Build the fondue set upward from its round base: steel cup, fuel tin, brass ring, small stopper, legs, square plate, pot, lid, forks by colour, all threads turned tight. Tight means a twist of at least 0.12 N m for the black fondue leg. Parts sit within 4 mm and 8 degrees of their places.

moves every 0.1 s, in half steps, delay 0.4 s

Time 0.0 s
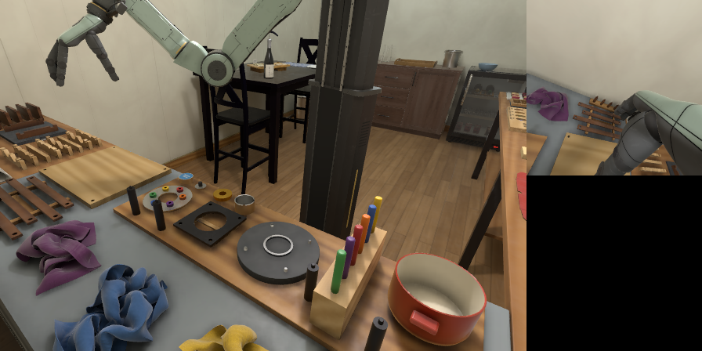C528 R375535462500600500417500444115t519487648i527625649m505626650r484626645e464531489

hold
B499500504
B495500514
B490500527
R504498499 B485499540
R507496497 B482499549
B480499553
B479499555
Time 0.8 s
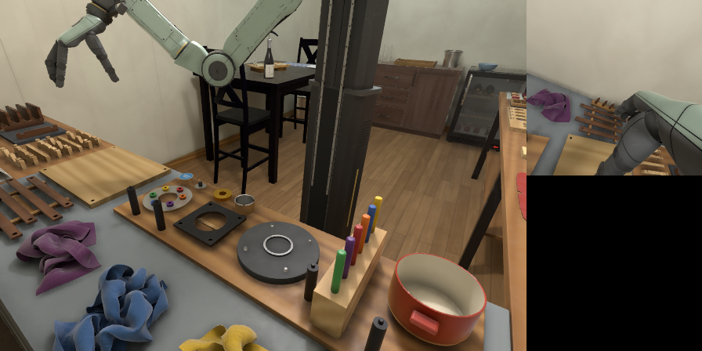C528 R377535458500600500419500442115t519487648i527625649m505626650r484626645e465531488

B479499555
B481499550
R500500500 B484499542
B488500532
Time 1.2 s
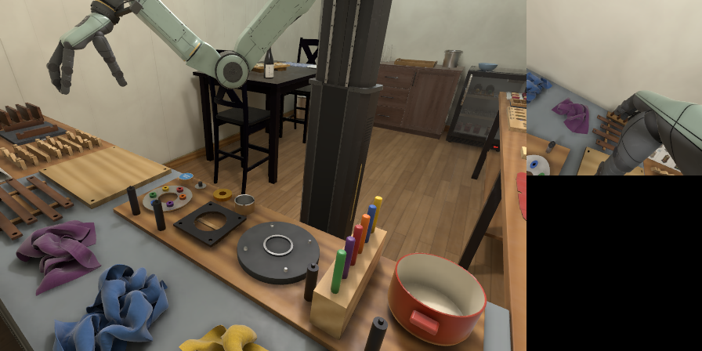C528 R394535437500600500429500430115t519487648i527625649m505626650r484626645e475531481

R498502500 B493500519
R496502501
R493502503
hold
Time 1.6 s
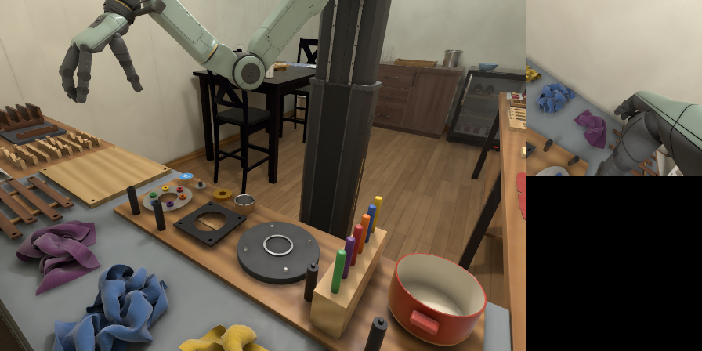C528 R412535421500600500440500420115t519487648i527625649m505626650r484626645e486531475

hold
hold
hold
Ri501500500r500496501
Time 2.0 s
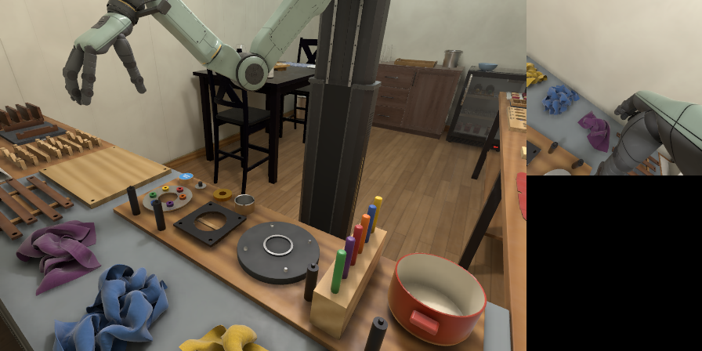C528 R414535419500600500441500419115t519487648i527625649m505626650r484626645e489531474

Ri502500500m501500500r499473498
Ri503500500m502500500r501432476
Rm503500500r503430446
Rr504455439
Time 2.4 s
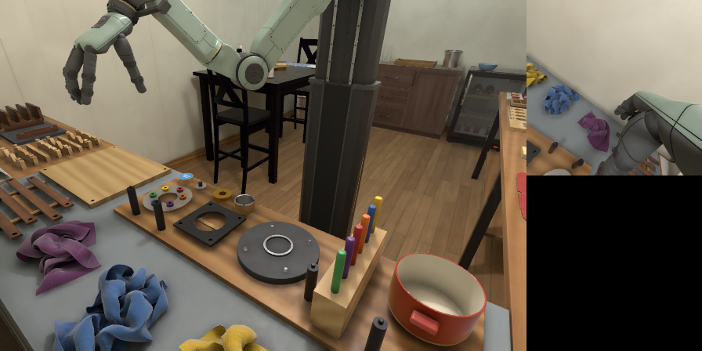C528 R414535419500600500441500419115t519487648i527625649m505626650r484626645e488531474

Rr502488458
Rr500501486
Rr500500495
R504504501500502500500t500502501i500495501m500498500
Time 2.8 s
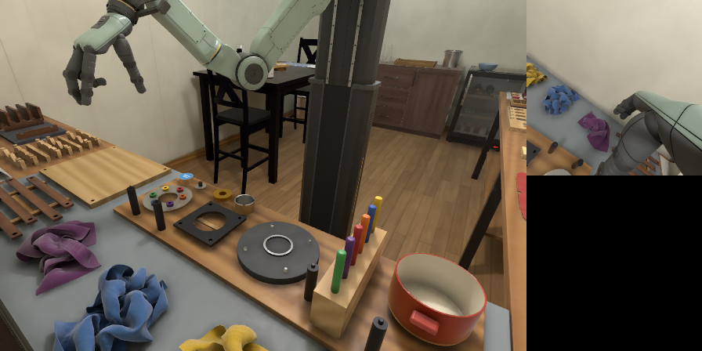C528 R414535419500600500441500419115t519487648i530625649m508626650r486552608e488531474

R520514503500510500500t500506501i500492501m500494500
R538528505500518500500t500509501i500489500m500491500
R556540506500526500500t500511501i500490500m500489500
R566546507500532500500t500509501i500490500m500489500
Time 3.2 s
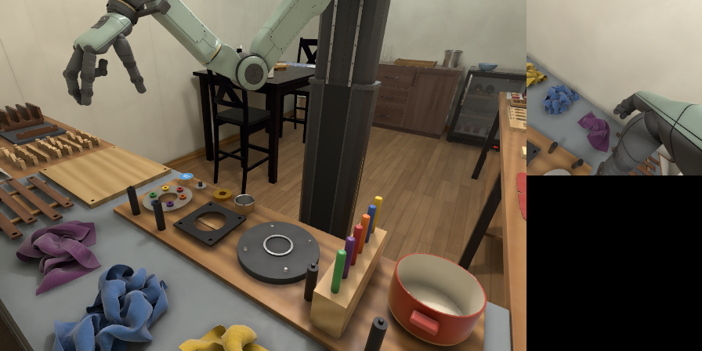C528 R414535419500600500441500419115t519487647i530625649m508626650r486549581e488531474

R572552508502536500500t500506500i500490500m500489500
R572554508502536500500t500504499i500496500m500489500
R572554508500536500500t500502498i501496500m500495500
R571554510500536500500t500506499i501497500m500496500
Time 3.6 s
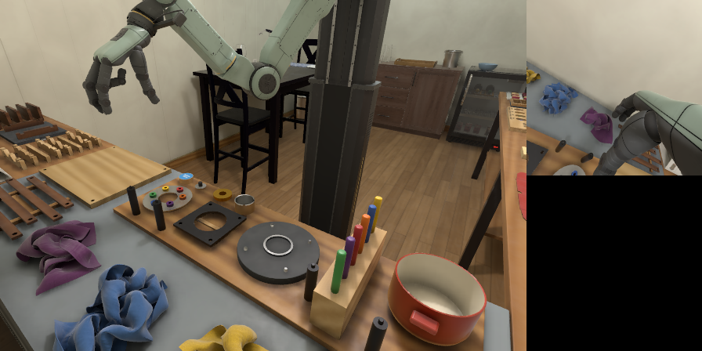C528 R421541420500600500431500428101t520495648i530613650m508617650r487548580e498538476

R571554510502536500500t500501500i501500500m500499500
R572554508502534498500t500512500i499493500m500492499r500501499
R572554508500534498500t500502500i500499500m500499500r500501500
R572554508500536500500t500504500r500500501
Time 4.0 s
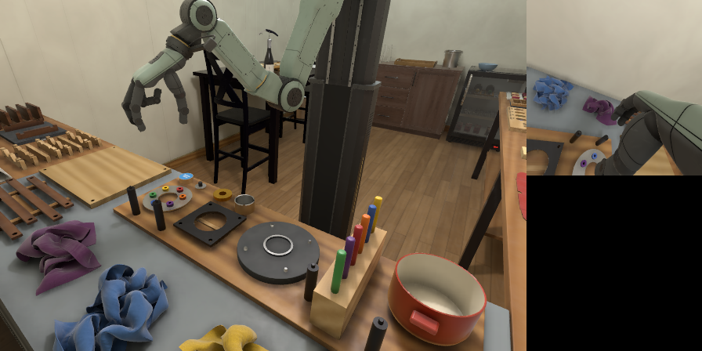C528 R439554422499600499412499453082t520503649i531604650m508604650r487548579e517549480

R570554508500536500500i500502500
R570552508500536498500
R572552508500536498500
R572554508500536498500
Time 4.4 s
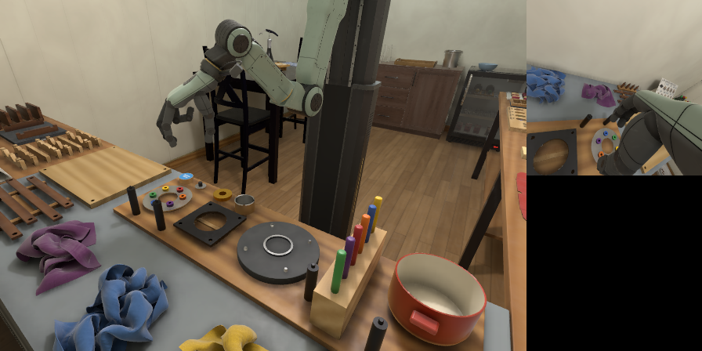C528 R453565424500600500403499475069t520511649i531599650m508599649r487549579e534554486

R569556510500536498500
R565556509500534498500
R556562506500534498500
R540564504500532498500
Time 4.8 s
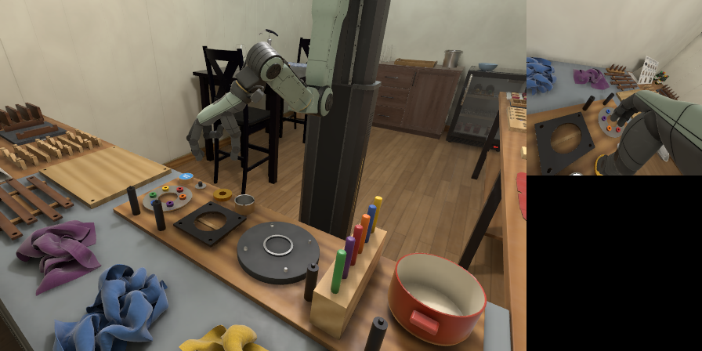C528 R471578426499600500400499507072t520510649i531601650m508602650r487548580e544556494

R522552503500524498500
R508536501500516498500
R502520498
R500508498500502500500
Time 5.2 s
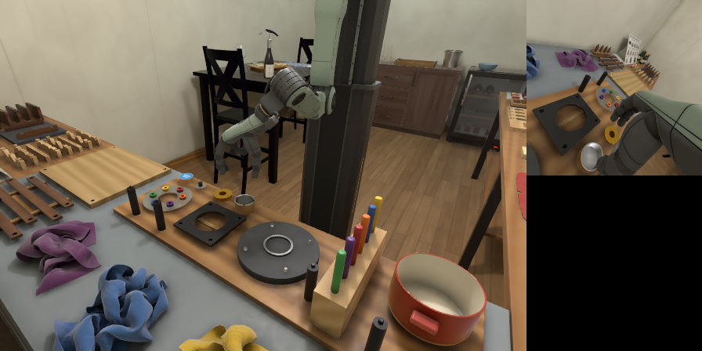C528 R485591428499600500406499534072t520510649i531601650m508602650r487548580e548557498

hold
hold
hold
hold
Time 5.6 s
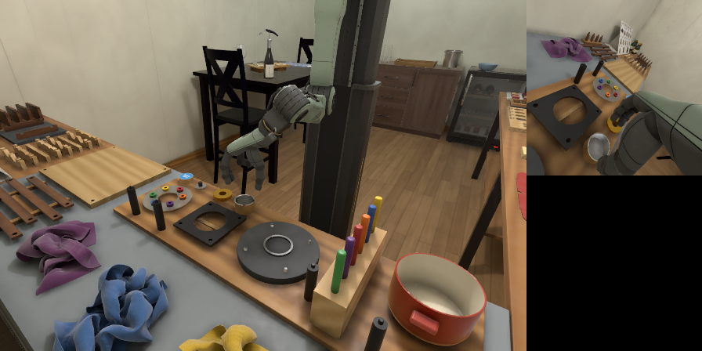C528 R487599428500600500410500543072t520510649i531601650m508602650r487548580e548557498

hold
R504522501
R506544501
R504552501
R502550500
R502542500
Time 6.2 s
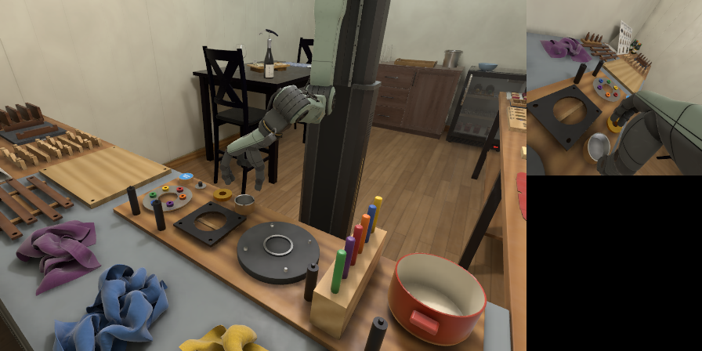C528 R487599428499600500410500543072t520510649i531601650m508602650r487548580e548557497

R502530500
R500516500
hold
R500500500
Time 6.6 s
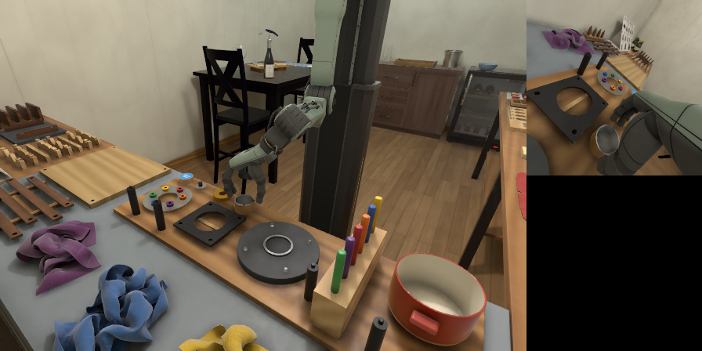C528 R488609428499600500410499543072t520510649i531601650m508602650r487548580e549557499

hold
R500500500500500498500t500501500i500499500m500498500
Rt500505500i500495500m500495500
Rt500508500i500492500m500491500
Rt500511500i500490500m500490500
Rt500511500i500489500m500489500
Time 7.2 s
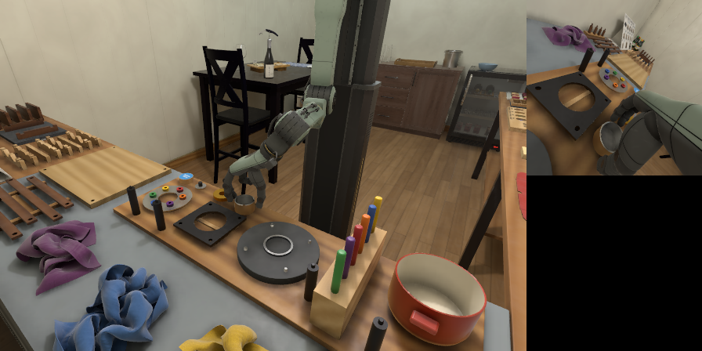C528 R488614428499600500410500543072t520510649i531601650m508602650r487548580e549557499

Rt500509500i500501500m500495500
Rt500502499i500499499m500499499r500500499
Rt500510498i499495499m500497498r500500497
Rt501516497i499489498m500492497r500500496
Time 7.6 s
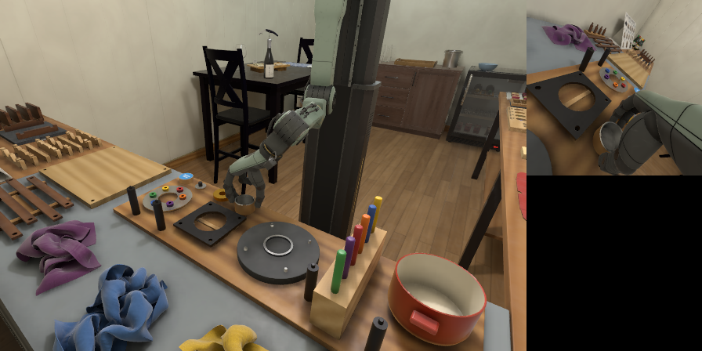C528 R488614428500600500410500543057t520518649i531594650m508594650r487548580e549557499

Rt501518497i499490499m500491498
Rt501519497i499489499m500489498r500500496
hold
Rr500500497
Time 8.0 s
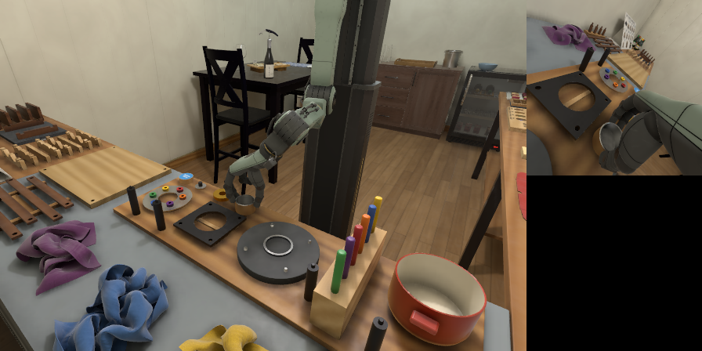C528 R488614428500600500410500543055t520519649i531593650m508592650r487548580e549557499

Rr500501497
hold
R500496500r500501497
R500480500500492500500
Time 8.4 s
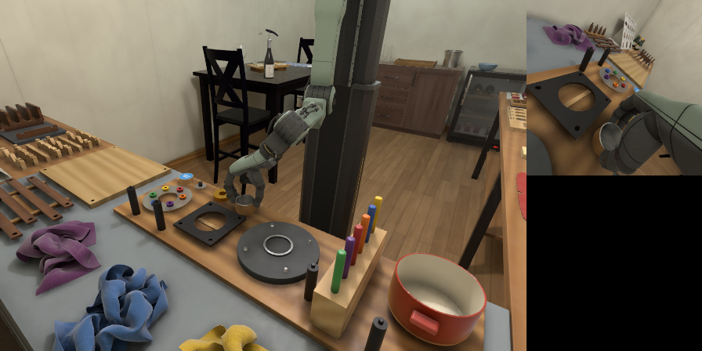C528 R488614428500600500410500543052t520520649i531591650m508590650r487548574e549557499

R503460494500480500500r500501497
R511450479500464500500
R522450461500448500500
R531466440500440500500t502520497r500502499
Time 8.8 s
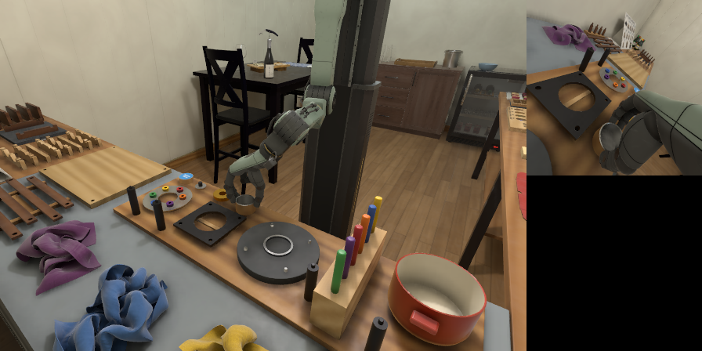C528 R488613428500600500410500543052t520520649i531591650m508590650r487549571e549557499

R537488425500436500500
R540500417498436500500
R542504417498436500500
R542504419498434500500
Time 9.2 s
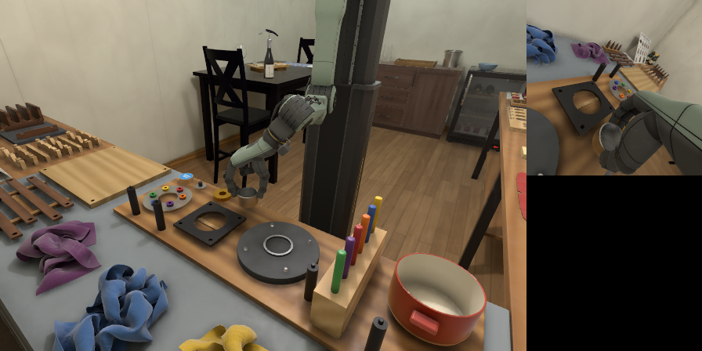C528 R490603423500600500402500518052t520520649i531591650m508590650r487550568e550557502

R540502419498434498500
R537502423498438498500
R534502430498444498500
R528502443498456498500
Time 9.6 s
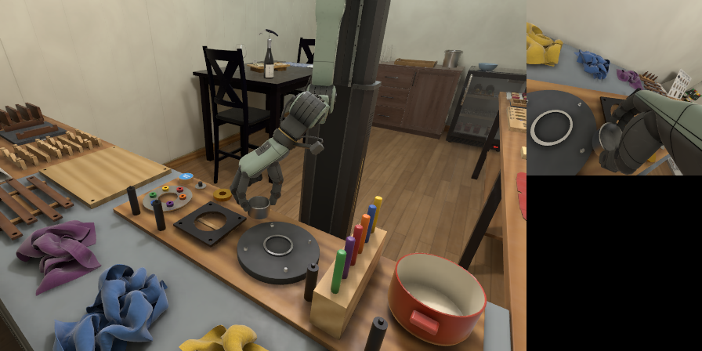C528 R499602406500600501405500469052t520520649i531591650m508590650r487552567e550557501

R520500460498470500500
R511500479498484500500
R503500494
R500500500498500498500
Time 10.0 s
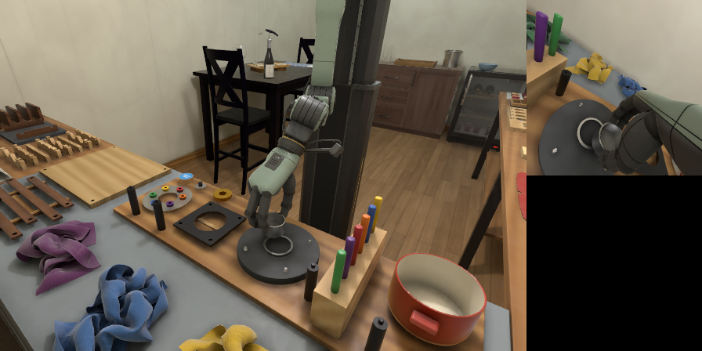C528 R507603391500600502427501432052t520520649i531591650m508590650r487552567e548557495

hold
Rt501520497m500491498r499498500
hold
Rr500498501
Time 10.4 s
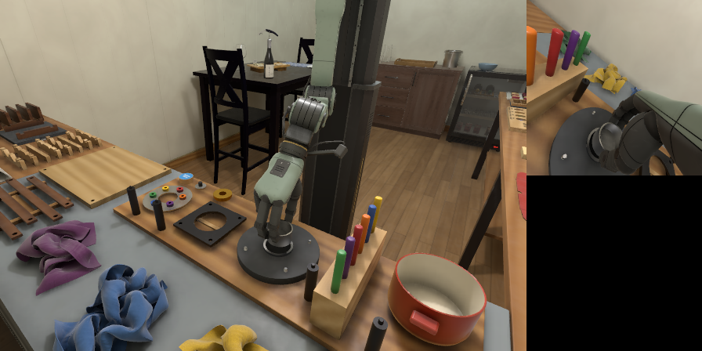C528 R511603383499600501442500419052t520520649i531591650m508590650r487552567e547556493

R500498502r500498501
hold
Rr500498501
hold
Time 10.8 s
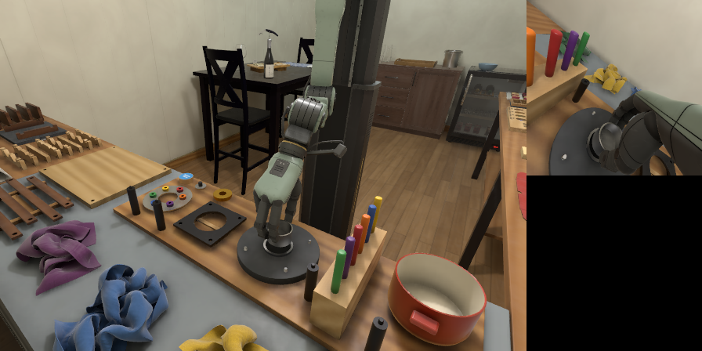C528 R511603383500600501441500419052t520520649i531591650m508590650r486551568e547557493

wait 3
R498508500498500500500
R496516499
R498516500
R500512500
R500510500
R500510500
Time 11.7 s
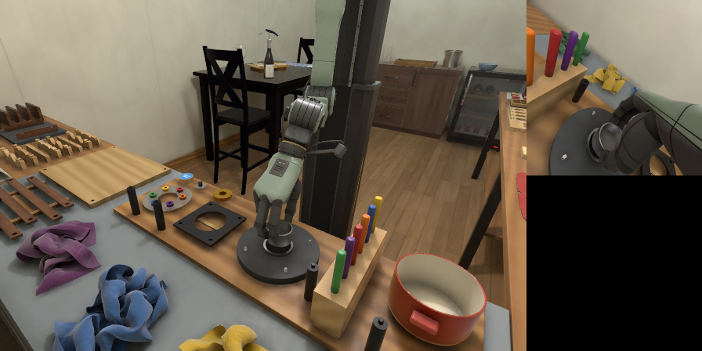C528 R510604384500600500441500419052t520520649i531591650m508590650r486548569e547557493

R500510500
R500510502
hold
hold
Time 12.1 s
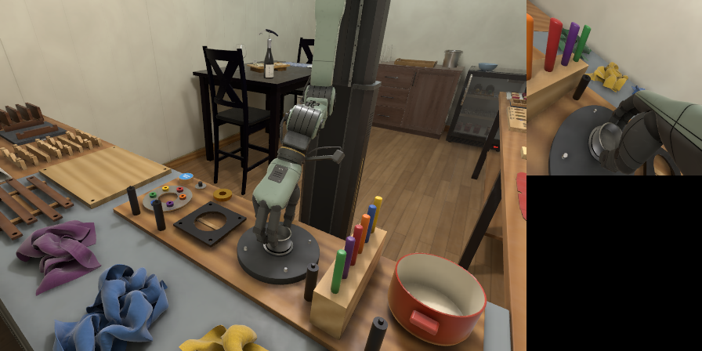C528 R510607383500600500441500419052t520520649i531591650m508590650r486548569e547557493

hold
R502500500t500510499i499495499m500495499r500499501
Rt500499500i500499500m500499500r500500499
R500500500i500501500m500501500r500501500
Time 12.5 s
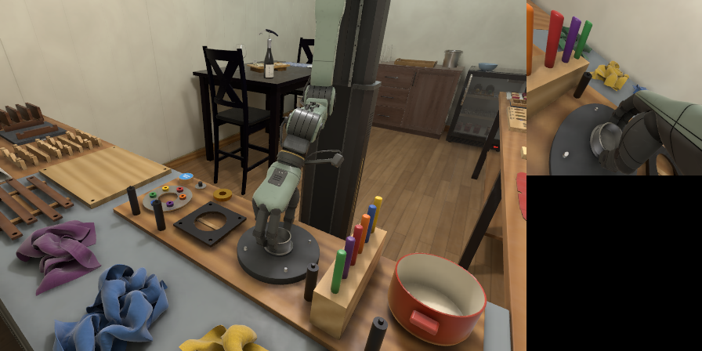C528 R510609384500600500441500419052t520520649i531591650m508590650r486548569e548557494

Rr500501500
Rt500500499i500501500m500501500
Rt500499500i500501500m500501500
Rt500495500i500505500m500506500
Rt500492500i500509499m500510499r500500505
Rt500495500i500507500m500508500r501499507
Rm500503500r501499507
Rt499500500r500501505
Rr500501503
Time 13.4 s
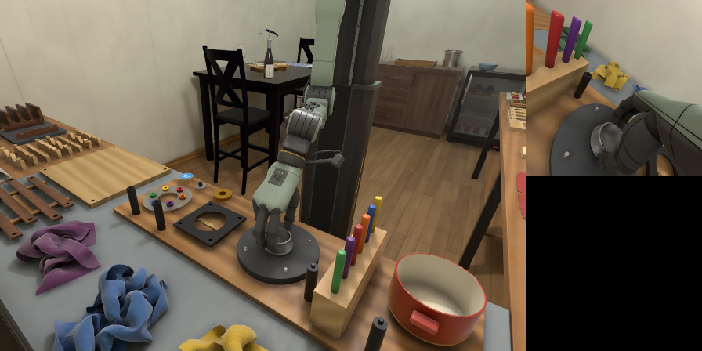C528 R510609384500600500441500419059t520516649i531594650m508594650r486548569e548557494

Rr500501502
hold
Rr500500501
hold
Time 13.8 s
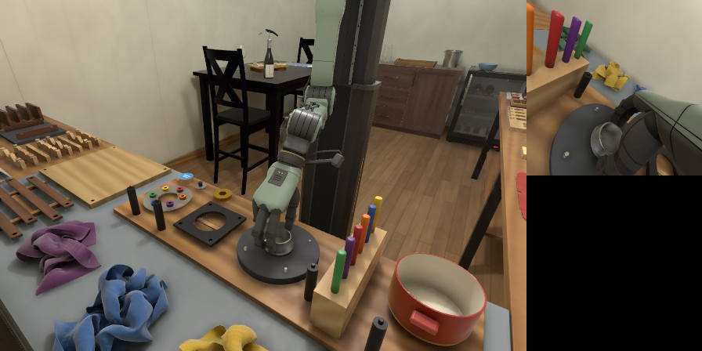C528 R510609384500600500441500419071t520511649i531601650m508601650r487547577e548557494

hold
R500476500
R497450504500502500500
R486436516500508500500i500499500
R471436534500514500500
R452460556500516500500
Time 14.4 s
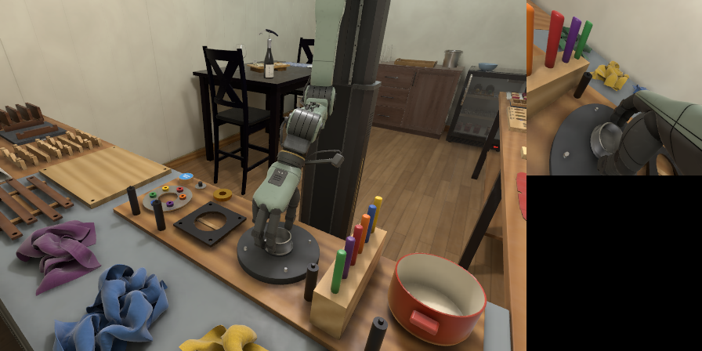C528 R510609384500600500441500419071t519511649i531601650m508601650r487548580e548557494

R435490571500516500500
R430506579502518500500
R432508579502518500500
R432508579502518500500
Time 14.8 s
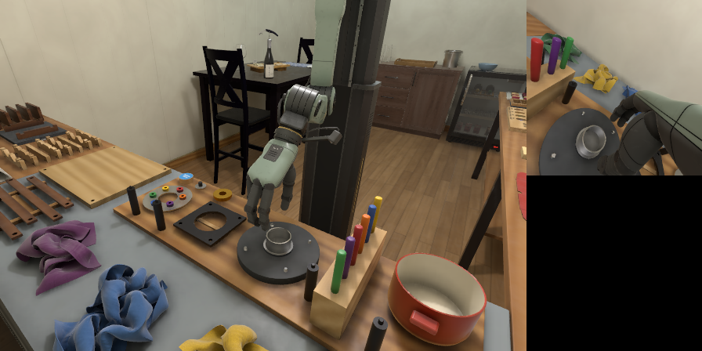C528 R505595389500600499436499424071t519511649i531601650m508601650r487548580e548557495

R432508579502518500500
R430508579502518502500
R430510579502518502500
R432510577500516500500
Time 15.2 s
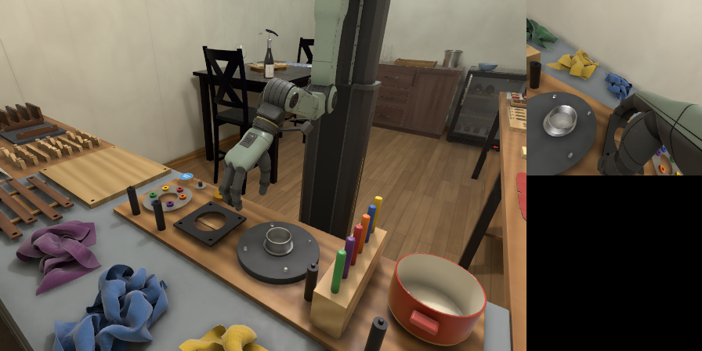C528 R492596404500600499427500431070t519511649i531601650m508601650r487548580e550557503

R432510577502516502500
R432510579502518502500
R430508579502518500500
R430508579502518500500
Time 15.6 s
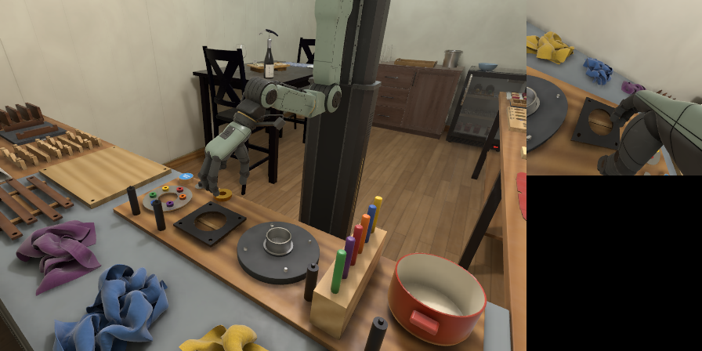C528 R475598424501600499418500443070t519511649i531601650m508601650r487548580e554557507

R432508577502518502500
R430510579502518502500
R430508577502518502500
R433508575502518502500
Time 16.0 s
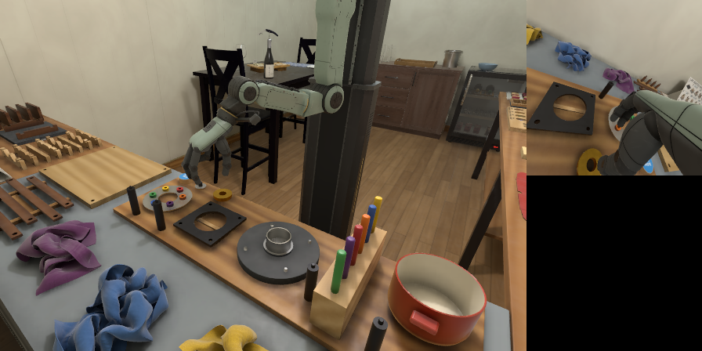C528 R460599441501600499411500454070t519511649i531601650m508601650r487548580e555557506

R437508570502516500500
R452506556504512501500
R466504540504510503500
R481502519
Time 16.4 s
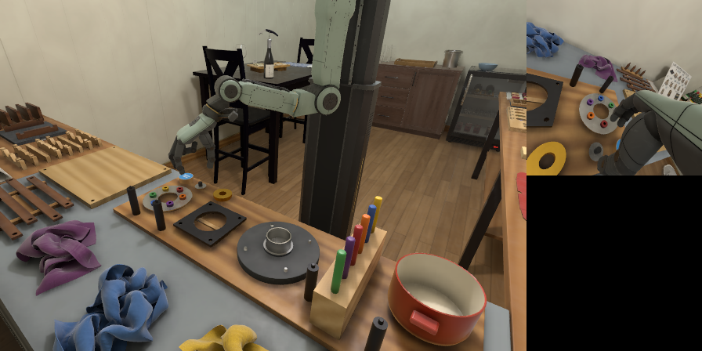C528 R446601457500600499406500465070t519511649i531600650m508601650r487548580e552557503

R493500507
R498500502500500500500
hold
hold
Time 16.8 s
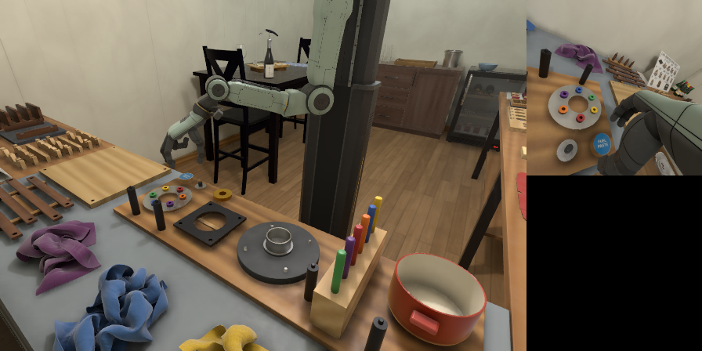C528 R435602470500600500403500475070t519511649i531600650m508601650r487548580e546557502

hold
hold
R500520500t500504500i500497500m500496500
R498540500i499499500m500498500
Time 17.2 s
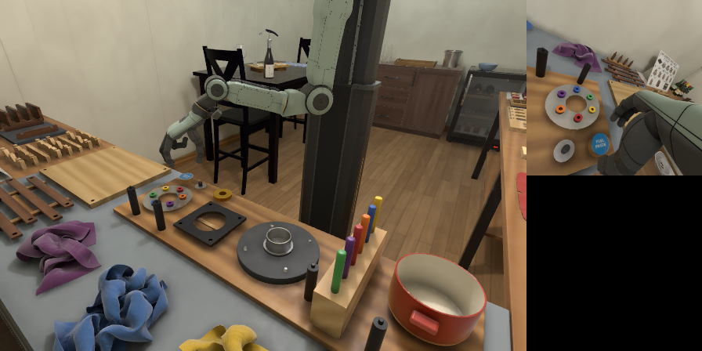C528 R434603470500600500403500475070t519511649i531600650m508601650r487548580e545557502

R498548500t501510500i499496500m500496499r500500498
R498548500t500502500i500498500m500499500r499500500
R500540500t500504500i500497500m500497500r500500499
R500528500t500497500i500499500m500500501r500500501
R502514500t500498500
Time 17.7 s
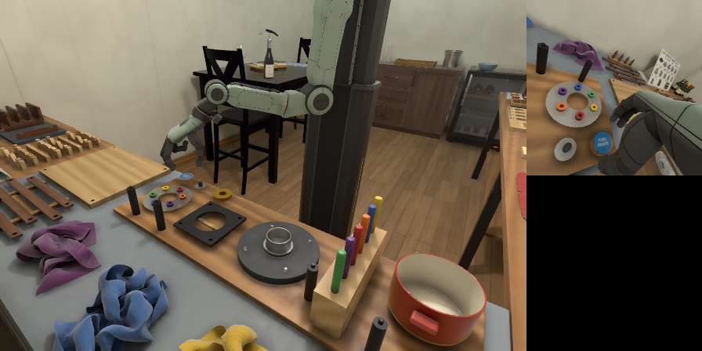C528 R434607470500600500403500475066t519514649i531599650m508598650r487548580e546557502

R502504500m500501500
hold
hold
Rt500504500i500496500m500496500
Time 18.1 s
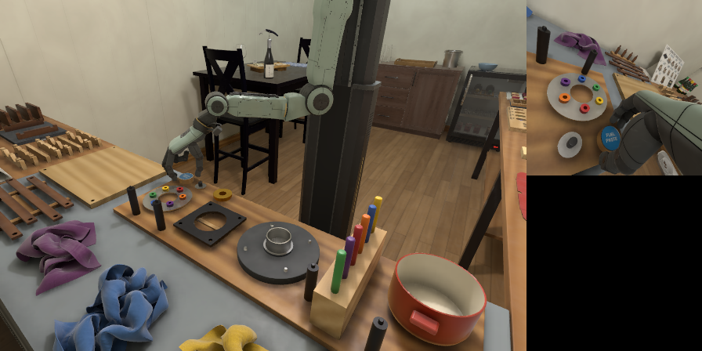C528 R434615470500600500403500475059t520518649i531596650m508596650r486548579e546557502

Rt500507500i500493500m500492500
Rt500510500i500490500m500489500
Rt500511500i500489500m500489500
Rt500509500i500494500m500495500
Rt500500499i500499499m500499499
Rt500504499i500498499m500498499r500500499
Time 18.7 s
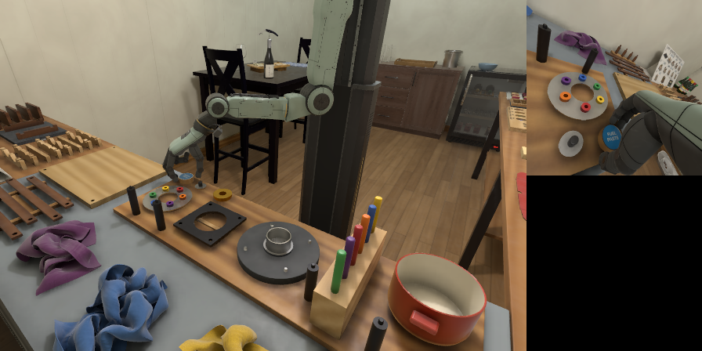C528 R434616470500600500403500475055t520519649i530593650m508593650r487548579e546557502

Rt501508498i499495499m500496498r500500496
Rt501510498
Rt501511498i499494499m500494498r500500496
Rr500500497
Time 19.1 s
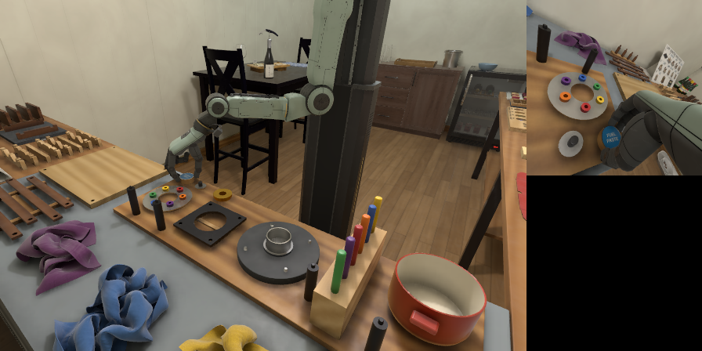C528 R434616470500600500403500475044t519524649i531587651m508587650r487548579e546557502

Rt501510499m500494499r500500497
Rr500501497
R500488500r500501497
R502466498500496500500
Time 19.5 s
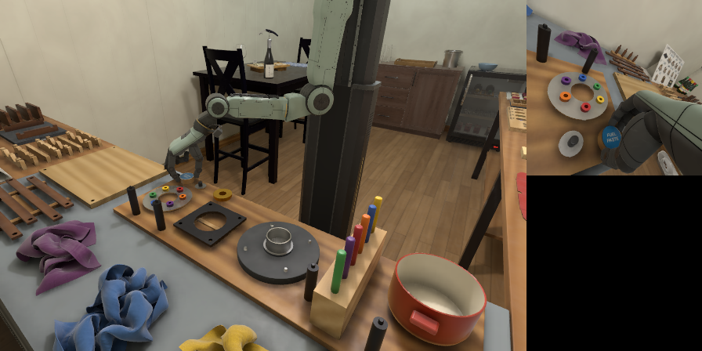C528 R434616470500600500403500475043t520525648i530586650m508586650r487548576e546557502

R514452484500490500500r500501497
R532446462500484500500
R548454444500478500500
R563470430500476500500r500501498
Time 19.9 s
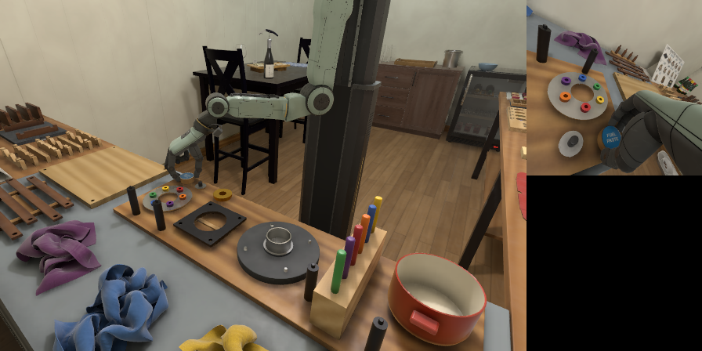C528 R434615470500600500403500475042t520524649i530586650m508585650r487549572e546557502

R568484423500476498500
R570492423500476498500
R568494423498476498500
R570494423498478498500
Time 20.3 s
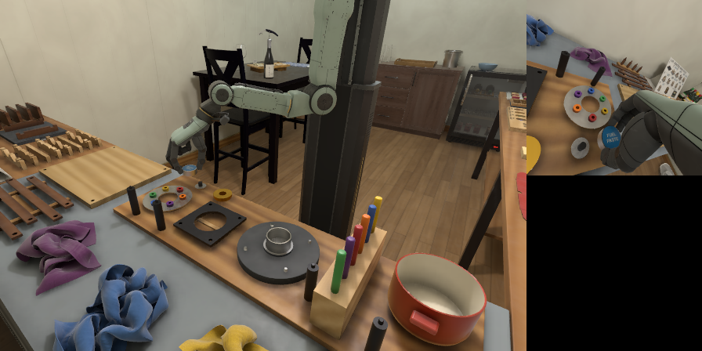C528 R440605463499600500407499464042t520524649i530586650m508585650r487550569e549557502

R570492421498478500500
R570492421498476500500
R568494421498476498500
R568494421498476498500
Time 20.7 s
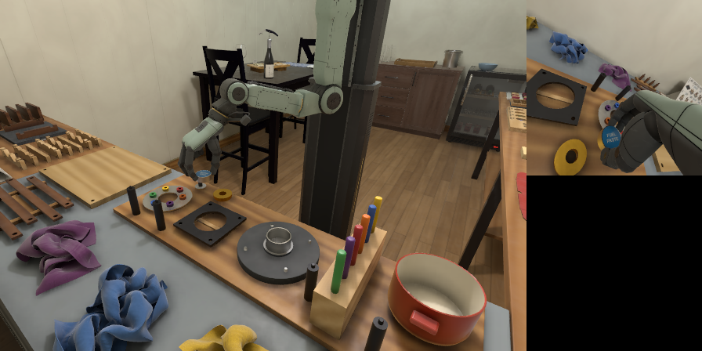C528 R456602446499600501415500448042t520524649i530586650m508585650r486551567e555557505

R568494421498476498500
R570494423498476498500
R570492423498476498500
R568492421498476498500
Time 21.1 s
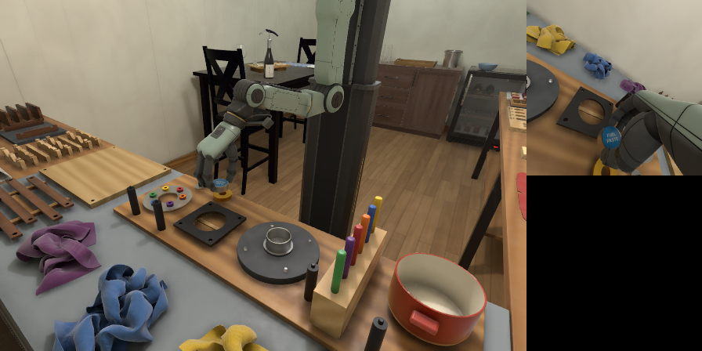C528 R471600429499600501425500434042t520524649i530586650m508585650r486551567e555557507

R568492419498476498500
R568492421498476498500
R568494423498478498500
R565494425498478498500
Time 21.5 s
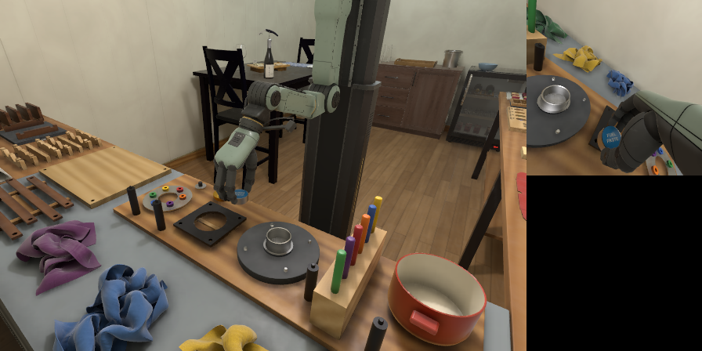C528 R487598411499600501439500421042t520524649i530586650m508585650r486551567e552557506

R553502439498480500500
R536518459498486500500
R520520477498492498500
R507510491498496498500
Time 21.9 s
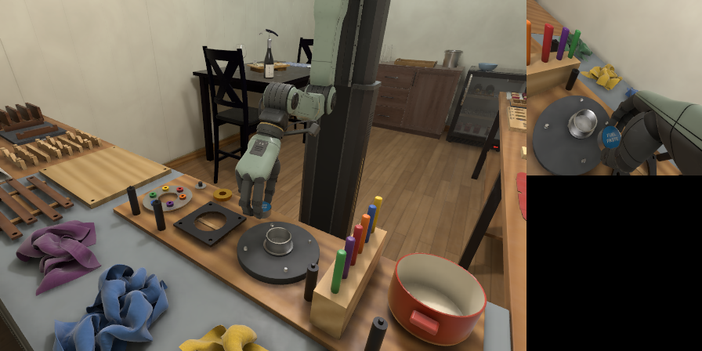C528 R500597396499600501452500412042t520524649i530586650m508585650r486551567e548557499

hold
hold
hold
Rr500499501
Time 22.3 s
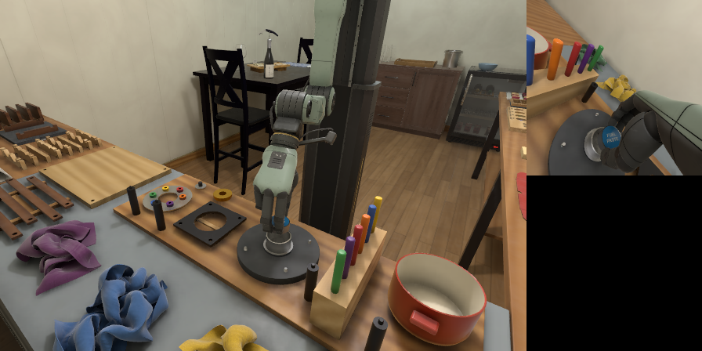C528 R510599384500600500464500407042t520524649i530586650m508585650r486551567e547557493

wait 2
Rr500499501
hold
Rr500499501
hold
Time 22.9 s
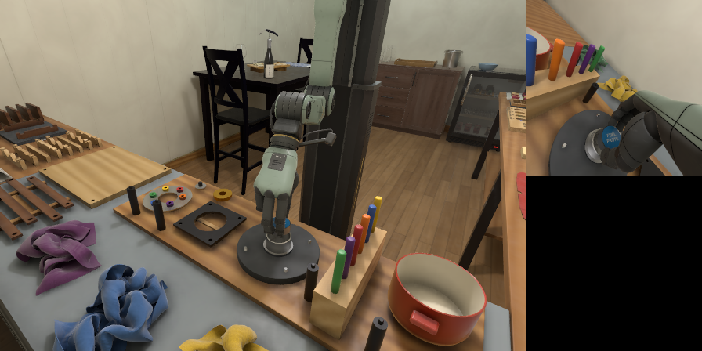C528 R511600384500600500464500407042t520524649i530586650m508585650r487550568e547557494

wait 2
R498508498
R498516498502500498500
R500516498
R500512498
R500510500
R500510502
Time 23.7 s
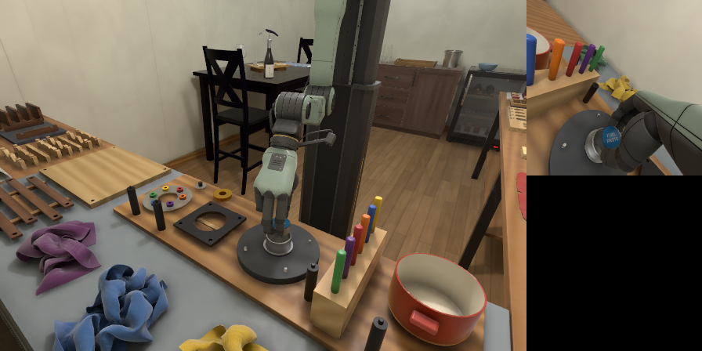C528 R511600384500600500464500407042t520524649i530586650m508585650r487549569e547557493

R500510500
R500510500
hold
R500502500
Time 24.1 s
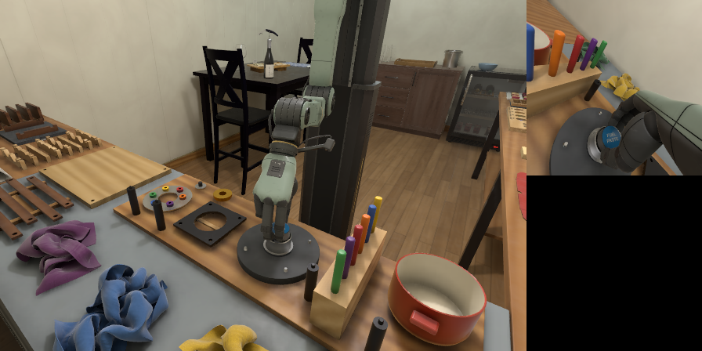C528 R511603383501600501464501407042t520524649i530586650m508585650r487549569e546556493

Rm500496499r500499500
hold
Rt501508499i500496499m500497499
Rt500503500i500499500m500499500
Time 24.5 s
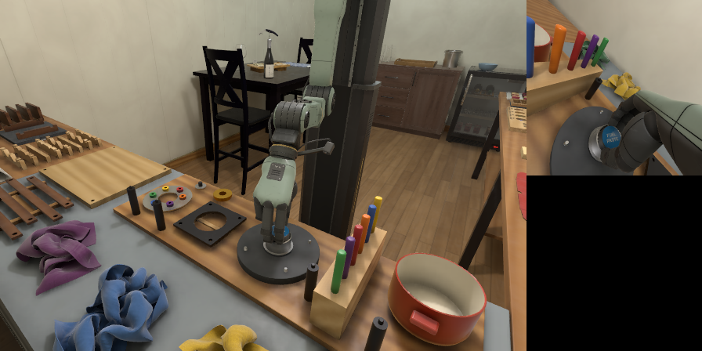C528 R510605383501600501464501407042t520524649i530586650m508585650r487549569e547557493

Rt500499500i500501500m500501500r500501500
hold
Ri500501500m500501500
Rt500499500i500501500m500502500
Rt500497500i500503500m500504500
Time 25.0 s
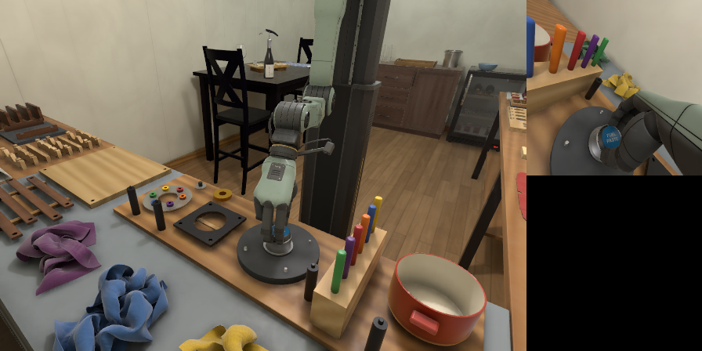C528 R510605383501600501464501407043t520524649i531586650m508585650r487548569e547557493

Rt500493500i500507500m500510501r500500503
Rt500494500i500507500m500512501r500499506
Rt500497500i500505500m500511501r500499507
Rm500502500r500500507
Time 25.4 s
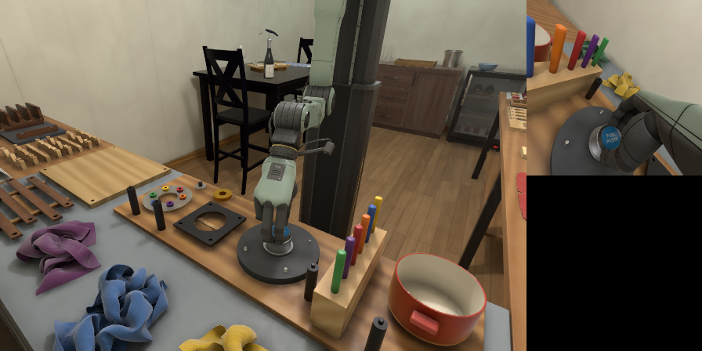C528 R510605384501600501464501407046t520522649i531587650m508586649r487549569e547557493

Rt500501500m500498500
hold
Rm500498500r500500501
Rr500500501
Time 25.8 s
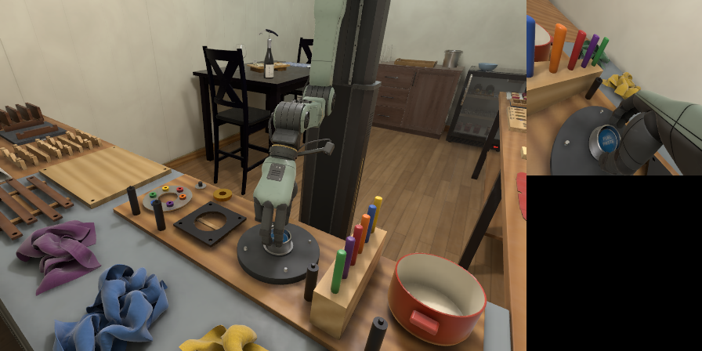C528 R510606384501600501464501407061t520516649i531594650m508598650r487548575e547557493

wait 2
R500476500500502500500t500497500i500504500m500503500
R497452506500508500500t500494500i500507500m500506500
R482440526500528502500t500494500
R467444550500548502500
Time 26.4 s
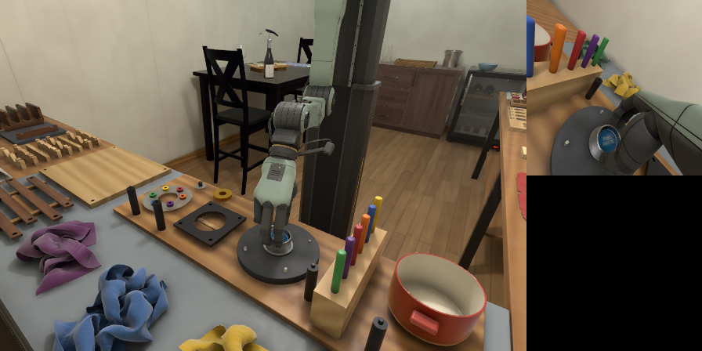C528 R510605383501600501464501407059t519517649i531595650m508596650r487548579e547557493

R451468574500560500500
R439496588500564500500
R436510596502564500500
R436516596502564500500
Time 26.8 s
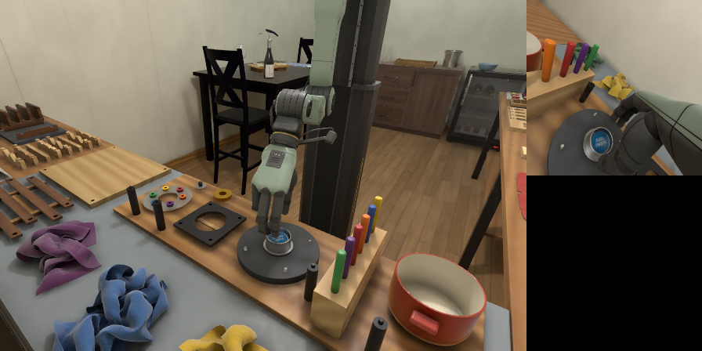C528 R509597386500600500455501411069t519512649i531601650m508601650r487548580e547557494

R434516596502566502500
R436516596502566502500
R436516596502566502500
R436516594504564503500
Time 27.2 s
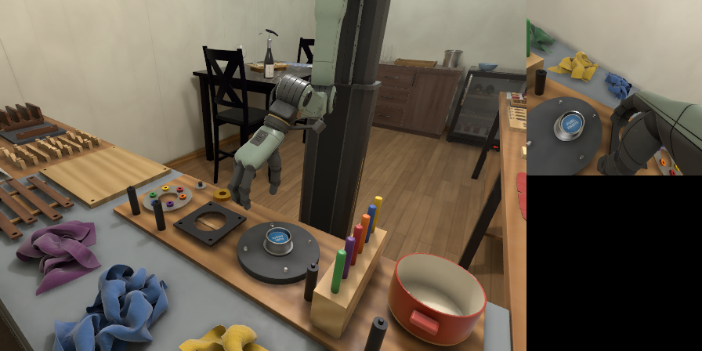C528 R497593404501600499419501441072t519511649i531602650m508601650r487548580e550557503

R439516590504560501500
R446518581502556500500
R461524557502544502500
R477528533504530503500
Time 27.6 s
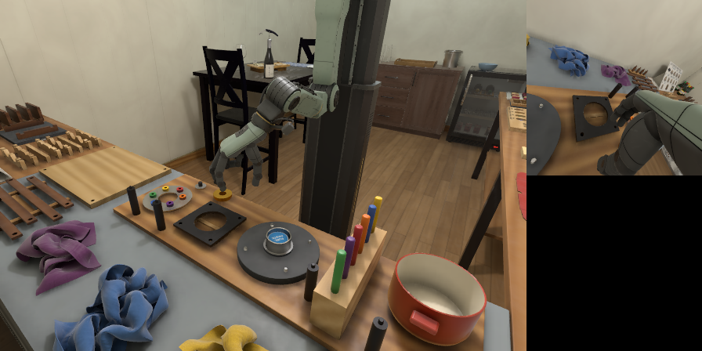C528 R482597425501600499401500488072t519511649i531602650m508601650r487548580e553557508

R490520515504516501500
R497508504502506500500
hold
hold
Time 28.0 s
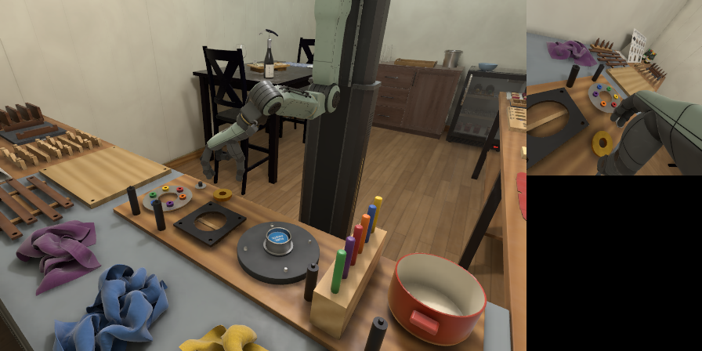C528 R471601442501600499404501528072t519511649i531602650m508601650r487548580e553557506

hold
R500502500
hold
hold
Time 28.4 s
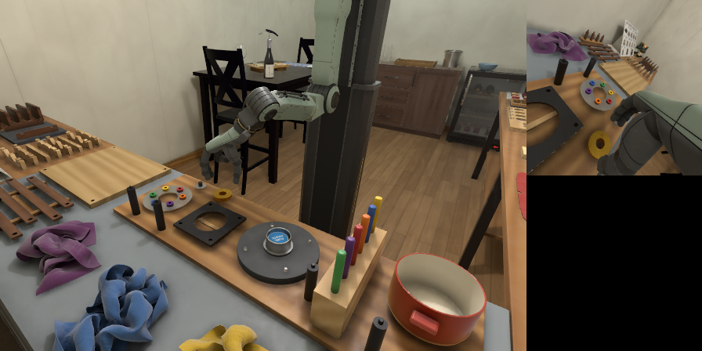C528 R469604444500600500406500535072t519511649i531602650m508601650r487548580e552557505

hold
R500520500
R498542500
R498550500
R500548500
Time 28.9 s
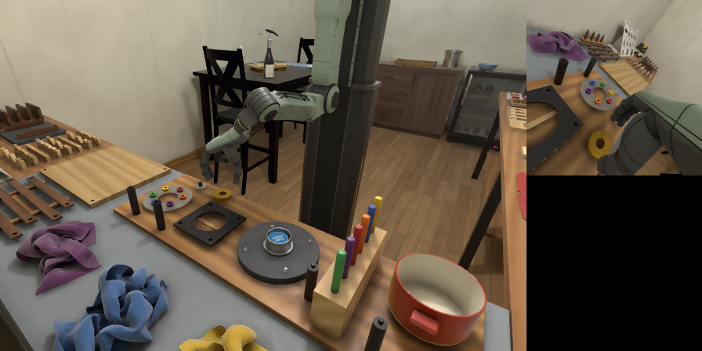C528 R469604444500600500406500535072t519511649i531602650m508601650r487548580e552557505

R500540502
R500530502
R500516500
hold
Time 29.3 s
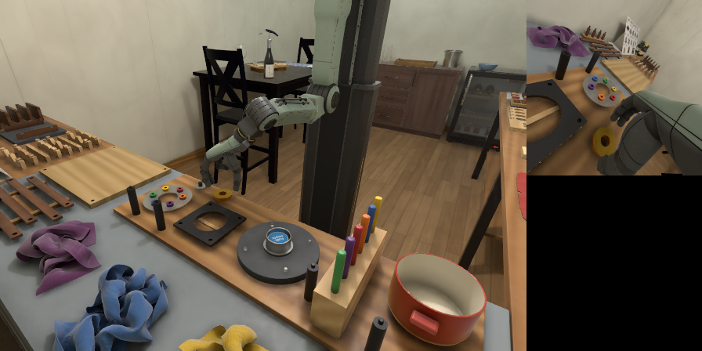C528 R469610444500600500406500535072t519511649i531602650m508601650r487548580e552557505

hold
hold
hold
Rt500504500i500497500m500496500
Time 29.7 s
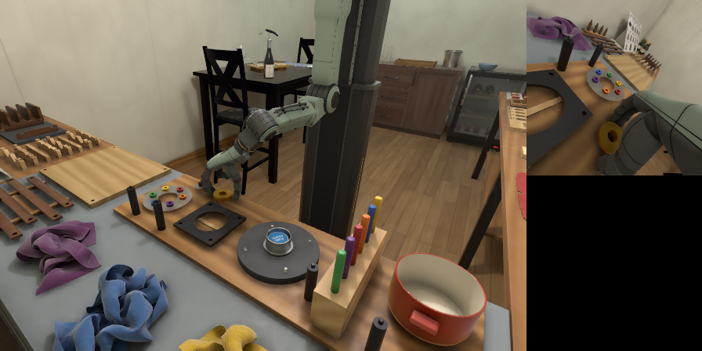C528 R469618444500600500406500535072t519511649i531602650m508601650r487548580e552557505

Rt500508500i500493500m500493500
Rt500511500i500490500m500490500
Rt500511500i500489500m500489500
Rt500509500i500495500m500498500
Rt500497500i500499500m500501499
Rt500503499i500498499m500497498r500500499
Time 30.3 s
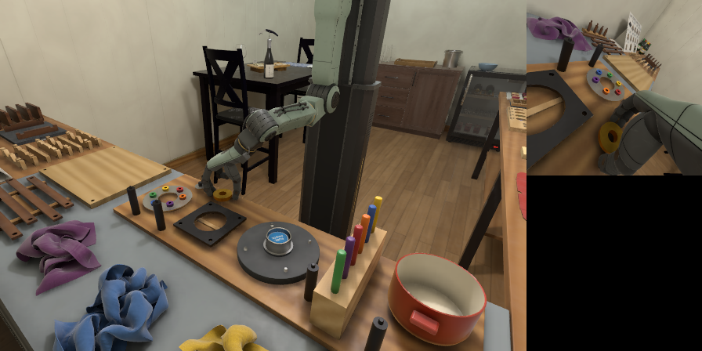C528 R469618444500600500406500535062t519516649i531597650m508597650r487548580e552557505

Rt501507498i499495499m500492498r500500497
Rt501513498i499494499m500492499r500500496
hold
Rt501513498i500494499m500493499r500500497
Rr500500497
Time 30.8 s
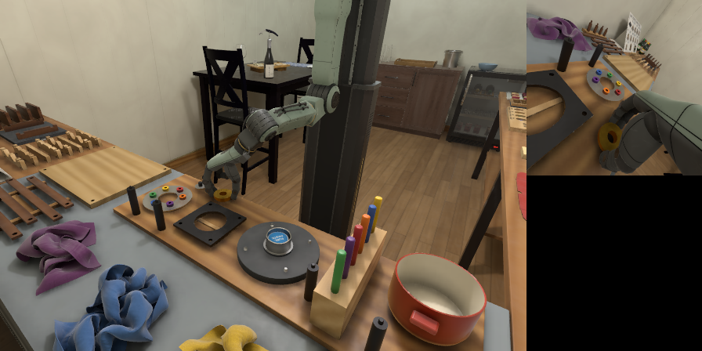C528 R469618444500600500406500535054t519519649i531591650m508593650r487548580e552557505

Rr500500497
Rr500501497
Rr500501497
R500488500500496500500
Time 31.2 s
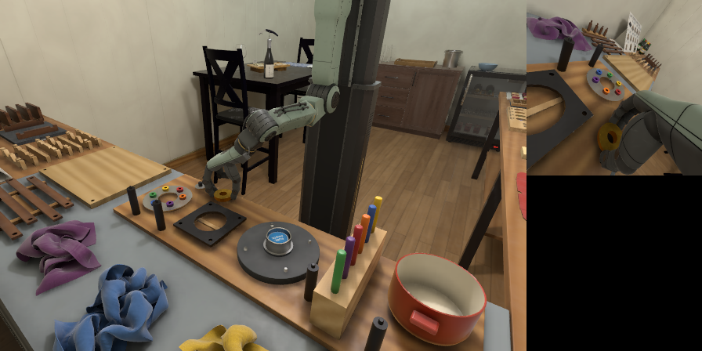C528 R469618444500600500406500535051t520521648i531590650m508591650r487548575e552557505

R503466496500490500500r500501497
R512450484500476500500
R528442462500458500500
R543450438500446500500r500502498
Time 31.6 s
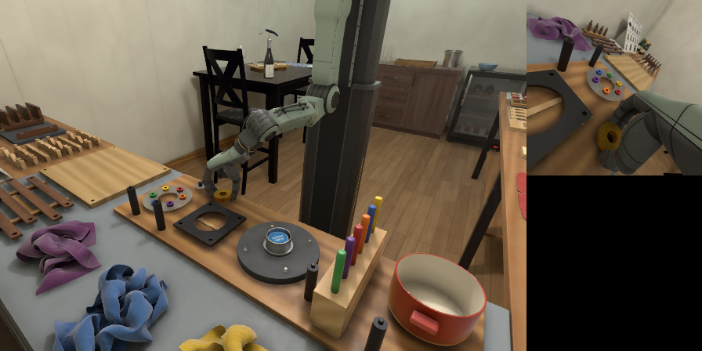C528 R469618444500600500406500535050t520521648i531590650m508590650r487549572e552557505

R554466419500442500500
R561480410500438498500
R562484406498436498500
R562486406498436498500
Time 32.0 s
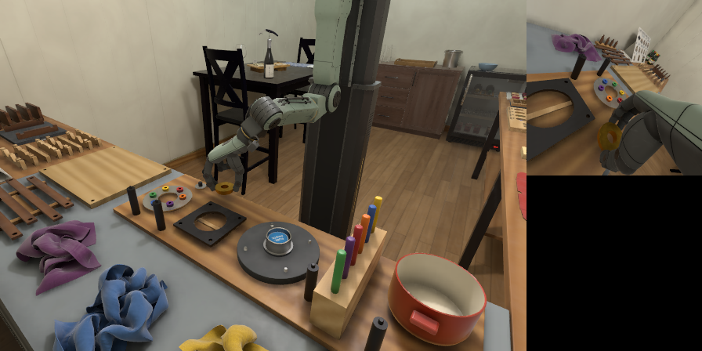C528 R472608440500600500401500517050t520521648i531590650m508590650r487550569e554557508

R564486406498438500500
R564486406498438500500
R564486406498436498500
R561488410498438498500
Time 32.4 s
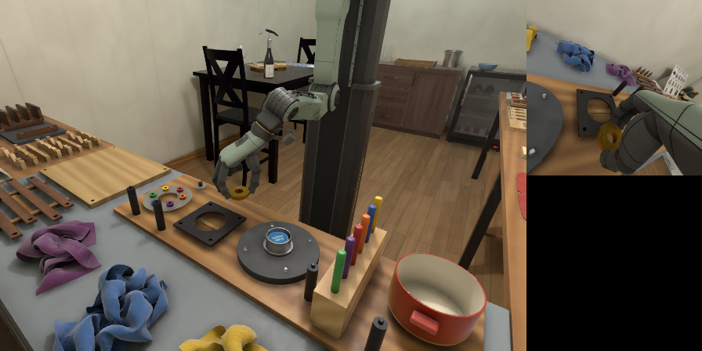C528 R485602421499600501405500470050t520521648i531590650m508590650r486552567e553557509

R557490415498444498500
R546498430498452498500
R531514454498464498500
R518518476498478498500
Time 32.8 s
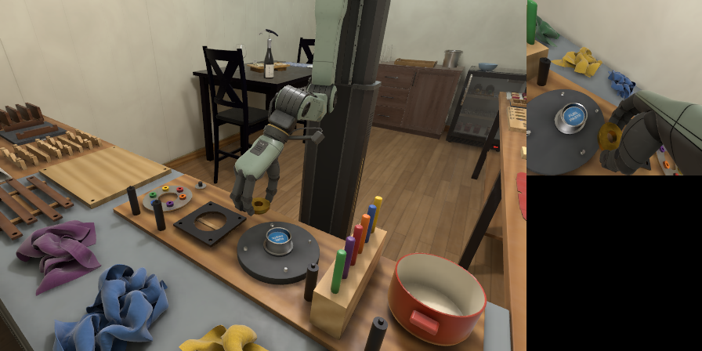C528 R498600403498600501426500433050t520521648i531590650m508590650r486552567e550557503

R505510491498490498500
hold
hold
hold
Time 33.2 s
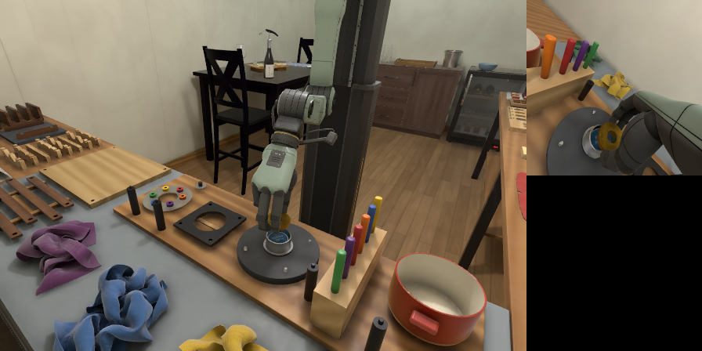C528 R509599386498600501458500409050t520521648i531590650m508590650r486552567e547557494

Rr499498501
hold
hold
Rr500499501
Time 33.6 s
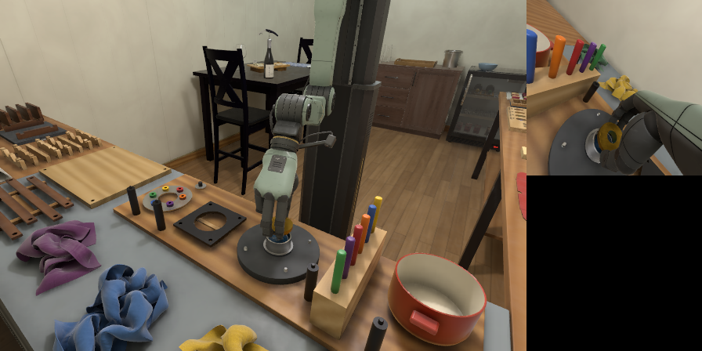C528 R510601384499600500465500407050t520521648i531590650m508590650r486552567e547557494

Rr501499501
Rr501499501
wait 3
R500508500500500502500
R500514498499500504500
R500514498
R500512498500500502500
R500512500
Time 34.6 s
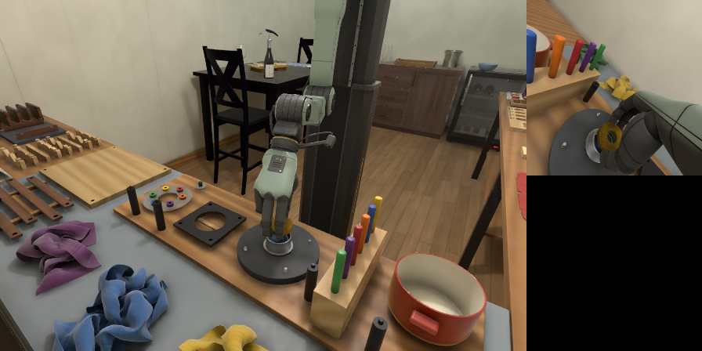C528 R510601384499600500464500407050t520521648i531590650m508590650r487549569e547557494

R500512500
R500510500
R500510500
hold
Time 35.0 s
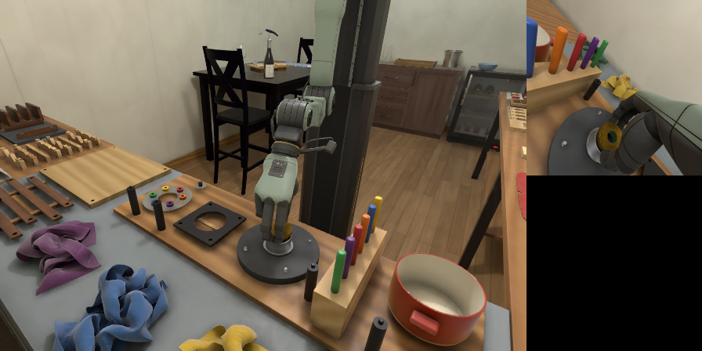C528 R510604384497600500464499407050t520521648i531590650m508590650r487549569e547557494

hold
R500502500t501509499i499496499m500495499r500499500
Rt500503500i500498500m500498500
Rt500499500i500501500m500501500r500501500
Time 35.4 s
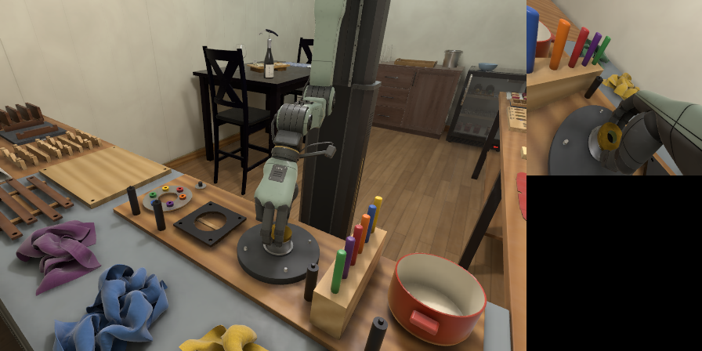C528 R510606383497600500464499407050t520521648i531590650m508590650r487549569e547557494

Rr500501500
Rt500499500i500501500m500501500
Ri500501500m500501500
Rt500497500i500503500m500503500
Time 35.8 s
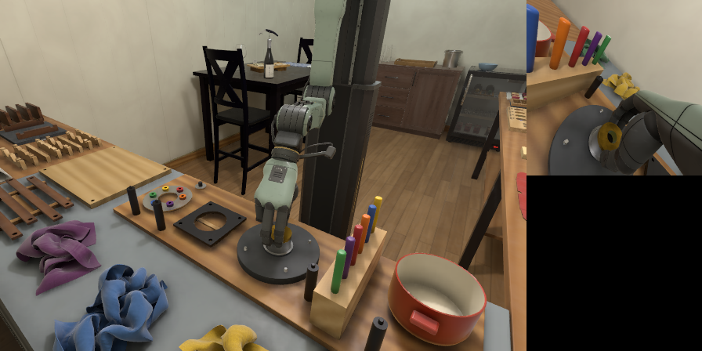C528 R510607383497600500464499407051t520521648i531590649m508591650r487548569e547557494

Rt500493500i500508500m500508500r500499503
Rt500492500i499509500m500508500r500499507
Rt500495500i499506500
Rr500500507
hold
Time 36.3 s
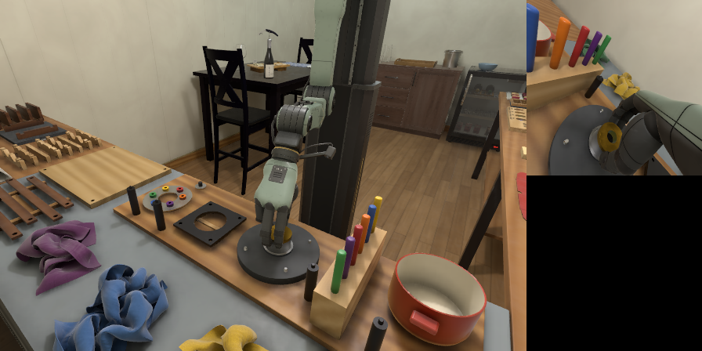C528 R510607383497600500464499407057t519517648i531593650m508594650r487549569e547557494

Rr500500503
hold
Rr500500501
hold
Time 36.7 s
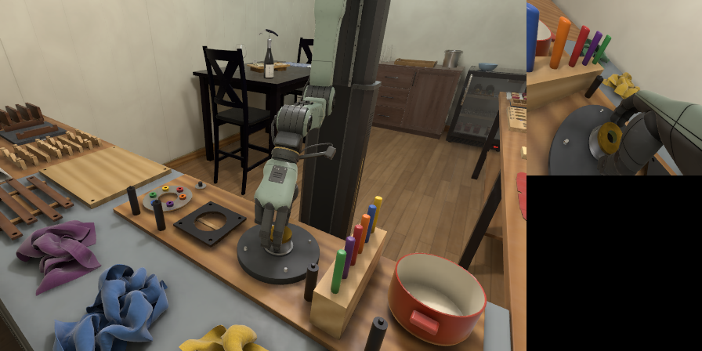C528 R510607383497600500464499407070t519511648i531600650m508601650r487548577e547557494

hold
R500488502
R500478502
R500478500
R500480500
R500488500
R500496500
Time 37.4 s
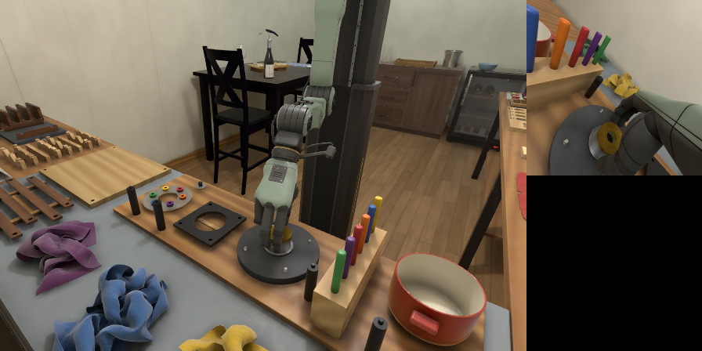C528 R510606383497600500464499407071t519511648i531600650m508601650r487548580e547557494

hold
hold
hold
Rt500498501i499504501m499494498
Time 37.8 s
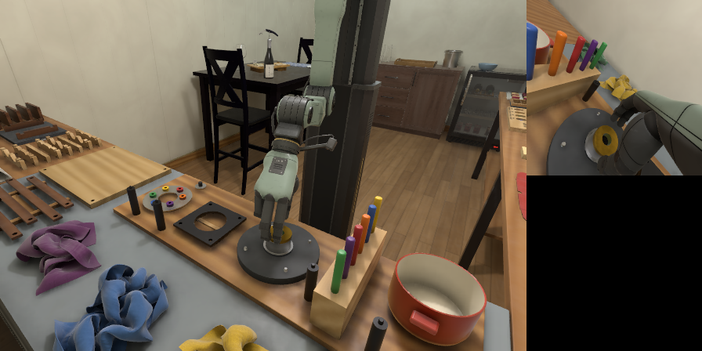C528 R510602384497600500464499407071t519511648i531600650m508601650r487548580e547557494

Rt500490501i496512501m498478487
Rt500482500i493516501m499456463
Rt500480498i492519498m500460453
Rt500485498i493513497m502477456
hold
Ri498502499
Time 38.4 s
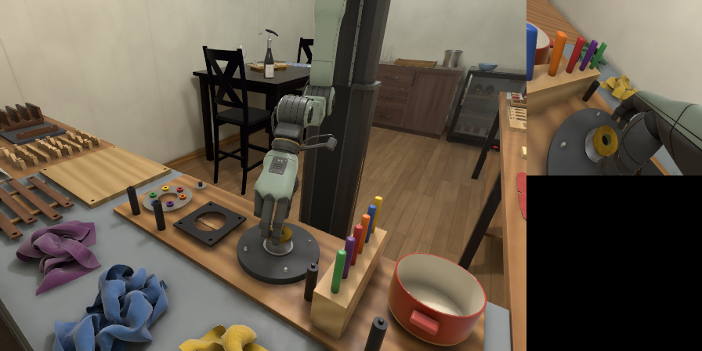C528 R510602384497600500464499407073t519505649i528609651m507585642r487548580e547557494

Rm500500496
hold
hold
hold
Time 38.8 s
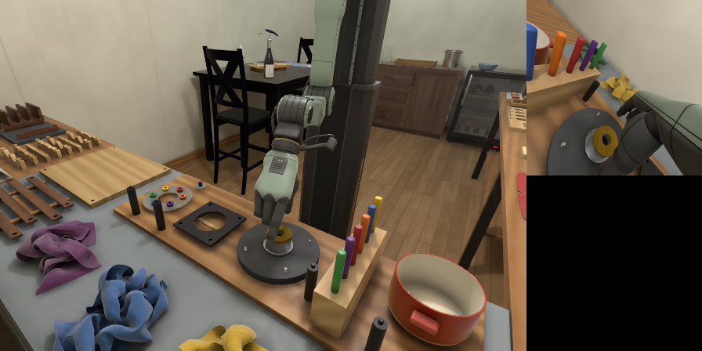C528 R510602384497600500464499407083t519487647i520625648m508552592r487548580e547557494

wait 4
R485500520500498500500t501501501i500494502
R466500542t500505501i500489502
R449498561500496498500t500508501i500487501
R437498574500494498500t500511501i500488500
R432500581500496500500t500510501i500490500
R431502585502496500500t500508499i500490500
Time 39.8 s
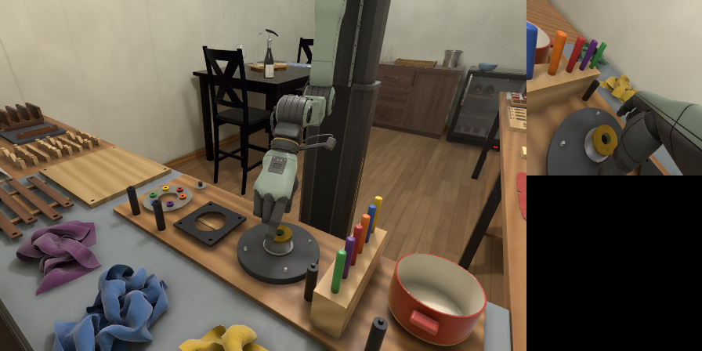C528 R510602384497600500465499406083t519487647i520625648m508552590r487548580e547557495

R431500585502494500500t500506499i500489500
R431500583502494500500t500508499i500489500
R429500583502494498500t500509500i500489500
R429500583502494498500t500511500i500489500
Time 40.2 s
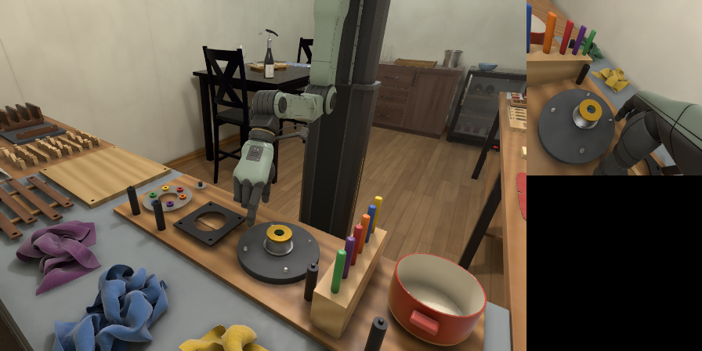C528 R496601401498600499468499405062t520499650i520608650m508552589r487548580e550557502

R429500583502496500500t500511500i500489500
R429502585502496500500t500511500i501489500
R429500585502494500500t500511500i500495500
R429500583502494498500t500511500i500496500
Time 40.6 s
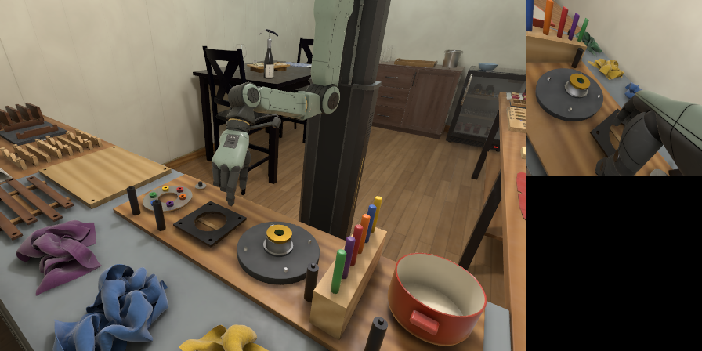C528 R480601420499600499473499404046t520508649i520594650m508552589r487548580e551557504

R432500581504496499500t500510500
R437500576504496499500t500500499i500497500
R449500561502496500500t500503499i501493499m500500499r500500498
R464500541502496500500t500502500i500499500m500500501r500500501
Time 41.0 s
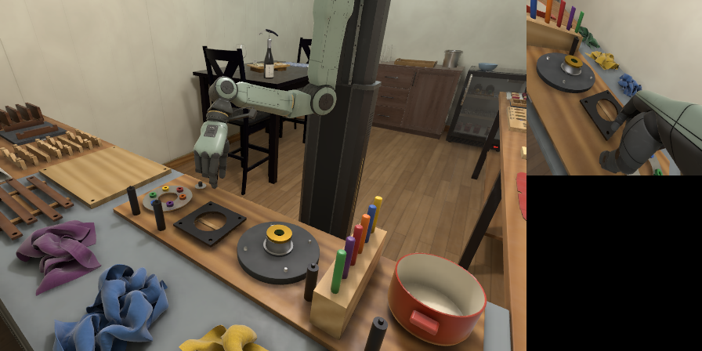C528 R465601439499600498477498403027t520521649i521582650m508552589r487548580e547557501

R481500521m500500501r500500501
R491498509t500503500m500500501r500500501
Ri500498500m500500499
Rt500502500i500501500m500500499
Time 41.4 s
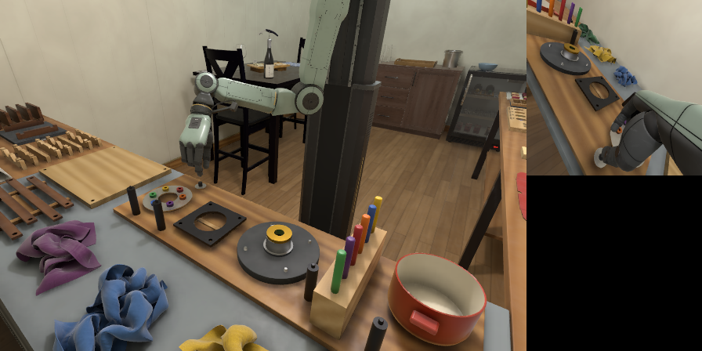C528 R452601454500600499480499402020t519528648i520580650m508552589r487548580e537556500

hold
Rm500500501
hold
hold
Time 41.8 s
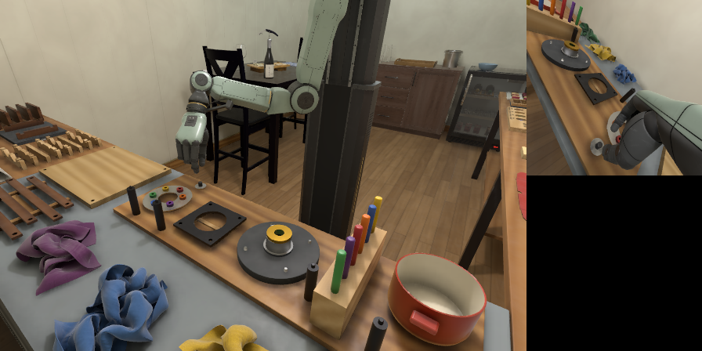C528 R448601458500600500481500402015t520532648i521578650m508552589r487548580e534556501

R500522500
R498544502
R498550502
R498548502
R500540502
R502528500
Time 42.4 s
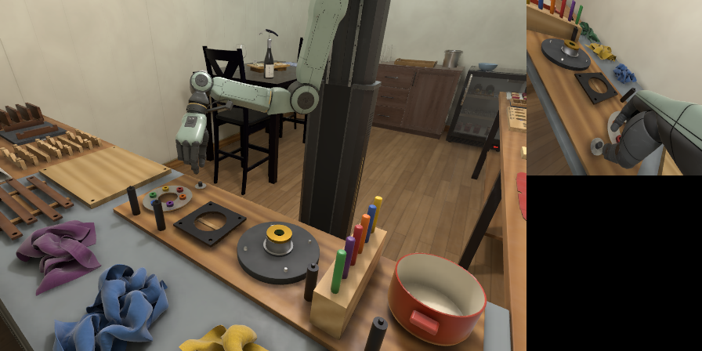C528 R448603458500600500481500402015t520532648i521580650m508552590r487548580e534556500

R502514500
R500504500
hold
hold
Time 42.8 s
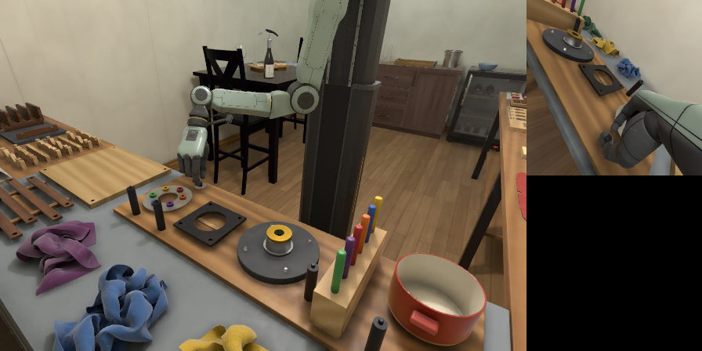C528 R448614459500600500481500402015t520532648i521580650m508552590r487548580e534556501

Rt500503500i500497500
Rt500504500i500495500
Rt499504500i500495500
Rt499504500i500495500
Rt500504500i501495500
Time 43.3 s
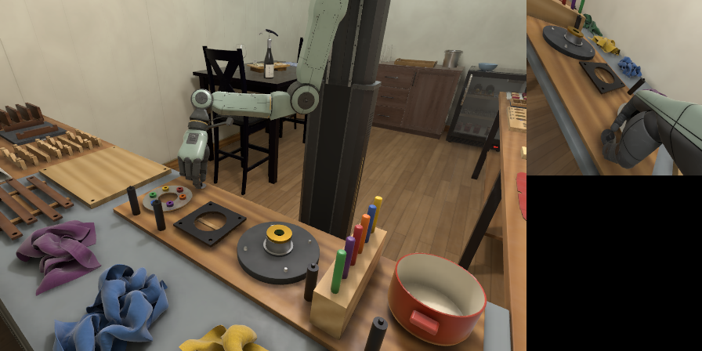C528 R448616459500600500481500402015t520532648i521580650m508552590r487548580e534556501

Rt500504500i501495500
Rt500504500i501495500
Rt500504500i500495500
Rt500501499i500498499
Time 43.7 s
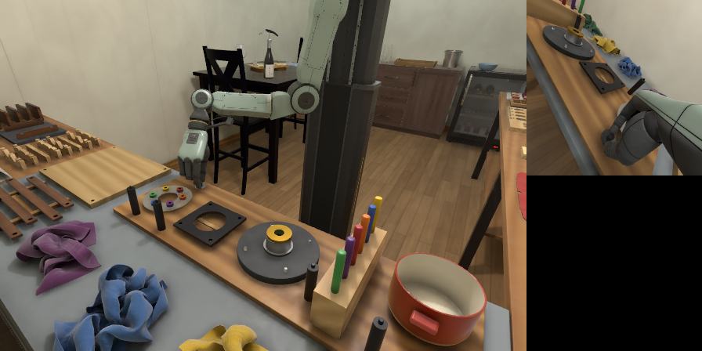C528 R448616459500600500481500402007t519537648i521574650m508552590r487548580e534556501

Rt501504499i501494498m500500498r500500498
Rt501509497i502491496m500499496r500500496
Rt501510497i501491497
Rt501510497i501491497m500500496r500500496
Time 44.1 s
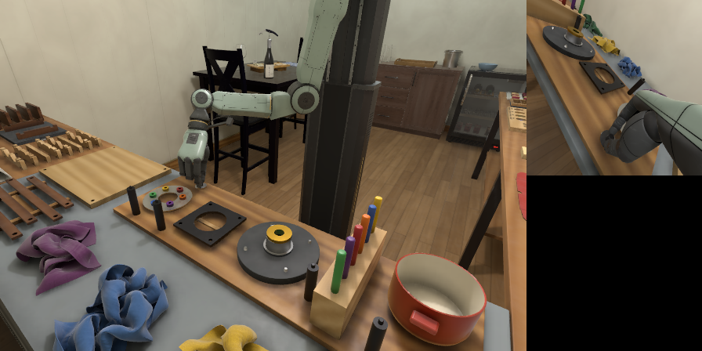C528 R448615459500600500481500402002t519540649i521570651m508552590r487548580e534556501

Rm500500496r500500497
Rm500500496r500500497
Rm500500496r500501497
hold
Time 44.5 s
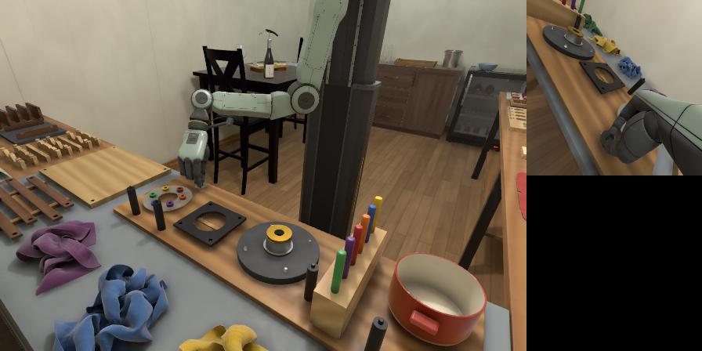C528 R448616459500600500481500402000t519541648i522569650m508551586r487548576e534556501

R502488498m500500496r500501497
R503464496
R515448482500502500500m500500497r500501497
R534444458
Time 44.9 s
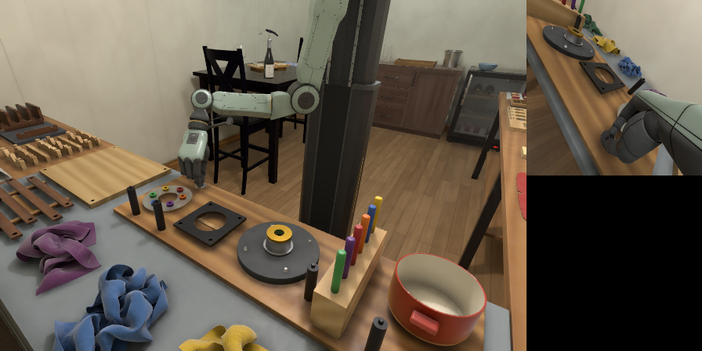C528 R448616459500600500481500402000t519541648i522569650m508552581r487549572e534556501

R551452439500502500500m500501498r500501498
R561468424500502500500
R568480419500502498500
R571486417498502498500
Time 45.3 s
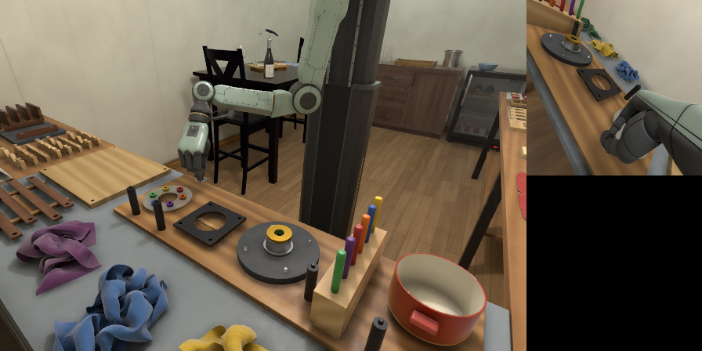C528 R451607456500600500480500402000t519541648i522569650m508552578r487550569e536556500

R569488417498502500500
R568488419498502500500
R569486417498504500500
R569486417
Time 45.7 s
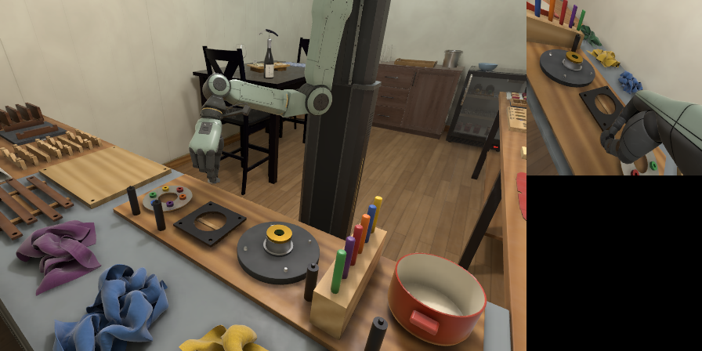C528 R465600439500600501479501402001t519541648i522569650m508553576r487551568e544557500

R569486417498502500500
R569488417498502500500
R567488417498502500500
R567486417498502500500
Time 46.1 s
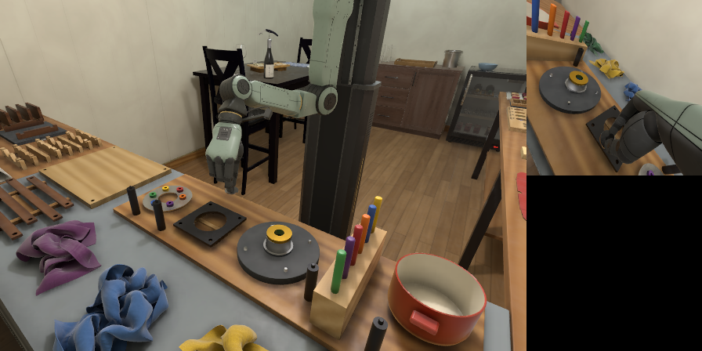C528 R480597420500600501476501403001t519541648i522569650m508553576r487551568e549557502

R566486419498502500500
R566488421498502500500
R556500435498502498500
R537514455
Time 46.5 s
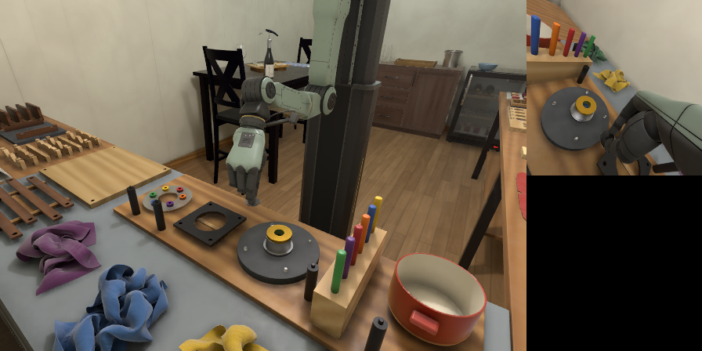C528 R494595404499600501475501403001t519541648i522569650m508553576r487551568e548557500

R520518477
R505510491498500500500
hold
hold
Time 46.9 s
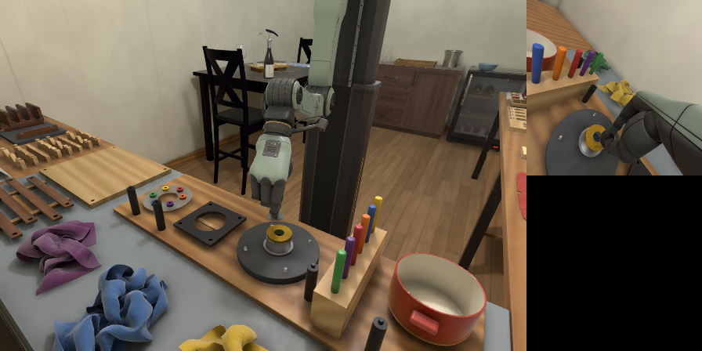C528 R509594386500600501473501404001t519541648i522569650m508553576r487551568e546556493

hold
Rm500501499r500499501
hold
hold
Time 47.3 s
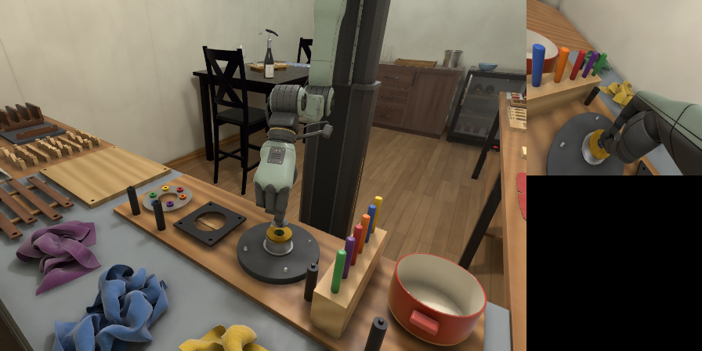C528 R510596384500600500473500404001t519541648i522569650m508553576r487551568e546556492

Rr500499500
hold
Rr500499500
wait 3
R500508500498500500500
R500518500
R500520500498500500500
R500514500
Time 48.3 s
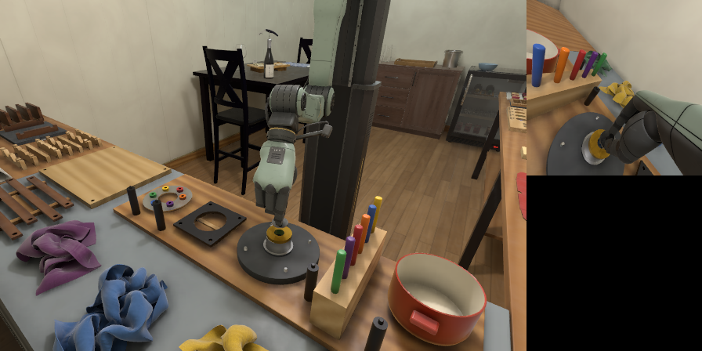C528 R510596384500600500473500404001t519541648i522569650m508554576r487549569e546556492

R500512502
R500514500
R500514500
R500512500
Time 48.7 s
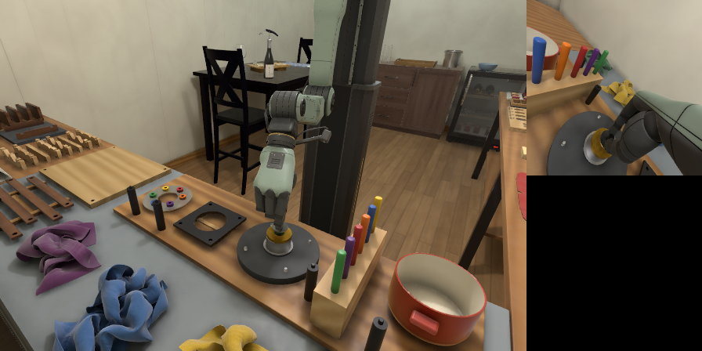C528 R510599383500600499473499404001t519541648i522569650m508554576r487549569e546556493

hold
hold
hold
Rt501505499i501495499r500499500
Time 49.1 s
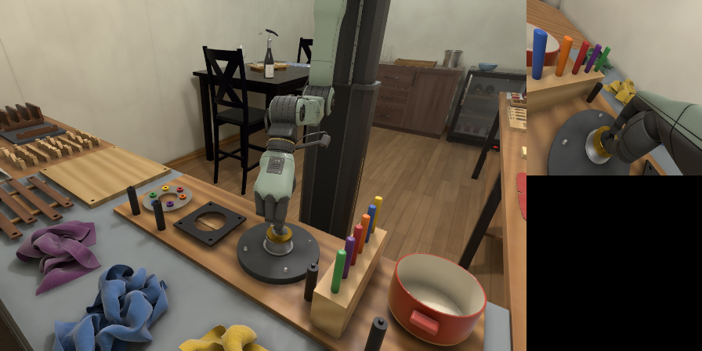C528 R510602383500600498473499404001t519541648i522569650m508554576r487549569e546557494

Rt500501500i500500501r500499500
Rt500499500i500501500r500501500
Rt500499500r500501500
Rt500499500i500501499
Rt500499500
Rt500495500i499505500m500500501r500500501
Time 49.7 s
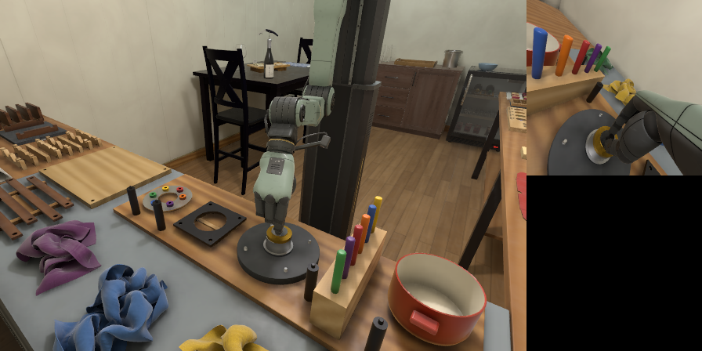C528 R510602383500600498473498404002t519541648i522570651m508554576r487548569e546557494

Rt500494500i498509500m500500502r500499505
Ri498510500m500499509r500499507
Ri499505500m500499506r500499507
R500500500i500501500m500499509r500500506
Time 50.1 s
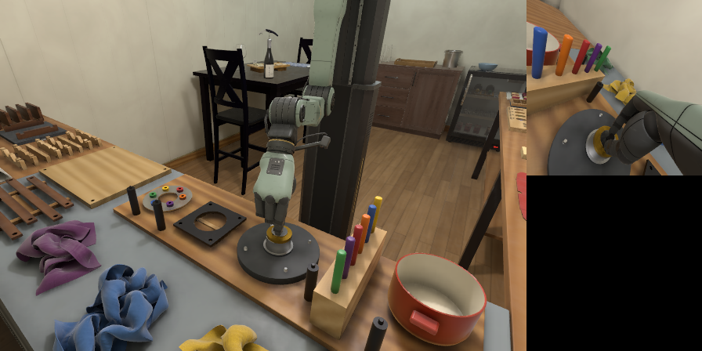C528 R510602383500600498473498404004t519539648i522571650m508554575r487549569e546557494

Ri500498500m500500506
Rm500500506
hold
Rr500500501
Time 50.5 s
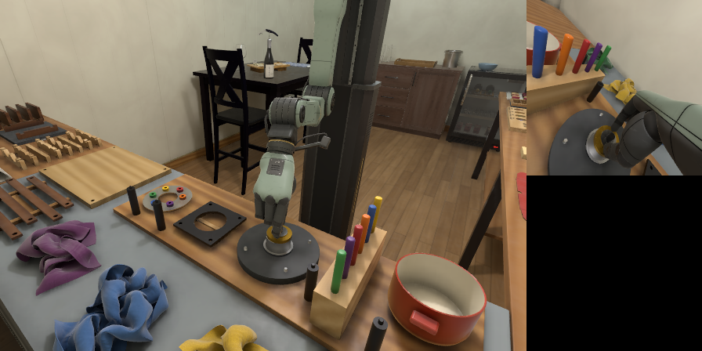C528 R510602384500600499473499404014t519534648i520581650m508553582r487548575e546557494

hold
hold
R500490500
R500480500
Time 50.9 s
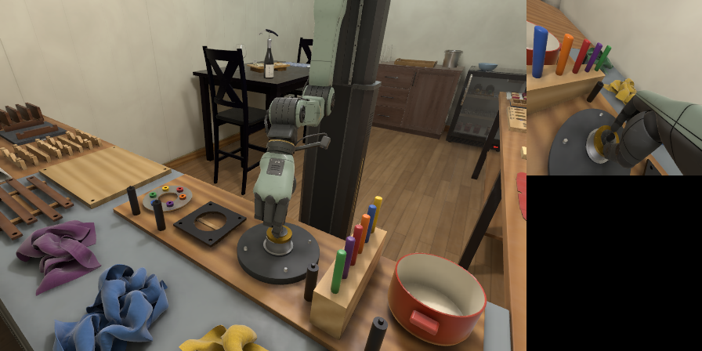C528 R510602384500600498473499404013t519534648i520579650m508552589r487548579e546557494

R500476500
R500478500
R500486500
hold
hold
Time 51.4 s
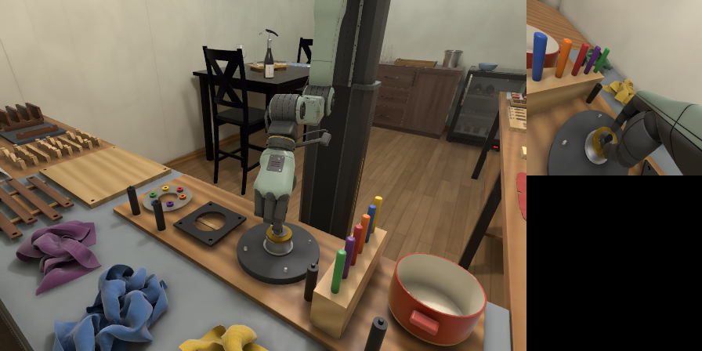C528 R510600384500600498473498404013t519534648i520579650m508553589r487548580e546557494

hold
Rt500499501i500502501m499500501
Rt500489503i500513503m499501512
Rt500473502i504529502m498514538
Rt501462500i508538499m498548556
Rt501465496i508529497m499563546
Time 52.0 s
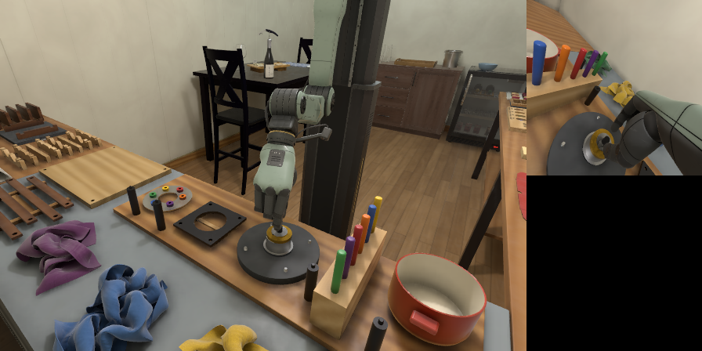C528 R510597384500600498473499404014t519533648i520579650m508552589r487548580e546556493

Rt501478496i507518496m502556521
Rm502532503
Rm502514499
hold
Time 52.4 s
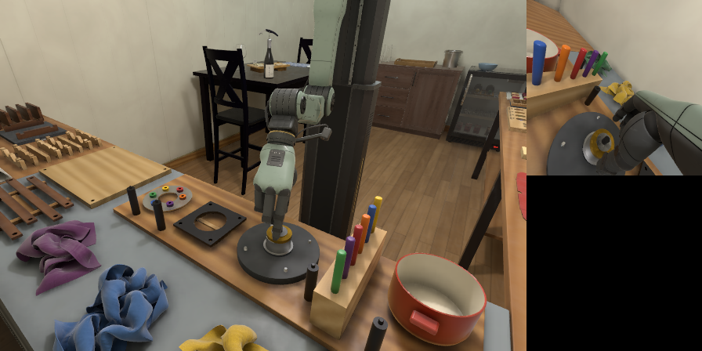C528 R510597384500600499473499404076t519502651i526614652m506579640r487548580e546556493

hold
hold
hold
R477496507t500508501i500501499m500496500
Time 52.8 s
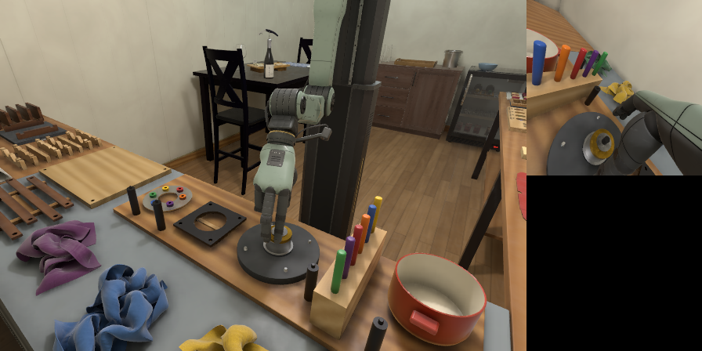C528 R510597384500600498473499404115t520487647i530620651m508625650r487548580e546556493

R450492513t500511501i500497499m500493500
R426488520t499513501i501494499m500490500
R412486524t499512500i501493498m500489500
R403484526t500511500i500493499m500489500
R399484528500500502500t500511500i500492500m500489500
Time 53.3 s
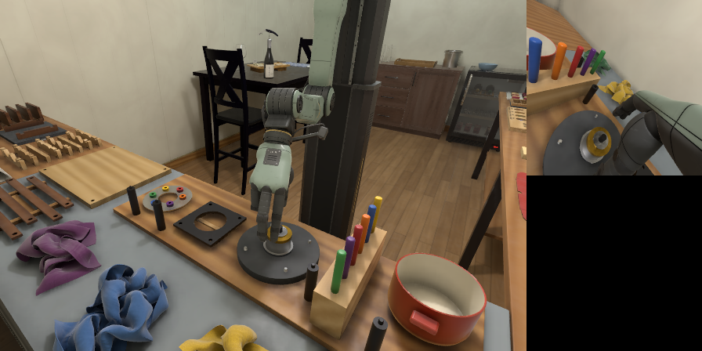C528 R508597384500600499473499404114t520489648i530619651m508625649r487548580e546556493

R399484528t500511500i500490500m500489500
R399484528t500511500i500489500m500489500
R401484528500502502500t500511500i500489500m500489500
R399482528t500510500i500489500m500489500
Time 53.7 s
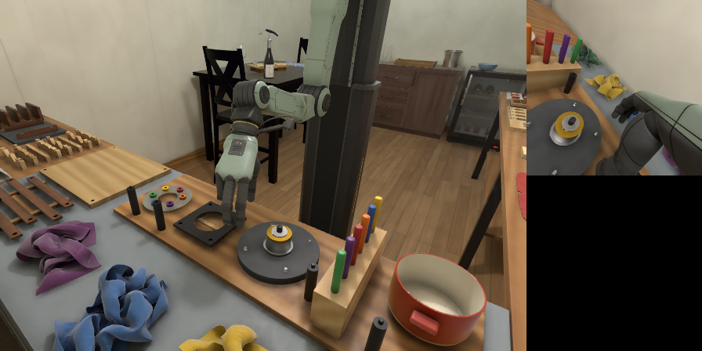C528 R487593390500600498473498404085t520506648i531610650m508610649r487548580e541556490

R399482528t500508500i500489500m500489500
R401484528500500500500t500507500i500489500m500489500
R405484527t500501500i500499500m500499500
R409484525500500502500t500498500i500499500m500500501
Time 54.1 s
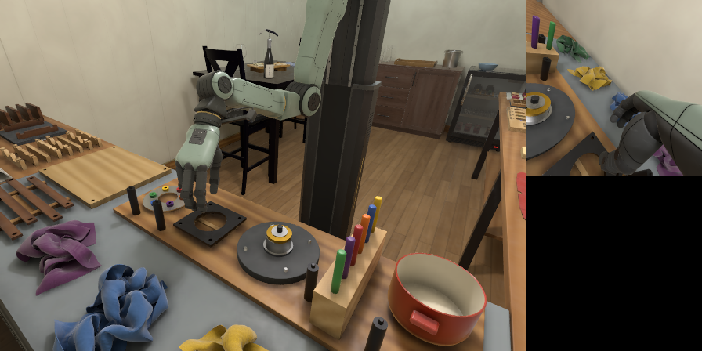C528 R464590396499600497473497404058t519520649i531596650m508596650r487548580e531554485

R428488520t500500501i500498500m500498500
R452492513t500499500i500499500m500499500
R475496508t500506499i500498500m500497499r500501499
R492498503t500503500i500499500m500499500r500501500
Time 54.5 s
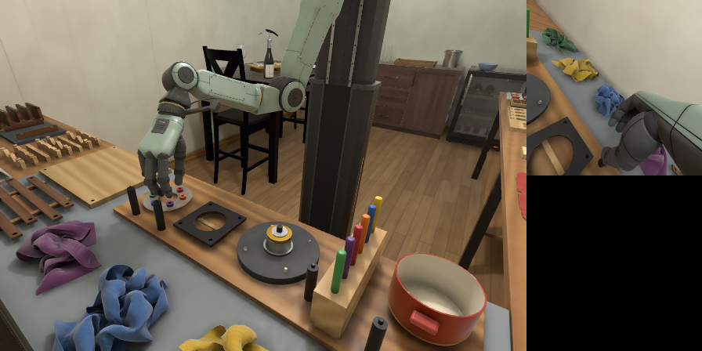C528 R442586402500600497473497404042t519526649i531587650m508587650r487548580e518549481

Rt500503500m500499500
R500500500t500505499i500497499m500498499r500500498
Rt500500499i500499500m500499500r500499500
Rt500499500
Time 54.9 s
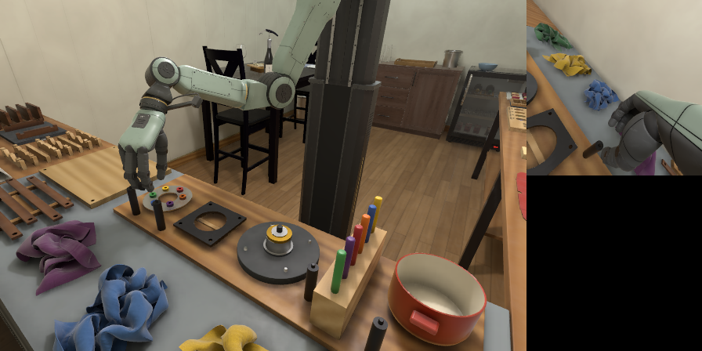C528 R433585405499600497473497404039t519527648i531586650m508585650r487548579e510546479

hold
Rr500500501
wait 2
R500520500
R500542502
R500560502
R500568500
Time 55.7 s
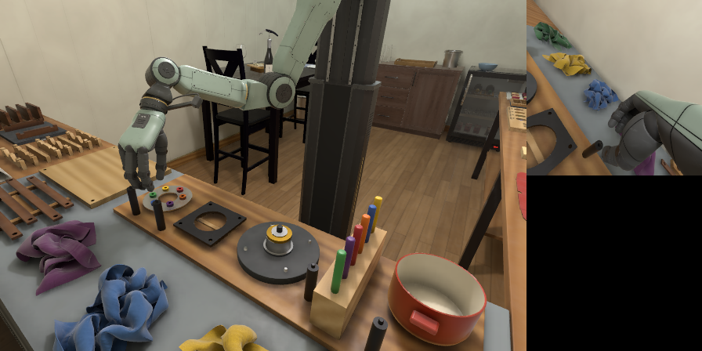C528 R432585405499600497473497404036t519528649i531584650m508584650r487548580e510546479

R502564500
R502550500
R500538502
R500528502
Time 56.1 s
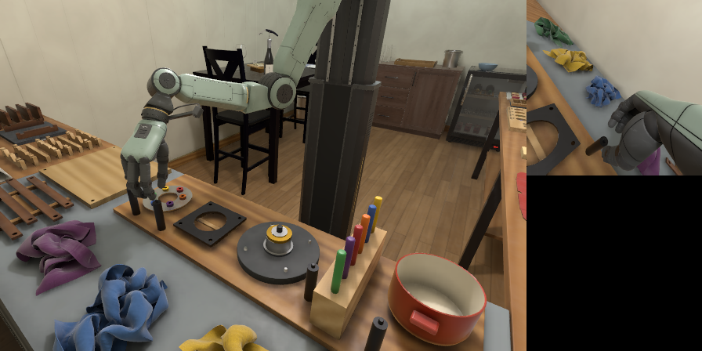C528 R432593405499600497473497404036t519528649i531584650m508584650r487548580e510546480

R500514500
hold
hold
hold
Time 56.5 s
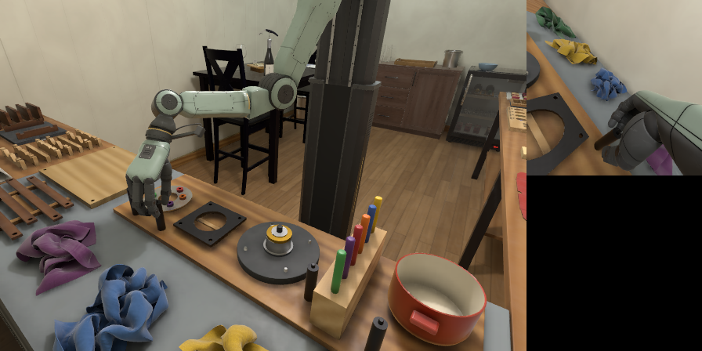C528 R432605406499600497473497404036t519528649i531584650m508584650r487548580e511547480

hold
Rt500503500i500497500m500497500
Rt500507500i500493500m500493500
Rt500510500i500490500m500490500
Rm500493500
Rt500504499i500498499m500498499r500500499
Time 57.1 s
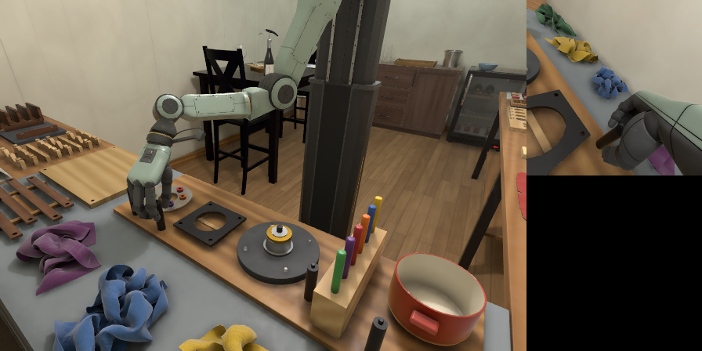C528 R432607406499600497473497404036t519529649i531584650m508584650r487548580e511547480

Rt500499500i500499500m500499500r500501500
Ri500496500m500496500
Rt500505499i499497499m500497499r500500499
Rt501512497i499495498m500495498r500500496
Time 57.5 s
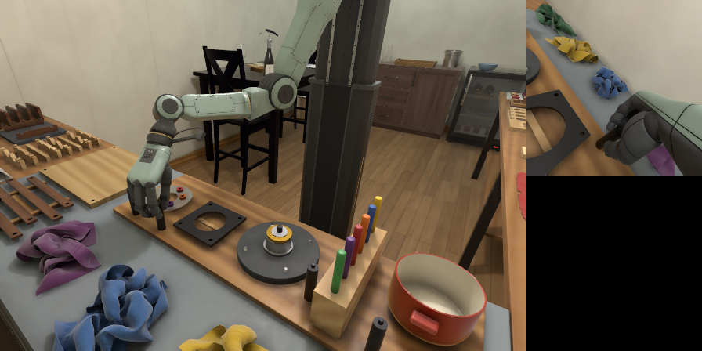C528 R432607406499600497473497404018t520538649i531574650m508574650r487548580e511547480

Rt502518495i499494498m500494497
Rt501515495i499493498r500500496
Rt501514496i499492498m499493497r500500497
Rt501514496i499491497m499492497r500500497
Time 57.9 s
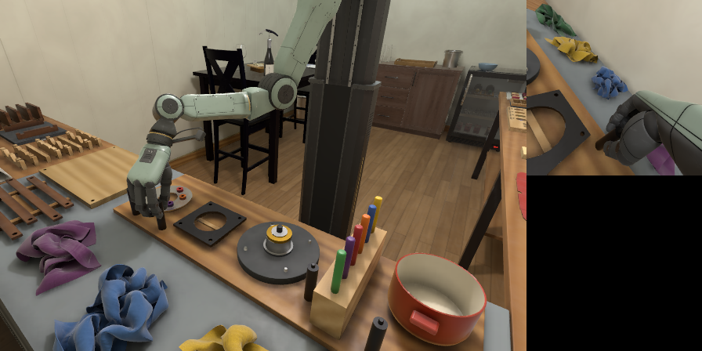C528 R432607406499600497473497404016t519538648i530572649m508572649r487549579e511547480

Rr500501497
Rr500501497
R500494500
R500482500m500494498r500501497e500482500
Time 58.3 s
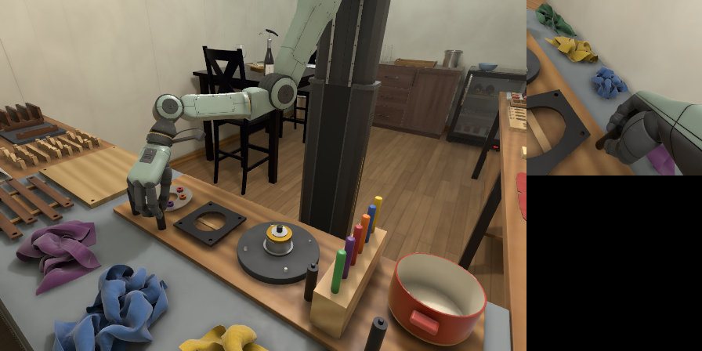C528 R432607406499600497473497404013t520540648i531573650m508572649r487549574e511547480

R500466500e500464500
R500456500e500458500
R500456500r500501498e500460500
R500466500e500462500
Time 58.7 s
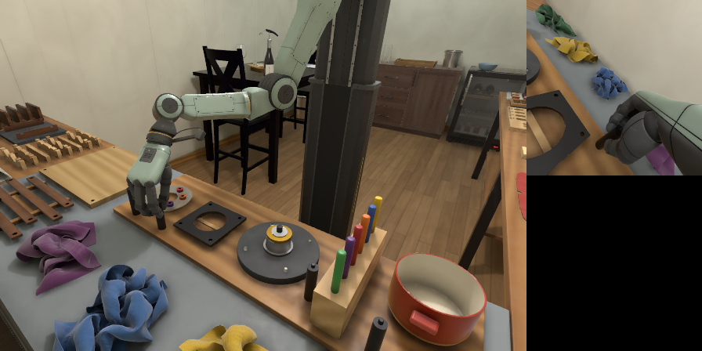C528 R432606406499600497473497404012t520540648i531572649m508571649r487550571e511547480

R500482500e500476500
hold
hold
hold
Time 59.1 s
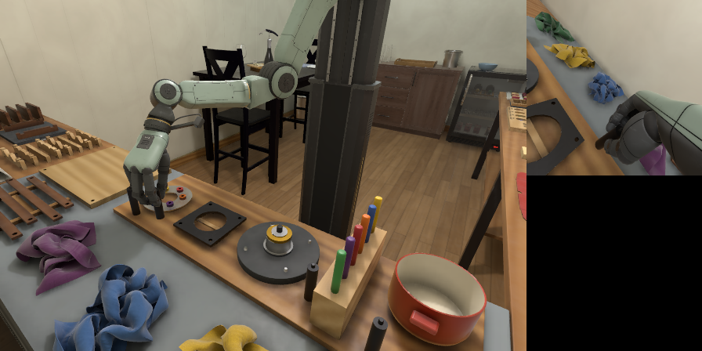C528 R432597405499600497473497404013t520540648i531572649m508571649r487551568e511538480

hold
R517498494500488500500
R535498485500472500500
R552498477500458500500
R563498471500448500500
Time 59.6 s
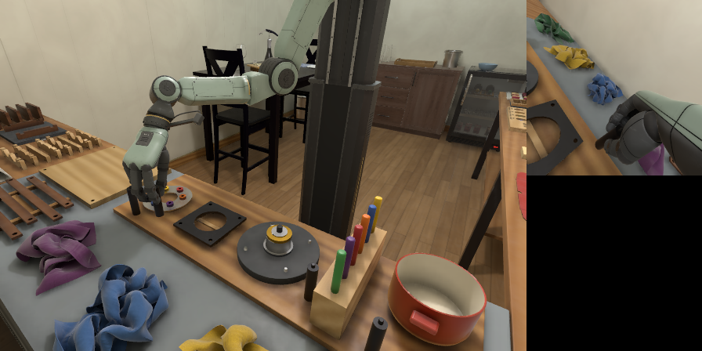C528 R432596405499600497473497404013t520540648i531572649m508571649r487551567e511535480

R571498468500440498500
R576498466500436498500
R578496467500436498500
R578496467500436498500
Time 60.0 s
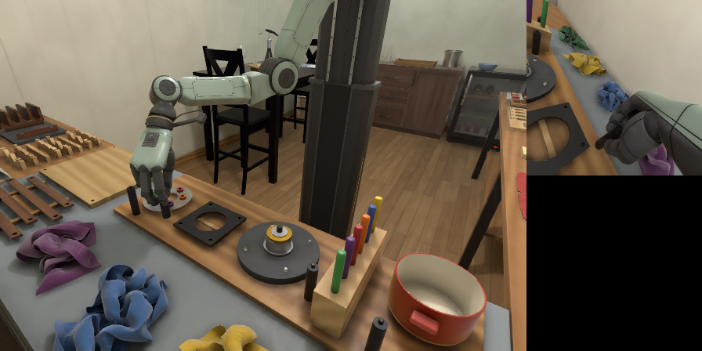C528 R439596403499600497492497400013t520540648i531572649m508571649r487551567e511535479

R578496465500436498500
R580498465500434498500
R580498465500434498500
R578496467500436498500
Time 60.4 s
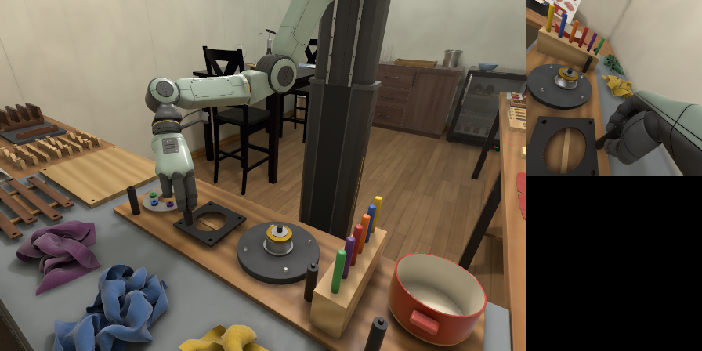C528 R456595395500600497538497408013t520540648i531572649m508571649r487551567e509532473

R573496468500440500500t500515495
R567496471500446500500
R552498477500458498500
R537498483500470498500
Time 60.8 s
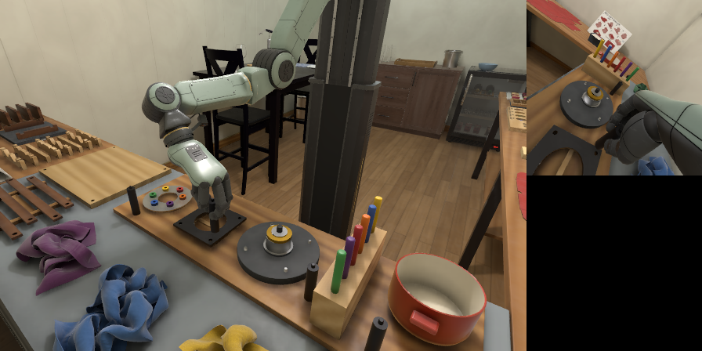C528 R473595388502600498578497438013t520540648i531572649m508571649r487551567e507527462

R519498493500484498500
hold
hold
hold
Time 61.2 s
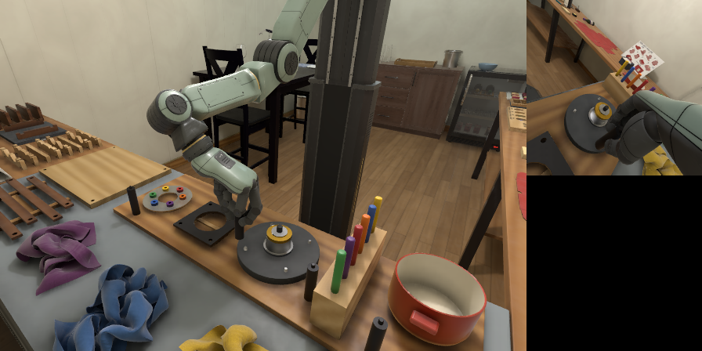C528 R487594382502600498596497471012t519540648i531572649m508572649r487551567e508521451

Rm500493497r500498501
hold
hold
Rr500498501
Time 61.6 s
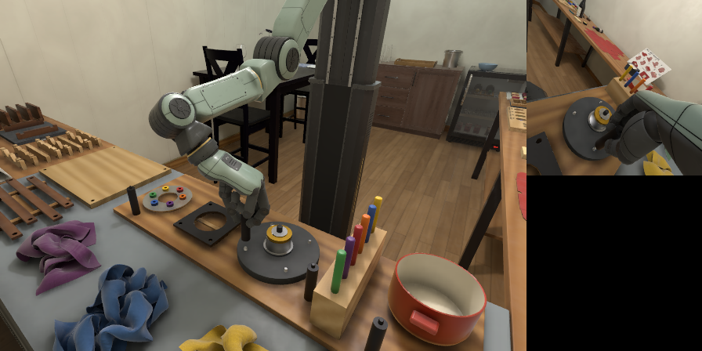C528 R490594380503600499598497481012t519540648i531572649m508572649r487551567e508519448

hold
Rr500498501
hold
hold
hold
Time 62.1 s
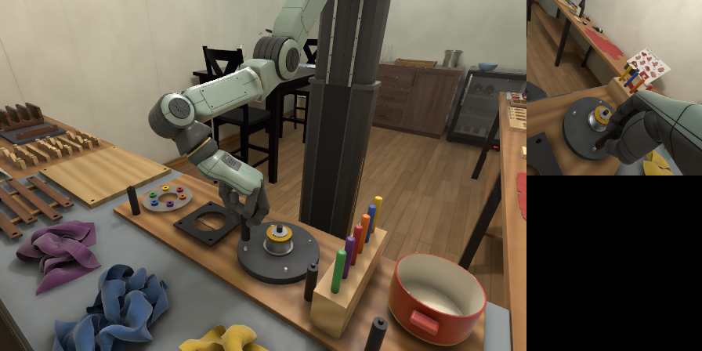C528 R490594380503600499598496481012t519540648i531572649m508572649r487549568e508519448

R498512500498500500500
R498524498496500497500
R500524500
R500520500
R500514500
R500508500
R500508500
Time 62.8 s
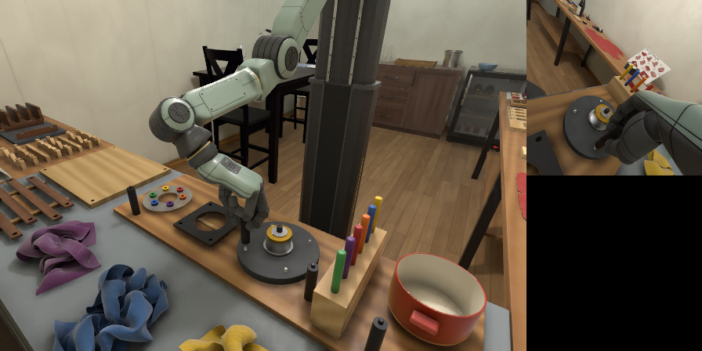C528 R490597380504600498598495481012t519540648i531572649m508572649r487547569e507518448

R500508500
hold
hold
R500502502500518500500
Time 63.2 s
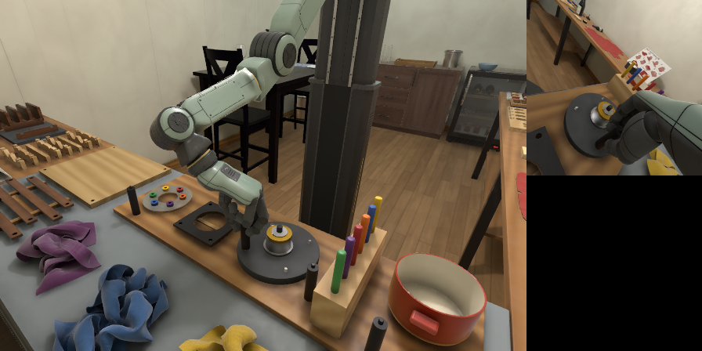C528 R490601380505600497598495481012t519540648i531572649m508572649r487547569e506517446

R500500502500538500500
R500500502500552500500
R500500502500560500500
R502500502498564502500
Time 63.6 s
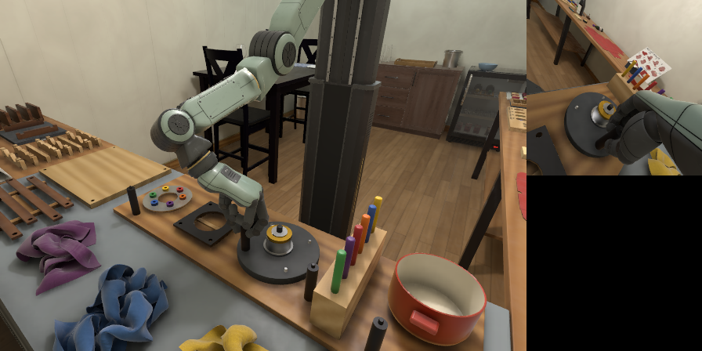C528 R490601380504600497598495481012t519541648i531572649m508572649r487547569e506516446

R502500500498570502500
R502500500498576500500
R502500500498576500500
R502500500500574500500
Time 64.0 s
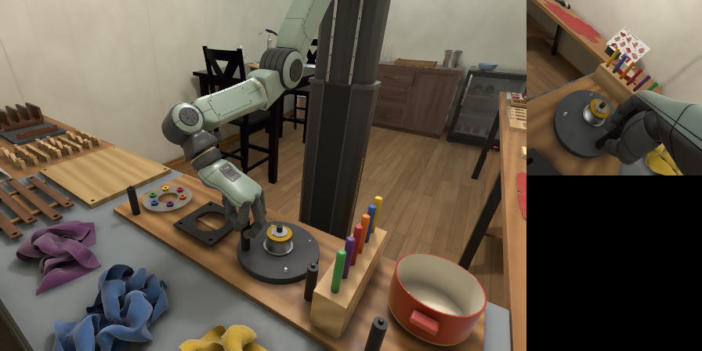C528 R490601380504600497588495452012t519541648i531572649m508572649r487547569e513528459

R500500500500570500500
R500500500498564502500
R502500498498558502500
R500500498500556502500
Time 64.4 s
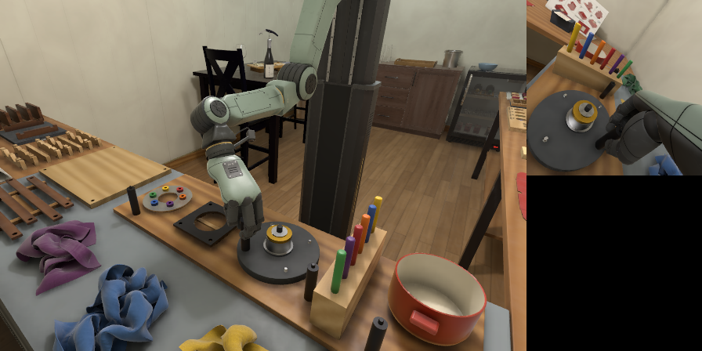C528 R490601380501600495549495413012t519541648i531572649m508572649r487547569e527539475

R500500498500552500500
R500500498500548500500
R500500498500548502500
R500500498500548502500
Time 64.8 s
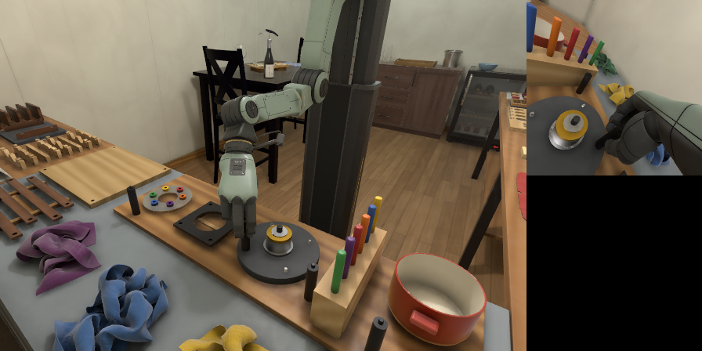C528 R491601380498600495494495400012t519540648i531572649m508572649r487547569e537543484

R500500498500548500500
R500500498500548500500
R500500498500550500500
R498500498500554500500
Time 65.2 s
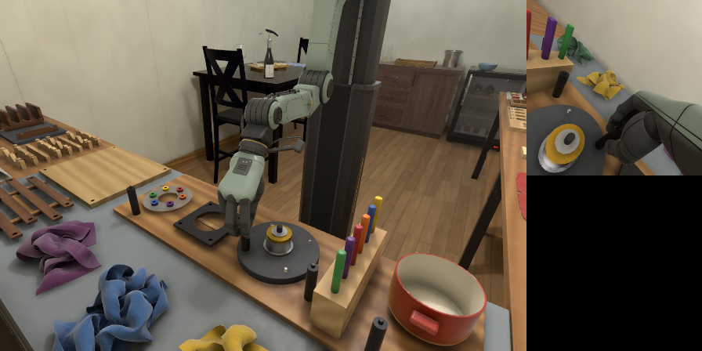C528 R491601380496600496457495410012t519540648i531571649m508571649r487547569e542544488

R498500498500556500500
R498500498500558500500
R498500498502564500500
R498500498502572500500
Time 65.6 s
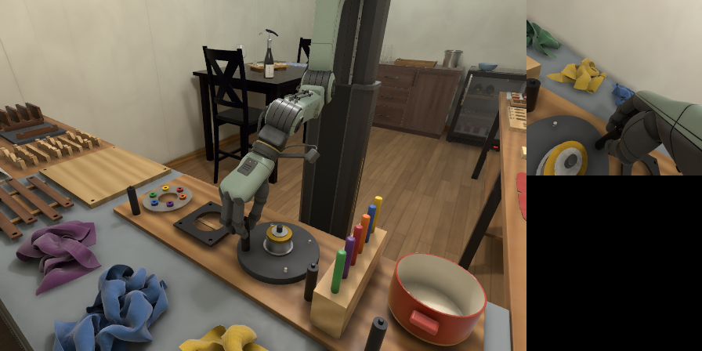C528 R491601380495600498427495432012t518540648i531571649m508572649r487547569e544544486

R498500498502576498500
R498500498502578498500
R498500498502580500500
R496500497502578498500
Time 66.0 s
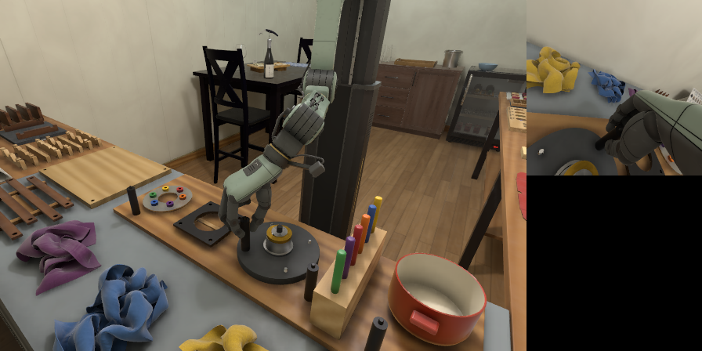C528 R491601380495600499404495472012t518540648i531571649m508571649r487547569e543542477

R496500499502570498500
R498500500502562498500
R498498500500556498500
R498500500500550498500
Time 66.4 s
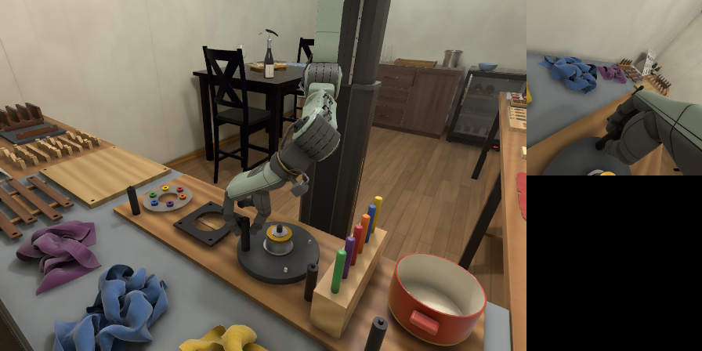C528 R491602380495600502405495530012t517540648i531571649m508571649r487547569e541535457

R498500500503534496500
R498498502503516496500
hold
hold
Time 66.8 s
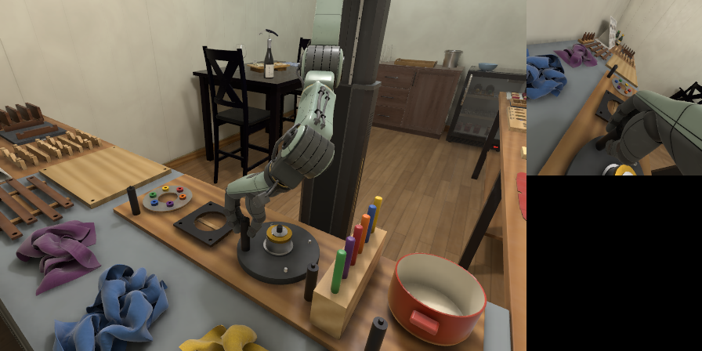C528 R491602379496600504430495572012t517540648i531571649m508572649r487547569e536522439

Rt502512497i499495498m500494498r500499501
R498500502500498498500t501504499i500498499m500498499
R498500502498496498500t500499500i500501500m500501500r500501500
R500500502498494498500r500501499
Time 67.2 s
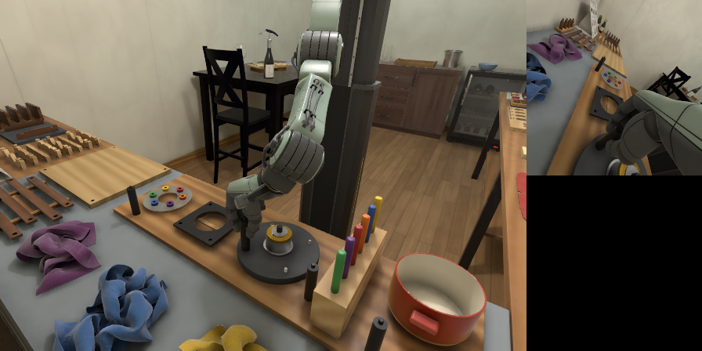C528 R491602379498600505443495582012t517540648i531571649m508572649r487547569e533516432

R500500502497486495500i500501500m500501500
R500500502495476493500t500500499i500501500m500501500
R497498504491466493500t500497500i500503500m500503500
R497498504489458490500t501494500i500506500m500507499r500500503
R499498504490454488500t502493501i500506501m500507500r500500506
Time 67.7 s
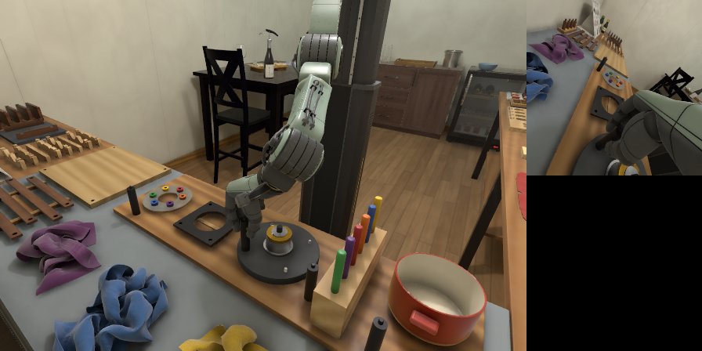C528 R491601380499600504440496580016t516538648i531572649m508573650r487547570e533517434

R497496504490446484500t502497501i499505501m500504500r500500506
R496498501491438480500r500501506
R496498501491434478500t501501500r500501505
R496496499493434479500
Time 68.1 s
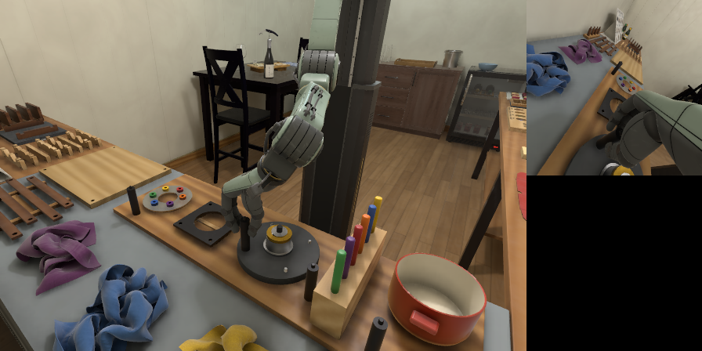C528 R490601380503600499425503566019t516536648i531574649m508575650r487547569e536528447

R494496499497436477500t501500500
R494498497501436478500
R497498495503434478500
R497498493505434479500
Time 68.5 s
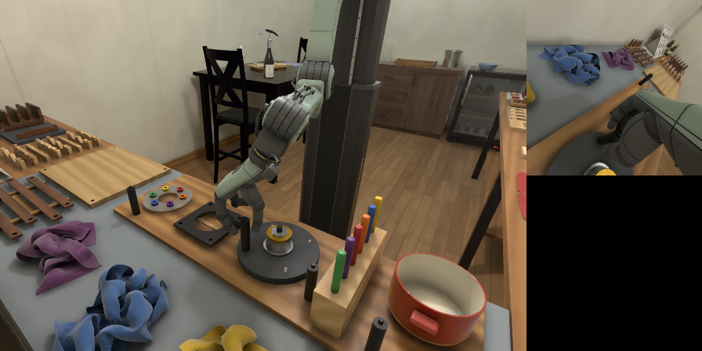C528 R490600380520598497404521521029t518532649i531580650m508581649r487548578e536536461

R499498494507432483500
R501498494508428489500
R503498494505426495500
R505498497500424498500
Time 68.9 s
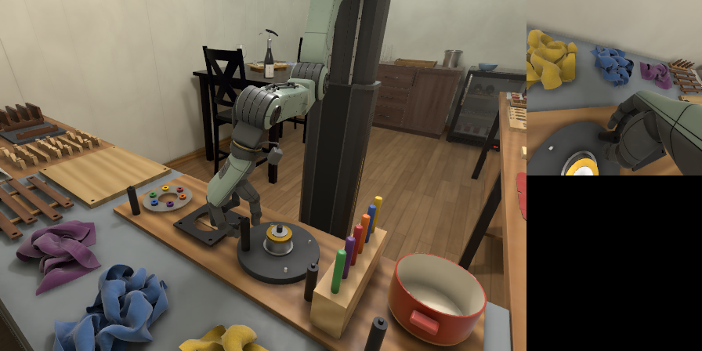C528 R490599380535593512411537473029t519532649i530580650m508581649r487548579e532536464

R506500499500422500500
R505500497500424500500
R507500497500424500500
R506500501500422500500
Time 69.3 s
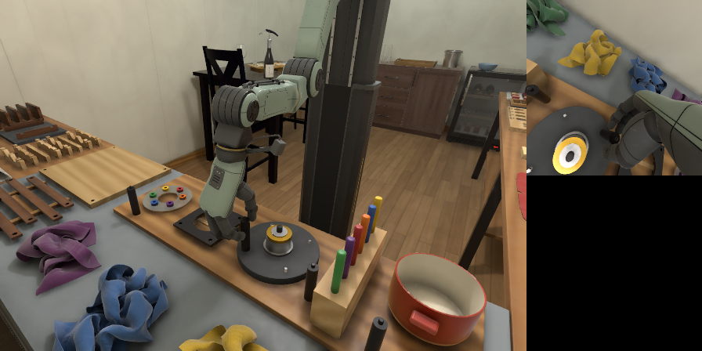C528 R490599379531588535442547434029t519532649i530580650m508581649r487548579e527533459

R506500501500422500500
R506498501500420498500
R508498503500420498500
R507500505500420500500
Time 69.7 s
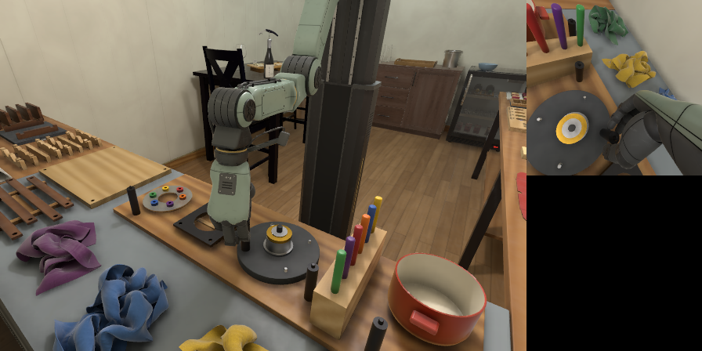C528 R490599379505588547489547412029t519532649i530580650m508581649r487548579e526531456

R505502505500420500500
R503500505500420500500
R503500505500420500500
R503500507502420500500
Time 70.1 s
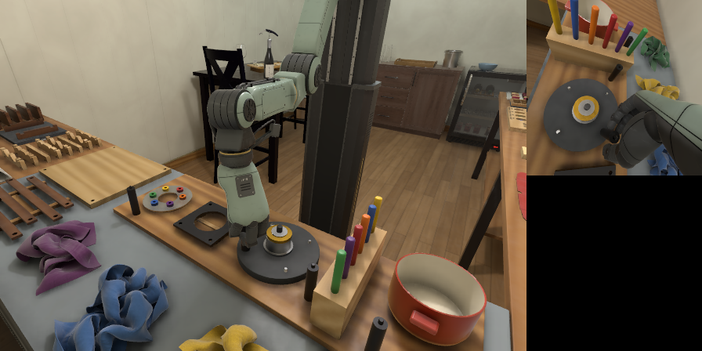C528 R491599380477588541542547422029t519532649i530580650m508581649r487548579e525530454

R503500508502420500500
R501500506500420500500
R499500506500422500500
R497500508502422500500
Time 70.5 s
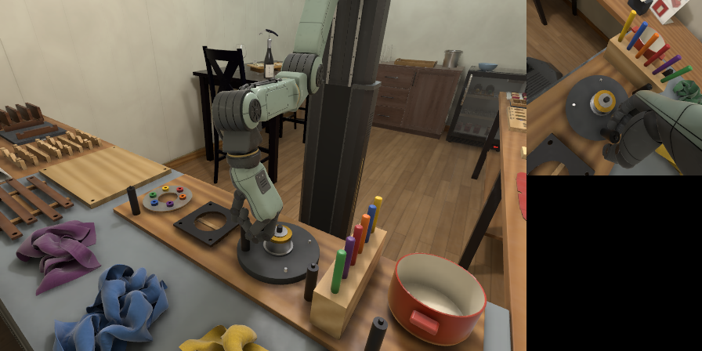C528 R491599380459588523576547456029t519532649i530580650m508581649r487548579e526529453

R497500508502422500500
R497500506502424500500
R497500504500436500500
R498500502500452500500
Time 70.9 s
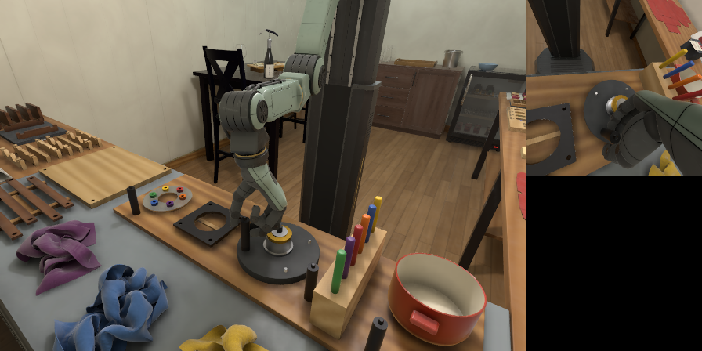C528 R491599380454588491587547515029t519532649i530580650m508581649r487548579e527530453

R498500502500474500500
hold
hold
hold
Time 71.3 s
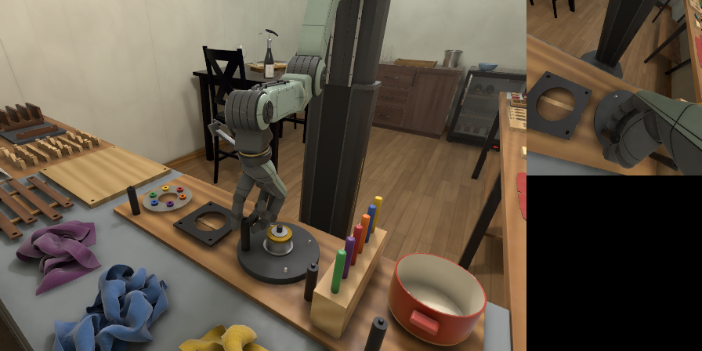C528 R491599380466588468565547560029t519532649i530580650m508581649r487548579e529531455

R500500500502502502500t500503500i500497500m500497500
R500500500500504502500t500505500i500495500m500496500
R502500500500508500500m500496500
R500500500500514500500t500504500i500495500m500501500
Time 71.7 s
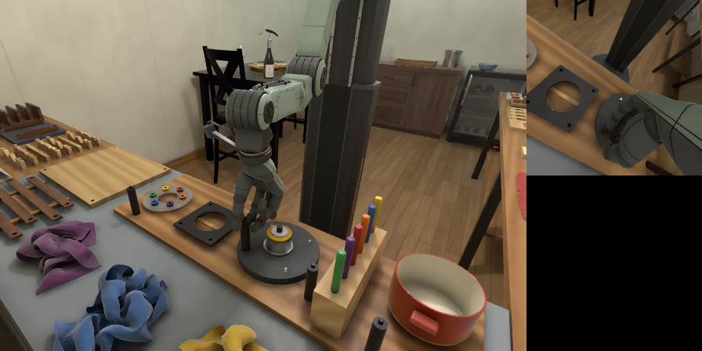C528 R491599380470588464558547567029t519532649i530580650m508581649r487548579e529532455

R501500496500526500500t500502499i500499499m500499499
R503500496500540500500t501508498i499497499m500496499r500501498
R503500494500558500500t502512496i499494498m500494498r500500496
R503498492498572500500t502510498i499495499m500495499
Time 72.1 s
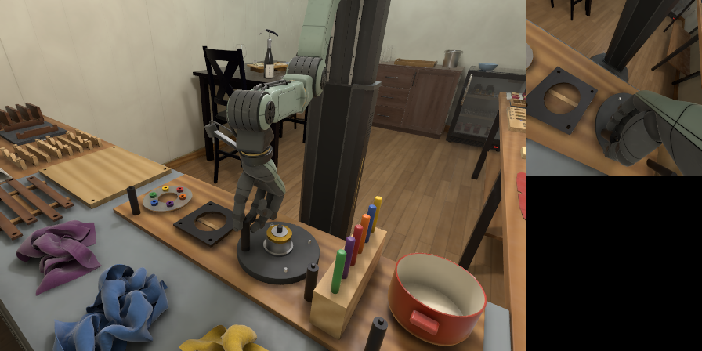C528 R491599380467588466560547564023t519535649i531576650m508578650r487548579e529532455

R501500492498576500500r500500497
R499500492498578500500t501509498r500500497
R499500492498580500500m500494498r500500497
R497500493500580500500t500510497i499494498r500501497
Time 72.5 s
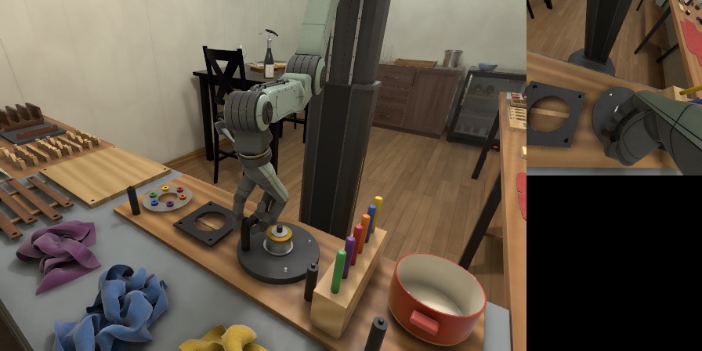C528 R491599380457588480580547538021t519537648i531575650m508579650r487549577e528531454

R497500493500578502500r500501497
R497500493498578502500m500493498r500501497
R495500493498580502500t501512496i499494498r500501497
R493500495500580502500
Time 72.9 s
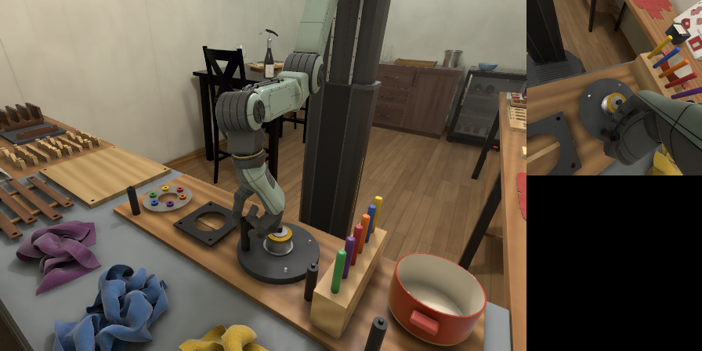C528 R491599380454588505588547492021t520537648i531575650m508579650r487548573e526529452

R493500495500580502500m499493497r500501498
R492500497500578502500t500513497i499493498m499492497r500502498
R492500497500578502500
R492498499500578500500
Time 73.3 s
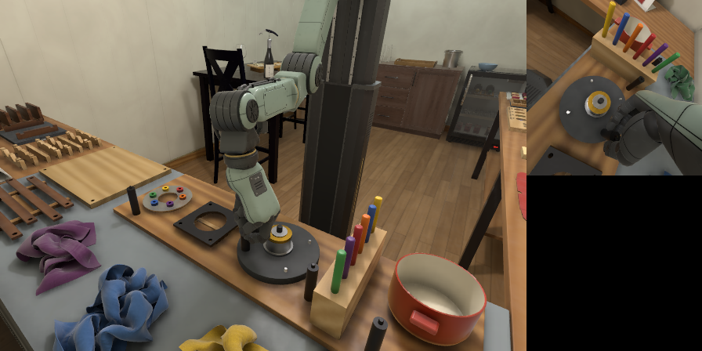C528 R491599380467589533562547437020t520537648i531575650m509578650r487550569e525529453

R492500499502578500500t500513496m500494498
R492500501502578500500
R492500501502576502500
R493500503502576502500
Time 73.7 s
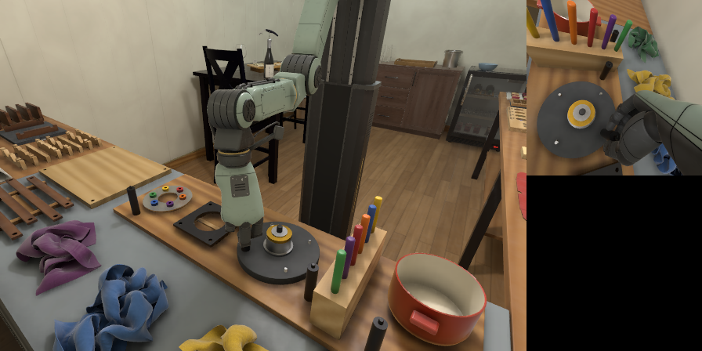C528 R491599380492589546515546413019t520538648i531575650m508577649r486552567e525530455

R493500503500576500500
R493500505500576500500
R493500505502576500500
R495500505502576498500
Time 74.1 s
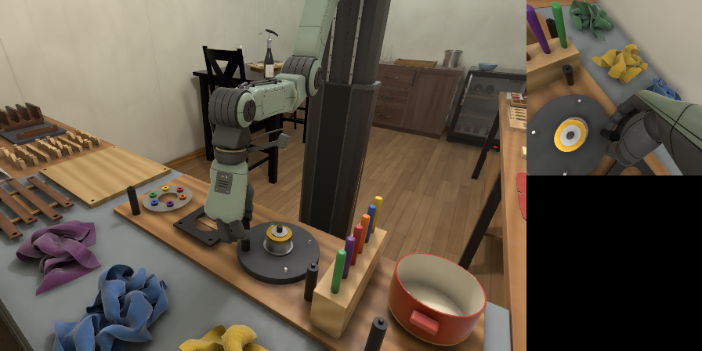C528 R490599380520589542463546420019t520537648i531574650m508577649r486552567e526532457

R495498505502576498500
R497500506502574498500
R499500508502574498500
R499498508500574498500
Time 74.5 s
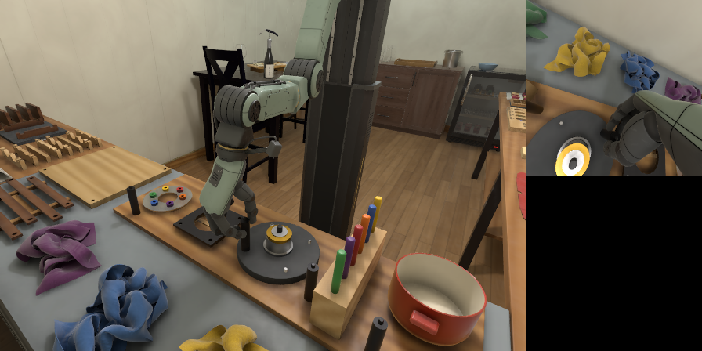C528 R490599380540589523424546454019t520537648i531574649m508577649r486552567e528534460

R499500506500574498500
R501500506502574498500
R503498507502574498500
R503498507500574498500
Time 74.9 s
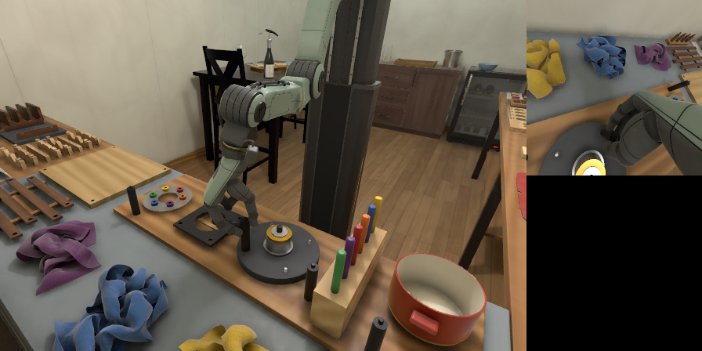C528 R490599380546589497412546504019t519537648i531574649m508577649r486552567e529535462

R503500505500574498500
R503500505500572498500
R504498503498560498500
R504500503498546498500
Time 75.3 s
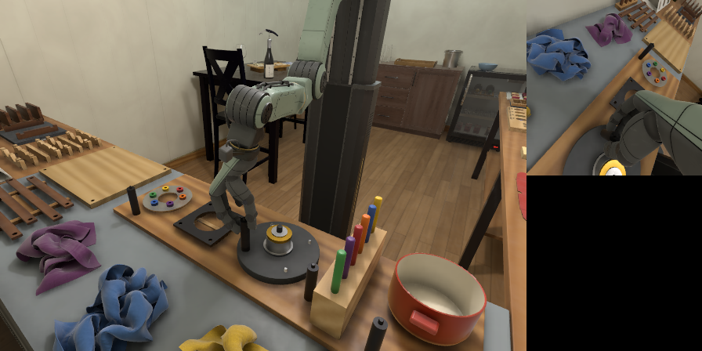C528 R490599380537589472428546551019t519537648i531573649m508577649r486552567e530535462

R502500502500526498500
hold
R500500500498500498500
hold
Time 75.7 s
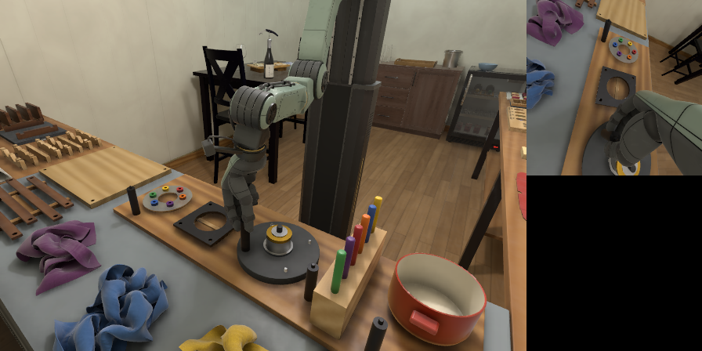C528 R490599380519588458461547580019t519537648i531573649m507577649r486552567e531535460

Rt502511497i499496499m500495498
R500498500498498500500t501504499i500499499m500498499
R498498500498492500500t500499500i500501500m500501500
R498500500498478500500
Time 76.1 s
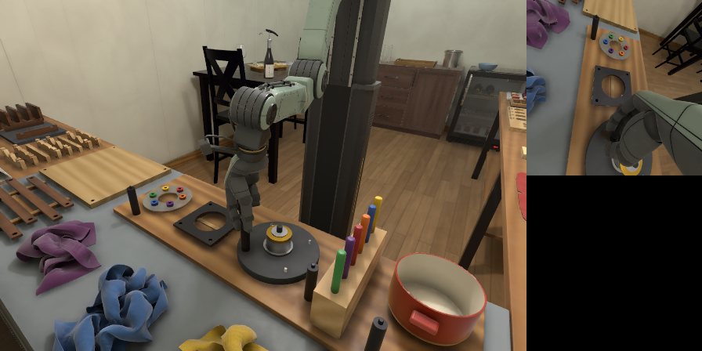C528 R490599380516589457468546583019t518537648i531573649m508577649r486552567e531534460

R496500499498462500500t500499500i500501500m500501500
R494500499500444498500t500499500m500501500
R494500497500430500500t500498500i500502500m500502500
R497500495500426500500m500501500
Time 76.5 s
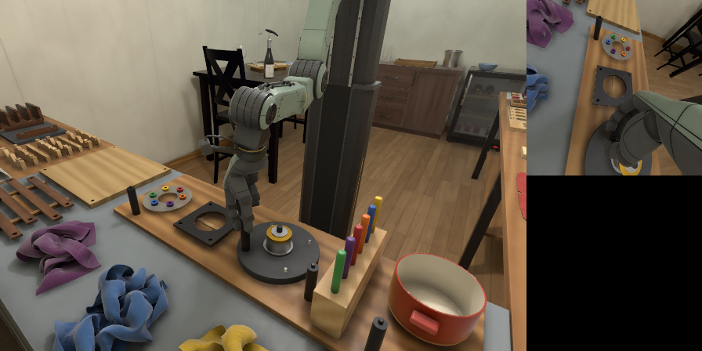C528 R490599380519588457464547581022t519536648i532575649m507578649r486552567e531534460

R498500498500426500500i500501500
R499500496500426500500
R499500494500426500500i500501500r500499501
R499500494500424500500i500502500r500499503
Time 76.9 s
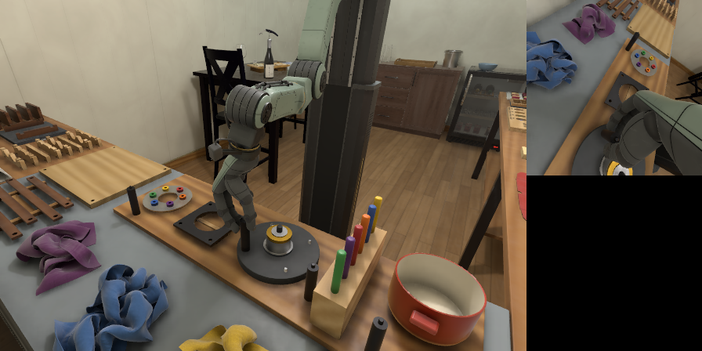C528 R490599380536588470432547556025t519533648i531576649m507579649r486552567e530535461

R499500494500424500500r500498506
R501500494498424502500t501499500i499502500r500499506
R503498494498424502500r500499506
R503498494500424500500m501500500r500499504
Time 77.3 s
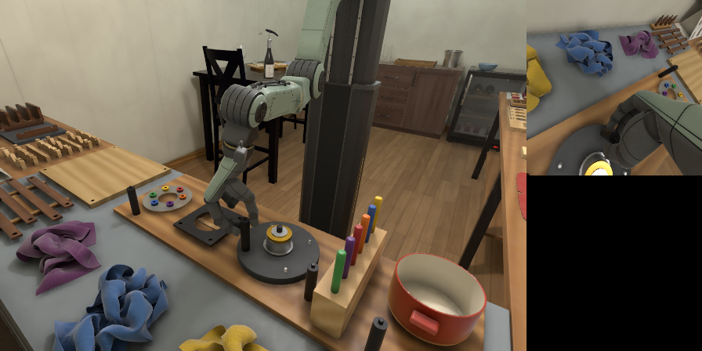C528 R490599380547588495412547510026t519533648i531577649m507579649r487552567e529535461

R503500494500424500500r500499504
R503500494500424500500m501501501r500499503
R505500497500424500500i500501501r500499503
R505500497498424500500
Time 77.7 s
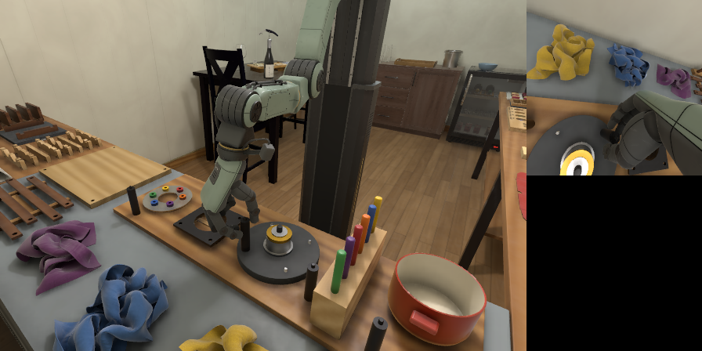C528 R490599380541588522422547459028t519532648i531579649m507579649r487550575e528534460

R507500497500424500500
R506498499500424500500
R508500501500422498500
R508500501500422498500
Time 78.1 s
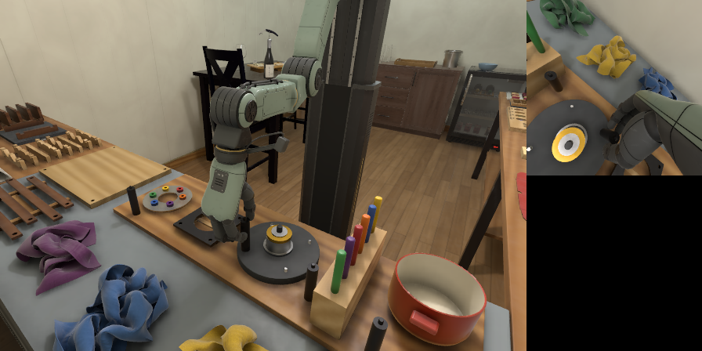C528 R490599380521588542458547422029t520532648i531580650m509581650r487548579e526532458

R506498501500422500500
R506500503500420500500
R506500503500420500500
R506500503500420500500
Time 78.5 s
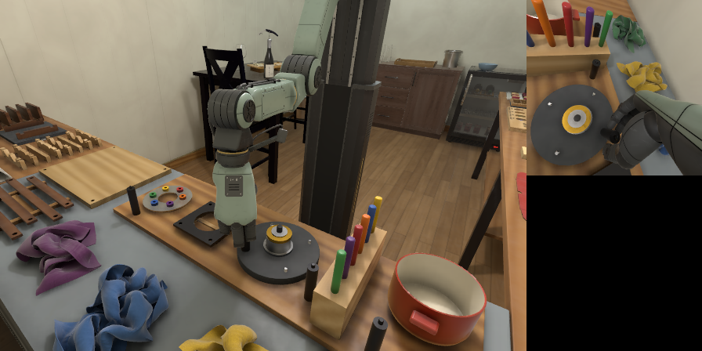C528 R491599380495588547510547412029t520532648i531581650m509581650r487548579e525531456

R505500505502420500500
R503500507502420500500
R503500507500420498500
R503500508500420498500
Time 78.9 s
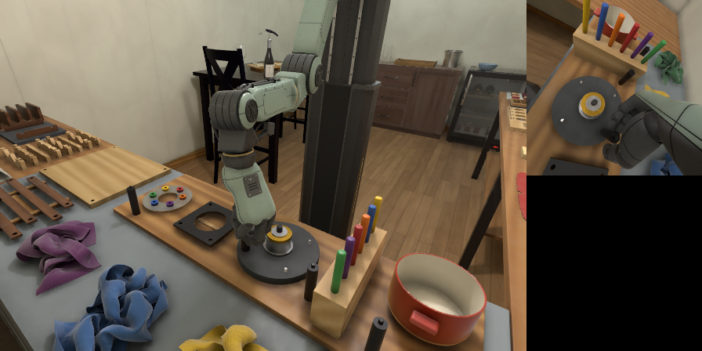C528 R491599379468588534559547434029t520532648i531581650m509581650r487548579e525530453

R501500508500420500500
R499500506502420500500
R499500506502422500500
R497500506500424500500
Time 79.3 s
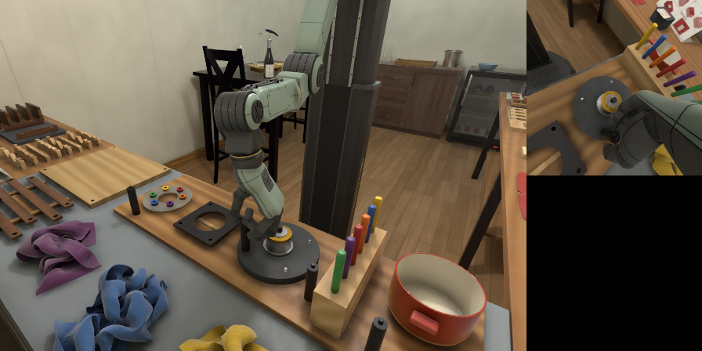C528 R491599380454588509586547481029t520532648i531581650m509581650r487548579e526529453

R497500506500424500500
R495500505500436502500
R497500504502452502500
R500500502502474500500
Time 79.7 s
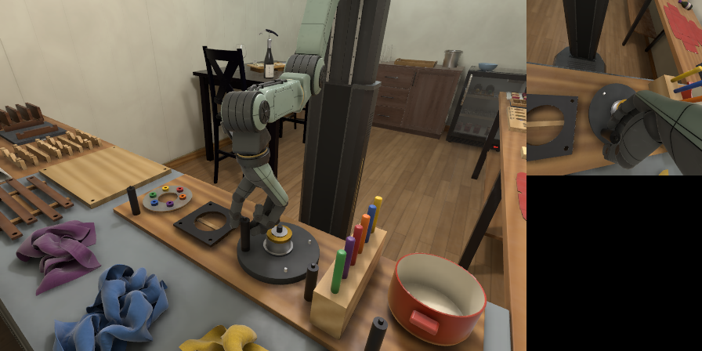C528 R491599380456588484584547529029t520532648i531581650m509581650r487548579e528530453

hold
R498500500500500500500
hold
R500500500i500497500m500497500
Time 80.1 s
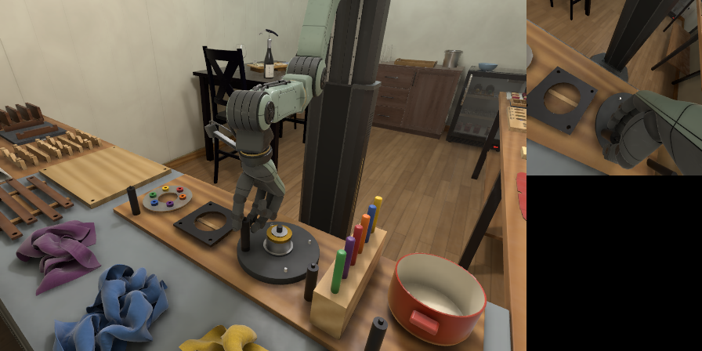C528 R491599380468588465560547565029t520532648i531581650m509581650r487548579e529532455

R500500500500502500500t500504501i500494500m500494500
R500500500500504500500i500494500
R500500498500508500500t500504500i500494499m500499499
R500500498500512500500t500501500i500498500m500497499
R501500496500526500500t500507498i499496499m499495498r500500499
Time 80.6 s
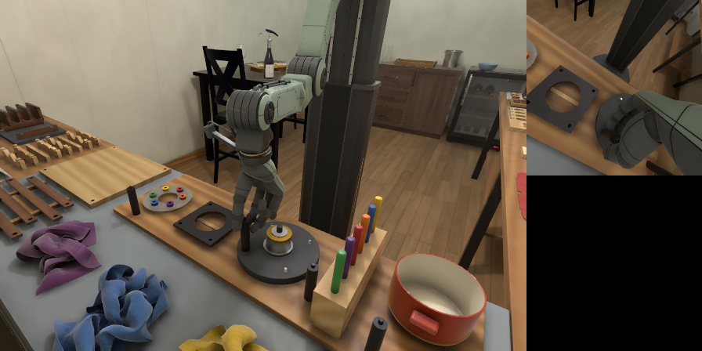C528 R491599380469588464558547567028t520532648i531579650m509579650r487548579e529532455

R501500496500542500500t501511497i499494498m499492498r500500496
R501500494498558500500t501512497i499494498
R501500492498572502500t501512497i499493498m500491497r500500496
R501500492500578502500t501514496i499493498r500500497
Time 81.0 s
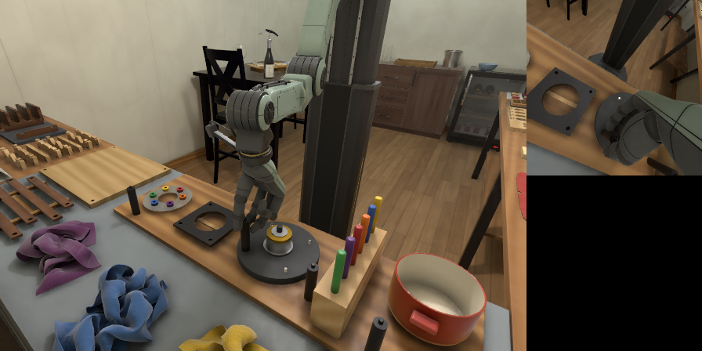C528 R491599380467588466562547563023t519535649i531575650m509578650r487548579e529531455

R499500492500578500500r500500497
R497500492498580500500m500490496r500501497
R497500492498580502500r500501497
R495500493499580504500
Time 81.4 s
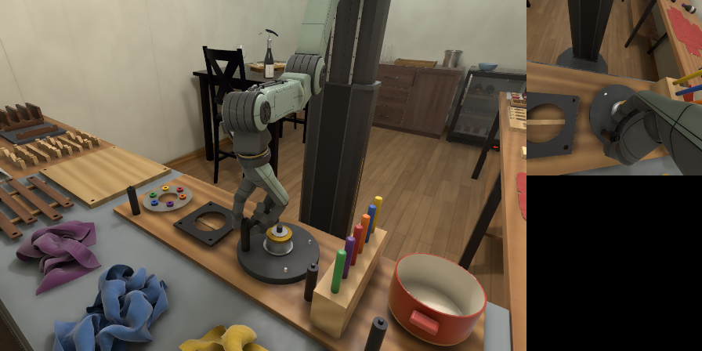C528 R491599380455588487585547526020t520536649i531574650m508578650r487548575e528530453

R495500493500580502500r500501497
R493500493498580502500
R493500495500580502500t501512497i499495498m499491497r500501498
R492500497500578502500t500510497m499492497r500502498
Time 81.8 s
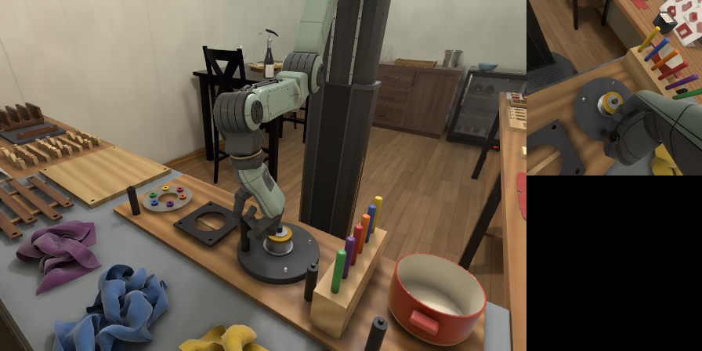C528 R491599380456589515584546472020t520537648i531573650m509578650r487549571e526529452

R490500497500578502500t500512497i499494498m499491497
R490500499502578502500t500513496
R492500499502578502500t500514496i498493498m500491497
R492500501502578502500
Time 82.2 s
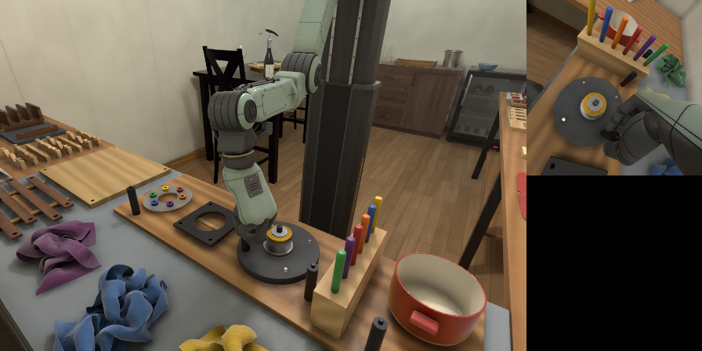C528 R491599379474589538552546428020t520537648i531574650m508578650r487550568e525529453

R492500503502578502500t500511497i499494498m500492497
R492500503502576500500t500509498i499495499m500493498
R492500503502576500500t500511497i499494498m500492497
R493500505502576500500t500513496
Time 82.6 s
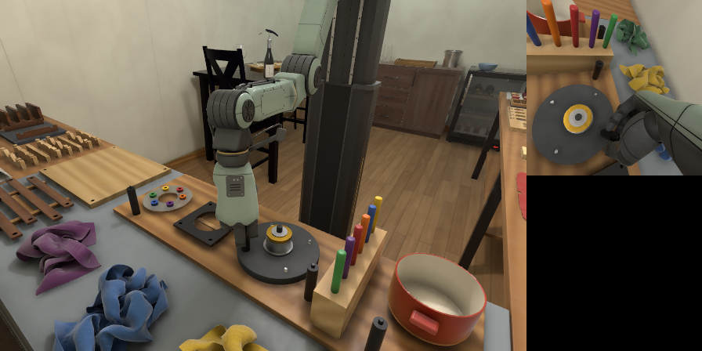C528 R491599379500589546501546411020t520537648i531574650m508577650r487552567e525531455

R493500505502576500500t500511497
R495500507502576500500t500510498i499496499m500493498
R495500507500576500500t500512497i499495499
R497500508500574498500t500513496i498494498m500492497
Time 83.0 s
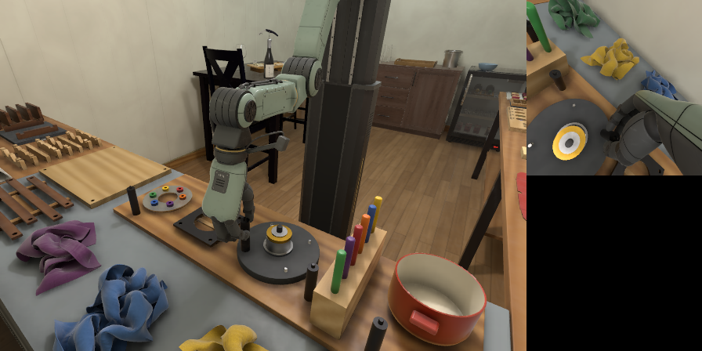C528 R490599379526589538451546426020t520536649i531573650m508577650r487552567e526532458

R499500508502574498500t500512496i499495498m500493497
R499500508502576498500t500510497m500494497
R501500508500576498500i499496499
R501498506500574498500
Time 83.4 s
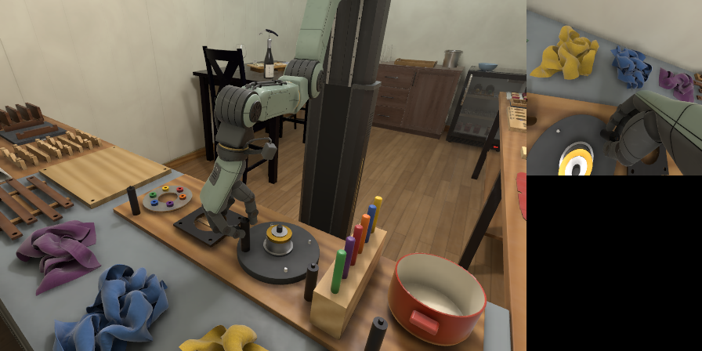C528 R490599380541589520421546460020t520536649i531573650m508577650r487552567e528534461

R501498506500574498500
R503498507500574498500
R503498505500574498500
R503500505500572498500
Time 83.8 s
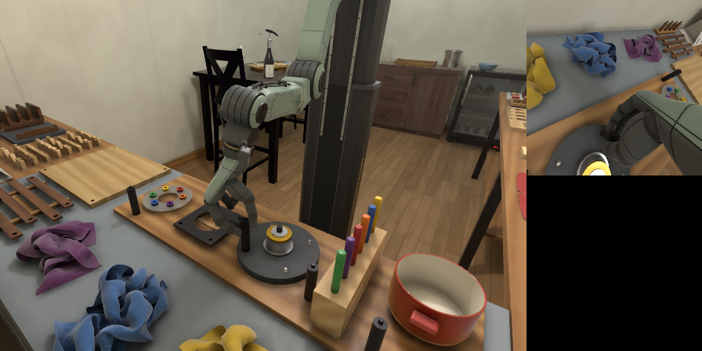C528 R490599380545589490413546517020t520536648i531573649m508577650r487552567e530535462

R505500505500570498500t500511498m500493498
R504498503500560498500t501513497i499495499m500492498
R504500501500546498500t501511498i499496499m500493498
R502500500498526500500t501510498
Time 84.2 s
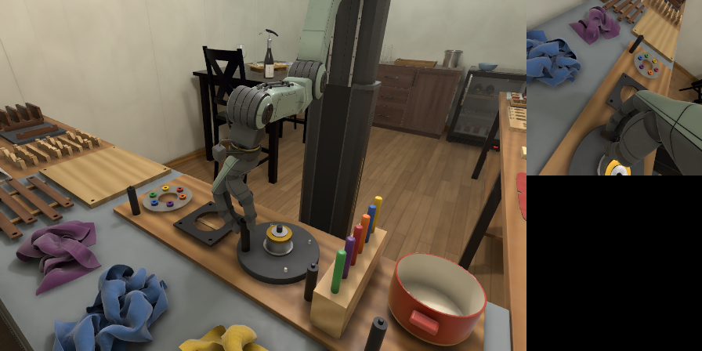C528 R490599380533588467436547561020t519536648i531573650m508577650r487552567e531535462

R500500500498508500500t501512497i499495498
Rt501510497i499496498
hold
Rt501508498i499497499m500495498
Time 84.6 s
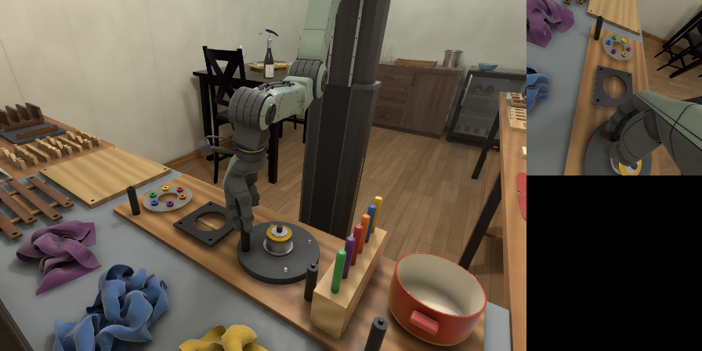C528 R490599381517589457467546582020t519536649i531573650m508577650r487552567e531534460

R500500500498498500500t500503499i500499500m500498499
R500500500498492500500t500500501i500500501m500501500
R498500500498478500500t500499500i500501500
R496500497498462500500t500499500m500501500
R496500497500444500500i500501499m500502500
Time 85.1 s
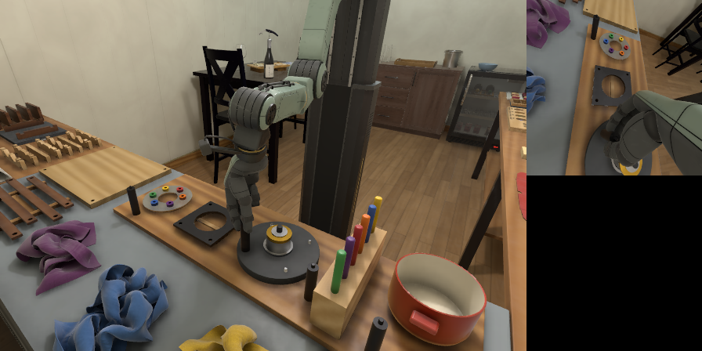C528 R490599381517589457468546583020t519536648i531573649m508577650r487552567e531534460

R494500497500432500500t500497500i500503500m500504500
R497500495500426500500t500497500i500504500m500503500
R497500495500424500500i500503500
R497500495500426500500i500502500m500499500r500498504
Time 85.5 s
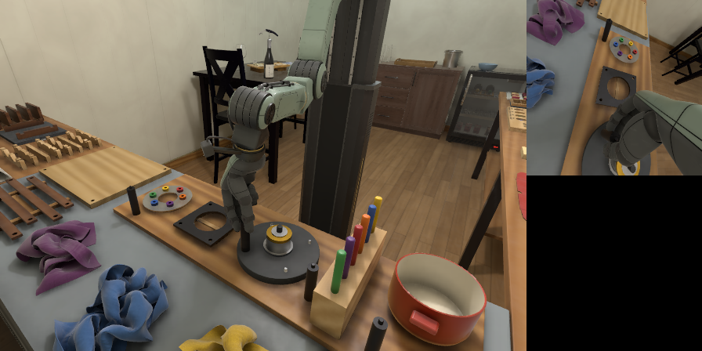C528 R490599380524588460454547576023t519534649i531575650m508578650r487552567e531535460

R497500493500426500500t501500500i500502500r500498506
R499500494500424500500r500499507
R501500494498424500500r500499507
R501500494498426500500t500501500r500499506
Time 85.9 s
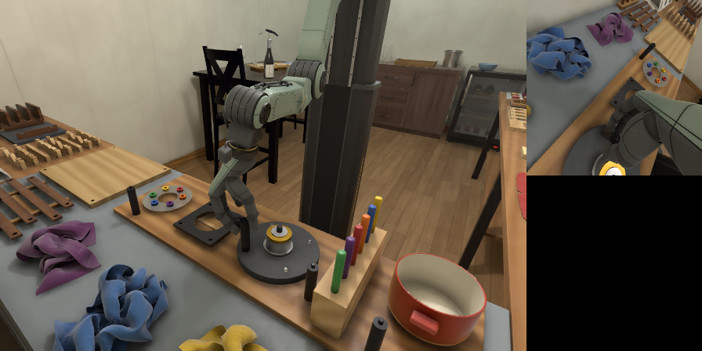C528 R490599380540588476424547546029t519532649i531578650m508582650r487552567e530535461

R503498494500424502500r500499505
R503498494500424502500r500499503
R503500494500424500500
R503500494500424500500
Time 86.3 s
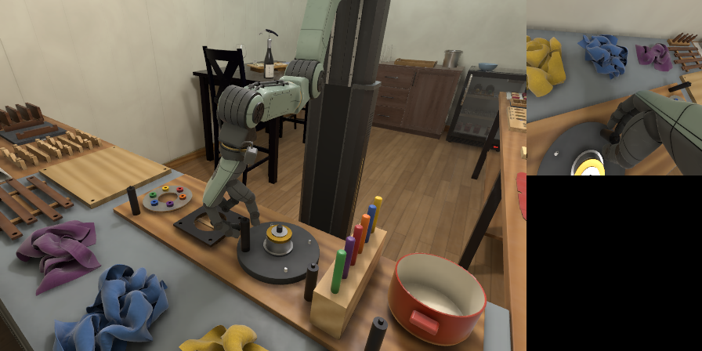C528 R490599380547588502412547496030t519531649i531580650m508581650r487550574e529534461

R505500497500424500500
R507500497500424500500
R507500497498424498500
R506498499498422498500
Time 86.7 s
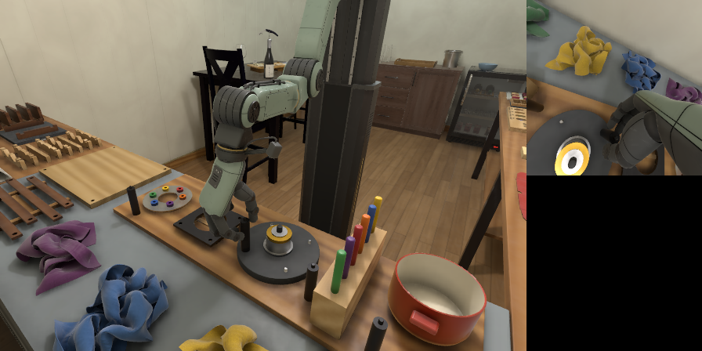C528 R490599380537588528429547448029t520532649i531580650m508581650r487549580e527533459

R506500501500422500500
R506500501500422500500
R506500501500422500500
R508500501500422500500
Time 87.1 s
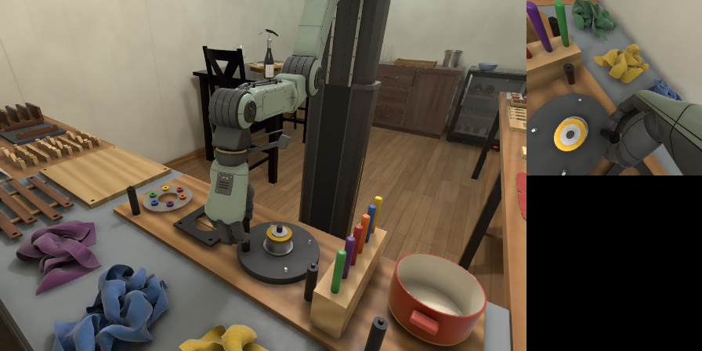C528 R490599379512588545477547415029t520532649i531580650m508581650r487548580e526531457

R508500503500420500500
R505500505500420500500
R503500507502420500500
R503500507502420500500
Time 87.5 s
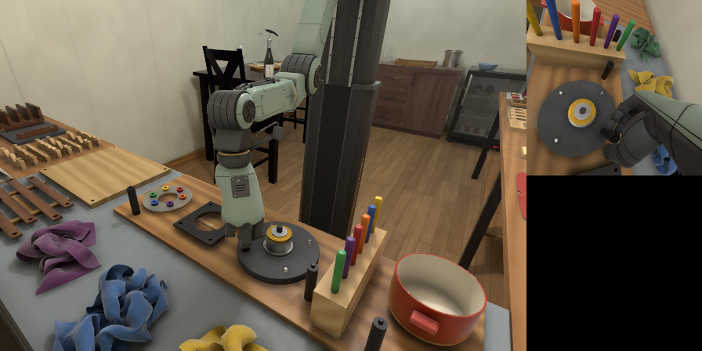C528 R490599379484588544530547417029t520532649i531580650m508581650r487548580e525530454

R503500507500420500500
R503500507500420500500
R501500506502420500500
R499500508502420500500
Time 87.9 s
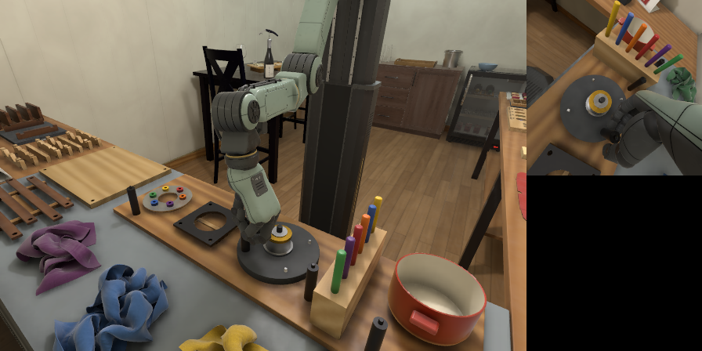C528 R491599380461588526573547450029t520532649i531580650m508581650r487548580e526529453

R499500508502422500500
R497500506502424500500
R495498505500426500500
R497500504500436500500
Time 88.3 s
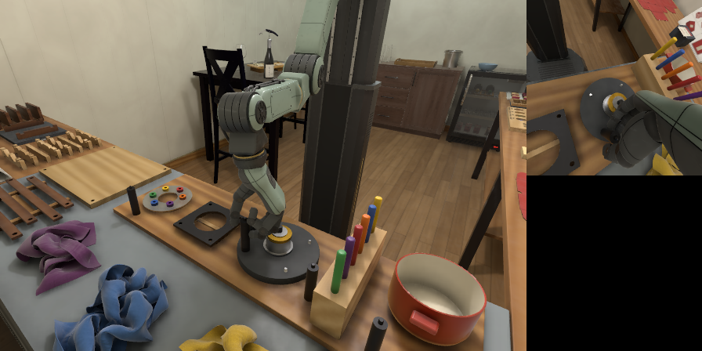C528 R491599380453588498588547502029t520532649i531580650m508581650r487548580e527530453

R497500504502452500500
R500500502502474500500
R500500500500492500500
hold
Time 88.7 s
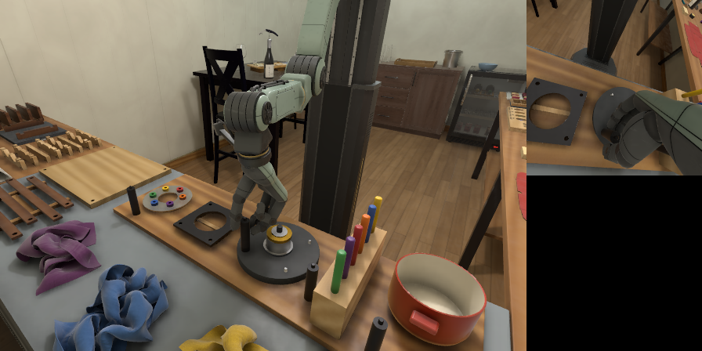C528 R491599380462588472572547551029t520532649i531580650m508581650r487548580e529531455

hold
R500500500500502500500t500504500i499498501m500496500
R500500500500504500500t500505500i499496501m500494500
R500500500500508500500t500505500i499495500m500494500
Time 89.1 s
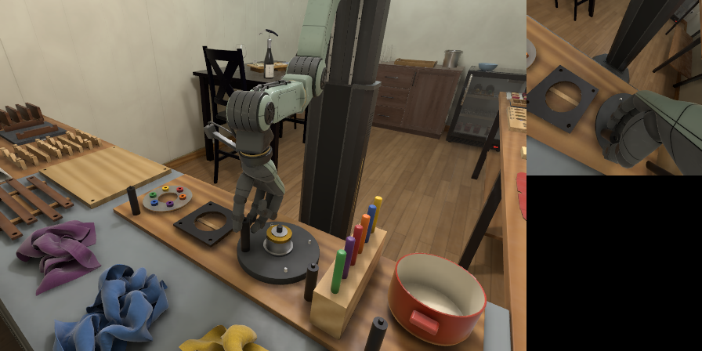C528 R491599380469588464558547567029t520532649i531580650m508581650r487548580e529532455

R500500498500512500500t500500499i500493500m500499500
R501500496500526500500t500504499i500497499m500497498
R501500496500542500500t501510497i500496498m499494497r500500497
R501500494500558500500t501512497i499496498m499493497r500500496
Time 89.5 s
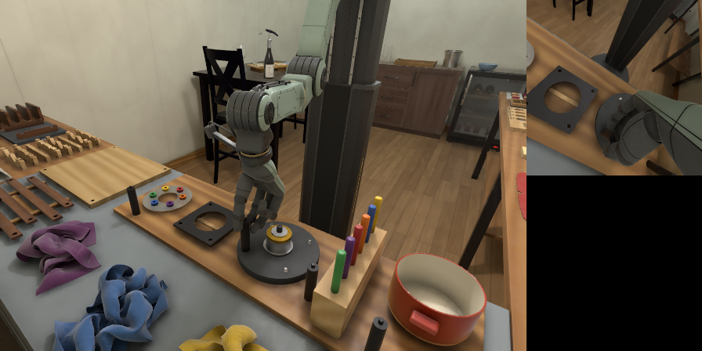C528 R491599380469588465559547565024t520535649i531578651m508578651r487548580e529532455

R501500492500572502500
R501500492498576502500t502511497i499496499m500492497r500500496
R499500492498578500500t501512497i499495499m500491497
R497500492498580500500t501511497m500492497r500500497
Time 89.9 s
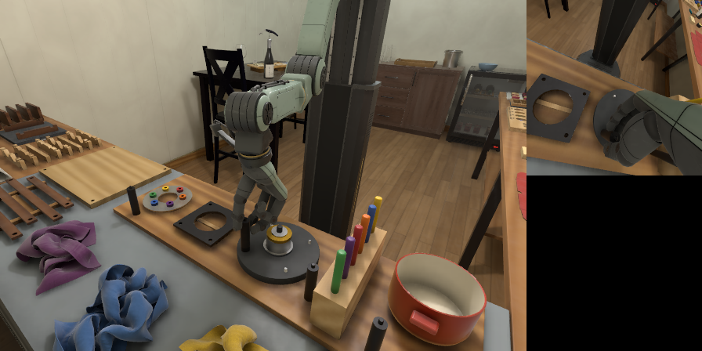C528 R491599380461588474574547549021t519536648i531575650m508578650r487548578e529531454

R497500493498578502500t501512497m500491497r500501497
R497500493500578502500t501513497i499494498r500501497
R495500493500580502500r500501497
R495500495498580502500r500501497
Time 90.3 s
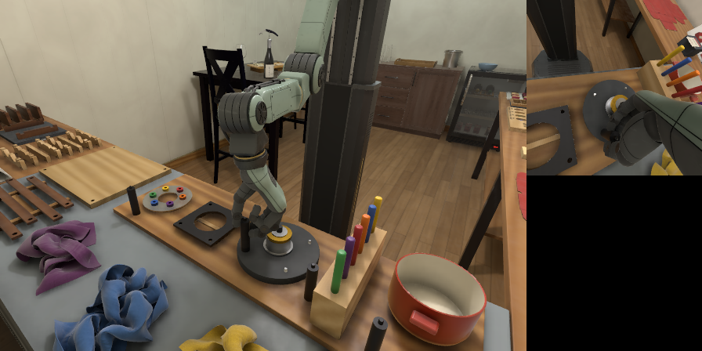C528 R491599380454589501589546499020t520537648i531575650m508578650r487548574e527529452

R493500495498580502500t500512497
R492500497500580502500t500509498i499496499m500493497r500501498
R492500497502578502500m499492497r500502499
R492500497502578500500t500511497i499495499
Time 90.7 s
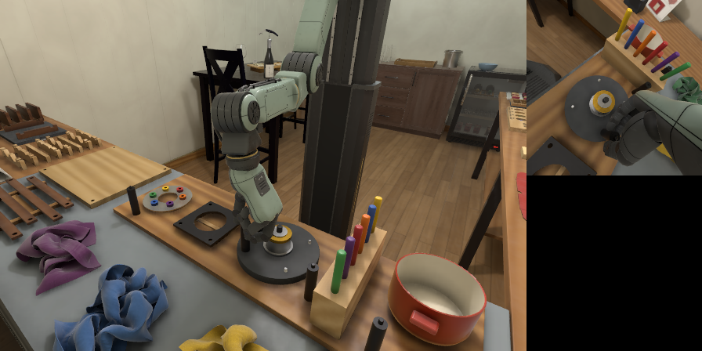C528 R491599380461588525575547453020t520537648i531575650m508578650r487549570e525529452

R492500499500578500500t500513496i499494498m499491496
R492500501500578502500t500512496m500492497
R492500501500576502500t499509498i499496499m500494498
R492500503502576500500
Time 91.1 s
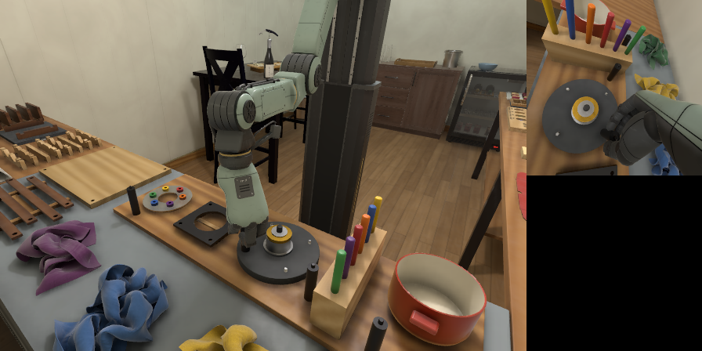C528 R491599379482588543534547418021t520537649i531575650m508578650r487551568e525530454

R493500503502576500500
R493500503502576500500t500512497i499494499m500494498
R493500505502576500500t500510497i499495498
R495500505502576500500i499496498m500495498
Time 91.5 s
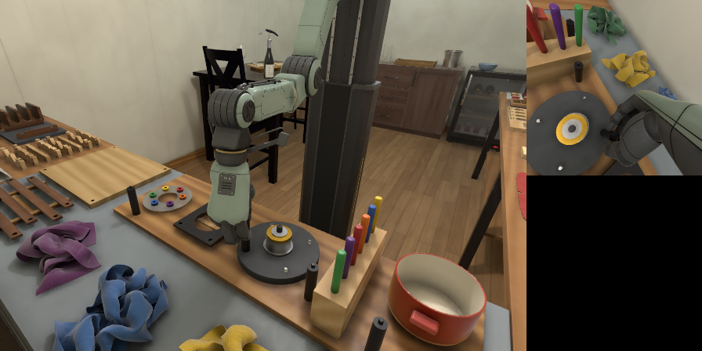C528 R490599379510589545482546413020t520537648i531575649m508576650r487552568e526532457

R495500505502576500500t500511497i499496498m500494498
R497500508500576500500t500513497i499495499
R497500508500574500500t500511497i499496499
R499500506500574498500t500513497i499495499
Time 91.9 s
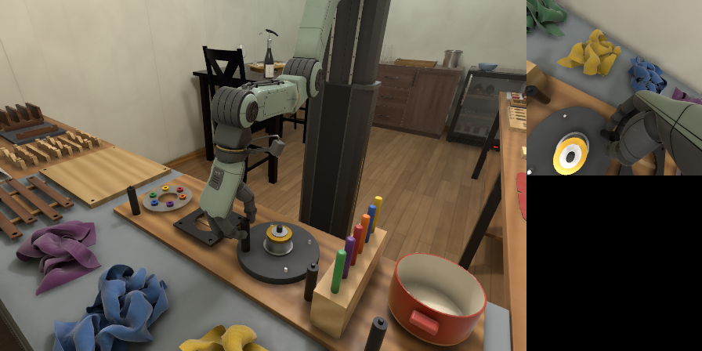C528 R490599380536589529432546443020t520537649i531574650m508576650r487552568e527533459

R499500506500576498500t500514496i498494498m500493497
R501500506502574498500
R501500506502574498500
R503500507500574498500
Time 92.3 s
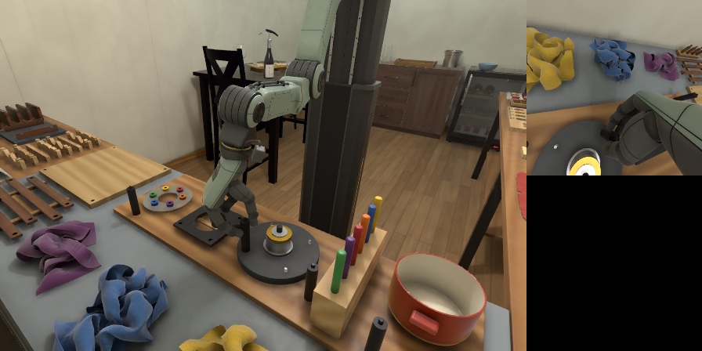C528 R490599380545589507413546484020t519537649i531574649m508576650r487552568e529535462

R503500505498574498500
R503500505498574498500
R503500505500572498500t501513496i499495499m501494498
R504500503500560498500t501515496m501493498
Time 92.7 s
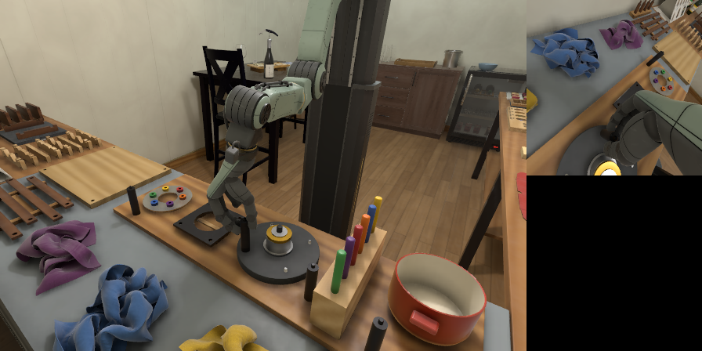C528 R490599380541589478421546541020t519537649i530574649m507576650r487552568e530535462

R504500501498546498500
R502500500498526498500
Ri499494498
Rt502512497i499496499m500494498
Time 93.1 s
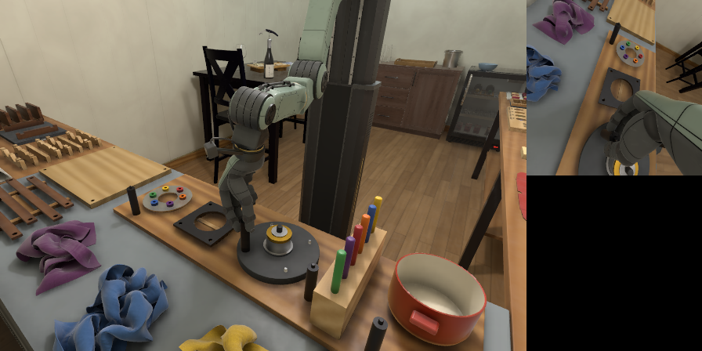C528 R490599381525589461450546573020t518536648i530574649m508576650r487552568e531535461

Rt501510497m500495498
Rt501508498i499498499m500496499
R498500500498498500500t500503500i500499500m500499500
R498500500498494500500t501500500i501500500m500501500
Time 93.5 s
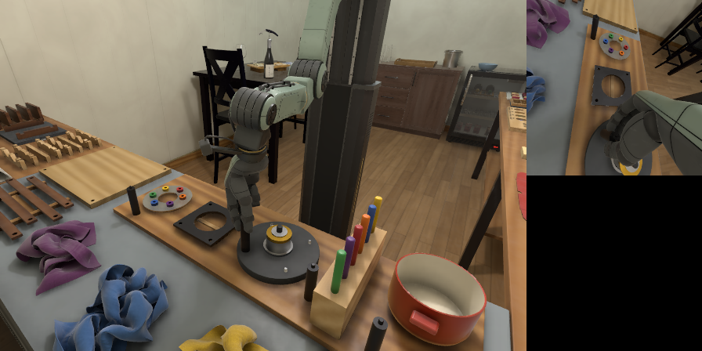C528 R490599381516589457468546583020t518536648i530574650m508577650r487552568e531534460

R498500498498478500500t500499500i500501500
R496500497498460500500m500502500
R494500497500444500500t500499500i499501500
R494502497500432500500t500497500i500503500m500503500
R497502495500426500500
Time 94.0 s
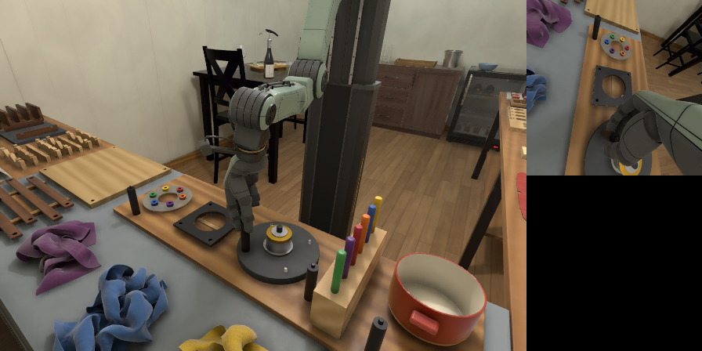C528 R490599381518589457466546582022t518535649i531575650m508577650r487552568e531534460

R499500496500426500500i500502500
R499498496500426500500i500501500r500498503
R497500495500424500500t501500500i500501500r500499506
R499500494498424500500m500499500r500499506
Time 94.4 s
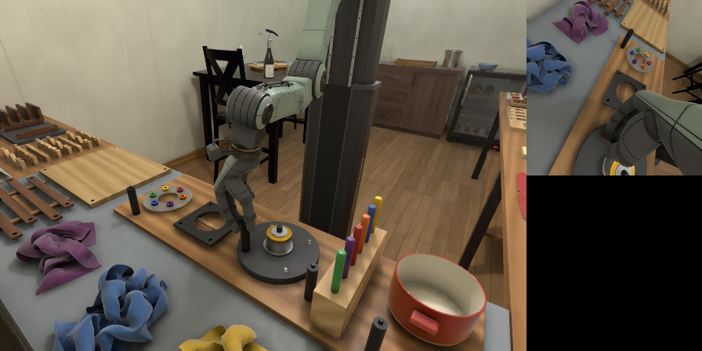C528 R490599380531588465441547565024t518534649i530576650m508579650r487552568e530535461

R501500494498426500500i500501500r500499507
R501500494500426500500i500501500r500499505
R501500492500424500500r500498505
R503498492500424502500
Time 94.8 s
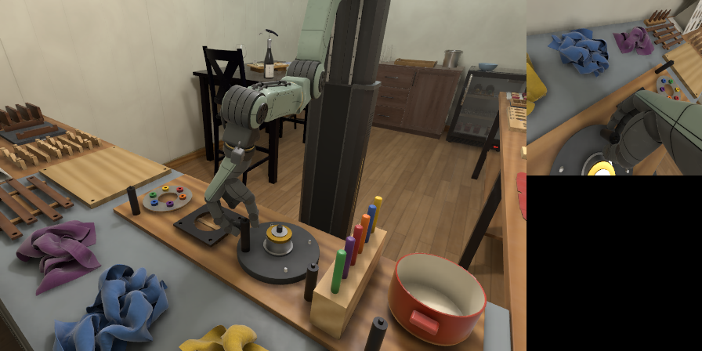C528 R490599380545588489414547522029t518532649i530579650m508581650r487551569e529535461

R503498494500424500500
R505500497498424500500
R505500497498424500500
R504500499500424500500
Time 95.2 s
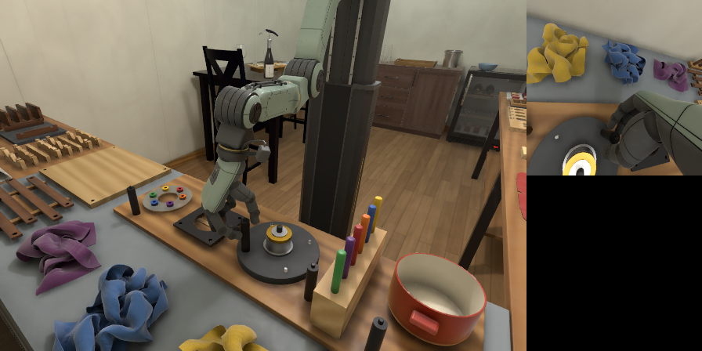C528 R490600380543588519419547465029t519532649i531580650m508580650r487549578e528534460

R507500497500424500500
R507500497500422500500
R506500501500422500500
R506500501500422500500
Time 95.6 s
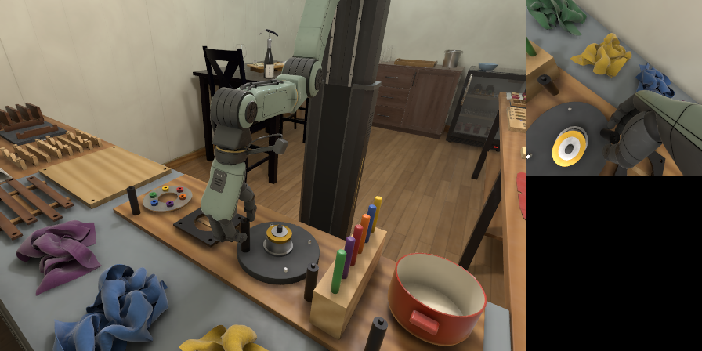C528 R490599380525588539453547425029t519532649i531580650m508580650r487548579e526532458

R508500501500422500500
R508498503500422498500
R506500503500420498500
R505500505500420500500
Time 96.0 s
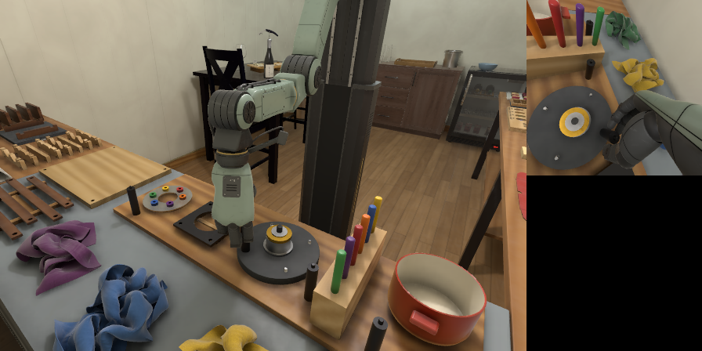C528 R490599379498588547503547412029t519532649i531580650m508580650r487548579e525531455

R505500507500420500500
R503500507502420500500
R503500507502420500500
R501500506500420500500
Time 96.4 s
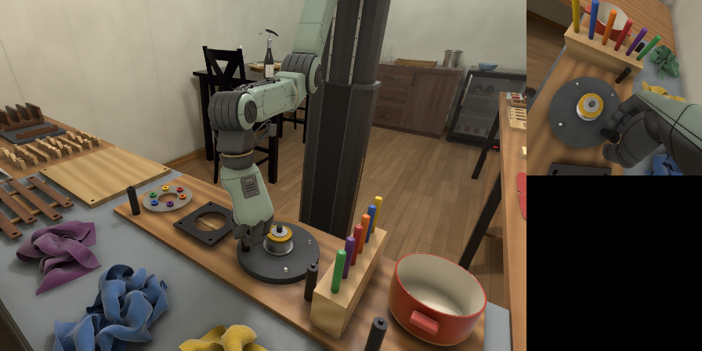C528 R491599379471588537554547430029t519532649i531580650m508580650r487548579e525529453

R501500506500420500500
R501500506502420500500
R499500508502422500500
R497500508500422500500
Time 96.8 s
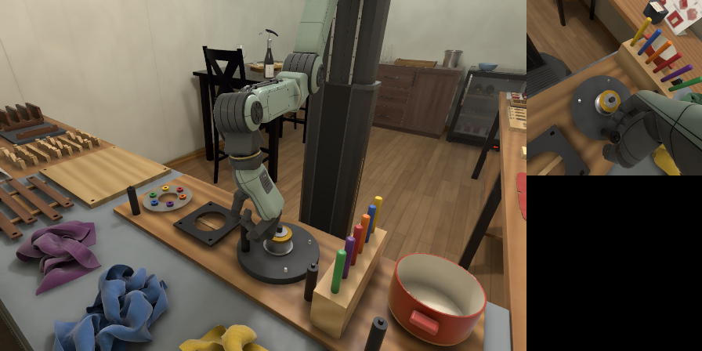C528 R491599380455588513584547475029t519532649i531580650m508580650r487548579e526529453

R495500505500424500500
R495500503502436500500
R498500502502452500500
R500500502500474500500
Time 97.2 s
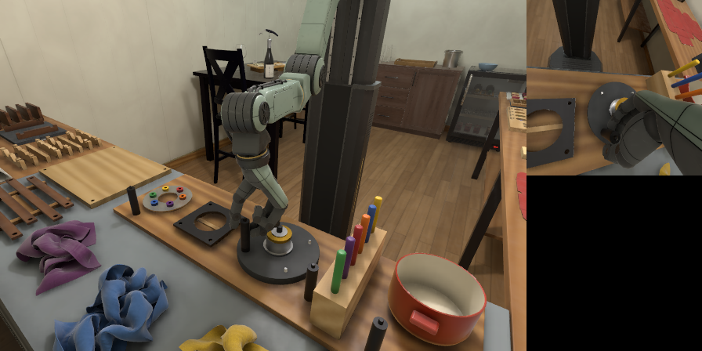C528 R491599380455588484583547529029t519532649i531580650m508580650r487548579e528530454

R500500500
hold
hold
R500500500500502500500t500502500i500499500m500498500
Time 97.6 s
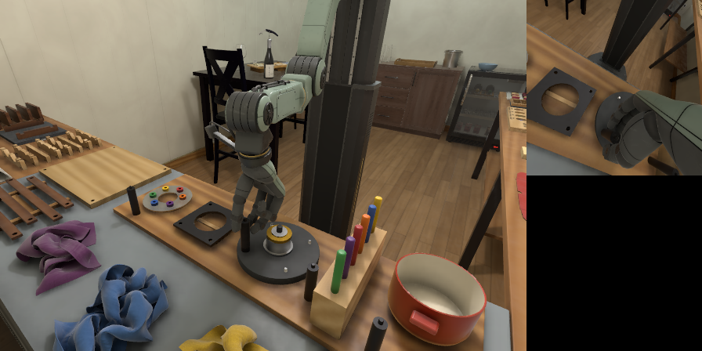C528 R491599380468588465560547565029t519532649i531580650m508580650r487548579e529531455

R500500500500504500500t500506500i500495500m500494500
R500500500500508500500
R500500500500514500500t500505500i500495500m500499500
R500500498500526500500t501500500i500495500m500500499
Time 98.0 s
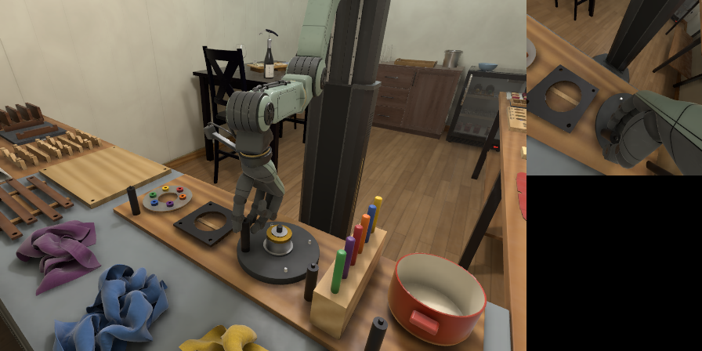C528 R491599380470588464558547567029t519532649i531580650m508580650r487548579e529532455

R501500496500540500500t501506498i500498499m500495498r500500499
R501500494500558500500t502512496i499496498m500492497r500500497
R501500492500572502500t501513496m500491497r500500496
R501500492500578502500t501513497i499496499
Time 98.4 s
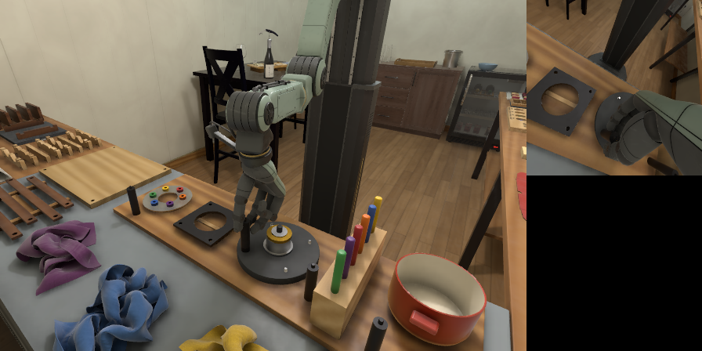C528 R491599380466588467564547561023t519535649i531576650m508578651r487548579e529531455

R499500492498578500500t501514497i499495499m499490497r500500497
R497500492498578500500t500512497i499496499r500500497
R497500492498580502500t500514496i499495498r500500497
R497500492500580502500i499494498m500489496r500501497
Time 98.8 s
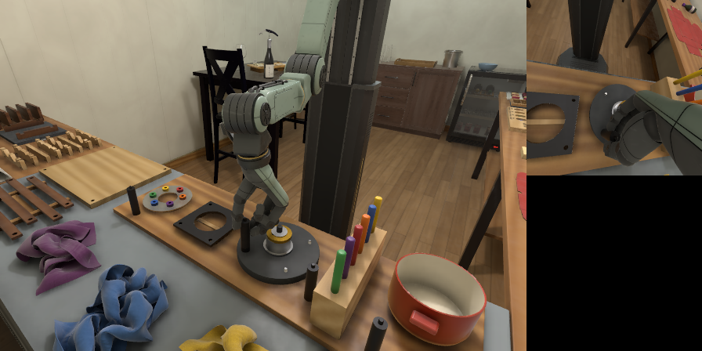C528 R491600380455588487584547526021t520537648i531575649m508578650r487548576e528530453

R495500493500580502500r500501497
R493500493500580502500t500512497i499496499m500490497r500501497
R493500495499580504500t500510497i499497499m500491497r500501497
R492500497499578504500t499512497i499496499
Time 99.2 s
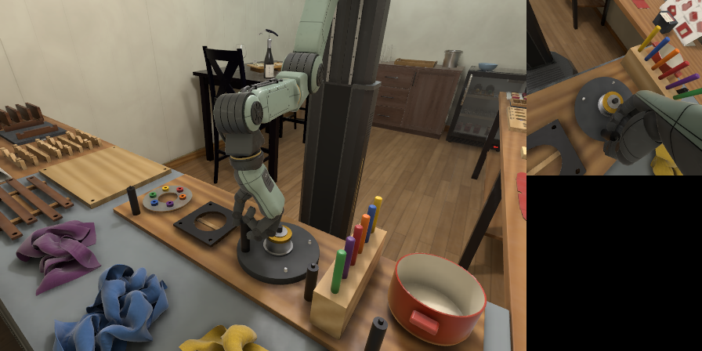C528 R491599380456589515584546472020t520537649i530574649m508578650r487548573e526529452

R492500497500578502500t499514496i499495499m500490496r500501498
R490500497502578502500m500489496r500502499
R490500499502578502500
R492500501500578502500
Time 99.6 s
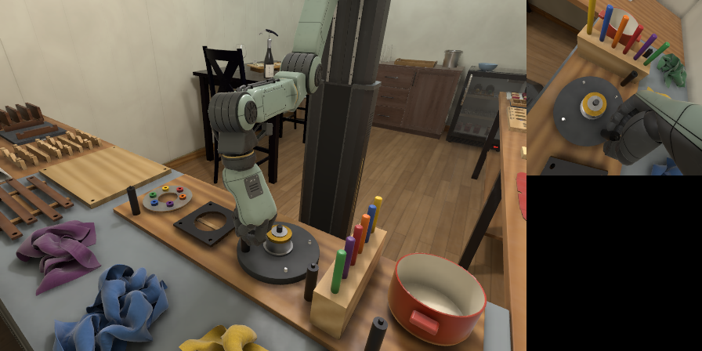C528 R491599380473589538552546428020t520537649i530575649m508578651r487550569e525529453

R492500503502578500500
R492500503502576500500t499512497i500496499m499491497
R492500503502576500500t499510497i500497499
R493500505502576500500t499512497
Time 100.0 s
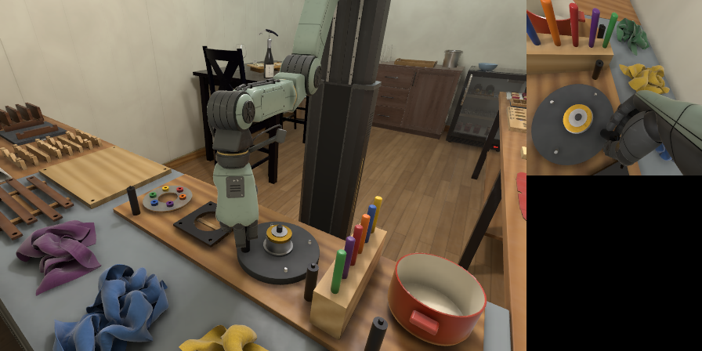C528 R491600379496589546508546412020t520537649i530574650m509578651r487552567e525531455

R493500505502576500500t500514496i499496499m500490497
R495500505502576500500t500513496i499497499m500492497
R495500507502574498500t500514496i499496499m500491497
R497500508502574498500t500510497i499498499m500493497
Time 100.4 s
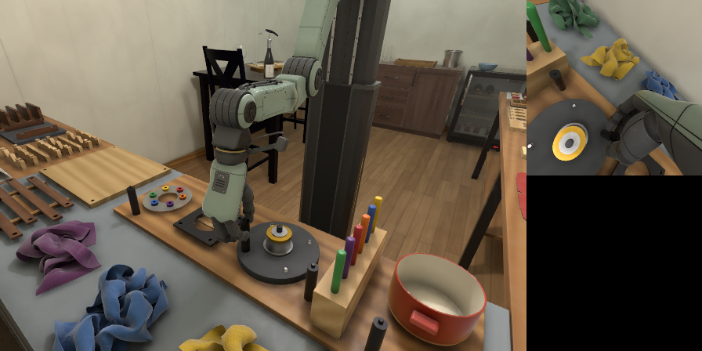C528 R490600379526589538451546426020t519537649i531574649m508577650r487552567e526533458

R497500508502576498500
R499500508502576498500
R501500506500574498500t500512497
R501500506500574498500t500511497m500494498
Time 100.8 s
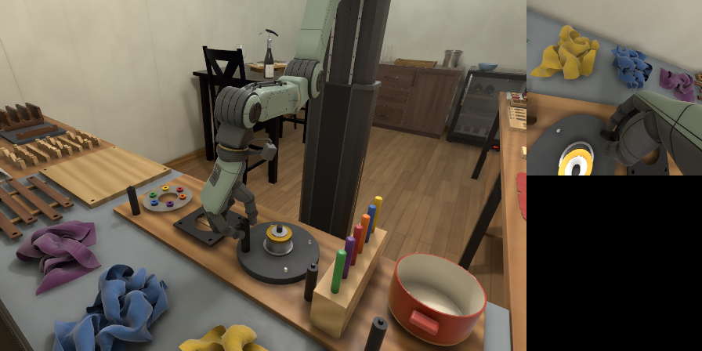C528 R490600380543589517418546465020t519537649i531574649m508577650r487552567e528534461

R501498506500574498500
R503500505500574498500
R503500505500574498500
R503500505500574498500t500512497m500493498
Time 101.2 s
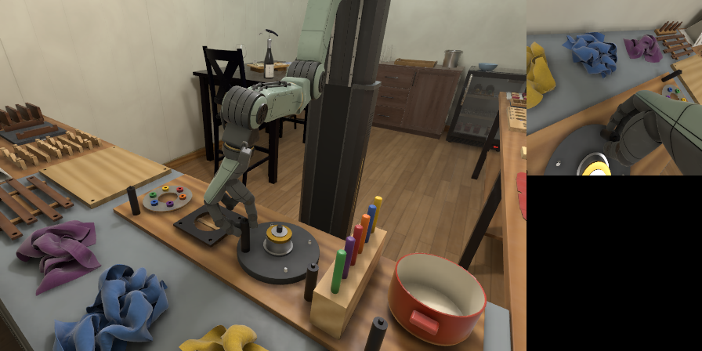C528 R490600380545589490413546516020t519536649i531574649m508576650r487552567e530535462

R504500503498572498500
R504500503498560498500t501513496i499497499m500492497
R504500501498546498500t501515496i499496499
R502500500498526498500t501516496m499491497
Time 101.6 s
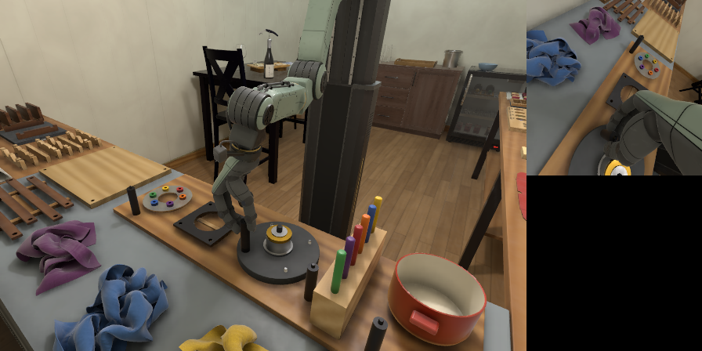C528 R490600380533589467436546561020t519536649i531574649m508577650r487552567e531535462

hold
Rt501510498i500498500m500493498
Rt501510497
Rt501508498i500498500m500495498
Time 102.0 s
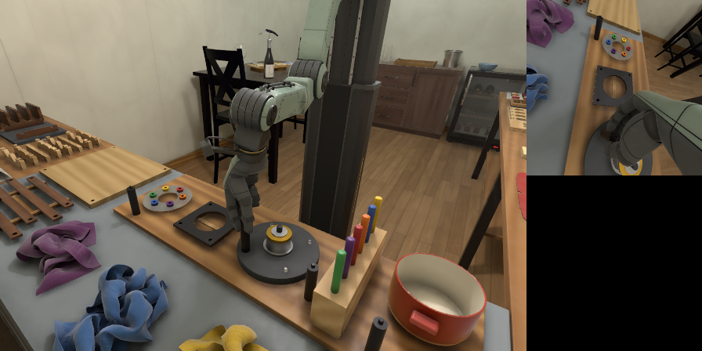C528 R490600381517589457465546581020t518536648i530574649m508577650r487552567e531534460

R498500500498498500500t500503499i500499499m500498499
R498500500498494500500t499500500i499500500m499500500
R498500498498480500500i500501500m500501500
R496500497498462500500t500499500i500501500m500502500
R494500497500446500500i500501500m500502500
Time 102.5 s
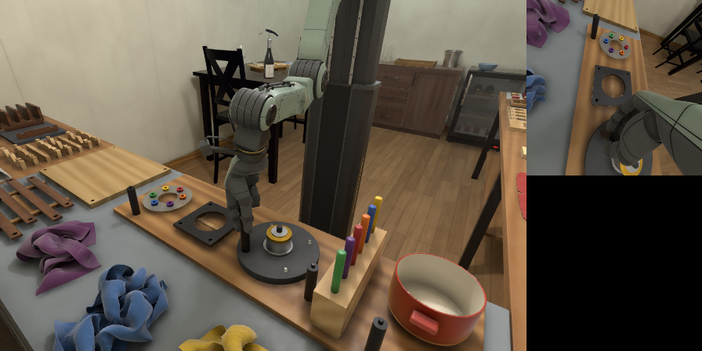C528 R490600381517589457468546582020t519536649i531574650m508577650r487552567e531534460

R494500497500436500500t500497500i500503500m500504500
R496500497500432500500m500503500
R499500496500430500500i500501500
R499500496500430500500i500501500r500499502
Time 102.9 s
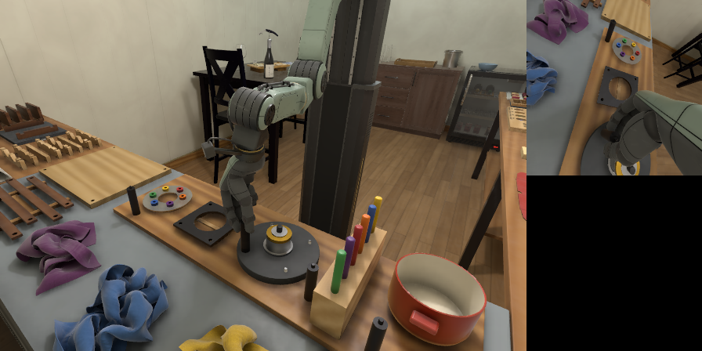C528 R490600380523588459455547576023t518535649i531576650m508578650r487552567e531535460

R497500493500430500500t501500500m500499500r500498506
R497500493500428500500r500499506
R499500494500428500500i500501501r500499507
R501500494498430500500r500499506
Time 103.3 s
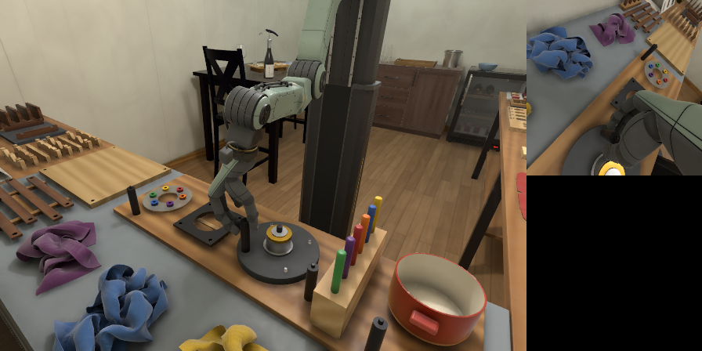C528 R490600380542588480420547538029t518532649i531578650m508581650r487552568e530535461

R501498494498430500500i500501500r500498505
R503498494500430500500r500499503
R503500494500428502500
R503500494500428500500r500500501
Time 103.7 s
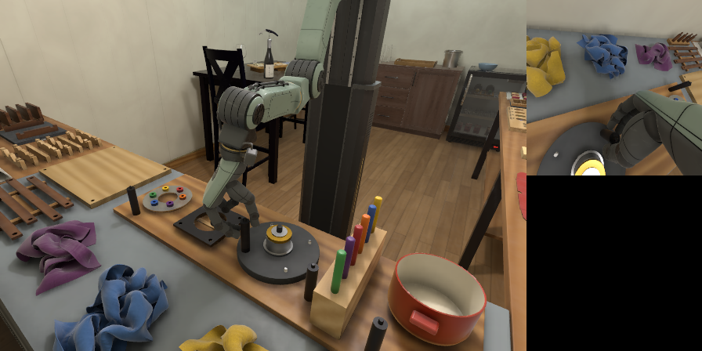C528 R490600380547588505412547491029t519532649i531579650m508580650r487550575e529534461

R505500497500428500500
R505500497498428500500
R504500499500428500500
R504498499500428500500
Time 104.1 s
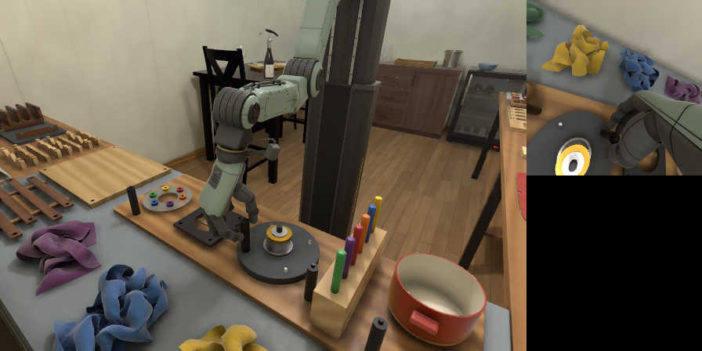C528 R490600380537588529430547446029t519532649i531580650m508580650r487549579e527533459

R507500497500428498500
R508500499500428500500
R506498501500426500500
R506500503500426500500
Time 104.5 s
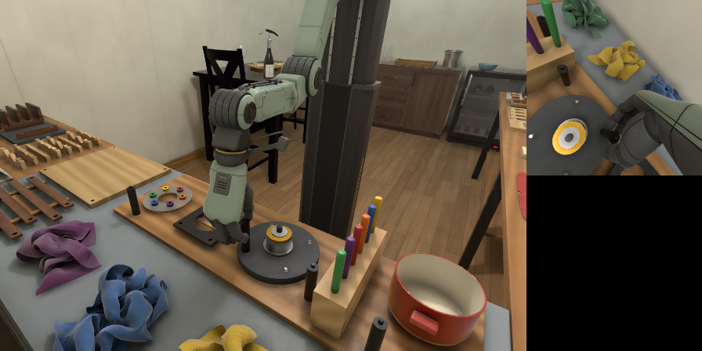C528 R490600380515588544470547417029t519532649i531580650m508580650r487548580e526532457

R506500503500426500500
R508500503500426498500
R506500503500428498500
R504500503500438500500
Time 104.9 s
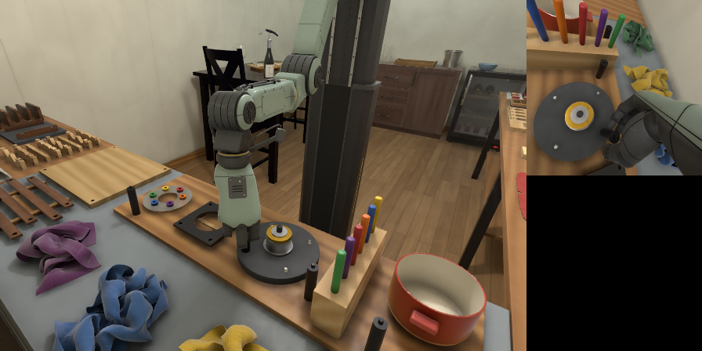C528 R490600380489588546520547414029t519532649i531580650m508580650r487548580e525530455

R502500502500452500500
R500500502500474500500
hold
hold
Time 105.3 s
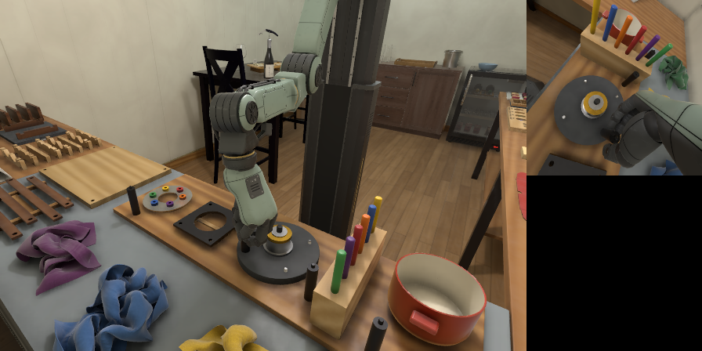C528 R491600380466588533563547438029t519532649i531580650m508580650r487548580e525529453

Rt500503500i500499500m501497500
R500500500500504500500t500506500i500495500m501494500
R500500500500508500500
R500500500500512500500t500505500i500498500m500499499
R498500500500526500500t501506498i499497499m499495498
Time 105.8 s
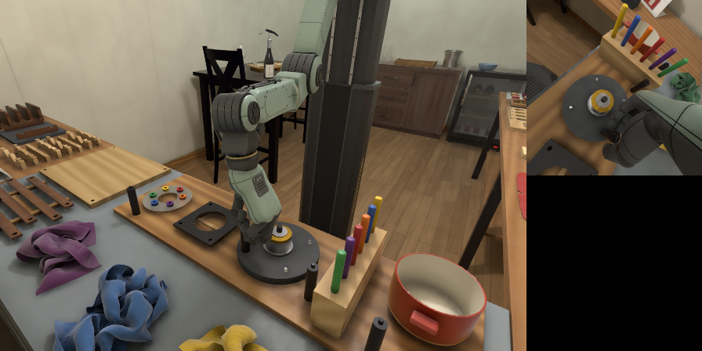C528 R491600380461588526572547449029t519532649i531580650m508580650r487548580e526529453

R496500499500540500500t502520493i499491497m499489495r500500497
R496500497500554500500t504525491i498488496m499486495r500500496
R494498497500566500500
R494498497502572500500t503524491i498488496m500486494r500500497
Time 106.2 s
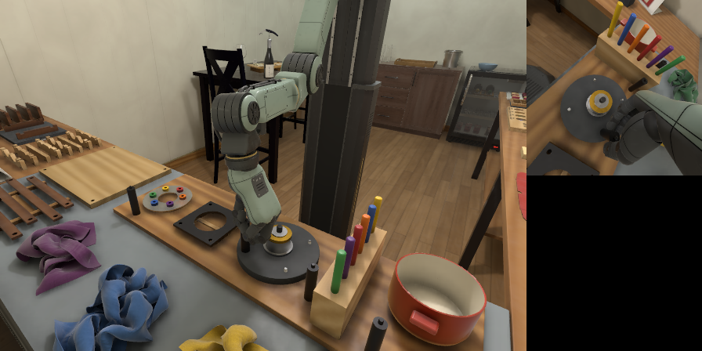C528 R491600379463588529569547445023t519536649i531577650m509577651r487548580e526529453

R496498499502572500500t503527490i498486496m500485494r500500497
R496498499502570502500t502526491r500500497
R496498499502570502500t502527490r500500497
R496498499502570500500t503531488i497485495m499483493r500501497
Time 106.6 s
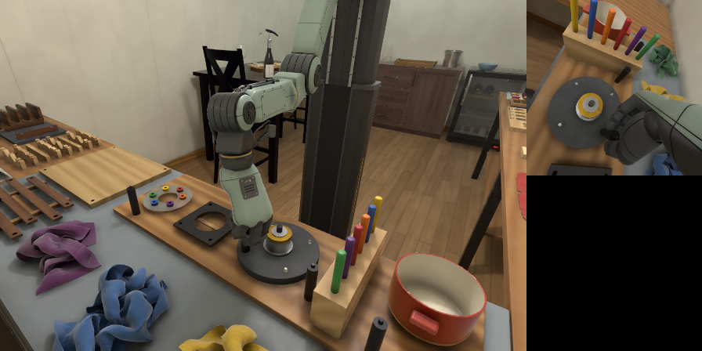C528 R490600379475589539547546425019t519539648i531576650m508576650r487549577e525530454

R496498501502570500500t503532487i497484494m499483492r500501497
R496500501504570501500r500501497
R496500501504568501500t505532487r500501497
R496498501502558498500
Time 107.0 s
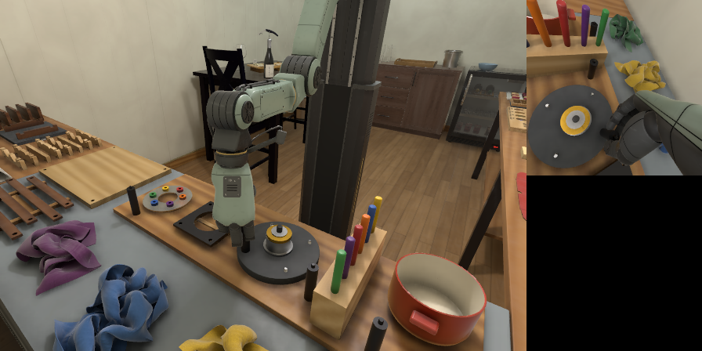C528 R490600380503589546495546411018t520539648i531576650m508576650r487549573e525531456

R496498501502544498500
R498500500504524499500t509532487i497486495r499502499
hold
hold
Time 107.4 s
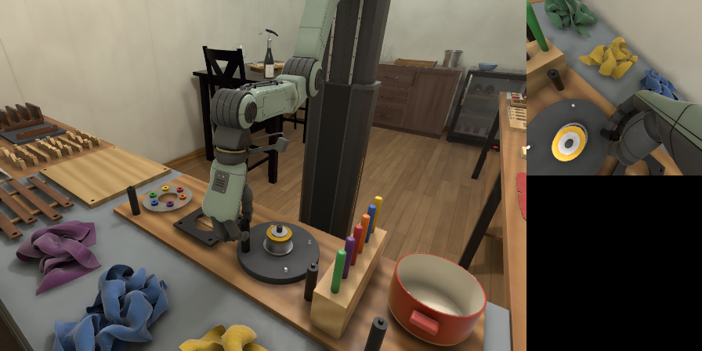C528 R490600380526589537450545426017t516539648i531574649m507576650r487550569e527533459

R498500500504514499500
R498500500504532499500t512532487
R498498502505546497500
R496500501505556497500
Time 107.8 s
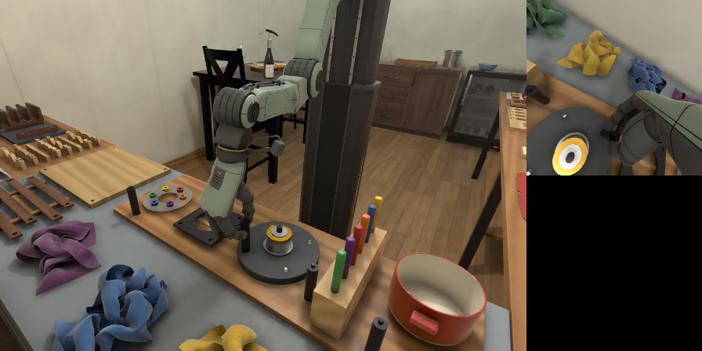C528 R490600380533589530436545438016t514539648i531573649m508576650r486552567e528534460

R496500501505558497500
R498498502503558496500t515532487
R498500502502550498500
R500500498505538497500t517531487i496485495m500487494
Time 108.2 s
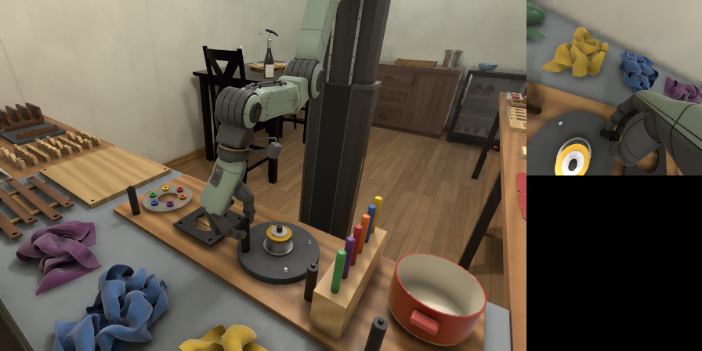C528 R490600380539589523424545453015t514540647i532574649m507575650r486552567e528534461

R499498496505522497500
Rt518530488i496483494m500497499
hold
Rt519530487i496482493
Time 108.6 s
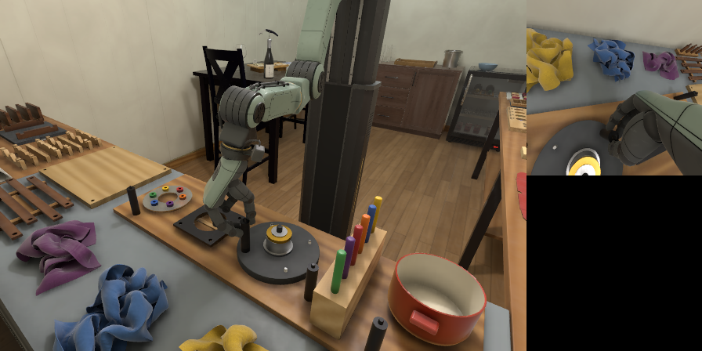C528 R490600381545589504412545488012t512541647i532574649m507570648r486552567e530535463

Rt515522492i497487495m500498499
Rt505508498i499495499m500499500
Rt500499500i500500501m500501500
Ri500501500
R499500494t501500500m500502500
Rt502500500i500501500m500503501
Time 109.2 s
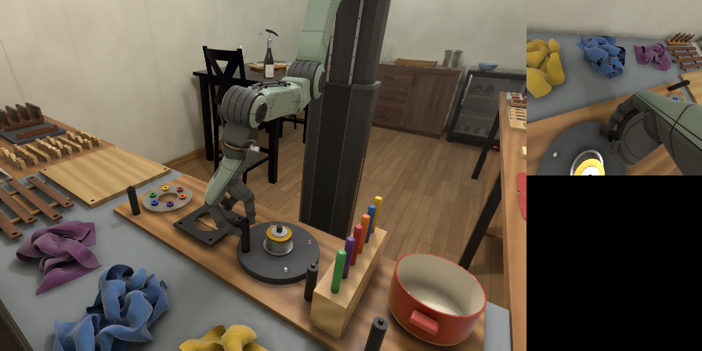C528 R490600381546589500411546496009t512542646i532575649m507566646r486552567e530535463

Rt502498500i500503500m500506501
Rt505493500i499507500m501512502r500498504
Rt508492501i498507500m501515503r500499506
Rt510492502i499504501m501514504r500499506
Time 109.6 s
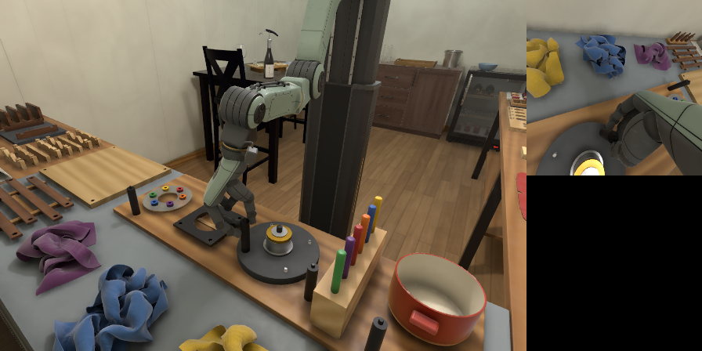C528 R490600381546589501411546497012t510539647i532576649m507565645r486552567e529535462

Ri499500501m501505503r501499507
Rt502500501i500498500m500500501
Ri500497500r501498505
hold
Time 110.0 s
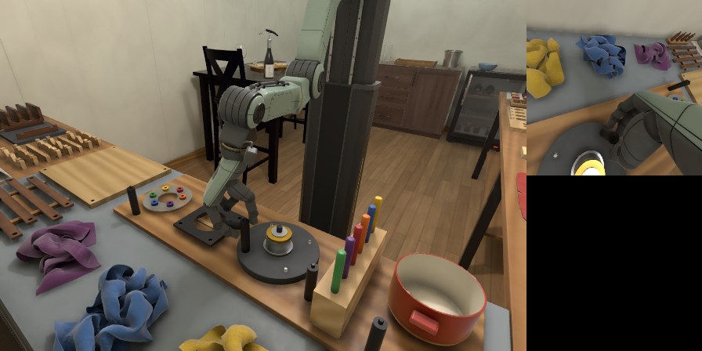C528 R490600380547588501412547497027t514533647i532582649m508577647r486551570e529535462

Ri500499500r500499502
R500496500t499499500i500502500m500502500
R500478500t500498500i500503500
R500456500m500502500
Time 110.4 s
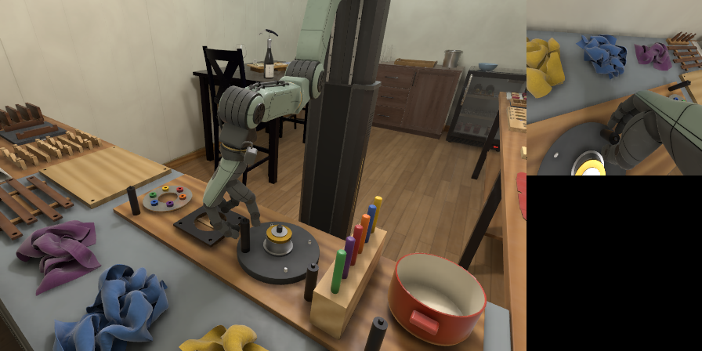C528 R490600380547588501412547497033t520530649i531582650m508582650r487550577e529535461

R500438500
R498428502500498502500t500499500
R480426511501492508500
R458432522500488512500
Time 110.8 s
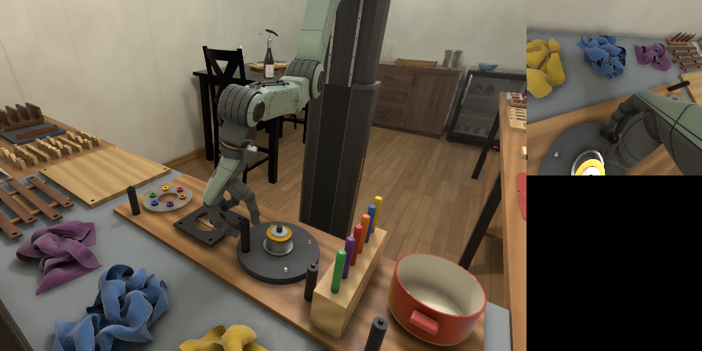C528 R490598380547588501412547497033t519530649i531582650m508583650r487548579e529535461

R434462535500486514500
R417492545500484514500
R410506548498484514500
R409508545498486516500
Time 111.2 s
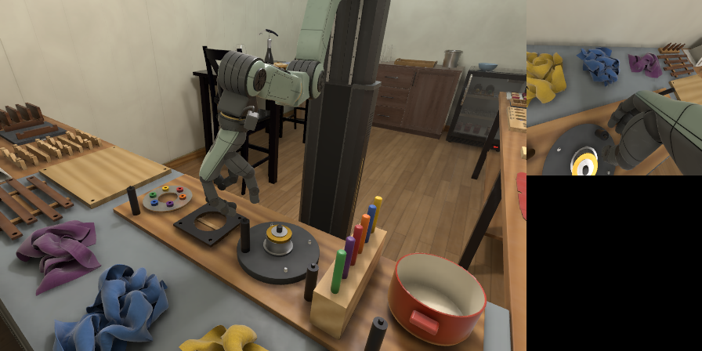C528 R488583381544590502410544495036t520529649i531583650m508583650r487548579e529534461

R411510546497486518500
R414510548495486518500
R414510548495486518500
R412508548496486516500
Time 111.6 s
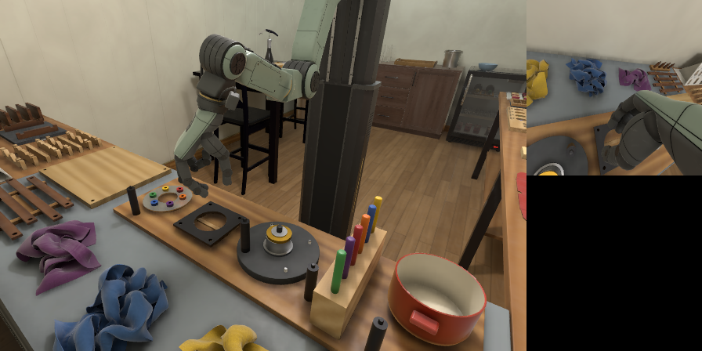C528 R470578390533594505407534484036t520529649i531583650m508583650r487548579e525536466

R410510548496486516500
R410510548493486517500
R412510548493486517500
R414510548494486515500
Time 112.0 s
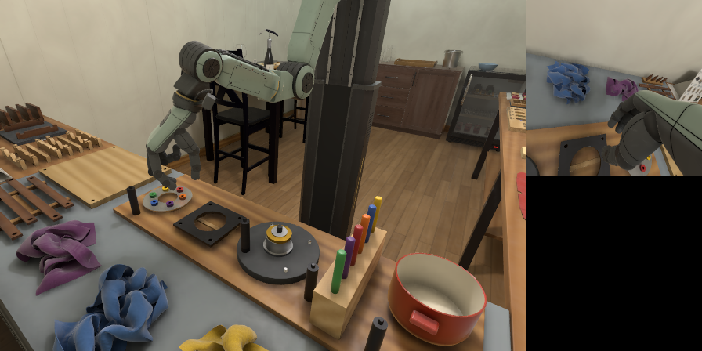C528 R450580401521598506406521473036t520529649i531583650m508583650r487548579e522537472

R417508547494486515500
R421508543494488515500
R437508533494492511500
R456506522495494507500
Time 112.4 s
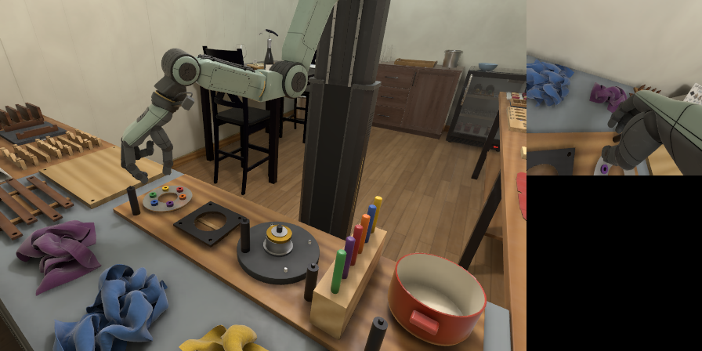C528 R430583411509600504408510462036t520529649i531583650m508583650r487548579e518537477

R478502511497496506500
R493500503
hold
R500500500
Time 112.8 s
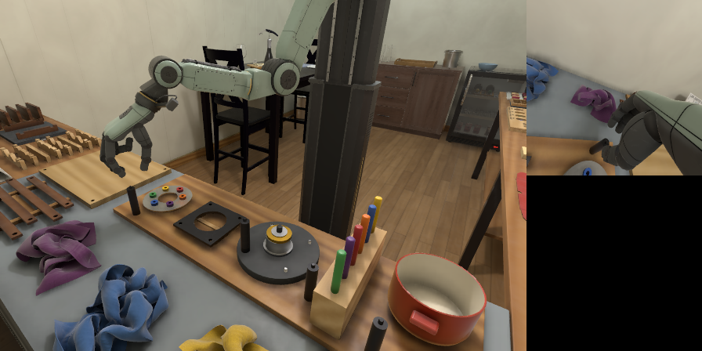C528 R414584420500600500411500454036t520529649i531583650m508583650r487548579e512536481

hold
hold
hold
R500520500
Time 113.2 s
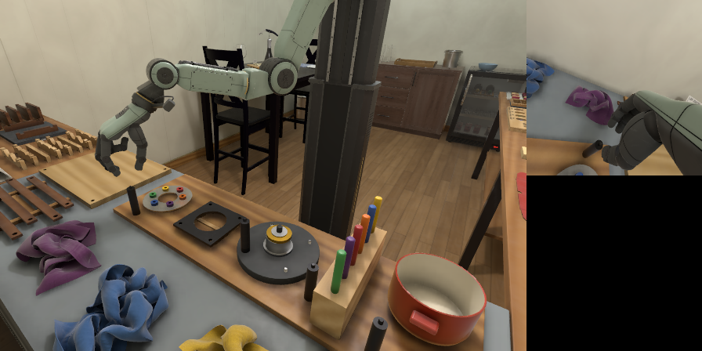C528 R409585422497600498413497451036t520529649i531583650m508583650r487548579e511536482

R500542500
R500560500
R500568500
R500564500
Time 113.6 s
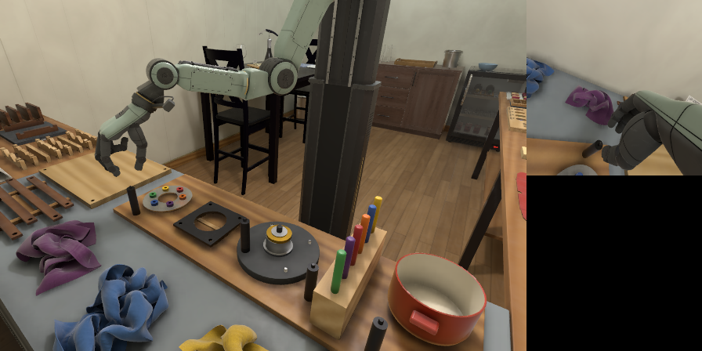C528 R409585422497600498413497452036t520529649i531583650m508583650r487548579e511536482

R500552500
R500538500
R500526500
R500514500
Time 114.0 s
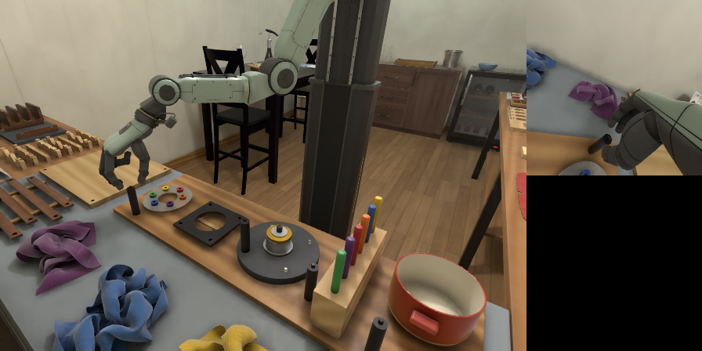C528 R409597422497600499413497452036t520529649i531583650m508583650r487548579e511536482

hold
hold
hold
Rt500504500i500496500m500497500
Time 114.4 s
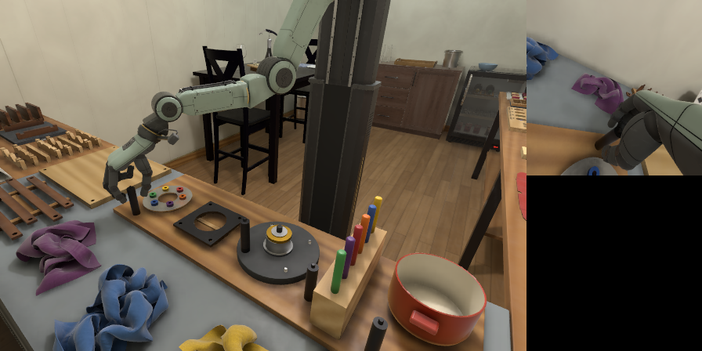C528 R409606422497600498413497452036t520529649i531583650m508583650r487548579e510535481

Rt500508500i500492500m500493500
Rt500511500i500489500m500490500
Rt500507500i500494500m500493500
Rt500504500i500494500m500495500
Rt500500499i500498500m500499500
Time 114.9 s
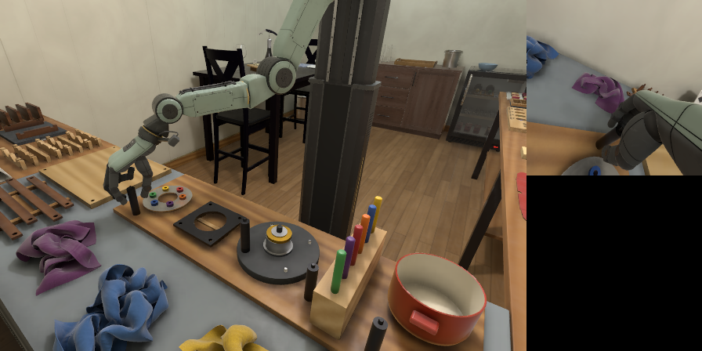C528 R409607422497600498413497452035t520529649i531583650m508583650r487548579e510535481

Rt500507498i499495499m500497499r500500499
Rt501514495i498493497m500495497r500500496
Rt502518495i498492497m500493497
Rt502516495r500500496
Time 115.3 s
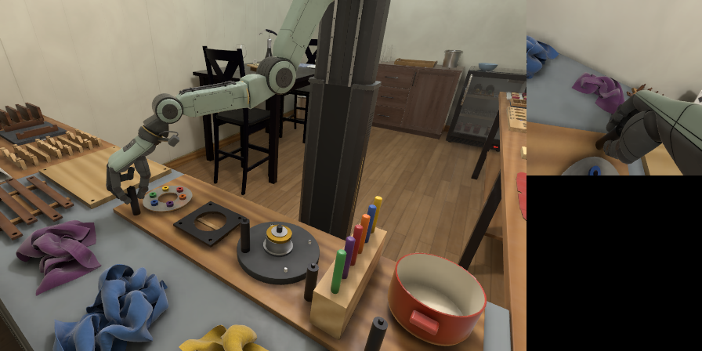C528 R409607422497600498413497452017t520538649i531574650m508574650r487548579e510535481

Ri499491497m499492497r500500497
Rr500500497
Rr500500497
Rm500493497r500501497
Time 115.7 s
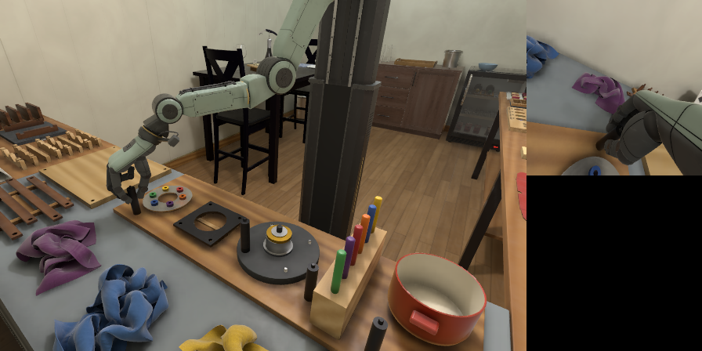C528 R409607422497600498413497452013t519540648i531572650m508573649r487548576e510535481

hold
R502488500500494500500r500501497
R502468500500486500500
R514452498498474500500
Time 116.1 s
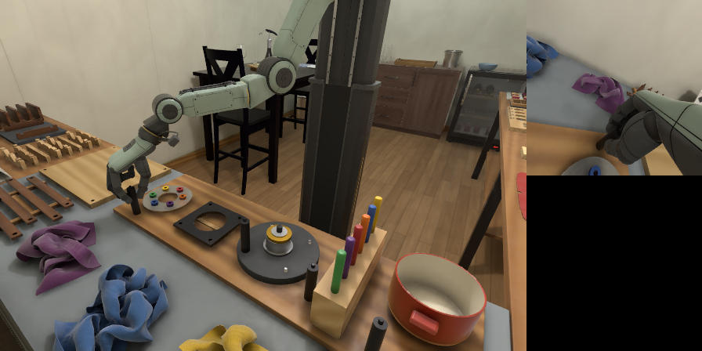C528 R409607422497600498413497452012t519541648i531571650m507572649r487548572e510535481

R537444493498458500500r499502499
R562456489500446500500
R583478484500440500500
R596492481500436498500
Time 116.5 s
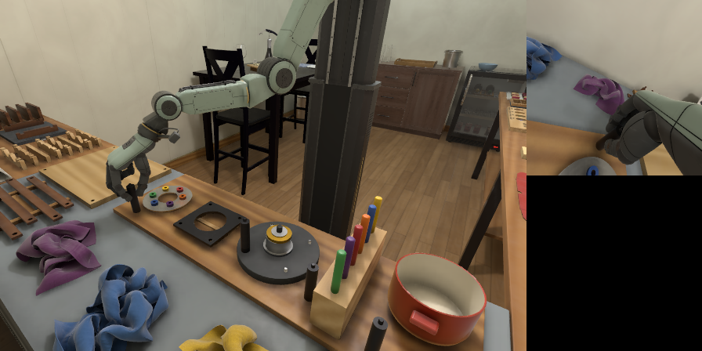C528 R409604422497600498415497447012t519541648i531571650m508572649r487550569e510535482

R600500480500434498500
R600502480500434498500
R600500480500436498500
R600500480501436496500
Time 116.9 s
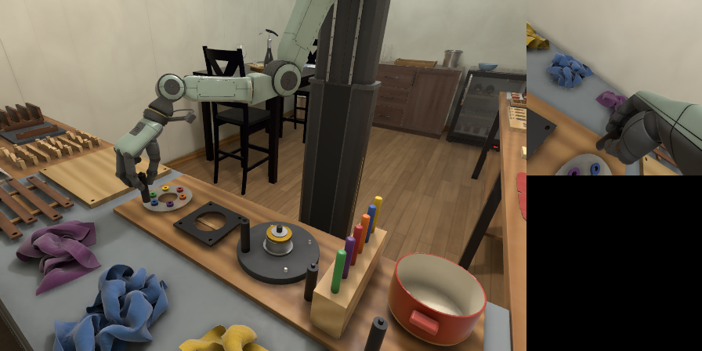C528 R422595420497600497441496419012t519541648i531571650m508572649r486552568e515538486

R600500480501434496500
R600500480500434498500
R600500480500436498500
R600500480501436496500
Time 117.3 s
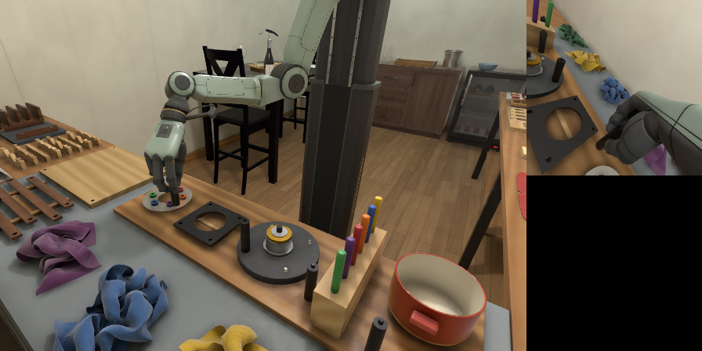C528 R444595415498600496487496401012t519541648i531571650m508572649r486552568e521540487

R600500480501434496500
R600500480500434498500
R600500480500436498500
R596500481503438496500
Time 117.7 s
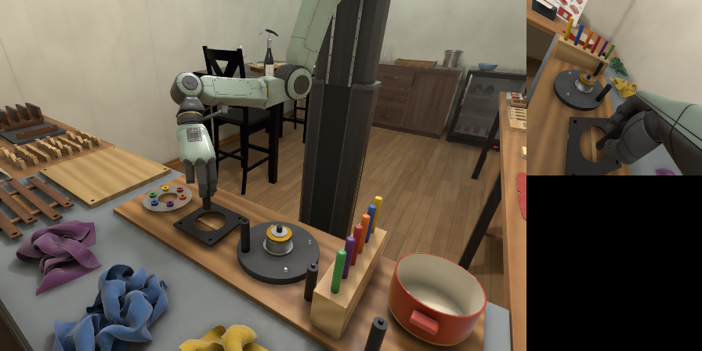C528 R466594411499600496536497407012t519541648i531571650m508572649r486552568e523541486

R589500483502440498500
R577500485500450498500
R560500488500462498500
R537498493500476498500
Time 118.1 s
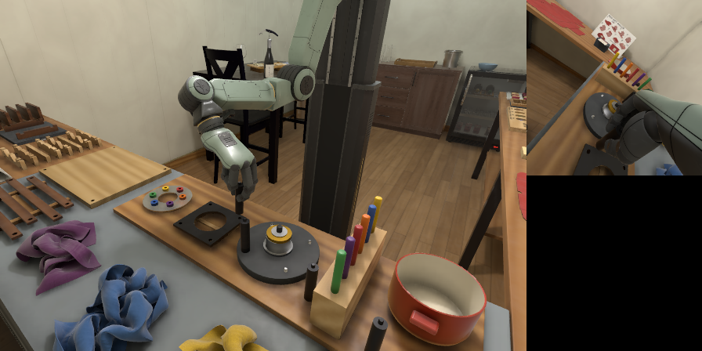C528 R488594407501600497576497435012t519541648i531571650m508572649r486552568e525540481

R514498498
R502500500
R500500500500500498500
R500500500
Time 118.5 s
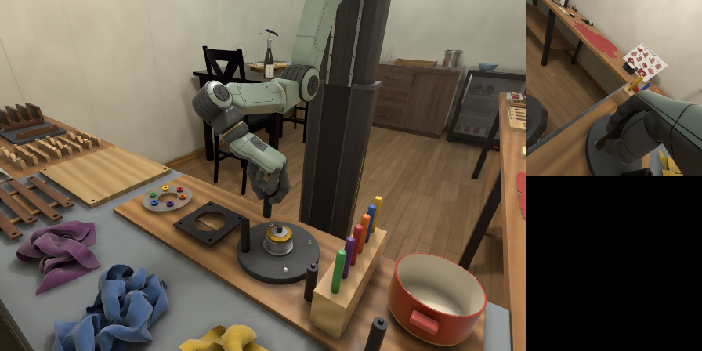C528 R505594403502600498595497469012t519541648i531571650m508572649r486552568e527539475

hold
Rt503515496i498491497r500498500
hold
Rr500498500
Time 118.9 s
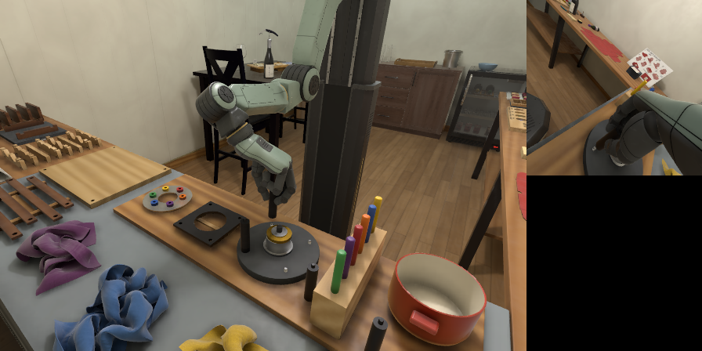C528 R507594403503600498596497473012t519541648i531571650m508572649r486552568e528539474

Rt502515495r500498501
hold
Rr500498501
hold
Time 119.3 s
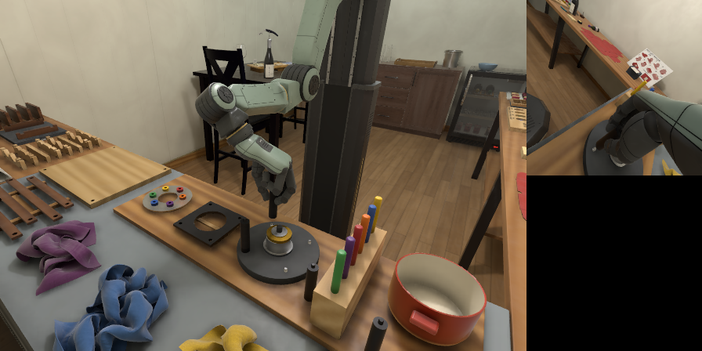C528 R507594403503600499596496473012t520541648i531571650m508572649r486550568e527539474

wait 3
R498512502
R496524501500500498500
R498524500
R498520500
R500514500
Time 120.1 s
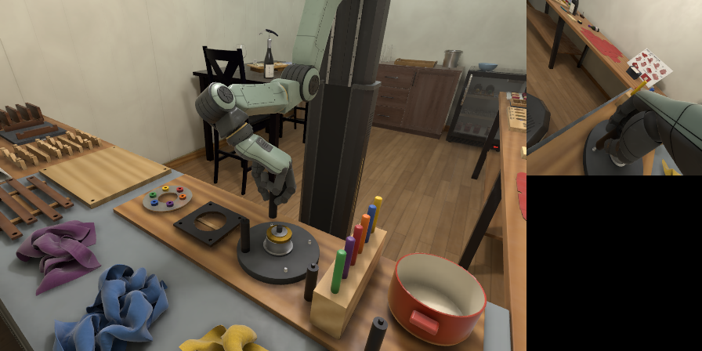C528 R507594403503600499596496473012t520541648i531571650m508572649r486547569e527539474

R500510500
R502508500
R500508502
hold
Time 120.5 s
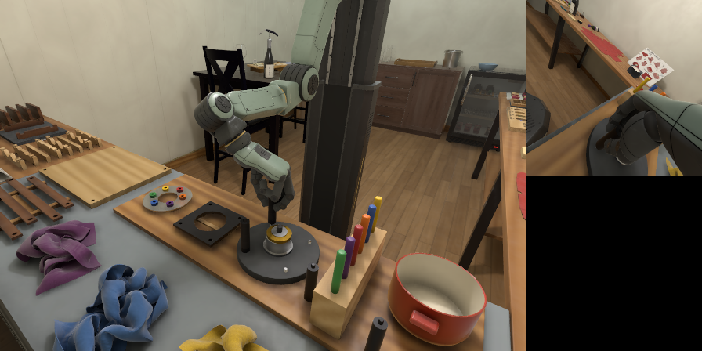C528 R506600403504600499596495473012t520541648i531571650m508572649r486547569e527539474

R500502502
hold
hold
R500500502500522500500
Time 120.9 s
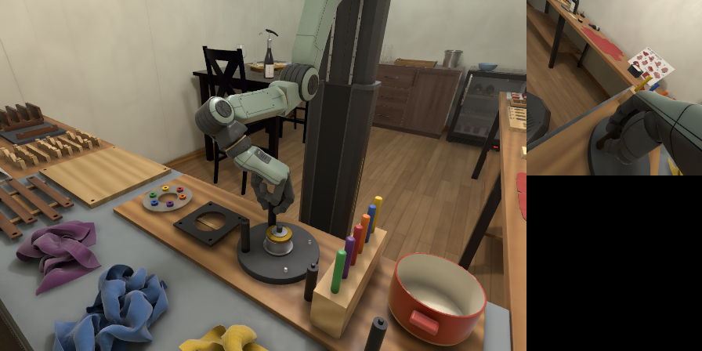C528 R506602403504600499596495473012t520541648i531571650m508572649r486547569e527539474

R502500502500548500500
R502500502500568500500
R502500502500582500500
R502500502500586500500
R502500502498586502500
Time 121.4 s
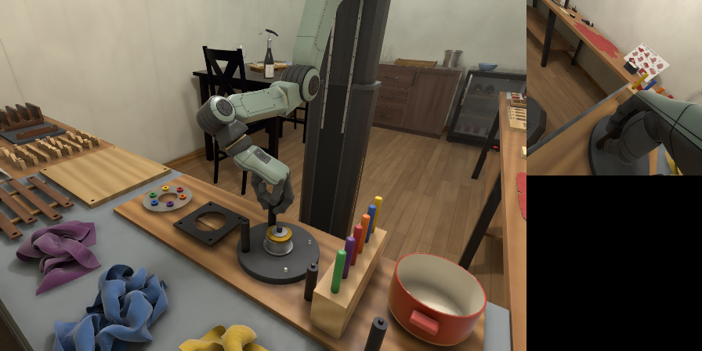C528 R506601403504600498592495461012t520541648i531571650m508572649r486547569e528540476

R502500500498580502500
R502500500498574502500
R500500500498568500500
R500500500498560500500
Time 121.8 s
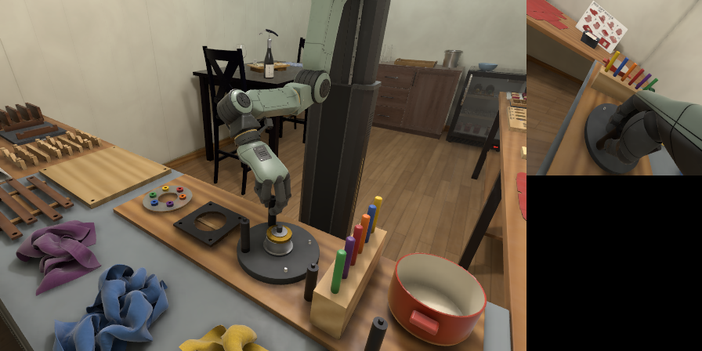C528 R507602403503600497553496415012t520541648i531571650m508572649r486547569e539544491

R500500500500554502500
R500500500500548502500
R500500500500546502500
R500500498500544502500
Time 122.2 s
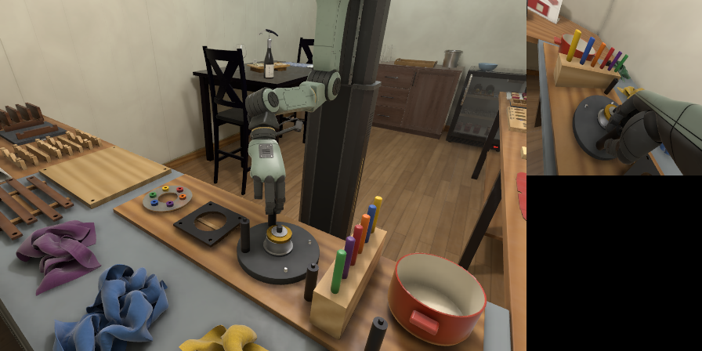C528 R507602403501600495500495400012t520541648i531571650m508572649r486547569e551546504

R500500498498542500500
R500500500498542500500
R498498500500544500500
R498500498502546500500
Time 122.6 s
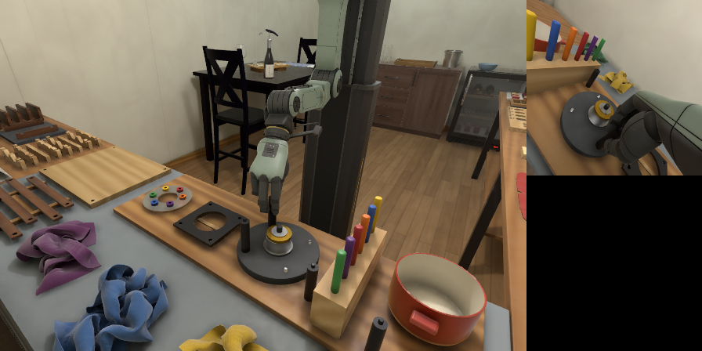C528 R507602403498600496464495407012t520541648i531571650m508572649r486547569e555545511

R500500498500548500500
R498500500500550500500
R498500500500554500500
R498500498500560500500
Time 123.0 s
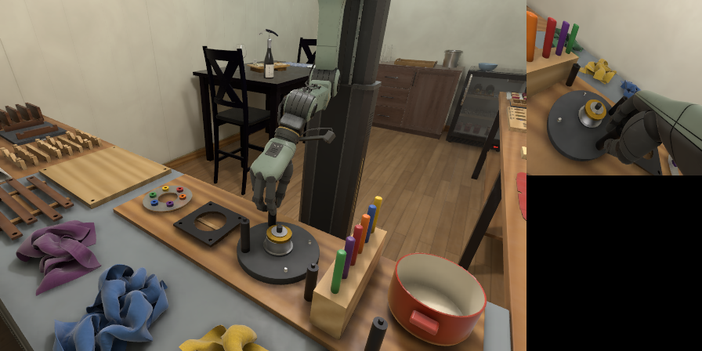C528 R507602403497600496439495421012t520541648i531571650m508572649r486547569e554545513

R498500498502566500500
R498500498502574500500
R498500498500580500500
R496500497502584498500
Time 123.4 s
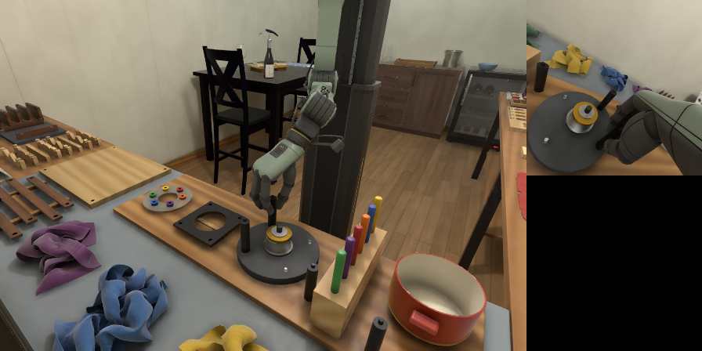C528 R507602403496600497410495456012t520540648i531571650m508572649r486547569e551546508

R496500497502574498500
R498498500502558500500
R498498500502534498500
hold
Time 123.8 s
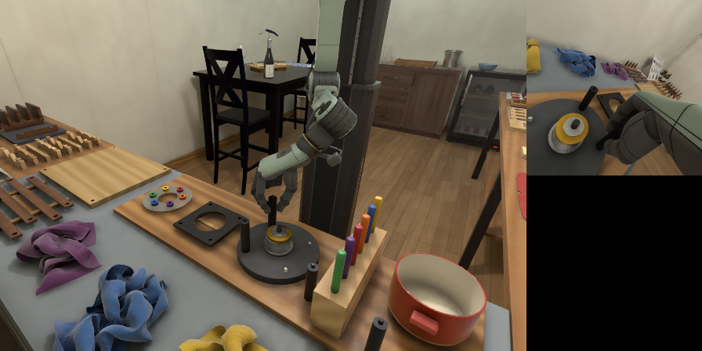C528 R507602402495600499401495512012t520540648i531570650m508572649r486547569e549545492

hold
Rt502513496i499494498m500495498r501499501
R498500502500496498500t501505499i499498499m500498499r500499500
R498500502498494498500t500499500i500501500m500501500r500501500
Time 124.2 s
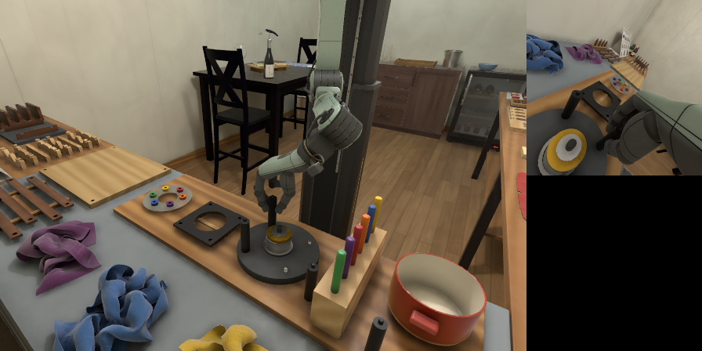C528 R507602402495600502412495547012t519540648i531570650m508572649r486547569e548542477

R498498502499490496500r499501499
R498498502497476492500i500501500m500501500
R498498502496460485500t500500499i500501500m500501500
R495498503497446481500t500498500i500503500m500503500
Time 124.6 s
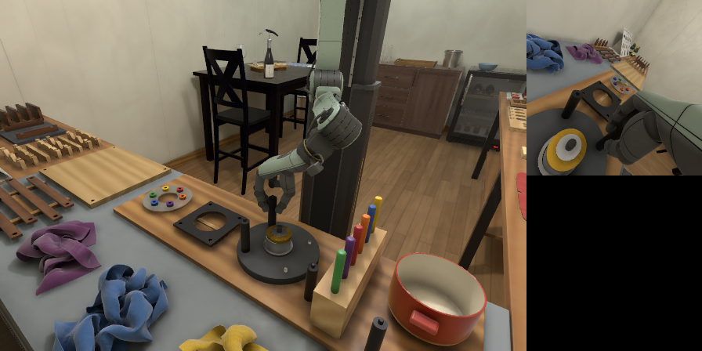C528 R507602402495600501411495545013t519539648i531571650m508572649r486546570e548542477

R496496501497436479500t500494500i500507500m500507500r501500503
R496496501499434478500t500493500i500507500m500506500r501500506
R496496499501438478500t500496500r501501508
R496498497503440480500t500499500
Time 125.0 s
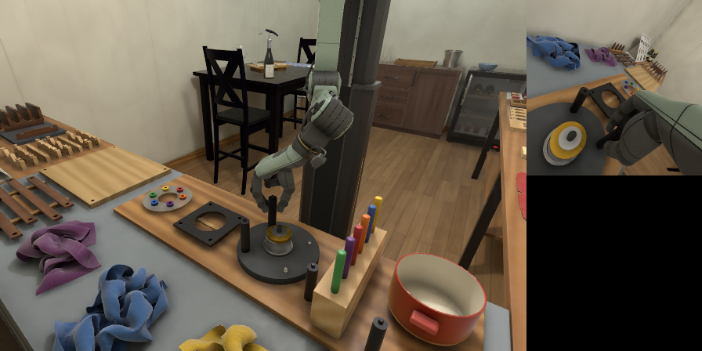C528 R507601402504600499403504524017t519537648i531572650m508574649r485547569e548544484

R499498496505440480500t500501500r500501505
R499496496509440481500
R499496496510438483500
R499498496514434484500
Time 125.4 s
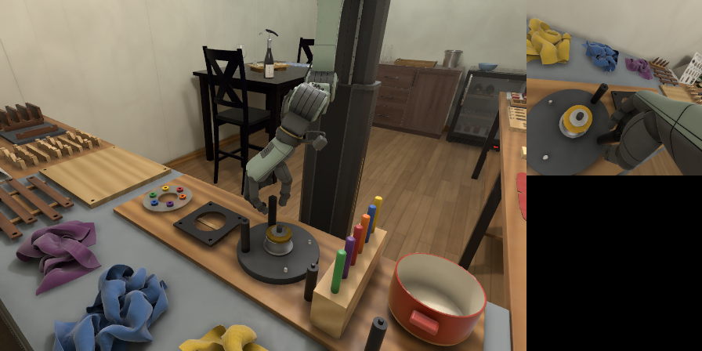C528 R507600403518598504404519481030t519531648i531579650m508580649r486547575e547545493

R499498496516432484500
R501496494514428490500
R505498495511424495500
R507498497506424499500
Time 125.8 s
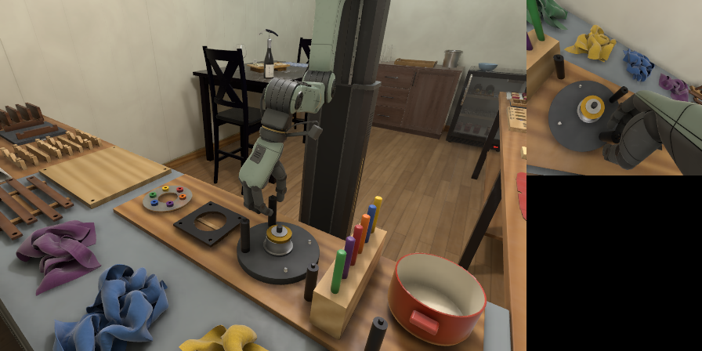C528 R507599402526594521426534441029t519532648i531579650m508580649r487548579e545545490

R506498499502422498500
R506500501500422498500
R506502501500422500500
R506500501500420500500
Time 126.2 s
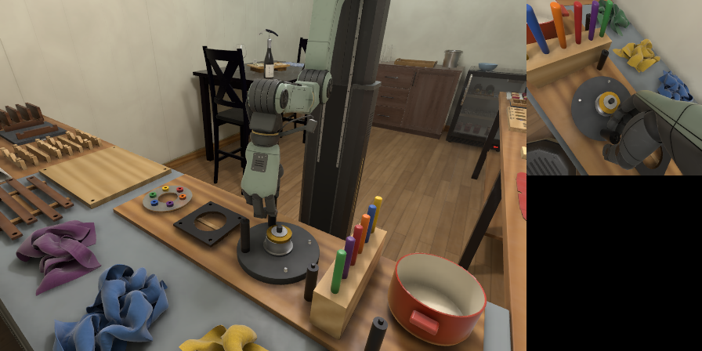C528 R507599402512588545477547415029t519532648i531579650m508580649r487548579e540543481

R508498503500420500500
R505500505500420500500
R505500505500420498500
R503500505500420500500
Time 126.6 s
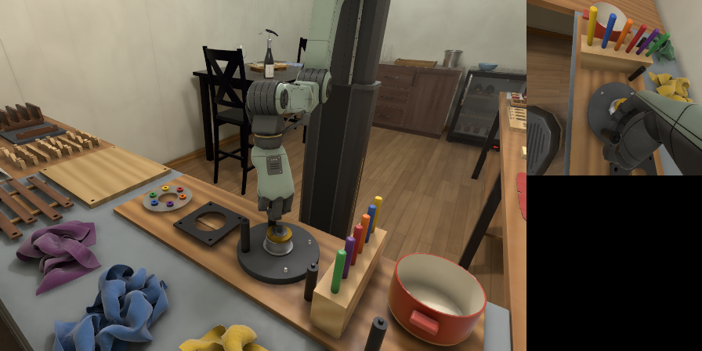C528 R507599402483588544530547417029t519532648i531579650m508580649r487548579e539542478

R503500507500420500500
R503500508502420500500
R501500506502420500500
R499500506500422500500
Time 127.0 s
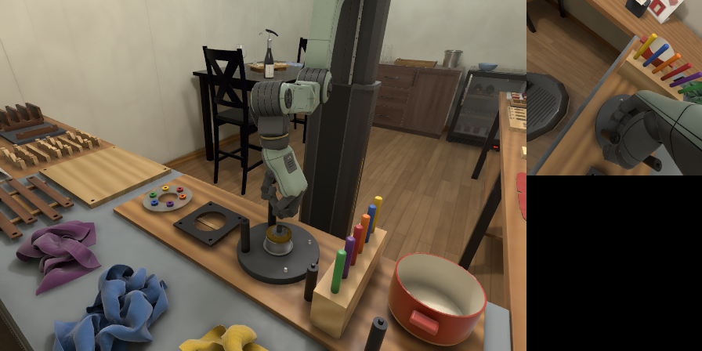C528 R507599402461588526573547450029t519532648i531579650m508580649r487548579e539542477

R499500506500424500500
R499500506502424500500
R497500506502426500500
R497500506502438500500
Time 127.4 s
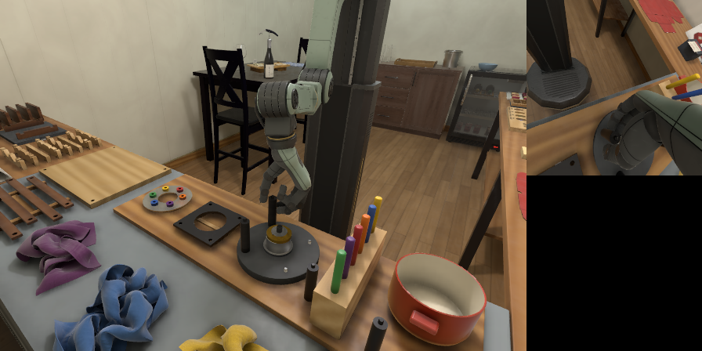C528 R507599403453588498588547503029t519532648i531579650m508580649r487548579e540542477

R497500504500454500500
R498500502500474500500
hold
hold
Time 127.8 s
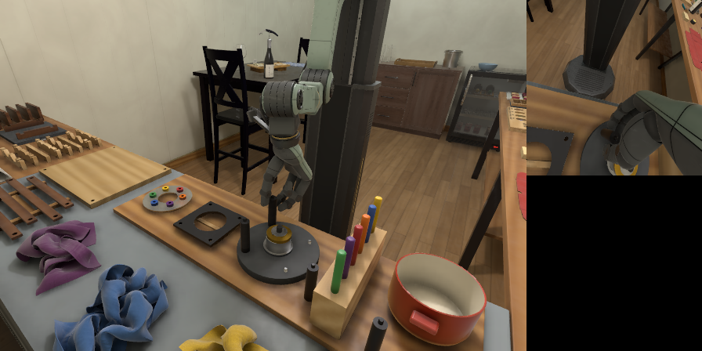C528 R507599403461588473573547550029t519532648i531579650m508580649r487548579e541542478

hold
R500500498500502500500t500502500i500497500m501498500
R502500500500504500500t500504500i500496500m501496500
R502500500500506500500i500496500
R500500500500512500500t500503500i499495500m500496500
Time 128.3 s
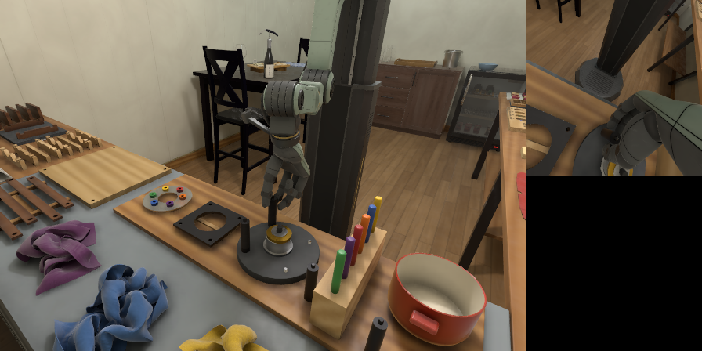C528 R507599403466588467563547561029t519532648i531579650m508580649r487548579e541543479

R500500498500526500500t500499500i499500500m499500500
R501500496500542500500t501505499i499498499m499498499r500500499
R501500494500558500500t502511497i499496498m500495498r500500496
R501500492500572500500t501510498m500495498
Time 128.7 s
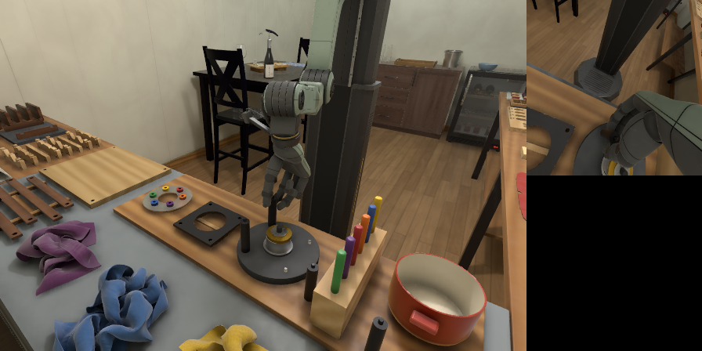C528 R507599403465588468565547560024t519534648i531576650m509577650r487548579e541543479

R501500492498578500500m500494498r500500496
R499500492498578500500t501509498m500493498r500500497
R499500494500580500500t501508498m500494498r500500497
R497500493500580502500t500508498r500501497
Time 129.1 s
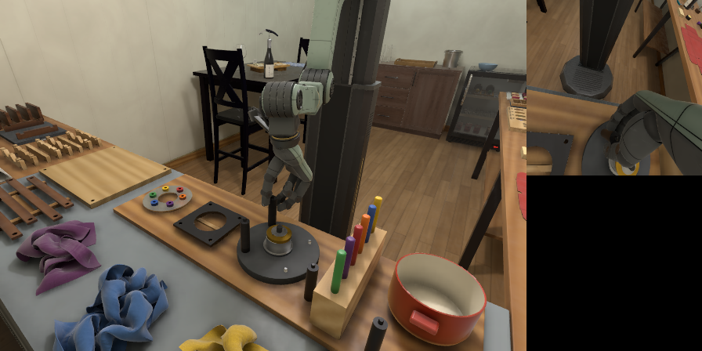C528 R507599403457588481580547537022t519536648i530575649m508577650r487548578e540542478

R497500493500580502500r500501497
R495500495498582502500t500510497i499495499m500493497r500501497
R495500495498582502500t500509498i500496499m500493498r500501497
R494500497500580500500r500501497
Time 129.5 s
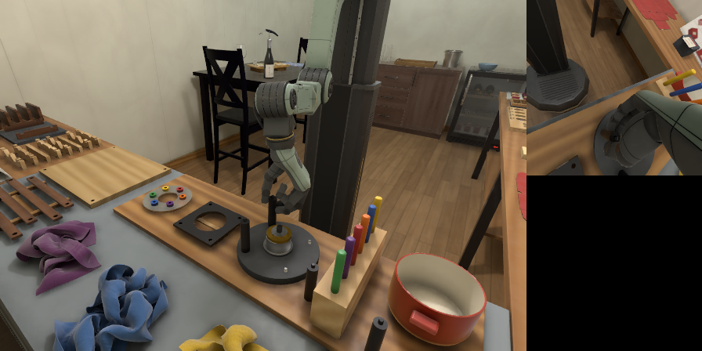C528 R507599403454588509587547484021t520536648i530575649m508578650r487548573e539542476

R492500497500580500500t500507498m499494498r500501498
R492500499500580502500t501508498m499493497r500502499
R492500499500580502500t501510497i499496499m499492497
R492500501502580500500t500508498m500494498
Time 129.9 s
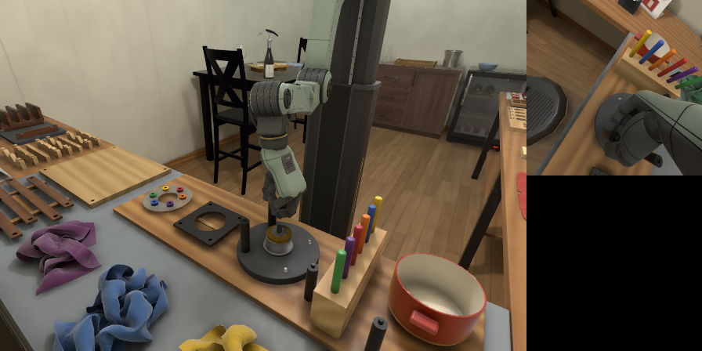C528 R507599402468588534560547435021t519536648i531575649m508578650r487550570e539542477

R494500501502580500500t500507498
R493500503500580502500i499496499
R493500503500578502500
R495500505502578500500
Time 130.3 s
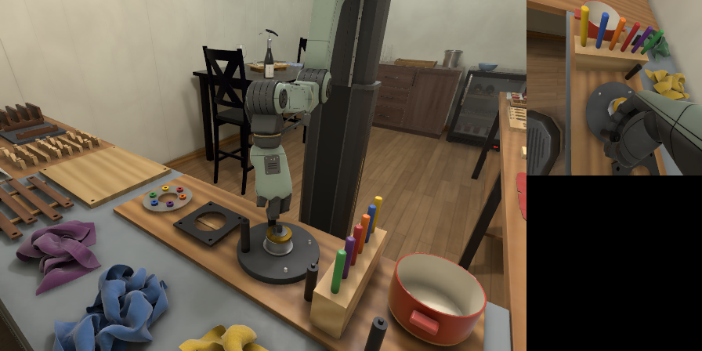C528 R507599402494589546511546412020t519537648i531575649m508576649r486552568e539542479

R495500505502578500500
R495500505502576500500t501508498
R497500506500576500500t501509498i499496499
R499500508500576500500t500508498i499497499
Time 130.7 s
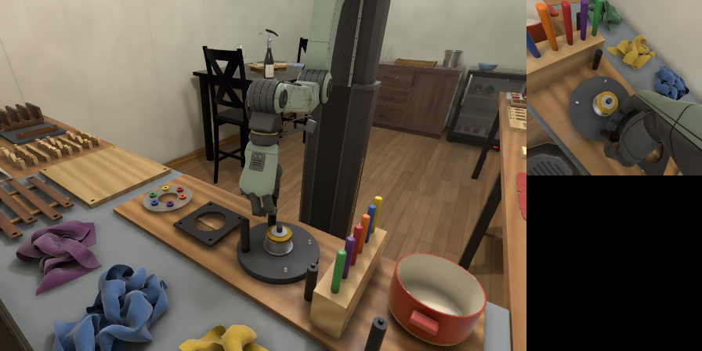C528 R506599402522589540458546422020t519536648i531574649m508576649r486552568e540543482

R499500508500576498500
R499500506502576498500
R501500506502574498500
R501500506500574498500
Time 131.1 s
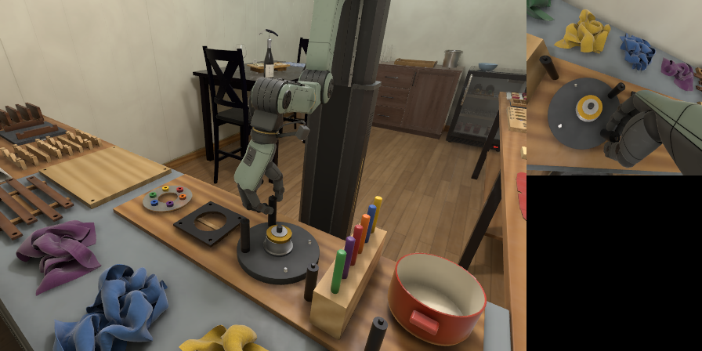C528 R506599403541589521421546459020t519536648i531574649m508576649r486552568e541544484

R503500507500574498500
R503500507500574500500
R503500505500574498500
R505500505500572498500
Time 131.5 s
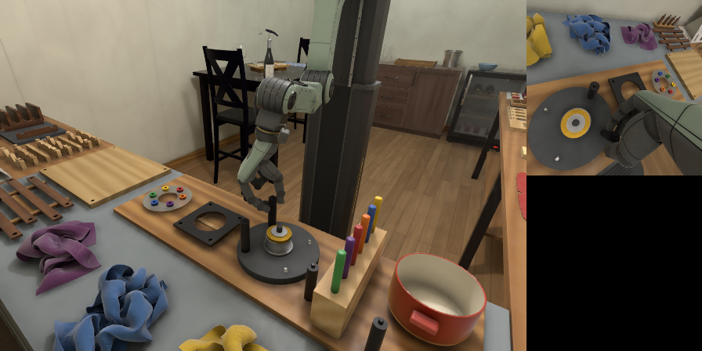C528 R506599403546589495412546510020t519536648i531575649m508576649r486552568e542544485

R506500503500572498500t501509498i499496499
R506500503500570498500t501510498m500494498
R504500503498560498500t501511498i499495499
R504500501498546500500t501511497
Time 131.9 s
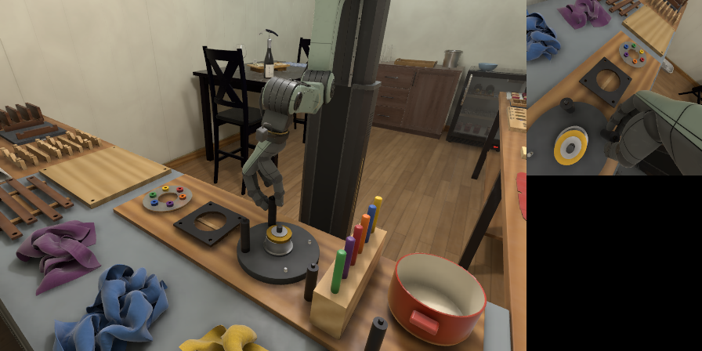C528 R507599403535588470432547556020t519536648i531574649m508576649r486552568e543544485

R502500500500524500500
R500500500500506498500
Rt501508498i499497499m500495498
hold
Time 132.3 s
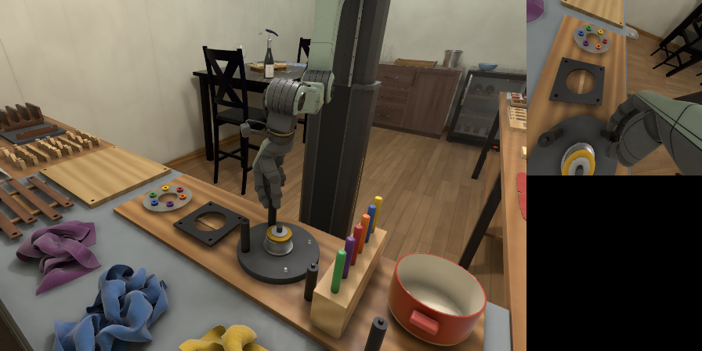C528 R507599403516588456469547583020t519536648i531574649m508576649r486552568e543544484

Rt501506499i499498500m500496499
R500500500498498500500t500502500i500499500m500499500
R500500500498494500500t500500499i501500500m500501500
R498500500498480500500t500500499i500501500
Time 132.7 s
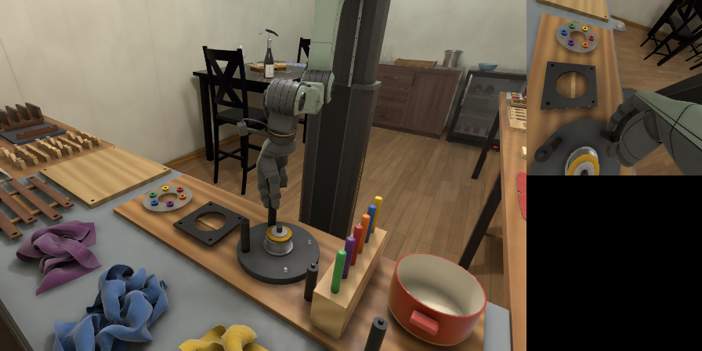C528 R507599403511589455478546586020t519536648i531574650m508576649r486552568e543544483

R496500497500462500500t500499500m500502500
R496500497500444500500i499501500m500502500
R496500497500432500500t500498500i500502500m500502500
R494500497500428500500t500499500
R495500495500426500500i500501499
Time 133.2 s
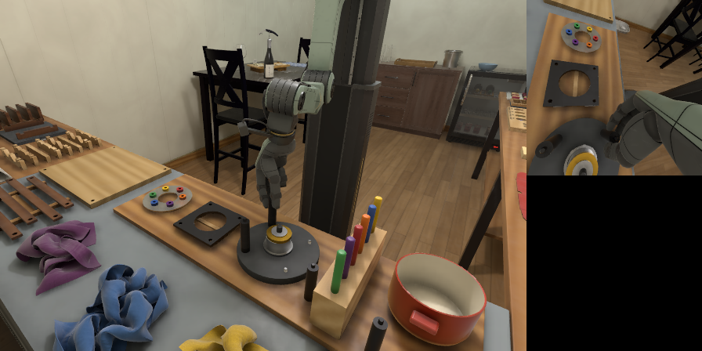C528 R507599403515588455472547584022t519535648i531575650m508577649r486552568e543544484

R497500493498426500500i500501500r500499502
R499500494498426500500t501500500i500502500m500501500r500498506
R499500496500426502500r500499506
R499500494500426502500t501499500r500499507
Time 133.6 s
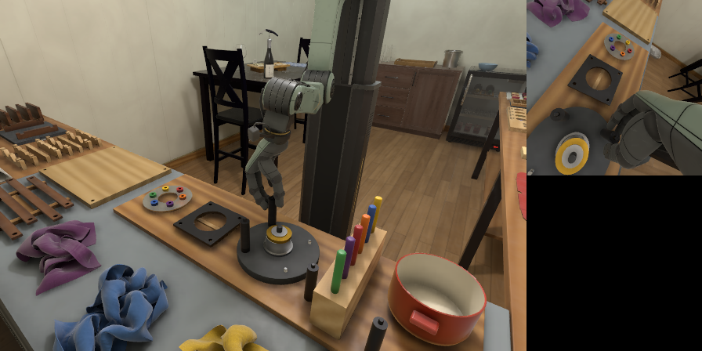C528 R507599403532588466440547565026t518533648i531577650m508579650r486552568e543544485

R499500494500424500500i500501500r500499506
R501500494500424500500r500498505
R503500494500424500500
R503500494498424500500
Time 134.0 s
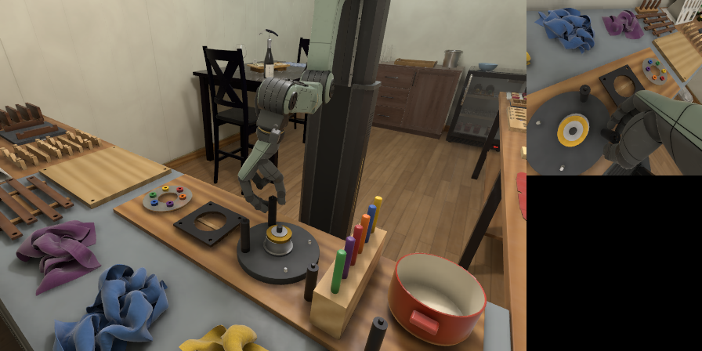C528 R506599403546588489415547521027t519533648i531579650m508580650r487550571e542544485

R503498494498424500500r500500501
R505498495500422500500
R505500497500422500500
R505500497500422500500
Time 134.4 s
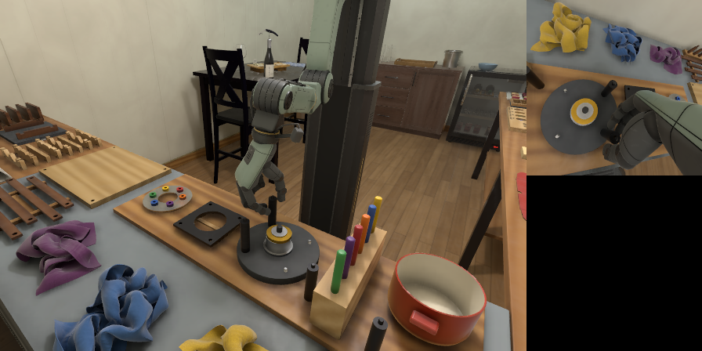C528 R506599403543588520419547464029t519532648i531580650m508580650r487549579e541544484

R507500497500420500500
R508500499500420500500
R508500501500420500500
R506500501500420500500
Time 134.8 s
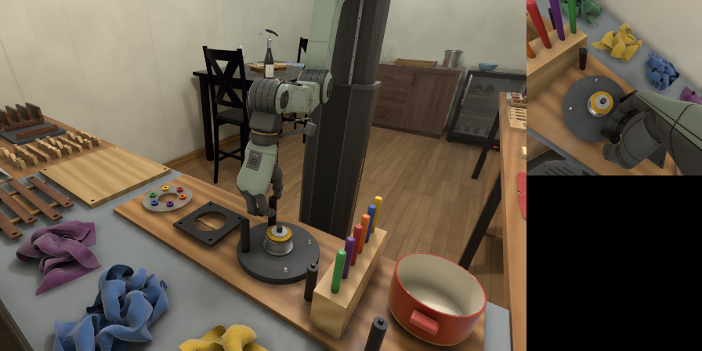C528 R507599402527588538448547428029t519532648i531580650m508580650r487549580e540543482

R506500501500420498500
R506500503500418498500
R506500503500418500500
R505500505500418500500
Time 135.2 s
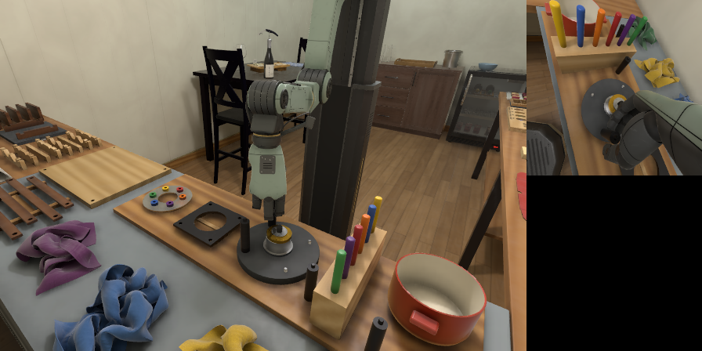C528 R507599402496588547506547412029t519532648i531580650m508580650r487549580e539542479

R505500507500418500500
R503500507502420500500
R503500507502420500500
R501500506500420498500
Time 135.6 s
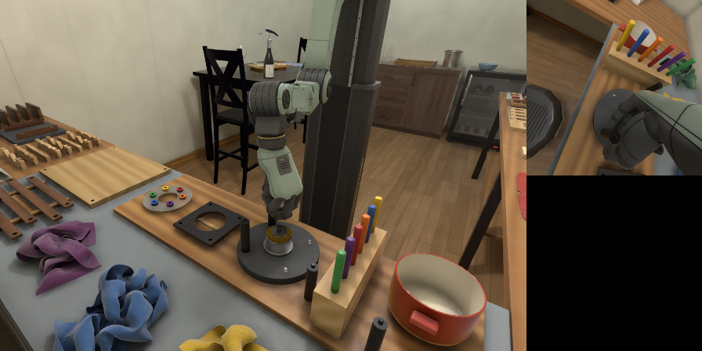C528 R507599402469588535558547433029t519532648i531580650m508580650r487549580e539542477

R499500508500420498500
R499500508502420500500
R499500506502422502500
R497500504500426500500
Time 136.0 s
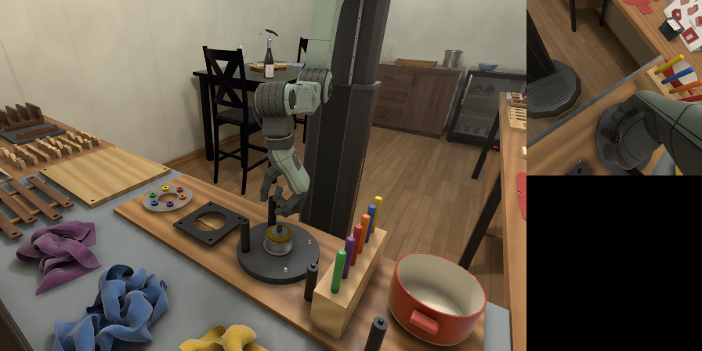C528 R507599402454588510586547480029t519532648i531580650m508580650r487549580e539542477

R497500504500436500500
R497500504500452500500
R500500502502474500500
hold
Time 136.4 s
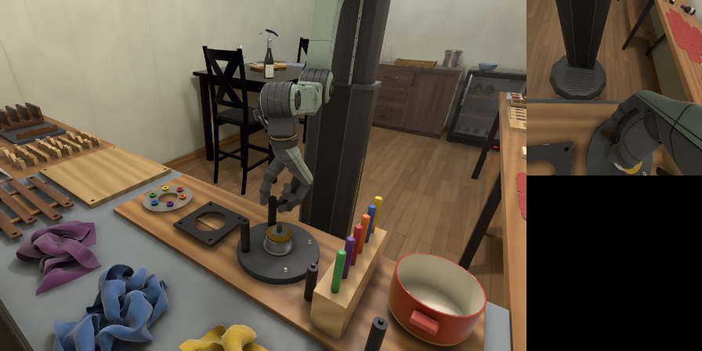C528 R507599403456588482581547534029t519532648i531580650m508580650r487549580e540542478

hold
R500500500500500500500
hold
hold
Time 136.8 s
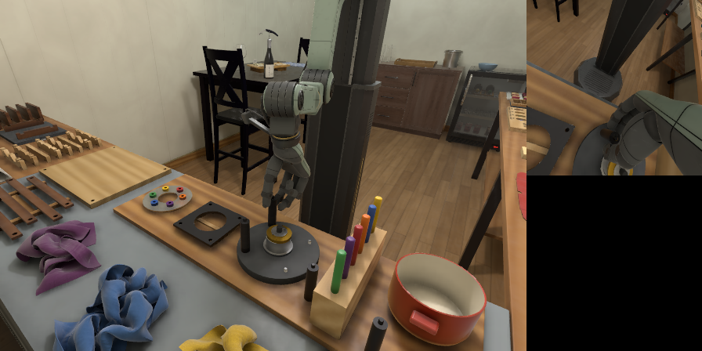C528 R507599403466588467564547561029t519532648i531580650m508580650r487549580e541543479

R498500500500502500500i500499500m500499500
R500500500500504500500t500503500i500496500m500496500
R500500500500508500500
R500500500500512500500i500495500m500496500
R500500498500526500500t500503500i500495500m501500500
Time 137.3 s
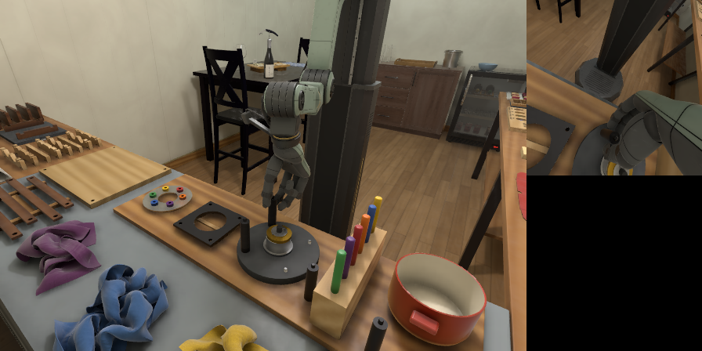C528 R507599403466588467563547562029t519532648i531580650m508580650r487549580e541542479

R501500496500542500500t500499500i500498500
R501500494500558500500t501504499m500497499r500500499
R501500492498570500500t501510498i499496499m499494498r500500496
R501500492498576502500t502514496i499494498m499491497
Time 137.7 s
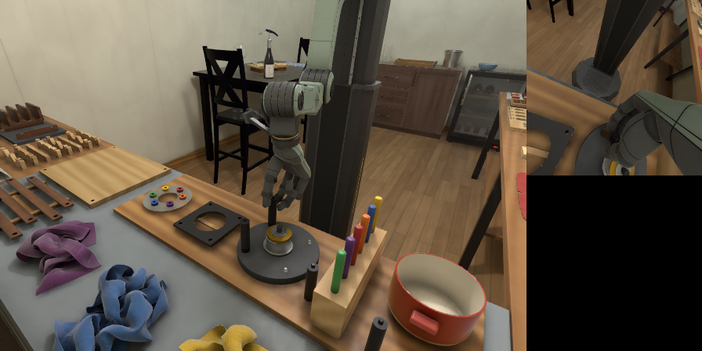C528 R507599403464588470568547556023t519534648i531576650m508577650r487549580e541542479

R499500492500580500500r500500496
R499500492500580500500t501508498i499495498m500492497r500500497
R497500493498580502500m500492498r500500497
R497500493498580502500r500500497
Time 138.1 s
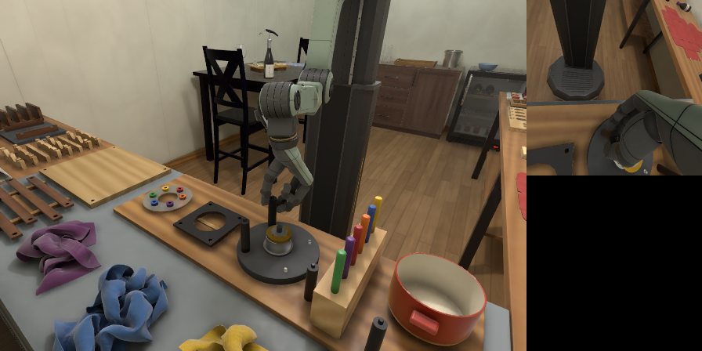C528 R507599403455588487585547525022t519536648i531575650m508578650r487549579e540542477

R495500495500582500500t500509498r500501497
R495500495500582500500t500509498i499496499r500501497
R494500497500580502500t500510498r500501497
R492500499500580502500m500493497r500501497
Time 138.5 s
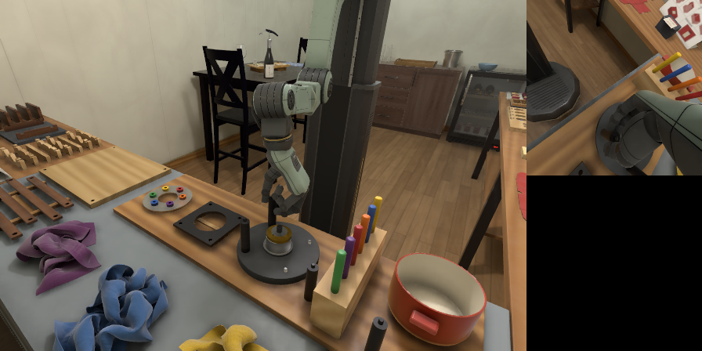C528 R507599402457588519581547464021t520536648i531574650m508577650r487549573e539542476

R492500499500580502500
R494500499502580502500t500511497i499495498m500492496r500501498
R492500501502580500500t499509498i499496499m500492497r500501499
R492500503500580500500
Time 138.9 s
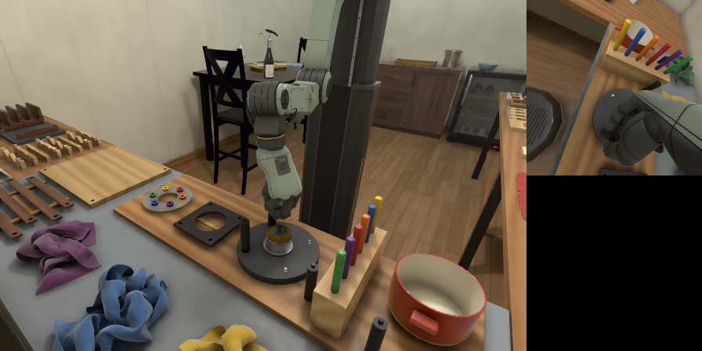C528 R507599402477589540544546423020t520536648i531574650m508577650r487550570e538542477

R493500503500580502500t500508498
R493500503502578502500m499492497
R495500505502578500500
R495500505500578500500
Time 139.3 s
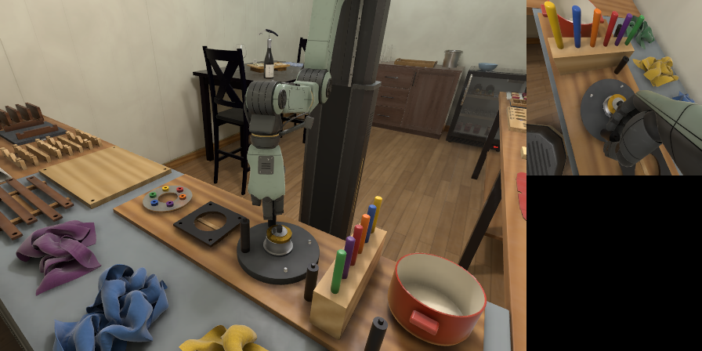C528 R507599402506588546491547412021t520536648i531574650m508577650r486551567e539542479

R495500507500576500500
R497500508502576500500
R499500508502576498500
R499500508500576498500m500493498
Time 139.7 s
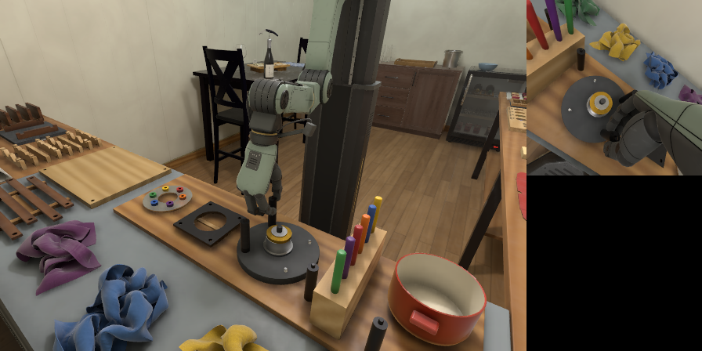C528 R506599402531589535442546433020t519536648i531574650m508577650r486551567e540543482

R501500508500576500500t500509498
R501500506502574500500t499509498
R503500507502574498500
R503500507500574498500
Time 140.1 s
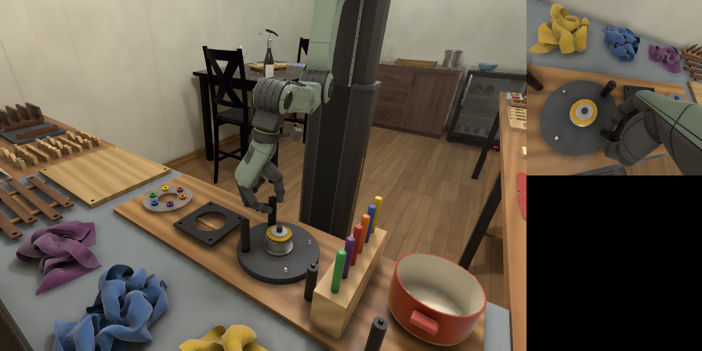C528 R506599403545589511414547477020t520536648i531574650m508576650r486551567e542544485

R503500507498574498500
R505500505500574498500t500510497m500493497
R505500505500572498500
R506500503498572498500
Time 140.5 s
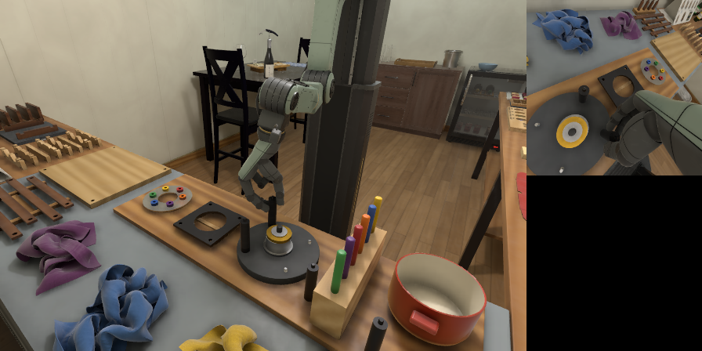C528 R506599403543589485416546529020t519536648i531574650m508576650r486551567e543544486

R506500503498570498500
R506500501500560498500t500511497i499496499m500492497
R504500501500546500500
R502500500498524500500
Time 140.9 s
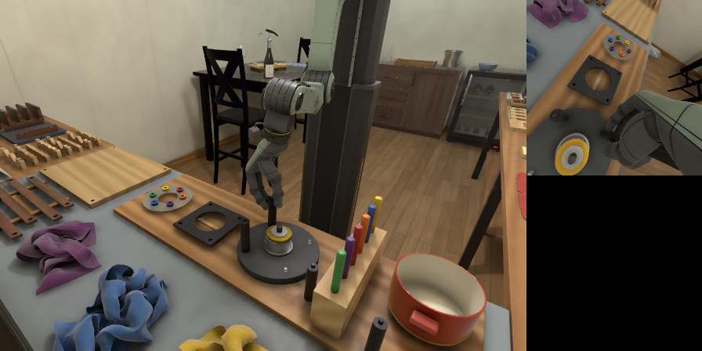C528 R506599403531589465440546565020t519536648i531574650m508576650r486551567e543544485

Rt499509498i499497499m500493497
hold
hold
Rt500505499i500498500m500497499
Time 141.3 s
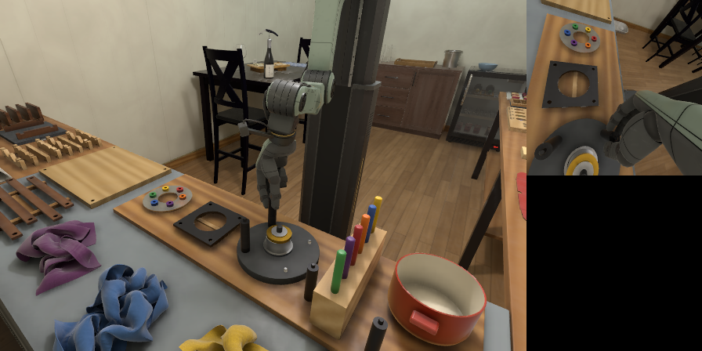C528 R507599403512589455475546585020t519536648i531574650m508576650r486551567e543544483

R500500498498494500500t500501500i501500500m500500501
R498500498500478500500t500499500i500501500m500501500
R496500497500462500500m500501500
R496500497498444500500t500499500i499501500m500502500
R496500497498432500500t500499500i500501500m500502500
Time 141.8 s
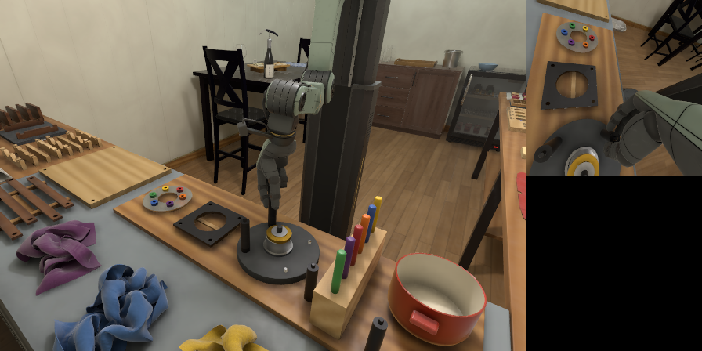C528 R507599403511588455478547586020t519536648i531574650m508576650r486551567e543544484

R494500497500428500500t500498500i500502500m500503500
R495500495500426500500m500502500
R497500493500426500500t500499500
R499500496500426502500i500502500r500498504
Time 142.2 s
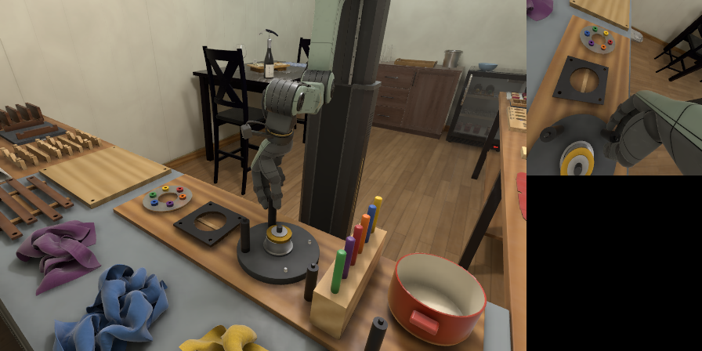C528 R507599403524588460455547576024t519534648i531576650m508578650r486551567e543544484

R499500496500426502500r500497507
R499500494500424500500r500497508
R499500494500424500500r500499507
R501500494500424500500t500499500r500500505
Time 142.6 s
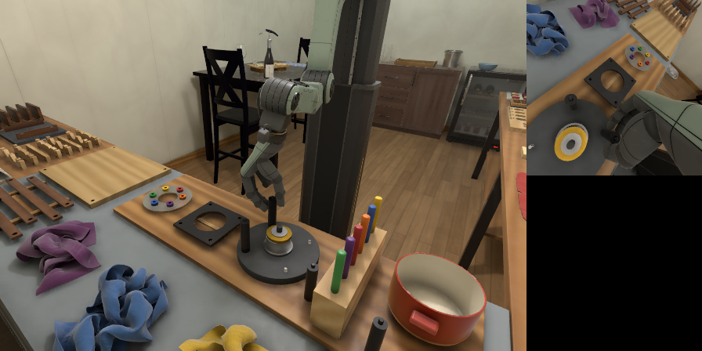C528 R506599403542588479421547540027t519533648i531578650m508580650r486551567e542544485

R503500494500424500500r500500504
R503500492498424500500r500500502
R503500494498424500500
R505498497500422500500
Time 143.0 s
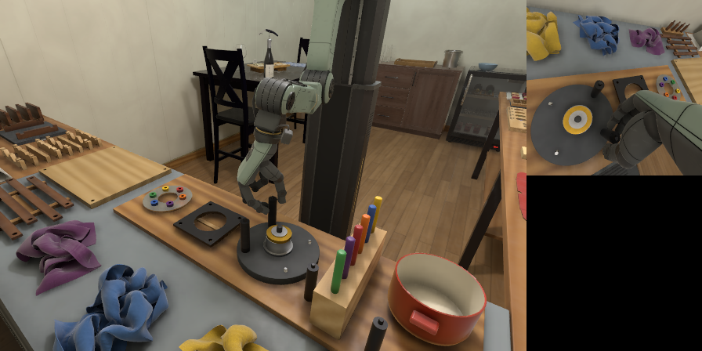C528 R506599403546588506412547489028t519533648i531580650m508580650r487548576e542544485

R505500497500422500500
R505500497500422500500
R507500497500422500500
R508500497500420500500
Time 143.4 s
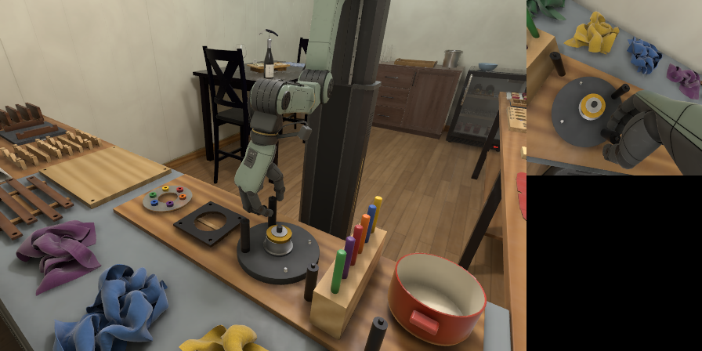C528 R506599402535588531434547442029t519532648i531580650m508580650r487548579e541543483

R508500501500420500500
R506500503500420498500
R506500501500420498500
R506498501500418500500
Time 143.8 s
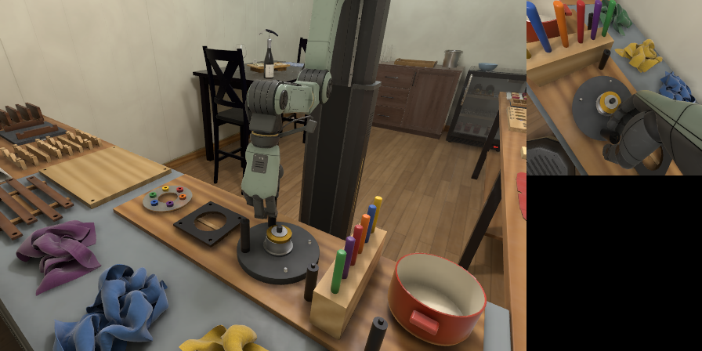C528 R507599402511588546479547414029t519532648i531580650m508580650r487548579e539543480

R506498503500418500500
R505500505500418500500
R505502507500418500500
R503500508502420498500
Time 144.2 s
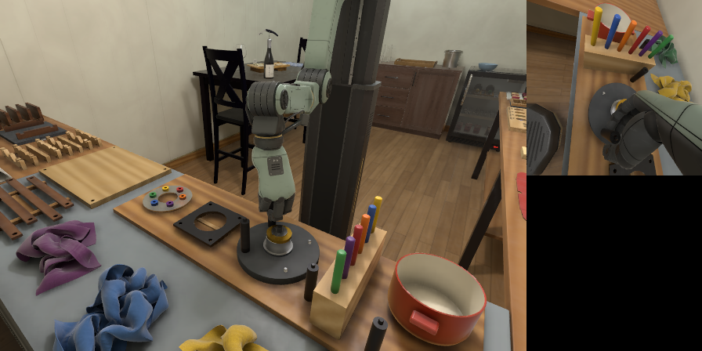C528 R507599402482588543533547418029t519532648i531580650m508580650r487548579e539542478

R503500507502420500500
R501500506500420500500
R501500508500420500500
R499500506502420500500
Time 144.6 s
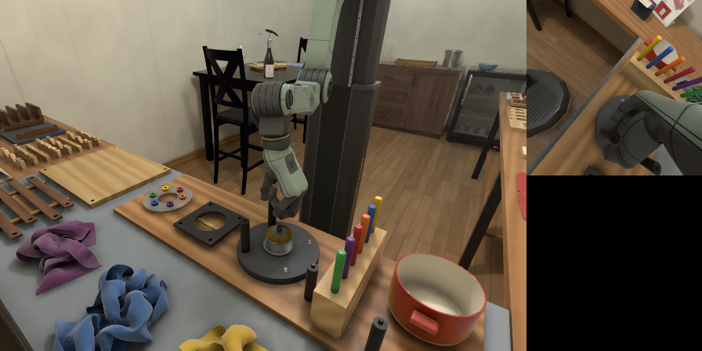C528 R507599402459588523576547454029t519532648i531580650m508580650r487548579e539542477

R497500506502422500500
R497500506500424500500
R497500504500436500500
R497500504502452500500
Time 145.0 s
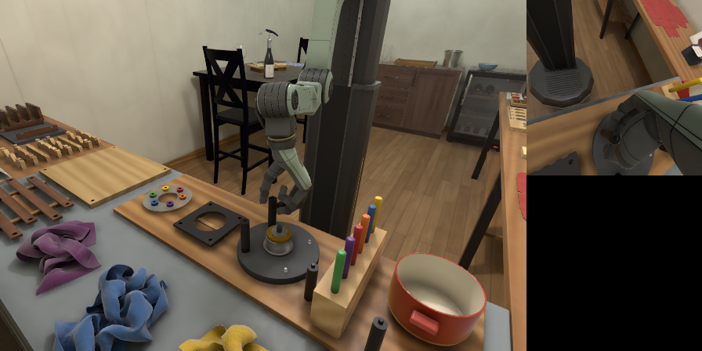C528 R507599403453588495588547507029t519532648i531580650m508580650r487548579e540542478

R500500502502474500500
hold
hold
hold
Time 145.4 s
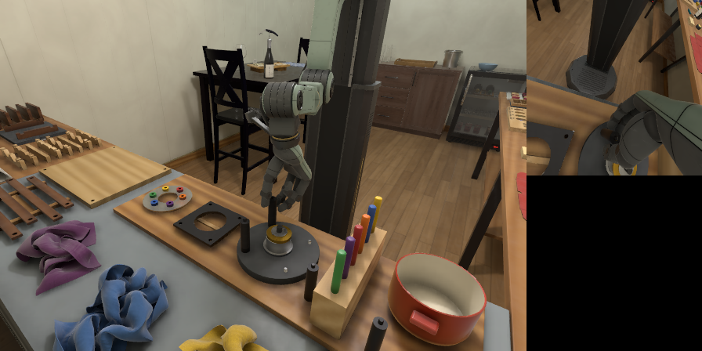C528 R507599403463588471570547553029t519532648i531580650m508580650r487548579e541542479

R500500500500502500500t500503500i500496500m500496500
R500500500500504500500t500505500i500495500m500494500
R500500500500508500500i500495500
R500500500500512500500t500504500m500495500
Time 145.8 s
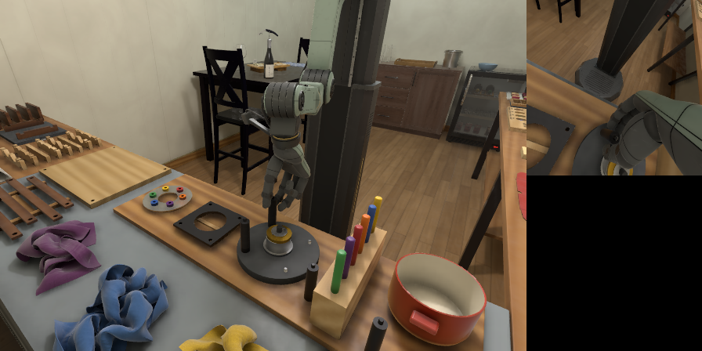C528 R507599403466588467563547562029t519532648i531580650m508580650r487548579e541543479

R500500498500526500500t501503499i499498499m500498498
R501500496500542500500t502509497i499496498m500495497r500501497
R501500494500558500500t502514496i499493498m500492496r500500496
R501500494498570500500t502514496
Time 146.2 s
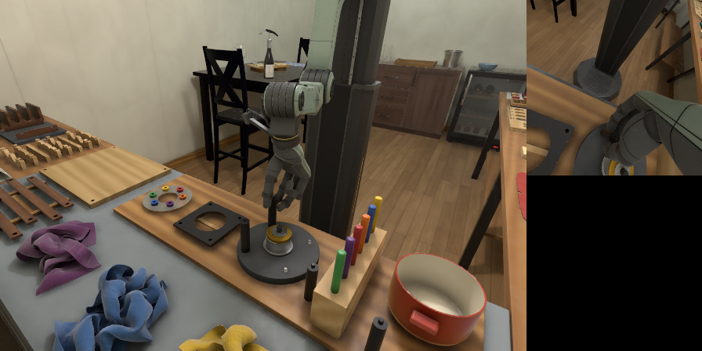C528 R507599403465588469566547559022t519535649i531576650m508576651r487548579e541542479

R501498494498578502500r500500497
R499498494500580502500r500500497
R497500493500580500500r500500497
R497500493498580502500r500501497
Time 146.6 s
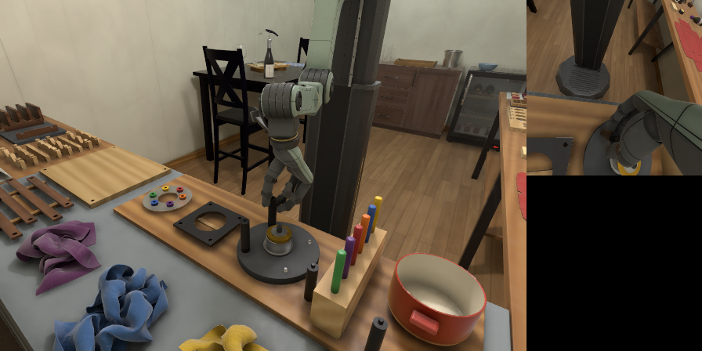C528 R507599403456588484583547531020t519536648i531574650m508576650r487549576e540542477

R497500495498580502500m500491497r500501497
R495500495500580502500
R495500495500582502500t502511497i499495498m500492497r500501497
R494500497500582502500t502513497i498494498m500491497
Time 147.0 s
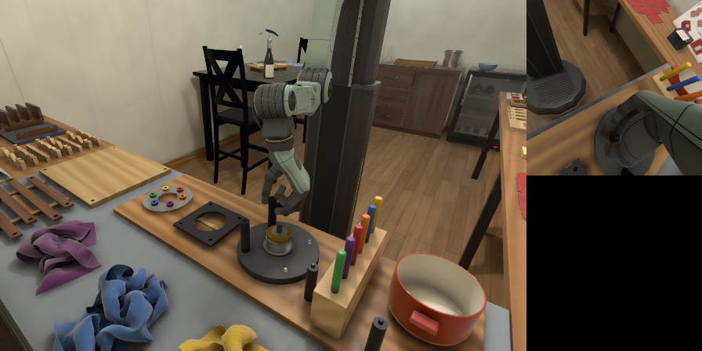C528 R507599402454589509587546484020t519536648i531574650m508576650r487548573e539542476

R494498499500580502500t501511497i499496498m500492497r500501498
R494500499500580502500t501512497i499495499r500502499
R494500501502580502500t501513496i499494498m499491496
R494500501502580500500r500501499
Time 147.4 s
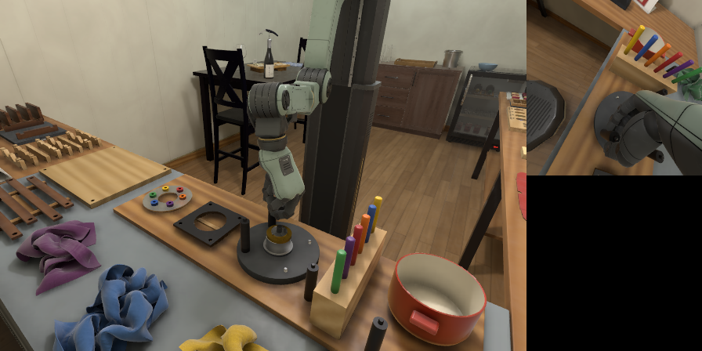C528 R507599402471589536555546431020t519536648i531574650m508576650r486550569e538542477

R494500501502580500500
R493498503502580502500t502511497i499496499m500492497
R495498503502578502500t502508498i499497499m500494498
R495500503500578500500i499496499
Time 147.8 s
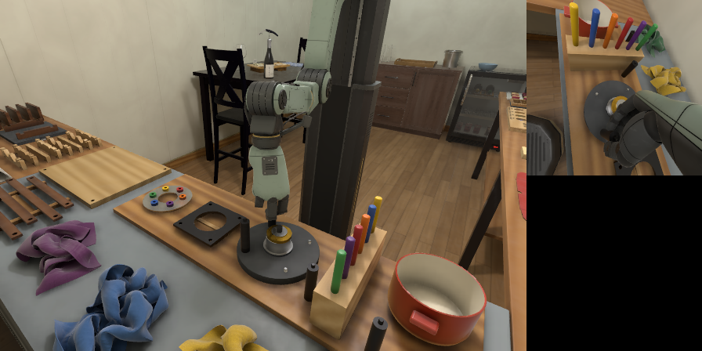C528 R507599402494589546511546412020t519537648i531575650m508576650r486552568e539542479

R495500505500576500500t501510498i499495499m500493498
R497498506502576500500t502512497m500493497
R497500506502576500500t501510498
R497500506502576498500t501508498m500493497
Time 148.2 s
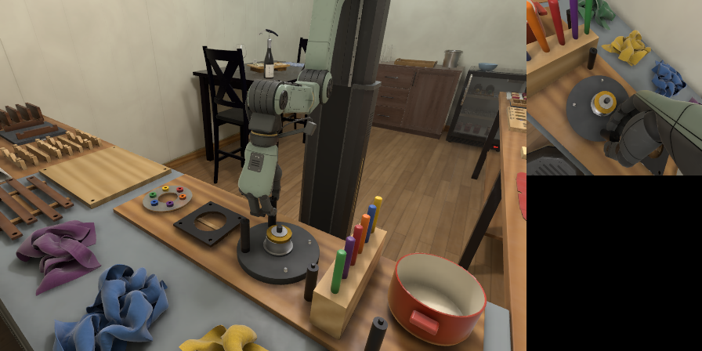C528 R506599402522589541458546422020t519537648i531575650m508576650r486552567e540543482

R499500506502576498500i499496499m500494498
R501500506500576500500
R501500506500576500500t501509498
R501500504500574498500t501511497i499495498m500493497
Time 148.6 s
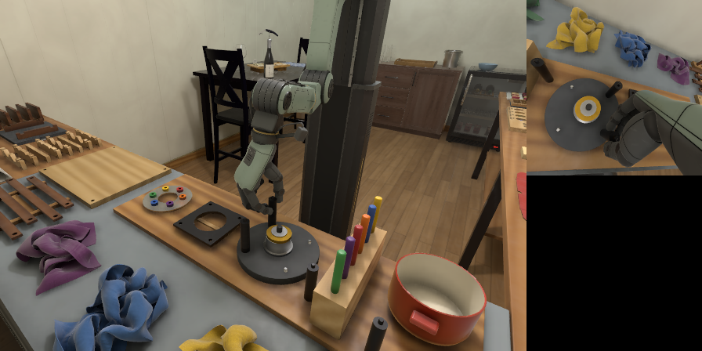C528 R506599403543589518419546465020t519536648i531575650m507576650r486552567e541544485

R503500505500574498500
R503500505500574498500t501513496i499494498m500492497
R503500505500572498500
R504500503500572498500
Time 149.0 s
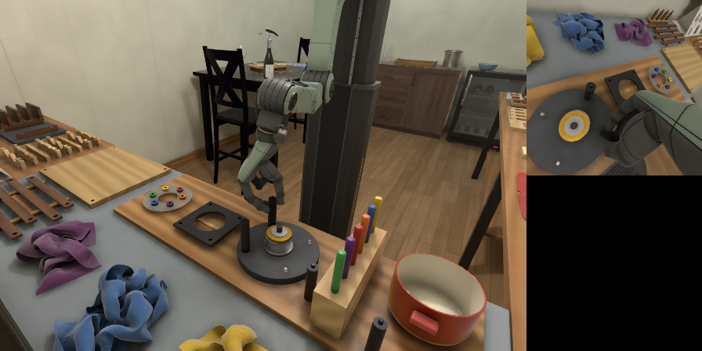C528 R506599403545589491413546516020t519536648i531575650m507575650r486552567e543544486

R506500503500574498500
R506500501498572498500
R504500501498560498500
R502498500498544498500
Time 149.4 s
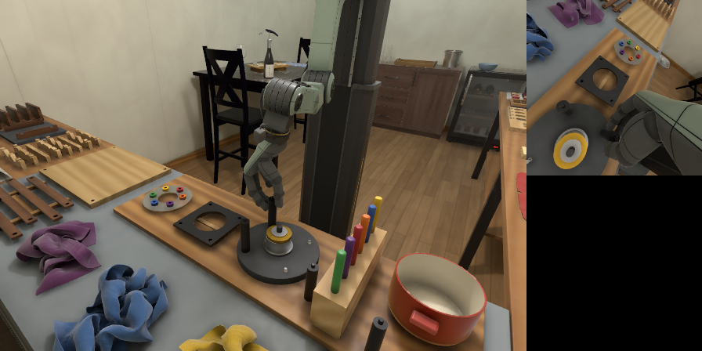C528 R507600403533589468435546560019t519537648i531574649m507575650r486552567e543544486

R500498500498524498500
hold
hold
R498500500498498500500t501510498i499496499m500494498
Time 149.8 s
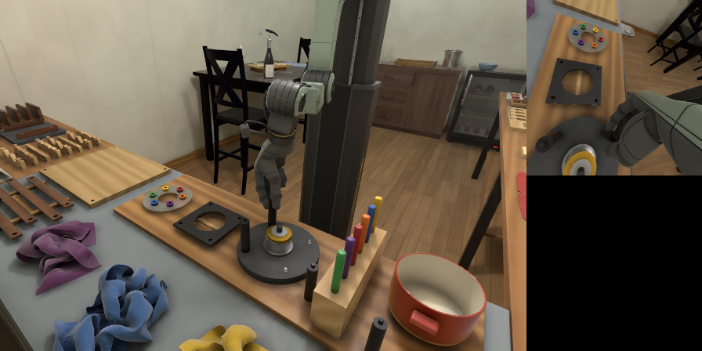C528 R507600403514589456472547584019t519537648i531574649m507575650r486552567e543544484

R498500500498494500500t500503499i500499499m500498499
R498498498498478500500t500499500i500501500m500501500
R496500497498460500500
R494500497500444500500t500499500m500501500
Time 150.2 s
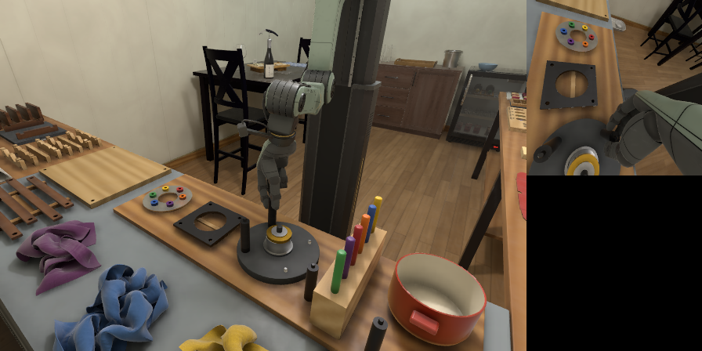C528 R507600403511589455478547586019t519537648i531574649m507575650r486552567e543544483

R494500497500434502500t500499500i500501500m500502500
R495500495498428500500t500498500i500502500m500503500
R495500495500426500500
R497500495500426502500t500499500r500499501
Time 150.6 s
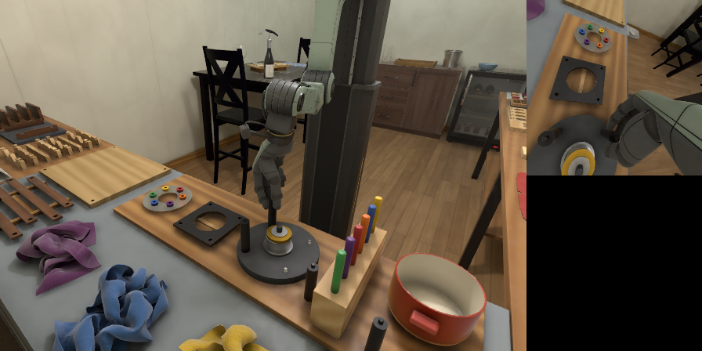C528 R507600403522588458460547579022t519535648i531576650m507576650r486552567e543544484

R499500496500426500500i500502500m501501500r500498506
R499500496500426500500t500499500m501501500r500497508
R499500494498424500500r500497508
R501500494498424500500i499501500r500499506
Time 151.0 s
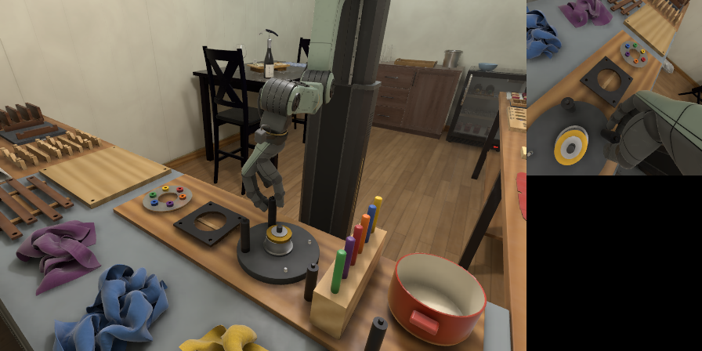C528 R506599403539588473428547551026t519533648i531578650m507579650r486552567e543544485

R501500494500424500500r500500504
R503500494500424500500r500500503
R503500494500424500500r500500502
R503500494500424502500
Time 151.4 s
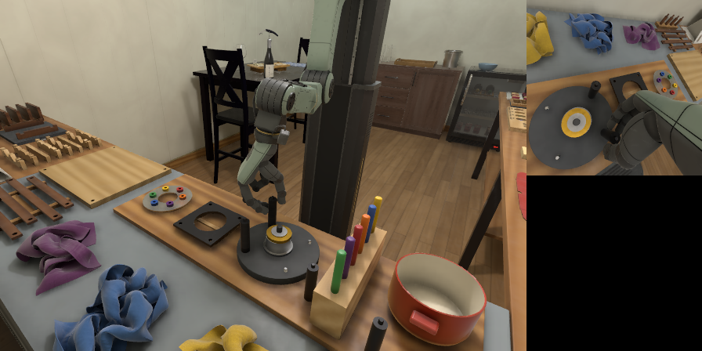C528 R506599403547588499412547502028t519533648i531580650m508580650r487549575e542544485

R505498495498422500500
R507500497500422500500
R505500497500422500500
R507500497500420500500
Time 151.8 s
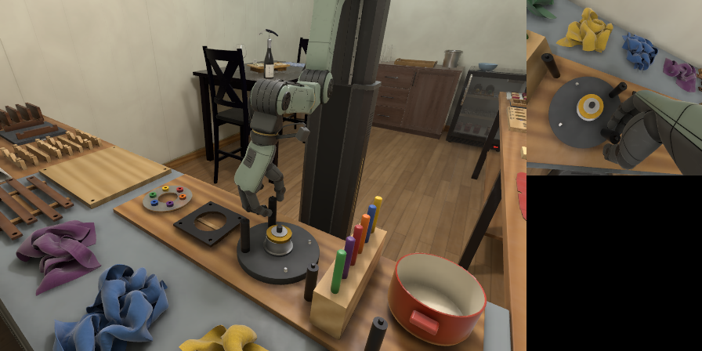C528 R506600402538588529429547447029t519533648i530580650m508580650r487548579e541543483

R506498499500420500500
R506500501500420498500
R506500501500420498500
R508500501500420500500
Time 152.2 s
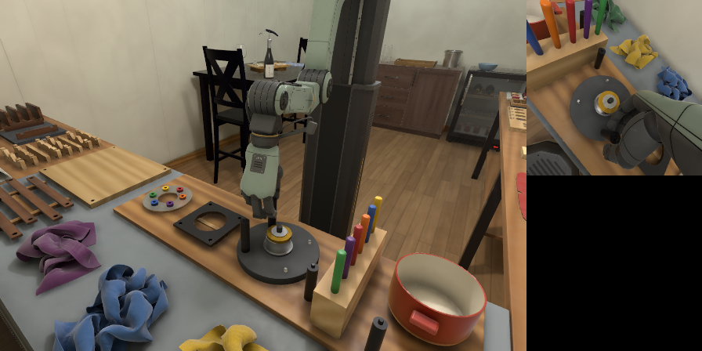C528 R507600402518588544466547418029t519533648i530580650m508580650r487548580e540543481

R508500503500420500500
R505500505500418500500
R503500505500418500500
R503500505500418498500
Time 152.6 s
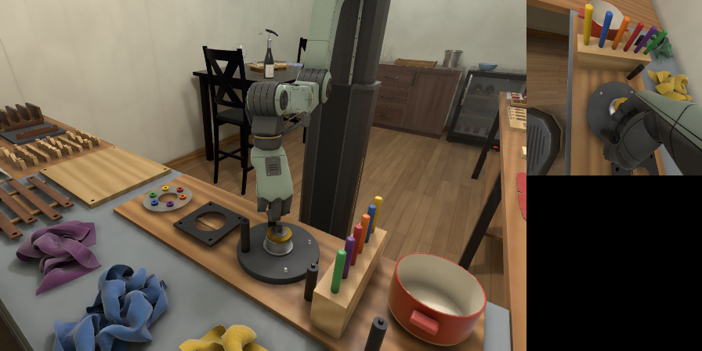C528 R507599402485588545527547416029t519532648i530580650m508580650r487548580e539542478

R503500507502418498500
R503500507502420500500
R503500507500420500500
R501500508500420500500
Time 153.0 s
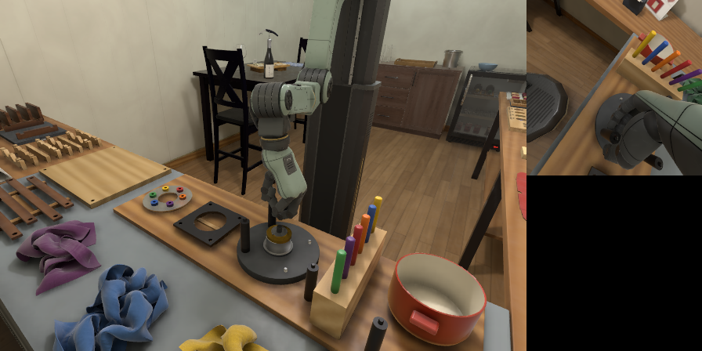C528 R507599402461588527572547449029t519533648i530580650m508580650r487548580e539542477

R499500508500420500500
R497500506502422500500
R497500506502426500500
R497500504500436500500
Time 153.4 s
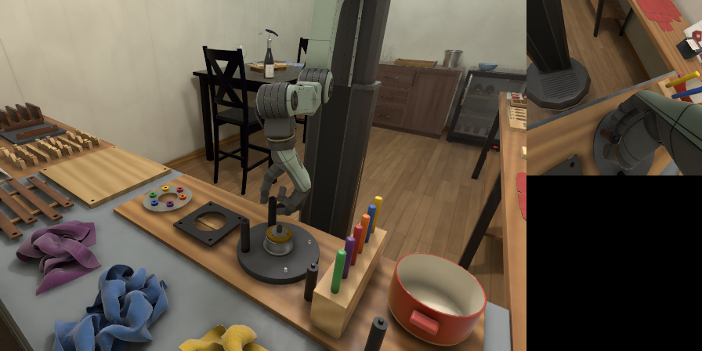C528 R507599402453588503588547494029t519532648i530580650m508580650r487548580e540542477

R498500502500452500500
R500500502502474500500
hold
hold
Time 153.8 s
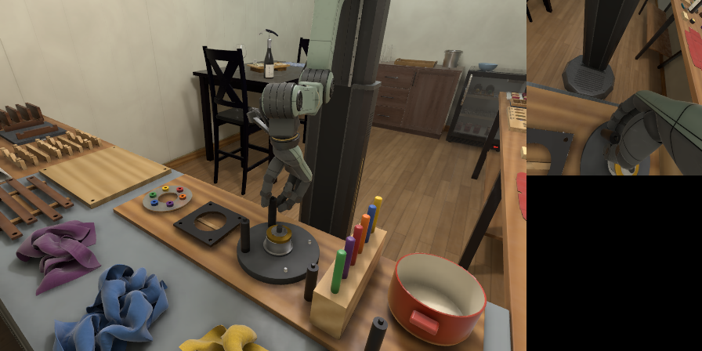C528 R507600403461588473573547550029t519533648i530580650m508580650r487548580e541542478

R498500500500502500500m500499500
R500500500500504500500t501503500i500496500m500495500
R500500500500508500500
R500500498500512500500m500495500
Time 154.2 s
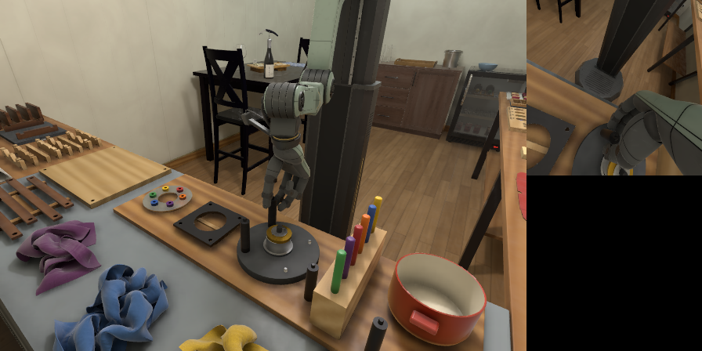C528 R507599403466588467563547562029t519533648i530580650m508580650r487548580e541542479

R500500498500526500500t500498501i500496500m501500500
R501500496498542500500
R501500494498558500500t500499500i500501500m500499499
R501500492500572500500t501506499i500499500m499495499r500500499
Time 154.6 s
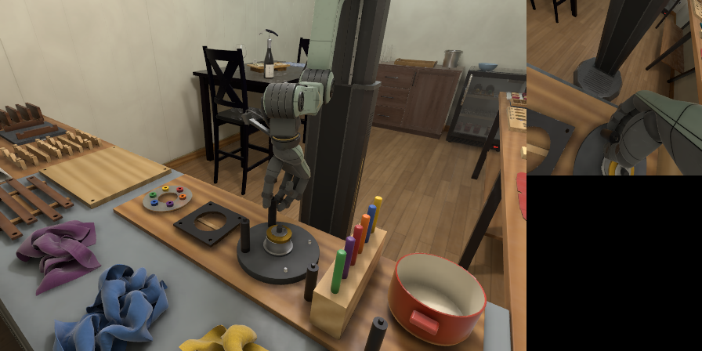C528 R507600403465588469566547559024t519534648i530577650m508577650r487548580e541542479

R499500492500578500500t501507498i500499499r500500497
R499500492500578500500r500500496
R497500493500580502500t500506499i499498499m500495498
R497500493498580502500t500507499i499497500m500494498r500500497
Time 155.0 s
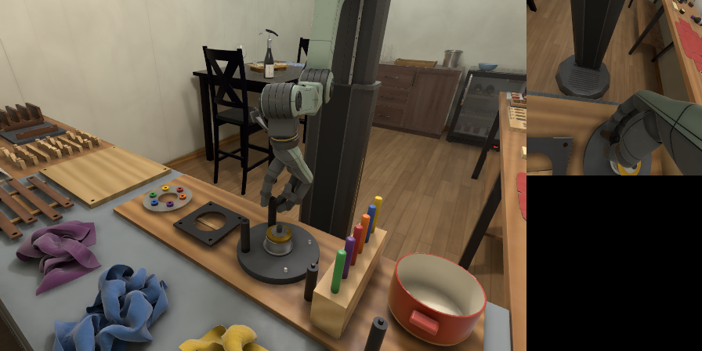C528 R507600403456588484583547531025t519533649i531576650m509577650r487548580e540542478

R497500495498580500500t500508498i499497499r500501497
R495500495500582500500t500509498i500496499m500493498r500501497
R495500495500582500500m500492497r500501497
R494500497500580502500t501510498i499495499r500501497
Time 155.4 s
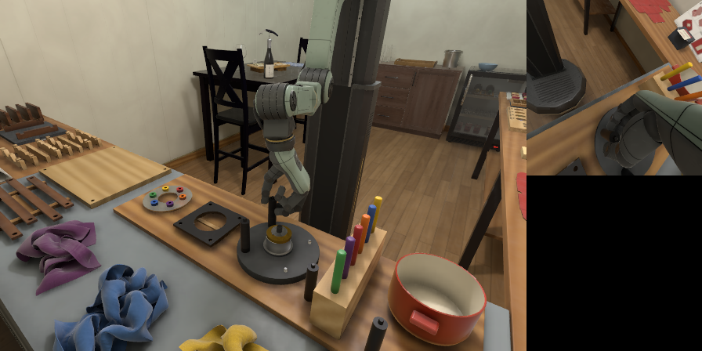C528 R507600402454588513585547477022t520535648i531576649m508577650r487548576e539542476

R494500499500580502500t501512497i499494499m500491497r500501497
R494500499500582502500t501513496m499490496
R494500501500580500500t501513496i499494498r500501498
R494500501500580500500
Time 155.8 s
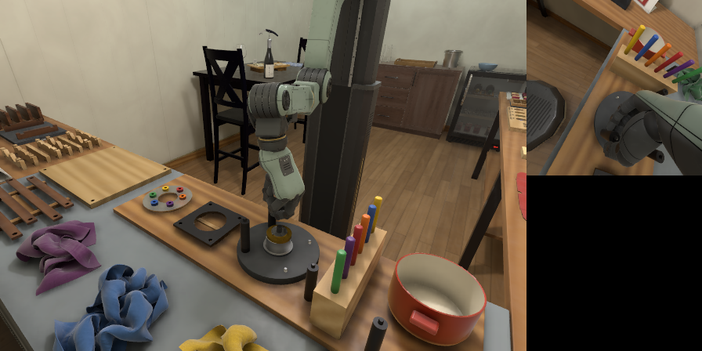C528 R507600402468588534561547436021t519536648i531575649m508577650r487549572e538542477

R494500501502580502500
R493500503502578502500
R493500503502578500500t501509498i499496499m500493498r500501499
R495500503502578500500
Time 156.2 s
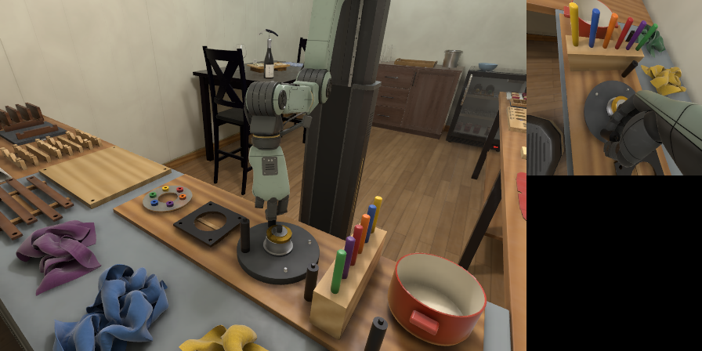C528 R507600402498589546505546411020t519537648i531575650m508576650r486551569e539542479

R495500505500578500500
R497500506500576500500
R497500506502576498500t501512497i499495499m500493497
R499500506502576498500t501509498i499496499
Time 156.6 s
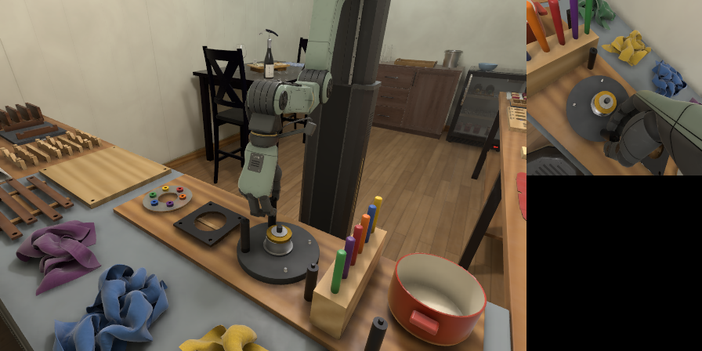C528 R506600402525589539452546425020t519536648i531575649m507576650r486552568e540543482

R499500506502576500500t501510498
R501500506500576500500
R501500506500574498500t501509498m500494498
R501500506500574498500t501511497m500493497
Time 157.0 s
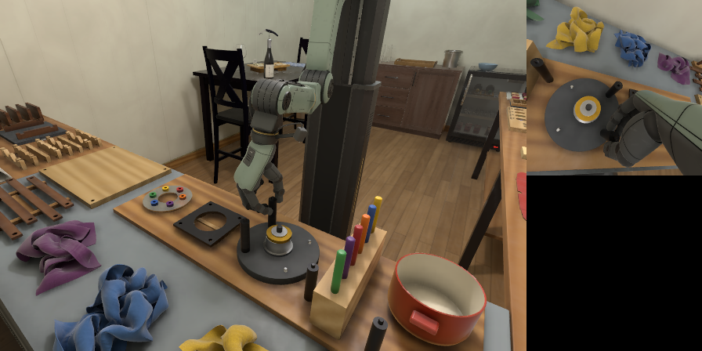C528 R506600403543589518419547465020t520536648i531575650m507575650r486552568e541544484

R503500505500574498500t501509498
R503500505500574498500t501510497
R503500505500574498500
R506500503500572498500t501509498
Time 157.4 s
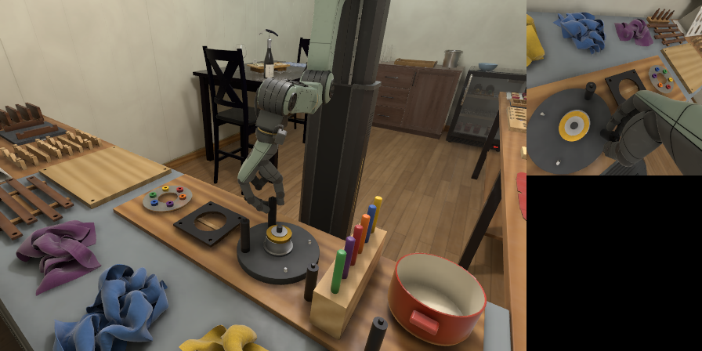C528 R506600403546589491413546516020t519536648i531575650m507576650r486552568e543544486

R506500503500572498500
R506500501500570498500t501510498
R504500501500560498500
R504500501498546498500t501511497i499495498
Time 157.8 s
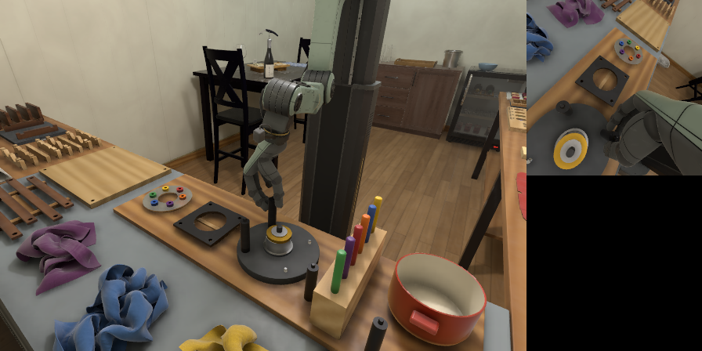C528 R507600403533588467436547561020t519536648i531575650m507576650r486552568e543544486

R502500500498524500500t501513496i499494498m500492497
R500500498500506500500t501511497i499495499
Rt501509498i499496499m501493498
hold
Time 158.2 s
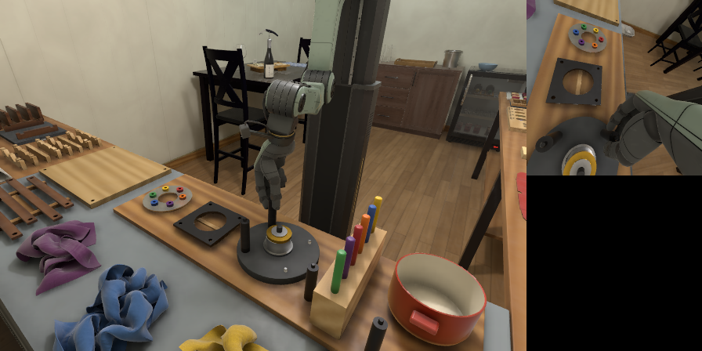C528 R507600403514588456472547584020t519536648i531575650m507576650r486552568e543544484

Rt500506498i499497499m500495498
Rt500502499i500499500m500498499
R498500498498494500500t499500500i500501500m499500500
R496500499498480500500m500501500
R496500499498464500500t500499500i500501500m500502500
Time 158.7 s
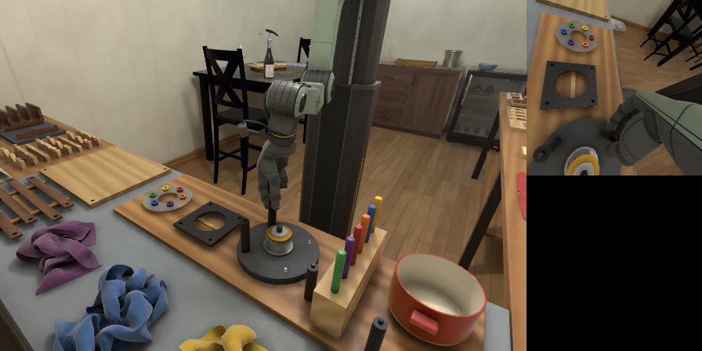C528 R507600403511589455478546586020t520536648i531575650m508575650r486552568e543544483

R496500497498448500500i500501500
R494500497500436500500t500498500i500502500m500503500
R494500497500430500500t500498500i500502500
R496500497500430500500i500502500m500502500r500500501
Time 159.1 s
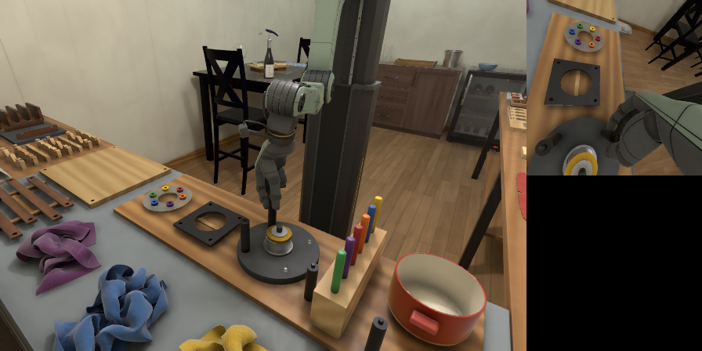C528 R507600403516588456469547583023t519535649i531577650m507576650r486552568e543544484

R497500495500430502500r500498505
R497500493500430502500r500499506
R499500494500430500500r500499506
R499500494500430500500r500499506
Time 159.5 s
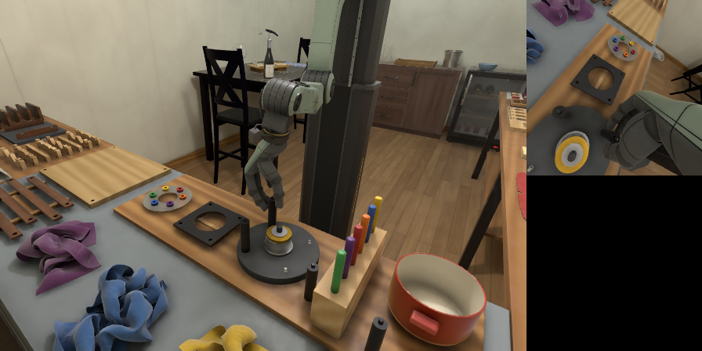C528 R506600403534588467437547562026t519533648i531578650m507579650r486552568e543544485

R499500494500428500500m501500499r500498505
R501500496500428500500r500498504
R503500496498428500500
R503500494498428500500
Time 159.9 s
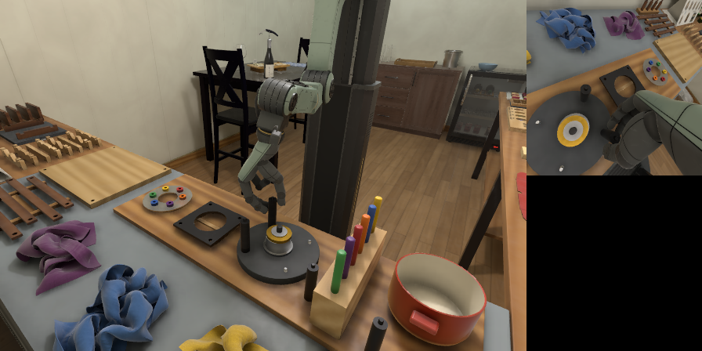C528 R506600403546588493413547515028t519533648i531580650m507580650r486551574e542544485

R503500494500428500500r500500501
R503500494500426500500
R503500494500426500500
R505500497500426500500
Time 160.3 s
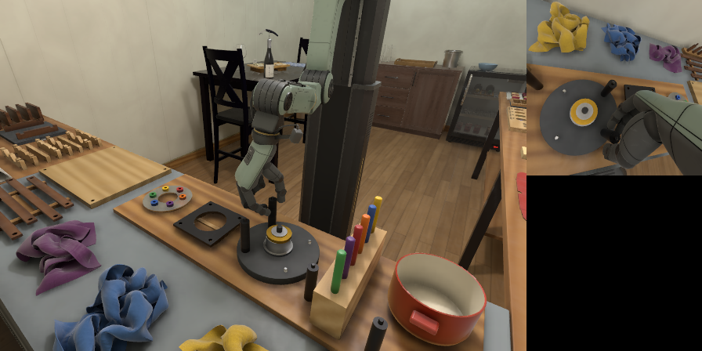C528 R506600403543588518419547466028t519533648i531580650m508580649r487548579e541544484

R506500499500426500500
R507498497498426500500
R507498497498426500500
R506500501500426500500
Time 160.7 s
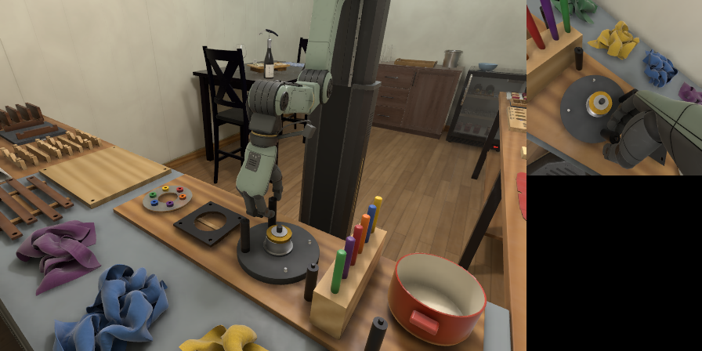C528 R506600402526588539450547427028t519533648i531580650m508580649r487548580e540543482

R506502503502424500500
R508500501500422500500
R506498501500424498500
R506500503500424498500
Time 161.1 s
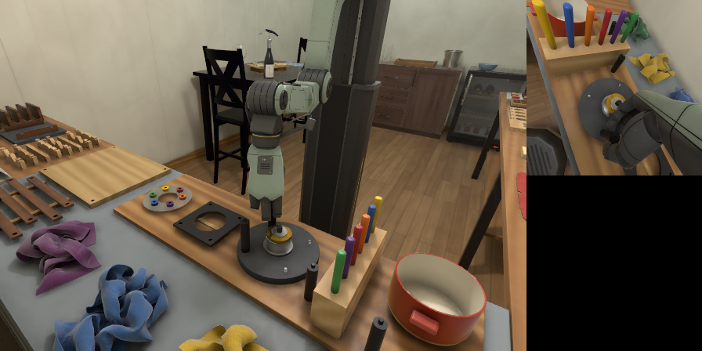C528 R507600402500589546498546411028t519533648i531580650m508580649r487548580e539543480

R505500505500422500500
R505500507502422500500
R503500505502422500500
R503500505500426500500
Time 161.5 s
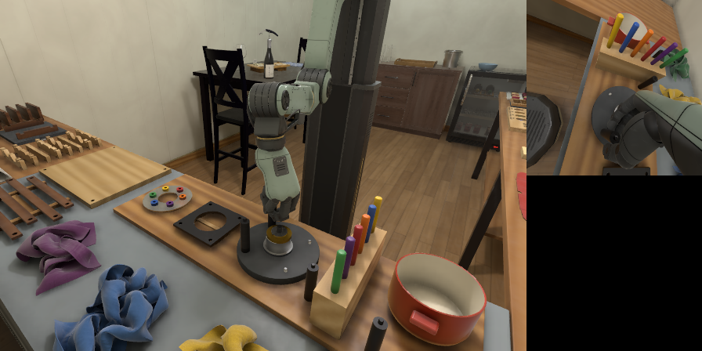C528 R507600402474588539548547426028t519533648i531580650m508580649r487548580e539542478

R501500506500438500500
R499500504500452500500
R500500502500472498500
hold
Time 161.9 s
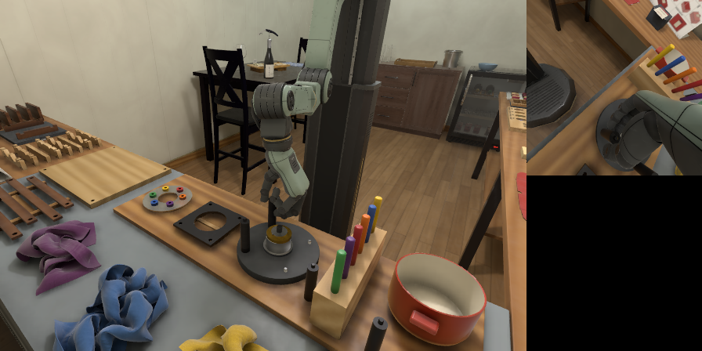C528 R507600402456588517582547467028t519533648i531580650m508580649r487548580e539542477

R500500500502500500500
hold
Rt500501500i500498500m500499500
R500500500500502500500t500504500i500495500m500496500
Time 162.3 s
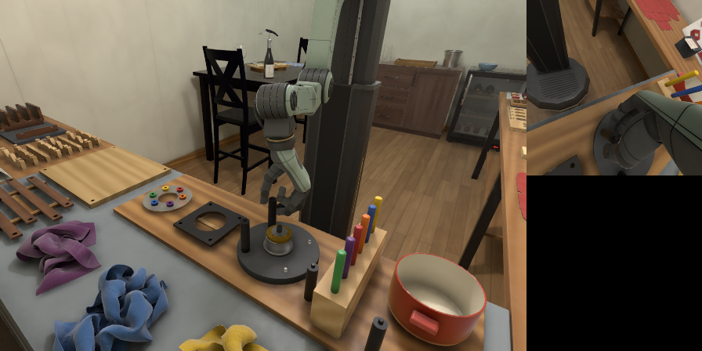C528 R507600402453588503588547492028t519533648i531580650m508580649r487548580e539542477

R500500500500504500500m500492500
R498500500500508500500t500504500i500495500m500496500
R498500500500514500500t500504499i499497499m500499499
R498500498500528500500t502517495i498491497m499493496r500500497
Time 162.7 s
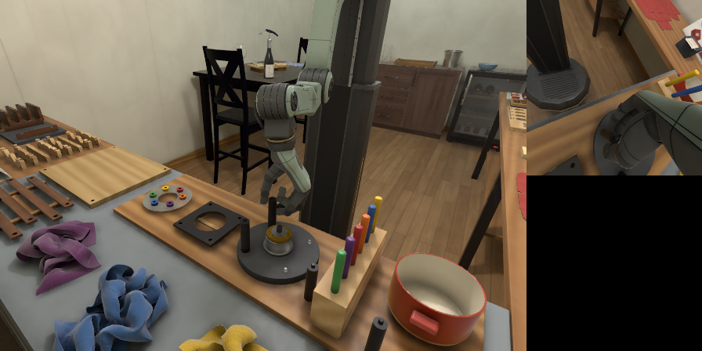C528 R507600402453588504588547493027t519533648i531579650m508579649r487548580e539542476

R496500497500542500500t504529490i498486495m499486494r500500496
R497500495500560502500t503525492i498488496m499488495
R497500493500574502500t503523492r500500496
R497500495500578502500t503526491i498487496m500486495
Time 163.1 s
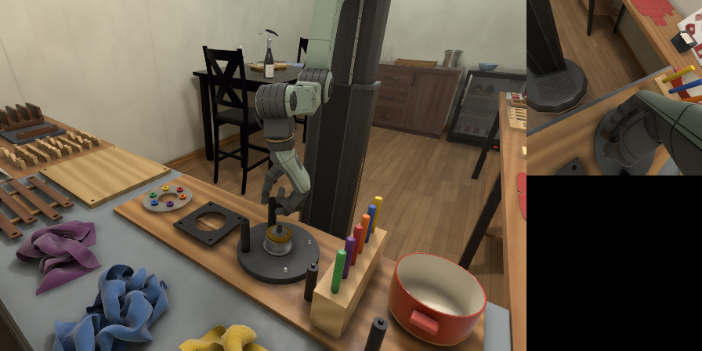C528 R507600402454588508587547485022t519535648i531575650m508577650r487548580e539542476

R495500495500580502500t503522492i498488496m500488495r500500497
R494500497500580502500t503526491i498487496m500486495r500501497
R494500497502578502500t504529489i497485495m499485494r500501497
R494500499502578502500t503528490i497486495r500501497
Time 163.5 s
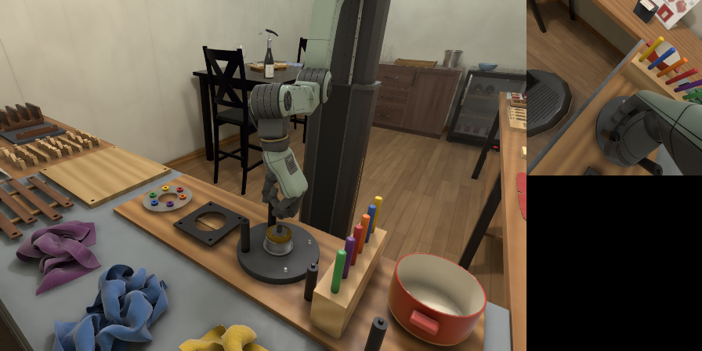C528 R507600402464589529570546445019t519538648i531574650m508577649r487548575e538542476

R494500499502578502500t504529489i497485495r500501497
R494500499502578502500t504530488i498485494m500484493
R494500501502576500500r500501498
R494500501504576501500r500502499
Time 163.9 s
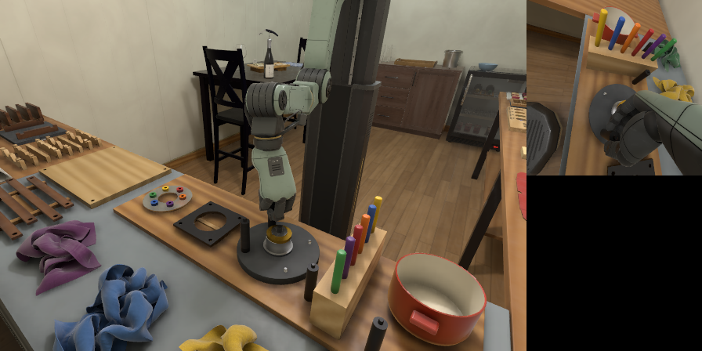C528 R507600402487589544525546415019t519538648i531574650m508576649r487549571e538542478

R495500503504574501500
R495500503502562500500t503528490i497487496m499486494r500501499
R498500502502548498500t504529489i497487495m499485493
R498500500504526499500t504530488i497486495m499484493
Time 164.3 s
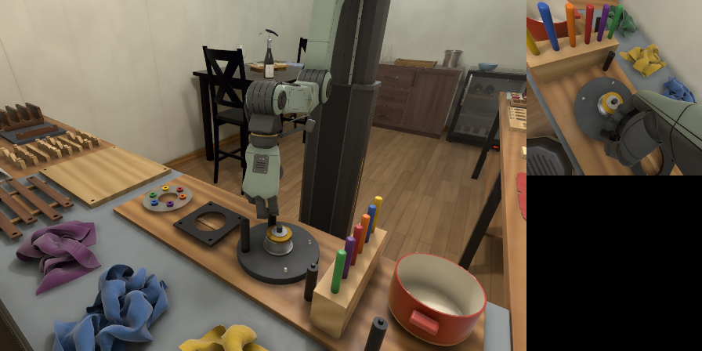C528 R506600402515589543473546415018t519538648i532573649m508576649r486551568e539543481

R500500500504508499500
Rt506530488
hold
R500500500504504499500
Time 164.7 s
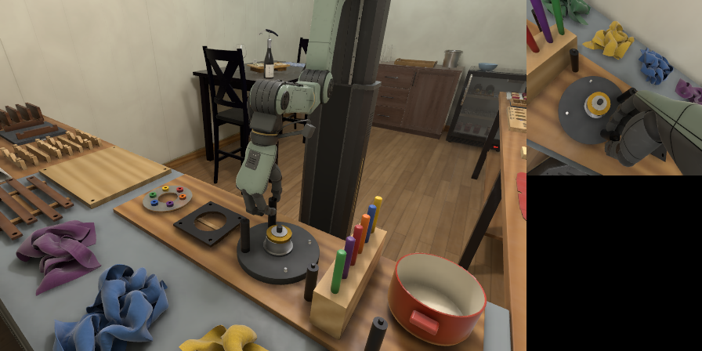C528 R506600402531589533440545434018t518538648i531573649m508577649r486552567e541543484

R498500502502518498500
R498500502503536496500
R495500503503556496500
R497500506503566496500
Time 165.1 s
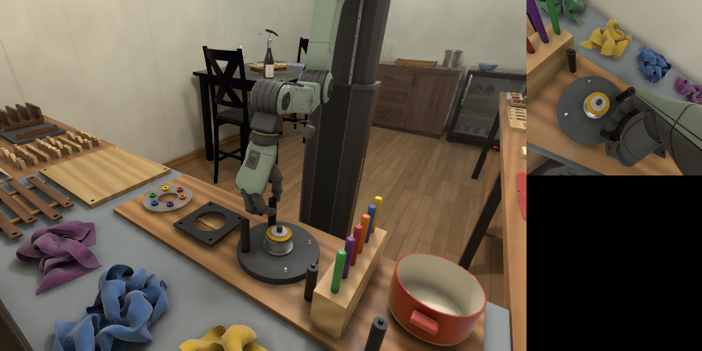C528 R506600402531589532438545436018t517538648i531573649m508577649r486552567e541544484

R497500506505558497500t509530488
R497500504505546497500
R498500502502526498500
hold
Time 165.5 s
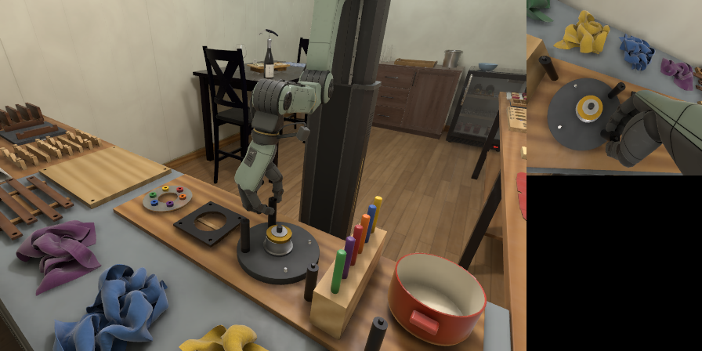C528 R506600403541589520421545458017t516538647i532572649m508577649r486552567e542544485

Rt512530488i496487495
hold
R498500500503504496500
R500500502503516496500
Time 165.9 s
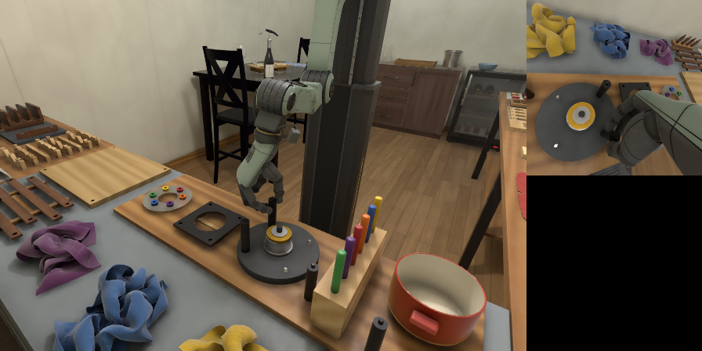C528 R506600403544589508413545482016t514539647i532572649m508577649r486552567e542544486

R500500502503528496500t514530488
R499500504503540494500
R499500504503550494500
R499500504503546496500t517530488i496486495m499483493
R500500502503534496500
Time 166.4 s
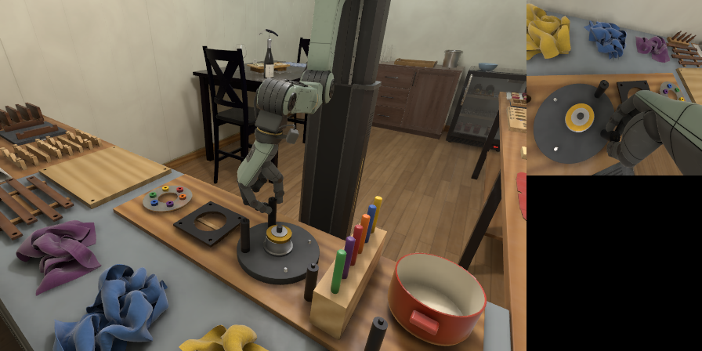C528 R506600403544589506412545486017t514539647i531572649m508577649r486552567e543544486

R500500500503520494500
Rt520530488i496485494m500486494
hold
hold
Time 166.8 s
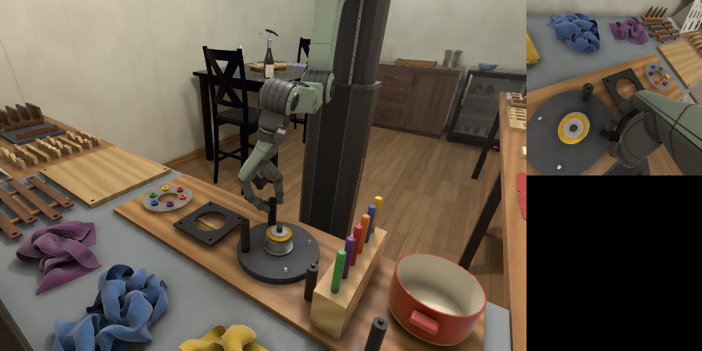C528 R506600403544589491412545514015t512539647i532572649m508576649r486552567e543544487

Rt511516495i498492497m500493497
Rt499500500i500499500m499500500
Rt500499500i500501500m500501500
hold
Rt502500500i500501500m500502500
Rt502499500i500501500m500502500
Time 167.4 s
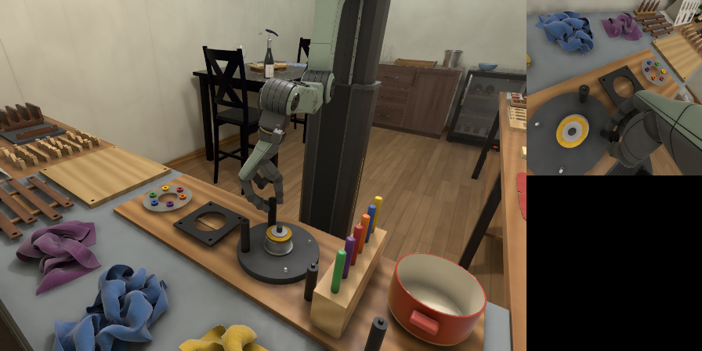C528 R506600403544589487414546521015t512539647i532572649m507574649r486552567e543544487

Rt502496500i500505500m500505500
Rm500503500
Ri499504500m500501500
Rt503498500i499502500r500498504
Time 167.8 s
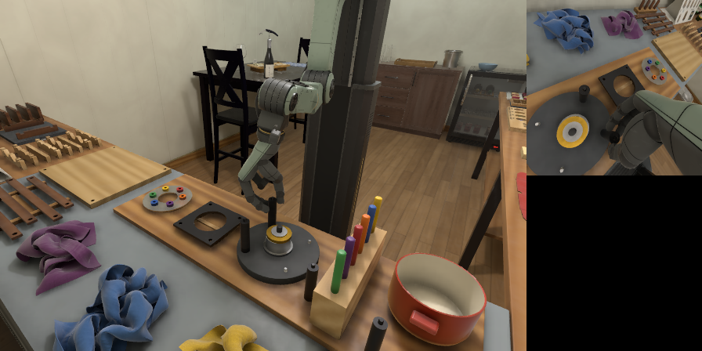C528 R506600403545588488414547522019t510537647i532574649m507576649r486552567e543544486

Rt505499501m501500501r500498506
Rt505499501i500501500m501501501r500499506
Rt504499502i500501501m501502501r500499507
Rt503499501r500499506
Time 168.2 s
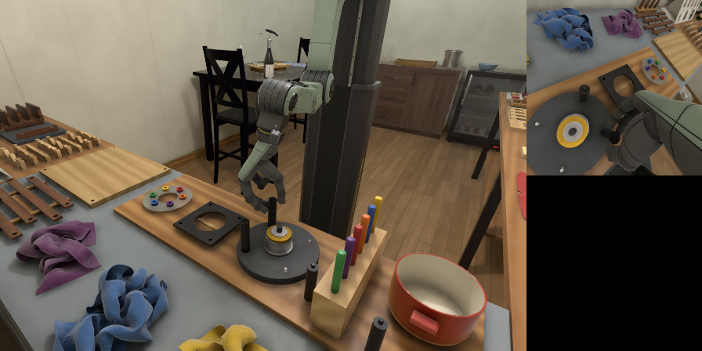C528 R506600403545588488415547522026t512534647i532578649m507579649r486552567e543544486

Rr500499505
R500490500t501497500i500503500m500503500r500499503
R500470500
R500450500
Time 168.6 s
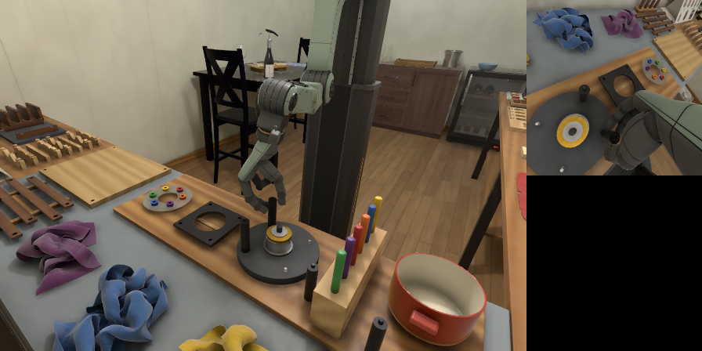C528 R506600403546588488415547522030t518532648i531580650m508580650r487549575e542544486

R500438500
R506430487501488506500
R516426460504468517500
R526442431505454523500
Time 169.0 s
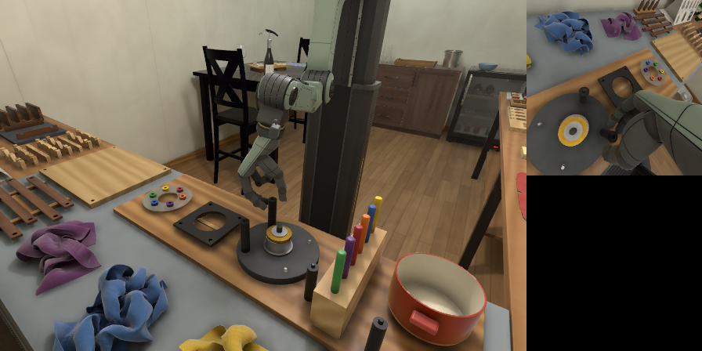C528 R506595403545588488415547522035t519529649i531583650m508583650r487548579e542544485

R535472408503450525500
R539496398499450524500
R541504397496450526500
R541508399492450525500
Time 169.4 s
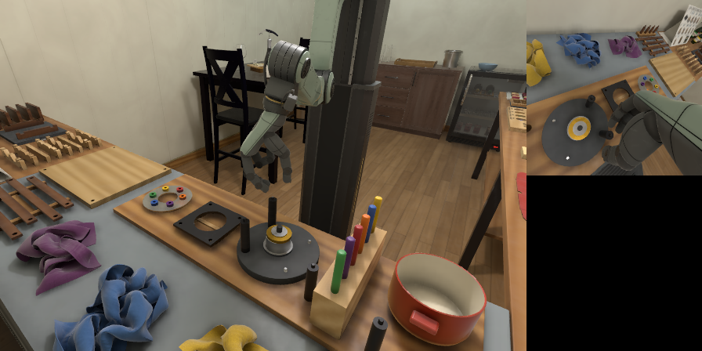C528 R508580397539592495408539508036t519529649i531583650m508583650r487548579e542543480

R541508401489448523500
R538510406487452522500
R535512412485456520500
R526516431486462514500
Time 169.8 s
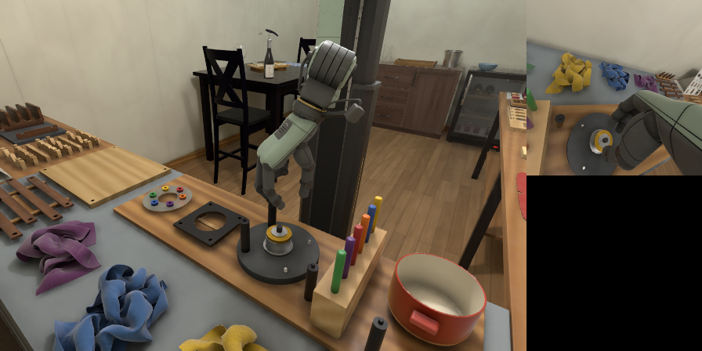C528 R516579375519598507406520472036t519529649i531583650m508583650r487548579e544539468

R516524460489472508500
R507522481491484505500
R503514494493492503500
hold
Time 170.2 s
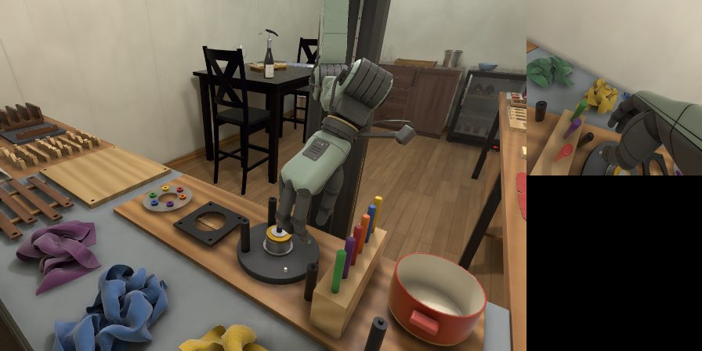C528 R524581355501600503421502439036t519529649i531583650m508583650r487548579e548537461

R500504500
hold
hold
hold
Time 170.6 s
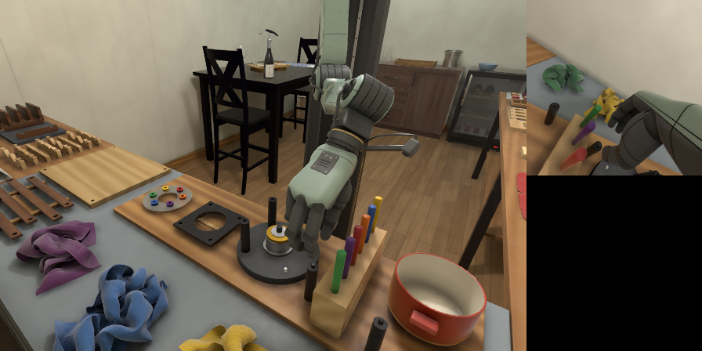C528 R525584351497600498428496430036t519529649i531583650m508583650r487548579e549537462

hold
R500520502
R502542502
R502560502
R500568500
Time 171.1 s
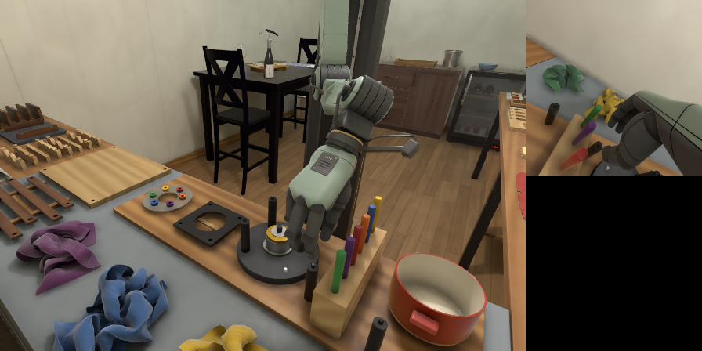C528 R525585351497600498428496430036t519529649i531583650m508583650r487548579e549537462

R500564500
R500552500
R500538500
R500526500
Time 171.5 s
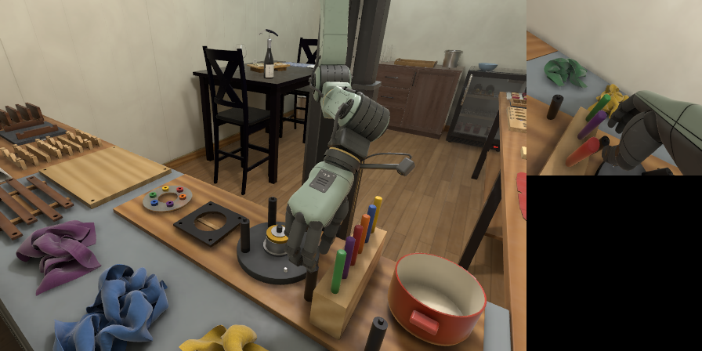C528 R525593351497600498428496430036t519529649i531583650m508583650r487548579e549538463

R500514502
hold
hold
hold
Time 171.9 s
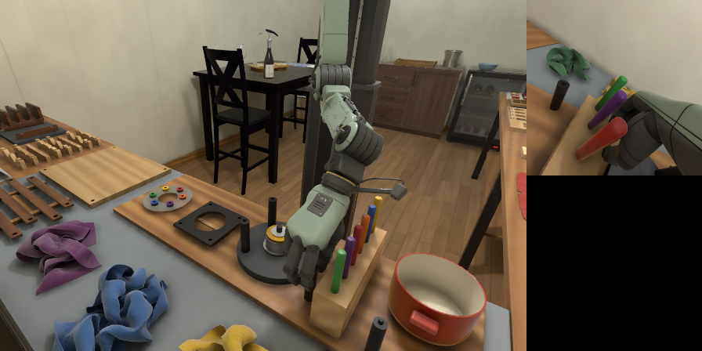C528 R525606351497600498428496430036t519529649i531583650m508583650r487548579e549537462

Rt500503500i500498500m500499500
Rt500506500i500494500m500495500
Rt500509500i500491500m500492500
Rt500510500m500490500
Rt500504500i499494500m500495500
Rt500504500i499495500m500495500
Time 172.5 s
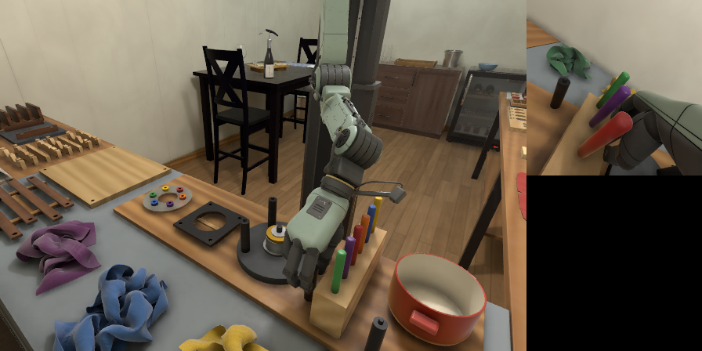C528 R525607351497600497428496430036t519529649i531583650m508583650r487548579e549537462

Rt501502499i499498499m500499499
Rt501509497i499496498m500497498r500501497
Rt502515495i499494497m500495497r500500496
hold
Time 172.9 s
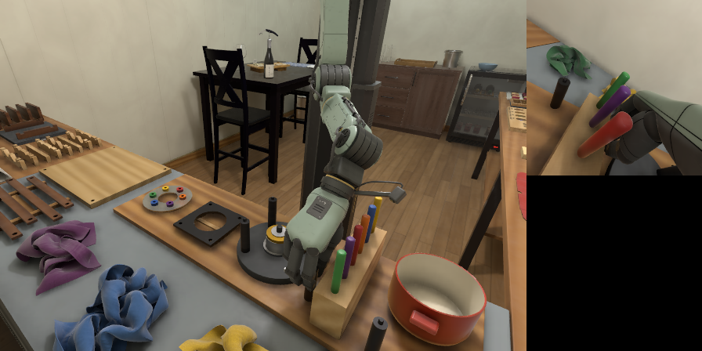C528 R525607351497600498428496430017t519538649i531575650m508574650r487548579e549537462

Rt501514496i499492498m500494498r500500497
Rr500500497
Rr500500497
Rr500501497
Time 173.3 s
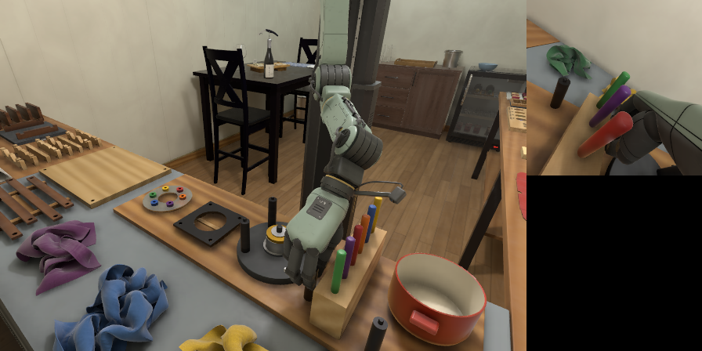C528 R525607351497600498428496430014t519540648i530573650m508573649r487549577e549537462

Rt501510497i499494498m500496498r500501497
R500496500r500501497
R500478500r500501497
R500456500500498500500
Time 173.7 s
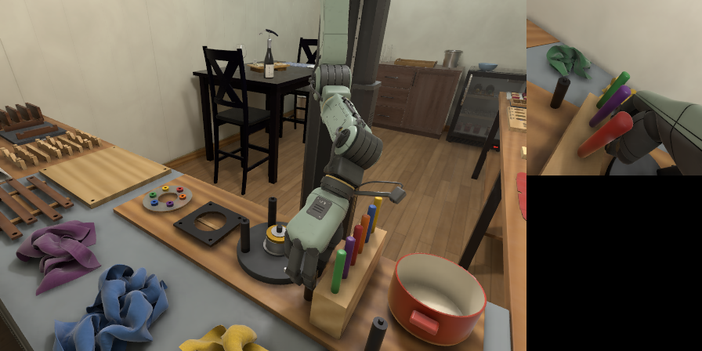C528 R525607351497600498428496430013t519541648i531573650m508573649r487549573e549537462

R500442500500490500500
R500438502500480500500m500495498r500502499
R498448502500464500500t502512496i499493498m500494498
R496464501500452500500t502515495i499492497m499493497
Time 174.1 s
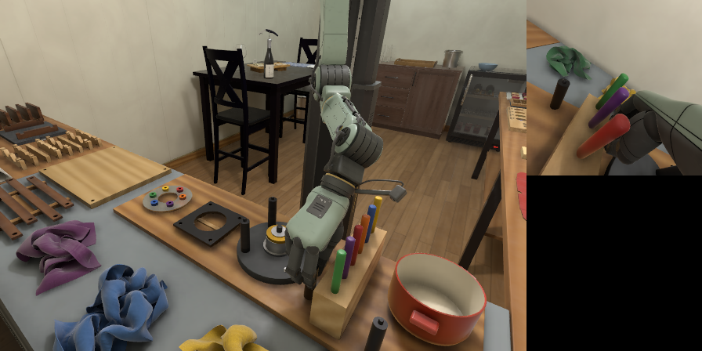C528 R525605351497600498428496430013t519541648i531573650m508573649r487550569e549537462

R493476505500448498500
R491478509500448498500
R488480510500448500500i498492498m500493498
R486484514500448500500
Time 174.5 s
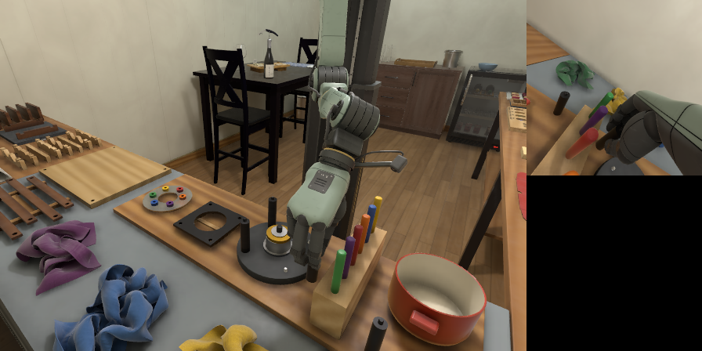C528 R525593351497600497441496420013t519541648i531573650m508573649r487552568e547539466

R484486516500448500500
R481490518500446500500
R481496518500446498500
R479500519500444498500
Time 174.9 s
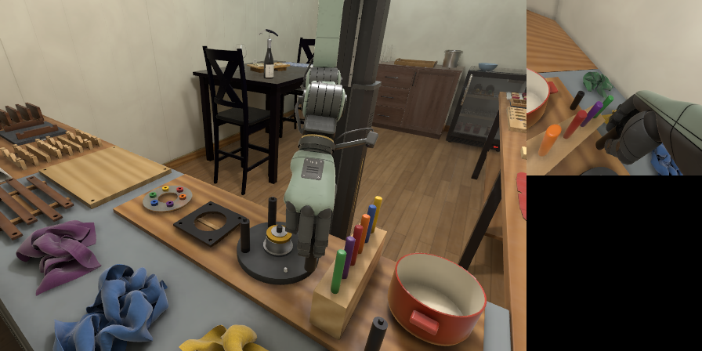C528 R524587353499600496477496403012t519541648i531573650m507572649r487552568e543540469

R477500521502440500500
R479506521502438500500
R479510519500438500500
R481516518502438500500
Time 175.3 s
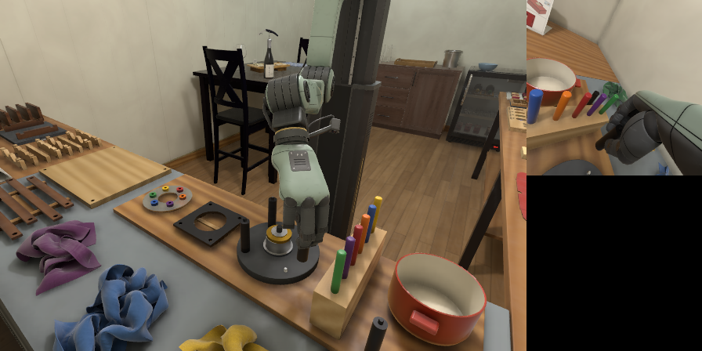C528 R520585357500600496518496402013t519541648i531573650m508572649r487552568e538539468

R484522516502438498500
R488524510502440498500
R493524505502444500500
R497520504500454500500
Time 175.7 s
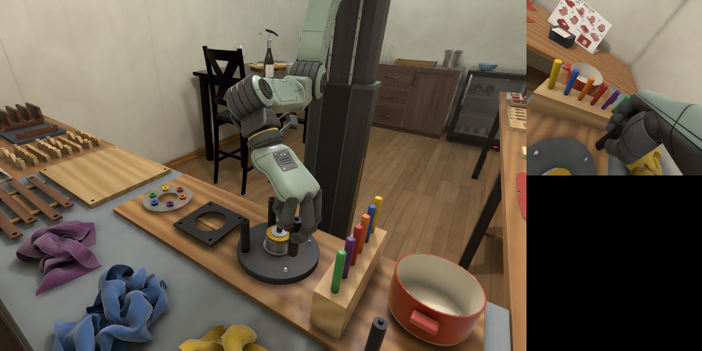C528 R515587361502600496561496421013t519541648i531573650m508572649r487552568e530535461

R500516502500466500500
R500508502502480500500
hold
R500500502500498502500
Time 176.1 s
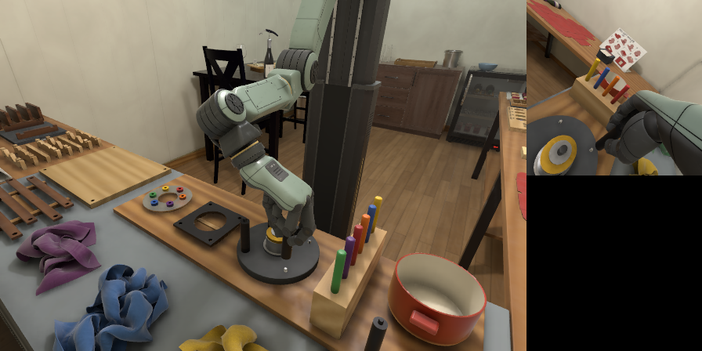C528 R513591363503600497588496452013t519541648i531573650m508572649r487552568e521525449

hold
Rt501515496i499491497r499498500
hold
Rr500498500
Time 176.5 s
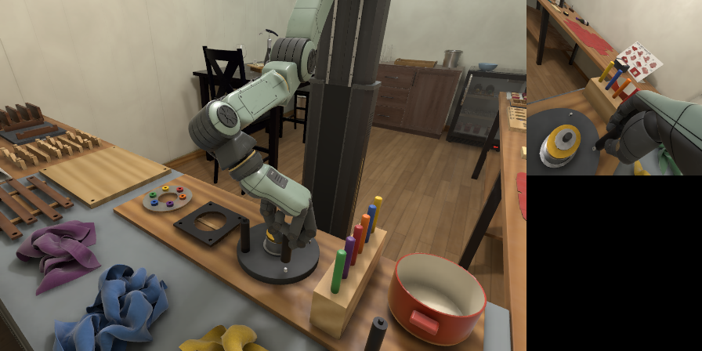C528 R513594364504600499596496473013t519541648i531573650m508572649r487552568e518520442

Rr500498501
hold
Rt502515495m500493497r500498501
hold
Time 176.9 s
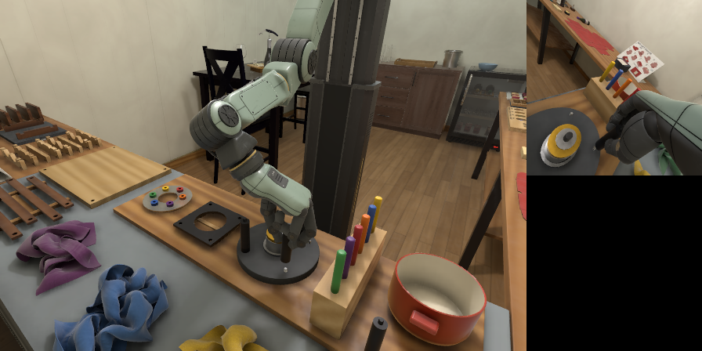C528 R513594364503600498596496473012t519541648i531572650m508572649r486551568e519520443

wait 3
R500512498500500498500
R500526498499500496500
R498526500
R498518500
R500512500
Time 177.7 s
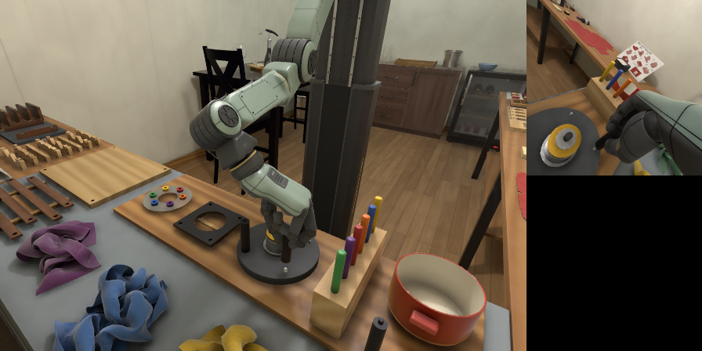C528 R513594364503600498596496473012t519541648i532572650m508572649r486548569e519520443

R500510500
R500508500
R500506500
R500504500
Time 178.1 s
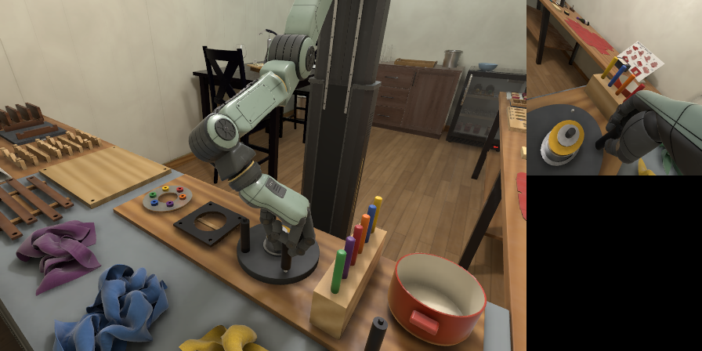C528 R513600364505600498596494473012t519541648i532572650m508572649r486548569e517517440

hold
hold
R500502500500518500500
R500500502500534500500
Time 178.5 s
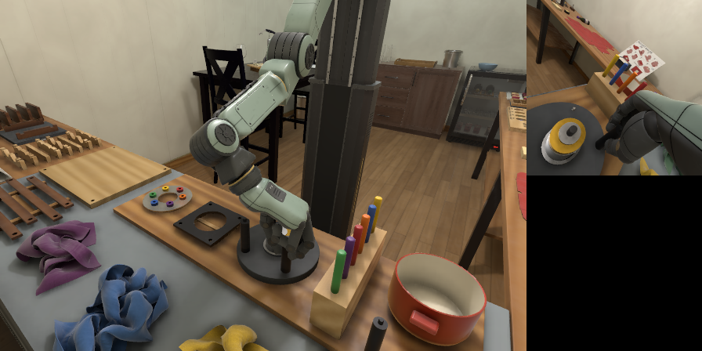C528 R513601364505600498596494473012t519541648i531572650m508572649r486548569e517516439

R502500502500546500500
R502500502500554500500
R502500502498560500500
R502502502498566500500
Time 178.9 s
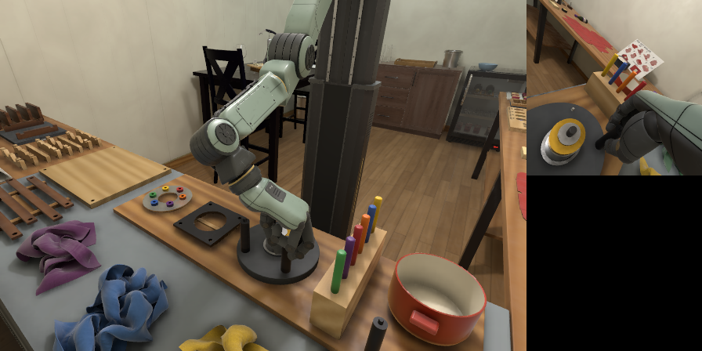C528 R513601364505600498595494468012t519541648i532572650m508572649r486548569e517519442

R502500502500570500500
R504500503500568500500
R504500501498566502500
R504500501498562502500
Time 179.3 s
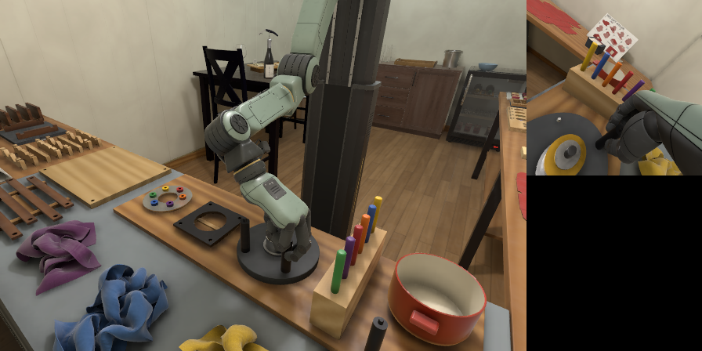C528 R513601364504600496574494434012t519541648i532572650m508572649r486548569e525531457

R502500500500556500500
R502500500500552500500
R502500500500550502500
R502500500500548502500
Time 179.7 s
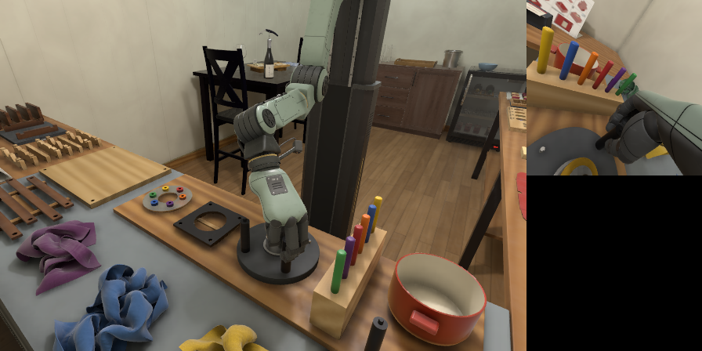C528 R513601364502600495537494407012t519541648i532572650m508572649r486548569e535540472

R502500500500546502500
R502500498500546500500
R502500498500548500500
R502500498500548502500
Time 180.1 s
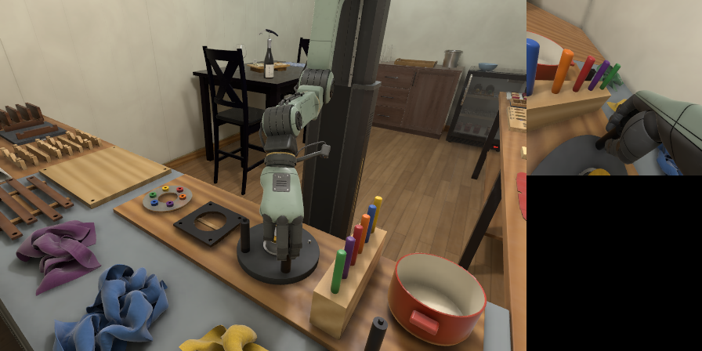C528 R513601364500600494490494401012t518541648i532572650m508572649r486548569e541543479

R502500498500550500500
R502500498500552500500
R502500498500556500500
R502500498502560500500
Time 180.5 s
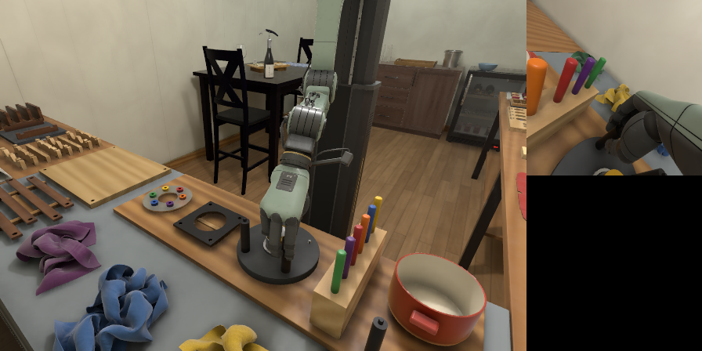C528 R514601364497600495455494411012t518541648i532572650m508572649r486548569e545543480

R503500496502566500500
R503500496502570500500
R501500496502572500500
R501500496502572498500
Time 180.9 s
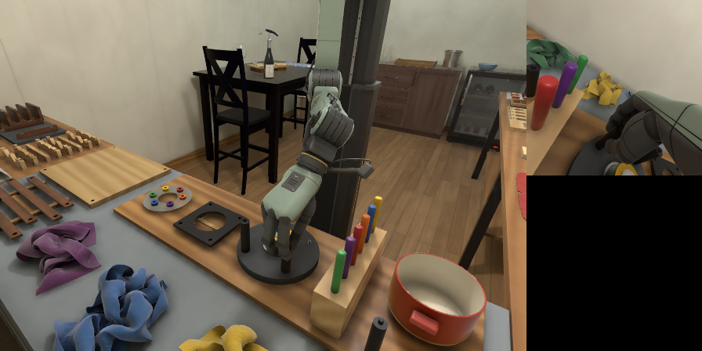C528 R514602364496600496427494432012t518541648i532572650m508572649r486548569e547542475

R501500496502570498500
R500500498502560500500
R500500498502552500500
R500500498500548498500
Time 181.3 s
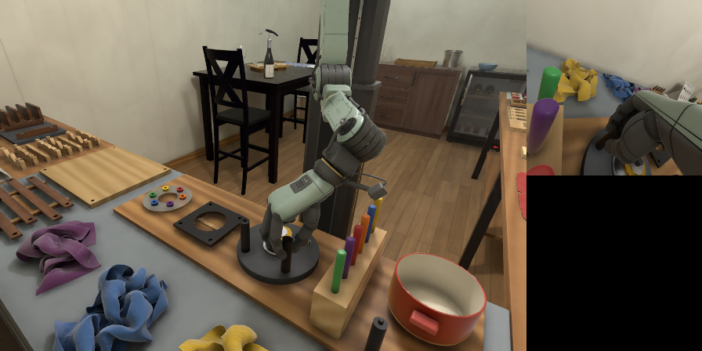C528 R514602364494600498403494477012t518541648i532572650m508572649r486548569e549536459

R500500498500542498500
R498500498502534498500r501498501
R500500498503520496500
hold
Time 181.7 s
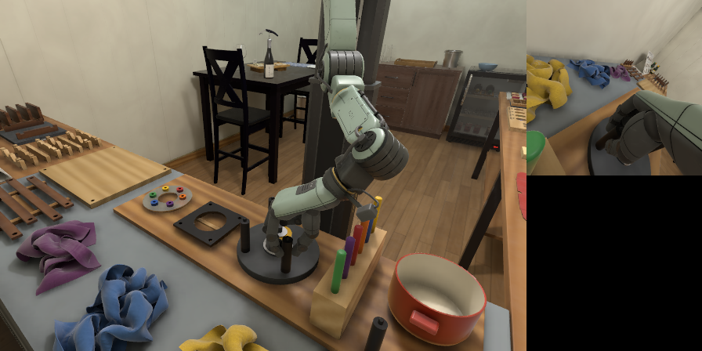C528 R514602363493600501405493530012t518541648i532572650m508572649r486548569e549525441

R500500500m500494497r500499501
hold
Rt503511497i499494498m500495498
Rt501504499i500498499m500498499
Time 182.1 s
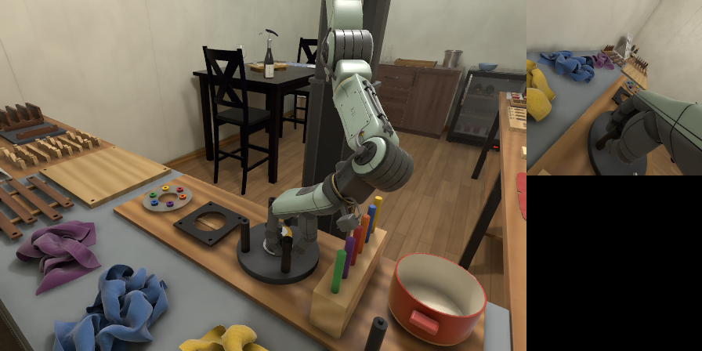C528 R514602363494600503415494552012t518541648i532572650m508572649r487546570e548514429

R500500500500498500500t500499500i500501500m500500501r500501499
Rm500501500
R500500500498496498500t500499500i499501500
R500500500497486495500t500499500i500501500m500501500
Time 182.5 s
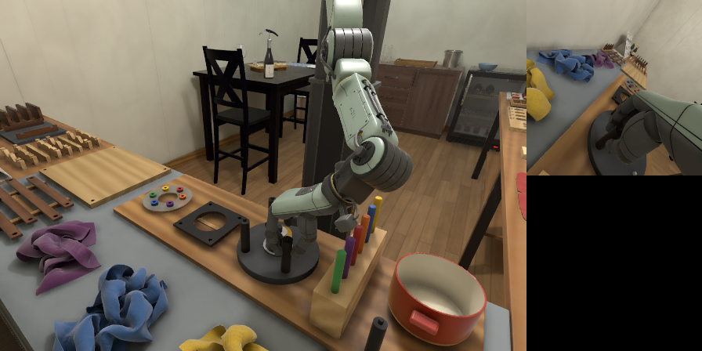C528 R514602363495600503415494553012t518541648i532572650m508573649r487545571e548514429

R498500502497478493500t500497500i500503500m500503500
R498498502497470490500t501494500i500507500m500506500r500500503
R498498502496462487500t501494500i499506500m500507499r500501506
R497498504494458487500t502496500i499503500m500503500
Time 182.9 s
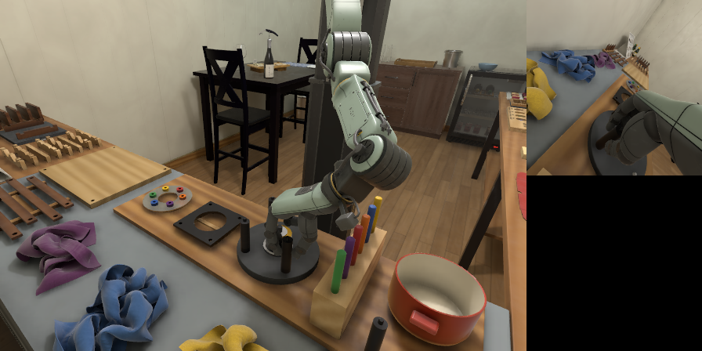C528 R514602363496600503414495551016t517539648i532574650m508574650r487546570e548516430

R495498503496450483500r500501506
R494496501497440479500r500501504
R494496501499436478500t500499501r500501503
R494496499503438478500r500501502
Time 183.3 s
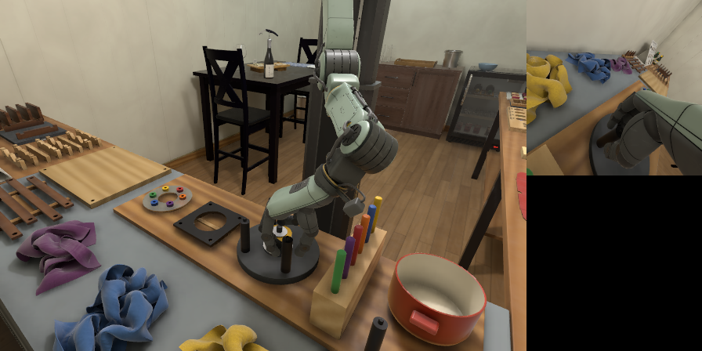C528 R514601363504600500404504526028t518534648i531580650m508581649r487547574e547526442

R495498495505438479500
R497498495507438479500
R497498495511438481500
R497498493513436482500
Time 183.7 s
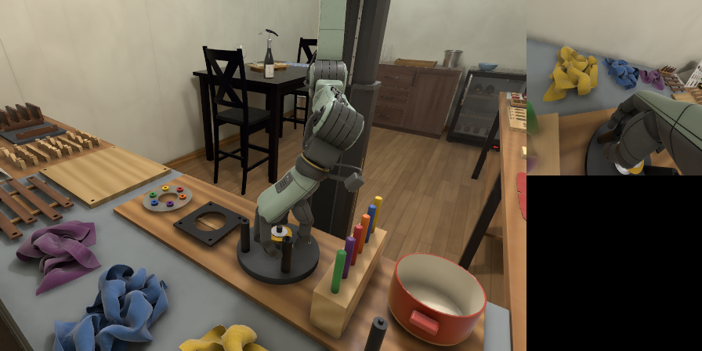C528 R514600364519598505404520481029t519532649i531580650m508580650r487548579e544534456

R499496494514434484500
R501496494514432488500
R503498494509428493500
R507500497504426499500
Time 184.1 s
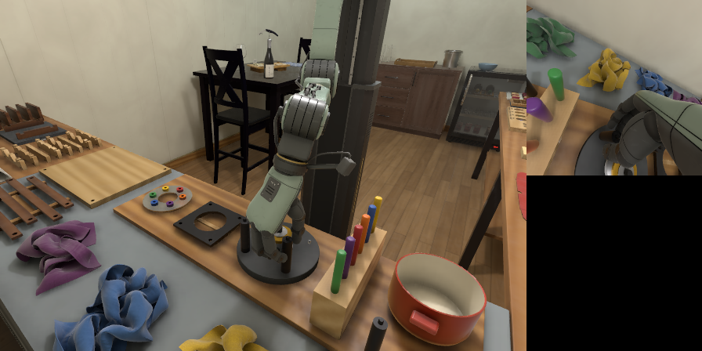C528 R513599363528593523428536441029t519532649i531580650m508580650r487548580e539534456

R506500499500424500500
R506498501500424500500
R506498501500424500500
R508500501500424498500
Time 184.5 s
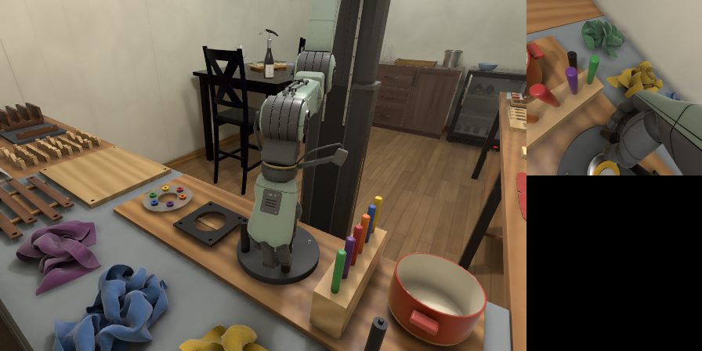C528 R513599363519588543465547419029t519532649i531580650m508580650r487548580e533528447

R506500501500424498500
R506500503500422500500
R505500507500422500500
R505500507500422500500
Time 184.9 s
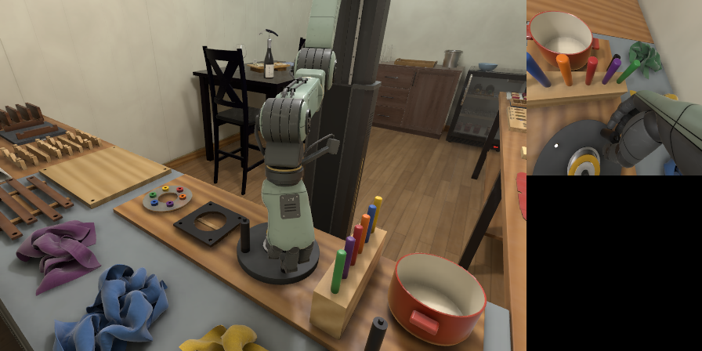C528 R513599363488588546522547415029t519532649i531580650m508580650r487548580e533526444

R503500507500420500500
R501500506500422500500
R501500506500422500500
R501500506502420500500
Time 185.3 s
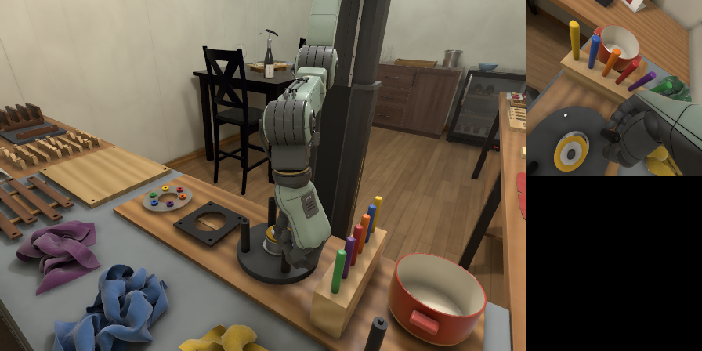C528 R514599363464588531567547442029t519532649i531580650m508580650r487548580e533524442

R501500506502420500500
R499500506500422500500
R497500508500422500500
R497500508502422500500
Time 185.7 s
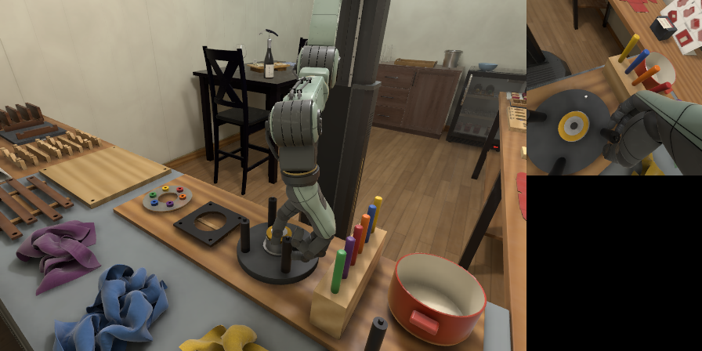C528 R514599363453588504588547491029t519532649i531580650m508580650r487548580e534524442

R497500506502424500500
R495500503500426500500
R495500503500436500500
R495500503502452502500
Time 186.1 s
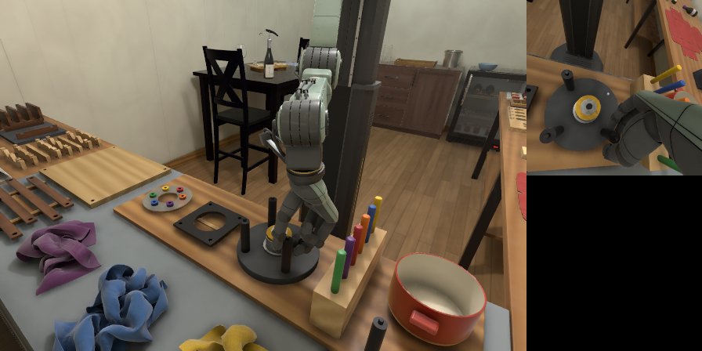C528 R514599364459588476577547544029t519532649i531580650m508580650r487548580e536525443

R498500502500474502500
R500500500500492500500
hold
hold
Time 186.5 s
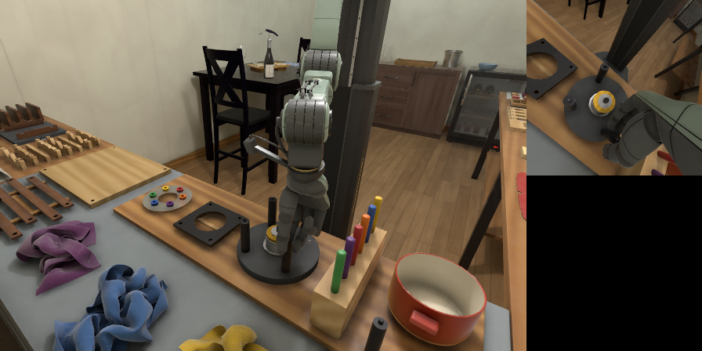C528 R514599364477588459544547576029t519532649i531580650m508580650r487548580e537527445

R500500500500502500500t500503500i500499500m500498500
R500498500500504500500t500506500i500495500m500495500
R500498498500508500500t500506500m500495500
R502500498500514500500t500506500i500495500m500495500
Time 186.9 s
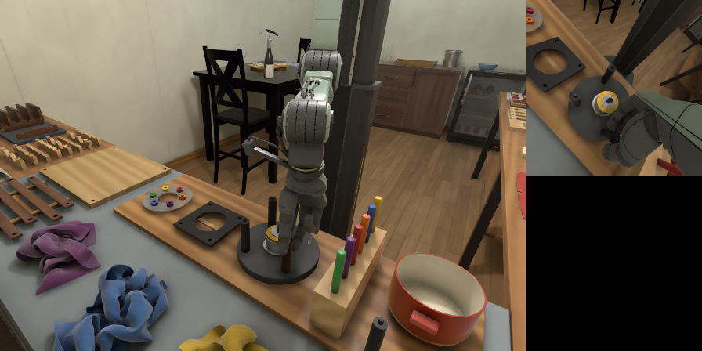C528 R514599364480588458538547580029t519532649i531580650m508580650r487548580e537527445

R502500498500526500500t501503499i500499500m500498499
R502500498500540500500t501509497i499497499m500496498r500500498
R503502496500558500500t501512496i499495498m500494497r500500496
R503500494500570500500
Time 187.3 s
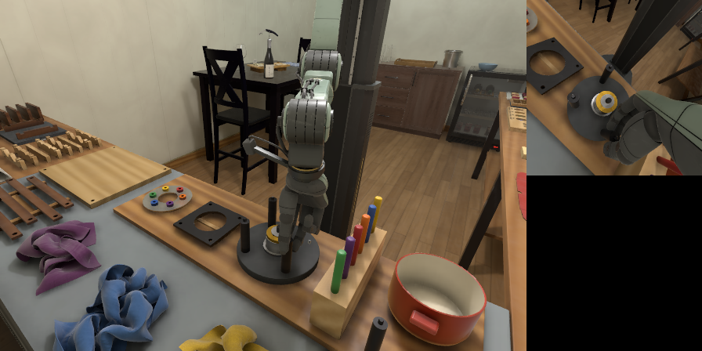C528 R514599364478588459542547578022t519536649i531577650m508578650r487548580e537527445

R503500494498576500500t501512497r500500496
R503500494498578500500m500493498r500500497
R501500494500578500500r500500497
R501500494500578502500i499495499r500500497
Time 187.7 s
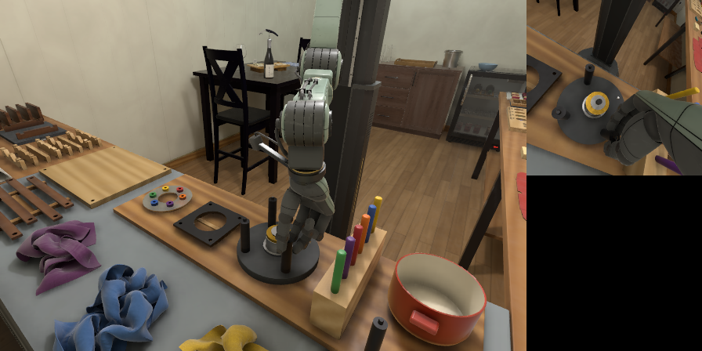C528 R514599364464588470567547558020t519537649i531575650m508577650r487548577e536525443

R499500494498578502500r500501497
R499500494498578502500t502514496m499492497r500501497
R499500494500578502500i499494498r500501497
R497500493500578500500t502516496i499493498m500491497
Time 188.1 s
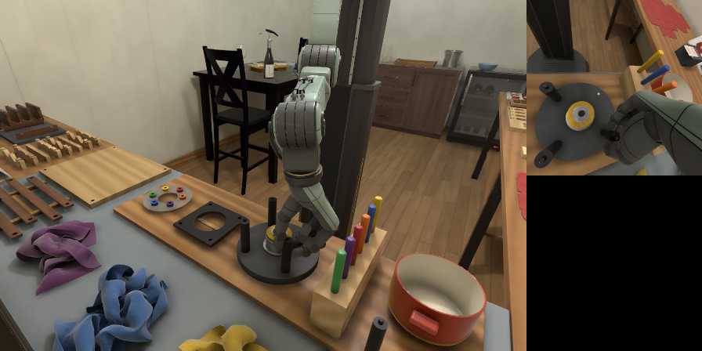C528 R514599363454589492587546516020t519537649i531575650m508577650r487548574e535523441

R497500495500578502500r500501498
R497500495500576502500t501513497i499495499m500493498r500502499
R496500497500576502500t501512497m500494498
R494500497500576502500t501514496m500493497r499501499
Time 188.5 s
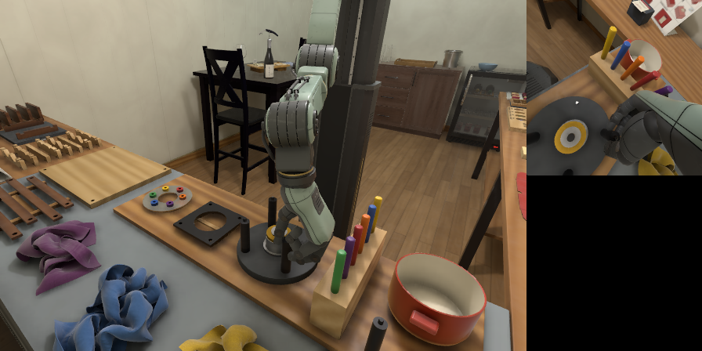C528 R514599363459588523577547457020t519537649i531575650m507576650r487550569e533523441

R494500499500576502500t501515496i498494498
R494500499502576500500t502516496m500492497
R494500499502576500500t501513496m500493497
R496500501502576502500t502515496m500492497
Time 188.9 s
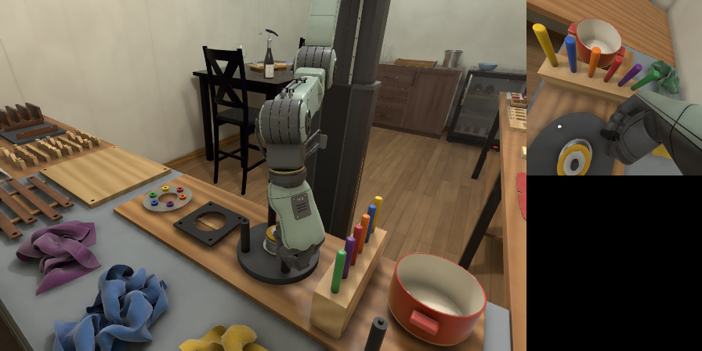C528 R513599363476589540545546424020t519537649i531575650m508576650r487551568e533524443

R496500501502574502500t502516495
R496500501502574500500i499493498
R495500503500574500500
R495500503502574500500
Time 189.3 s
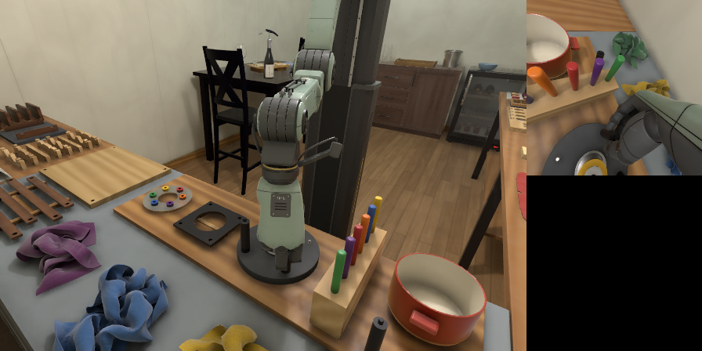C528 R513599363506589546489546412020t519537649i531575650m508577650r486551567e533527446

R497500504502574498500
R497500504502574498500
R497500504502574498500
R499500504502574498500
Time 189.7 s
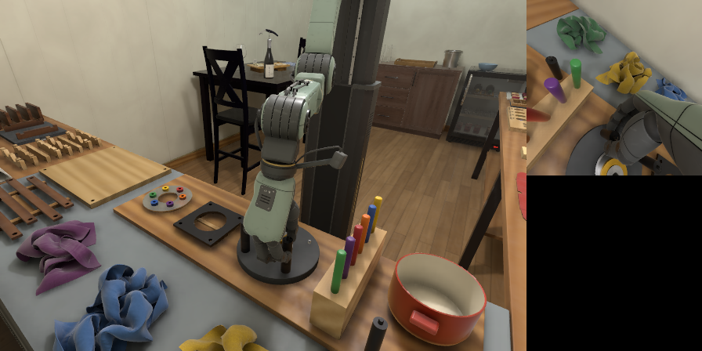C528 R513599364530589534442546432019t519538648i531575650m508577650r486551567e534529449

R499500504502572498500
R501500504502572498500
R501500504500574498500
R501500504500574498500
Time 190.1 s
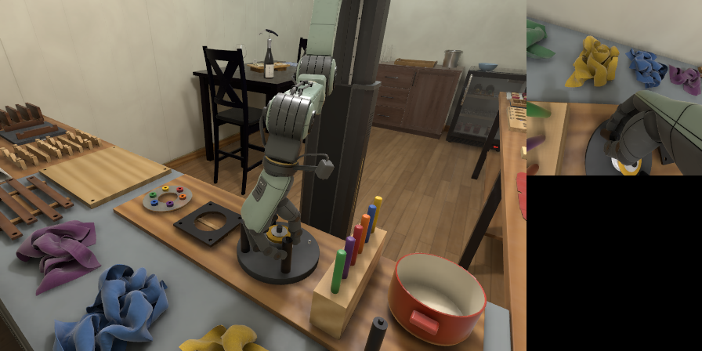C528 R513599364544589516417546469019t519538649i531575650m508576650r486551567e535530451

R503500505500572498500
R503500505500572498500
R504500503500572498500
R504500503501570496500
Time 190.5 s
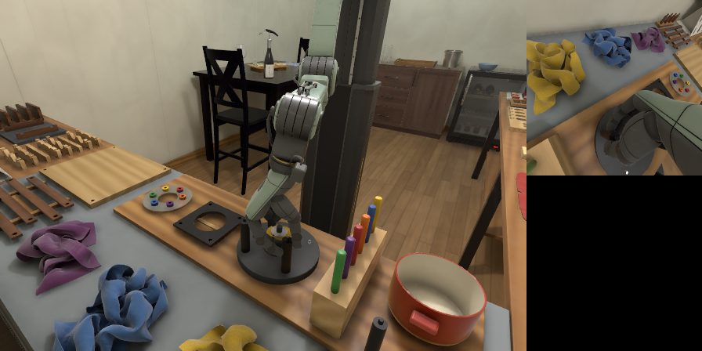C528 R513599364544589486415546525019t519538648i531575650m508576650r486551567e537531452

R504500503501560496500
R502500500500546498500
R500500500498526498500
R500500500
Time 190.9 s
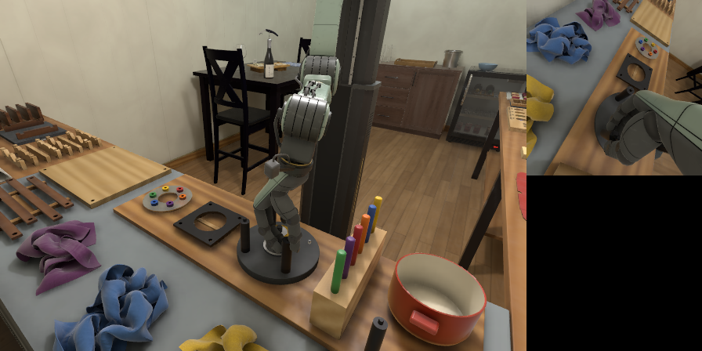C528 R513599364530589465441546566019t519538648i531575650m508577650r486551567e538531451

hold
hold
R498500500498498500500t500508498i499497499m500496498
R498500500498494500500t501500500i500499500m500499500
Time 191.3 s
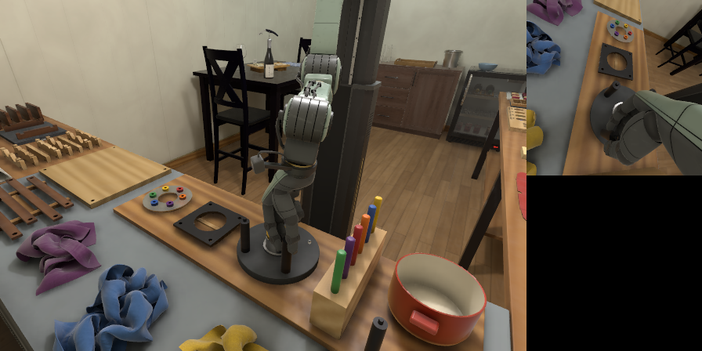C528 R513599364519589458463547580019t519538648i531575650m508577650r486551567e538530449

R496500499498478500500t500499500i500501500m500501500
R496500497498460500500
R494500497498444500500t500499500i500501500m500502500
R495500495500432500500i500501500m500502500
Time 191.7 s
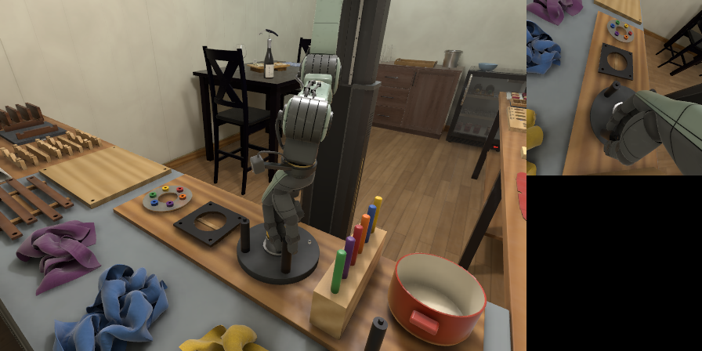C528 R513599364520589458462546580020t519537649i531575650m508577650r486551567e538530449

R497500495500428500500t500497500i500503500m500504500
R497500495500428500500m500502500
R499500496500426500500
R499498494500426500500r500498504
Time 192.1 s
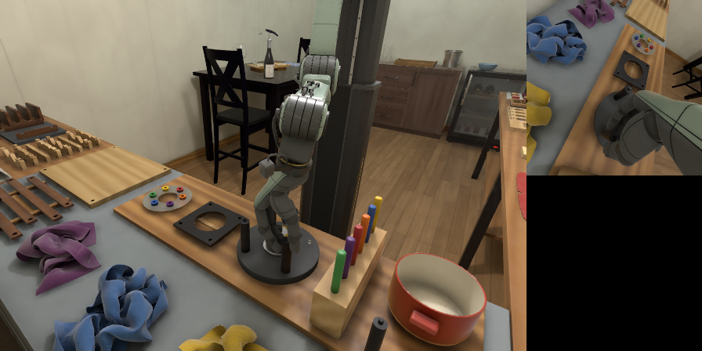C528 R513599364533588467437547562024t520535649i531577650m508578650r486551567e537530450

R499500494498426500500r501497507
R501500494498426500500r501498509
R501500494500426500500r501499507
R501498494500426500500r500500505
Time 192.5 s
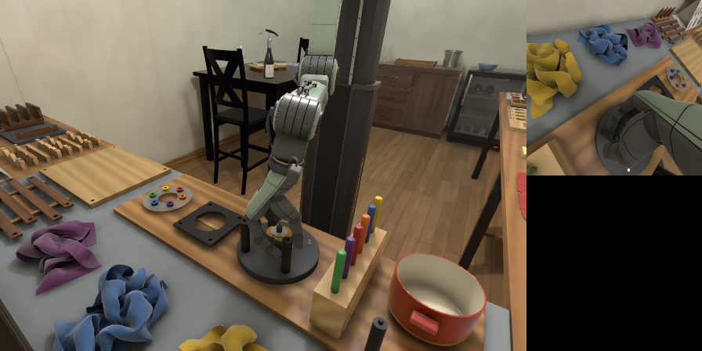C528 R513599364546588491414547518029t519533649i531580650m508581650r486551567e536531451

R503500494500426500500m501500500r500500503
R505500495498426500500r500500502
R505500495498426500500
R505500497500426500500
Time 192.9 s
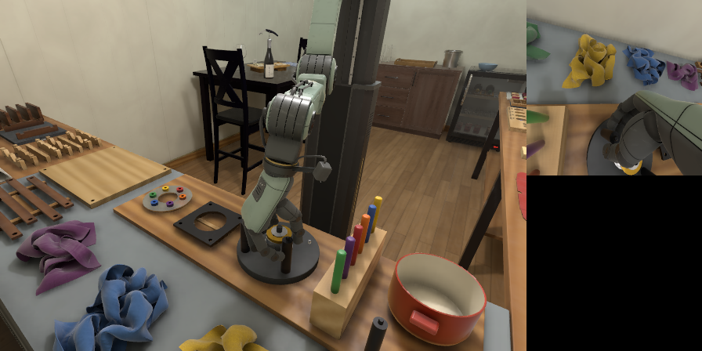C528 R513599363544588518418547468029t519533649i531580650m508581650r487548577e535530450

R505498497500426500500
R506500499500426500500
R506500499498424500500
R506500499498424500500
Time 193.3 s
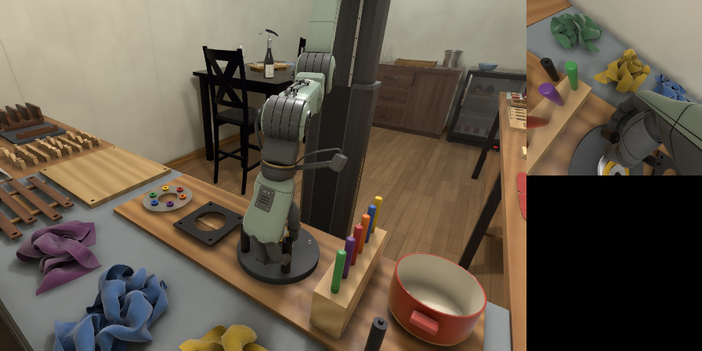C528 R513599363527588538449547428029t519533649i531580650m509580650r487548579e534529448

R506498501500424500500
R508500503500424500500
R506500503500424500500
R506500503500424500500
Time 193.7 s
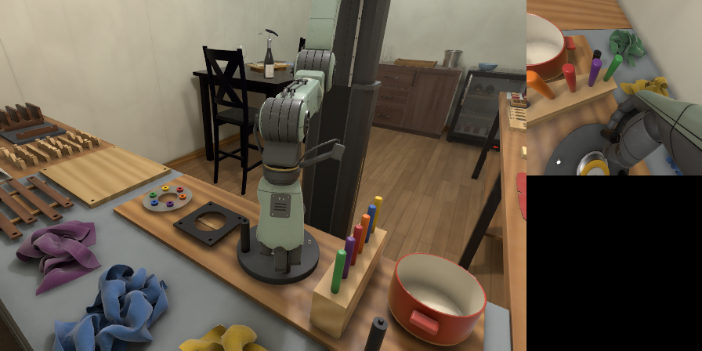C528 R513599363505588547491547412029t519533649i531580650m509580650r487548579e533527446

R506500503500422498500
R505500505502422498500
R503500507502422500500
R503500507500422500500
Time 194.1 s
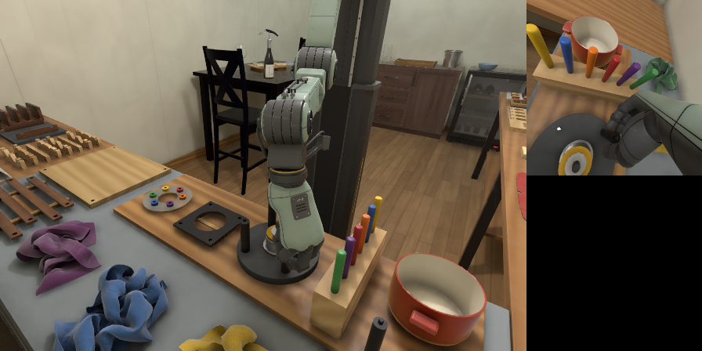C528 R513599363477588541541547422029t519533649i531580650m509580650r487548579e533525443

R501498506500422500500
R501498506500420500500
R501500508500422500500
R499502508502422500500
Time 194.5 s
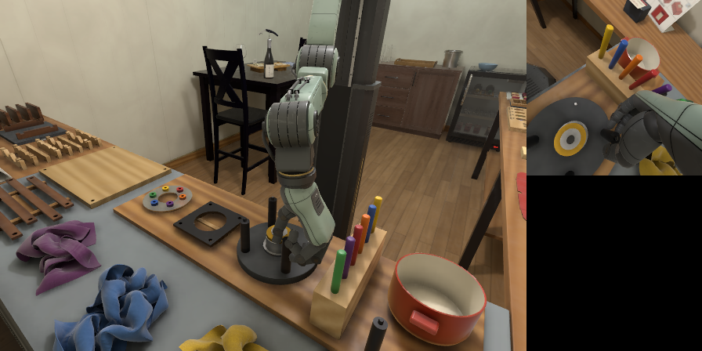C528 R514599363458588521579547460029t519533649i531580650m509580650r487548579e534523441

R497502508502422500500
R495500505500422500500
R495500505500424500500
R495498505502426500500
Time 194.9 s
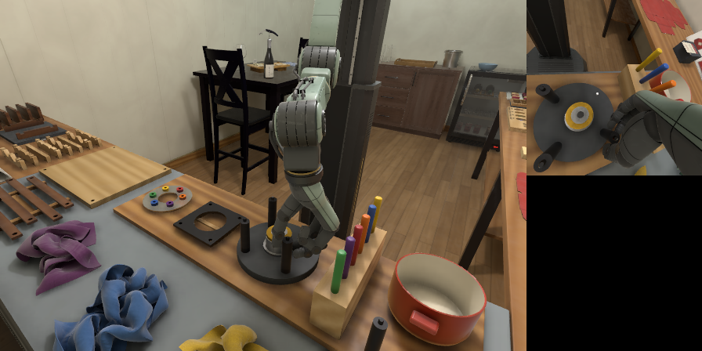C528 R514599364454588489586547519029t519533649i531580650m509580650r487548579e535524442

R497498504500436500500
R498500502500452502500
R498502502500474502500
hold
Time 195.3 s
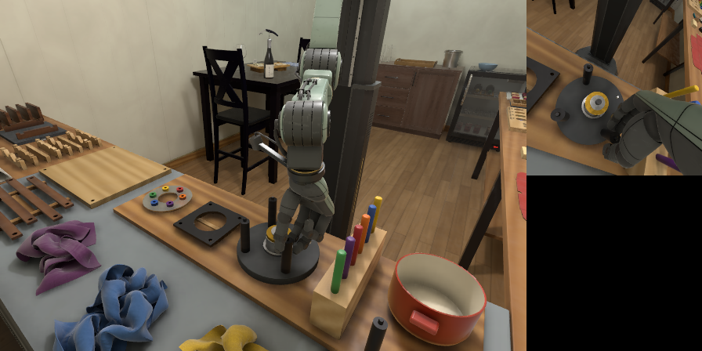C528 R514599364466588468565547560029t519533649i531580650m509580650r487548579e536526443

hold
hold
R500500498502502500500t500504500i499496500m500496500
R500500498500504500500t500505500i499495500m500495500
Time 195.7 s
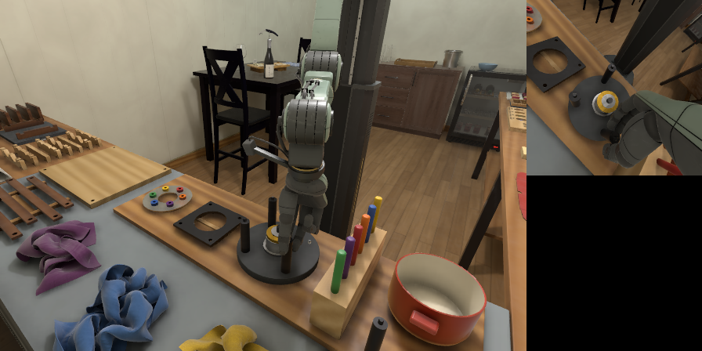C528 R514599364480588457538547579029t519533649i531580650m509580650r487548579e537527445

R502498500500508500500t500505500i500495500m500495500
R502500500500512500500t500502500i500500499m499500500
R500500498500526500500t501506498i500498499m499497498
R503500496500542500500t501512497i499495499m499495498r500500497
R505500497500558500500t502513496i499493498m500494497r500500496
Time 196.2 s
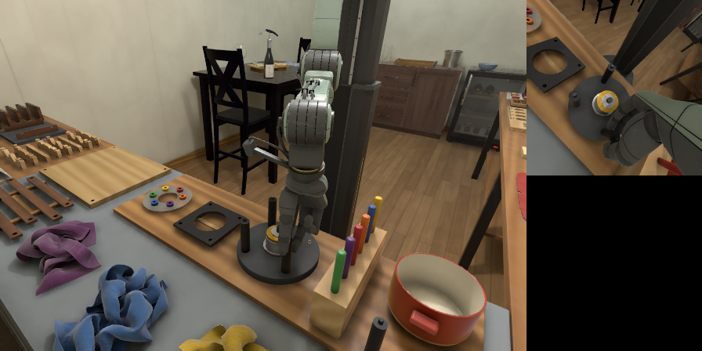C528 R514599364479588458539547579024t520535649i531577650m509578650r487548579e537527445

R505500497498570500500m500493498
R503500494498576500500t501510497i499495498m500494498r500500497
R503500494498578500500i499495499r500500497
R501498494498578500500t501511497r500500497
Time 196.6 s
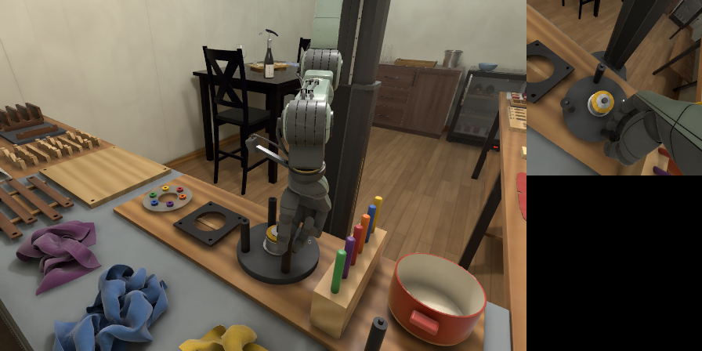C528 R514599364471588463554547570021t519537648i531576650m508577650r487548579e537526444

R501498494500578500500r500500497
R499500494500578500500t502513497i499494499m500494498r500501497
R499500494498578502500t502514496i499493498m500493497r500501497
R499500494498578502500t502515496r500501497
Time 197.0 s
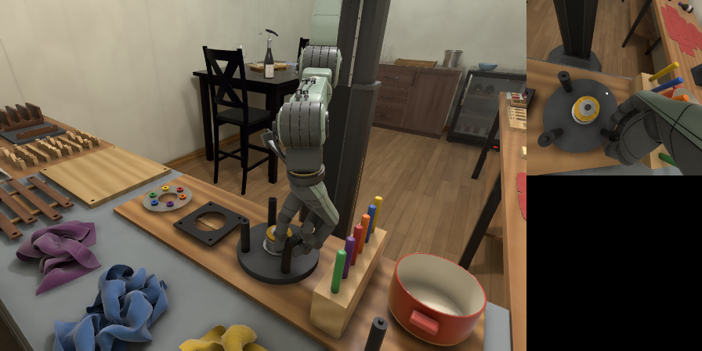C528 R514599363456588485583547529020t519537648i531575649m508577649r487549574e535524441

R497500495500578502500r500501498
R497498495500578502500
R495500495500576502500i498494498r499502499
R494500497500576502500
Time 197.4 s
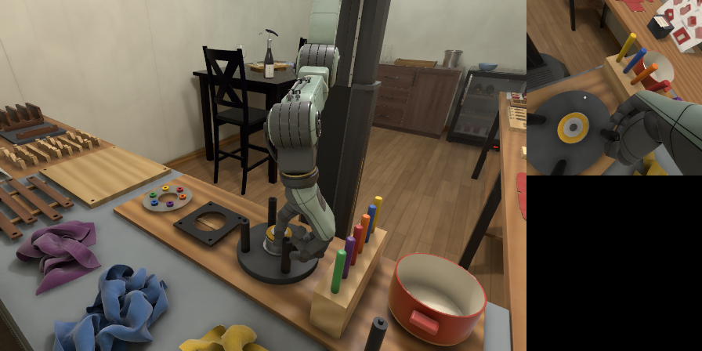C528 R514599363455588513585547476020t519537648i531575650m508577650r487549570e534523441

R494498497500576502500t503512497i498495499m500494498
R494500497500576502500t502510498i499495499m500495499
R494500499500576502500t502511497m500494498
R494498499502576500500t502510498m500495499
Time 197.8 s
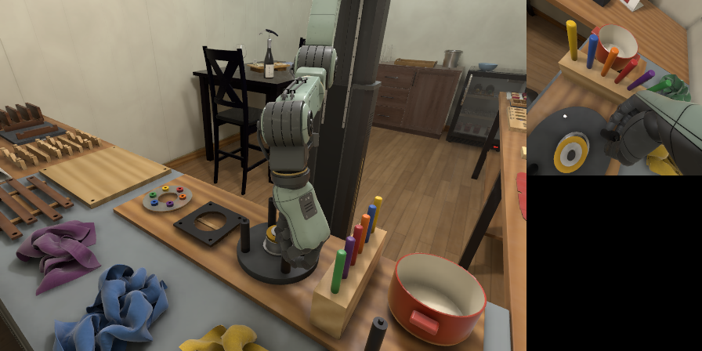C528 R513599363471588536556547432019t519537648i531575650m508577649r487551568e533524442

R494500501502574500500t502510497
R494500501502574500500t502511497m500495498
R495500503502574500500t502511497
R495500503502574500500
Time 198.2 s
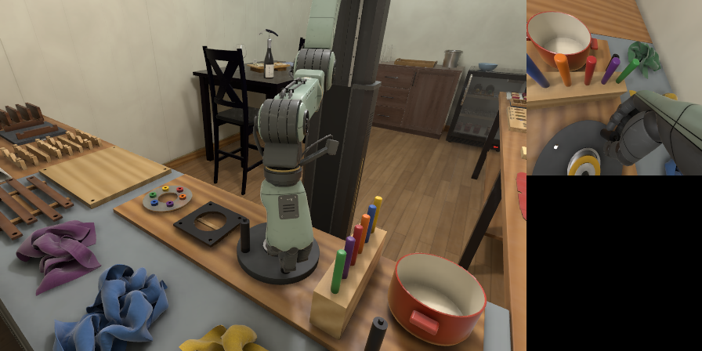C528 R513599363496589546508546412020t519537649i531575650m508576650r486552568e533526445

R495500503502574500500t502513496i499494498m500494498
R497500506502574500500t502511497i499495498m500495498
R497500506502574500500
R499500506502574500500t502512497
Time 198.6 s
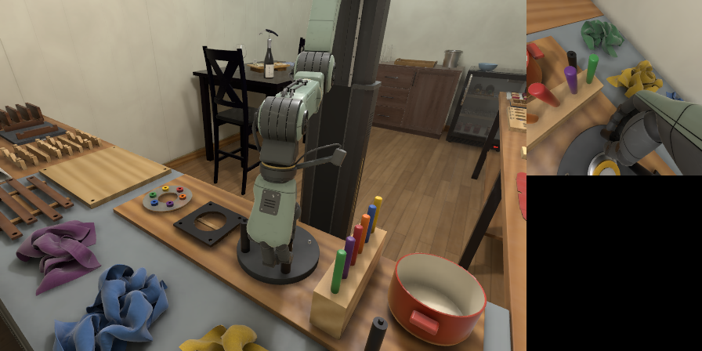C528 R513599363520588542465547419020t519537649i531575650m508576650r486552568e533528448

R499500506502574500500
R499500506500574498500t502513496i499494498m500494498
R499500506500574498500t502515496i498493498m500493498
R501500504502574498500
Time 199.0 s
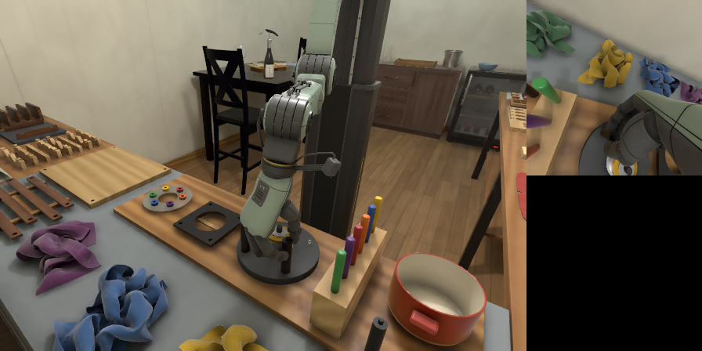C528 R513599364541588522423547457020t520537648i531575650m508576650r486552568e535530451

R501500504502572498500
R503500505500572498500i499493498
R503500505500574498500
R503500505500572498500
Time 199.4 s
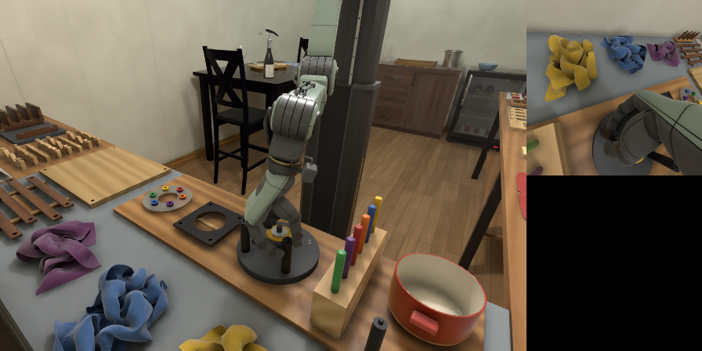C528 R513599364546589496412546506019t520537648i531575649m508576650r486552568e536531452

R504500503498570498500
R504500503498560498500
R502500500498546498500
R502500500500526498500
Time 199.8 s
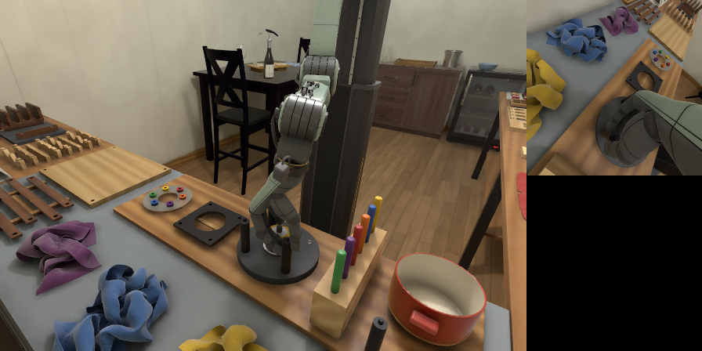C528 R513599364537589472429546553019t520537648i531575649m507576650r486552568e537531451

hold
hold
R498500500498496500500t501511497i499495499m500495498
R498500500496492499500t500504499i500498499m500498499
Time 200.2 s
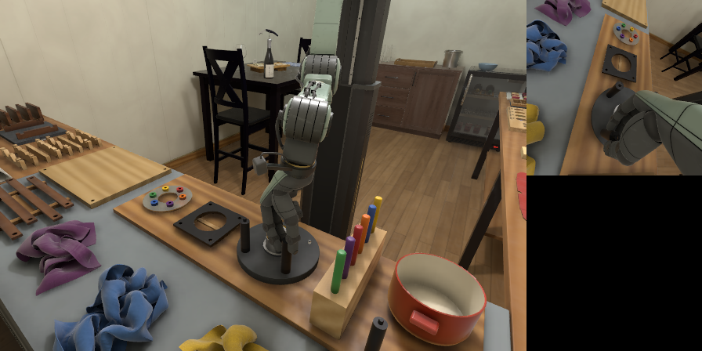C528 R513599364521589458460547579019t520537648i531575649m507576650r486552568e538530449

R498500500498478500500t500499500i500501500m500501500
R496500497498462500500
R494500497498446498500t500499500i500501500m500502500
R494500497498432498500t500499500i500501500
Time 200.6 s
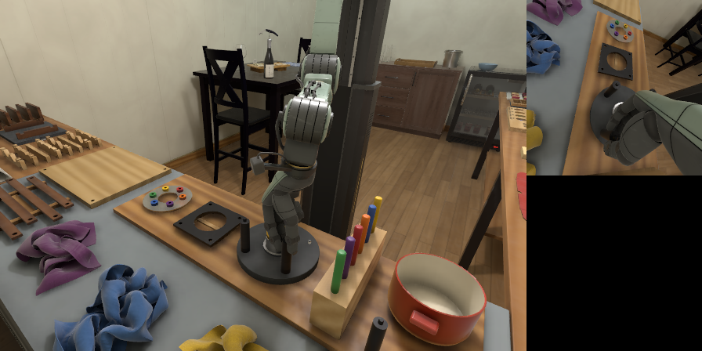C528 R513599364520589459462546580019t520538648i531575650m507576650r486552568e538529449

R495500495500426500500t500498500i500502500m500503500
R497500495500426502500t500498500m500502500
R499498494498428500500t500498500
R499500494498426500500t500499500
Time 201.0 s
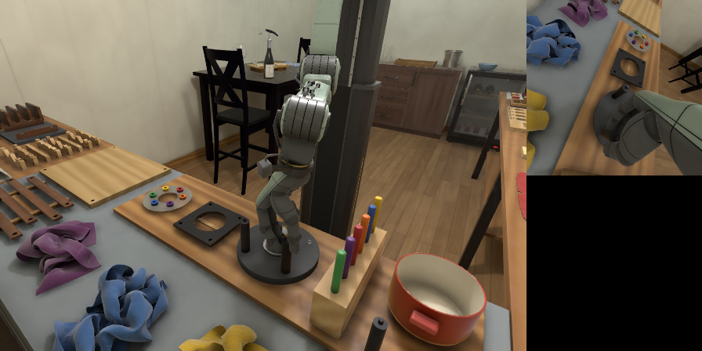C528 R513599364531588465442547566023t520536649i531577650m507577650r486552568e537530450

R499500494500426500500r500498505
R501500494500426500500t500499500i500501500m501500500r500499506
R501498494500426502500r500499506
R501500494500426502500r501499506
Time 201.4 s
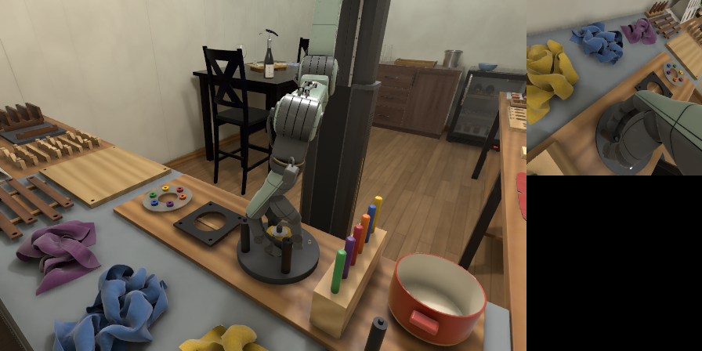C528 R513599364545588487415547524027t520533649i531579650m507580650r486552568e536531451

R503500494498426500500r501499505
R505500497498426498500r500498505
R505500497500426500500r500499503
R505498497500426500500
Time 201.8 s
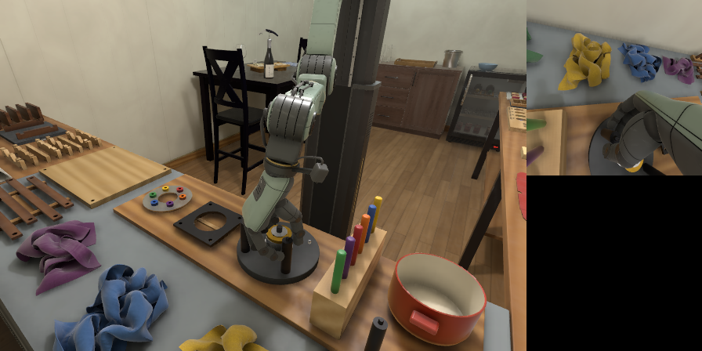C528 R513599363545588514416547474028t520532649i531580650m508580650r486550573e535530450

R507498497500426500500
R506500499500426500500
R507500497498424500500
R506500499498424500500
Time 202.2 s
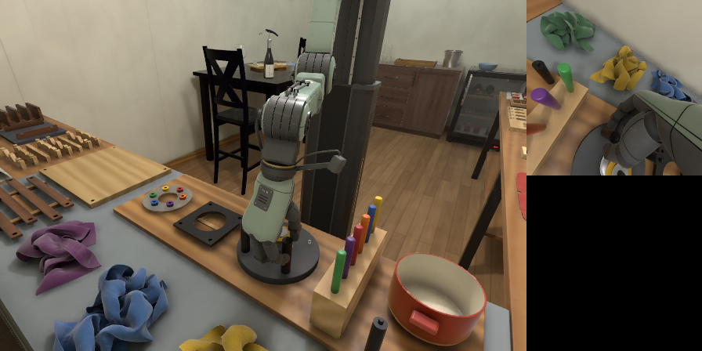C528 R513599363533588534439547436029t520532649i531580650m508580650r487549579e534529448

R506500501500424500500
R506500503502424500500
R506500503500424500500
R506500503500424498500
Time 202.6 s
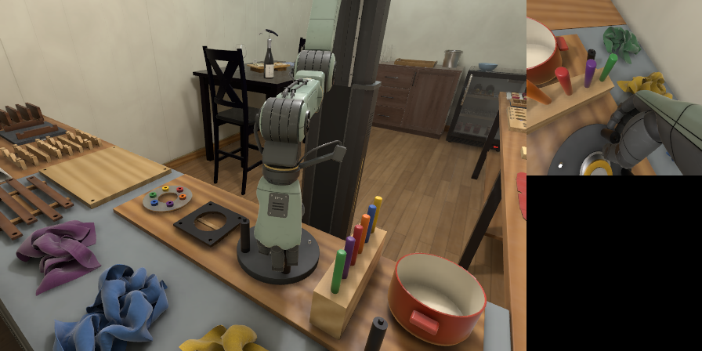C528 R513599363508588546484547413029t520532649i531580650m508580650r487548580e533527446

R505500505500422498500
R503498505500422500500
R503500507500422500500
R503500507500422500500
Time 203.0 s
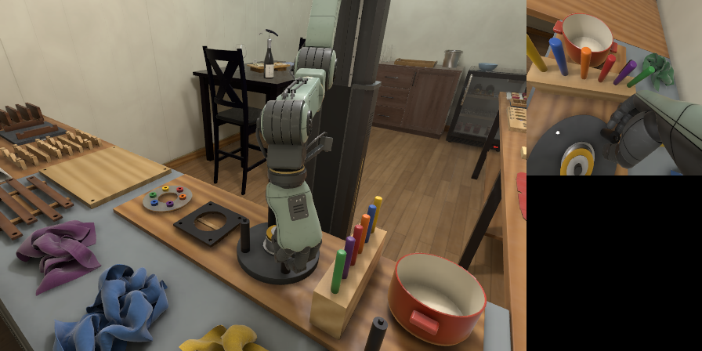C528 R513599363477588541541547422029t520532649i531580650m508580650r487548580e533525443

R503500507502422500500
R501500506502422500500
R499500506500420500500
R499500506500420500500
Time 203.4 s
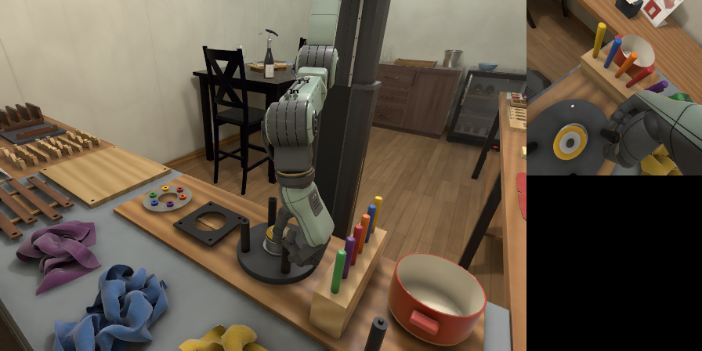C528 R514599363458588521579547460029t520532649i531580650m508580650r487548580e534524442

R499500508502422500500
R497500508502424500500
R495500505500424500500
R493500503500426500500
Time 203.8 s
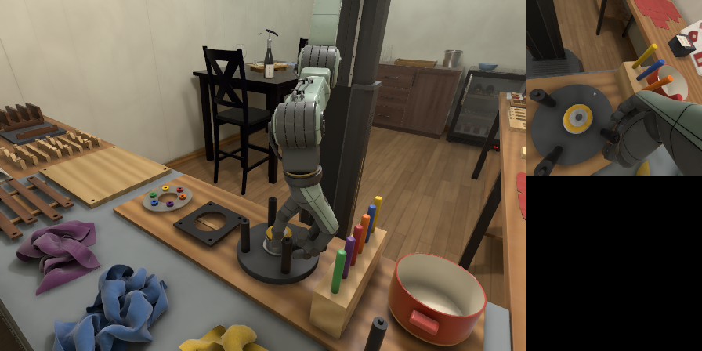C528 R514599364453588497588547505029t520532649i531580650m508580650r487548580e535524442

R495500503500436500500
R497500504500452502500
R500500502500474502500
hold
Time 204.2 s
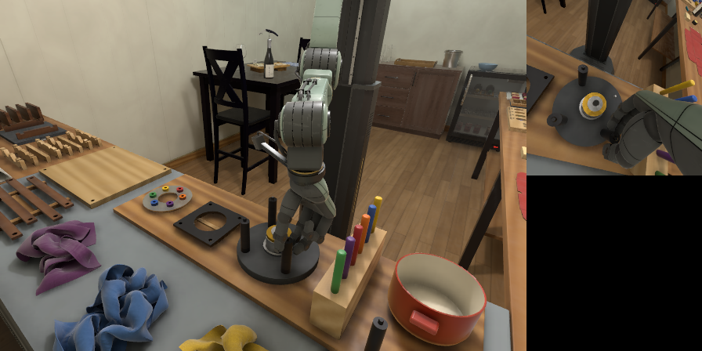C528 R514599364466588468565547560029t520532649i531580650m508580650r487548580e536526443

hold
hold
R500500500502502500500t500503500i500497500m500497500
R500500500500504500500t500505500i500496500m500495500
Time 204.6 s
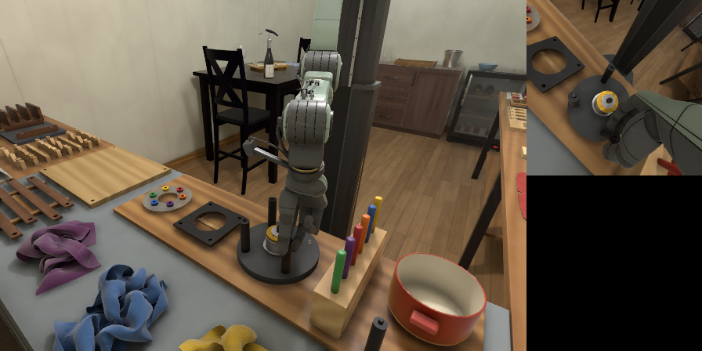C528 R514599364479588457538548579029t520532649i531580650m508580650r487548580e537527445

R500500498500508500500i500496500
R500500500500512500500t500504500i500495500m499500500
R500500498500526500500t500499500i500495500m500501500
R503500496500542500500t500505499i499498500m500497499r500500499
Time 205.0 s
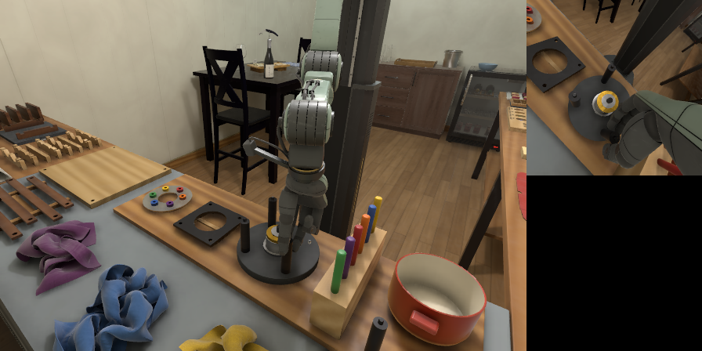C528 R514599364479588458539547579028t520533649i531579650m508579650r487548580e537527445

R503500496500558500500t501510497i499497498m500494498r500500496
R505500495498570500500m500494498
R503500492498576500500t501511497m500493498r500500496
R503500492498578500500i499497499r500500497
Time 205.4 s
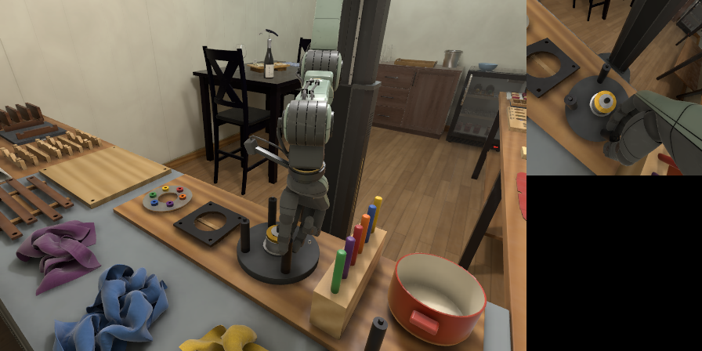C528 R514599364474588461548547574022t519535649i532575650m508577650r487548580e537526444

R501500494500576500500t501510498r500500497
R499500494500578500500r500500497
R499500494498578502500r500501497
R499500494498578502500t501511497i499496499r500501497
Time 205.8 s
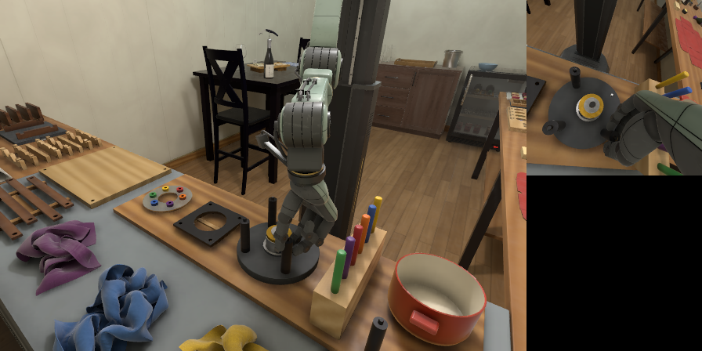C528 R514599364460588475575547547021t520536648i531575649m508577650r487548576e536524442

R497500493500578500500t500509497r500501497
R497500493500578500500r500501497
R497500495500578502500
R495500495500578502500r500502498
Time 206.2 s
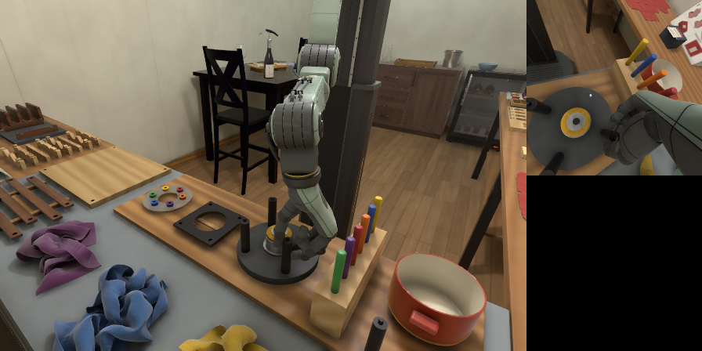C528 R514599363454588506588547489021t520537649i531575649m508578650r487549572e534523441

R494500497500576502500t500510498
R494500499500576502500i500497500
R494500499500576500500
R494500499502576500500t500511497i499497499
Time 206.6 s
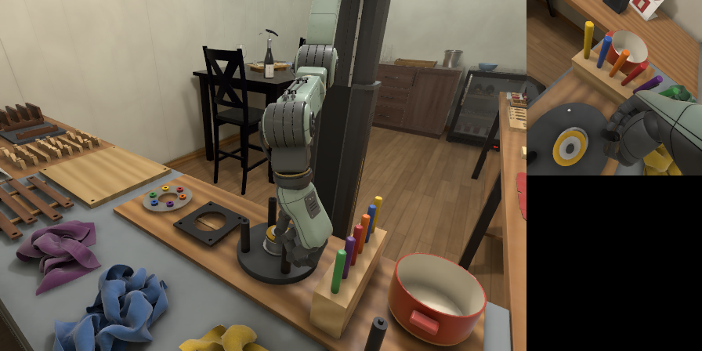C528 R514599363466588532566547441021t520536648i531575649m508577650r487550568e533524441

R494500501502576502500t501510497
R494500501502574502500
R493500503502574500500
R493500503500574500500
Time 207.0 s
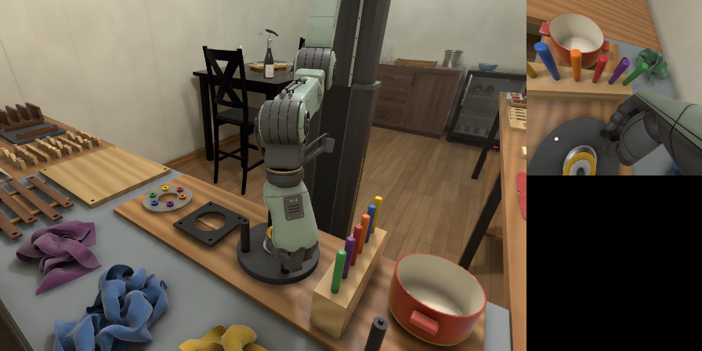C528 R513599363489589545521546414021t520536649i531575650m508577650r487552567e533525444

R495500503500574500500
R495500505502574500500
R497500506502574500500
R497500506502574498500
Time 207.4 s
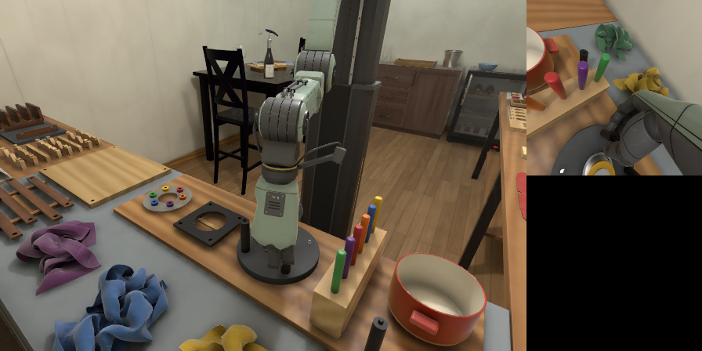C528 R513599363516589544470547417021t520536648i531575649m508577650r487552567e533528447

R497500506502574498500
R499500506502574498500t500511497i500496499m499492497
R501500506500574498500t500510497i500497499m499493497
R501500506500572498500t500509498
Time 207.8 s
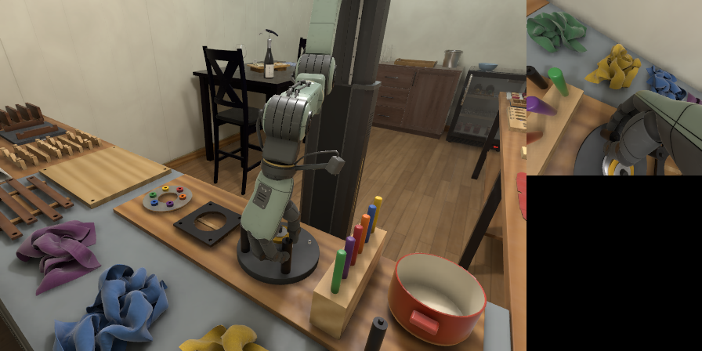C528 R513599363537589527429546446021t520537648i530575649m508577650r487552567e535530450

R501500506502572498500
R503500507502574498500
R503500507500574498500
R503500505500572498500
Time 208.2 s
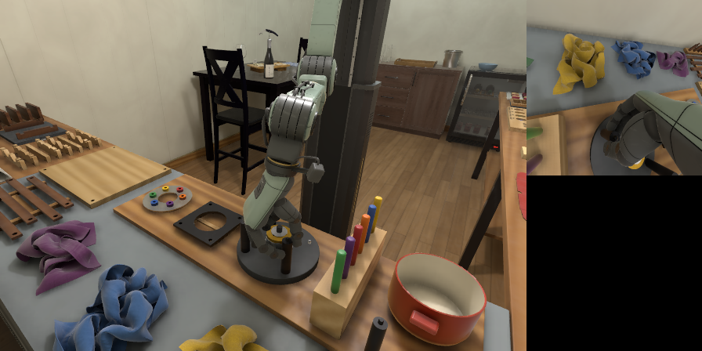C528 R513599364546589502412547494020t520537648i531575649m508577650r487552567e536531452

R503500505500572500500
R505500505500570500500
R504500503500560498500
R504500503500546498500
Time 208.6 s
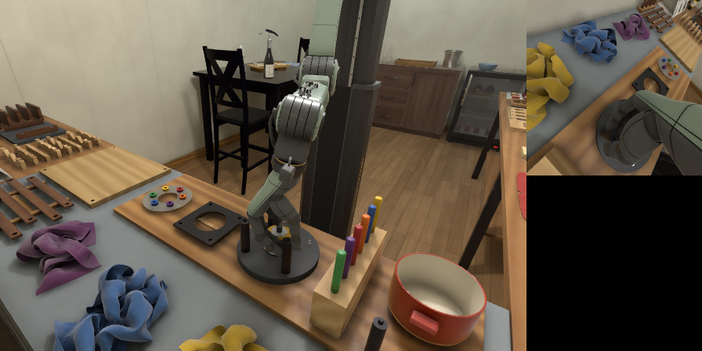C528 R513599364541588477422547542020t520537648i531575649m507576650r487552567e537531451

R502500500500524498500
Rt499509498
R500500500498500500500i499497500
hold
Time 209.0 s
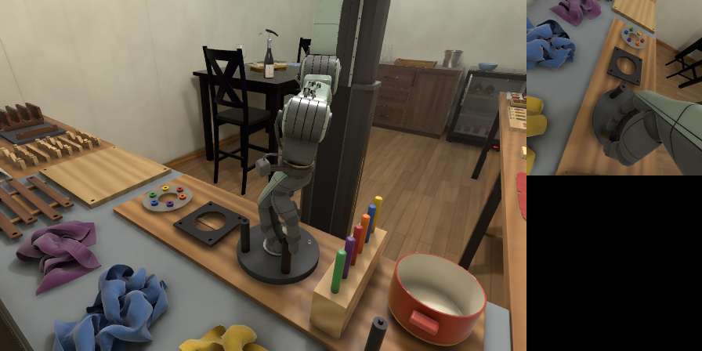C528 R513599364524588460454547576020t520537648i531575649m507576649r487552567e538530450

hold
R500500500t500507498i499498499m501496498
R500500500500494500500t500502500i500499500m500499500
R498500500500478500500t500499500i500501500m500501500
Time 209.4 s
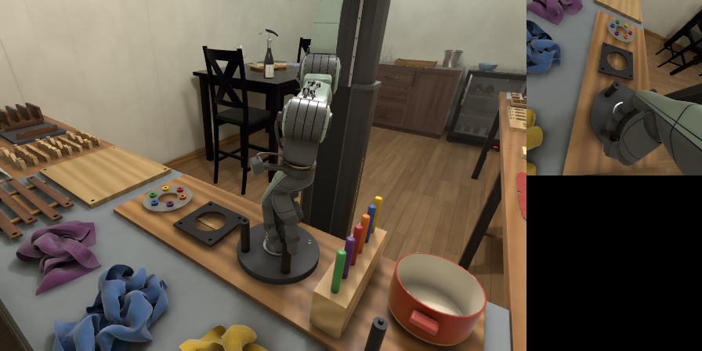C528 R513599364520589458463546580020t520537648i531575649m507576650r487552567e538530449

R496500499498460500500
R496500497498444500500t500499500i500501500m500501500
R495500495500434500500t500499500i500501500m500502500
R495500495500428500500t500498500i500502500m500503500
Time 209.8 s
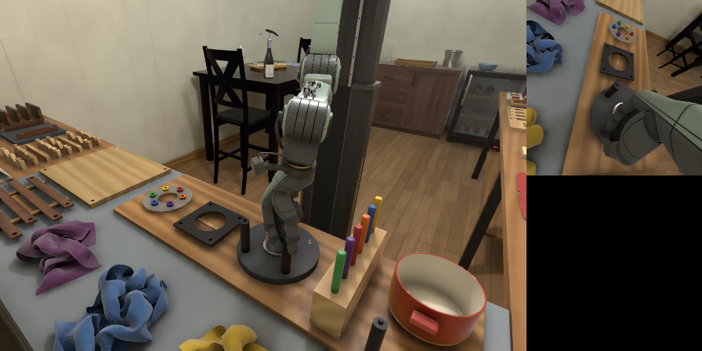C528 R513599364520589458461546580020t520537648i531575650m507576650r487552567e538530449

R497500495500426500500m500502500
R499500494500426500500
R499498494498426500500i500501500r500499503
R499498494498426500500t500499500i500501500r500497507
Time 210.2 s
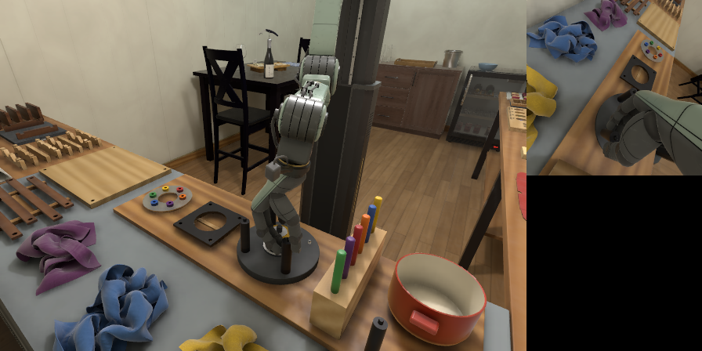C528 R513599364538588472429547553024t520534649i531577650m507578650r487552567e537530450

R499500494500426500500m501501500r500497508
R501500494500426500500r500498508
R503500494500426500500i500501500r500500506
R503500494498426500500r500500504
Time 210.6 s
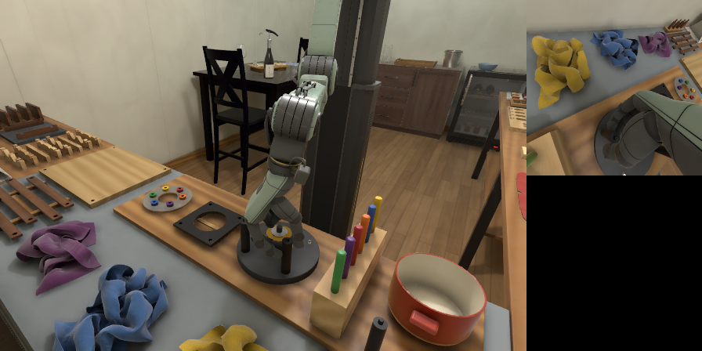C528 R513599364547588497412547505027t520533649i531579650m507580650r487551569e536531451

R503500494498426500500
R505500497500426500500
R505498497500426500500
R505500497498426500500
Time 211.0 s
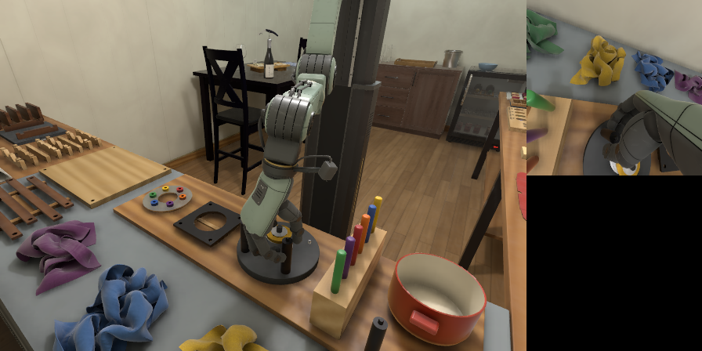C528 R513599364542588521420547462029t519532649i531580650m508580650r487548578e535530450

R507500497498426500500
R506500499500424500500
R506500499500424500500
R506500501500424500500
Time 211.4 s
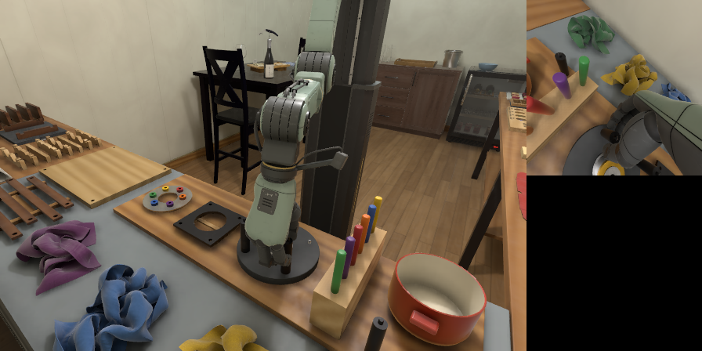C528 R513599363521588542460547421029t519532649i531580650m508581650r487548579e534528447

R506500503500424500500
R508498503500424500500
R506498503500424500500
R506500503500424500500
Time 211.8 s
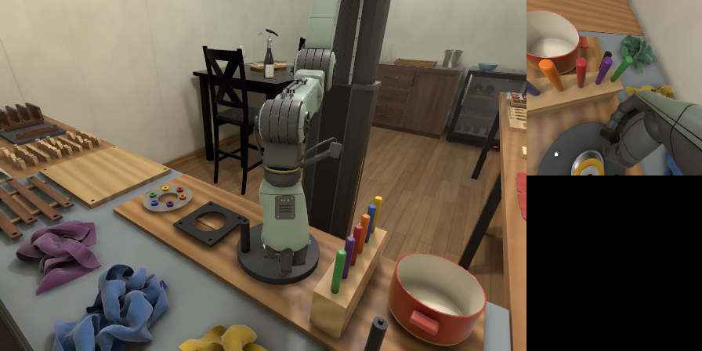C528 R513599363498588547504547412029t519532649i531580650m508581650r487548579e533526445

R505500505500422498500
R503500507502422498500
R501500506502422500500
R501500506500422500500
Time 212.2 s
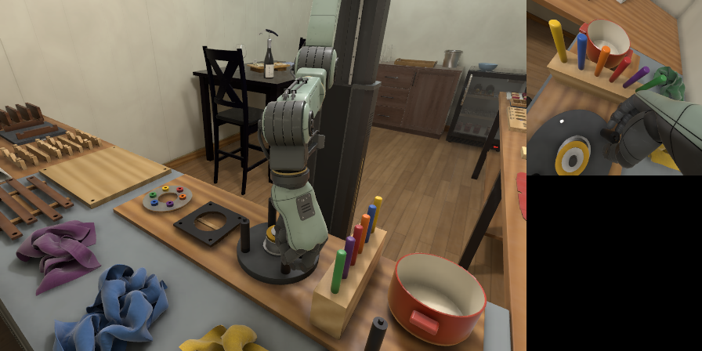C528 R514599363471588537552547429029t519532649i531580650m508581650r487548579e533524443

R501500506500420500500
R501500508500420500500
R499500508500422500500
R497500508502422500500
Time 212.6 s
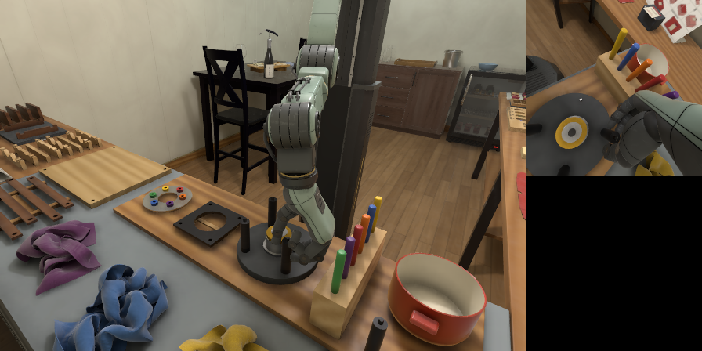C528 R514599363454588511586547479029t519532649i531580650m508581650r487548579e534523441

R497500506502422500500
R497500504500424500500
R495500505500426500500
R495500503500438500500
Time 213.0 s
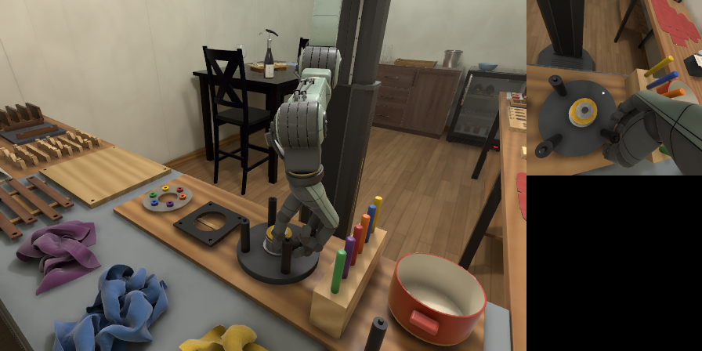C528 R514599364456588482582547532029t519532649i531580650m508581650r487548579e535524442

R495500503500452502500
R498500502500474502500
hold
R500500498502500500500
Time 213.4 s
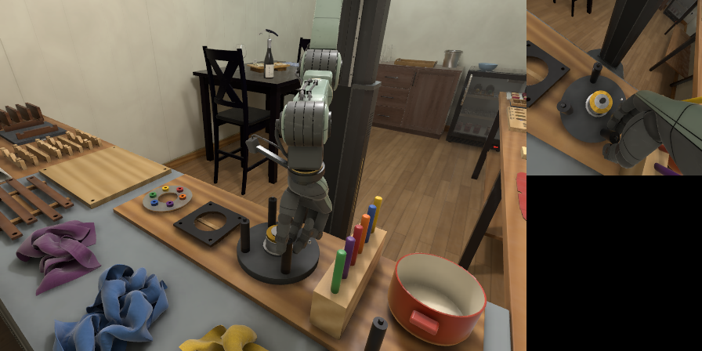C528 R514599364473588461551547572029t519532649i531580650m508581650r487548579e536526444

hold
hold
R502500500500502500500t500502500i500498500m500498500
R502500500500504500500t500505500i500495500m500495500
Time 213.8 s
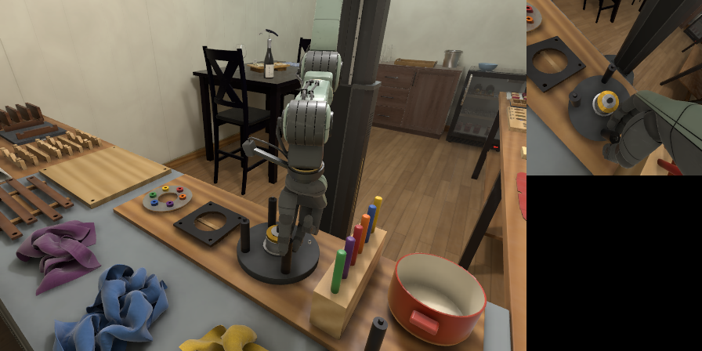C528 R514599364480588457538548579029t519532649i531580650m508581650r487548579e537527445

R500500500500508500500t500505500
R500500500500512500500t500505500i500495500m500495500
R500500498500526500500t500502499i499499499m500499499
R502500498500542500500t501508498i499496499m500496498r500500498
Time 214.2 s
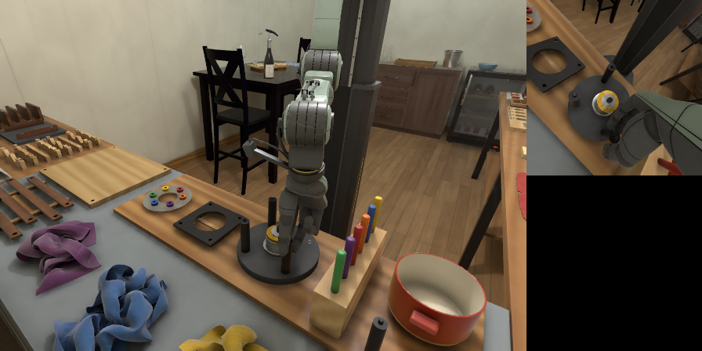C528 R514599364479588458539547579029t519533649i531580650m508580650r487548579e537527445

R503500496498558500500t502514496i499494498m500494497r500500496
R503500494498570500500t502513497i499495499
R503498494500576500500t502510497i499497499r500500496
R503498494500578500500t502511497i499496499r500500497
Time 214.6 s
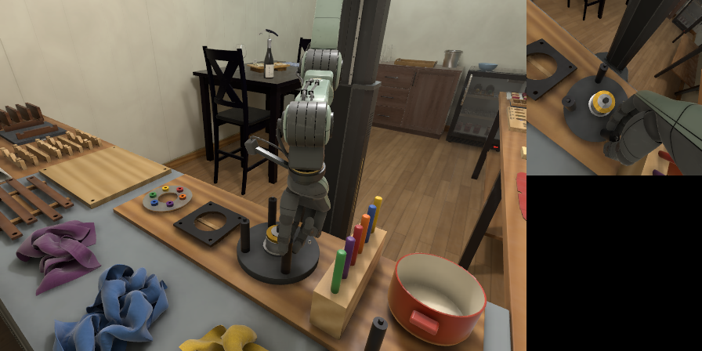C528 R514599364474588461548547574022t519536649i531576650m508577650r487548579e537526444

R501500494498578500500t502510497r500500497
R501500494498578502500t502511497m499493498r500501497
R499498494498578502500t502513496i499494498m499493497r500501497
R499498494498578500500t502514496m500492497r500501497
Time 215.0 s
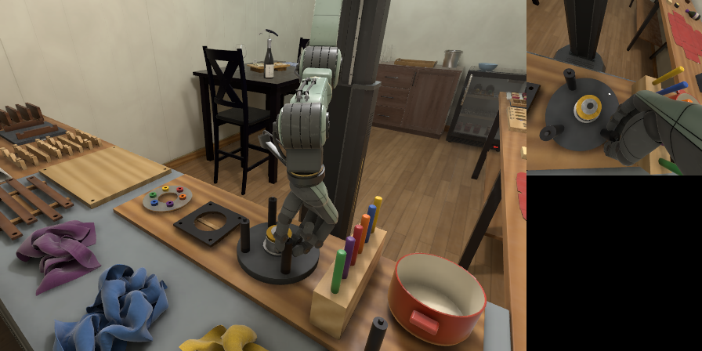C528 R514599364457588482581547535020t519537648i531575650m508577650r487549575e536524442

R497500493500578500500r500501497
R497498495500578502500
R497498495500576502500t501511497i499496499m500494498r500501498
R496500497500576502500t501509498r500502499
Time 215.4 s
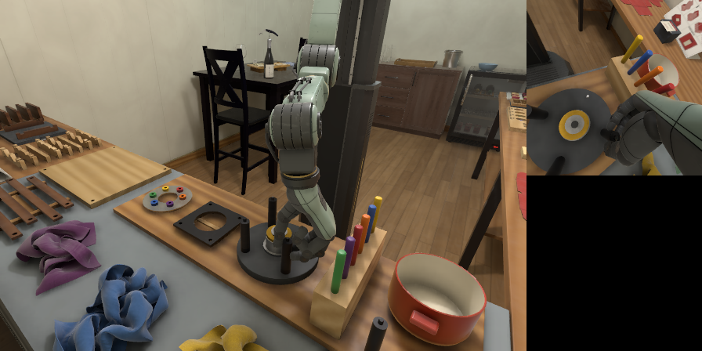C528 R514600363454588506588547489020t519537648i531575650m508577650r487549571e534523441

R496500497500578502500t501511497
R494500497500578502500t502513497i499494499m500493498
R494500499500576502500t502514496i499494498
R494498499502574502500
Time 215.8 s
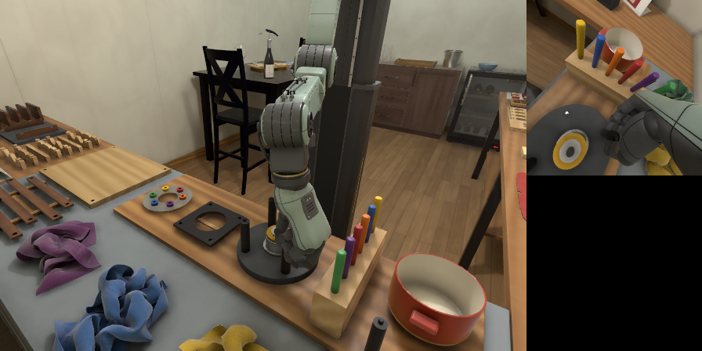C528 R513600363466589532566546441020t520537648i531575650m508577649r487550568e533523441

R494500499502574500500t501509498i499497499m500495498
R496500501502574500500t501510497i499496499m500494498
R495498503502576500500t502512497i499495499
R495500503502574500500t502514496m500493497
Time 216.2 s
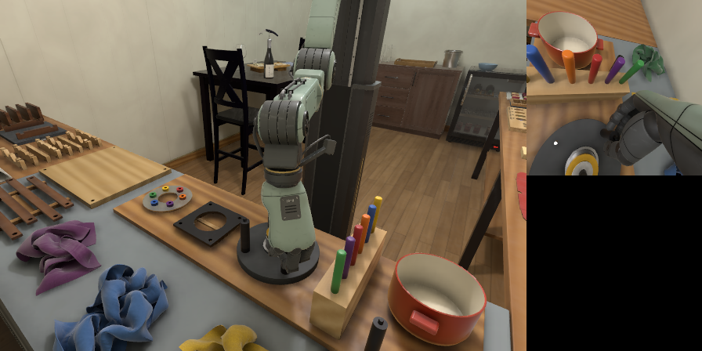C528 R513600363493589546515546412020t519537648i531575650m508577650r487552568e533526444

R495500503502574500500
R497500504502574500500
R497500504502574500500
R497498504502574500500
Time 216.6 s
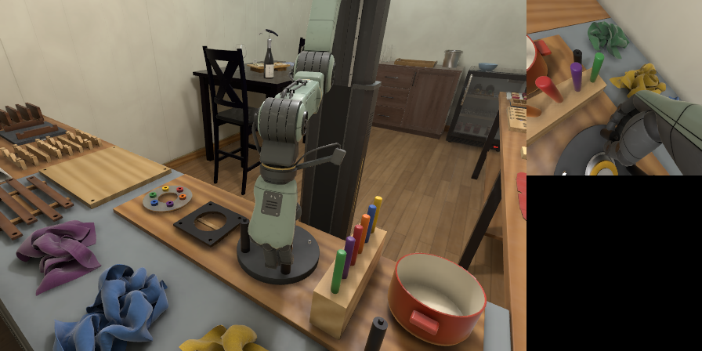C528 R513600363520588542464547419020t519537648i531575650m508577650r487552568e533528447

R499500504502574500500
R499500504502574498500
R499498506500572498500
R501500506500572498500
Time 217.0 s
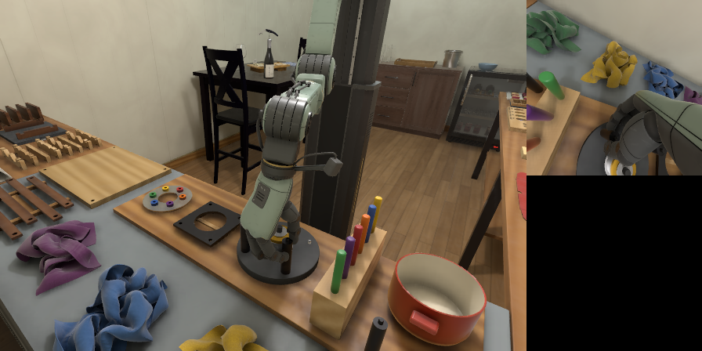C528 R513600364539589525426546452020t519537648i531575650m508577649r487552568e534530450

R501500504502574498500
R501498504502574498500
R503498505500572498500
R503500505500572498500
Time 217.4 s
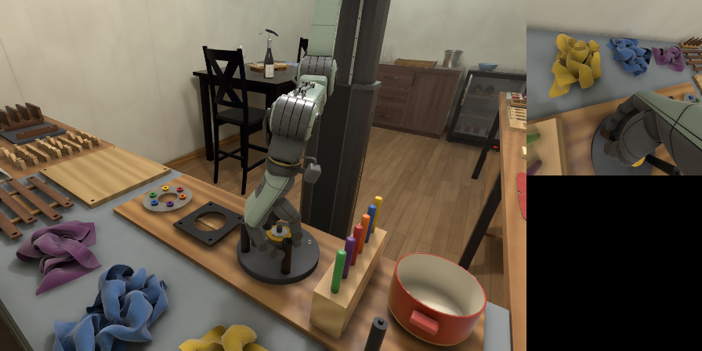C528 R513600364546589503412546493020t519537648i531575650m508577649r487552568e536531452

R504500503500572498500
R504498503500572498500
R504498503500560498500
R502500500500546498500
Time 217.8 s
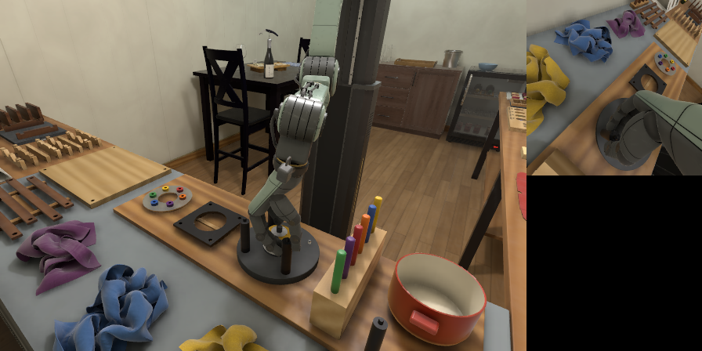C528 R513600364540589477422546542020t519537648i531575650m508577649r487552568e537531452

R500498500498526498500
hold
hold
R498500500500496498500t502510498i499496499m500494498
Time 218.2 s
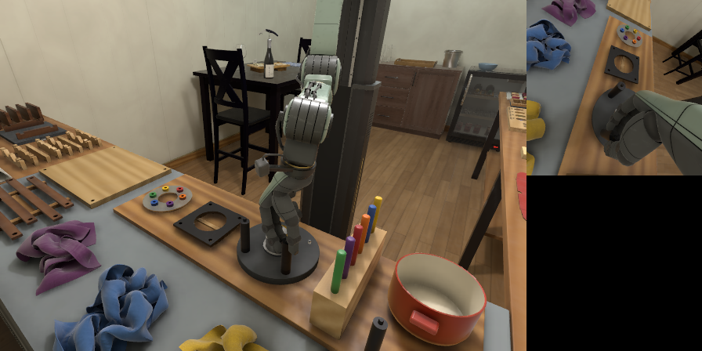C528 R513600364522589459457546577020t519537648i531575650m508577649r487552568e538530450

R498498500498492498500t501503499i500499499m500498499
R496498499498478500500t500499500i500501500m500501500
R496500499498460500500
R494500497500444500500t500499500i500501500m500502500
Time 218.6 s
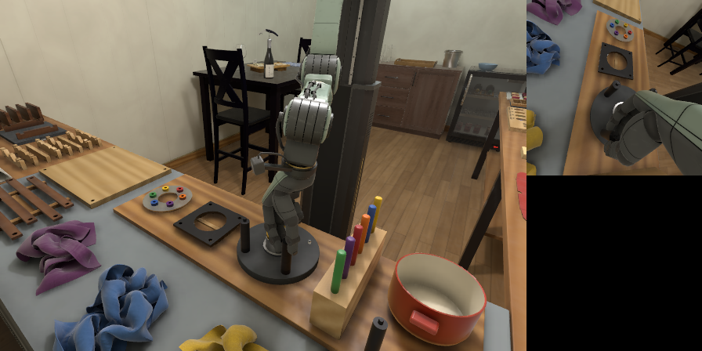C528 R513600364519589458463546580020t519537648i531575650m508577649r487552568e538530449

R495500495500432500500i500501500
R497500495500426500500t500498500i500502500m500503500
R497500495500424500500i500502500m500501500
R499498496498424500500
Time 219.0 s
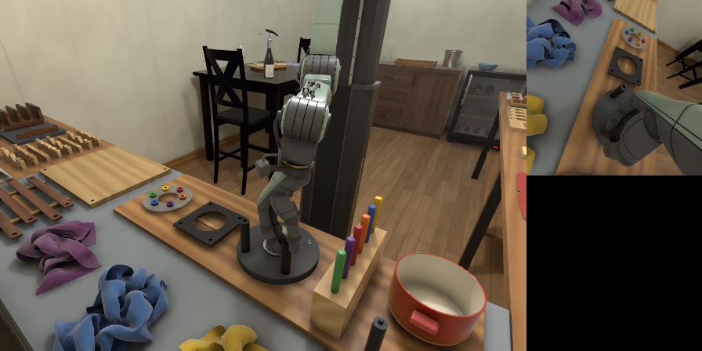C528 R513600364529588463446547570023t519535649i531576650m508578649r487552568e537530450

R499498494498426500500
R499500494500426500500i500501500r500498504
R501500494500426500500t500499500r500497507
R501500494500424500500i499501500r500497508
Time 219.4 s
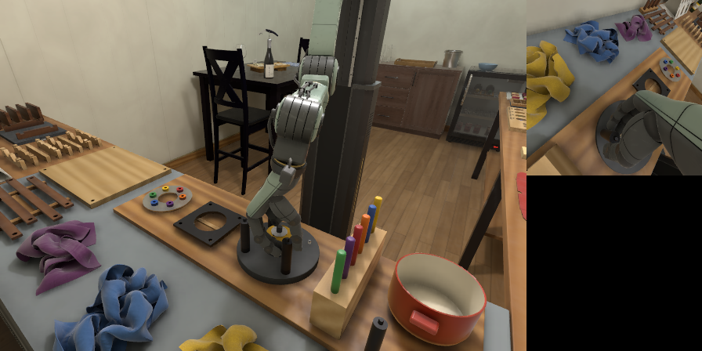C528 R513600364544588485416547529027t519533649i531578650m508580649r487552568e537531451

R501500494500424500500r500499507
R503500494498426500500r500499505
R505500495498426500500
R505500495500424500500r500500502
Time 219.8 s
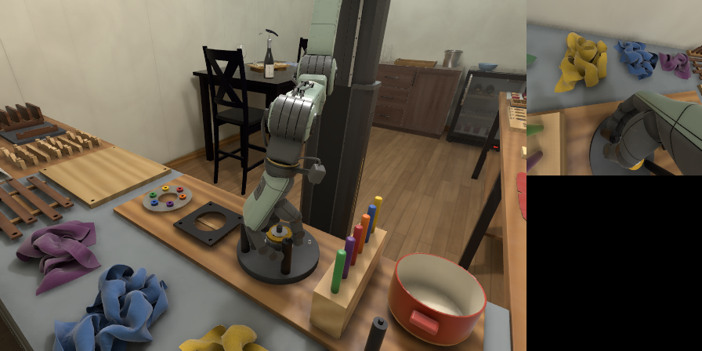C528 R513600364546588512414547478028t519533648i531579650m508580649r487550573e535530451

R505498497500424500500
R507500497500424500500
R506500499500424500500
R506500499500424500500
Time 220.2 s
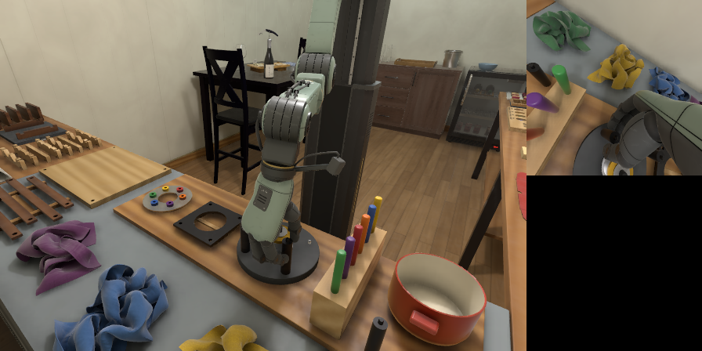C528 R513600363532588535441547434028t519533649i530580650m508580649r487548579e534529449

R506498499498424500500
R508500501500424500500
R506500503500424500500
R506500503500422498500
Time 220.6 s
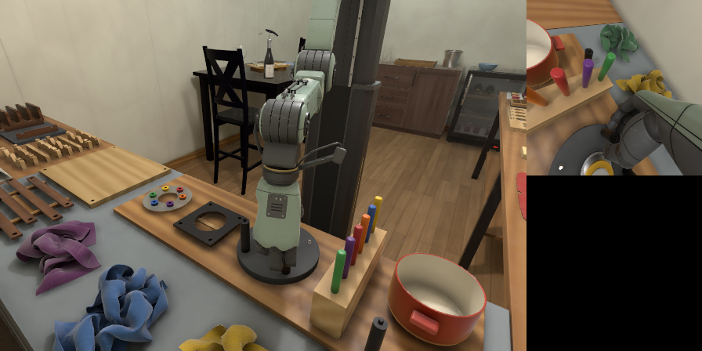C528 R513600363506588547487547413028t519533649i530580650m508580649r487549580e533527446

R506500503500422498500
R505498505500422500500
R505500507500422500500
R503500505500434500500
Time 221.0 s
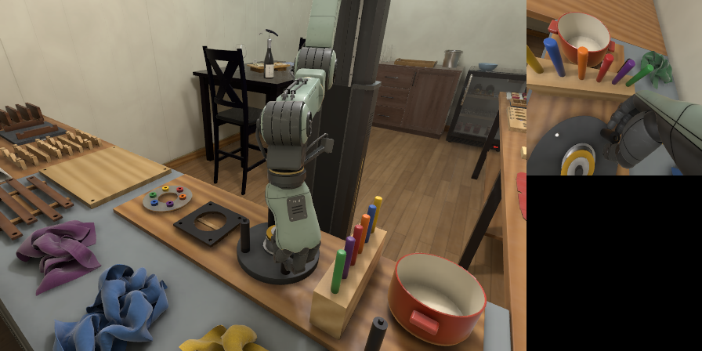C528 R513600363479588542539547421028t519533649i530580650m508580649r487549580e533525443

R501500504502450500500
R500500502502472500500
hold
hold
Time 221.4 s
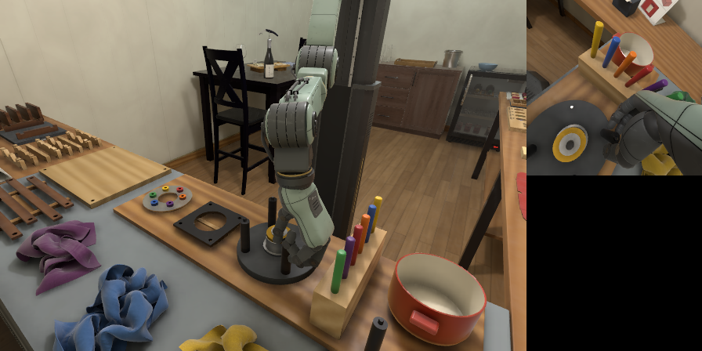C528 R514600363459588523577547456028t519533649i530580650m508580649r487549580e534524442

R500500500500502500500t500501500i500499500
R500500500500504500500t500505500i500496500m500496500
R500500500500508500500m500492500
R498498498500514500500t500504500i500496500m500496500
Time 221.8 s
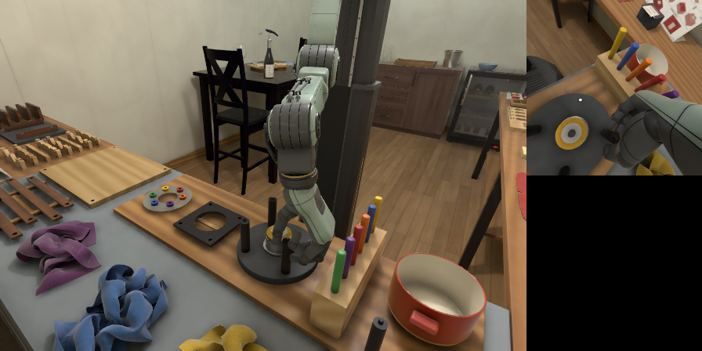C528 R514600363455588516583547471028t519533649i530580650m508580649r487549580e534523441

R498500498500526500500t500499500i500496500m500501500
R496500497500542500500t500502499i501500500m500498499
R496500497500558500500t502514496i499495498m500493497r500500498
R494500497498570500500t503525492i498490496m499487495r500500496
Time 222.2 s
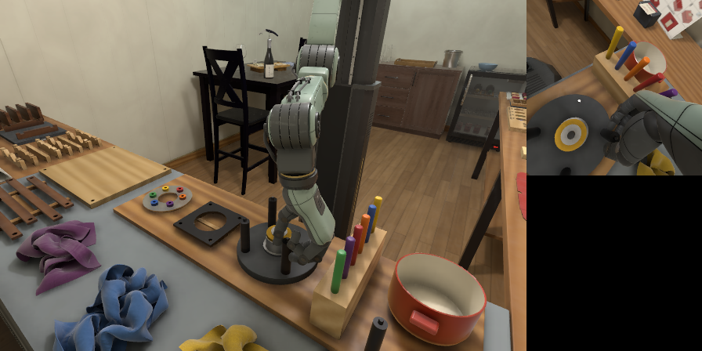C528 R514600363456588518582547467023t519535649i531577650m508577650r487549580e534523441

R494500497498574500500t503525492m499486495
R494500497500574502500t503527491i498489496m499484494r500500496
R494500497502574502500r500500497
R494500499502574500500t503528490i498488496m500484493r500500497
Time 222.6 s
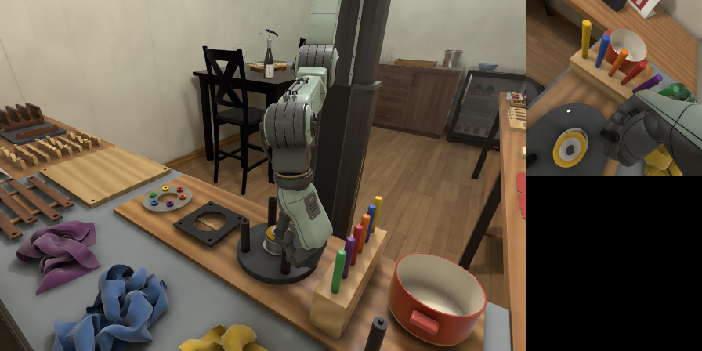C528 R514600363464588530569547444022t519536648i531575650m508577650r487549579e533523441

R494500499502572500500t504531488i498487496m499482492r500501497
R492500501502572502500t505533487i498487496m499481492r500501497
R492500503504574503500r500501497
R494500501504572501500r500501497
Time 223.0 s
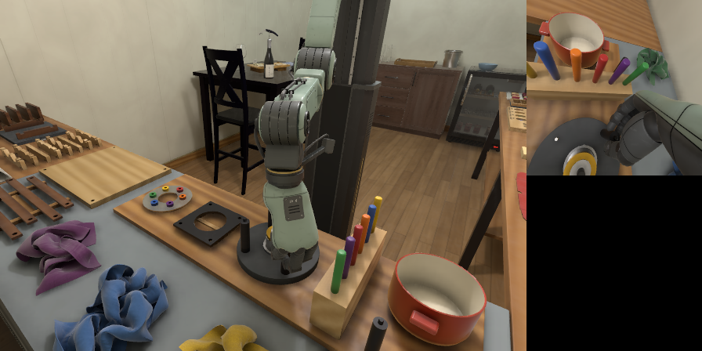C528 R513600363489589545521546414019t519538648i530574649m508577650r487549574e533525444

R493502503504560501500t510532487
R495500503504546501500
R498500502506526501500t513532488m500481492r500501499
hold
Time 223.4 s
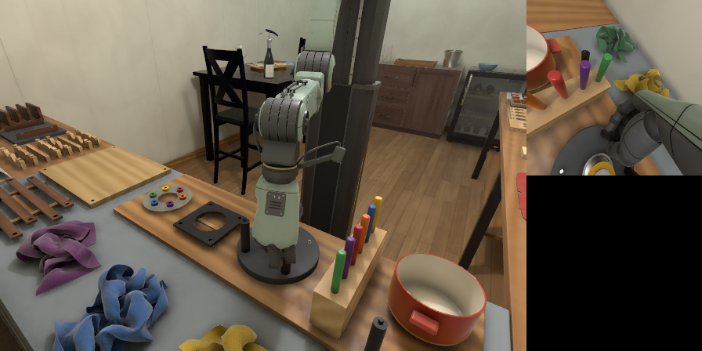C528 R513599363512589544478545414017t515538648i531572649m507577650r487550571e533528447

hold
R500502500t514532487i497488495
R500502500504504499500
R500502500504516499500
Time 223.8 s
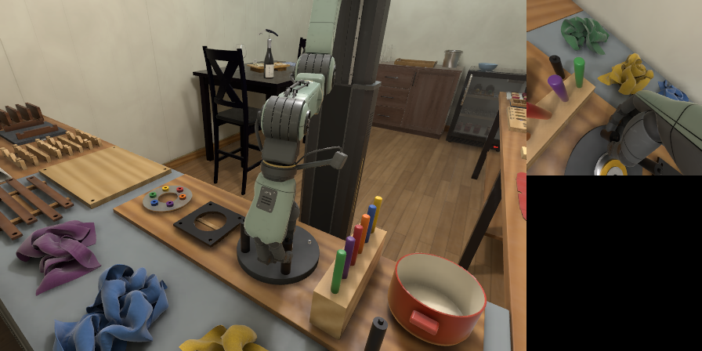C528 R513599363526589537449545426016t513539647i531572649m507576650r487551568e534529449

R498500502504528499500t515532487i496487495
R498502502504540499500
R498502502504550499500
R500500502504546499500t517532487i497486495
R502502500504534499500t518532487m500487493
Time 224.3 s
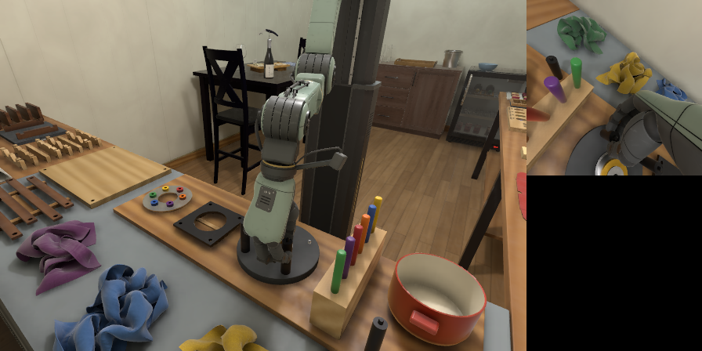C528 R513600363528589535446545429016t514539647i532572649m507575650r487551568e534529450

R503502496504520499500i496484494m500490495
Rt519531487i496483493m500496498
hold
hold
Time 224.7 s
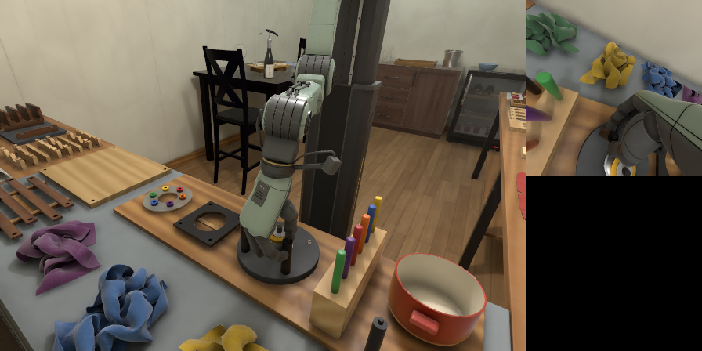C528 R512600364538589524427545449013t513540647i531574649m507570648r487551568e535531451

Rt511516495i498491497m500498499
Rt500499500i500499500m501500500
Ri499500500m500501500
Rt501499500i499501500
R505500495t501500500m500503501
Rt501500500i500501500
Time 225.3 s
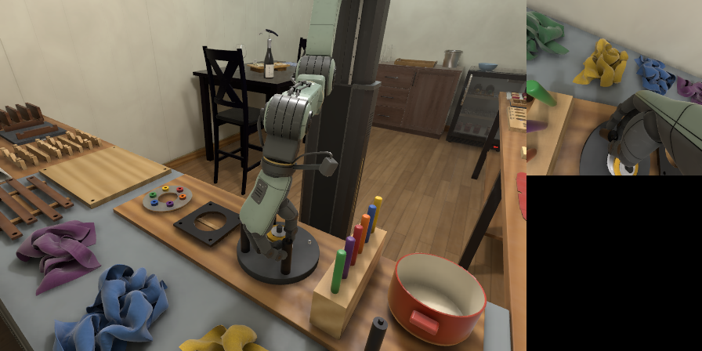C528 R512599364540589521423545456010t513541647i532575649m507566646r487551568e535531452

Rt502496500i500505500m500509501r500500501
Rt505493501i500507500m501515503r500498505
Rt507493502i500507501m501518505r500499506
Rt505497502i500503501m501514505r500499506
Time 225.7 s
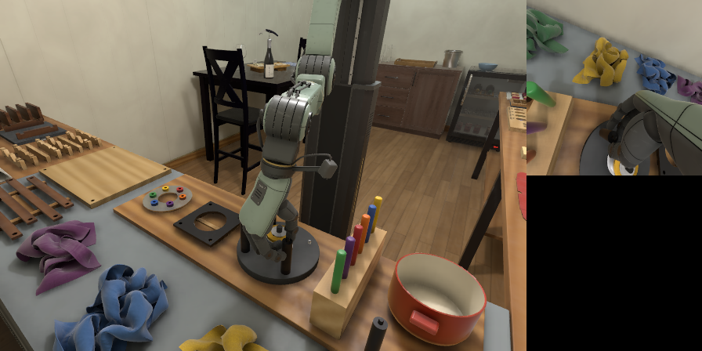C528 R512600364541589522423546457013t511538647i531576649m507565645r487551568e535530451

Ri500499501m500503502r500499506
Rt501501500i499497500m500497500r500498505
Rt501500500i499497500r500499504
hold
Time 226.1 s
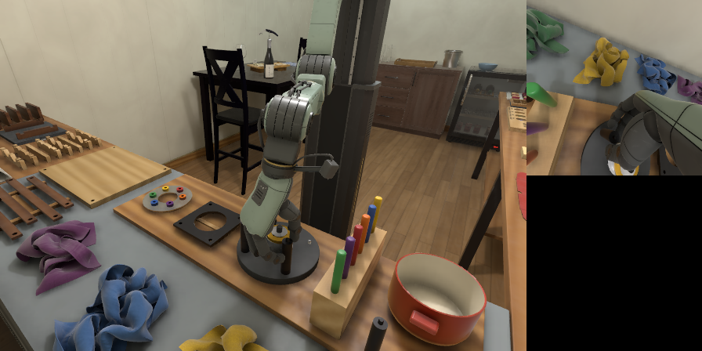C528 R513600364541589522423547457030t516532648i531583649m508579648r487550572e535530450

Ri500499500
R500488500t500497500i500503500m500503500
R500466500
R500446500
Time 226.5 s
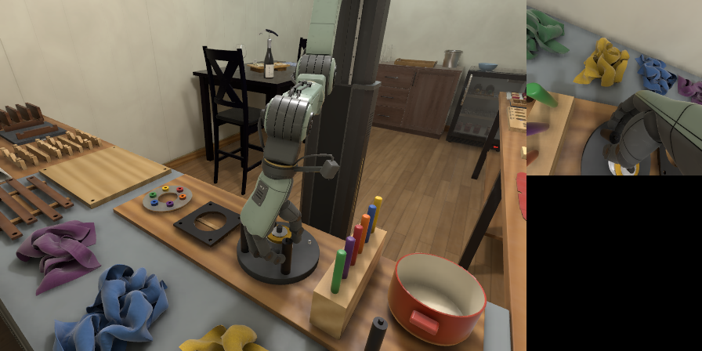C528 R513600364541589522423547457030t519532649i530581650m508581650r487548579e535530450

R502432500
R507420495499494506500
R514408486494488511500
R529412470490484515500
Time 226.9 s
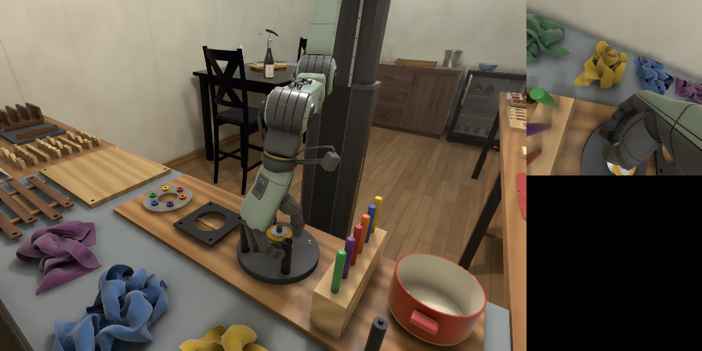C528 R513595363541589522423546457035t519529649i530583650m508583650r487549579e535530451

R544426450490482517500
R558448436490482517500
R565470425488482516500
R568490423488482516500
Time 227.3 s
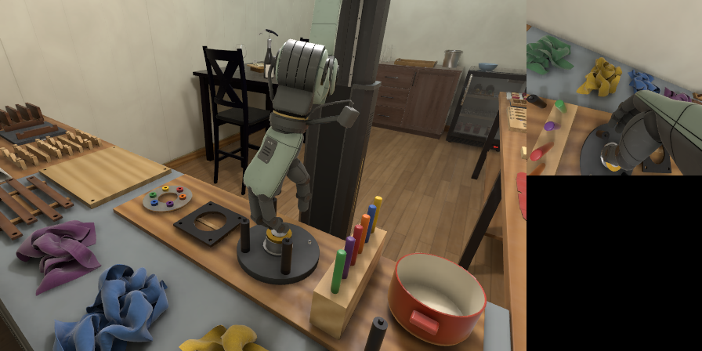C528 R514579362536591521423542452036t519529649i530584650m508584650r487549579e536530450

R568502423486482514500
R567514425484482514500
R565524427484484514500
R558540434484484514500
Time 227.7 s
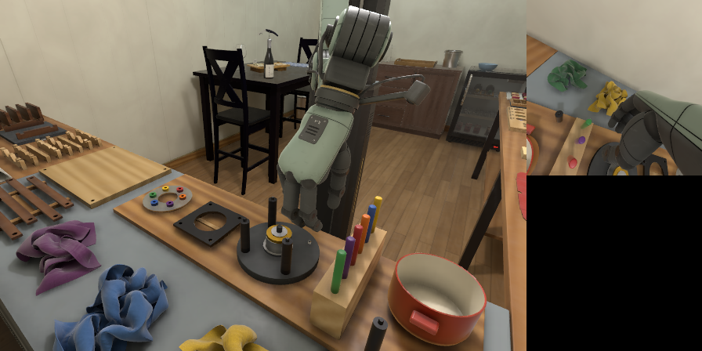C528 R527567346519597516426525437036t519529649i530584650m508584650r487549579e543526443

R546560446482484514500
R531566464484486510500
R516556484487488506500
R505538497
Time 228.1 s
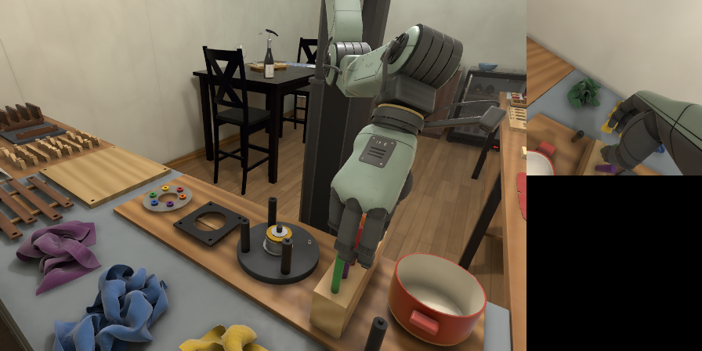C528 R541570329506600508433510426036t519529649i530584650m508584650r487549579e551521436

R500520502496498501500
R498508502
hold
hold
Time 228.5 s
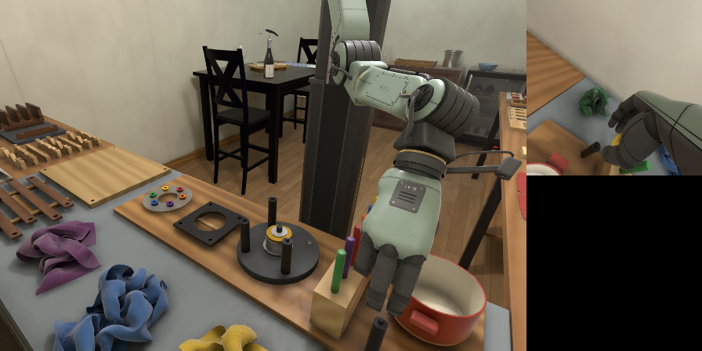C528 R547583322498600499441498419036t519529649i530584650m508584650r487549579e555520435

hold
hold
hold
R502520500
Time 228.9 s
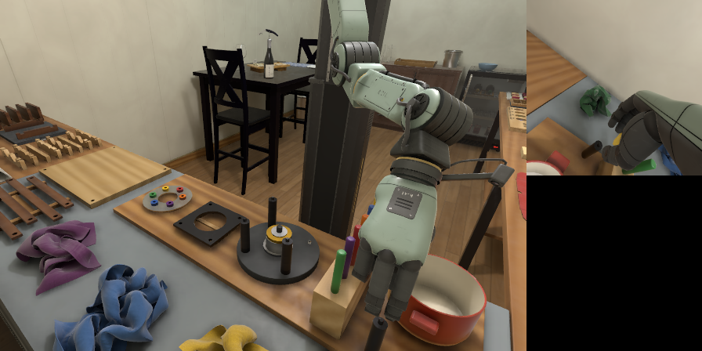C528 R547585322498600498441497419036t519529649i530584650m508584650r487549579e555521436

R502542500
R502560502
R500568502
R500564500498500500500
R500550500
R500540500
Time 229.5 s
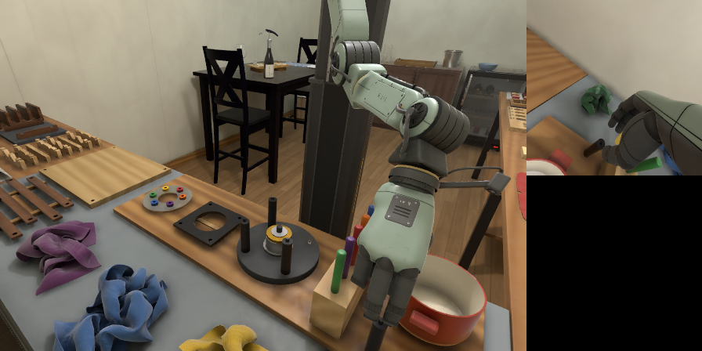C528 R547589322498600498441497419036t519529649i530584650m508584650r487549579e556520436

R500528500
R500514502
hold
hold
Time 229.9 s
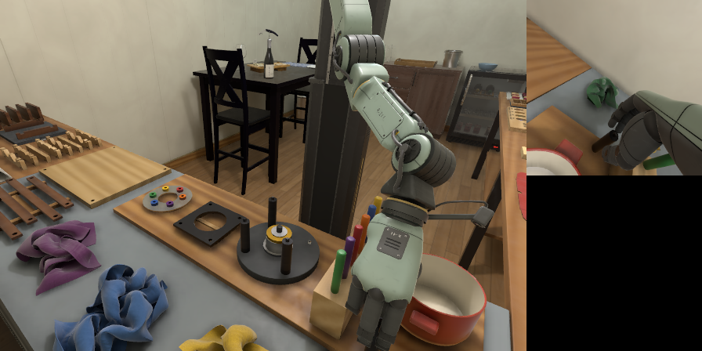C528 R547603322498600497441497419036t519529649i530584650m508584650r487549579e556517431

hold
Rt501505500i500496500m500496500
Rt501508500i500493500m500493500
Rt500511500i500490500m500490500
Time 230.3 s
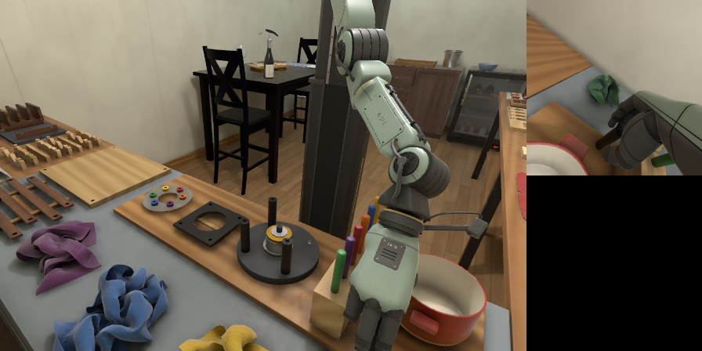C528 R547607322498600497441496419036t519529649i530584650m508584650r487549579e556514429

Rt500505500i500495500m500495500
Rt500504500i500494500m500494500
Rt500502499i500498499m500498499
Rt501509497i500495498m500495498r500500498
Rt501515495i499493498m499494497r500500496
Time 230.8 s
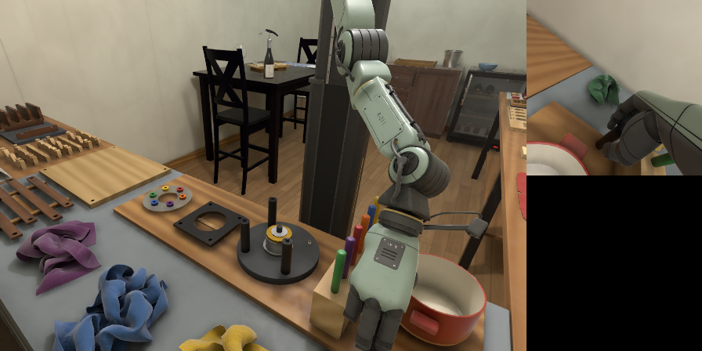C528 R547607322498600497441496419026t520534649i530579650m508579650r487549579e556514429

Rt502517495i499492498m499493497
Rt501515495r500500497
Ri499492497m500492497r500500497
Rt501515495i498491497r500500497
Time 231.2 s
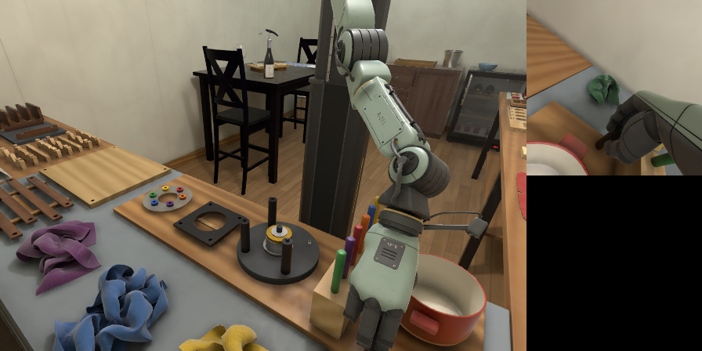C528 R547607322498600497441496419016t519538649i531574650m508573650r487549579e556514429

Rr500500497
R500490498500496500500m500493497r500501497
R500472498500490500500
R500458502500486500500r500501497
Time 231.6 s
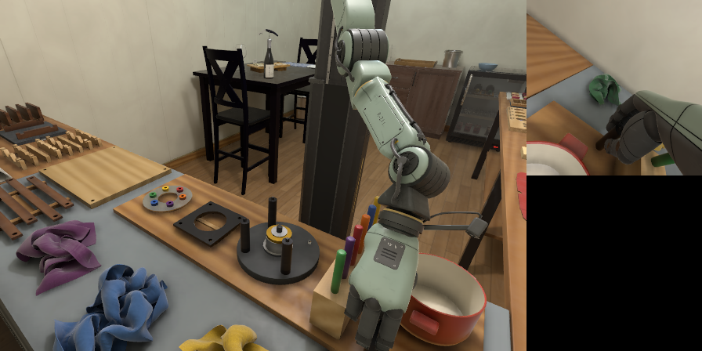C528 R547607322498600497441496419012t520541648i531573650m507572649r487549574e556514429

R497448504500478500500
R497442504500470500500
R499440504500468500500r500501498
R495434505500464500500
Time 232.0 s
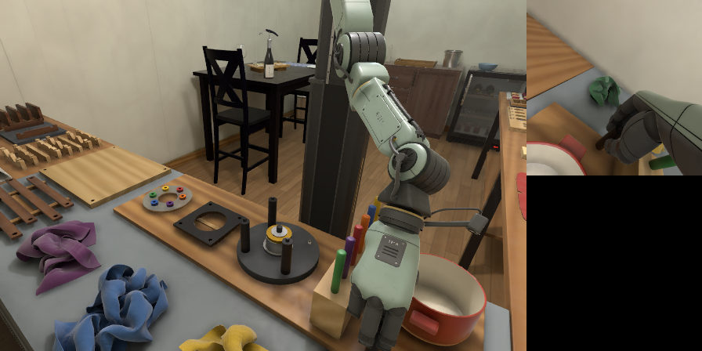C528 R547604322498600497444496417012t520541648i531573650m508572649r487550571e556517432

R493424507500460500500
R493418509500456498500
R488414516502452498500
R480410523502450500500
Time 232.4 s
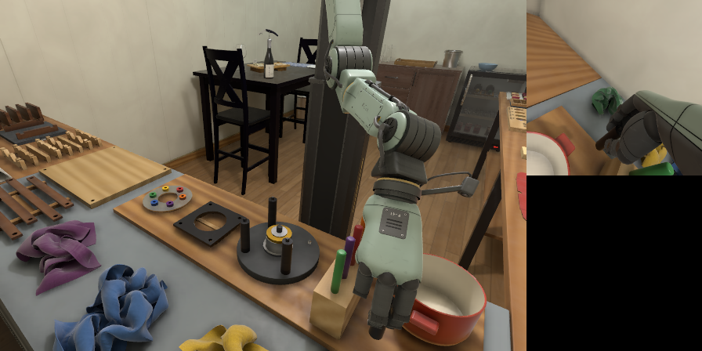C528 R547593323498600496460496409012t520541648i531573650m508572649r487550569e552524440

R471414534502448498500
R458424553502444498500
R448448569502440498500
R440484582502440498500
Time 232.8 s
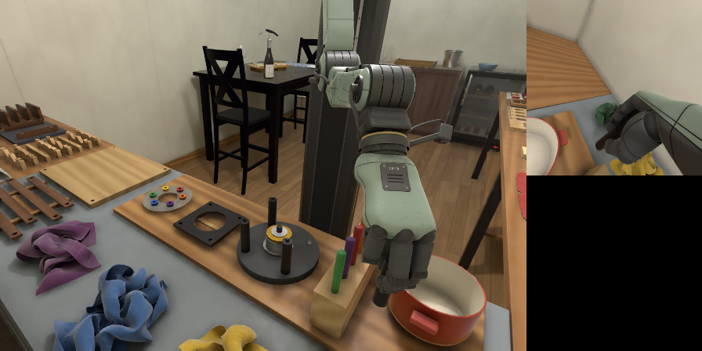C528 R545574325499600496495496400012t520541648i531573650m508572649r487551567e547527444

R444516593502440498500
R462542598502438498500
R478558598504438499500
R490564598504438499500
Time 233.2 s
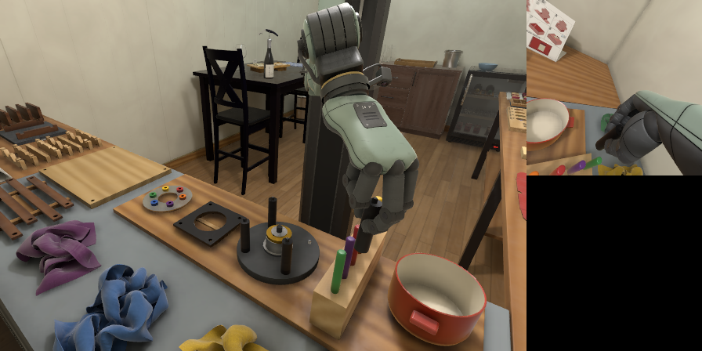C528 R537558337500600496538496407012t520541648i531573650m508572649r487551567e538527446

R496566596504438499500
R502570595504438501500
R506572588504440501500
R505578576504444501500
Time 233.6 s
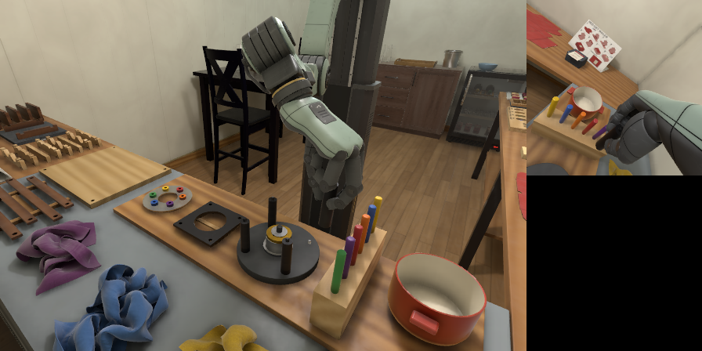C528 R528565358502600496576496435012t520541648i531573650m508572649r487551567e531531453

R502574555504452501500
R502562531504462499500
R500542512504476501500
R501520504502490500500
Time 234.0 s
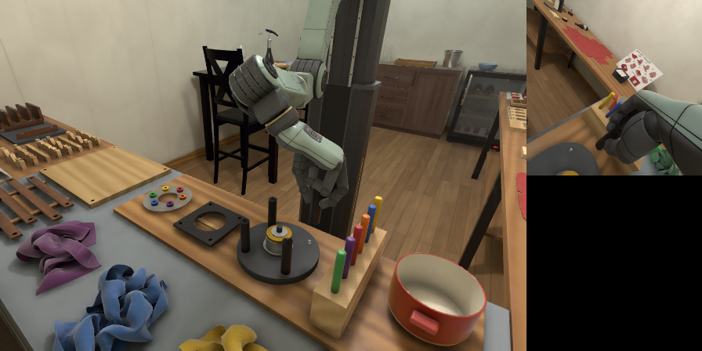C528 R529580378503600497597496477012t520541648i531573650m508572649r487551567e531534460

hold
hold
hold
Rr499498501
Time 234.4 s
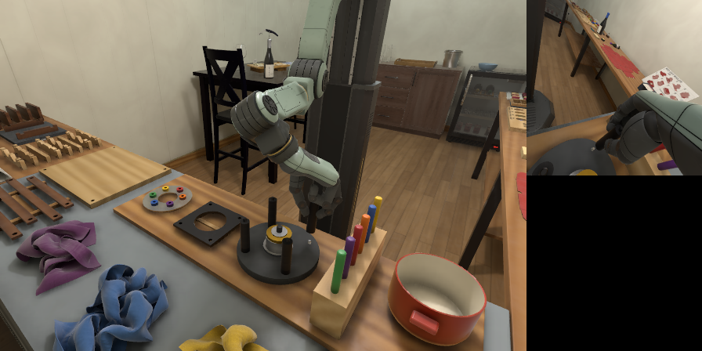C528 R529594386504600500600496506012t520541648i531573650m508572649r487551567e531533458

hold
hold
Rr500498501
hold
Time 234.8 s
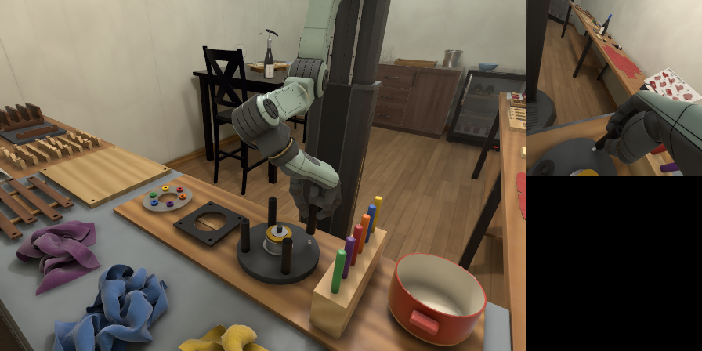C528 R529594387504600500600496507012t520541648i531573650m508572649r487551567e531533458

Rr501498501
hold
hold
hold
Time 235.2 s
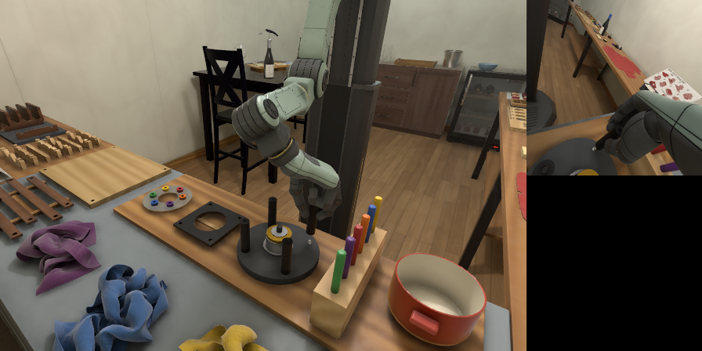C528 R529594387504600500600496507012t520541648i531573650m508572649r486549568e531533458

R498520500502500498500
R496540497503500494500
R496532497
R496514497
R500508500
R502508502
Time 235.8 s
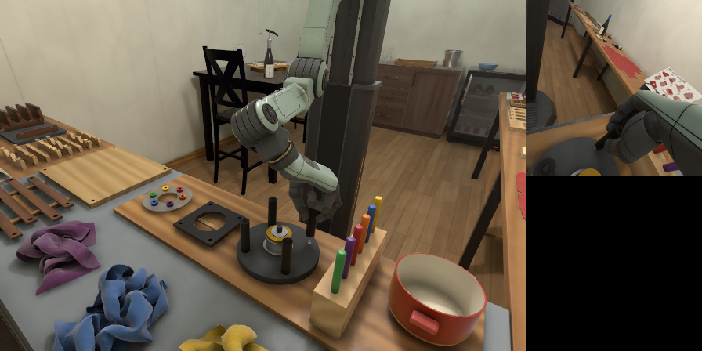C528 R529596387504600501600496507012t520541648i531573650m508572649r487547569e530533457

hold
hold
R498500502500522500500
R500500502500546500500
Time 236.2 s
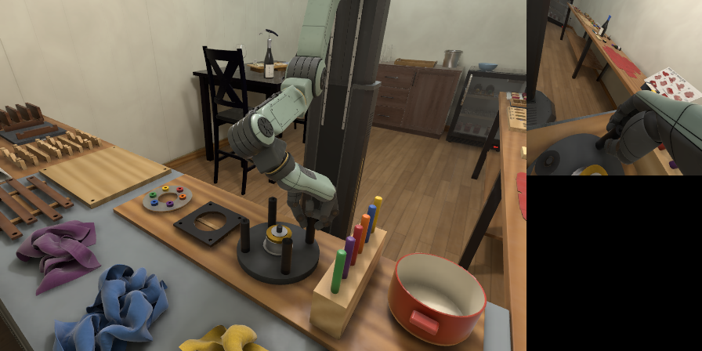C528 R529601386507600502600493507012t520541648i531573650m508572649r487547569e529532455

R499500504500568500500
R499500504500582500500
R501500504498586500500
R501500504498586500500
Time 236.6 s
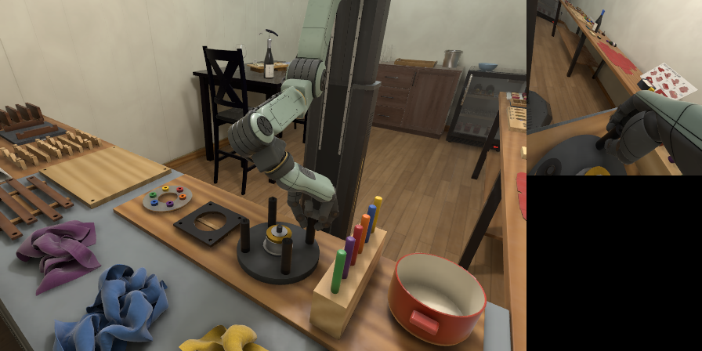C528 R529601386507600501600494495012t519541648i531573650m508572649r487547569e530533458

R501500504498584500500
R502500502498578500500
R502500502498570500500
R502500502498566502500
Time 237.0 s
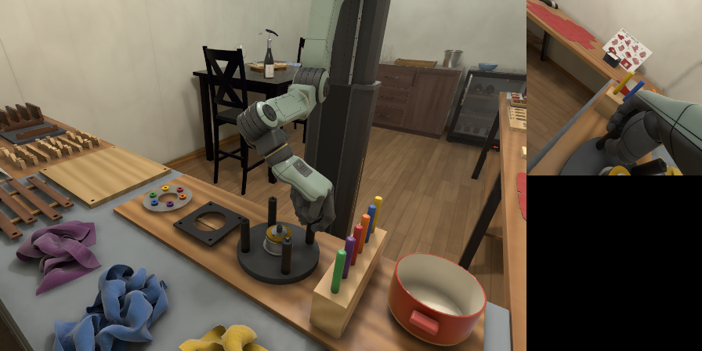C528 R529601387506600497579494439012t519541648i531573650m508572649r487547569e537541476

R502500502500560502500
R502500500500554502500
R502498500498548500500
R502498500498544500500
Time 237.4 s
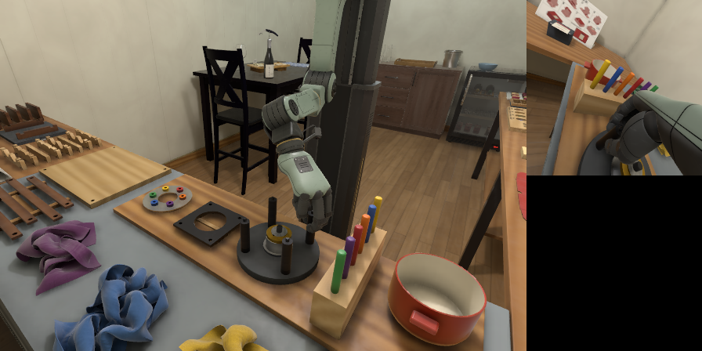C528 R529601387505600494538493408012t519541648i531573650m508572649r487547569e546545494

R502500500500544502500
R502498500500542502500
R502498500500542500500
R502500500500542500500
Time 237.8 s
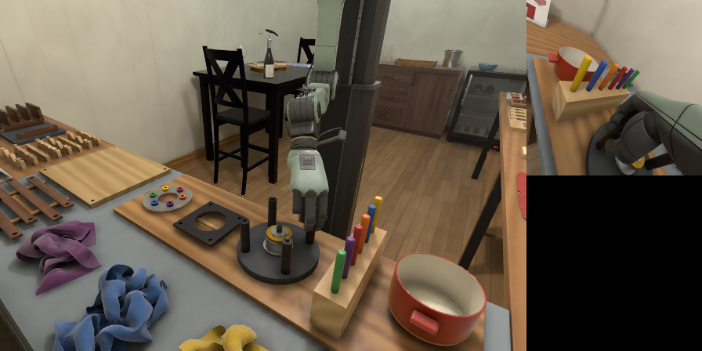C528 R530601387502600493497493400012t519541648i531573650m508572649r487547569e550546504

R502500500500544500500
R502500500500548500500
R502498498500550500500
R502498498500554500500
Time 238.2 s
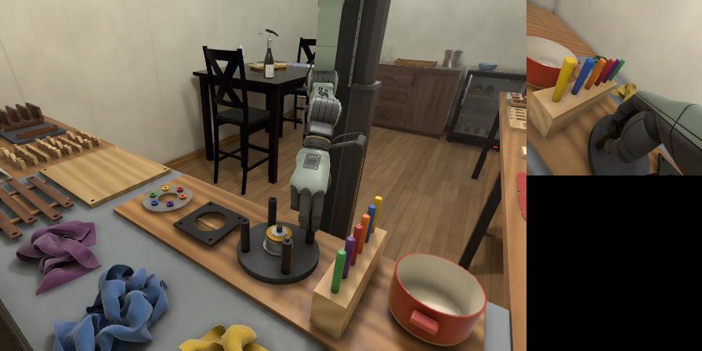C528 R530602387499600493461493408012t519541648i531573650m508572649r487547569e551546506

R502500498500560500500
R500500498500566500500
R501500496500572500500
R501500496502578500500
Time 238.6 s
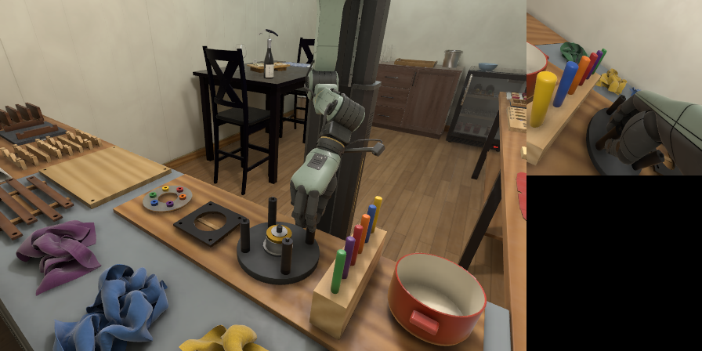C528 R530602387496600494430493429012t519541648i531573650m508572649r487547569e550546502

R501500496502584500500
R501500496500584498500
R499498496500572498500
R499498496502556498500
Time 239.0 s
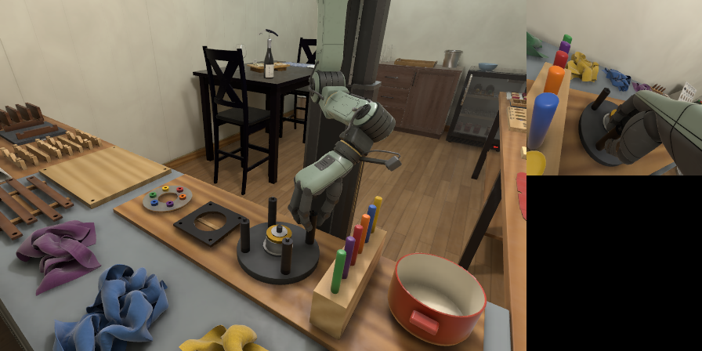C528 R530602387494600495406492467012t519541648i531573650m508572649r487547569e552545489

R500498498502532498500
hold
hold
Rt502512497i499493498m500494498r500499501
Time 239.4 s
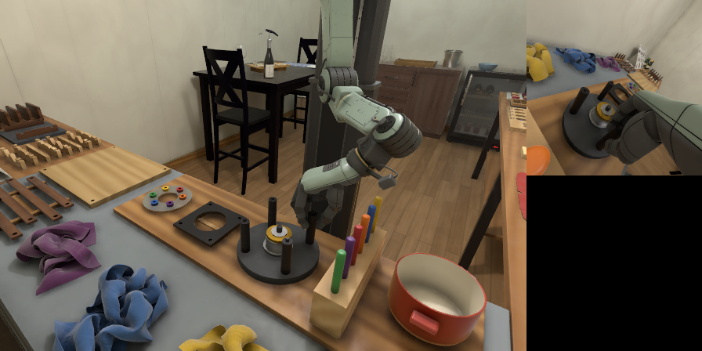C528 R530602386492600499404493527012t519541648i531573650m508572649r487547569e555540468

R500500500500498498500t501505499i499497499m500498499
R500498500500496498500t500499500i500501500m500501500r500501500
R498498500499490496500r500501499
R498498502497476492500i500501500m500501500
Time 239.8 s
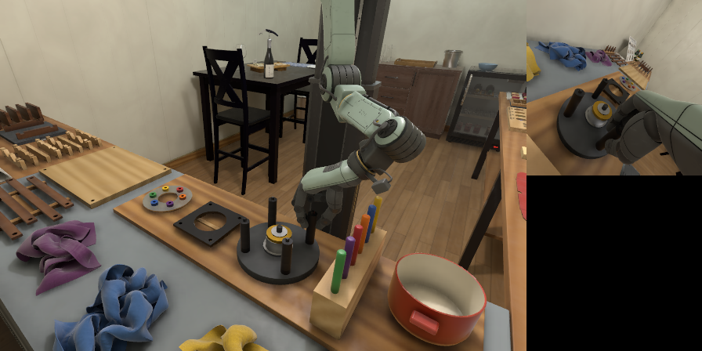C528 R530602386493600501409493540012t519541648i531573650m508572649r487547569e555537462

R498496502496460487500t500499500
R495496503497444481500t500498500i500502500m500502500
R493496503499434476500t500494500i500505500m500506500r500500503
R494496501501434476500t501494500m500506499r500500506
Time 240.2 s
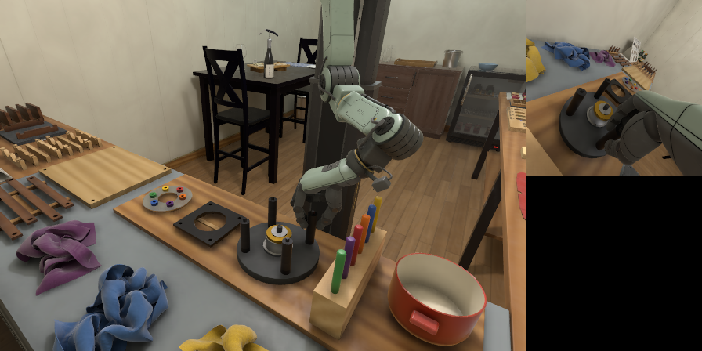C528 R530601386496600500406496534016t518539648i531574650m508574650r487547569e554538464

R494498497503436478500m500504500r500500506
R494498497505436479500r500501506
R496498497509438479500t500499501r500502505
R497498495511438481500
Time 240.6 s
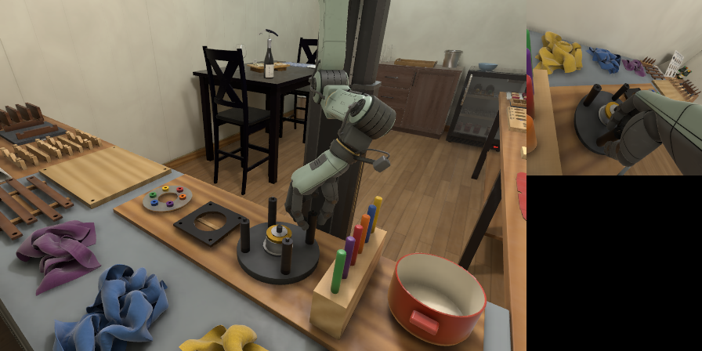C528 R530601387509600500400509497021t518537648i531577650m508577650r487547570e551543478

R497496493513436482500
R499496494516436484500r500500501
R501498494518434488500
R503498494515430492500
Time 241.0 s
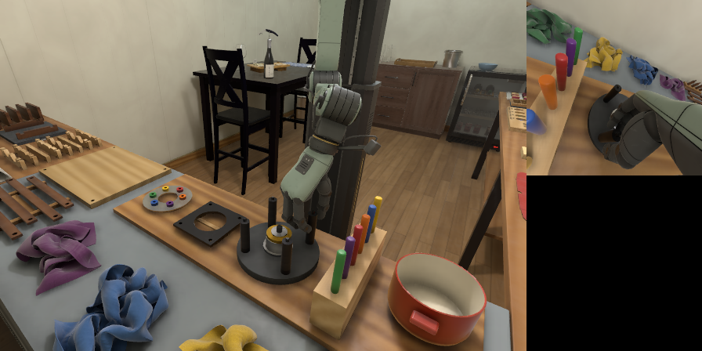C528 R530600387524596516420528447029t519532649i531580650m508581650r487548578e548544483

R505498495511426495500
R505498497504422499500
R506498501500422500500
R506500501500422500500
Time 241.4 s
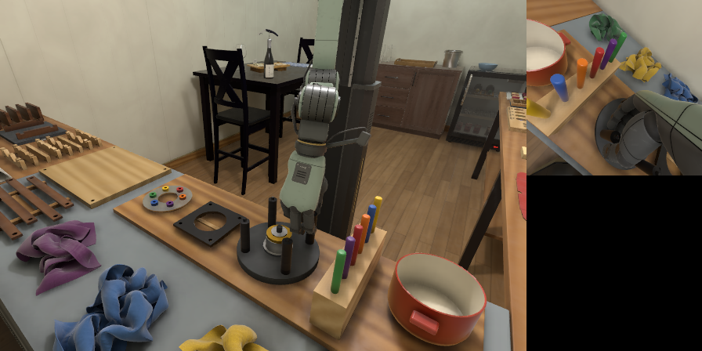C528 R529599386520590539459544420029t519532649i531580650m508581650r487548580e545542475

R508500501500420500500
R506500503500420500500
R505500505500420500500
R505500505500420498500
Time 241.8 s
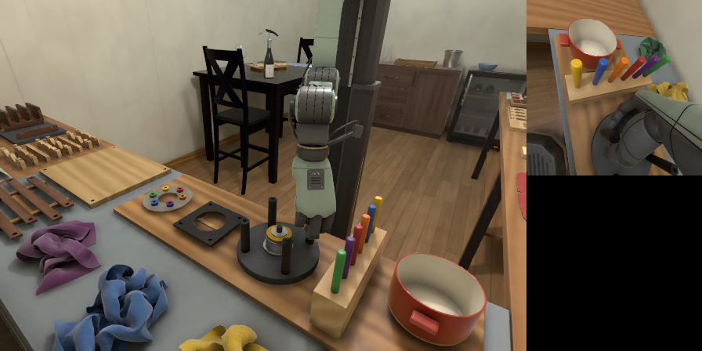C528 R530599386497588547505547412029t519532649i531580650m508581650r487548580e543540469

R503500505500420500500
R503500507500418500500
R503500507502418500500
R503500507502418500500
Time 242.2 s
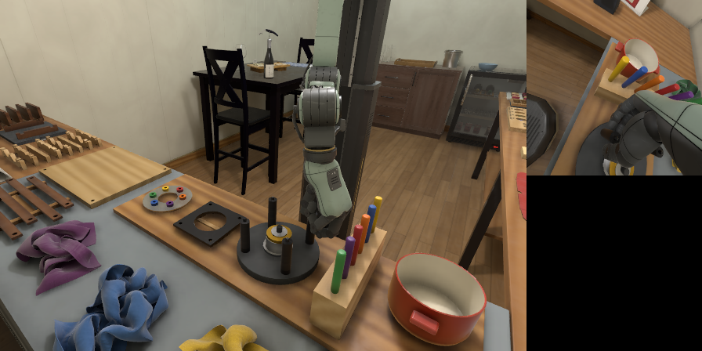C528 R530599386467588534561547436029t519532649i531580650m508581650r487548580e543539467

R501500506500420500500
R499500508500420500500
R497500508502420500500
R497500506502422500500
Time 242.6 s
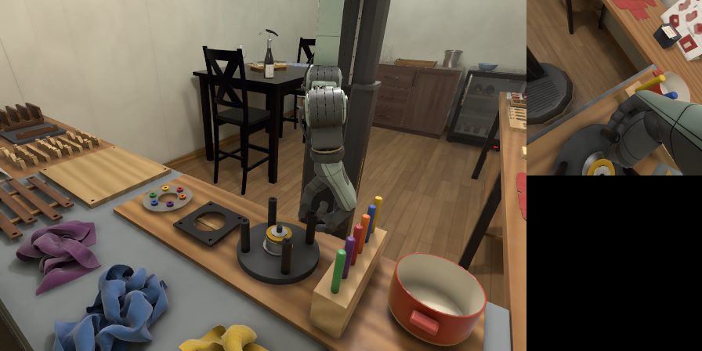C528 R530599386453588508587547484029t519532649i531580650m508581650r487548580e544539466

R497500506500424500500
R495500505500422500500
R495500505502424500500
R495500503502436500500
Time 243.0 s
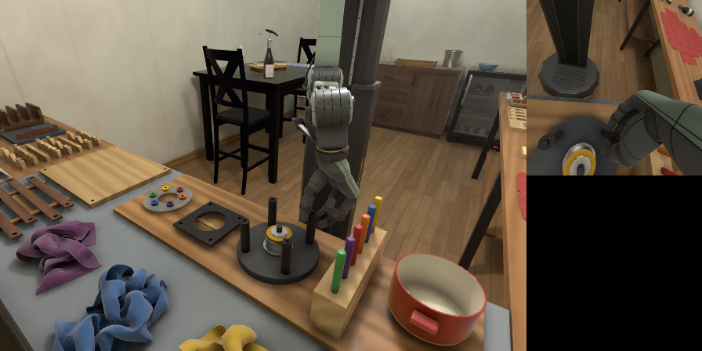C528 R530599387458588479579547538029t519532649i531580650m508581650r487548580e545539467

R496500501500452502500
R498500500500472502500
hold
hold
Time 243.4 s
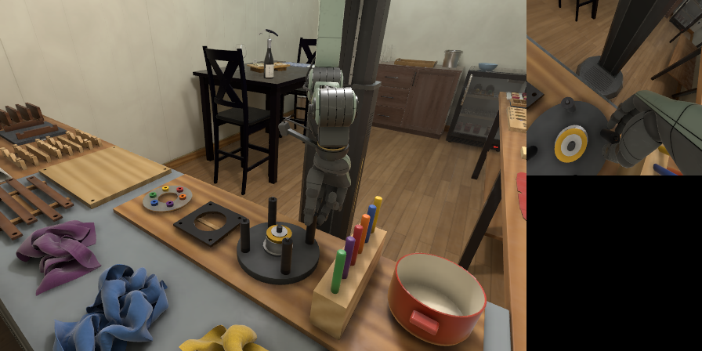C528 R530599387476588460545547576029t519532649i531580650m508581650r487548580e545540469

R500500500500502500500t500503500i500498500m500499500
R500500500500504500500t500506500i500495500m500495500
R500500500500508500500t500506500i500495500
R502498500500512500500t500506500i500495500m500495500
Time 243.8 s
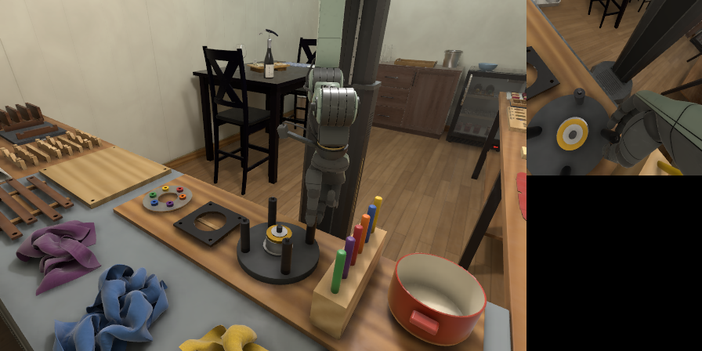C528 R530599387483588456531547583029t519532649i531580650m508581650r487548580e546540470

R502500498500524500500t501504499i499498500m500499500
R502500498500540500500t501510497i499496499m500496498r500500498
R503500496500556500500t502515495i499494498m500494497r500500496
R505500495498568500500t502514496
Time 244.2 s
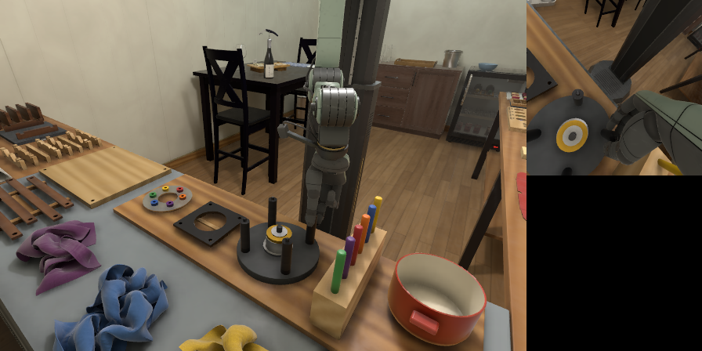C528 R530599387482588456533547582023t519536649i531577650m508578650r487548580e546540470

R505500495498572500500t502511497i499495498r500500496
R503500494498574500500t501510497m500494498r500500497
R503500494498576500500r500500497
R501500494498576500500r500501497
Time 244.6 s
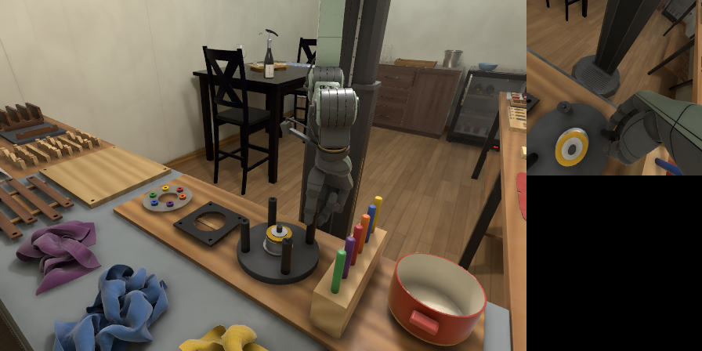C528 R530599387467588466560547564020t519538649i531575650m508578650r487548577e545539468

R501500494498576500500
R499500494500578502500r500501497
R499498494500578502500
R497500493498576502500i499496499r500501497
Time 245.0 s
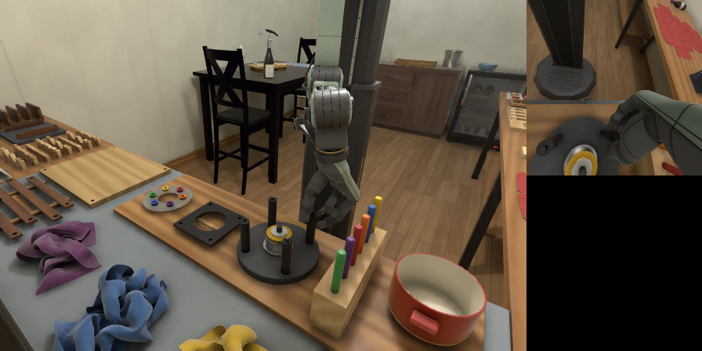C528 R530599386455588490586547520020t519537649i531575650m508578650r487548573e544539466

R497500495498578502500
R497498495500578502500
R495500495500576500500r499501499
R494500497500576500500t501512497i499495498m500493497
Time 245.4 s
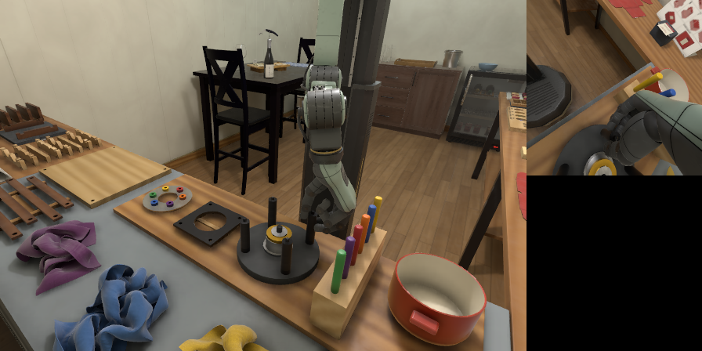C528 R530599386457588517582547468020t519537648i531575650m508578650r487550570e543538465

R494498497500578502500t501510498i499495499m500494498
R494500497502576502500
R494500499502576500500
R494500501500576500500
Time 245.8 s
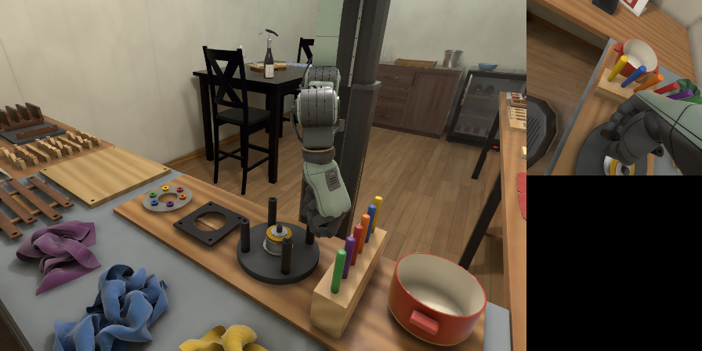C528 R530599386474589539550546427020t519537648i531575650m508578650r486551568e543539467

R494500501500576502500
R494500501502574502500
R495500503502574500500
R495500503502574500500
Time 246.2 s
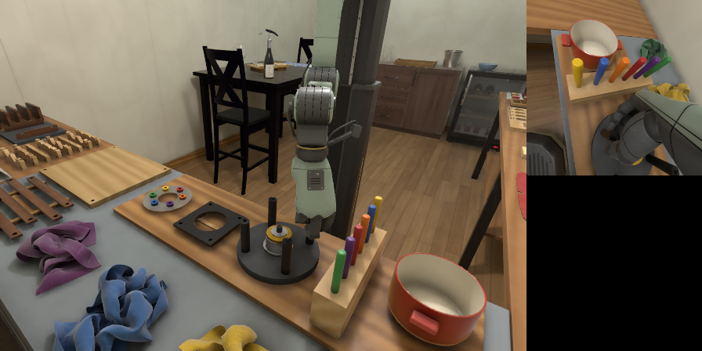C528 R529599386501588547500547412020t519537649i531575650m508578650r486551567e543540469

R495500503502572500500
R495500505500572500500
R497500506500574500500
R497500506502574500500
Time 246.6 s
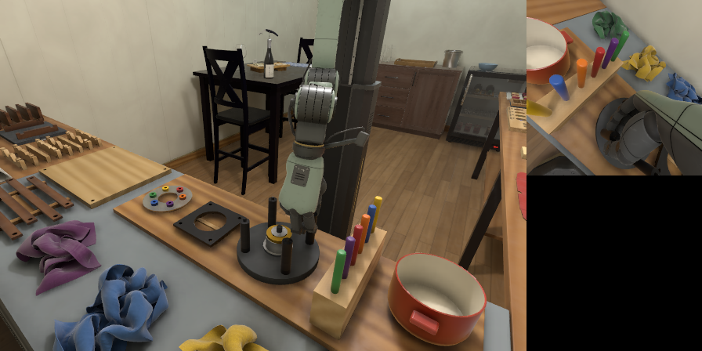C528 R529599386526589538451546426020t519537649i531575650m508578650r486551567e543541472

R497500506502572498500
R499500506500572498500
R499500506500572498500
R501500506502572498500t501512496
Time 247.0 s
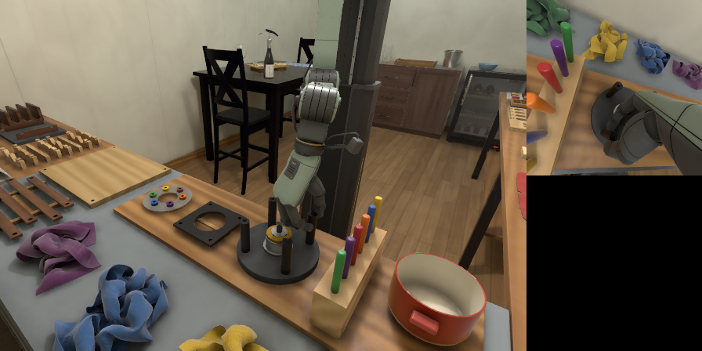C528 R529599386542589518419546464020t519537649i531575650m508578650r486551567e544542475

R501500506502572498500t501511497
R503500507500570500500t501510497
R503500505500570500500
R503500505500568498500
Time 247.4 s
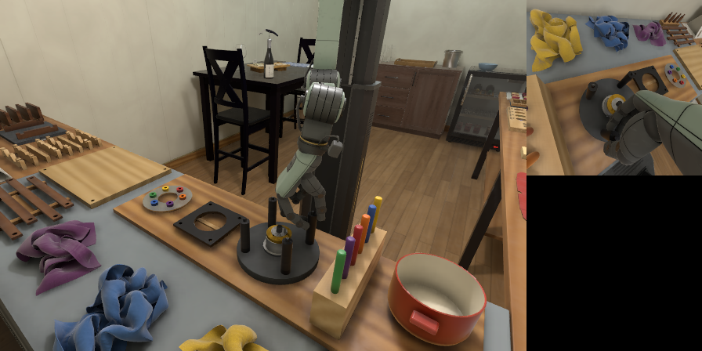C528 R529599387546588492413547513020t519537649i531575650m508577650r486551567e545542476

R503500505500558498500
R502500502500544498500
R502498502498524498500
R500498500i499496499
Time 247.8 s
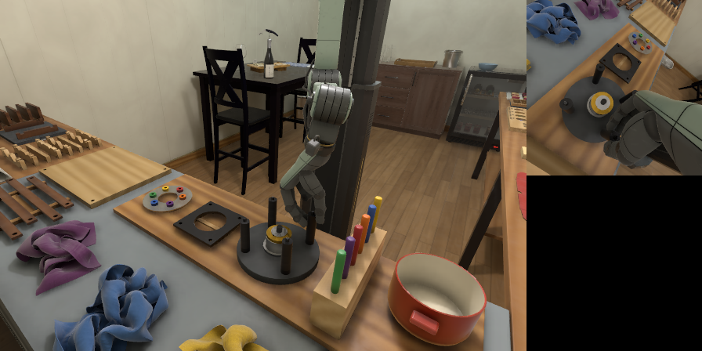C528 R529599387535589470432546557020t519537649i531575650m508577650r486551567e546542475

hold
hold
hold
hold
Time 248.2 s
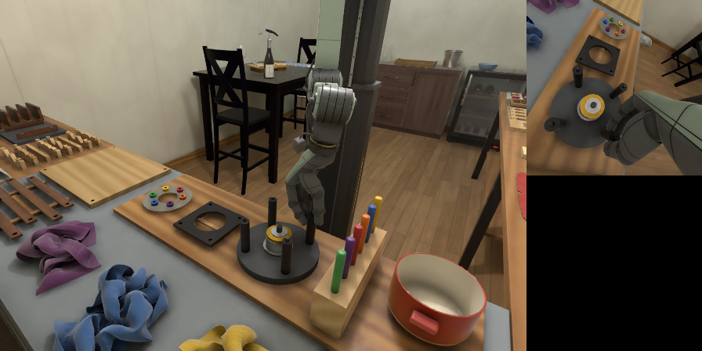C528 R530599387526589461450547573020t519537649i531575650m508577650r486551567e546542474

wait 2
R500498500500498500500t500505499i500498499m500497499
R498498500500494500500t500499500i500499500m500499500
R498498500498480498500i500501500m500501500
R496498497498462498500t500499500
R496498497498446500500t500499500i500501500m500502500
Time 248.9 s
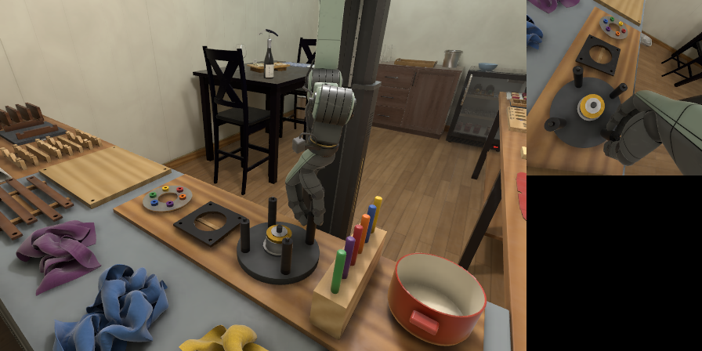C528 R530599387526589462450546573020t519537649i531575650m508577650r486551567e546541474

R497500495500436500500i500501500m500502500
R497502495500430500500t500497500i500503500m500503500
R499500496500428500500m500501500
R499500496500428500500i500503500r500499502
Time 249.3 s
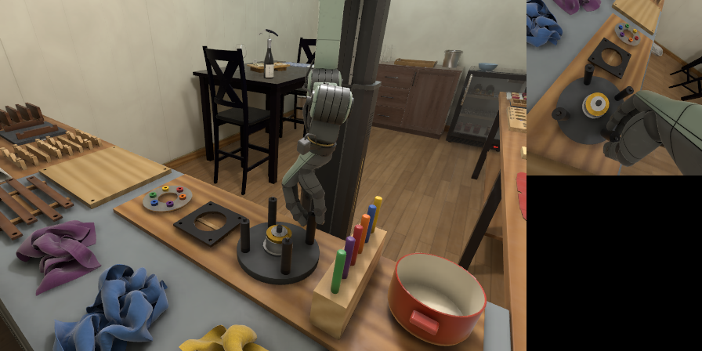C528 R529599387534588468436547560024t519535649i531577650m508579650r486551567e546542474

R499500494498428500500r500498506
R501500494498428500500
R501500494500428502500r501499507
R501500494500428502500i500499500r501499506
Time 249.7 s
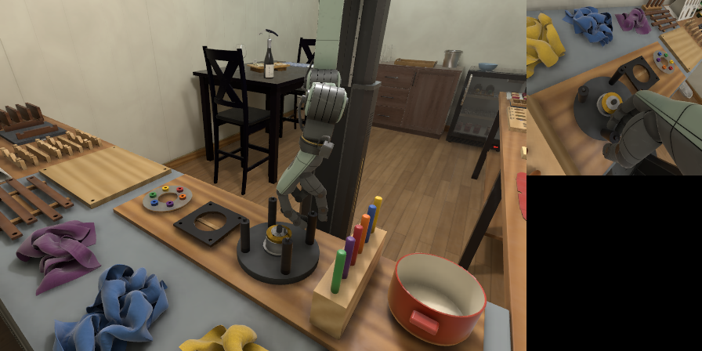C528 R529599387545588487415547524028t519533649i531579650m508581650r486551567e545542475

R503500494500428500500r501499505
R505500495500426500500r500500503
R503498494498426500500r500500502
R505498497500426500500
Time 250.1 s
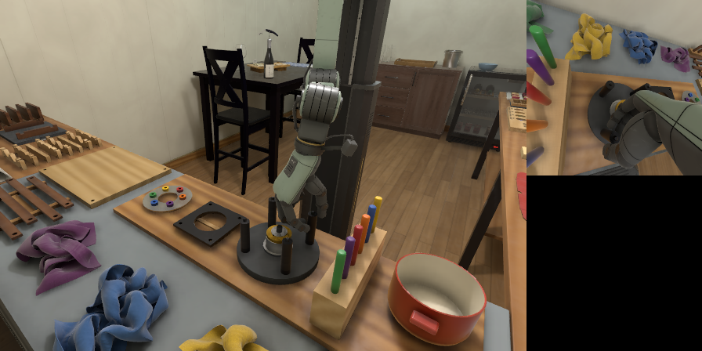C528 R529599386544588517417547469029t519532649i531581650m508580650r486549575e545542474

R504500499500426500500
R506500499500426500500
R506500499500426500500
R506500499500424500500
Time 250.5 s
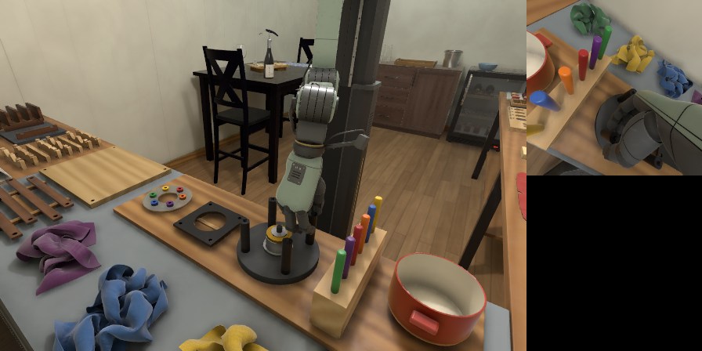C528 R529599386528588538447547429029t519532649i531580650m508580650r487548579e544541473

R506500499500424498500
R506500501500424498500
R506500503500422500500
R506500503500422500500
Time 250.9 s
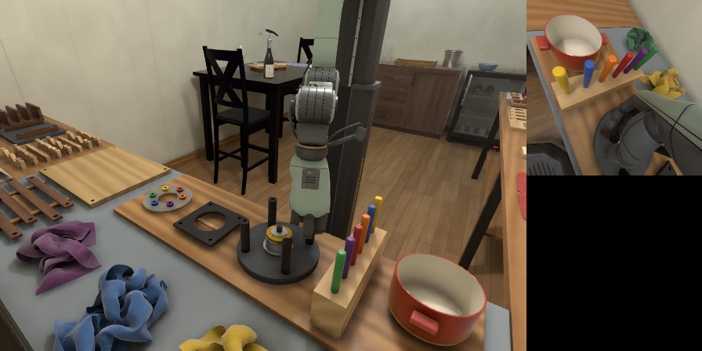C528 R530599386502588547495547412029t519532649i531580650m508580650r487548580e543540470

R505498505500422500500
R505498505500422500500
R505500505500422498500
R503500507500422498500
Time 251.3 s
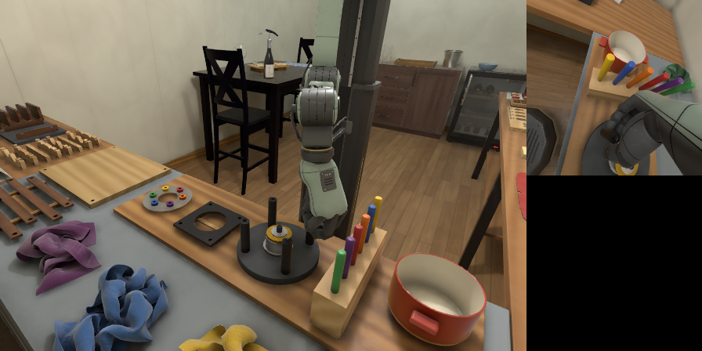C528 R530599386475588540546547425029t519532649i531580650m508580650r487548580e543539468

R501500508502422500500
R501500506502424500500
R499500506500424500500
R499500506500422500500
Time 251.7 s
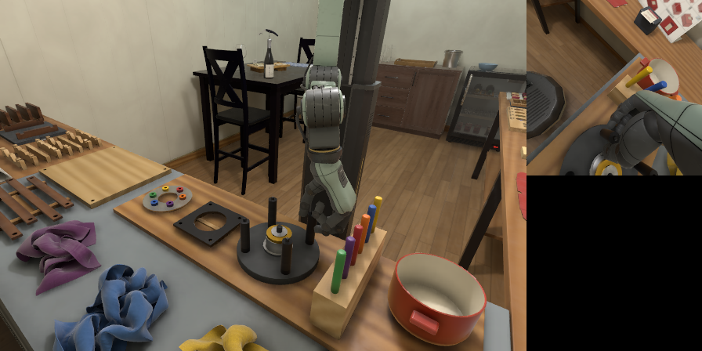C528 R530599386457588518581547464029t519532649i531580650m508580650r487548580e543539466

R499500508502424500500
R497500506500424500500
R495500505500424500500
R495500505502426502500
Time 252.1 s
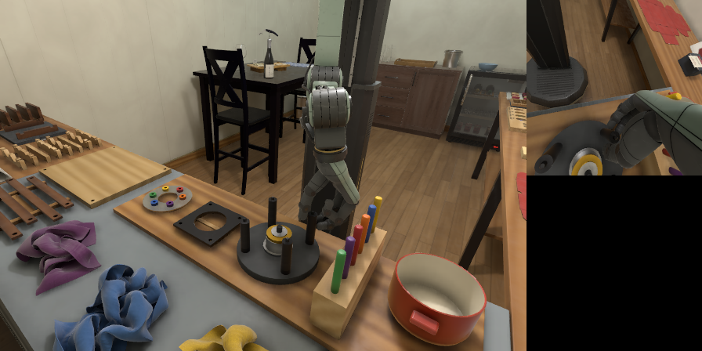C528 R530599386454588491587547517029t519532649i531580650m508580650r487548580e544539466

R495500503500430502500
R495500503500440500500
R496500501502454500500
R498500500502476500500
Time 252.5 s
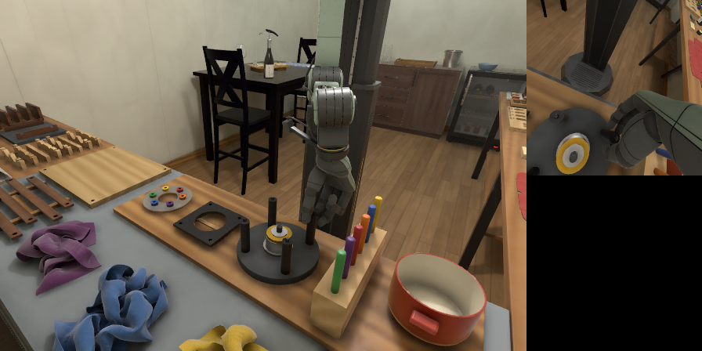C528 R530599387467588466563547562029t519532649i531580650m508580650r487548580e545539468

hold
hold
Rt500502500i500497500m500498500
R502500500498504500500t500505500i500494500m500495500
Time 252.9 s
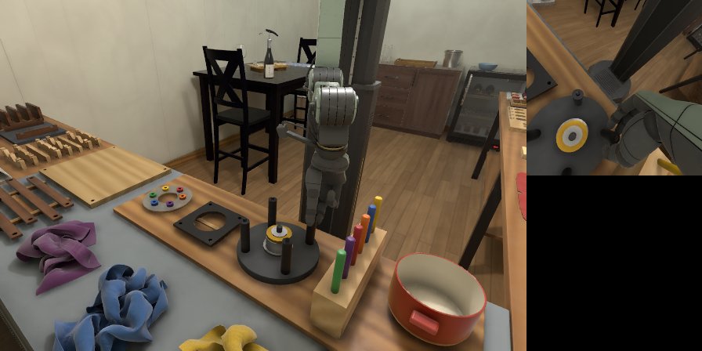C528 R530599387483588456532547582029t519532649i531580650m508580650r487548580e546540469

R502500500498508500500t500505500i500494500m500495500
R500500500500512500500t500505500i499498500m500495500
R500500498500524500500t500502499i499497499m500498499
R503500496500540500500t501508498i499494498m500496498r500500498
R503500494500556500500t502514496i499491498m500493497r500500496
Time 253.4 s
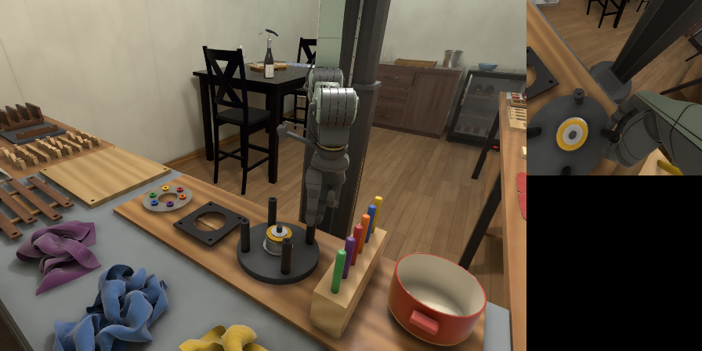C528 R530599387483588456532547582025t519534649i531578650m508578650r487548580e546540470

R503500494500568500500
R503500494500572500500r500500496
R501500494498574500500t502514496i498492497m500492497r500500497
R501500494498576500500r500500497
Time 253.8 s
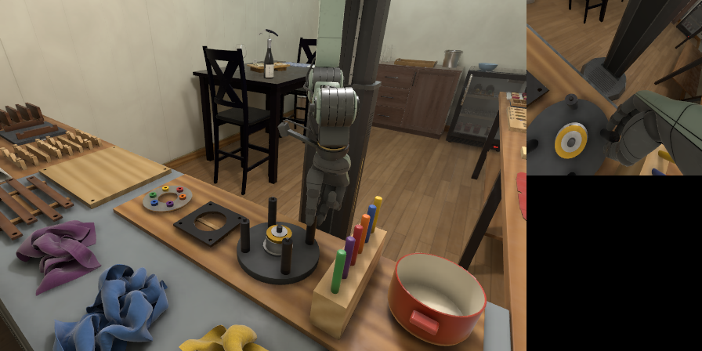C528 R530599387475588460548547574022t519536649i531575650m508577650r487548579e546540469

R501500494498576502500r500500497
R499500494498576502500t503514496r500501497
R499500494498576502500
R497500493500578502500r500501497
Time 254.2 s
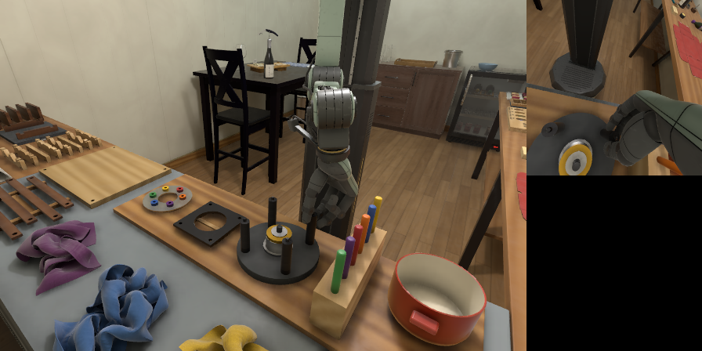C528 R530599386459588477576547545020t519537648i531574651m508577650r487548575e545539466

R497500495500578500500
R497500495500578502500
R497500495500578502500t502514496r500502499
R494500497500576502500
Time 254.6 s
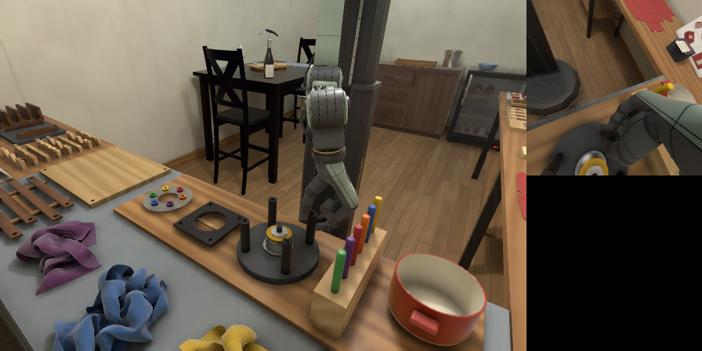C528 R530599386454588507587547487020t519537648i531575650m508577650r487549571e544539466

R494500497500576502500
R494500499500576502500
R494500499500578502500
R494500499500576500500
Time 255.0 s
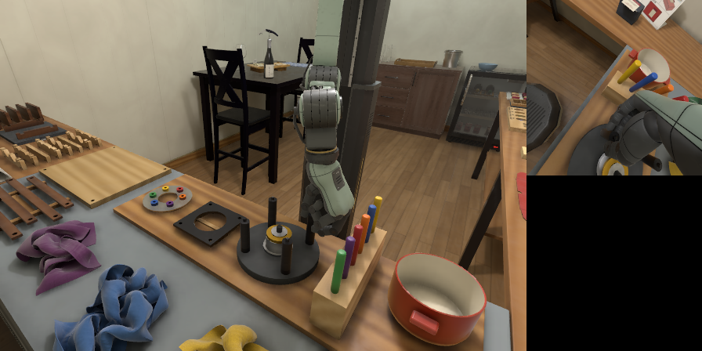C528 R530599386466588532565547440020t519537648i531575650m508576650r487550568e543539466

R494500501502574500500
R494500501502574502500
R496500501502576502500
R495500503502574500500
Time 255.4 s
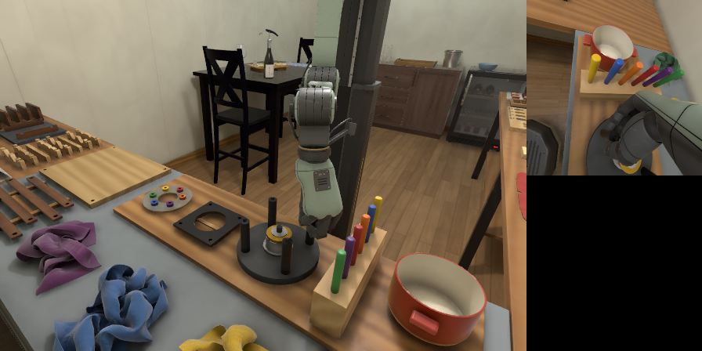C528 R529599386487589544526546415020t519537648i531575650m508576650r487552568e543540469

R495500503502574500500
R497500504502574500500
R497500506500572500500
R497500506500572498500
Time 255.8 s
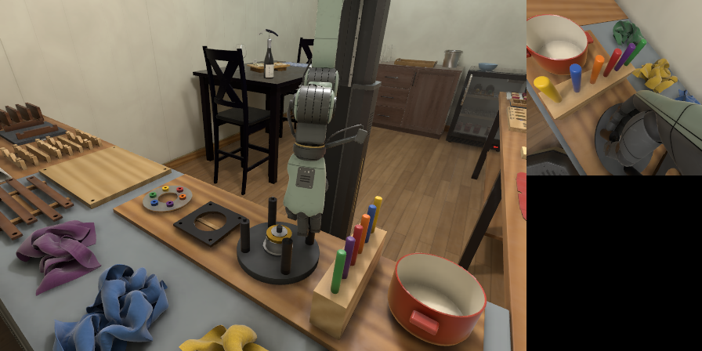C528 R529599386517589543468546417020t519537648i531575650m508576650r487552568e543541472

R499500506502574498500
R499500504502574498500
R499500504500572498500
R501500504500570498500
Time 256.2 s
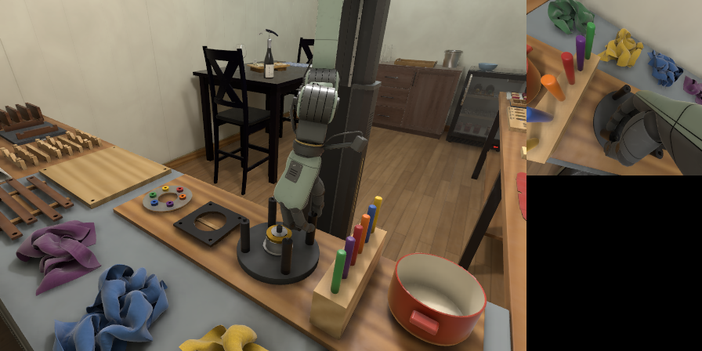C528 R529599386537589527428546448020t519537648i531575650m508576650r487552568e544542475

R501500504502570498500
R501500504502572498500
R503500505500572498500
R504500503498570498500
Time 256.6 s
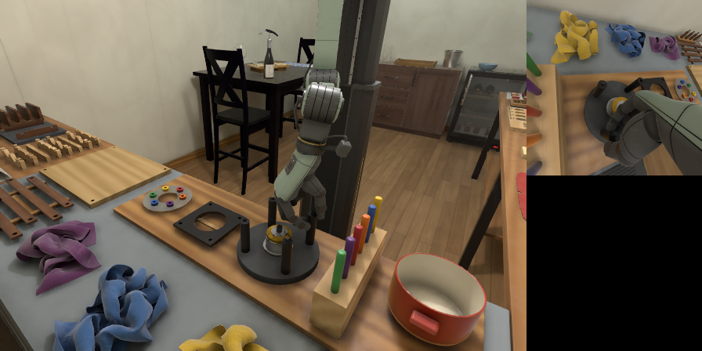C528 R529599387546589505412546488020t519537648i531574650m508576650r487552568e545542476

R504500503500568498500
R504500503500558498500
R502500500500544498500
R502498500498524498500
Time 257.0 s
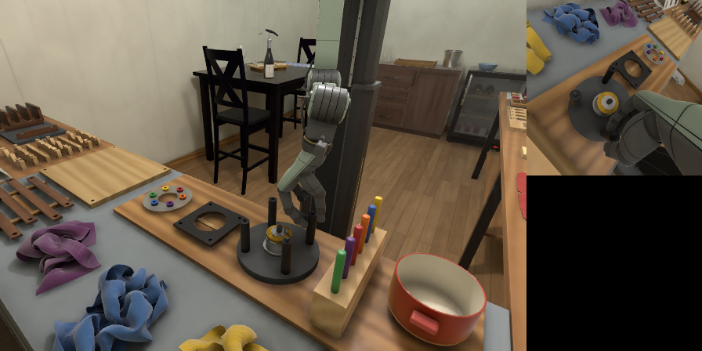C528 R529599387540589477422546542020t519537648i531574650m508576650r487552568e546542475

hold
hold
R498500498t501511497i499494498m499494497r500500499
R498500498500494500500t500504499i500498499m500498499r500500499
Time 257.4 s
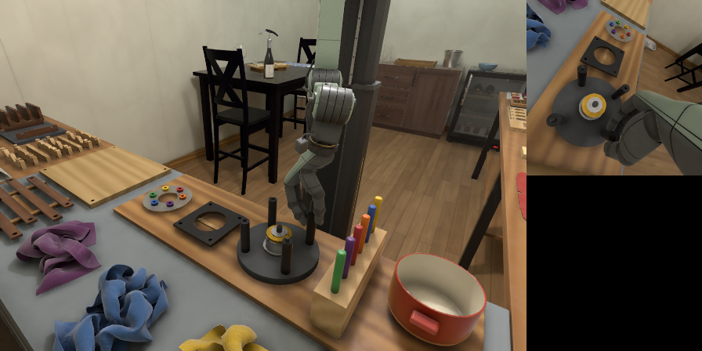C528 R529599387528589463445546570020t519537648i531574650m508576650r487552568e546541474

R498498498500478500500t500499500i500501500m500501500r500500501
R496498497498462498500r500500501
R494500497498446498500t500499500i500501500m500501500
R497500495498434500500t500499500m500501500
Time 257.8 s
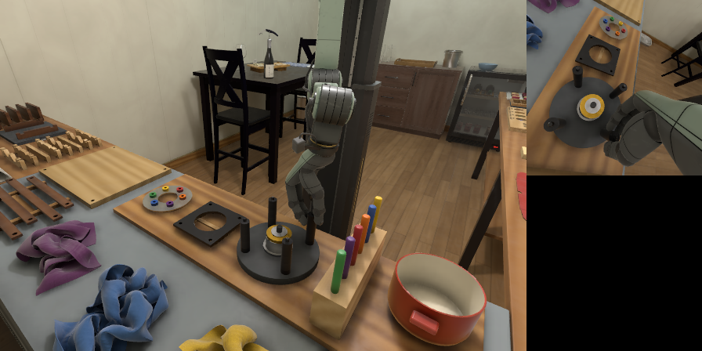C528 R530599387526588461450547573020t519537648i531575650m508576650r487552568e546541474

R497500495500430500500t500497500i500503500m500503500
R499500496500428500500i500502500m501503500
R499502494500428500500
R499502494500428502500i500502500r500498504
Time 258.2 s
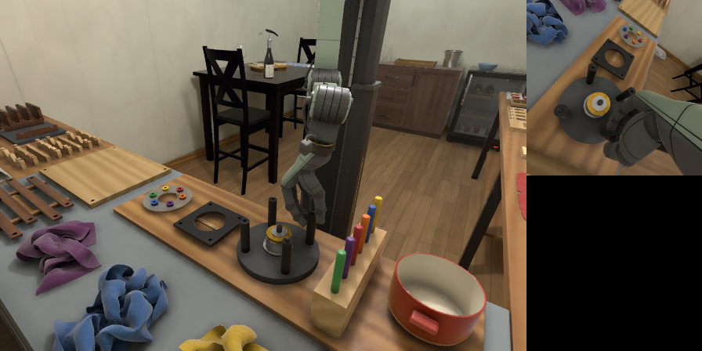C528 R529599387536588470432547556023t519535648i531576650m508578650r487552568e546542474

R499500494498428500500m500499500r500499506
R501498496498428500500r500499506
R503498494500428500500r500499506
R503500494500428500500r500498505
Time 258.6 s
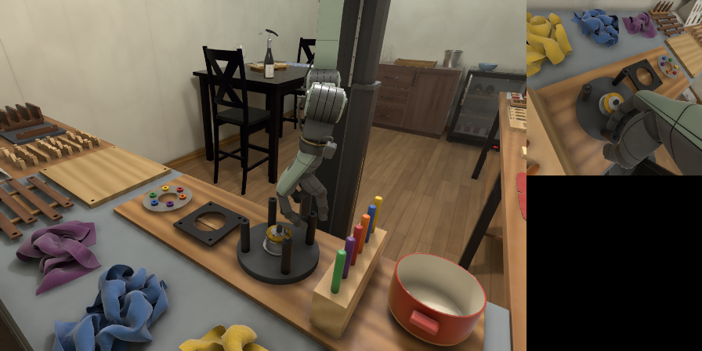C528 R529599386547588494413547512029t519532648i531579650m509581650r487552568e545542475

R503500494500426500500r500499504
R505500495498426500500
R505500497498426500500r500500501
R504500499500426500500
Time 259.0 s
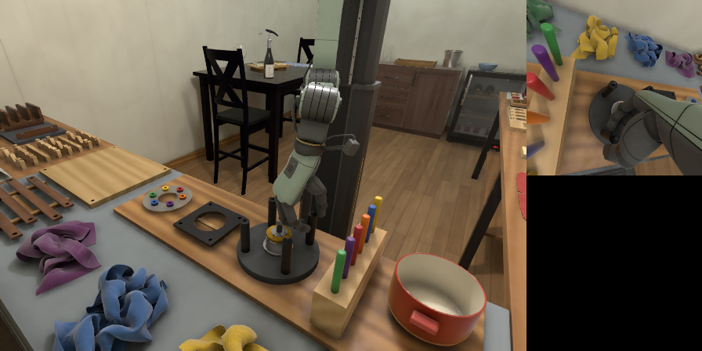C528 R529599386543588520420547463029t519532648i531580650m509580650r487550575e544541474

R507498497500426500500
R507500497500426500500
R506500499500424500500
R506500501500424500500
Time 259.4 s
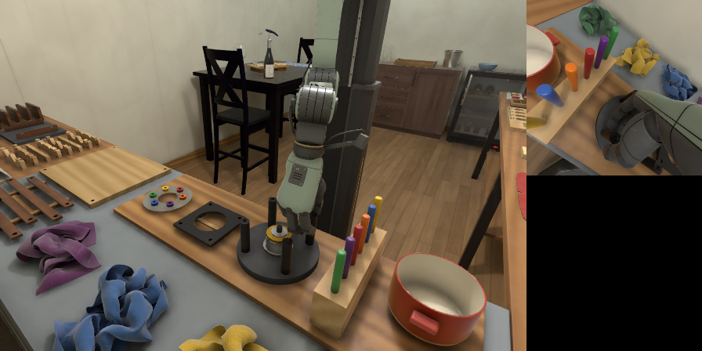C528 R529599386528588538447547429029t519532648i531581650m509580650r487549579e544541472

R508500503500424500500
R506500503500422500500
R506500503500422498500
R505500505500424498500
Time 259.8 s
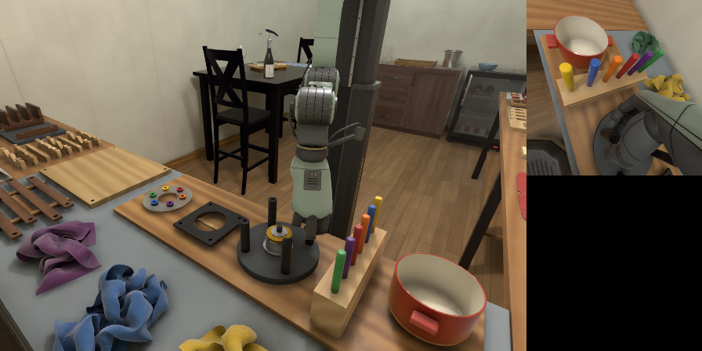C528 R530599386499588547502547412029t519532648i531581650m509580650r487549579e543540469

R503498505500422500500
R503498505500422500500
R503500507500422500500
R503502507502422500500
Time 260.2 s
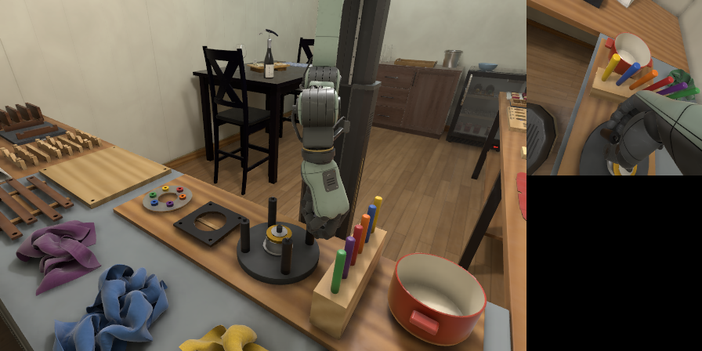C528 R530599386472588538551547428029t519532648i531581650m509580650r487549579e543539467

R501500506502422500500
R499500506500422500500
R499500508500424500500
R499500508502424500500
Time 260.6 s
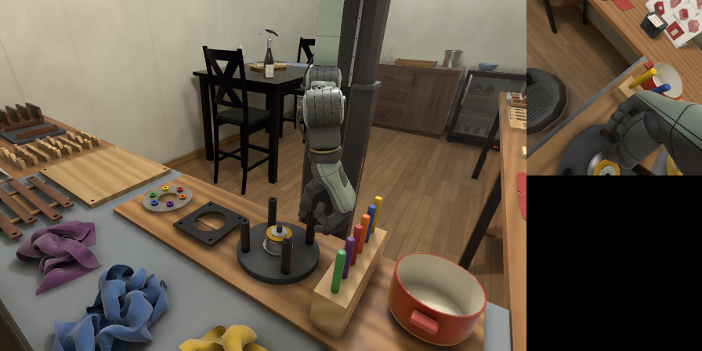C528 R530599386456588515583547470029t519532648i531581650m509580650r487549579e544539466

R497500506502424500500
R495500505500426500500
R495500503500426500500
R495500503500428500500
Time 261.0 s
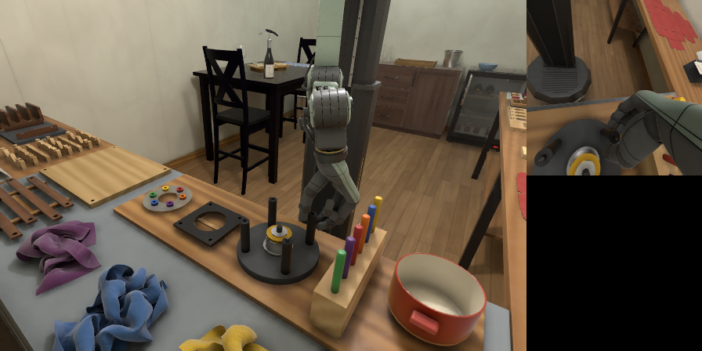C528 R530599386455588487585547523029t519532648i531581650m509580650r487549579e544539467

R495500503502440500500
R496500501502456502500
R500500500500476502500
R500500500500492500500
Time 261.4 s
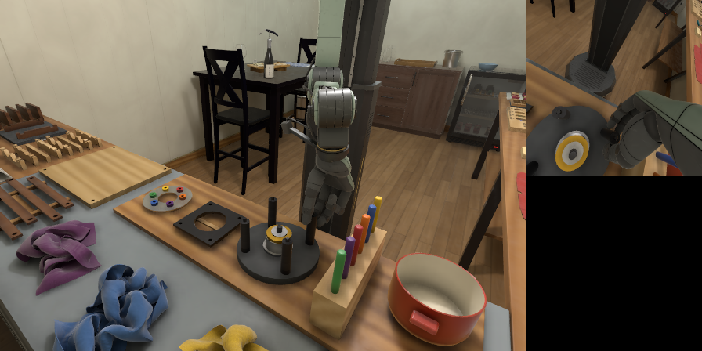C528 R530599386469588464558547566029t519532648i531581650m509580650r487549579e545540468

hold
hold
hold
hold
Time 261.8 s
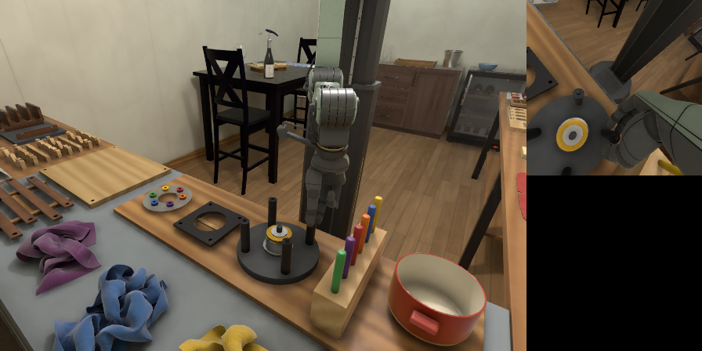C528 R530599387483588456532547582029t519532648i531581650m509580650r487549579e546540470

R500500500500502500500t501503500i500496500m500496500
R500500500500504500500t501504500i500494500m500495500
R500500500500506500500t500504500m500495500
R500500500500512500500t500504501i499494500m500500499
R502500498500526500500t500502499i499498499m499497498
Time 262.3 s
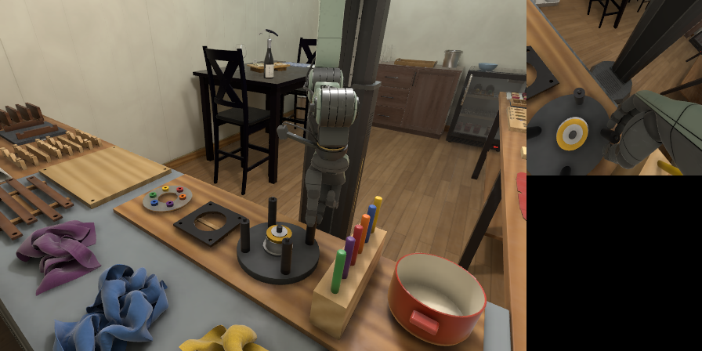C528 R530599387483588456531547582029t519532648i531580650m509580650r487549579e546540469

R503500496500540500500t501508498i499496499m499494498r500500498
R505500497498554500500t502510497i499495498m499493498r500500496
R505500495498566500500
R503500494500574500500r500500496
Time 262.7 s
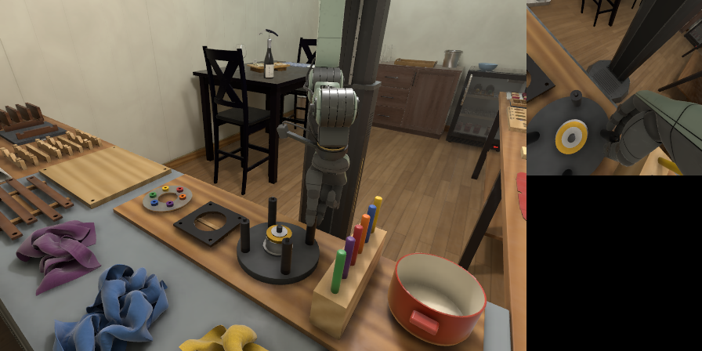C528 R530599387481588457536547581023t519535649i531575650m509578651r487549579e546540469

R503500492500576500500t500509497m500495498r500500497
R501500492498576502500r500500497
R501500494498576502500t500508498r500501497
R499498494498576500500t500509498r500501497
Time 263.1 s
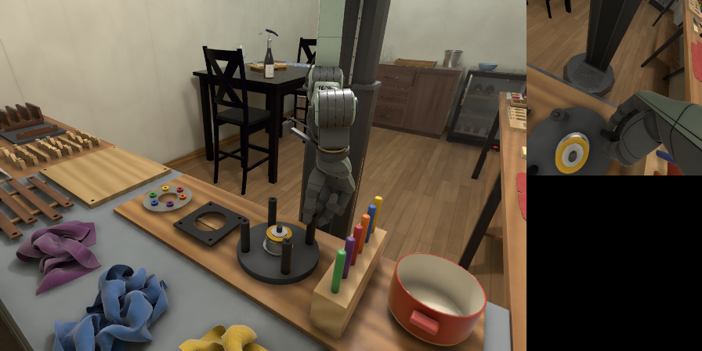C528 R530599387463588471569547555020t520536648i531575650m508576650r487549576e545539468

R499498494498576500500t500511497i499495498m500494498r500501497
R497500493500578502500t500509498r500501497
R497500493500578502500t500508498i499496499m500495499
R497498495500576502500t500509498i499495499r499501498
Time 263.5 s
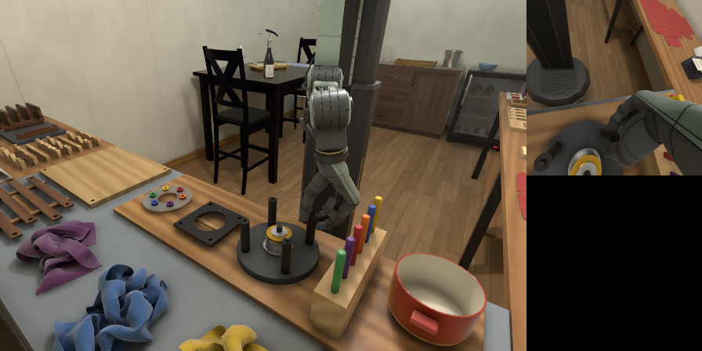C528 R530599386453588497588547507021t520536648i531574650m508577650r487549572e544539466

R495498495500576500500t499508498i499496499r499502499
R495500495500578500500
R494500497500578502500
R492500499500576502500
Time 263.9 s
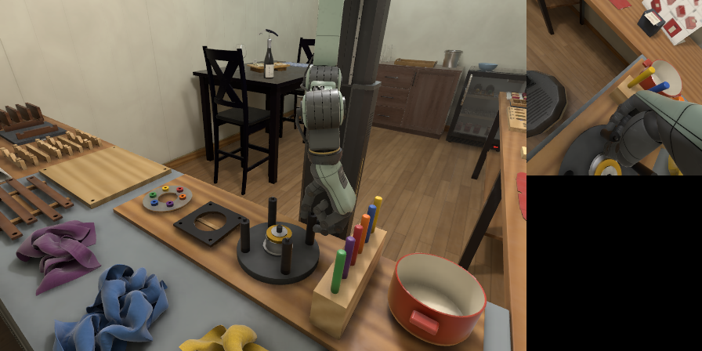C528 R530599386460588524576547456021t520536648i531575650m508577650r487550568e543539466

R492500499500576502500
R494500499502576502500t500509497
R494500501502576500500t500508498
R493500503500574500500
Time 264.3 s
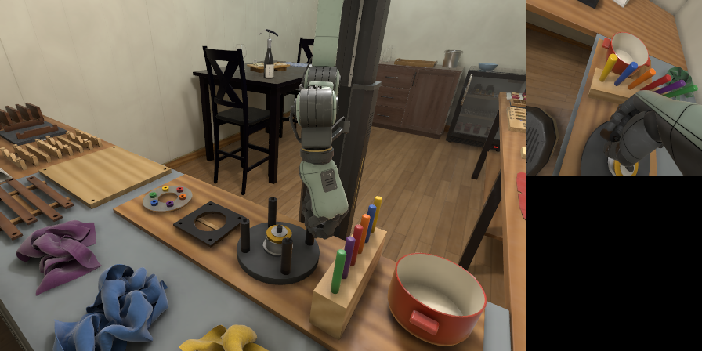C528 R530599386477589541544546423020t519536648i531574650m508577650r486552567e543539467

R493500503502574500500
R493500503502574500500
R495500505502574500500
R495500505502574500500
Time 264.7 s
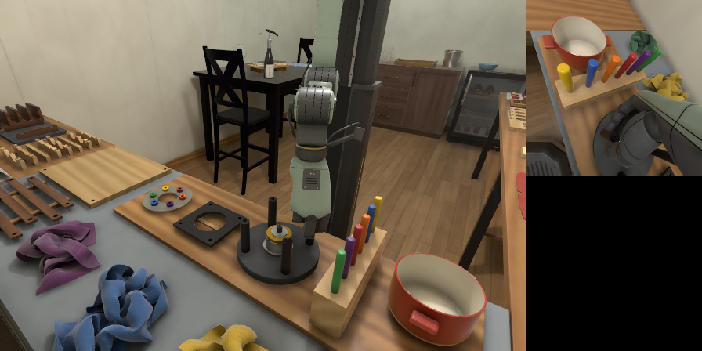C528 R529599386507589546487546412021t519536648i531574650m508577650r486552567e543540470

R497500506502574500500
R497500506500572500500t499509498
R499500506500572498500
R499500508500572498500
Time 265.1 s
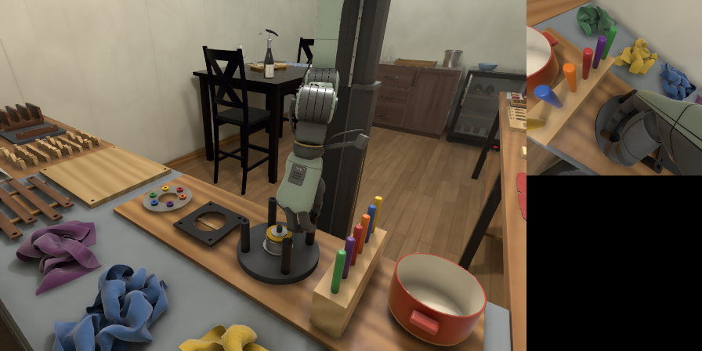C528 R529599386531589534441546434021t519536648i531574650m508577650r486552567e544541473

R499500506502572498500t500509497
R501500506502572498500
R503500507500572498500
R503500507500570498500
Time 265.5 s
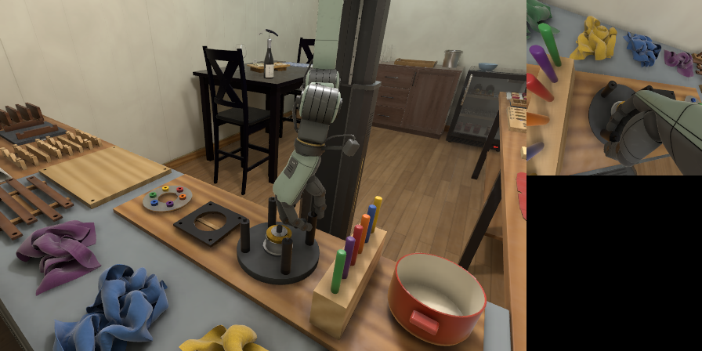C528 R529599386545589512415546476020t518536648i531574650m508577650r486552567e545542475

R503500507500570498500t500511498i499495499m500494498
R505500505500570498500t500509498i499496499m500495498
R505500505500568498500
R504500503498558498500
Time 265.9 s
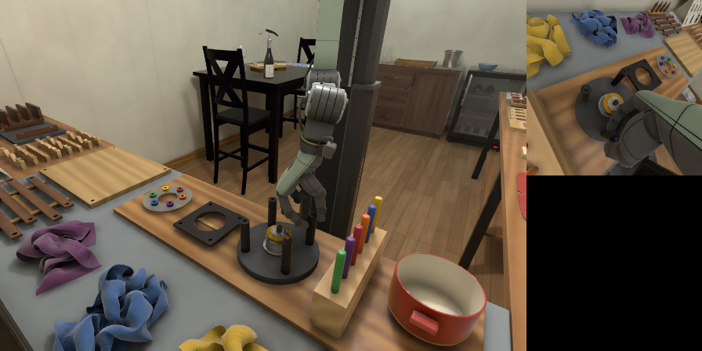C528 R529599387545589489413546519020t519536648i531574650m508577650r486552567e545542476

R504500503498544498500
R502500500500524498500
hold
hold
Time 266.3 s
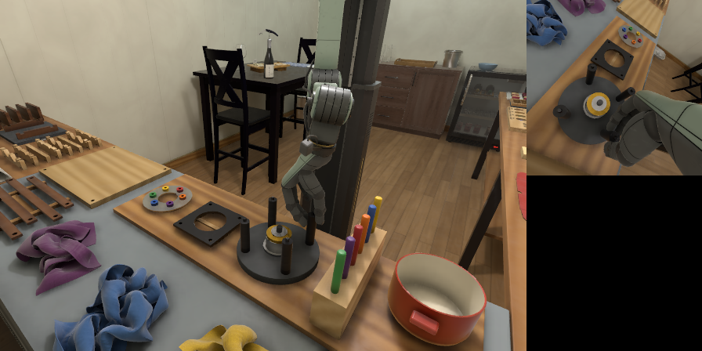C528 R529599387533589468436546561020t519536648i531574650m508577650r486552567e546542475

R500500500498498500500t500506498i500497499m500496499
R500500500498494500500t500502500i500499500m500499500
R500500498498478500500t500499500i500501500m500501500
R498500498498462500500
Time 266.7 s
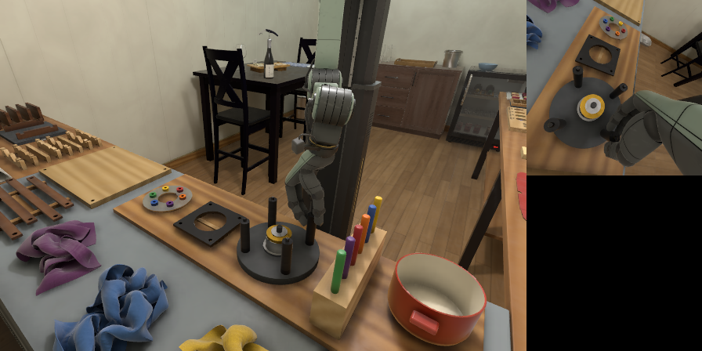C528 R529599387526589462450546573020t518536648i531574650m508577650r486552567e546541474

R497500495500446500500t500499500i500501500m500502500
R497500495500434500500t500499500i500501500m500502500
R497500495500430500500t500498500i500502500m500503500
R499500496500430500500m500502500
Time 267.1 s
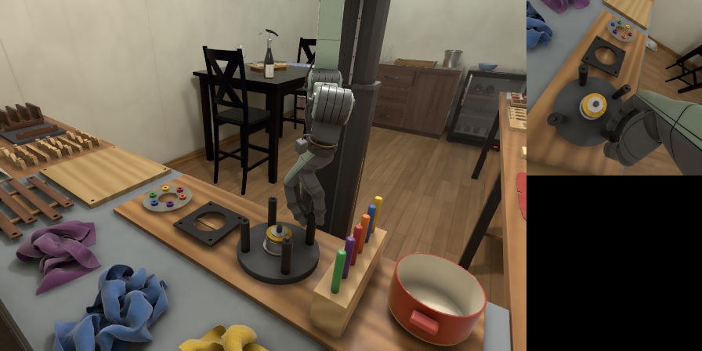C528 R529599387531588465442547566022t519535649i531576650m508577650r486552567e546542474

R499500494500430500500m500501500
R499500494500428500500
R499500494500428500500i500502500r500499503
R501500494498428500500r500499506
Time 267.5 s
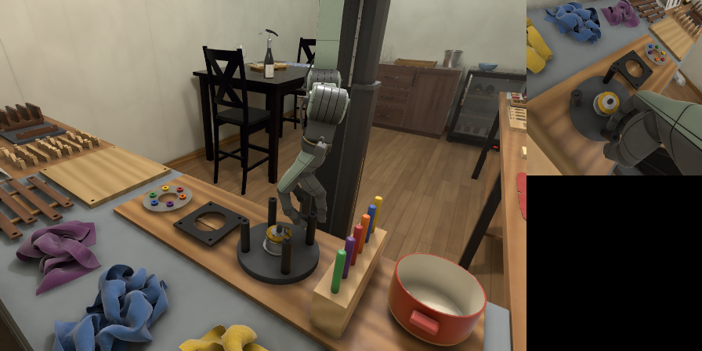C528 R529599387544588484417547530026t518533648i531578650m508580650r486552567e546542475

R503500494498426500500t501499500r500499506
R503498494500426500500r500499506
R503498494500428500500r501498505
R503500494500428500500r501498505
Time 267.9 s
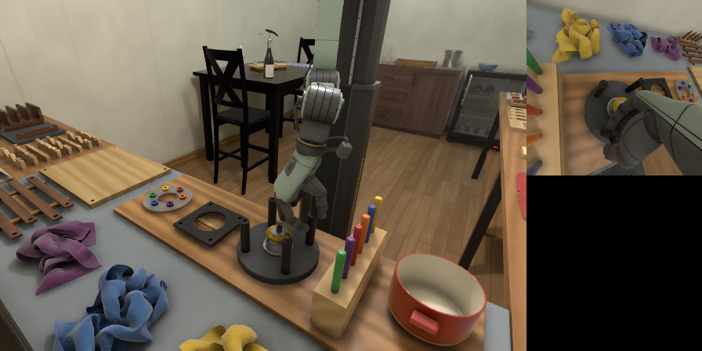C528 R529599386546588507413547488028t518533648i531578650m508580650r486552568e545542475

R505500497500426500500
R505500497498424500500r500499502
R506500499498424500500
R506500499500426500500
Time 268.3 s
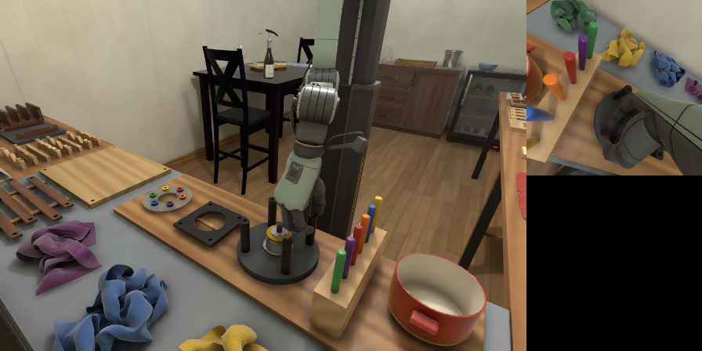C528 R529599386533588533437547438029t519532648i531580650m508580650r486550577e544541473

R506500499500426500500
R506500499500424500500
R508500501500424500500
R507500505500424500500
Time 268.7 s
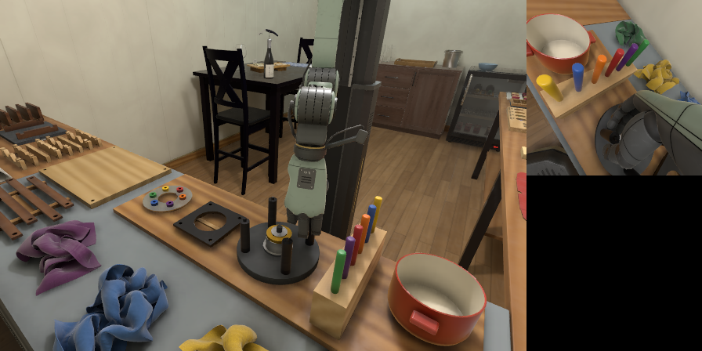C528 R529599386509588546482547413029t519532648i531580650m508580650r487548579e543540471

R505498505500422498500
R504498503500422498500
R503500505500422500500
R503500505502422500500
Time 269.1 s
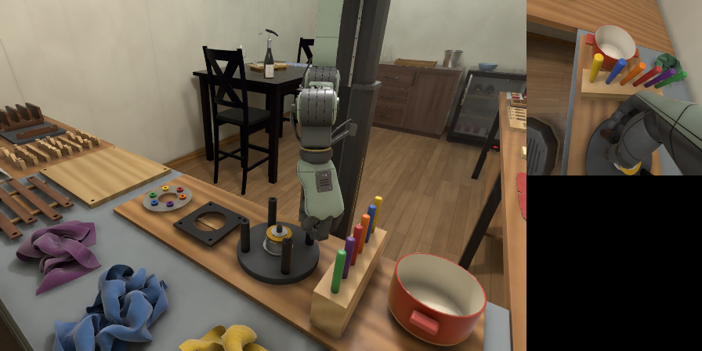C528 R530599386482588543533547418029t519532648i531580650m508580650r487548579e543540468

R503500507502422500500
R503500507500422500500
R501500508500422500500
R499500508500424500500
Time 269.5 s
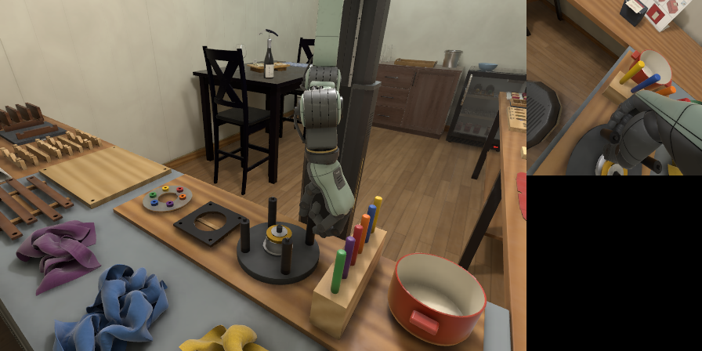C528 R530599386460588525574547452029t519532648i531580650m508580650r487548579e543539467

R499500506502424500500
R499500506502424500500
R497500506500424500500
R495500505500424500500
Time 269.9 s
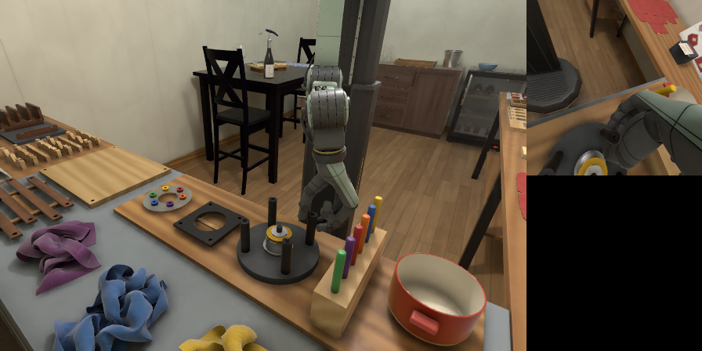C528 R530599386453588497588547503029t519532648i531580650m508580650r487548579e544539466

R495500503500426500500
R495500503502430502500
R495500503502440502500
R498500502500454500500
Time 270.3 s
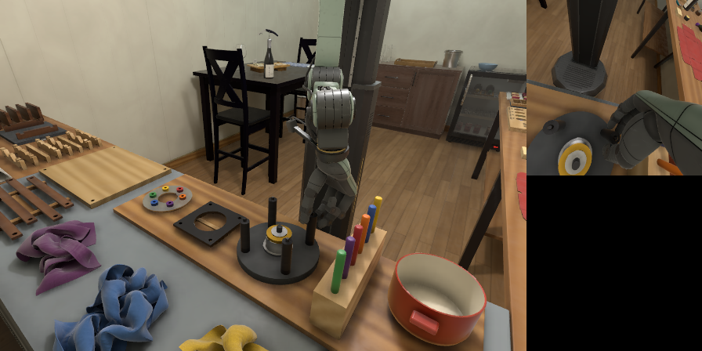C528 R530599387462588472571547552029t519532648i531580650m508580650r487548579e545539467

R500500502500476500500
hold
R500500500500500500500
hold
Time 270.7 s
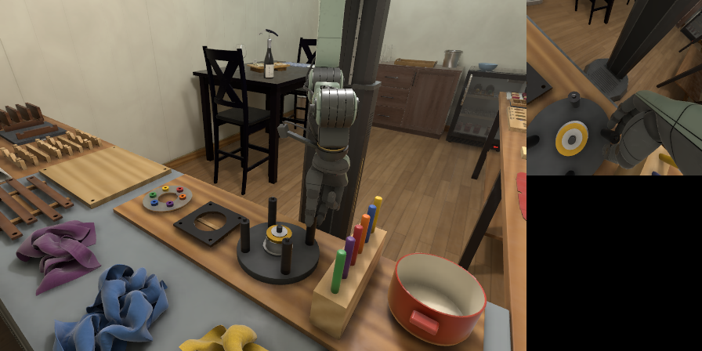C528 R530599387478588458540547578029t519532648i531580650m508580650r487548579e546540469

Rt500501500i500498500m500498500
Rt500504500i500495500m500495500
R500500500500504500500i500495500
R500500500500508500500t500504500i500494500m500495500
R500500498500512500500t501500500i500499500m500499500
R500500498500524500500t501506499i499497499m500497499r500500499
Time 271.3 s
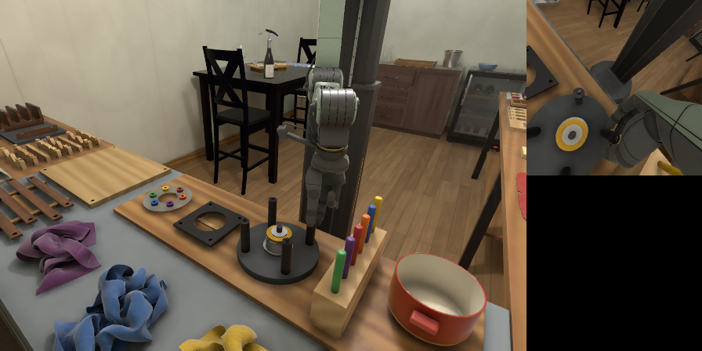C528 R530599387483588456532547582028t519532648i531579650m508579650r487548579e546540470

R503500496500538500500t501512497i499495498m500495497r500500496
R503500494500556500500t501515496i499493498m500492497
R503500494500568500500t501513496r500500496
R503500494498572500500t501514497i499492498m500490497r500500497
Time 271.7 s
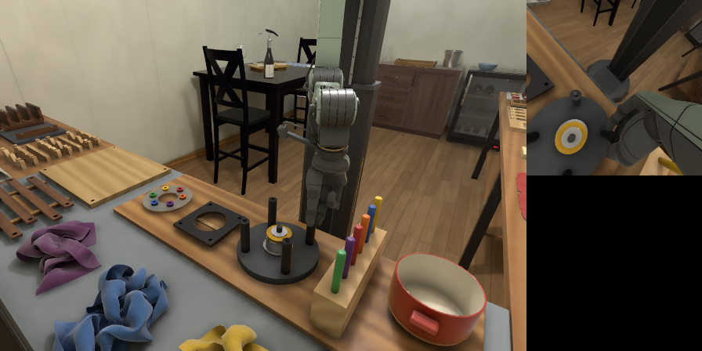C528 R530599387480588458538547580023t519534649i531576651m508576650r487548579e546540469

R503500494498574500500r500500497
R501500494498576502500r500501497
R499500494500578502500t501514496r500501497
R499500494500576500500
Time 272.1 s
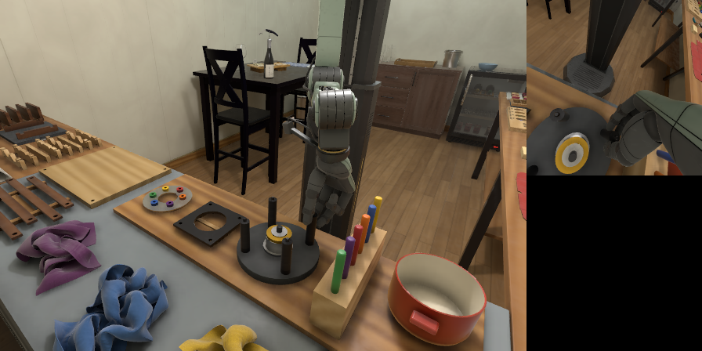C528 R530599387465589469565547560020t520537648i531575650m508577650r487548575e545539467

R499500494498576502500r500501497
R497500493498578502500
R497500495500578502500
R495500495500578502500m499490496r500501498
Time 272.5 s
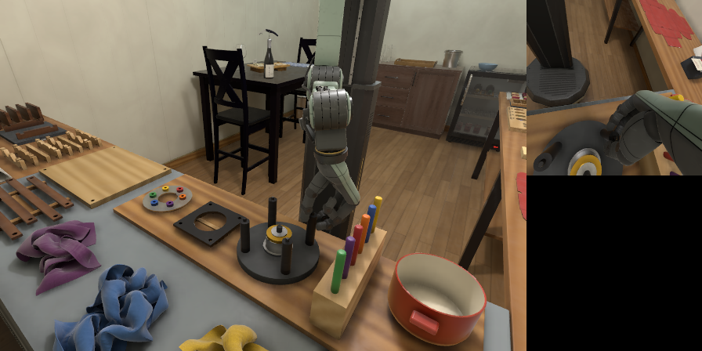C528 R530599386454588497588547507020t519537649i532574650m508577650r487549571e544539465

R495500495500578502500
R494500497500576502500
R494500497500576502500
R494500499500576502500
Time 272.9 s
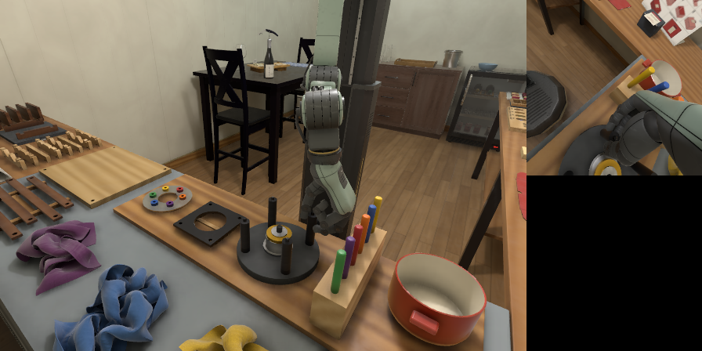C528 R530599386460589524577547456020t519537649i532574650m508577651r487550569e543539466

R494500499502576502500
R494500499502576500500
R494500501500576500500
R493500503502576500500
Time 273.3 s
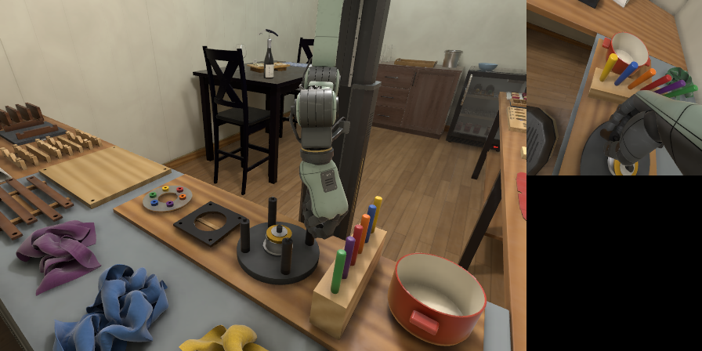C528 R530599386480589542538546420019t519537649i532574650m508576650r487551567e543539468

R493500503502574500500
R495500503502574500500
R495500505502574500500
R497500506502574500500
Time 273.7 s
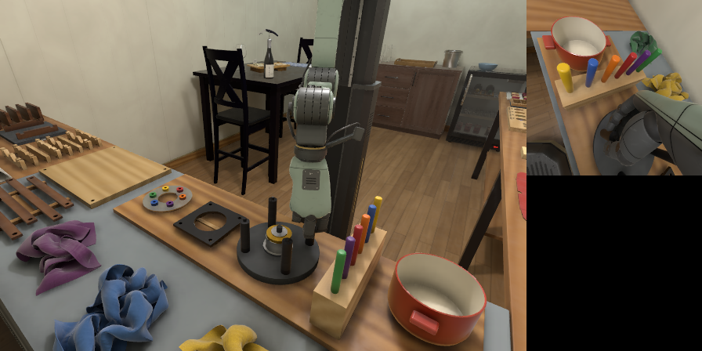C528 R529599386508589545487546412019t519537648i532574650m507576650r487551567e543540470

R497500506502572500500
R497500506502572500500
R499500506502574498500
R499500506500572498500
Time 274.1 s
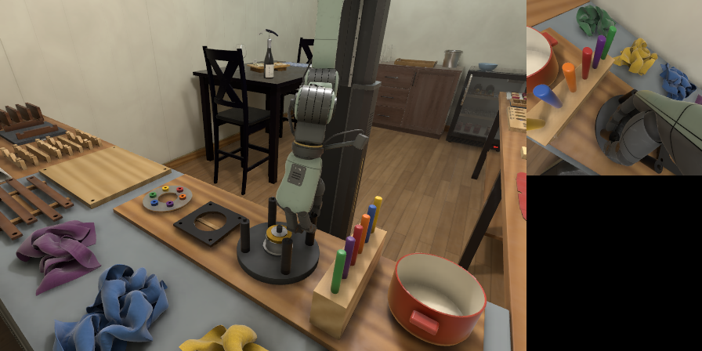C528 R529599386531589534441546434019t519537648i532574650m507576650r487551567e544541473

R499500506500572498500
R501500506502572498500
R501500504502570498500
R503500505500570498500
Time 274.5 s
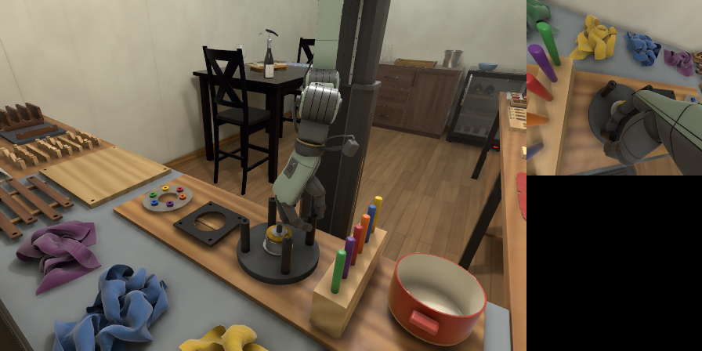C528 R529599386545589512415546476019t519537648i532574650m507575650r487551567e545542475

R503500505500572498500
R503500505500570498500
R504500503500568498500
R504500503500558498500
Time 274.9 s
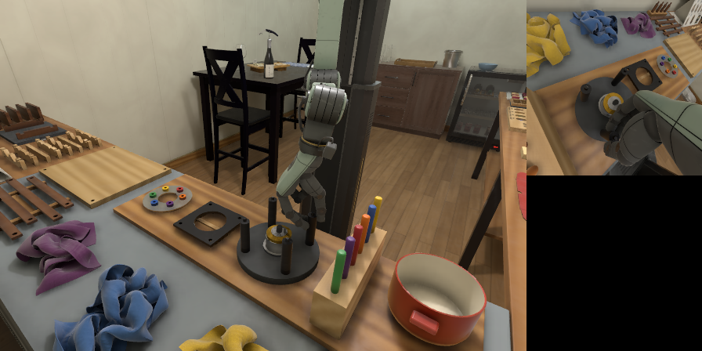C528 R529599387544589487415546525019t519537648i532574650m507575650r487551567e545542476

R504500501498544498500
R502500500498524498500
hold
hold
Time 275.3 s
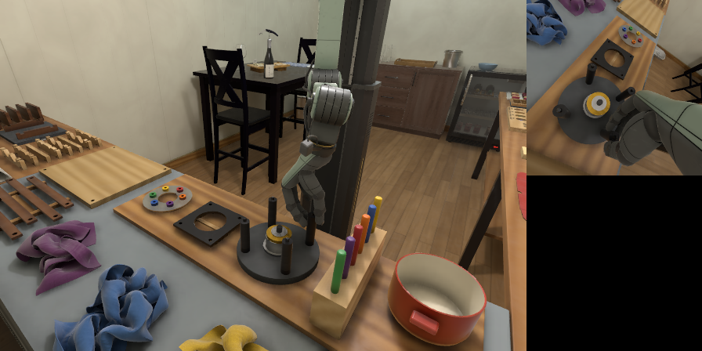C528 R529599387531589466439546565019t519537648i532574650m507575650r487551567e546542475

hold
hold
hold
R500502498
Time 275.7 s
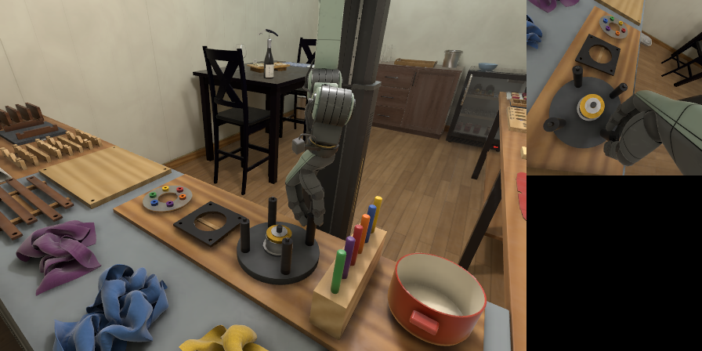C528 R530599387526589461450547573019t519537648i532574650m507575650r487551567e546541474

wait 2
Rt501507498i499497499m500496498
R500502498498494500500t499500500i500499500m500499500
R498502498498478500500t500499500i500501500m500501500
R497502495498462500500
R497502495500448500500t500499500i500501500m500502500
R497500493500436500500i500501500
R497500493500430500500t500496500i500504500m500505500
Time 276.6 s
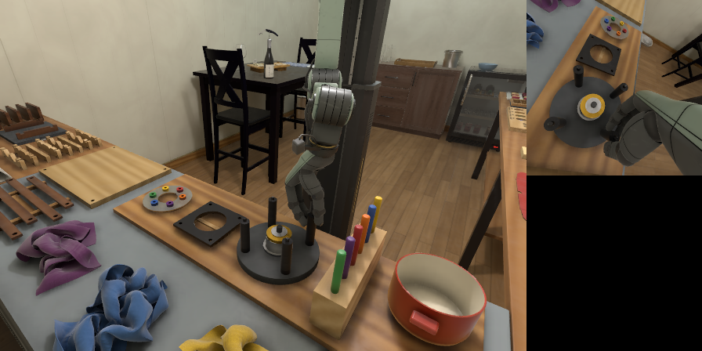C528 R530599387527588462449547573019t519537648i532574650m507575650r487551567e546541474

R497500495498428500500t500497500
R499500496498428500500t500498500r500500501
R501500496500430500500i499502500m501500500r500498506
R501500494500428500500
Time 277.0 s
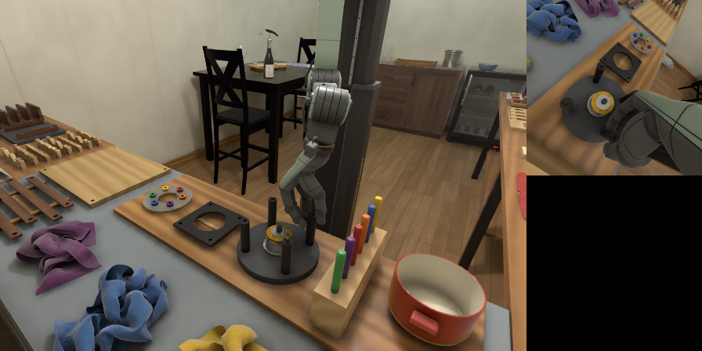C528 R529600387540588475425547547023t519535649i532576650m507577650r487551567e546542475

R501500492500428500500r500499506
R501500494500428500500r500499507
R503500494498426500500
R503500496498426500500r500500504
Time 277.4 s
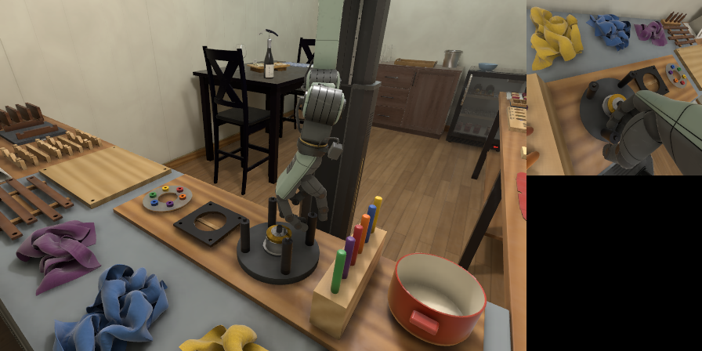C528 R529600386547588500412547500030t519532649i532580650m507581650r487550569e545542475

R503500496500428502500r500500502
R505500495500428500500
R507498497500426500500
R506500499498426500500
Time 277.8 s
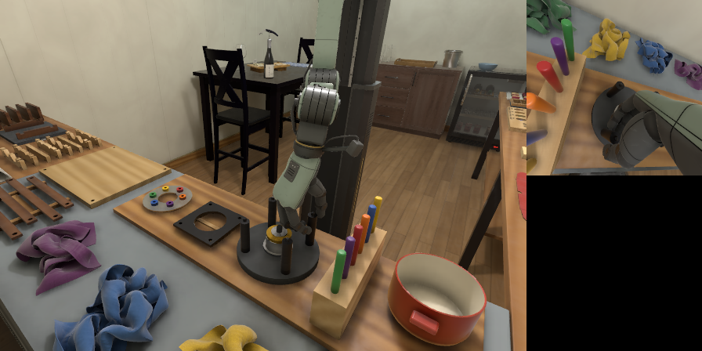C528 R529600386540588525426547453030t519532649i531581650m508580650r487548578e544541474

R506500499500426500500
R506500499500424500500
R506500499500424500500
R506500501500424500500
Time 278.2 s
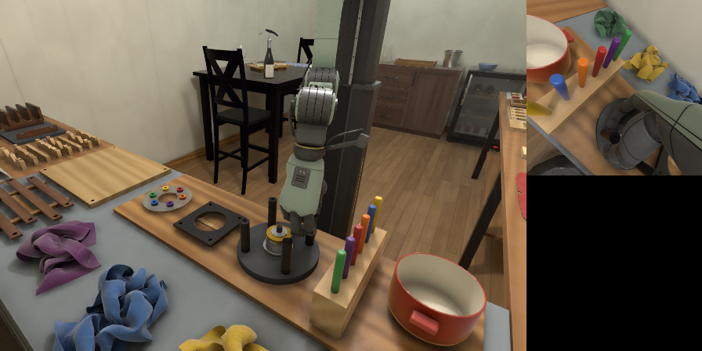C528 R529600386523588541457547423030t519532649i531581650m508580650r487548580e543541471

R506500503500424498500
R505500505500424498500
R505498505500422500500
R505498505500422500500
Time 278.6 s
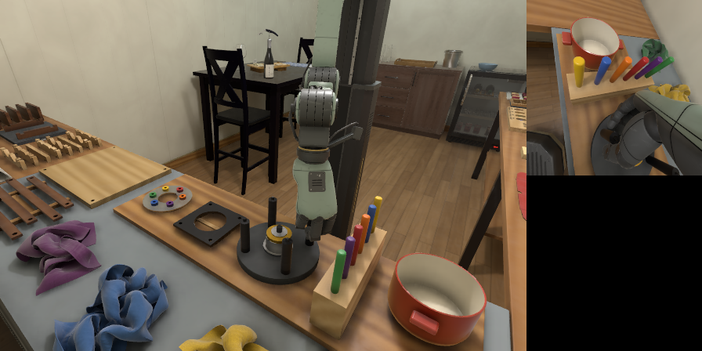C528 R530600386492588546513547413030t519532649i531581650m508580650r487548580e543540469

R503500505500424500500
R501502504502436500500
R502500502502452500500
R502498502500474500500
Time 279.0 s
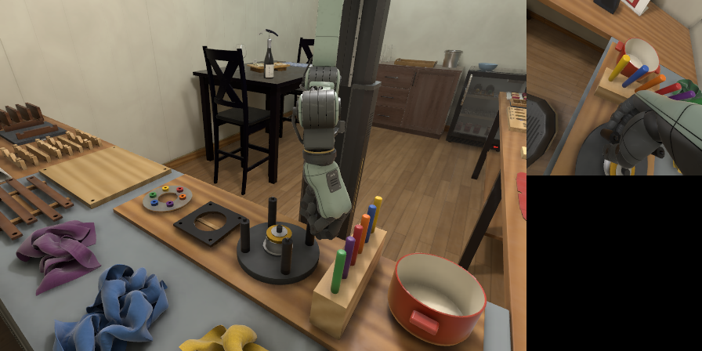C528 R530600386467588534561547436030t519532649i531581650m508580650r487548580e543539467

hold
hold
hold
hold
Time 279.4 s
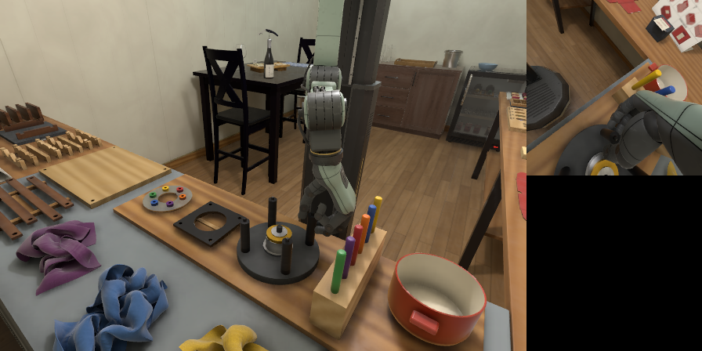C528 R530600386455588515584547472030t519532649i531581650m508580650r487548580e544539466

Rt501502500i500497500m500499500
R500500500500502500500t501505500i500494500m500495500
R500500500500508500500i500494500
R498500500500514500500t500505500i500494500m500495500
R498500498500526500500t500499500i500499500m500498500
R498502498500540500500t501512497i499493498m500494498r500500499
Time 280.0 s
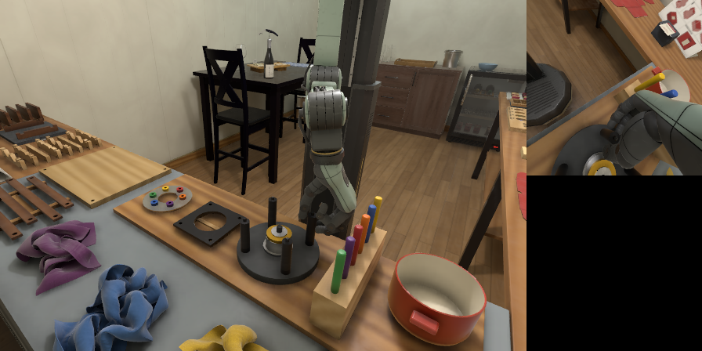C528 R530599386455588513585547475029t519532649i531580650m508580650r487548580e544539466

R497502495500556500500t503525491i498487495m500488494r500500496
R495500495500568500500t505536486i497482493m499484492
R494500497500572500500t504534486i497484494r500500496
R494500497500574502500i497484494m499482492r500500497
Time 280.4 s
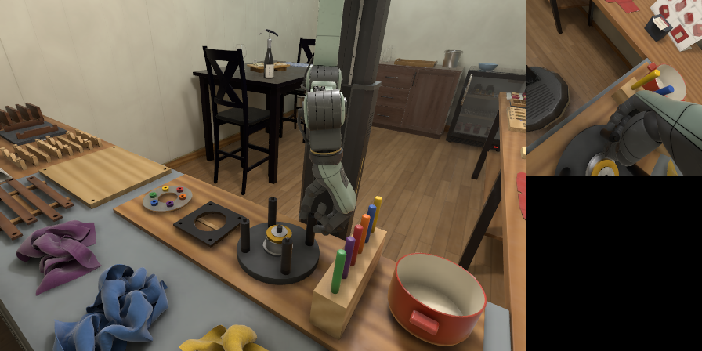C528 R530599386457588518581547465022t519535649i531575651m508576650r487548580e543539466

R494500497502574502500t504533487r500500497
R494500497502572502500r500500497
R494500499502572502500t505533487r500501497
R494500501504572503500
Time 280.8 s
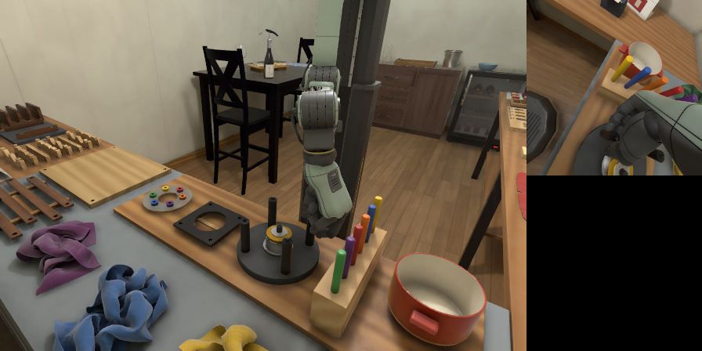C528 R530600386472589536555546431018t519537648i531573650m508576649r487548576e543539467

R494500501504572501500t508533487r500501497
R494500501504570501500
R493500503506560501500t512533487i497487495m499480491r500501498
R496500501506546501500
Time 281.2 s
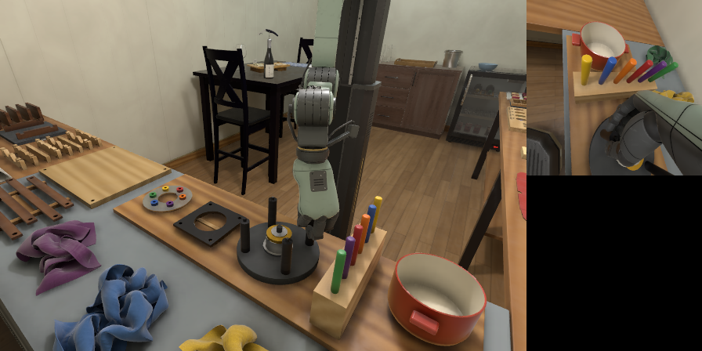C528 R530600386496589545509545411018t516538648i532572649m508577650r487549572e543540470

R498502502506526501500t515533487m498479491r500502499
hold
R500500500506502501500t518533487
R500500500
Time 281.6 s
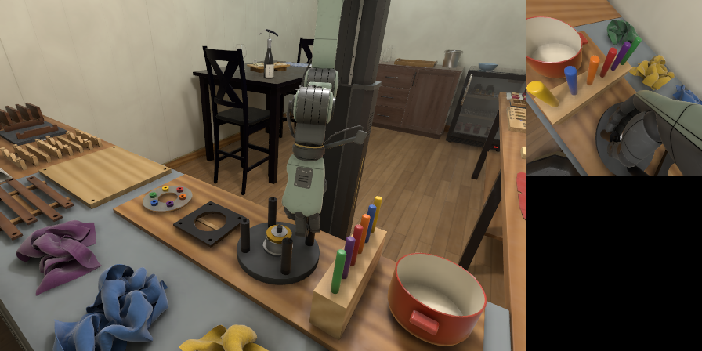C528 R529600386519589541465545418016t512539647i532570649m509577650r487550569e543541473

hold
R500500500506508501500t519533487i496487495
R498500500506516501500
R498500502504520501500
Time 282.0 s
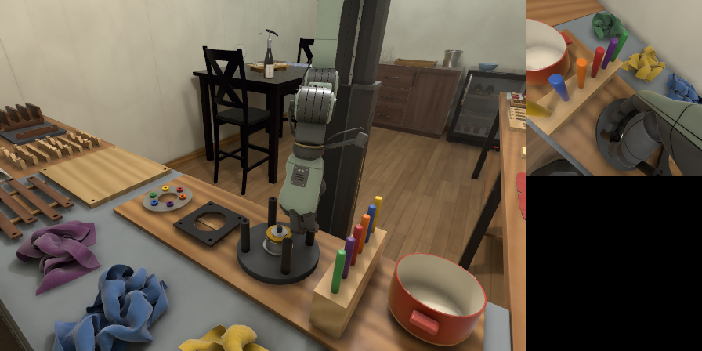C528 R529600386524589539456545422015t512539647i532570649m507576650r487552568e544541473

R498500502504520501500t521532487m500482492
hold
R500502498506506501500t522530488i495487495
hold
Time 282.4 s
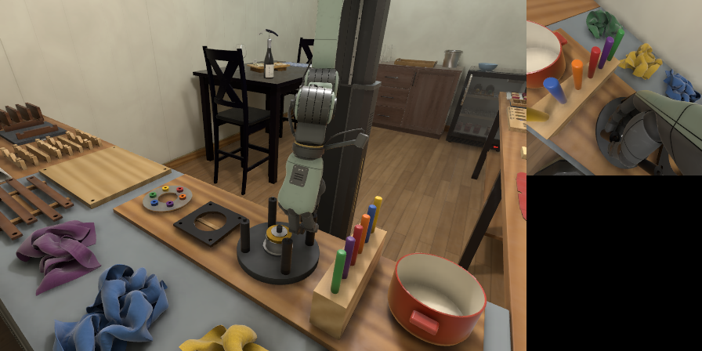C528 R529600386526589537451545426014t512539647i533570649m507575649r487552568e544541473

Rt522529489m500484493
Rt516522493i496489496m500488495
Rt506508499i499496499m500496499
Rt500499500i501500500m500501500
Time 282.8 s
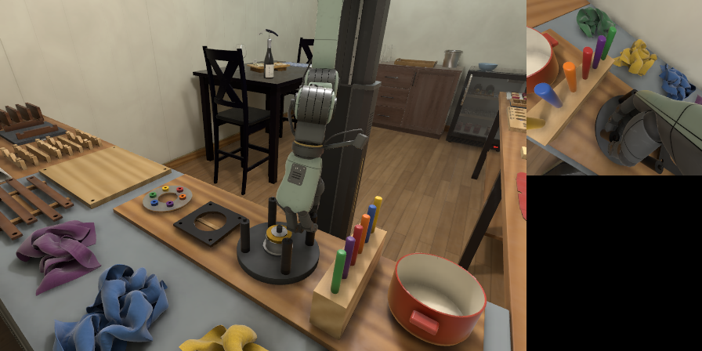C528 R529600386529589535446545429014t512540647i533570649m507575649r487552568e544541474

Ri500501500
Rm500502500
Rt501500500i499501500m500502500
Rt502498500i500503500m500504500
Rt504494500i500508500m500506500r500499503
Rt507494500i499509500m501505500r500498507
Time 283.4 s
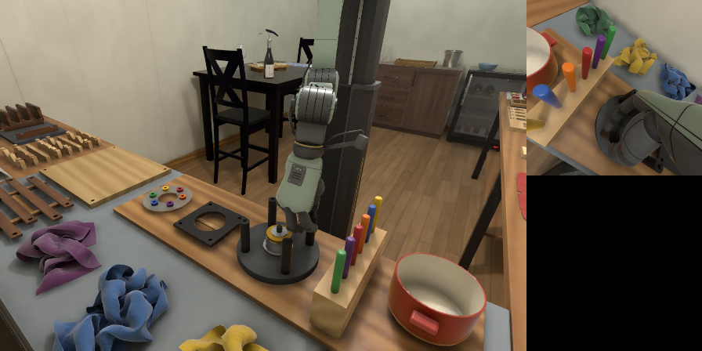C528 R529600386529589536445546430017t511537647i534571649m507575649r487552568e544541473

Rt507496501i498506500m501502500r500497508
Rt504499501m501499500r500498507
Ri499500501r500499505
hold
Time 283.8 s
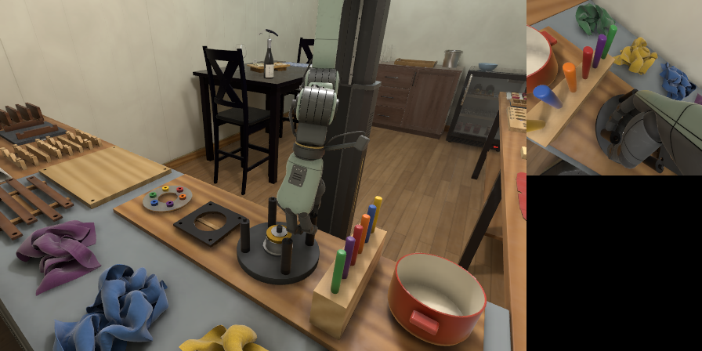C528 R529600386529589537445546430024t512535647i533575649m507579649r487551568e544541473

Rt501501500r500500502
hold
R500496500
R500476500
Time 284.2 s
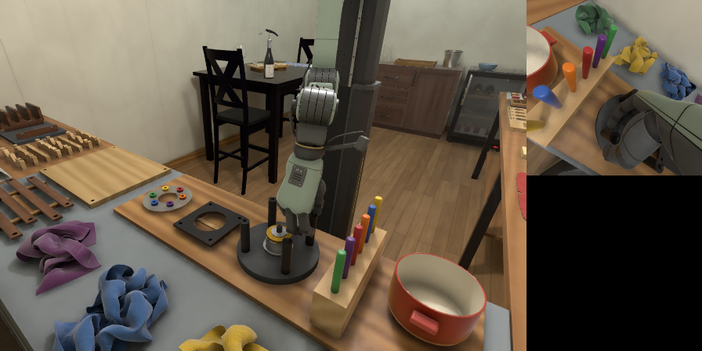C528 R529600386529589537445547431031t519531648i531581650m508581649r487548578e544541473

R500454500
R500438502
R493432503498500502500
R462450513493498505500
R428478526489498508500
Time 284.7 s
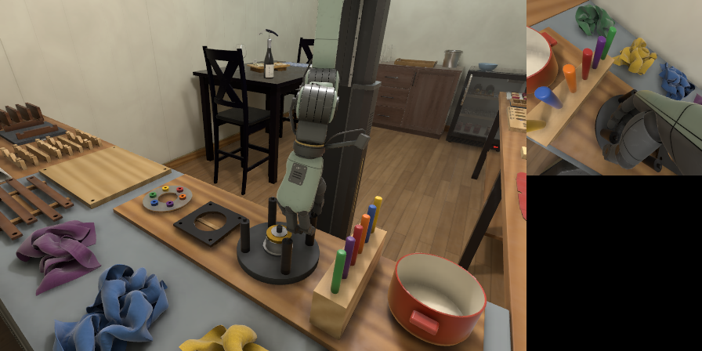C528 R529597386529589537445546431030t519532648i531581650m508580649r487548579e544541473

R410502534486498510500
R406514537484498512500
R406520535484500514500
R406522533484500514500
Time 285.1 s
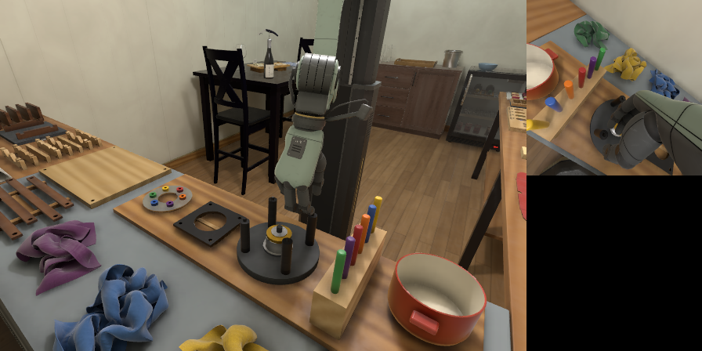C528 R526584387526590534444543429030t519532648i531581650m508580649r487548579e543541473

R406524535484498514500
R406522535484498514500
R406522535484498514500
R408526533484500514500
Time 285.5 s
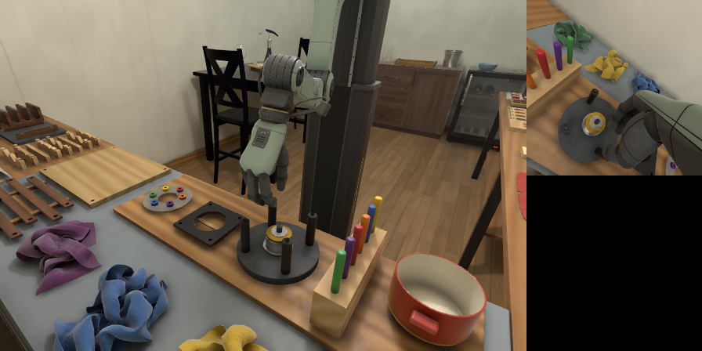C528 R507586393520595524443531424030t519532648i531581650m508580649r487548579e542544483

R415536530486500512500
R428546526486498512500
R453548517488500510500
R480544509491500509500
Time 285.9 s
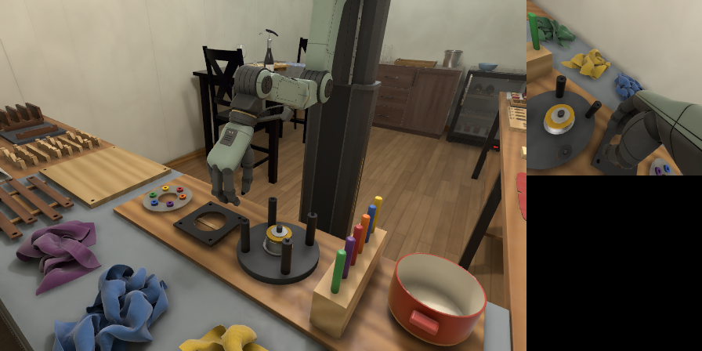C528 R483591401509599511441514420030t519532648i531581650m508580649r487548579e542545491

R495528503
R500512502
hold
hold
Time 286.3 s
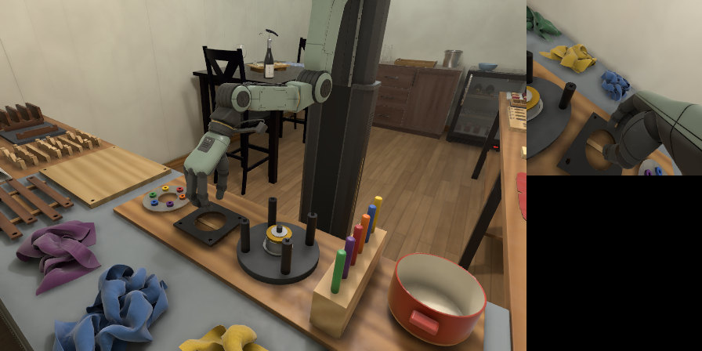C528 R467600406501600501441501419030t519532648i531581650m508580649r487548579e541545494

hold
hold
hold
Rt500497501i500504500m500501501
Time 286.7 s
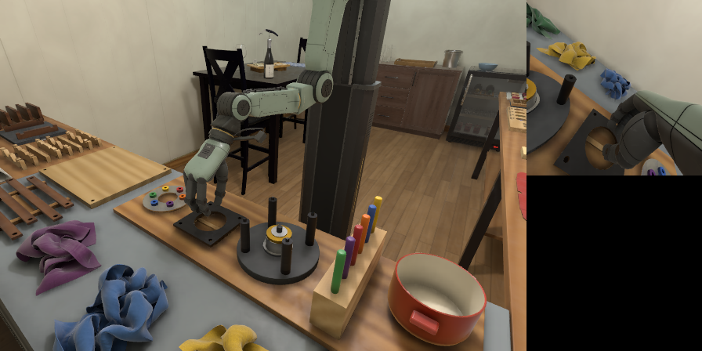C528 R466604407499600499441498419030t519532648i531581650m508580649r487548579e542545495

Rt500480503i500524499m500514501r500500507
Rt500453497i499546493m500540497r498511531
Rt500437483i498561480m498561485r496554554
Rt500448478i496550477m497554481r496597538
Rt499468479m497537480r499596509
Rt500487488i498512491
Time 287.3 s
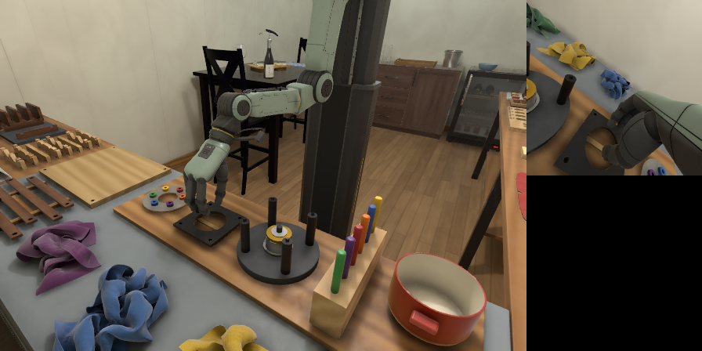C528 R466604407499600499441498419040t519526650i531588651m508584650r487548581e542545495

hold
Ri500501499
R498512500t500504502i500496504m500496504r500496504
R498532500t500507507i500493508m500492508r500492508
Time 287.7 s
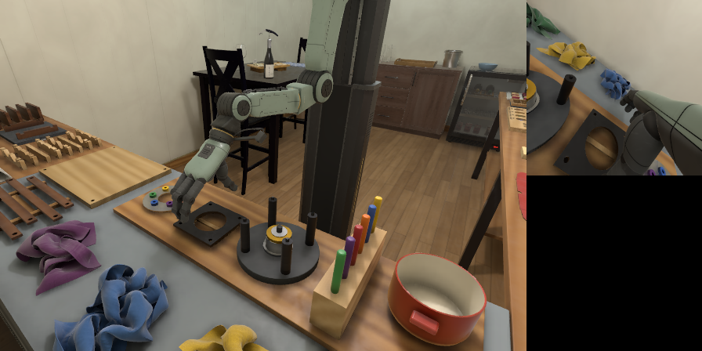C528 R466604407499600499441498419115t519461631i528652629m505648633r483635633e542545495

R498546498t500510510i500490510m500490510r500491509
R500552498t500504504i500498501m500499500r500495504
R500546500i500497501m500499500r500499500
R500536502t500502502i500497502m500498502r500499501
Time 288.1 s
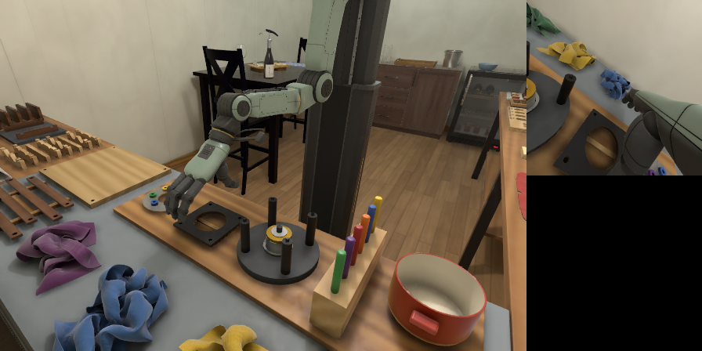C528 R466604407499600499441498419115t519457626i527655626m505655627r484656623e542545495

R500522502t500503501i500496503m500497502r500499502
Rt500507503i500494503m500496502
Rt500499500i500500501m500499501
Rt500500501i500501500m500500501
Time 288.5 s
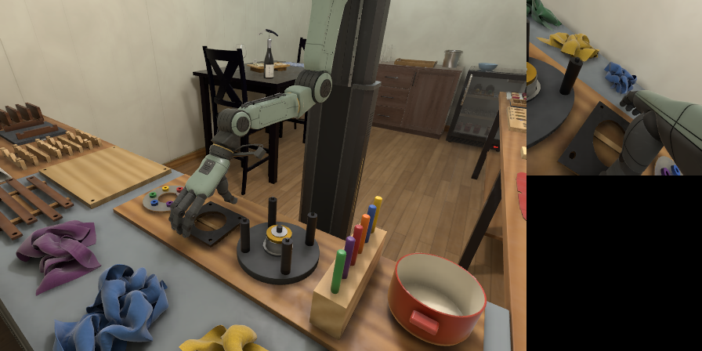C528 R466615406499600499441499419115t519465634i527647633m505648634r484647631e541545494

Rt500503502i500498501m500499501
Rt500499500i500498502m500498502r500496503
Rt500503501i500495504m500494505r500492506
Rt500505503i500493506m500492507r500489507
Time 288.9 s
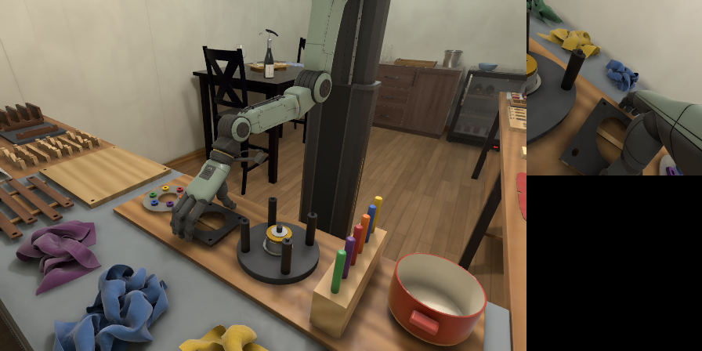C528 R466619407499600499441498419115t520469636i527642636m505644636r484646633e541545494

Rt500509505i500490507m500489507r500489507
Rt500506504i500489507m500489507r500489507
Rt500504502i500489506r500496503
R502502500t500497499i500497501m500499500r500499500
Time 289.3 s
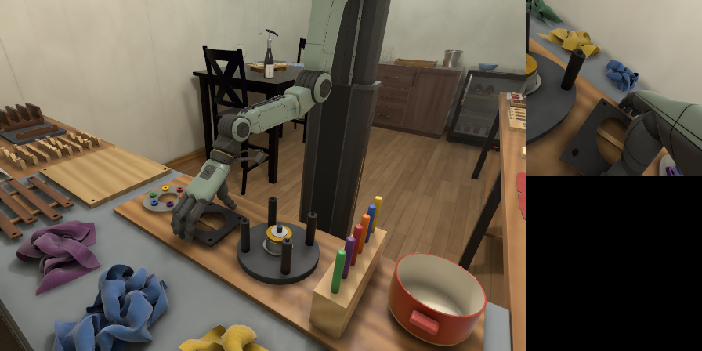C528 R466619407499600499441498419115t520469637i527642638m505643639r484642636e541545494

Rt500507502i500493501m500498498r500497501
Rt500520507i500488503m500496499r500495501
Rt501524507i500486503m500494500
Rt500524507i500482506m500488504r500495501
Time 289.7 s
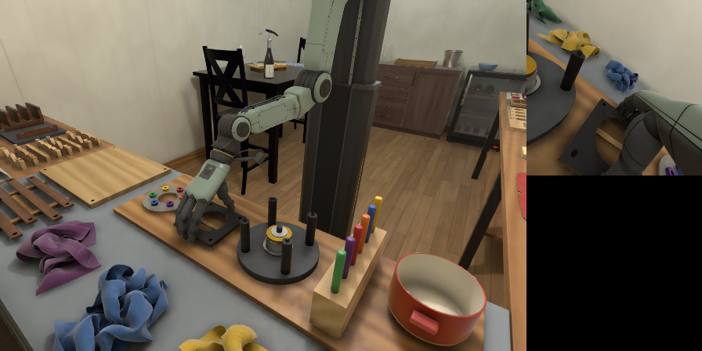C528 R466618406499600498441498419115t520474641i527632646m505631647r484631643e541545494

Rt500528506i500479507m500487504
hold
hold
Rt498527505
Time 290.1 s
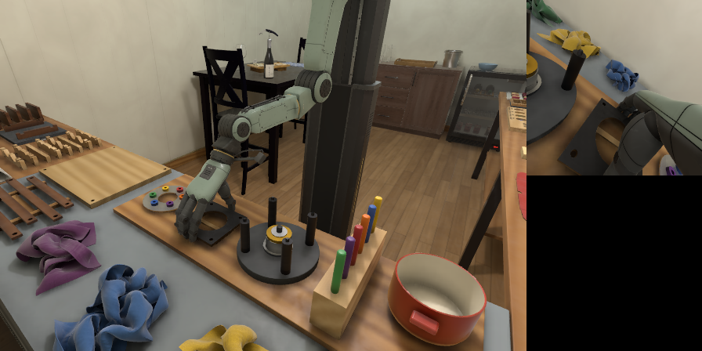C528 R466619407499600499441498419115t520477642i527631645m505631646r484631643e541545494

R500492498
R500472498
R505446495
R514422490
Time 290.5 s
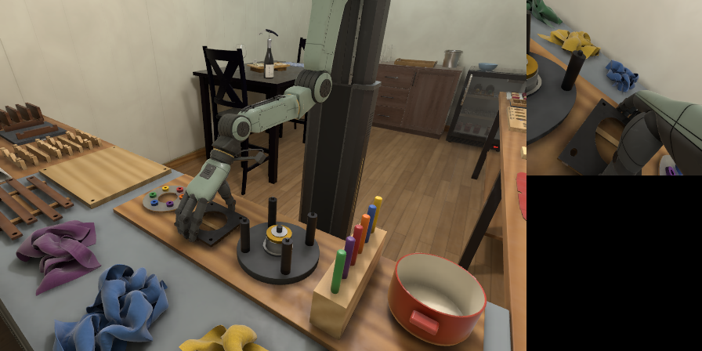C528 R466618407499600498441498419115t521478643i527632646m505631648r484631643e541545494

R529410484t496526505i500477506r501494502
R546412476
R559424468
R570434462t496526505m501487502r500492502
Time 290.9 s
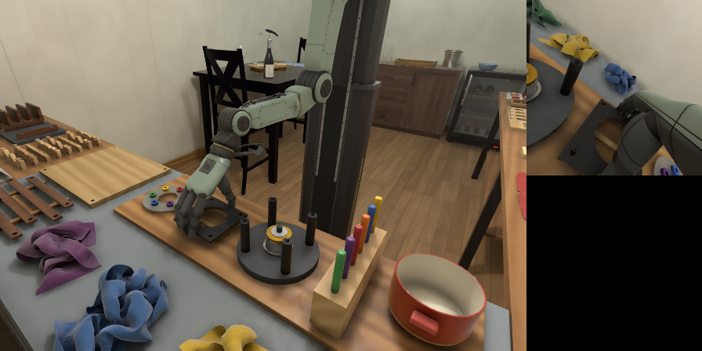C528 R467612406499600499441498419115t521478643i527632646m505631648r484631643e542545495

R577442457
R581450455
R583458453
R586464452
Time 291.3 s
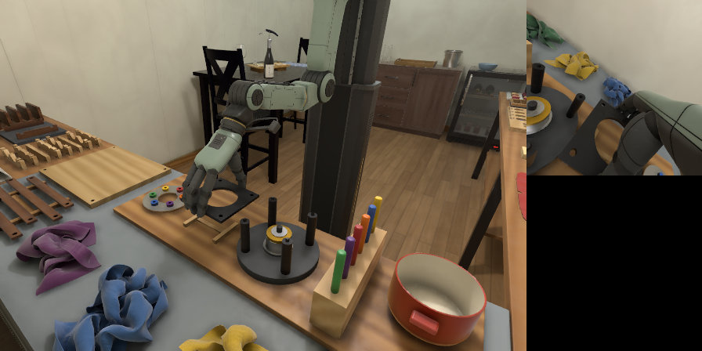C528 R476594401499600499441498419115t521478643i527632646m505631648r484631643e545545496

R583482453t495526505i500478506r501493502
R577506458
R555528471
R526538488
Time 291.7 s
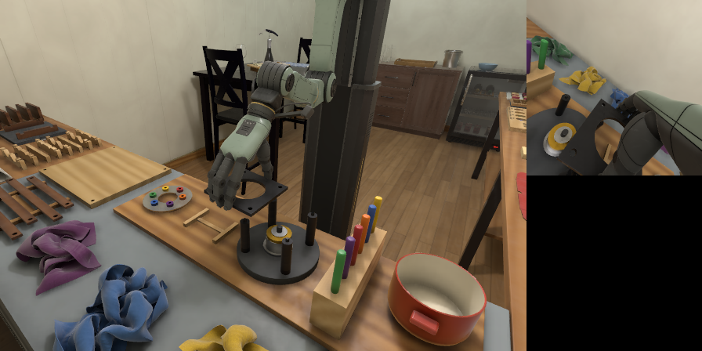C528 R494583392498600499441498419115t521478643i527632646m505631648r484631643e546545495

R507532497r500492502
R500516500
hold
hold
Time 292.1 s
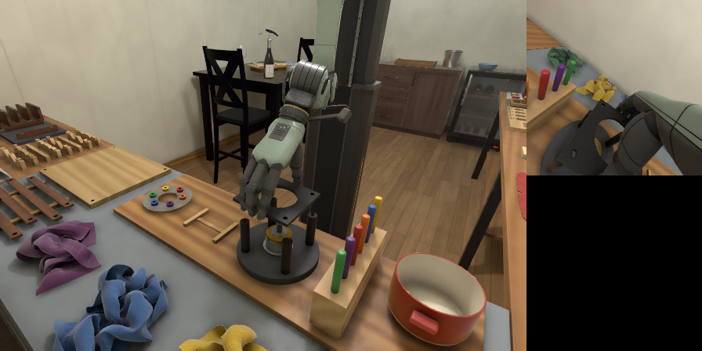C528 R510584383498600499441498419115t520478643i528632646m505631648r484631643e547545492

hold
hold
Ri499479506m501488502r500491503
hold
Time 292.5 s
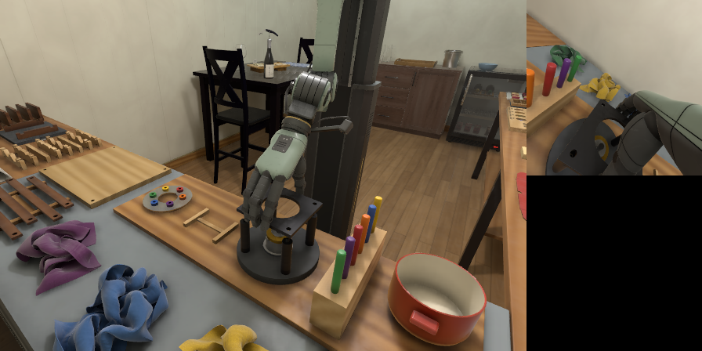C528 R511589382499600499441498419115t520478643i528632646m505631648r484631643e548545493

hold
Rr501489503
R500500500498500500500
R498508500496498499500
R498514502494498499500
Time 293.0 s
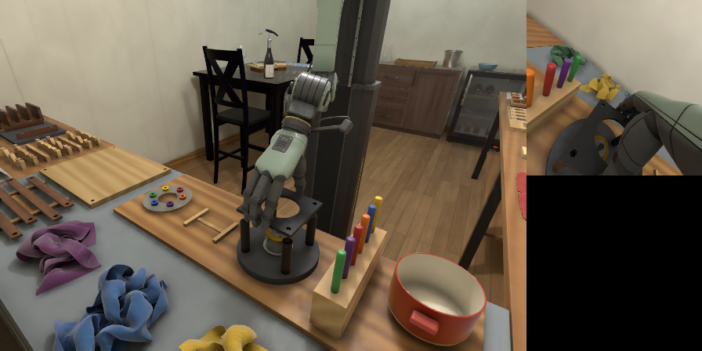C528 R511589382499600499441498419115t520478643i527632646m505631648r484631643e548545493

R498514502
R500512500
R500510500
R500508500
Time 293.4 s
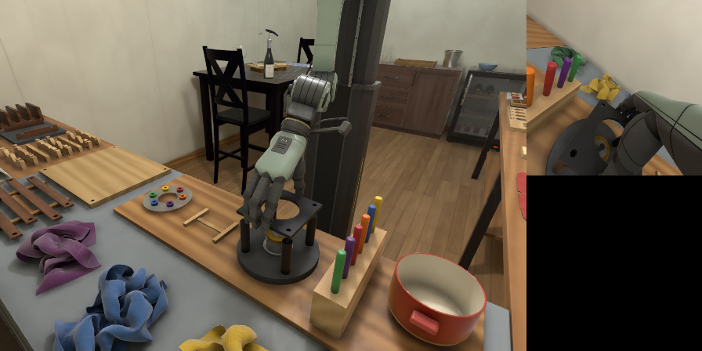C528 R511590382499600497442497419115t520478643i527632646m505631648r484631643e548545493

R500508500
R500510500
hold
hold
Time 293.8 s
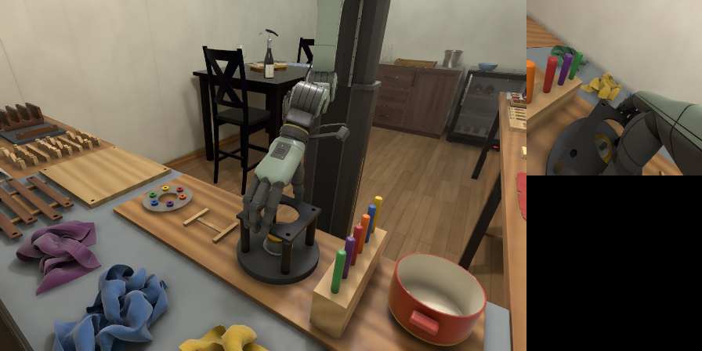C528 R511593382500600495442496419115t520478643i527632646m505631648r484631643e548545495

R500500500t499521505i500485505m500491501r500491503
Rt499506502i500495502m500497501r500497501
R500500500t500499500i500500499m500501500r500500499
Rt500499499i500500499r500501499
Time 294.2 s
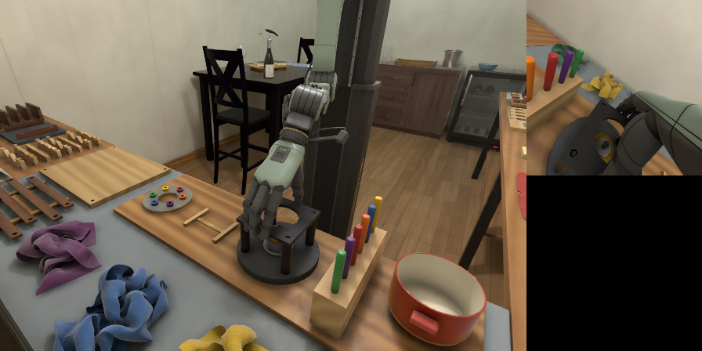C528 R511595382500600496442496419115t520478643i527632646m505631648r484631644e548545495

Ri500500499m500501499
Rt500500499i500501500r500501499
Rt499498498i500503498m500503497r500503498
Rt505494495i500507495m500507494r500508494
Rt501491493i500509493m500509492r500510493
Rt497493495i500508493m500509493r500509493
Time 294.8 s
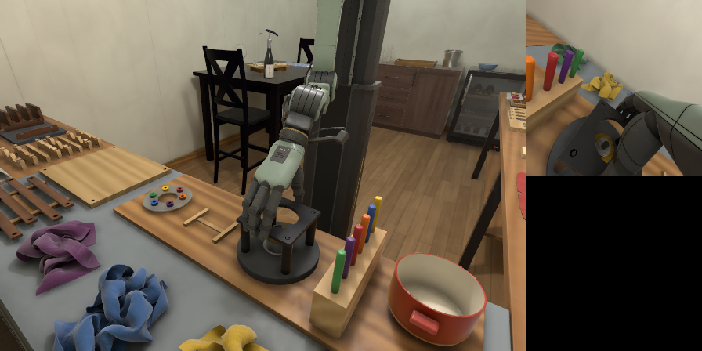C528 R511595382500600496442496419115t521475642i527633645m505633648r484632643e548545495

Rt496496498i500504496m500505496
Rt500499500
Rt502500500
hold
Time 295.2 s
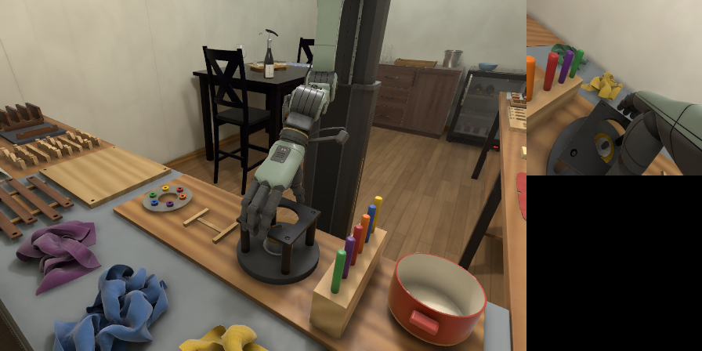C528 R511595382500600495442496419115t524471638i527639641m505639642r484639637e548545495

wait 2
R500476500t499497499i500502499m500501499r500502499
R502450498500498500500t500495497i500504497m500504496r500504497
R513430492502494498500m500504497
R531422484502490498500t500497498
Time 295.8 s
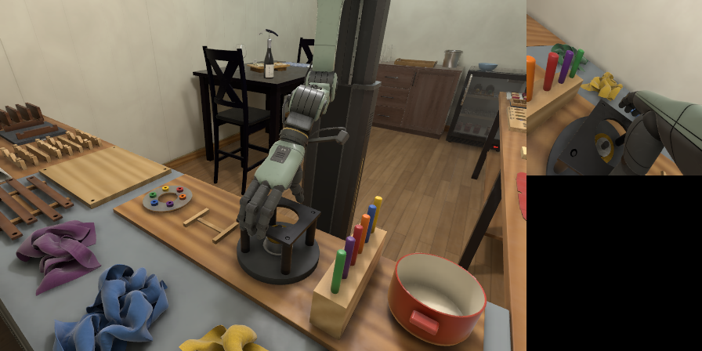C528 R511595382500600495442496419115t520469637i527643637m505644638r484645633e548545495

R553432469502486500500
R571450456502486500500
R582468449502486500500
R588482448502486500500
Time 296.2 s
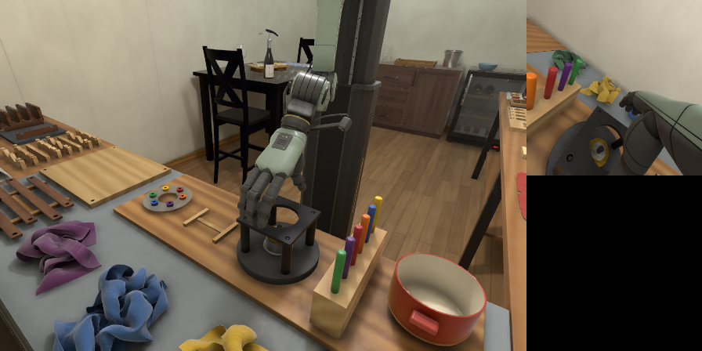C528 R511588382500600495443496418115t520465635i527646635m505646636r484647631e548545493

R591492446500488498500
R588498448500488498500
R588498448502486498500
R589496446502486500500
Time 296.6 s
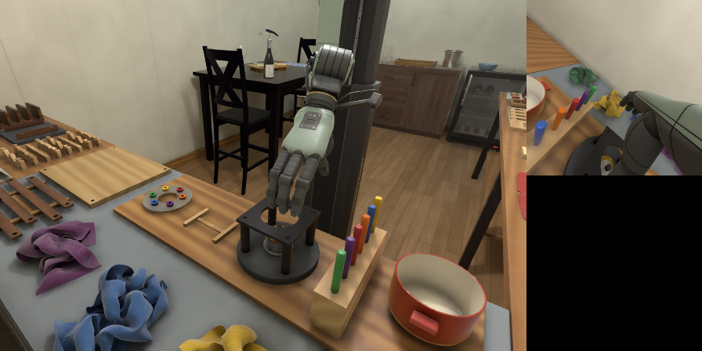C528 R527574373500600497452497412115t519464634i527647634m505648635r484648630e548544485

R589496446500486500500
R588500448500486498500
R588506448500488498500
R586516450500488500500
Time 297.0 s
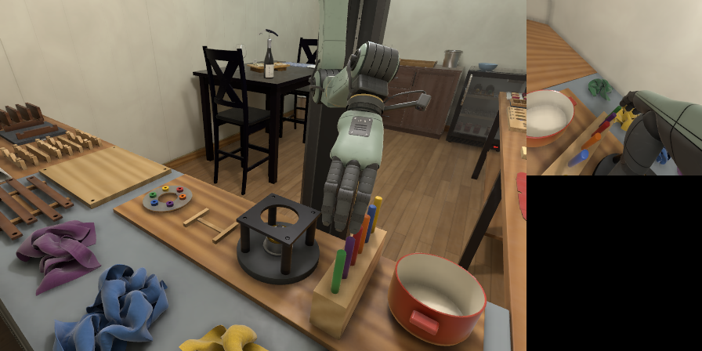C528 R547572361500600498461499408115t519464634i527647634m505648635r484648630e551542474

R575536456498486500500
R560554464498488498500
R533554479500492498500
R511544492498494500500
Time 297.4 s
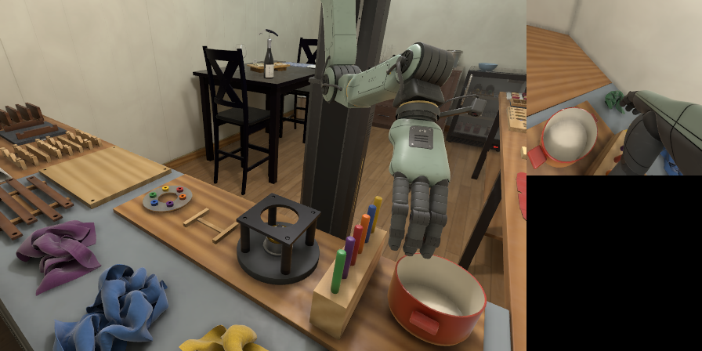C528 R567573349500600500471500404115t519464634i527647634m505648635r484648630e557537462

R502528500498496500500
R500512502
hold
hold
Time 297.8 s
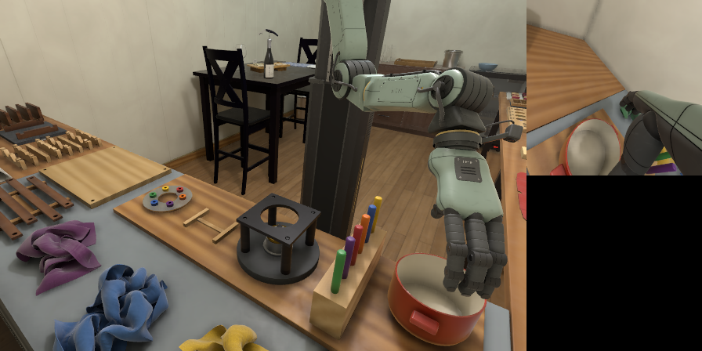C528 R580582341499600501479501402115t519464634i527647634m505648635r484649630e562533455

hold
hold
hold
hold
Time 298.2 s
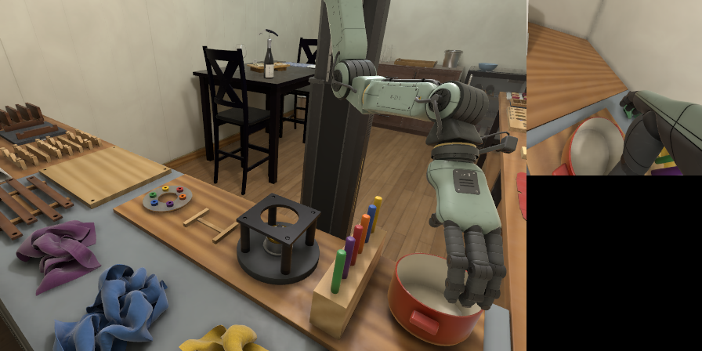C528 R581586341499600500481500402115t519464634i527647634m505648635r484648630e562533455

hold
R500500502
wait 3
R500524502
R499546504
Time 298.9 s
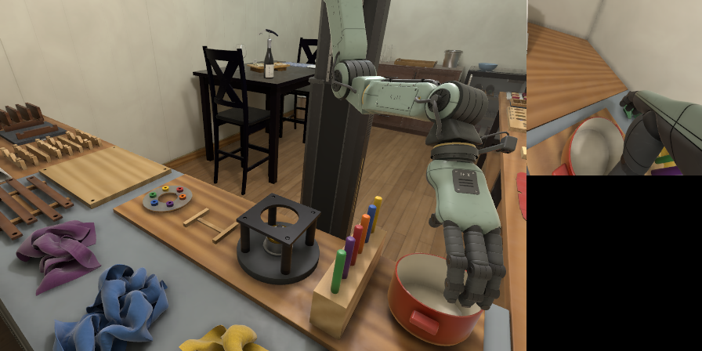C528 R581586341500600500481500402115t519464634i527647634m505648635r484648630e562533455

R499556504
R500552500
R500544500
R500530500
R500516502
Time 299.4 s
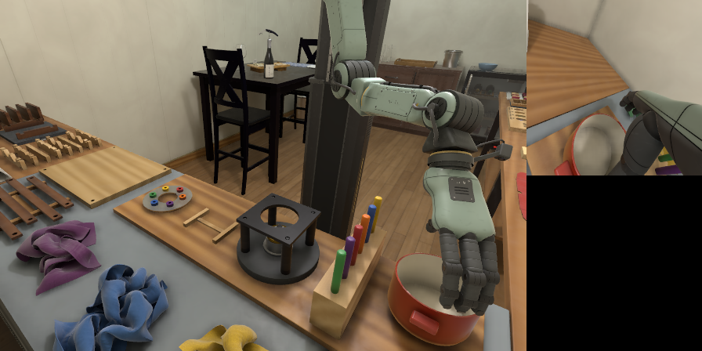C528 R581592342500600500481500402115t519464634i527647634m505648635r484649630e562534456

hold
hold
hold
Rt500505503i500496503m500496503r500496503
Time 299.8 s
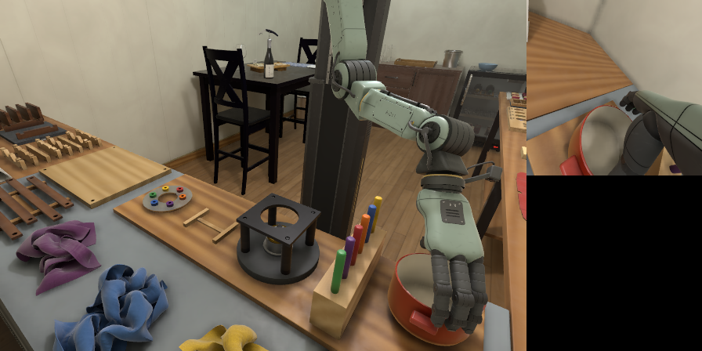C528 R581601342499600500481500402115t519464634i527647634m505648635r484649630e562533455

Rt500509505i500493506m500492506r500492506
Rt500511507i500490508m500490508r500489508
Rt500509505i500489508m500489508r500489508
Ri500489507m500489507r500489508
Rt500495498i500493505m500488507r500489507
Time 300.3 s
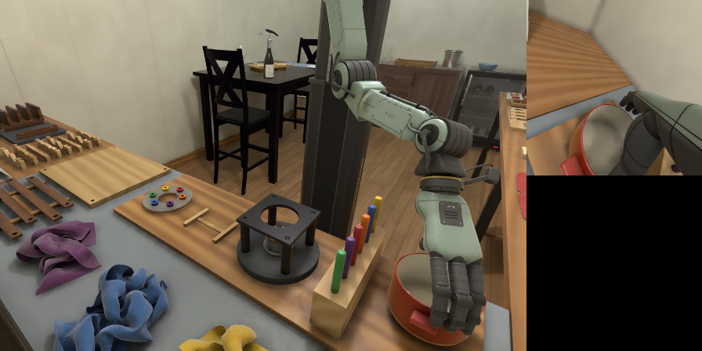C528 R581602342500600500481500402115t519464634i527647634m505648635r484648630e562533455

Rt500501500i500494502m500497499r500497502
Rt501516506i499488503m500496498
Rt501529509i499481503m500492498
Rm500491501
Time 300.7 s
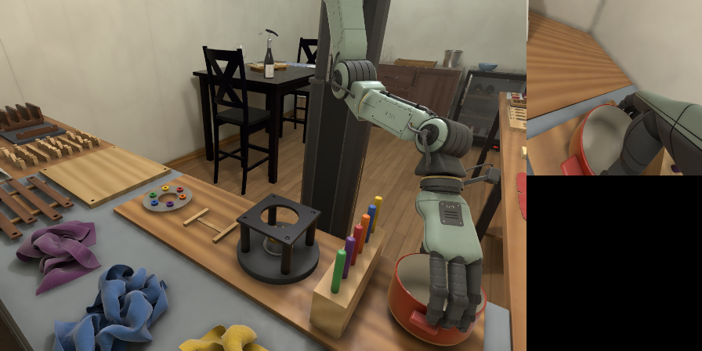C528 R581602342500600500481500402115t519474641i527637642m505637644r484636640e562533455

Rt501532507i499475507m501483505r500498501
Rt501532506r500494502
Rr500494502
Rt500531506i499474507
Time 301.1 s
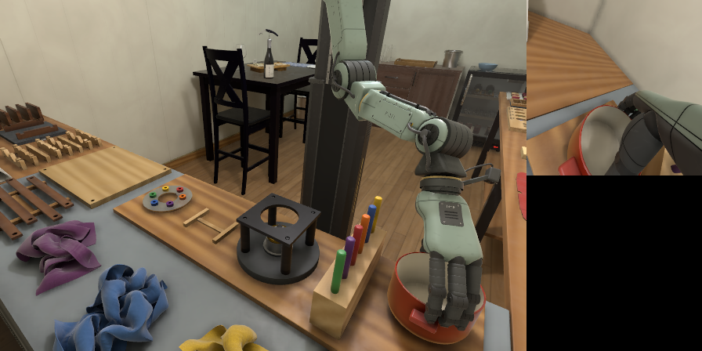C528 R581602342500600500481500402115t519476642i527632644m505633644r484631643e562533455

Rt499530506i499473507m501482503r500496501
R500492498
R500472498
R498440498t497530506r500494502
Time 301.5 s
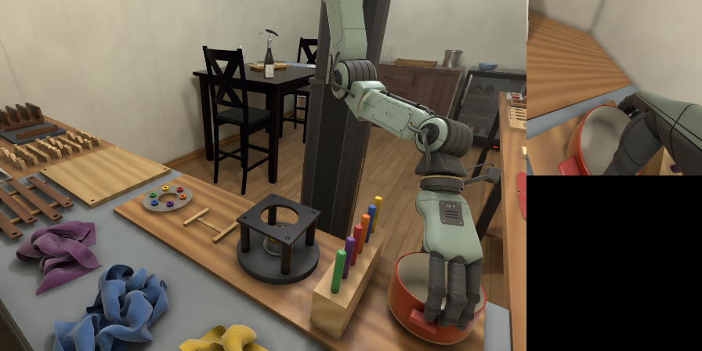C528 R581601342500600500481500402115t521478642i528633645m505632646r484627644e562533455

R496408497
R490390503498498500500
R483386506t496530506r501495501
R475388505
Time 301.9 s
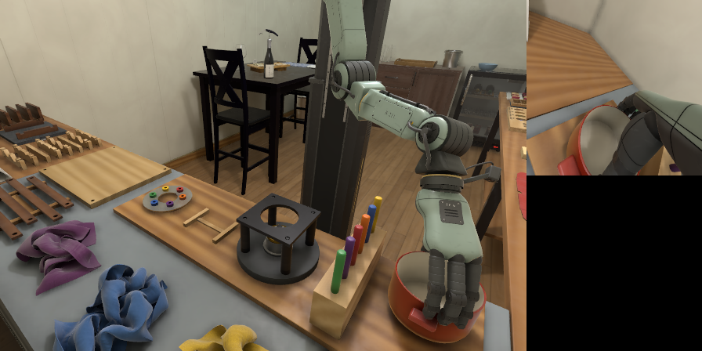C528 R581600342499600500481500402115t522477642i528633645m505632647r484626645e562534456

R465394505502498500500t495530505
R454400510
R439408514
R427420518
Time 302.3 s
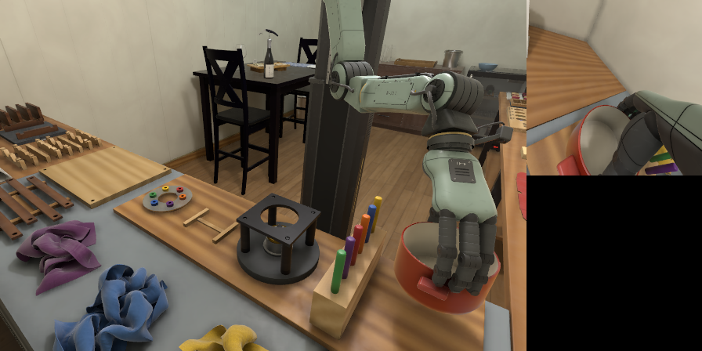C528 R579582342500600499482499402115t521477643i528632645m505631647r483625645e561534457

R414434520500498500500t494529505
R407450525
R403464530
R405472539
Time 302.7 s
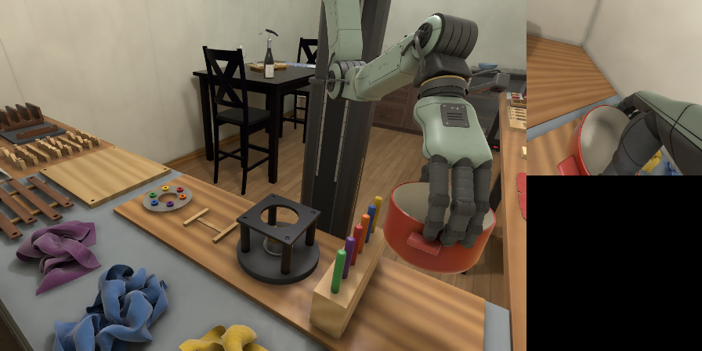C528 R569560345500600500483500402115t521477643i528633645m505632647r484626645e557534455

R410476550
R417478561500498502500t494528505i499472507m501481503r501494501
R422482568
R427488572
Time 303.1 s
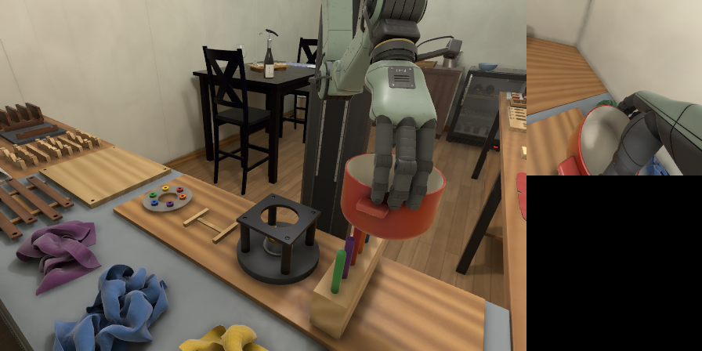C528 R549549350500600500484500401115t520477643i528633645m505632647r484626645e550535456

R428496577
R435514573
R442538564502498500500
R457562548t496527504
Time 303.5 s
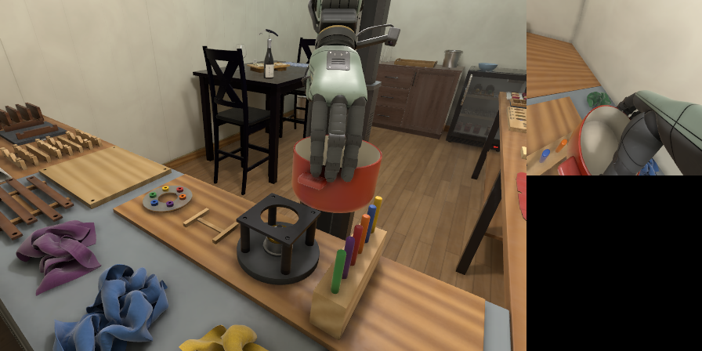C528 R530546363500600499485499401115t519477643i528633645m505632647r484626645e543538464

R473578531
R488574516
R497556506
R500534502t497526504r501493502
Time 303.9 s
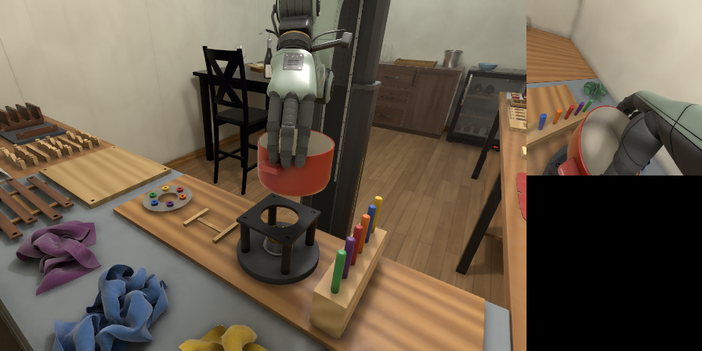C528 R515550379500600499486499401115t518477643i528632646m505632648r484626645e540542476

R500512502
R500498500
hold
hold
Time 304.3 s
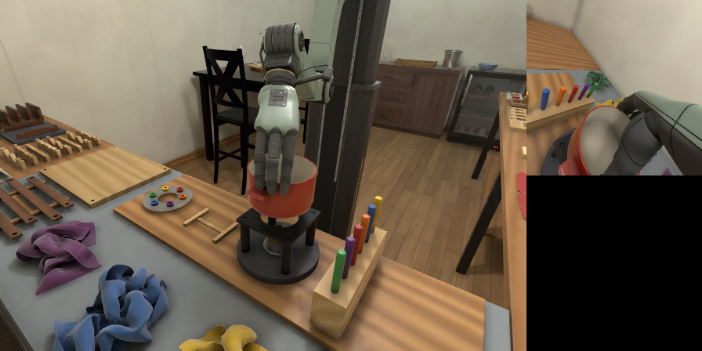C528 R511567383500600500486500401115t518477643i528633645m505632648r484626645e543544486

hold
hold
Rt497525504i497471506m501480502r501494501
hold
hold
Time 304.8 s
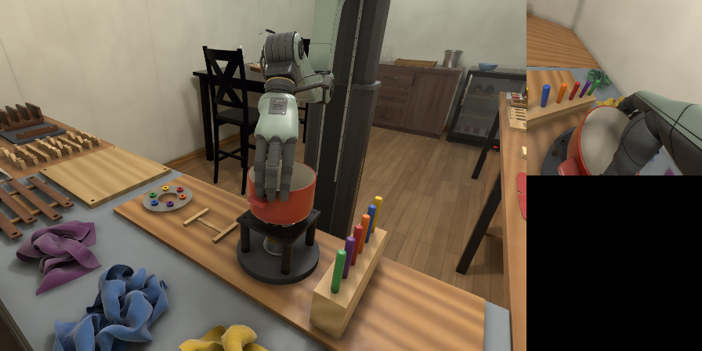C528 R511569383500600500486500401115t519478643i528633645m505632648r484626645e543544487

R500502502498500502500
R499510504496500501500
R501512504
R502506502
R500504500t496524505
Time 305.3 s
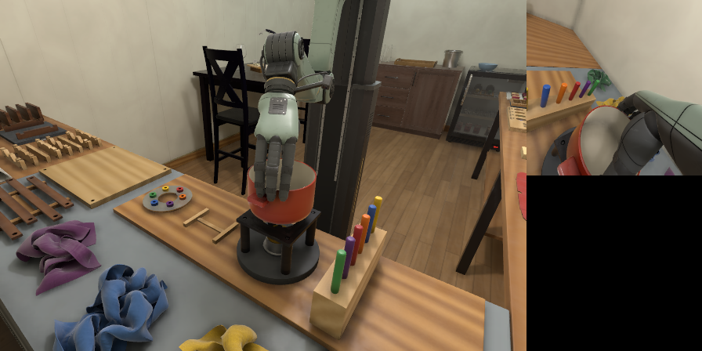C528 R511569383499600499486499401115t519477642i528632645m505632648r484626645e543544487

R500504500
R500506502
R500504502
R500500502
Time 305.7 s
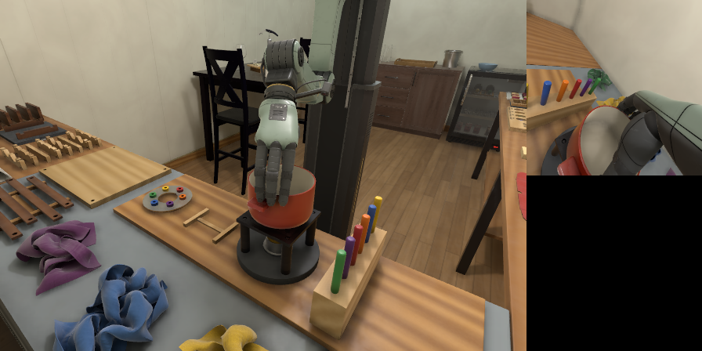C528 R511573383499600498486498401115t519477642i528632645m505632648r484626645e544545489

hold
hold
R500500500t499514504i499487504m501491502r501498501
Rt500501500i500500501m500500501r500500501
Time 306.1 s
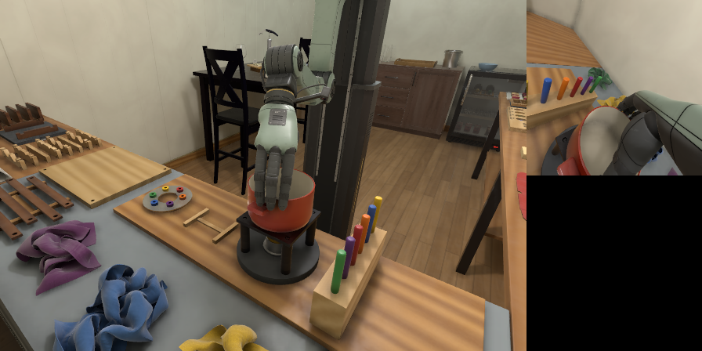C528 R511575383499600498486498401115t519476642i528631646m505631648r484625645e544545490

Rt500499500i500501500m500501500r500501500
Rt500499499i500499500m500500499
Rt500499499i500499500m500500499r500501499
Rt500499499i500500499m500500499
Rt499496497i500504496m500505496r500505497
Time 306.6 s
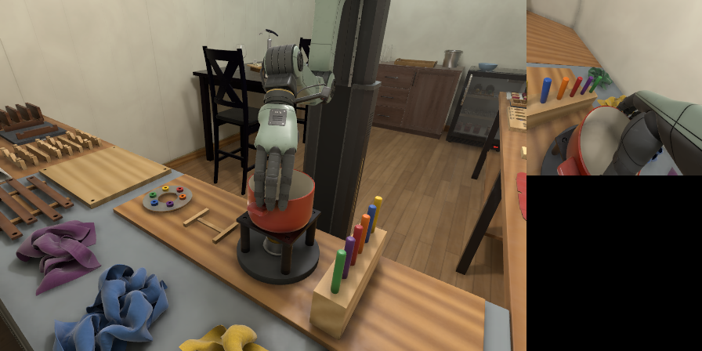C528 R511575383499600498486498401115t519476642i528632645m505632648r484626645e544545489

Rt500494495i499508493m500509492r500510494
Rt501492494i499511491m500513489r500517488
Rt500494496i499509493r500512491
Rr500510493
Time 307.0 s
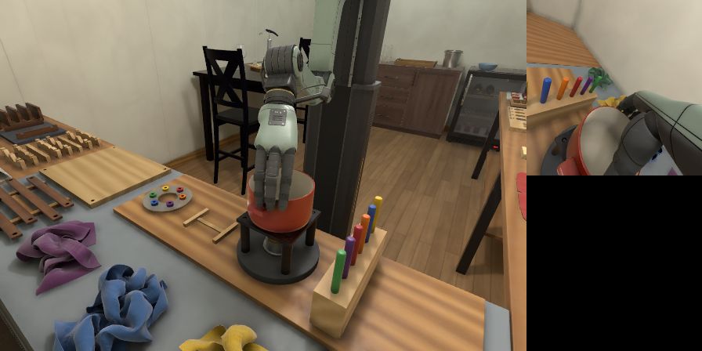C528 R511575383499600498486498401115t520473641i528634645m505633647r484627645e544545489

Ri500502499r500505496
hold
hold
R500484500
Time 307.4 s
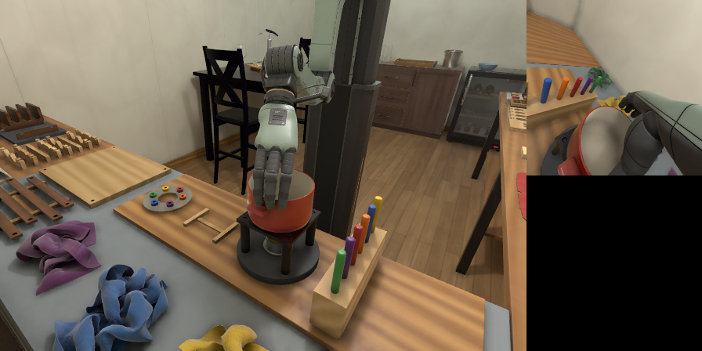C528 R511575383499600498486498401115t520465635i527644636m505645636r484642634e544545490

R500468500
R500464500
R500468500
R500480500
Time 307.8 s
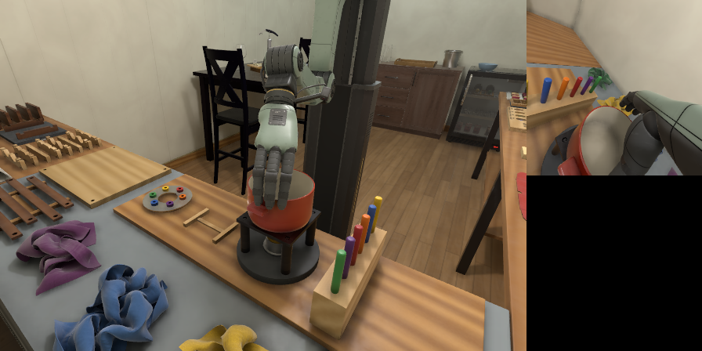C528 R511575383499600498486498401115t519465635i527647635m505647635r483647631e544545490

hold
hold
hold
Rt500501501i500499501m500498501
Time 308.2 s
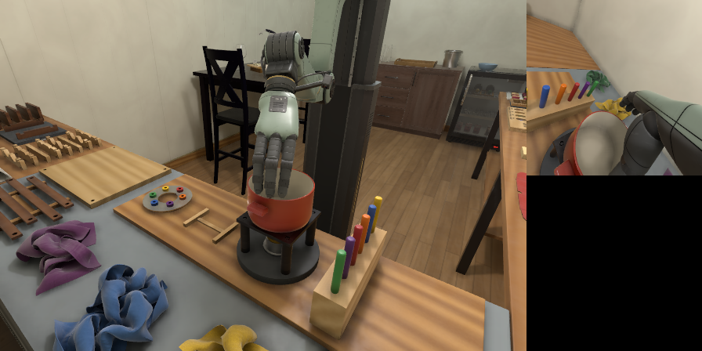C528 R511568383499600498486498401115t519465635i527647635m505647635r483647631e543544487

Rt500505504i498494505m500476505r500489505
Rt501512508i495487510m501435496r500448506
Rt500518511i493482512m502419472r501412479
Rt503517509i495484509m503435456r502418452
Rt504511505m502469464r499455449
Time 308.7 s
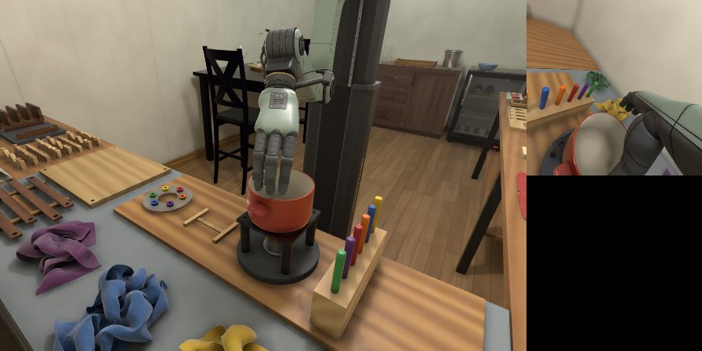C528 R511567383499600498486498401115t519465635i527646635m505647635r483647631e543544487

Rt499505502r500487471
Rt498502501m500498492r502498491
Rm500498494r501499494
R493494505500502500500t499504501i499497501r501500495
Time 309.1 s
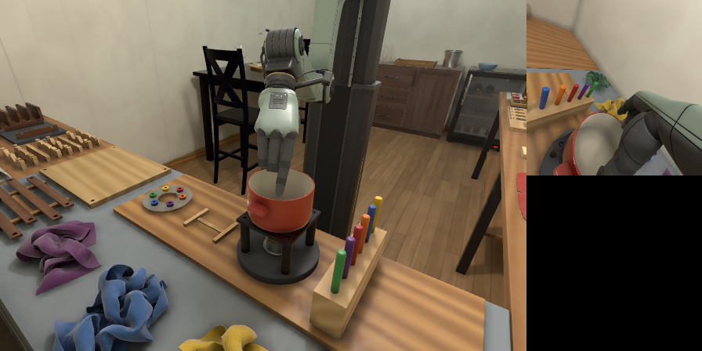C528 R511567383499600498486498401091t521483646i520628647m507558604r484554602e543544487

R480482511500508500500t499506501i499493501
R460486523500514500500t500509501i500490501
R439506534500518500500t500511501i500490501
R423524542500522500500t500511500i500490500
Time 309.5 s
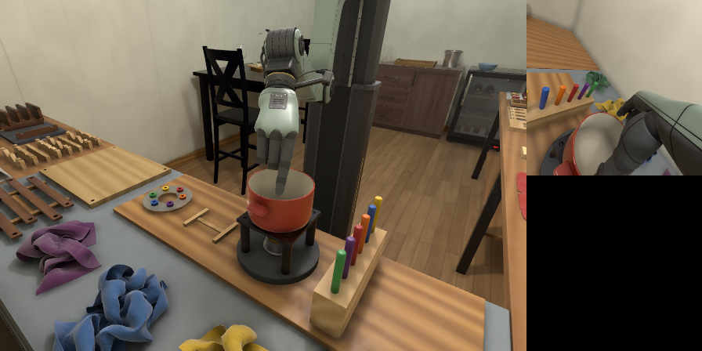C528 R511567383499600498486498401084t520487647i520625648m507554592r486548584e543544487

R417532545500524500500t500511500i500490500
R417532545500524500500t500510499i500489499
R417532545500524500500t500509496i500490493
R417534547502524502500t500511489i501489488
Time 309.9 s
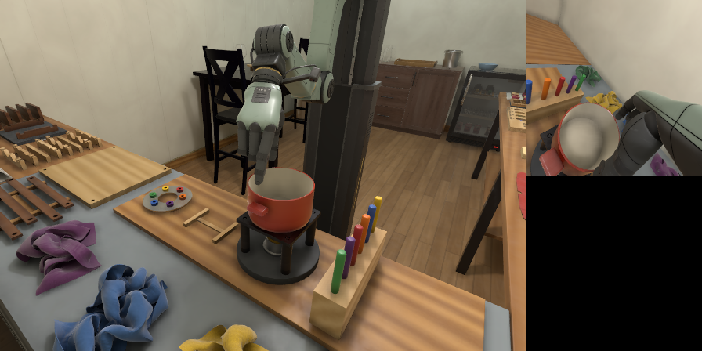C528 R500566389499600498474498403066t520498649i520614650m507552590r487549580e542544488

R415534546502524502500t501511484i502490484
R415532544500524502500i501496492
R417532545500524502500t501504490i501497493
R417534545500524502500
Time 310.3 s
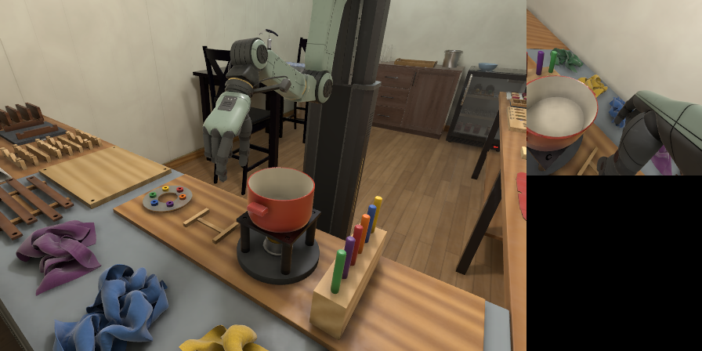C528 R481573399500600498457498410045t520512647i520598646m507552590r487549580e542545492

R415534544502524502500t501501497
R415532544502524502500i500500499
R415532544500524502500
R415532546500524502500
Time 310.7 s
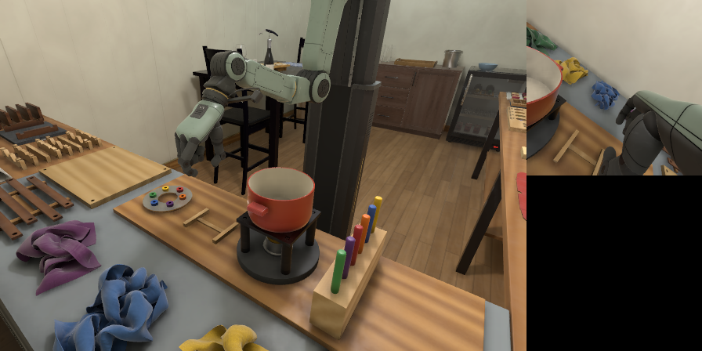C528 R462581409499600498441498419031t521522630i521590633m507552590r487549580e540545493

R417532547502524502500
R417532545502524502500
R415534544500524502500
R419540541500524502500
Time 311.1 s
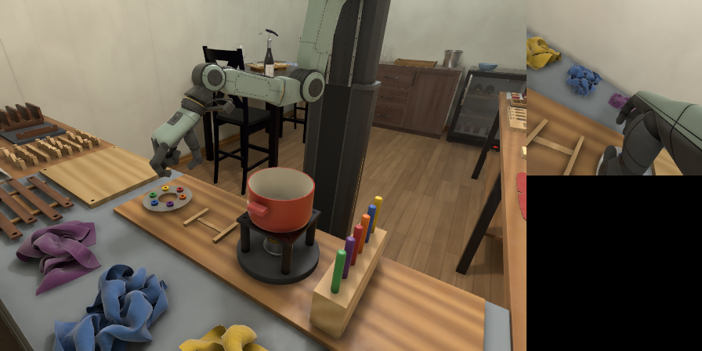C528 R443588419499600498427498432030t522522629i522590631m507552590r487549580e534544492

R430548534502524502500
R450550525502520502500
R474546512500514502500
R491534505500508502500
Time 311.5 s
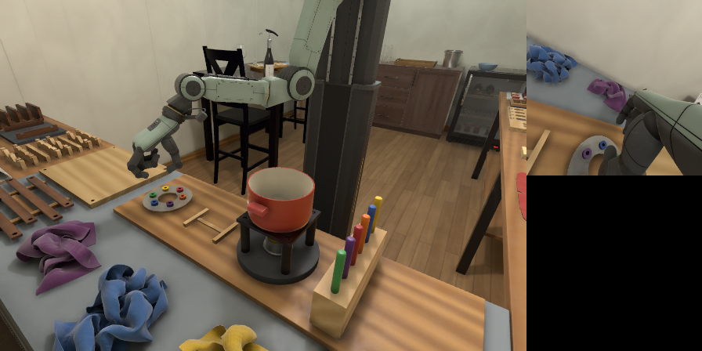C528 R424596430499600498416498446030t522522629i522590631m507552590r487549580e526542490

R498516500502504502500
R500504498
hold
R500502500
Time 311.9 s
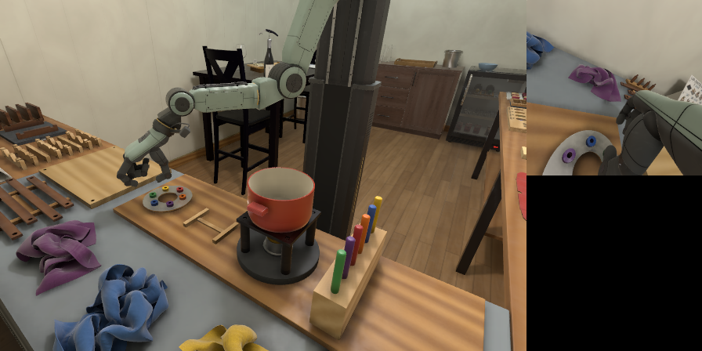C528 R415606435499600498410498457030t522522629i522590631m507552590r487549580e519540488

hold
hold
hold
R500520500
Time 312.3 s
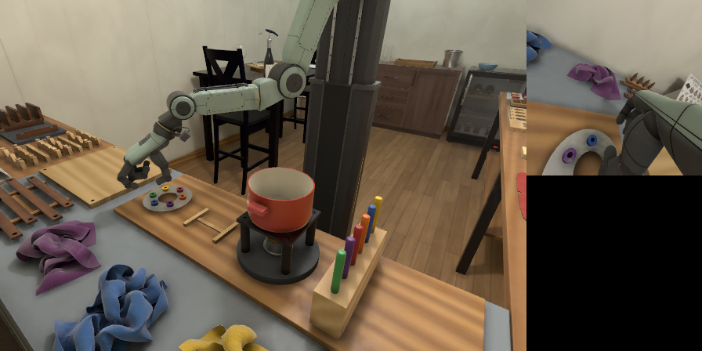C528 R415608435498600499409498459030t522522629i522590631m507552590r487549580e519540488

R498542500
R498552500
R496550497
R498542498
R500530500
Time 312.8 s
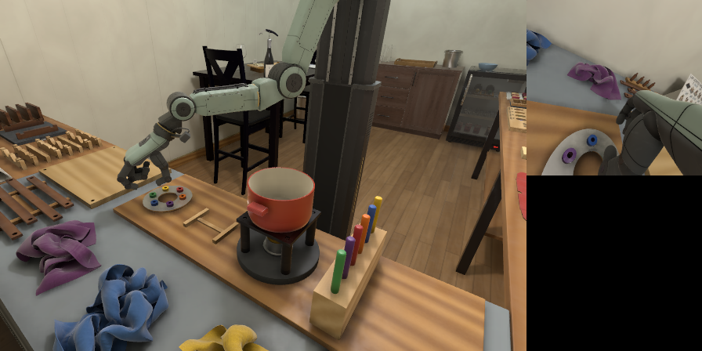C528 R414608435498600499409497459030t522522629i522590631m507552590r487549580e518539488

R502514500
hold
hold
R500500500
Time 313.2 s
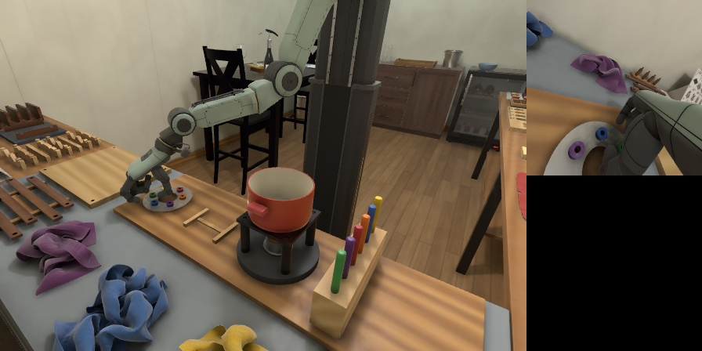C528 R414621434498600499409498459030t522522629i522590631m507552590r487549580e515538486

Rt500502500i500499500
Rt500505500i500495500
hold
Ri501495500
Rt500499500
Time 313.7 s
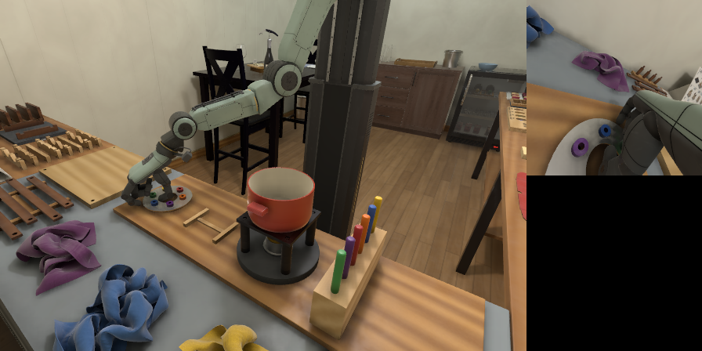C528 R414623434498600499409498459030t522522629i522590631m507552590r487549580e515538486

Rt500502499i500497498m500500499r500500499
Rt501506498i501494497m501499496r500500496
Rt501509498i501492497
Rm500500496r500500496
Rt501509498i501492498m500500496r500500497
Rt500506499i500495500m500500496r500500497
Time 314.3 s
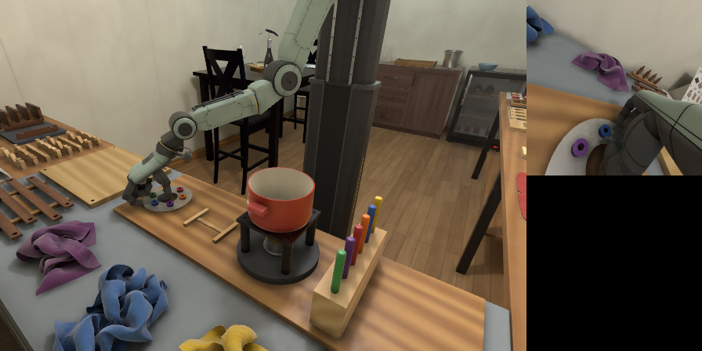C528 R414623434498600499409498459024t522525629i523585631m507552590r487549580e515538486

Ri501495499m500500496r500500497
Rt500503499i500497499m500500497r500501497
R500502502t500502499m500501498
R502484502m500501500r500501500
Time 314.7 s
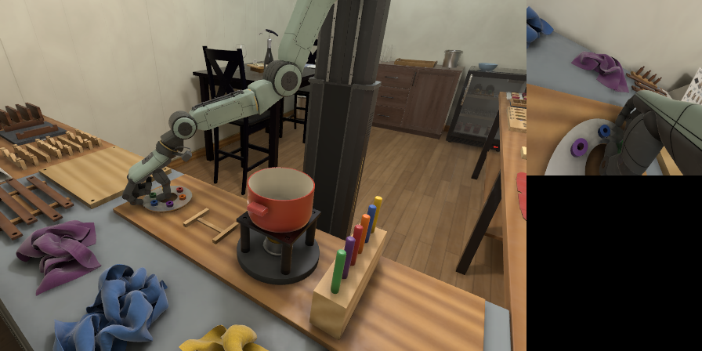C528 R414622434498600499409497459021t522528628i523583630m508552585r487549575e515538486

R502460500500496500500
R505434495500486500500m500500502r500500502
R513416492500476500500
R524406485500470500500
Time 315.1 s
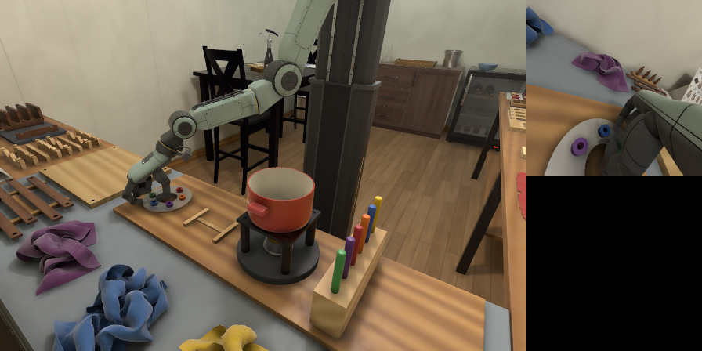C528 R414622434498600499409497459020t522529628i523584630m508552580r487549571e515538486

R538406477500468498500
R551412467500466498500
R562420460500466498500
R571432454500466498500
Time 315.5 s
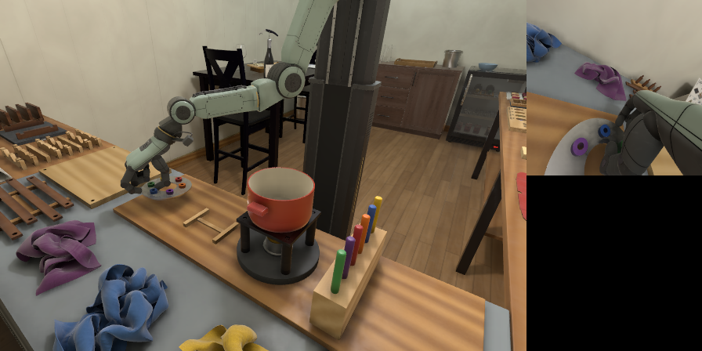C528 R415609434497600499414497450020t523529629i523583630m508552582r487550573e519540488

R578440451498466498500
R582448447501466496500
R585456445501466496500
R587462444500466498500
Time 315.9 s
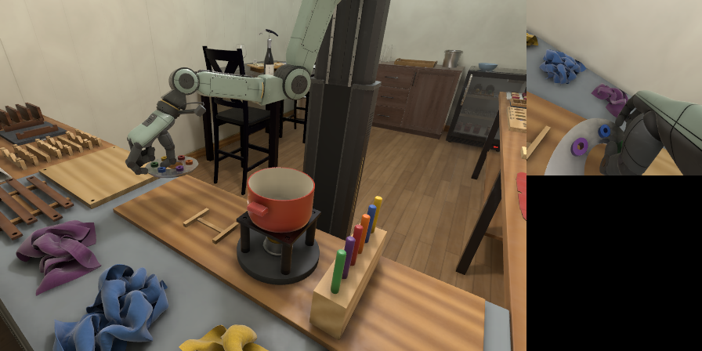C528 R426590427497600499429497430020t523529629i523583630m508552582r487550573e523541490

R589466444500466498500
R591470442498464498500
R591472442498464498500
R591472442501466496500
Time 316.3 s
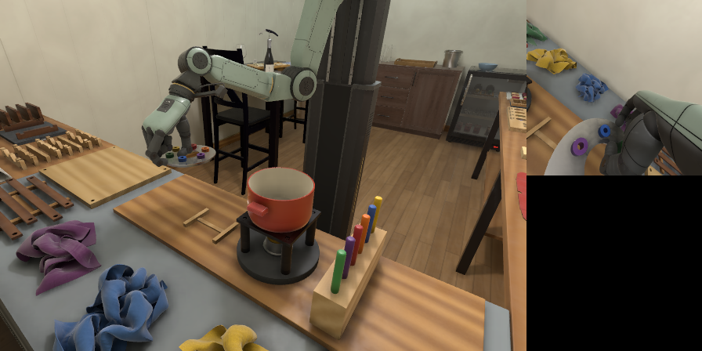C528 R444578416498600498449497414020t523529629i523583630m508552582r487550573e528542489

R589472442500466498500
R591472442500466498500
R591472442500466498500
R591472442500466498500
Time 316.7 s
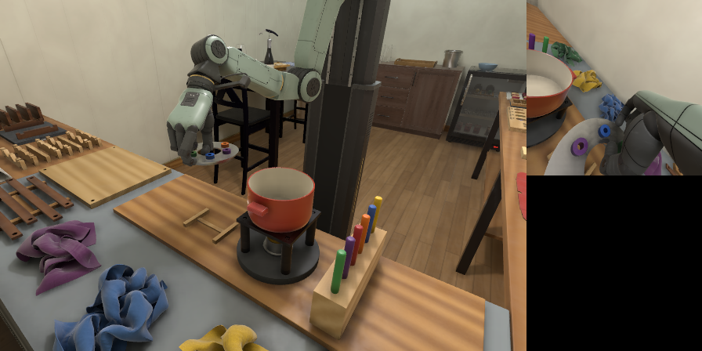C528 R464571403498600497474497404020t523529629i523583630m508552582r487550573e531543487

R591472442500466498500
R591472442500466498500
R589478442500466498500
R585496445500466498500
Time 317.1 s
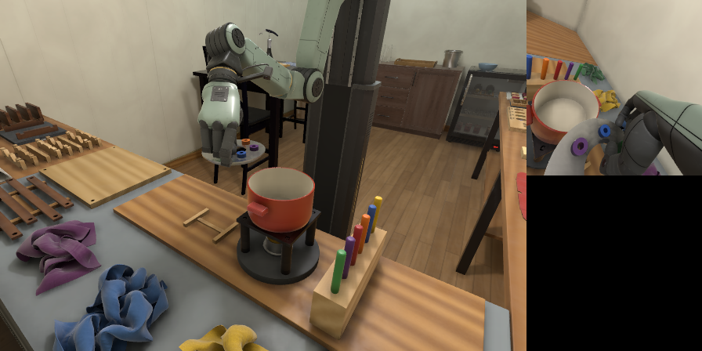C528 R484565391499600497499497400020t523529629i523583630m508552582r487550573e532542482

R574518452500470498500
R544536472500480498500
R516540490498488498500
R504528501
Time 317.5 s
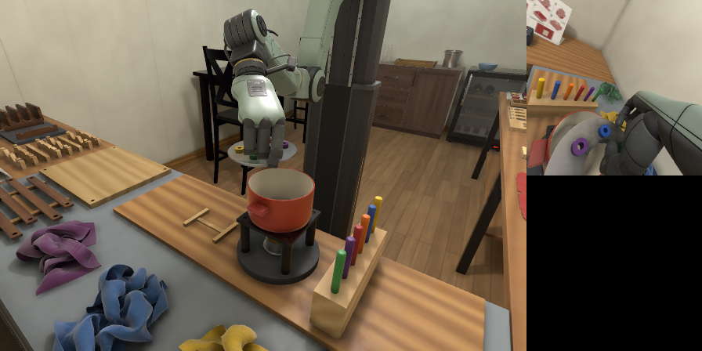C528 R504560378499600498525498403020t523529629i523583630m508552582r487550573e533540474

R500510500
hold
hold
hold
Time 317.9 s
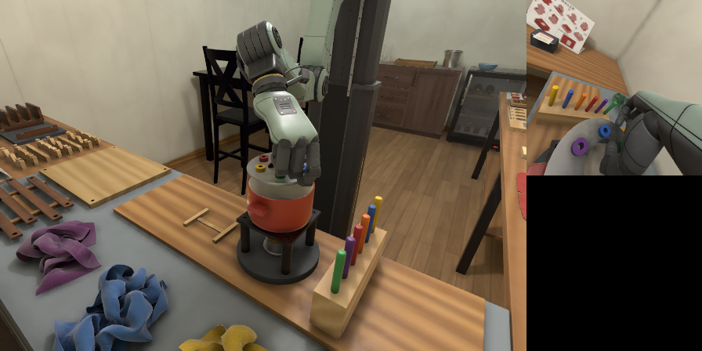C528 R515567371500600498541498409020t523529629i523583630m508552582r487550573e534539471

hold
hold
R500506502501498504500
R502512500503498508500
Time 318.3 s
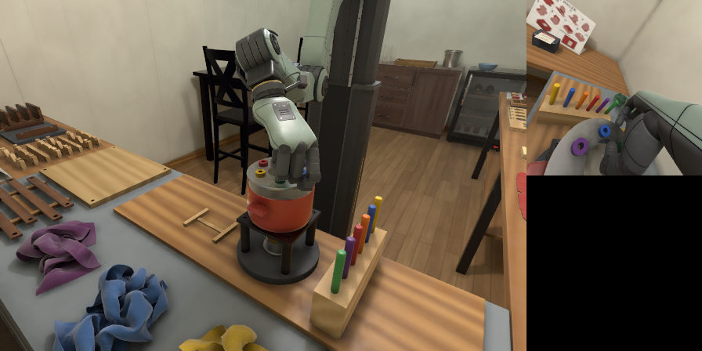C528 R515568371501600497541497409020t523529629i523583630m508552582r487550573e534539471

R504512501501498508500
R502510500501498508500
R500510500
R500508500
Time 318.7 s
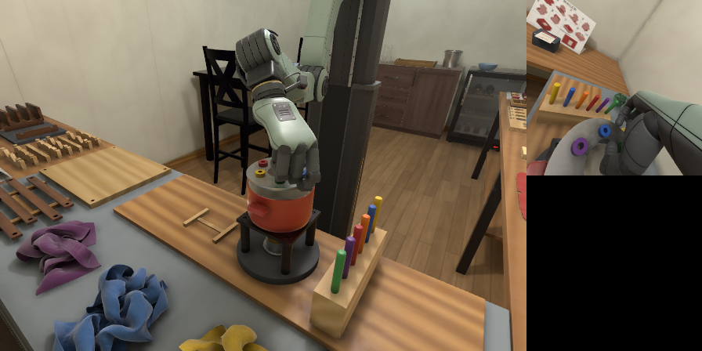C528 R515569371500600497542498409020t523529629i523583630m508552582r487550573e534539471

R500508502i500498500m500500501
R500510500
R500512500
R502510500
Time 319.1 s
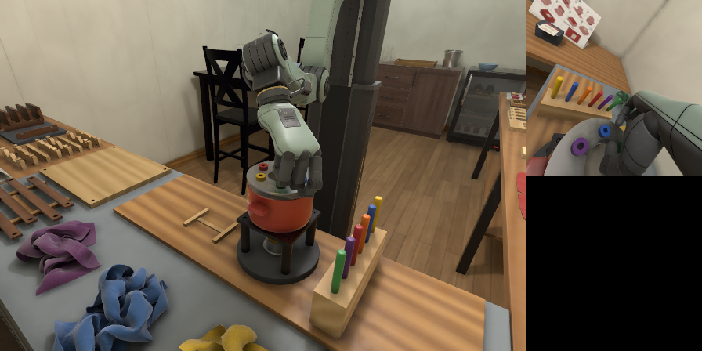C528 R515571371495600498543500410020t523529629i523583630m508552582r487550573e535540472

hold
R500500500
hold
hold
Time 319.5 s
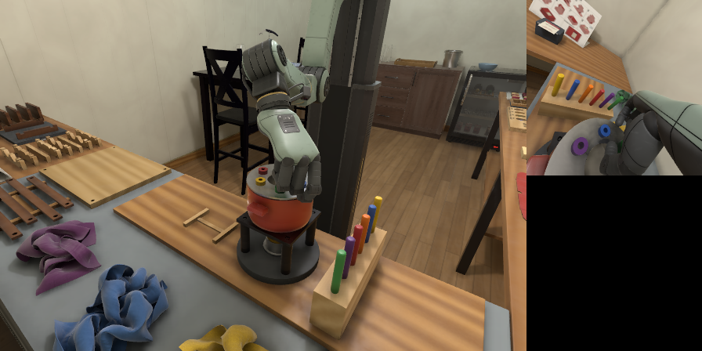C528 R515574371495600498543500410020t523529629i523583630m508552583r487550573e536540472

R500502500t500501499i500499500
Rt500501500i500499500
R500500502t500499500i500501500
hold
Rt500498500i500502500
Rt500498500i500502500
Rt500494500i499506500
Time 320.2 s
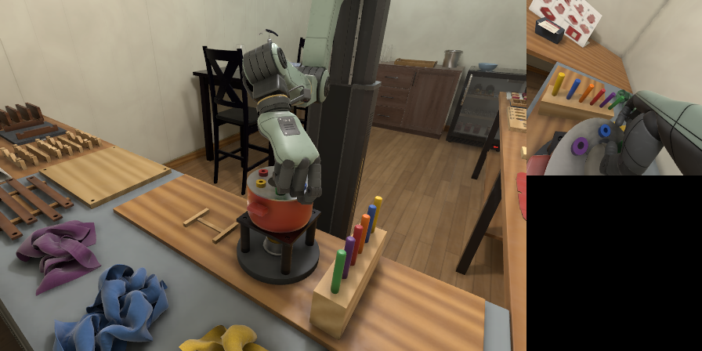C528 R515575371495600498543500410020t523529629i523583630m508552583r487550573e536540473

Rt499493503i499507503m500500503r500499503
Rt499495503i499505503m500500505r500499505
Rm500500505r500499505
hold
Rm500500502r500500502
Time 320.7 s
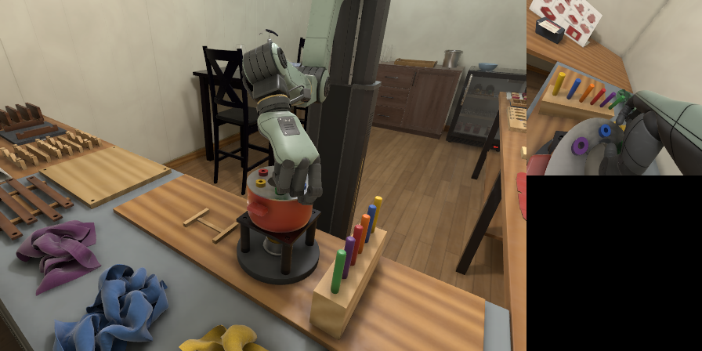C528 R515575371495600498543501410027t523524629i522588630m508552583r487550573e536540473

hold
hold
R500480500
R500460500
R500454500
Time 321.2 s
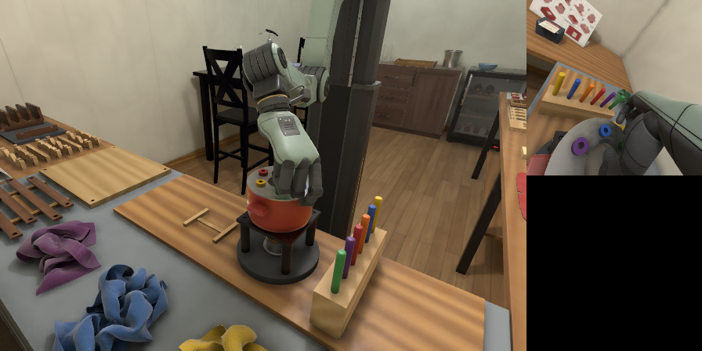C528 R515575371495600498543501410033t522521632i521592633m508552589r487548579e536540473

R500460500
R500476500
hold
hold
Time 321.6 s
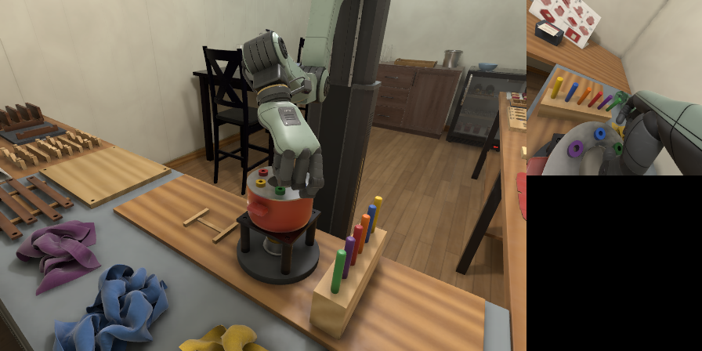C528 R515570371494600498543500410033t522521632i521592633m508552589r487548580e535540472

B499500501
B492500509
B478500522
R506498503 B465499537
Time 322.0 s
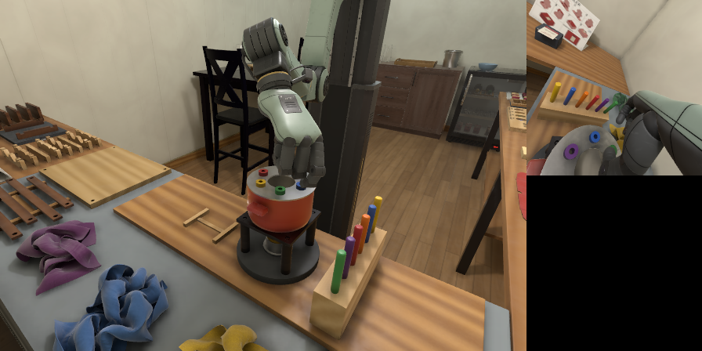C528 R515565371495600498543501410033t522521632i521592633m508552589r487548580e535539470

B458498546
B457498546
R502498502 B463498538
B475499526
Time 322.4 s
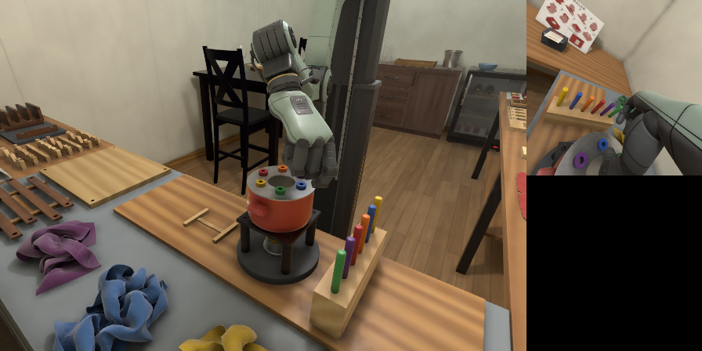C528 R520566373495600498545501411033t522521632i521592633m508552589r487548580e538539473

R491504493 B490499510
R491506493
R495504493
hold
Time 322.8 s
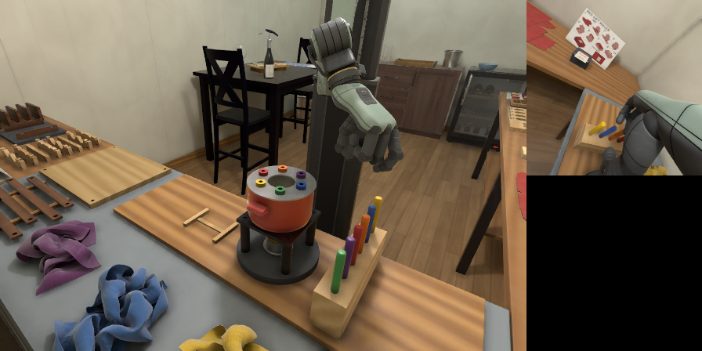C528 R555564387494600497558501418033t522521632i521592633m508552589r487548580e555539486

hold
hold
hold
hold
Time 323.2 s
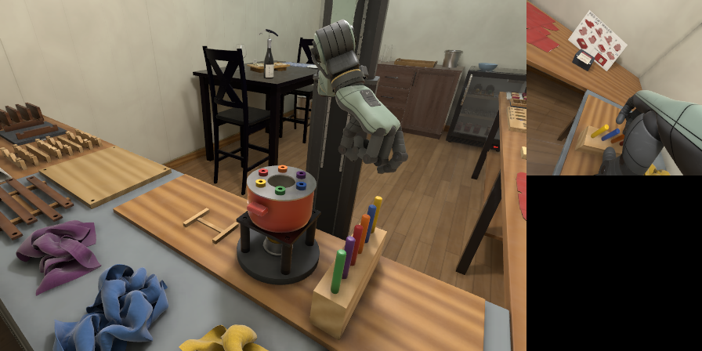C528 R555565386495600497558501419033t522521632i521592633m508552589r487548580e557539487

hold
R500500500
Ri500500501 B500500500
Rt500498504i499504506
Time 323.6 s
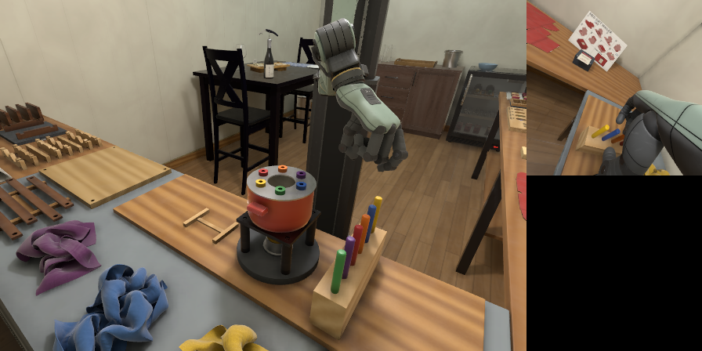C528 R555565387495600497558501419033t522521632i521592633m508552589r487548580e557539487

Rt501489513i498514514
Rt500477516i498525514
Rt499471511i499524509
Rt499478503i501513502
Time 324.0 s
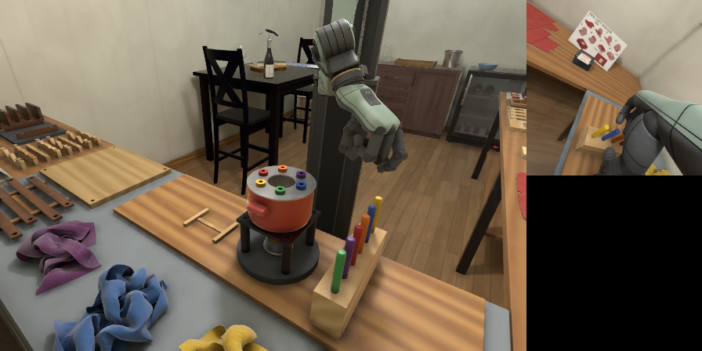C528 R555565387495600497558501419033t522521632i521592633m508552589r487548580e557539487

Rt498489499i501507499
hold
hold
hold
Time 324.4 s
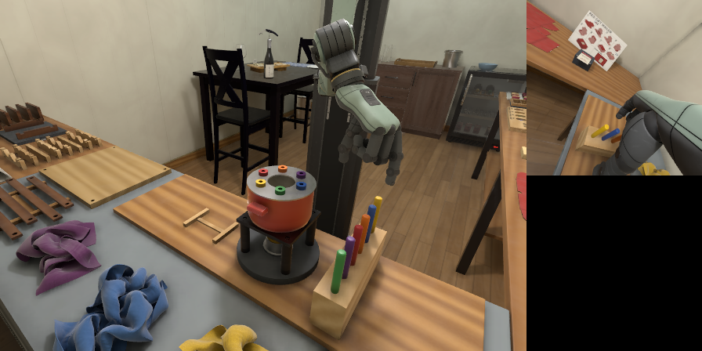C528 R555565387495600497558501419074t521494649i519621649m508552589r487548580e557539487

Rt500499500
hold
Rt500502501i500501500
R496500485500502500500t500509501i500498500
R490498460500506498500t500512501i500494500
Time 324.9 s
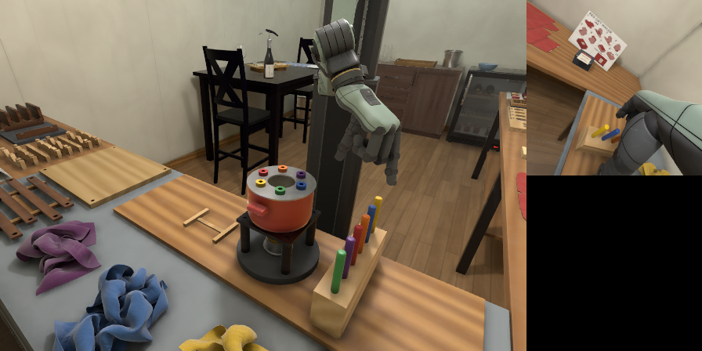C528 R555565387495600497558501419080t520488647i520620650m508552589r487548580e557539487

R481498433503512496500t500511500i500491500
R474498413503514496500t500509500i500490500
R470498403501516496500t500509500i500490500
R470496403501518496500t500510500i500490500
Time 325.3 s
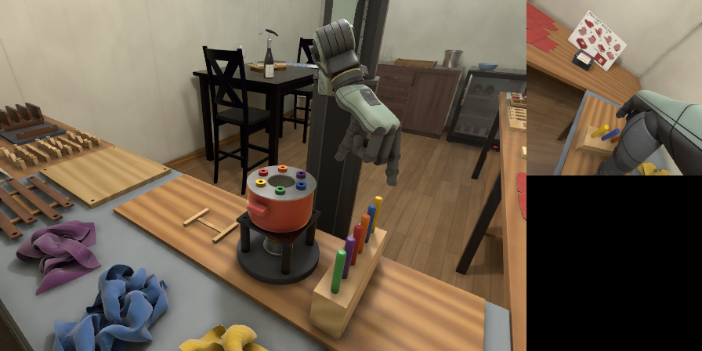C528 R555565387495600497558501419080t520488648i520621650m508552589r487548580e556539486

R475496418498514498500t500511500i500489500
R483496439498510498500t500512500i500489500
R489498462498508500500t500511500i500489500
R494498483t500510500i500489500
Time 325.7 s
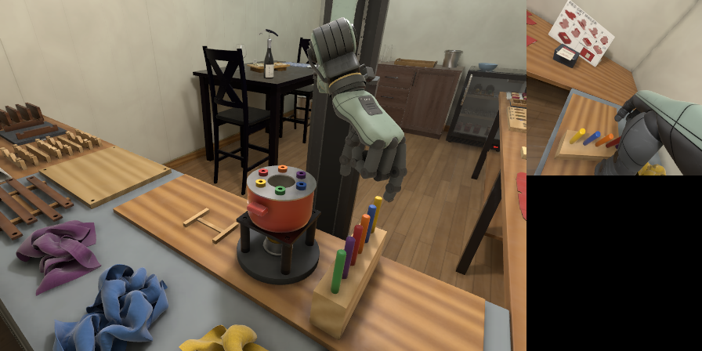C528 R549565368498600500549501413058t520503649i520607650m508552589r487548580e552531472

R499500496t500509500i500489500
Rt500509500i500489500
Rt500509500i500495500
Rt500499500i500497500
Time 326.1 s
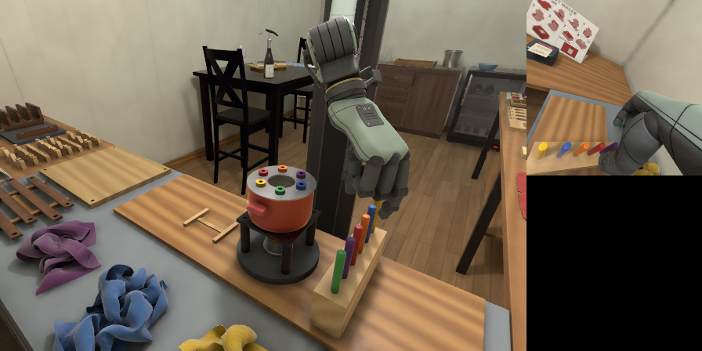C528 R545564354500600501542501409040t520515649i520596650m508552589r487548580e550523460

Rt500504499i501493498m500500499r500500499
Rt500501500i500498500m499500500r500499500
Rt500504500r500500501
Rt500500501i500501500m500500501r500500501
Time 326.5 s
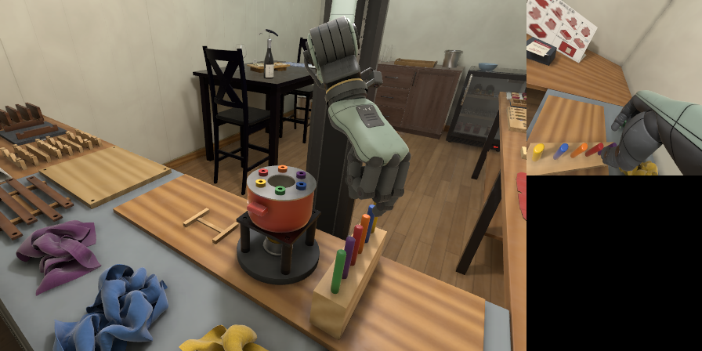C528 R545564353500600500541500409022t520527649i520582650m508552589r487548580e550523460

Rt500506499i501493499m500500499r500501498
R498516500t500501500i499500500m501500500r500500499
R494540499t500501500
R494556499i499504500m500500501r500500501
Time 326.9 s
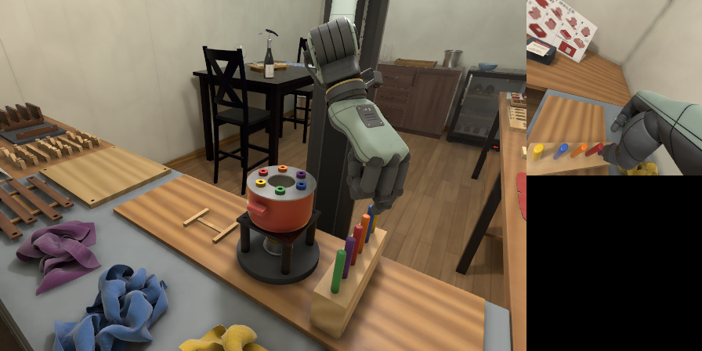C528 R545564353500600500541500409016t520531649i520579650m507552589r487548580e550523460

R496562499i500502500
R498556502
R500542502
R500524500
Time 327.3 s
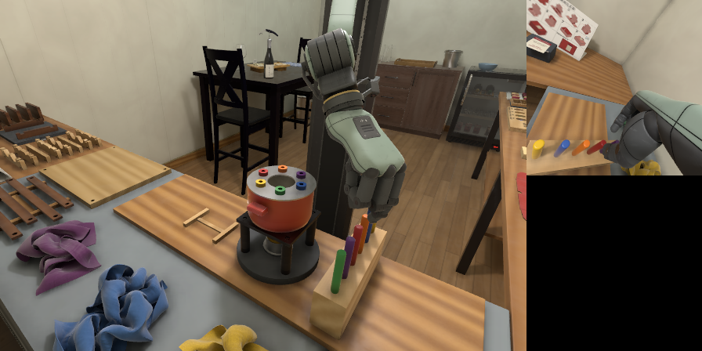C528 R544570353500600500541500409014t520533649i520578650m508552589r487548579e549523461

hold
hold
hold
Rt500501500
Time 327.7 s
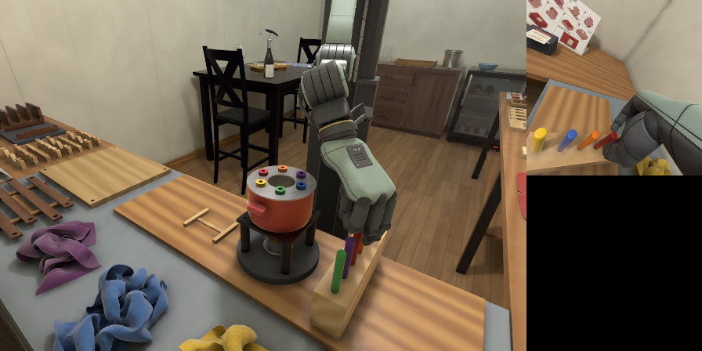C528 R544581353500600500541500409015t520532649i521579650m508552590r487549580e549524461

Rt500505500i500497500
Rt500506500i500496500
Ri500496500
Rt500505500i501496500
Rt500504500i501496500
Rt500504500i501496500
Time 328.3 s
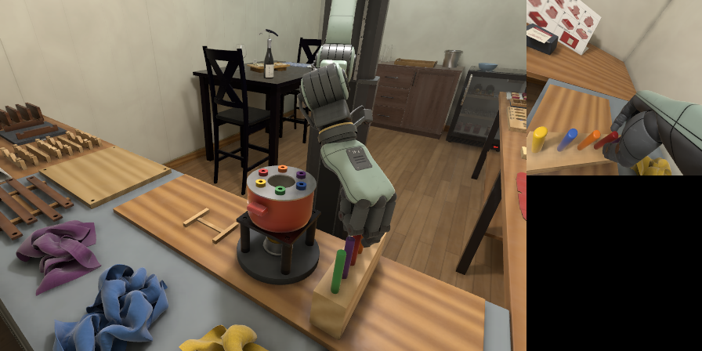C528 R544581353500600500541500409012t520535649i521578650m508552590r487549580e549524462

Rt500504500i500496500
Rt500501500i500499500
Rt500507498i500493498m500500498r500500499
Rt501514495i502487495m500499496r500500496
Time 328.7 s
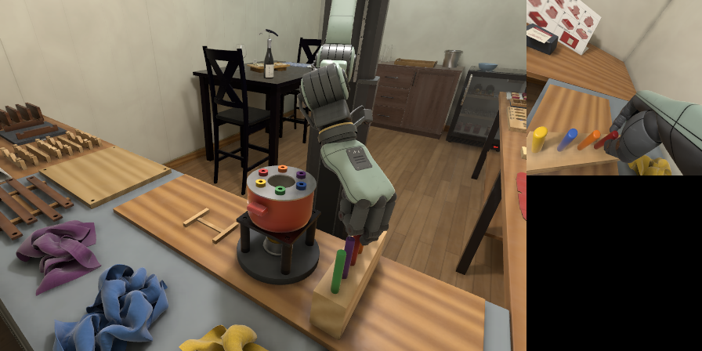C528 R544581353500600500541500409004t520540649i521574650m508552590r487549580e549524462

Rt502518494i503483494
Rt502516494m500500496r500500496
Rt502517494i503483494m500500496r500500497
Ri502483494m500500496r500500497
Rm500500496r500501497
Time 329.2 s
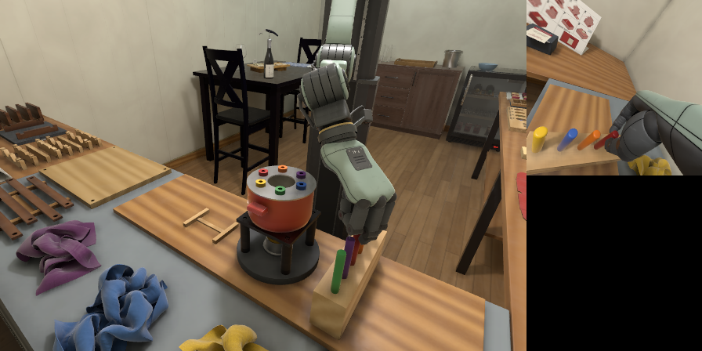C528 R544581353500600500541500409000t520543648i521571650m508552587r487549577e549524462

hold
Rm500500496r500501497
R500488500
R500470500m500501497r500501497
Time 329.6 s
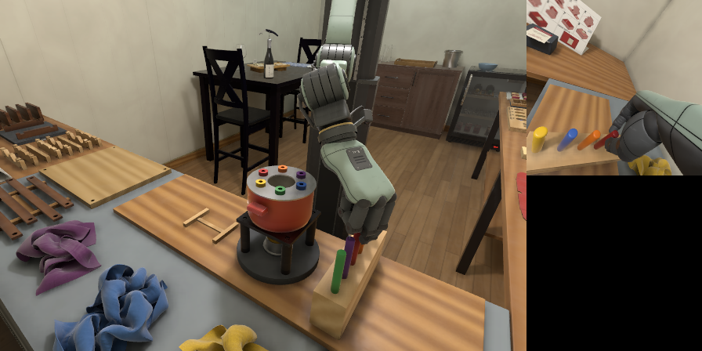C528 R544581353500600500541500409000t520543648i522571650m508552582r487549573e549524462

R500454500
R502440500
R500426500m500501498r500501499
R500412500
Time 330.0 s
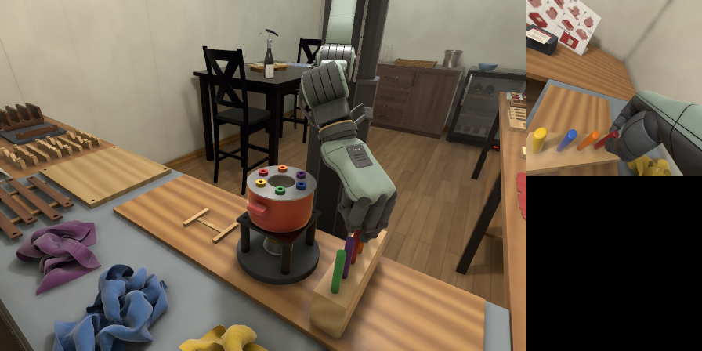C528 R544579353500600500541500409000t520543648i521571650m508552578r487550570e549524462

R495404503500510498500
R491402507502522498500
R484404516502528500500
R475408523500530500500
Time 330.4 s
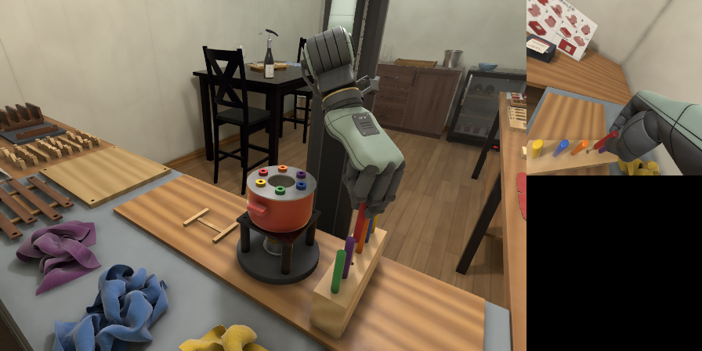C528 R544565353499600499541500409000t520543648i521571650m508553576r487551568e549523461

R461418535502530500500
R449428543502530500500
R440440550502530500500
R435450555502530500500
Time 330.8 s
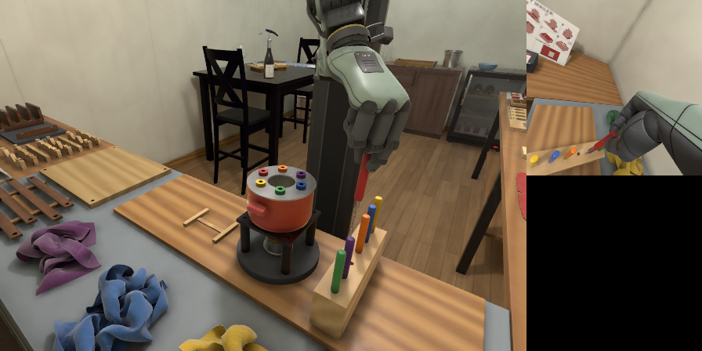C528 R541543355500600499525499403000t520543648i521571650m508554575r486552568e549522459

R431460559502530500500
R428468562502530500500
R426476564502532500500
R426482564502532500500
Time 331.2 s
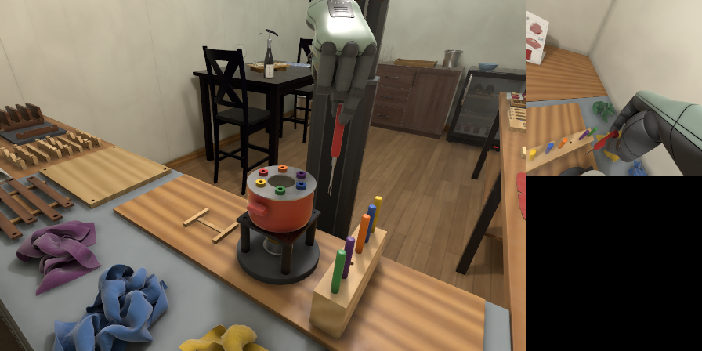C528 R531529364500600499505499400000t520543648i521571650m508554575r486552568e546523461

R428494562502530500500
R433510559502528500500
R449528543502524502500
R473538522502518502500
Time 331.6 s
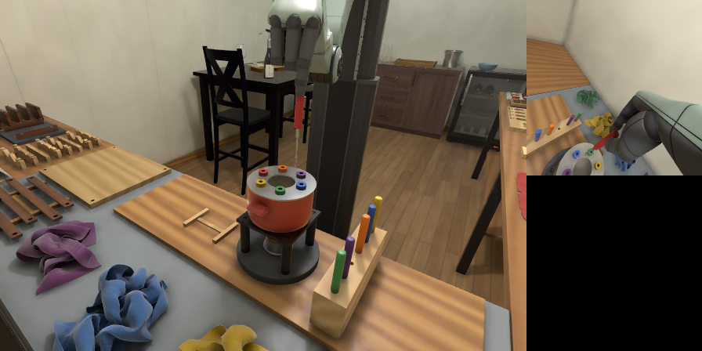C528 R514521379500600499478499402000t520543648i521571650m508554575r486552568e541525465

R489532508502510500500
hold
hold
hold
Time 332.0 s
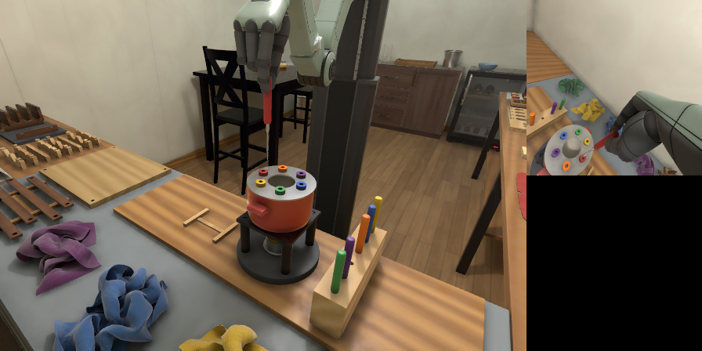C528 R501524390500600499459499409000t519543648i521571650m508554575r486552568e538528472

Rr500498500
hold
Rr500498501
Rr500498501
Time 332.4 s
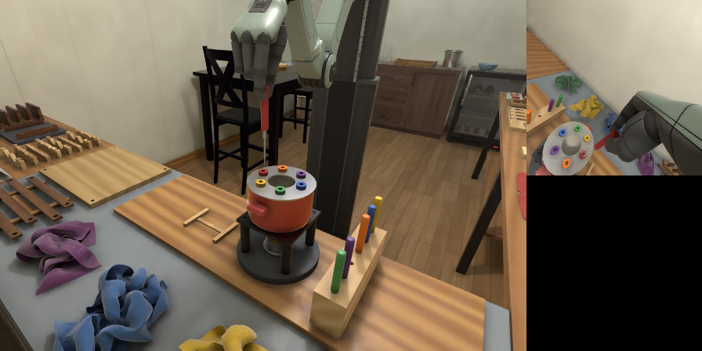C528 R501527391500600500457500410000t520543648i521571650m508554575r486552568e539530474

hold
Rr500498501
Rr500498501
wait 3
R501504504495500503500
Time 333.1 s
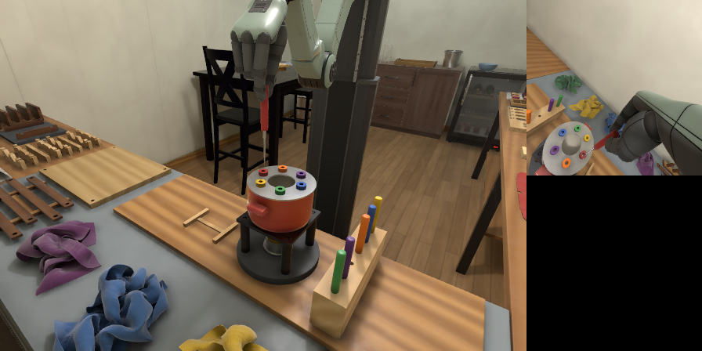C528 R501527391500600500457500410000t520543648i521571650m508554575r487548569e539530474

R503508507491500505500
R503508505
R500506502
R498506500
R500506500
R500508500
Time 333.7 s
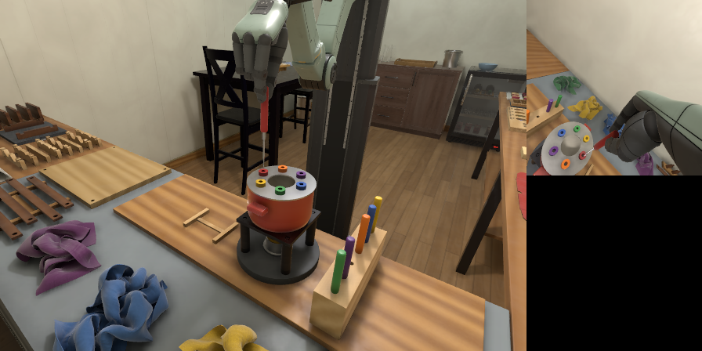C528 R501528391498600498457497410000t520543648i521571650m508554575r487546570e541532477

R500510500
R502512500
R500512500
R500508500
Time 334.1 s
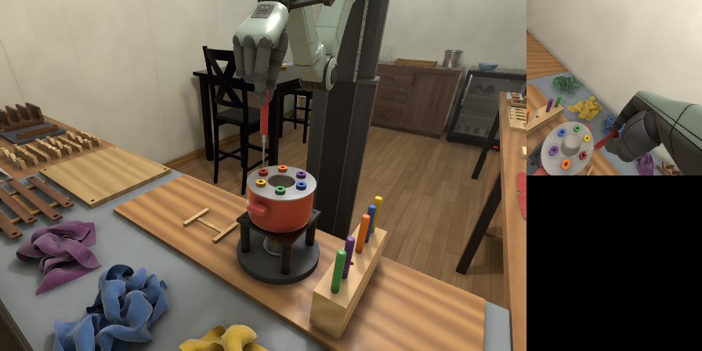C528 R501530392498600496457496410000t520543648i521571650m508554575r487546570e541532478

hold
hold
hold
R500520500
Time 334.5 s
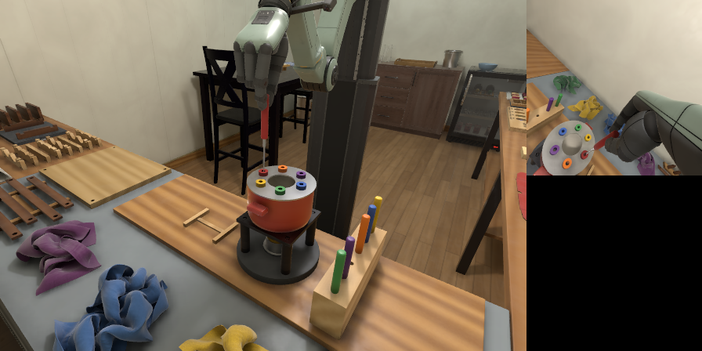C528 R501532392498600496457495410000t520543648i521571650m508554575r487546570e542533479

R500544500
R500554500
R500554500
R500546500
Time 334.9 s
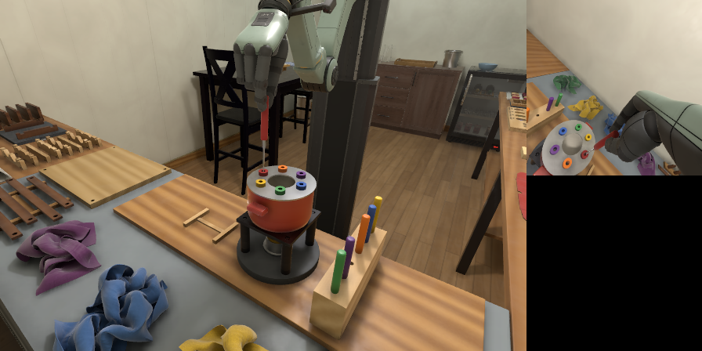C528 R501533392498600496457495410000t520543648i521571650m508554575r487546570e542533480

R500534502
R500528500
R500526500
R500514500
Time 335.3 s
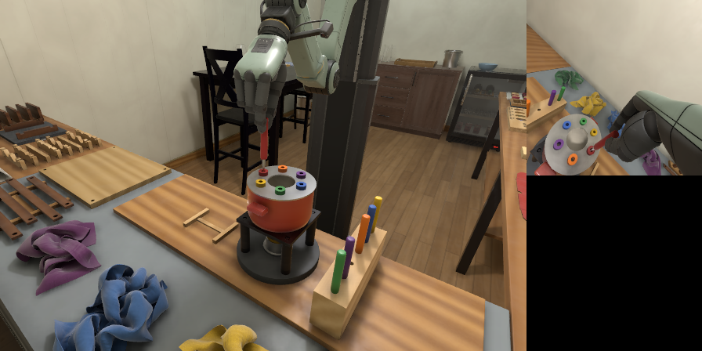C528 R501545392498600497457496410000t520543648i521571650m508554575r487546570e545536485

hold
hold
Rt501513496i502487496r500499501
Rt501504499i501496499
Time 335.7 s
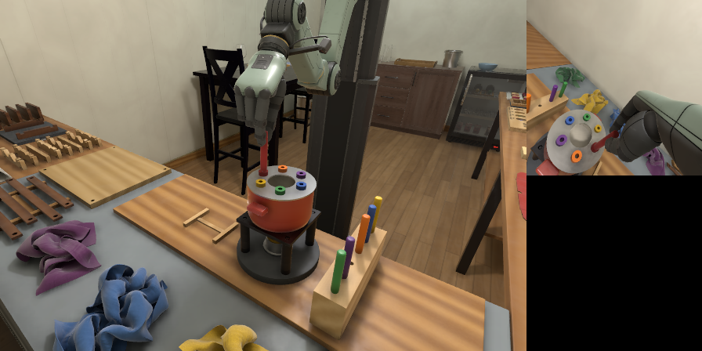C528 R501551392498600496457496410000t520543648i521571650m508554575r487546570e547538488

Rt500499500i500501500r500501500
Rr500501499
Rt500499500
Ri500501500
Rt500497500i499503500
Rt500492500i499507500m500499503r500500503
Rt500492500m500499505r500500506
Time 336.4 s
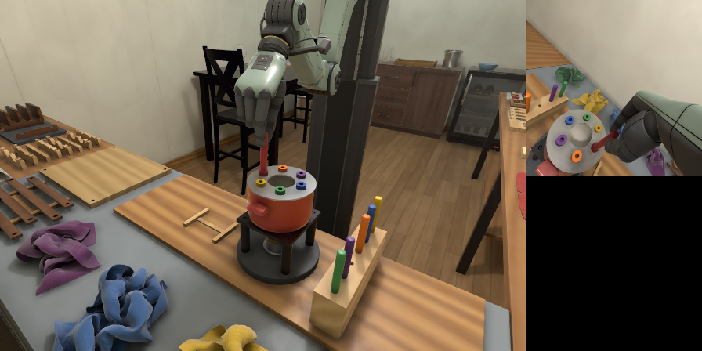C528 R501551392498600496457496410003t519541648i521573650m508554575r487547570e547538488

Rm500499510r500500506
Ri500501500m500501506r500501506
Rm500500503r500502504
Rm500500503r500502503
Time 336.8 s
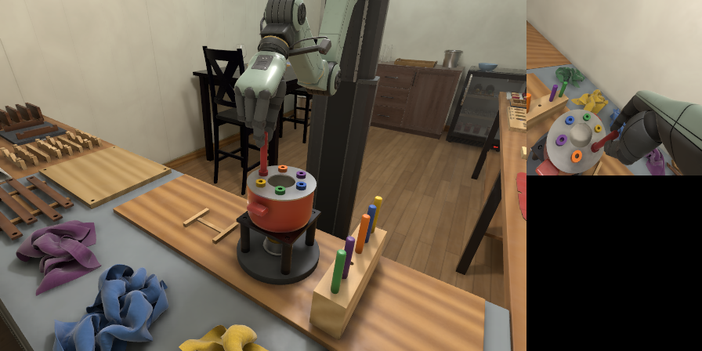C528 R501551392498600496457496410008t519538648i521576650m508554576r487547570e547538488

Rm500500503r500501502
hold
Rm500500503
hold
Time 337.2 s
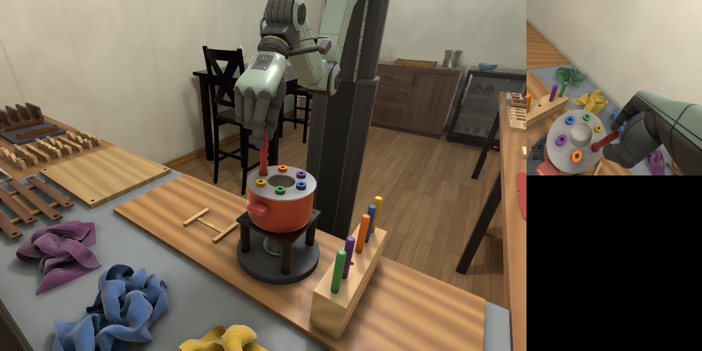C528 R501551392498600496457496410015t519533648i520580650m508553584r487548578e547538488

R500496500
R500478500m500500501
R502458498
R514448484500490500500
R529456464502480498500
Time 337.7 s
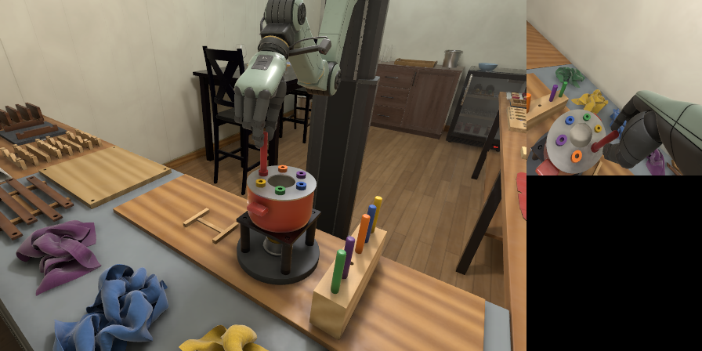C528 R501551392498600496457496410015t519533648i520580650m508552588r487548580e547538488

R543484441502474498500
R555514427502468498500
R562528422502466500500
R562530422500468500500
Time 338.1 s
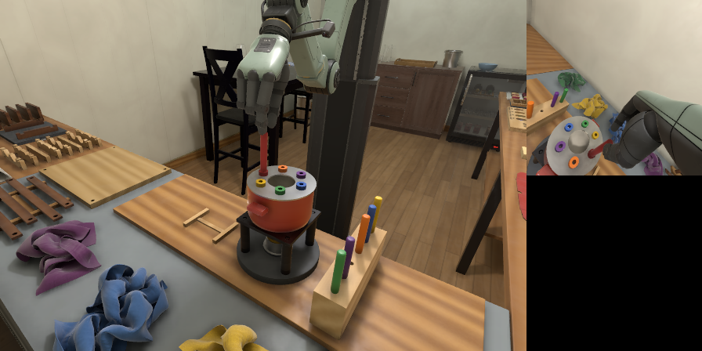C528 R503542389498600496462495408015t519533648i520580650m508552589r487548580e545536484

R561530424500468498500
R561530424500466498500
R562530422500466500500
R560534422500468500500
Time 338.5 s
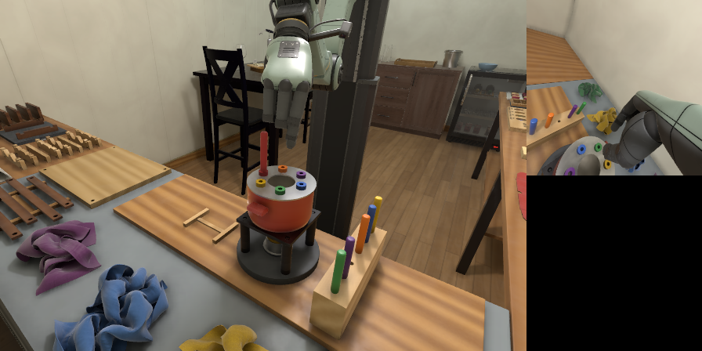C528 R515545373499600498485498401015t519533648i520580650m508552589r487548580e545531474

R554542431498468500500
R546550444498470500500
R529550464498478500500
R512544484498484500500
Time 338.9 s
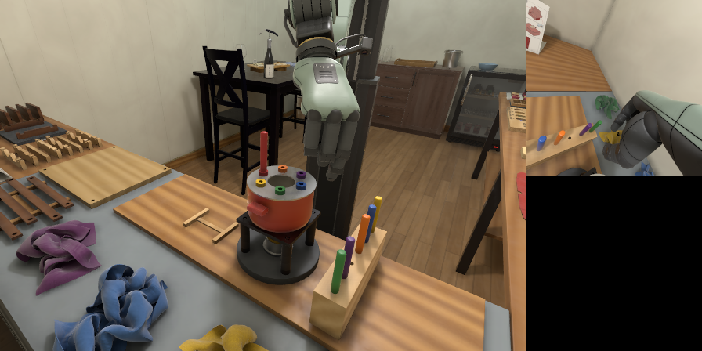C528 R529551356500600500510500401015t519533648i520580650m508552589r487548580e546525464

R503528496
R500510498498498500500
R500504500
hold
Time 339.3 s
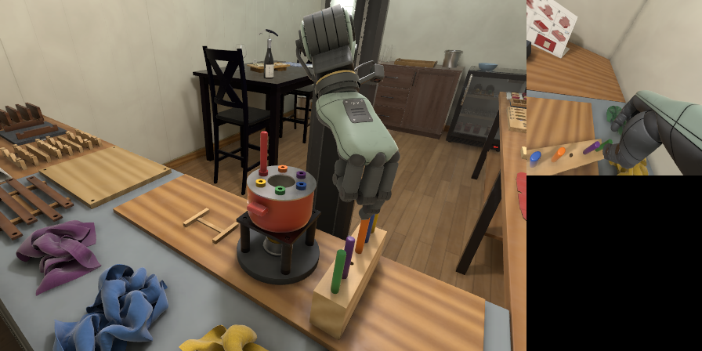C528 R538560346500600500529501404015t519533648i520580650m508552589r487548580e547518455

hold
hold
hold
R500524500
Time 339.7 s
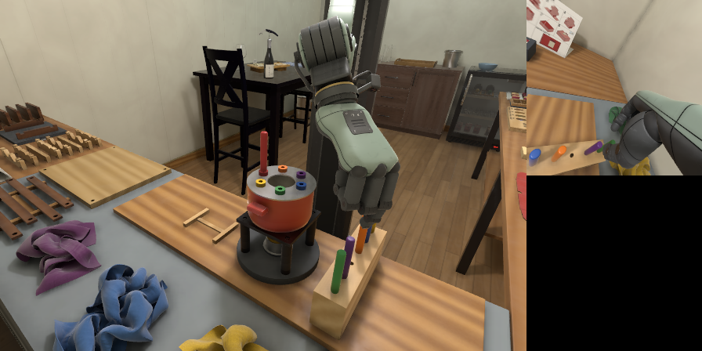C528 R538564345500600500533500405015t519533648i520580650m508552589r487548580e547517454

R500550500
R500564500
R500562500
R500548500
R500532500500500500500
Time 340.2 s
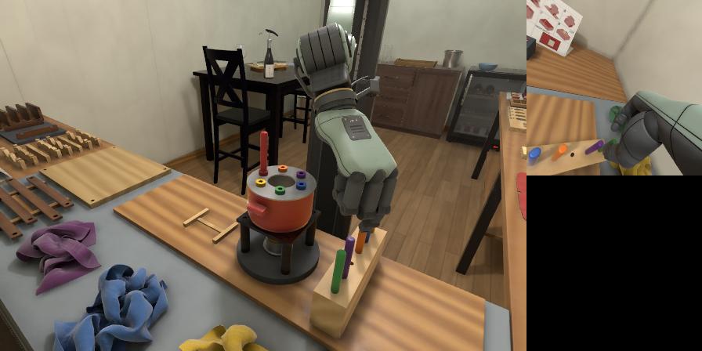C528 R538568345500600500532500405015t519533648i520580650m508552589r487548580e547517454

R500516500
hold
R500500500
hold
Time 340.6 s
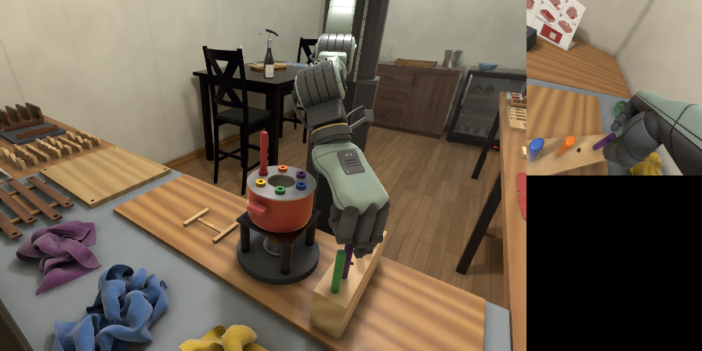C528 R538580345500600500532500405015t519533648i520580650m508552589r487548580e547518454

Rt500501500i500498500
Rt500504500i500495500
hold
Rt500504500i500495500
Rt500504500i500495500
Ri501495500
Rt500504500i501494500
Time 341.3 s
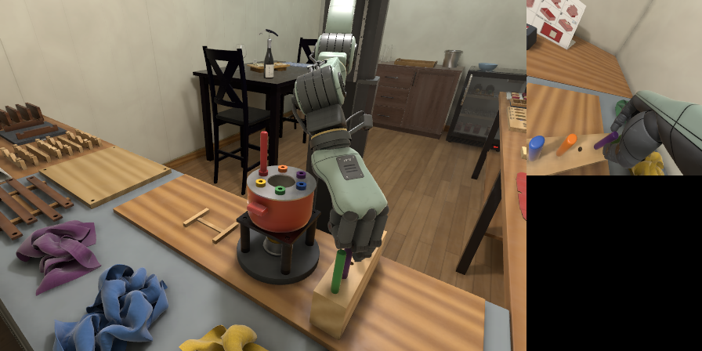C528 R538581345500600500532500405013t519534648i521578650m508552589r487548580e547517454

Rt500504500i501494500
Rt500502499i500497499
Rt501508497i501491496m500500498r500500498
Rt502515495i503485494m500500496r500500496
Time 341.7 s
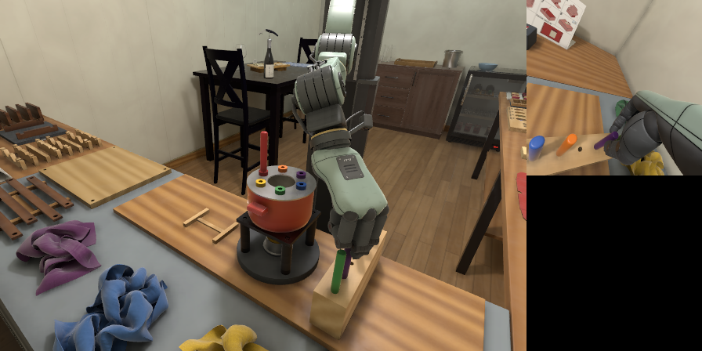C528 R538581345500600500532500405005t519539648i521572650m508552589r487548580e547517454

Rt502517495i503484494
Rm500500496r500500496
Ri502484494m500500496r500500497
Rm500500496r500500497
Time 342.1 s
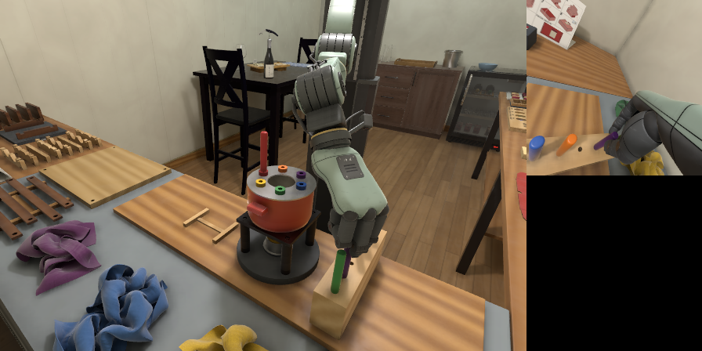C528 R538581345500600500532500405003t519539648i521570650m508552589r487548579e547517454

Rt502516495m500500496r500501497
hold
R500496500m500500496r500501497
R500480500
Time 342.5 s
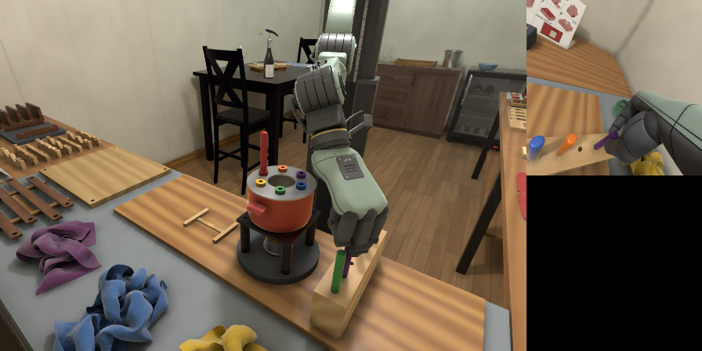C528 R538581345500600500532500405001t520541648i522569650m508553584r487548575e547517454

R500462502m500501497r500501497
R500446500
R500434500
R500418500m500501499r500501499
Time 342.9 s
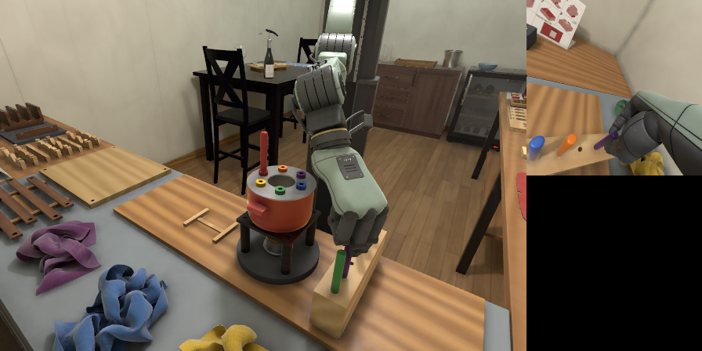C528 R538581345500600500532500405001t520541648i522569650m508553579r487550571e547517454

R499406504500504500500
R496404516500514500500
R491410533502524498500
R486420553502528498500
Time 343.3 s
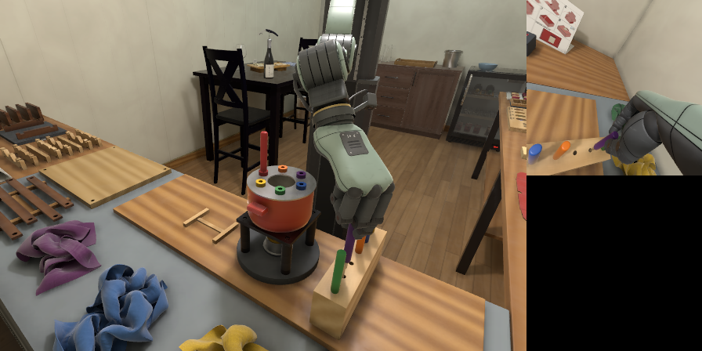C528 R538570345500600500532500405002t520541648i522569650m508554576r487550568e547518455

R483430564502528500500
R481438574502528500500
R478442580502528500500
R476448581502528500500
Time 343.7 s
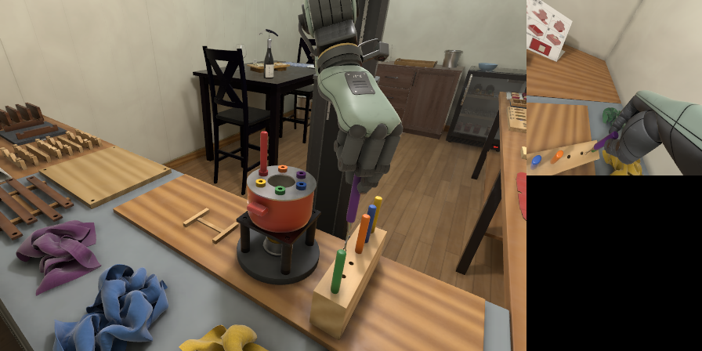C528 R537549348500600499522499403002t520541648i522569650m508555576r486551568e547519456

R474454583502528498500
R466468582504528499500
R457484577504526501500
R461498563502520500500
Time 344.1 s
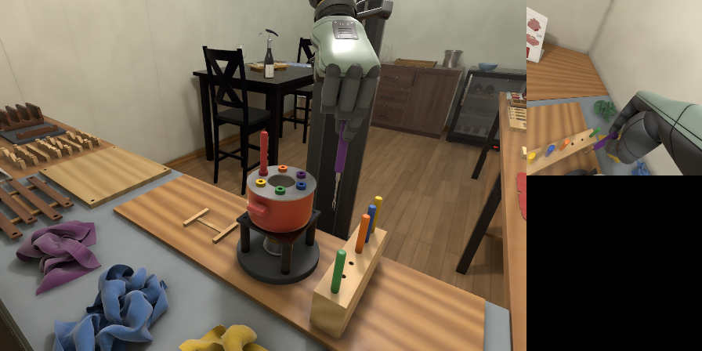C528 R533534364500600499501499400002t520541648i522569650m508555576r486551568e548525464

R469504546502516500500
R482504524
R495502507
hold
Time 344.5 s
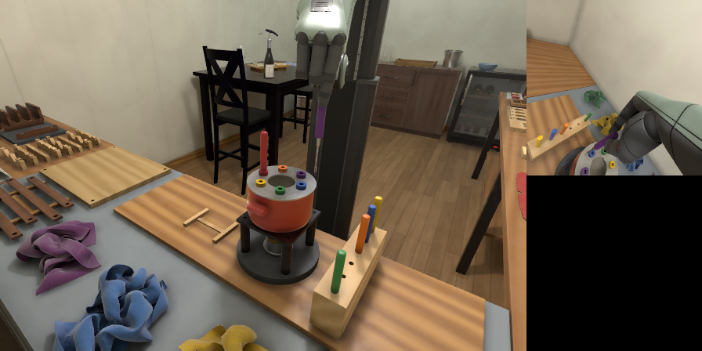C528 R527527380500600499482499402002t520541648i522569650m508555576r486551567e548530471

R500500498502500500500
Rr500498501
hold
hold
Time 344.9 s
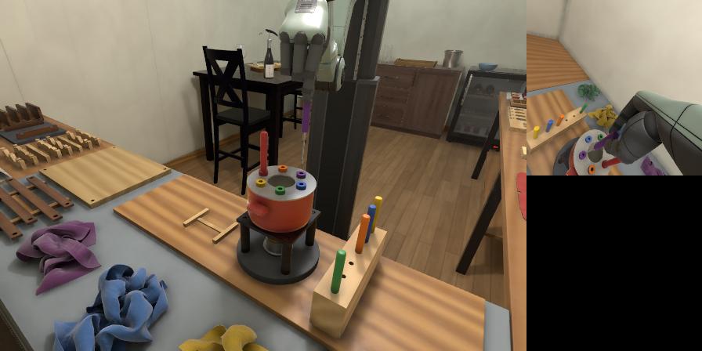C528 R521527389500600499473499404002t520541648i522569650m508555576r486551568e547532475

Rr500498501
hold
Rr500498501
hold
hold
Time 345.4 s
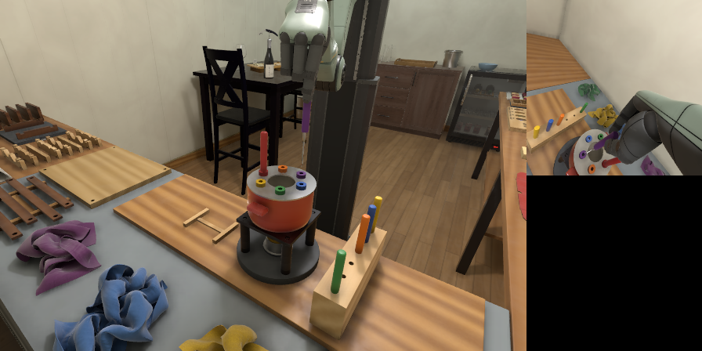C528 R521527389500600500473500404002t520541648i522569650m508555576r487548569e547532474

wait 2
R502508500
R502516500
R500518502
R500514500
R500514500
R500514500
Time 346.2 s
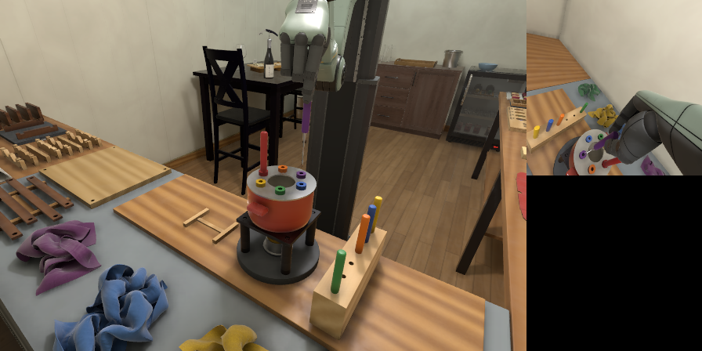C528 R521528389500600500473500404002t520541648i522569650m508555576r487547570e547532475

R500514502500500500500
hold
hold
hold
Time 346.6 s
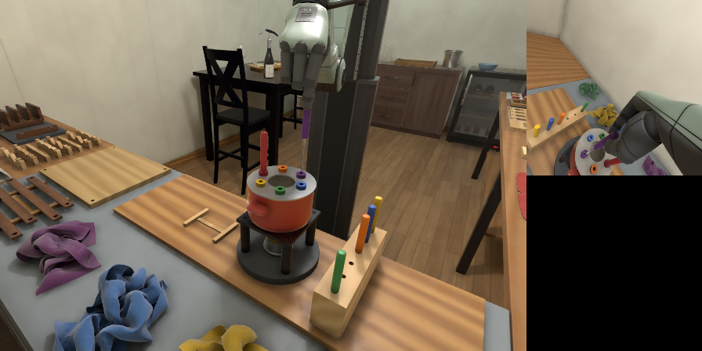C528 R521531389500600500473500404002t520541648i522569650m508555576r487547570e548533477

R498496500500500500500
R498480500498500500500
R500482500
R500492502
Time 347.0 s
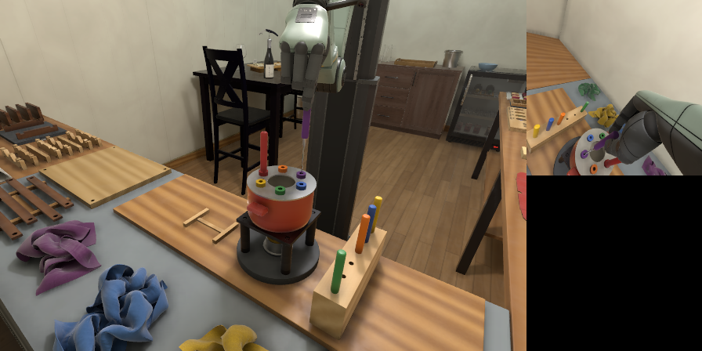C528 R521531389499600499473499404002t519541648i522569650m508555576r487547570e548533477

hold
R500498500
hold
hold
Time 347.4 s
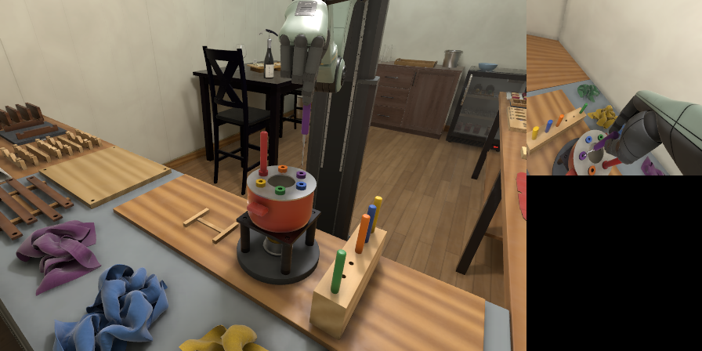C528 R521528389500600498473498404002t519541648i522569650m508555576r487547570e547533476

hold
hold
hold
hold
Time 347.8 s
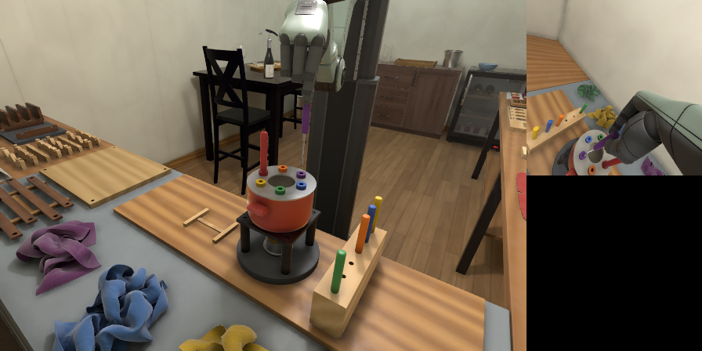C528 R521528389500600498473498404002t519541648i522569650m508555576r487547570e547533476

R500504498
R500510498
R500510500
R500508500
R500510500
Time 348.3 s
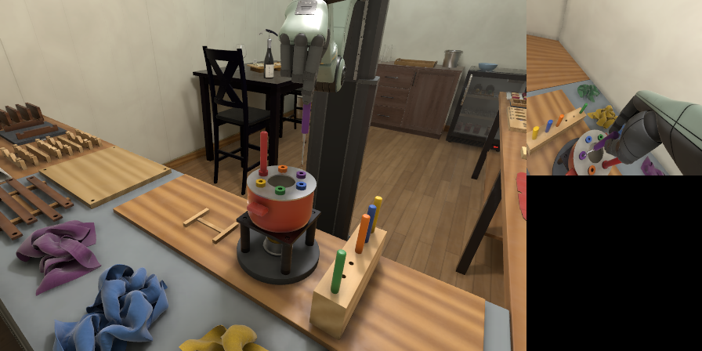C528 R521528389500600498473498404002t519541648i522569650m508555576r487547570e547533476

R500512500
R500512500
R500512500
hold
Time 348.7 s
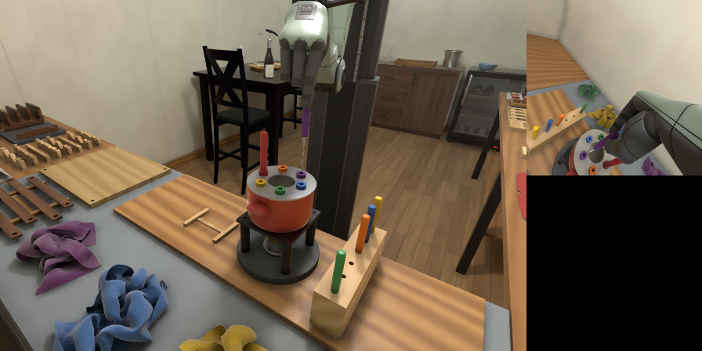C528 R521530388500600498473498404002t519541648i522569650m508555576r487547570e548533477

R500502500
hold
hold
R500520500
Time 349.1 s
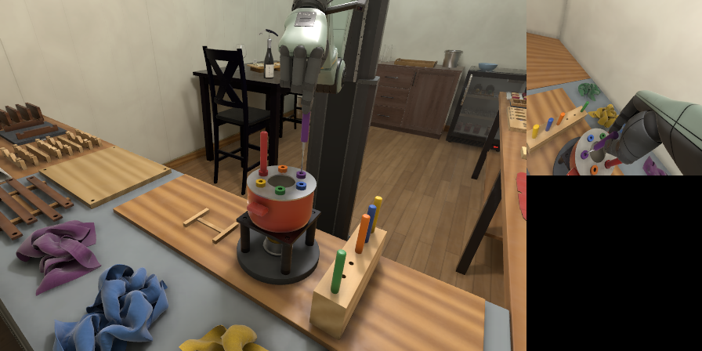C528 R521533388500600498473498404002t519541648i522569650m508555576r487547570e548534479

R500542500
R502554502
R500556502
R500546500
R500534500
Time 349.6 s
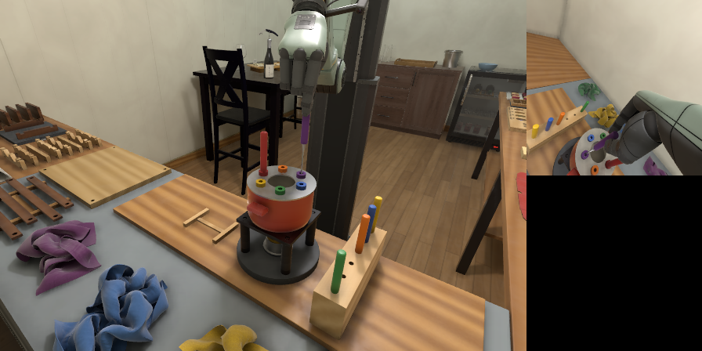C528 R521535388500600498473498404002t519541648i522569650m508555576r487547570e549535480

R500528500
R500524500
R502514502
hold
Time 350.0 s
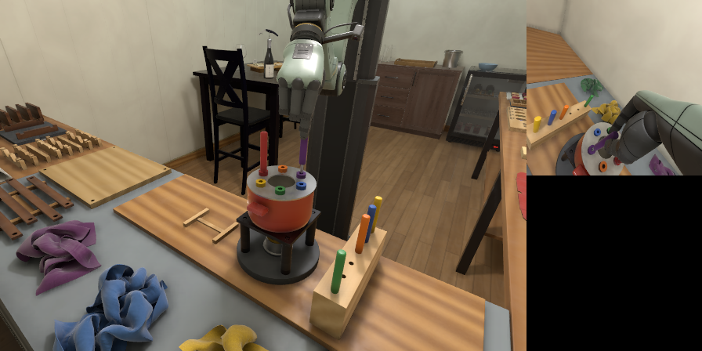C528 R521546389500600498473498404002t519541648i522569650m508555576r487547570e551538486

R500502500
hold
Rt501512497i502488496r500499501
Rt501504499i501496499
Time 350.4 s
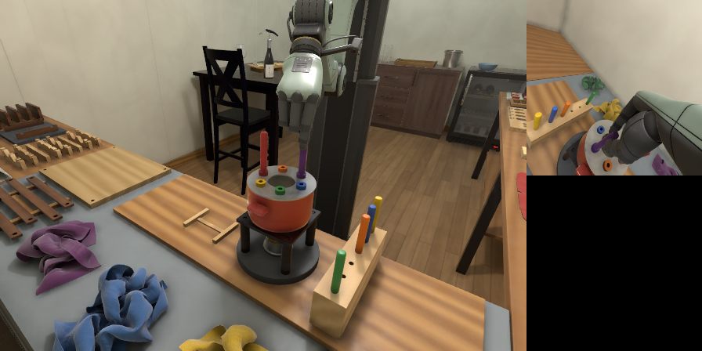C528 R521551389500600498473498404002t519541648i522569650m508555576r487547570e552539488

Rt500499500i500501500r500501500
Rr500501499
Rt500499500i500501500
hold
Rt500497500i499503500
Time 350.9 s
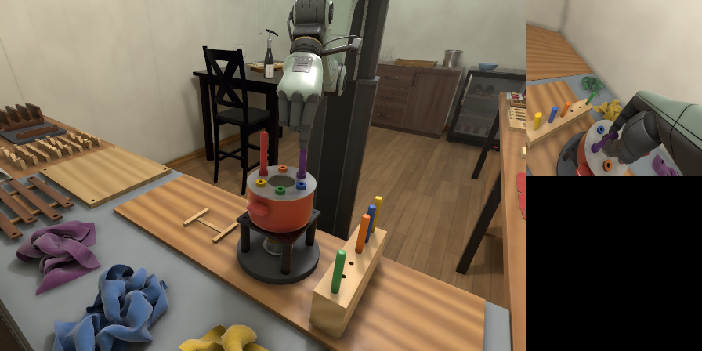C528 R521551389500600498473498404003t519540648i522569650m508555576r487546570e552539488

Rt500493500i498509500m500498503r500500503
Rt500493500m500499504r500500506
Rt500496500i499506500m500499509r500500506
Rm499501506r500501506
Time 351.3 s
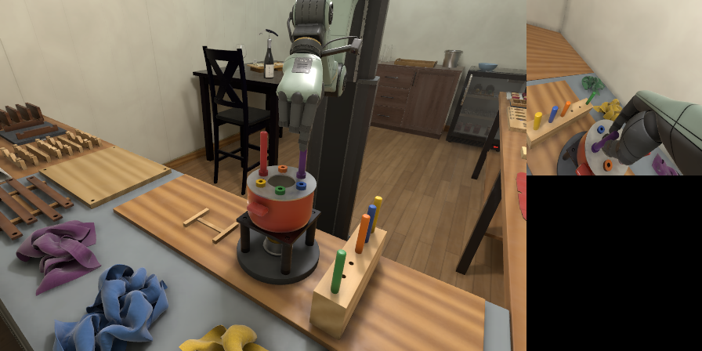C528 R521552389500600498473498404005t519539648i522571650m508555576r487547570e552539489

Rt500501500m499500503r500501504
Rm500500503r500501503
Rm500500503
Rr500500501
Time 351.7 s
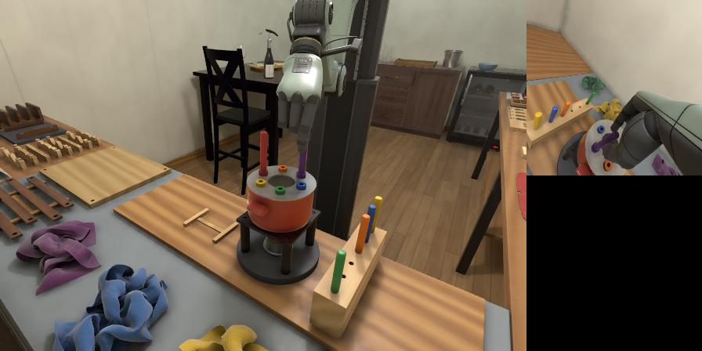C528 R521552389500600498473498404015t519532648i520580650m509553580r487547575e552539489

Rm500500503
hold
R500496500m500500502
R500480500m500500502
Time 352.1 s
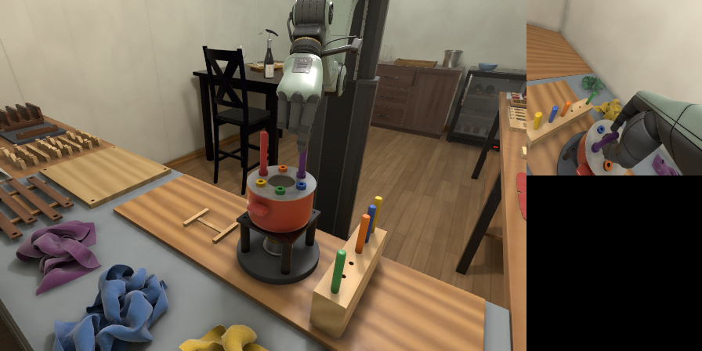C528 R521551389500600498473498404015t519533648i520580650m508553586r487548579e552539489

R502462498
R513452492502492500500
R529454484502484500500
R548484473500476500500
R566518461500470498500
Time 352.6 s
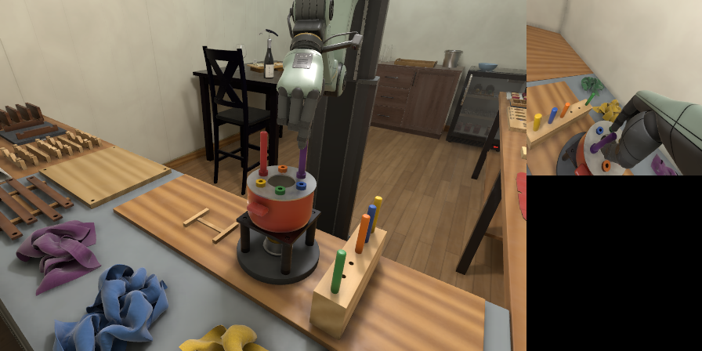C528 R521548388499600498473498404015t519533648i520580650m508553589r487548579e552539488

R575534458502468498500
R575538458500468500500
R573540458500468500500
R570542460500470500500
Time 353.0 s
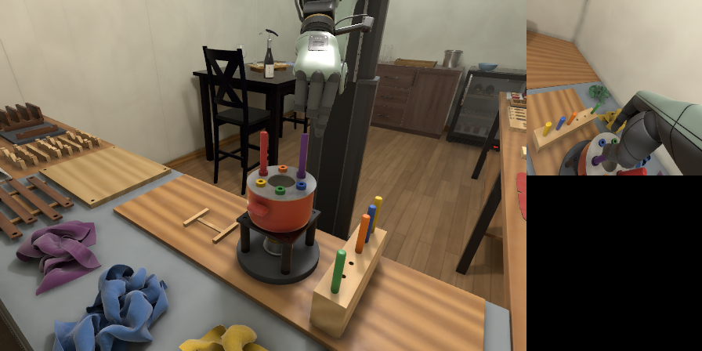C528 R530543384500600499487499401015t519533648i520580650m508553590r487548579e551536482

R562548464498470498500
R548556473498472498500
R529550484500478500500
R513538494500486500500
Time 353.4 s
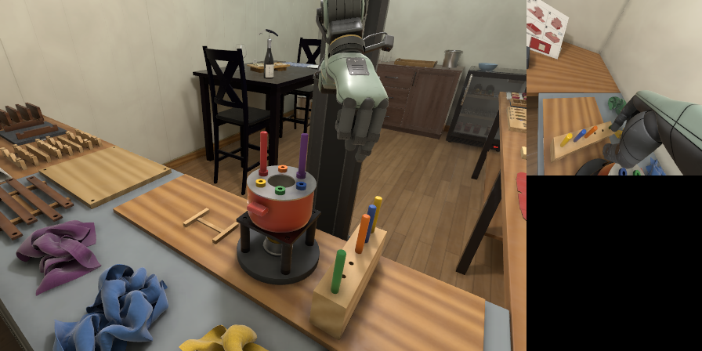C528 R546551374499600500512500401015t519533648i520580650m508553590r487548579e555535478

R504522499498492498500
R500510500
hold
R500502500
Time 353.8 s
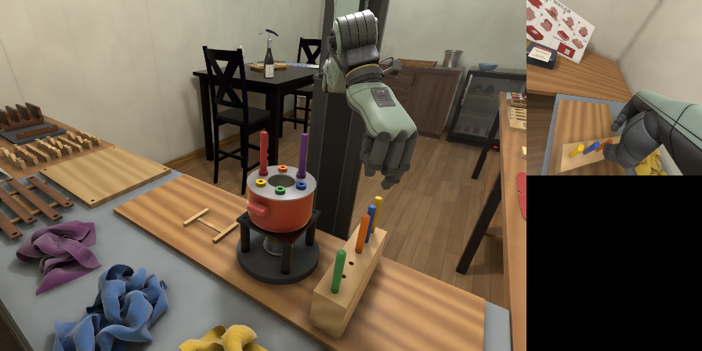C528 R555562369499600501530501405015t519533648i520580650m508553590r487548579e557534476

hold
hold
hold
R500524500
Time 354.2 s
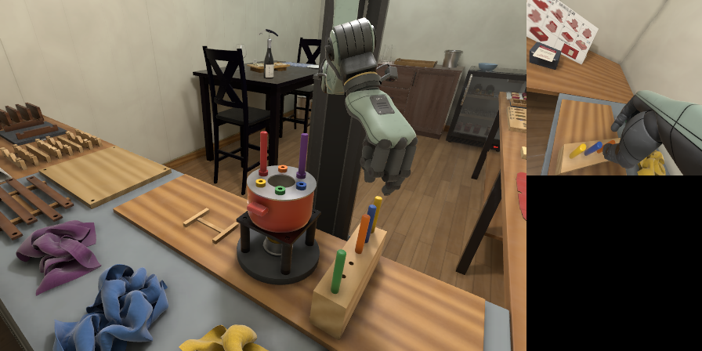C528 R555564369500600500533500405015t519533648i520580650m508553590r487548579e557534476

R500550500
R500562502
R500562502
R500550500
R500534500
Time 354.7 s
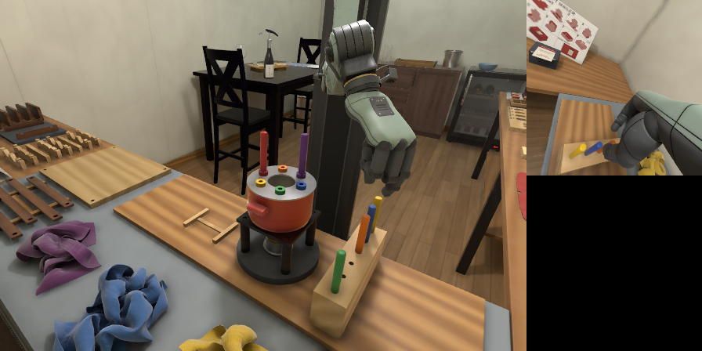C528 R555565369500600500533500405015t519533648i520580650m508553590r487548579e557534476

R500516500
hold
R500500500
hold
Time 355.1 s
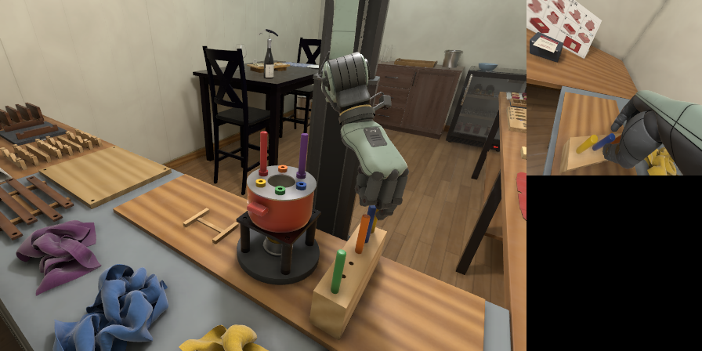C528 R555579369501600500533500405015t519533648i520580650m508553590r487548579e557536479

Rt500501500i500498500
Rt500504500i500495500
hold
Rt500504500i500495500
Rt500503500i500495500
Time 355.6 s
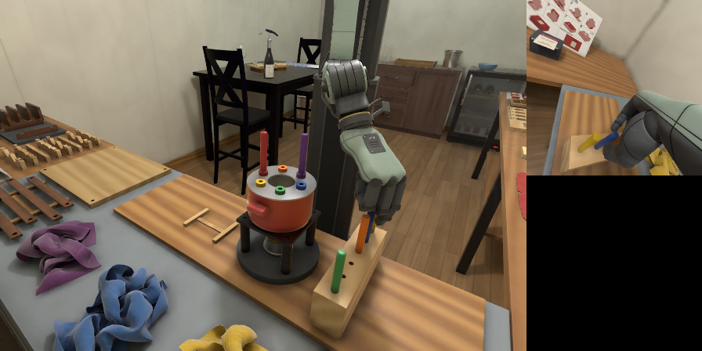C528 R556581369500600500533500405015t519533648i520580650m508553590r487548579e557536480

Rt500503500i501495500
Rt500503500i501495500
Rt500504500i501495500
Rt501500500i500499500
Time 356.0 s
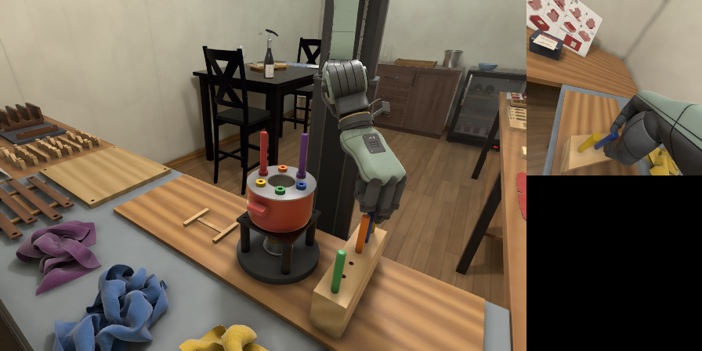C528 R555581369500600500533500405008t519537648i521575650m508553590r487548579e557536480

Rt501506498i501493497m500500498r500500499
Rt501513496i502487495m500499496r500500496
Rt502517494i503483493
Rm500500496r500500496
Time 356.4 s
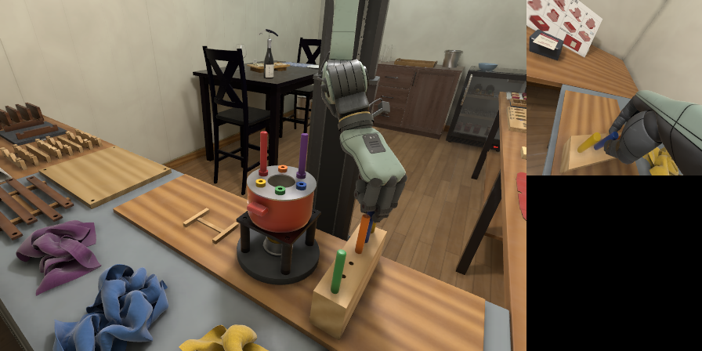C528 R555581369500600500533500405004t519539649i522571651m508553590r487548579e557536480

Rt502516495m500500496r500500497
Ri502484494m500500496r500500497
Rm500500496r500501497
Rm500500496r500501497
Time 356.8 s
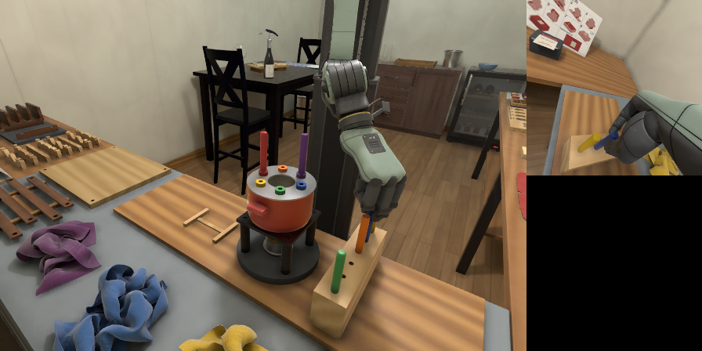C528 R555581369500600500533500405001t520541648i522569650m508552586r487548576e557536480

R500496500
R500478500m500500496r500501497
R500458500
R500440500
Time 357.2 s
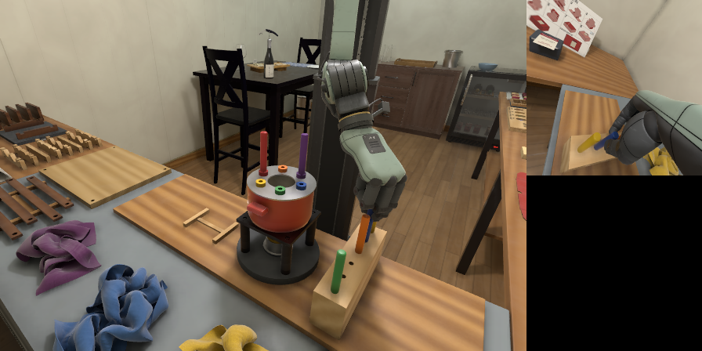C528 R555581369500600500533500405001t520540648i522569649m508552581r487549572e557536480

R500424500m500502498r500502499
R498406500500510500500
R494394499500522500500
R480396501502542500500
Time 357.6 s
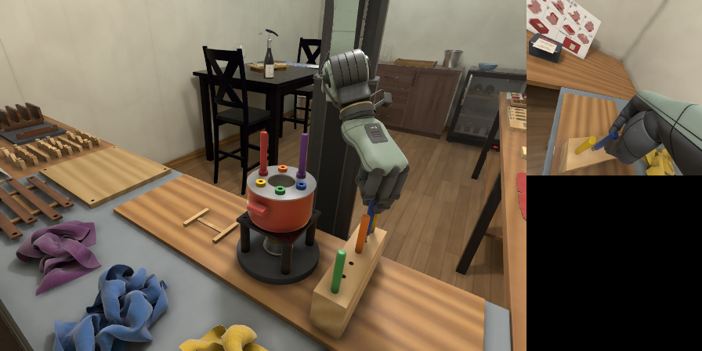C528 R555575369500600500532500405001t520540648i522569649m508553577r487550569e557536479

R463404503502560500500
R447412502502566500500
R435420503502568500500
R426428506500568500500
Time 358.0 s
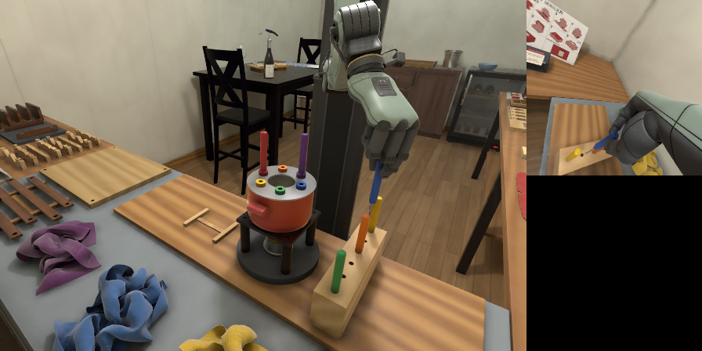C528 R554554369500600499520499402002t520540648i522569649m508555575r487552568e557534475

R422438511500568500500
R418458521502566502500
R419478529502560502500
R435494527502546502500
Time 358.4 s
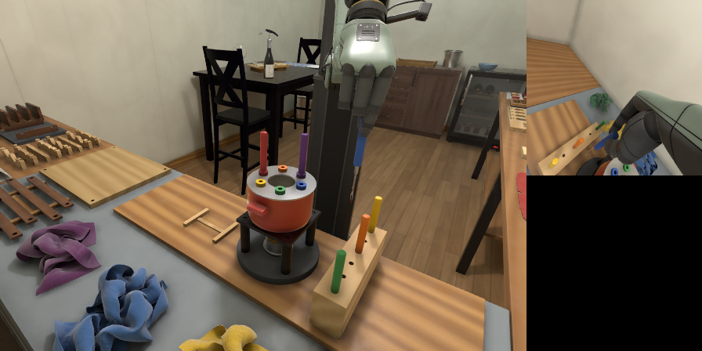C528 R542535370501600500470500404002t520540648i522569649m508555575r487552568e557530469

R452502521502534502500
R474504512502518502500
hold
R500500500500502500500
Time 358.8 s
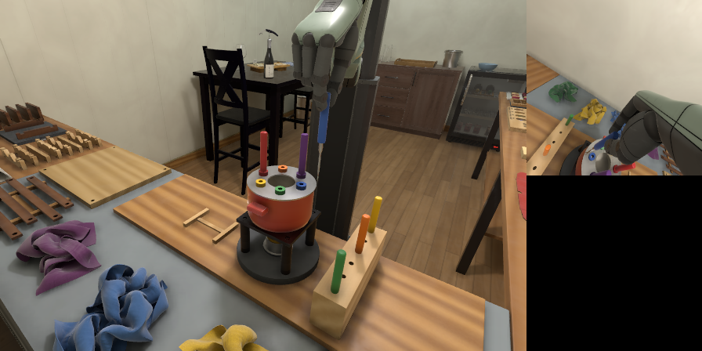C528 R525527375501600499430500428002t520540648i522569649m508555575r487552568e555527464

hold
R500500500
Rt502517495i503485495r500498500
hold
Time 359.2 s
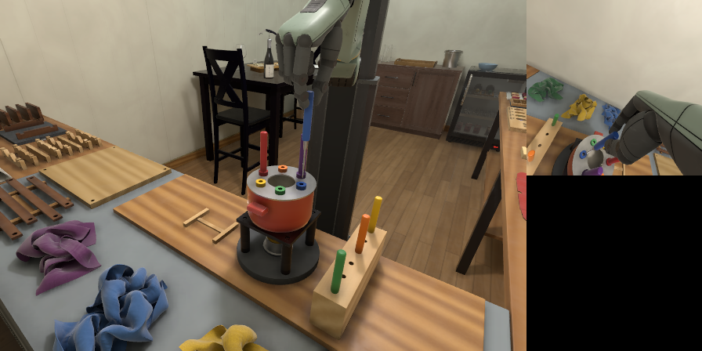C528 R520527377500600499423500437002t520540648i522569649m508555575r487552568e554527464

Rr500498500
Rt501515495r500498501
Ri502483494
Rt502515495r500498501
hold
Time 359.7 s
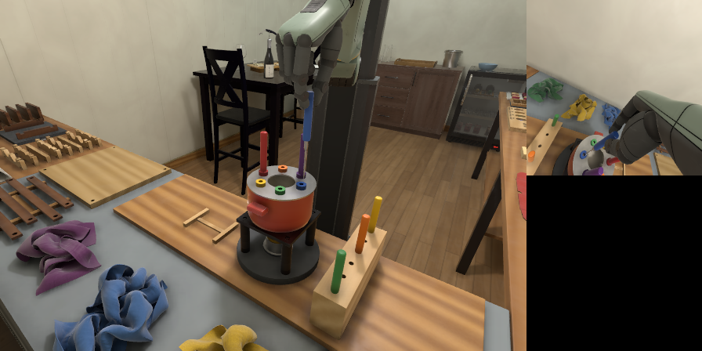C528 R520527377500600499422500437002t520541648i522569650m508555575r487550568e554526464

hold
R500500500
hold
hold
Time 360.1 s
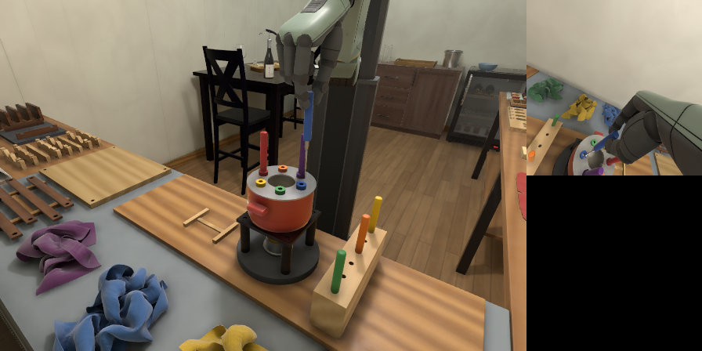C528 R520527377500600499422500437002t519541648i522569650m508555575r487548569e554526464

R500504500498500502500
R502506500497500506500
R502506500495500505500
R502506500495500505500
R502506500
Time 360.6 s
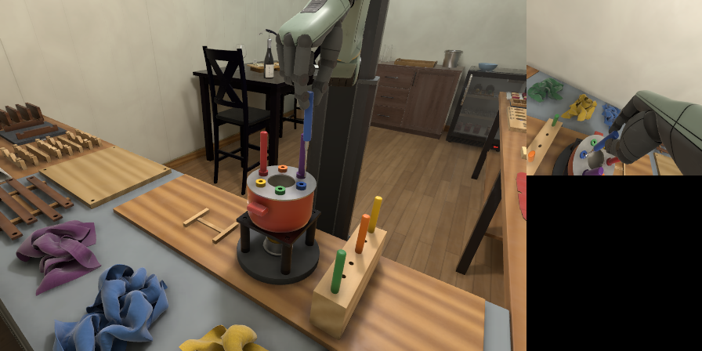C528 R520528377500600499422499437002t519541648i522569650m508555575r487547569e554526464

R500506500
R498508500
R500512500
R500512500
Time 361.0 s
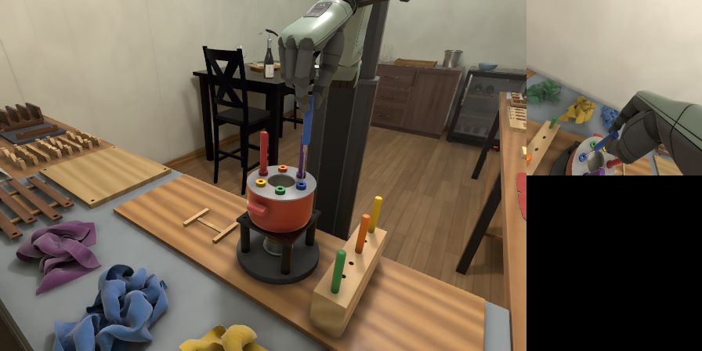C528 R520529377496600496422495437002t519541648i522569650m508555575r487547569e555528466

R500512500
hold
hold
hold
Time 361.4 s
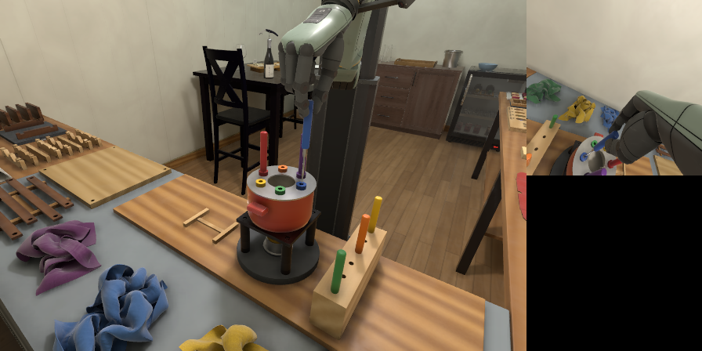C528 R520531377496600496422495437002t519541648i522569650m508555575r487547569e556529468

R500522502
R500544502
R500554500
R500552500
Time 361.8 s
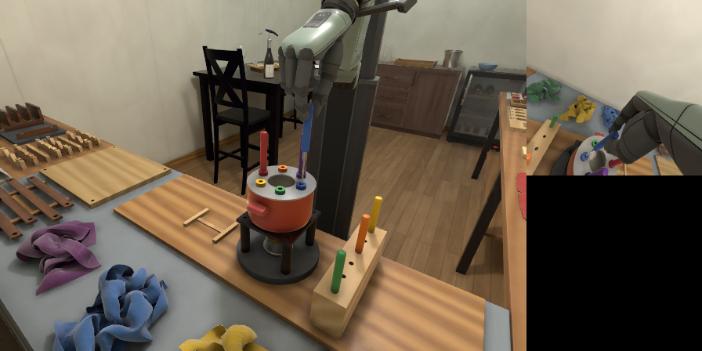C528 R520533377496600496422495437002t519541648i522569650m508555575r487547569e556530468

R500546500
R500534500
R500528500
R500524502
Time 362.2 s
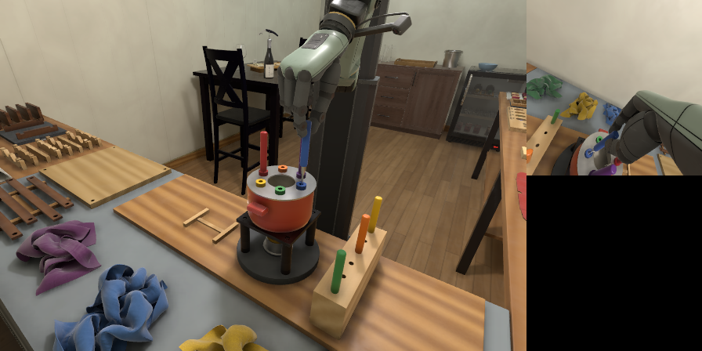C528 R520542377496600496422495437002t519541648i522569650m508555575r487547569e557532472

R500514502
hold
R500500500
hold
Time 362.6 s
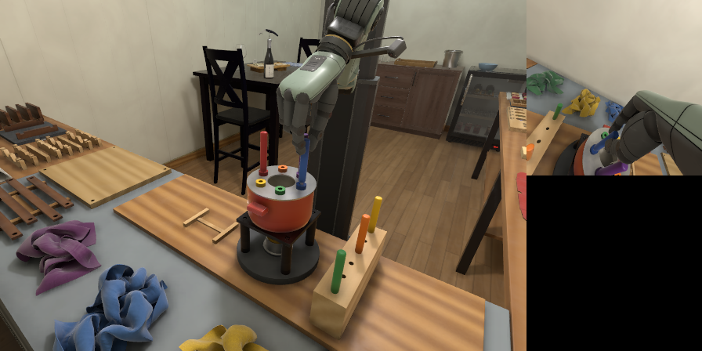C528 R520550377496600496422495437002t519541648i522569650m508555575r487547569e557534476

Rt502511497i502487496r500499501
Rt501504499i501496499
Rt500499500i500501500r500501500
Rr500501499
Rt500499500
Ri500501500
Rt500497500i499503500
Rt500492500i498509499m500498503r500500503
Rm500500505r500500506
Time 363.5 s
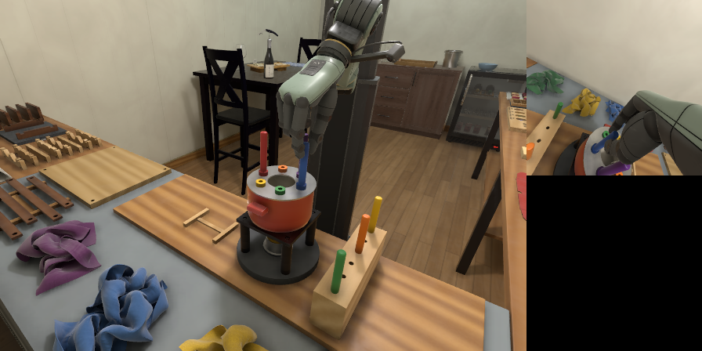C528 R520551377496600496422495437005t519539648i522571651m508555575r487548569e557535477

Rt500496501i499505500m500499506r500500507
Rm500497506r500500506
Rm500498506r500501505
Rm500499505
hold
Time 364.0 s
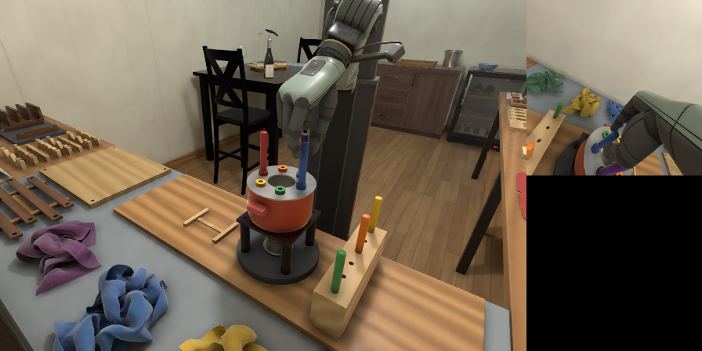C528 R520551377496600496422495437015t519532648i521579650m508554579r487547573e557535477

Rm499500503
R500496500
R500478500m500501502
R502460498500498500500m500501502
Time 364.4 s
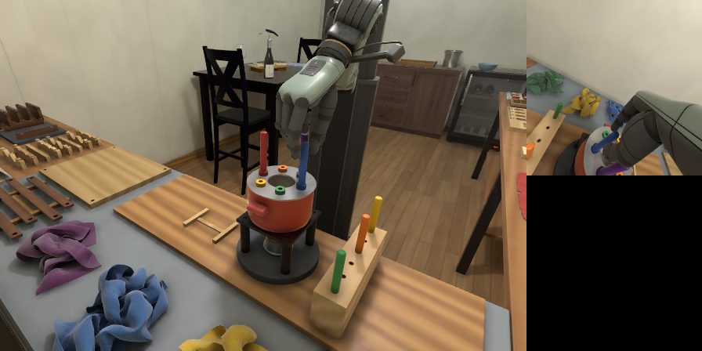C528 R520551377496600496422495437014t519532649i520580650m509551586r487548579e557535477

R511450494500490500500
R522454489500482500500
R535484481502474498500
R548516475502468498500
R553528469502466498500
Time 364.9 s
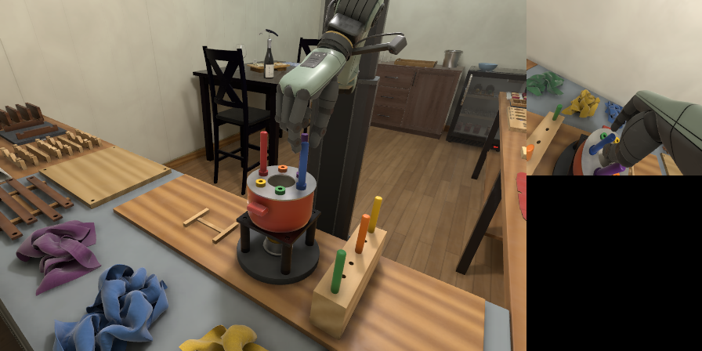C528 R520546377496600496423494437015t519532649i521580650m508552589r487548579e557534475

R553530469502466498500
R553532471502466498500
R550534473500466498500
R548536473500466498500
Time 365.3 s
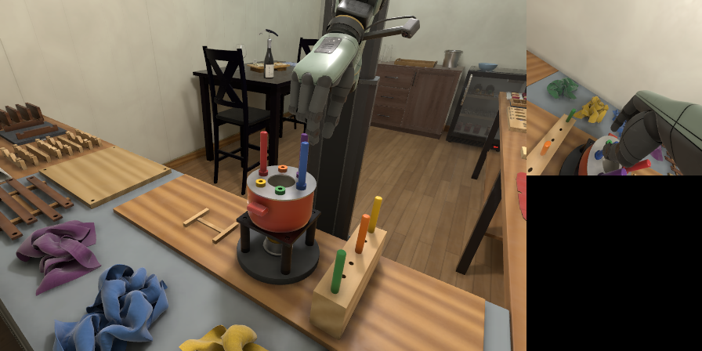C528 R528543373497600496436496423015t519532649i521580650m508552590r487548579e558533473

R548540477502468498500
R539546479500468498500
R529548484500470498500
R515540492500478498500
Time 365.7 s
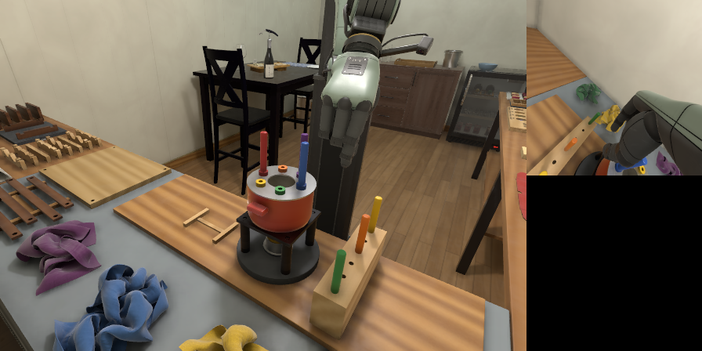C528 R538549367498600498456498410015t519532649i521580650m508552590r487548579e559533473

R507530497500486498500
R500518500500492500500
R500508500500496500500
hold
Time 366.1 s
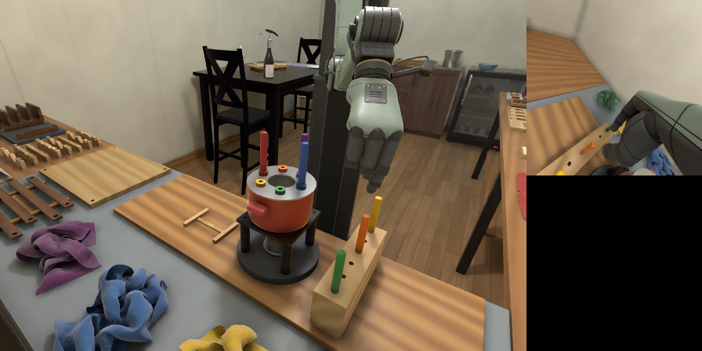C528 R549560362499600500482500402015t519532649i521580650m508552590r487548579e560532472

hold
hold
hold
hold
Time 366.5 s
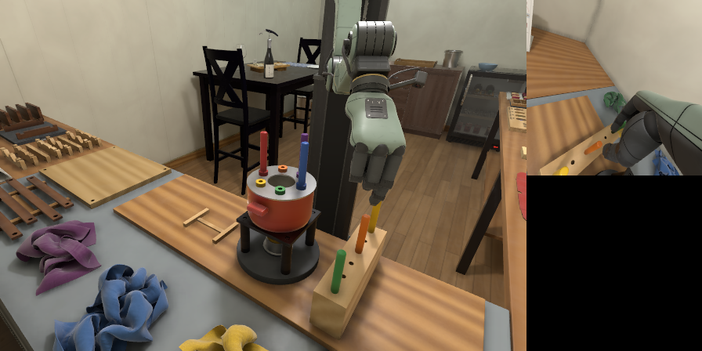C528 R550564361500600500490500401015t519532649i521580650m508552590r487548579e559533473

R500524500
R500550500
R500564500
R500562500
R500550500498500500500
R500534500
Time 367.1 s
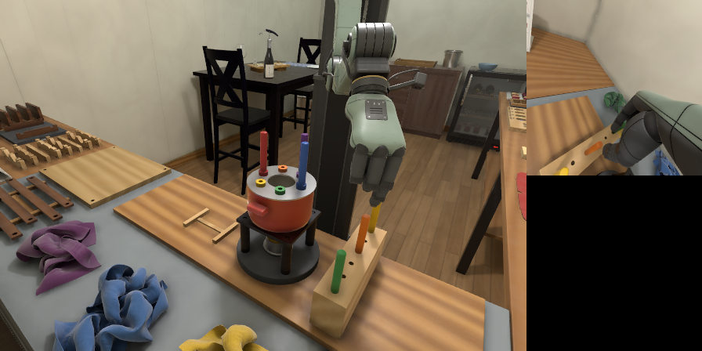C528 R550566361500600500490500401015t519532649i521580650m508552590r487548579e559533473

R500516502
hold
R500500500
hold
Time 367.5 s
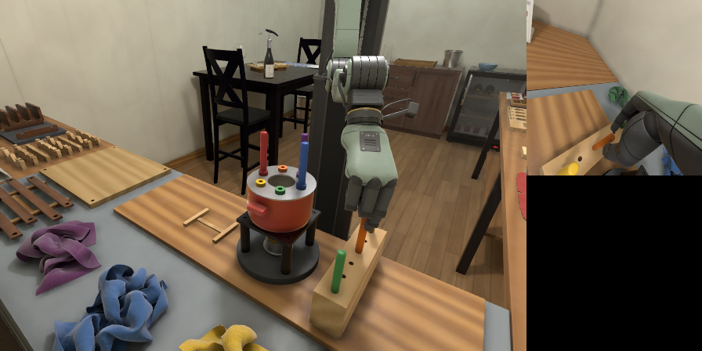C528 R550579361500600500490500401015t519532649i521580650m508552590r487548579e560534476

Rt500503500i500497500
Rt500507500i500494500
hold
Rt500506500i500494500
Rt500506500i501494500
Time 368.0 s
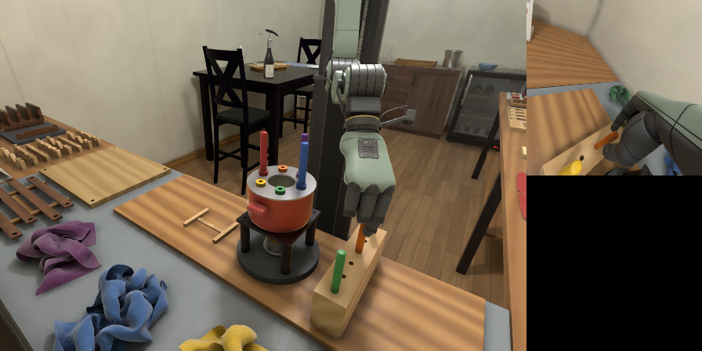C528 R550581361500600500490500401014t519533649i521580650m508552590r487548579e560535476

Rt500506500i501494500
Rt500502499i500497499
Rt501508497i501492497m500500498r500500499
Rt502515495i503485495m500499496r500500496
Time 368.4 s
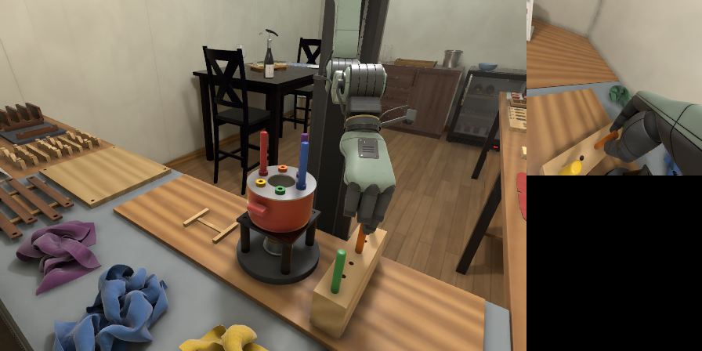C528 R550581361500600500490500401004t519540649i521573651m508552590r487548579e560535476

Rt502519493i503482493
Rm500500496r500500496
Rt502519494m500500496r500500497
Rt503519494m500500496r500500497
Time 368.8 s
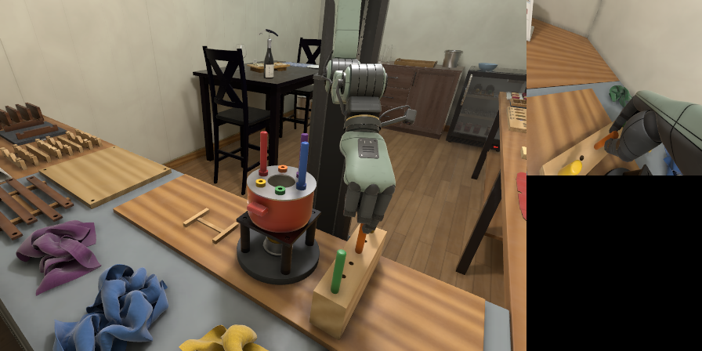C528 R550581361500600500490500401001t519541649i521571650m508552589r487548579e560535476

Rm500500496r500501497
hold
R500496500m500500496r500501497
R500482500
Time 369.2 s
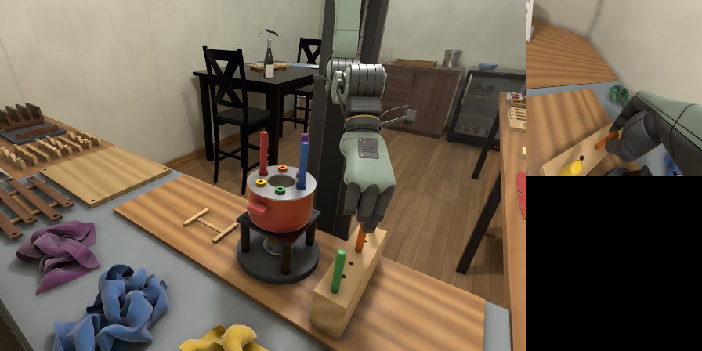C528 R550581361500600500490500401000t519542648i521570650m508552584r487548574e560535476

R500464500m500501497r500501497
R500446500
R500434500
R500420500t504518494m500501498r500501499
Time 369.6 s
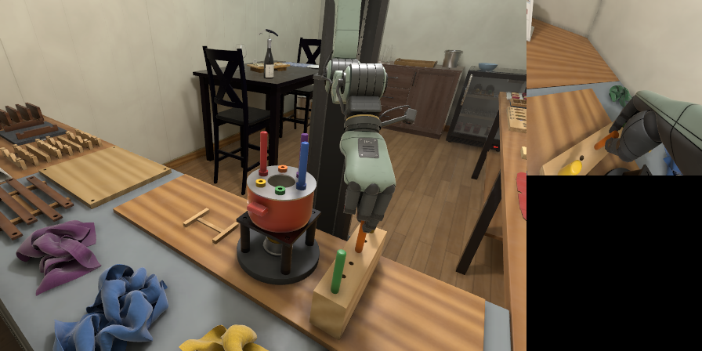C528 R550581361500600500490500401000t519542649i521570650m508552579r487550570e560535476

R500408500
R495404509502504500500
R487406520502508500500
R477414535500510500500
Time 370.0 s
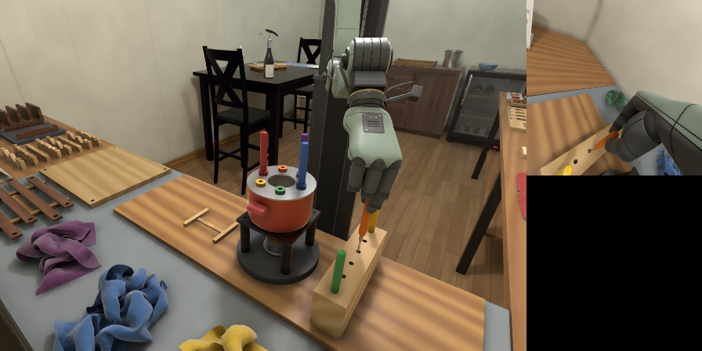C528 R550568361500600500490500401000t519542649i521570650m508553577r487550568e559534475

R468424552500512500500
R458436565502512500500
R454446570502510498500
R451456576502510498500
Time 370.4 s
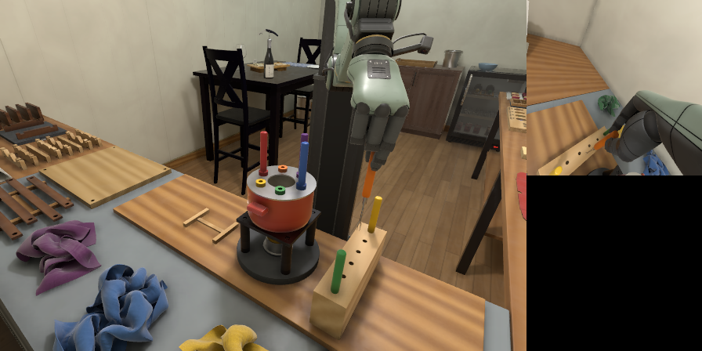C528 R548547364500600499486499401001t519542649i521570650m508554575r486551568e559531470

R448464577502510500500
R444472577504510501500
R437478570504510501500
R427486546502510500500
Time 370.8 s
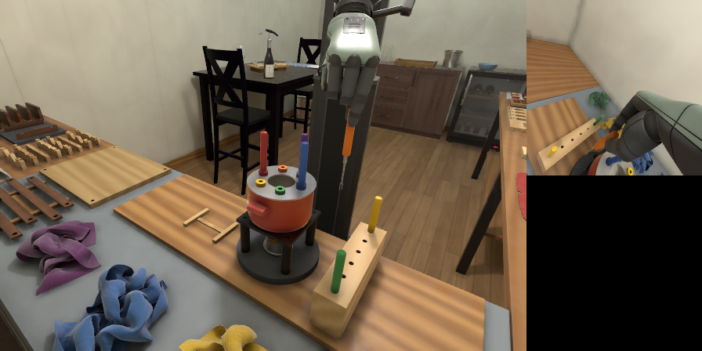C528 R539533379500600498477498403001t519542649i521570650m508554575r486551567e556532473

R418496523502510500500
R428504508502508500500
R447504501502506500500
R474502498
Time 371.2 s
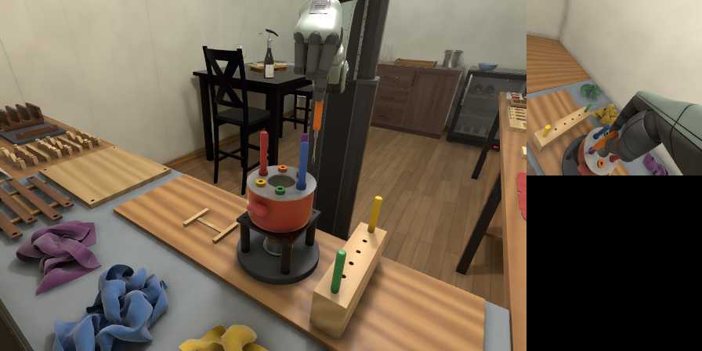C528 R526527394500600499470499405001t519542649i521570650m508554575r486551567e551535478

hold
hold
hold
hold
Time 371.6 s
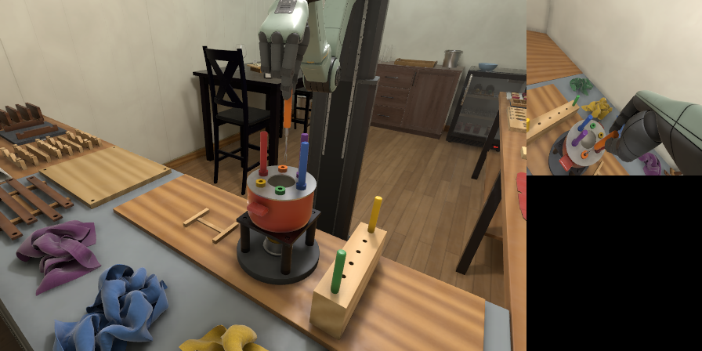C528 R512528396500600500465500406001t519542649i521570650m508554575r486551567e544533479

Ri503483494r500498501
hold
hold
Rr500498501
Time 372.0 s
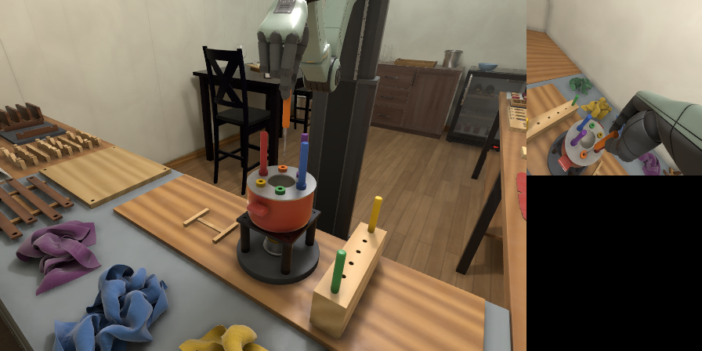C528 R512528396500600500465500406001t519542649i521570650m508554575r486551567e544533478

hold
Rr500498501
hold
hold
hold
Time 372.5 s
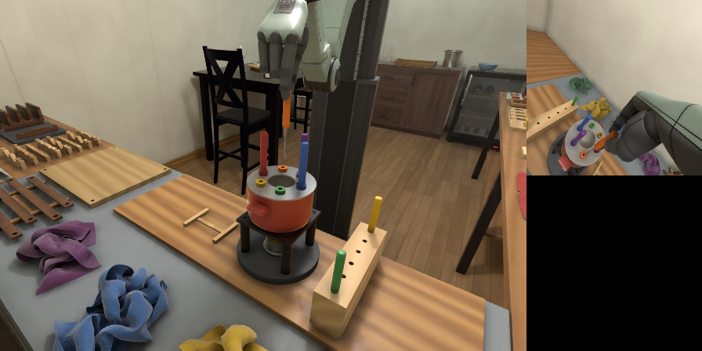C528 R512528396500600500465500406001t519542649i522570650m508554575r487548569e544533478

R500502502498500502500
R499506504496500501500
R500508502496500501500
R500506500
R500506500
R500506500
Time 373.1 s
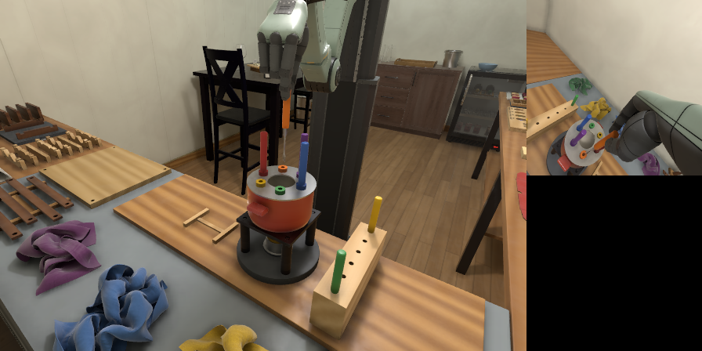C528 R512528396499600499465499406001t519542649i522570650m508554575r487547570e544534479

R500508500
R500512500
R500514500
R500512500
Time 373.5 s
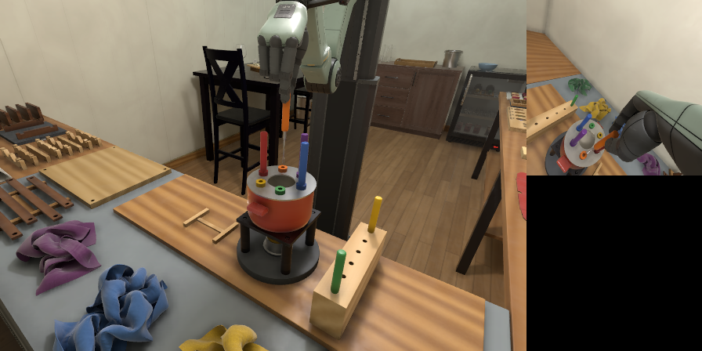C528 R512530396499600497465497407001t519542649i522570650m508554575r487547570e545535481

hold
hold
hold
R500522502
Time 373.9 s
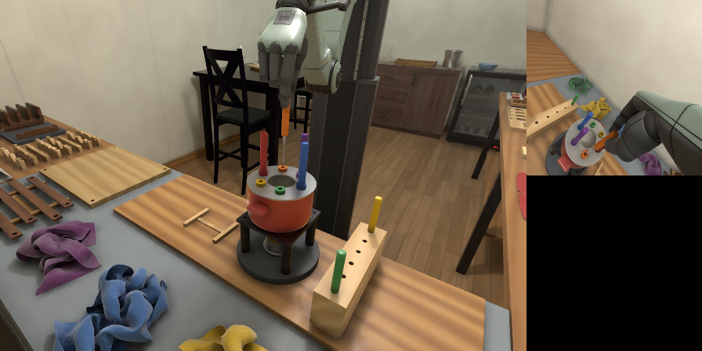C528 R512532396499600498465497407001t519542649i522570650m508554575r487547570e546536482

R500542502
R500554500
R500554500
R500546500
R500534500
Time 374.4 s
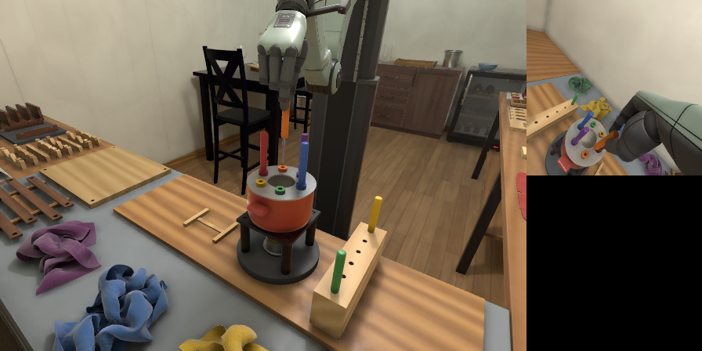C528 R512533396499600497465497407001t519542649i522570650m508554575r487547570e547536484

R500528500
R500526500
R500514500
hold
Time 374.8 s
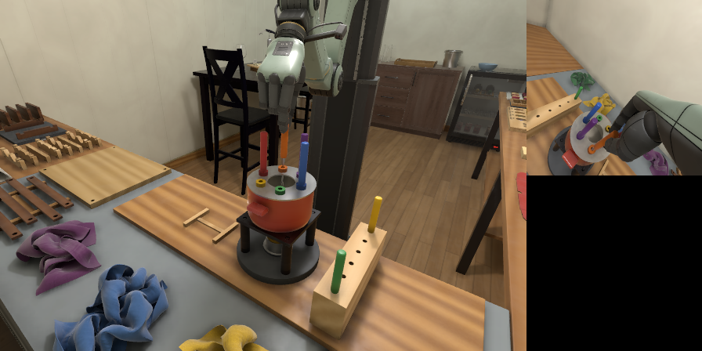C528 R512545396499600498465498406001t519542649i522570650m508554575r487547570e550539490

R500500500
hold
Rt503514496i502487496r500499501
Rt501505499i501496499
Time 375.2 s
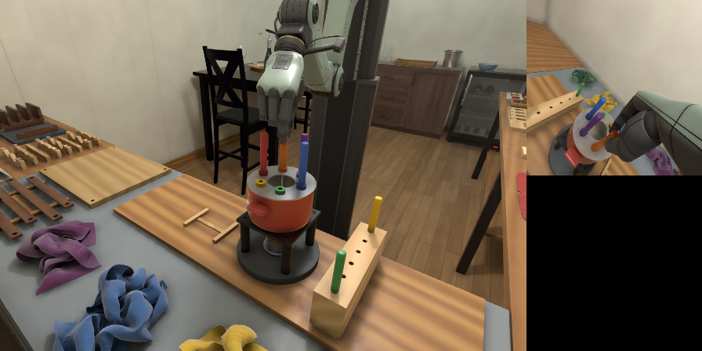C528 R512551396499600498465497407001t519542649i522570650m508554575r487547570e551540493

Rt500499500i500501500r500501500
Rr500501499
Rt500499500
Rt500499500i500500499
Rt500497500i499503500
Rt501493500i499507500m500499503r500500503
Rt501492500i499508500m500499505r500500506
Rt500495500i499505500m500497507r500500506
Rt500498500m500500508r500501506
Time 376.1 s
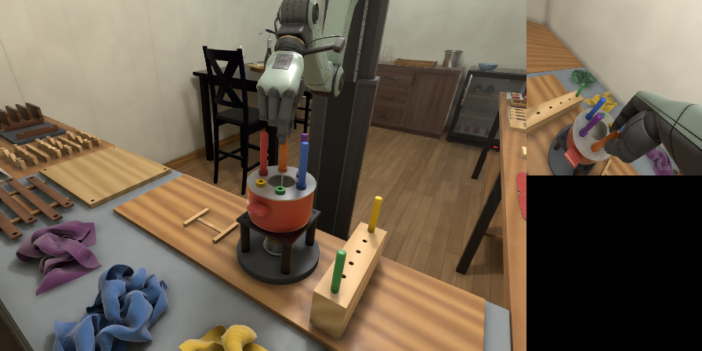C528 R512551396499600497465497407004t519540649i522572650m508554575r487547570e551540493

Rr500501504
Rm500500504r500501503
Ri500499500m500500503
Rm500500503r500500501
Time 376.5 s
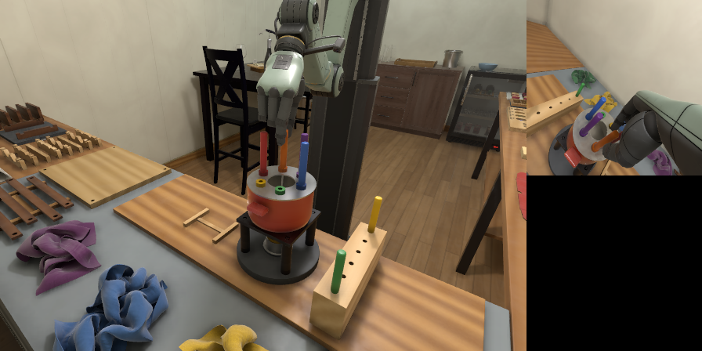C528 R512551396499600497465497407014t519533649i520580650m508551581r487547575e551540493

Rr500500501
Rm500501502
R500496500
R500478500
R502456500
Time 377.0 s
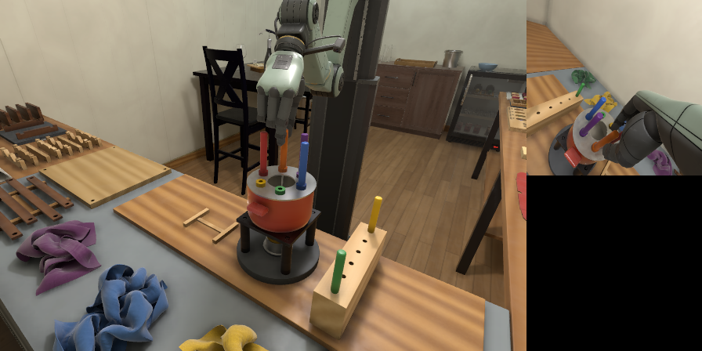C528 R512551396499600497465497407015t519532649i520580650m508552588r487548579e551540493

R513440496500496500500
R528436490502492500500
R553464479502488498500
R579502469502486498500
R590526466502486500500
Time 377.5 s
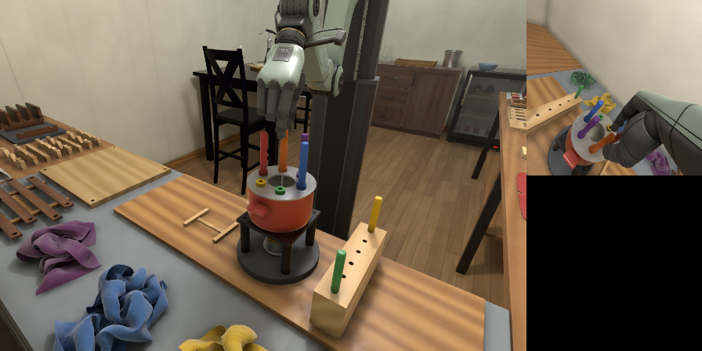C528 R512546396499600497465497407015t519532649i520580650m508553589r487548580e550539491

R588536466500484500500
R585540468500484498500
R585538468500486498500
R583540468500486498500
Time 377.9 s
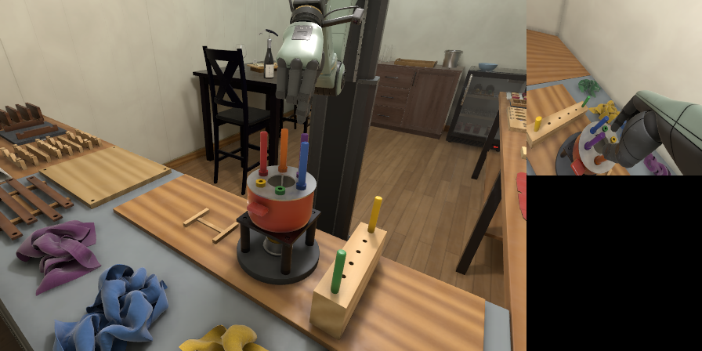C528 R523539392499600498473498404015t519532649i520580650m508553589r487548580e551537484

R581544467500484498500
R573550472500484500500
R560556478500488500500
R536552487498490498500
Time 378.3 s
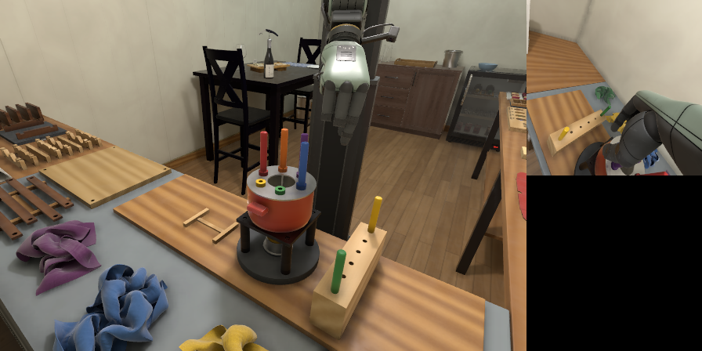C528 R543547384499600499484499401015t519532649i520580650m508553589r487548580e558538485

R515542494498492498500
R502524498
R500510500
hold
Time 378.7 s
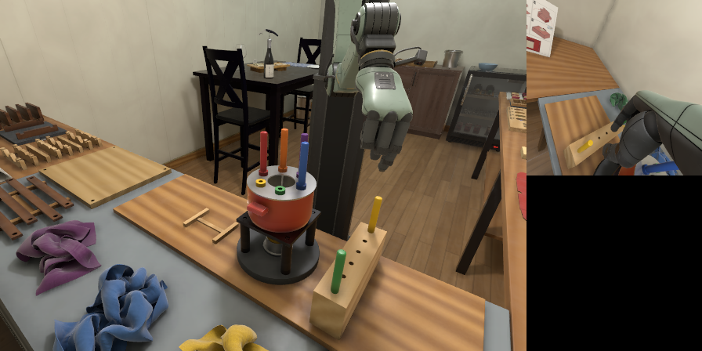C528 R559558378499600501495500400015t519532649i520580650m508553589r487548580e563539485

hold
hold
hold
hold
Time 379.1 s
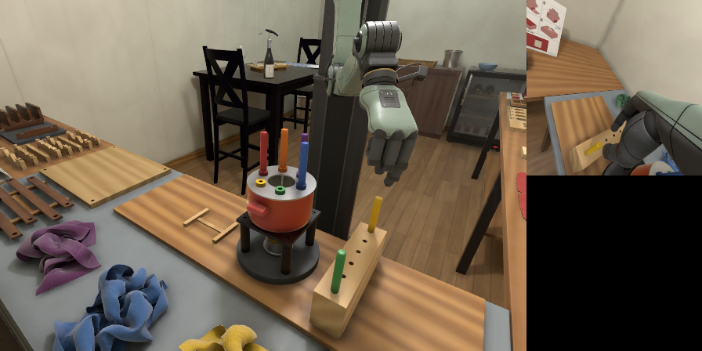C528 R561564377500600500498500400015t519532649i520580650m508553589r487548580e563539487

R500526500
R500552500
R500562502
R498560500
R498548500
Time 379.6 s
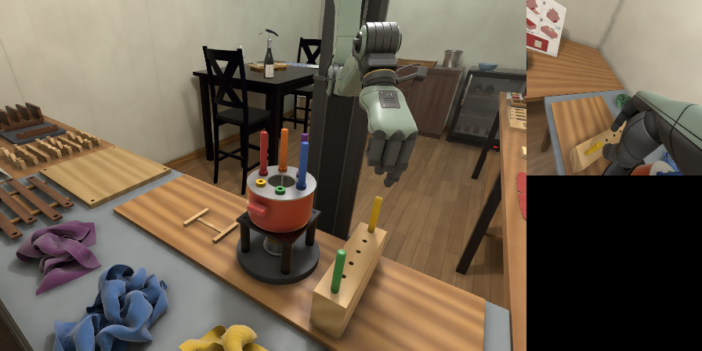C528 R561564377500600500498500400015t519532649i520580650m508553589r487548580e563539487

R500534502
R500518500
R500506500
hold
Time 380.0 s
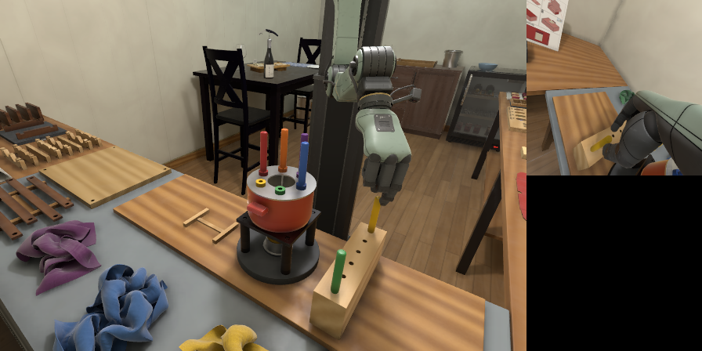C528 R561577377500600500498500400015t519532649i520580650m508553589r487548580e563541491

hold
Rt500504500i500496500
Rt500506500i500495500
Ri501494500
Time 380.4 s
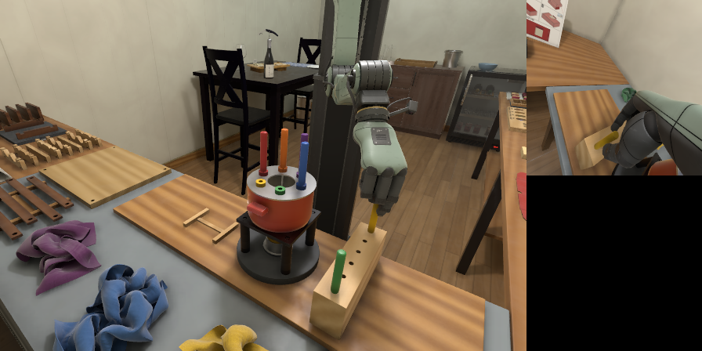C528 R561582377500600500498500400015t519532649i520580650m508553589r487548580e564541492

Rt500505500i501494500
Rt500505500i501494500
Rt500505500i501495500
Rt500501500i500498500
Rt501507497i501493497m500500499r500500499
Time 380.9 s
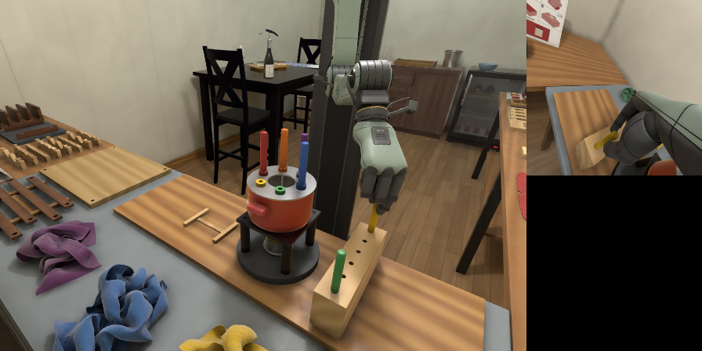C528 R561581377500600500498500400008t520537649i521575650m508553589r487548580e564541492

Rt501514495i502486495m500499496r500500496
Rt502518493i503482493
Rt502517494i503483494m500500496r500500496
Rm500500496r500500497
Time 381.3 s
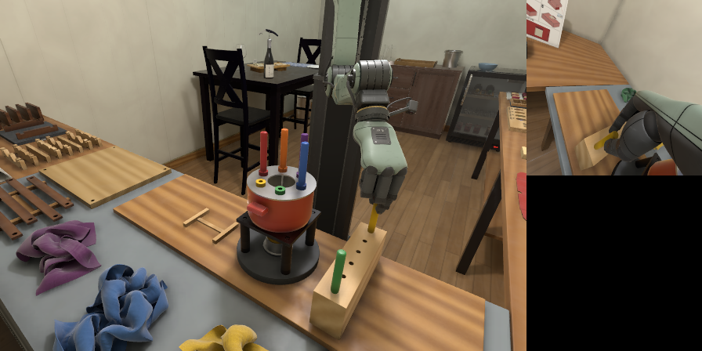C528 R561581377500600500498500400003t520540649i522571651m508553589r487548580e564541492

Rm500500496r500500497
Rm500500496r500501497
Rm500500496r500501497
R500488500
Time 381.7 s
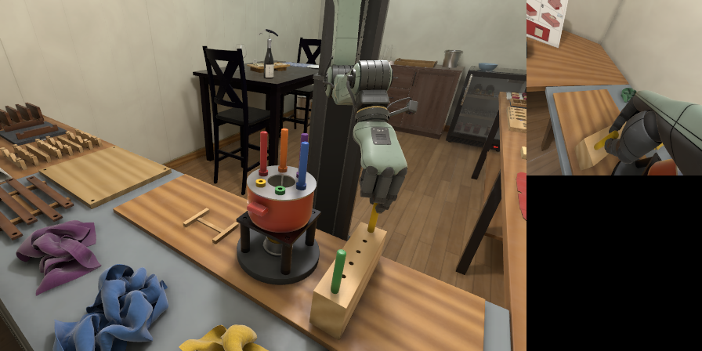C528 R561581377500600500498500400000t520542648i522570650m508552585r487548576e564541492

R500470500t502516495m500500496r500501497
R500452500
R500436500
R500420500m500502499r500501498
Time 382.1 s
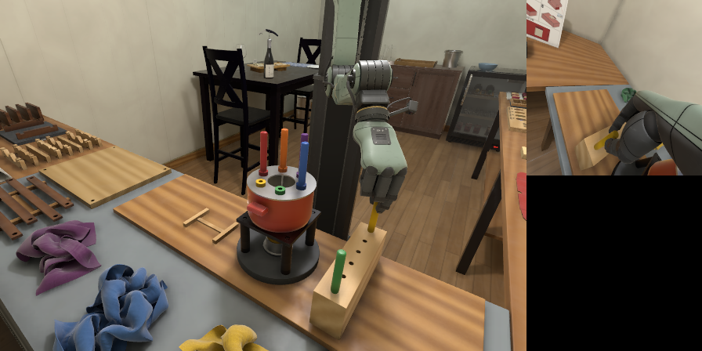C528 R561581377500600500498500400000t520542648i522570650m508552580r487549572e564541492

R500404500502504500500
R492398499502512500500
R482398495502524500500
R465404491502530500500
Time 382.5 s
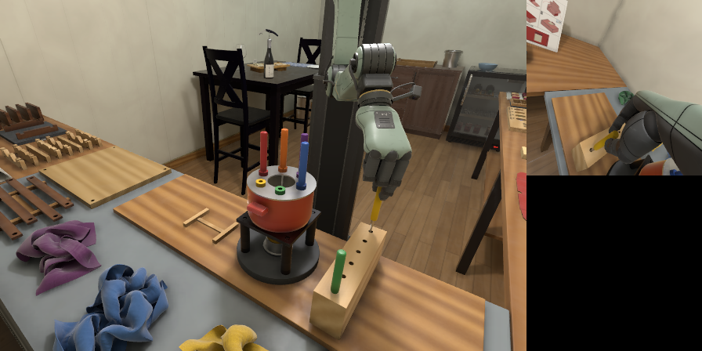C528 R561571377500600499498499400000t520542648i522570650m508552577r486550569e563540490

R445414486500532500500
R426428483500534500500
R414442482502534500500
R406456478502532500500
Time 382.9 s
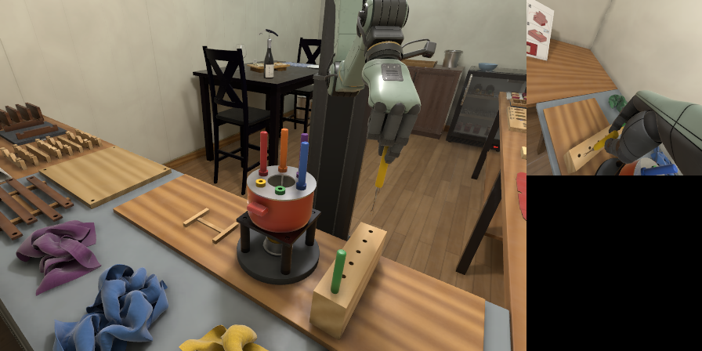C528 R560552377500600500491500400002t520542648i522570650m508554576r486551567e563537481

R402468478500532502500
R400478478500532502500
R398484477500532502500
R398488479500532502500
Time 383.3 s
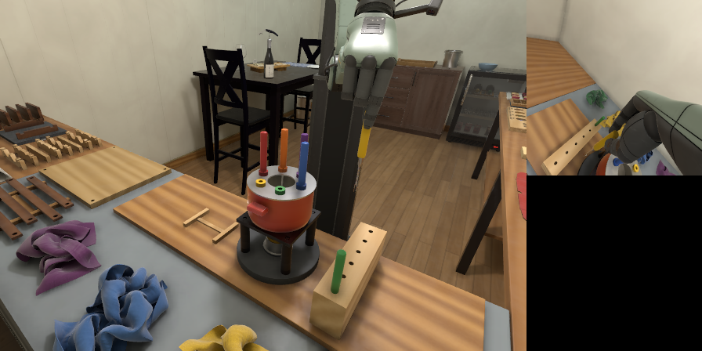C528 R544533374500600500464500407002t520542648i522570650m508554576r486551567e559531469

R397494483500532502500
R408498505498532502500
R430502540498530502500
R457504560500526502500
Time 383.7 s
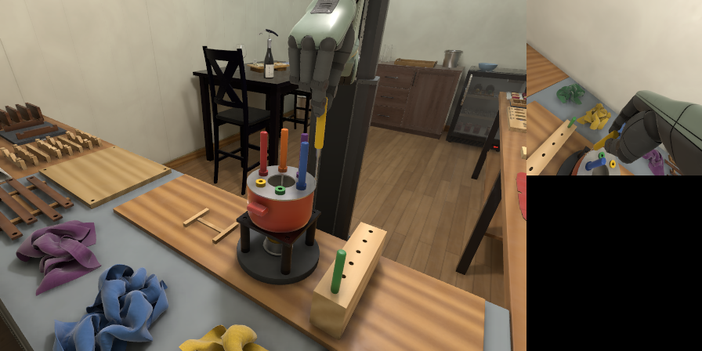C528 R524528369500600500444500417002t520542648i522570650m508554576r486551567e551524461

R484504558500520502500
R498502542500514502500
hold
R502502500
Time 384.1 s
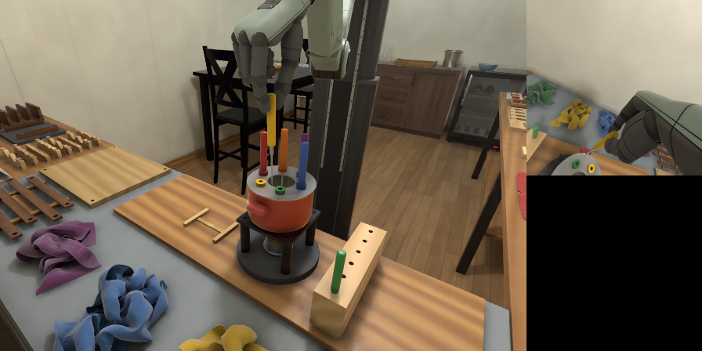C528 R502527370500600500424500435002t520542648i522570650m508554576r486551567e544521459

hold
hold
R500500502t503516495r500498501
hold
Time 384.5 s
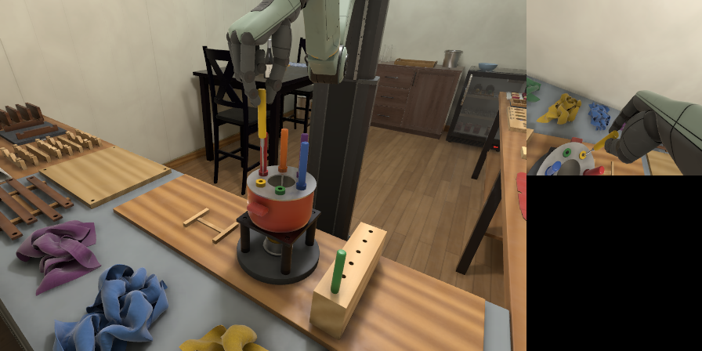C528 R499527380500600499417499444002t520542648i522570650m508554576r486551567e545524464

hold
Rr500498501
hold
Rr500498501
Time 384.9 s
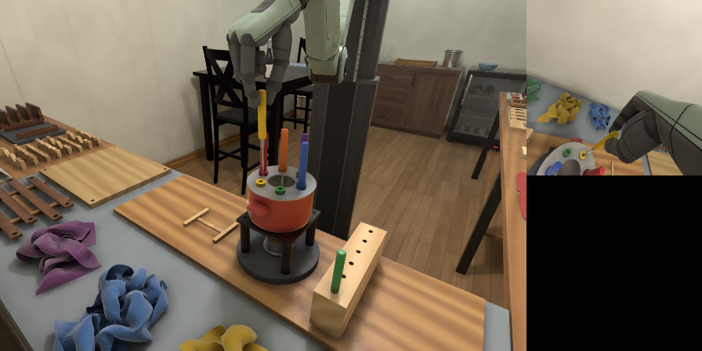C528 R499528379499600500417499444002t520542648i522570650m508554576r486551568e545524463

hold
hold
hold
R502502500497500504500
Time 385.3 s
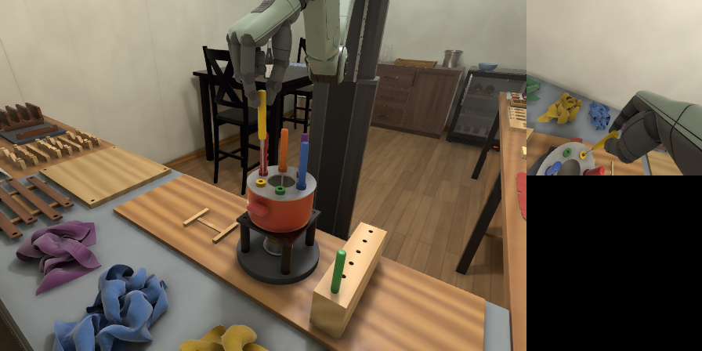C528 R499528379499600500417499444002t520542648i522570650m508554576r487548569e545524463

R502506502497500506500
R502508502
R502506500
R500506500
R500506500
R500508500
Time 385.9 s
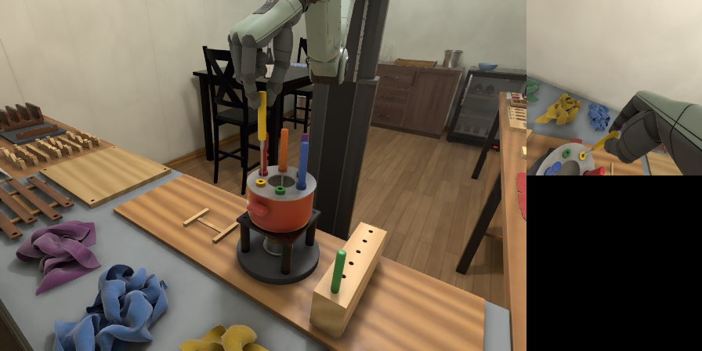C528 R499528379497600498417497444002t520542648i522570650m508554576r487547570e546526465

R500512502
R500514502
R500512500
hold
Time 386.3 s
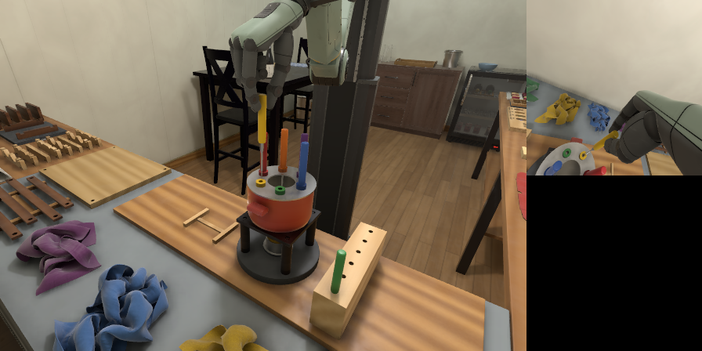C528 R500530379497600498417497444002t520542648i522570650m508554576r487547570e546526465

hold
R500500500
hold
R500502500
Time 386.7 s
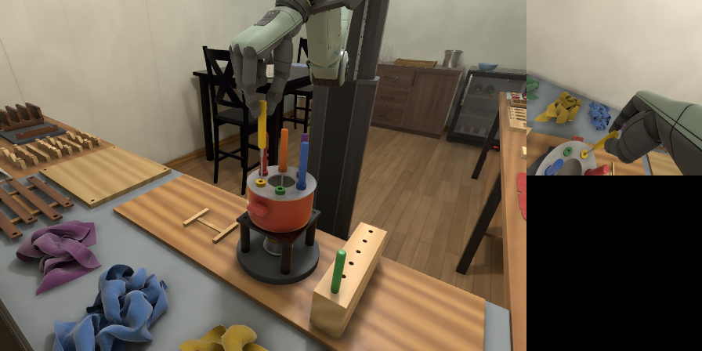C528 R500533380497600498417497444002t520542648i522570650m508554576r487547570e547527467

R500520500
R500540500
R500552502
R500556502
R500546500498500502500
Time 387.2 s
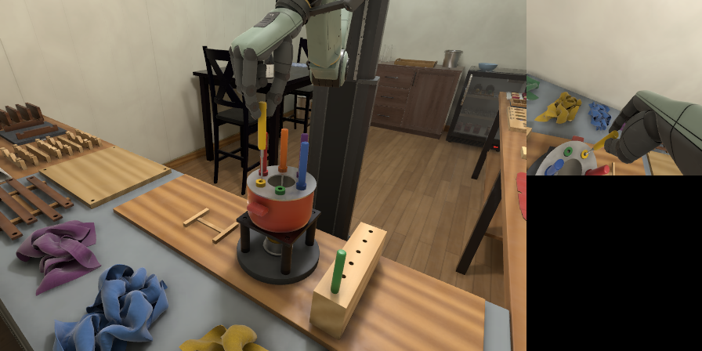C528 R500533379497600498417497444002t520542648i522570650m508554576r487547570e547527467

R500534500
R500528500
R500526500
R500514500
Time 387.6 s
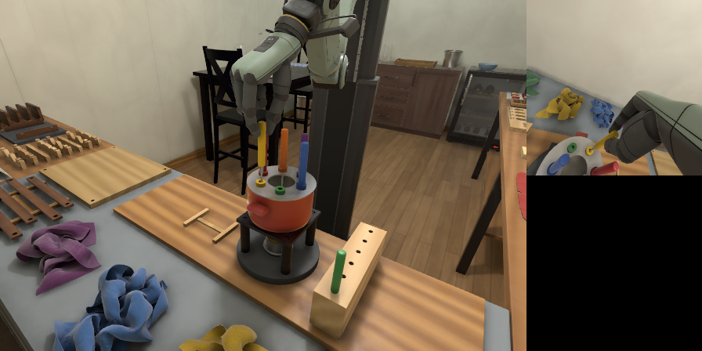C528 R499544380497600499417497444002t520542648i522570650m508554576r487547570e548530471

hold
hold
Rt501508498i501491498r500499501
Rt500501500i500499500r500501500
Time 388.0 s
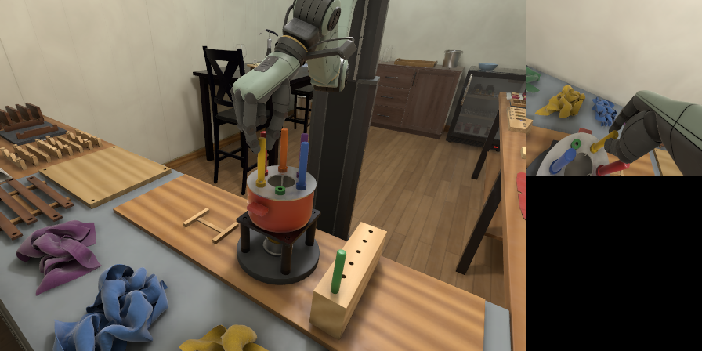C528 R499550379496600498417496444002t520542648i522570650m508554576r487547570e549532475

Rt500499500i500501500r500501500
Rr500500499
Rt500499499i500501499
Rt500499500
Rt500495500i499505500m500500501r500500501
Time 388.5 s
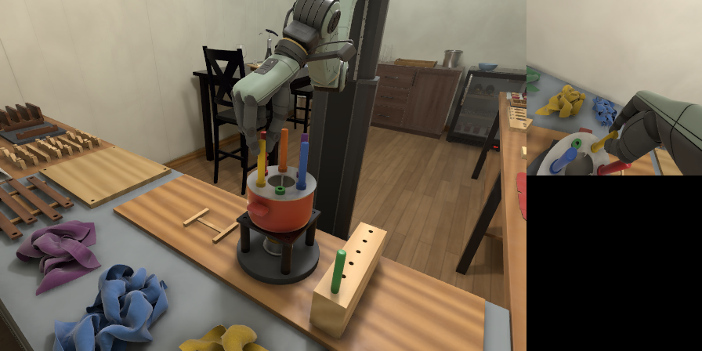C528 R499551379496600498417496444004t520540649i522571651m508554576r486547570e550533475

Rt500493500i499508500m500501504r500501505
Ri499507500m500498508r500501508
Rt500497500m500496507r500501508
Ri499501500m499498507r500501505
Rm499500506r500501503
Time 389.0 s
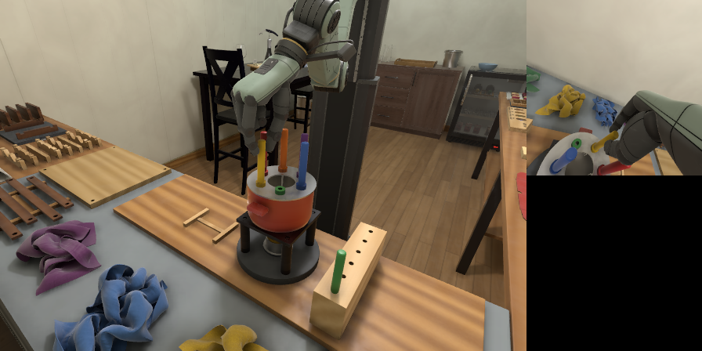C528 R499551379496600498417496444006t520539648i522572650m508554576r487546569e550533475

hold
hold
hold
R500476500
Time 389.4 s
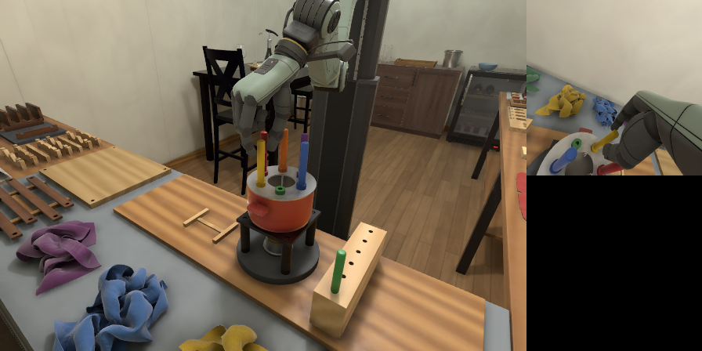C528 R499551379496600498417496444014t520532648i521580650m508551585r487548578e550533475

R503454496500498500500
R513448482500488500500m500500501
R527458466502478498500
R540486447502470498500
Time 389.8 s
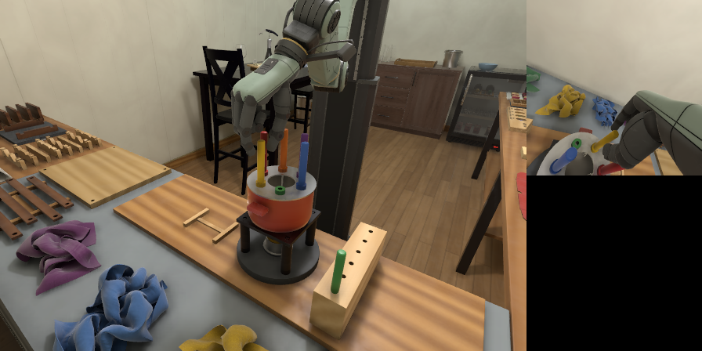C528 R499551380496600498417496444015t520532648i520580650m508552589r487548580e550533475

R550516434502464498500
R555528429500464498500
R555528429500464498500
R555528429500462498500
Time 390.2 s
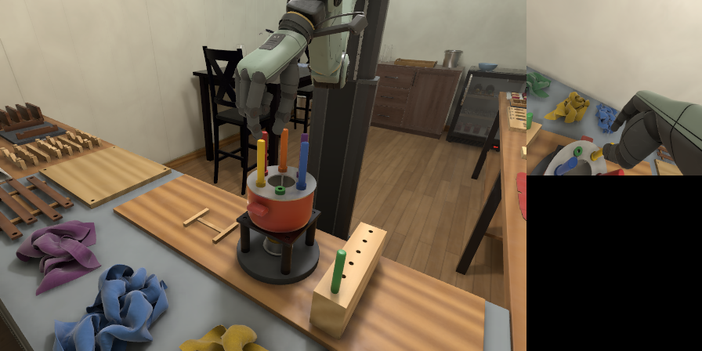C528 R503540374497600498425496435015t520532648i520580650m508552589r487548580e548529469

R553530429498462498500
R553532429498464498500
R552534431498464500500
R547542438500464500500
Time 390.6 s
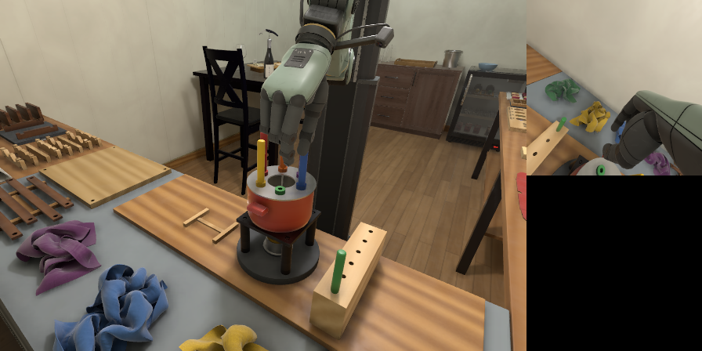C528 R516546358499600500446499416015t520532648i520580650m508552590r487548580e550525463

R540552449500468498500
R525550469498474498500
R510540487498482500500
R501524496498490500500
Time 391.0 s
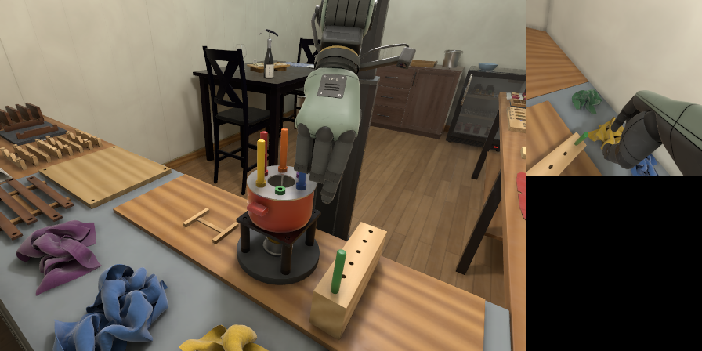C528 R527554343499600500472500404015t520532648i520580650m508552590r487548580e550519455

R500510498
hold
hold
hold
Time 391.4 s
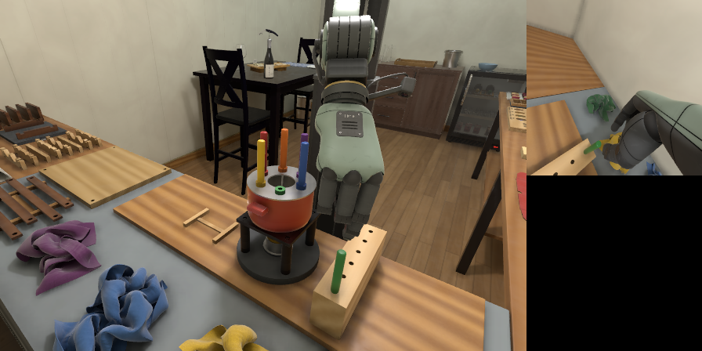C528 R532563337499600501488501401015t520532648i520580650m508552590r487548580e550515451

hold
hold
R500524500
R500550500
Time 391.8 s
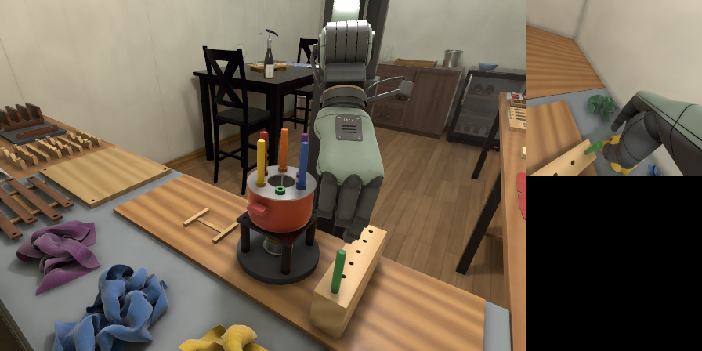C528 R532564337500600500490500401015t520532648i520580650m508552590r487548580e550515451

R502564500
R500562498
R500550500
R500532502
R500516502
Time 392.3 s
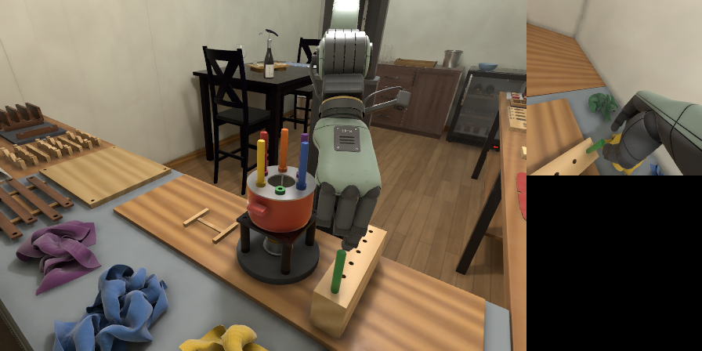C528 R532568337500600500490500401015t520532648i520580650m508552590r487548580e550515451

hold
R500500500
hold
Ri500499500
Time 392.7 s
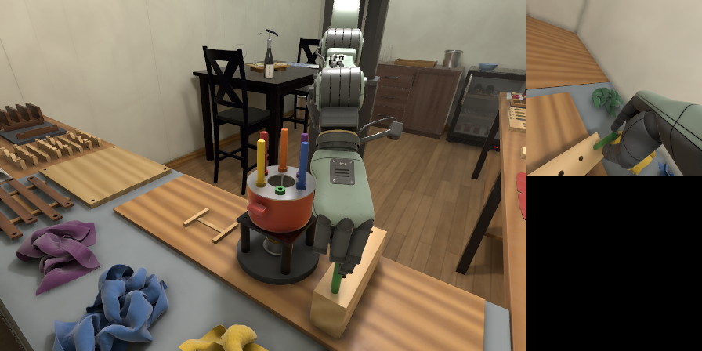C528 R532581337500600500490500401015t520532648i520580650m508552590r487548580e550514450

Rt500504500i500496500
hold
Ri501495500
Rt500503500i501495500
Rt500503500
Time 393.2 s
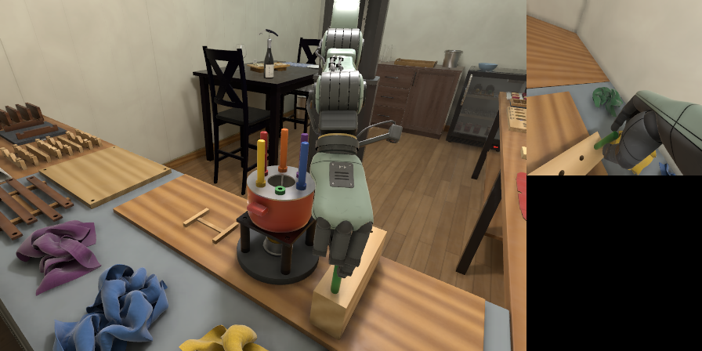C528 R532581337500600500490500401015t520532648i520580650m508552590r487548580e550514450

Ri500496500
Rt500503500i500496500
Rt499503500i500496500
Rt499500500
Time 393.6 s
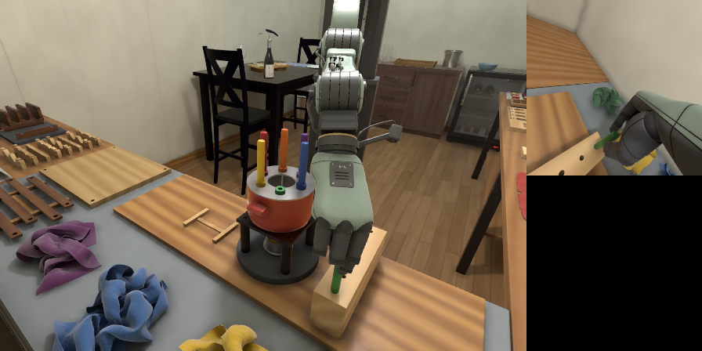C528 R532581337500600500490500401007t520537648i521574650m508552590r487548580e550514450

Rt500505499i501494498m500500499r500500499
Rt502512497i502488496m500500496r500500497
Rt503518495i503484494r500500496
Rt502517494m500500496
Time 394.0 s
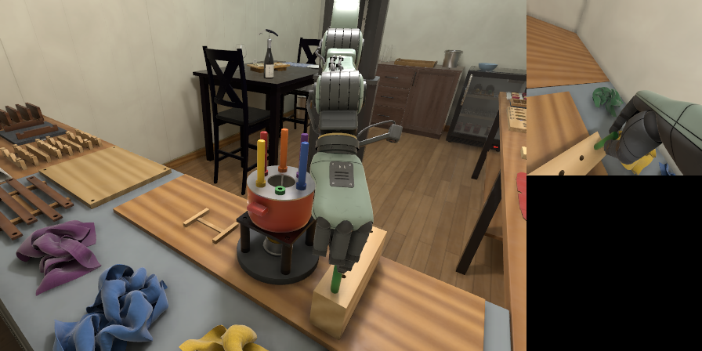C528 R532581337500600500490500401003t519539649i521571650m508552590r487548580e550514450

Rt502518494i502483494m500500496r500500497
Ri502483494m500500496r500500497
Rm500500496r500500497
R500496500t503517495m500500496r500501497
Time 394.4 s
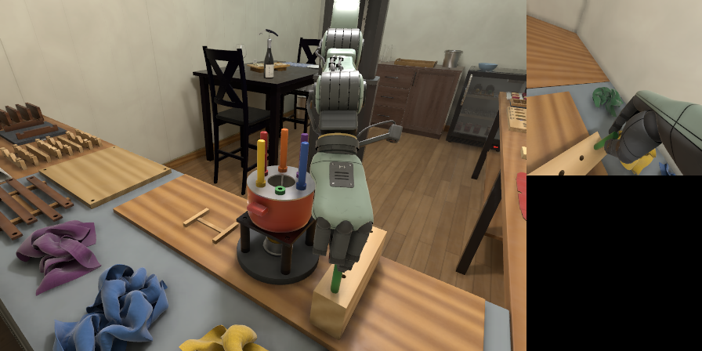C528 R532581337500600500490500401001t519541648i522569650m508552586r487548576e550514450

R500482500m500500496r500501497
R500464500
R500448500m500501497r500501497
R500438500
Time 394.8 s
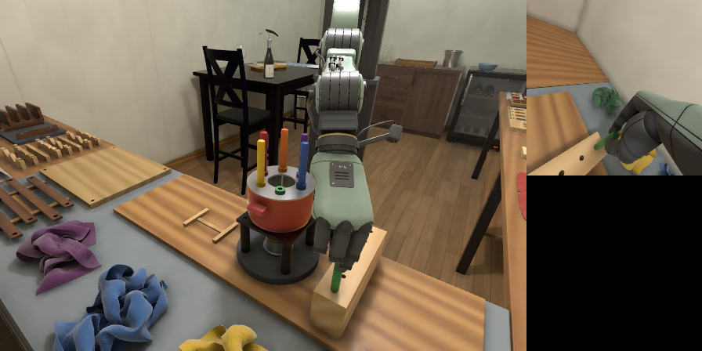C528 R532581337500600500490500401001t519541648i522569650m508552582r487548573e550514450

R500424500
R498412502m500501499r500502499
R493406509500504500500
R487406520500510500500
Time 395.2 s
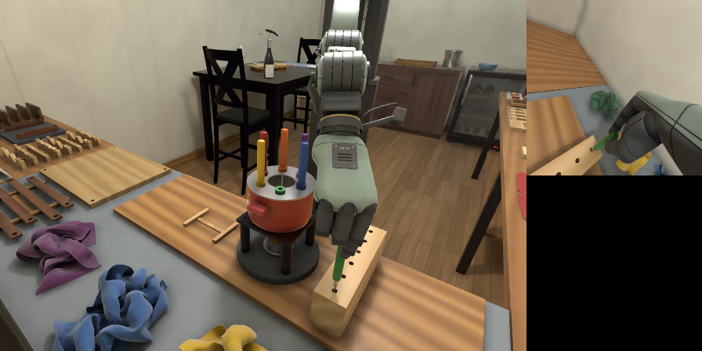C528 R532572336500600500490500401001t519541648i522569650m508553577r487550569e550515451

R476414537502512498500
R469424550502512498500
R463432557502514500500
R459438563502514500500
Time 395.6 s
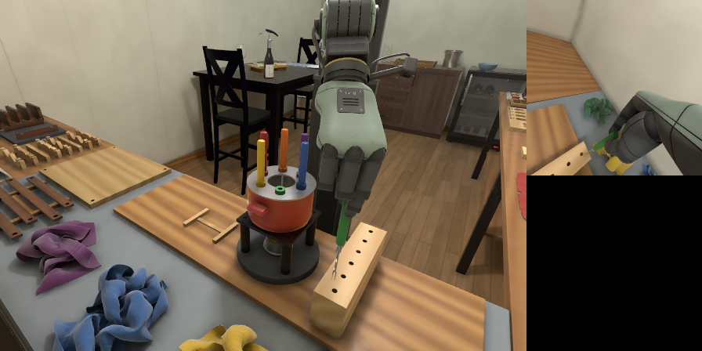C528 R531553338499600499487499401002t519541648i522569650m508554576r486552568e549515451

R456442566502512498500
R454452568502512498500
R454470570502512500500
R454488568502512500500
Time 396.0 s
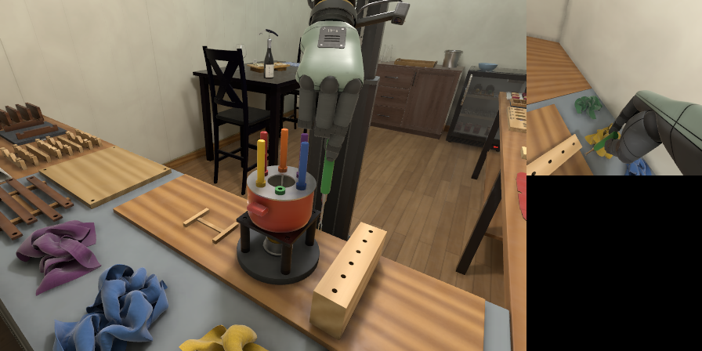C528 R524536349499600499477499403002t519541648i522569650m508554576r486552568e548517454

R460500557504508501500
R470504540504506501500
R485504522502504500500t504517494
hold
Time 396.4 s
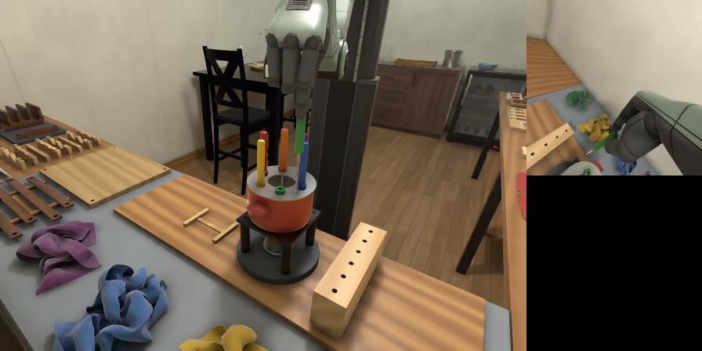C528 R515527363500600499469499405002t519541648i522569650m508554576r486552568e544521459

hold
hold
Rr500498500
hold
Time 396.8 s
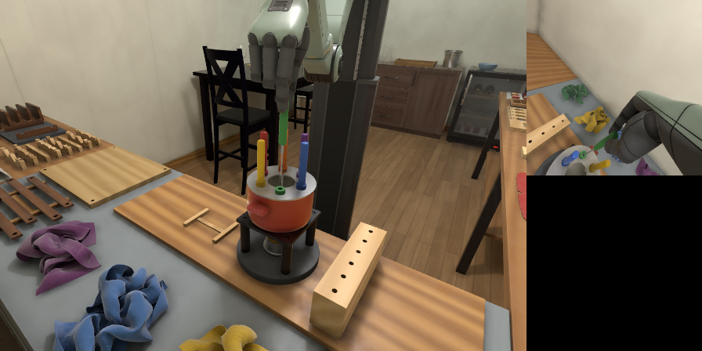C528 R509527372500600500464499407002t520541648i522569650m508554576r486552568e542524464

hold
Rr500498501
hold
Rr500498501
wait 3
R500504502496500501500
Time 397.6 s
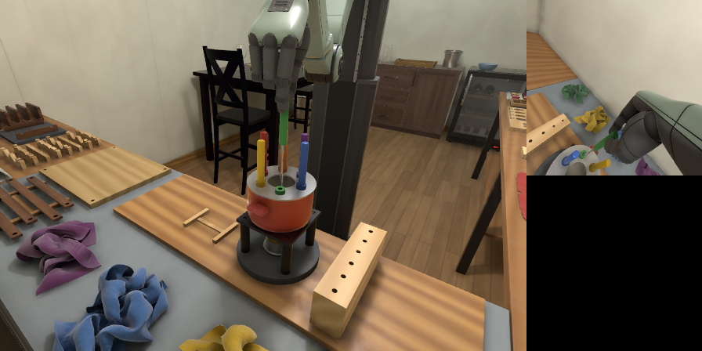C528 R509527372500600500464500407002t520541648i522569650m508554576r487548569e542524464

R500506502492500501500
R500508502494500501500
R500506500
R500506498
R500506498
R500508500
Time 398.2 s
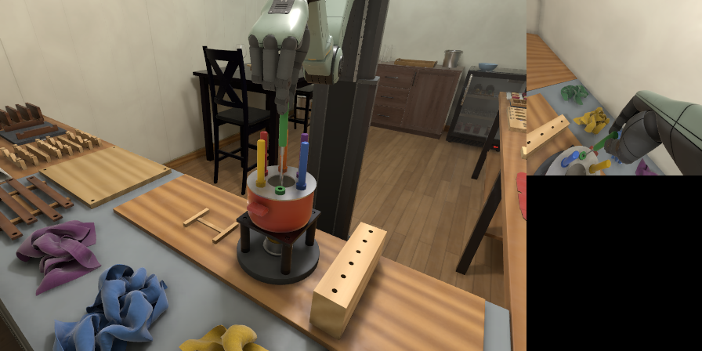C528 R509528372499600498464498407002t520541648i522569650m508554576r487548569e542525466

R500512502
R500514502
R500512500
R500506500
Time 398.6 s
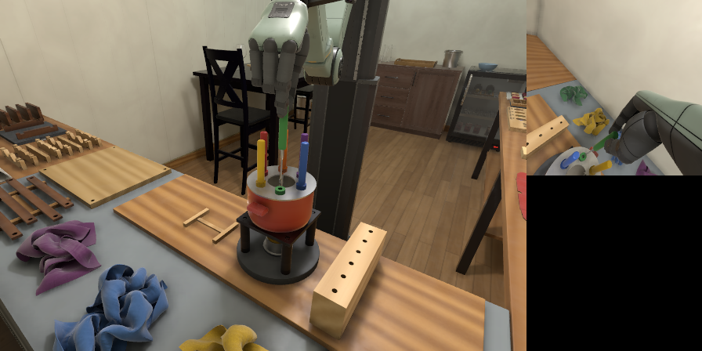C528 R509530372499600496464496407002t520541648i522569650m508554576r487548569e542526467

hold
hold
R500520500
R500542500
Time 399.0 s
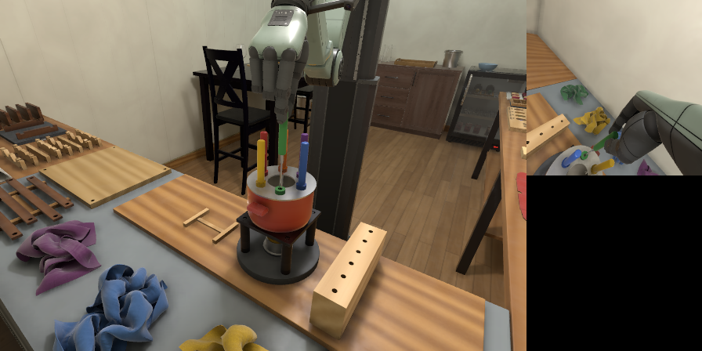C528 R509532372499600496464496407002t520541648i522569650m508554576r487548569e543527468

R500554500
R500556500
R500546500
R500534502
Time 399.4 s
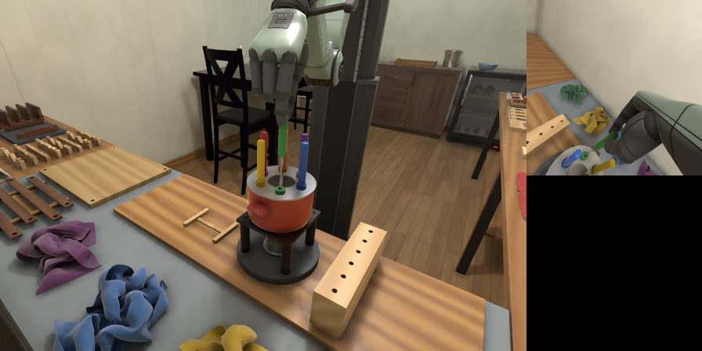C528 R509533372499600496464496407002t520541648i522569650m508554576r487548569e543528469

R500526500
R500526500
R502516502
hold
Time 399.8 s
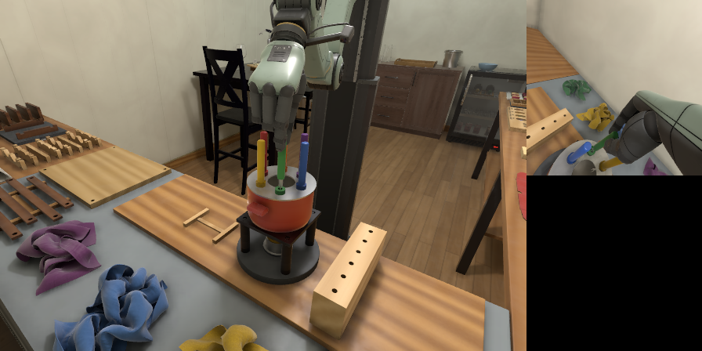C528 R509546372499600497464496407002t520541648i522569650m508554576r487548569e545531474

R500500500
hold
hold
hold
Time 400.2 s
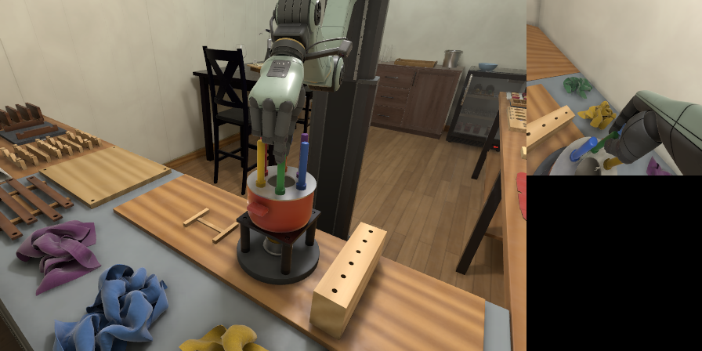C528 R509551372499600496464496407002t520541648i522569650m508554576r487548569e546532476

Rt502509497i502491497r500499501
Rt499500500i500499500r500499500
Rt500499500i500501500r500501500
Rr500501499
Rt501500500i500501500
Rt501499500i500501500
Rt500495500i499505500m500500501r500500501
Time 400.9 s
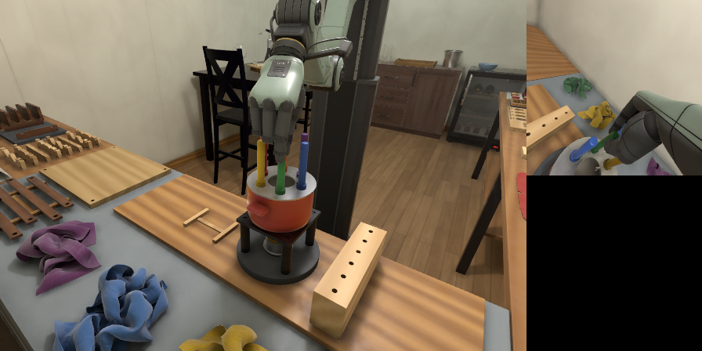C528 R509551372499600496464496407004t520540648i522570650m508554576r487547569e546532476

Rt500491500i499510499m500501504r500500505
Rt500493500i499508499m500498508r500500508
Rt499498500i499505500m500496507r500500508
R500500500t500501500m500498507r500500506
Rm500500506
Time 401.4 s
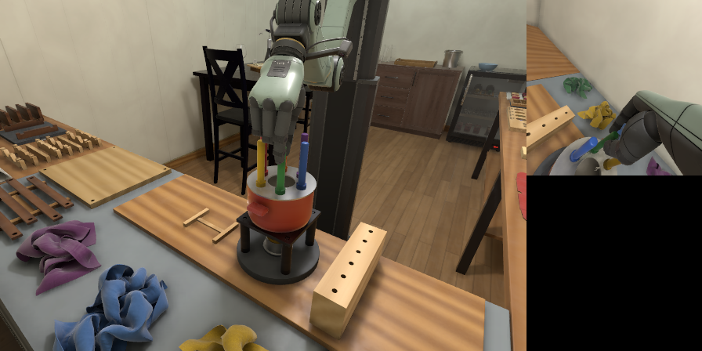C528 R509551372499600496464496407007t520537648i521572650m508555576r487548569e546532476

Rt500501500i500499500
Rr500501501
hold
hold
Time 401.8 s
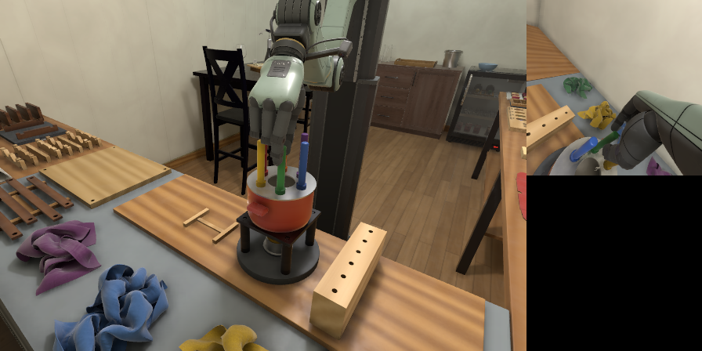C528 R509551372499600496464496407015t519532648i520581650m508551585r487548578e546532476

R500478500t500496500i500504500
R500454500t500492500i499507500
R503434507t500489500i499510500
R507426519t500489500i499511500
R517442547t500491500i500509500
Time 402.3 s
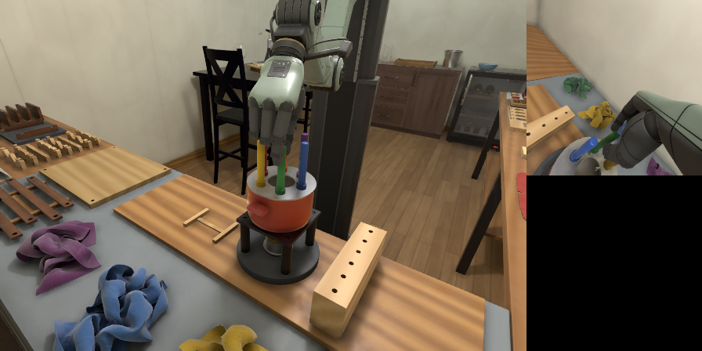C528 R509551372499600496464496407015t520533648i520580650m508552589r487549580e546532476

R528468573
R534490588
R536502590
R534506588
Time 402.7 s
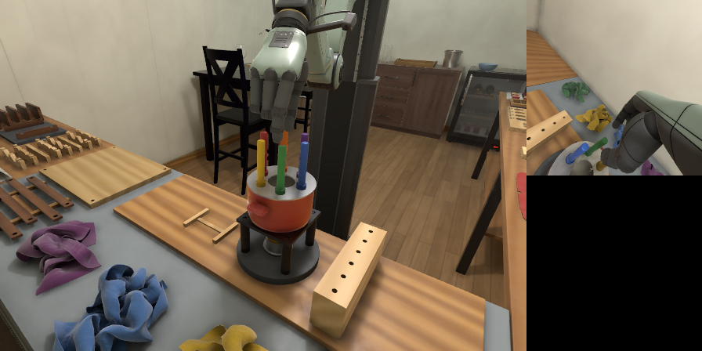C528 R510538374499600496464495407030t519522648i520590650m508552589r487549580e545530472

R531506579
R525506564
R519506547
R511504524
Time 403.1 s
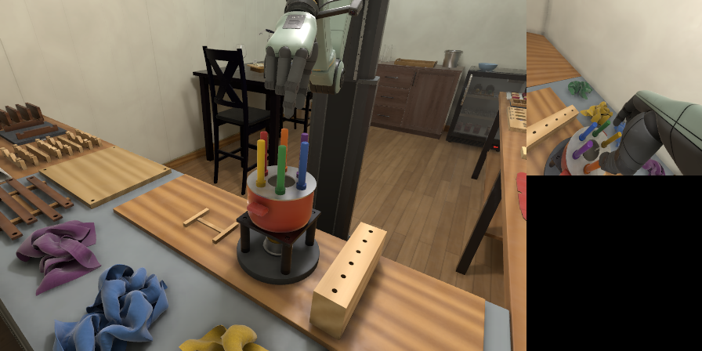C528 R516534392498600495464495407038t519517648i520595650m508552589r487549580e549536482

R503502507
hold
hold
hold
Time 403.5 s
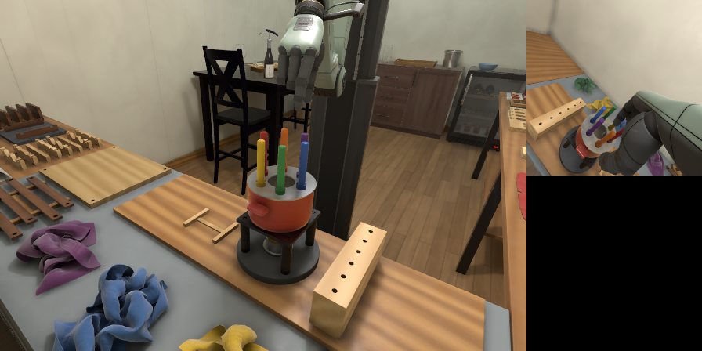C528 R522534406498600495464495407038t519517648i520595650m508552589r487549580e553541493

hold
hold
hold
hold
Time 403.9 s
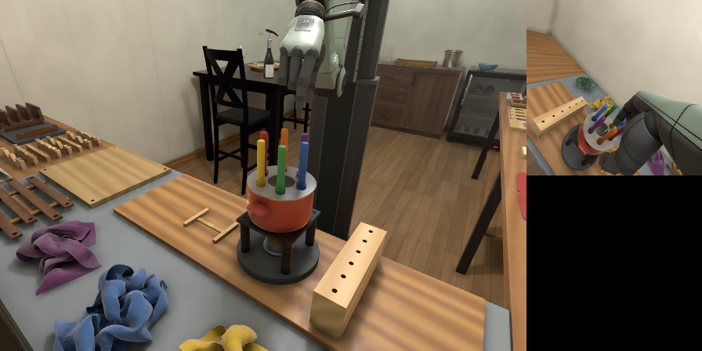C528 R522535407499600496464496407038t519517648i520595650m508552589r487549580e553541494

hold
hold
hold
hold
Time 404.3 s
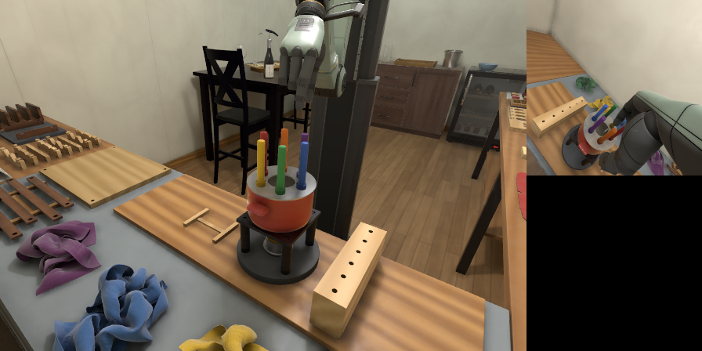C528 R523535407499600496464496407038t519517648i520595650m508552589r487549580e553541494

hold
hold
hold
hold
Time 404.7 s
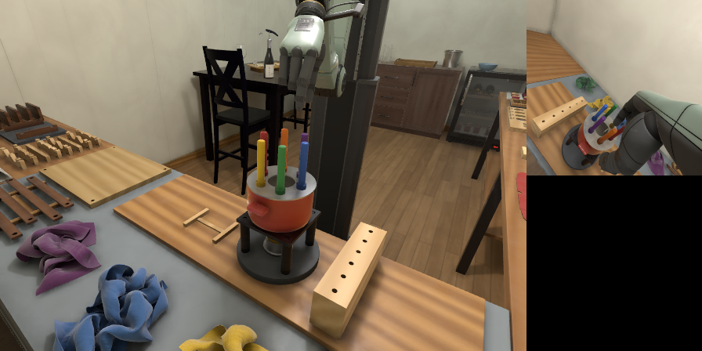C528 R523535407499600496464496407038t519517648i520595650m508552589r487549580e553541494

hold
hold
hold
hold
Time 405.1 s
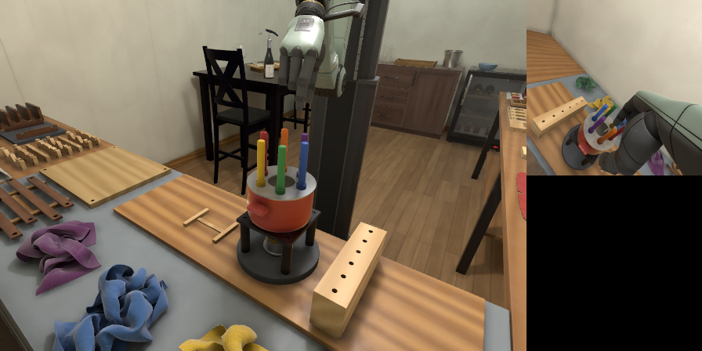C528 R523535407499600496464496407038t519517648i520595650m508552589r487549580e553541494

done
